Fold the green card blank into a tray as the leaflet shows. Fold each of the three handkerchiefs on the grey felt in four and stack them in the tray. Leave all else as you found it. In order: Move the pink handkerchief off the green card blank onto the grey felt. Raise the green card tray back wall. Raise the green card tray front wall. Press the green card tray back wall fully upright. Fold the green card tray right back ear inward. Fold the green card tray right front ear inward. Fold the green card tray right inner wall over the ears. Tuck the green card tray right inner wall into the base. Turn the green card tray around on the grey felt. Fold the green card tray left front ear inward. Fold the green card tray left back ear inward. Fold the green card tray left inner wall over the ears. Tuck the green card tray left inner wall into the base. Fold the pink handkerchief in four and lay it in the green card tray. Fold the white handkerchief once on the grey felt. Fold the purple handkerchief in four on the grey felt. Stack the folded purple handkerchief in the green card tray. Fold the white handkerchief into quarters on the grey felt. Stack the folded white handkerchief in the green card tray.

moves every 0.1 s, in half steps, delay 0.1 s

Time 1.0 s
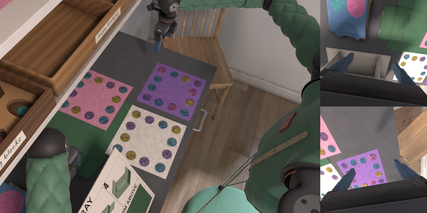C555 R524717479500600500545500589110e643675521 L451705321500600500545500589110e486665200

R502498499 L502498499
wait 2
Re492498499 Le495498509
R503498500e493494498 L503498500e495494509
Re493490498 Le496490508
Re492490496 Le496490508
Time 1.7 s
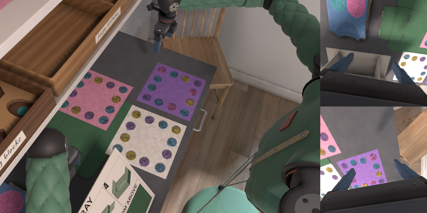C555 R524717480500600500545500589110e643673521 L451706321500600500545500589110e487664200

Re492488496 Le496486508
Re492486496 Le496484508
Re492482496 Le496482508
Re492480496 Le498480507
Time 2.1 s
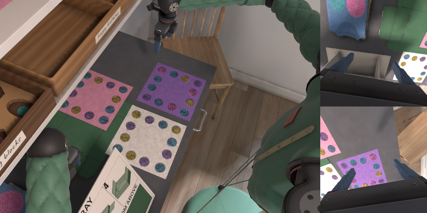C555 R524717480500600500545500589110e644669521 L451706321500600500545500589110e487659200

Re492478496 Le498478507
Re491480495 Le498478510
Re492480493 Le498478510
Re492476493 Le498472510
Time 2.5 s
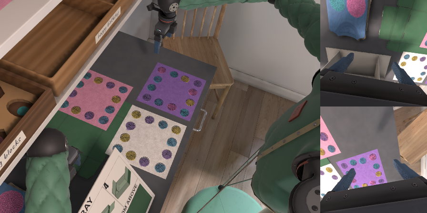C555 R524717480500600500545500589110e644664520 L451705321500600500545500589110e488654200

Re491474495 Le498472510
R502500499e491476495 Le498474510
Re489476493 Le498474510
Re489474493 Le496474511
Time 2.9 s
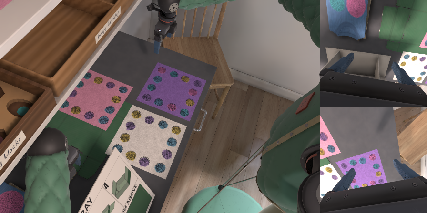C555 R524717480500600500545500589110e645658519 L451706321500600500545500589110e488647200

Re489474493 Le496474511
Re489474493 Le496474511
Re489476493 Le496474511
Re489476493 Le497476513
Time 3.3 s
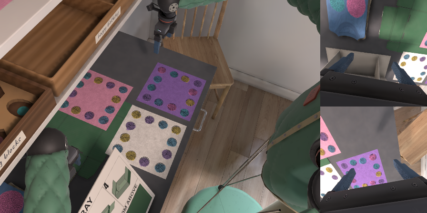C555 R524717479500600500545500589110e644651518 L451706321500600500545500589110e489641200

R503496500e489476493 Le496476514
Re488478494 Le496478514
Re488482494 Le496480514
Re488486494 Le494486512
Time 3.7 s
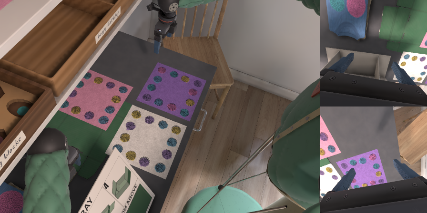C555 R524717480500600500545500589110e644646518 L451706321500600500545500589110e489635201

Re488488494 Le494488512
R502496499e488492494 Le494492512
Re488494494 Le496494511
hold
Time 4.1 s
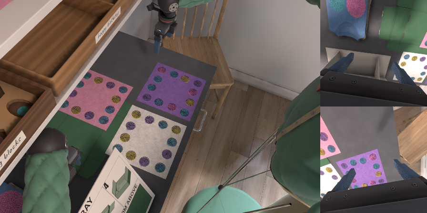C555 R524717480500600500545500589110e644643517 L451706321500600500545500589110e489632201

L502494499
hold
hold
hold
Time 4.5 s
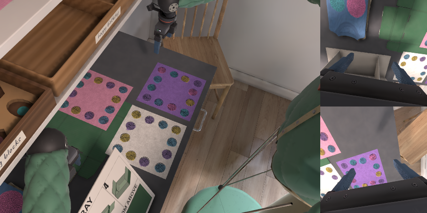C555 R524717480500600500545500589110e644642517 L451705321500600500545500589110e489632201

R490498498500500500460 L503500510500500500460
R475500495500500500460 L505506522500500500460
R450504486500498500460 L504516543500500500460
R432506483500498500460 L503522557500498500465
R419508476501498502460e410526478 L505526570e468534572
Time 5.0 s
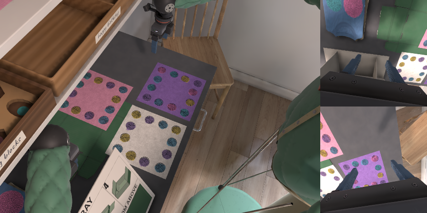C555 R517718478500600500545500589074e635646515 L452708327500600500545500589070e486636208

R417510477501498502500 L507526572
R416510473 L511524574500500503500
R420512472500498500500 L514524571500498503500
R419510470 L514522574
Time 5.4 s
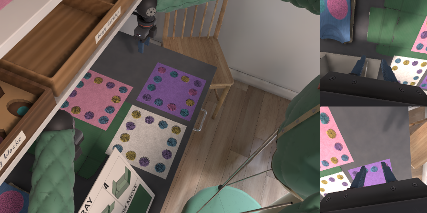C555 R500721473500600500544500590045e618651510 L453714342500600500544500590046e481642221

R421512469501498502500 L514522574
R421516466 L516522574500498500500e477532580
R424516466501498502500e412516458 L515522573e481528578
R424516466 L514520574501498502500
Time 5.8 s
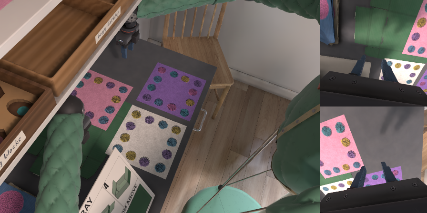C555 R483724466500600500543500590045e602655502 L455719357500600499543501590046e477648235

R421514463 L518520576
R424518461500498500500 L519520575500498500500
R427518461 L520516572
R429518460 L521516570500498500500
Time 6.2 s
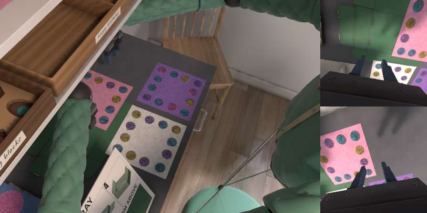C555 R467728459501600500541500591045e586657493 L458724373500600500542500591046e475654250

R434518460500498503500 L521514568e494520575
R449512469 L516510551
R469506481 L511504532
R488500492 L507500515501498502500
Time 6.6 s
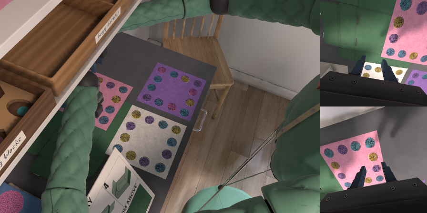C555 R455732452500600500541500591045e576659485 L461727385500600499541501591046e474657260

hold
L503496500
hold
hold
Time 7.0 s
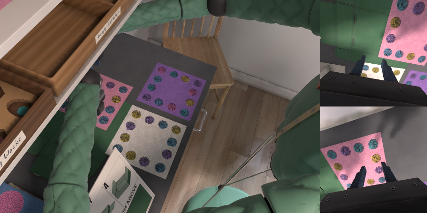C555 R454732451500600500541500591045e576659485 L461728386499600500541500591046e474658260

hold
R503496500 L503496500
R504494499 L503494500
hold
hold
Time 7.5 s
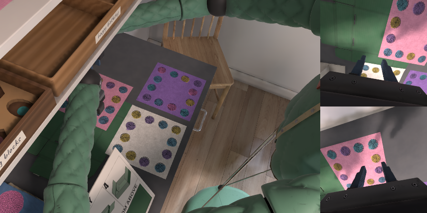C555 R454732451500600500541500591045e576659485 L461727386499600500541500591046e474657261

hold
hold
Le489482514
Re481496490 Le478460518
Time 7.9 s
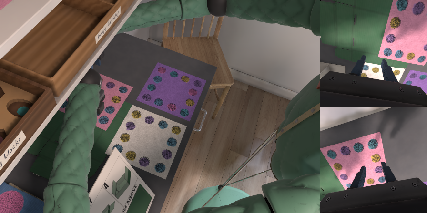C555 R454732451500600500541500591045e576659485 L461727386500600500541500591046e473656261

Le474448519
Le475448520
Le476450522
Le479452522
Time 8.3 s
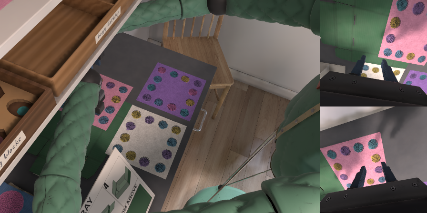C555 R454732451500600500541500591045e576658485 L461727386499600500541500591046e468645262

Le480452526
Le485462523
hold
hold
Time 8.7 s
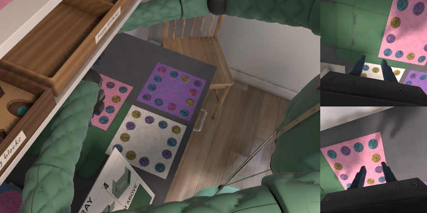C555 R454732451500600500541500591045e576659485 L461727386499600500541500591046e465636264

hold
hold
R495498497 L506498508
R488500492 L510500522
R476506483 L517506543
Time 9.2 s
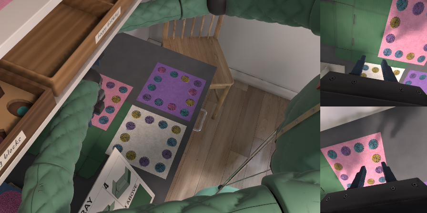C555 R452732450500600500541500591045e574659484 L462727388499600500541500591046e465637266

R469510481 L520512556e501518568
R463514476 L525518565e503522577
R464516478500498500500 L523522564500500500500e506524577
R467520475 L525526562e509528578
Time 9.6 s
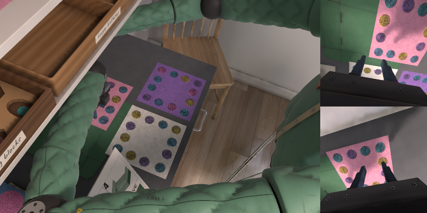C555 R445736446500600500540500592045e567660477 L466732400500600500541500591046e466640278

R472520479 L521526558500498500500
R475524479 L521532555
R478526482 L522536552
R481528482 L522538549
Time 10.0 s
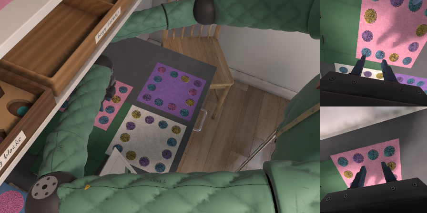C555 R439741442500600500540500592045e562661470 L469739412500600500540500592046e468646291

R483530483 L519538546
R487534484 L517542540
R490532488 L516544533e522530552
R495526491 L513538526e518524545
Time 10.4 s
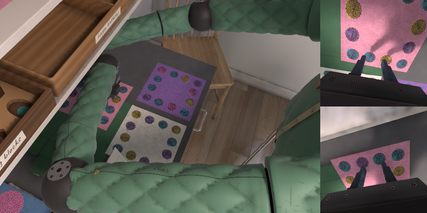C555 R436749439500600500540500592045e558664464 L473748420500600499540500592046e471652300

R498514494 L506522513
R500506497 L504508505
L503500500
hold
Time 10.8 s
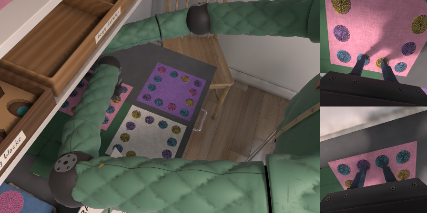C555 R436751439500600500540500592045e557665463 L473751422500600500540500592046e472653303

hold
hold
hold
R503494497
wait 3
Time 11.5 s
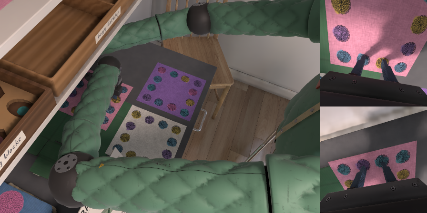C555 R436751438500600500540500592045e558665463 L473751422500600500540500592046e472653303

R502498499 L502498499
R502500499 L502500499
R502502499 L502502499
R502504499 L503504500
R502504499 L503504500
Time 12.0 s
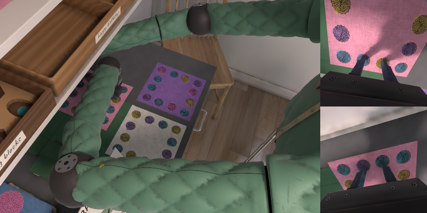C555 R436752438500600500540500592045e557665462 L473752422500600500540500592046e473653303

R503504500 L502504499
L502502499
hold
hold
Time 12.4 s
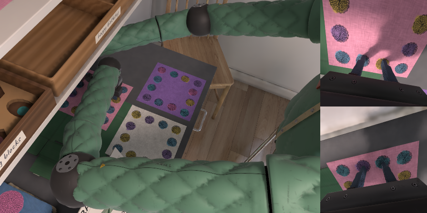C555 R436753438500600500540500592045e557666462 L473753423500600500540500592046e473654303

R502500499
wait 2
R502500499500498500500 L502502499
R502502499
hold
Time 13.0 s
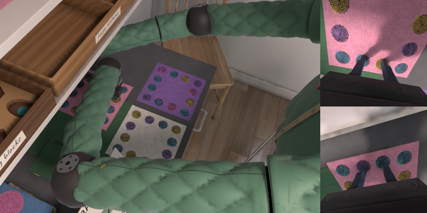C555 R435753438500600500539500592045e557665461 L473753423500600500540500592046e473654303

L503504497
hold
hold
L502502499
hold
hold
L503504497
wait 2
R503502500500500500495 L502504499500498500495
hold
L503502497500500500495
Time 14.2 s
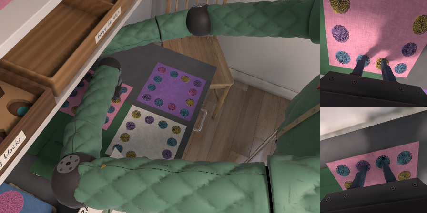C555 R435753438500600500539500592045e557666461 L473753423500600500539500592041e473654303

hold
R503502497501500502495 L503502497500500500495
hold
R504502499500500500495 L502504499499500498495
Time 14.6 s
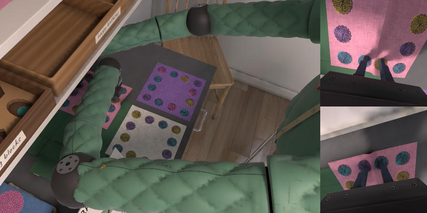C555 R435753438500600500539500592035e557666462 L473753423500600500539500592033e473654303

hold
R503502500500500500495 L503502497500500500495
hold
R503502500500500500495 L502504499500500500495
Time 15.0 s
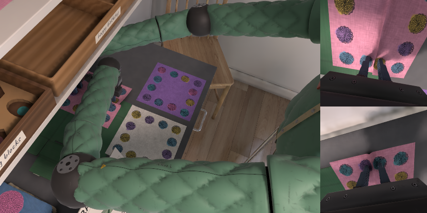C555 R435753438500600500539500592025e557666461 L473753422500600500539500592023e473654303

hold
R502502499500500500495 L502504499500500500495
L502502499
R503502500500500500495 L503502497500500500496
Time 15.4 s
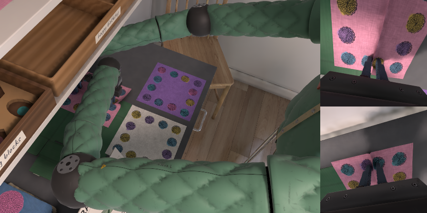C555 R435753438500600500539500592016e557666461 L473753423500600500539500592014e473654303

L503504497
R504502499500500500497 L503504497500500500497
hold
R504502499500500500497 L502502499500500500497
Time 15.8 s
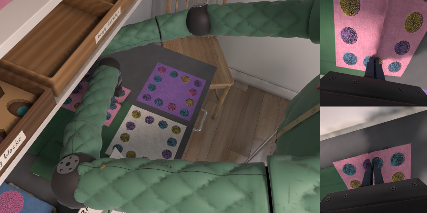C555 R435753438500600500539500592006e557666461 L473753423500600500539500592003e473654303

hold
hold
L503504497
R502504499
L502502499500500500505
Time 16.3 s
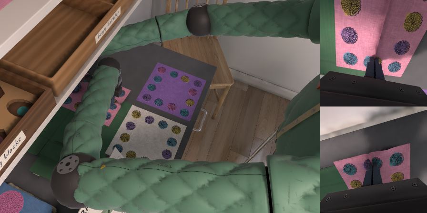C555 R435753438500600500539500592002e557666461 L473753422500600500540499592002e473654303

R504502499
L503504497
hold
hold
hold
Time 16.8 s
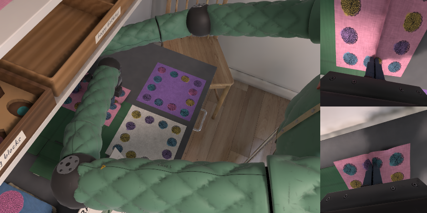C555 R435753438500600500539500592002e557666461 L473753423500600500540499592002e473654303

hold
L502502499
hold
R503504500
L503504497
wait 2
R503494500 L502494499
R503482500 L503484497
R502462499 L502462499
R503442497 L503444497498500501500
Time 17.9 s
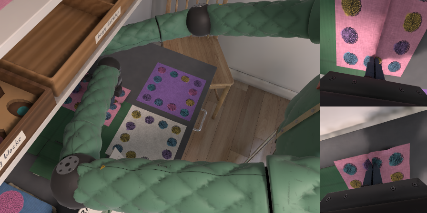C555 R435751439500600500539500592002e557665463 L473751422500600500539500592002e472653302

R503430497503500500500 L504432499
R503428497 L504430499502498499500e490474503
R503428500507500497500 L503426503506498498500e488472494
R504428505511500494500 L503428503509500495500e490480485
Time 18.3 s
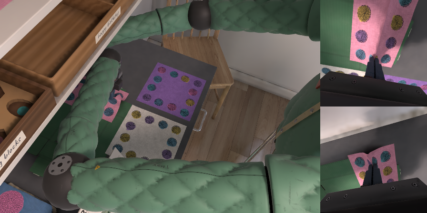C555 R436738438500600501539499592002e558660467 L474738422500600501539499592002e469647300

R503430503513498494500 L504432505513500494500e492486484
R506444508513500494500 L506444508513500494500
R512454521513500494500 L513456523513500494500
R521466542513500494500e489474506 L521466542513500494500
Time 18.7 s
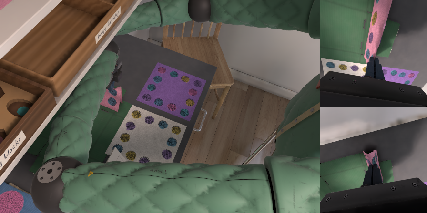C555 R436726440504599511539489591002e556654470 L474726424504599509539490592002e467644295

R528476560513500494500e499476514 L528478560513500494500
R533482569512500496500e504482517 L533486569512500496500
R534492568509500495500 L531492567509500495500
R530494563 L530494563506500498500
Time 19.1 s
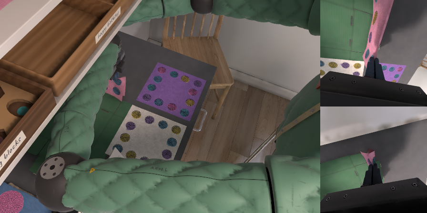C555 R442722452508598519538479590002e560649477 L479722436508598518538480590002e469646303

R527496558503500497500 L528496557504500499500
R527496558503500497500 L528496557504500499500e519510562
R527496555506500498500 L528496557504500499500e519506562
R528496557 L527496558504500499500
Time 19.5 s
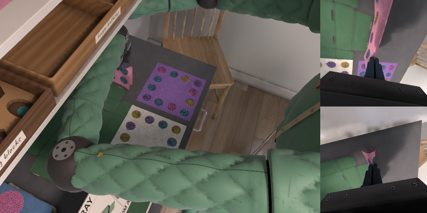C555 R447722465509597522538476590002e565648483 L485722449509597521538477590002e472647314

R527498555504500499500 L527498555504500499500
R527498555503500497500 L527496555506500498500
R527496555504500499500e505494509 L527496555
R527496555504500499500e506490511 L527496555504500499500
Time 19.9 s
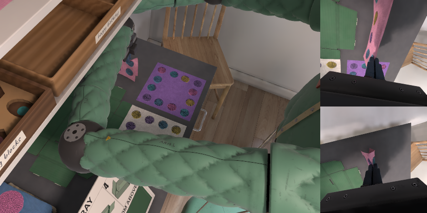C555 R452722477510596524537474589002e571647488 L490722461510597524538474589002e476649324

R527496558504500499500 L528498557504500499500
R527498555503500497500 L527498558504500499500e533508566
R528498557504500499500 L528498557504500499500e533506563
R527496555504500499500 L528496557504500499500e535506562
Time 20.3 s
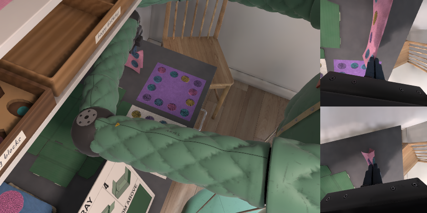C555 R457722489511596527537471588002e576645493 L495722473511596526537472588002e481650335

R528496557506500498500 L527498555504500499500e539510561
R527496558 L527496558506500498500e542510564
R528498557503500497500 L528498557e544510564
R529500559504500499500 L527498555504500499500e544508564
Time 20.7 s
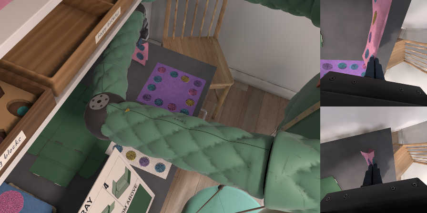C555 R463722502512595529537468587002e581643497 L500722486513595529537469587002e487650346

R527500555504500499500 L522498544
R527498555504500499500 L512496521
R515496531
R506496511 L499496493502500499500
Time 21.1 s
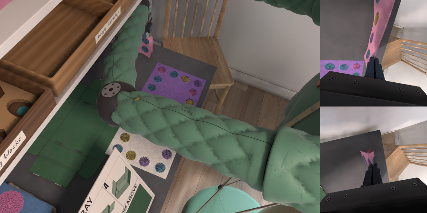C555 R468723514513594532536466587002e585643500 L504722494513595530537468587002e491651351

L501496494
hold
hold
hold
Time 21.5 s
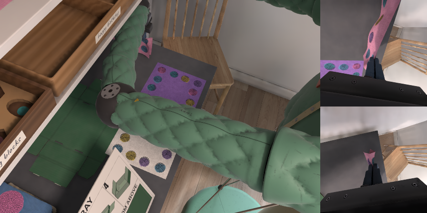C555 R468723514513594532536465587002e586643500 L504722493513594530537467587002e491651351

hold
L502496496
hold
hold
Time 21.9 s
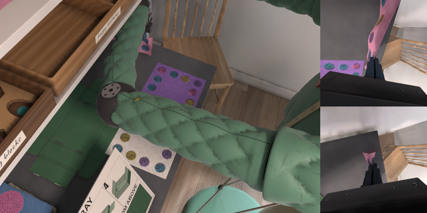C555 R468723514513594532536466587002e586643500 L504722493513594530537467587002e491651351

L502496496
hold
hold
hold
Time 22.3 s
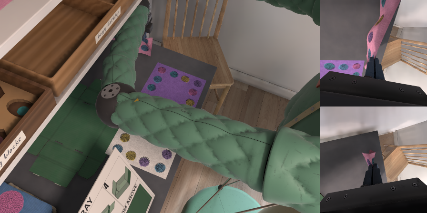C555 R468723514513594532536466587002e586643500 L504722493513594530537467587002e491651351

hold
hold
hold
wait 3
Le506484521
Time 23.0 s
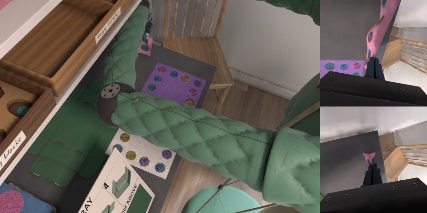C555 R468723514513594532536466587002e586643500 L504722493513594530537467587002e491651351

Le499464521
Le499458524
hold
hold
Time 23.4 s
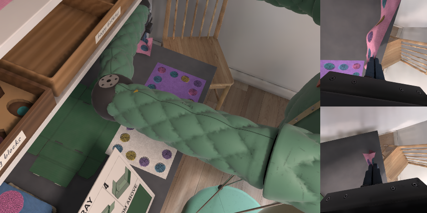C555 R468723514513594532536466587002e586642500 L504722493513594530537467587002e488643352

L502496496
hold
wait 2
R501498494 L502502496
R498502488 L502508496
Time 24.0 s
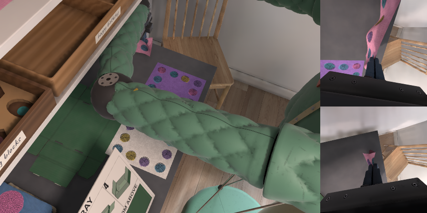C555 R468723514513594532536466587002e586642500 L504723493513594530537467587002e488643352

R495510481 L499516493503500500500
R491514476500502500500 L497520490
R490516472 L496524485503500500500e511520504
R489516470 L496520483503500500500
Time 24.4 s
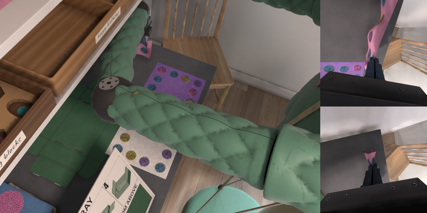C555 R466726510513594532537466586002e583645498 L503727492513594531537466587002e488646350

R490516472502500499500 L494516479504500499500
R489514470 L491514474
R489514468503500497500 L489512470503500497500
R490514469504500499500 L489510468
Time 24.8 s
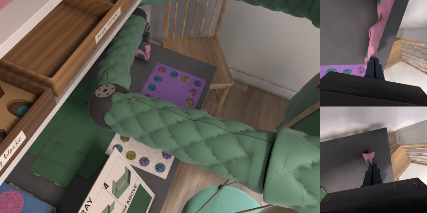C555 R464730505514593533537464586002e580647494 L501731487514593533537464586002e486649345

R490514469504500499500e462510469 L490510469504500499500
R489512470 L489512470
R488512469 L489514470
R489514470 L490514472e501512492
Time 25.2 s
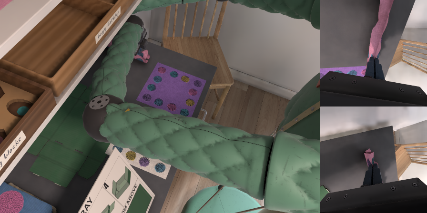C555 R461733499515593534537463585002e576648491 L499734482514593535536462585002e484651339

R490516469 L489514470
R489516468 L492514471
R489516470 L492516471
R489514470 L492516471
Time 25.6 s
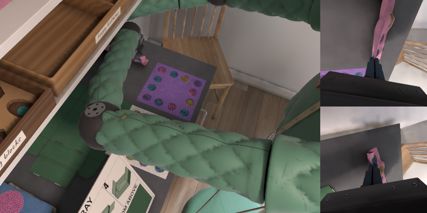C555 R459738493515593534537463585002e573651488 L497738476514593535536462585002e482652334

R489514470 L490516472
R489518470 L491518474
R491520474 L490518475
R493520475 L491518476
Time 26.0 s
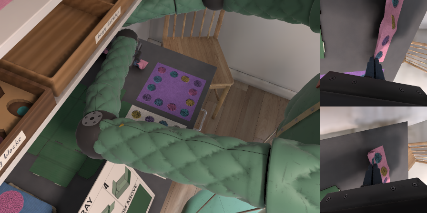C555 R457742488515593534537463585002e570654484 L495742471514593535536462585002e481654330

R491522474 L492520478e506514498
R492522478 L495522478e507514499
R494522479 L494522479
R494520479 L494520479
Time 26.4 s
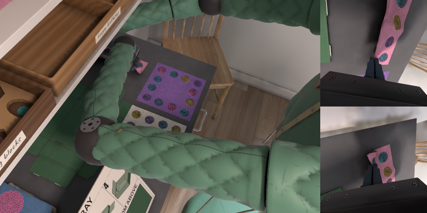C555 R455747484515593534537463585002e568656480 L493747467514593535536462585002e481656327

R496516483 L495514484
R498510488 L497508490
L501502494
hold
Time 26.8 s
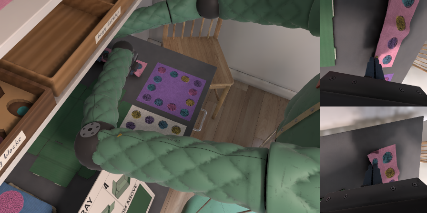C555 R454750481515593534537463585002e566658478 L492750465514593535536462585002e481658326

hold
R500496497
hold
R500496497502500499500
L500496497
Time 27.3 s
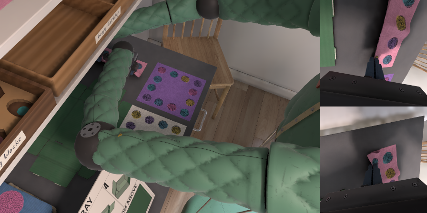C555 R454750481515593534537462585002e566658477 L492750465514593535536462585002e481658325

hold
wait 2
R503496497500500500520 L500496497500500500520
hold
hold
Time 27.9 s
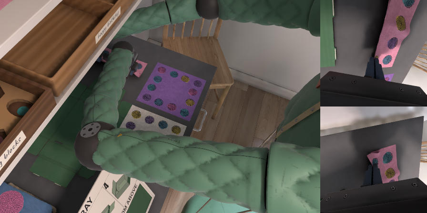C555 R454750481515593535536462585002e566658477 L492750465514593535536462585002e481658325

R500496497
hold
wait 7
R502496496
R501496494
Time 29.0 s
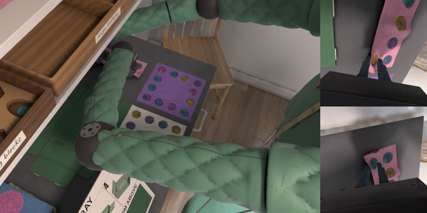C555 R454750481515593535536462585022e566658477 L492750465514593535536462585022e481658325

hold
hold
hold
R499492493e479498481 L499494493
R497488487e478496479 L497488487
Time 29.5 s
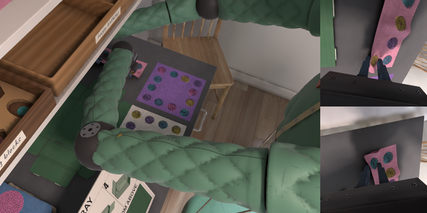C555 R454750481515593535536462585022e566658477 L492750465514593535536462585022e481658325

R492480481498500501500e478496479 L495480478498500501500
R490472475497500503500 L493472472497500503500
R490466472493500503500 L490468472493500503500
R490462472489500506500 L490464472490500503500
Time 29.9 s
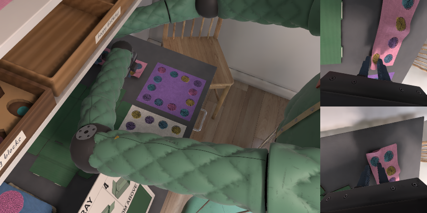C555 R452746477514593533537464586022e565656478 L490746461513593533537464586022e478654321

R491460476487500506500 L493462475488500504500
R492456478487500506500 L493458475487500506500e490466513
R495456481488500504500 L494456479487500506500
R496458485489500506500 L495456484488500504500
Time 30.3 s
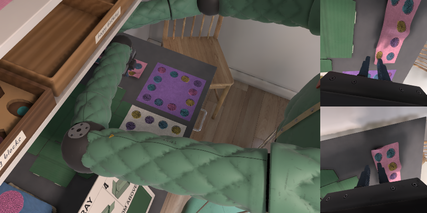C555 R450739473510596524538473589022e567654480 L488739456510596525538473589022e475647322

R498466488491500505500 L498464488490500503500
R500476490494500502500 L499474493
R501486494 L499486496
hold
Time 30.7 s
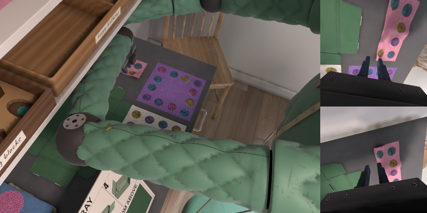C555 R449733471508598519538479590022e568653482 L488733455508598520538479590022e473643322

hold
hold
hold
Le512524508
Le518544503
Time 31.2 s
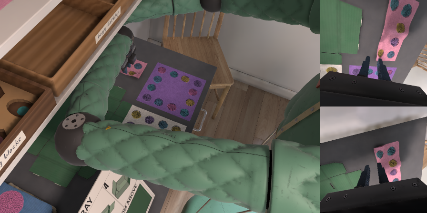C555 R449733471508598519539479590022e569653482 L487733455508598520538479590022e474644322

Le523556500
L500496497e520544502
Le513526507
hold
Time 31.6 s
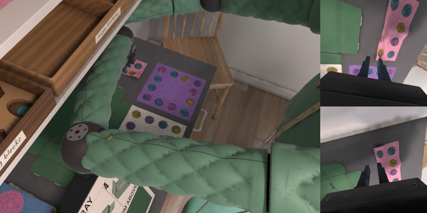C555 R450733471508598519539479590022e569654482 L488733455509598520538479590022e476651320

hold
hold
R499498496498496501538 L497502490498504501503
R497500493496490501500 L489508480497510503500
R493504488493484501500 L478520466497516505500
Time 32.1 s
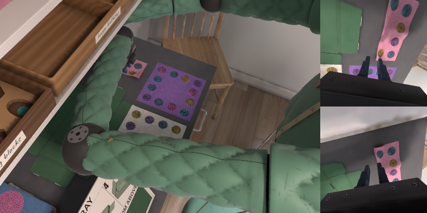C555 R449733471507598518537480591036e569654482 L487734454508598519540480589025e476651319

R489508483491478502500 L469528456495522507500
R486512480491472502500e480504478 L464532447493526508500
R488512479491470502500e477502478 L463528445493528508500
R487508477488470502500 L463524445493530508500
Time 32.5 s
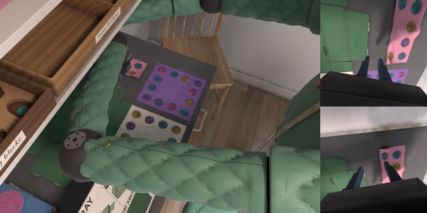C555 R447736468504599513521486597060e568654481 L481740445506599514555485582025e474651314

R488508476488472502500 L467516447493528508500
R486508473488470502500 L467510444495530507500
R487510472488470502500 L469506443497530505500e488490476
R486508470488470502500 L470504444497530503500
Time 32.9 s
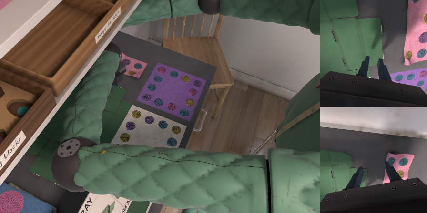C555 R444738463501600506500494600060e566656479 L473744434504600509571491570025e471649307

R487506472491470502500 L470502447497530503500
R488502469494470502500 L471500449498530501500
R489504468498468501500 L470500447498530501500
R488502466500468500500 L472500446498530501500e493490475
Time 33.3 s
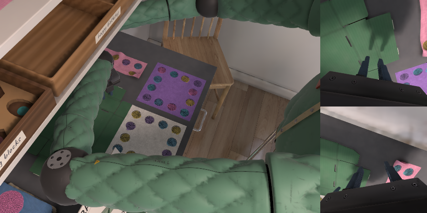C555 R441740458500600500479500598060e564657477 L467745424504600507585493553025e469646299

R488500466500468500500 L472498446498530504500
R487500464500468500500 L473498447498532504500
R487502462500468500500 L473500447497532503500
R484500459500468500500e459496459 L471498449497530503500
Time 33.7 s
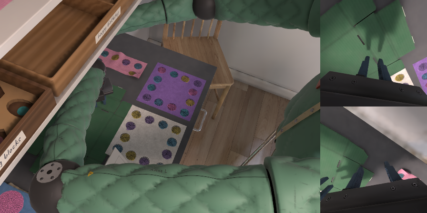C555 R438742451500600500457500591060e560657473 L461745413503600505594496533025e467643291

R487498459500468500500 L472500446497530503500
R486498457500470500500 L474500449498530501500
R488500456500470500500 L473500447498530504500e497492477
R486502454500468500500 L474500449498530504500e496490480
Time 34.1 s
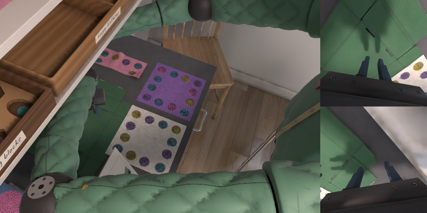C555 R435742442500600500438500579060e556656468 L455746402502600503599497512025e465640283

R486502454500468500500 L473500447497530503500e498492481
R485504456500470500500 L474502449498530501500e499496480
R483502454500470503500 L471502449498530501500
R483506454500468503500 L471504449498530504500
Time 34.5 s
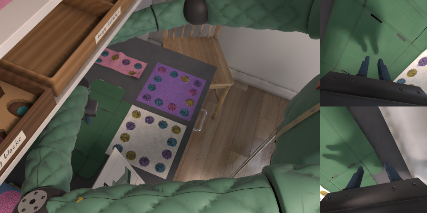C555 R431743433500600500422500563060e551655462 L449747391501600501600499491025e465637276

R485510456500468500500 L473508447498530504500
R484520451498470494500 L474514449498530501500
R486528454495476491500 L475520453500526500500
R491528464495482491500 L481518464500520500500
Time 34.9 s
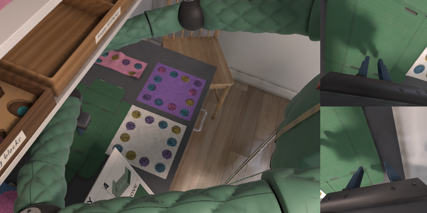C555 R427747423502600499411503545060e545657452 L443749381500600500595500470025e465637268

R497520477498488494500 L490510478500514500500e501506504
R500508490497494497500 L497502490
R503500497
hold
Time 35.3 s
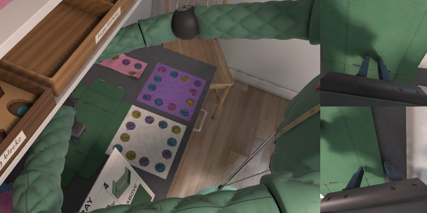C555 R426751419507600497408507538060e542658447 L441752377500600501592500462025e465636267

hold
hold
hold
hold
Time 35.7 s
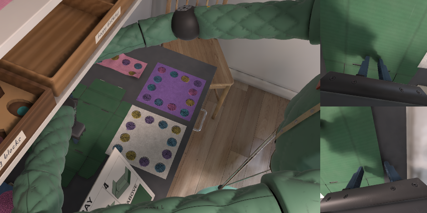C555 R426751419507600497408507538060e542658446 L441752376500600501593500462025e465636266

L504498505
hold
hold
hold
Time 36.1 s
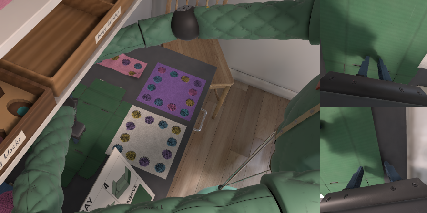C555 R426751419507600497408507538060e542658446 L441752377500600501593500462025e465636267

hold
L502498499
L502504499
L503510500
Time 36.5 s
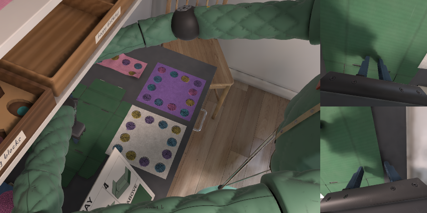C555 R426751419507600497408507538060e542658446 L441753377500600501593500462025e465637267

L504512502
L503514500
hold
hold
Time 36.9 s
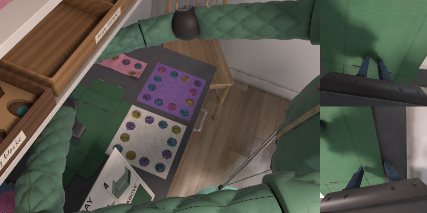C555 R426751419506600497408507538060e542658446 L441753377500600501593500462025e465637268

hold
hold
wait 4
L503512500
hold
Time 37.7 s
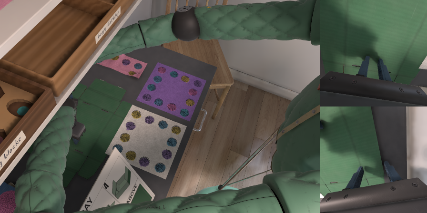C555 R426751419507600497408507538060e542658446 L441753377500600500593500462025e465637268

hold
R504498502
R504500502
R503502500
R503502500
R503502500
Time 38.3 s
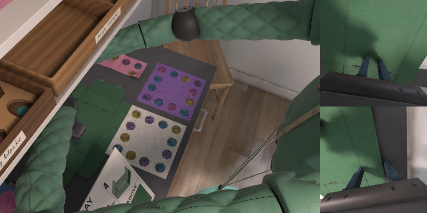C555 R426752419507600497408507538060e542658445 L441753377500600500593500462025e465637268

hold
R503500500
hold
hold
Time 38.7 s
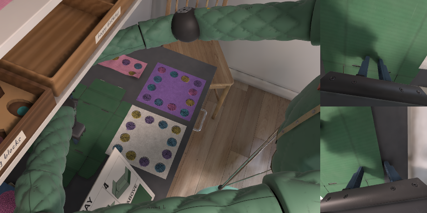C555 R426753419507600497408507538060e542659445 L441753377500600500593500462025e465637268

R503498500
hold
hold
R503498500
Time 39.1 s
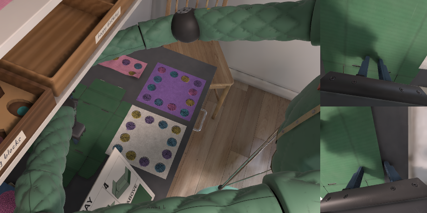C555 R426753419507600497408507538060e542659445 L441753377500600500593500462025e465637268

hold
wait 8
R506496501
R507496499
hold
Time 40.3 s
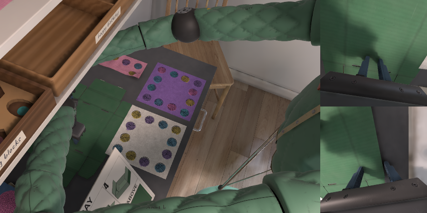C555 R427753419506600497408507538060e542659445 L441753377500600500593500462025e465637268

R506496501
R506496501
hold
R504496499
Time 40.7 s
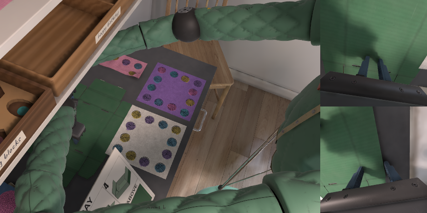C555 R427753419507600497408507538060e543659446 L441753377500600500593500462025e465637268

R506496498
hold
hold
R504498499
R507498499
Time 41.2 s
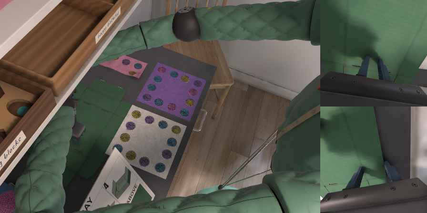C555 R427753418506600497408507538060e543659446 L441753377500600500593500462025e465637268

hold
R507498499500500500500
R509498498
R506496501500500500500
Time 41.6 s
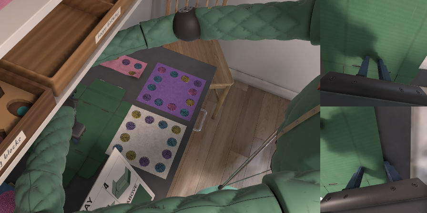C555 R428753418506600497408506538061e543659447 L441753377500600500592500462025e465637268

R503496500
L503512500
hold
hold
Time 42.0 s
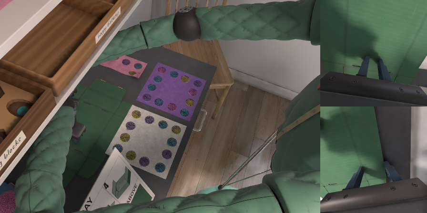C555 R428753418506600497408507538060e543659447 L441753377500600500592500462025e465637268

hold
R504498499
hold
R506498498
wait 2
R506496498
hold
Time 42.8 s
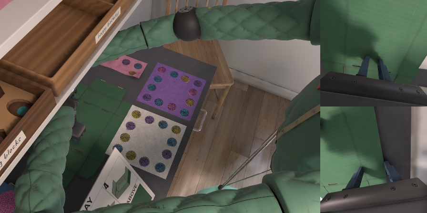C555 R428753418506600497408506538061e544659447 L441753377500600500592500462025e465637268

hold
R506494498
R507492497
R507488497
R507488497
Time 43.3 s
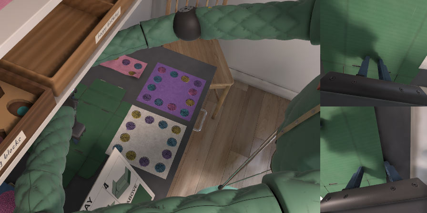C555 R428752418505600498408506538061e544659448 L441753377500600500592500462025e465637268

R507486497
R507484497
R509480498
R507480502
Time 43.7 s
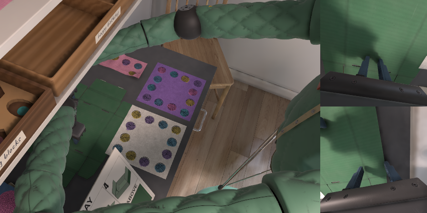C555 R429750418506600497408506538060e544658450 L441753377500600500592500462025e465637268

R507482499
R507484497 L503514500
R507482497
R509484498
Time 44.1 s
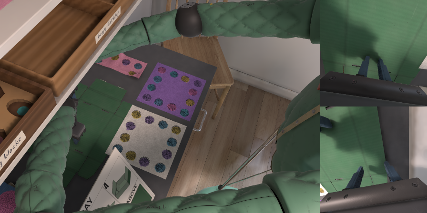C555 R430747417506600497408507538060e545658452 L441753377500600500592500462025e465637268

R507488499
hold
hold
hold
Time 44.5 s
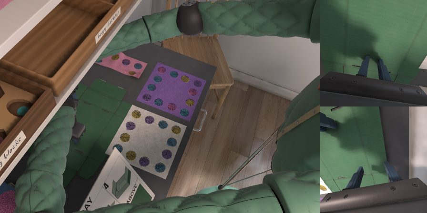C555 R430745417506600497408507538060e546657453 L441753377500600500592500462025e465637268

hold
hold
R504500505
hold
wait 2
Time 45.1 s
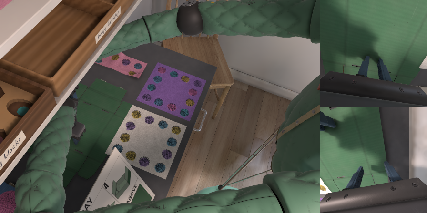C555 R430745417506600497408507538060e546658453 L441753377500600500592500462025e465637268

R500498497500500500524
R498500494
R496504488501500502500
R493508485
R493512482503500503500
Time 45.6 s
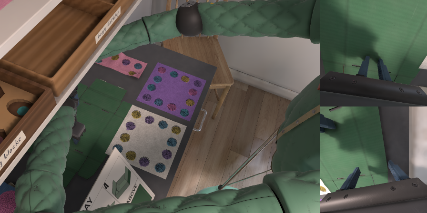C555 R429746416506600498408506538084e545658450 L441753377500600500592500462025e465637268

R494514487
R497516493
R496518495
R497514497
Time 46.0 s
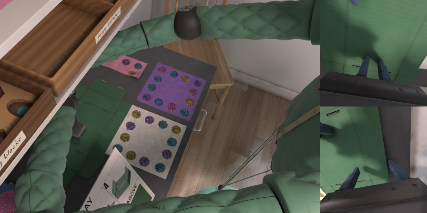C555 R428750413505600498408505538084e543660446 L441753377500600500592500462025e465637268

R500508497
R502502499
R503500500 L503512500
hold
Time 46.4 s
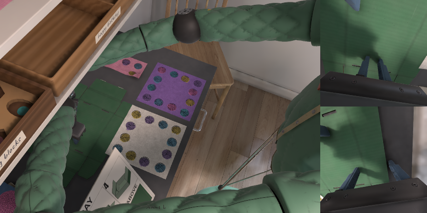C555 R427752412505600498408505538084e543660445 L441753377500600500592500462025e465637268

hold
L503516500
L503518500
L503522500
hold
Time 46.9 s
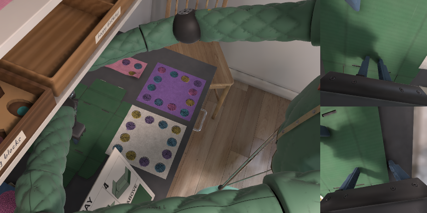C555 R427752413505600499408505538084e543660445 L441753377500600500592500462025e465637268

hold
L503524500
hold
hold
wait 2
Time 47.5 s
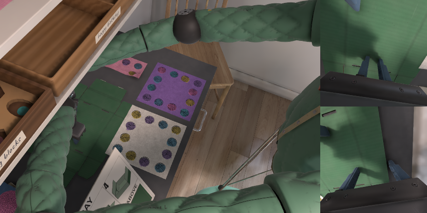C555 R427752413505600499408505538084e543660444 L441753377500600500592500462025e465638268

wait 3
R503500500
hold
R503500500
R501500502
hold
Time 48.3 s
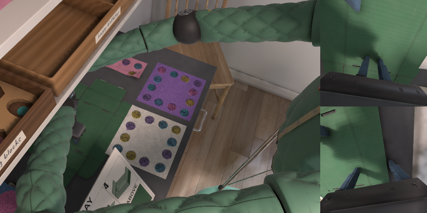C555 R427753413505600499408505538084e543660444 L441753377500600500592500462025e465638268

R503500500
R503500500
hold
hold
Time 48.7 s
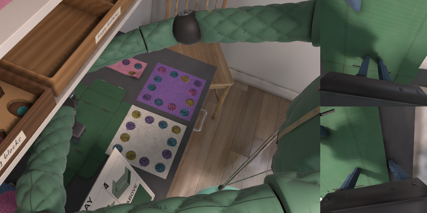C555 R427753413504600499408505538084e543661444 L441753377500600500592500462025e465638268

R506498501
R507498499
R509500498
R509500498
R509500498
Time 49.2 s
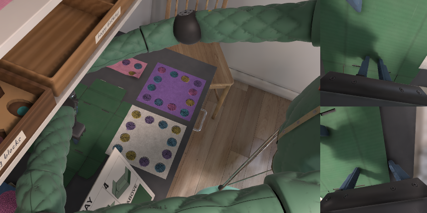C555 R428753412504600499408504538084e543661445 L441753377500600500592500462025e465638268

hold
R507498499
hold
hold
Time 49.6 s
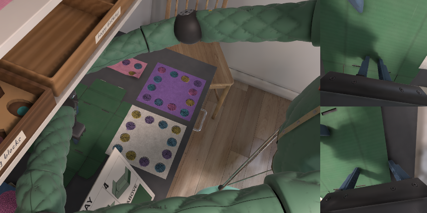C555 R428753412504600499408504538085e544661446 L441753377500600500592500462025e465638268

R507498499
R509498498 L503522500
hold
hold
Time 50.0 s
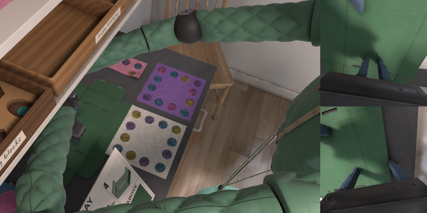C555 R429753412504600499408504538085e544661446 L441753377500600500592500462025e465638268

hold
hold
R509496498499502498500
hold
hold
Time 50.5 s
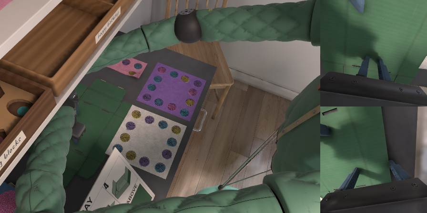C555 R429753412503600499408504539085e544661447 L441753377500600500592500461025e465637268

R506498498
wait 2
R506496498
hold
R506494498
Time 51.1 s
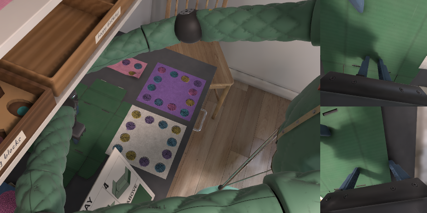C555 R429753412504600498408504539085e544661447 L441753377500600500592500461025e465637268

R506494498
hold
hold
R506494498
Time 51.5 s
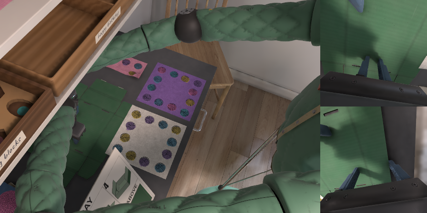C555 R429752412504600498408504539085e544661447 L441753377500600500592500461025e465637268

R506492498
R506492498
R506492498
hold
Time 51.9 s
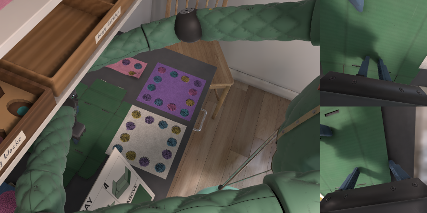C555 R429752412504600498408504539085e544661447 L441753377500600500592500461025e465637268

hold
hold
R507494497
R507490497
R507488497
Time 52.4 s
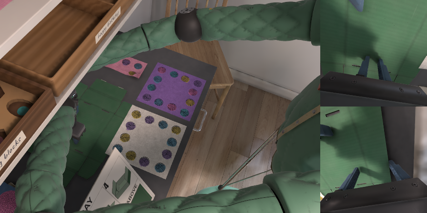C555 R429751412504600499408504539085e545661448 L441753377500600500592500461025e465637268

R507488497
hold
hold
hold
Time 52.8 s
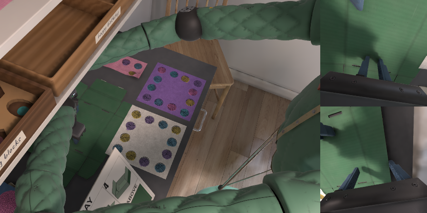C555 R429750412504600499408504539085e545660448 L441753377500600500592500461025e465637268

R507492497
R509488498
R509486498
R509486498
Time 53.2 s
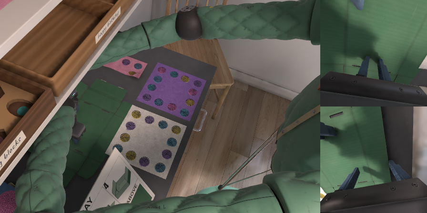C555 R430748412504600499408504539085e545660449 L441753377500600500592500461025e465637268

R507490497
hold
hold
R509488495
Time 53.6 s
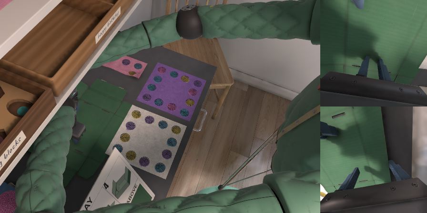C555 R430748412504600499408504539085e545660450 L441753377500600500592500461025e465637268

R512482496
R515480493
R515480493
R518482493
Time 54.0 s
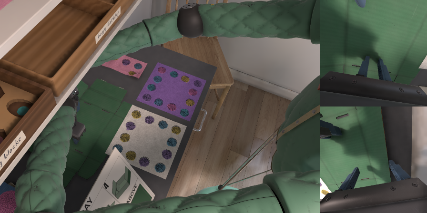C555 R431744411503600499408504539085e547659452 L441753377500600500592500461025e465637268

R518482493
R516484495
R513482494
R513486494 L503524500
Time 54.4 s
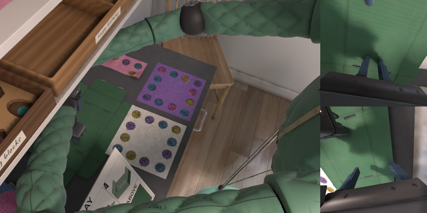C555 R435742410504600498408504539084e548659455 L441753377500600500592500461025e465638268

R515486496
hold
R506496501
hold
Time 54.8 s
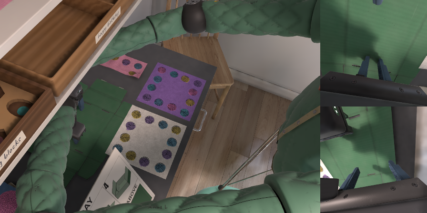C555 R436740409504600498408505539084e549659457 L441753377500600500592500461025e465638268

hold
R504496502
R508496504
R514498504e498496501
R517500505
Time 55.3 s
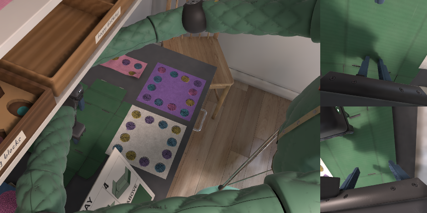C555 R437740409504600498408505539084e550659458 L441753377500600500592500461025e465638268

R518500506501498502500
R521502504
R521504504500500500500
R520502502
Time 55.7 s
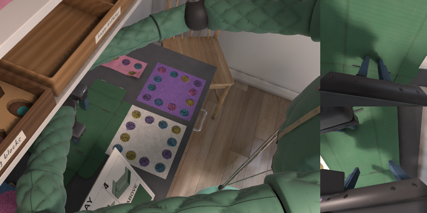C555 R441741410504600499408504538084e552659461 L441753377500600500592500461025e465638268

R520504502
R521504501
R520504499
R520502499
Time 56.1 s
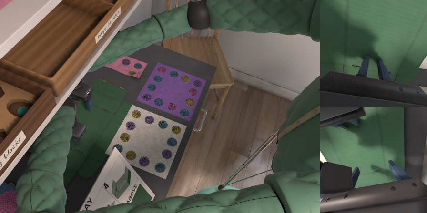C555 R445742410504600499408504538084e555660464 L441753377500600500592500461025e465638268

R520502496
R519502495
R515502496
R510500500
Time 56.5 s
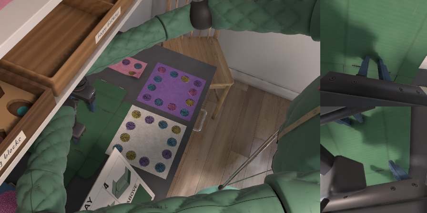C555 R448743409504600499408504538084e557661465 L441753377500600500592500461025e465638268

R506498501
hold
hold
R494498502
R483498504
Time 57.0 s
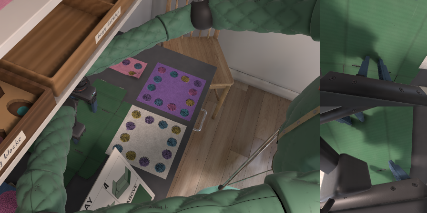C555 R448743409504600499408504538084e557661465 L441753377500600500592500461025e465638268

R467498506
R455500508
R449504508498500501500
R448506512
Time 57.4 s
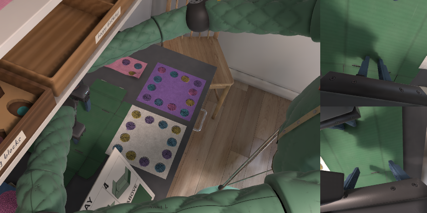C555 R439743411504600498408505538084e552660459 L441753377500600500592500461025e465638268

R446510513
R446516513
R459526510
R478532508
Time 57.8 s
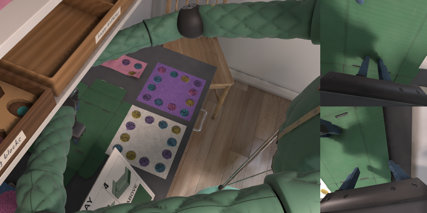C555 R429747413504600498408505539084e544660449 L441753377500600500592500461025e465638268

R495530504
R501522502e489504470
R504512499e488500476
hold
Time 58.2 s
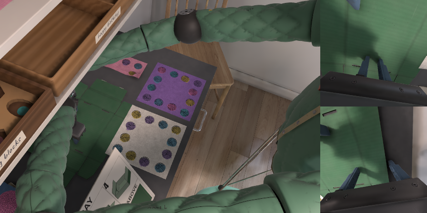C555 R428752413504600498408504538084e543661446 L441753377500600500592500461025e465638268

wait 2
R504498499
R507498499
R509498498
R509496498
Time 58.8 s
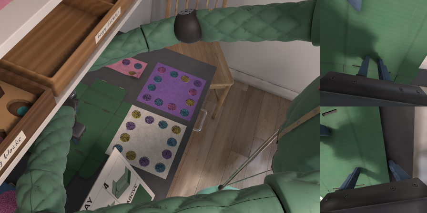C555 R428753413504600498408504539084e544661446 L441753377500600500592500461025e465638268

R507496497
R507498499
hold
hold
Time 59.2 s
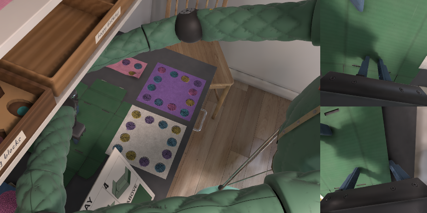C555 R429752412503600498408504538085e545661447 L441753377500600500592500461025e465638268

R506494501
R507490499
R507488499
R509488498
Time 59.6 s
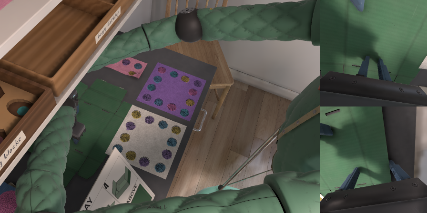C555 R429751412503600498408504539085e545661448 L441753377500600500592500461025e465638268

R509488498
R509488498
hold
hold
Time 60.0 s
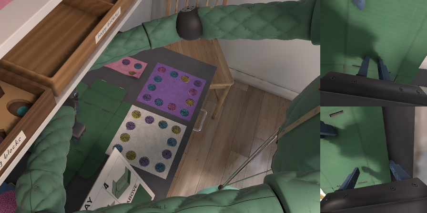C555 R430749412503600498408504539085e546660450 L441753377500600500592500461025e465638268

hold
R509492498
R510486497
R513484497
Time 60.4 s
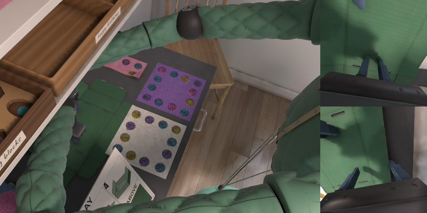C555 R430748412503600498408503539085e546660451 L441753377500600500592500461025e465638268

R515484496
R515484496
R515486496
hold
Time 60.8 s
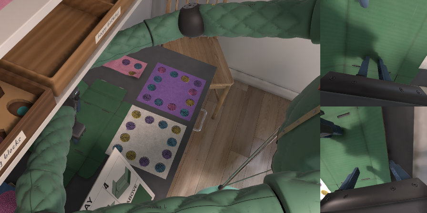C555 R432745411503600498408503539085e547660453 L441753377500600500592500461025e465638268

R509496498
hold
hold
R509496498
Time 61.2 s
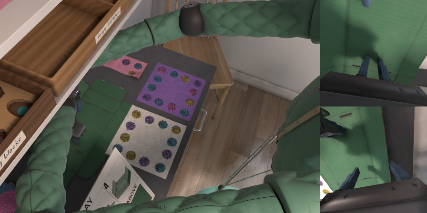C555 R433745411503600498408503539085e547659453 L441753377500600500592500461025e465638268

R515490496
R516488495
R519488495
R516490495
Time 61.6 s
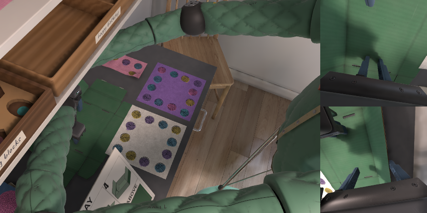C555 R434743410503600498408503539085e549659456 L441753377500600500592500461025e465638268

R516490495
R513494497
hold
hold
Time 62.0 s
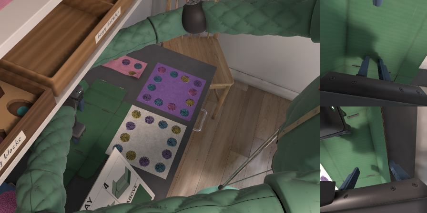C555 R436741409503600498408503539085e550659457 L441753377500600500592500461025e465638268

hold
R507500499
R512500498
R517500496500500497500
R523502494
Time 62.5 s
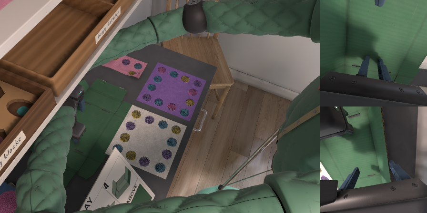C555 R437741409503600498408503539085e550659458 L441753377500600500592500461025e465638268

R528502493
R528502493e501502502
R528504493
R526504491
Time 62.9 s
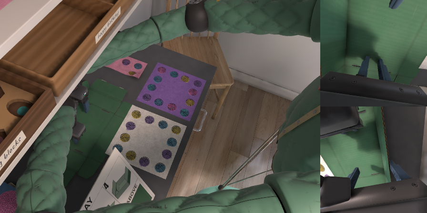C555 R442741408503600499408504539084e553660461 L441753377500600500592500461025e465638268

R526504491
R526504491
R526504491
R525506493
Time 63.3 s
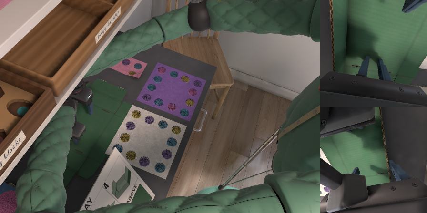C555 R446742406503600499408503539085e555661463 L441753377500600500592500461025e465638268

R519504495
R515502496
hold
hold
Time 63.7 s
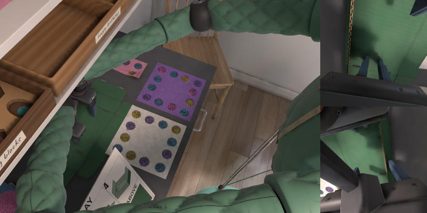C555 R449743405504600498408504538085e557662464 L441753377500600500592500461025e465638268

hold
R495498504
R486498509
R479498512
R476500512
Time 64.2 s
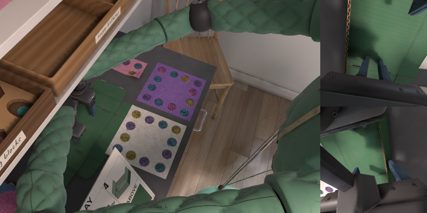C555 R447743406504600498408504539084e555661462 L441753377500600500592500461025e465638268

R478500510
R484500508
R492500506
hold
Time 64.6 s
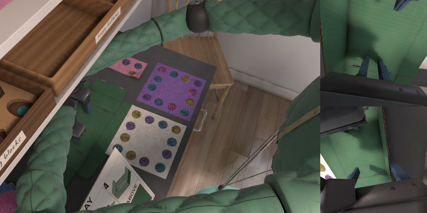C555 R442743408504600498408504539084e553661460 L441753377500600500592500461025e465638268

R501498502
hold
L503522500
L503514500
L503508500
L503504500
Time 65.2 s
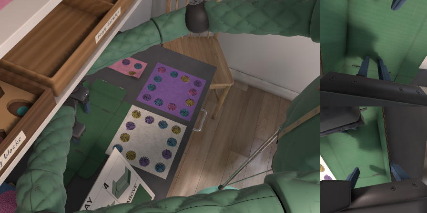C555 R442743408504600498408505539084e553661460 L441753377500600500592500461025e465638268

L503502500
hold
L503500500
hold
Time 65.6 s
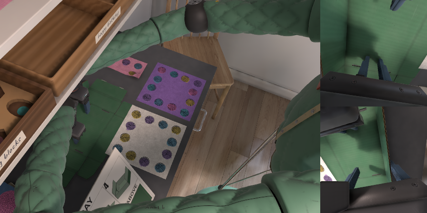C555 R442743408504600498408505539084e553661460 L441753377500600500592500462025e465637267

hold
L503500500500500500495
hold
hold
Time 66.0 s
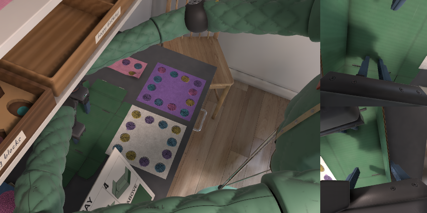C555 R442743408504600498408505539084e553661461 L441753377500600500592500462020e465637267

L503500500500500503495
L503500500
L503500500500500500495
hold
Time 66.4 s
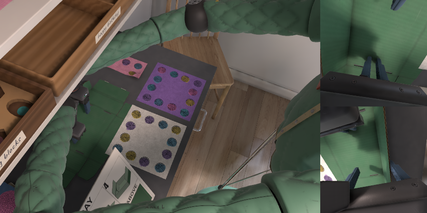C555 R442743408504600498408505539084e553661461 L441753377499600500592501462009e465637267

L503500500500500500497
hold
L503500500500500500497
hold
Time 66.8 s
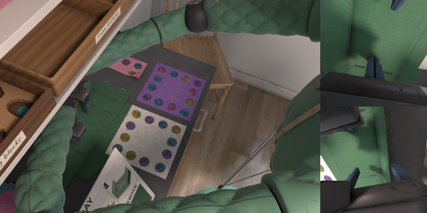C555 R442743408504600498408504539084e553661461 L441753377500600500592500462000e465637267

L503502500
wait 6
L503504500
L503508500
L503512500
L503514500
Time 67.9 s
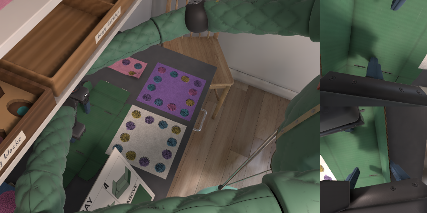C555 R442743408504600498408504539084e553661460 L441753377500600500592500462000e465638267

hold
L503516500
hold
hold
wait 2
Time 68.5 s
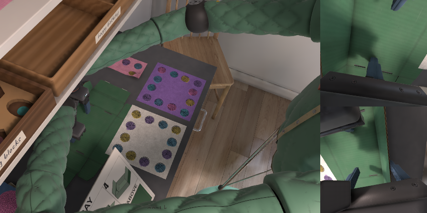C555 R442743408504600498408504539084e553661460 L441753377500600500592500462000e465638268

R507496499
R510496497
R518496493 L503514500
R525496490
R530496489
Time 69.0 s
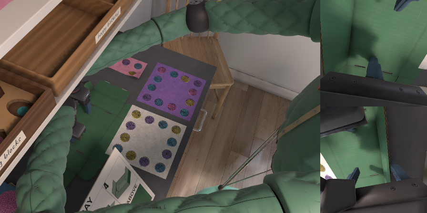C555 R444743407504600498408504539084e554661462 L441753377500600500592500462000e465638268

R531498490
R528504490
R528512490e503506497
R526516491
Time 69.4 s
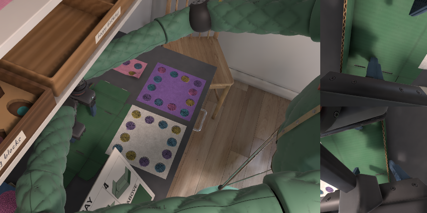C555 R449743404504600498408504539084e557663464 L441753377500600500592500462000e465638268

R521518494
R516518497
R512514498
hold
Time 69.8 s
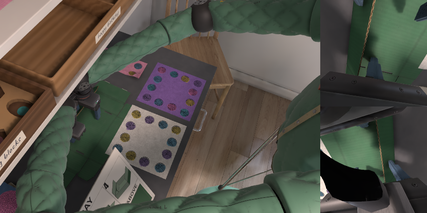C555 R452746403503600498408503539084e559664465 L441753377500600500592500462000e465638268

hold
hold
R504504502
R501500504499500496500
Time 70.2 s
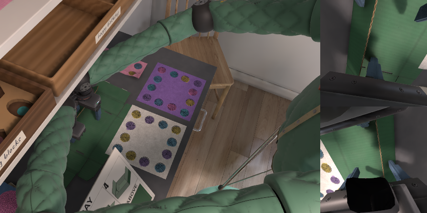C555 R452746403503600499408503539084e559664465 L441753377500600500592500462000e465638268

R495492507
R488486510499500496500
R482484512499500496500
R477484513
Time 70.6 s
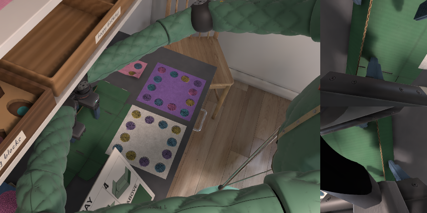C555 R450745404504600498408505538084e557663464 L441753377500600500592500462000e465638268

R474486513
R474490513
R476494512
R477496513
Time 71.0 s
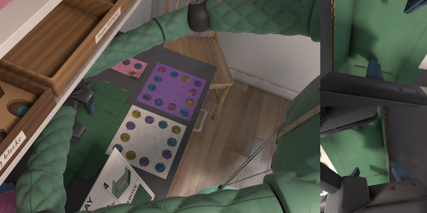C555 R445743407506600498408506539084e554661461 L441753377500600500592500462000e465638268

R482496509
R489498506
R495498504
hold
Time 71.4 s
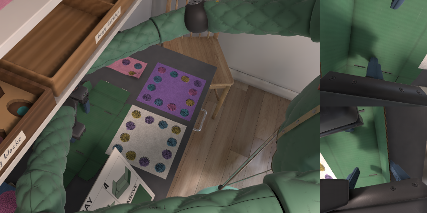C555 R441743408506600498408506539084e552660459 L441753377500600500592500462000e465638268

hold
hold
R504484502501502502500
R504470502503504503500
R505460503502504506500
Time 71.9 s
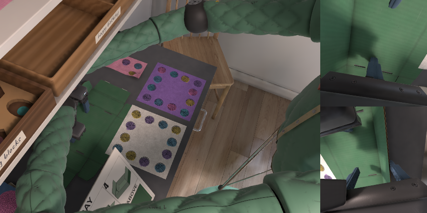C555 R441741408505600498408505539084e552659461 L441753377500600500592500462000e465638268

R514460501502506506500
R536472491502504506500e515494524
R559488481501502504500
R568502473501500504500
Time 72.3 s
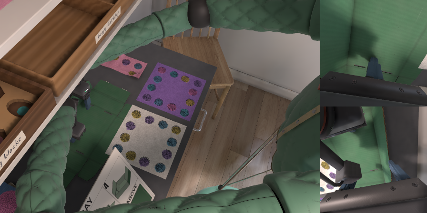C555 R446735407501600500409501542084e557658467 L441753377500600500592500462000e465638268

R567508474
R561518474501500502500
R555528476503500503500
R551536474
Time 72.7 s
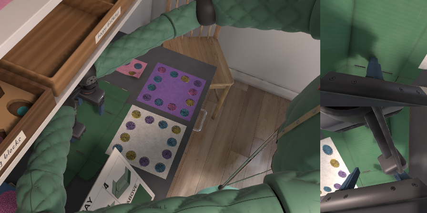C555 R459738402498600501409498542084e564663472 L441753377500600500592500462000e465638268

R548540479500500503500
R539534484500500503500
R525524490
R511510494
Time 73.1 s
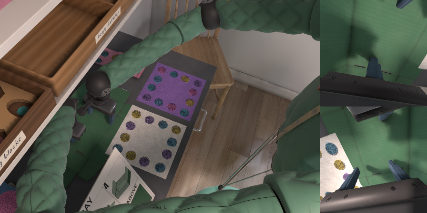C555 R467745398496600502409496542084e568667472 L441753377500600500592500462000e465638268

R504502499
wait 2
L503512500
L503508500
L503504500
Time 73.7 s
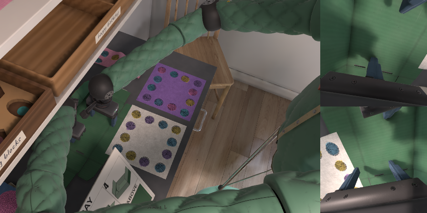C555 R468746398496600502409496542084e569668472 L441753377500600500592500462000e465638268

L503502500
hold
hold
L501502502
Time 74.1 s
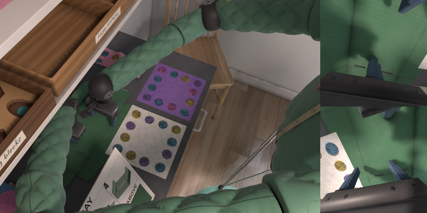C555 R468746398496600502409496542084e569667473 L441753377500600500592500462000e465638267

L497502503
L494502505
L489502506
L486502509
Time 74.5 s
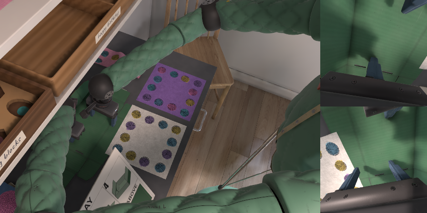C555 R468746398496600502409496542084e569667473 L439753378500600500592500462000e465638268

L482502509
L480502511
L482502512
L483502511
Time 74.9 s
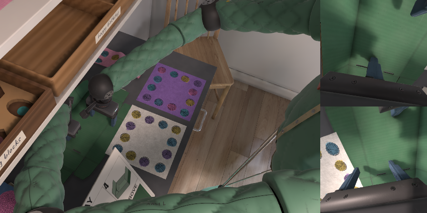C555 R468746398496600502409496542084e569667472 L435753379500600500592500462000e465639271

L482502509
L482502509
L484502508
L489502509
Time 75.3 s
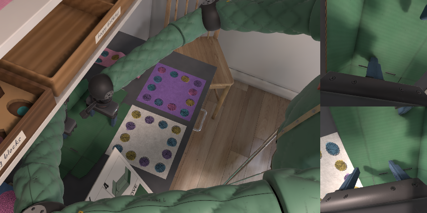C555 R468746398496600502409496542084e569667472 L432753381500600500592500462000e465639273

L492502506
hold
hold
L501502502
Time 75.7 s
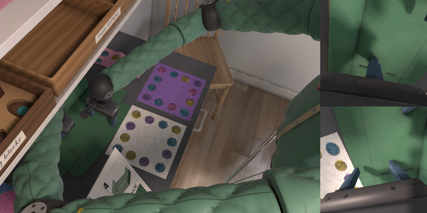C555 R468746398496600502409496542084e569667472 L430753382500600500592500462000e465639274

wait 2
R497500505
R488504510e483496488
R475510517499502498500
R466512525499504496500
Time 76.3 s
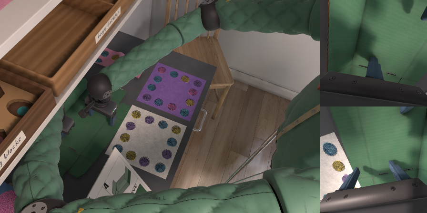C555 R465748400497600502410496543084e567667472 L430753382500600500592500462000e465639274

R461514529499504496500
R456512531497504497500
R456510531
R454508529499502498500
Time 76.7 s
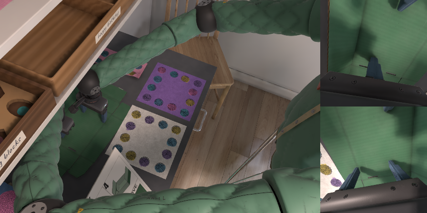C555 R455751405500600500411500545084e563666467 L430753382500600500592500462000e465639274

R454506529
R457504527
R468502521
R480500516
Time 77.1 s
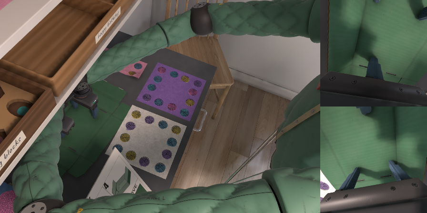C555 R447753411501600500411500545084e558666463 L430753382500600500592500462000e465639274

hold
R498496501
hold
hold
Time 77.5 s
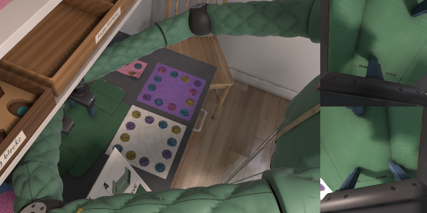C555 R445753411500600500411500545084e558665462 L430753382500600500592500462000e465639274

R500498503
R498498504 L501502502
R494498505 L500502503
R494498505 L498502504
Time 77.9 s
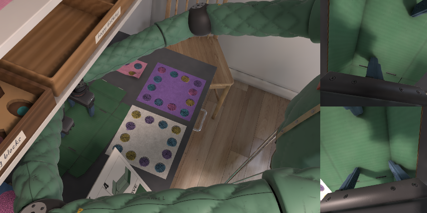C555 R444753412500600500411500545084e557665462 L430753382500600500592500462000e465639274

R492498506 L498502504
R491498508e481494480 L497502503
R491500508 L497502503
R491500508 L497502503
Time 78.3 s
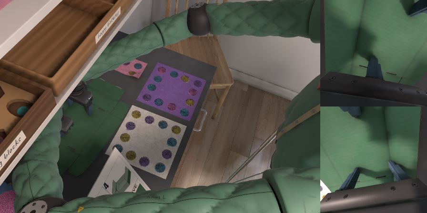C555 R442752413500600500411500545084e555664461 L429753382500600500592500462000e465639275

R492500506 L497502503
R491500508 L497502503
R492500506 L497502503
R495500507
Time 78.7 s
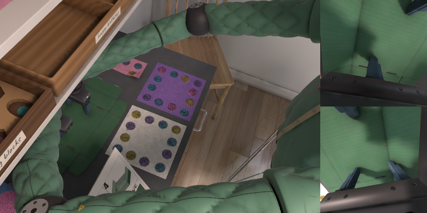C555 R440752414500600500411500545084e554663460 L428753383500600500592500462000e465640276

hold
hold
hold
R509498495500498500500
R517494489
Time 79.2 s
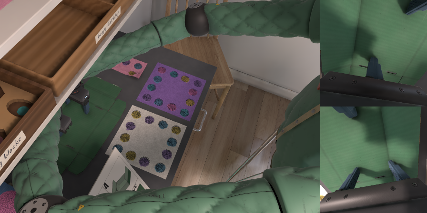C555 R439752414500600500411499545084e554663460 L428753383500600500592500462000e465640276

R532490476500496500500
R543486468500494500500
R552486463
R557488462501498502500
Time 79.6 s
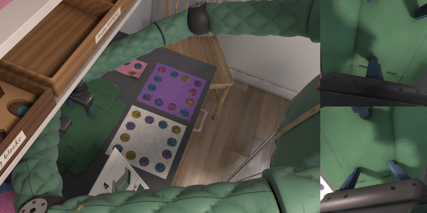C555 R446751409499600501409499542084e558665464 L428753383500600500592500462000e465640276

R559492462e519508513
R561494464500500503500
R556494465500500503500
R556496465501500502500
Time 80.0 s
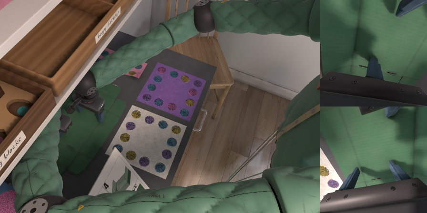C555 R458749401497600501409497542084e564666469 L428753383500600500592500462000e465640276

R552500468501500502500
R544508472
R532516482
R518516491
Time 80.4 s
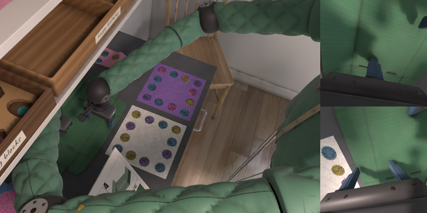C555 R467750395496600502409496542084e568669470 L428753383500600500592500462000e465640276

R512510496
hold
hold
hold
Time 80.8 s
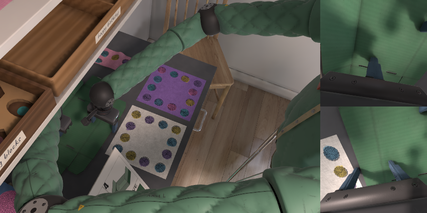C555 R469753394496600502409496542084e568670470 L428753383500600500592500462000e465640276

L503504500
L503510500
L503516500
L503520500
hold
L503522500
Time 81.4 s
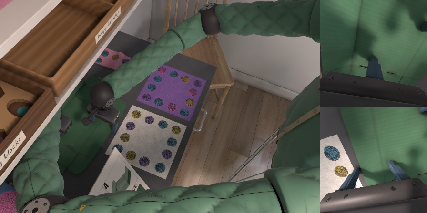C555 R469752394496600502409496542084e568670469 L428753383500600500592500462000e466640276

L503524500
hold
hold
hold
L503522500
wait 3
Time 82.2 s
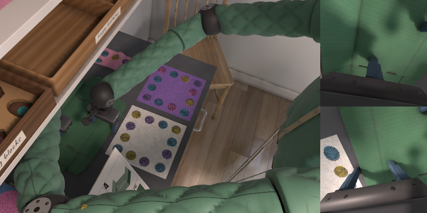C555 R469753394496600502409496542084e568670469 L428753383500600500592500462000e466640277

hold
R501500502
hold
R503500500
R503500500
hold
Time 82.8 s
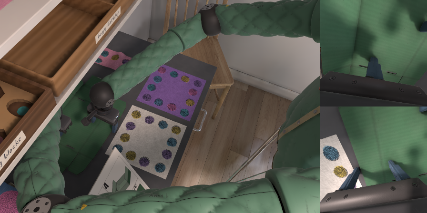C555 R469753394496600502409496542084e568671469 L428753383500600500592500462000e466640277

R501500502
R500500500
hold
R501500502
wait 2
R500500503
R497500503
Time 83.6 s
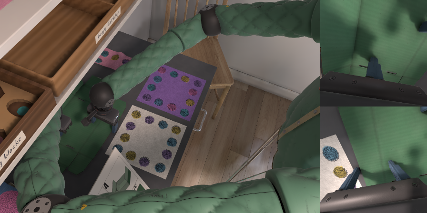C555 R469753394497600502409496542084e568671469 L428753383500600500592500462000e466640277

R494500505
R492498506
R494498505
R495498504
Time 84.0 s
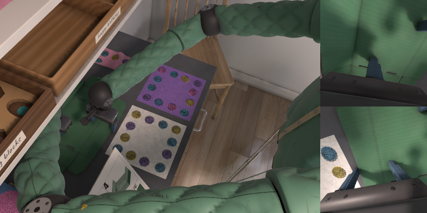C555 R468753395497600502409497542085e567671469 L428753383500600500592500462000e466640277

hold
R493498503
hold
hold
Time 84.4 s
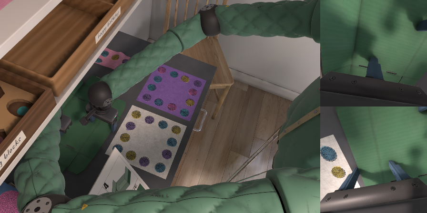C555 R467753395497600502409497542085e567670468 L428753383500600500592500462000e466640277

hold
R496496501
R496494501
R496492501
R496490501
R496490501
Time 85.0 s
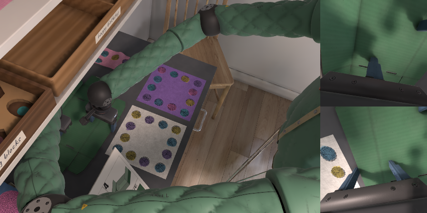C555 R467753395498600502409497541085e567670468 L428753383500600500592500462000e466640277

R496490501
hold
hold
R496494501
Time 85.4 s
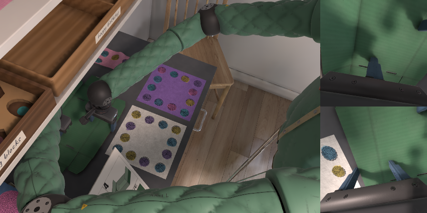C555 R467752395497600502409497541085e567670469 L427753383500600500592500462000e466640277

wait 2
R494492502
R494488502
R494484502
R494484502
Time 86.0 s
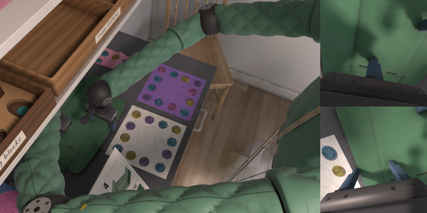C555 R467752395498600502409497541085e567670469 L427753383500600500593500462000e466640277

R494486502
R493486503
hold
R494490502
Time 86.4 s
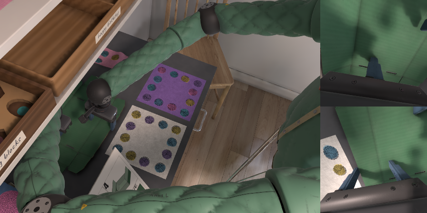C555 R467750396497600502409497541085e567669469 L427753383500600500593500462000e466640277

hold
hold
R506498501
R509498498
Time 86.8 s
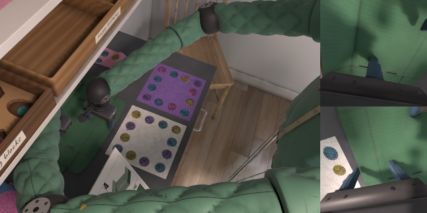C555 R466749396497600502409496542084e567669469 L427753383500600500593500462000e465640277

R509502498500498503500
R507504499
R506508501
R503512500
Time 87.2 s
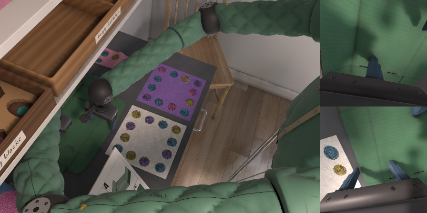C555 R467750395495600502409495541084e568669470 L427753383500600500593500462000e465640277

R500512500
R501510502
R501504502
hold
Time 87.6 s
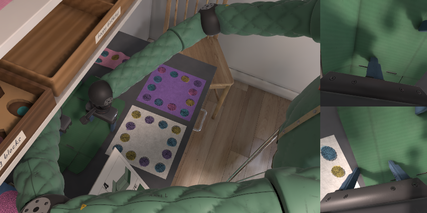C555 R467753395495600502409495541084e568670469 L427753383500600500593500462000e465640277

hold
R500500503
R495500504
R494500505
R495500504
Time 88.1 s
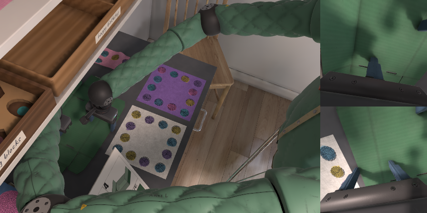C555 R466753396496600502409495541084e567670469 L427753383500600500593501462000e466640277

R497498503
R497496503
hold
hold
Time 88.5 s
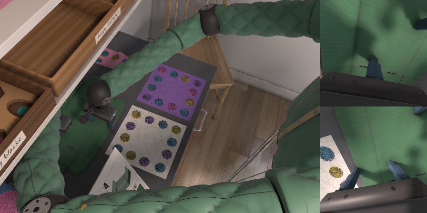C555 R465752396496600502409495541084e567670469 L427753383500600500593500462000e466640277

hold
R504494499
R509494498
R512494493
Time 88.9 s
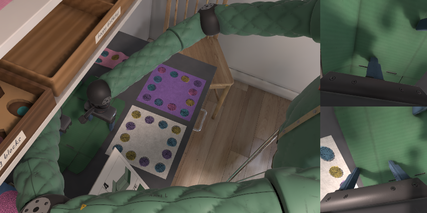C555 R466752396495600502409495541084e567670469 L427753383500600500593500462000e465640277

R514498489
R509502492
R504504499
R501502502
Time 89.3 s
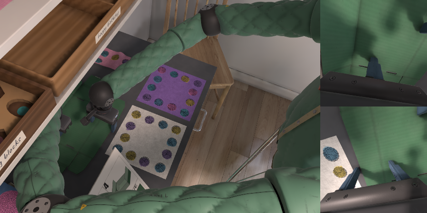C555 R468752394495600502409495541084e568671469 L427753383500600500593500462000e466640277

hold
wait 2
R503500500
hold
hold
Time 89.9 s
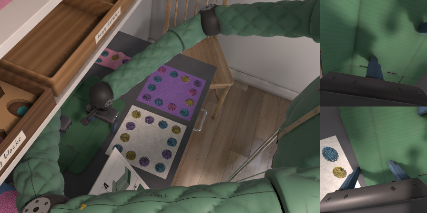C555 R468753394495600502409495541084e568671469 L427753383500600500593500462000e465640277

R501500502
hold
R501500502
R501500502
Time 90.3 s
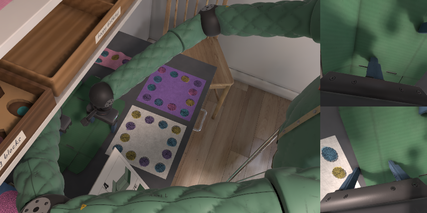C555 R468753394495600502409495541084e568671469 L427753383500600500592500462000e465640277

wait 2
R498500501
R495500504
R494500505
R492498506
R493498503
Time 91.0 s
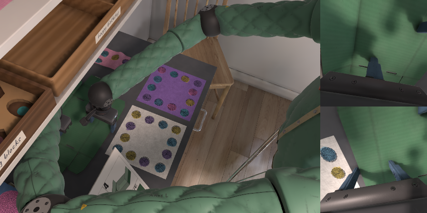C555 R467753395496600502409496541085e567671468 L427753383500600500592501462000e466640277

R493498503
R493498503
L506524498
hold
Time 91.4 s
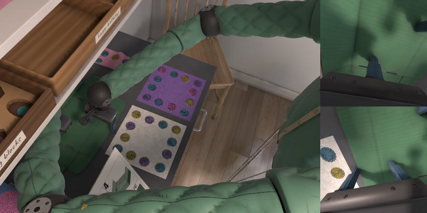C555 R466753395497600501409497541086e567671468 L427753383499600501593501462000e466640277

hold
R493496503
R493492503
R493490503
R494490502
R494490502
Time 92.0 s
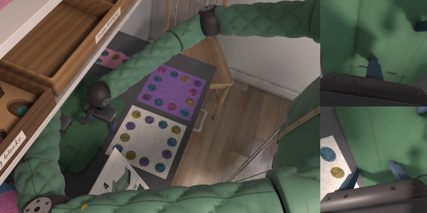C555 R466753395497600502409497541086e567671468 L427753383500600501593501462000e466640277

hold
hold
hold
R494492502
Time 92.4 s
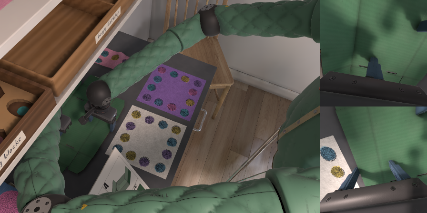C555 R466752395497600502409496541085e567670468 L427753383499600501593501462000e466640277

R494490502
R494488502
R494488502
hold
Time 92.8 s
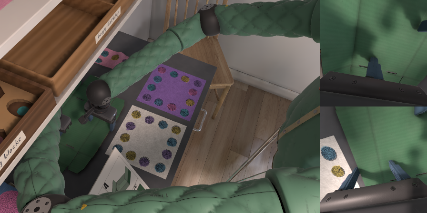C555 R466751395497600502409496541085e567670469 L427753383499600501593501462000e466640277

hold
hold
R494492502
R494490502
R494486502
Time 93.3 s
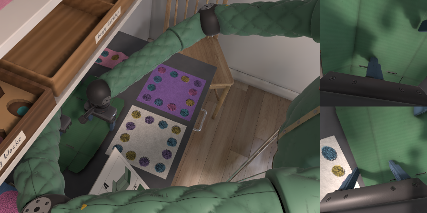C555 R466751395497600502409496541085e567670469 L427753383499600501593501462000e466640277

R493486501
hold
R494492502
R494494502
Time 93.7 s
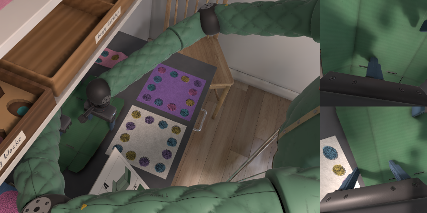C555 R466750395496600502409496540085e567670469 L427753383499600501593501462000e466640277

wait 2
R499494498
R503494497
R509494495
R513496494
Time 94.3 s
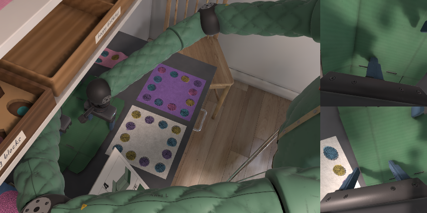C555 R466749395496600502409495541084e567670469 L427753383499600501593501462000e466640276

R512498496
hold
hold
hold
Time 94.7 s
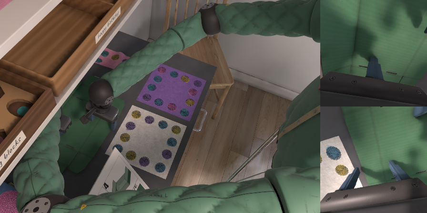C555 R468749394495600502409495541084e568670470 L427753383499600501593501462000e465640276

R501504502
R503512500
R503514500
R503512500
R501508502
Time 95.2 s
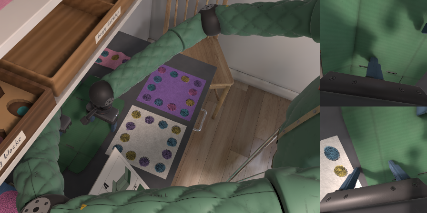C555 R468752394495600502409495541084e568671469 L427753383499600501593501462000e465640276

R501506502
R500502500
hold
hold
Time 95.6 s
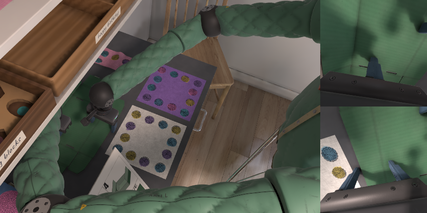C555 R468753394496600502409495541084e568672468 L427753383499600501593501462000e466640276

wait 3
R500500500
hold
hold
R497500503
R495500504
R493500503
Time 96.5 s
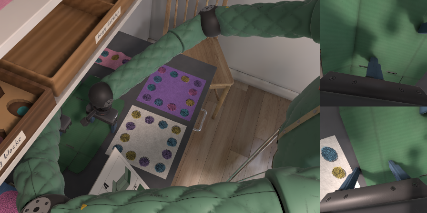C555 R467753395496600502409496541084e568671468 L427753383499600501593501462000e466640276

R493498503
R493498503
R495498504
hold
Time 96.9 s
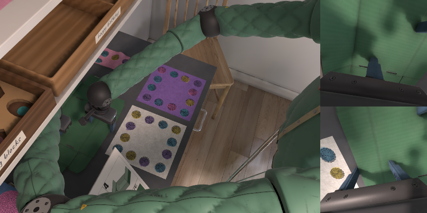C555 R466753395496600502409496541085e567671468 L427753383499600501593501462000e466640277

hold
R495496504
R495492504
R495490504
R495488504
hold
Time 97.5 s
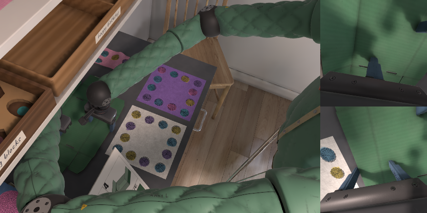C555 R466753395496600502409496541085e567671468 L427753383499600501593501462000e466640277

hold
hold
R495492504
R495488504
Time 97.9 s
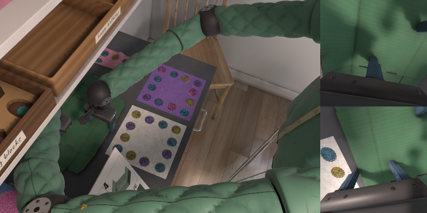C555 R466752395496600502409496541085e567671468 L427753383499600501593501462000e466640277

R494486502
R494488502
hold
hold
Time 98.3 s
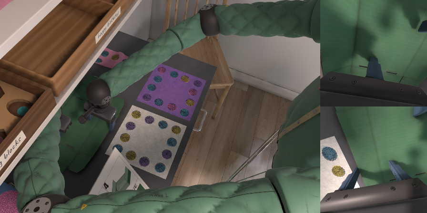C555 R466751395496600502409496541085e567670468 L427753383499600501593501462000e466640277

hold
R494492502
R494488502
R493486503
R493488503
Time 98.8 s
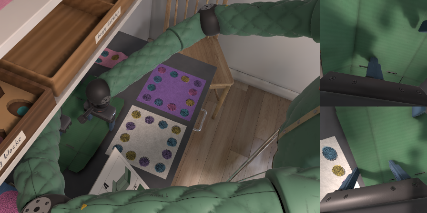C555 R466750395496600502409496540085e567670469 L427753383499600501593501462000e466640277

R494490502
hold
hold
hold
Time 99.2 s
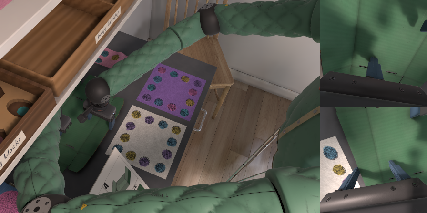C555 R465749395496600502409496540085e567670469 L427753383499600501593501462000e466640277

R494492502
R493488503
R493486503
R493488503
R494490502
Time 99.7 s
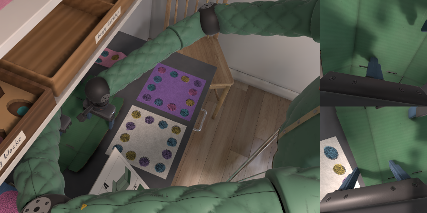C555 R465748396497600502409496540085e566669469 L427753383499600501593501462000e466640277

hold
hold
hold
R509498498
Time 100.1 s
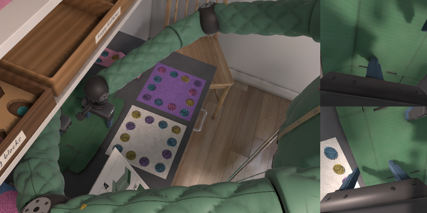C555 R464747396496600502409495541084e566669469 L427753383499600501593501462000e465640276

R513498497
R516502495e499500498
R515504496
R510510497
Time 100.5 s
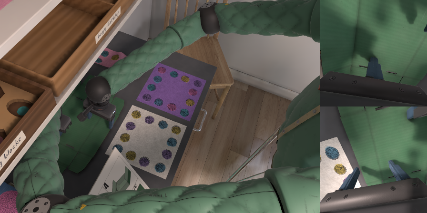C555 R466748395495600502409495541084e567669470 L427753383499600501593501462000e465640276

R504514499
hold
hold
R503498500
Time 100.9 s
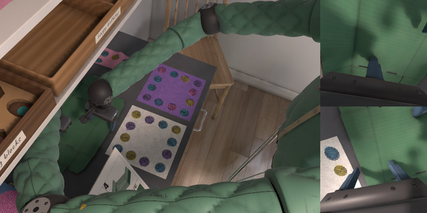C555 R467750395495600502409495541084e567670469 L427753383499600501593501462000e465640276

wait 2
R501498502
R501502502
R501508502
R503512500
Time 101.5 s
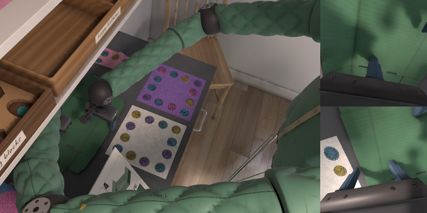C555 R467751395495600502409495541084e568670469 L427753383499600501593501462000e466640276

R503514500
R501510502
hold
hold
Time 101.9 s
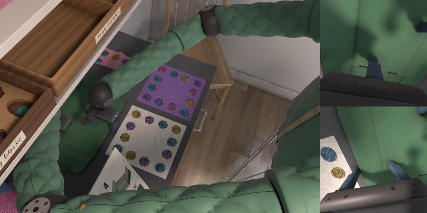C555 R467753395495600502409495541084e568671469 L427753383499600501593501462000e466640276

R502498499
hold
hold
R498498504
R494498505
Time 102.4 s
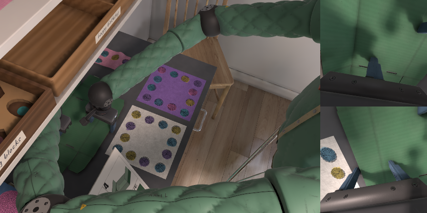C555 R467753395495600502409495541084e568671468 L427753383499600501593501462000e466640276

R494498505
R494496502
R493490503
R493482503
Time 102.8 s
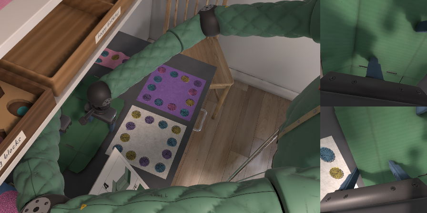C555 R466753395496600502409496541085e567671468 L427753383499600501593501462000e466640277

R491474505
R489472506
R485470507
R484472508
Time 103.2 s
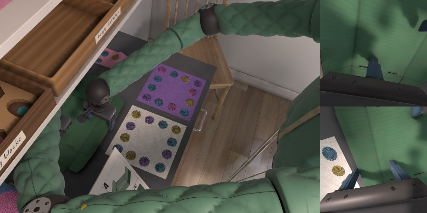C555 R465749396497600502409496541085e566669469 L427753383499600501593501462000e466640277

R479472509
R479474509
R478476510
R478482510
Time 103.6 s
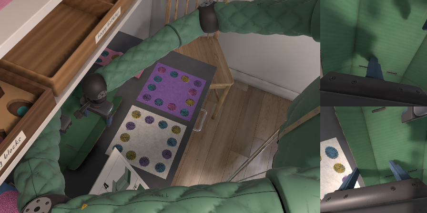C555 R462744397497600501409497540085e564667469 L427753383499600501593501462000e466640277

R478484510
R479488509
R485492507
hold
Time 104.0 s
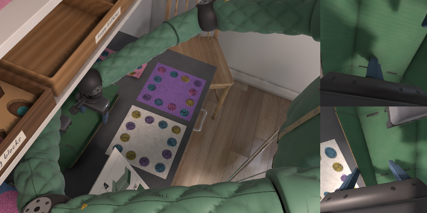C555 R459741398497600501409497541085e563665469 L427753383499600501593501462000e466640277

hold
hold
R497500505501500502500
R492500509
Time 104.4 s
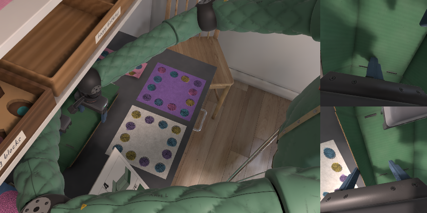C555 R458741398497600501409496541085e563665468 L427753383499600501593501462000e466640277

R486502514501498502500
R482502519
R480502524501498502500
R479502525e487490493
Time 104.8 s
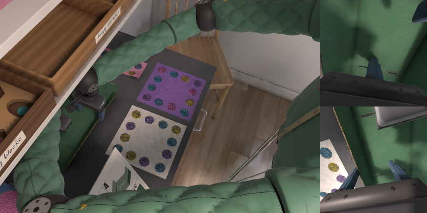C555 R455741401497600501408496539085e562664468 L427753383499600501593501462000e466640277

R480502524
R480500524
R479500522
R477500519
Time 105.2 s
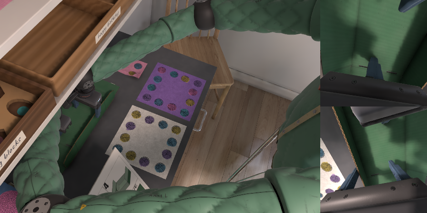C555 R451742405497600501408496539085e560663467 L427753383499600501593501462000e466640276

R475502517
R476504515
R477508513
R479510512
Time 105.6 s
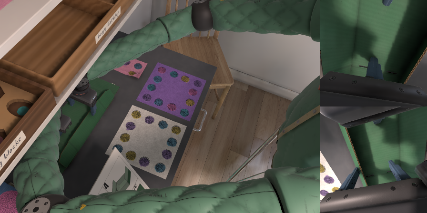C555 R446743407497600502408496539085e558663465 L427753383499600501593501462000e465640276

R485510510
R491508505
R494504505
L509524498
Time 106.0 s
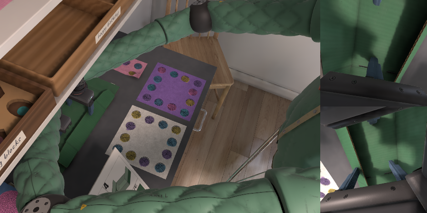C555 R444745408497600501408497539085e556663463 L427753383499600501593501462000e466640277

hold
hold
hold
hold
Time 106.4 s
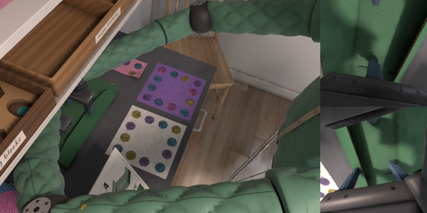C555 R444745408498600501408497539085e556663463 L427753383499600501593501462000e466640277

hold
hold
hold
hold
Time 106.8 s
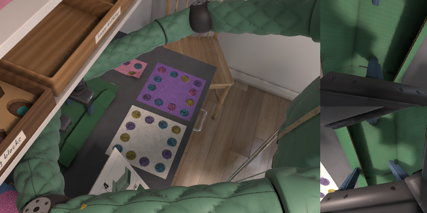C555 R444745408497600501408497539085e556663463 L427753383499600501593501462000e466640277

hold
hold
hold
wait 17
R500496503
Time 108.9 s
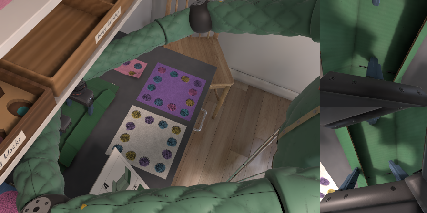C555 R444745408497600502408497539085e556663463 L427753383499600501593501462000e466640277

R503490500
R507484499
R515480496
R519480492
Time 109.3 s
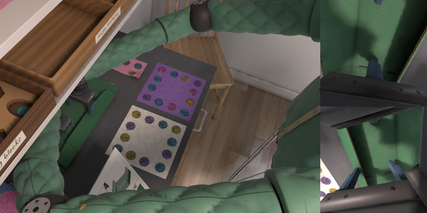C555 R445743408497600502408496539084e557662465 L427753383499600501593501462000e465640277

R524482491
R526486491
R530490489
R530492489
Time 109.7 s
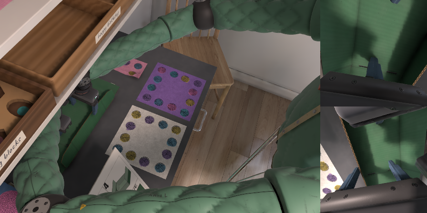C555 R450740406496600502408496539084e560663468 L427753383499600501593501462000e465640277

R530494489e505500506
R530496489
R528496490
R521496491
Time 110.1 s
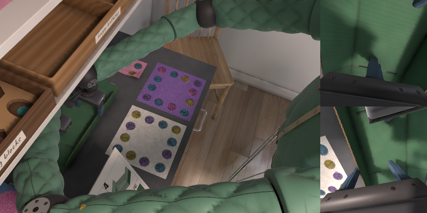C555 R456739403496600502408495539084e563663471 L427753383499600501593501462000e465640276

R513496494
hold
hold
hold
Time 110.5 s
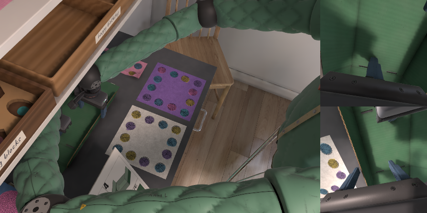C555 R457739402496600502408496539084e563663471 L427753383499600501593501462000e465640276

R503488503497500497495 L507522497
R501476507498500494500 L507520497
R490474513498500494500 L509514498
R477480516498500494495 L509508498
R458486521 L509506498
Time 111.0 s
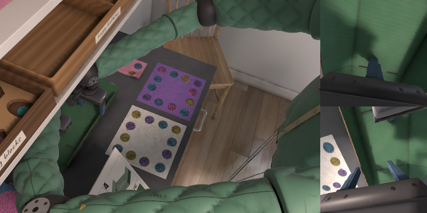C555 R456736404500600500408499539074e561661471 L427753383499600501593501462000e465640276

R445490527499500498495 L510506497
R434494533 L516506495
R429496537500500500497 L519506492499502498500
R425496535500500500500e442480441 L525506490
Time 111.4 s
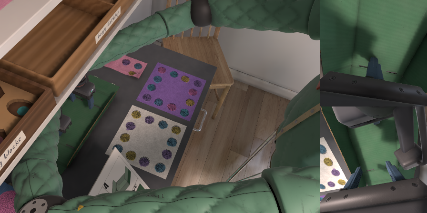C555 R443735410502600499408502539066e554658464 L428753383499600501592501462000e465640275

R427498534e440478435 L525506490499502498500
R426502532 L524506491
R433508529 L521508494499502498500
R454516519 L516510495
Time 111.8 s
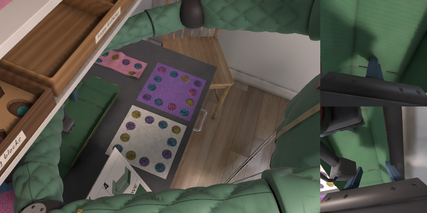C555 R428735416502600499408502539066e545654454 L431753382500600501592501461000e466640273

R476526512 L513514497
R495530504 L510516497
R503526500 L512518498
R504516502
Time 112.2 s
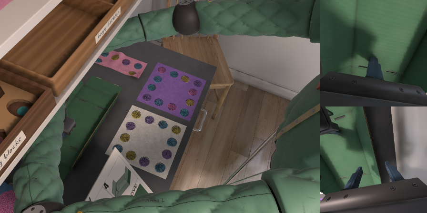C555 R423741418502600499408502539066e542656449 L431753382499600501592501460000e466640273

L510520497
hold
hold
hold
hold
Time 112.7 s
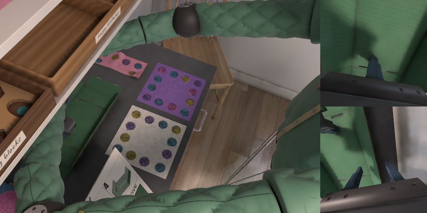C555 R423742418502600499408502539066e542656448 L431753382499600501592501460000e466640273

R503496500
hold
hold
L510518497
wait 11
R507496499
R510494497
R518494493
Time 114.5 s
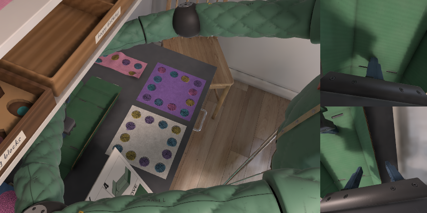C555 R423742418502600499408502539066e543656449 L431753382499600501592501460000e466640273

R522494492
R528496490
R527496489
R528496487
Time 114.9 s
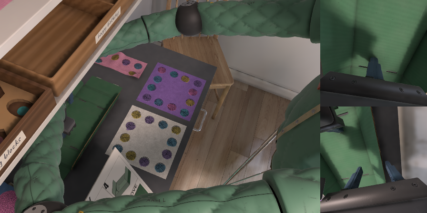C555 R428742416501600500408502539066e546658453 L431753382499600500592501460000e466640273

R530496489e503504503
R530498489e503504503
R528498490e503506500
R530500489
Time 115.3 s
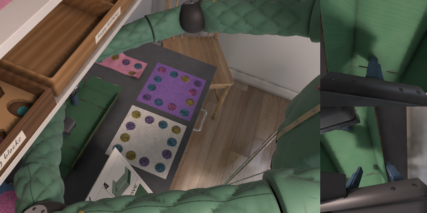C555 R433741414501600500408501539066e549658457 L431753382499600501592501460000e466640273

R530500489
R527502489
R525506490
R524510491
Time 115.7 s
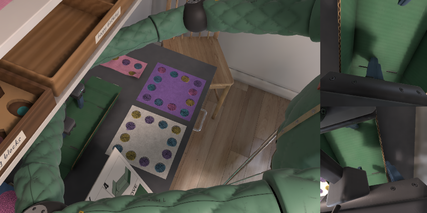C555 R438742412501600500408501539066e552660460 L431753382499600500592501460000e466640273

R522514492
R518512493
R512510496
R507506499
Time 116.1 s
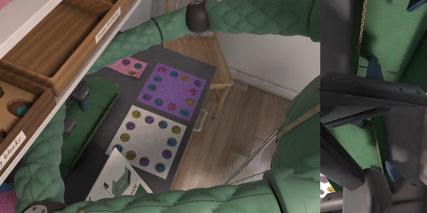C555 R441744410501600500408501539066e554662461 L431753382499600501592501460000e466640273

hold
hold
hold
hold
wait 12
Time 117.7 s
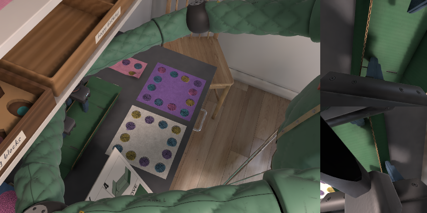C555 R442745410501600500408501539066e554662461 L431753382499600500592501460000e466640273

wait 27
R501496502
R498490501
R494482505
R489478506
R484478508
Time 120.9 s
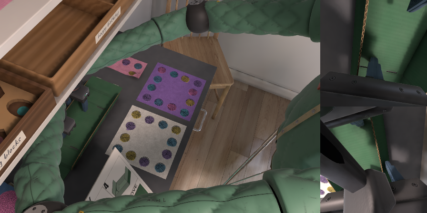C555 R440743411501600500408501539066e553661461 L431753382500600500592501460000e466640273

R481482508
R476484512
R474486513
R476492515
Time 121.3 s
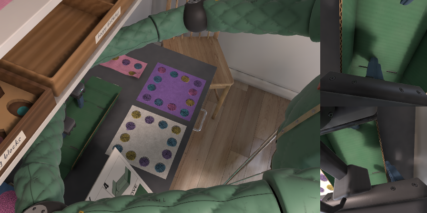C555 R436740412502600499408502539066e550659458 L431753382499600500592501460000e466640273

R476494515
R476496515
R477496513
R483498511e475490469
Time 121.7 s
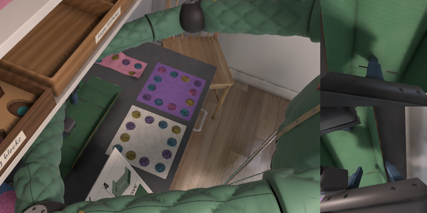C555 R430739415502600499408502539066e547657455 L431753382499600500592501460000e466640273

R491498508
hold
hold
R503496500
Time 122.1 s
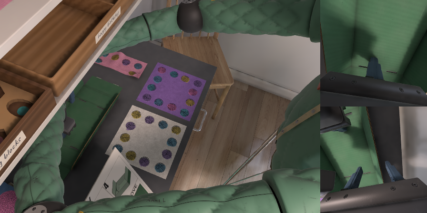C555 R428740416502600499408502539066e546656454 L431753382499600500592501460000e466640273

hold
L503496500500500500500
L506498498
L509498498499500498500
L512492498
L510486500
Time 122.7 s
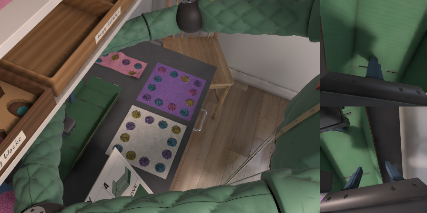C555 R428740416502600499408502539066e546656455 L432753381500600500592500460000e466640272

L506484501
hold
hold
hold
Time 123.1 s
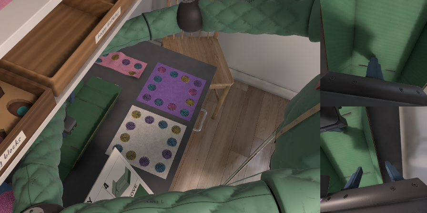C555 R428739416502600499408502539066e546656455 L432751381500600500592500460000e465639272

L506498498
L510500497
L515500496
L516502495
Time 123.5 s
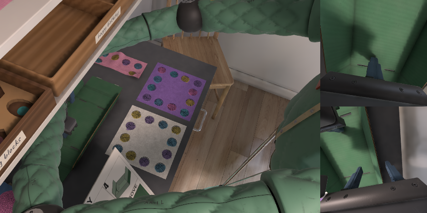C555 R428740416502600499408502539066e546656455 L434752381500600500592500460000e466639271

L516500495
L515500496
hold
hold
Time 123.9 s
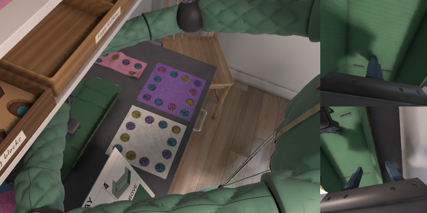C555 R428740416502600499408502539066e546656455 L436752380500600500592500460000e466640270

L503498500
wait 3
L503500500
L503506500
L503510500
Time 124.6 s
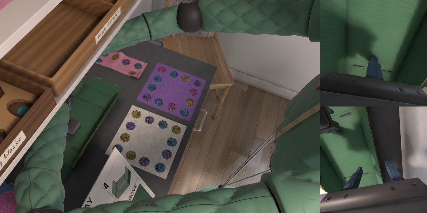C555 R428740416502600499408502539066e546656455 L436753380500600500592500460000e466640270

L503512500
L503516500
hold
hold
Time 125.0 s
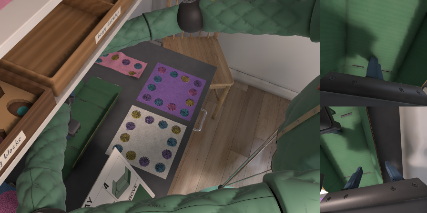C555 R428739416502600499408502539066e546656454 L436753380500600500592500460000e466641270

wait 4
L503514500
hold
hold
R506498501
R510500497
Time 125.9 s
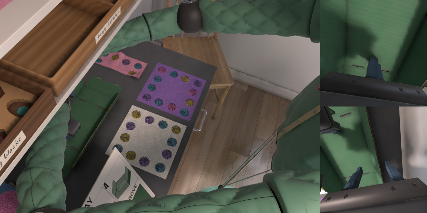C555 R428740416502600499408502539066e546656454 L436753380500600500592499460000e466641271

R519502492
R526502487
R528504487
R530502486497498500500
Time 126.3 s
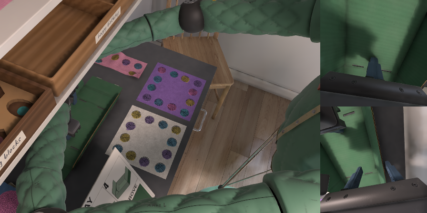C555 R432740414501600500408502539066e548658457 L436753380500600500592499460000e466641271

R531502488
R531500488
R531500488500500500500
R532502489
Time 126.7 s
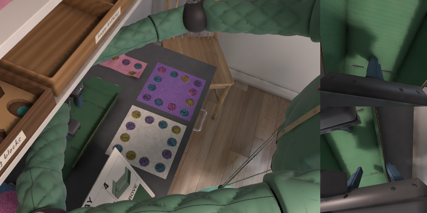C555 R437741412501600499408502538066e552660460 L436753380500600500592499460000e466641271

R531506488
R531510488
R528514490
R524514491
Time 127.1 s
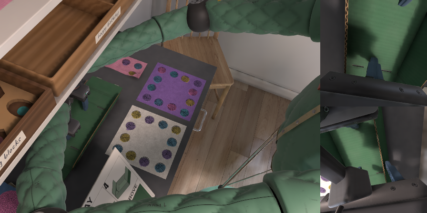C555 R443743409501600499408501538066e556662463 L436753380500600500592499460000e466641271

R518512493e497504493
R513510497
R509506498
hold
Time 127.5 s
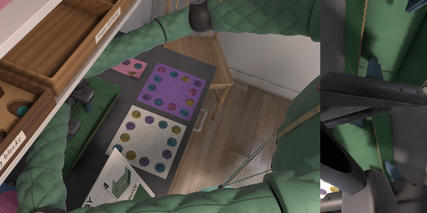C555 R445745408501600499408501538067e557662464 L436753380500600500592499460000e466641271

hold
hold
hold
hold
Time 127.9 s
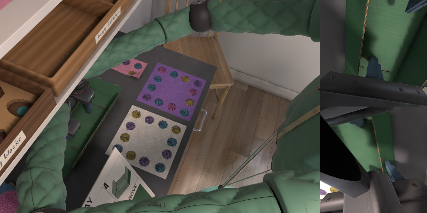C555 R445745408500600499408501538067e557662464 L436753380500600500592499460000e466641271

hold
hold
hold
hold
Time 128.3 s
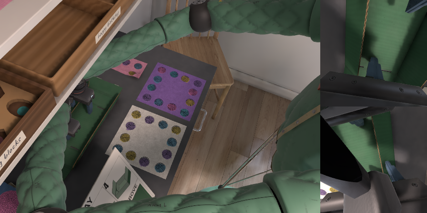C555 R445745408500600499408501538067e557662464 L436753380500600500592499460000e466641271

hold
hold
hold
hold
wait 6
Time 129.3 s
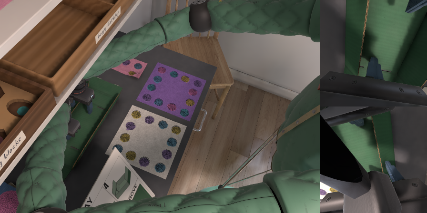C555 R446745408501600499408501538067e557662464 L436753380500600500592499460000e466641271

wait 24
R503498500
R501492502
R495484504
R489478506
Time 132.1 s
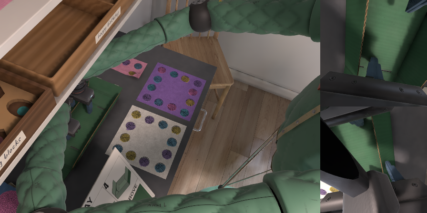C555 R445744409501600499408501538066e556662464 L436753380500600500592499460000e466641271

R484476508
R479480509
R475484510
R474488513
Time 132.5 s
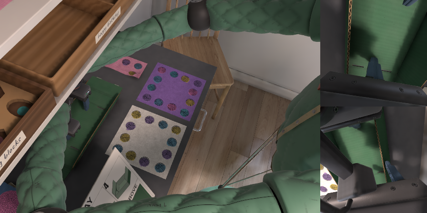C555 R441741410501600499408502538066e553660462 L436753380500600500592500460000e466641271

R473492514
R474494516
R477496516
R480496519
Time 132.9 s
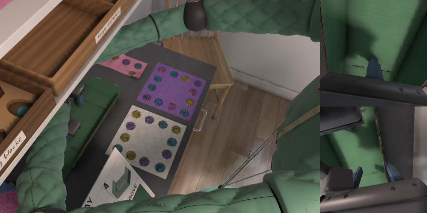C555 R435740413502600499408502538066e550658459 L436753380500600500592499460000e466641271

R485498517
R490496510
hold
hold
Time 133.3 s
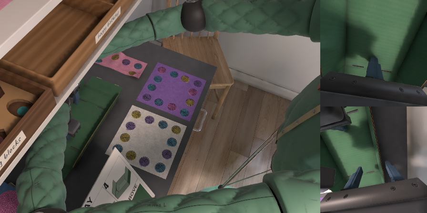C555 R432740415502600499408502538066e549658457 L436753380500600500592499460000e466641271

hold
R506502508
R509504518498500501500
R515510534497500503500
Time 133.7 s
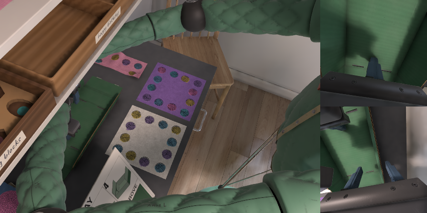C555 R433740417501600498408502538066e550658459 L436753380500600500592500460000e466641271

R518512547494500505500
R523516556494500505500e523510522
R523516556494500505500e523508522
R524518555494498505500e524510520
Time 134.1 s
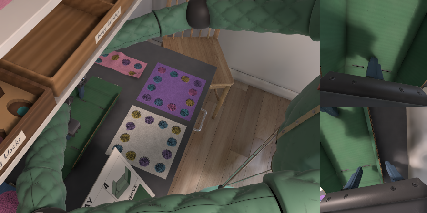C555 R436743427498600495408500538066e556660466 L436753380500600500592500460000e466641270

R527520555e525512518
R528518554e520510512
R526518551e513510507
R520514540e507506502
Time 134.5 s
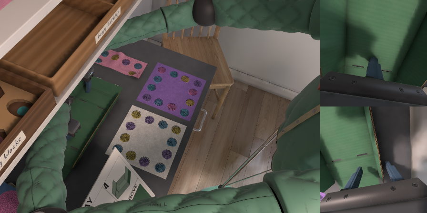C555 R441748438497600493407500537066e563661472 L436753380500600500592500460000e466641270

R515508524
R507502512
hold
R502498499
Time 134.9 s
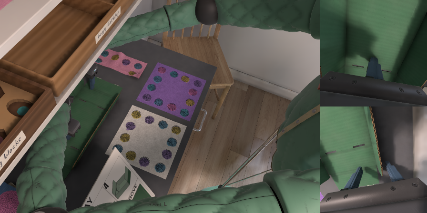C555 R443749442497600493407500537066e564661473 L436753380500600500592500460000e466641270

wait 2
R507498499
R513498497498502501500
R522498492
R528498487
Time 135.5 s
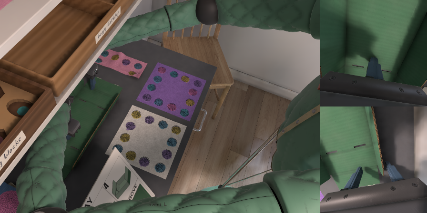C555 R444749441497600492408500538066e567662475 L436753380500600500592499460000e466641270

R535498482
R535498479
R531498475
R527498473
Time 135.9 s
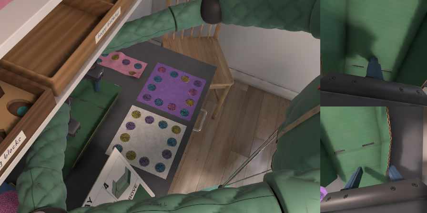C555 R451749437496600492408500538066e571664478 L436753380500600500592500460000e466641270

R522498470
R516498466
R511498463
R505498462
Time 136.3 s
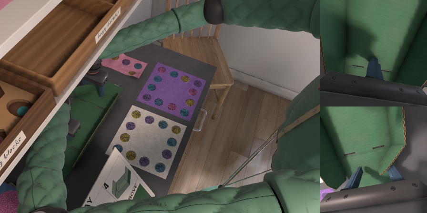C555 R454749431496600492408500538066e572665478 L436753380500600500592500460000e466641270

R500498462
R495498463e475502476
R493498462
R489496465
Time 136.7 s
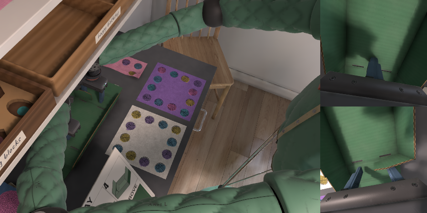C555 R454749423496600492408500538066e570665475 L436753380500600500592500460000e466641271

R491498464
R490498469
R492498478
R495498484
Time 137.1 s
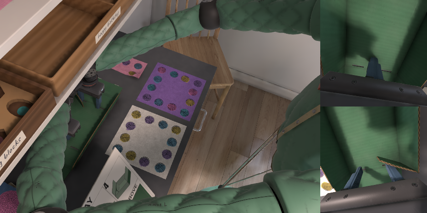C555 R452749417497600492408500538066e566666471 L436753380500600500592499460000e466641271

hold
hold
hold
hold
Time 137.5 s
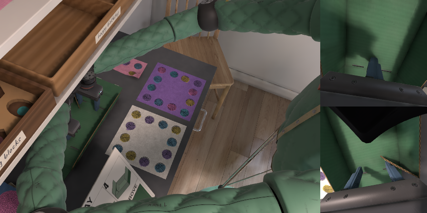C555 R451749415497600492408500538066e566666471 L436753380500600500592500460000e466641271

R505496509
R508496519
R515498537
R519500549
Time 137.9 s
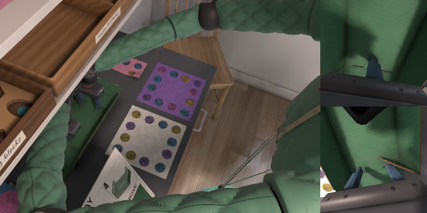C555 R452749419497600492408500538066e568666473 L436753380500600500592500460000e466641271

R525498557
R529496559
R534496558e525492528
R538498559e530492530
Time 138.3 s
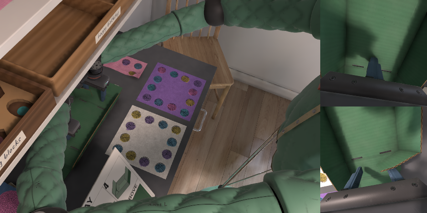C555 R458749430496600492408500538066e575665480 L436753380500600500592500460000e466641270

R540498553e530494527
R541498541
R547498526
R553498511
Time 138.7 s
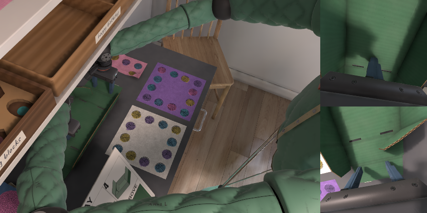C555 R466749439496600492408500538066e583664487 L436753380500600500592500460000e466641270

R547498501
R532498498
R515498496
R506498498
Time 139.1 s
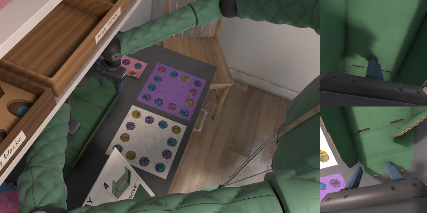C555 R473749439496600492408500538066e589664490 L436753380500600500592500460000e466641271

hold
hold
R509498495
R516498492
R524500485499498498500
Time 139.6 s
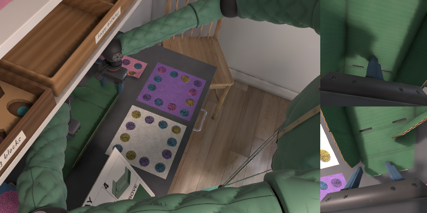C555 R474749438496600492408500538066e590664491 L436753380500600500592499460000e466641271

R524498478
R514498470
R502498468
R491498466
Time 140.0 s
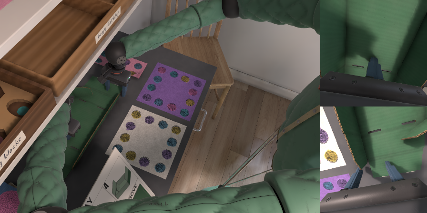C555 R477749433497600491407501537066e590665490 L436753380500600500592500460000e466641271

R484498471
R473498486
R463498502e461496477
R459498510
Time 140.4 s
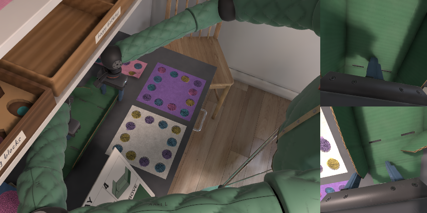C555 R472749430497600491407501537066e585666487 L436753380500600500592500460000e466641271

R459498510
R463498502
R462496497
R464498491 L503516500
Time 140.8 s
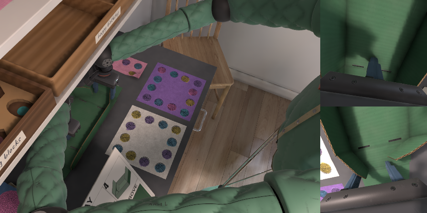C555 R463749431498600491407501537066e579665483 L436753380500600500592499460000e466641271

R465498482
R469498474 L503514500
R473496470
R478496469
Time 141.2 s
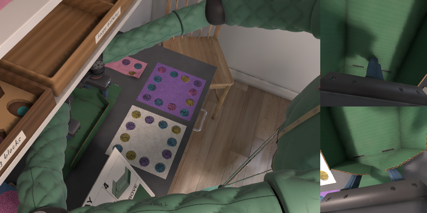C555 R457750426498600491407501537066e573666477 L436753380500600500592499460000e466641271

R479496465
R483498463
R484498461
R485498466
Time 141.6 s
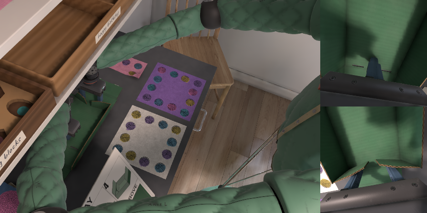C555 R453749419498600492407501537066e568667472 L436753380500600500592499460000e466641271

R485498466e470500470
R490498475
R496496485
R501498492
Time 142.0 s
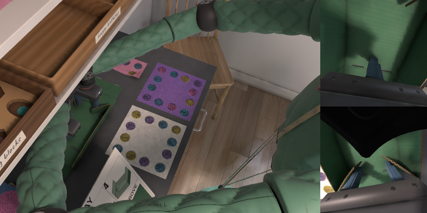C555 R450749413497600492407501538066e564666469 L436753380500600500592499460000e466641271

R502498496
hold
hold
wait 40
R505498506
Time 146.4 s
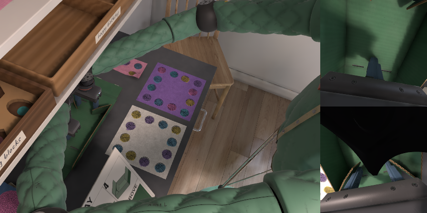C555 R450749413497600492407501537066e564666469 L436753380500600500592500460000e466641271

R507498515
R513498528
R517498537500500503500
R521498545
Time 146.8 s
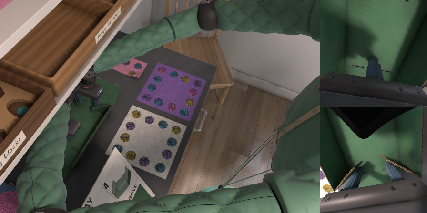C555 R452749418497600492407500537066e567666472 L436753380500600500592499460000e466641271

R521498545
R519496546
R520494543
R520492543
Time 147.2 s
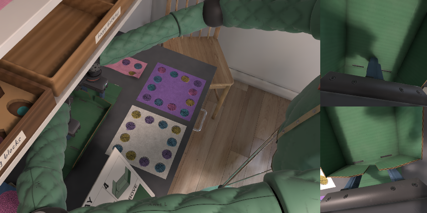C555 R456749427496600491407500537066e573666478 L436753380500600500592500460000e466641270

R518494542
R514494533
R510496522e498494504
hold
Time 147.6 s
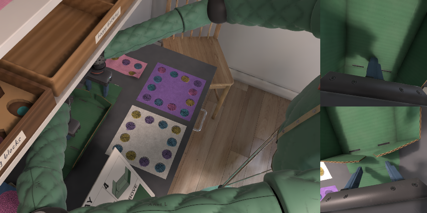C555 R458748433496600491407500537066e576664482 L436753380500600500592500460000e466641270

hold
hold
hold
R504498502500506500500
R504498505502512499500
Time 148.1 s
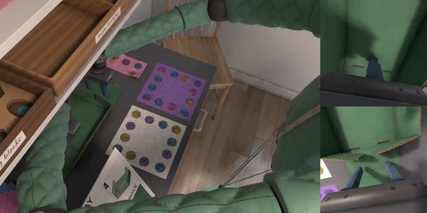C555 R458748434496600491407500538066e576664482 L436753380500600500592500460000e466641271

R505498509500520497500
R506496511500528497500
R509498514500534497500
R509498514500536497500
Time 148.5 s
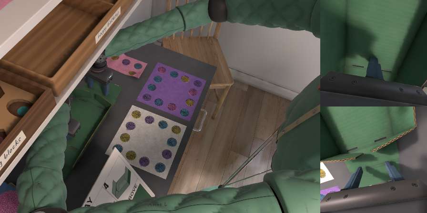C555 R459748436497600493415501552066e578665482 L436753380500600500592500460000e466641271

R507498512499536498500
R507498512499536498500
R507500512500536497500
R507500512499534496500
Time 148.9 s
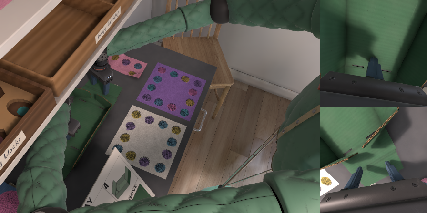C555 R460749438496600493431503572066e580667483 L436753380500600500592500460000e466641270

R506498511499536496500e492504491
R506498511500536497500
R505498509500536497500
R508500509500534497500
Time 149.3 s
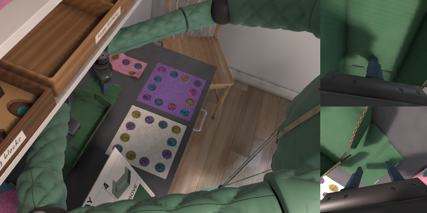C555 R461749440497600494452504587066e581668483 L436753380500600500592500460000e466641271

R505498509500534497500
R505498509500536497500
R505498509499536498500
R508500509499536498500
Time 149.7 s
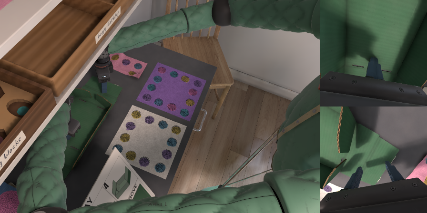C555 R462749442498600494475505597066e583670482 L436753380500600500592500460000e466641271

R506498511499536498500
R505500509500536497500
R506500508500536497500e492506491
R505500506500536497500
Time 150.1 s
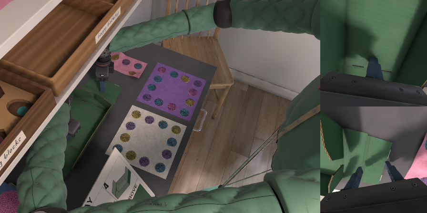C555 R463749444498600494501506600066e584672482 L436753380500600500592500460000e466641271

R503500507499536498500
R504502505499534498500
R504502505500534497500
R503504503500532497500
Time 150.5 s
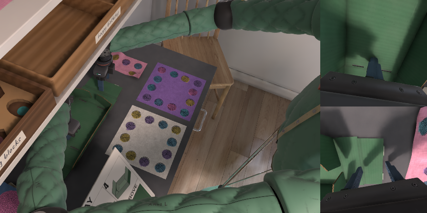C555 R464750446498600494526506597066e585673481 L436753380500600500592500460000e466641271

R503510500500522500500
R502516499500510500500
R502510499
hold
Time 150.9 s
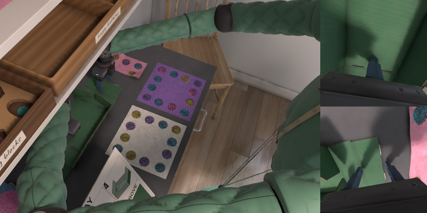C555 R464752446498600495538506592066e586675480 L436753380500600500592500460000e466641271

hold
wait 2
R503500500
hold
hold
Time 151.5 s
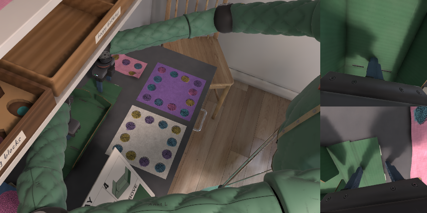C555 R464753446498600495538506592066e586675480 L436753380500600500592500460000e466641271

R500500500
hold
hold
R503500500
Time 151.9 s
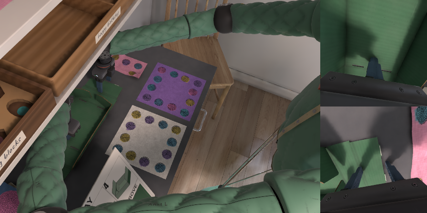C555 R464753446498600495538505592066e586676480 L436753380500600500592500460000e466641271

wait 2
R499498496
R499498493
R497498490
R498498491
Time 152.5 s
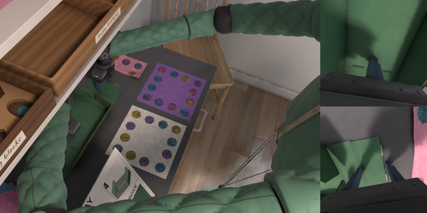C555 R463753445498600495538505592066e585676479 L436753380500600500592500460000e466641271

R498498491
R499498493
hold
hold
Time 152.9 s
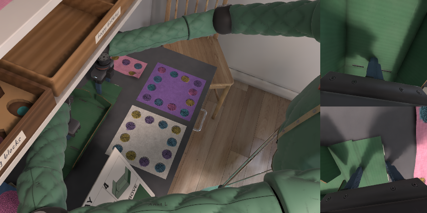C555 R463753444499600495538505592066e585676479 L436753380500600500592500460000e466641271

R499492496
R499484493
R498468491
R497458490
R496452485
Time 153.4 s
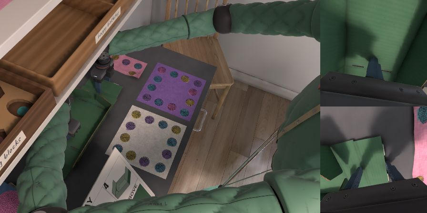C555 R463750444499600495538505592067e584675480 L436753380500600499592499460000e466641271

R493452482
R494454479
R492456478
R491456474
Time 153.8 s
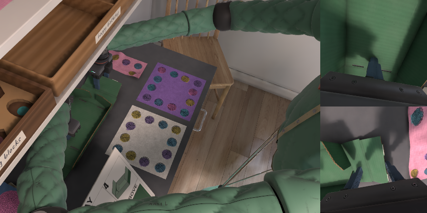C555 R462741441499600495538505592066e583672480 L436753380500600500592500460000e466641271

R491458476e475486492
R490462472e471486490
R489468470
R487474464
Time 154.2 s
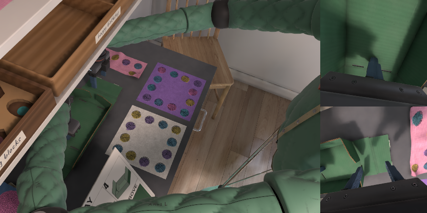C555 R459733435498600495538505592066e579670480 L436753380500600500592500460000e466641271

R484474461
R484478459
R483478457
R484482459
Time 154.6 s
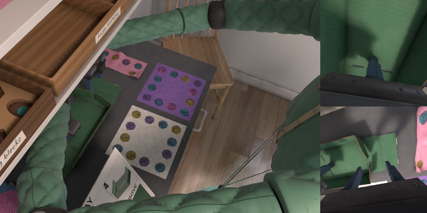C555 R456728427498600495538505592066e574670476 L436753380500600500592500460000e466641271

R487486462
R493492475
hold
hold
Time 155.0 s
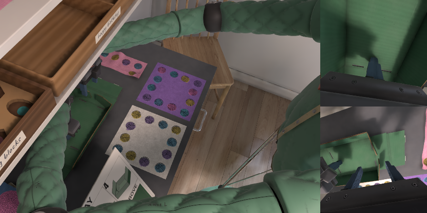C555 R453726420499600495538505592066e571670473 L436753380500600500592500460000e466641271

hold
hold
R506498511
R512502524
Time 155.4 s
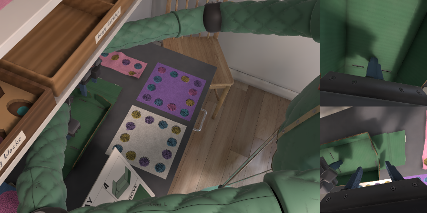C555 R453726421498600495538505592066e571670473 L436753380500600500592500460000e466641271

R520508543
R524516555
R528522563e526498523
R526528561501500502500e525500521
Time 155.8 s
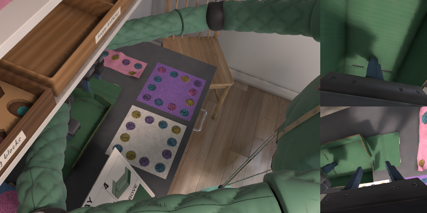C555 R457729430498600495538506592066e578670478 L436753380500600500592500460000e466641271

R523534554e521504514
R522542549
R518550542
R519560539
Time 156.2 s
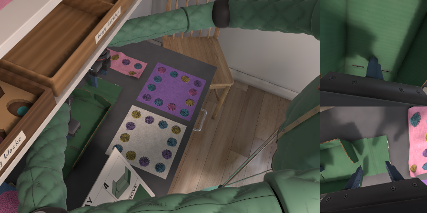C555 R461737441498600495538505592066e584671482 L436753380500600500592500460000e466641270

R514564527
R507558515
R504546505
R503530500
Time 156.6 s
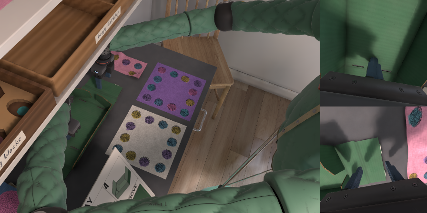C555 R463750446498600495538505592066e586675480 L436753380500600500592500460000e466641270

R502512499
hold
hold
hold
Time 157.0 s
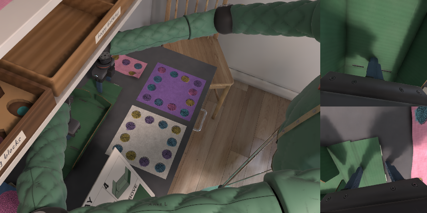C555 R463753446498600495538505592066e586676479 L436753380500600500592500460000e466641271

R501498502
hold
R501500502
hold
R502500499
R502500499
hold
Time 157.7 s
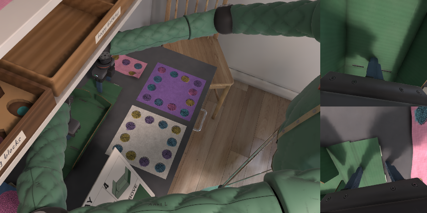C555 R463753446498600495538505592066e586676479 L436753380500600500592500460000e466641271

hold
hold
R499500496
R498500491
R497500490
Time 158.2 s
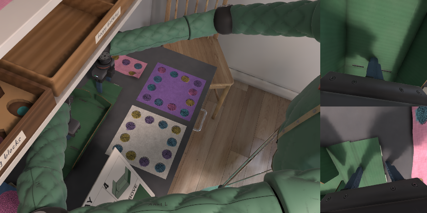C555 R463753445498600496538505592066e585676479 L436753380500600500592500460000e466641271

R497500490
R497498490
R498498491
R499498493
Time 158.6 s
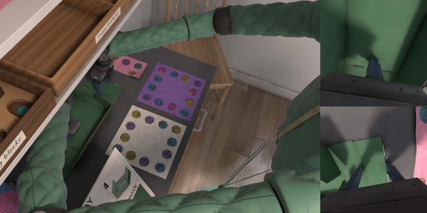C555 R463753444498600496538504592067e585677478 L436753380500600500592500460000e466641271

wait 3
R499496493
R499494493
R499492493
hold
R499494493
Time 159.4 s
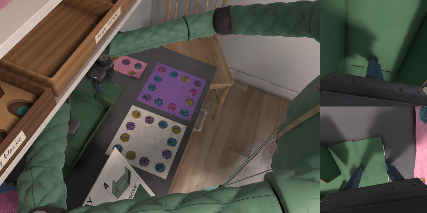C555 R463753444498600496538504592067e585676478 L436753380500600500592500460000e466641271

R499494493
hold
hold
hold
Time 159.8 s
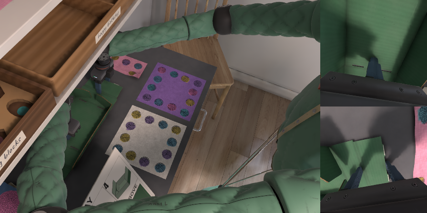C555 R463752444498600496538504592067e585676478 L436753380500600500592500460000e466641271

R498494491
R498490491
R498488491
R498490491
R498490491
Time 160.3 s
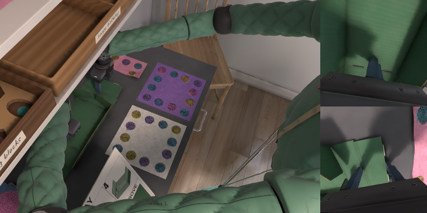C555 R463751444498600496538504592067e585676479 L436753380500600500592500460000e466641271

R498490491
hold
R498494491
hold
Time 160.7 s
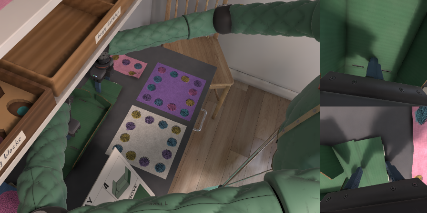C555 R463750444498600496538504592067e585676479 L436753380500600500592500460000e466641271

hold
R498492491
R498486491
R498484491
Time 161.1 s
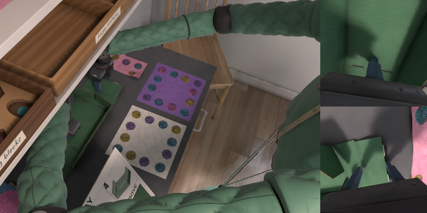C555 R462749444498600496538504592067e584675479 L436753380500600500592500460000e466641271

R498484491
R497484490
R497484490
R498490491
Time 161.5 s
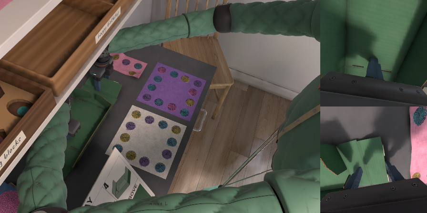C555 R462747443498600496538504592067e584675479 L436753380500600500592500460000e466641271

hold
hold
R499492493
R498486491
R498482488
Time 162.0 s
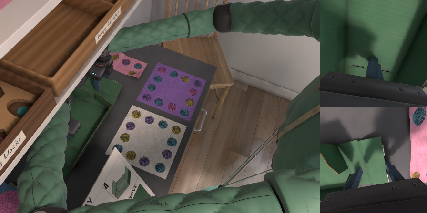C555 R462745443498600496538504592067e584674480 L436753380500600500592500460000e466641271

R498482488
R498482488
R498484488
hold
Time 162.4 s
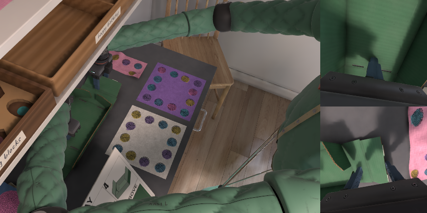C555 R462742442498600496538504592067e584674480 L436753380500600500592500460000e466641271

R499496493
R501498494
hold
R501498494
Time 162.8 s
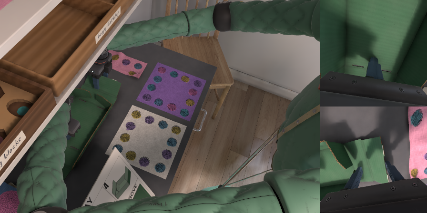C555 R461741441498600496538504592067e583673480 L436753380500600500592500460000e466641271

R499492493
R498484488
R497480487
R496480485
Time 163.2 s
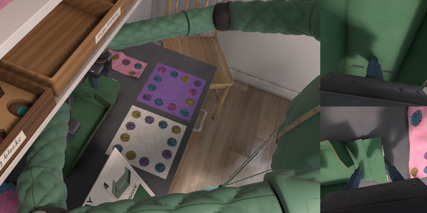C555 R461739440498600496538505592067e583673480 L436753380500600500592500460000e466641271

R496480485
R496480485
hold
R499494493
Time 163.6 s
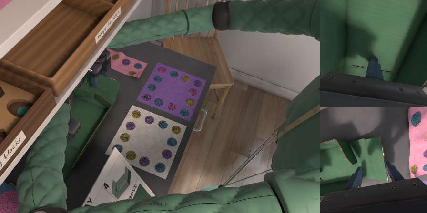C555 R460736438498600496538505592066e582672480 L436753380500600500592500460000e466641271

hold
hold
R499494493
R498490488e484494493
R495484481
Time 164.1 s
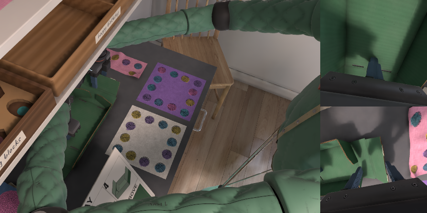C555 R460735438498600496538505592067e581672480 L436753380500600500592500460000e466641271

R491482474
R489480468
R489480468
R489482468
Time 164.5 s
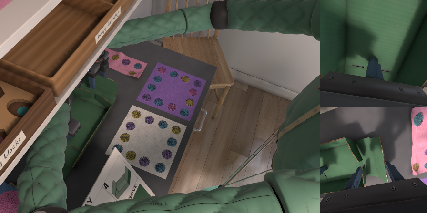C555 R458732433498600496538505592066e578671478 L436753380500600500592500460000e466641271

R489482468
R488484466
R488486466
R488488466
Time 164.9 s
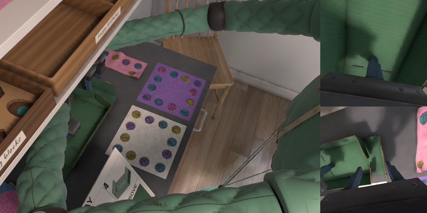C555 R456729427498600496538505592066e575671475 L436753380500600500592500460000e466641271

R488490466
R489492468
R490494469
R492496478
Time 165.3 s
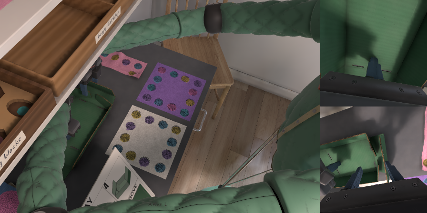C555 R453727421498600496538505592066e571671472 L436753380500600500592500460000e466641271

R495498484
R499498493
hold
hold
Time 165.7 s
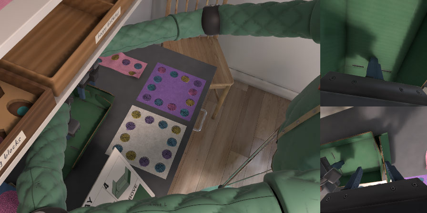C555 R452727418498600496538505592066e570671470 L436753380500600500592500460000e466641271

hold
R505498509499500498495
R511498520e501494507
R517496537498500501495e512492518
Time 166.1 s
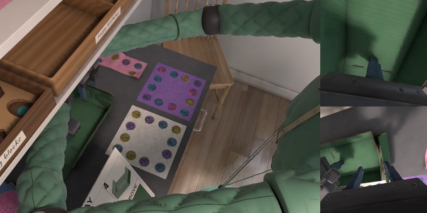C555 R453727419499600495538505592061e570671471 L436753380500600500592500460000e466641271

R523492551e521492526
R528488563498500501495
R528484563
R529478564500500500495
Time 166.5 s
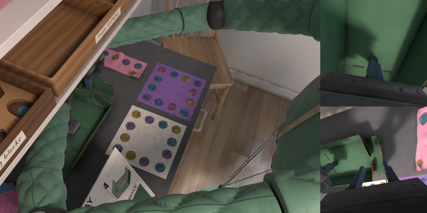C555 R457725431498600495538506592051e577669479 L436753380500600500592500460000e466641271

R528478563
R529484564503500497496
R529492564505500496500
R526498561506500498500
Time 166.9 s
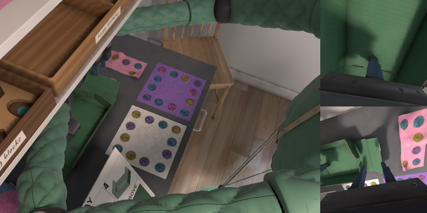C555 R463722444499600496538504593043e584666485 L436753380500600500592500460000e466641270

R526500561506500498500e518486522
R521500545
R515500531
R507500512502500499500
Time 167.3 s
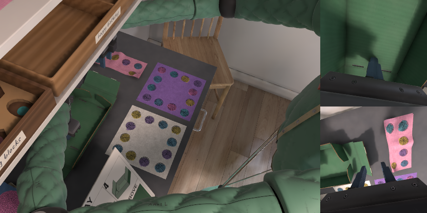C555 R467723453500600499538501593043e588664490 L436753380500600500592500460000e466641270

R504498505
hold
hold
R501502502497500503500
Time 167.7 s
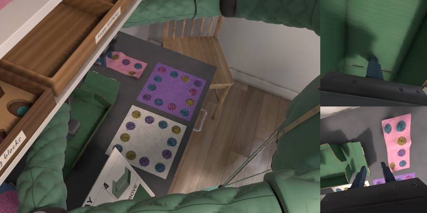C555 R467723454500600500538500593043e588664490 L436753380500600500592500460000e466641270

R504506505494500505500
R506514511489500506500
R509518514485500507500
R509524514481500508500
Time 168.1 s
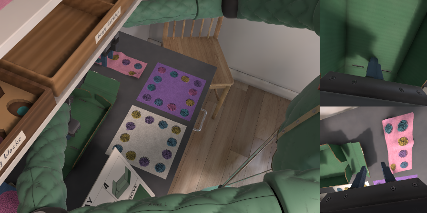C555 R468726456497600493538508592043e593666491 L436753380500600500592500460000e466641271

R507524512479500509500
R506528508479500509500
R503524507479500509500
R503528503479500509500
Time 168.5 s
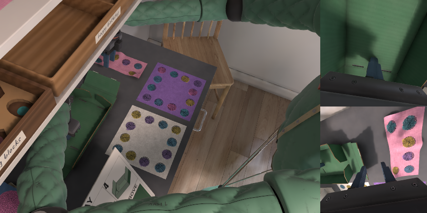C555 R469731458491597478537524590043e599671491 L436753380500600500592500460000e466641270

R501526502479502509500
R501530494479500509500
R498532494479500509500
R498536491479500509500
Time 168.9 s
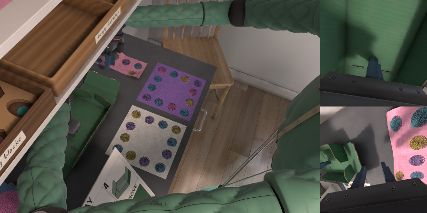C555 R468738458485592464535539585043e603676489 L436753380500600500592500460000e466641270

R499536493481500508500
R500532490481500508500
R496524488482500509500e494522477
R492514478482500509500e490520478
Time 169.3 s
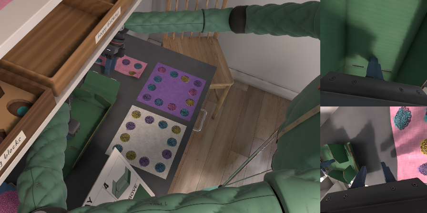C555 R468745456480585451532553579043e605682485 L436753380500600500592500460000e466641270

R488500469484500508500
R486494460484500505500
R484488459484500505500
R485482466484500508500
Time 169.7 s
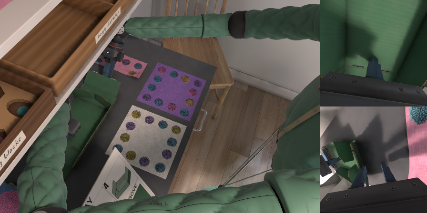C555 R465745449476578442530563572042e604685482 L436753380500600500592500460000e466641271

R489480470480500511500
R491482474479502509500
R492482471478500508500
R489482468479500509500
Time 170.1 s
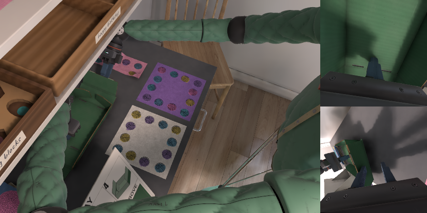C555 R463741444472567431526574562042e604689478 L436753380500600500592500460000e466641271

R488482466479500509500
R487488464479500509500
R485490463479500509500
R483492457481500508500
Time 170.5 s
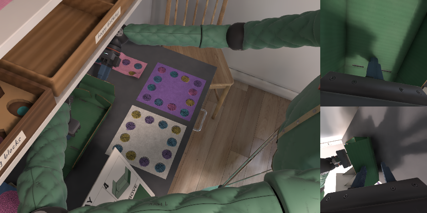C555 R460739437468554422520584550042e603694473 L436753380500600500592500460000e466641271

R482494455482500507500
R485496463487500506500
R493496475491500505500
R497496487
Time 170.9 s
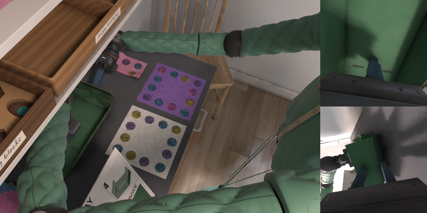C555 R457738430466544417517590541043e602698467 L436753380500600500592500460000e466641271

hold
hold
hold
R501500494
R498498491e483492498
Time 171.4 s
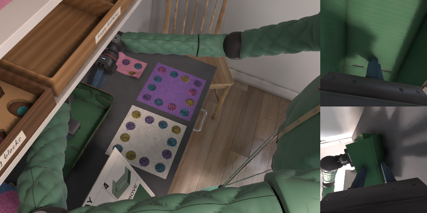C555 R457738429466543417516590540043e601698466 L436753380500600500592500460000e466641271

R496496485
R495494484
R492494478
R492494478
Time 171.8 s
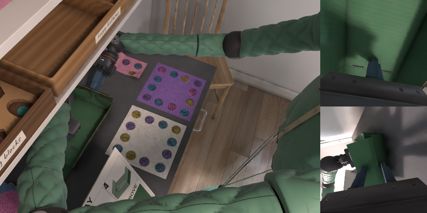C555 R455737426466544417517590540043e600698466 L436753380500600500592500460000e466641271

R492494478504500499500
R494494479507500497500
R495496481507500497500
R495498481507500497500
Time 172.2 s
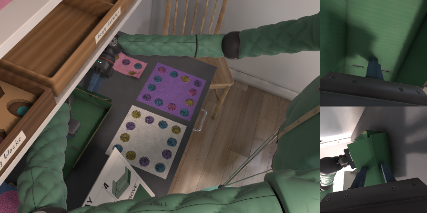C555 R454736422466547419518588544043e599697466 L436753380500600500592500460000e466641271

R496498485506500498500
R497498490504500499500
hold
hold
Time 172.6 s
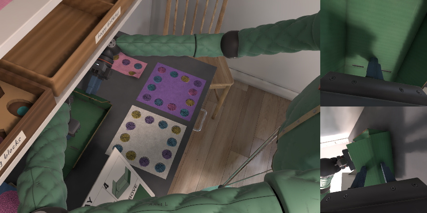C555 R453736420467550420519587546043e598696466 L436753380500600500592500460000e466641271

hold
R502500499503500497500
R500500497507500497500
R500500497513500494500
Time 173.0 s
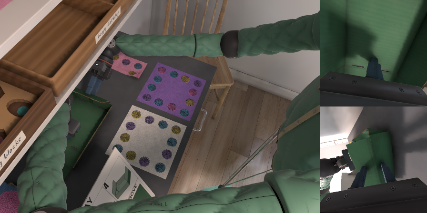C555 R453736420467552421520585548043e597696466 L436753380500600500592500460000e466641271

R500500497519500492500
R499500496525500490500
R501502494527500489500
R501502494525500490500
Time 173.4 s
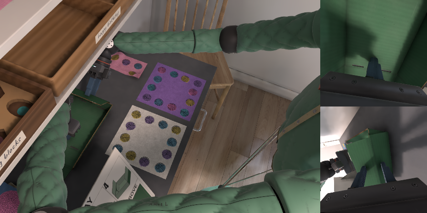C555 R452737419471566430525575561043e594691470 L436753380500600500592500460000e466641271

R499502496525500490500
R499504496525500490500
R500502497525500490500
R500502497525500490500
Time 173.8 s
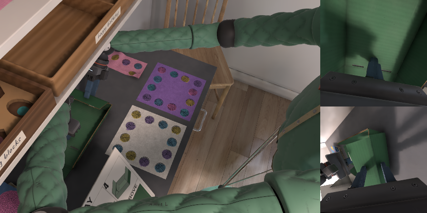C555 R452737418476579443530562573043e590686472 L436753380500600500592500460000e466641271

R500504497525500490500 L503516500
R499504496527500489500e456470497
R499506496527500489500
R501508494527500489500
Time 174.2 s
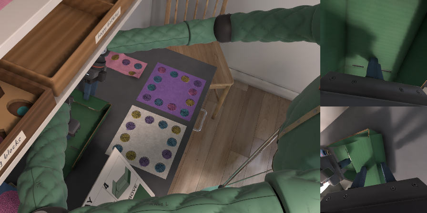C555 R452737418482589458534545582043e584681474 L436753380500600500592500460000e466641271

R499512493525500490500
R499514493524500488500
R499516493527500489500
R498520491527500489500
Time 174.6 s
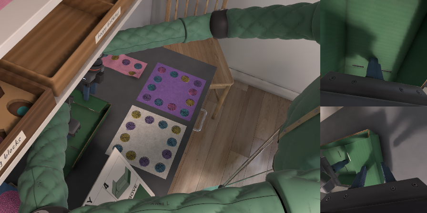C555 R452737419489596474537528589042e578676473 L436753380500600500592500460000e466641271

R497522490527500489500
R498526488527500489500
R498528488525500490500
R498532488519500492500
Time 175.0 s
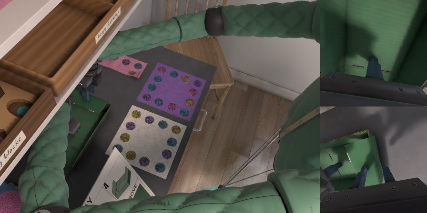C555 R452737419495599491538510592041e571672471 L436753380500600499592500460000e466641271

R498532488513500494500
hold
R498534488
hold
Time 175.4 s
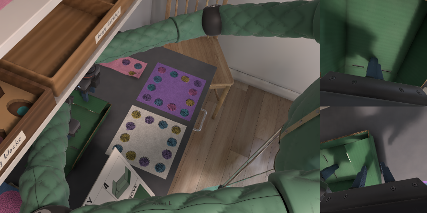C555 R452737419498600496538504593040e569671469 L436753380500600499592500460000e466641272

hold
R498536488
R497538487
R497544487
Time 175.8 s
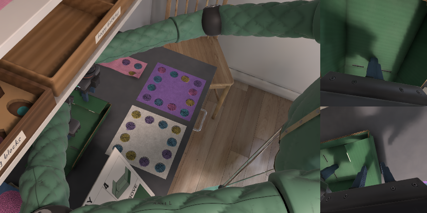C555 R452737419498600496538504593040e569671469 L436753380500600499592500460000e466641272

R497550487504502499500
R498556488
R498560488
R498566488 L503518500
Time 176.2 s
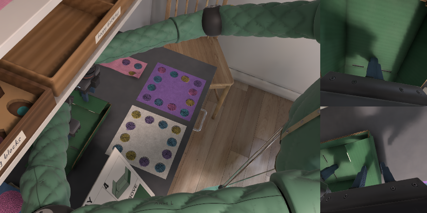C555 R452737419498600496538504593040e569671469 L436753380500600500592500460000e466641272

R497500500500500500500 L499502498500500500500
hold
L499502498
hold
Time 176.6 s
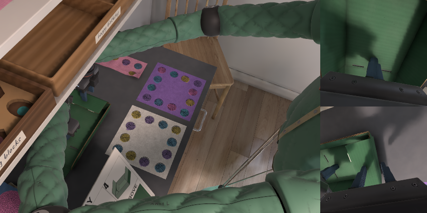C555 R451737419498600495537505593042e569672469 L435753380501600500592499460000e466641271

hold
R509502495
R507504497500500500497
hold
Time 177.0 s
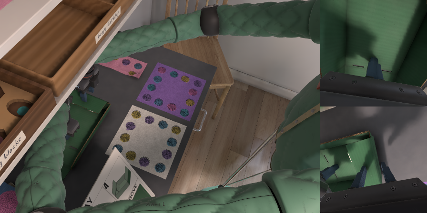C555 R451737419498600496538504592041e569672470 L435753380500600500592500461000e466641270

hold
hold
L503506497
L503512497
L503514497
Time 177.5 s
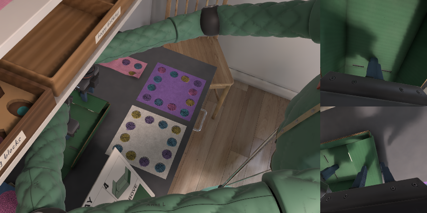C555 R451737418498600496538504592039e570672470 L435753380500600500592500461000e466641270

L503516497
hold
L503518497
hold
hold
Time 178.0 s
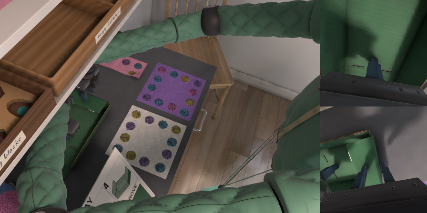C555 R451737418498600496538504592039e569672469 L435753380500600500592500461000e466641271

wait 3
L503516497
hold
hold
R504502502498500501500
R504502502496500501500
R504504502490500503500
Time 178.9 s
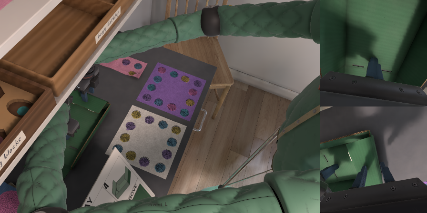C555 R452737418497600495538505592039e570672470 L435753380500600500592500461000e466641271

R504504502485500504500
R504504502482500507500
R504502502482500507500
R504502499482500507500
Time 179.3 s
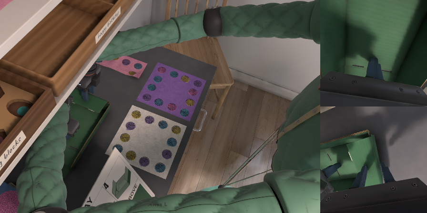C555 R452737419494599486538516591039e574675471 L435753380500600500592500461000e466641271

R503502500482500507500
R503502500481500508500
R504502502481500508500
R503502500482500507500e510510497
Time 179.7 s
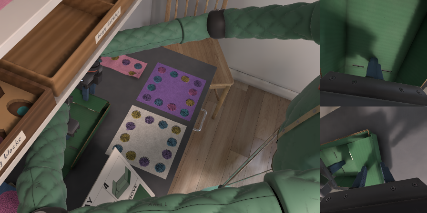C555 R452738419489596473537529588040e579678472 L435753380500600500592500461000e466641271

R502502499482500507500
R503500500487500506500
R503502500493500503500
hold
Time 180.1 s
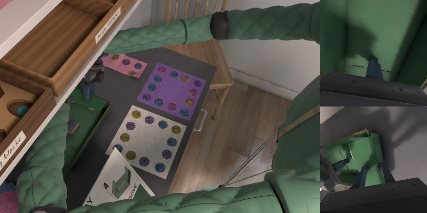C555 R452738419485592464535539585040e582680473 L435753380500600500592500461000e466641271

hold
hold
hold
R502504499
R503506500
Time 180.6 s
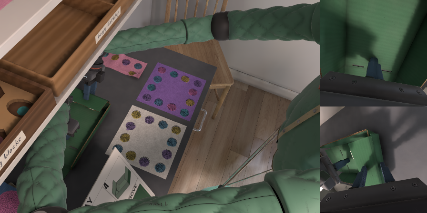C555 R452738419485592463535540585040e582680473 L435753380500600500592500461000e466641271

R503508500
R503508500
R503510500
R503510500
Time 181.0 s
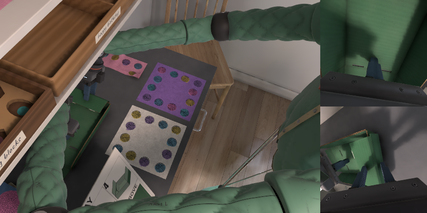C555 R452739419485592463535540585040e583680473 L435753380500600500592500461000e466641271

R503512500500500500500
R503512500
R503512503
hold
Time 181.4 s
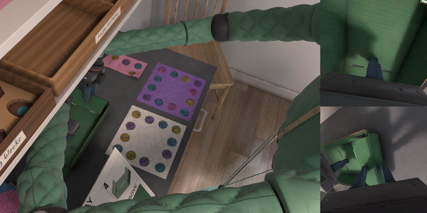C555 R452740419484591463535540585040e583681472 L435753380500600500592500461000e466641271

hold
hold
R503506500502500499495
hold
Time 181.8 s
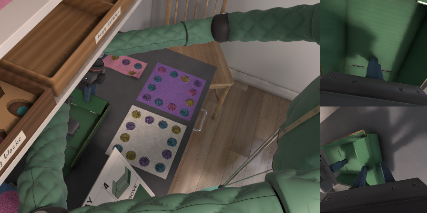C555 R452741419485591463535541585040e583681472 L435753380500600500592500461000e466641271

R503508500506500498500
R503510503509500495497
R501512502512500496500
R503514503513500494500
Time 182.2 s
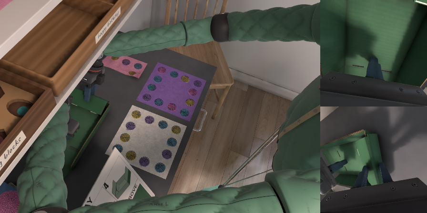C555 R452741419486593466535537586033e581680472 L435753380500600500592500461000e466641271

R504518502513500494500
R504520502513500494500
R501498502498500501500
hold
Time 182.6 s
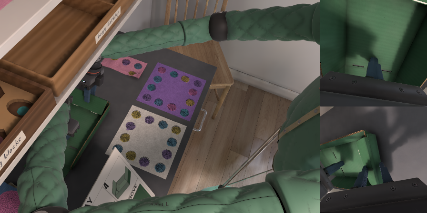C555 R452742419488595472536530588033e580679471 L435753380500600500592500461000e466641271

R503498503
hold
hold
hold
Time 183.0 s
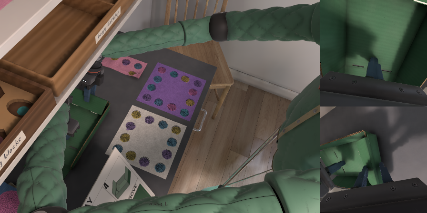C555 R452742419487594469536533587033e580680472 L435753380500600500592500461000e466641271

hold
R503500500502500499500
R504502502503500497500
R504504502506500498500
R504508502507500497500
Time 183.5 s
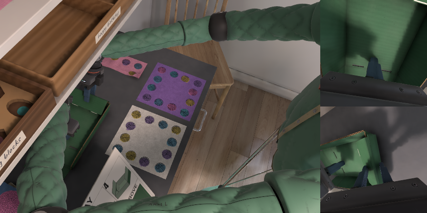C555 R452742419488595471536531588033e580679471 L435753380500600500592500461000e466641271

R503510500507500497500
R503514500509500495500
R503516500509500495500
R504516502511500494500
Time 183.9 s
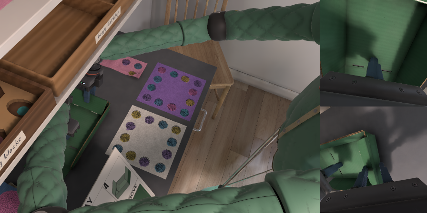C555 R452743419490597476537526589033e578678470 L435753380500600500592500461000e466641271

R504518502511500494500
R505518503512500496500
R504518505510500497500
R504518505509500495500
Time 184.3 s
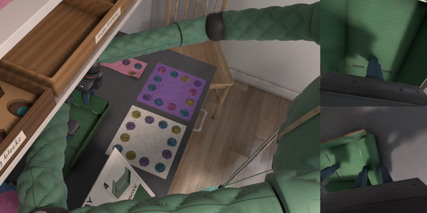C555 R452744419492598482537520591034e576677469 L435753380500600500592500461000e466641271

R505518503509502495500
hold
R507514505
hold
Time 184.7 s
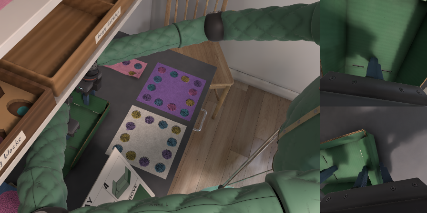C555 R452745419493599485538517591034e574677469 L435753380500600500592500461000e466641271

hold
hold
hold
hold
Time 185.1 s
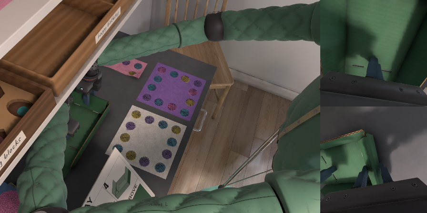C555 R452746419493599485538516591033e575677469 L435753380500600500592500461000e466641271

hold
hold
hold
hold
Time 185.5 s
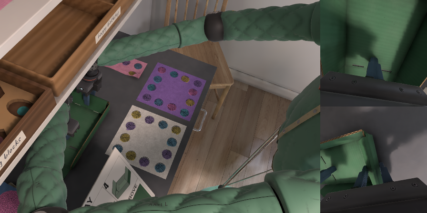C555 R452746419493599485538516591033e575677469 L435753380500600500592500461000e466641271

R504504502
hold
hold
R504502502502498499500
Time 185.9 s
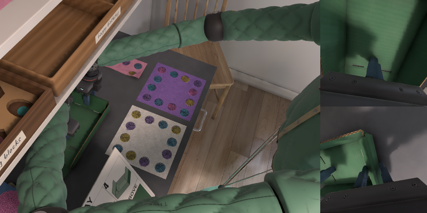C555 R452746419494599486538516591033e575677469 L435753380500600500592500461000e466641271

R504502502505498496500
R505502503507500497500
R504504505509500495500
R505504506509500495500
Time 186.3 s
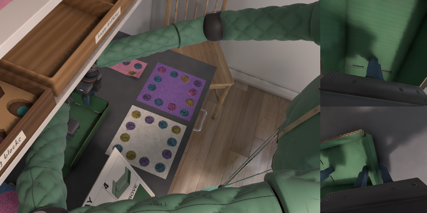C555 R452747419495599490538511592033e573677468 L435753380500600500592500461000e466641271

R504502505509500495500
hold
hold
R504502505
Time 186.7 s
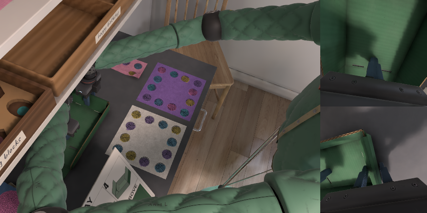C555 R452747420497600493538507592033e572676467 L435753380500600500592500461000e466641271

hold
hold
R504502502502500499495
R504502505
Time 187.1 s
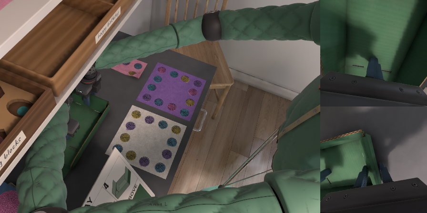C555 R452747420497600494538507592032e572676467 L435753380500600500592500461000e466641271

R504502505503500497495
R503502507504500499494
R503502507504500499500
R506502511504500499500
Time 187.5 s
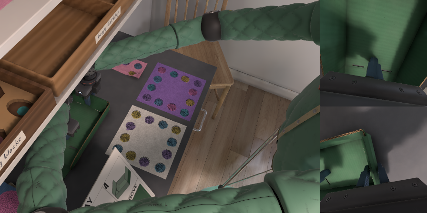C555 R452747420498600495538505592024e571676467 L435753380500600500592500461000e466641271

R505502509503500497500
hold
hold
hold
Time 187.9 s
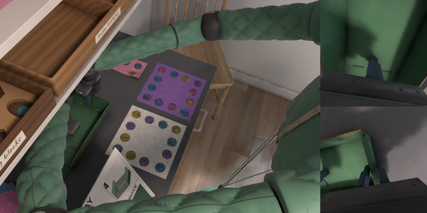C555 R452747420499600496538504592023e571675467 L435753380500600500592500461000e466641271

hold
hold
hold
hold
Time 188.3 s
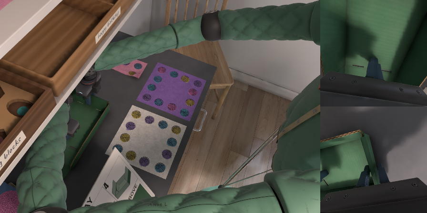C555 R453748420499600496538504592023e571675467 L435753380500600500592500461000e466641271

R504498505502500499495
hold
R504500505
R505500506503500500497
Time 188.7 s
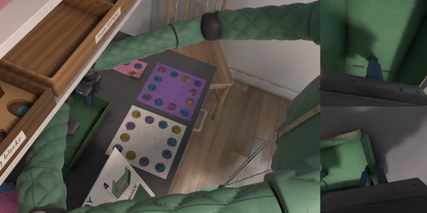C555 R453748421499600497538503592019e571675467 L435753380500600500592500461000e466641271

hold
R504500505502500499500
R504500505
R504500505502500499500
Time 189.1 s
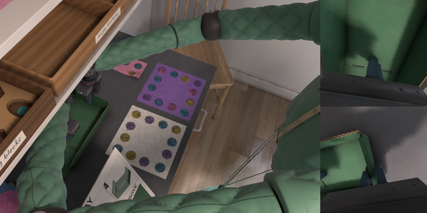C555 R453748421499600498538502592016e571675467 L435753380500600500592500461000e466641271

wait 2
R503498503500500500496
hold
R503498503502500499500
hold
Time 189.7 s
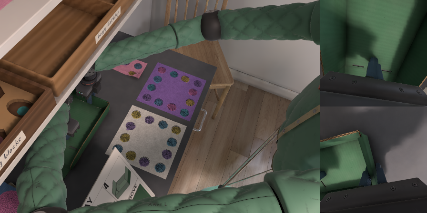C555 R453748421499600499538501592012e571675467 L435753380500600500592500460000e466641271

R501498502502500499497
hold
R501498502502500499497
hold
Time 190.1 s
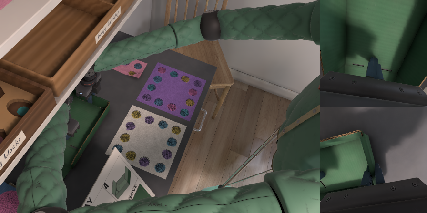C555 R453748421500600500538500592009e570675467 L435753380500600500592500460000e466641271

hold
hold
R500500500 L504516499
R500502500
R500504500
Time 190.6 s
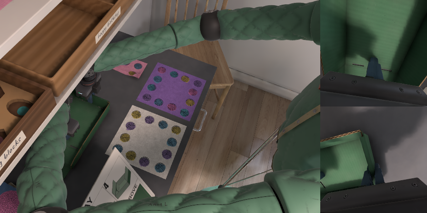C555 R453748421501600501538499592009e570675467 L435753380500600500592500461000e466641271

R500506500
R500508500
R500512500
R500514500
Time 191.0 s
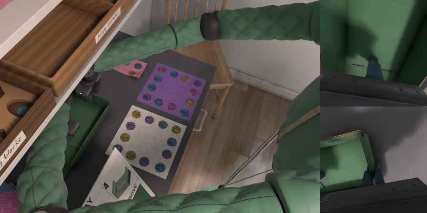C555 R453748421501600500538499592009e570675466 L435753380499600500592500461000e466641271

R500516500
R500518500
R500520500
R500522500e491502489 L504518499
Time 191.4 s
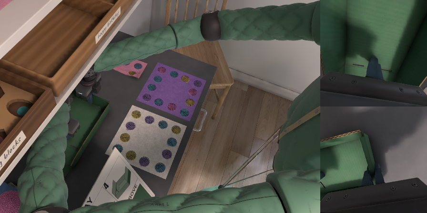C555 R453748421501600500538499592009e570675466 L435753380499600500592500461000e466641271

R500524500
R503524500
R503524500
R503524500
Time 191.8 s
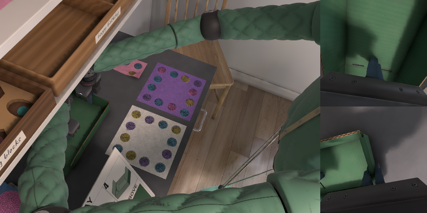C555 R453749422500600500538500592009e569674466 L435753380500600500592500461000e466641271

L504516499
hold
hold
R503514500
R504510499
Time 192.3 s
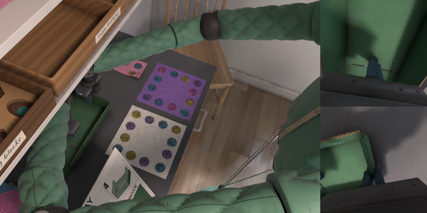C555 R453749422500600500538500592009e569675466 L435753380500600500592500461000e466641271

R504504499
R504500499
R503498497
L503514497
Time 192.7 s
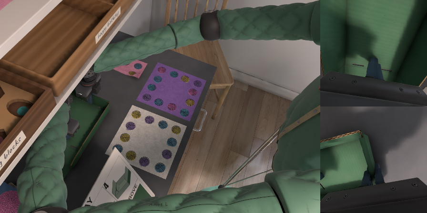C555 R453749422500600500538499592009e570675467 L435753380500600500592500461000e466641271

hold
hold
R503498500500500500509
hold
hold
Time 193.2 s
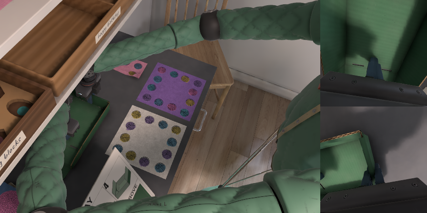C555 R453749422500600500538500592012e570675467 L435753380500600500592500461000e466641271

R503498500
hold
L503516497
hold
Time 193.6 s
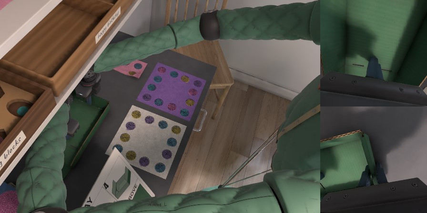C555 R453749421500600500538500592018e570675467 L435753380500600500592500461000e466641271

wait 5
R504498502501500504500
R506498501502500506500
R507498499504500512500
R509498498507500515500
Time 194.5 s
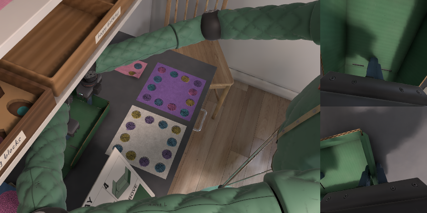C555 R453749421496600502538500592018e572675468 L435753380500600500592500461000e466641271

R512498498508500519500
R512498498509500521500
R510498500509500521500
R510498500509500521500
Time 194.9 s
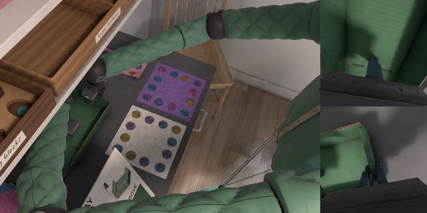C555 R455749420482598508538500592018e578677472 L435753380500600500592500461000e466641271

R512498498509500521500
R512498498509500521500e520506509
R510496500508500519500
R510496500508500519500
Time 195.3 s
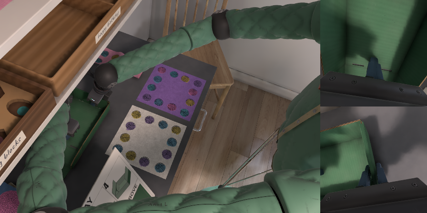C555 R456749420468594513538500592018e583679474 L435753380500600500592500461000e466641271

R509496498507500515500
R507498499505500509500
hold
hold
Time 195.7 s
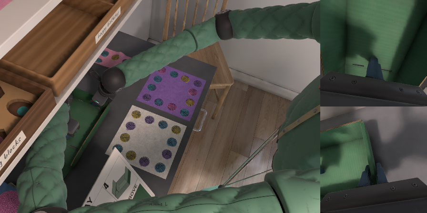C555 R457748420461591516538500592018e586680475 L435753380500600500592500461000e466641271

hold
R501498502500500500497
hold
hold
R503498503500500500497
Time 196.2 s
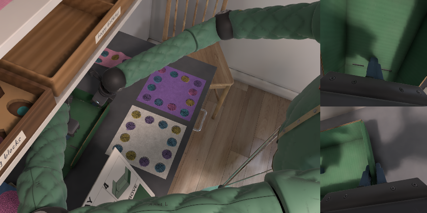C555 R457749420461591516538500592015e586680475 L435753380500600500592500461000e466641271

hold
R503498503500500500497
hold
R503498503502500499497
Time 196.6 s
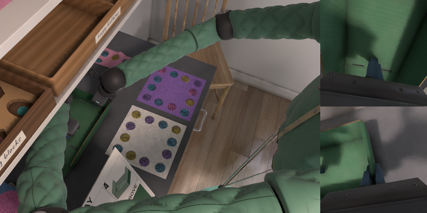C555 R457749419461591516538501592010e586680475 L435753380500600500592500461000e466641271

hold
hold
hold
hold
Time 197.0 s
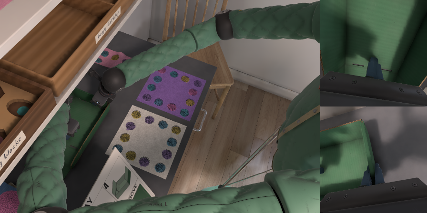C555 R457749420461591516538500592009e586680475 L435753380500600500592500461000e466641271

hold
hold
hold
hold
hold
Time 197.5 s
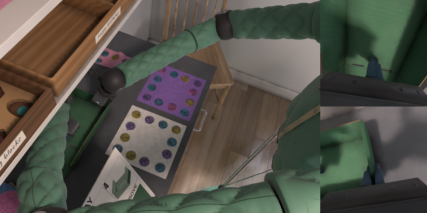C555 R457749420461591516538500592009e586680475 L435753380500600500592500461000e466641271

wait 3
L503498500
L504498499
L506488501
R503496500 L507480502
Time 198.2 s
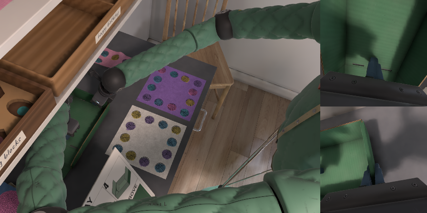C555 R457749420461591516538500592009e586680476 L435753380500600500592500461000e466641270

L505480503
L504488502
hold
L503496500
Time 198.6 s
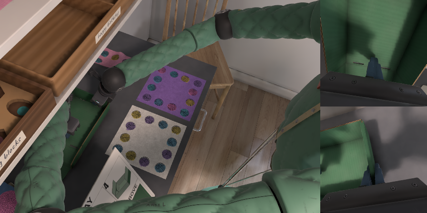C555 R457749420462591516538499592009e586680476 L435751380500600500592500460000e466640270

hold
L502494506503500497500
L503490513507500497500
L505484525513498494500
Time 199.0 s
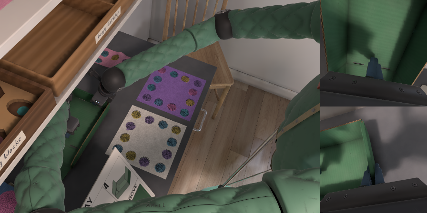C555 R457748420462591516538499592009e586680476 L435750381501600502592500461000e466640269

L508480535519498492500
L507474543524498491500
L508472548524500491500e504516515
L506468555521500491500
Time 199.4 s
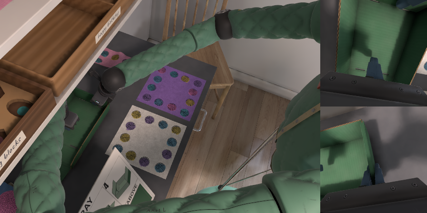C555 R457748420462591516538499592009e586680476 L436745389507598517592500462000e467642268

L505464557516500492500
L506462562513500494500
L505460566513500494500
L506462567512500496500
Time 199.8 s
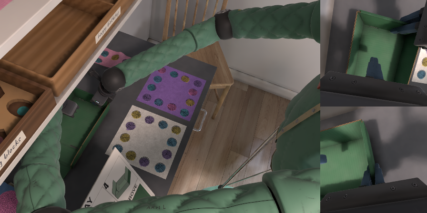C555 R457749420462591516538500592009e586680476 L437738402512596527592499461000e467643273

L507466569512500496500e503510557
L513476570510500497500e504510562
L513488567509500498500e506516567
L519498565504500499500e508520571
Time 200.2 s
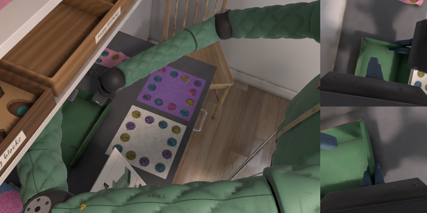C555 R457749420462591516538500592009e586680476 L438734416515593534592500461000e467643281

L516500561
L514500546
L511500530
L507500512
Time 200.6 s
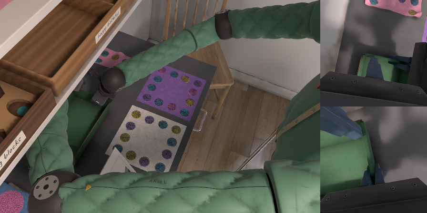C555 R457749420462591516538500592009e586680476 L440735426515593534592500462000e468645290

hold
hold
hold
hold
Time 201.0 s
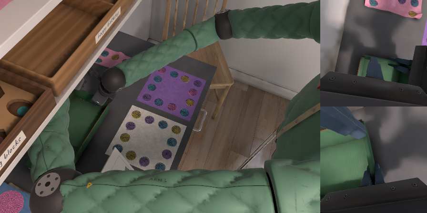C555 R457749420462591516538500592009e586680476 L441735426515593534592500461000e468645291

hold
L503500500
L503502500
L503502500
L502502499
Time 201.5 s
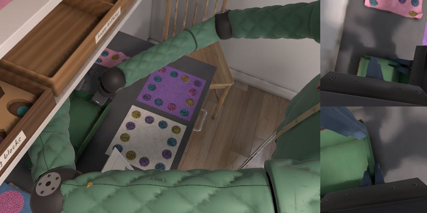C555 R457749420462591516538500592009e586680476 L441736427515593534592500461000e468646291

L502502499
L503502500
L503502500
L503504500
hold
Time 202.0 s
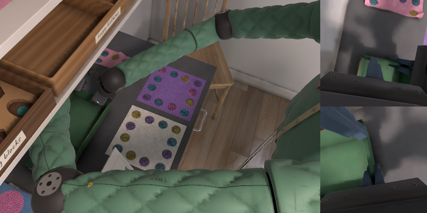C555 R457749420462591516538500592009e586680476 L441737427515593535592500461000e468646291

L503508500
L503510500
L503512500
L503514500
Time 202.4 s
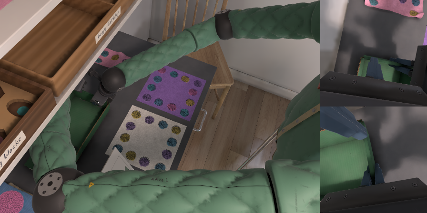C555 R457749420462591516538500592009e586680476 L441737427515593535592500461000e468647292

L503516500
L504518502
L504520502
L504522502
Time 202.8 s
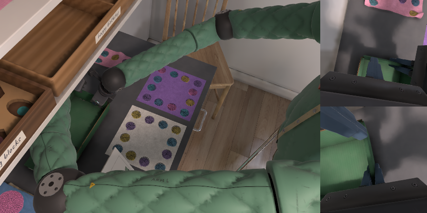C555 R457749420461591516538500592009e586680475 L441737427515592535592500461000e469647292

L504524502
L504526502
L504528502
L504530502
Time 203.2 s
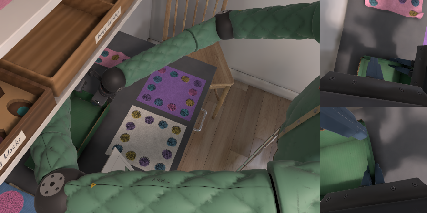C555 R457749420461591516538500592009e586680475 L441737427515592535592500461000e469647292

R501498502 L503498500500500500500
L502498499
hold
hold
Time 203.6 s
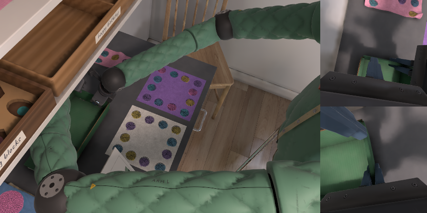C555 R457749420461591516538500592009e586680476 L440737427515592536592500461000e469648291

hold
L506500498498500501500
R503498500500500500505
hold
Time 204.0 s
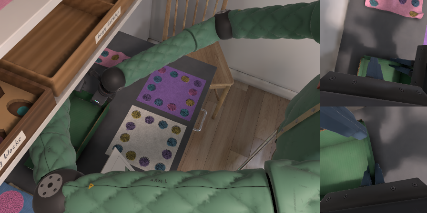C555 R457749420462591516538500592009e586680476 L440737427515592535592500461000e468647291

hold
hold
R502498499500500500497 L503498497
hold
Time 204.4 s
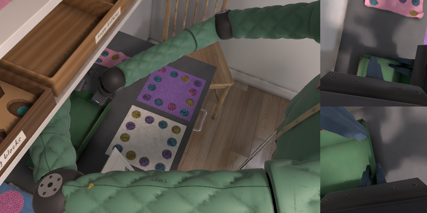C555 R457749420461591516538500592014e586680476 L441737427515592535592500461000e468647291

hold
L504498499498498501500
hold
L503498500500500500500
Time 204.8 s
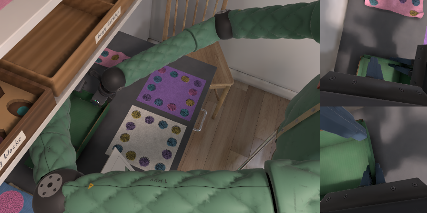C555 R457749420462591516538500592012e586680476 L441737427514593535592500462000e468647291

hold
hold
L502500499
L502504499
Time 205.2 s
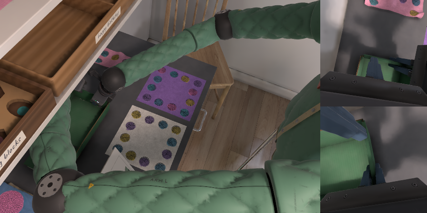C555 R457749420462591516538500592012e586680476 L441737427514593535592500462000e468647291

L502510499
L502514499
L502516499
L502518499
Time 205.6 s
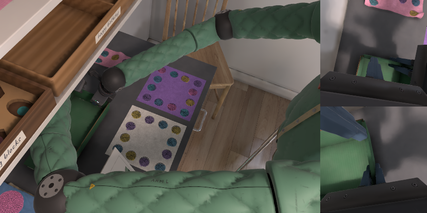C555 R457749420461591516538500592012e586680475 L441737427515592535592500462000e469648291

hold
L503518500
hold
hold
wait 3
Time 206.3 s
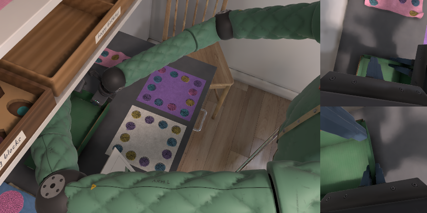C555 R457749420461591516538500592012e586680475 L441737427515592536592500461000e469648291

hold
hold
hold
R502498499500500500497
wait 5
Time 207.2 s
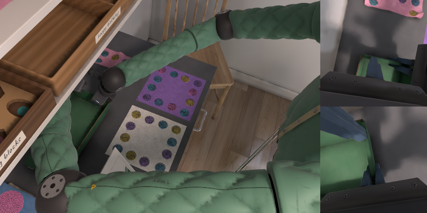C555 R457749420461591516539500592010e586680475 L441737427515592536592500461000e469648291

hold
hold
hold
hold
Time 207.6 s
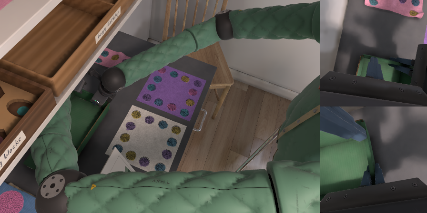C555 R457749420462591517539500592009e586680475 L441737426515592535592500461000e469648291

hold
hold
hold
hold
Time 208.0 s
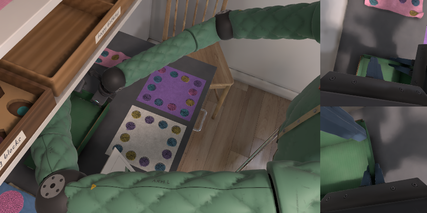C555 R457749420462591517539500592009e586680475 L441737426515592535592500461000e469648291

hold
hold
R502498499
R503498500
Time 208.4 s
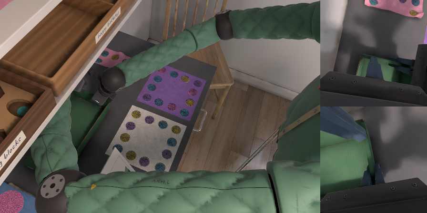C555 R457749420462591517539500592009e586680475 L441737426515592535592500461000e469648291

hold
R504498502
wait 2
L502520499
L502526499
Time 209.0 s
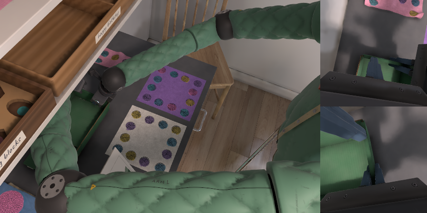C555 R457749421461591516539500592009e586680476 L441737427515592536592500461000e469648291

L502528499
L502530499
hold
L502532499
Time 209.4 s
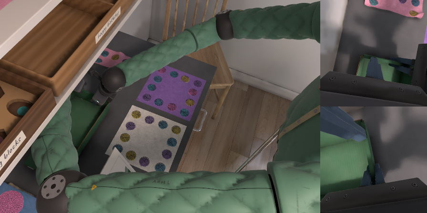C555 R457749421461591516539500592010e586680476 L441738427515592536592500461000e469649292

L503532500
L503532500
L503532500
hold
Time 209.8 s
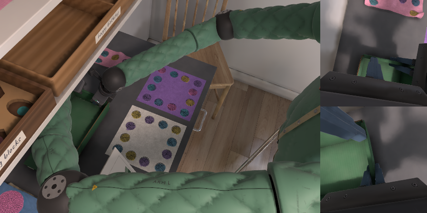C555 R458749421461591516539500592010e586680476 L441738427515592536592500461000e469649292

hold
hold
hold
L503534500
hold
hold
R501498502500500500500
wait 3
R501498502500500500513 L503522500
L503510497
L503496497
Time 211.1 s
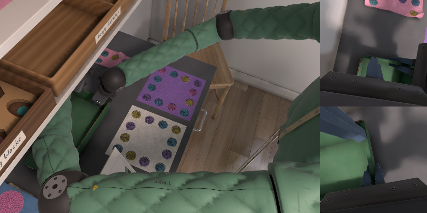C555 R457749421461591516539500592011e586680476 L441738427515592536592500461000e469649292

L502484496
L498474488
L497468484
L499476486
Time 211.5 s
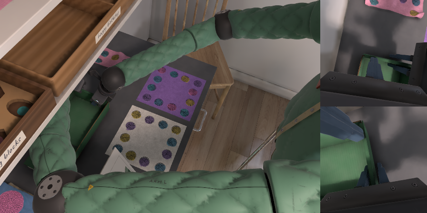C555 R457749421462591516539500592023e587680476 L440735425515593535592500462000e468647289

L503488495
hold
hold
hold
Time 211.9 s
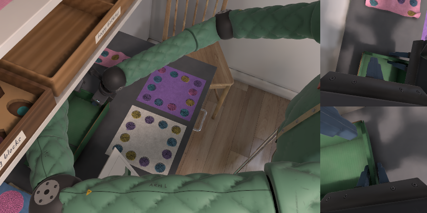C555 R458749421461591516539500592023e587680476 L440733424514593535592500462000e468646288

R502498499
R502498496
hold
hold
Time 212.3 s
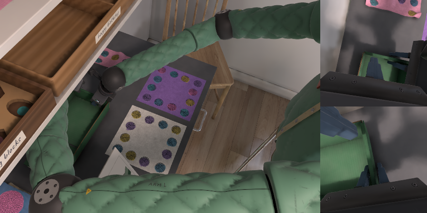C555 R457749421461591516539500592023e587680476 L440733424514593535592500462000e468646288

hold
L498496488
L494494477
L486490454e496496483
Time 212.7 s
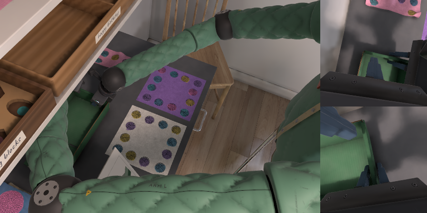C555 R457749421461591516539500592023e587680476 L439733422514593535592500462000e468646286

L482486440
L478486425
L478490422
L477494424497502500500
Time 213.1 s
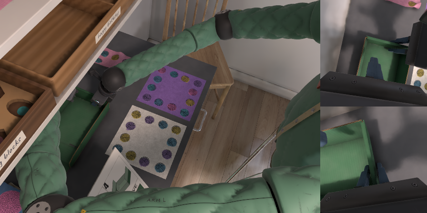C555 R457749421461591516539500592023e587680476 L435731408514593535592500462000e467644274

L475496422e501496460
L478498422e501494460
L478498425498500501500
R503496500500498497500 L478498422
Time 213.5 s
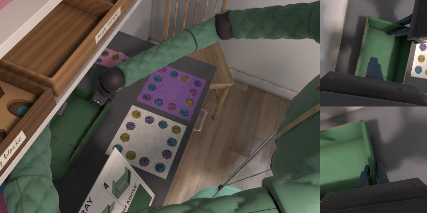C555 R457749421461591516539500592023e587680476 L429731393514593534592500461000e467641261

R501496502498498494500 L478498422497500503500
R500494503495500491500 L478498422
R498496504494500487500 L477496424497500500500e505494465
R495496504493500485500 L478498425497500500500e505492468
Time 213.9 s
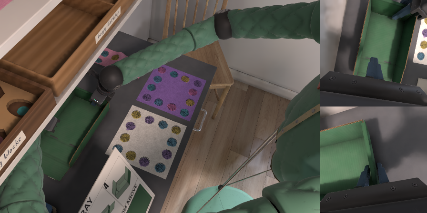C555 R457749421467593514538500592023e584679475 L425731376514594532592500461000e469640249

R494496505492500484500 L478496425e506494467
R497496505493500482500 L479498424498500501500e509498467
R497494503493500482500 L478496422498500501500
R495494504492500484500 L478496422497500503500
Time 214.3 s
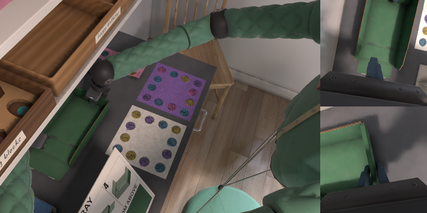C555 R455748421479597509538500592023e580677473 L420731361513594531592500461000e472637239

R495496504492500484500 L478498422
R497496505493500482500 L478498422497500500500
R495494504493500482500 L478498422497500500500e508494475
R495494504493500485500 L479498424
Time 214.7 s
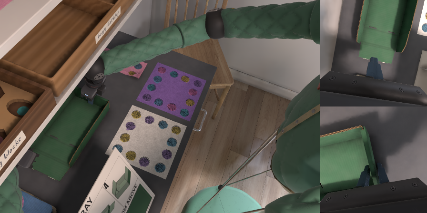C555 R454748422491600504538500592023e574675470 L415732345513595529592500461000e475635229

R495494504493500485500 L482496430498500501500
R500494503496500488500 L488498448
R501494502497500493500 L492496465498500501500
R504498502 L499496486
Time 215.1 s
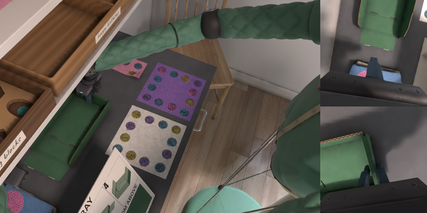C555 R453747423499600500538500592023e571674468 L411732333512595529592500461000e477633222

R501498502
hold
hold
hold
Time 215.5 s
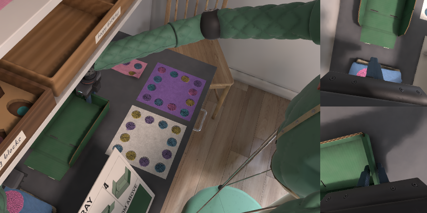C555 R453748422500600500538500592023e571674468 L411732332512595529592500461000e477633222

R503496500
R504496502
hold
R504496502
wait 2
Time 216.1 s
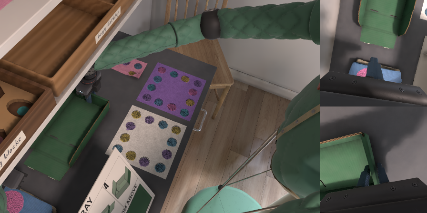C555 R453747423500600500538500592023e571674468 L411732332512595529592500461000e477633222

hold
R503496500500500500497
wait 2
R501498502500500500497
hold
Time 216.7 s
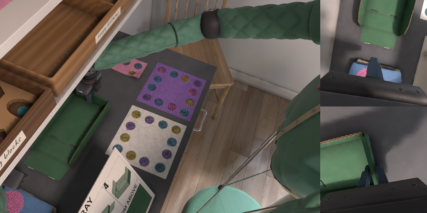C555 R453747423500600500538500592017e571674468 L411732332512595529592500461000e477633222

R503496500500500500497
hold
R503496500500500500497
hold
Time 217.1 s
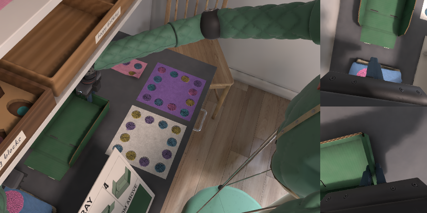C555 R453747423500600500538500592011e571674468 L411732332512595529592500461000e477633222

R503498500500500500497
hold
hold
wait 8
R504484505
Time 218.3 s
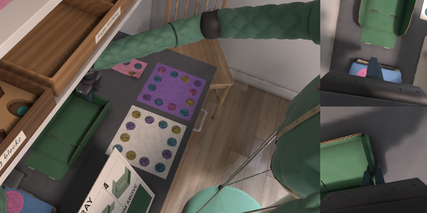C555 R453747423500600500538500592009e571674468 L411732332512595529592500461000e477633222

R508468509
R507458518500492500500e492480512
R506458526498484501500e490474516
R496464537498476501500
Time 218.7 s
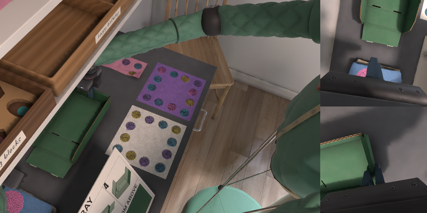C555 R454741426500600500533500594009e572671472 L411732332512595529592500461000e477633222

R488474546500470500500
R481484546500468500500
R476488543500468500500
R480492532500468500500
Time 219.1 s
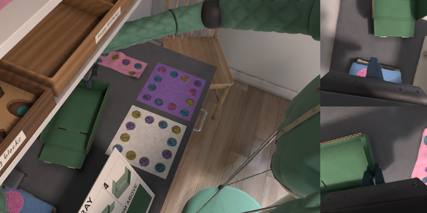C555 R450738435500600500512500599009e570666475 L411732332512595529592500461000e477633222

R482494522500466500500
R484496518498466501500
R487496516498470501500
R493496511501482502500
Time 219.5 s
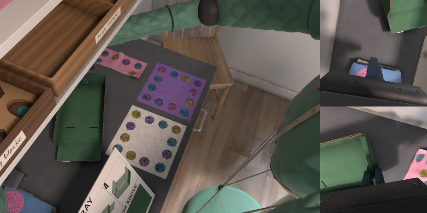C555 R446737439500600500489500599009e567663474 L411732332512595529592500461000e477633222

hold
hold
R503496500498500501500
hold
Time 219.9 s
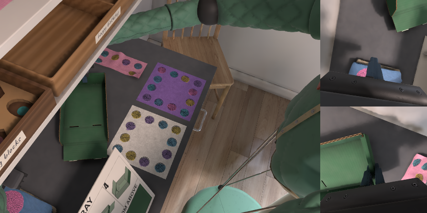C555 R445737439500600500486500599009e567662474 L411732332512595529592500461000e477633222

hold
R497498505499488498500
R492500509499474498500
R491498508500468500500
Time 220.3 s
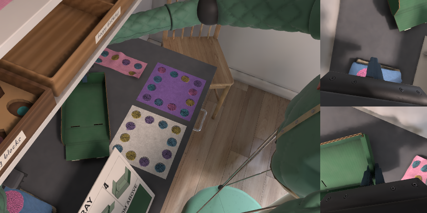C555 R444738440500600500477500597009e566662474 L411732332512595529592500461000e477633222

R494498505500468500500
R497496500500466500500e475488485
R499496496500466500500
R498494488500466500500
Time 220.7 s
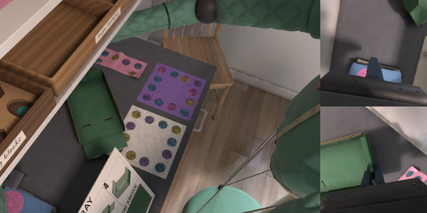C555 R443738441501600500455500589009e564659474 L411732332512595529592500461000e477633222

R495494481498468501500
R491496476500468500500
R490498472500468500500
R486496467500466500500
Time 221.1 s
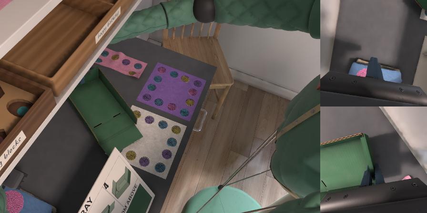C555 R440738436500600500435500576009e561658472 L411732332512595529592500461000e477633222

R487498464500466500500
R486496460500468500500
R486496460498468501500
R484494461498468501500
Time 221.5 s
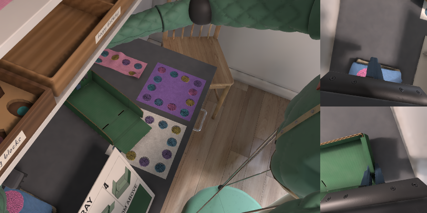C555 R437738428500600500419500559009e556658467 L411732332512595529592500461000e477633222

R484496461500468500500e458490454
R487496462500466500500
R486494460499466498500
R488498463499468498500
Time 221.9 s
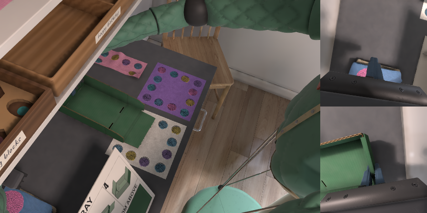C555 R434738420500600500407500538009e551656462 L411732332512595529592500461000e477633222

R484496459500468500500
R485496456500468500500
R483494454500466500500
R483496454500466500500
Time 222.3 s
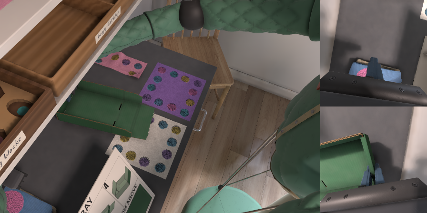C555 R430738411501600500401501515009e546655456 L411732332512595529592500461000e477633222

R483496454500468500500
R484496451500468500500
R484496451498466501500
R485496453498468501500e463490442
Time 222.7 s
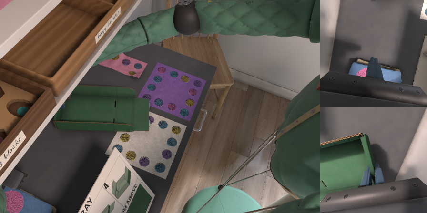C555 R426738401501600500400501491009e541654448 L411732332512595529592500461000e477633222

R489496458500468500500e466490442
R490494459500468500500
R493496462500468500500
R495494465500468500500
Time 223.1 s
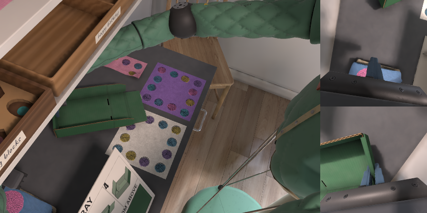C555 R423738392500600500405500469009e537652442 L411732332512595529592500461000e477633222

R499496467500466500500
R502496468500466500500
R504498466500466500500
R506496467500468500500
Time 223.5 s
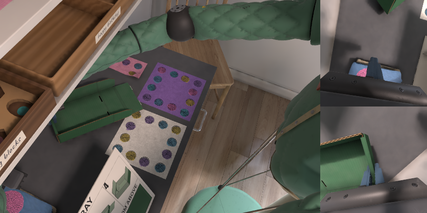C555 R423738385500600500415500447009e535652438 L411732332512595529592500461000e477633222

R510498468500468500500
R514498470500468500500
R516500472500468500500
R520500476500468500500e490498478
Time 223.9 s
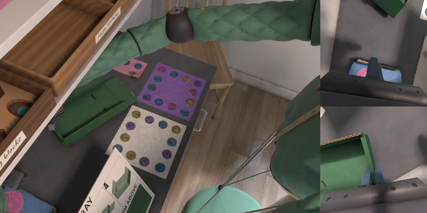C555 R425738379500600500430500429009e535652437 L411732332512595529592500461000e477633222

R524502478500466500500
R530506480500466500500
R535512479500466500500
R530518483500470500500
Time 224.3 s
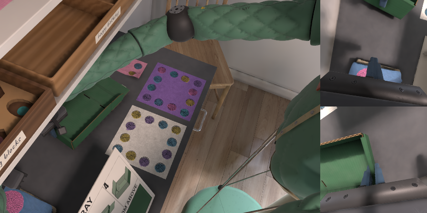C555 R430741375500600501449500414009e536653439 L411732332512595529592500461000e477633222

R524520488500472500500
R516524495500482500500
R507520499
R503516500
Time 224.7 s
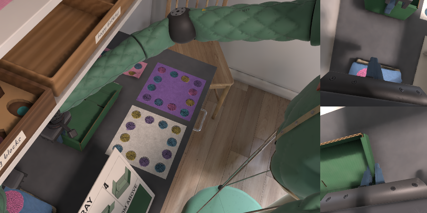C555 R433746373500600500461500408009e537655439 L411732332512595529592500461000e477633222

R503510500
hold
hold
R503498500500500500521
hold
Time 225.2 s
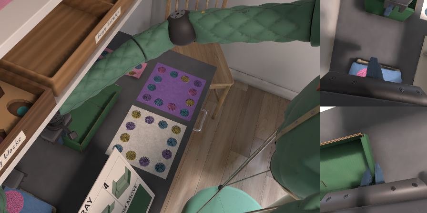C555 R433747373500600500461500408009e537656438 L411732332512595529592500461000e477633222

hold
hold
hold
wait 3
R504482502500500500536
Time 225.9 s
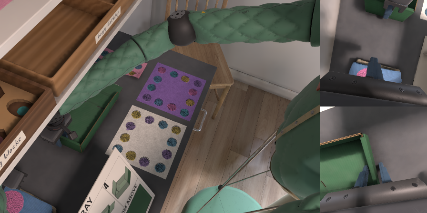C555 R433747373500600500461500408030e537656438 L411732332512595529592500461000e477633222

R504464502500502500500
R503440503498506501500
R503428503498512501500e487472503
R504442505500518500500
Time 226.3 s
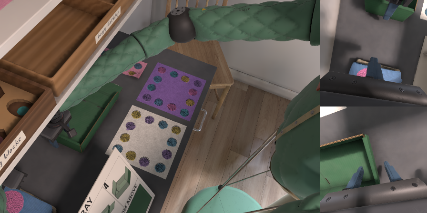C555 R433740373500600500458500409066e537652442 L411732332512595529592500461000e477633222

R503466507500522500500
R507488518499528498500
R504488527500530500500
R505492535500532500500
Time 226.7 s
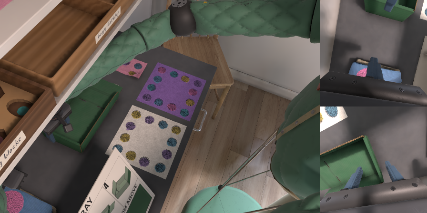C555 R433733376500600500443500418066e538650445 L411732332512595529592500461000e477633222

R506492539500532500500
R507494546500532500500 L508496507
R506494549500530500500 L513496516
R506494552500532500500 L521496529498500501500
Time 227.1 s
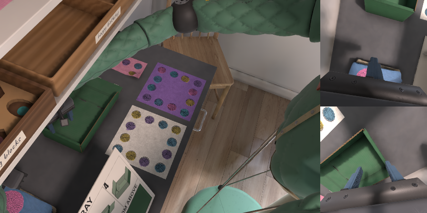C555 R433733384500600500426500432066e541651450 L412732333512595529592500461000e477633222

R506494552500532500500 L526496538e485508538
R506496549500530500500 L532496546498500501500
R505496545500530500500 L533498550498500501500
R506496542498530501500e501500504 L532500549
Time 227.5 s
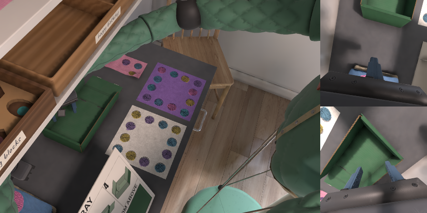C555 R434732394500600500413500450066e544652455 L417732341511595528592500461000e475634227

R504496540497532500500e503502503 L531498547497500500500
R504496540497532500500 L530496550
R504498540497532500500 L530496550498500501500
R503496539497530500500 L529496549498500501500e487510547
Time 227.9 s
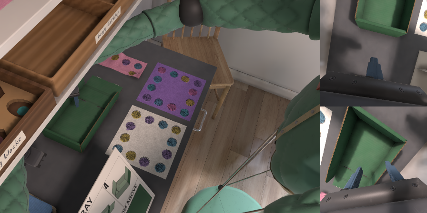C555 R434732402500600498404499471066e547652459 L422732351511596526592500461000e473635232

R503498539497530500500 L530498550498500501500e485510551
R505498537496532501500 L529498551498500501500
R504500540496532501500 L529500551497500503500
R504498540497530500500 L528498554497500503500
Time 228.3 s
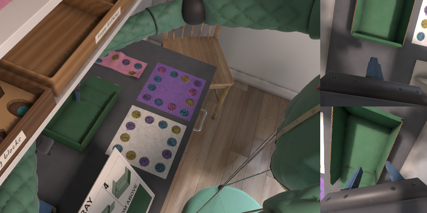C555 R434732410499600496400499493066e551654463 L428732362511596525592500461000e471636239

R506498542497530500500 L530500556494500502500
R507498541497532500500 L528502557494500502500
R508500542497532500500 L525502557494500502500e486510571
R510500541498530501500 L522504546494500502500
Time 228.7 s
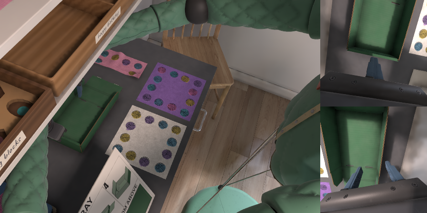C555 R435733419499600494401500515066e554655466 L433733373509597522592500461000e469638249

R512500544497530503500 L519506539493500503500
R514504546496528501500 L514518527489500506500
R517510546497522500500 L512532521484500508500
R519530552500514500500e507510499 L507548512479500509500
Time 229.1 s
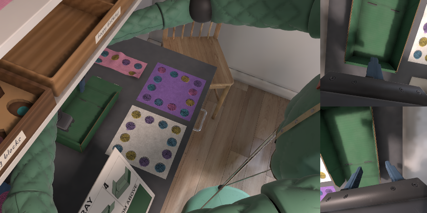C555 R437734428497600492406500535066e559657471 L436736380506599515592500461000e467639259

R523550554 L505554509481500508500
R524558552 L504554505484500508500
R524552545 L503548500488500507500
R519536533 L502532499
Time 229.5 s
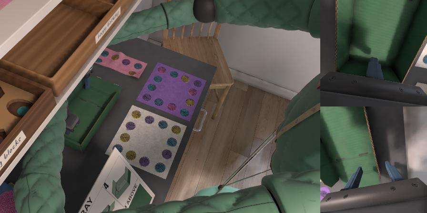C555 R441744438497600492408500539066e564660473 L436748382501600502592500461000e467643268

R514520520 L504520499496500501500
R508506509 L504508499
L503502500498500501500
R503498500 Le499502521
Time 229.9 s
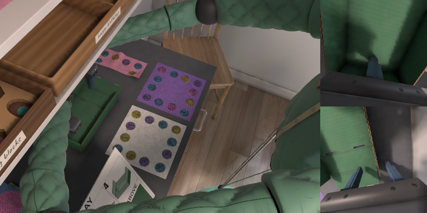C555 R443749442496600492408500539066e566662474 L436752382500600500592500461000e467644270

hold
hold
hold
L503502500
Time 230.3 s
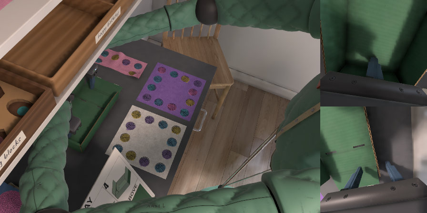C555 R443749442496600492408500539066e566662474 L436752382500600500592500461000e467643270

L503508500
L503512500
L503514500
hold
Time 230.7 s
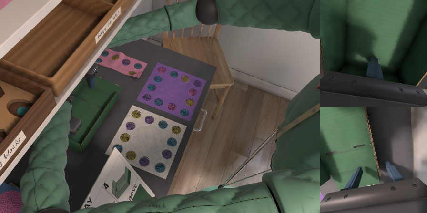C555 R443749442496600493408499538066e565662474 L436753382500600500592500461000e467644271

L503516500
L503518497
hold
hold
hold
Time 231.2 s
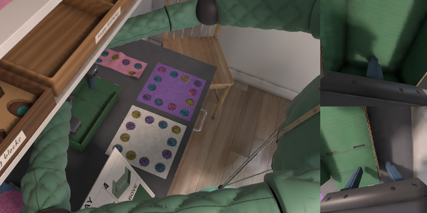C555 R443749442496600492408500539066e565662473 L436753382500600500592500461000e467644271

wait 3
R506496498
R512498496
R522498492
R528498487499500498500
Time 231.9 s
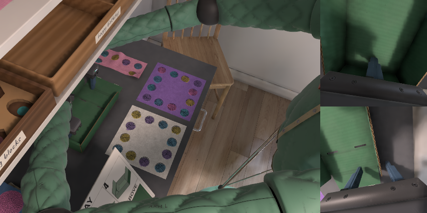C555 R445749441496600493408500539066e567662474 L436753382500600500592500461000e467644271

R530498483
R530498480
R529498479
R527496476e504504502
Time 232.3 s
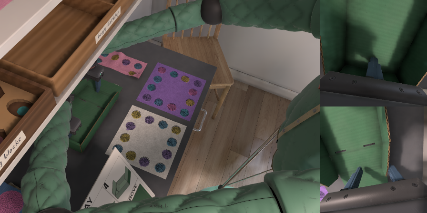C555 R451749438497600492408500539066e571664477 L436753382500600500592500461000e467644271

R523498471e500504497
R518498468e495506491
R512498464e490508485
R507498464
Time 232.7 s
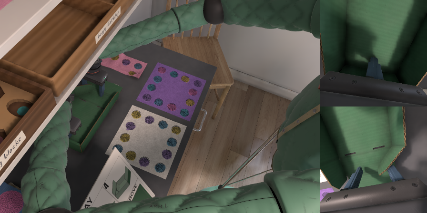C555 R454749432497600492408500539066e572664478 L436753382500600500592500461000e467644271

R500498462
R497498461
R494498464
R492498465
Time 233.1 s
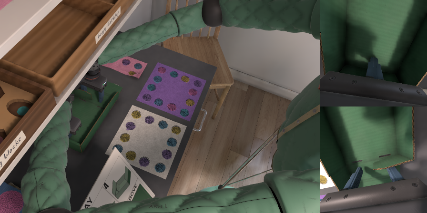C555 R454749424497600492408500539066e570665475 L436753382500600500592500461000e467644271

R491496466
R492496471
R492496478
R495498484
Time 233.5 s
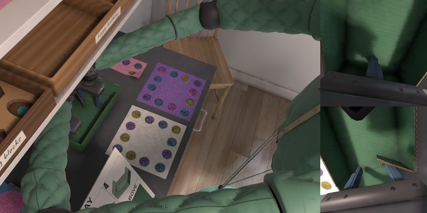C555 R452749418497600492408501539066e567666472 L436753382500600500592500461000e467644271

hold
L503518500
hold
hold
hold
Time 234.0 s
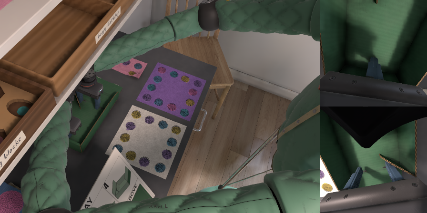C555 R451749417497600492408500539066e566666471 L436753382500600500592500461000e467644271

hold
R501498502
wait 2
R505498509
R507498518
R514498533
R520498543498500501500
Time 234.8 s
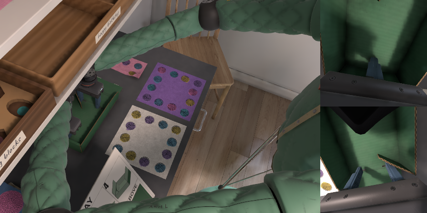C555 R452749419497600492408500539066e568666473 L436753382500600500592500461000e467644271

R527498553e523494525
R531498557e526492528
R533498556e527494527
R536498553e530498524
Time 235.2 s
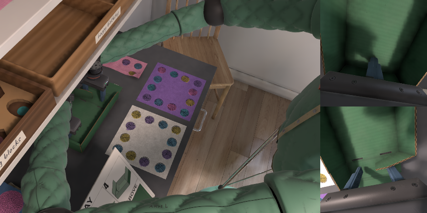C555 R457749430496600492408500539066e575665480 L436753382500600499592500461000e467644271

R536498548e530498524
R539498538e529498523
R549498525
R558498512
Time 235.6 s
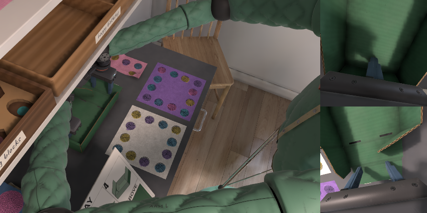C555 R464749439497600491408500539066e583664487 L436753382500600499592500461000e467645271

R561498489
R558500473
R534498462
R511498463500502500500
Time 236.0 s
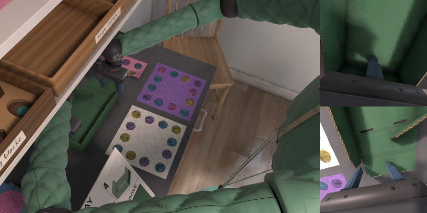C555 R476749437496600492408500539066e591665491 L436753382500600499592500461000e467645271

R494498464
R493500475
R496498485
hold
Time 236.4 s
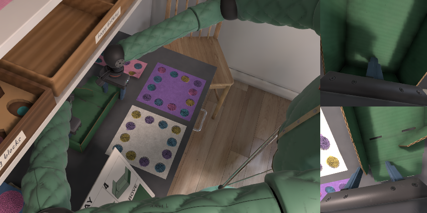C555 R475749430496600492408500539066e588666489 L436753382500600499592500461000e467645271

hold
hold
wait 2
R499498498
hold
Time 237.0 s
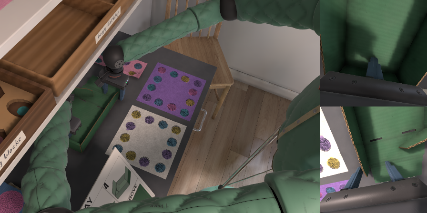C555 R475749430496600492408500539066e588666488 L436753382500600499592500461000e467645271

hold
hold
R497498500
R490498500
R480498501500498500500
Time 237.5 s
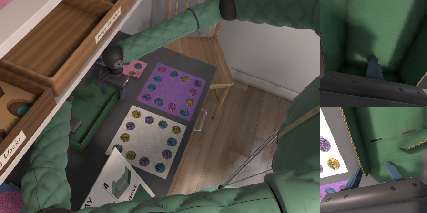C555 R474749430496600491408500539066e587666488 L436753382500600499592500461000e467645271

R471498503
R465496505
R462496507503500500500
R463496505
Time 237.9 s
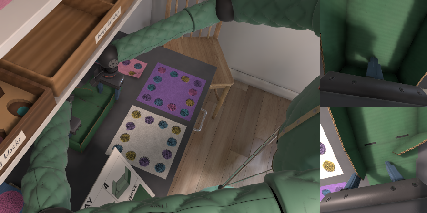C555 R468749431497600491408500539066e582666485 L436753382500600499592500461000e467645271

R463498499e459494472
R465498492
R466498484
R471498477
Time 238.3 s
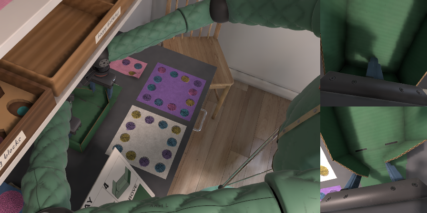C555 R460749430497600492408500538066e576665480 L436753382500600499592500461000e467644271

R474498472
R478498469
R481498467
R484496467
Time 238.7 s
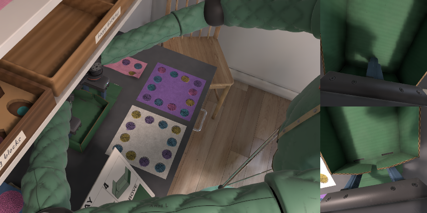C555 R455750424497600493408500538066e571666475 L436753382500600499592500461000e467644271

R484496464
R484496464
R486498470
R490498475
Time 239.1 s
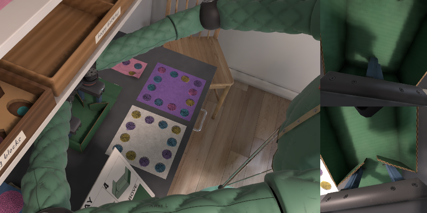C555 R452749418497600493408500538066e566667471 L436753382500600499592500461000e467644271

R495498484
hold
hold
hold
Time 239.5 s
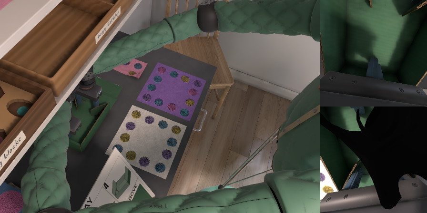C555 R450749415497600493408500539066e565667469 L436753382500600500592500461000e467644271

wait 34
R507498512
R514498527e506496511
R523496551497500500500e517494525
R530494569e528492534
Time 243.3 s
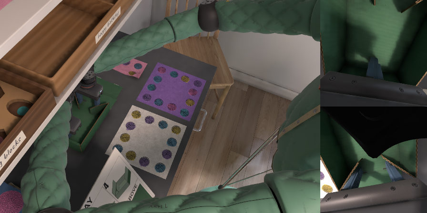C555 R452749418496600493408500538066e568666473 L436753382500600500592500461000e467644271

R536492582
R535490578500502500500 L504516499
R528492560500514500500
R517496537500526497500
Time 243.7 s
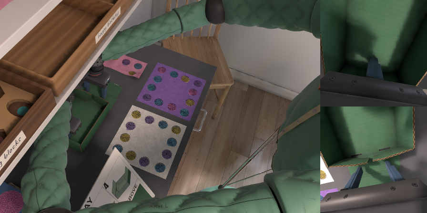C555 R458748433496600492408500540066e577664482 L436753382500600500592500461000e467644271

R511498520500532497500 L503518497
R508498517500532497500
R510498515500534497500
R507498512500534497500
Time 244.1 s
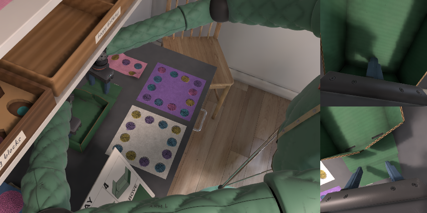C555 R460748438496600492419502559066e580665483 L436753382500600500592500461000e467644271

R506500511499534498500
R505502509499534498500e495506491
R506500508500534497500
R505498506500534497500
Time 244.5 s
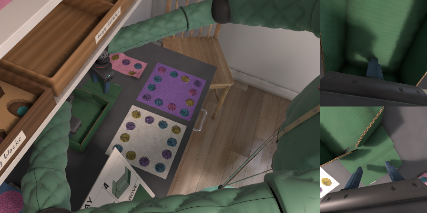C555 R461748441496600493436503577066e581666483 L436753382500600500592500461000e467644271

R505500506499534496500
R503500507499534496500
R503500507500534497500
R506500508499534498500
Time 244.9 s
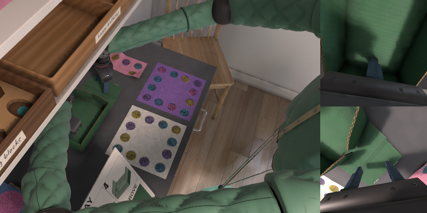C555 R462749442497600493457505590066e582668483 L436753382500600500592500461000e467644271

R506500508499532498500
R506500508500534497500
R503498507502534499500
R503498507502534499500
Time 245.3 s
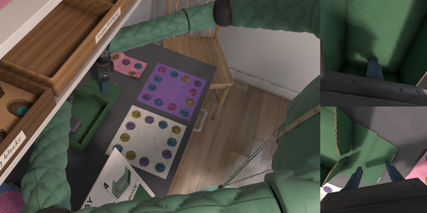C555 R463749444497600494479506598066e584670482 L436753382500600500592500461000e467644271

R503500507499534498500e494506492
R505500506499534498500
R505498506500534497500
R505500506500534497500
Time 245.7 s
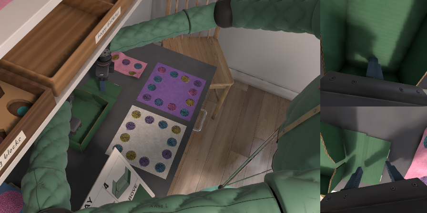C555 R463749445497600494503506600066e585671482 L436753382500600500592500461000e467644271

R504500505500534497500
R504502505500532497500
R501502502499532498500
R501504502500530500500
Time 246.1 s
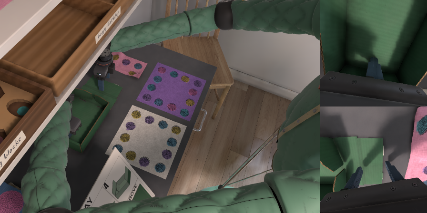C555 R464750446498600495527505596066e586674481 L436753382500600500592500461000e467644271

R503510500500520500500
R503514500
R502510499500502500500
hold
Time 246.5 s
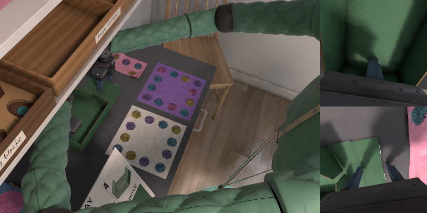C555 R464752446497600495538506592066e586676480 L436753382500600500592500461000e467644271

hold
R501496502
hold
hold
hold
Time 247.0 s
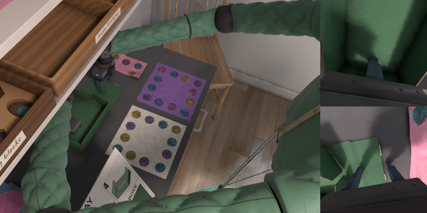C555 R463753446497600495538505592066e586675480 L436753382500600500592500461000e467644271

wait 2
R500498500
hold
R502500499
R502500499
R502500499
R500500500
hold
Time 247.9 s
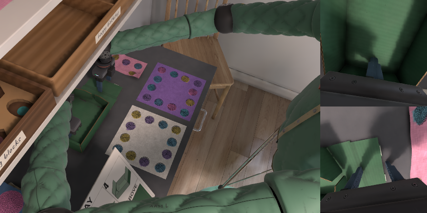C555 R463753446497600495538505592066e586676480 L436753382500600500592500461000e467644271

R503500500
hold
hold
hold
R498500494
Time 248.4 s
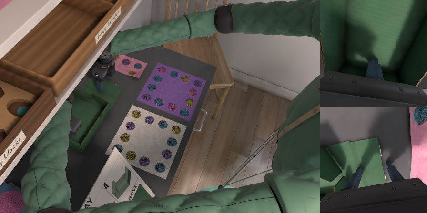C555 R464753446497600495538505592066e586676480 L436753382500600500592500461000e467644271

R497500490
R496500485
R497500487
R497500490
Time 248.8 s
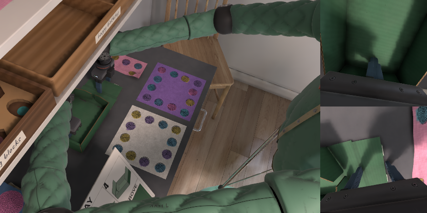C555 R463753445498600496539505592067e585676479 L436753382500600500592500461000e467644271

R498500491
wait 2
R499498493
R498496491
R498494491
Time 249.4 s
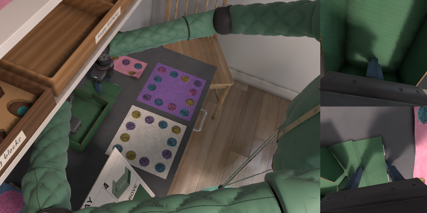C555 R463753444498600496539504592067e585676478 L436753382500600499592500461000e467644271

hold
R498492491
hold
hold
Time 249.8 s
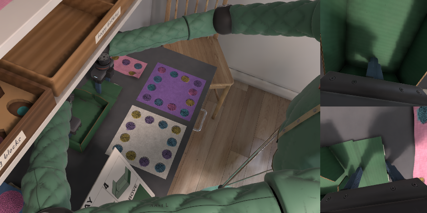C555 R463753444498600496539504592067e585676478 L436753382500600499592500461000e467644271

hold
R498492491
R498490491
R498488491
R498490491
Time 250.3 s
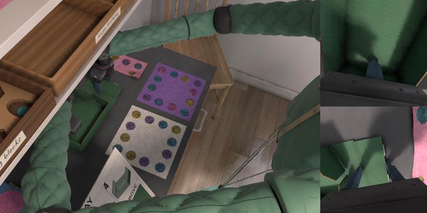C555 R463752444498600496539504592067e585676479 L436753382500600499592500461000e467644271

R498488491
R498490491
R498492491
hold
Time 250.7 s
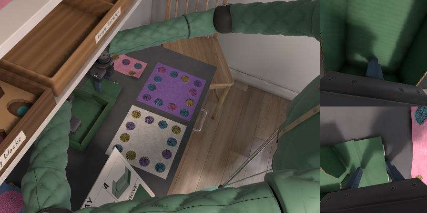C555 R463750444498600496539504592067e585675479 L436753382500600499592500461000e467644271

hold
hold
R498492491
R497486490
R497484490
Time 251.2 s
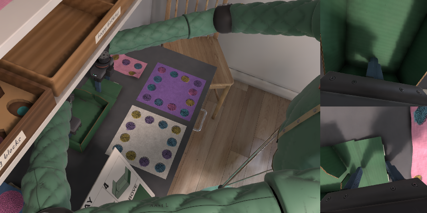C555 R463750444498600496539504592067e585675479 L436753382500600499592500461000e467644271

R497484490
R497484490
R497486490
R498490491
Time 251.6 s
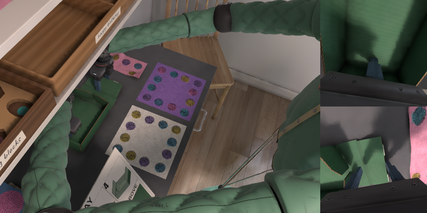C555 R462747444498600496539504592067e584674480 L436753382500600499592500461000e467644271

hold
hold
hold
R498492491
R497486490
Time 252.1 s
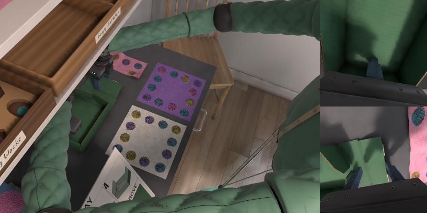C555 R462746443498600496539504592067e584674480 L436753382500600499592500461000e467644271

R497482490
R497482490
R497482490
R497484490
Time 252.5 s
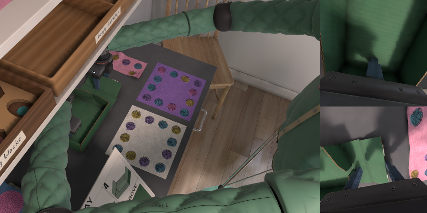C555 R462743442498600496539504592067e584673480 L436753382500600500592500461000e467644271

R498488491
hold
hold
hold
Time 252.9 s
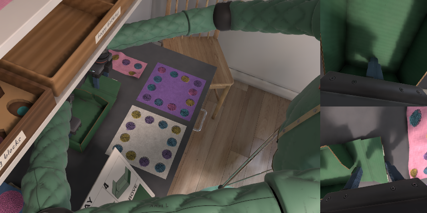C555 R462741442498600496539505592067e584673480 L436753382500600500592500461000e467644271

R498492491
R496484488
R496480485
R496480485
R496480485
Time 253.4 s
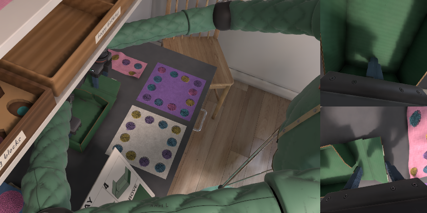C555 R461739440498600496539505592066e583672480 L436753382500600500592500461000e467644271

R496480488
hold
R500494497
hold
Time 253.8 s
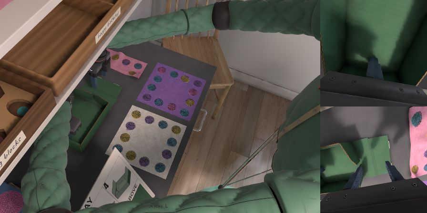C555 R460736438497600495539505592066e582672480 L436753382500600500592500461000e467644271

hold
R504502505e490496498
R507510512
R512520521
R514530527499502498500
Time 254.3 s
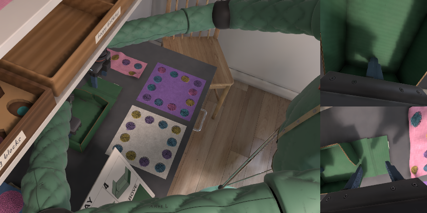C555 R461738440497600495538505592066e583672481 L436753382500600500592500461000e467645271

R516536529
R513542526
R508544516
R505544506
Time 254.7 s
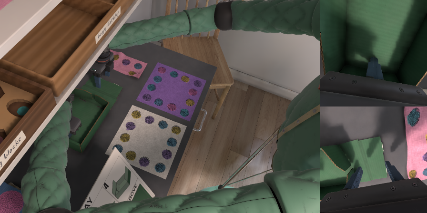C555 R463746445498600495539506592066e586674481 L436753382500600500592500461000e467644271

R503534500
R503522500
R501510502
hold
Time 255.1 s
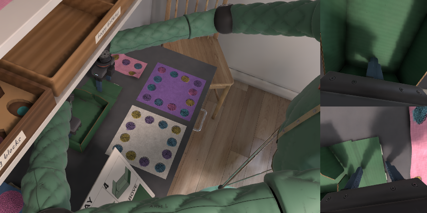C555 R463752446498600495539506592066e586676479 L436753382500600500592500461000e467644271

hold
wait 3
R500500500
hold
R502500499
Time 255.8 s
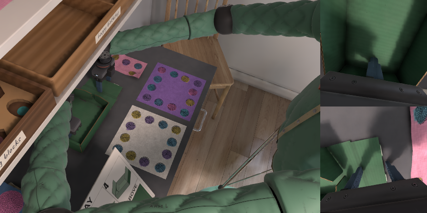C555 R463753446498600495539506592066e586676479 L436753382500600500592500461000e467645271

R502500499
hold
R503500500
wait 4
R499500496
R498500491500500500500
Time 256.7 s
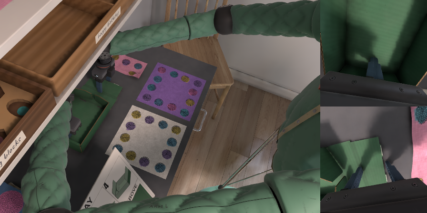C555 R463753446498600495539505592066e586677479 L436753382500600500592500461000e467645271

R497500490
R497500490
R497500490
R497500490
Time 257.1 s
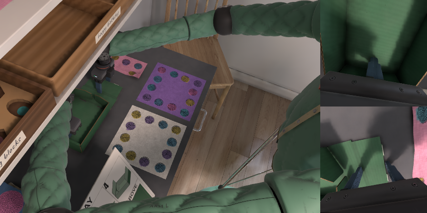C555 R463753445498600496539505592067e585677478 L436753382500600500592500461000e467645271

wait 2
R499498493
R499496493
R499494493
R499490493
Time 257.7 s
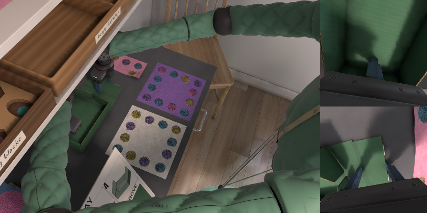C555 R463753444498600496539504592067e585677478 L436753382500600499592500461000e467645271

R499486493
R498486491
R498486491
R498486491
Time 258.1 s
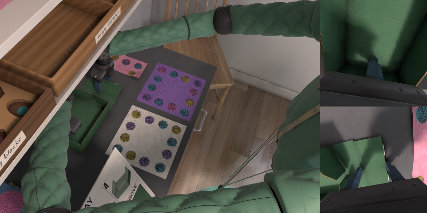C555 R463751444498600496539505592067e585676478 L436753382500600499592500461000e467644271

R498488491
hold
hold
hold
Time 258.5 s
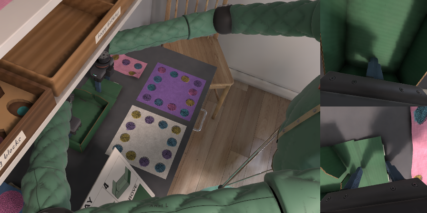C555 R463750444498600496539504592067e585676479 L436753382500600499592500461000e467644271

R498490491
R498484491
R498482491
R497482490
R497482490
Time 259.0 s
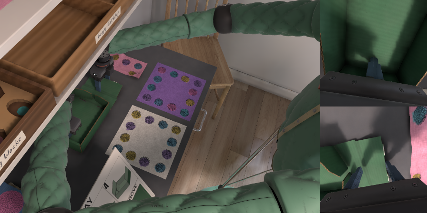C555 R463748444498600496539504592067e585675479 L436753382500600499592500461000e467644271

R497482490
hold
hold
hold
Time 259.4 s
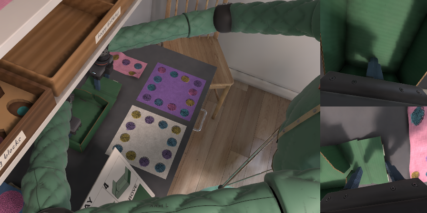C555 R462746443498600496539505592067e584675479 L436753382500600500592500461000e467645271

R499492493
R498484491
R497482490
R497482490
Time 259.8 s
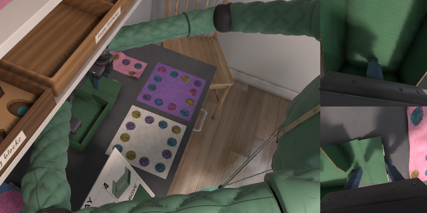C555 R462744443498600496539505592067e584674480 L436753382500600500592500461000e467644271

R496482488
R496482488
hold
R499494493
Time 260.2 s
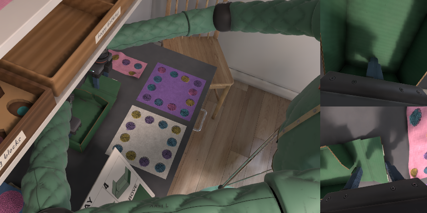C555 R462741442498600496539505592067e584674480 L436753382500600500592500461000e467645271

hold
hold
R499492493
R497486490
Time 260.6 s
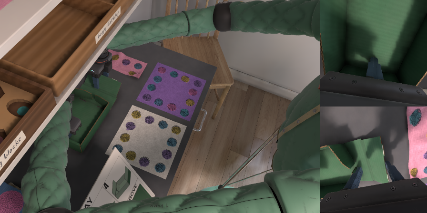C555 R461741441498600496539505592067e584673480 L436753382500600500592500461000e467644271

R497480487
R496480485
R496482485
R496482485
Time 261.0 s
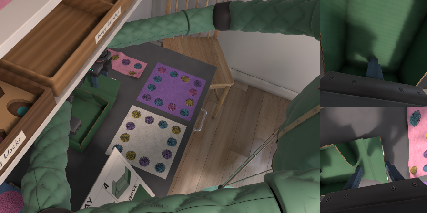C555 R461737440498600496539505592067e583673480 L436753382500600500592500461000e467644271

hold
hold
hold
R499492493e484494493
R496488488
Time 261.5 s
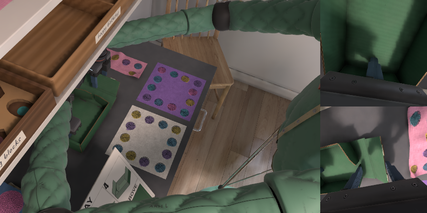C555 R460736439498600496539505592067e582672480 L436753382500600500592500461000e467644271

R492482481
R491482474500498500500
R488478469
R488478466
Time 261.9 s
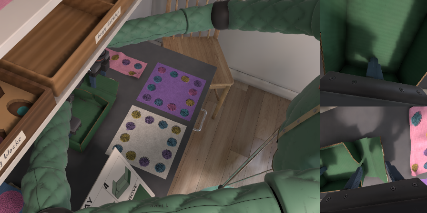C555 R459733436498600496539504592067e579671478 L436753382500600500592500461000e467644271

R488478466
R488480469
R486482467
R488486469
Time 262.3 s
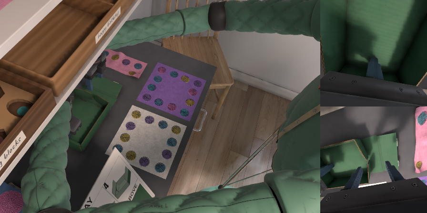C555 R456730429498600496539505592066e575671476 L436753382500600500592500461000e467644271

R489488468
R488490469
R486492467
R489494470
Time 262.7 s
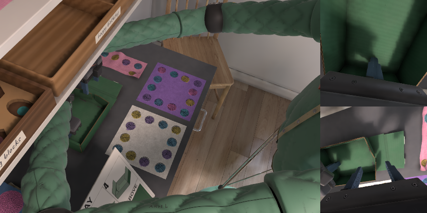C555 R453728422498600495539505592066e571671472 L436753382500600500592500461000e467644271

R494494477
R496496485
hold
R502498499
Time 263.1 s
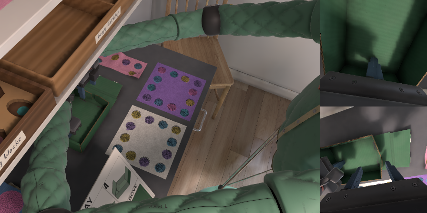C555 R452727418498600496538505592066e570671470 L436753382500600500592500461000e467644271

hold
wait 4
R503500500
Re492494496
hold
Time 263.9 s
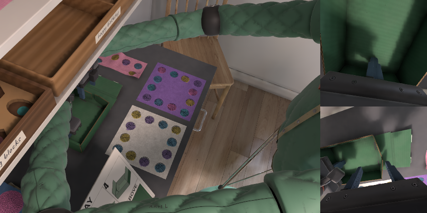C555 R452728418498600495538505592066e570671470 L436753382500600500592500461000e467644271

hold
R506498508498500501497
R509498518494500502500
R516498536491500505500
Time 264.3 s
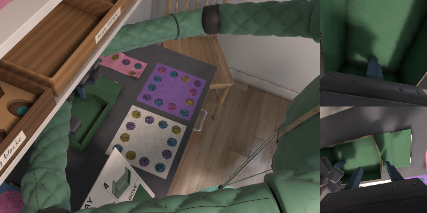C555 R452727420498600494539506592063e571671472 L436753382500600500592500461000e467644271

R521500545488500504497
R524504552487500506500
R523506554485500507497
R524508552485500507500
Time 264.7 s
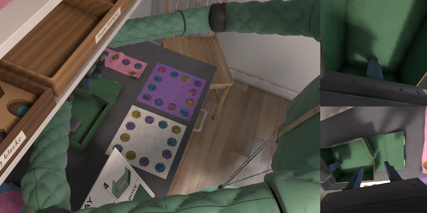C555 R457729429494599485538516591057e580673478 L436753382500600500592500461000e467644271

R523508551485500507497
R521510545485500507500
R521512545484502508497
R520514543481502508500
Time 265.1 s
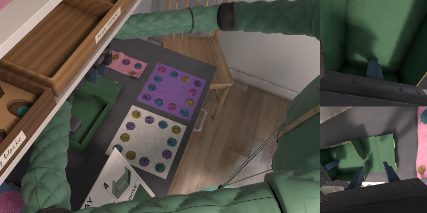C555 R460731439489596474537528589051e590675483 L436753382500600500592500461000e467644271

R521520545479500509497e534512511
R518522542479500509500
R520528540479500509497
R518532535479500509500
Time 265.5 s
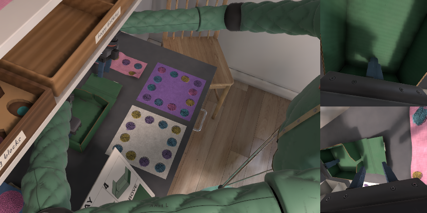C555 R464736448483590460535543583045e599678485 L436753382500600500592500461000e467644271

R515534531479500509497
R515538531479500509500
R513540526479500509497
R511544520479500509500
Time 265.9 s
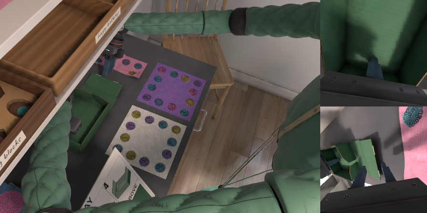C555 R467744455478582447532557576039e606683484 L436753382500600500592500461000e467644271

R506542511484500508497
R503534503491500505500
R498522494497500503497
R498516491
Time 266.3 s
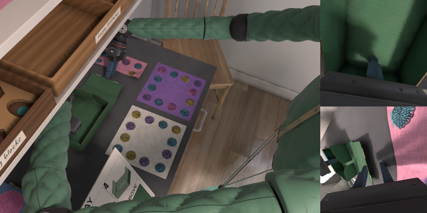C555 R468750457475576441529565570032e607687481 L436753382499600500592500461000e467644271

R498514491500500500497
R498514491 L504520499
R497512490500500500497
hold
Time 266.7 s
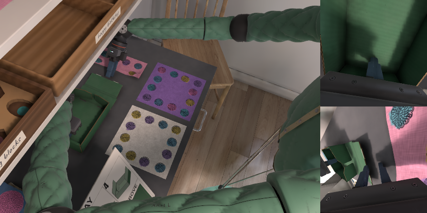C555 R468750457475577441530564571025e606687481 L436753382499600499592500461000e467645272

R497510490498500501497
hold
R497508490498500501497
L504518499
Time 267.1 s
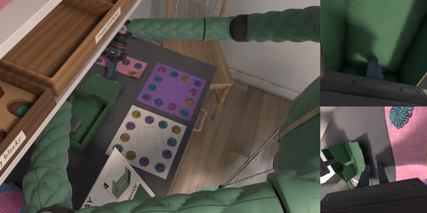C555 R468751457475576441530564570018e606687481 L436753382500600499592500461000e467645272

R497506490500500500497
hold
R495502491501500502497
hold
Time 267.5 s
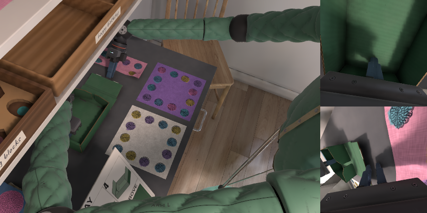C555 R468751456475577441530564571012e606687481 L436753382500600499592500461000e467645272

R497502493498500501497
hold
R499498496498500501497
hold
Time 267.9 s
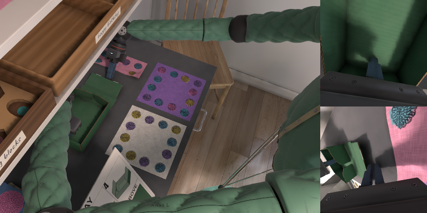C555 R467752455475576440530565570000e606688480 L436753382500600499592500461000e467644271

hold
R505492506
R508490509
R506492508
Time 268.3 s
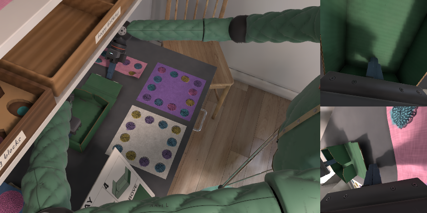C555 R468751456475576440530565570000e607687481 L436753382500600499592500461000e467644271

hold
R500500500
hold
R500500500
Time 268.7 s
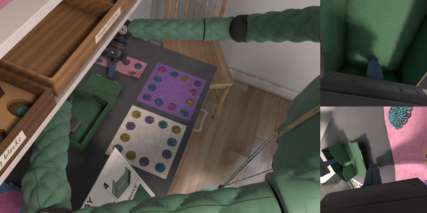C555 R468751457475576440530565570000e607687481 L436753382500600499592500461000e467644271

R502500499
hold
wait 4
R500498497
hold
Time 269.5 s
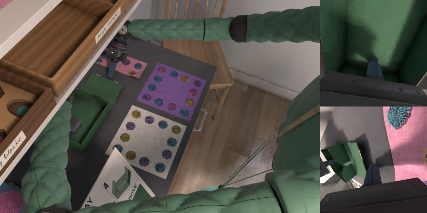C555 R468752457475576440530565570000e607687480 L436753382500600499592500461000e467644271

R500498497
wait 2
R499498496
R498498494
R496498488503500500500
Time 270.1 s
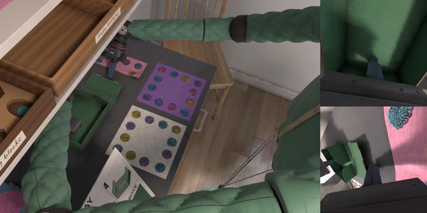C555 R468752456475576440530565570000e606688480 L436753382500600499592500461000e467644271

R496498485
R493498482
R495498484
R495494484
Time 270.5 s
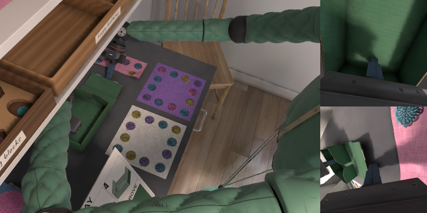C555 R466752453475577441530564571000e605688479 L436753382500600499592500461000e467644271

R496488485
R496482485
R496480488e482492500
R497480490
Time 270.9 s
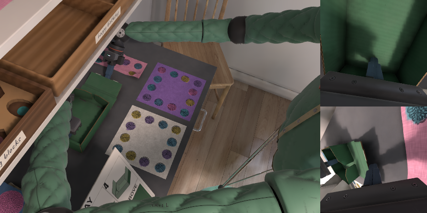C555 R465750451475577441530564571000e605688479 L436753382500600499592500461000e467644271

R498480494
R501486494
R500490497
hold
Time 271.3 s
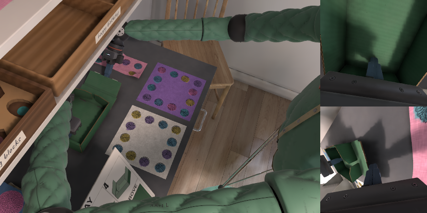C555 R465747450475577441530564571000e605687480 L436753382500600499592500461000e467644271

hold
hold
R499498493499500498540
R497500487497500500540
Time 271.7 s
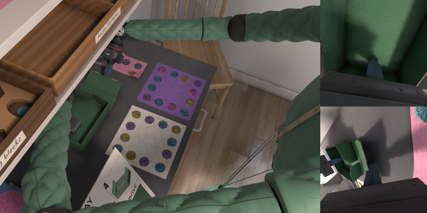C555 R465746449475577441530564571000e604687480 L436753382500600499592500461000e467644271

R494494479493500503540
R491488476488500504530
R490482475487500506500
R489482470485500507500
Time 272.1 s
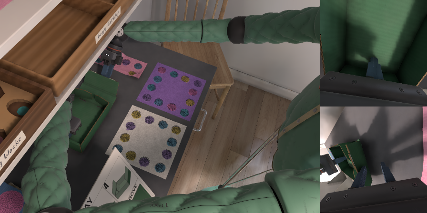C555 R463745445473572436528570566042e604689478 L436753382500600499592500461000e467644271

R490486472484500508500
R490488472484500508500
R491490476485500507500
R491488476485500507500
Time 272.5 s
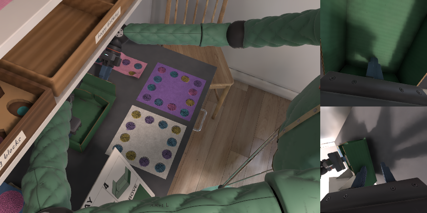C555 R461742441470563428525578558042e604692474 L436753382500600499592500461000e467644271

R490488475485500507500
R490488472482500507500
R488488469484500505500
R488488466485500507500
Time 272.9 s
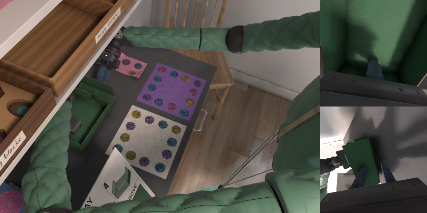C555 R459740436467553422521585548042e603695470 L436753382500600499592500461000e467644271

R486486460485500507500
R486486460487500506500
R483486457491500505500e471506477
R483488457
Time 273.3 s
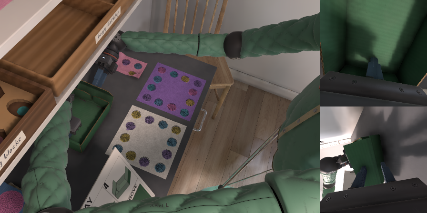C555 R456737429465544417517590540042e601698465 L436753382500600500592500461000e467644271

R487490462506500498500
R489494468511498494500
R491496476511498494500
R496498485506500498500
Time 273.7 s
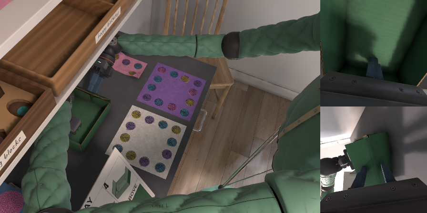C555 R453736422467548419519587545042e598697465 L436753382500600500592500461000e467644271

R499498493504500499500
hold
hold
hold
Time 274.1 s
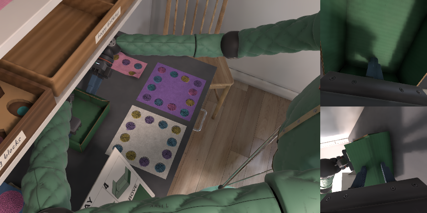C555 R453736421467550420519587546042e598697465 L436753382500600500592500461000e467644271

hold
R502498499504500499500
R500498497507500497500
R500500497513500494500
R499500496519500492500
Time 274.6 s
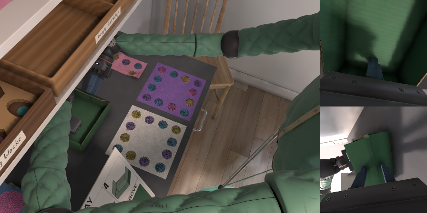C555 R453736421468553422521585549042e597695467 L436753382500600500592500461000e467644271

R499500496524500491500
R499500496525500490500
R499502496524500488500
R499502496524500488500
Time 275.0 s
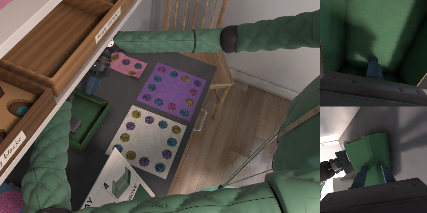C555 R453737421471567432526574562042e594690470 L436753382500600500592500461000e467644271

R499502496525500490500
R499504496525500490500
R499504496525500490500
R501506494524500488500
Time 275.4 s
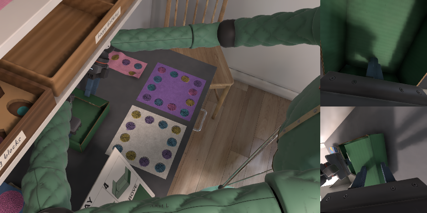C555 R452737420476579444531561573042e590686472 L436753382500600500592500461000e467645271

R500508497522500490500
R500512497521500491500
R500514497518500493500e468484492
R502514499513500494500
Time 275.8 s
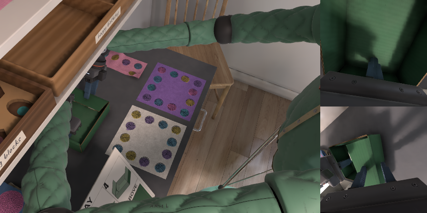C555 R452739420482588457534547581042e585682473 L436753382500600500592500461000e467644271

R502510499
hold
hold
hold
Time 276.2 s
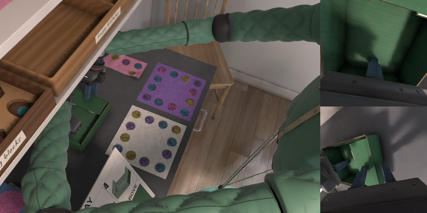C555 R452740420483590461535543583042e584681473 L436753382500600500592500461000e467644271

R502502499502500499493
R503502497504500499500
R503504497507500499493
R504508499510500500500
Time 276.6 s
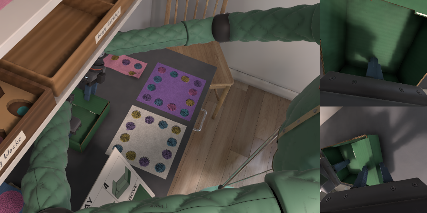C555 R452741420483591463535541584032e583681473 L436753382500600500592500461000e467644271

R504512499514500499500
R506514498517500499500
R506516498517500499500
R507516499518500500500
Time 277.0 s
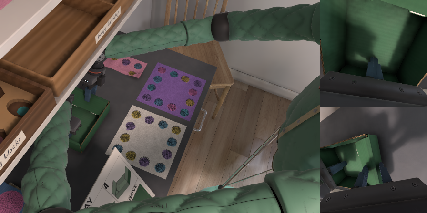C555 R452743419483595473536532588032e582680472 L436753382500600500592500461000e467644271

R507514499518500500500
R507514499520500502500
R507514499518502503500
R507512499518502503500
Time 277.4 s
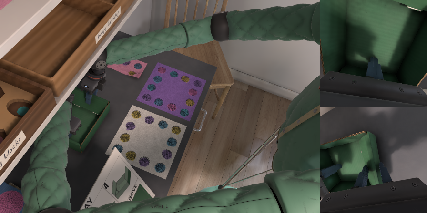C555 R453745419481597485536521591032e581680472 L436753382500600500592500461000e467644271

R509510498515502503500
R507508499513500503500
R507506502508500501500
hold
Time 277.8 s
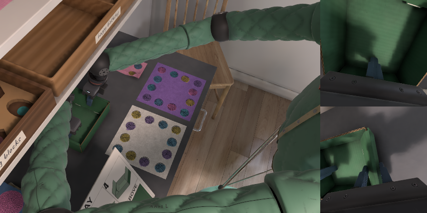C555 R454746419479598493536514592032e581680472 L436753382500600500592500461000e467644271

hold
R504502502501500502500
R507502502504500502500
R507502502508500504500
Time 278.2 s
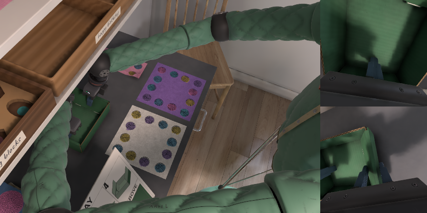C555 R454746419478597494536513592032e582680472 L436753382500600500592500461000e467644271

R510502502511502507500
R510502502512502508500
R510502502511502507500e497498500
R507500502509500505500
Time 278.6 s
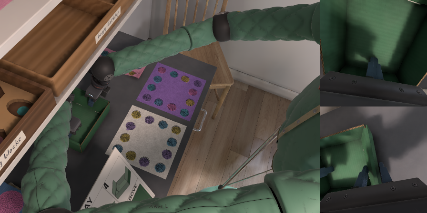C555 R455747419473596502537509592032e583680473 L436753382500600500592500461000e467644271

hold
hold
R504500502502500499493
hold
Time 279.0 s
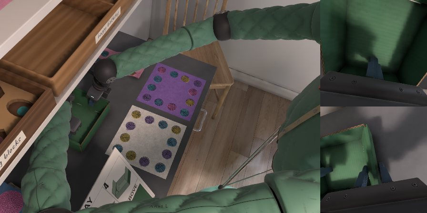C555 R455747419472596504537507593032e583680474 L436753382500600500592500461000e467644271

R506502501504500502493
R507502502507502505500
R508504504508502507500
R509504505508502507500
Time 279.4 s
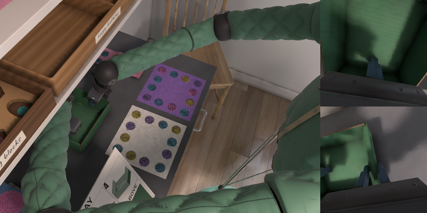C555 R456747419468595508538505593026e584680474 L436753382500600500592500461000e467644271

R509504505507502505497
R509504505507500502500
hold
R508506507
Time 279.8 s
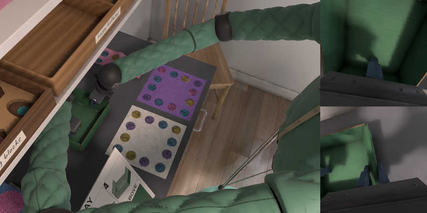C555 R456747419465593511538503593024e585681474 L436753382500600500592500461000e467644271

hold
R508506507500500497493
R508506507502500499500
R509506508504500499500
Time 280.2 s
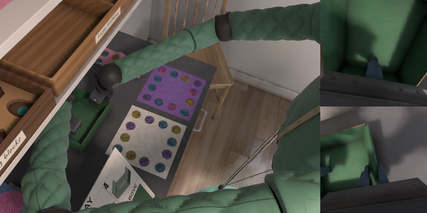C555 R456747419464593510538504593022e586681474 L436753382500600500592500461000e467644271

R511506507506502501500
R512508508508502504493
R512508508508500504504
R513508507508500501500
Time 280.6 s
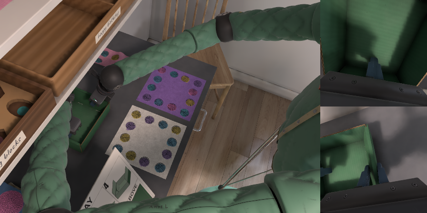C555 R456747419461591513539503592021e587682474 L436753382500600500592500461000e467644271

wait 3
R512510508
hold
hold
R511506507
R509502508
R506500508
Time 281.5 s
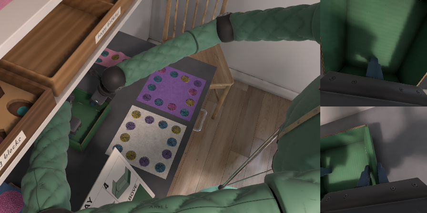C555 R456747419460590514539503592021e587682474 L436753382500600500592500461000e467644271

R506496508
R505492509
R503490507
R502490506504500499504
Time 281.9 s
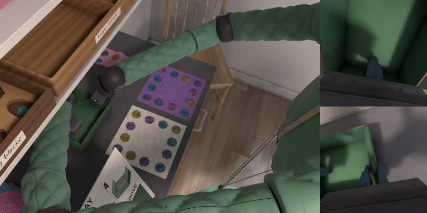C555 R456746419461591514539502592019e587682474 L436753382500600500592500461000e467644271

hold
hold
R504494505
hold
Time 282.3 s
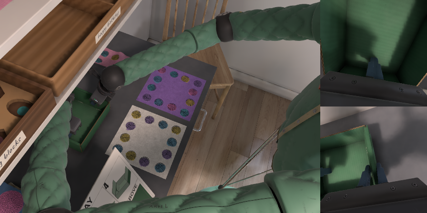C555 R456746419461591515539502592018e587682474 L436753382500600500592500461000e467644271

hold
hold
R504494505504500499504
hold
hold
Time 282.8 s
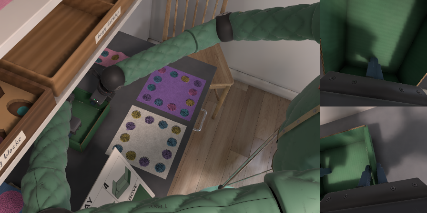C555 R456746419461591515539501592018e587682474 L436753382500600500592500461000e467644271

hold
R503496503502500499504
hold
R503496503503498500504
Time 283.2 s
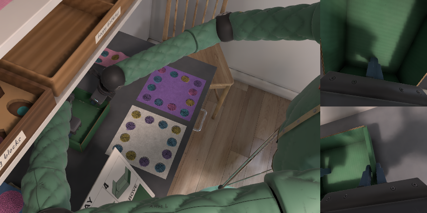C555 R457746420461591515539502592014e587682474 L436753382500600500592500461000e467644271

hold
R501494502503500500504
hold
R502494499502500499504
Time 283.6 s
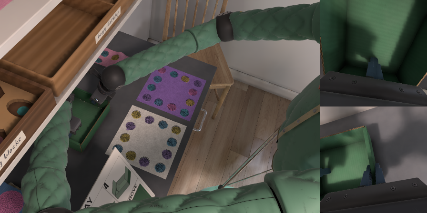C555 R457746420461591516539501592010e587682475 L436753382500600500592500461000e467644271

R502496499
hold
R500496497498500501508
L503510497
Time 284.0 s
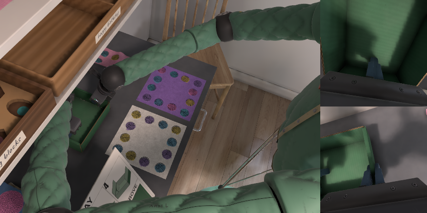C555 R457746420461591517539500592009e587682474 L436753382500600500592500461000e467644271

R500498497 L503502497
L504492499
R503500497 L506482501
R504500499 L505480503
hold
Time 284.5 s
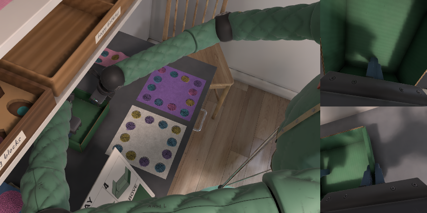C555 R456746420461591516539500592009e587682475 L436751382500600500592500461000e467643270

hold
hold
L501494504504500499500
L502490512507500497500
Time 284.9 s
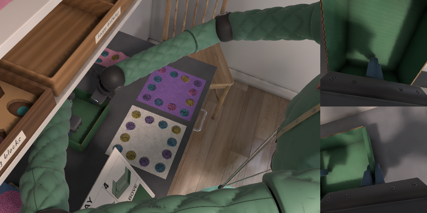C555 R457746420461591516539500592009e587682474 L437751382500600500592500461000e467643270

L501484520513500494500
L501478533518500493500
L502474540521500491500
L503470549524500491500
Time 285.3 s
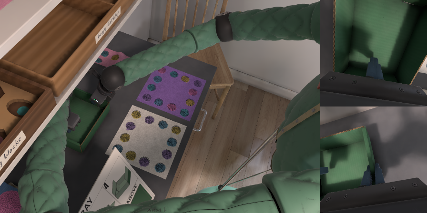C555 R457746420461591516539500592009e587682474 L436748387504599510592500461000e468645269

L503468552521500491500e504512520
L503464554518500493500e500506531
L502460560515500493500
L502458563513500494500
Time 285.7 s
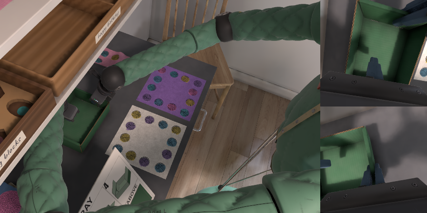C555 R457746420461591516539500592009e587682475 L436741398510597524592500461000e468645271

L504460569513500494500
L508466571512500496500
L510478566510500497500
L515488565509500498500e506514565
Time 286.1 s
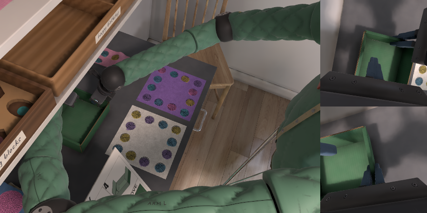C555 R457746420461591516539500592009e587682475 L437735411514594532592500461000e468647279

L516498561
L518502560
L517506546
L511504527
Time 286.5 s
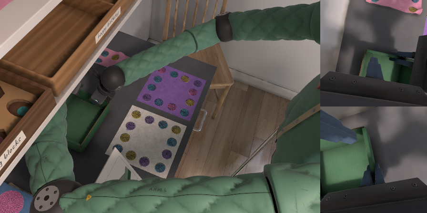C555 R457746420461591516539500592009e587682474 L439735424515593535592500461000e469648289

L507500512
hold
L502498499
hold
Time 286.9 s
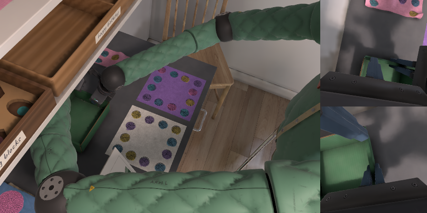C555 R457746420461591516539500592009e587682474 L440735427514593535592500461000e469649291

L502500499
L502506496
L501514494
L502518496
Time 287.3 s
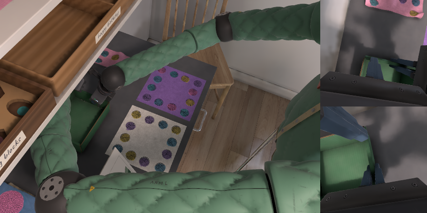C555 R457746420461591516539501592009e587682474 L440737426514593535592500461000e469650291

L502520499
L502524499
L502526499
L502530499
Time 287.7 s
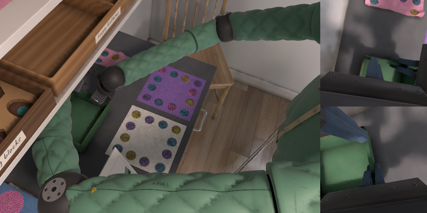C555 R457746420461591516539500592010e587682474 L440737426515592535592500461000e470651291

L502530499
L502530499
hold
L502532499
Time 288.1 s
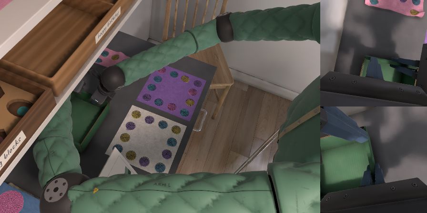C555 R457746420461591516539500592009e587682474 L440738426515592536592500461000e470651291

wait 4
L502530499
hold
hold
L502500499
hold
L500490497
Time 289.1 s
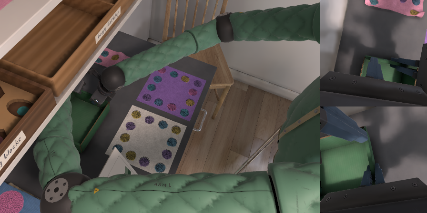C555 R457746420461591516539500592010e587682474 L440737426515592535592500461000e470651291

L501476492
L496462480
L492460465
L482472445e493488472
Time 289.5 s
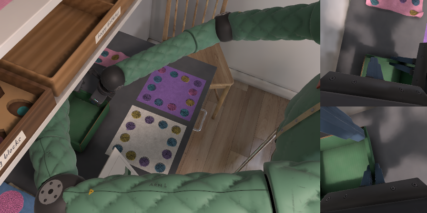C555 R457746420461591516539500592009e587682475 L439733424514593534592500461000e468648286

L473484432e495492463
L469492424e499496457
L469496424
L476498442
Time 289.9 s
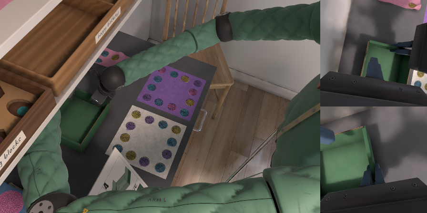C555 R457746420461591516539500592009e587682474 L433730410514593535592500461000e468645274

L487498462
L496498483
hold
hold
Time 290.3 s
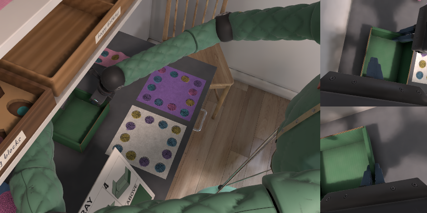C555 R457746420461591516539500592009e587682474 L430730403514593535592500461000e468645270

R504484505500500500507
R505474506500498500500 L502498499
R504474515500488500500
R506486523500478500500
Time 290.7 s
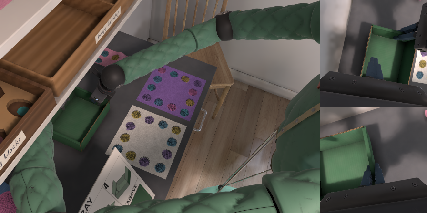C555 R457744421461591516538500593009e588680476 L430731403514593535592500461000e468645269

R501490536500472500500
R496492542498470501500
R488494543498470501500
R487496544500470500500 L503496500
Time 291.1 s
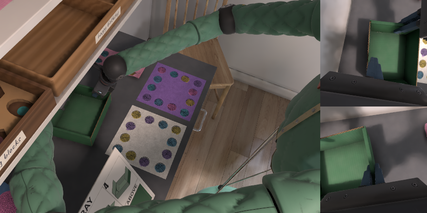C555 R456742428459591508519500598009e591675483 L430731403514593535592500461000e468645269

R484496541500470500500
R485494538498470501500e487472516
R486498534498468501500
R487496529500468500500
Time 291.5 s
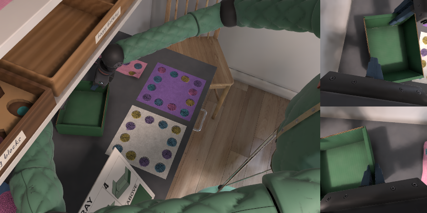C555 R453742436458591499497500600009e591669488 L430731403514593535592500461000e468645269

R487496526500468500500
R489496524500470500500
R487496526498470501500
R489496522500470500500
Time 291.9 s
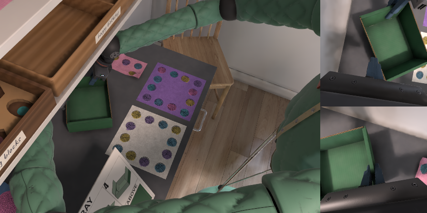C555 R449742442460591489475500597009e589665489 L430730403514593535592500461000e468645269

R489498522500470500500
R490496519500468500500
R490496516498468501500
R489496512500470500500
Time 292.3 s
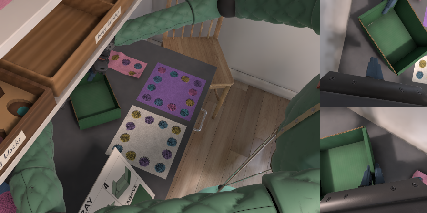C555 R447742446463591480454500589009e587663490 L430731403514593535592500461000e468645269

R491498508500470500500
R491496502500470500500e462494479
R491496502500468500500
R490494500500468500500
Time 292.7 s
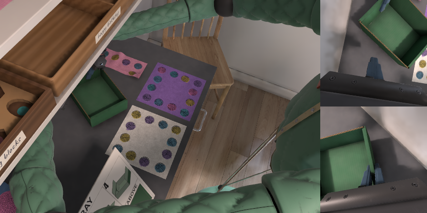C555 R444742447468591473436500577009e583661488 L430730403514593535592500461000e468645269

R493498498500468500500
R493500495500470500500
R492500496500470500500
R495500497500470500500
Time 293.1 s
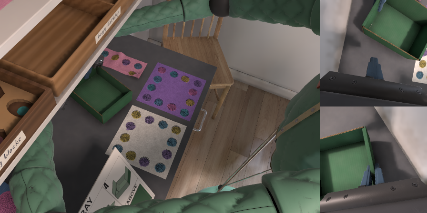C555 R442743447475591466420500560009e578661485 L430731403514593535592500461000e468645269

R495502497500470500500
R497504497500472500500
R500510500500480500500
R501516502500488500500
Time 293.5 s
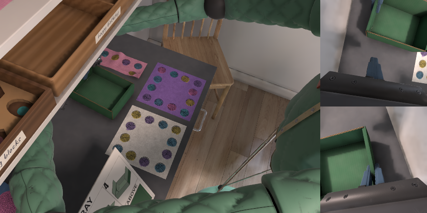C555 R441744447482591462409500543009e574661481 L430731403514593535592500461000e468645269

R503512500500494500500
hold
R503496500
hold
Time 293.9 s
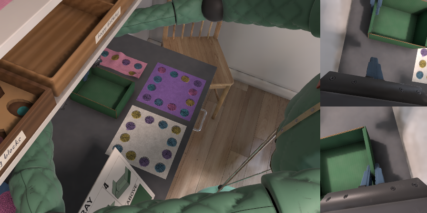C555 R441746447484591461408500539009e573662480 L430731403514593535592500461000e468645269

hold
hold
R503496500
hold
hold
R503496500500500500536
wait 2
R503496500
hold
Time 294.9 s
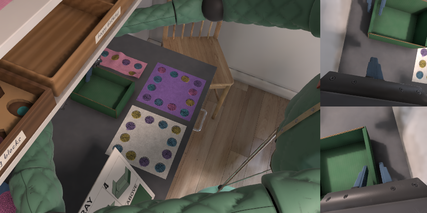C555 R441746447484591461408500539045e573662480 L430731403514593535592500461000e468645269

hold
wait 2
R503484500 L503496500500500500540
R504470502e482488494 L503496500500500500540
R503448507e485478504 L509496508500500500540
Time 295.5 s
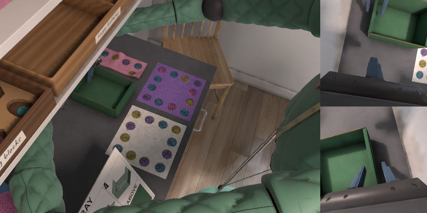C555 R441744447484591461408500539045e573661481 L430731403514593535592500461010e468645269

R506438513e489476509 L517498517498500501535
R511444517 L528498534
R518460522502500499500 L535498546498500501500e501508558
R526476533506500498500 L544498557497500500500e501508568
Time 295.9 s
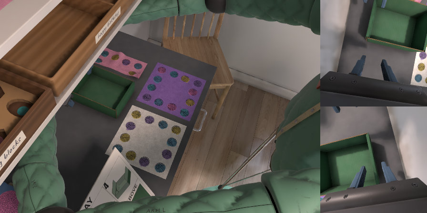C555 R443734451484591462408500539045e576656487 L435731409514593534592500461045e468646274

R536484538507498497500 L545498559496500501500e503508570
R549492548507498497500 L545498559e506512570
R554492551507500497500 L542498558498500501500e508512571
R560494555509500498500 L544500560498500501500e509512575
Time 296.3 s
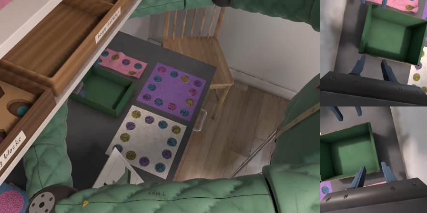C555 R451732460486593467408500539045e583652493 L443731421514594532592500461045e468646285

R556496550509500498500 L542500558497500503500
R553498550507500497500 L544498560
R549500548506500495500 L541498560498500501500
R549502548507500497500 L538500559498500501500
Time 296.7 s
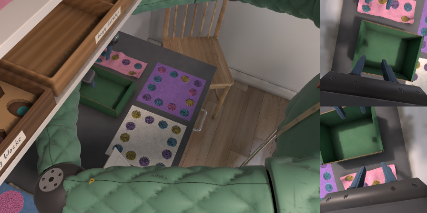C555 R462732471488595472408500539045e592650500 L451732434513594530592500461045e469647296

R547504549507500497500 L538500562497500503500
R548506549506500498500 L538498562494500502500e519504587
R546508547506500498500e516496510 L540498563494500502500e522500590
R544510544506500498500 L536498561495500504500e525502588
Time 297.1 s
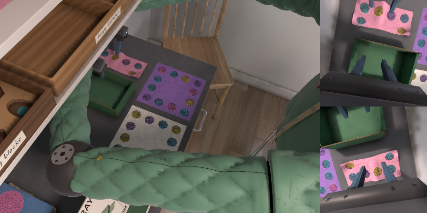C555 R471734481490596476408500539045e601649504 L459732447512596527592499461045e472647310

R542510543506500498500 L538498562495500504500e530506591
R540518540506498498500 L536500561494500502500e533506589
R536524535506498498500 L535502559e535506588
R527522527 L534504558497500503500
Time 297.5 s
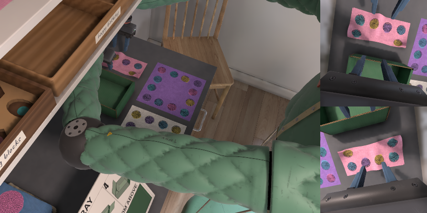C555 R479738490491597480407500538045e606648507 L466733460511597523592499461045e476647325

R517516515503500497500 L533508553495500504500
R508506507 L531522547494498502500
L527532543494498502500
L520530530
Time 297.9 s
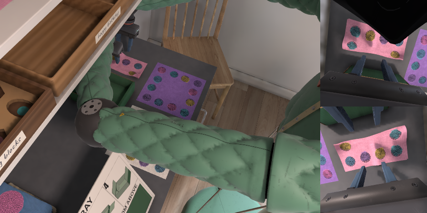C555 R481741493492598481407500538045e607648507 L472738471509598519592499462045e483649338

L514518520
hold
L504500499
hold
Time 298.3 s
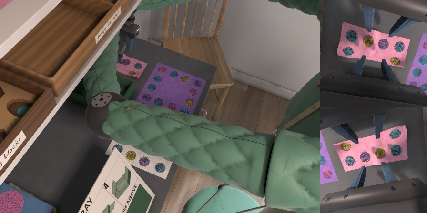C555 R481741493492598481407500538045e607648507 L473741474508598519592499462045e485650342

hold
hold
hold
R502498496 L502494496
R501496494
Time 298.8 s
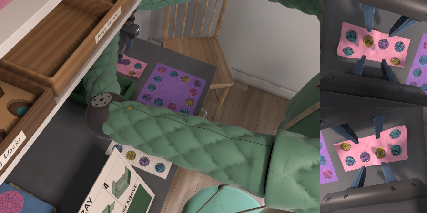C555 R481741493492598481407500538045e607648507 L474741474508598519592499462045e485650342

hold
hold
hold
R500502497500500500505 L500502497500500500505
R499508496 L500506497
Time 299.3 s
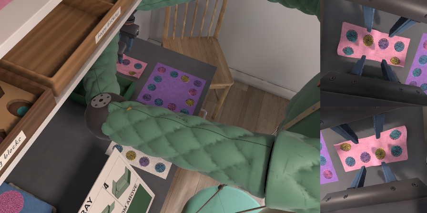C555 R481741492492598481407500538045e607648507 L473741474508598519592499462045e485650342

R499516493 L499516496
R498520494 L498520494
R497524493 L498524494500500503500
R497524493 L498522494
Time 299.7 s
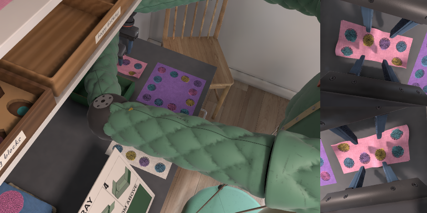C555 R481745492492598481407500538050e606651505 L473745474509598519592499462050e487653342

R499524493 L499524496e525514528
R498522494501502502500 L498524494e525514528
R499518493 L499518496
R499510493 L499510496
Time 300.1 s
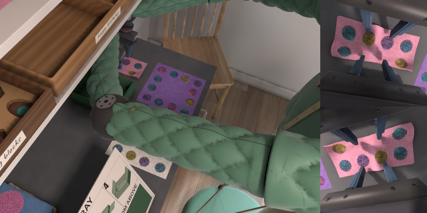C555 R480751491492598481408500539050e605653504 L472751473507598519592500462050e489654344

R500502497 L500502497
R500498497
hold
hold
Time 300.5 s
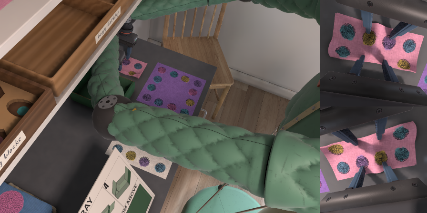C555 R480752490492598481408500539050e604654503 L472752473507598519592500462050e489655344

R500498497 L502498499
R500500497 L502500499
R500502497 L502502496
R502502499 L502502496
R502502499 L502502496
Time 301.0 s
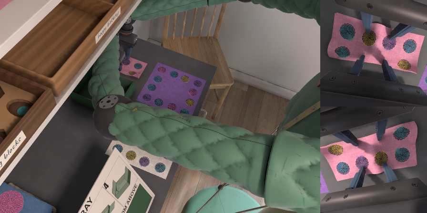C555 R480753490492598481408500539050e604654503 L472753473507598519592500462050e489655344

R502502499 L502500499
L502502499
hold
R502504499
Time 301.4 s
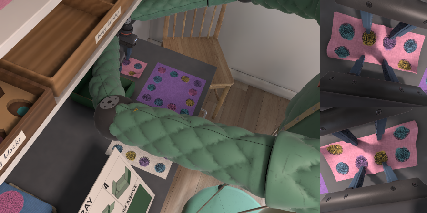C555 R480753490492598481408500539050e604655503 L472753473507598519592500462050e490656345

hold
hold
R500502497
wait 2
R502502499500500500497 L500502497503500500497
hold
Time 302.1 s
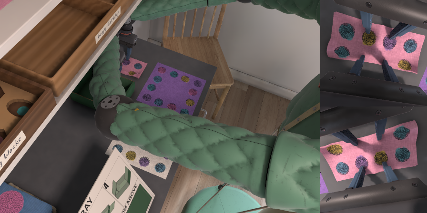C555 R480753490492598481408500539050e603655503 L472753473507598518592500462050e490656345

L502502499500500500497
R503500497501500502497 L500502497500500500497
hold
R503502497500500500497 L502500496501500502497
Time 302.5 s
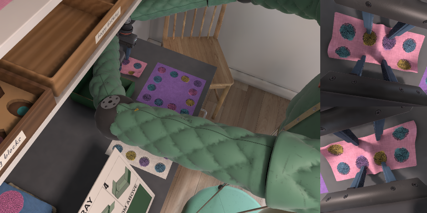C555 R480753491492598481408500539045e604655503 L472753473508598519592500462045e490656344

hold
R500502497500500500497 L500502497500500500497
hold
R502500496500500500497 L500500497500500500497
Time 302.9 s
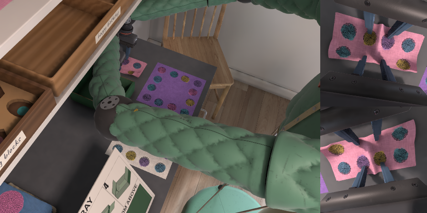C555 R479753491492598480408500539039e604655503 L472753473508598519592500462040e490656345

R502502496
R502502496501500502497 L500502497501500502497
hold
R503502497500500500497 L500502497500500500497
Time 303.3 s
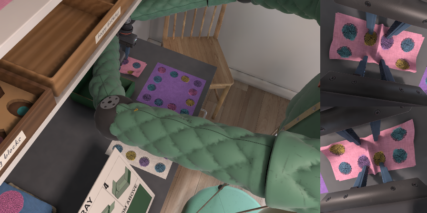C555 R480753491491598481408499539034e604655503 L472753473507598519592501462034e490656344

hold
R500502497500500500497 L500500497500500500497
L500502497
R500502497500500500497 L500502497501500502497
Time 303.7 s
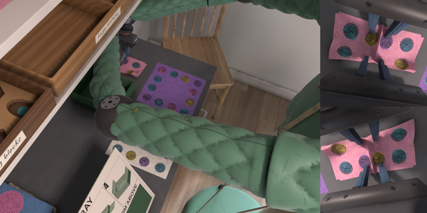C555 R480753491492598481408500539028e604655503 L472753473508598519592500462030e490656345

hold
R503502497500500500497 L500502497500500500497
hold
R503502497500500500497 L500502497500500500497
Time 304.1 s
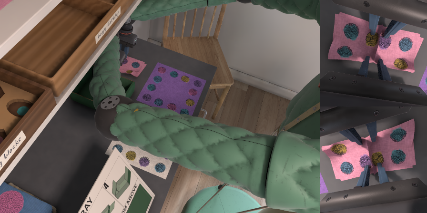C555 R480753491492598480408500539023e604655503 L472753473508598519592500462024e490656345

hold
R502502496502500499497 L499500496501500502497
hold
R502502496500500500497 L499502496500500500497
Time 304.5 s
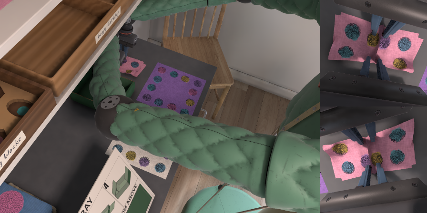C555 R479753491492598481408500539018e603655503 L472753473507598519592500462019e490656344

hold
R503502497500500500497 L500502497500500500497
hold
R503502497500500500497 L500502497501500502497
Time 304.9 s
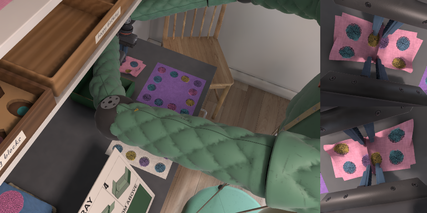C555 R480753491492598481408500539013e604655503 L472753473508598519592500462015e490656345

hold
R502502496500500500497 L499502496500500500497
hold
R502502496500500500497 L499502496500500500497
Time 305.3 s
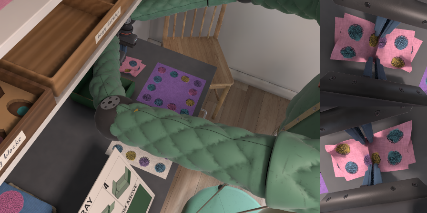C555 R480753491492598481408500539004e604655503 L472753473508598519592500462009e490656345

hold
L500502497501500502497
hold
hold
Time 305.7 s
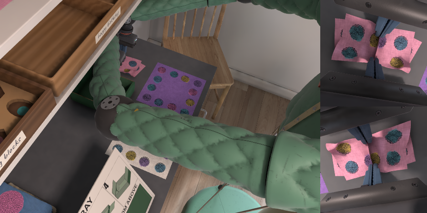C555 R480753491492598481408500539002e604655503 L472753473507598519592500462002e490656344

R502502499500500500507 L499500496500500500507
hold
L500502497
hold
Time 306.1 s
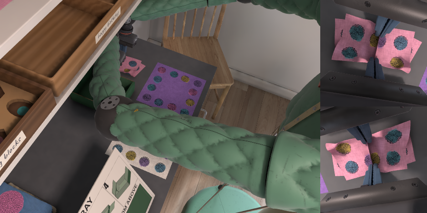C555 R480753491492598480408500539002e604655503 L472753473508598519592500462002e490656344

hold
hold
hold
R502502496
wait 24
R502494499
R502492496
R502492496498498501500
R501492494496498501500
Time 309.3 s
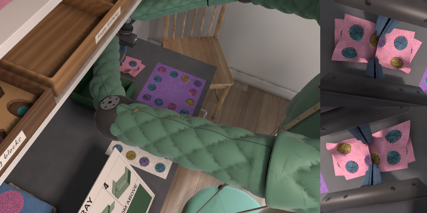C555 R480753490492598480408500538002e604655503 L472753473508598519592500462002e490656344

R498492491496500501500
R496494485496500501500
R496496485497500503500
R497496490
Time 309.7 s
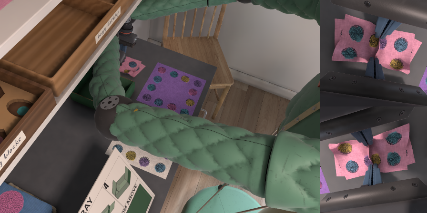C555 R479752489491597477407500538002e604655503 L472753473508598519592500462002e490656344

R499496493
hold
hold
hold
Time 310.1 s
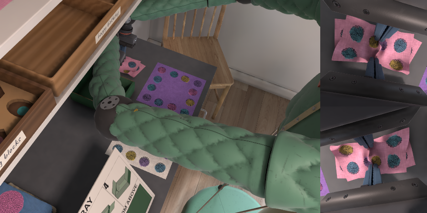C555 R479752488490597477408500538002e604656503 L472753473508598519592500462002e490656344

hold
L502492496
L501490494
L498490491
L498492488
L497492487
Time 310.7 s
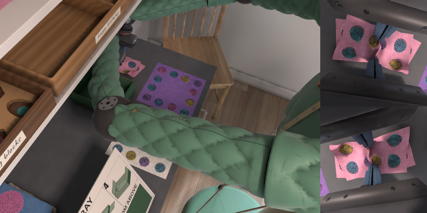C555 R479752488490597477408500538002e604655503 L472752473507598519592500462002e489656343

L497494487
L497496490
hold
hold
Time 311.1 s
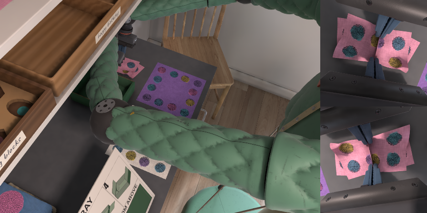C555 R479752488490597477408500538002e604655503 L471752471507598519592500462002e488656341

hold
R500494497500500500540
R500492497500500500540
R500494497500500500540
R502496499500500500540
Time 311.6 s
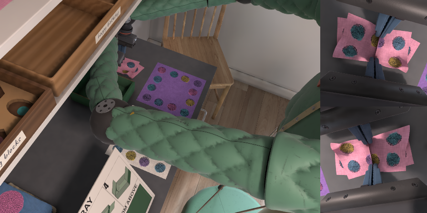C555 R478752488490597476407500538012e604655503 L471752471507598519592500462002e488656341

R502496499500500500521
hold
hold
hold
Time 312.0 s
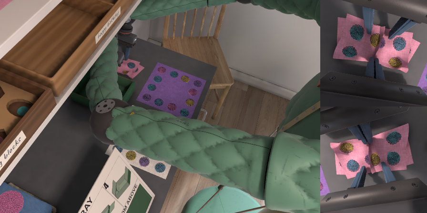C555 R479752488490597476408500538044e604655503 L471752471507598519592500462002e488656341

hold
R502500496 L502498496
R502506496 L500502497
R500508497 L500506497
R500504497 L502504499
R502502499 L500502497
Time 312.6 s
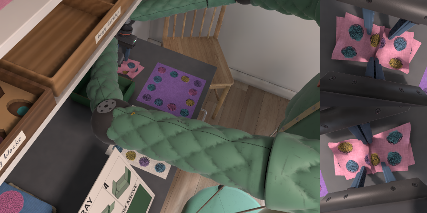C555 R478753488490597476408500538044e604656502 L471753471508598519592500462002e488656342

hold
hold
R500500497 L500500497
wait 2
R503502497
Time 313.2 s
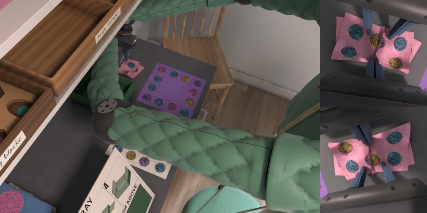C555 R478753488490597476407500538044e604656502 L471753471508598519592500462002e489656342

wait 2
R502502499500500500540 L502500496500500500540
R500500497500500500540 L502500496500500500540
R502500496500500500540 L500500497500500500540
R502500496500500500540 L500500497500500500540
R503500497500500500531 L502500496500500500532
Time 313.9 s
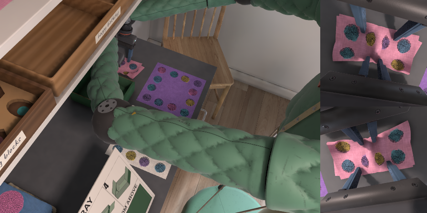C555 R478753488490597476407500538084e604656502 L471753471508598519592500462042e489656342

hold
hold
hold
hold
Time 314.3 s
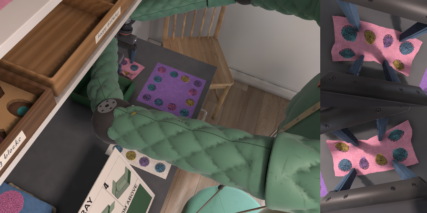C555 R478753488490597476407500538104e604656502 L471753471508598519592500462054e489656342

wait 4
R502502496
hold
R502500496
hold
hold
L503494495
L502488493
L499484493
L497484493
R501500494 L499486493
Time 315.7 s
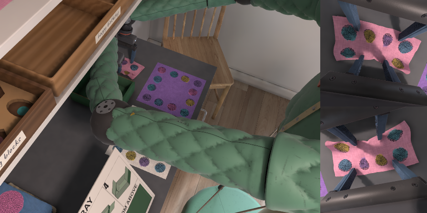C555 R478753488490597476407500538104e604656502 L471752470508598519592500462055e487656341

R501500492 L499490493
R500500490
R500500490
R498500488
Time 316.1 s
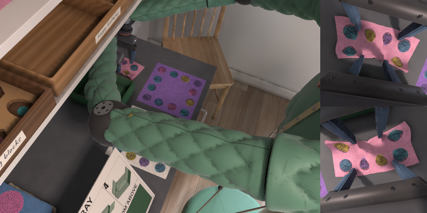C555 R478753488490597476408500538104e604656502 L471750470508598519592500462055e487655340

R498500488
R498500488
R498500488
hold
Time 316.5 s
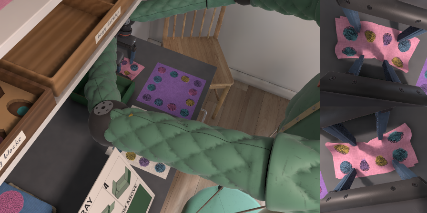C555 R478753486490597476408500538104e603657502 L471751470508598519592500462055e487655340

hold
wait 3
R502496493
R503490495
R503488497
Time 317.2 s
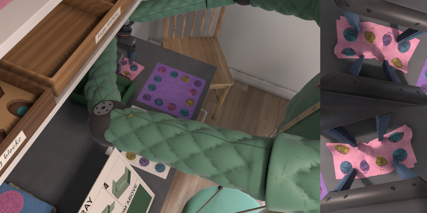C555 R478753486490597476408500538104e604657502 L471751470508598519592500462055e487655340

R503486503
hold
R503492500
hold
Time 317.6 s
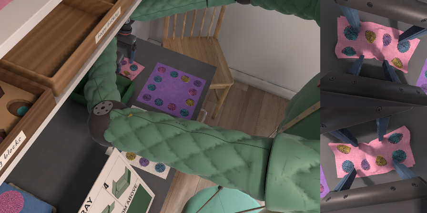C555 R478751486490597476407500538104e604656502 L471751470508598519592500462055e487655340

hold
R502498499502500499460 L502498499500500500496
R502498499502500499460 L503498500
R503498500500500500460 L504498502
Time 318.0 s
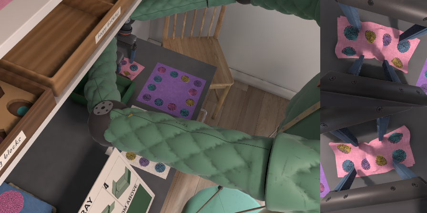C555 R478751486491597476407500538092e604656502 L471751470508598519592500462055e487655340

R501498502501500502469 L503498503
L503498503
R503496500500500500500 L504498502
R503496500 L503498500
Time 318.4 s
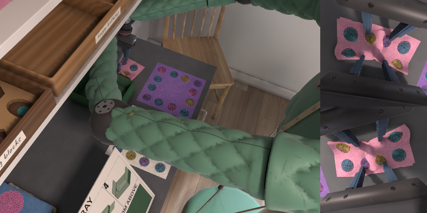C555 R478752487490597477407500538050e604656502 L471751471508598519592500462051e488656341

R503498500 L503500500
R503498500 L501498502
R503498500 L501498502
R501498502 L501498502
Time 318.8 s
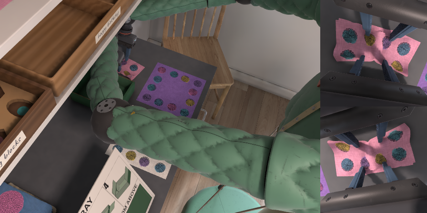C555 R478752488490597476407500538050e605656502 L471752472508598519592500462051e489656342

hold
R502496499 L502498499
hold
R502496499
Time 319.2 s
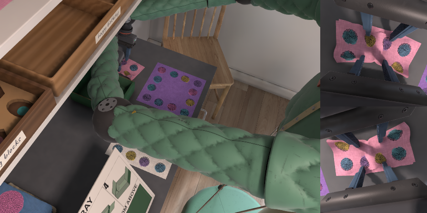C555 R479752488490597476407500538050e605656502 L471752472508598519592500462051e489656343

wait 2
R502498499
R503498500 L500498497
R504498502
R504498502 L502498496
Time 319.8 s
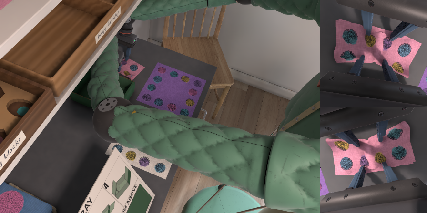C555 R479752489490597476407500538050e605656502 L471753472508598519592500462051e489656343

R503498500
R502498499
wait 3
R500498497 L500498497
R500500497 L500500497
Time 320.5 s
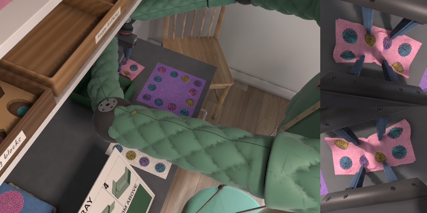C555 R479753489490597476407500538050e605656502 L471753472508598519592500462051e489656343

R502502499 L502502496
R502504499 L502502496
L502504496
hold
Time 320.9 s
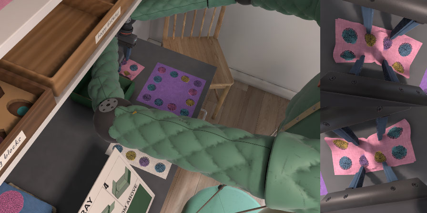C555 R479753489490597476408500538050e605657502 L471753472508598519592500462050e490657343

R502502499
hold
L502502496
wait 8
R502502499500500500497 L502502496500500500497
hold
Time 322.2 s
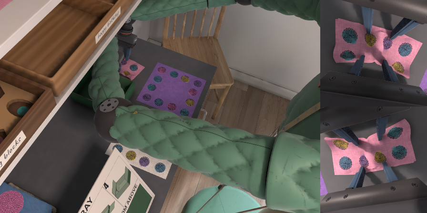C555 R479753489490597476408500538050e604657502 L471753472508598519592500461050e490657343

R503500497500500500497
R503502497 L502502496501500502497
R503502497502500499497
L500502497500500500497
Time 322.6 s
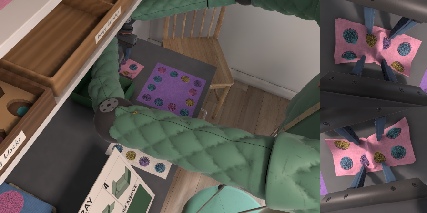C555 R479753489490597476408500538043e605657502 L471753472507598519592501461045e489657343

R500502497500500500497 L500502497
L500502497500500500497
R503502497500500500497
L500502497501500502497
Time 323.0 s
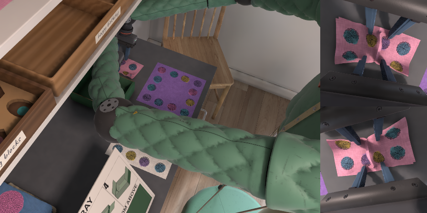C555 R479753489490597476408500538038e605657502 L471753472508598519592500461040e490657343

R503502497500500500497
L502502496500498500497
R500502497500500500497
L500502497500500500497
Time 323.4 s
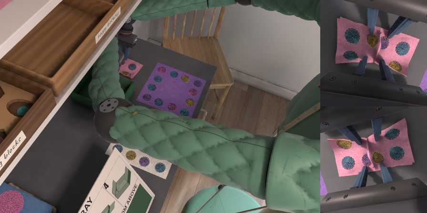C555 R479753489490597476408500538033e605657502 L471753472508598519592500462035e490657343

R502502499502500499497
L500502497501500502497
R503502497500500500497
L500502497500500500497
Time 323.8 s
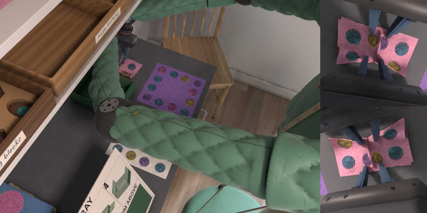C555 R479753489490597476408500538028e604657502 L471753472508598519592500462030e490657343

R503502497500500500497
L500502497501500502497
R502504496500500500497
L502502496500500500497
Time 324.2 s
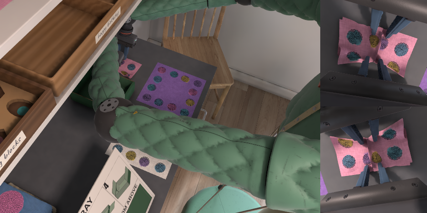C555 R479753489490597476408500538023e605657502 L471753472507598519592500462025e490657343

R503502497502500499497
R502502499 L502502499500500500497
R500502497500500500497
L500502497501500502497
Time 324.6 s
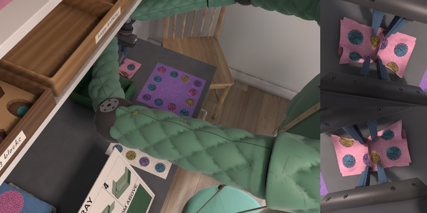C555 R479753489490597476408500538018e604657502 L471753472508598519592500461020e490657343

R503502497500500500497
L500502497500500500497
R503502497500500500497
L500502497501500502497
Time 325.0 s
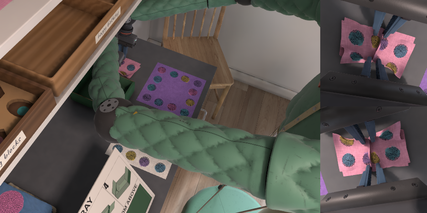C555 R479753489490597476408500538013e605657502 L471753472508598518592500461015e490657343

R502502499500500500497
L502502496500500500497
R500502497500500500497
L500502497500498500497
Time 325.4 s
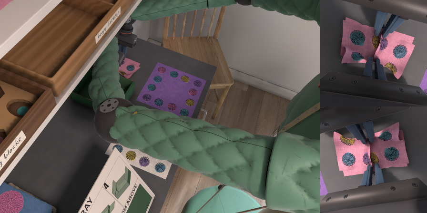C555 R479753489490597476408500538004e605657502 L471753472508598519592500461008e490657343

R500502497502500499497
L500504497501500502497
hold
L502502496
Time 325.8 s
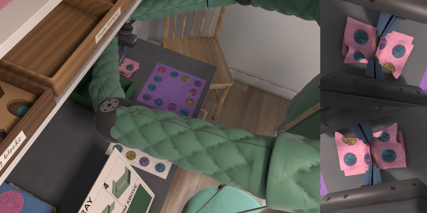C555 R479753489491597476408500538002e604657502 L471753472507598519592500462002e490657343

L500502497500500500507
R502502499501500502507
hold
hold
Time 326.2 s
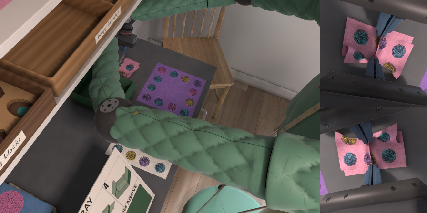C555 R479753489490597477408500538002e605657502 L471753472508598519592500462002e490657343

R500502497500500500500
L502504496
hold
L500502497
hold
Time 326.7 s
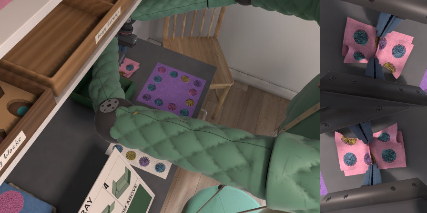C555 R479753489490597477408500538002e604657502 L471753472508598519592500461002e490657343

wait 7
L502504496
hold
L500502497
hold
hold
hold
hold
hold
hold
L502504496
hold
L500502497
hold
hold
hold
hold
hold
hold
R502498499500500500504 L502500496501500502504
R502496499501500502500 L502498496
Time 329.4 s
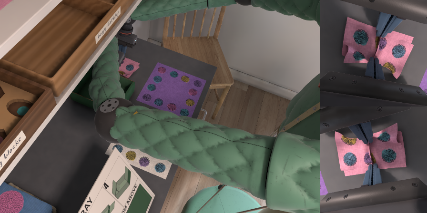C555 R479753489490597476408500538002e605657502 L471753472508598519592500462002e490657343

R502490499503500503500 L501492494504500502500
R503482500505500503500 L499484493504500502500
R503476500505500503500 L499478493504500505500
R503476500505500503500 L502476493504500505500
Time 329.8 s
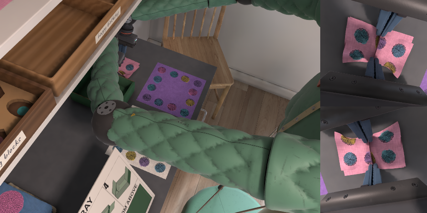C555 R479751490489597479408498538002e607655504 L471752472506598521592502462002e487656340

R502478499504500505500 L503478495504500505500
R500478500504502505500 L501478494504500505500
R500478500504502505500 L499478496504500505500
R501480502505500506500 L498480494502500506500
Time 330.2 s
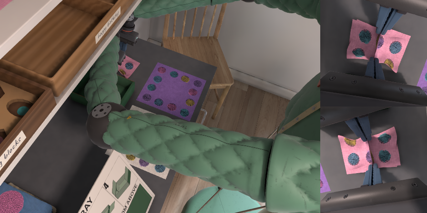C555 R479747490486597481408494539002e609654505 L471748471503597523592506462002e485655337

R501480502505500506500 L499480493502500506500
R502478499502500506500 L502480493502500506500
R502478499502500506500 L501478494502500509500
R503478500505500506500 L499478496502500509500
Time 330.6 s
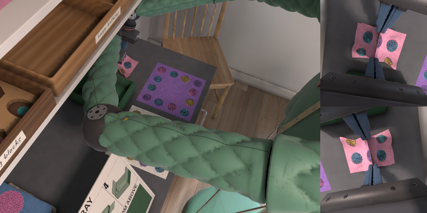C555 R479744490482597483408489539002e612653507 L471744471499597525592511462002e483653335

R503480500505500506500 L498480494501500507500
R502480499505500506500 L499480493502500506500
R502480499505500506500 L501480494502500506500e500490510
R503478500505500506500 L499480493501500507500
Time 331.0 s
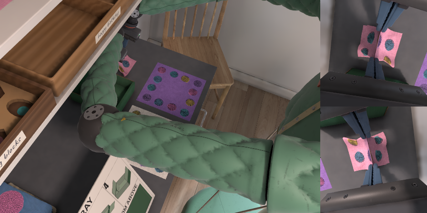C555 R479740490477596486409484538002e614651508 L471740470494596527591516462002e481650333

R503478500503500507500 L501478494501500507500
R503480500502500506500 L499480493502500509500
R503480500504500505500 L498480494503500507500
R503480500504500505500 L498482494502500506500
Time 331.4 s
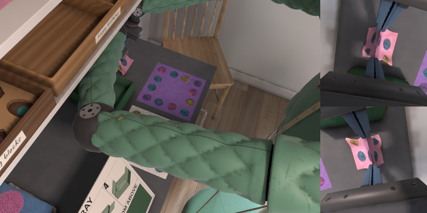C555 R479737491473595488410479537002e617650509 L471737470489595528590522462002e479648332

R503486500504502505500 L498486494501500504500
R503490500e490498498 L501490494
L501494494
hold
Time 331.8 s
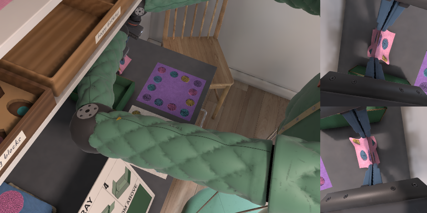C555 R479734491470595489411476538002e618649510 L471735470487595529589524462002e478647331

hold
hold
hold
Le514516514
Le519532510
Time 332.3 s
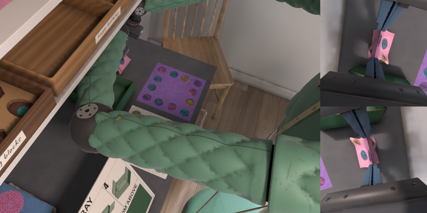C555 R479734491470595489411476538002e618649510 L471734470487595529589524462002e479647331

hold
hold
hold
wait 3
Le516520513
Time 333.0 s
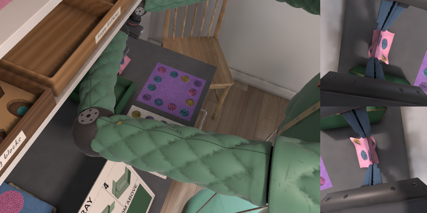C555 R479734491470595489411476538002e618649510 L471735470487595529589524462002e480650330

Le522534511
Le522536511
hold
hold
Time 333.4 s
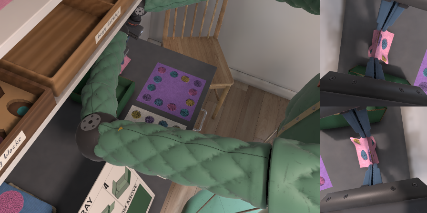C555 R479735490470595489411476538002e618649510 L471735470487595529590524462002e481655329

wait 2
R503492500503500503500 L499494496500500503500
R503488500504500505500 L501488494502500506500
R503480500506500508500 L501480494503500510500
R502476499506500511500 L502476493504500512500
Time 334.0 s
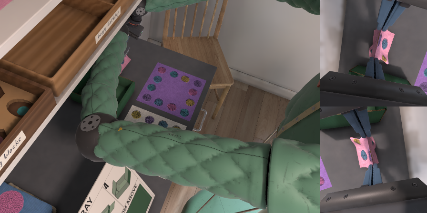C555 R479733491468594490411474537002e620648511 L471733470484594530589527463002e480654328

R502472499506500513500 L501472494504500515500
R502470499507500515500 L501472494505500516500
R503470500507500515500 L499472496505500516500
R502472499507500515500 L499472496507498515500
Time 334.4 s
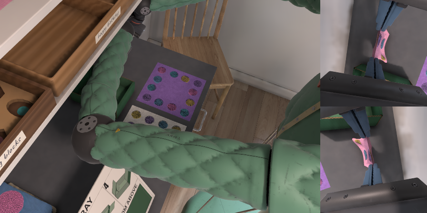C555 R479728490459591494414464536002e625647512 L471729470475591534586537464002e479652326

R500472497507502515500 L499470496507498515500
R500470497509502514500 L501470494506500513500
R500470497509500514500 L501470494504500515500
R499472496507500515500 L498472494505500516500
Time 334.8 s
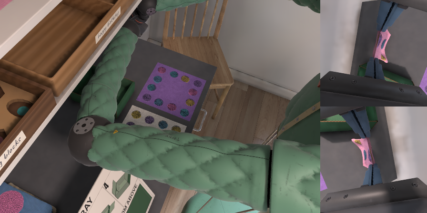C555 R479723490450587498418454534002e629647513 L471723470467586538582546466002e477650324

R499472496507500515500 L498472494505500516500
R499472496507500515500 L498474494507500515500
R498470494507500515500 L499472496507500515500
R497468493507500515500 L498470494507500515500e498490504
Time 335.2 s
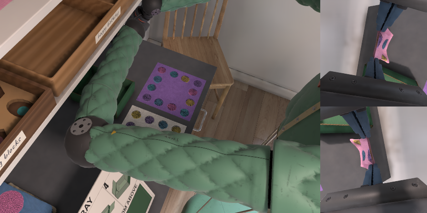C555 R479718490442581502423444532002e633647514 L470718469458581541576556468002e476649323

R495466491508500516500 L495466491507500515500
R496468488507502515500 L494466487507500515500
R494470487507500515500 L493468485505500516500
R493470485507500515500e496506498 L492470484505498516500
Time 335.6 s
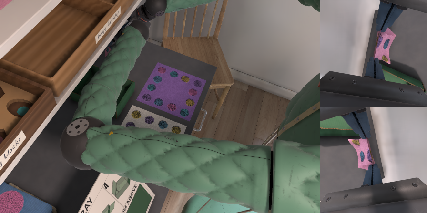C555 R478712488433574505430435529002e636647514 L469712468450574545570565471002e474647320

R493474485507500515500 L492474484507498515500
R492478484507500515500 L491480482506500513500
R489484480504500512500 L489486480503500510500
R488492476 L488492476502500506500
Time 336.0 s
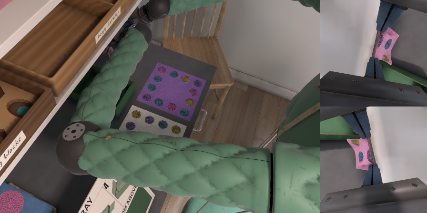C555 R476708485426567508437427526002e637649513 L467708465442567547563573473002e473646317

R484494471503502503500 L483496470503500503500
R481494467 L479496465e494496479
R478496461501500502500 L478496461e491492476
R477494462 L476494458500500503500
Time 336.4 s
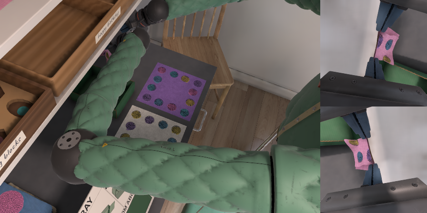C555 R472707479425565509439425526002e633652511 L464707459441565548561575475002e471645310

R474496459 L476496458
R474494459501500502500 L473496457
R476496461 L476496461
R478496461 L476498461
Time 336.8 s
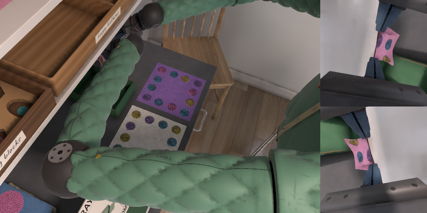C555 R467707472424565509439425525002e626656508 L458707451440564548560575474002e469644302

R478498464 L478498464e494494477
R478498464 L477498462
R478498464 L478496464
R478498464 L477498462
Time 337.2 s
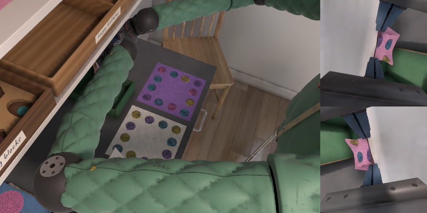C555 R462707464424564509439425525002e620660506 L454707444440564548560575474002e467643295

R477498465 L477498462
R477498465499500498500 L477500462499500498500
R477498465 L475500463
R478500466 L477500465e496492480
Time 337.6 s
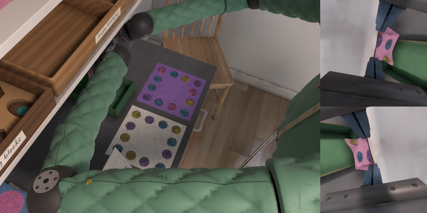C555 R457707457424565508439425526002e614662502 L449708437441565548561575474002e466642287

R479500465 L477500465e496492480
R481500467 L479498468
R484498474 L484498474
R490498485 L491498482
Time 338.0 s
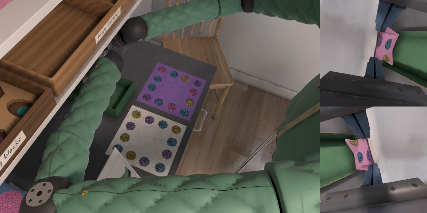C555 R452708451425565508438425526002e608664499 L444708431441565548561575474002e466640282

L497498490
hold
hold
L502496499
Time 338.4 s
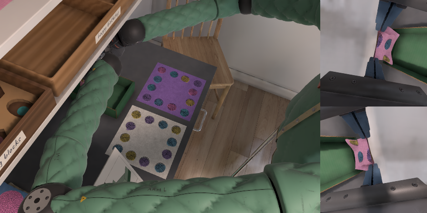C555 R451708450425565508439425526002e608665499 L443709429441565548561575474002e466640281

hold
R502496499502502499500
hold
hold
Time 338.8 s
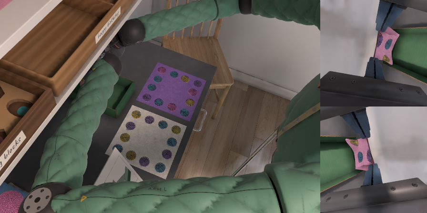C555 R451708450425565509438426526002e607665499 L443708429441565548561575474002e466640281

hold
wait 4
R500498497500500500500
R503498497 L503498495
R506498495 L506498495
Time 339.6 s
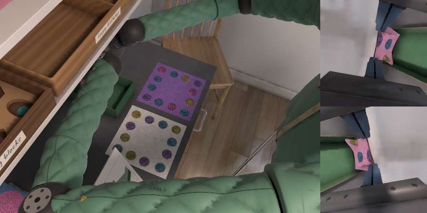C555 R451708450425566509438426526002e607665498 L443708430441565548561575474002e466640281

R514498491 L512500493
R520502489 L518502488
R522504490 L523504487
R522506490 L521506488
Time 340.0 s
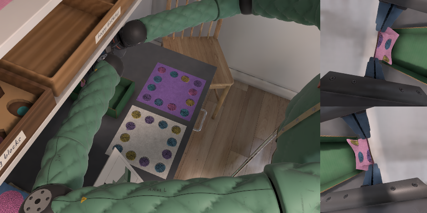C555 R454709449425566509438426526002e610666499 L446709428441565548561575474002e466642280

R521508491 L520510489
R518512491 L518512491
R516514492 L515514490
R515516493 L514516491e503510507
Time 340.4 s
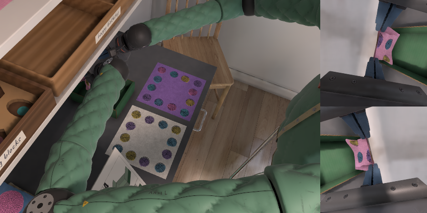C555 R458711447425566509438426526002e612667499 L449712427441565548561575474002e467644279

R512520493 L512520490e503510507
R511522494 L509520492
R506522495 L506524495
R502520499 L502522496
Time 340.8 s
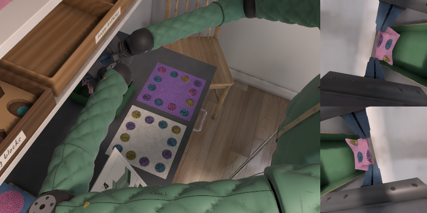C555 R460716446425566509438426526002e614670498 L451716426441565548561575474002e468646279

R497520500 L499522498
R494520502 L493520501
R493520503e482504491 L491520502
R493520501 L493520501
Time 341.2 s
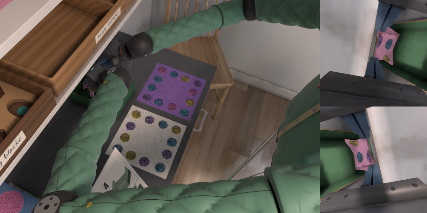C555 R459721447425566509438426526002e614671497 L450721426441565548561575474002e469649280

R494520502 L494520499
R497522500 L496522498500500497500
R497522500499500498500 L499522498
R499522498 L499520498499498498500
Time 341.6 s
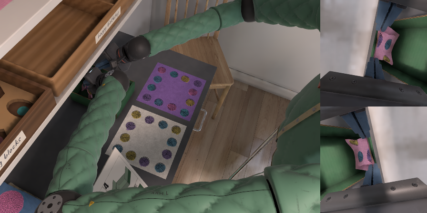C555 R458726447425566509438426526002e613673495 L449726427442566548562574474002e470651281

R500518500500500497500 L499518498499498498500
R502512499 L497510497
L500504497
L502500496
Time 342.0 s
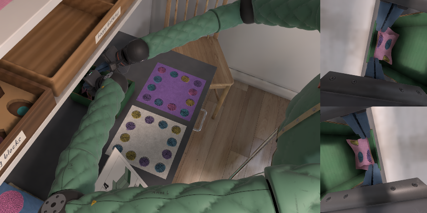C555 R457730447426567508437427526002e612673494 L449730427442566547563573474002e471653282

Le499496511
R502498499
hold
hold
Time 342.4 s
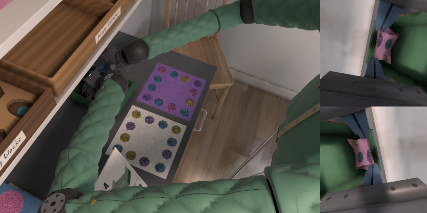C555 R457730447426567508437427526002e612673494 L449730427442567547563573474002e470652282

hold
hold
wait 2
Le491480518
Le483460527
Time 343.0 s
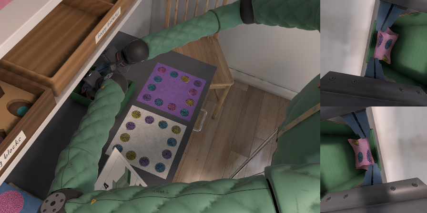C555 R457730447426567508437427526002e612673494 L449730427442566547563573474002e470651282

Le481448534
Le484450534
Le487458531
hold
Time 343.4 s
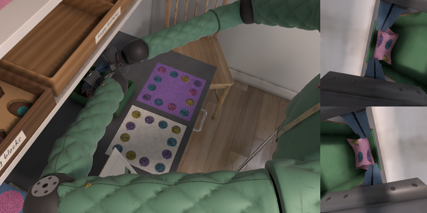C555 R457730447426567508437427526002e612673494 L449730427442566547563573474002e466640287

hold
hold
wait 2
R505498496 L503498495
R509498495 L508498494
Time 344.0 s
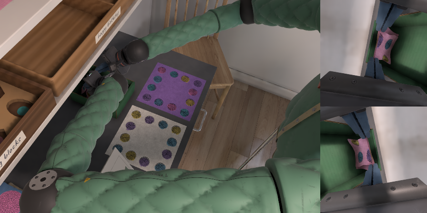C555 R457730447426567508437427526002e612673494 L449730427442567547563573474002e465639287

R515500493 L514500491499500498500
R518500491499500498500 L518500491
R520502489 L520502489499500498500
R520502489500502497500 L518502488499500498500
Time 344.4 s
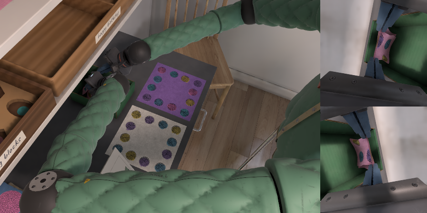C555 R460731446426567508437427527002e614674495 L452731426443567547563573473002e466640287

R520504489500502497500 L518504488
R520504489499500496500 L520504489497500497500e501502507
R521504491499500496500 L520504489499500496500e500500510
R521504491499500496500 L520504489498500494500
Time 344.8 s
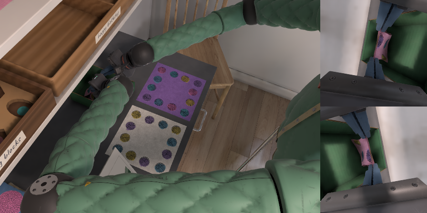C555 R464732444428569508435429527002e616674495 L455732424444569546565571472002e466640286

R518504491498500494500 L520506489498500494500
R518506491497500493500 L518504491497500493500
R518506491497500493500 L517504489497500493500
R518506491498500491500 L517504489497500493500
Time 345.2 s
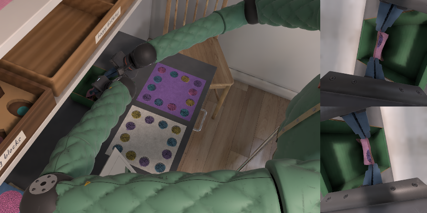C555 R468734443431572506432433529002e617674496 L459734423447572545568567471002e466640285

R518506491498500491500 L518506491497500493500
R516506492497500493500 L516506492497500493500
R516508492498500494500 L515508490497500493500
R515506493498500494500 L514506491498500494500
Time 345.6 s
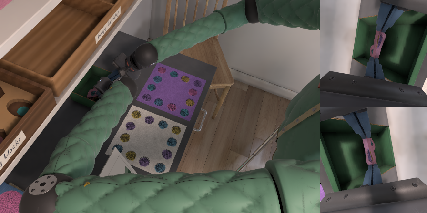C555 R471735442435576504429437530002e618673497 L462735421451576543571563470002e466640285

R512504493498500494500 L511504491498498494500
R507500497 L506502495
hold
R502498499 L502498496
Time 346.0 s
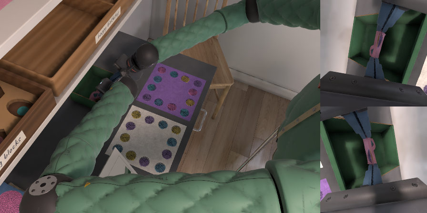C555 R473737441437578503427439531002e618673497 L464737421454578542574560469002e466640285

hold
hold
hold
hold
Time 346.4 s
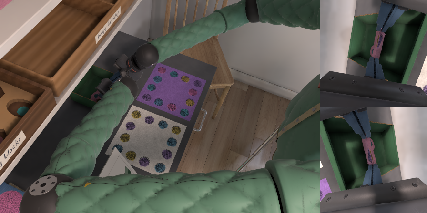C555 R473737441437578503427439531002e618673497 L464737421454578542574560469002e466640285

hold
R505498496500502497500 L502500496499500498500
R506500495 L506502495
R511504494498500494500 L509504492498500494500
R513508494497500493500 L514508491497500493500
R513510494497500490500 L512510493495500491500
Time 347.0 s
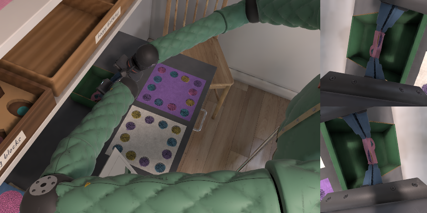C555 R474738440440580503425442532002e618673497 L465738420456580541575558469002e466640285

R512512493497500490500 L514512491495500491500e500496516
R511512494497500490500 L511512491497500490500
R511512494497500490500 L509512492497500490500
R509514495497500490500 L508514494495500491500
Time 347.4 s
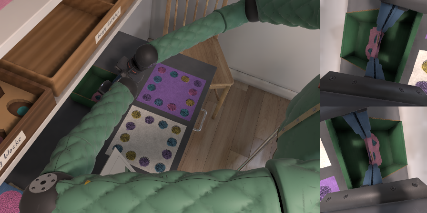C555 R476741439445584501421448533002e616672497 L468741419461584539579552467002e466640286

R505514496497500490500 L506514495495500491500
R505516496497500490500 L505516496495500491500
R505516496495500491500 L502518496495500491500
R506518498495500491500 L503518495495500491500
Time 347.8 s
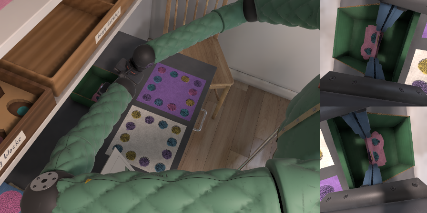C555 R477745439451587498418455535002e615672496 L468745419467587536582546465002e466640288

R503516497497500490500 L503516495497500490500
R503512497e477498493 L502512496497500493500
R502506496499500496500 L502508496
R502502499 L502502496499500498500
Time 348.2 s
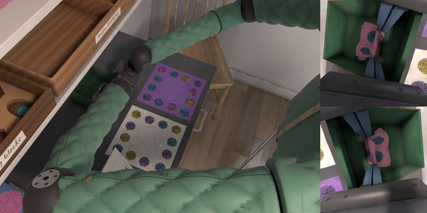C555 R478748439456590496415460535002e613672496 L469748419472590534585540464002e466641289

hold
hold
hold
R502496499500500500518 L502498496500500500518
hold
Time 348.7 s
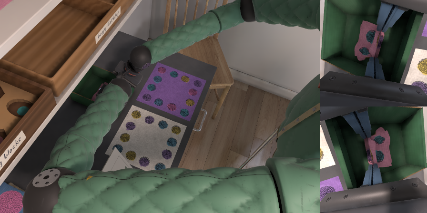C555 R478749439456590496415461536002e613672496 L469748419473590534585539464002e466641288

hold
L502496499
hold
hold
hold
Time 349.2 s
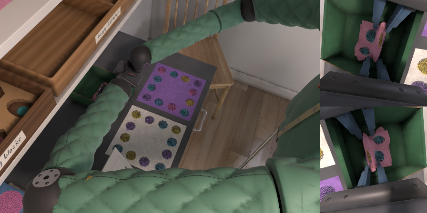C555 R478749439457590495415461536020e613671496 L469749419473590534585539464020e466641289

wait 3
R503492497 L502492496
R506486498 L505488493
R510478497 L509478492
R512470496 L511470491
R512464496 L510464490e493480501
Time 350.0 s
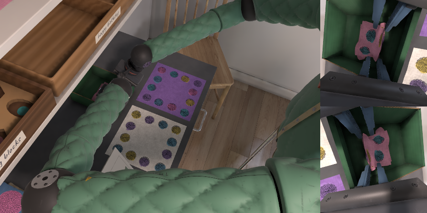C555 R479746439457590495415461536020e614670497 L470746418473590534585539464020e465639287

R512464498502500499500 L508464488
R513462500 L510462490
R513462500 L510462490
R512462498 L507462489
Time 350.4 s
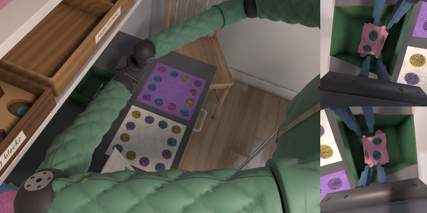C555 R481739439457590496415461535020e616667500 L472739416473590534585539464020e464635285

R510462500 L506464488
R510462500 L506462488
R511464501 L506462488
R514464501 L507464487499500498500
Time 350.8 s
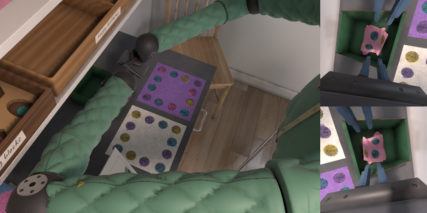C555 R483732439457590496415461536020e617665502 L473732414473590534585539464020e463631282

R515464503502502499500 L506466485497498500500e494478499
R518466503 L508466481497498500500e494476499
R521468504503502497500 L509468480497498500500
R521470504 L510470477
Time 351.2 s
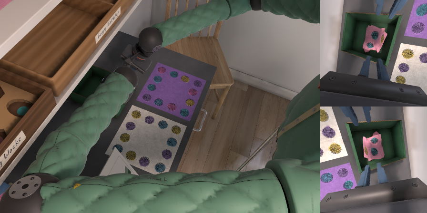C555 R486725441457590497415461536020e620661504 L474725411473591532585538464020e462626279

R518472503503500497500 L511472478497500500500
R515478503 L508478481497500500500
R511484501500500497500 L506486488
L502492493
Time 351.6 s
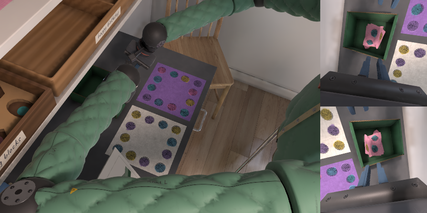C555 R490721442459591499415462536020e621659506 L476720408473591531585538464020e461624277

hold
hold
hold
hold
Le504518502
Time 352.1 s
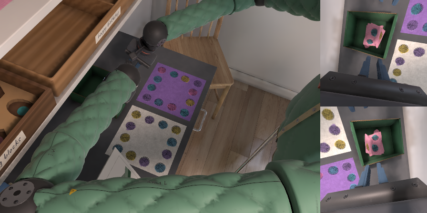C555 R490720442460591498414463536020e621659506 L476720407473591531585538464020e461623277

Le508534494
hold
hold
hold
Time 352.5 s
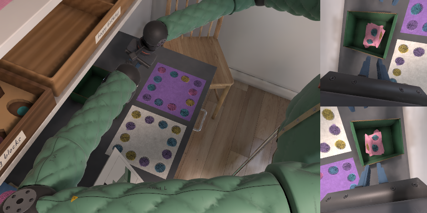C555 R490720442460591498414463536020e621659506 L476720407473591531585538464020e462627275

hold
R497498497500500500540 L498500501500500500540
R492500496500500500540 L495502504499500498540
R482504494500500500540 L490504510500500497538
R475506492499500498527 L485508517
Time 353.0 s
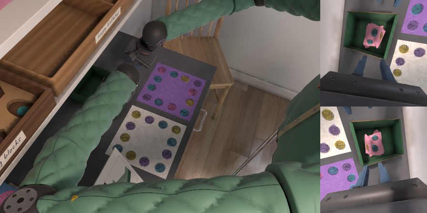C555 R489721442460591498414463536050e620660505 L475721408473592530586537464059e462628276

R472510491497500500500 L484512518
R471510493497500500500 L482514519500500497500
R475514495 L484512518
R474512493497498500500 L487512519502502496500
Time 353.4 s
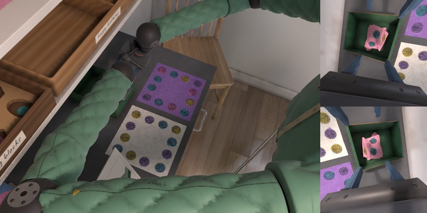C555 R483723441460592497414464537066e615661503 L471724413475592530586535464066e462629280

R477514493 L487514516
R478514495497500500500 L486516514
R480518498497500497500 L486518514500500497500
R480518498496500495500e466504486 L486518514501500494500
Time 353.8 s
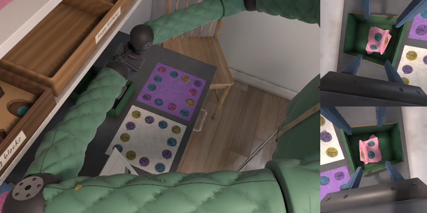C555 R478727440461592495414465537066e611663501 L468727416477592531587534463066e463631283

R482520500498500494500 L487520513498500491500
R482522500497500493500 L488522510497500493500
R484524500497500490500 L489524509495500491500
R484524500497500490500 L491526508497500490500
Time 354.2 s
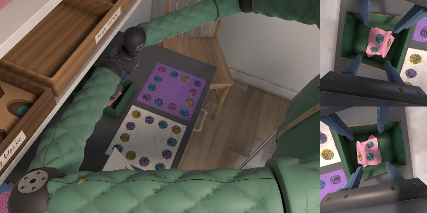C555 R474732440465594492412471537066e606664498 L465732419482594530588529463066e464633286

R489524499497500490500 L493526508497500490500
R493524501495500491500 L495524504497500490500
R496522498495500491500 L497520503495500491500
R497522497497500490500 L497520500495500491500
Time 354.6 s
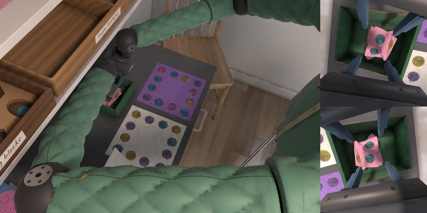C555 R471738441472595489410478538066e602665496 L463738421489596527590521462066e465636290

R499518498496500488500 L500518500497500490500e507516528
R499516498496500488500 L502518499496500488500e507514525
R500516497496500488500 L502518499496500488500e507516525
R502518496497500490500 L503518497496500488500
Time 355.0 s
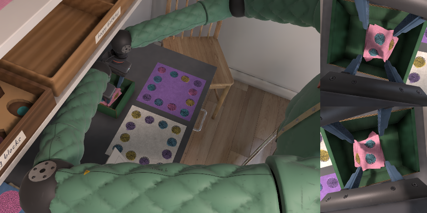C555 R471742441480597486409487539066e598666493 L463742422497597524591513462066e465638293

R503518497495500491500 L502518496495500491500
R503520497495500491500 L505518496495500491500
R505524496497500490500 L505522496495500491500
R505524496497500490500 L505524493497500490500
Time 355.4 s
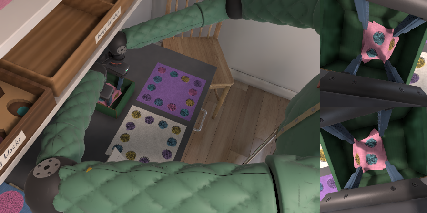C555 R471747441487598483408495539066e596668491 L463747421504598520592504461066e467641295

R505518496497500493500 L503518495498500494500
R504510499 L503512495499500496500
R503502497
hold
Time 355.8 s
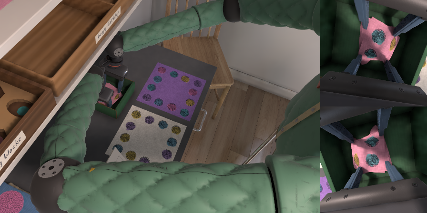C555 R472751441491598481408500539066e595669490 L464751421509598519592499461066e468644295

hold
R500498497
R500500497 L500500497
R500502497 L502502499
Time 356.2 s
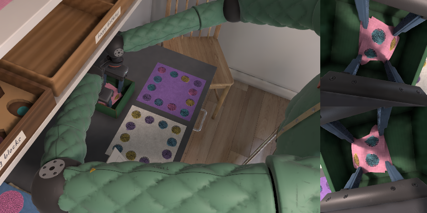C555 R472751440491598481408499539066e595669490 L464751421508598519592500461066e468644295

R502502499 L502502499
L502500499
R502500499 L500500497
R500502497 L500500497
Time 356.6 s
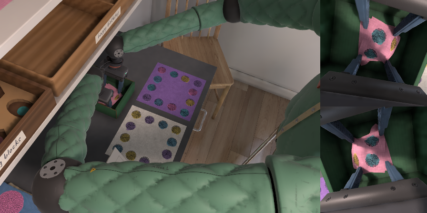C555 R472752441491598481408499539066e595670490 L464752421508598519592500461066e468644295

R502502496 L500502497
R502502496 L503502497
hold
hold
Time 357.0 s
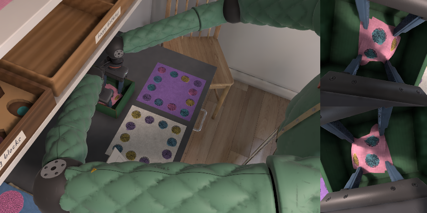C555 R472752440492598481408500539066e594670489 L464752421508598519592500461066e468644295

hold
R500502497500500500500
hold
R500500497
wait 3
R505500496500500500520 L505502496499500498520
R509500495 L508502494
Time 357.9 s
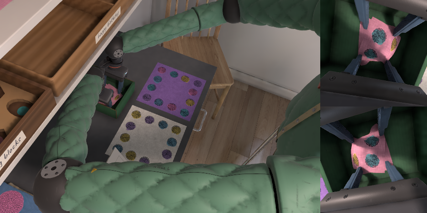C555 R472752440492598481408500539066e594670489 L464752421508598519592500461066e468644296

R512500493 L514500491
R514500491 L516500492
R512500493 L512502493
R509500495
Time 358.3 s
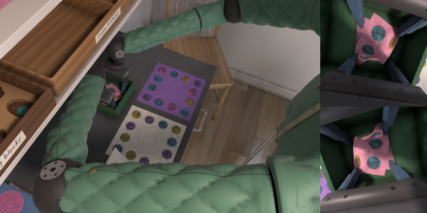C555 R474752440492598481408500539086e596670490 L466752420508598519592500461086e468644295

L505500496
R503502497
L505502496
hold
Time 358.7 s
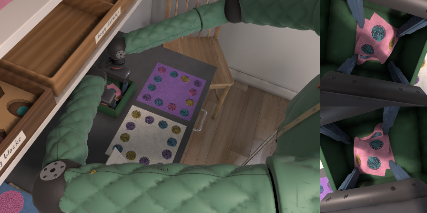C555 R474752439492598481408500539086e596670490 L466752420508598519592500461086e468644294

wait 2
R503496497 L500496497
R503490497 L500488497
R500476500 L499476498
R497464500 L498464501
R497462500503500503500 L498460501503500503500
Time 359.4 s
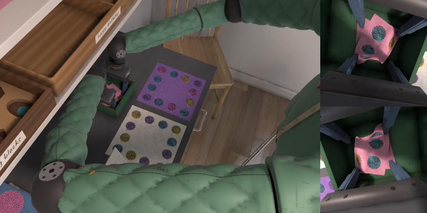C555 R474750440492598481408500539086e596669491 L466750420508598519592499461086e467643294

R499464498504500505500 L497464500504500505500
R497468500503500507500 L496468498505500509500
R496470501504500512500 L497470500504500512500e497488503
R497474500506500513500 L497474500506500513500e495482504
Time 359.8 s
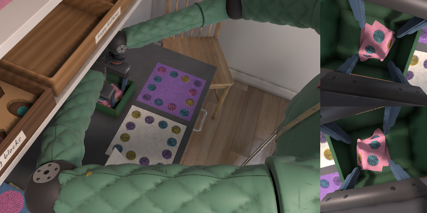C555 R473743440488598483408496539086e598667493 L465743421504598521592505461086e466639291

R497474500506500513500 L497474500506500513500e497488503
R497474500506500513500 L496474501506500513500e498492501
R497474503506500513500 L499474498506500513500
R498472501506500513500 L497472497507500515500
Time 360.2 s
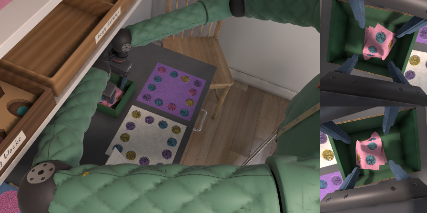C555 R472738440479597487409485539086e601665495 L464738421495597525591515462086e464635290

R503472500506500513500 L501472494506500513500
R510468500506500513500 L506468488506500513500
R517468499506500513500 L512468480504500512500
R524468498506500513500 L518470475504500512500
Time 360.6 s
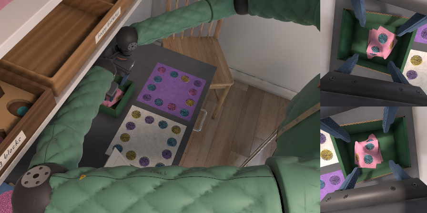C555 R473733441470595490411475538086e606664498 L464732420485595529589525463086e463633285

R530470499506500511500 L520472474504500512500
R532474498506500508500 L521474472502500509500
R532476498 L520476471501500504500e497490487
R533480496504500502500 L520480471500500503500
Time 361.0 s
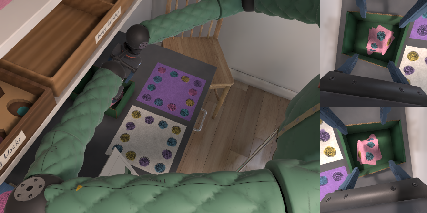C555 R479727441463593494413467537086e613662502 L468727415479593531587532463086e463631280

R534480498 L520482471500498503500
R536484497503502500500 L523484471497498503500
R533484496503502500500 L520484471
R526490497 L515488477498500501500
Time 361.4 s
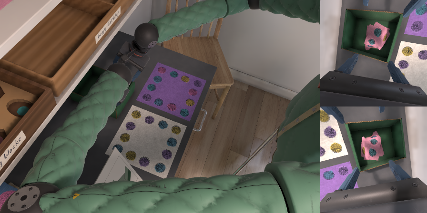C555 R486724441462592496413466537086e618661504 L472724409477593529587533464086e462629276

R517492499 L512492483
hold
R503496497
hold
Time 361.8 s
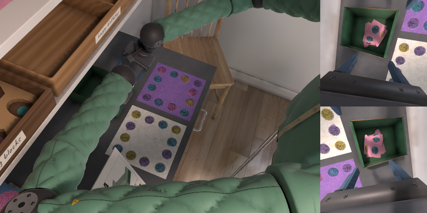C555 R489723441462593497414466537086e619661505 L474723407476593529587534464086e463629274

hold
R499498496502500499494 L508496494500496500494
R495500494 L514496489500492497500
R490502490502500496500 L520494481501486494500
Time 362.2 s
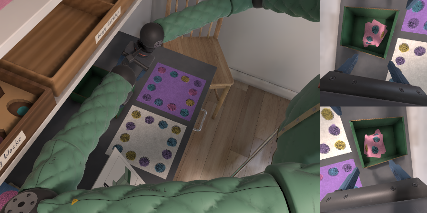C555 R489724441463593497413466537080e619661504 L475723406476593529588533465084e463629274

R488504489501500494494 L527492476501480492494
R486506489502502493500 L531492472501474489500e504512492
R487508490502502493494 L534496472500474487494e504514492
R486508489502500493500e459502487 L535496474500474487500e504514492
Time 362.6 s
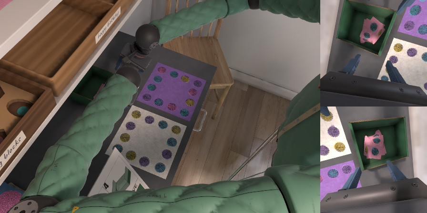C555 R486725440466594499412469537068e613662502 L480722402478594526594528479068e463631271

R487510490502500493494 L538496474500474487494
R487508493502502493500 L537492475501474489500
R488508492501502492500 L537496475501474489494
R489508493 L537498475500474490500
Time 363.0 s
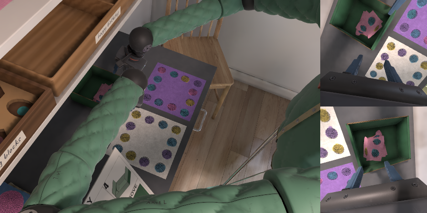C555 R483727438471596500411473537062e607662500 L487721397482596522598519497056e465635268

R489510493499500493500 L536498478498472488494
R491512495501500492500 L536498481498472491500
R489510496501500492500 L535500479498474491494
R491512495501502492500 L535500479498474491500e506516501
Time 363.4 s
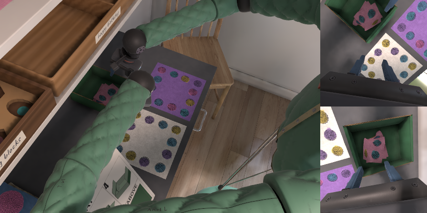C555 R481730437477597500410478537062e603663498 L495722393485597518598512516044e466639266

R489510496501502492500 L535498479498472491494
R491512495499500493500 L536500481498472491500
R492512499499500493500 L536502478498472491500
R493514498501500492500 L538500480498472491500
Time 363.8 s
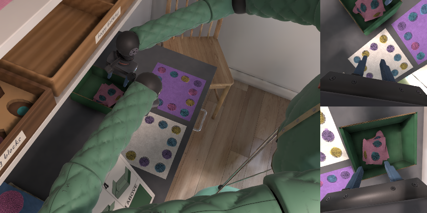C555 R478733437482598500409483538062e599664496 L501722389488598515594506534038e468643265

R492512496501500492500 L538500480498472491500
R495514497501500492500 L538502480498472491500
R496514498502502493500 L536502478497474493500e507518499
R499514496501502494500 L540502480498474494500e507518502
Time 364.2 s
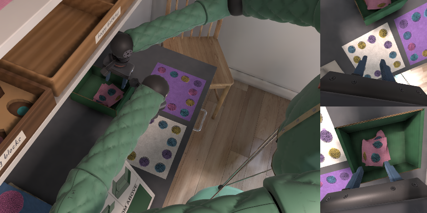C555 R477737436488599500408489538062e595664493 L509723385491599511585502552038e470648263

R499514496499500493500 L540502480498472494500
R502516499499500493500 L540506480496472495500
R500516497501500494500 L543506480496472495500
R502520499501500494500 L543508480496472495500
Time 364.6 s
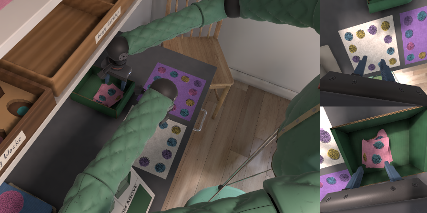C555 R476740436493600500408493539062e592666491 L517724381493600507573500568038e472653263

R500520497501500494500 L545512479498472494500
R500518497501500494500 L545514479498472494500
R502518499501500494500 L545516479496472495500e514528499
R503518497 L543518480496474495500
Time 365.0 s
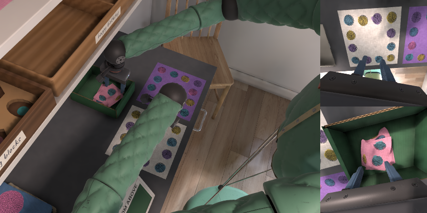C555 R476745436497600501408497538062e590667489 L526727378496600504558499581038e475659262

R504520499500500497500 L545526482496474495500
R504518499500500497500 L542538482496476495500
R502516499 L540548483496480495500
R502510499499500498500 L530542486497486497500
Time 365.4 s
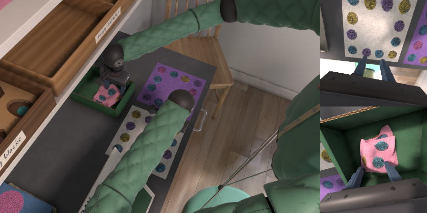C555 R476749436499600501408499538062e589668487 L534733374499600501543499590038e480667261

R502506499 L520530489497490500500
L511514494
hold
hold
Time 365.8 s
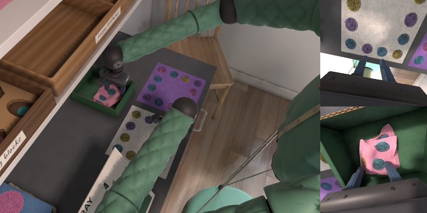C555 R476751436500600500408500538062e589669487 L537739372500600499537501593038e482671261

R502498499
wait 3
L500498500
hold
hold
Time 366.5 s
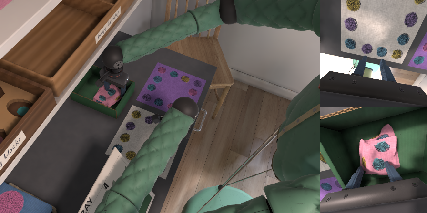C555 R476751436500600500408500538062e589669487 L537739373500600500537501593038e482671261

L503498500
Le494494505
hold
L502498499
R502500499
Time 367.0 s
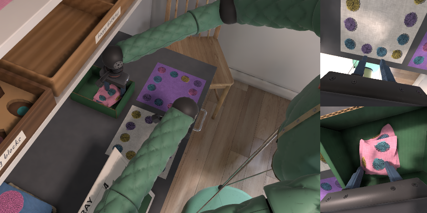C555 R476751436500600500408500538062e589669487 L537739373500600500537500593038e481670262

R502508499
R502512499
R502510499
R503508500
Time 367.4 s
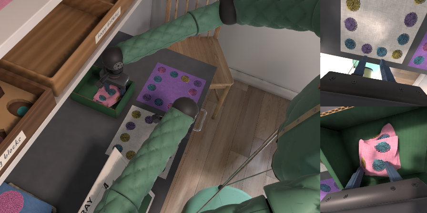C555 R476753436500600500408500538062e589670486 L537739373500600500537501593038e481670262

hold
hold
hold
hold
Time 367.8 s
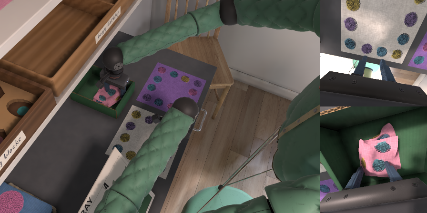C555 R476753436499600500408499538062e589670486 L537739373500600500537500593038e481670262

hold
R504506499
hold
R503504500
hold
R502506499
R500506500
R498506501
hold
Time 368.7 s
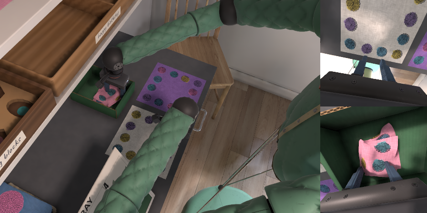C555 R476753436499600500408499538062e589670486 L537739373500600500537501593038e481670262

hold
hold
R498504501500498500511
R493506501500492500500
R493504501500490500500
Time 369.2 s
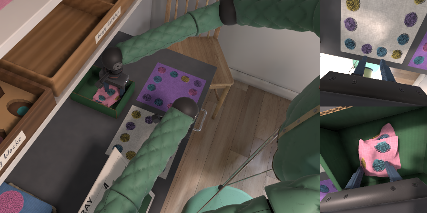C555 R475753436499600500407499536072e588670486 L537739373500600500537501593038e481670262

hold
R502506499
hold
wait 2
R499504498500496500510
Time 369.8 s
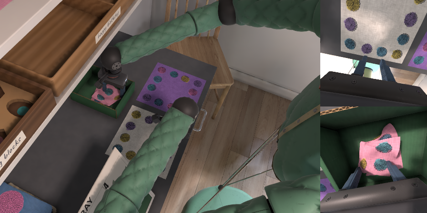C555 R474753436499600500406499534072e588670485 L537739373500600500537500593038e481670262

R493504498502490499500
R492504499500488500500
hold
hold
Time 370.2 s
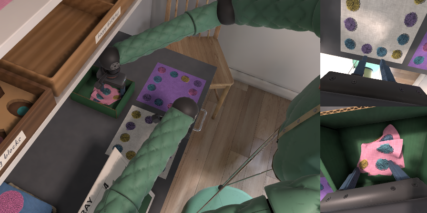C555 R473753436499600500404499529082e587669485 L537739373500600500537500593038e481670262

hold
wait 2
R502494499
R502490499
R500486500
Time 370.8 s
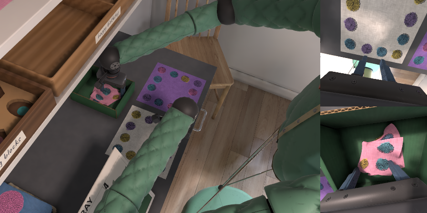C555 R473752436500600500404499529082e587669485 L537739373500600500537501593038e481670262

R501482504
R501480507
R500482510
hold
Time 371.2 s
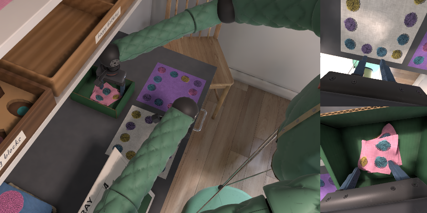C555 R473749437499600500404499528082e587668486 L537739373500600500537500593038e481670262

R503494503
hold
hold
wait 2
R501498502502498499494
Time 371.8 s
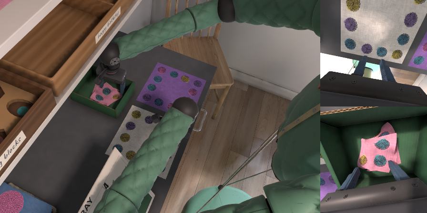C555 R473749438499600500404499528082e587667487 L537739373500600500537500593038e481670262

R500498503502496499500
R501496504500494500500
R501496507500490500494
R502496509500488500500
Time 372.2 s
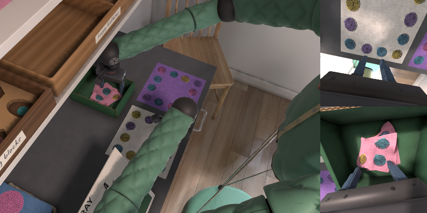C555 R473749439500600501403500524070e587667487 L537739373500600500537500593038e481670262

R502498509500486500494
R502498509500486500500
R501496507500488500494
R499496506500488500500
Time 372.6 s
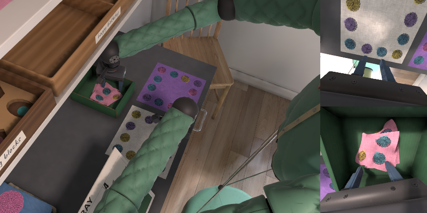C555 R473749441500600501401500515058e587666488 L537739373500600500537501593038e481670262

R499498506500486500494
R501500504500486500500
R502502506500488500494
R502506506500488500500
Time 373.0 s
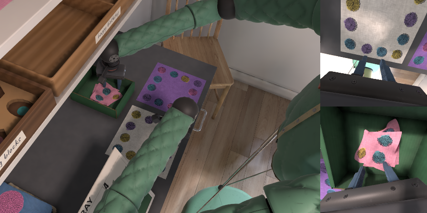C555 R472749442500600500400500506046e587665488 L537739373500600500537500593038e481670262

R501510504500488500494
R501508502500490500500
R502504499500494500494
hold
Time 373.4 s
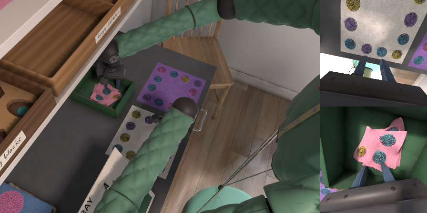C555 R472752443500600500400500499034e587665488 L537739373500600500537501593038e481670262

R502498499500500500494
hold
hold
hold
R502502499
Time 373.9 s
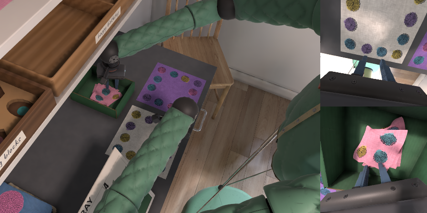C555 R472752443500600500400500499028e587665488 L537739373500600500537501593038e481670262

R502506499
R503508497
R502504499
R502506499
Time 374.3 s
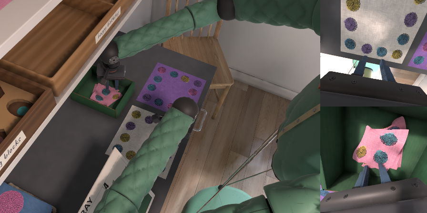C555 R472753443500600500400500499028e587665488 L537739373500600500537501593038e481670262

hold
R503504500
hold
hold
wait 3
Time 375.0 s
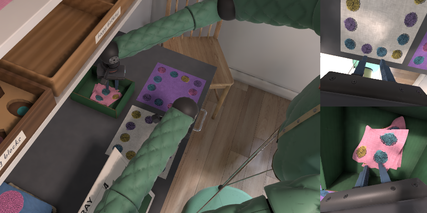C555 R472753443500600500400500499028e587666488 L537739373500600500537501593038e481670262

hold
R499504498502500499513
R493504498
R492504499
hold
R500502500
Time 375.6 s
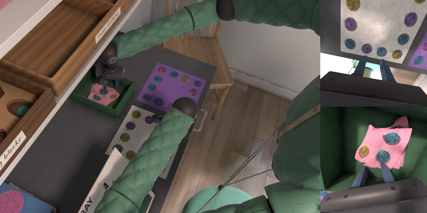C555 R471753443500600500400500499041e585666487 L537739373500600500537501593038e481670262

hold
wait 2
R499504498500500500513
R492504499
R492502499
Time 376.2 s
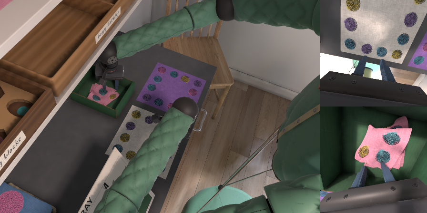C555 R470753443500600500400500499052e585666486 L537739373500600500537501593038e481670262

hold
R499504498
hold
hold
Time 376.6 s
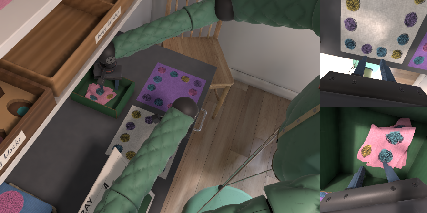C555 R469753443500600500400500499053e584666486 L537739373500600500537500593038e481670262

hold
R502494499
R502492499
R502488499
R502486499
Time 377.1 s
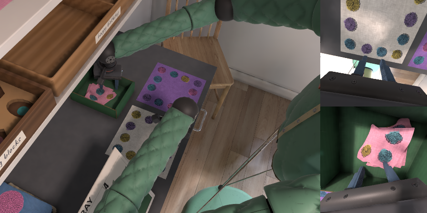C555 R469752443500600500400500499054e584665486 L537739373500600499537501593038e481670262

hold
hold
hold
hold
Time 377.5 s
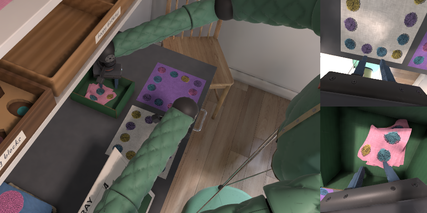C555 R469751443500600500400500499054e584665486 L537739373500600500537500593038e481670262

hold
hold
R502496499500502500494
R502496499500506500500
R499496498501510502500
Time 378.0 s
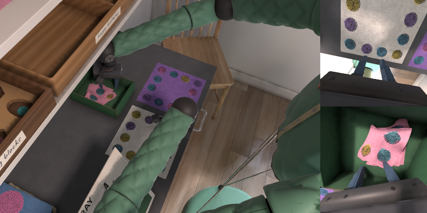C555 R469751443500600500400500501048e584665486 L537739373500600500537500593038e481670262

R497496500501512502494
R497496500501516502500
R497496500503518500494
R497498500503518500500
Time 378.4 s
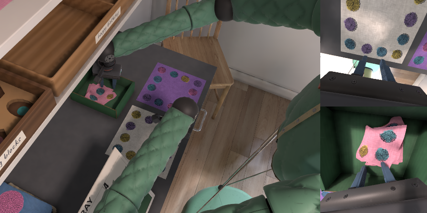C555 R468751443500600501401500511036e584666486 L537739373500600500537500593038e481670262

R496498501501516502494
R498502501501516502500
R498502501504516502500
R498502501504512502500
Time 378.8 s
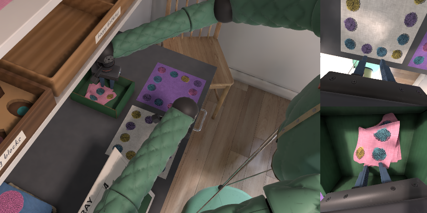C555 R467751443499600503403499523030e584667485 L537739373500600500537500593038e481670262

R500502500503508500500
R502500499
R502498499500500500497
R502496499500500500496
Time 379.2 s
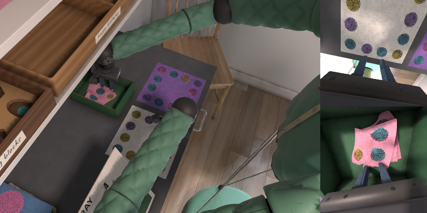C555 R467752443499600504403498526030e583667484 L537739373500600500537500593038e481670262

R503496500500500500508
hold
hold
R502498499
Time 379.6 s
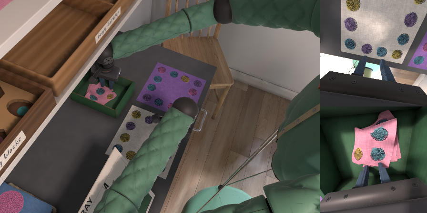C555 R467752443499600504403498526028e583667484 L537739373500600500537500593038e481670262

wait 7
R503500500
R503506500
R503508500
R502508499
hold
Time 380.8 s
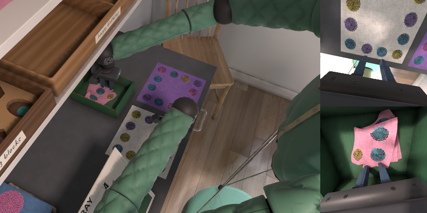C555 R467753444499600504403498526028e583668484 L537739373500600500537500593038e481670262

hold
hold
R502506499
hold
hold
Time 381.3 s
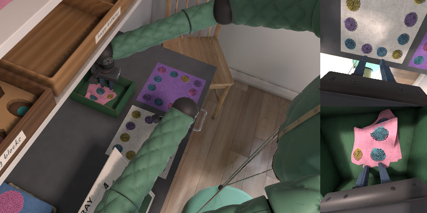C555 R467753444500600504403499526028e583668484 L537739373500600500537500593038e481670262

hold
R502504499
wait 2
R500504500501500502513
R493504501500500500500
R491504502
hold
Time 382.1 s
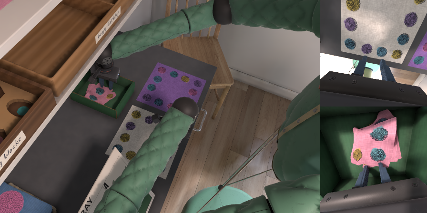C555 R465753444500600503403499526041e582668483 L537739373500600500537500593038e481670262

R502506499
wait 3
R502496499
R502492499
R503492500
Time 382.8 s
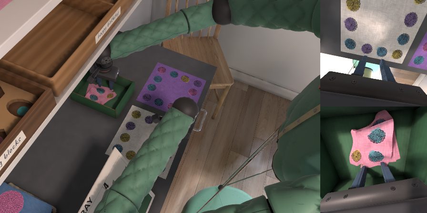C555 R465752444500600503403499526041e582668483 L537739373500600500537500593038e481670262

R503490500
hold
hold
hold
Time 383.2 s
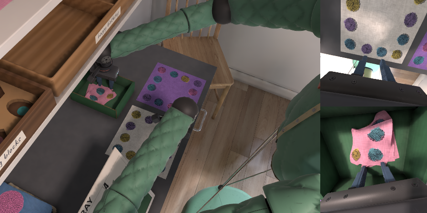C555 R465752444500600504403499526041e582667484 L537739373500600500537500593038e481670262

hold
R503498500500500500494
R504498499500498500500
R506498501501496502500
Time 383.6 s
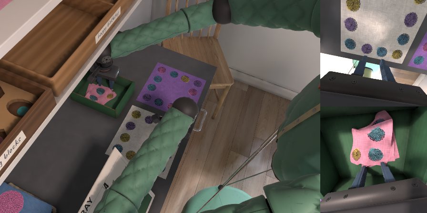C555 R466752444500600504403499525035e582667484 L537739373500600500537500593038e481670262

R507498499501496502493
R507498499501496502500
R507498499500494500500
R506500501
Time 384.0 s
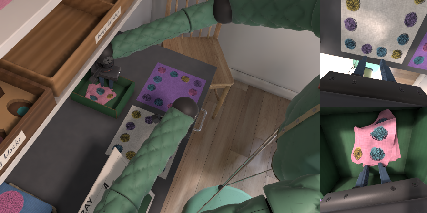C555 R467752444499600504402498522028e583667484 L537739373500600500537500593038e481670262

hold
hold
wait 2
R503502497501498502500
R504508499
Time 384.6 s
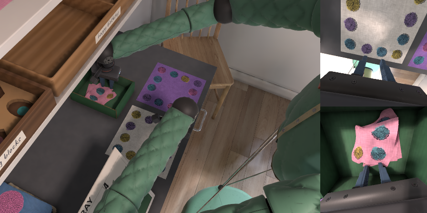C555 R467752444499600504402498521028e584667484 L537739373500600500537500593038e481670262

R503510500500500500500
R503510500
hold
R503508500
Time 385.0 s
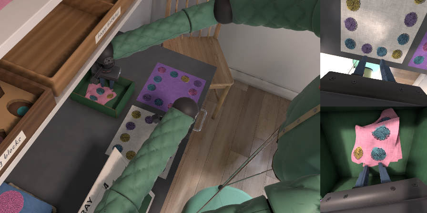C555 R467753444499600504402498521028e583667484 L537739373500600500537500593038e481670262

R503506500
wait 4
R500506500501500502513
R494506502
R491506502
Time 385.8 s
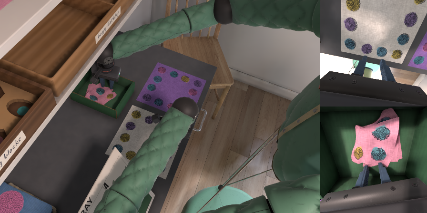C555 R467753444499600504402498521034e583667484 L537739373500600500537500593038e481670262

R497506500502500499500
hold
R500504500
hold
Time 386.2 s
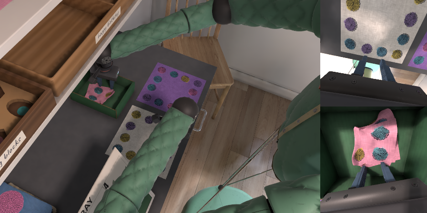C555 R466753445500600504402499521041e582667483 L537739373500600500537500593038e481670262

hold
R502490499500500503500
R502482499498500504500
R500462497496502508500
R501444494496504511500
R501428489497510515500
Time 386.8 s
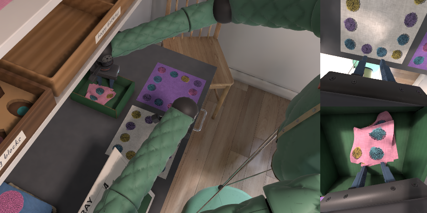C555 R465748444497600502402496522041e585666486 L537739373500600500537500593038e481670262

R503424482498514517500
R507432477501518517500
R505444475501520517500
R507464474499522511500
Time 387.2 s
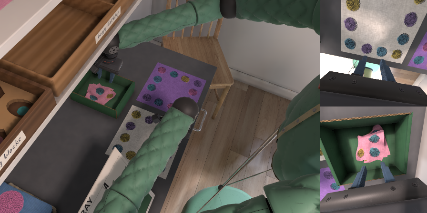C555 R466734441485599503406485532041e590665490 L537739373500600500537501593038e481670262

R511478476497524503500
R513484474496524501500
R513486474496524501500
R515488475496526498500e491508489
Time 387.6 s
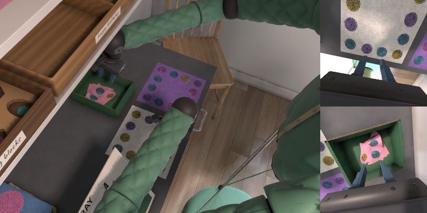C555 R468730436482598503414483547041e591667490 L537739373500600500537500593038e481670262

R515488475496526498500
R514488476496526498500
R515490475494526499500
R514490473496526501500
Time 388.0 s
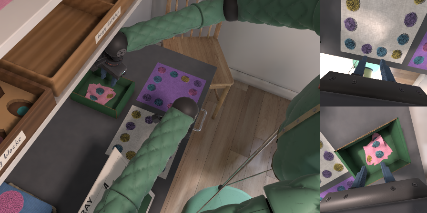C555 R471728431484599504424485563041e591669488 L537739373500600500537501593038e481670262

R515494475497526500500
R516494472497526500500
R516494472494526499500
R516496472494524499500
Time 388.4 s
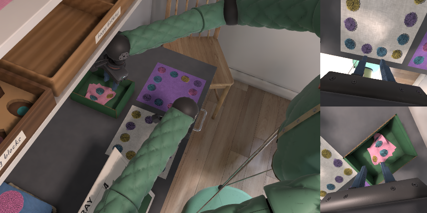C555 R473727426484599504437487576041e592672486 L537739373500600500537500593038e481670262

R514496473496524498500
R513496471497526497500
R514498470497526497500
R516500469497526497500
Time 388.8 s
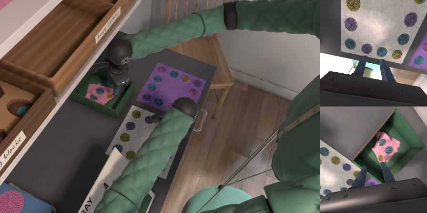C555 R476727420487599503452490587041e592676483 L537739373500600500537501593038e481670262

R516500469497526497500
R516500469496526498500
R516502469496524498500
R516502469497524497500
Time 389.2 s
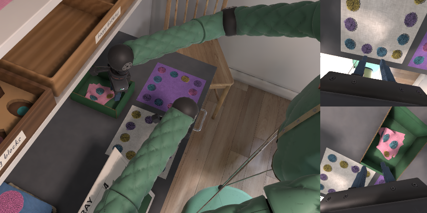C555 R479727414489599503468493595041e592681479 L537739373500600500537500593038e481670262

R515500467497526497500
R516502469497526497500
R516504469497526497500
R514504470497526497500e492518478
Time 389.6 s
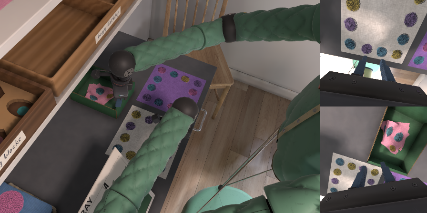C555 R482728408492600503485496599041e592685474 L537739373500600500537500593038e481670262

R516506469495526497500
R516508472496526495500
R516510472497526497500
R513514471497526497500
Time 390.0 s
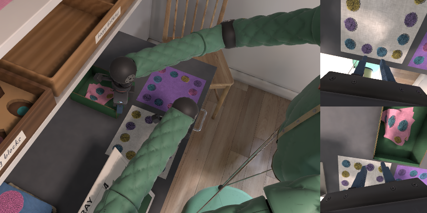C555 R485730402495600502504498600041e592690470 L537739373500600500537500593038e481670262

R516522472497524497500
R515530475499524496500
R514536476500526497500
R514540476499526496500
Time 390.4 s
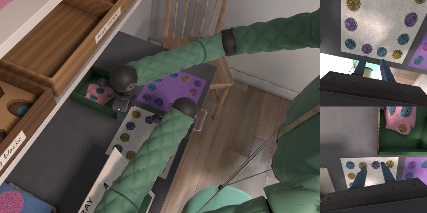C555 R487735396498600501522499598041e593696464 L537739373500600500537500593038e481670262

R512536477499522498500
R510528484499516498500
R507518489499512498500
hold
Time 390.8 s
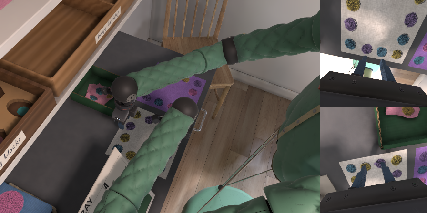C555 R489743392500600501536499593041e595700459 L537739373500600500537500593038e481670262

hold
hold
R503498500
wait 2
Le491488505
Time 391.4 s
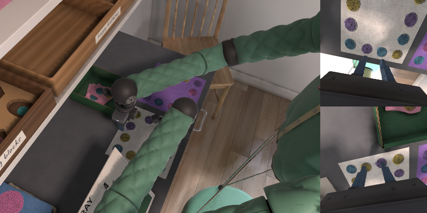C555 R489744392501600501537499593041e595700459 L537739373500600500537500593038e481670262

Le479468515
Le470456524
Le467450526
Le467448529
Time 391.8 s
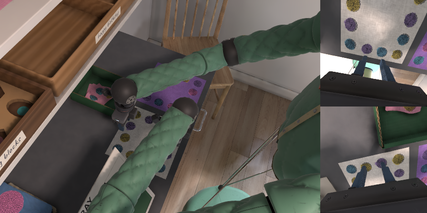C555 R489744392501600501537499593041e595700459 L537739373500600500537500593038e477663266

Le468446531
Le471448531
Le479462522
hold
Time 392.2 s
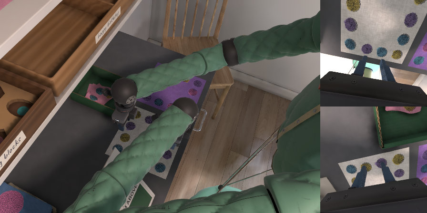C555 R489743392501600501537499593041e595700459 L537739373500600500537500593038e471653271

hold
R502496499500500500494 L503498500500500500494
R500500500 L502502499
R500502500 L503506497
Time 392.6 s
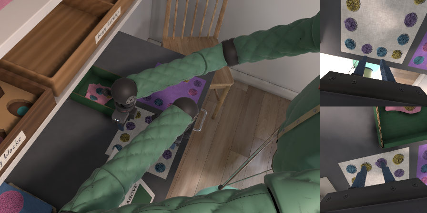C555 R489744392501600501537499593035e595700458 L537739373500600500537500593033e471653271

R500506500501500502495 L505512496
R499510498 L506516498
R499512498 L506520498
R497512500 L505520496
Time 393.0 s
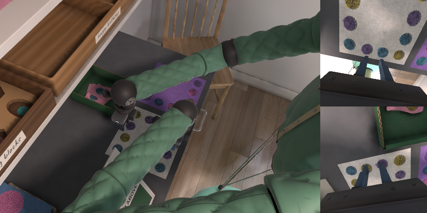C555 R488746392500600501537499593030e595701458 L538743372500600500537500593032e472655271

R498514501 L505522496
R498514501 L503522497e503506500
R497514500498500501500 L506522498e501506502
R497512500 L506522498502500499500e503506500
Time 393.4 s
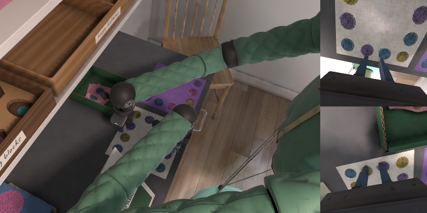C555 R487749392500600501537499593030e595701457 L538748371500600500537500593032e473657271

R498514501 L506522495
R498510501 L503518495
R499508498 L503514497
R502504499 L503508500
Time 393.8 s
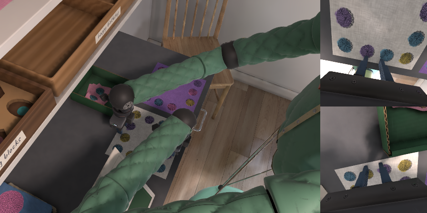C555 R487752392500600500537500593030e595702456 L539752370501600500537500593032e474659270

R502502499
hold
L503498500
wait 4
L504498502
hold
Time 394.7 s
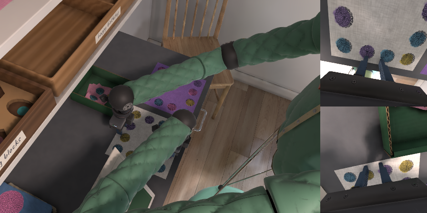C555 R487753391500600500537500593030e595702456 L539753371501600500537499593032e474660270

hold
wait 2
R503500500 L503500500
R503502500 L503502500
R503504500 L503504500
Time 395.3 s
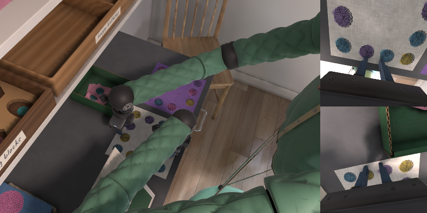C555 R487753391500600500537500593030e595702456 L539753371501600500537499593032e474660270

R501504502 L503504500
R503504500 L503504500
R503504500 L502504499500500500497
L502504499500500500508
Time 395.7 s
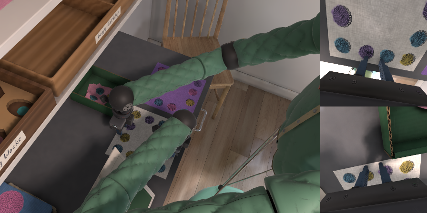C555 R487754391500600500537500593030e596702456 L539754371500600500537500593032e475660270

L503502500
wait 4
R503502500
hold
hold
R503502500500500500497 L503502500500500500497
hold
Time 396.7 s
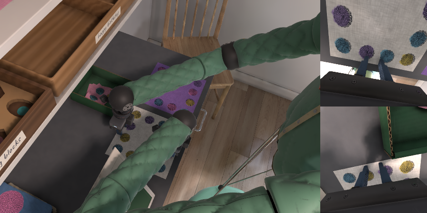C555 R487754391500600500537500593030e595702455 L539754371500600500537500593030e475660270

hold
R503504500500500500497 L503502500500500500497
hold
R503504500500500500497 L503502500500500500497
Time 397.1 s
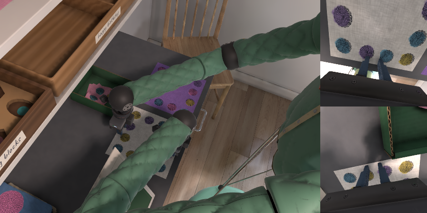C555 R487754391500600500537500593025e595702455 L539754371500600500537500593025e475660270

hold
R503502500500500500497 L502502499499500498497
hold
R501504502500502500497 L503504500500500500497
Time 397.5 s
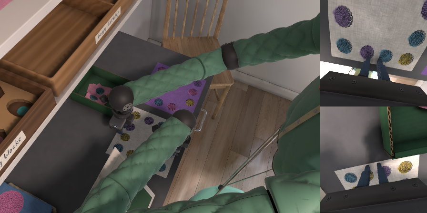C555 R487754391500600500537500593021e595702455 L539754371501600500537500593020e474660270

hold
R503504500501500502497 L502502499500500500497
R503502500
R503502500500500500497 L503502500500500500497
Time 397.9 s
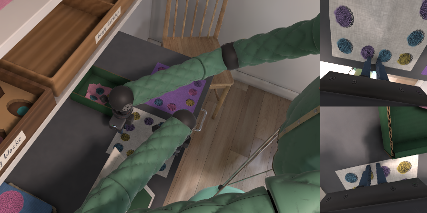C555 R487754391499600500537500593016e595702455 L539754371501600500537500593015e475660270

R504504502
R504504502500500500497 L503502500500500500497
hold
R503502500500500500497 L503504500500500500497
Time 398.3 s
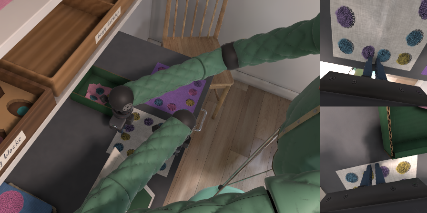C555 R487754391500600500537500593011e596702455 L539754371501600500537500593010e475660270

hold
R503504500500500500497 L503502500500500500497
hold
hold
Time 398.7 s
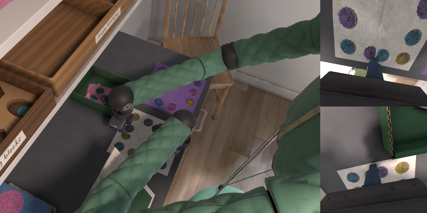C555 R487754391500600500537500593000e595702455 L539754371501600500537500593000e475660270

hold
hold
hold
R503502500 L503504500
hold
L503502500
R503504500
hold
hold
hold
hold
L503504500
R503502500
L503502500
R503504500
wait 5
R503502500500500500540 L503504500500500500540
R503502500500500500540 L503502500500500500540
R503502500500500500540 L503502500500500500540
R503502500500500500523 L502502499500500500532
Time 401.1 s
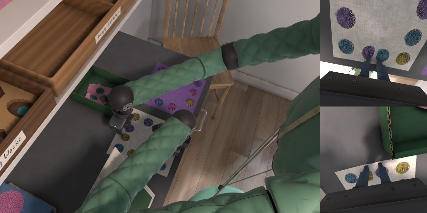C555 R487754392500600500537500593045e595702455 L539754371501600500538499593039e475660270

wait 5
R502504499
hold
R502502499 L500504497
hold
hold
L500502497
hold
hold
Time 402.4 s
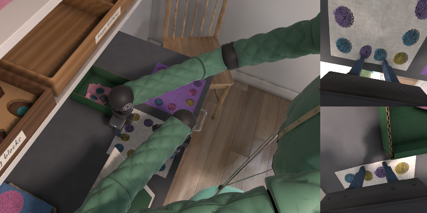C555 R487754392500600500537500593050e595702455 L539753371501600500538500593050e475660270

R502496499 L502496496
R502492499 L502492496
R502492499 L501492494
R503494497 L501494494
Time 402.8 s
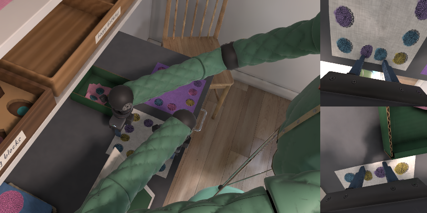C555 R486753391500600500537500593050e595702455 L539753370501600500537499593051e475660270

L501496494
hold
hold
hold
hold
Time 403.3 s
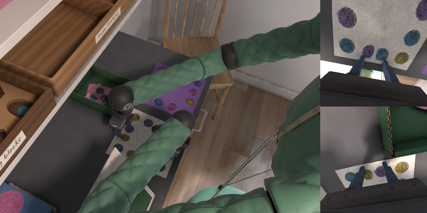C555 R487753391500600500537500593050e595702455 L538752370501600500537499593051e474660269

hold
R501498502
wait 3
R503498500500500500496 L502500499500500500496
R502498499 L500500497
R502500499 L502502496
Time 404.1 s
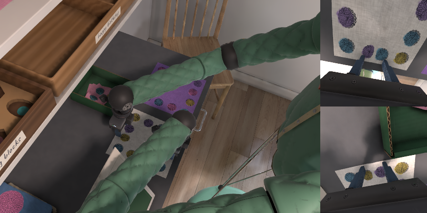C555 R487753391500600500537500593046e595702455 L538753370501600500537499593047e475660268

R502502499 L502502499
L502502499
hold
hold
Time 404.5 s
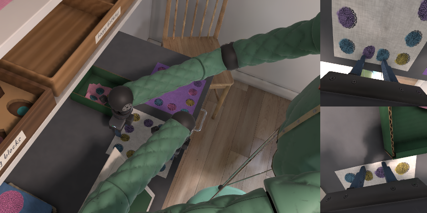C555 R486754391500600500537500593046e595702455 L538753369501600500537499593047e475660268

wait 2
R503502500 L503500500
R503504500 L503502500
R503506500 L503504500
hold
R503504500 L503504500500500500497
L503504500500500500490
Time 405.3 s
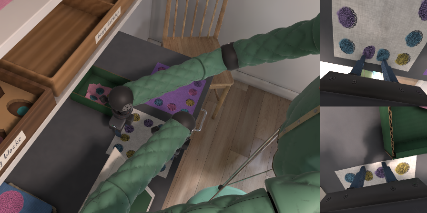C555 R486754391500600500537500593046e595702455 L538754369500600500538500593047e475660268

hold
L503502500500500500509
hold
hold
hold
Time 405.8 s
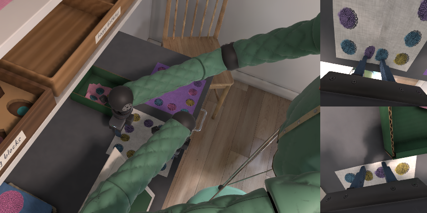C555 R486754391500600500537500593046e595702455 L538754369500600500538500593045e475660268

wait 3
R503506500 L503504500
R503510500 L503508500
R503512500498502501500 L503512500
R503514500
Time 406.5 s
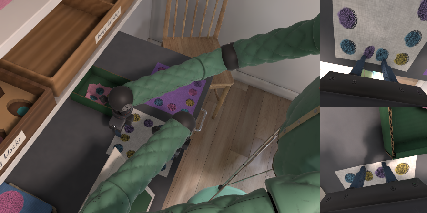C555 R486754391500600500537500593046e595702455 L538754369500600500538500593046e475660268

R503516500500500500500
L503514500
hold
hold
hold
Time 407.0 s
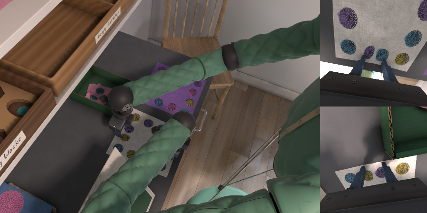C555 R486754391500600500537500593046e595702455 L538754369500600500538500593046e475660268

hold
R503516500498500501526 L503512500499500498540
hold
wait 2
L502514496
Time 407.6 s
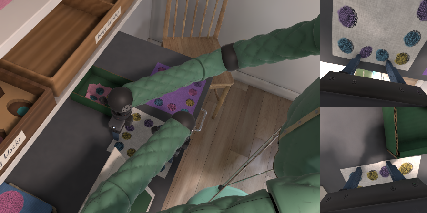C555 R486754390500600500537500593071e595703454 L538754370500600500538500593084e475660269

hold
hold
hold
hold
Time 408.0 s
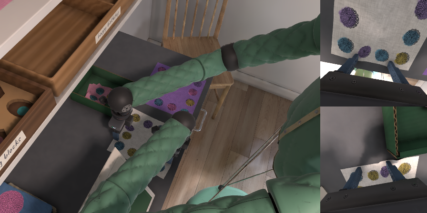C555 R486754390500600500537500593070e595703454 L538754369500600500538500593085e475660269

hold
hold
hold
hold
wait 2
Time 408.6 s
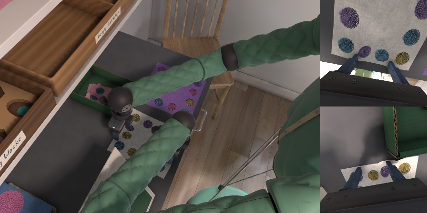C555 R486754390500600500537500593070e595703454 L538754370500600500538500593085e475660269

hold
R508508509 L502506496
R508498509 L502496496
R506488508 L503486497
R504480505 L503478500
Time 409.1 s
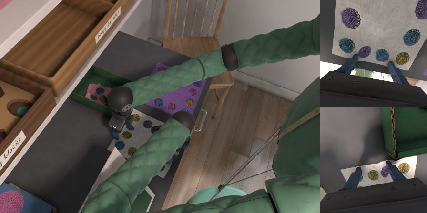C555 R486753391500600500537500593072e596703455 L538753369501600500538500593086e475660268

R504482499 L504482499
R503488497501500502500
R504496499
hold
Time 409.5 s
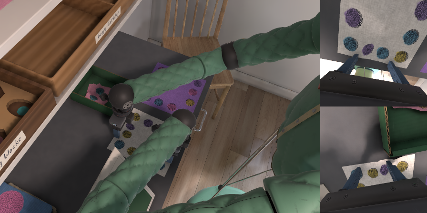C555 R486751391499600500537500593072e595702456 L538751369501600500538500593086e474659268

hold
hold
R501500502 L501500502
L501500502
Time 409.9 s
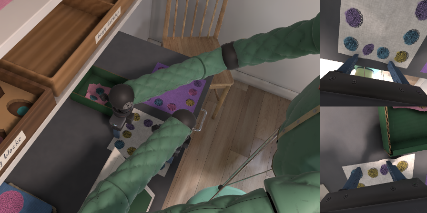C555 R486751391499600500537500593072e596702456 L538751369501600500538500593086e474659268

hold
hold
R506496508500500500468 L499496498501500502460
R512492518 L493492495503500503460
R521486535 L485488491502500506460
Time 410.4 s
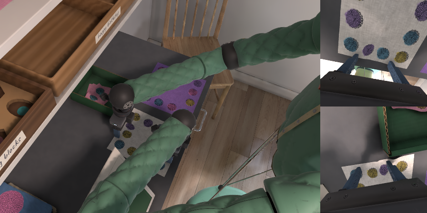C555 R487751393499600500537500593060e596702457 L537750369500600501538499593078e474659267

R529480546500502500500 L477484488503502507460
R535480549 L474484487503502507480e491476482
R539482551500502500500 L470484488505502509500
R539486545499502498500 L470488491503502510500
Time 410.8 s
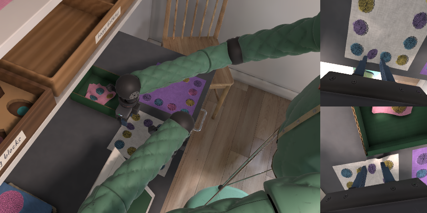C555 R493747402499600500538500592040e604700464 L532747366495600503539499592036e473655263

R537488539 L471490490503502510500
R536492535500502500500 L472492494505502509500
R535492531e527488527 L472494497505502509500
R535494528500502500500 L472496500505502509500
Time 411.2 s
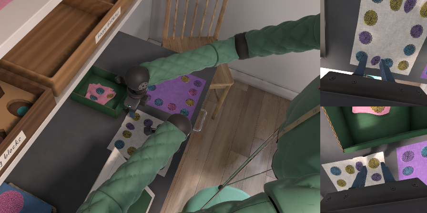C555 R501746410500600500539500592040e612699470 L525746365488599506540499592036e472652259

R533496522 L472498500505502509500
R534500516502502499500 L470502501505502509500
R533500509502502499500 L471504503504502512500e497492500
R538502505 L471506506504500512500e495492504
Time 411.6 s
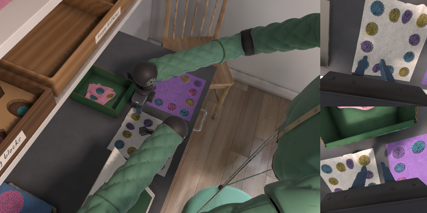C555 R507745414500600500541500591040e618698474 L519747365482598509541499591036e472651256

R544508500 L469508507506500511500
R550514495 L469510507506500511500
R552516491500502500500 L469512507504502512500
R552520488 L471514508503502510500
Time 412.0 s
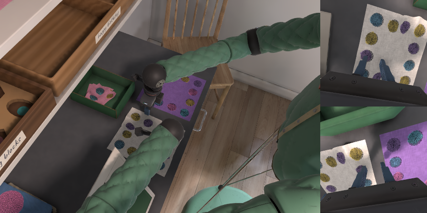C555 R516748413500600500541500591040e626699476 L513749367474596513542499591036e472651256

R551522484 L472516510505502509500
R538518487 L479512509505500506500
R524510488 L487506506504500505500
R511504494 L494502502
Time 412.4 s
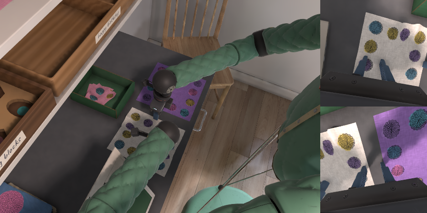C555 R524752411500600500542500591040e632700475 L508752368470594516542498591036e473652256

R506500498
hold
hold
R502498499
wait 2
R502496496 L502496499
hold
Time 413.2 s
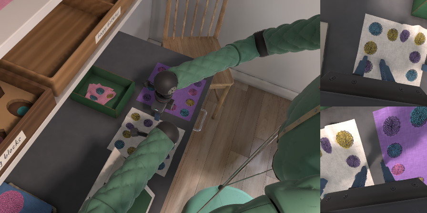C555 R525752410500600500542500591040e632700475 L507752368470594516542498591036e473652256

hold
hold
R503502500 L502502499
R503510500 L502508499
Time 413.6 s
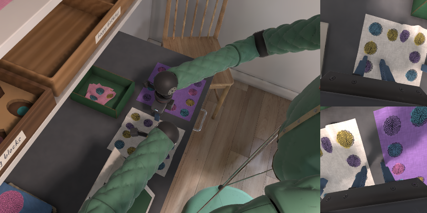C555 R525752410500600500542500591040e632700475 L507752368470594516542498591036e473652255

R503514500 L502510499
R502512499 L502510499
R500510500
L502508499
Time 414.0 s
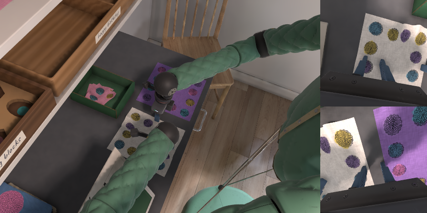C555 R525754410500600500542500591040e633700475 L507753368469594516543499590036e473653256

hold
R500508500 L502506499
R500506500
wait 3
R502504499
hold
hold
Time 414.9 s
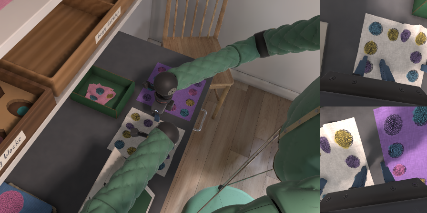C555 R525754410500600499541500591040e633700475 L507753368469594516542499591036e473653256

R501504502500500500492
R504504505
R505504506
hold
R504506505
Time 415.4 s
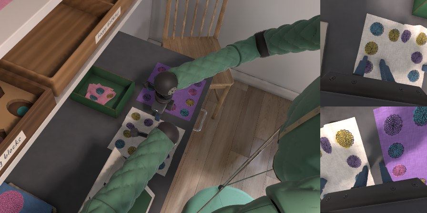C555 R525754410500600499541501591033e634700475 L507753368469594516542499591036e473653256

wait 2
R505506506504500499492
R506506511
R507506512
hold
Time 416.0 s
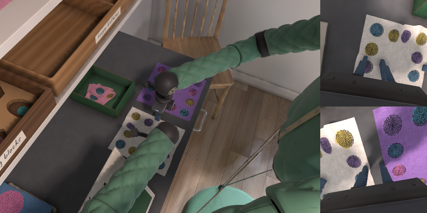C555 R525754411499600499541501591026e634700476 L507753368469594516543499590036e473653256

hold
hold
hold
hold
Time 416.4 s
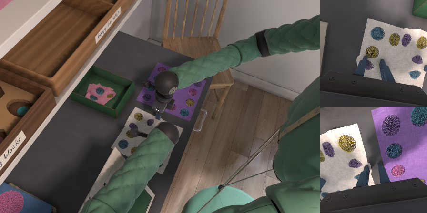C555 R525754411499600499541501591026e634700476 L507753368469594516543499590036e473653256

R505496506 L502496499
R505486506 L503486497
R499476506 L504476499500500500500
R497472503 L509474498
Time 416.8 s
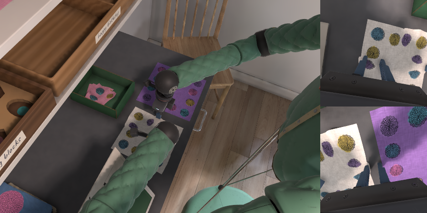C555 R525752412500600500541500591025e634699476 L507751368470594516542499591036e473652255

R498482501500500500500 L507482497
R502492499 L503492497
hold
hold
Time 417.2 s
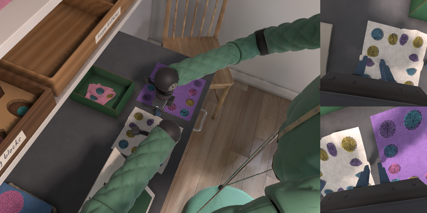C555 R525749412500600500541500591025e633699477 L508749368470594516543499591036e473652254

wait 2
R496496501500500500522 L507496499500500500510
R488494502 L512496498499500498500
R478490505 L519494495496500495500
R468488505 L523492494497500493500e496494511
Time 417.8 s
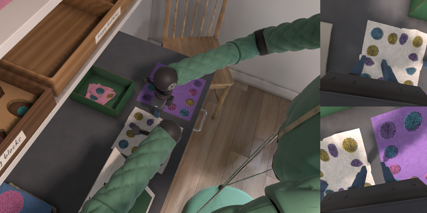C555 R523749413500600500541500591047e631699476 L509748368470594515542499591046e473652255

R463486505500502500500 L529492494495500491500
R461488503 L529492497495500491500
R464490501 L530492499495500491500
R465490498 L531492500495500491500
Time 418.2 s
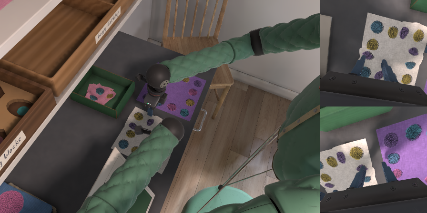C555 R515747414500600500542500591047e624699475 L515747367476596512542499591046e472652256

R469492494 L528494500495500491500
R472494491 L528496500495500491500
R474496487 L528498500495500491500
R473496483 L530498502495500491500e498502520
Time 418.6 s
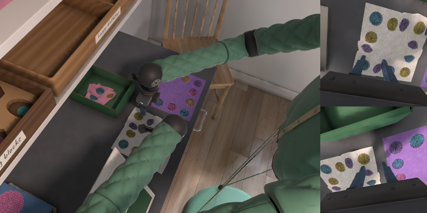C555 R509746412500600500542500591047e618700472 L520746367482598509542499591046e473653259

R474500480 L527498504497500493500e496500521
R474500477500502500500 L525498505497500493500
R473500473 L529500507495502491500
R473500473 L529500510495502491500
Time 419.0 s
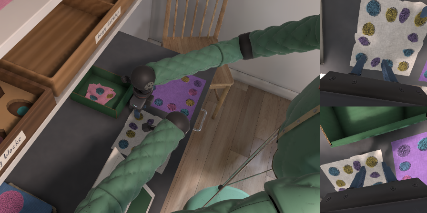C555 R503746408501600500543500590047e612701468 L525746368488599506542499591046e472654262

R474500467 L530502512495500491500
R475502469 L529502510495500491500
R475502469e463502476 L527502511495500491500
R478502469e465500479 L524504511495500491500
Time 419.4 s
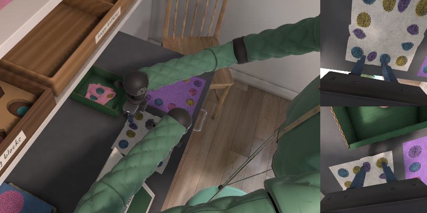C555 R497747402501600500543500590047e606702463 L531747371495600503543500590046e473656267

R482504471 L519506510495500494500
R486508473 L513508507496500495500
R488512479 L512512506
R489518480 L509518505
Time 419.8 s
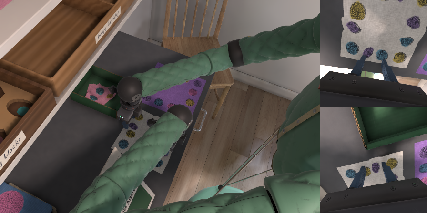C555 R493749396501600500543500590047e601703459 L534749372499600500543500590046e474658270

R494518487 L505516503
R498512491 L503510500
R500506497 L503504500
hold
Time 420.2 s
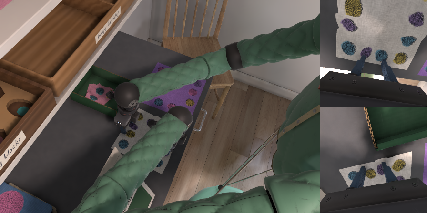C555 R491752394501600500543500590047e601704457 L535752373500600500543500590046e474660270

R503498500
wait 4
R503496500
hold
hold
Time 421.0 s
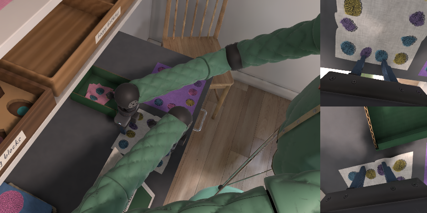C555 R492752394501600500543500590047e601704457 L535752373500600500543500590046e474660270

hold
R503500500 L502500499
R503504500 L502504499
R503508500 L503508500
R503506500 L503506500
R503504500 L503502500
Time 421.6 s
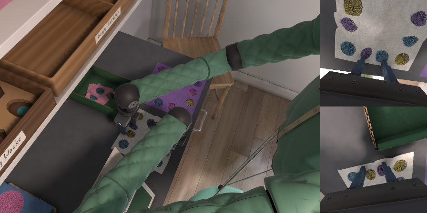C555 R492754394501600500543500590047e601704456 L535753373500600500543500590046e475660270

L503502500
hold
R503502500
hold
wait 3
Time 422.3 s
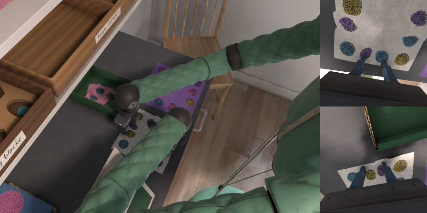C555 R492754394500600500543500590047e601704456 L535753373500600500543500590046e475661270

hold
L503500500
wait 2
R503502500500500500497 L503502500500500500497
hold
R503500500500500500497 L503500500
L502500499500502500497
R503502500500500500497
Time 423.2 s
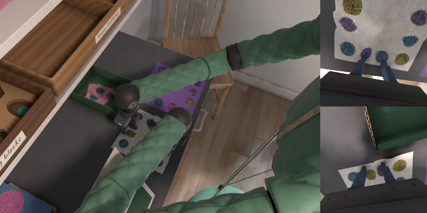C555 R492754394500600500543500590041e601704456 L535754373500600500543500590041e475661270

L502502499500500500497
R502502499500500500497
L503502500500500500497
R503502500500500500497
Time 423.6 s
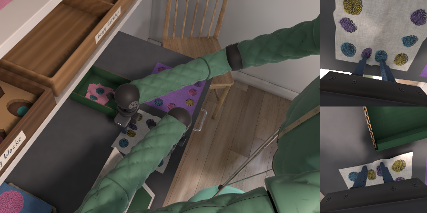C555 R492754394500600500543500590036e601704456 L535754373500600500543500590036e475660270

L503500500500500500497
R503502500500500500497
L503502500500500500497
R503502500500500500497
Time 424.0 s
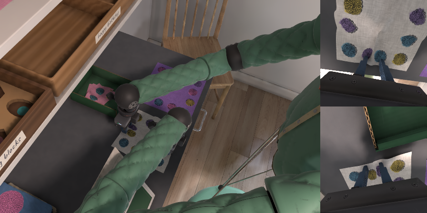C555 R492754394500600500543500590031e601704456 L535754373500600500543500590031e475660270

L503502500500500500497
R503500500500500500497
R503502500 L503500500500500500497
R503502500500500500497
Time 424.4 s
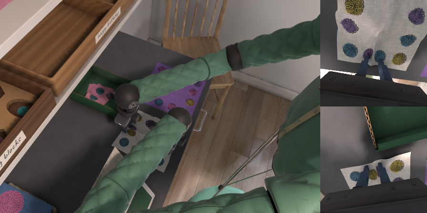C555 R492754394500600500543500590026e601704456 L535754373500600500543500590026e475661270

L503502500500500500497
R503502500500500500497
L503502500500500500497
R503502500500500500497
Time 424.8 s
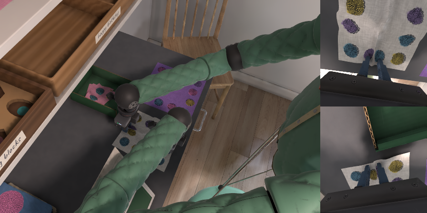C555 R492754394500600500543500590021e601704456 L535754373500600500543500590021e475661270

L503500500500500500497
R503502500500500500497
L503502500500500500497
R503500500500500500497
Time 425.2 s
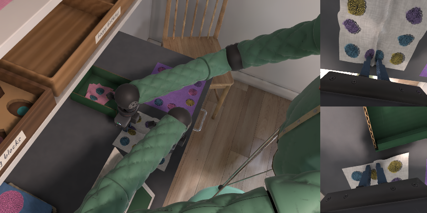C555 R492754394500600500543500590016e601704456 L535754373500600500543500590015e475661270

R503502500 L503502500500500500497
R503502500500500500497
L503500500500500500497
R503502500500500500497
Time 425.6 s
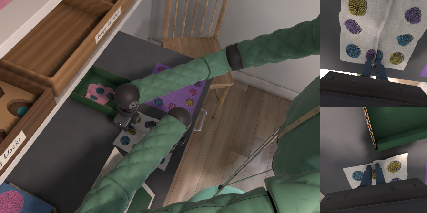C555 R492754394500600500543500590011e601704456 L535754373500600500544500590010e475661270

L502502499500500500497
R503502500500500500497
L502502499500498500497
hold
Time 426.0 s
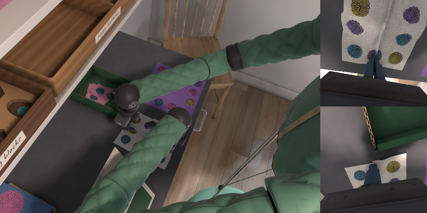C555 R492754394500600500543500590000e601704456 L535754373500600500544500590002e475661270

hold
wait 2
L503500500498500501507
hold
L503502500
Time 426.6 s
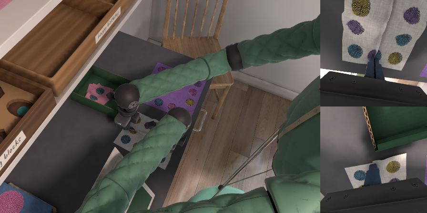C555 R492754394500600500543500590000e601704456 L535754373500600500543500590002e475661270

R502500499
hold
R502502499
hold
hold
hold
L502500499
hold
L503502500
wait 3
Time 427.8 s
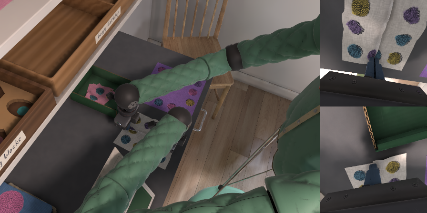C555 R492754394501600500543500590000e601704456 L535754373500600500543500590002e475661270

hold
hold
hold
R502500499 L502500499
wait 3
R503492500 L503500500500500500504
R503482500 L503496500
R500474500 L503494500
R498472501 L502490499
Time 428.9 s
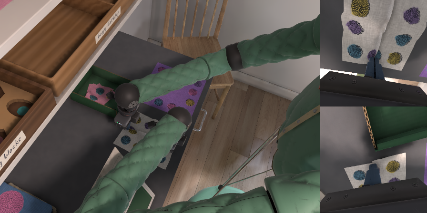C555 R492752394501600500543500590000e601704457 L535753373500600500543500590002e475661270

R497474503 L502486499
R495476504 L503484500
R497482503
hold
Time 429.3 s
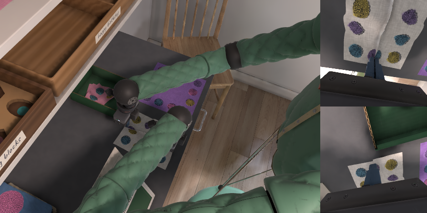C555 R490747394500600500543500590000e599703457 L535751373500600500543500590002e474660270

hold
hold
R500498500500500500530 L502494499
L502490499
R503498500 L503486500
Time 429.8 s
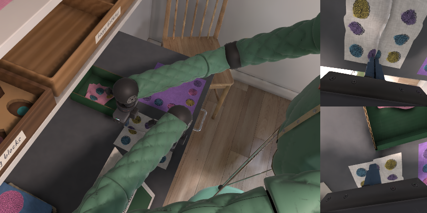C555 R490747394501600500543500590000e599703457 L535750373500600500543500590002e474660269

L503486500
L503486500
L503486500
L503486500
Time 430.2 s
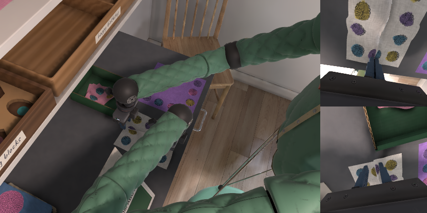C555 R490747394501600500543500590030e599703457 L535748373500600500543500590002e474659269

L501486502
L501486502
L501486502
L503490500
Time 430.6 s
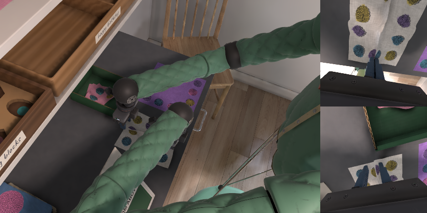C555 R490747394501600500543500590030e599703457 L535746373500600500543500590002e473658269

hold
hold
hold
L503494500
L503490500e495490504
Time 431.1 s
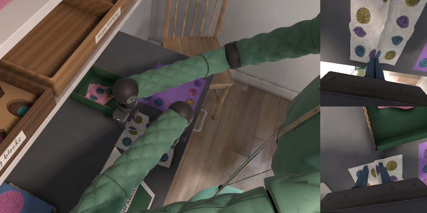C555 R490747394501600500543500590030e599703457 L535745373500600500543500590002e473658269

L500482500e493486503
L501476502e493486501
L503474500e494490499
L503472500e493486501
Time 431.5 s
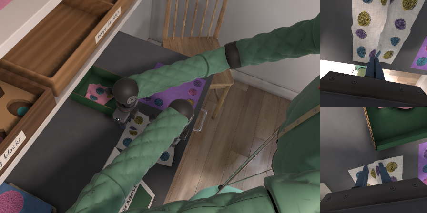C555 R490747394501600500543500590030e599703457 L535741373500600500543500590002e472655269

L502474499
L501472502
L501472502
L503472500
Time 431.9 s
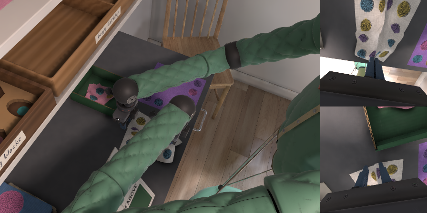C555 R490747394501600500543500590030e599703457 L535736373500600500543500590002e471653269

L502472499
L501472502
L501472502
L503474500
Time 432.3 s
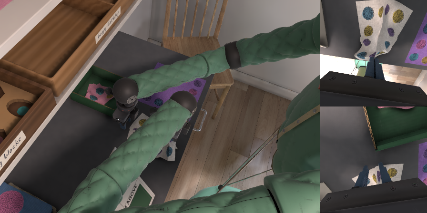C555 R490747394501600500543500590030e599703457 L534730373500600500543500590002e470651269

L502480499
L500486500
Le497492503
L503496500
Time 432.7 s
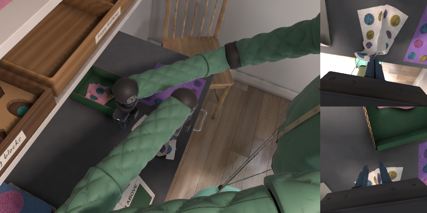C555 R490747394501600500543500590030e599703457 L534728373500600500543500590002e469649269

L503498500501502502500
hold
L503498500500500500500
hold
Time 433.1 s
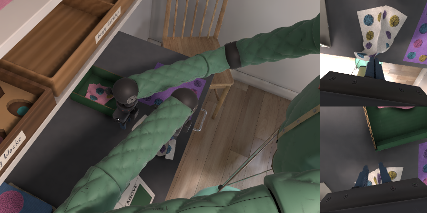C555 R490747394501600500543500590030e599703457 L534728373500600500544500590002e469649269

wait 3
R504496499
R506494498
R510494497
R512494496
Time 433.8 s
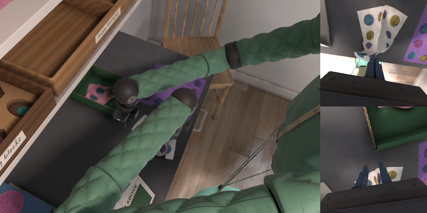C555 R491746394501600500543500590030e600703457 L534728373500600500543500590002e469649269

R512492496
R512492496
R513492497
R513494497
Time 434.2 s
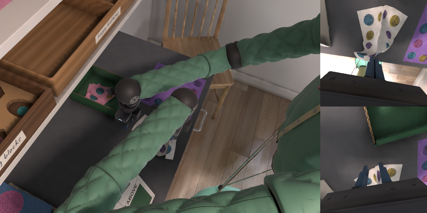C555 R493745393501600500543500590030e601703458 L534728373500600500543500590002e469649269

R512494496501500502500
R513494494
R515494496
R513492497
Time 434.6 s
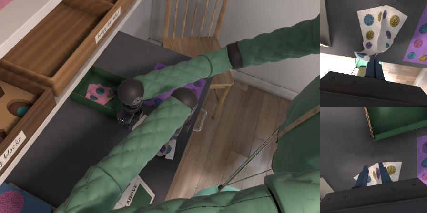C555 R495745392500600500543500590030e602704458 L534728373500600500543500590002e469649269

R512492496
R512492496
R513494494
R513492497498500501500
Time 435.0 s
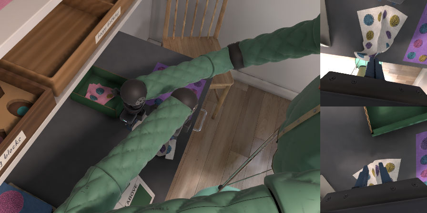C555 R497744391500600500543500590030e603704458 L534728373500600500543500590002e469649269

R512492496
R512492496
R512494496
R512494496
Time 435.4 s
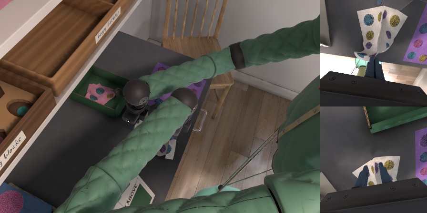C555 R499743390499600500543500590030e605704459 L534728373500600500543500590002e469649269

R512494496
R511492494
R509494498
hold
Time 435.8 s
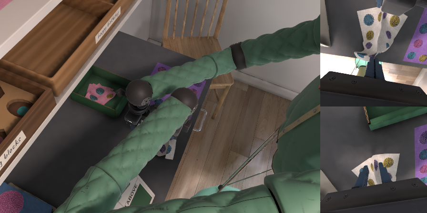C555 R501742390499600500543500590030e606705459 L534728373500600500543500590002e469649269

R503498500
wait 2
R503498500500500500503
R504500499
R506502498499500498500
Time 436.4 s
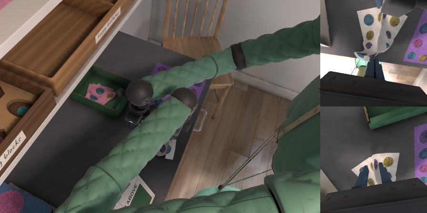C555 R501742390500600500543500590033e606705459 L534728373500600500543500590002e469649269

R507506497499500496500
R507508497498500494500
R507508497498500494500
R509508498
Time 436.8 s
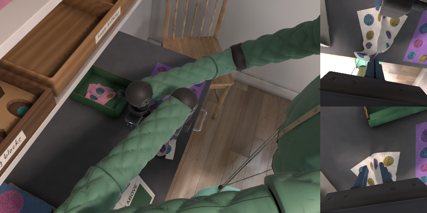C555 R502744389503600499543500590033e606705458 L534728373500600500543500590002e469649269

R509508498497500497500
R509510498496500495500
R509508498498500494500
R507508497499500496500
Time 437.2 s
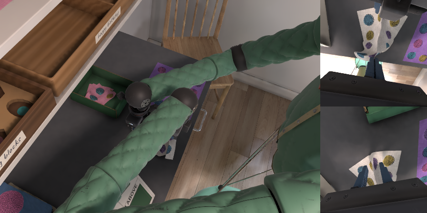C555 R504746389506600497543500590033e607706457 L534728373500600500543500590002e469649269

R506508498499500496500
R506508498497500497500
R507508499497500497500
R507510499497500497500e493496501
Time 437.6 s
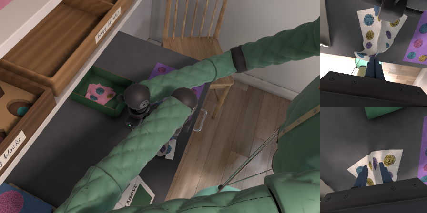C555 R505748388509600496543500590033e607707456 L534728373500600500543500590002e469649269

R507510499
R506508498499500498500
R506508498500500497500
R504508499500500497500
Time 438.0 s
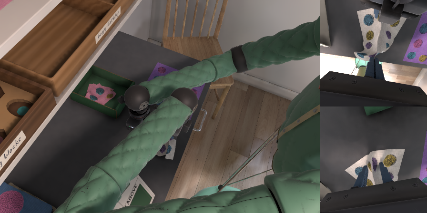C555 R506751388511599495543500590033e607707456 L534728373500600500543500590002e469649269

R504508499499500498500
R504506499
R504502499499500498500
hold
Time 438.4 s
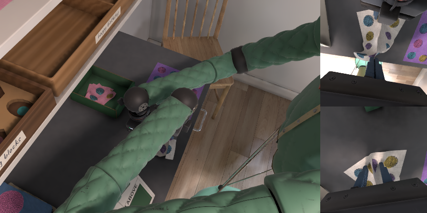C555 R506752387512599494543500590033e607707456 L534728373500600500543500590002e469649269

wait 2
R501498502
hold
R503500500
R503500500
R503500500
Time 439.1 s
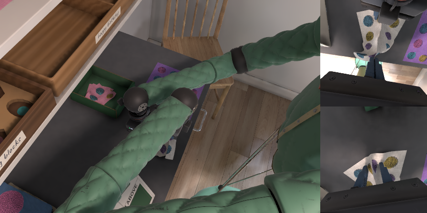C555 R506753387513599494543500590033e607707455 L534728373500600500543500590002e469649269

R503498500500500500497
R503500500
hold
hold
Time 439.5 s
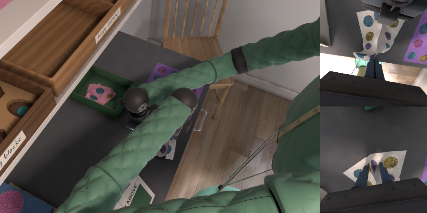C555 R506753387513599494543500590030e607707455 L534728373500600500543500590002e469649269

hold
hold
R503498500
R503496500500500500503
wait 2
R502496499501500502497
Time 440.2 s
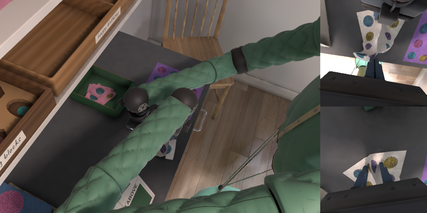C555 R506753387513599494543500590033e607707455 L534728373500600500543500590002e469649269

hold
R501496502
hold
hold
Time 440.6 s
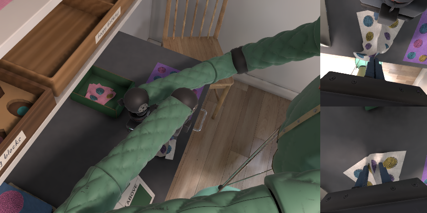C555 R506753387512599494543500590030e607707456 L534728373500600500543500590002e469649269

hold
R502498499500500500495
hold
R503498500500500500495
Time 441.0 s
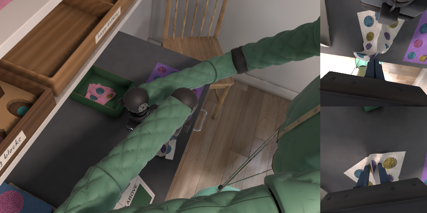C555 R506753387512599494543500590025e607707455 L534728373500600500543500590002e469649269

hold
R503496500500500500495
hold
R503498500498500501495
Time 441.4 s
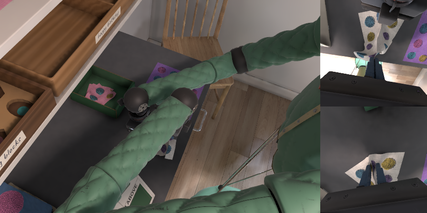C555 R506753387513599494543500590015e607707455 L534728373500600500543500590002e469649269

R503498500
R503498500500500500497
hold
R502498499500500500497
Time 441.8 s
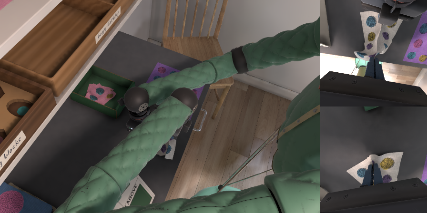C555 R506753387512599494543500590004e607707456 L534728373500600500543500590002e469649269

hold
hold
hold
hold
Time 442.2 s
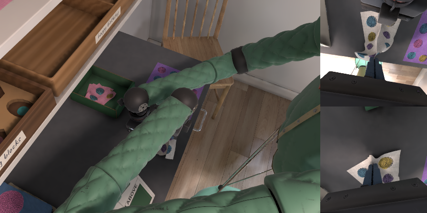C555 R506753387512599494543500590002e607707455 L534728373500600500543500590002e469649269

R501498502500500500505
hold
hold
R503496500
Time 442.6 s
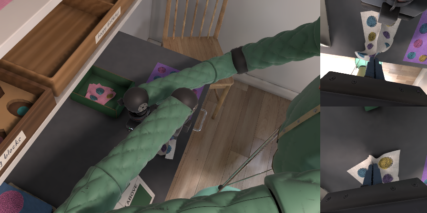C555 R506753387513599494543500590002e607707455 L534728373500600500543500590002e469649269

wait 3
R503498500500500500492 L503498500500500500492
R501494502 L503496500
R497488503501500502500
R493480503 L503492500
R491474505501498502500 L504492499
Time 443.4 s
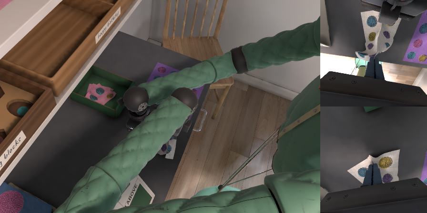C555 R506752388512599494543500590002e607707456 L534727373500600500543500590002e469649269

R489470506501498504500 L504490499
R488468507501500504500 L504490499
R489468506 L504488499
R491466505501500502500 L504490499
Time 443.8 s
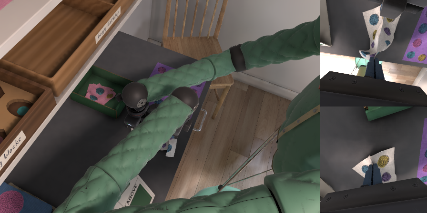C555 R503746389510599495543500590002e604705457 L535726373500600500543500590002e469648269

R493466503503500503500 L503490500
R494466502503500503500 L503490500
R494466502501500504500 L504488499
R497466503501500504500e485486510 L503490497
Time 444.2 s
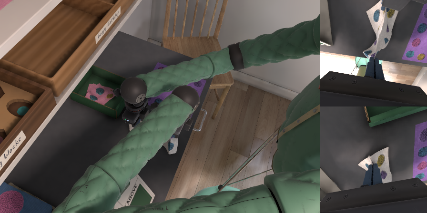C555 R501740390508600496543500590002e602704458 L535724373500600500543500590002e469648269

R498466501501500504500e478474523 L502490499
R498466501503500503500e471464531 L503490500
R498466501503500503500e473470524 L503490500
R497464500501500504500e480480514 L503490500
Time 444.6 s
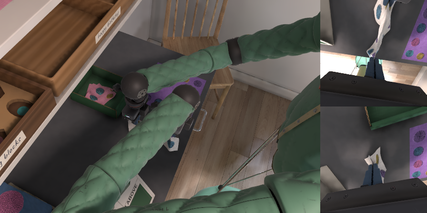C555 R500733390505600498543500590002e599698463 L535722373500600500543500590002e469647269

R499466498e478476520 L504490499
R499464498503500503500e473462530 L504488499
R498464501503500503500e475466523 L503490497
R500466500501500504500e482480512 L502490499
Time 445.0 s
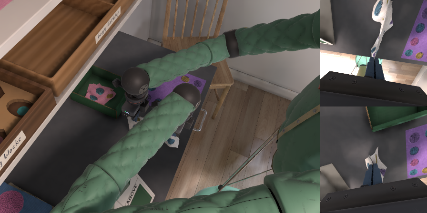C555 R499726390503600499543500590002e595692468 L535721373500600500543500590002e468646269

R500466500501500504500e483482511 L503490497
R500468500e479476515 L504490499
R500474500501500502500e478470518 L504492499
R502484499e481474515 L503496500
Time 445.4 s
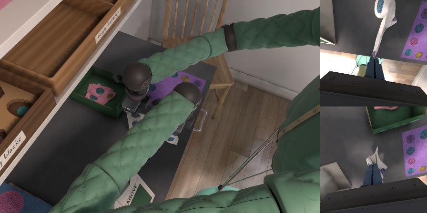C555 R499720390501600500543500590002e592688471 L535719372500600500543500590002e468645269

hold
hold
hold
hold
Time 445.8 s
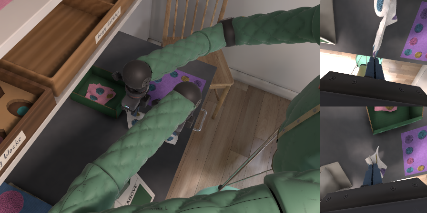C555 R499719390500600500543500590002e591686472 L535719372500600500543500590002e468645269

hold
R500496503
R495496504
R493498503
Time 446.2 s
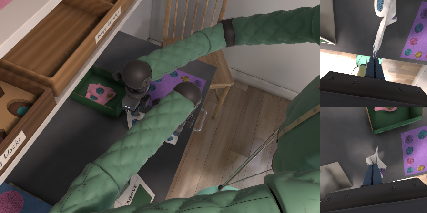C555 R498719390500600500543500590002e590686472 L535719372500600500543500590002e468645269

R493498503501500502500
hold
hold
hold
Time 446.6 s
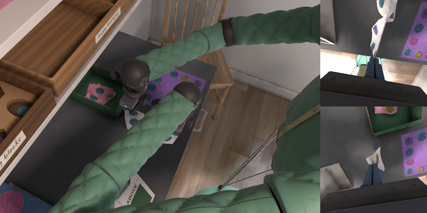C555 R497719391500600500543500590002e590686472 L535719372500600500543500590002e468645269

R501498502
R497498503
R495498504
R493496503
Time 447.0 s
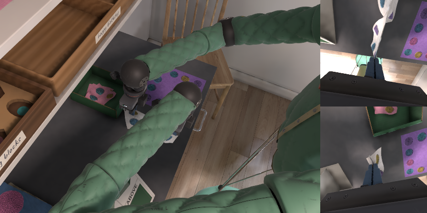C555 R496719391500600500543500590002e590686472 L535719372500600500543500590002e468645269

R495496504
hold
hold
hold
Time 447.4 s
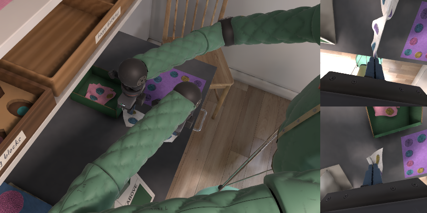C555 R495719391500600500543500590002e589685472 L535719372500600500543500590002e468645269

R500498500
R497498503
R494498505
R494496505
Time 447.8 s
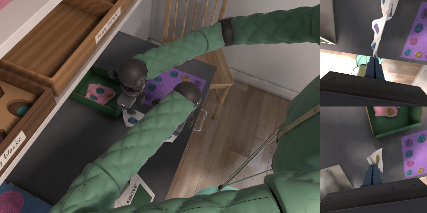C555 R494719392500600500543500590002e589685472 L535719372500600500543500590002e468645269

R494496502
hold
hold
hold
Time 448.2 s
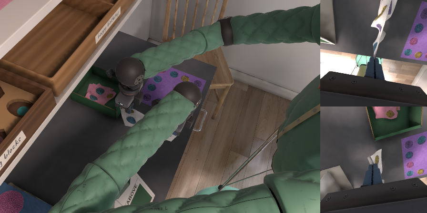C555 R493719392500600500543500590002e588685472 L535719372500600500543500590002e468645269

R501498502
R498498504
R495498504
R493496503
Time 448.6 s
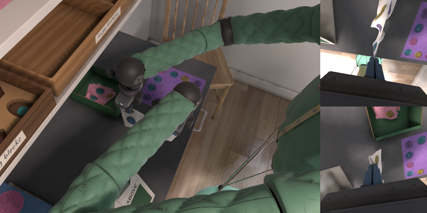C555 R493719393500600500543500590002e588685472 L535719372500600500543500590002e468645269

R494496502
R497496503
hold
hold
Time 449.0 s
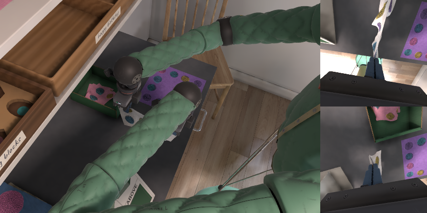C555 R491719393500600500543500590002e588685472 L535719372500600500543500590002e468645269

hold
hold
hold
hold
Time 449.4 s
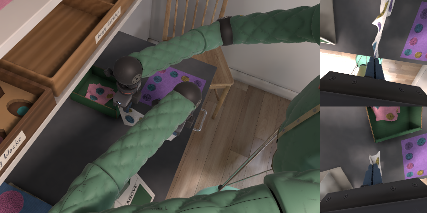C555 R491719393500600500543500590002e588685472 L535719372500600500543500590002e468645269

hold
hold
hold
hold
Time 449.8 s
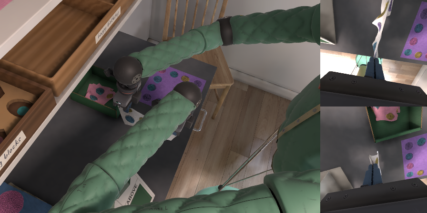C555 R491719393500600500543500590002e588685472 L535719372500600500543500590002e468645269

hold
R502498499498500501505 L503498497498500501505
R500498497496500501500 L502498496496500501500
R501498494493500503500 L501498494493500503500
R499498493489500506500 L498498494489500506500
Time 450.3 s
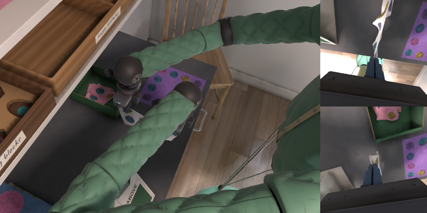C555 R491719392499600498543502590002e588685472 L535719372499600498543502590002e468645270

R499498493489500506500 L497500493488500507500
R499500493488500507500 L498500494487500506500
R499502493488500507500 L499502493487500506500
R501502494487500506500 L501502494487500506500
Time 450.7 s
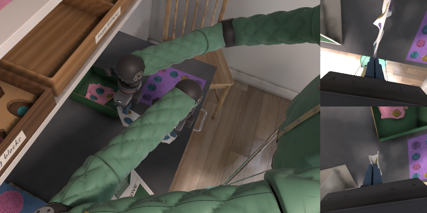C555 R491720391495599490543512590002e592687472 L534719370495599489543512589002e467644275

R501502494487500506500 L499504496489500506500
R501504494488500507500 L499504496489500506500
R501504494488500507500 L499504496488500507500e498496530
R499504496488500507500 L499504496487500506500
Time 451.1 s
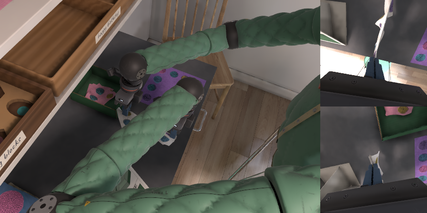C555 R490721390491598481542521588002e597690472 L533721369491598481542521588002e467644280

R500506497488500504500 L500506497487500506500
R502508499488500504500 L503508497487500506500
R502512499488500507500 L503514500488500507500
R504516502488500507500 L504518502488500507500
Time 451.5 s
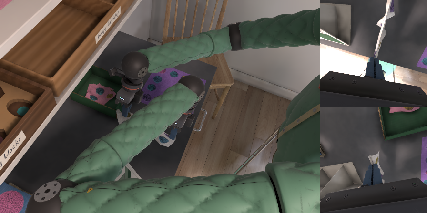C555 R490723390487595472541531586002e601692473 L533723369487595472541531586002e468645286

R507522505488500507500 L505522503489500506500
R506524508488500507500 L505524506489500506500
R505524509489500506500 L508524509491500505500e507510538
R506522511493500503500e518502506 L509522511493500503500
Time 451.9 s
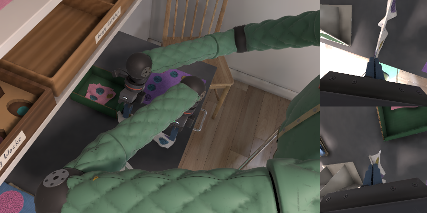C555 R491728391483592465539539583002e608695473 L534728371483592465540539583002e469648293

R509520514 L510520515494500502500
R514520517498500501500 L511520517
R515520519498500501500 L515520521
R516518523498500501500 L518518522
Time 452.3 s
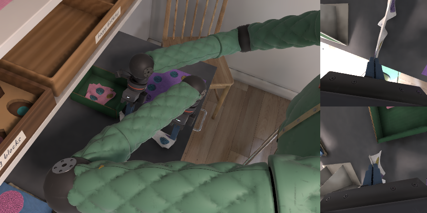C555 R493733395482591463539542582002e613695475 L536733375482591462539542582002e471651300

R516518526 L517518525
R516518526 L517518525498500501500
R516518523 L516518523
R516518523 L516518523
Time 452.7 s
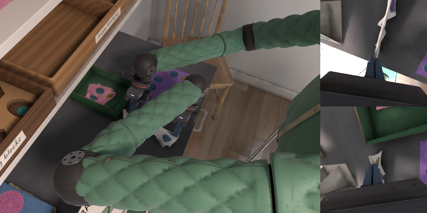C555 R496737400482591462539542582002e619694478 L539737380482590462539543582002e474655306

R516518523 L516518523
R515516524 L516516523503500500500e510510525
R515516524 L516516523e510508525
R516516523502500499500 L513516523502500499500
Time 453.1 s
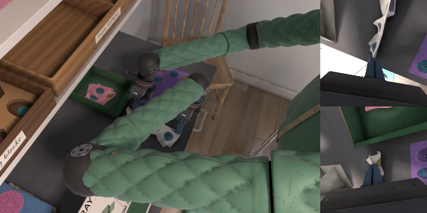C555 R499741406482591462539542582002e623694480 L542741385481591463539542582002e477658312

R516516523 L516518523502500499500
R516516523502500499500 L516518523
R516518523502500499500 L515518521504500499500
R515518521504500499500 L516518523
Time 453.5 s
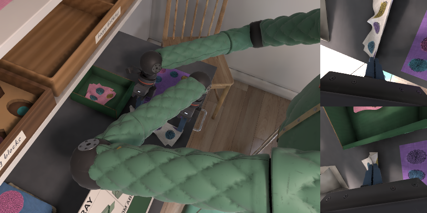C555 R502745411483591463539541582002e627693482 L545745390482591463539541582002e480661316

R514518520504500499500 L516518520504500499500
R512518518504500499500 L515518519503500497500
R510514515503500497500 L510514512503500497500
R508508509 L506508508
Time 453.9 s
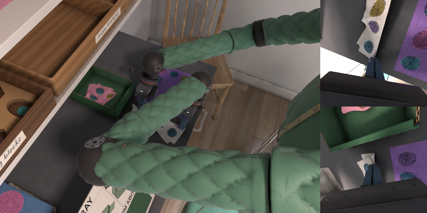C555 R505749415484592465540538583002e630693483 L548749395484592465540538583002e482664318

hold
hold
hold
L502498499
hold
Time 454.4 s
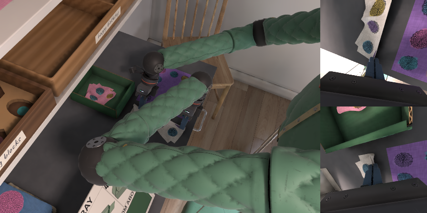C555 R505750416484593466540538584002e630692483 L548750395484593466540538583002e483664319

R499496496
hold
hold
R500498497
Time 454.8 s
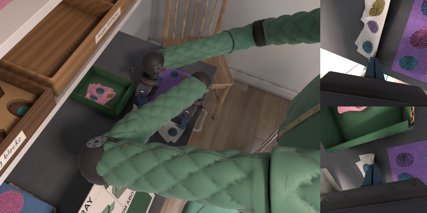C555 R505750416484592466540538584002e630692483 L548750395484593466540538583002e483664319

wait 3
Le497494503
Le491478515
Le487462526
Le485450533
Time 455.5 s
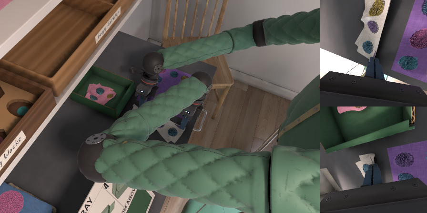C555 R505750416484593466540538584002e630693483 L548750395483593466540538583002e481660322

Le487452531
hold
hold
hold
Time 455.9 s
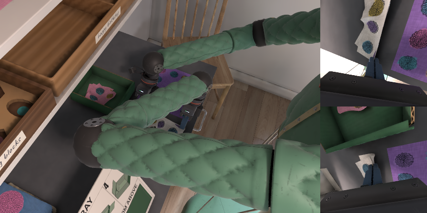C555 R505750416484592465540538584002e630693483 L548750396484593466540538583002e480654326

hold
Re484482515
Re476464530
Re471454537
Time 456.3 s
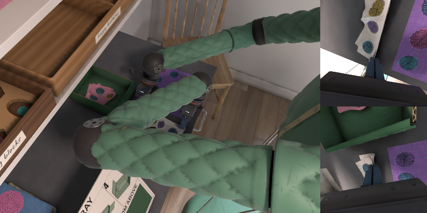C555 R505750416484593466540538584002e628689486 L548750395484593466540538583002e480654326

Re471456534
Re470454532
Re470456530
hold
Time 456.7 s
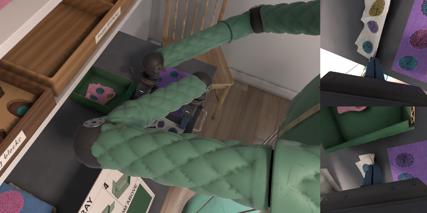C555 R505750416484593466540538584002e623680493 L548750396484592466540538583002e480654326

hold
hold
hold
R500496497501500502520 L500498497502500499520
hold
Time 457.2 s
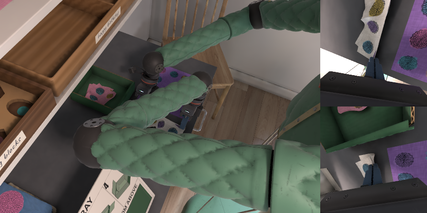C555 R505750416484593466540538584002e623678494 L548750395484593466540538584002e480654325

R500498497
hold
hold
hold
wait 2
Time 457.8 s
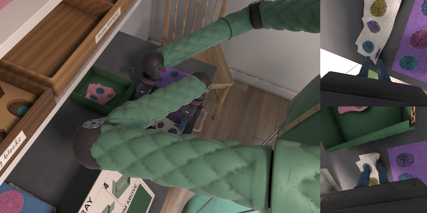C555 R505750416483593466539538584022e623679494 L548750395484593466540537584022e480655325

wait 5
L499496496
hold
L500498497
hold
hold
R503494500 L502494499
R504490502 L503490500
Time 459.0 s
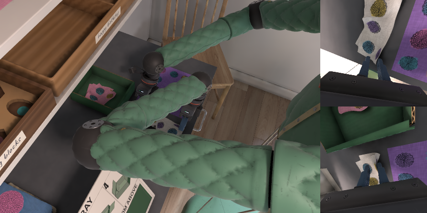C555 R505750416483593466539538584022e623678494 L548750395484593466540537584022e479654325

R505484503 L505484503
R507478505500500497500 L508478507
R506474508 L508474509
R506472511503500497500e493482511 L506474511503500500500e497486513
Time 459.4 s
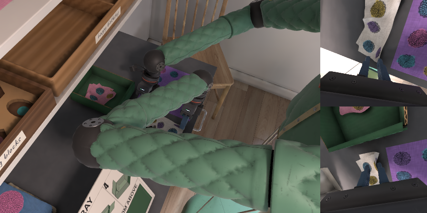C555 R506747417484593466540537584022e624677496 L549747397484593466540537584022e479653326

R506472511504500499500 L506474511504500499500
R504470512506500498500 L508472509504500499500
R504472512 L508472509504500499500
R504470512506500498500 L506472511504500499500
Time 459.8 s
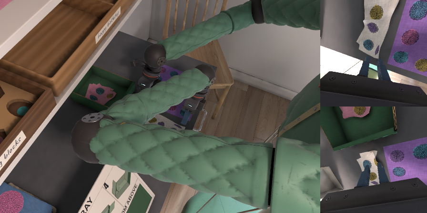C555 R506741420485594469540535585022e624673498 L550741399485594469540535585022e479651328

R503472510 L504472512505500496500
R500474510503500497500 L505474509
R500478510503500497500 L504478505503500497500
R499484506 L504484502
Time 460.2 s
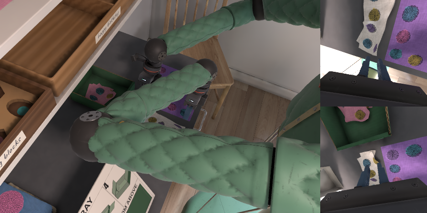C555 R507736423487595471541532585022e623670500 L551736402486595471541532585022e478649328

R501490502 L503492500
L503496500
hold
R502498496
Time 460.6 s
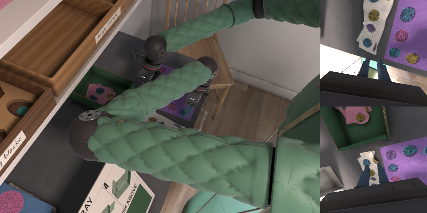C555 R507735423487595472541531586022e623670500 L551735402487595472541531586022e478649328

hold
hold
R501496504503500500534 L503496503503498500534
R503496513504500499500 L504496512504498499500
R507494525506500498500 L510494525506498498500e506500513
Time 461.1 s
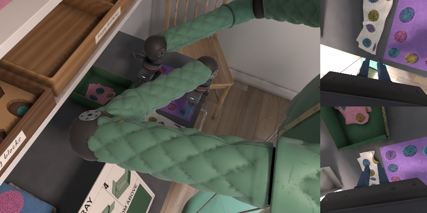C555 R507735425487595473541530586037e623669500 L551735404487595473540530586022e478649328

R509494534507498497500 L515494534507498497500e509500521
R509494539509498495500 L517492540507498497500
R508494542509498495500 L517494540509498498500
R509494539510498497500 L516494539510498497500
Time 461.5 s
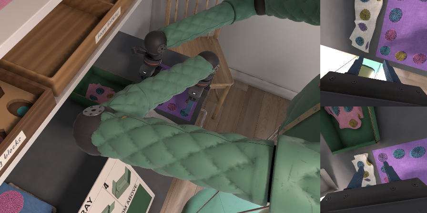C555 R508734433490597478541524588056e625666503 L554734412489597477540525588056e480650332

R510494538510496497500 L516494539510498497500
R512496534509496495500 L515496537509498495500
R511496535509498495500 L515498534509498495500
R511498532510498497500 L514498533510498497500e510508512
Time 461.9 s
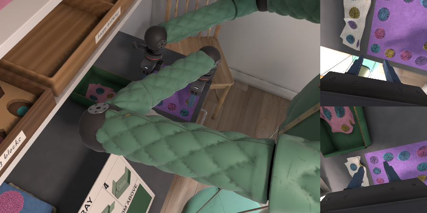C555 R510734441493599484539517590056e626663505 L557734420493598483539518590056e483652335

R510496531510498497500 L515496531510498497500e509504514
R511496530509498495500e496484508 L514496530509496495500
R513498528509498495500 L514498530509496495500
R514506527507498497500 L514504530510498497500
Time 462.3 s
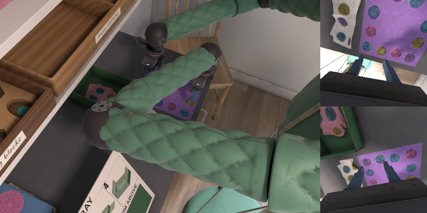C555 R512734448496599491538510592056e627660507 L559734427496599490537511592056e484653337

R514514527509500498500 L517512530510500497500
R513522528509500498500 L514520530507500497500
R513528526507500497500 L513528528507500497500
R512534521507500497500 L512532524509500498500
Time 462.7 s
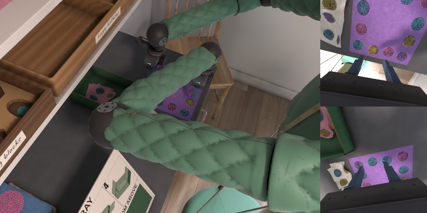C555 R515739454498600496538505592056e629660507 L562738433498600495537505593056e487657339

R509536518507500497500 L509536518509500498500e516522507
R506534508506500498500 L507536512507500497500e513520503
R503532503504500499500 L504536505
R502532499 L502536499
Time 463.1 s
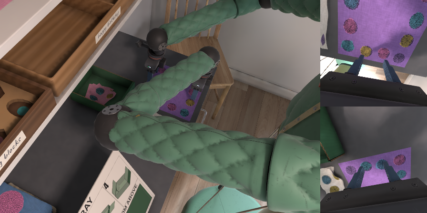C555 R516746456500600500538500592056e629662506 L563746437500600500537500593056e490661339

R500530497 L503532497
R500522497 L502524499
R502514499 L502514499
L500506497
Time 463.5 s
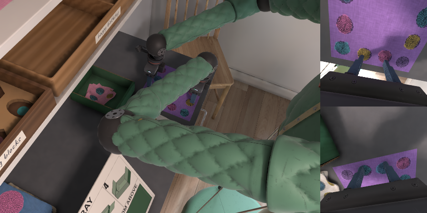C555 R516752456500600500538500592056e628664505 L564752437500600500537500593056e492664339

hold
hold
hold
R500500497 L500498497
R500506497 L502504499
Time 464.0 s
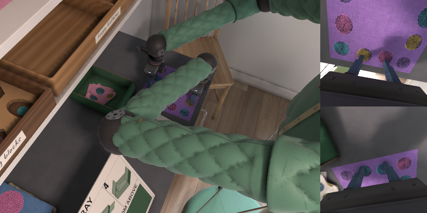C555 R516752456500600500538500592056e628665505 L564752437500600500537500593056e492664339

R502510499 L503506497
R502506499 L502506496
R502504499 L500504497
hold
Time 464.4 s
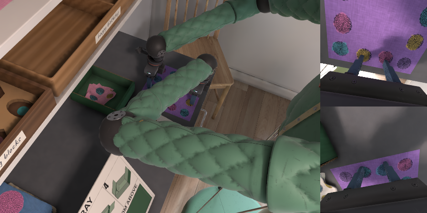C555 R516754456500600500538500592056e628665504 L564754437500600500537500593056e492665339

hold
hold
R502502499
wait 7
R502502499500500500497 L499502498501500502497
hold
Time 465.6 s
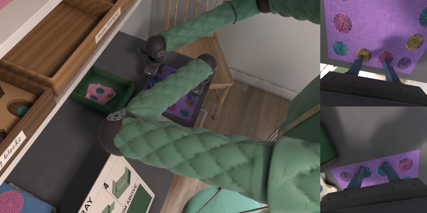C555 R516754456500600500538500592056e628665504 L564754437500600500537500593056e492665339

hold
R500502497500500500497 L500500497500500500497
hold
R502502496500500500497 L500502497500500500497
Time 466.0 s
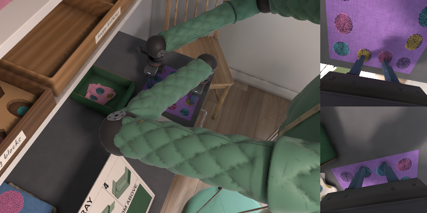C555 R516754457500600500538500592051e628665504 L564754437500600500537500593051e492665339

hold
R502502496500500500497 L499502496500500500497
hold
R500502497500500500497 L500502497500500500497
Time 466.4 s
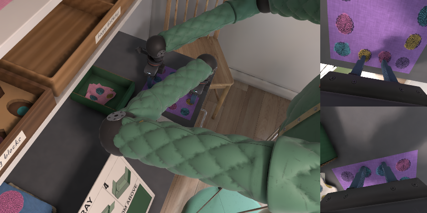C555 R516754456500600500538500592046e628665504 L564754437500600500537500593046e492665338

hold
R502502499500500500497 L500502497501500502497
hold
R502502499500500500497 L500502497500500500497
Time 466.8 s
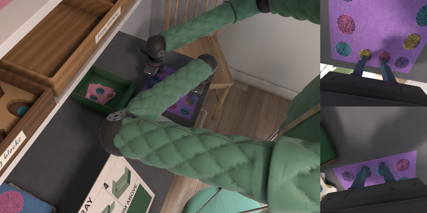C555 R516754456500600500538500592042e628665504 L564754437500600501537500593041e492665338

hold
R500502497501500502497 L499502498500500500497
hold
R502502496500500500497 L500502497500500500497
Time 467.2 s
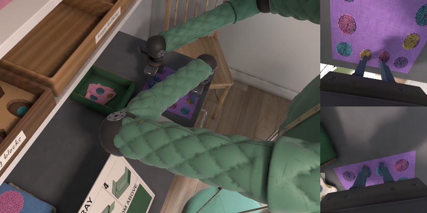C555 R516754457499600500538500592036e628665504 L564754437500600500537500593036e492665338

hold
R502502499500500500497 L500502497500500500497
hold
R502502499500500500497 L500502497501500502497
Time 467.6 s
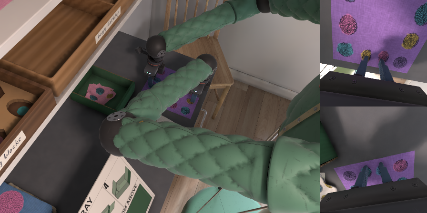C555 R516754457500600500538500593032e628665504 L564754437500600500537500593031e492666338

hold
R502502496500500500497 L500502497500500500497
hold
R502502496500502500497 L500502497500500500497
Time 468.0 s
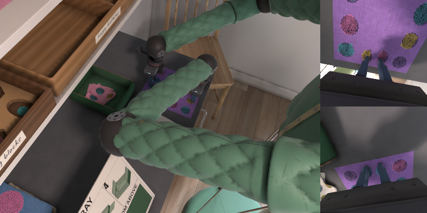C555 R516754457500600500538500593027e628665504 L564754437500600500537500593026e492666338

hold
R500502497500500500497 L500502497500500500497
hold
R500502497500500500497 L500502497500500500497
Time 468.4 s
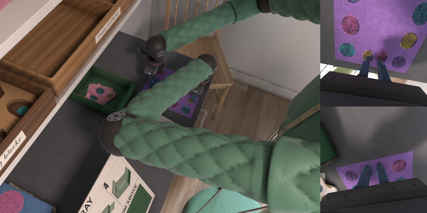C555 R516754456500600500538500592022e628665504 L564754437500600500537500593022e492666338

hold
R502502499500500500497 L500502497500500500497
hold
R500502497500500500497 L500502497501500502497
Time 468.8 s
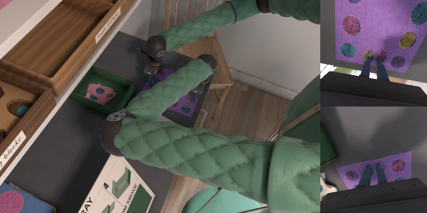C555 R516754457500600500538500592017e628665504 L564754437500600500537500593017e492666338

hold
R502502496500500500497 L500502497500500500497
hold
R500502497500500500497 L499502498500500500497
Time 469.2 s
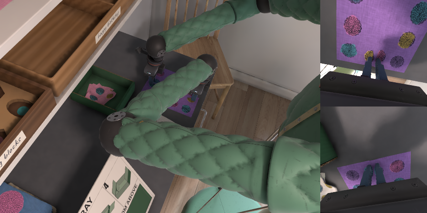C555 R516754456500600500538500592012e628665504 L564754437500600500537500593012e492666338

hold
R502502499500500500497 L500502497500500500497
hold
R502502499501500502497
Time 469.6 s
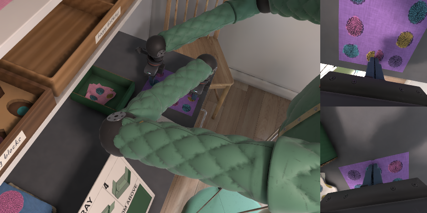C555 R516754456500600500538500592003e628665504 L564754437500600500537500593001e492666338

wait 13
L500504497
hold
hold
hold
hold
hold
hold
hold
hold
hold
hold
hold
hold
R502496496 L500498497
R503490497 L500492497
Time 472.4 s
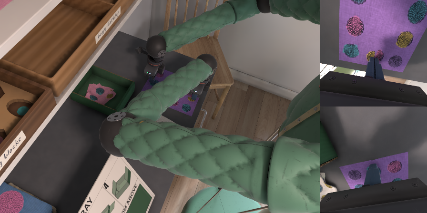C555 R516754456499600500538500592000e629665504 L564753437500600500537500593000e492666338

R500486497 L500486497
R500480497 L500480497
R500480497 L500480497
R502482499 L502482499
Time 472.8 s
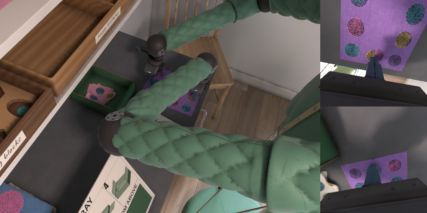C555 R516751456499600500538500592000e629664505 L564751437500600500537500593000e491665338

L502488499
hold
R500498497
hold
hold
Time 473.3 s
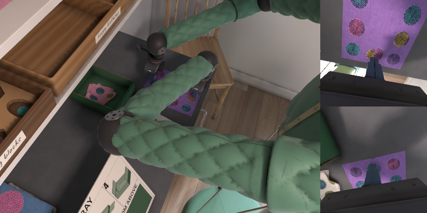C555 R516750456499600500538500592000e629664505 L564750437500600500537500593000e491664338

L502496496
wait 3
E493501
E474506
E444512
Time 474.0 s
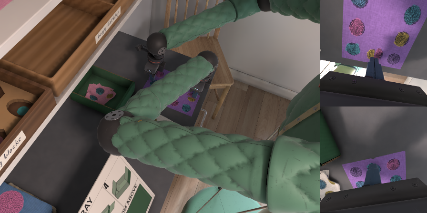C555 R516750456499600500538500592000e629664505 L564749437500600500537500593000e491664338

E410520
E379527
E356532
E342534
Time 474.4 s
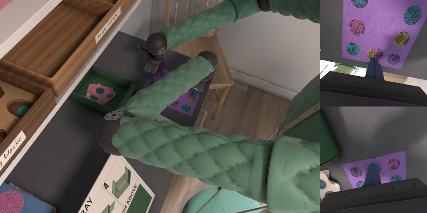C555 R516750456499600500538500592000e629664505 L564749437500600500537500593000e491664338

L501498498 E342534
E351532
E371528
R502496498 E401522
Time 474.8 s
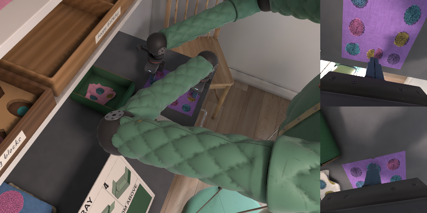C555 R516750456499600500538500592000e629664505 L564749437500600500537500593000e491664338

E437514
hold
hold
hold
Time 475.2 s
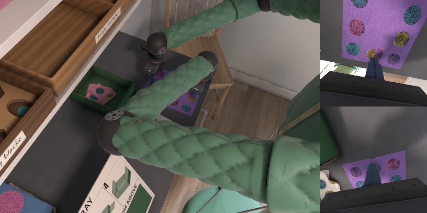C555 R516750456499600500538500592000e629664505 L564749437500600500537500593000e491664338

hold
hold
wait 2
E511500
E534499
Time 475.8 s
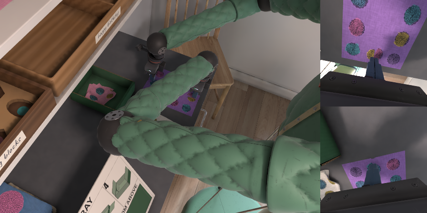C555 R516750456499600500538500592000e629664505 L564749437500600500537500593000e491664338

E565498
E598496
E627495
E648494
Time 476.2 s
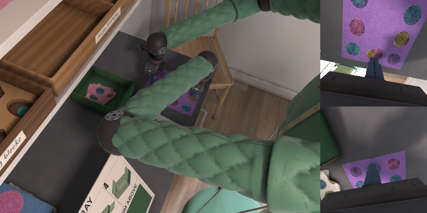C555 R516750456499600500538500592000e629664505 L564749437500600500537500593000e491664338

E660494
E661494
E652495
E632495
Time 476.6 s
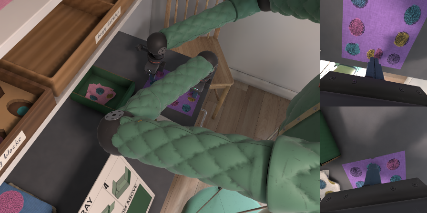C555 R516750456499600500538500592000e629664505 L564749437500600500537500593000e491664338

E603496
E568497
hold
hold
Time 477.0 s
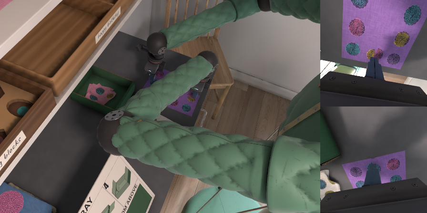C555 R516750456499600500538500592000e629664505 L564749437500600500537500593000e491664338

hold
hold
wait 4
R498498497 L498498497 B499499500
R494498495 L494498495 B498498500
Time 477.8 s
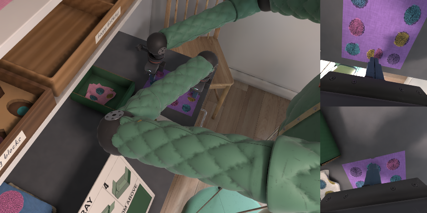C555 R516750457499600500538500592000e629664505 L564749437500600500537500593000e491664338

R493496493 L493496493 B497497500
R491496494 L491496494 B496495500
R488496493 L488498493 B495494500
R487496492 L484498491 B494493500
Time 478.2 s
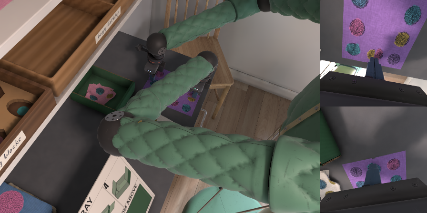C555 R516750457499600500538500592000e629665505 L564749437500600500537500593000e493664338

R483496490 L483498490 B494493500
R479496488 L479496488e489490491 B493492500
R477496487 L479496488 B492491500
R477498487 L477496487 B491490500
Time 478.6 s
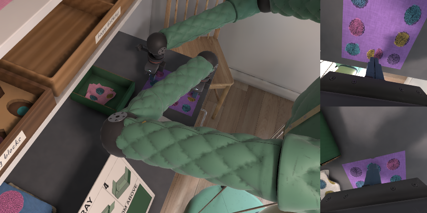C555 R516750456499600500538500592000e629666505 L563750437500600500537500593000e494662336

R477496487 L477498487 B491489500
R475496488 L475498488 B490489500
R472496488 L472498488 B490488500
R470498484 L471496486 B489487500
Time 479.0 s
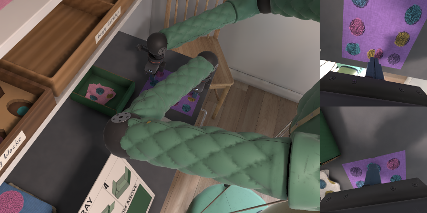C555 R516750456499600500538500592000e630667505 L564750437500600500537500593000e497661335

R470496484 L470496484 B489487500
R471498486 L470498484 B489487500
R470496484 L470498484 B489487500
R469496483e457504483 L470498484e487488485 B488486500
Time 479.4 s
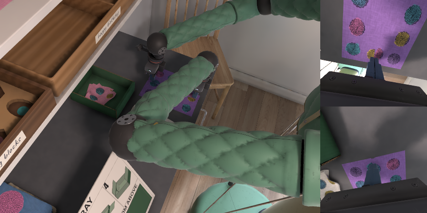C555 R516750456499600500538500592000e630669505 L564749437500600500537500593000e501660333

R470496484 L470498484 B488486500
R470496484 L470496484 B488486500
R471496486 L471496486 B489487500
R468496485 L468496485 B488487500
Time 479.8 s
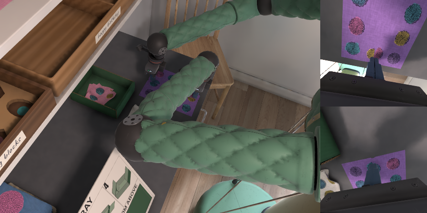C555 R517750456499600500538500592000e631669505 L564749437500600500537500593000e505658332

R471498486 L471498486 B489488500
R473498485 L471498486 B489488500
R474496486 L473498485 B490488500
R475496488 L474498486 B491489500
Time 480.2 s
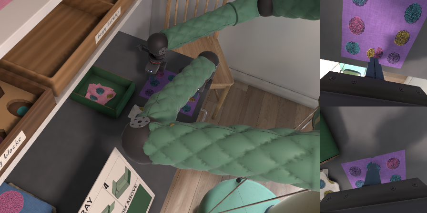C555 R517750456499600500538500592000e632670505 L564749437500600500537500593000e509656330

R476496490 L478498489 B491490500
R478496489 L479496490e494492492 B492490500
R479496487 L480496489e494492492 B492491500
R483496490 L480496489e494492492 B493492500
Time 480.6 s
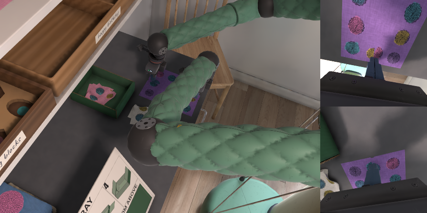C555 R517750456499600500538500592000e632671504 L565749437500600500537500593000e513655329

R486498490 L486498490 B494493500
R487496492 L487496492 B495494500
R488498493 L490498492 B495495500
R494498495 L493498493 B497496500
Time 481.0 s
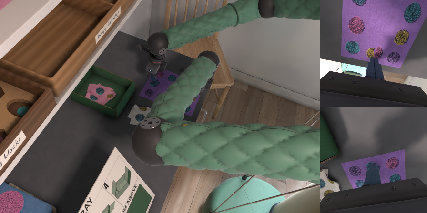C555 R517750456499600500538500592000e633671504 L565749437500600500537500593000e515654328

R495496493 L497498495 B498497500
L496498498
hold
hold
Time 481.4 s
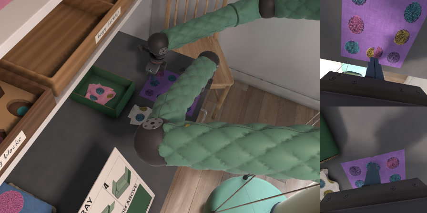C555 R517750456499600500538500592000e633671504 L565750437500600500537500593000e515654328

hold
R504494502500496500500 L494494495500504500500
R505492507500490500500 L487490492500510500500
R504490517500482500500 L474486486500518500500
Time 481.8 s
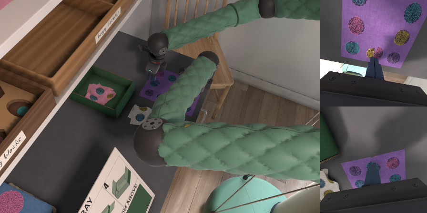C555 R518749457499600500536500593000e634671504 L564749436500600500539500592000e515653327

R505488521500476500500 L463484482500524500500
R505486525500472500500 L455482480500528500500
R504486524500470500500 L453482481500530500500
R506486523500470500500 L452484482500530500500e484468487
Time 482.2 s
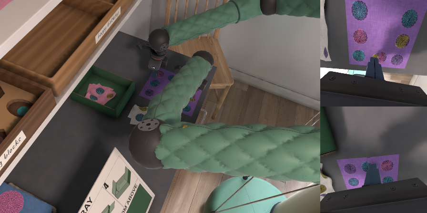C555 R518748462499600500520500598000e635667507 L556747433500600500555500584000e511647323

R506490523500470500500 L455486484500530500500
R506490523502470499500 L457486486500530500500
R506490523502470499500 L457488486500532500500
R505490518500470500500 L458490488500530500500
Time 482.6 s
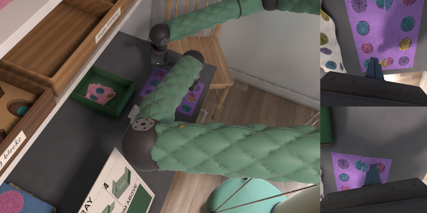C555 R519746467500600500498500600000e636664510 L547744431500600500571500570000e508641319

R505492518500470500500 L457490491500530500500
R504494517500470500500e491486504 L457490493500530500500
R506494515500470500500e489486502 L459494494500532500500e494482502
R505494514500470500500e488490501 L462494497500530500500e496484505
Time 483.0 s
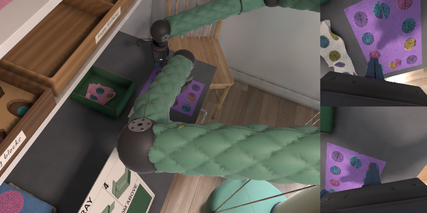C555 R520745471500600500477500597000e637661513 L538743429500600500585500553000e506637317

R502494511500470500500e489492498 L461494500501530502500e498486508
R502496511500470500500 L462498502501530502500
R503498508500470500500 L463500503500530500500
R505500507500470500500 L465500505500530500500
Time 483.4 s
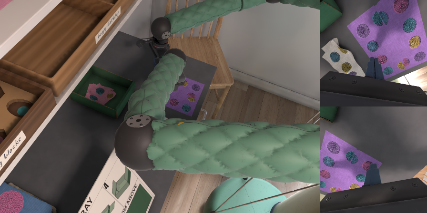C555 R520745474500600499457500590000e637658514 L530743430500600500594500533000e506633317

R503500508500470500500 L463500506500530500500
R504500509501470502500 L463502506500530500500
R503500508501470502500 L463504506500530500500
R503502508500470500500 L466506507501530502500e504500519
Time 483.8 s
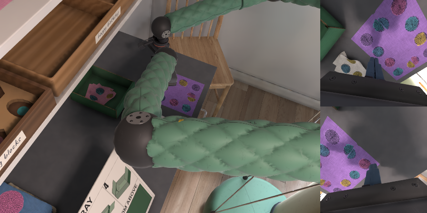C555 R521746476499600500438500579000e638657515 L522744431500600500599500513000e505632319

R502504506502468499500 L463508506501532502500
R502506506502468499500 L462508509500532500500
R502506503500470500500 L464510508500530500500
R502506503500472500500 L466512511500530500500
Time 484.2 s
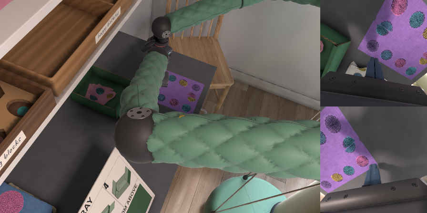C555 R521747478500600500422500563000e637656515 L514746433500600500600500490000e506632321

R504508502500472500500 L466514511500530500500
R503508501500470500500e481498494 L467514513500528500500
R503510501500472500500 L469514511501528502500
R500504500501480502500 L478508507501520502500e509512528
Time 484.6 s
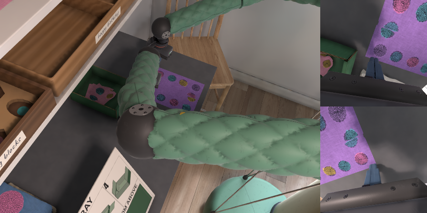C555 R521750478500600499411500546000e637655516 L507749436501600500595499470000e507634324

R501502497500488500500 L486504505500514500500e509508523
R501498497500494500500
hold
L501496497
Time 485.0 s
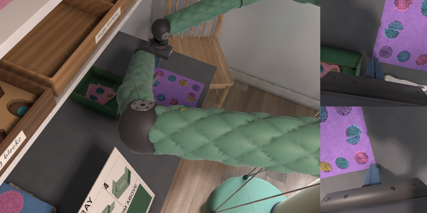C555 R521751479500600499408500538000e636655516 L504751437500600500592499462000e507633326

hold
L501498497
R502500499 L501500497
R502502499 L501504497
R501504497 L501506497501500502500
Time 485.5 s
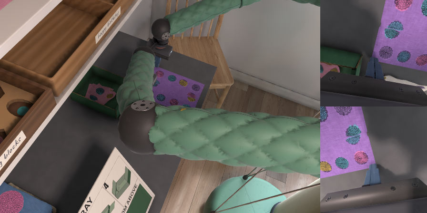C555 R521751479500600499408500539000e636655516 L504751437500600500592500462000e507634326

R501506497 L503506498
R502506499503498501500 L501504497
R502504499 L501504497
hold
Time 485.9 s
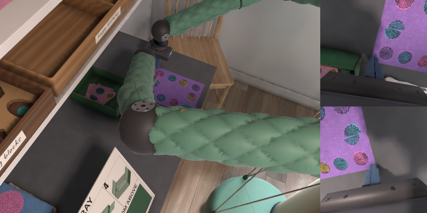C555 R521753479500600500407500538000e636656515 L504753437500600500592500462000e508635326

hold
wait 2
R502500499 L502500499
hold
R502502496 L501502497
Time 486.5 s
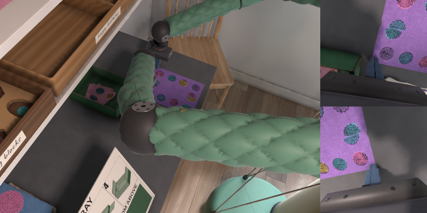C555 R521754479500600500407500538000e636656515 L504754437500600500592500462000e508635327

R502502496 L501502497
hold
hold
hold
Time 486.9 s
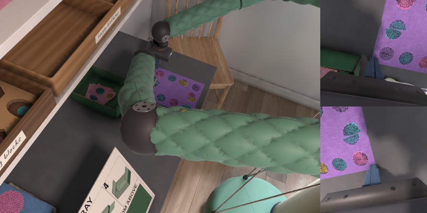C555 R521754479500600501407499538000e636656515 L504754437500600500592500462000e508635327

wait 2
R502502499 L499500496
R503502501 L500500493
R505500504 L499500491
R506500505 L498500489
R506500505 L497502488
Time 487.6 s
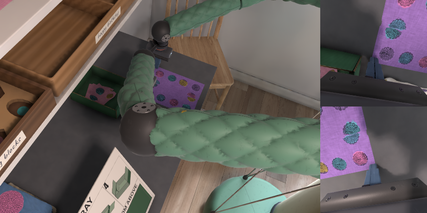C555 R522754479500600500407500538000e637656515 L504754437500600500592500462000e508635326

R506500505 L497500488
R505502507 L498500487
R505502507 L498502487
R506500508 L497502488
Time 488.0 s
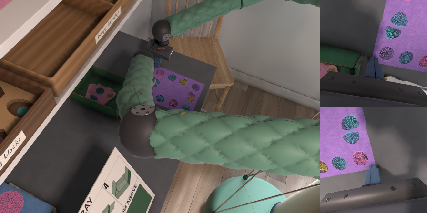C555 R522754481500600500407500538000e637656516 L503754435500600501592500462000e507635324

R506500508 L498500489500500500500
R505502504 L498500489
hold
hold
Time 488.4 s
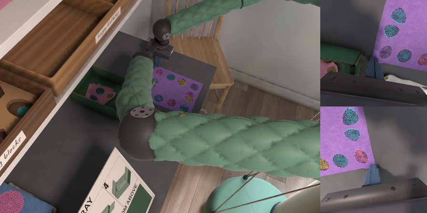C555 R523754482500600500407500538000e638656516 L503754434500600501592500462000e507635323

hold
hold
R503494501 L502494496
R504486499 L504486495
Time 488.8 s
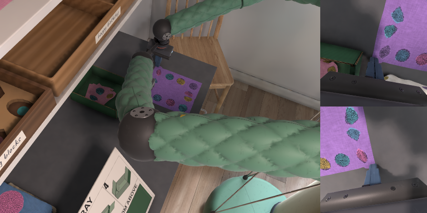C555 R523754482500600500407500538000e638656516 L503753434500600501592500462000e507635323

R507476495 L508476494
R512472492 L510472493
R510480493 L508480494
hold
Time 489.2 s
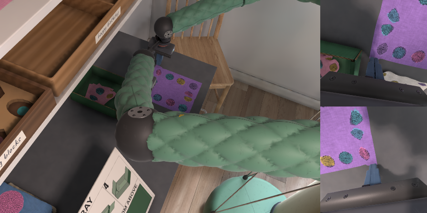C555 R524750482500600500407499538000e640654518 L504749433500600501592500462000e506633321

L502498496
hold
L501498497
hold
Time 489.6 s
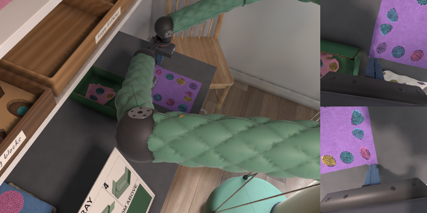C555 R524750482500600500407500538000e640654518 L504750433500600500592500462000e506633321

R507494495500500500540 L507496495500500500540
R513494491500500500540 L513496494500500500540
R523496484500500500540 L525496490500500500540
R534496475500500500540 L539496486500500500540e503504508
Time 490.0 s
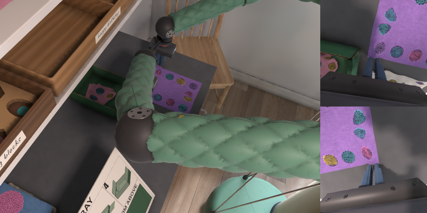C555 R526750480500600500407500538030e641654518 L506749433500600500592500462030e506633321

R541496472500502500540 L548498482500500500540
R545496469500502500540 L551496482500500500540
R544498472500500500540 L549498483500500500540
R542496473499500498522 L546498483500500500521
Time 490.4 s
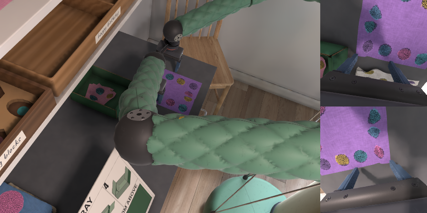C555 R535749475499600500408499538109e647655520 L516749430500600500592500462109e505632319

R541496475 L545498481
R539496478e509500503 L542498481e502506503
R537498477 L539498483
R534500482 L535500483
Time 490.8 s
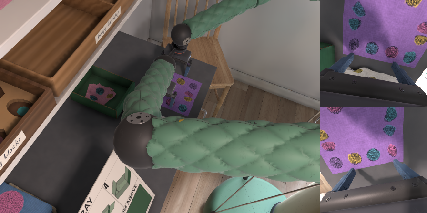C555 R543749471500600500408500539110e652654522 L524749427500600500592500462110e505632317

R529506482 L531504486
R519508489 L519508489
R510506493 L510508493
R505502497
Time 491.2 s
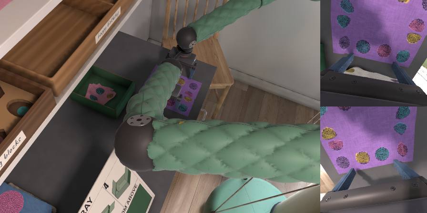C555 R547751469500600500408500539110e654655523 L529751425500600500592500462110e506634316

L502498499
hold
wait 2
R501500497 L501500497
R499502498 L501502497
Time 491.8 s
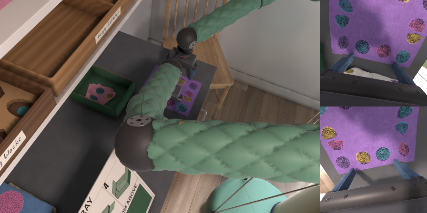C555 R547751469500600500408500539110e654655522 L529751425500600500592500462110e506634317

R501504497 L501504497
R502504499 L501504497
R502504499 L502504496
R501504497501498502500 L502504496
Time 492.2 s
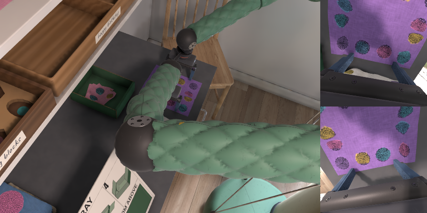C555 R547753469500600500408500539110e654656522 L529753425500600500592500462110e506635317

hold
hold
hold
R502498499
R502500499 L501500497
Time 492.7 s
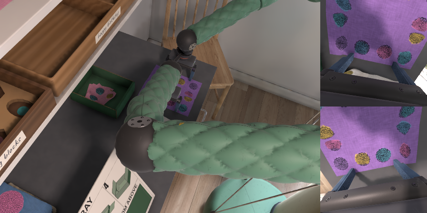C555 R547753469500600500407500538110e654656522 L529753424500600500592500462110e506635317

R502502499 L501502497
R501502497 L501502497
L501502497500500500500
hold
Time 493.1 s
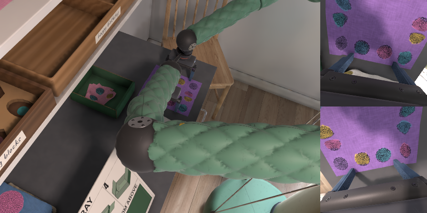C555 R547754469500600500407500538110e654656522 L529754425500600500592500462110e506635317

R501504497
hold
R501502497
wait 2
R502502499
R504502502 L501502494
R503502505 L500502493
R505502507 L499502491
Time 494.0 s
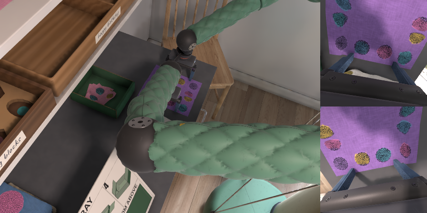C555 R547754469500600500407500538110e654656522 L529754424500600500592500462110e506635317

R506502508 L498502489
R506502508 L498502489
R506502508 L498502489
R506502508 L498502489
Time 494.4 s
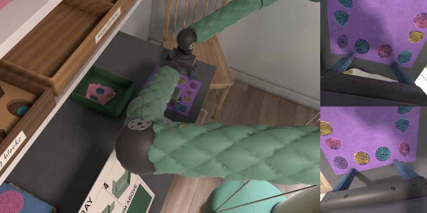C555 R548754471500600499408500538110e655656522 L528754423500600500592500462110e506635315

R506502508 L498502489
R506502508 L498502489
R505502507
L500502493
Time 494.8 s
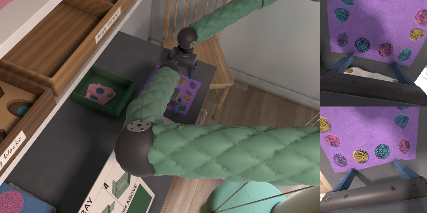C555 R548754472500600499408500538110e656655523 L528754422500600500592500462110e506635314

hold
hold
hold
hold
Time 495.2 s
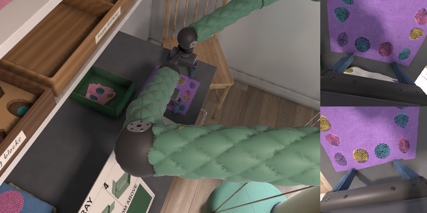C555 R548754472500600499407500538110e656655523 L528754422500600500592500462110e506635314

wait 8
R504502502
L500502493
hold
R503504501
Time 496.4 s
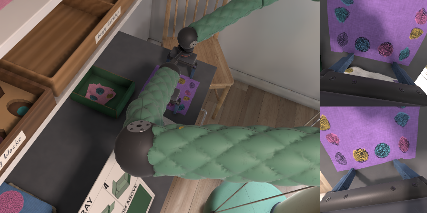C555 R548754472500600499408500538110e657655523 L528754422500600500592500462110e506635314

hold
R503502501
L501504494
hold
hold
L501502494
hold
R504502502
L500502493
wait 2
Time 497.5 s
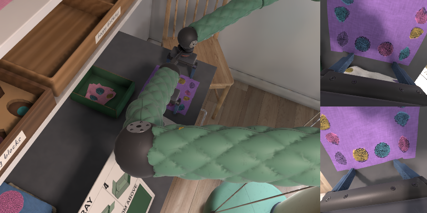C555 R549754473500600499408500538110e657655523 L528754422500600500592500462110e506635314

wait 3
R503504501
hold
R504502502 L498504494
hold
hold
L500502493
hold
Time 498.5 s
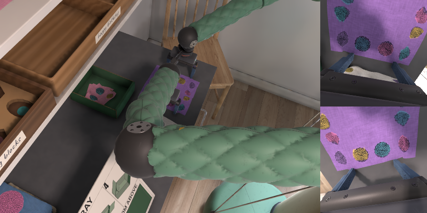C555 R549754473500600499408500538110e657655523 L528754422500600501592500462110e506635314

R503504501
hold
R503502501
L499504496
hold
L498502494
R504502502
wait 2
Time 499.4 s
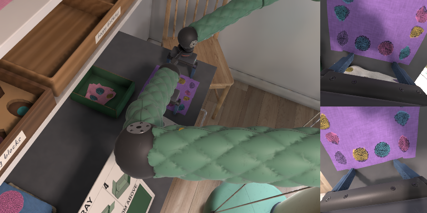C555 R549754473500600499408500538110e657655523 L528754421500600500592500462110e506635314

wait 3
R503504501
hold
R504502502 L498504494
hold
L498502494
hold
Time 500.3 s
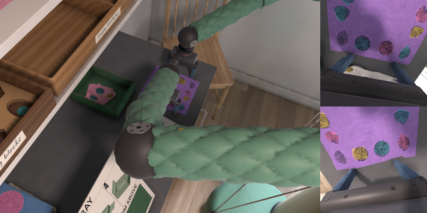C555 R549754473500600499408500538110e657655523 L528754421500600501592500462110e506635313

hold
R503498501 L500498493
R503492501 L498492494
R501488497 L501488497
R497486492 L502486503
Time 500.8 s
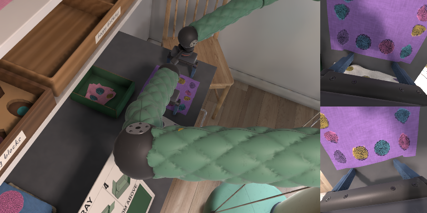C555 R549753474500600500408500538110e658655524 L527753421500600500592500462110e505635313

R493488483 L508488512
R488492472 L510492522
R485494464 L513496533
R484496462502500499500 L514498534
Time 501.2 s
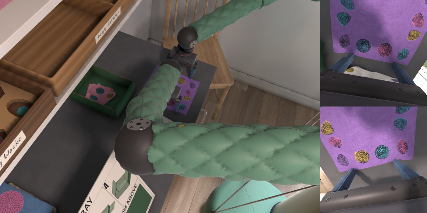C555 R547752469500600500407500538110e655656522 L529751425500600500592500462110e506635317

R487496470 L512498528
R491498480 L509498516
R497500488 L505500507
R500504493 L503504501
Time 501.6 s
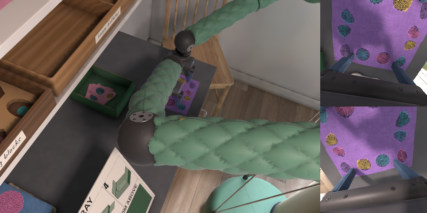C555 R545752465500600501407500538110e651657520 L530752430500600500592500462110e507636321

hold
hold
hold
R501500497 L501500497
R501502497 L501502497
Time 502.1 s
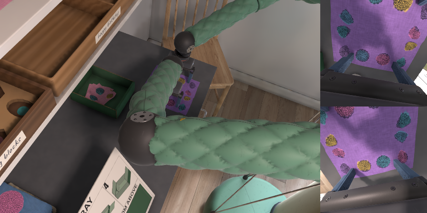C555 R545753465500600501407500538110e651658520 L530753430500600500592500462110e507637321

hold
R502500499 L502500499
Le504502517
hold
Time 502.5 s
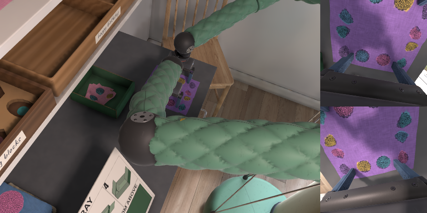C555 R545753465500600501407500538110e651658520 L531753430500600500592500462110e507637322

L501498497498500501500
hold
L501498497500500500500
hold
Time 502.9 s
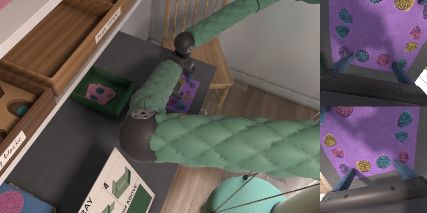C555 R545753465500600501407500538110e651658520 L530753430500600499592500462110e507636322

R501498497
R501500497
hold
L502500496
hold
R501500497 L501500497
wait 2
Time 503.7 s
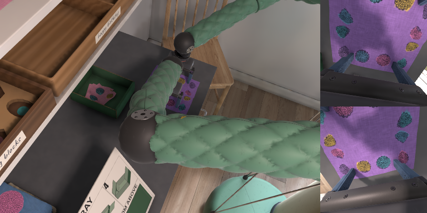C555 R545754465500600501407500538110e651658520 L530754430500600500592500462110e507636322

R502500496 L502500496
R505500497 L505500497
R507500495 L507500495
R510498493 L510500493
R513498491 L513500491
R516500491 L516498491
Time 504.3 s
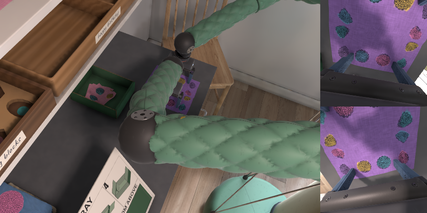C555 R546754464500600501407500538110e652658520 L531754430500600500592500462110e507637322

R516500491 L518498490
R516498491 L516498491
R516498491 L516500491
R514500493501500502500 L516500491
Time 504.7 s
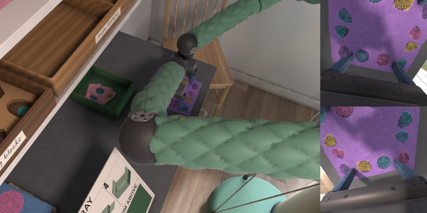C555 R549754463500600500407500538110e654658521 L534754429500600499592500462110e507637321

R514500493 L516498491
R516500491 L516498491
R518500490 L516500491
R516498491 L515498490
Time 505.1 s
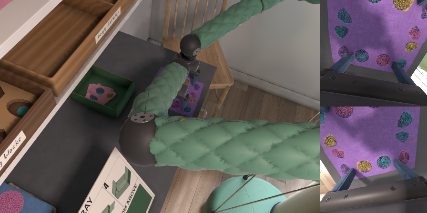C555 R551754462500600501407499538110e656658521 L537754428500600500592500462110e507637321

R514498493 L512498492
L508498494
hold
hold
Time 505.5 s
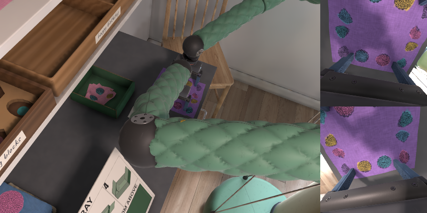C555 R553753461500600501408499538110e657658522 L539754427500600499592500462110e507638320

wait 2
R505500497 L505500497
R508500494 L508500494
R513500494 L513498494
R514498493 L514498493
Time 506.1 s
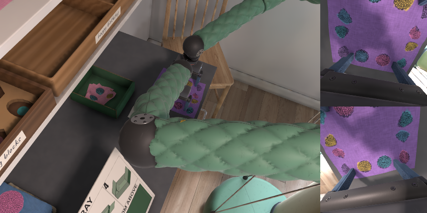C555 R554754461500600501407500538110e658658522 L540754426500600500592500462110e507638320

R516500491 L514500493
R516500491 L513500491
R516500491 L515498490
R516500491 L518498490
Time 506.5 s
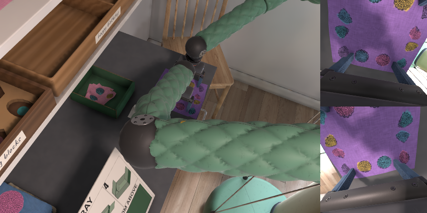C555 R557754460500600501407500538110e659658522 L542754425500600500592500462110e507638320

R516500491 L516500491
R517500493 L516500491
R515498494 L516500491
R516498491 L516500491
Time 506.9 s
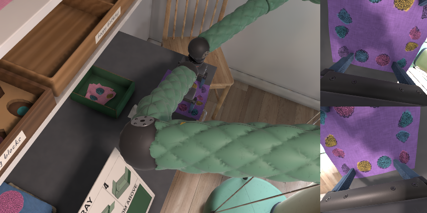C555 R559754459500600501408500538110e661658523 L545754424500600500592500462110e508639319

R516500491 L516500491
R514500493 L516500491
R513498494 L514500493
R510498493 L510500493
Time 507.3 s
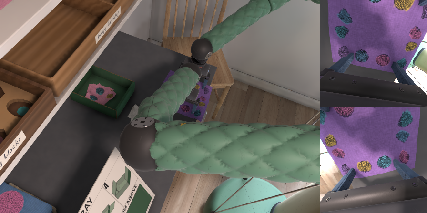C555 R562754458500600501407500538110e663659523 L548754423500600500592500462110e508640319

R508500494 L508500494
L507500495
hold
hold
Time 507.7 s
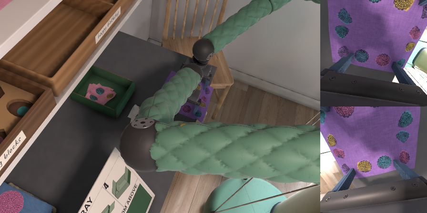C555 R563754457500600501407500538110e663659523 L549754423500600499592500462110e508640319

hold
R503494498 L502494496
R503490498 L502490496
R501490497
hold
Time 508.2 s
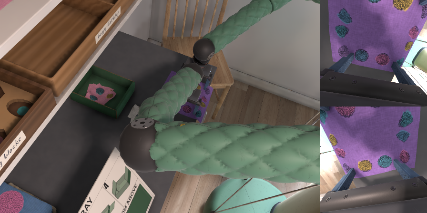C555 R563753457500600501407499538110e664658523 L549753422500600499592500462110e508639318

hold
hold
R503486498502500503495 L503488498502500503495
R508476497503500508500 L507476495506500508500
R515466497506500515500 L513466491509500516500
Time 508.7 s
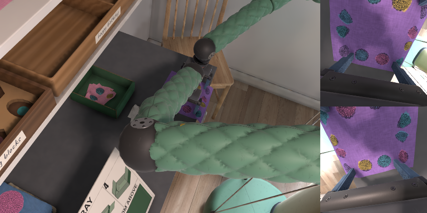C555 R564751457497600502408497538107e665657524 L549751422498600501592503462105e507638318

R521464495509500523495 L519464485510500522495
R528464491511500526500 L524464481511500526500
R532468490511500526495 L527468479511498526495
R534470489512500528500 L531472479511498526500e503500515
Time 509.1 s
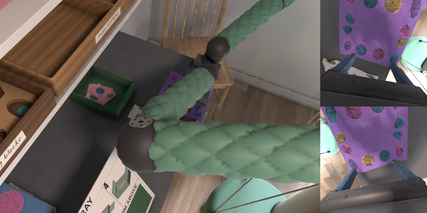C555 R569744456480598508410478537097e675655527 L554744419481598508591521463095e506636317

R535476488512498528495 L534476479512500528495e504500519
R538480488512498528500 L536478478510500529500
R538482488511500526495 L536480478512498528495
R538486488512500528500 L537488477512498528500
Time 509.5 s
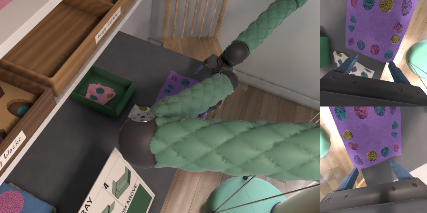C555 R576740454461591515416458534087e686655528 L561740415462591515585541466085e507637320

R539492486512500528495 L536492478512500528495
R541498486512500528500 L537498477510500529500
R542504483511500526495 L541502479510500529495e519532542
R541510486512500528500e540514492 L540510477510500529500e525536544
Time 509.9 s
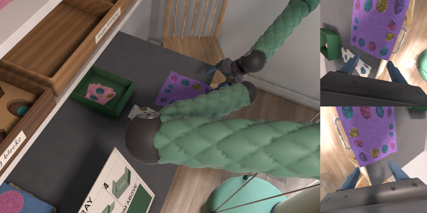C555 R584739452445580522426440530077e698657526 L568739411444580522575560471075e511644327

R533514487512500528495e535518488 L532514483512500528495e527538542
R522526493512500528500e528524484 L521528488511500526500e529542536
R511538495511500524500 L510536493510500525500e528540534
R505538497508500519500 L505536497508500519500
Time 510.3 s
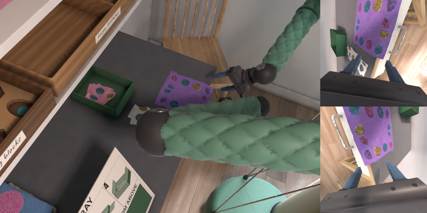C555 R589745451431566528438425525072e704662523 L573745409430566528562575475070e516652334

R501530497506500513500 L501530497506500513500
R501514497 L499516498
hold
hold
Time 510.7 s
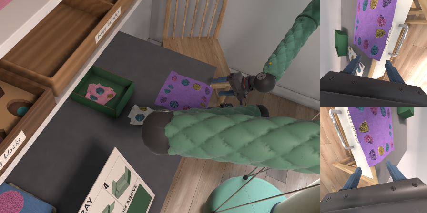C555 R589749451427562530443421523072e705666521 L573749409427562529557579477070e519656336

R502498499499500503500 L502498499501500502500
R500500500501500504500 L499502498501500504500
R498504501503500508500 L496506498503500508500e506512501
R496506501504500509500 L493506497504500509500e508520490
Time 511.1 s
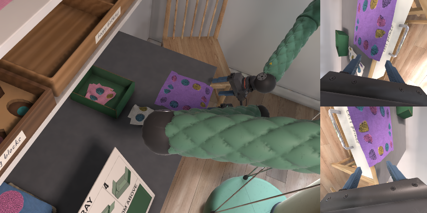C555 R589750451425559530445420523072e705666521 L573750409425559530555581478070e520657337

R496508501505500511500 L492508498505502511500e509526484
R494508502505500511500 L490508500505502511500e509524484
R492510503505500511500 L488510501505502511500e510524486
R486508505504500509500 L485510503504500509500e508522483
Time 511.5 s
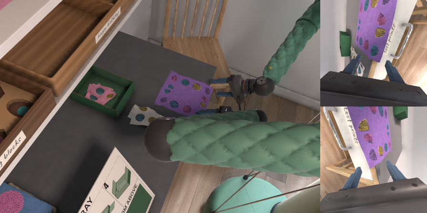C555 R588752452421552532452415520072e706669519 L570752410421552532549585480070e521662333

R480510506 L482512505502500506500e507528471
R478510507 L477510509e503528459
R481508508 L477508506e503524459
R488504503 L488504503e504518471
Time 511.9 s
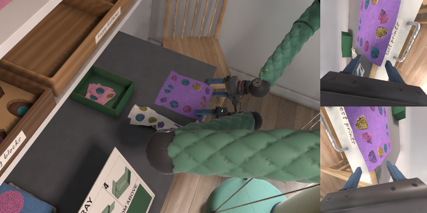C555 R584754454420550532453414519072e704670518 L566755411420550532546586481070e523668326

R493500500 L493500500e501510484
L499498498
hold
hold
R502498499501500502495 L502498499500500500495
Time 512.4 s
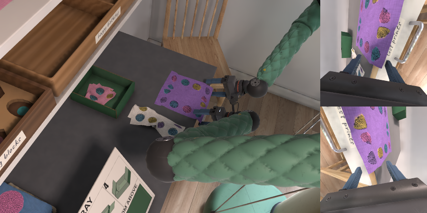C555 R583755454420550532453414519072e703671518 L565755412420550533546587481070e523669324

hold
R501496497
R501496497500500500495 L501498497500500500495
hold
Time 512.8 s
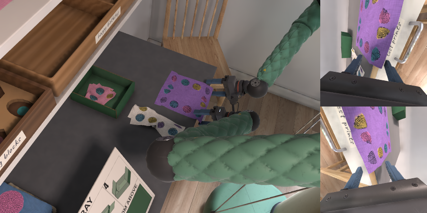C555 R583755454420550532454413519061e703671518 L565755412420550533546586481060e523669324

R501498497500500500495 L501498497500500500495
hold
R501496497500500500495 L501496497500500500495
hold
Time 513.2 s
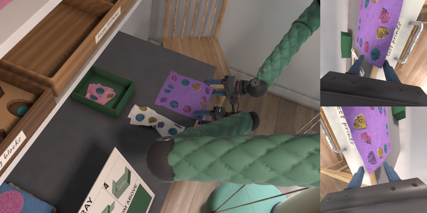C555 R583755454420550532454413519051e703671518 L565755412420550533546586481050e523669324

R502498499500500500495 L501498497501500502495
hold
R501498497500500500495 L502498499500500500495
R501496497
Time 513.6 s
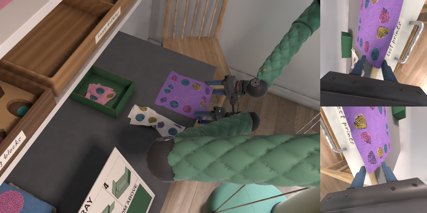C555 R583755454420550532454413519041e703671518 L565755412420550533546587481040e523669324

R501496497502500499495 L501496497500500500495
hold
R501498497500500500495 L501498497500500500496
hold
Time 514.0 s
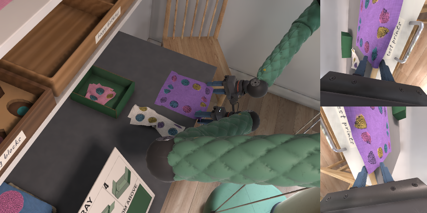C555 R583755454420550532453414519031e703671518 L565755412420550533546587481031e523669324

hold
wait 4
R504494495 L505496497e503506491
R507492495501502502500 L508494494502500499500e506514481
R508492494 L510492493e507518475
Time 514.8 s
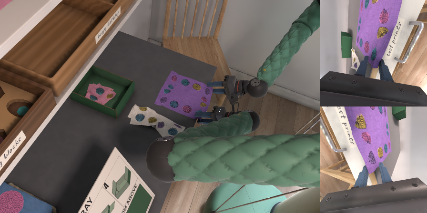C555 R583754454420550532454414519031e703671518 L566755412420550532546586480031e524671322

R507494493 L505492494503502501500e507518478
R505494494502500499500 L504496495
hold
L502496499
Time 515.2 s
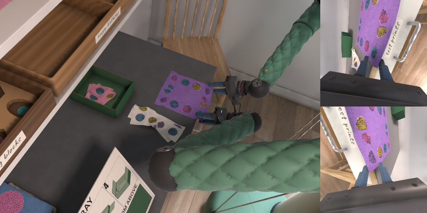C555 R584754453420550533454413519031e704671518 L567754411420550534546587481031e524673319

hold
hold
hold
R501496497500500500497 L501496497500500500497
hold
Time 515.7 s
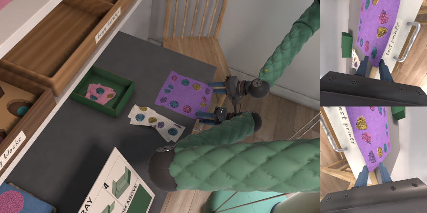C555 R584754453420550533454413519031e704671518 L567754411420550534546587481031e524673319

R502498499
R502498499500500500497 L502498499500500500497
hold
R501496497501500502497 L502498499500500500497
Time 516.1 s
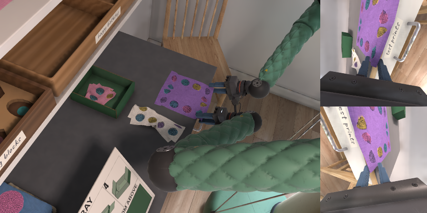C555 R584754453420550533454413519025e704671518 L567754411420550534546587481025e524673319

hold
R501498497500500500497 L501498497500500500497
hold
R501498497500500500497 L501498497501500502497
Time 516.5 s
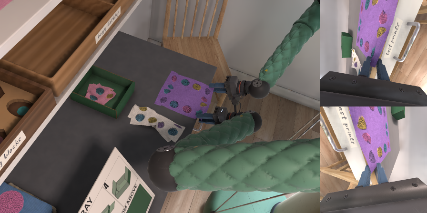C555 R584754453420550533454413519019e704671518 L567754411420550533546586481019e524673319

hold
R501496497500500500497 L501498497500500500497
hold
R502496499500500500497 L501496497500500500497
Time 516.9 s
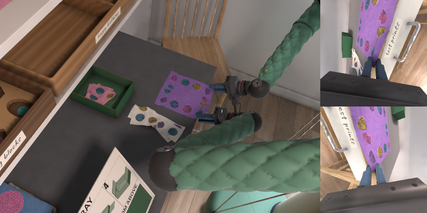C555 R584754453420550533454413519013e704671518 L567754411420550534546587481013e524673319

L502496499
R501498497500500500497 L502498499500500500497
hold
R501498497502500499497 L501500497500500500497
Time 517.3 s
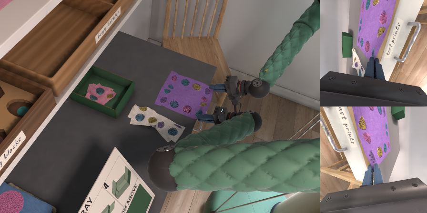C555 R584754453420550533454413519004e704671518 L567754411420550534546587481003e524673319

hold
hold
R507504495499500498500
hold
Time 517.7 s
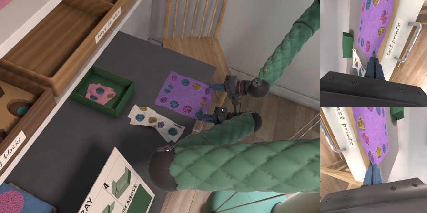C555 R584753453419549534455413518002e704671518 L567753411420549534545587481002e524673319

R507504495499500498507 L502502496501500497507
hold
L502502496499500498500
R503500498501500497507
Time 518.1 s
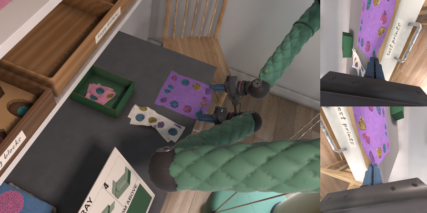C555 R584754453419549534455413519003e704671518 L567753411420549534545587482002e524673319

hold
hold
R505492497498500497500 L505494497497500495500
R507482495497500492500 L507484495496500491500
R507464495494500487500 L507464495494500487500
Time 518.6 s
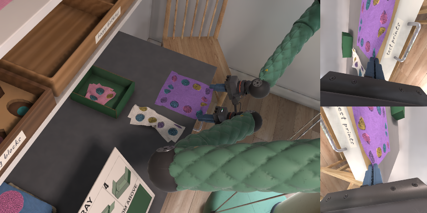C555 R585752453421551533453414519002e704670518 L567752411421552533548585480002e524672318

R503450498493500483507 L502450496491500484500e477468487
R497440499492500481500 L497442499492500481500e473460485
R491440501491500480500 L491442501492500481500e471460483
R486436505491500480500 L486438505493498478500e472458480
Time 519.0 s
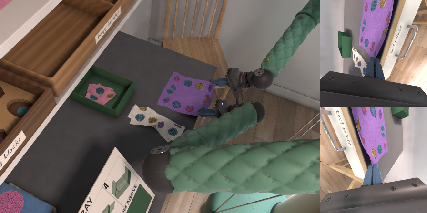C555 R584742453428563530442422524002e703663523 L567742411428563530558578476002e519665315

R486438505491500480500 L485440503491500480500e474458479
R485438503491500480500 L485438506491500480500e475456481
R485440506493500478500 L486440505491500480500e476458483
R485440506491500477500 L483440507493500478500e476456483
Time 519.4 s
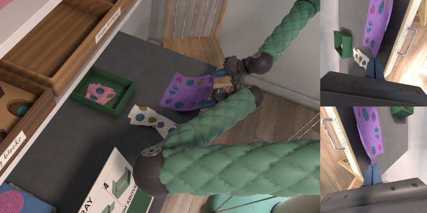C555 R581729455438574526431433528002e699655528 L563730413439575525569566471002e514657311

R485442506491500477500 L483442504493500478500
R483442504490500478500 L482442505490500478500
R480442506490500478500e461462517 L482442505490500478500
R480444506490500478500e458462517 L480444506491500477500
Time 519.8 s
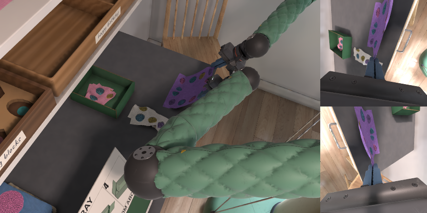C555 R577718456451585520422447533002e693647531 L560718414451585520578553467002e510649307

R478442507491500477500 L478442507491500477500
R476442507491500477500 L477442509491500477500
R476442507491500477500 L477444509491500480500
R475444510490500478500 L474444508491500480500e487460492
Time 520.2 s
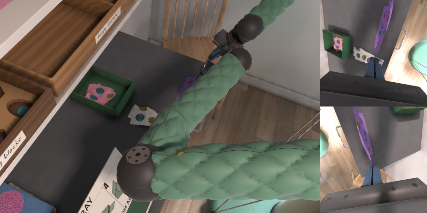C555 R572707458465593514414463535002e684641534 L555707416466593514586537464002e506641303

R477450509491500480500 L477448509491500480500e488462496
R482460505494500485500 L483460507494500485500
R488472501498500489500 L489476502496500491500
L496486501499500496500
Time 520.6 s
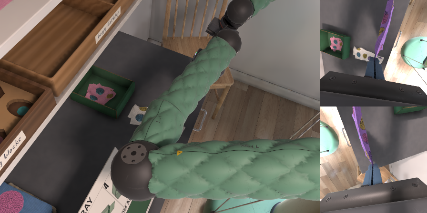C555 R568699460476597510411474537002e678637534 L551699418476597510589526463002e505635302

R501494497499500498500
L502498496
hold
hold
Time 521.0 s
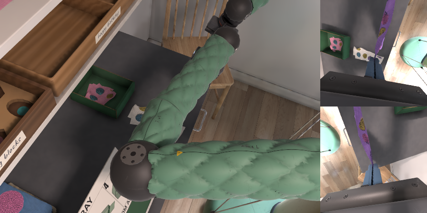C555 R568699460477597509410475537002e678637534 L551699418477597510589525463002e505635302

hold
R499498498
hold
R501498497
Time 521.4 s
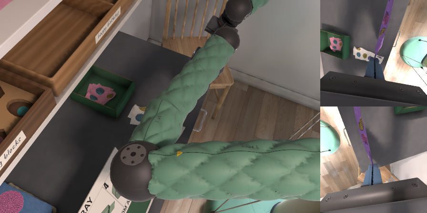C555 R568699460477597509410475537002e678637534 L551699418477597510589525463002e505635302

hold
hold
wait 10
R499496498500496500500 L502496496500496500500
R496494498500494500500 L505496494500490500500
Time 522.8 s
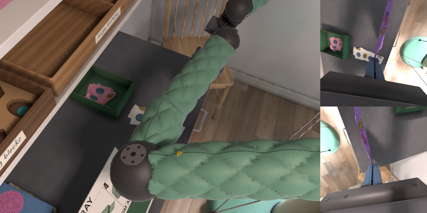C555 R568699460477597509410475536002e678637534 L551699418477597510590525464002e505635302

R492494498500490500500 L506496491499488498500
R489496495500488500500 L508496490499488498500
R487498495501486497500 L508496490499486498500
R485498496501484497500 L510496490499484498500
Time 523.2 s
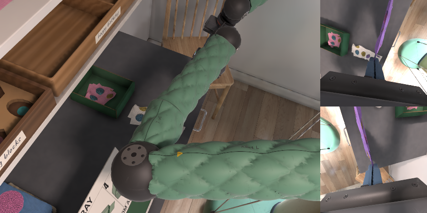C555 R566698460477597507407476529002e676636534 L552698417477597507593524472002e505637302

R483496497501482497500 L511496488499482498500
R482496495499480498500 L513498487499480496500
R481496494498478497500 L514498488499478496500
R479498495499478496500 L514498488499478496500
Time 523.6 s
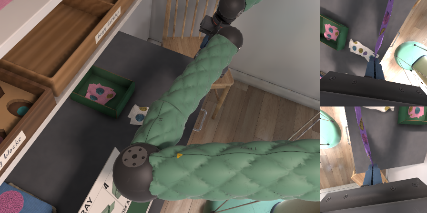C555 R562698460478597503404478516002e674636534 L554698415479598503596522485002e506640303

R478498493499478496500 L515498490501478497500
R476496490501476497500 L515498490501476497500
R476496490501474497500 L517498489499474496500
R473496489502474496500 L519498489499472496500e506516505
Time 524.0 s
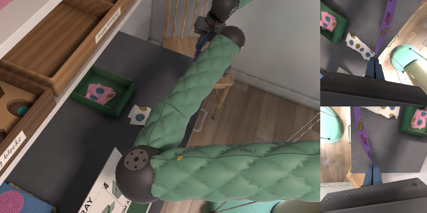C555 R557699459480598500402480499002e668636533 L557698413481598499598519501002e507643303

R475496488501472494500 L518498490499472496500e506516505
R474496486499472496500 L517496493502472496500e508518504
R474498486499472496500 L517498493501472494500
R471496483502472496500 L517498493501472494500
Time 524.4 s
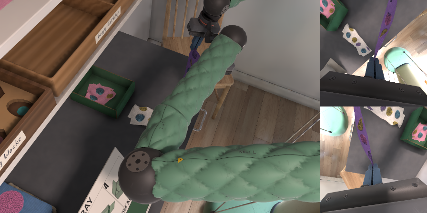C555 R551699457484599496403484480002e662635532 L561698412485599496597516521002e509647304

R472496480502470496500 L517498496502472496500
R473498482502470496500 L517498496502470496500
R474498479502470496500e450496488 L519498496502470496500e508518504
R474496479502470496500 L518496498502470496500e498498508
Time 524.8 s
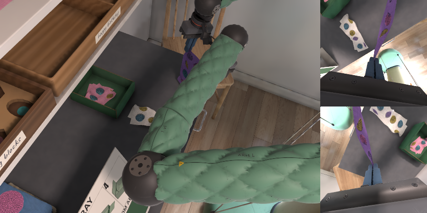C555 R545699453488599495409487460002e653635530 L564699412489599495590512541002e511651304

R474494479502470496500 L517496500502470496500e491482508
R475498478504472495500 L514496503502470496500e496490508
R476496475504472495500 L514498503504472495500e505504507
R477496474502472496500 L514500503504472495500
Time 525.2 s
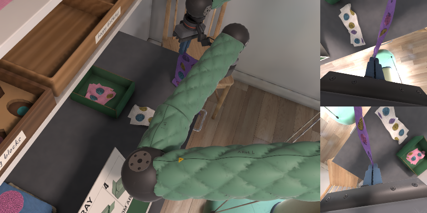C555 R540698449493600495419491442002e644633528 L567698413493600494580509559002e510650306

R479496476503472498500 L513498501504472495500
R480498475503472498500 L512496504503472498500
R482498474503474498500 L511496505503474498500
R481496476503476498500 L511498505503476498500
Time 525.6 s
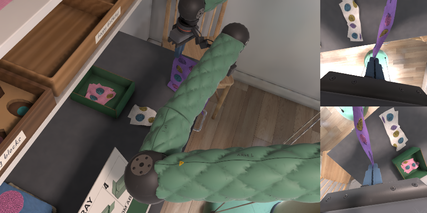C555 R536699445496600495432494427002e637633525 L569698414496600496568506573002e512654306

R484496477503476498500 L509498506503476498500
R486496476503476498500 L508498504503476498500
R487498477503478498500 L506498505503478498500
R487498477503480498500 L506498505503480498500
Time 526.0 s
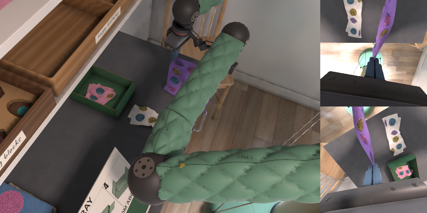C555 R532698440498600497445496416002e630633522 L570698415499600497554503584002e514658306

R489498481503482498500 L506496505504482499500
R491496480503482498500 L505498504504484499500
R492496481503486501500 L505498504502486499500
R494496485503486501500 L504498502502486499500
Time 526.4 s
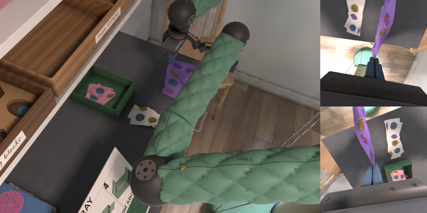C555 R530698437499600499456499410002e626632519 L571698417500600499544501590002e515660307

R495496486502488499500 L504496502502488499500
R497496488502490499500 L504498502502490499500
hold
R499498496
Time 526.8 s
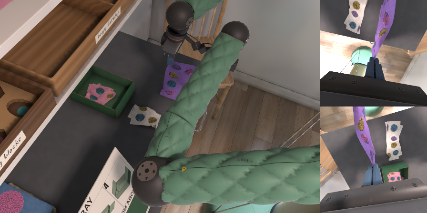C555 R529698435500600500462500408002e623632518 L571699418501600500538500593002e516662307

L501496497
hold
hold
hold
hold
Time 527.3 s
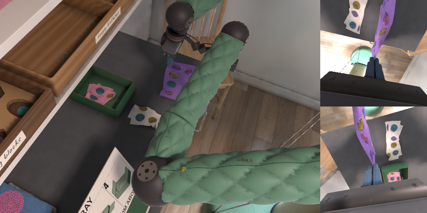C555 R529698435500600500462500408002e623632518 L571698418501600500538500592002e516662307

R503496498
hold
hold
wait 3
R501502497 L502502499
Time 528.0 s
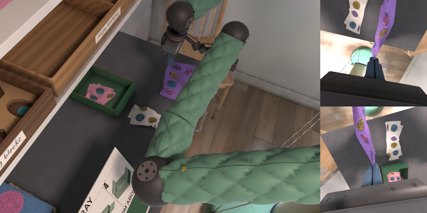C555 R529698435500600500462500408002e623632518 L571698418501600500538500592002e516662307

R502506499 L503506501
R504514502 L505514504501500502500
R505518507 L505518507
R507522510 L507522510
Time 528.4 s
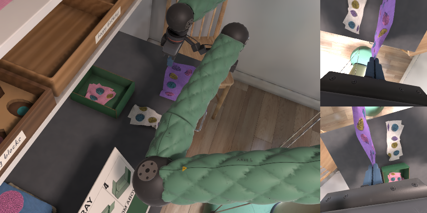C555 R530701436500600500461500408002e624633519 L572701419500600500538500592002e517663308

R508522512 L508522512
R509520513 L509522513e505506514
R507518514 L510518515
R509518516e507502503 L509516516
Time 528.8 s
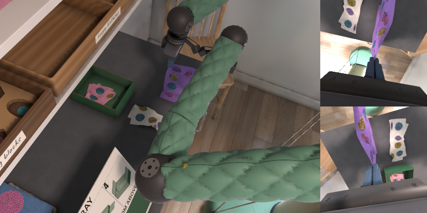C555 R531706439500600500462500408002e627635520 L573706422500600500538500592002e518665310

R509518516 L510518518
R509516516 L509518516
R509518516 L510518515
R510518518 L509518516
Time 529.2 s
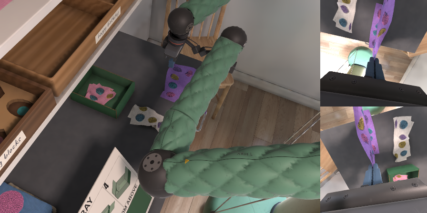C555 R532710443500600500462500408002e630635521 L575710426500600500538500592002e520667314

R510518518 L510518518
R510518518 L509518516
R509518516 L509518516
R509518516 L509518516
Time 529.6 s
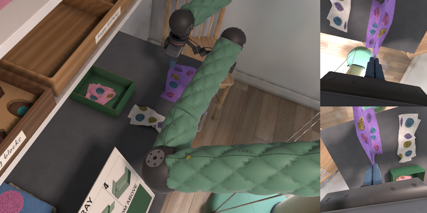C555 R534715447500600500462500408002e633636522 L576715430500600500538500592002e522669317

R509518516 L511518517
R509518516 L510518518
R510518515 L509518516
R510518515 L509518516
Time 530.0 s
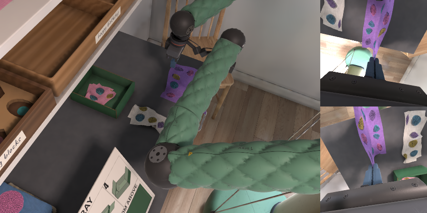C555 R536719451500600500462500408002e636638523 L578719434500600500538500592002e524671321

R510518518 L509520516
R509516516 L509518516
R509516516 L509518516
R507516514 L509516516e506504520
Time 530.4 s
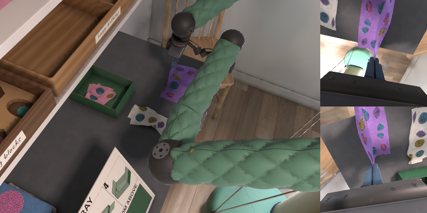C555 R537723455500600500462500408002e639639524 L579723438500600500538500592002e526673324

R507516514 L510516515e506502520
R507512510 L507512510
R505506507 L503506505
R503502501
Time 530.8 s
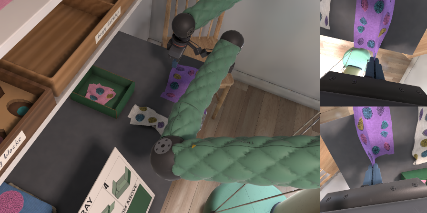C555 R538726458500600500462500408002e641640524 L581726441500600500538500592002e527674327

hold
L502498496
hold
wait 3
R501502497503498498500 L501502497502500499500
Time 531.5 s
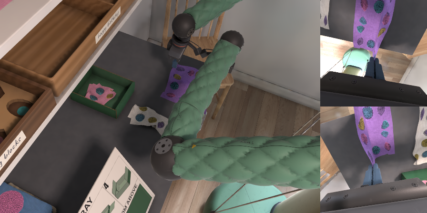C555 R538726458500600500462500408002e641640524 L581726441500600500538500592002e527674327

R501506497 L499506496504500499500
R500512493508498497500 L498514494508498497500
R499518491511498498500 L500520493509498496500
R498520487514498495500 L499522491511498495500
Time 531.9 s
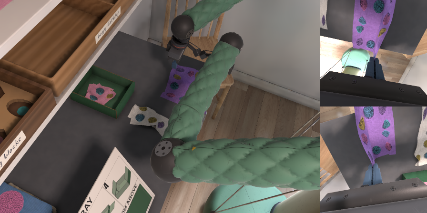C555 R538729457501600503463504407002e638641523 L580729440501600503537496593002e528676323

R497518488513498494500 L498518489514498495500
R497514488513498494500 L497516488514498495500
R497514485514498495500 L495514486514498495500
R496512483512498497500 L495510486513498494500
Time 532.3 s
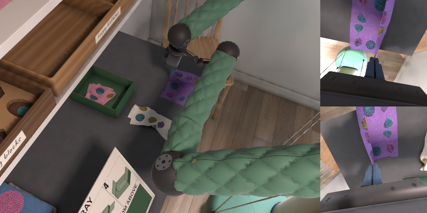C555 R537733455505599512464513408002e632642519 L580733438504599512536487592002e528679315

R494512480512498497500 L496512483513498494500
R495512482514498495500 L497512485512500497500
R494512480514498495500 L494514485512498497500
R494514480513498494500 L496516483514498495500
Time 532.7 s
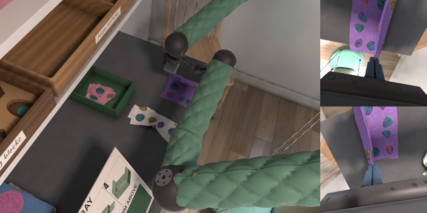C555 R536736452508597521466523409002e625644515 L579736436508597521535478591002e529682306

R494514480511498495500 L495516482514498495500
R493516478512498497500 L495514482512498497500
R491516477512498497500 L495514482511498495500
R493516476514496495500 L493516483511496495500e504504461
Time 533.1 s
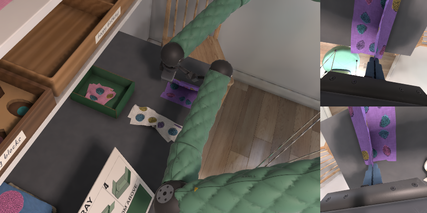C555 R534740448510595529468531410002e618646509 L578740432510595529532469589002e531685296

R494516477514496495500 L493516483514496495500
R493516478514498495500 L495518482514498495500
R493518478512498497500 L495520482512498497500
R494518480512498497500 L493518483512498497500
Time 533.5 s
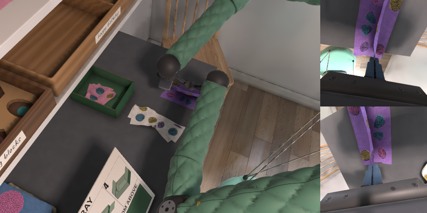C555 R533744444513591538471541413002e611648503 L576744429513592538529460587002e533686287

R496518481511498498500 L497518485511498498500
R497514485508498497500 L498514489508498497500
R499508491506498498500e475502478 L500510493506498498500
Re483500485
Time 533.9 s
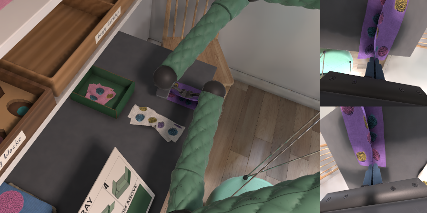C555 R532747441514588545473547416002e606650498 L575747427514589544527454584002e535688281

R499498498
hold
hold
hold
hold
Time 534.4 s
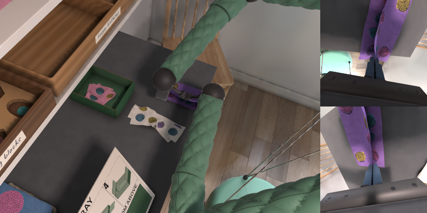C555 R531748440514588545474547416002e605649498 L575748426514588545527453584002e536688280

R503496501 L503498501
R504496502 L504498502
hold
R503498501
hold
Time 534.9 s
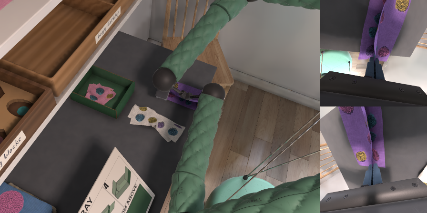C555 R531748441514588545474547416002e606649498 L575748427514588545527453584002e536688281

hold
R501500497502500499500 L501498497502500499500
R498502494 L499502496
R498504489502498499500 L499504496503498498500
R498504489504498499500 L499504496
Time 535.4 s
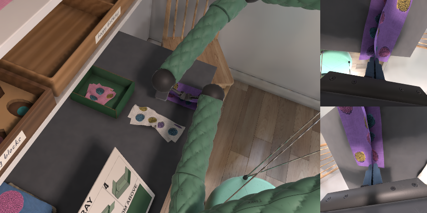C555 R531749440515588546474548416002e605650497 L575749426515588546526452584002e536688280

R500504490 L499504496504498499500
R500502493503498501500 L499502496
L502500496502498499500
R502498499
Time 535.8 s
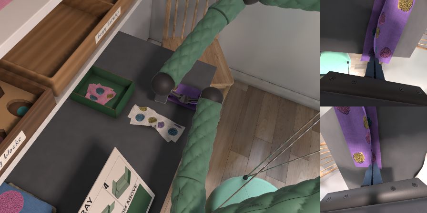C555 R530750438514587548475550417002e603650495 L574749425515587548525450583002e537689278

hold
hold
R502496499500500500514 L503498501500500500514
hold
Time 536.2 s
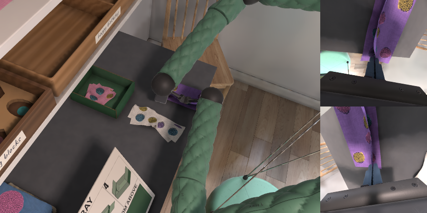C555 R530750438514587548475550417008e603651495 L574749425515587548524450583002e537689277

hold
hold
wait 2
R502494499 L501494497
R499490496 L499490496
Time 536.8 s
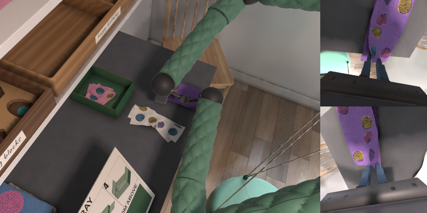C555 R530750438514587548475550417016e603650495 L574749425515587548524450583016e537689277

R498482489 L499482491
R497474485 L498474487499500503500e485484496
R497468485 L496470483
R497468485 L494468485498500501500
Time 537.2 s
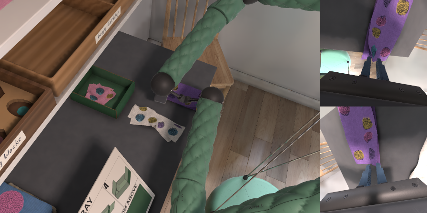C555 R530746436514587548475550417016e602649494 L573746423514587548525450583016e535686275

R497468488496502501500 L495468486496502501500
R497468488494502502500 L497468488494502502500
R497468492492502503500 L498472487492502503500
R499470491492502503500 L499472488492502503500
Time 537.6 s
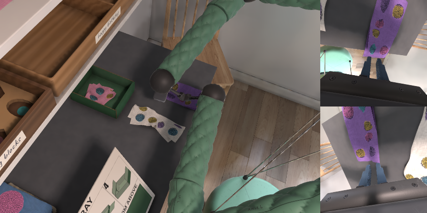C555 R528740433514588545474547416016e602647496 L572740420514588545526453584016e532683274

R499476496494502502500 L499476491
R501484494 L499484496497502502500
L502492496
hold
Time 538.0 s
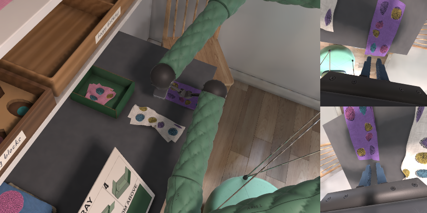C555 R528736432513590542473544414016e602646497 L571736419513590542528456586016e531681275

hold
hold
R505496504497502502540 L503496498498502501540
R511494509495508503500 L502496496495508503500
R520492518492514506500 L503492493493514507500
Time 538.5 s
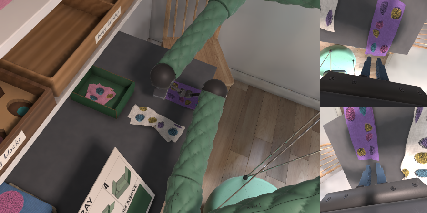C555 R528736433513590541472543414022e604646498 L572736418513590541529457586016e530681275

R526490524488520508500 L504492492490520510500e475472527
R528490527487524509500 L505490489488524511500
R530490526486524507500 L505492489486526512500
R530492523486526507500 L505490489487526513500
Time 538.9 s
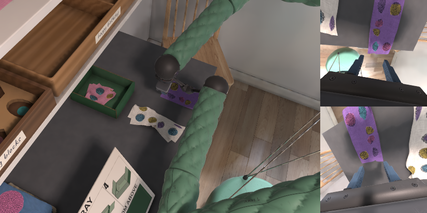C555 R533734437514594532458535416056e613647505 L572735416512594533544465583056e525675280

R532492522487526509500 L505490489489526512500
R531492520487524509500 L504492488488524511500
R533494516487524509500 L502494489486524512500
R532494515487526509500 L503494491486526512500
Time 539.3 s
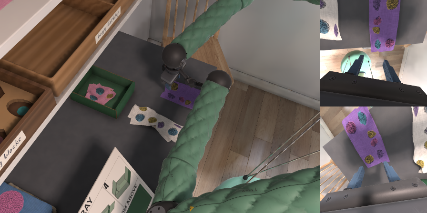C555 R539733442513597520442524422056e625649513 L572733414509597523560477576056e522671286

R532494515486526507500 L503494491488526511500
R531494513486524507500 L503494491488526511500e480472538
R531496510487524509500 L503496491487526513500
R530496508487524509500 L504496492487524513500
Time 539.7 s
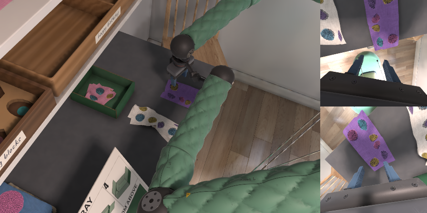C555 R545733445509599508428513432056e637651518 L573733413504599513575488565056e518666293

R529496507487526509500e550504519 L503496491489524512500
R528496505487526509500 L502496492490524514500
R528498502487524509500 L503498493493524515500
R528498502489522512500 L502498496497524517500
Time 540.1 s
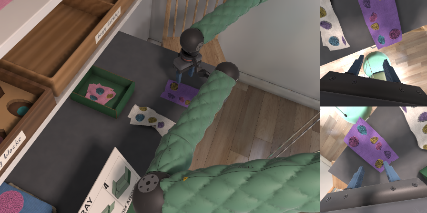C555 R551733447504600498416502446056e649651522 L573733411496600505586501552056e516662300

R530496501492522517500 L501498497498524518500
R532500500494522519500 L501500497499524520500
R532500497494522519500 L502500499501524519500
R534500496491522518500 L500500500501524519500
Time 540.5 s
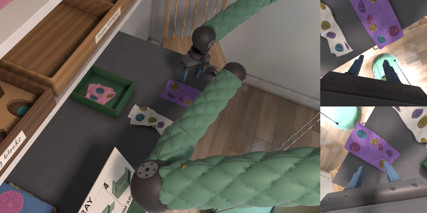C555 R557733447491599492409489460056e662653526 L573733411484599505592513536056e514659305

R535500495494522519500 L501500502499522520500e493480532
R537502497494522519500 L504504502499522520500
R537504494494522519500 L504502502501524519500
R540504495492522517500 L504504502501524519500
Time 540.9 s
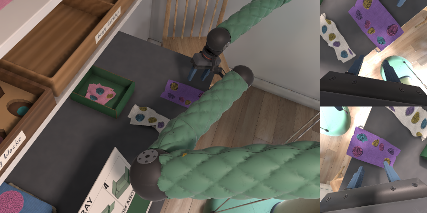C555 R564733447477597489406475475056e677654528 L573734412472596509594526521056e513656311

R538502491492522517500 L502502503501524519500
R535502491494522519500 L502504503499522520500
R536504490494522519500 L502504503499524520500
R536506490494522519500 L505506504501524519500e498482536
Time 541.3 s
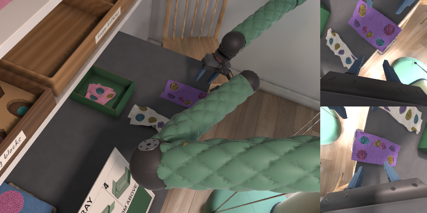C555 R571734446463592489408462492056e690655527 L574735413461591514592539505056e513654316

R534506489494522519500 L505506504501524519500
R530506487494522519500 L505506504501522519500
R527506486494522519500 L505506504501522519500
R524508486497518521500 L506508505505520521500
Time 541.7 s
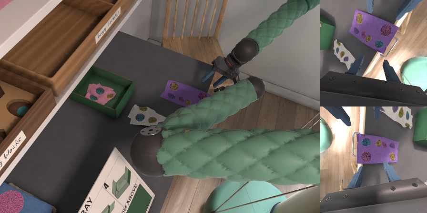C555 R578736444449586492414450508056e701659525 L575737415452585522586551490056e513651323

R521512485501516523500 L506510505509518523500
R520516486504514527500 L509516506510518525500
R520520486504514527500 L510520508509518523500e512506535
R520524486506514527500 L510524508509516523500e513506537
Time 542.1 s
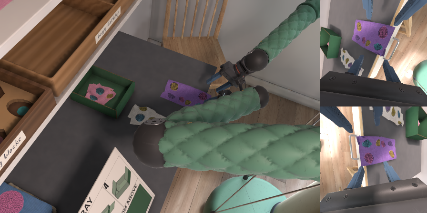C555 R582739442435576498425436517056e711665520 L576740416443575533574565482056e515652329

R516528484506514527500 L511526509510516522500e515512533
R513528484505512525500 L510528508510516522500e519530514
R513528484504512524500 L510526508509516520500e520546494
R511518488505510518500 L508518504506512515500e518544483
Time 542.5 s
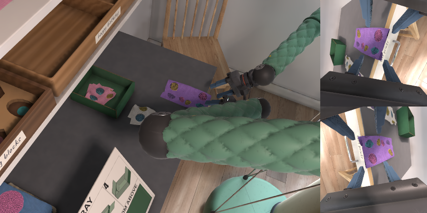C555 R585745439423563507439424521056e720675512 L578746419436563545561577479056e519658332

R508512490503506512500 L506512501504508509500e513532484
R502504496 L503504501502504506500e506516491
hold
L502498499
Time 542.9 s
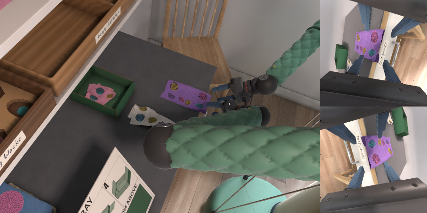C555 R586748438419557511446419522056e722678509 L579748419435557549554581478056e521663330

R502496499
hold
hold
R499496496 L499498496
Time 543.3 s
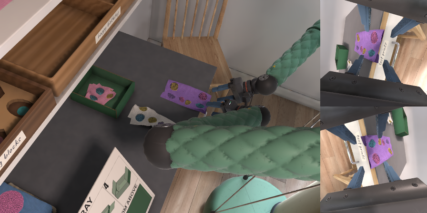C555 R587748438419557511446419522056e722678509 L579748420434557549554581478056e521663330

L499498496
R499498496 L499498496
hold
hold
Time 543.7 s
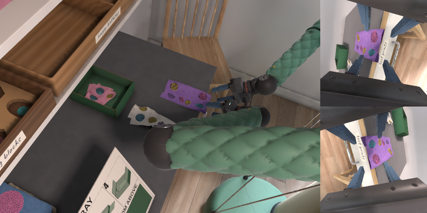C555 R586748438419557511446419522056e722678509 L579748419434557549554581478056e520663330

hold
R499500498 L500500500e502506492
R497502502 L497502502e505514482
R492508506 L492508506e506520477
R488510508 L487510509e504518478
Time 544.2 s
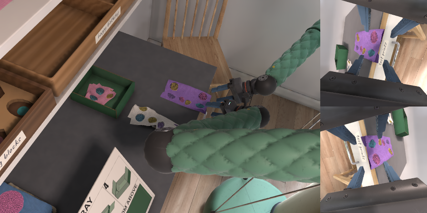C555 R585749439419557511446419522056e722678509 L578749420434558549554581478056e521665327

R484512509 L484512509
R484510509 L482508510
R483510507 L483508507
R483508507 L485506506502502499500
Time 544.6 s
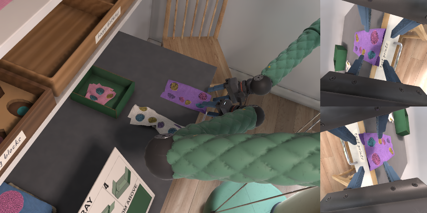C555 R582752441419557511446419522056e720680508 L574752422434557549554581478056e522667325

R486504505 L486504505
R491502501e483502504 L489502502
Re488500503
R499498498
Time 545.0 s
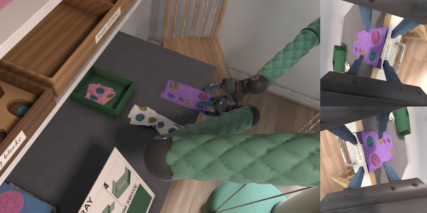C555 R579753441419557511446419522056e717680509 L572753423435558550555581478056e521666324

hold
L501498497
R502498499500502500497 L501498497500500500497
hold
L501498497500500500497
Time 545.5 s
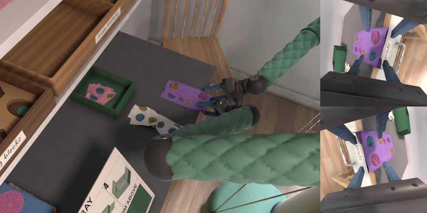C555 R580753442419557511446419523055e718680508 L572753423435558550555581478053e521666324

R501496497500500500497 L501498497500500500497
R501496497500500500497 L501498497500500500497
R501496497500500500497 L502496499500500500497
R501498497500500500497 L502496499501500502497
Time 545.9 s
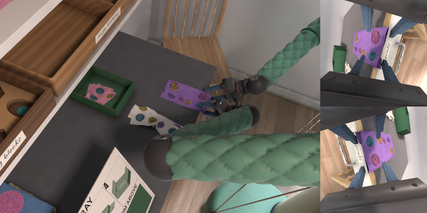C555 R579753442419557511446419523049e718680508 L572753423435558550555581478047e521666324

R501498497500500500497 L502498499501500502497
R501498497501500502497 L501498497500500500497
R502496499501500502497 L501498497500500500497
R502498499500500500497 L501496497500500500497
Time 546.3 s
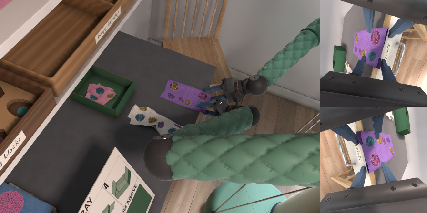C555 R580753442419557511446419523043e718680508 L572753423435557550554581478041e521666324

R499496498500500500497 L501498497500500500497
R501498497500500500497 L499496498500500500497
R501498497500500500497 L501498497500500500497
R502498499500500500497 L502498499500500500497
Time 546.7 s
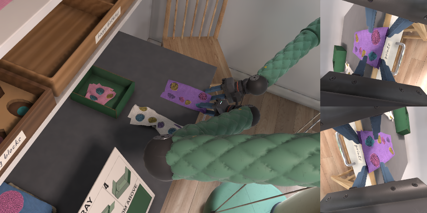C555 R579753442419557511446419523037e718680508 L572753423435557550554581478035e521666324

R501496497500500500497 L502498499500500500497
R501496497502500499497 L501496497500500500497
R501498497502500499497 L501496497500500500497
R501498497500500500497 L501498497500500500497
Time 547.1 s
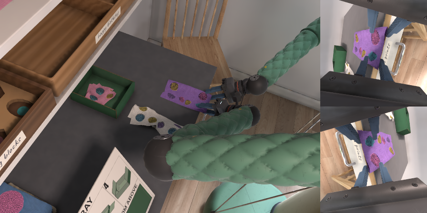C555 R579753442419557512446419523031e717680508 L572753423435558550554581477029e521666324

R501498497500500500497 L501498497502500499497
R502496499500500500497 L501498497502500499497
R502496499500500500497 L501498497501500502497e500496507
R501498497500500500497 L502498499501500502497
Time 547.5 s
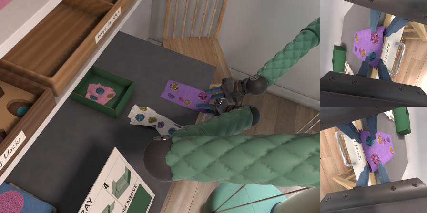C555 R579753442419558511446419523025e718680508 L572753423435557550555581478023e521666324

R501498497501500502497 L502496499500500500497
R501498497501500502497 L501498497500500500497
R502498499500500500497 L501496497500500500497
R501496497500500500497 L501498497500500500497
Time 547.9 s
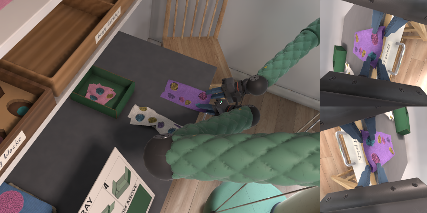C555 R579753442419557511446419523019e718680508 L572753423435557550554581478017e521666324

R501496497500500500497 L502496499500500500497
R501498497500500500497 L501498497500500500497
R502498499500500500497 L501498497500500500497
R502498499500500500497 L501498497500500500497
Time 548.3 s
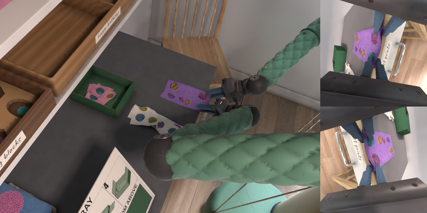C555 R579753442419557511446419523013e718680508 L572753423435557550554581478011e521666324

R501496497500500500497 L502498499500500500497
R501496497500500500497
L501498497500500500497
R501498497502500499497 L501496497
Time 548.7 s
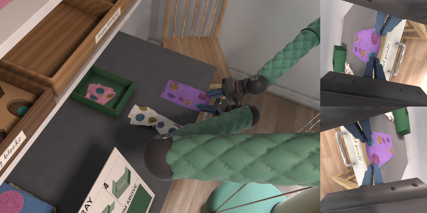C555 R579753442419557511446419523006e718680508 L572753424435557550554581478003e521666324

hold
hold
R505502497
L502500496500500500507
R505502497499498498507
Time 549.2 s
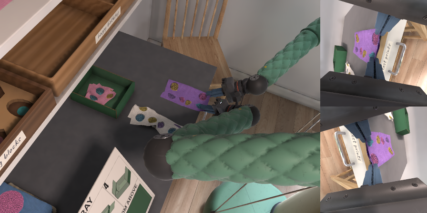C555 R579752442418557512447419523002e718680508 L572753423435557550554581478003e521666324

hold
hold
hold
hold
R505492497501500497500 L505490497499500496500
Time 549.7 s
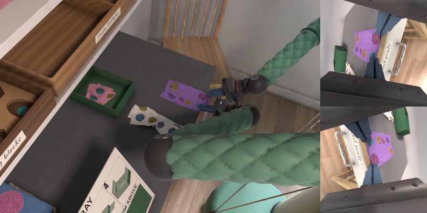C555 R579753442418557511446419522003e718680508 L572753423434557550554581478003e521666324

R507482495499500496500 L507480495498498494500
R504464495497500492500 L502462496497498492500e486478497
R498448497496500491500 L498448497496500491500e478464496
R491438501497500488500 L491438501495500489500e473456492
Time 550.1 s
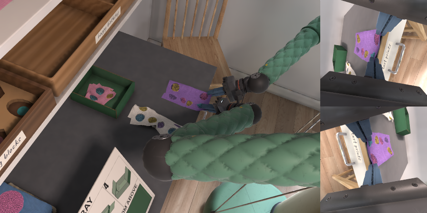C555 R580748441421560510443421524002e716677511 L572748423437560548557579477002e518662323

R485436503497500488500 L485438503495500489500e475456488
R481436504495500489500 L482438505496500491500e475454488
R479436505496500491500 L477436506496500491500e474450486
R477438506496500491500 L479438505496500491500e477454487
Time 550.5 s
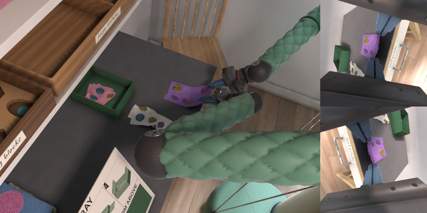C555 R577736442426567508437427526002e711671517 L569735424442567546563573474002e513653320

R479436505497500492500 L479436505497500492500e478454489
R479434505498500494500 L479434505e479454490
R478432503 L476432504499500496500e480452489
R476432504499500498500 L478432503e479450488
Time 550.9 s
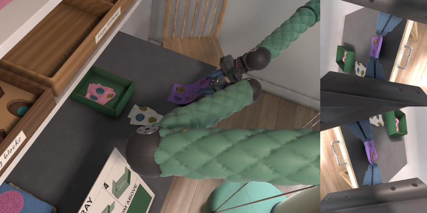C555 R572723444429570507433430527002e705666521 L564723426445570545566570473002e509643318

R477432501499500498500 L478434503499500498500
R476432504 L476430504499500498500
R475434503499500498500 L473434504
R472436502498500497500 L472436502501500497500e483450482
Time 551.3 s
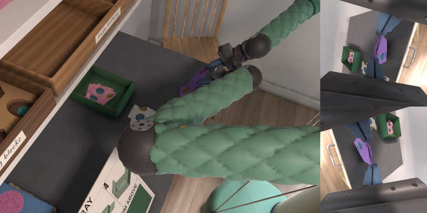C555 R567709445430571507433431528002e700662523 L559709427446572544568568472002e505634315

R470440501 L472442502
R468450500501500497500 L468448503499500498500
R467454501 L467454501
R463458499e453492506 L464458498
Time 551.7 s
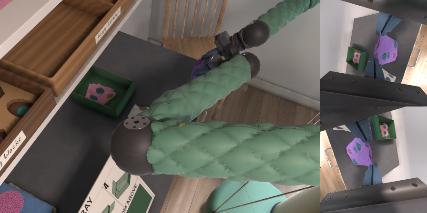C555 R561698446432573506431433528002e692661525 L553698428447573544569567472002e503625311

R458460495 L458462495
R452464487501500502500 L450464488501500502500
R447466483 L447468483e492462460
R442468479502500503500 L442468479502500503500
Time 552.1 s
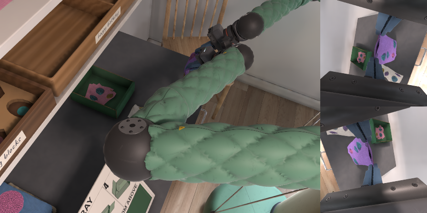C555 R551691445431572506431433528002e680661524 L544691427447572544568567472002e501618303

R439472479 L441472477
R437476475 L437474475
R439478474499500503500 L439478474501500502500
R454484478 L454486478
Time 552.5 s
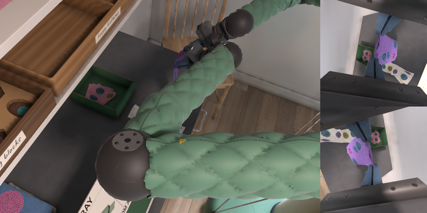C555 R538686441431572507432432528002e667664521 L531686422446571545568568472002e500612292

R471490486 L471490486
R488494493501500502500 L485492493
hold
hold
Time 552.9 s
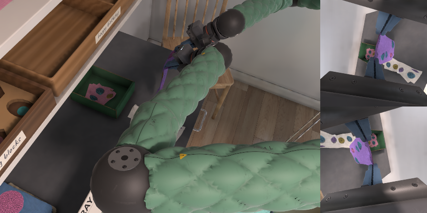C555 R533685439430571507433431528002e663665519 L525684420446571545567569472002e500611288

hold
hold
hold
L502500499
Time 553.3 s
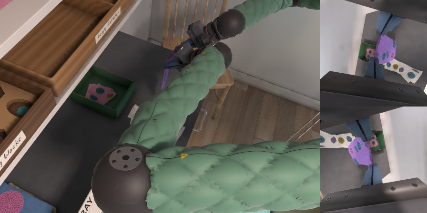C555 R533685439430571507433431528002e663665519 L525684420446571545567569473002e500611288

hold
hold
hold
hold
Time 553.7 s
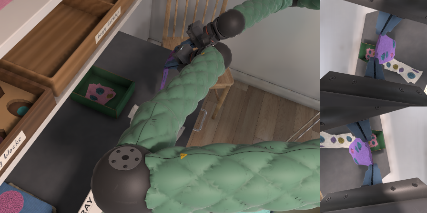C555 R533685439430571507433431528002e663665519 L525685420446571545567569473002e500611288

hold
hold
hold
hold
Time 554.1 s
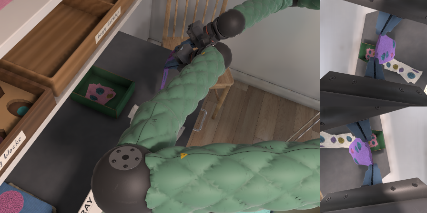C555 R533685439430571507433431528002e663665519 L525685420446571545567569472002e500611288

hold
hold
Le503520498
Le507542488
Le510558483
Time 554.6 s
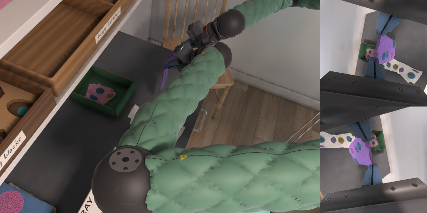C555 R533685439430571507433431528002e663665519 L525685420446571545567569472002e500615287

Le512562482
L502498496e513562484
Le515564483
Le515558487
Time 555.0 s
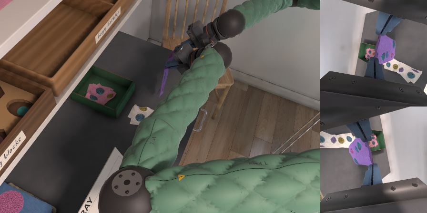C555 R533685439430571507433431528002e663665519 L525685420446571545567569472002e503627283

hold
hold
hold
R495498496 L493498497
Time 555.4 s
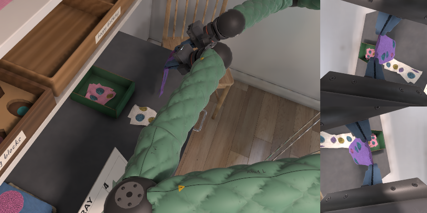C555 R533685439430571507433431528002e663665519 L525685420446571545567569473002e504631282

R484496494 L483496497
R468496493 L467496494501500502500
R456496492 L456496492
R447496490501500502500 L447496490
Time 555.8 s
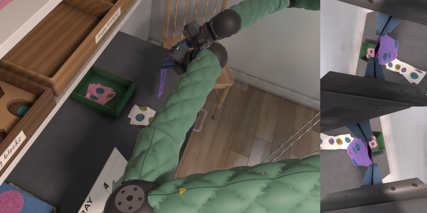C555 R527685438430571507433431527002e657666517 L519685420445570545567569473002e504629279

R446496491 L446494491501500502500
R447496493 L446496491
R447496493 L447496493
R445496494 L445496494501500502500
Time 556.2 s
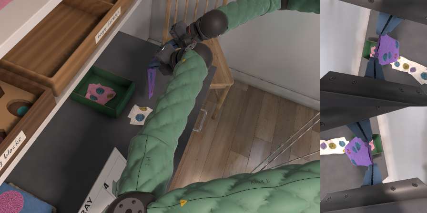C555 R515684436429570507434430527002e648667513 L507684418445570545566570473002e505627273

R446496496499500503500 L448496495e499486488
R446496496 L445498494
R446496496 L446496496
R445496494 L444498497
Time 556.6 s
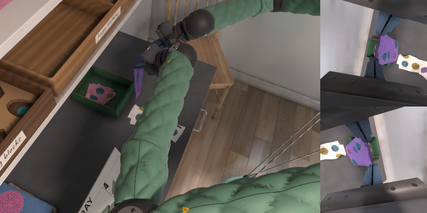C555 R504684435428570507434430527002e640668509 L496684417444569546566570473002e505625270

R444498497 L444496497
R442498496500502500500 L441498495
R440500497 L439498496
R441498495e444492475 L442500496500502500500e498490504
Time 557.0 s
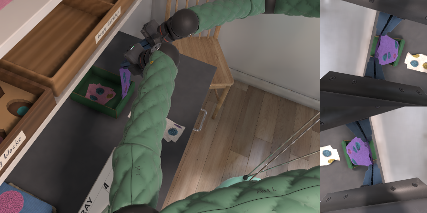C555 R491685435429570507434430528002e630667504 L483685416444569546566570473002e505623267

R446502498499500498500 L446502498e496488508
R456502503498500497500 L455504502498500497500e496494515
R466506507498500494500 L466506507497500495500e495500525
R477518509495500489500 L475516510495500489500e494500531
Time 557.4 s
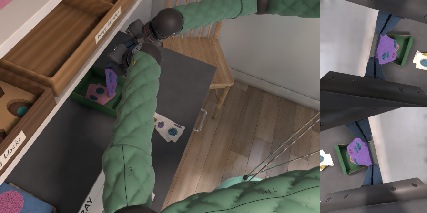C555 R481686435431572507433432528002e623665501 L473686417446571545567569472002e504621268

R482530510493500483500 L482530510491500484500e493498532
R486536507492500481500 L487538509491500480500
R489538505492500481500 L490540507491500480500
R492534506491500480500 L492534506491500480500
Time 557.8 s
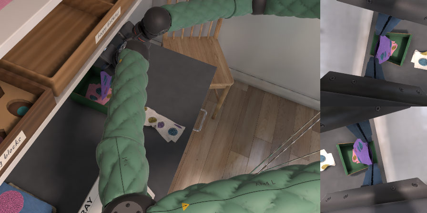C555 R477694436440580503425442532002e618665498 L469694418456580541575558468002e503620273

R493530505491500480500 L495530503492500481500
R498526504491500480500 L497526502492500481500
R499522503492500481500 L499522503492500481500
R501512502494500487500 L502512503493500486500
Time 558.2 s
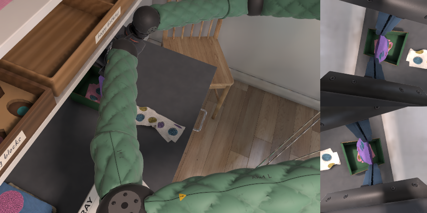C555 R475700437452588498417456535002e614664496 L467700419467587536582545466002e503621277

R503506501497500492500 L501506502496500491500
hold
R503498501499500498500
hold
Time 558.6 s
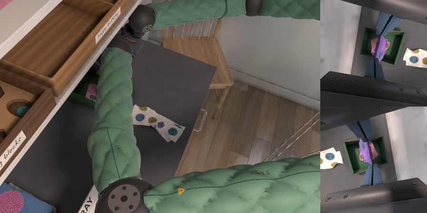C555 R475701437455589497416459535002e613664495 L467701419471589535584541465002e502621278

hold
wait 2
R504496502 L504498502
R505496504 L505496504
hold
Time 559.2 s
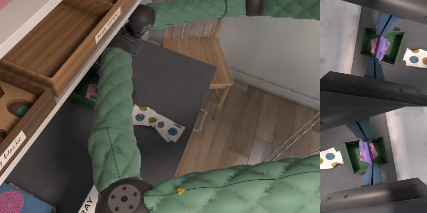C555 R475701437456589496416460536002e613664495 L467701419471589535584541465002e502621278

hold
hold
hold
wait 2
R501500502 L503500501499500498500
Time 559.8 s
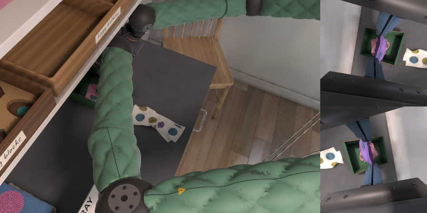C555 R475701437456589496416460536002e613664495 L467701419471589535584541465002e502621278

R498502504499500498500 L499502503498500497500
R493508505498500494500 L496508505497500495500
R489512505497500492500 L492510506495500493500
R486516507497500492500 L489514505495500493500
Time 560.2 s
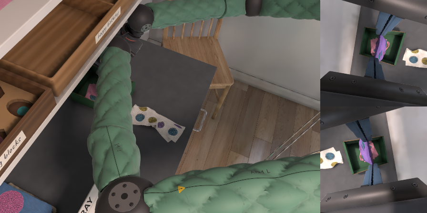C555 R474703438458591496415462536002e611664494 L466703420474590534585538464002e502621280

R485516510495500493500 L487514506497500492500e498506536
R487514509495500493500 L486516507497500492500e499510537
R487514509497500492500 L487516509497500492500
R486516507 L487518509497500495500
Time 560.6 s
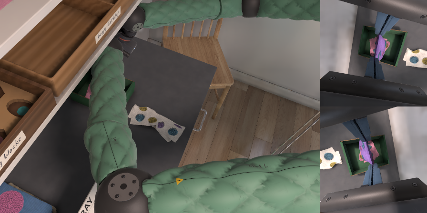C555 R470707439463593493413468537002e608663491 L463706421479593531587532463002e502622284

R486516507498500497500 L486516507498500497500
R487516506498500497500 L486514507498500497500
R486516507498500497500 L486516507498500497500
R486516507499500496500 L487516509498500497500
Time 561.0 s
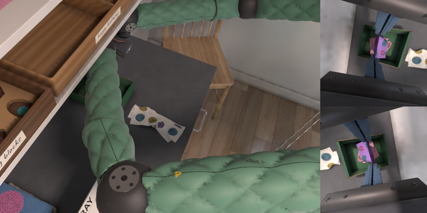C555 R467711441466594492412471537002e605663488 L459711423482594530588529463002e502624288

R487516509 L486516507
R487514509499500498500 L484514509499500498500
R487516506498500497500 L486516507498500497500
R486516507 L487516509
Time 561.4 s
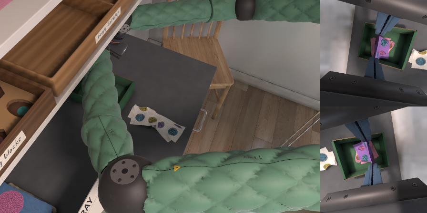C555 R463715443468594491411473537002e602663485 L455715424484594529589526462002e502626292

R486516507499500498500 L487518509499500498500
R487516509499500498500 L487518506499500498500
R487516509 L487516506499500498500
R487516506499500498500 L487516509499500498500e504518545
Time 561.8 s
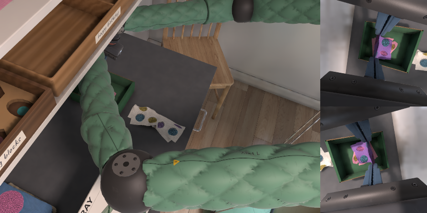C555 R460719444470595490410476537002e599663482 L452719426486595528589524462002e503629296

R488514508499500498500 L488514508499500498500e504516545
R492510506 L492510506499500498500
R495504503 L495504503
hold
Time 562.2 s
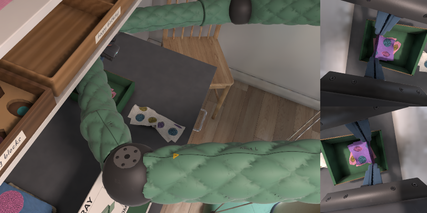C555 R457722445471595489410477538002e597663479 L449722427487595527590523462002e503630299

hold
hold
hold
R503498501499500498500 L503498501
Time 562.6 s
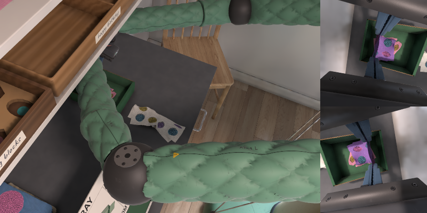C555 R457723445471595490410477538002e597663479 L449723427487595527590523462002e503630300

R503500501 L503500501
R504504499 L504504499
R507512500501502502500 L506512498
R509516499 L508518497503498501500
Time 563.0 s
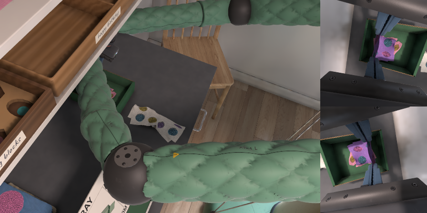C555 R457724445471595490410477538002e598664479 L449724427487595527590523462002e503631300

R509520496501500502500 L509520496504498502500
R511520495502500503500 L511520495502500503500
R513522494503500505500 L513520494502500506500
R514518495502500506500 L513518494502500506500
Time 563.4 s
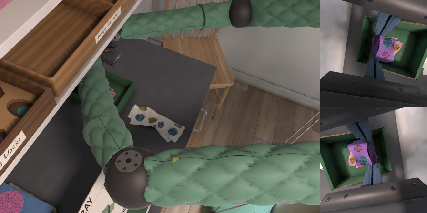C555 R459729444469595491411475538002e600667479 L451729426485595529589525463002e504634298

R514516493502500506500 L514518493502500506500
R515518494502500506500 L515518494502500506500
R514520493502500506500 L517520493502500506500
R514520495502500506500 L514518493502500506500e505516511
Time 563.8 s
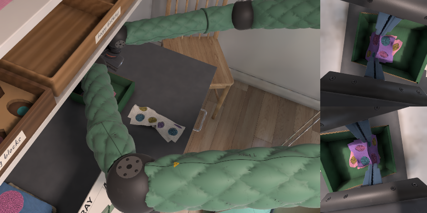C555 R461733443466594492412471537002e603670480 L453733425481593530588530463002e505636296

R514520495502500506500 L513520494503500505500e505516514
R515520494 L514518495503500505500
R515520494502500503500 L514520495
R514518495503500505500 L515518494501500504500
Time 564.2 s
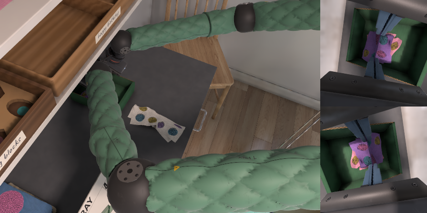C555 R463738441463593493413467537002e606673480 L456738423478592532587533464002e505637294

R514518495 L514520495501500504500
R514520495501500504500e498508489 L514520495502500506500
R511520495501500504500 L514520495
R509518496 L511518495
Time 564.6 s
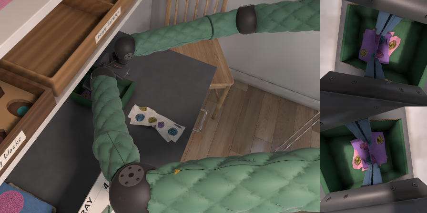C555 R465743441460591495414464537002e609675481 L458743422475591533586536464002e506640293

R509512496501500502500 L508512497501500502500
R506506498 L506508498
R504502499
hold
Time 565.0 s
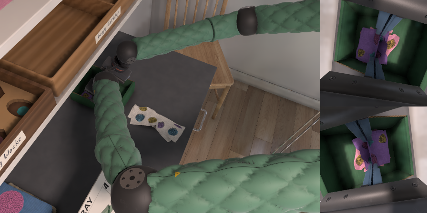C555 R466745440459591495414463536002e609676480 L458745422475591534586537464002e507642292

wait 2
L506498501
R504498499 L507500500
R507498500501500502500 L509500499
R509498499 L508500497498500501500
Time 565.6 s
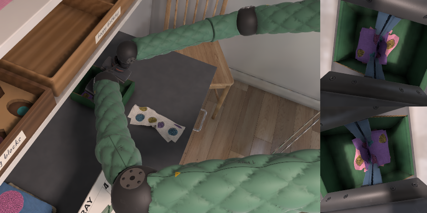C555 R466746440459591495414463536002e610677480 L459746422475591534586537464002e507642292

R507498500499500503500 L508498497
R504500499 L506498498
hold
hold
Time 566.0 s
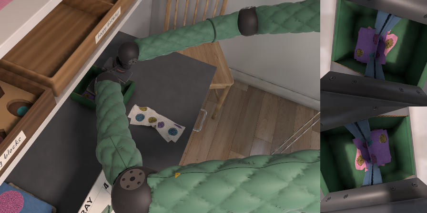C555 R467746440458591495415462536002e611677481 L460746421475591533586537464002e507642292

hold
R503496501500500500514 L503496501501500502514
hold
hold
hold
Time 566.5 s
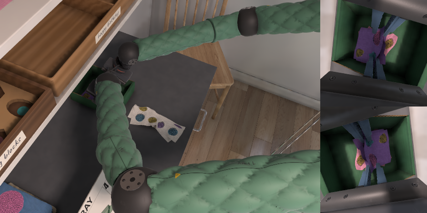C555 R467746440458591495415462536016e611677481 L460746421474591534585538464016e507642292

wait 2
R507492500 L504492499
R511486498 L509486499
R515478497500498500500 L512476497
R515470494 L517470496
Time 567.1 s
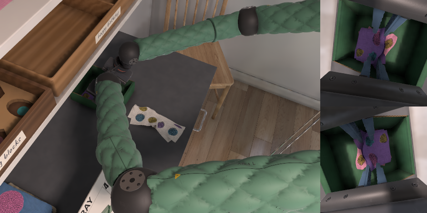C555 R468745439458591495415462536016e612677482 L460745421474591534585538464016e507641291

R518464495 L518464495497502499500
R517462493 L518462495e495486506
R517462496 L515460494e496486501
R515460497 L514460493e496488501
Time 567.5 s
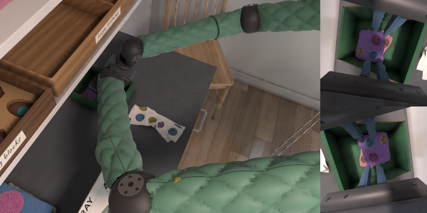C555 R471738438458591495415462536016e614676485 L463738420474591533585537463016e505637287

R517460496 L516462491e496488498
R517460496 L517462493e498490497
R518460495 L519462492e498490497
R521462498 L519462492e498488497
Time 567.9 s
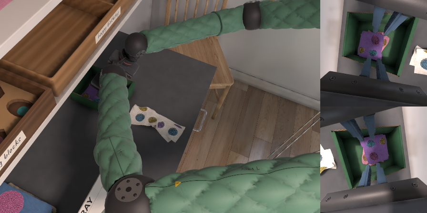C555 R474731437458591495415462536016e615674488 L466731418474591533585537463016e505634284

R522464497 L519464489e498490497
R524466496 L519466489e498490497
R523468494 L521468488
R522470497 L519468489
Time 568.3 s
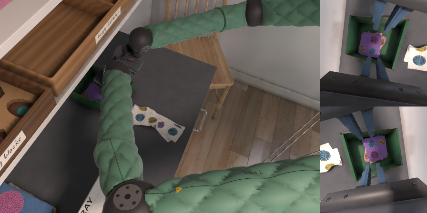C555 R478724436458591495415462536016e618673492 L469724416474591533585537463016e504630280

R519476496 L516476491
R513484498 L511484495
R508492497 L508492497
hold
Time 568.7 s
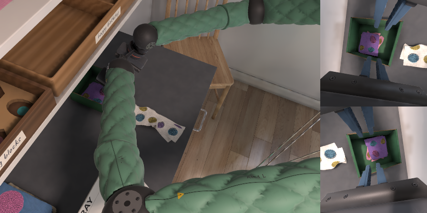C555 R481720436458591495415462536016e619672493 L472720414475591533585537463016e504629277

hold
hold
R505496504500500500497 L511498495499498498497
R507496507501500497500 L518498488
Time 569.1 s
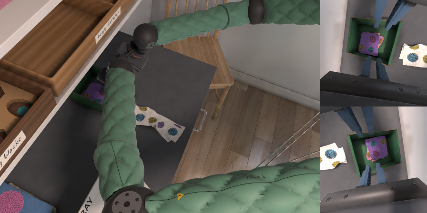C555 R481720436458591495414462536013e619672493 L472720414475591532586537463016e504629277

R510496508499500496497 L525498483498498497500
R509498506499500496500 L528498481495500496497
R510498508499500496497 L533500477495500496500
R512498507499500496500 L538502474495498496497
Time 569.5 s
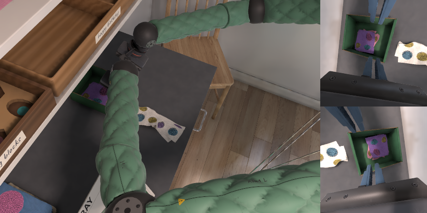C555 R482720437461592495413465536003e619671494 L477721410477592530587534463010e505629274

R512498504499500496497 L544506472494498495500e501502497
R516500501498500494500 L546506471493498493497e501500497
R516500501500502493500 L551508468493498493500e502504496
R516500499500502493500 L555510467493498493500e504510492
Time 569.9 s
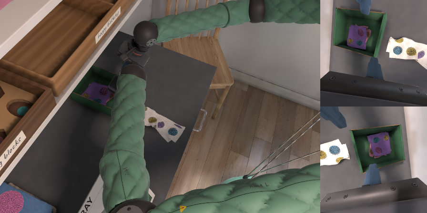C555 R485721438465593494412469536000e619671495 L486722404480595526589528463000e505628270

R517502493499500491500 L563512464493498493500e504510495
R519504492500500490500 L566514465490498492500e503512498
R521506488501502487500 L576520462489498491500e503512498
R525510480501502484500 L587528460488498489500e504516499
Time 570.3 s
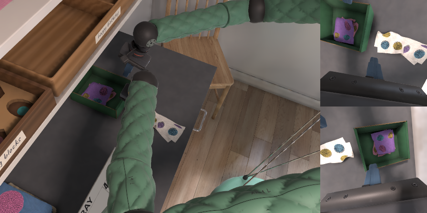C555 R488722436472596495410476537000e618671494 L499726396486597519591521463000e507629267

R530514472501502484500 L592532457486500490500
R530520465501500484500 L593536458486500490500
R527524465501500484500 L585538461486500490500
R523526467501502484500 L573536469489498491500
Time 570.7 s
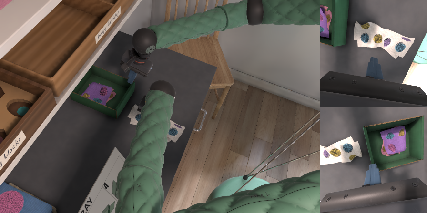C555 R493727430483598496408485537000e616672490 L517734388492599510592511462000e508634265

R519528468501502487500 L559534477490498492500e501520516
R512530468501500487500 L545532481491500494500
R507532468502500489500 L534528486494500495500
R503532466502500492500 L529526490495500496500
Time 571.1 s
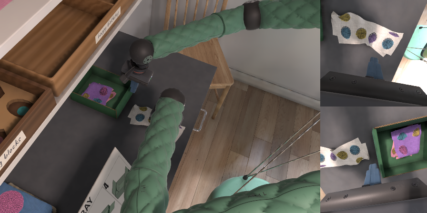C555 R496733423492600497408493538000e612674485 L527741384497600505592504462000e509637266

R501536466503500493500 L525524490496500498500
R498536465501500494500 L522524493496500498500
R496538466501500494500 L518520495
R494536470502500496500 L515518497497500499500
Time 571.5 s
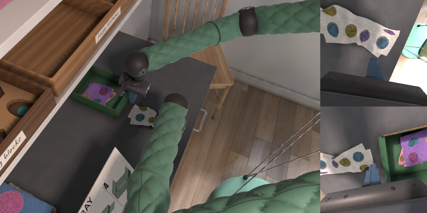C555 R495741416496600499407497538000e608677478 L531746382499600502593502462000e510641268

R494534473502500496500 L513516498497500499500
R495532475e471504462 L509514499
R494526477501500497500 L507510500499500498500
R494520485501502497500 L504506499
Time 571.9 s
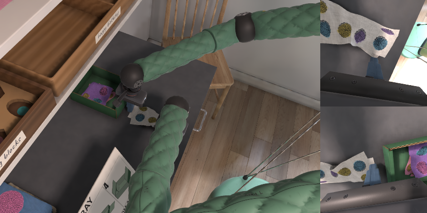C555 R493749411499600500407499538000e604679472 L532750382500600501593501462000e510643269

R498510489 L503504501
hold
hold
hold
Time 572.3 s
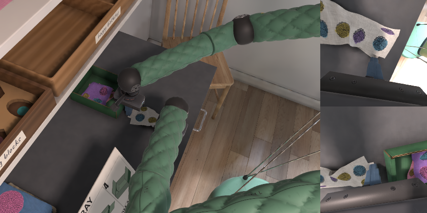C555 R493750409500600500408500539000e603679470 L533751382500600501593500462000e510643269

R503502501 L503500501497500499500
R503506501 L503502501
R503508501 L503506501
R501508502 L502508499
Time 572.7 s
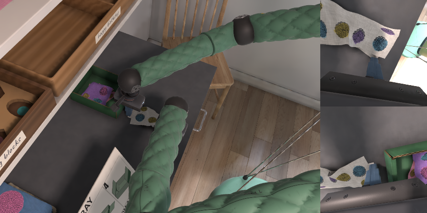C555 R493752409500600500408500538000e603680470 L533751382500600500593500462000e510643270

R503508501500498500500 L502508499
R503506501 L503506501
R503502501
hold
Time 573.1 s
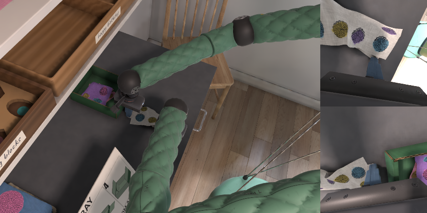C555 R493754409500600500407500538000e604680469 L533753382500600500593500462000e511644270

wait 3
R503498501 L502498499
R503500501 L503500501
L503500501
R503500501
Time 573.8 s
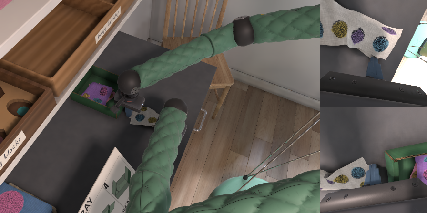C555 R493754409500600500407500538000e604680469 L533753382500600500593500462000e511645270

hold
L503500501
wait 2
L504498499
R504500499
R508500497 L508500497
R512498497 L511500498
R514498495 L514498495
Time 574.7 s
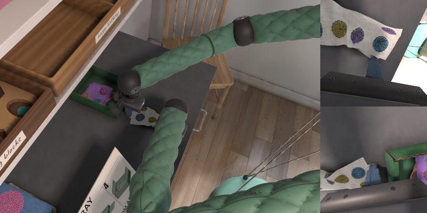C555 R493754409500600500407500538000e604680469 L533754381500600500593500462000e511645270

R517500496 L517498493
R518500495 L517498493
R518498495 L517500493
R517498493 L517500496
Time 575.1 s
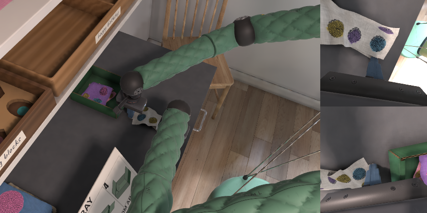C555 R496754408500600500407500538000e606681470 L536754380500600500593500462000e511645269

R515500494 L517498496
R515500494 L518500495
R518498495 L517500493
R520498494 L517498493
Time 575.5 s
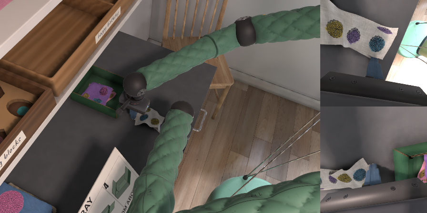C555 R498754407500600500407500538000e607682471 L538754379500600500593500462000e512646268

R518498495 L517498493
R514498495 L514498495
L509498499
hold
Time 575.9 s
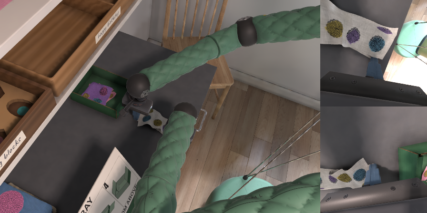C555 R501754406500600500407500538000e608683472 L541754378500600500593500462000e512646267

hold
R504498499 L504498499
R506498498 L507500500
R511498498 L511500498
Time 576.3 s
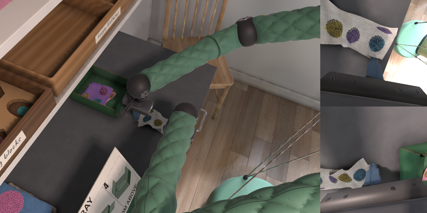C555 R501754406500600500407500538000e609683472 L541754378500600500593500462000e512647267

R512498497 L514498495
R515498497 L515498494
R514498495 L515498494
R514498495 L515500494
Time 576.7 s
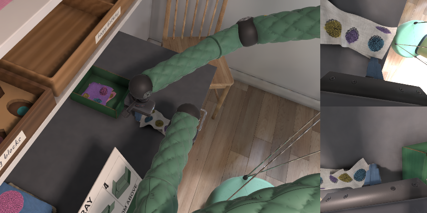C555 R503754405500600500407500538000e610684472 L543753377500600500593500462000e512647267

R515498494 L517500496
R515498494 L518500495
R515498494 L518498495
R515500494 L517498493
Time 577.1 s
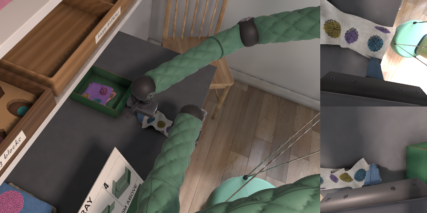C555 R506754404500600500407500538000e611684473 L546754376500600500593500462000e513648266

R515498494 L517500493
R514498495 L515500494
R512498497 L514498495
R511498498 L512498497
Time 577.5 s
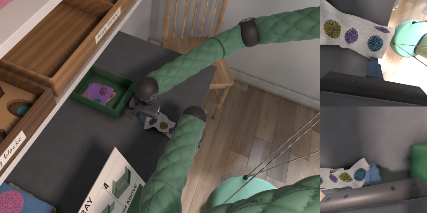C555 R508754403500600500407500538000e613685474 L549754375500600500593500462000e513649265

R511498498 L511498498
hold
hold
hold
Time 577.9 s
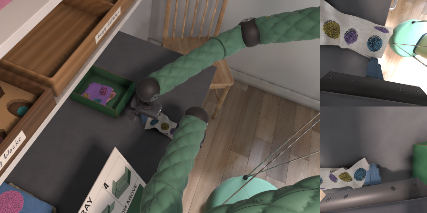C555 R509754402500600500407500538000e613685474 L550754374500600500593500462000e513649265

R500492500 L503492501
R498482501 L503482501
R498470501 L503474501
R499464503 L503472501
R499472503 L503480501
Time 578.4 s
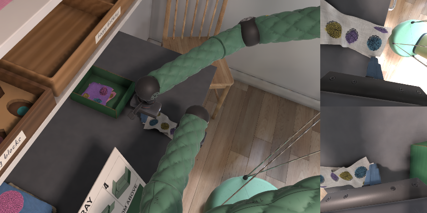C555 R509750402500600500407500538000e612684475 L550750374500600500593500462000e513647264

hold
hold
hold
R503492505501500502540 L502494499501500502540
R505484507501500504540 L502490499503500505540
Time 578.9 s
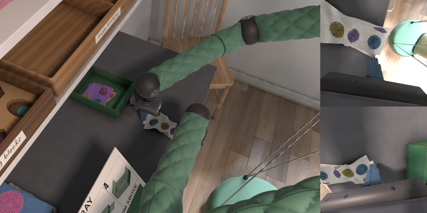C555 R508748403500600500407500538000e612683475 L550749374500600500593500462000e513647264

R508478509500500507540 L502488499505502507540
R511476509498500508537 L503488498505502507540
R516474509498500508500 L503486498507500507520
R517474510500500510500 L503484498507500507500
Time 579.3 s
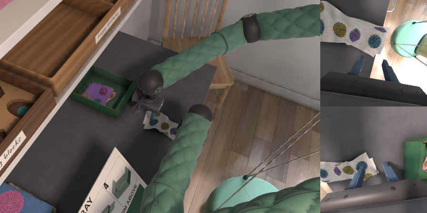C555 R509744404495600500407496538060e615683479 L550747374496600503592505462060e513646261

R521474510500500510500 L503484498508500509500
R526474509500500510500 L503484498510500510500
R531476510499500513500 L507486495510502510500
R536480510500500514500 L508488497511502512500
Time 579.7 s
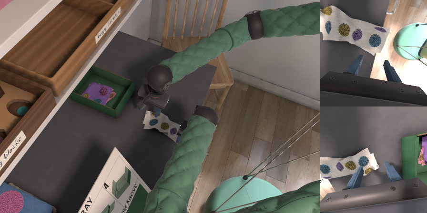C555 R514739406488599499408489538060e621683485 L550744373490599509592513462060e515646257

R538488510500500517500 L509492499513502513500
R546492507499498520500 L510494500516502516500
R563496503501496526500 L512496499518502519500e511512480
R581496498503496532500 L516496499520504522500
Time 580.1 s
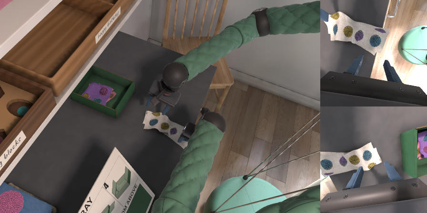C555 R522737408475597499410477537060e634684492 L551743373480596519589526463060e517648253

R600498490502496535500 L519496499521506524500
R611498485500494536500 L522494500523506526500
R606500478502494535500 L518494502521504524500
R598502477502494535500 L518494502521504524500
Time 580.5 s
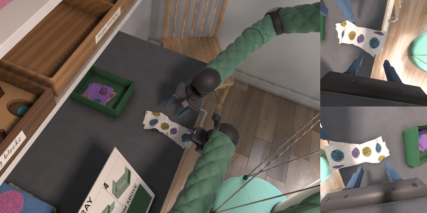C555 R542737406452588499417455534060e657689499 L555742373466588534582546465060e522654247

R578502473503496532500e584516506 L517496503520504522500
R562504474503496529500 L515498504519504524500
R545508474505496525500 L511502505516504523500e513522498
R542516473506496523500 L511506505514504520500e513524501
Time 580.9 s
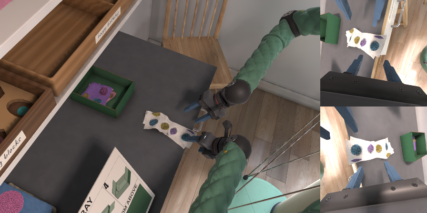C555 R557737401434575499428437530060e672693499 L558742373453576546572563470060e526659245

R537518472506496523500 L511508505512504518500e513524501
R532520473505496521500 L512512504512504518500
R524522474505498518500 L509512506510504518500
R519524475505498518500 L508514504509504516500
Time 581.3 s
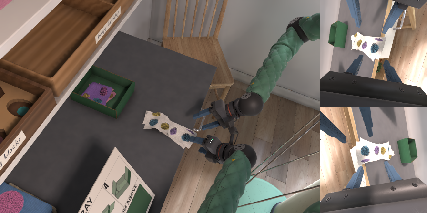C555 R564741395424565499437426526060e681698495 L559744374446565554562574474060e530665245

R513522477504498517500 L506512505510502515500
R510520479503498515500 L508512504509502513500
R506516481503498512500 L506508505507502510500
R505512482502498511500 L505506504506502508500
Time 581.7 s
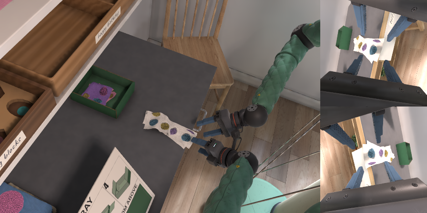C555 R566746391417556500446419523060e686702491 L560747375441556558554581478060e532669245

L504504502503502505500
R502502499 L503500501
R501498502
hold
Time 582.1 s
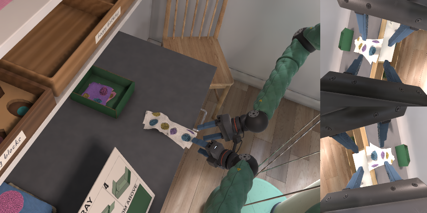C555 R566748389415553500448417522060e686703489 L561748376440553560552583479060e533670245

hold
hold
hold
L502498499
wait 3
R499502503 L498500501
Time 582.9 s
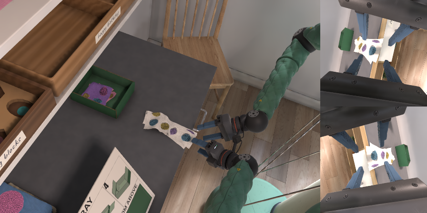C555 R566748389415553500448417522060e686703489 L560748375440553560552583479060e533670245

R499504506503502501500 L496504501498498501500
R494510509503504501500 L489510502497496502500
R491512511502504499500 L486512505497496502500e494502516
R486514512503504498500 L485512506498496501500e492500517
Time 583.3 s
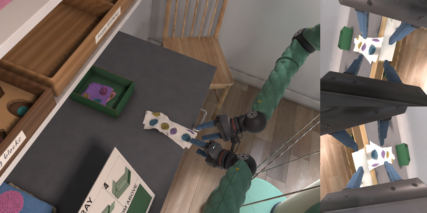C555 R564750390415553502449417522060e686704488 L558750376438553558551583478060e533670246

R486512512503504498500 L483510507498496501500
R485510510 L482512505498496501500
R484508509 L483508507
R486506507 L487504506
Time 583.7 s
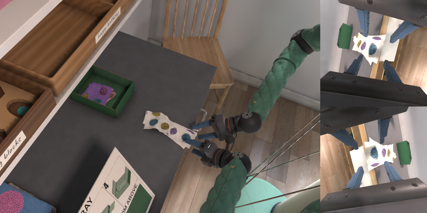C555 R561753392416554505448417521060e684704488 L554753377437554556552583479060e532671248

R490502507 L492502506
hold
hold
hold
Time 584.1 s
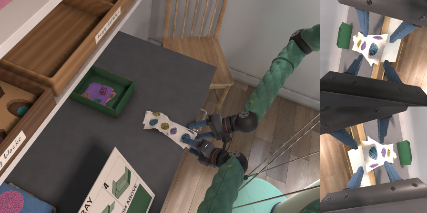C555 R559753393416554505448417521060e683704488 L553753378437554556552583479060e532671248

R502498499501500502497
Re489498502
hold
hold
R503498501500500500497
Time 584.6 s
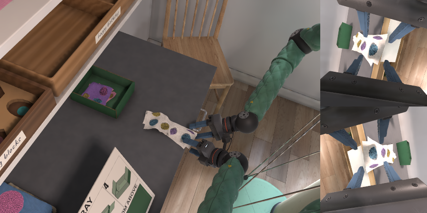C555 R559753393416553505449417521057e682704488 L553753378437554556552583479060e532671248

hold
R503498501500500500497
hold
R503498501500500500497
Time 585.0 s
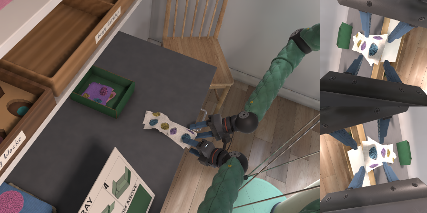C555 R559753393416553505449417521051e682704488 L553753378437554556552583479060e532671248

hold
R503498501500500500497
hold
R503498501500500500497
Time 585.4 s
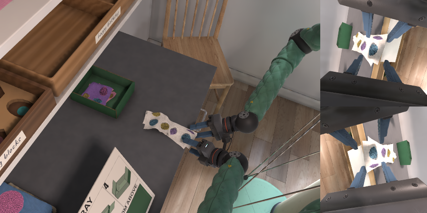C555 R559753393416554505448417521045e682704488 L553753378437554556552583479060e532671248

hold
R503498501500500500497
hold
R502498499500500500497
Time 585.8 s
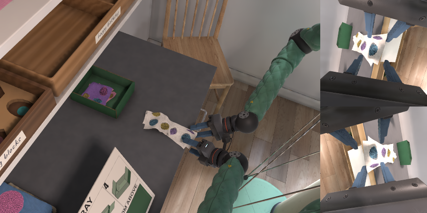C555 R559753393416554505448417521039e682704488 L553753378437554556552583479060e532671248

hold
R503496501498500501497
hold
R503498501500500500497
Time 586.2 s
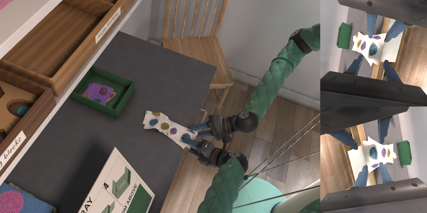C555 R559753393416554505449417521033e683704488 L553753378437554556552583479060e532671248

hold
R500498500500500500497
hold
R503496501500500500497
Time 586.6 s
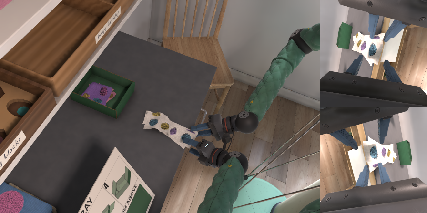C555 R559753393416554505448417521027e682704488 L553753378437554556552583479060e532671248

hold
R503498501500500500497
hold
R503498501500500500497
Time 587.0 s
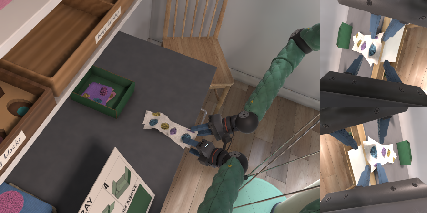C555 R559753393416554505448417521021e682704488 L553753378437554556552583479060e532671248

hold
R503498501500500500497
hold
R502498499501500502497
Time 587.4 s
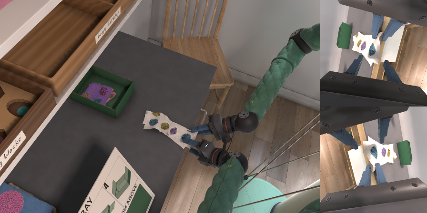C555 R559753393416554505448417521015e682704488 L553753378437554556552583479060e532671248

hold
R503498501500500500497
R501496502
R501496502498500501497
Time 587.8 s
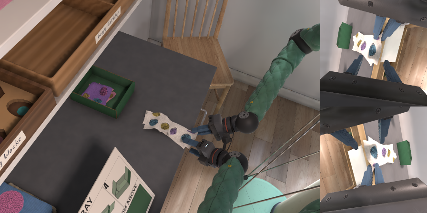C555 R559753393416554505448417521008e682704488 L553753378437554556552583479060e532671248

hold
R504500499500500500500
hold
hold
hold
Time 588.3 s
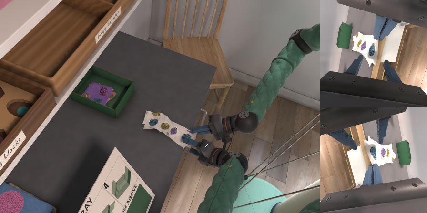C555 R559753393415553505449417521003e683704488 L553753378437554556552583479060e532671248

R506498498
R511496498
R514494495501500497497
R515492494
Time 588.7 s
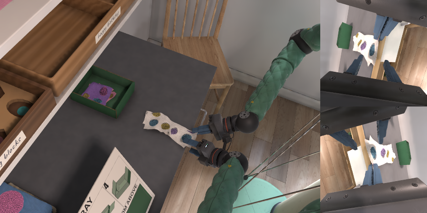C555 R560752393415553505449417521002e683704488 L553753378437554556552583479060e532671248

R515490494
R515490497500500500507
R512492497
R509492496
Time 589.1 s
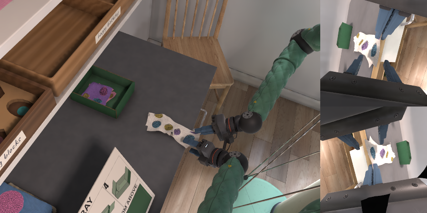C555 R563751392416554505448417521002e684704488 L553753378437554556552583479060e532671248

hold
hold
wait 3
L503498501500500500497
hold
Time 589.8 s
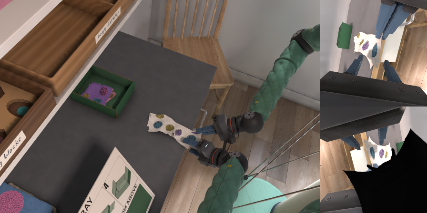C555 R563751391416554505448417521002e685704488 L553753378437554556552583479060e532671248

hold
R503498501 L502496499500500500497
hold
L501498502498500501497
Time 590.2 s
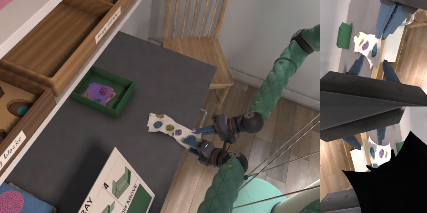C555 R563751391416554505448417521002e685704488 L553753378437554556552583479054e532671248

L501498502
L503498501500500500497
hold
L503498501500500500497
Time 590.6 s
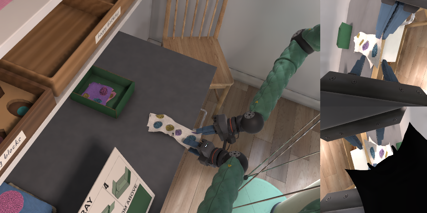C555 R563751391416554505448417521002e685704488 L553753378437554556552583479048e532671248

hold
L503496501500500500497
hold
L502498499500500500497
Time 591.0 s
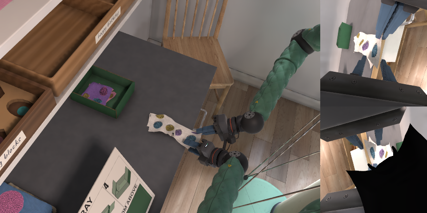C555 R563751391416554505448417521002e685704488 L553753378437554556552583479042e532671248

hold
L501498502501500502497
hold
L503498501500500500497
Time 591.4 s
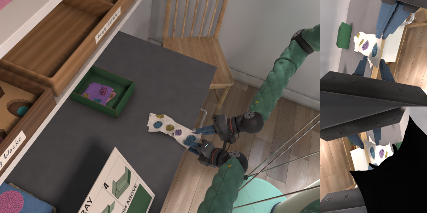C555 R563751391416554505448417521002e685704488 L553753378437553556551583479036e532671248

hold
L502496499500500500497
hold
L503498501500500500497
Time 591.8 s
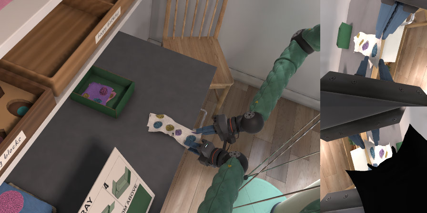C555 R563751391416554505448417521002e685704488 L553753378437554556552583479030e532671248

hold
L503498501498500501497
hold
L501496502500500500497
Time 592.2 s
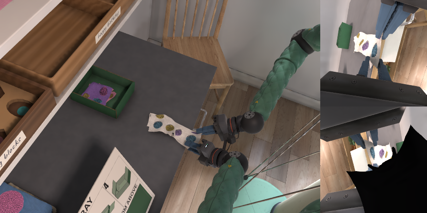C555 R563751391416554505448417521002e685704488 L553753378437554555551583478024e532671248

hold
L503498501500500500497
hold
L502498499500500500497
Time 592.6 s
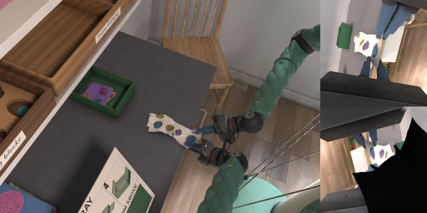C555 R563751391416554505448417521002e685704488 L553753378437554555552583478018e532671248

hold
L503498501500500500497
L503498501
L503498501501500502497
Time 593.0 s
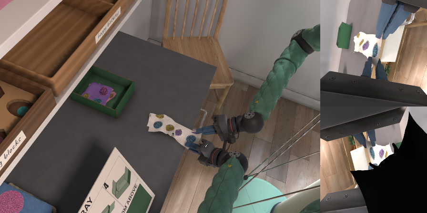C555 R563751391416554505448417521002e685704488 L553753378437554556552583479012e532671248

hold
L503498501500500500497
hold
hold
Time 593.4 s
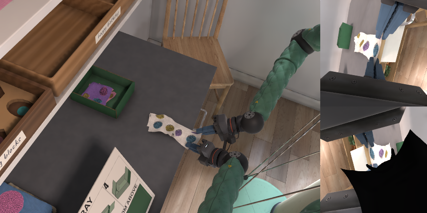C555 R563751391416554505448417521002e685704488 L553753378436553556551583479003e532671248

hold
hold
R503488501499500498500 L506492498498502497500
R503478501 L508480497e488484501
R503460501497500495500 L508464497495500493500e483474497
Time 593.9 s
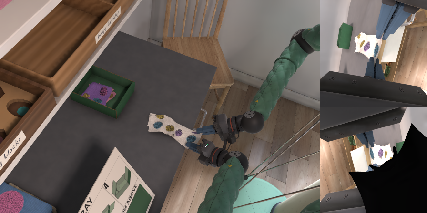C555 R563749391416555505447418522002e684704488 L553751378437554556552583478002e531670248

R500448500495500493500 L504452499495500489500e481468494
R494438502496500491500 L495440503495500489500e477460491
R491438504495500489500 L489438505495500489500e475458493
R484434509494500487500 L486436507495500486500e475454495
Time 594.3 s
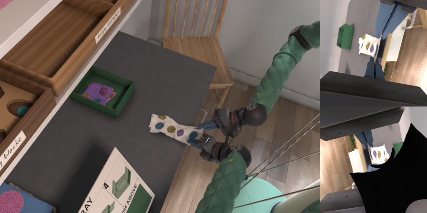C555 R562738392420560503442422524002e680701491 L552741378441561554558578476002e528663246

R484438509494500487500 L484438509494500487500e474454498
R482440510495500489500 L484438509495500489500e477456501
R482438510496500491500 L485438510496500491500e477456501
R484438509496500491500 L487440509496500491500e478458500
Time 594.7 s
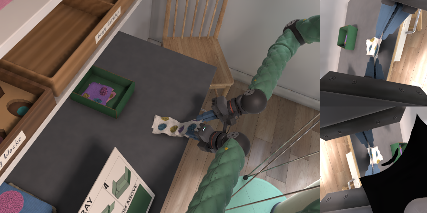C555 R558726394425567501436428527002e672697495 L549729379447567552564572473002e523654245

R484436509496500491500 L485436510496500491500e478456500
R483436511497500492500 L482436510497500492500e479454502
R483434511497500492500 L482436510497500492500e479454502
R481434511497500492500 L482436512497500492500e479454505
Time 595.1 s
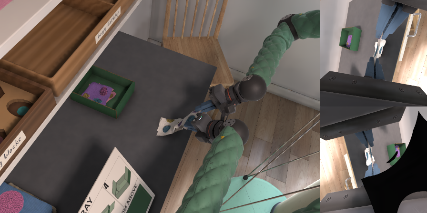C555 R554713395429571499432433528002e664693498 L545716381451571550569567471002e519645245

R479436512497500492500 L482436512497500492500e480454506
R477436513497500492500 L479438512495500493500
R477440513497500492500 L479442512495500493500
R476442514496500491500 L476444514496500491500
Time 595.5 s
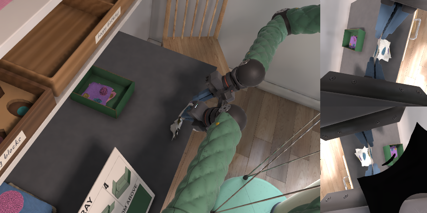C555 R549700398434575498428437530002e655688500 L540704384455575548572562470002e516636245

R474446515497500492500 L474448515497500492500
R472450516497500495500 L471450518498500494500
R468456517 L469456519499500498500e485462510
R463456520 L463458520
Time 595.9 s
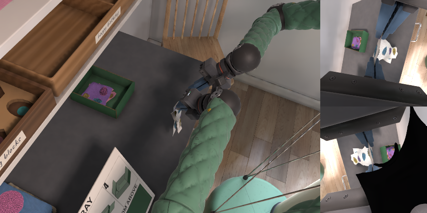C555 R543691401437577496425441531002e648683501 L534695387459578547575559469002e513628246

R459458521501500502500 L461460522499500503500
R455460523 L455462523
R451462524501500504500 L451464524502500503500
R449466525e468472507 L449466525
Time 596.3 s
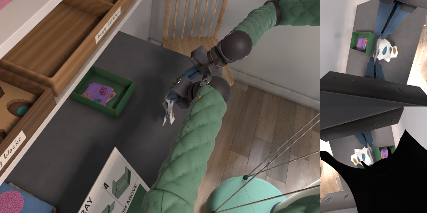C555 R533683405436577496426440530002e641678502 L524687391457577548574560469002e511623247

R452470526 L453472523
R465478519501502502500 L465478519499500503500
R477486513 L477484513e492486513
R492492506501500502500 L492490506501500502500
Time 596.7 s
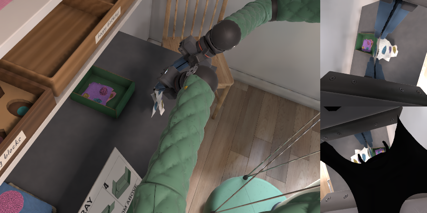C555 R525679409435576497427439531002e637674503 L516683395457576548573561469002e510619249

hold
hold
hold
hold
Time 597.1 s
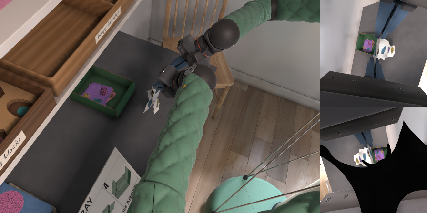C555 R524678409435576497427438530002e637674503 L515683395456576548573561470002e510619248

hold
hold
hold
hold
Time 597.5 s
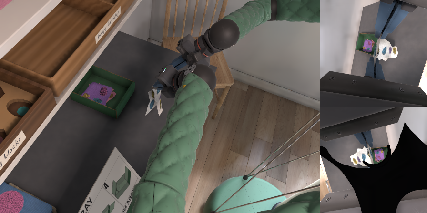C555 R524679409435576497427439530002e637674503 L515683395456576548573561470002e510619248

hold
hold
hold
R498502504499500498500 L499502506499500498500
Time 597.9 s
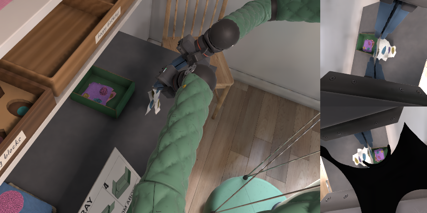C555 R524679409435576497427439530002e637674503 L515683395456576548573561470002e510619248

R492506510 L494506509498500497500
R484512516497500495500 L484512516497500495500
R478516520497500492500 L478518520495500493500
R473520524496500491500 L474520523497500492500
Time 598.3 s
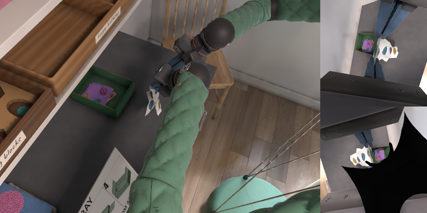C555 R521681412438578496425442531002e636674503 L512686398459578547575558468002e509619251

R470522523496500491500 L471522525497500492500
R470522523496500491500 L470522523496500491500
R471520522497500492500 L471520522496502491500
R470520523497500492500 L473520521496502491500e490496531
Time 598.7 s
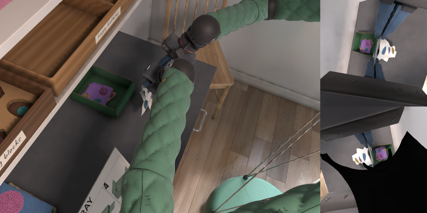C555 R514686417443582494421448533002e634673503 L505691402464582545579552467002e508620256

R470520520496502491500 L472522519497500492500e490498536
R468520520496502491500 L468520520497500492500
R466520518497500492500 L469522519495500493500
R466520518495500493500 L469520519494500492500
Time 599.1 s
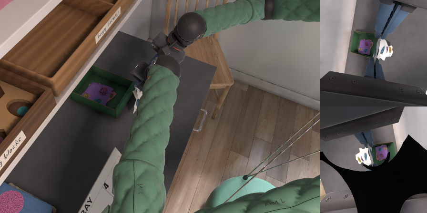C555 R507691420448585492418454534002e631672502 L498696406469585543581547465002e506619260

R466520518495500493500 L468522517497500492500
R468520517495500493500 L467520515497500492500
R465518517498500494500 L467520515497500492500
R465518517498500494500 L466518518495500493500
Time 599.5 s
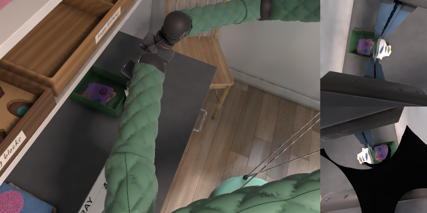C555 R499696424453588490416459535002e627672500 L491700410475588541584541464002e505620265

R465518517497500492500 L467520515495500493500
R465518517497500492500 L467520515497500492500
R464516518495500493500 L464520515498500494500e493504536
R464516518497500495500 L464518515497500495500
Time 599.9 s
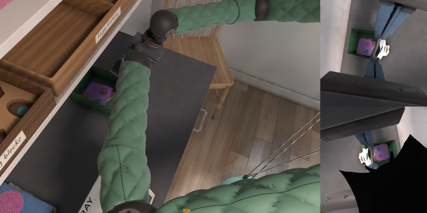C555 R491700427458590488414464536002e623671497 L483705413479590539586536463002e504620270

R464516518497500495500 L465516517497500495500
R465516517499500496500 L466514518
R464516518499500496500 L464514518499500496500
R464514518 L464514518
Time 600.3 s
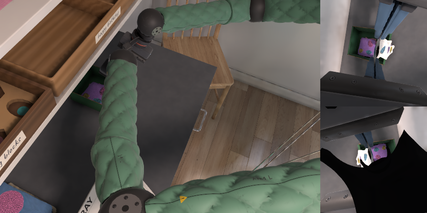C555 R483705431461591487413468536002e618670494 L475709416482591537587532463002e503621275

R462512519498500497500 L464514518498500497500
R462512519 L464514518
R462510519498500497500 L464510518498500497500
R464510518 L464510518
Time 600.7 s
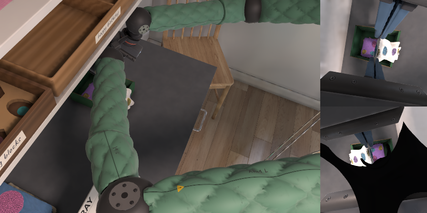C555 R474708434463592485412471537002e612669490 L467713419485592536588530462002e503623281

R464508518 L464508518499498498500e498512547
R464508518499502498500 L464508518499498498500e500514549
R465506517 L466504518e500512549
R474502515 L474502511
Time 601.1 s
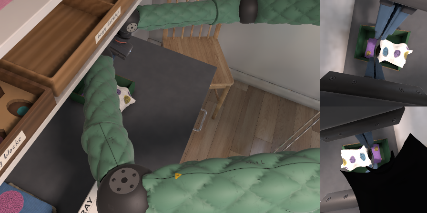C555 R466710438465592485412472538002e607667486 L459715423486592536588528463002e502624287

R484500509500500500500 L484498509500500500500
L496498505
hold
hold
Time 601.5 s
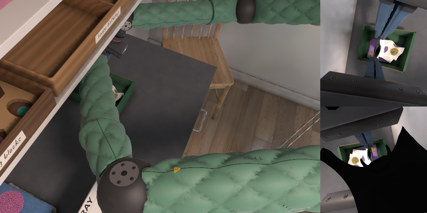C555 R464711438465592485412472538002e605666485 L456716424486592536589527463002e502625289

R503498501
hold
hold
hold
hold
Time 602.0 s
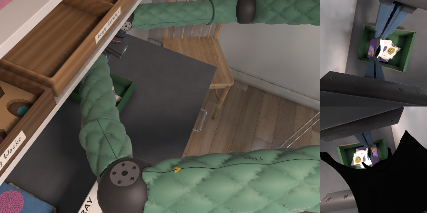C555 R464711438465592485412472538002e605666485 L456716424486592536589528463002e502625289

R501496502 L501496502
R498498504 L497496502
R492498506 L492498506
R488500508501500497500 L487500506499500498500
R486500507 L486500507
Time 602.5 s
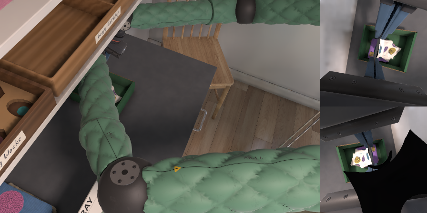C555 R462711439465592485412473538002e603666484 L455716425486592536589527462002e502625291

R484502509 L483500507
R484502509 L486502507
R485502510 L486502507499500498500
R486502507499498498500 L487502509
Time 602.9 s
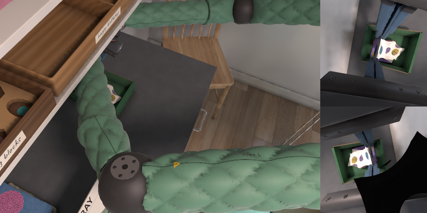C555 R458712441466593485411474538002e600664482 L451717426487593535589527462002e502626294

R484502509 L484502509
R484504509500500500500 L486504507
R486504507 L486506507
R486504507 L487504509
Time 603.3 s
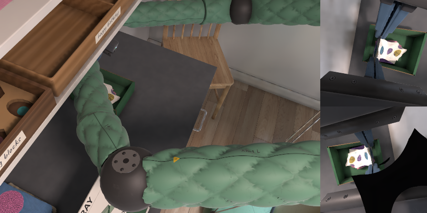C555 R455714442467593484411474537002e597663479 L447718428488593535589526462002e503628297

R487502509 L486504507
R491502508 L492502506
R495500503 L495500503
L499496503
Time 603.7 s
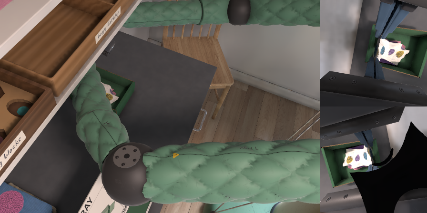C555 R452715444467593484411474537002e596663477 L444720429488593535589526462002e503629299

R503496501
hold
hold
hold
hold
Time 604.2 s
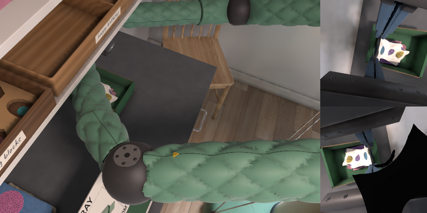C555 R451715444467593485411474537002e595663477 L444720429488593535589526462002e503629299

hold
L506494501
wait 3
R503500501 L503500501e503510529
R503506501 L503506501
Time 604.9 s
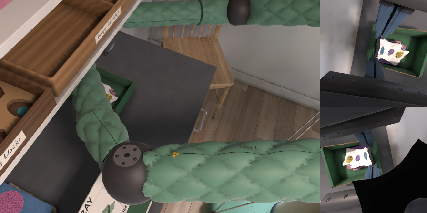C555 R451715444467593485411474537002e595663477 L444720429488593535589526462002e503629300

R503514501 L503514501
R506520501 L506520501
R507522500498500501500 L506522501
R508522502 L506522501499500503500
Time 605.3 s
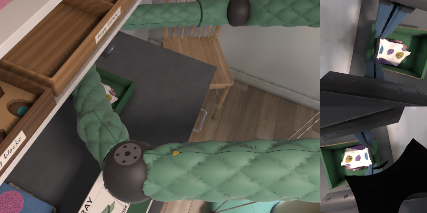C555 R452719444467593485411474537002e596664476 L444724429488593535589526462002e503631301

R510522500499500503500 L507522500
R514522500502500503500 L514524500501500504500
R518522498502500503500 L516522499
R519518496501500504500 L518520498502500503500
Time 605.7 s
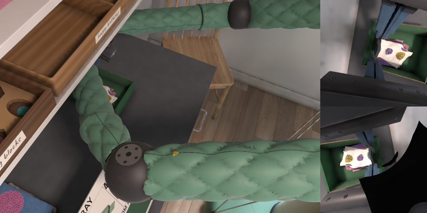C555 R453724444465592485411473537002e599667477 L446729429486593535588528462002e504633301

R521520498501500504500e504510495 L518518498502500503500e507518517
R521518498501500504500 L521518495501500504500
R521514498502500503500 L522516497501500504500
R522516497502500503500 L522516497502500503500
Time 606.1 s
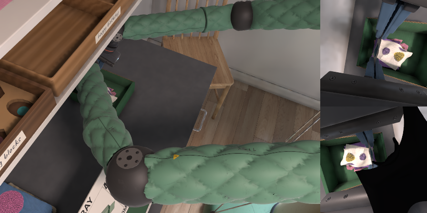C555 R457729443462591485412470537002e603670479 L449733428484592536588530463002e504634299

R523514494 L524516496502500503500
R523516494501500504500 L524514496501500504500
R524514496501500504500 L524514493501500504500
R524514496501500504500 L523512494502500503500
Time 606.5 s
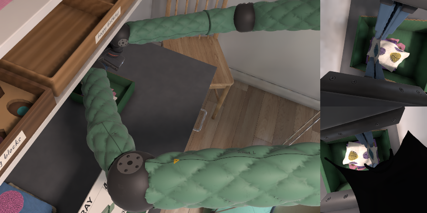C555 R461733442460591487413467537002e607674481 L453737428481591537587533463002e505636297

R523514494 L523512494502500503500
R524514493501500502500 L523512494
R524512496502500503500 L524514493499500503500
R525512495 L525514495501500504500
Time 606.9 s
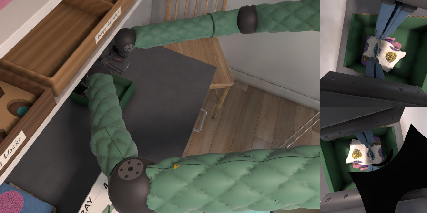C555 R465736441459590487414465536002e611677482 L457741426480590538586535463002e505638295

R524512493 L525514495e505514511
R522512493499500503500 L523512494501500502500e503512512
R517508496 L518506495
R513504498501500502500 L512504497
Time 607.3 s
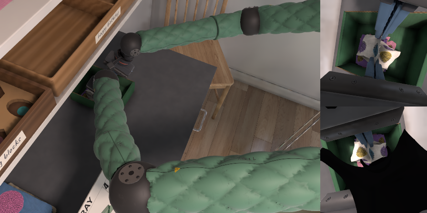C555 R470739440457589488414463536002e615679483 L461744425478589539586537464002e506639293

hold
R504498499 L504498499
hold
hold
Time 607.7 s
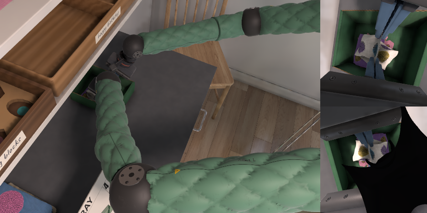C555 R470740439457589488414463536002e616679483 L462744425478589539586537464002e506640293

R503496501500500500514 L503496501501500502514
hold
hold
hold
hold
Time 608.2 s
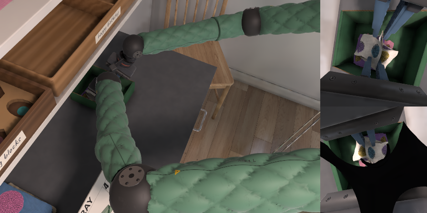C555 R470740439457589488414463536016e616679483 L462744425478589540585538464016e506640292

hold
R506494498 L507492500
R508488497499500503500 L511488498
R514480495 L514480495499500503500
R518474495502500503500 L520472494
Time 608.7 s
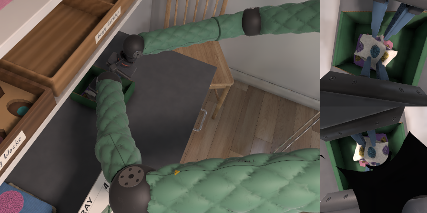C555 R471738439456589488415462536016e617680485 L463743424477589539585538464016e506639291

R520470491502500503500 L522466493499500503500
R523470491 L525466490
R522470493499500503500 L524468489501500502500
R521468495 L522468490
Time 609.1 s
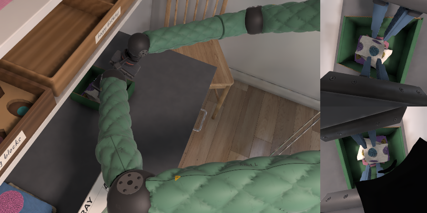C555 R475733437454588489415460536016e620679488 L467737423476589539585539464016e505636286

R523468494501500502500 L522468490501500502500
R523468494 L522468490
R525470495 L523468487e497486495
R525472497 L523468487
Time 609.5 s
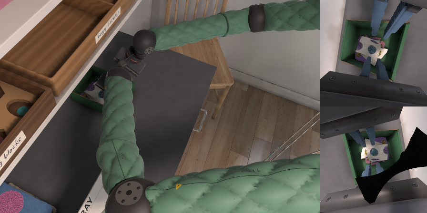C555 R479727436453588490416459535016e623679491 L471731420475588540584540464016e505633282

R527474496 L524470486
R528474498 L525472483
R529474500 L524472481
R532476500 L524472479
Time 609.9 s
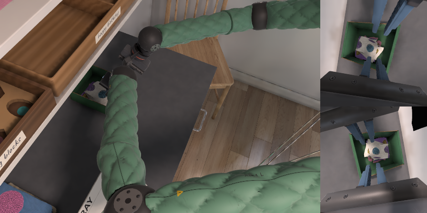C555 R484722436453588490416459535016e626678494 L475725417475588540584540464016e505631277

R532480500 L522474480
R530480501 L520476479
R524484503 L517482486
R517490503 L512488489
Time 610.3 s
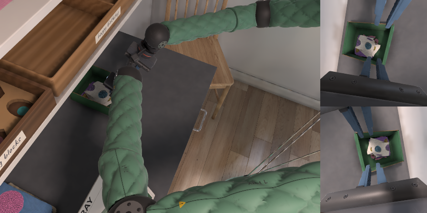C555 R490718436453588490416459535016e630677497 L479721413475588540584540464016e505629272

R510494500
hold
L503496501
hold
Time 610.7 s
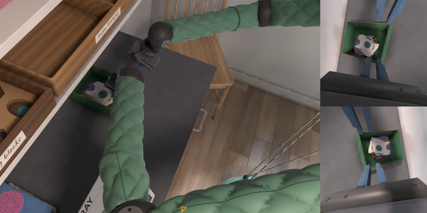C555 R491718436453588490416459535016e631677497 L480720412475588540584540464016e505628271

hold
R503496501
R501496502500500500530 L504496495498500501540
R499498503 L507492485498498501540
R497498502501502497500 L512488475498498501540
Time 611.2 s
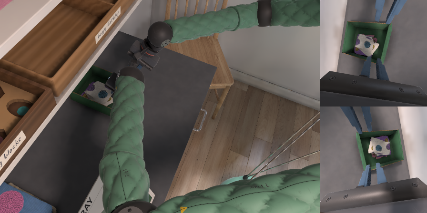C555 R491718436453588490416460535022e630677497 L480720411475588539584540465022e505628270

R493498505501502494500 L516486467496498501538
R489500505502502492500 L519484460
R485502506500502490500 L521482456496498501500e501484480
R482504505500502490500e457486483 L526480456494498499500
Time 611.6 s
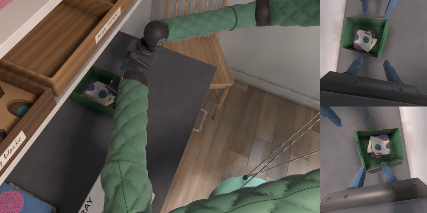C555 R488719437458590491414464536046e626676495 L483717403474589537585540465060e506626263

R478504507503502491500 L530478455493496500500
R474506508504502488500 L534476457493496500500
R466510507504504485500 L538476457493498500500
R456516506505504482500 L541474457492498498500
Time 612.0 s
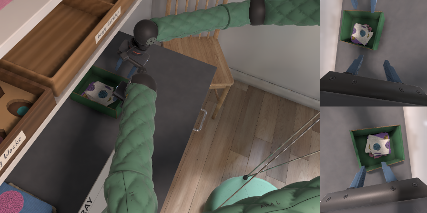C555 R482721438466594494412471537046e618673492 L490713394473591532586538465060e508622256

R447520500506504481500 L546476457492498498500
R447526500506504481500 L547476458492498498500
R451526499506504481500 L546476461493498500500
R465528502505502482500 L542478466493498500500e502488489
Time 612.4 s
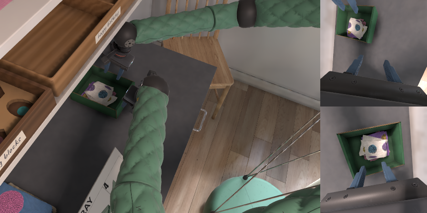C555 R471727438480598498410482539046e603669481 L498708385473593527586535464060e510620250

R472526502505500487500 L541480472494498499500e502488492
R481530504504500488500 L538482474494498499500
R485528503502502492500 L535488476496498498500
R488528501502502492500 L530488480496500498500
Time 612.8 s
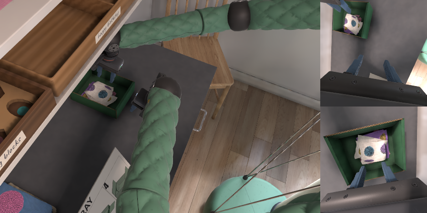C555 R466733439489599501408489539046e595666473 L505705380474594524587534464060e511617246

R493528500503500493500 L526490482496500498500
R497522499503500493500 L521490485
R501520502501500494500 L518494490497500499500
R501512502 L513494494
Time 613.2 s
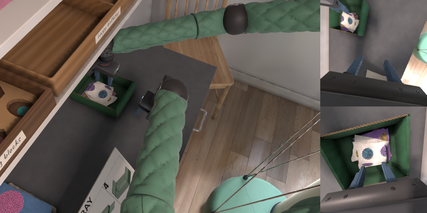C555 R464739438494600502408494539046e591666467 L509704376475594522587532464060e511617244

R504506502
hold
hold
hold
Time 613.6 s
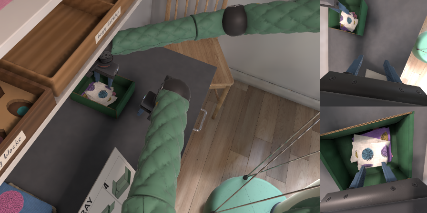C555 R464740439494600502408494539046e591666467 L510704376475594521587532463060e512617244

hold
R502500499499500498500
R503504501
R503506501
R503508501499500498500
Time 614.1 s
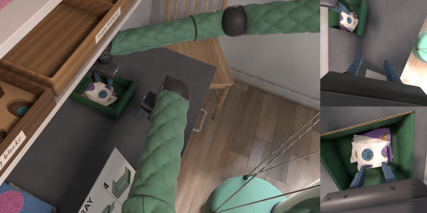C555 R464741439495600502408495539046e590666466 L510704376475594521587532463060e512617244

R502508499
R503508501501500497500
R503508501501500497500
R503508501
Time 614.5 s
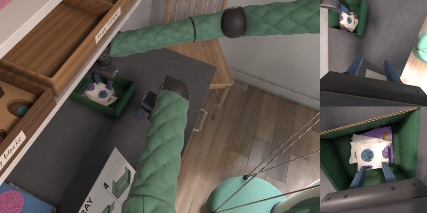C555 R464744439497600501408497539046e589667464 L510704376475594521587532463060e512617244

R503508501499500498500
R504508502499500498500
R503508501499500498500
R503510501
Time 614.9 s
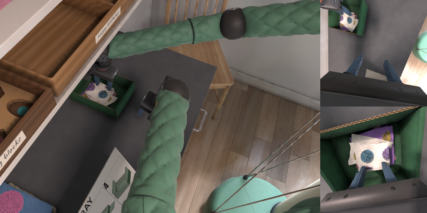C555 R464746439499600501408498539046e588667462 L510704376475594521587532463060e512617244

R504508499499500498500
R504508499
R503506501499500498500
R503504501
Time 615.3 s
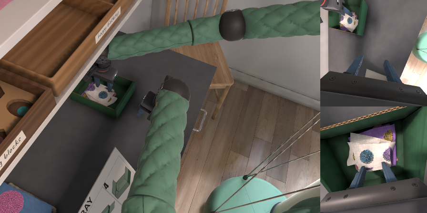C555 R464749439500600500408500539046e588667460 L510704376475594521587532463060e512617244

hold
hold
hold
R503494501
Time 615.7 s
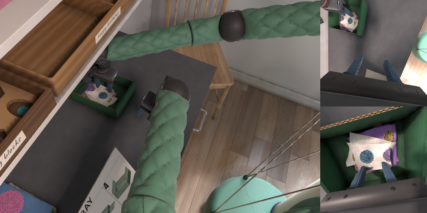C555 R464749439500600500408500539046e588667460 L510704376475594521587532463060e512617244

R503486501
R503472501
R504452502
R504434502501502504500
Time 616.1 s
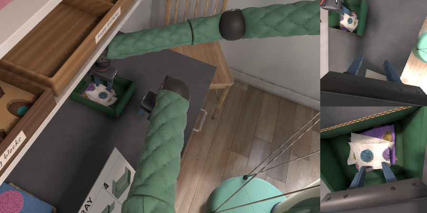C555 R464744439500600500408500539046e588666462 L510704376475594521587532463060e512617244

R507422500500500510500e502482528
R513422501500500514500e514486539
R523426501499500520500
R537432501499500523500
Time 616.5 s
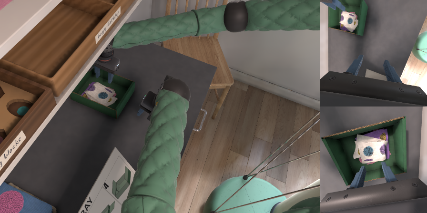C555 R466729439490600500408491539046e594665473 L510704376475594521587532463060e512617244

R553442503497498524500
R559454501496496519500
R567462502495498518500
R570466500496498515500
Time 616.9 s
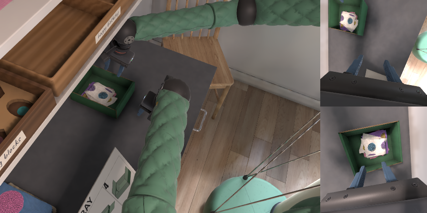C555 R477719439475597498410478538046e609669487 L510704376475594521587532463060e512617244

R575472500496498512500
R575474500498498508500
R578474500501500504500
R575474500
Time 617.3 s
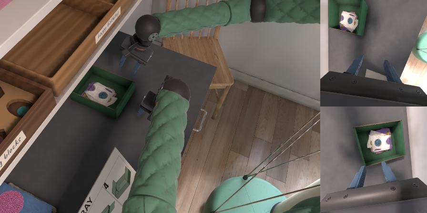C555 R492714439469595497412472538046e623671497 L510704376475594521587532463060e512617244

R578476500503500501500
R578476500e540494531
R578478500502500499500
R575478500502500499500
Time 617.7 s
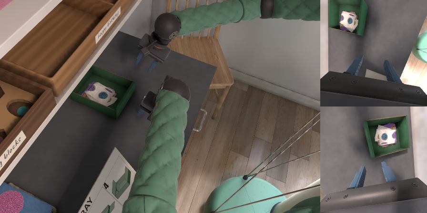C555 R507709439468595499412471537046e633670504 L510704376475594521587532463060e512617244

R579480499
R579480499503500501500
R579482499
R580484496503500501500
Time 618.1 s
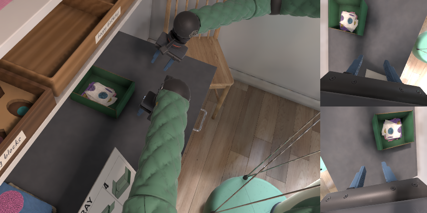C555 R523706439468595500412470537046e644670510 L510704376475594521587532463060e512617244

R578486497
R574488498
R555492499502500499500
R536494500
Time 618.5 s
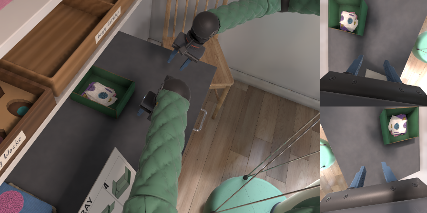C555 R537704439468595502412469537046e654669514 L510704376475594521587532463060e512617244

R516496499 L503498501
R507498500
hold
hold
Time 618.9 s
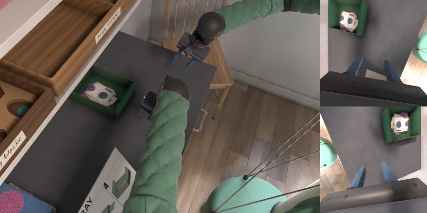C555 R539704438468595502412469536046e655669515 L510704376475594521587532463060e512617244

hold
hold
hold
hold
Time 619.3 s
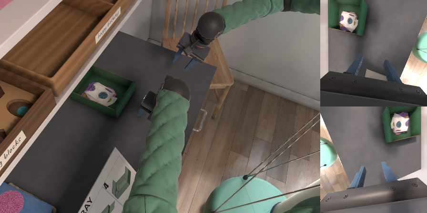C555 R539704438468595502412469536046e655669515 L510704376475594521587532463060e512617244

hold
hold
hold
hold
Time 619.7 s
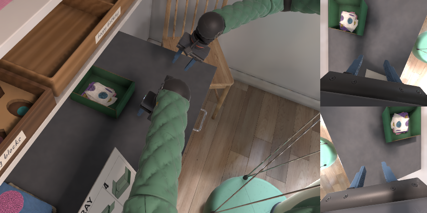C555 R539704438468595502412469536046e655669515 L510704376475594521587532463060e512617244

done
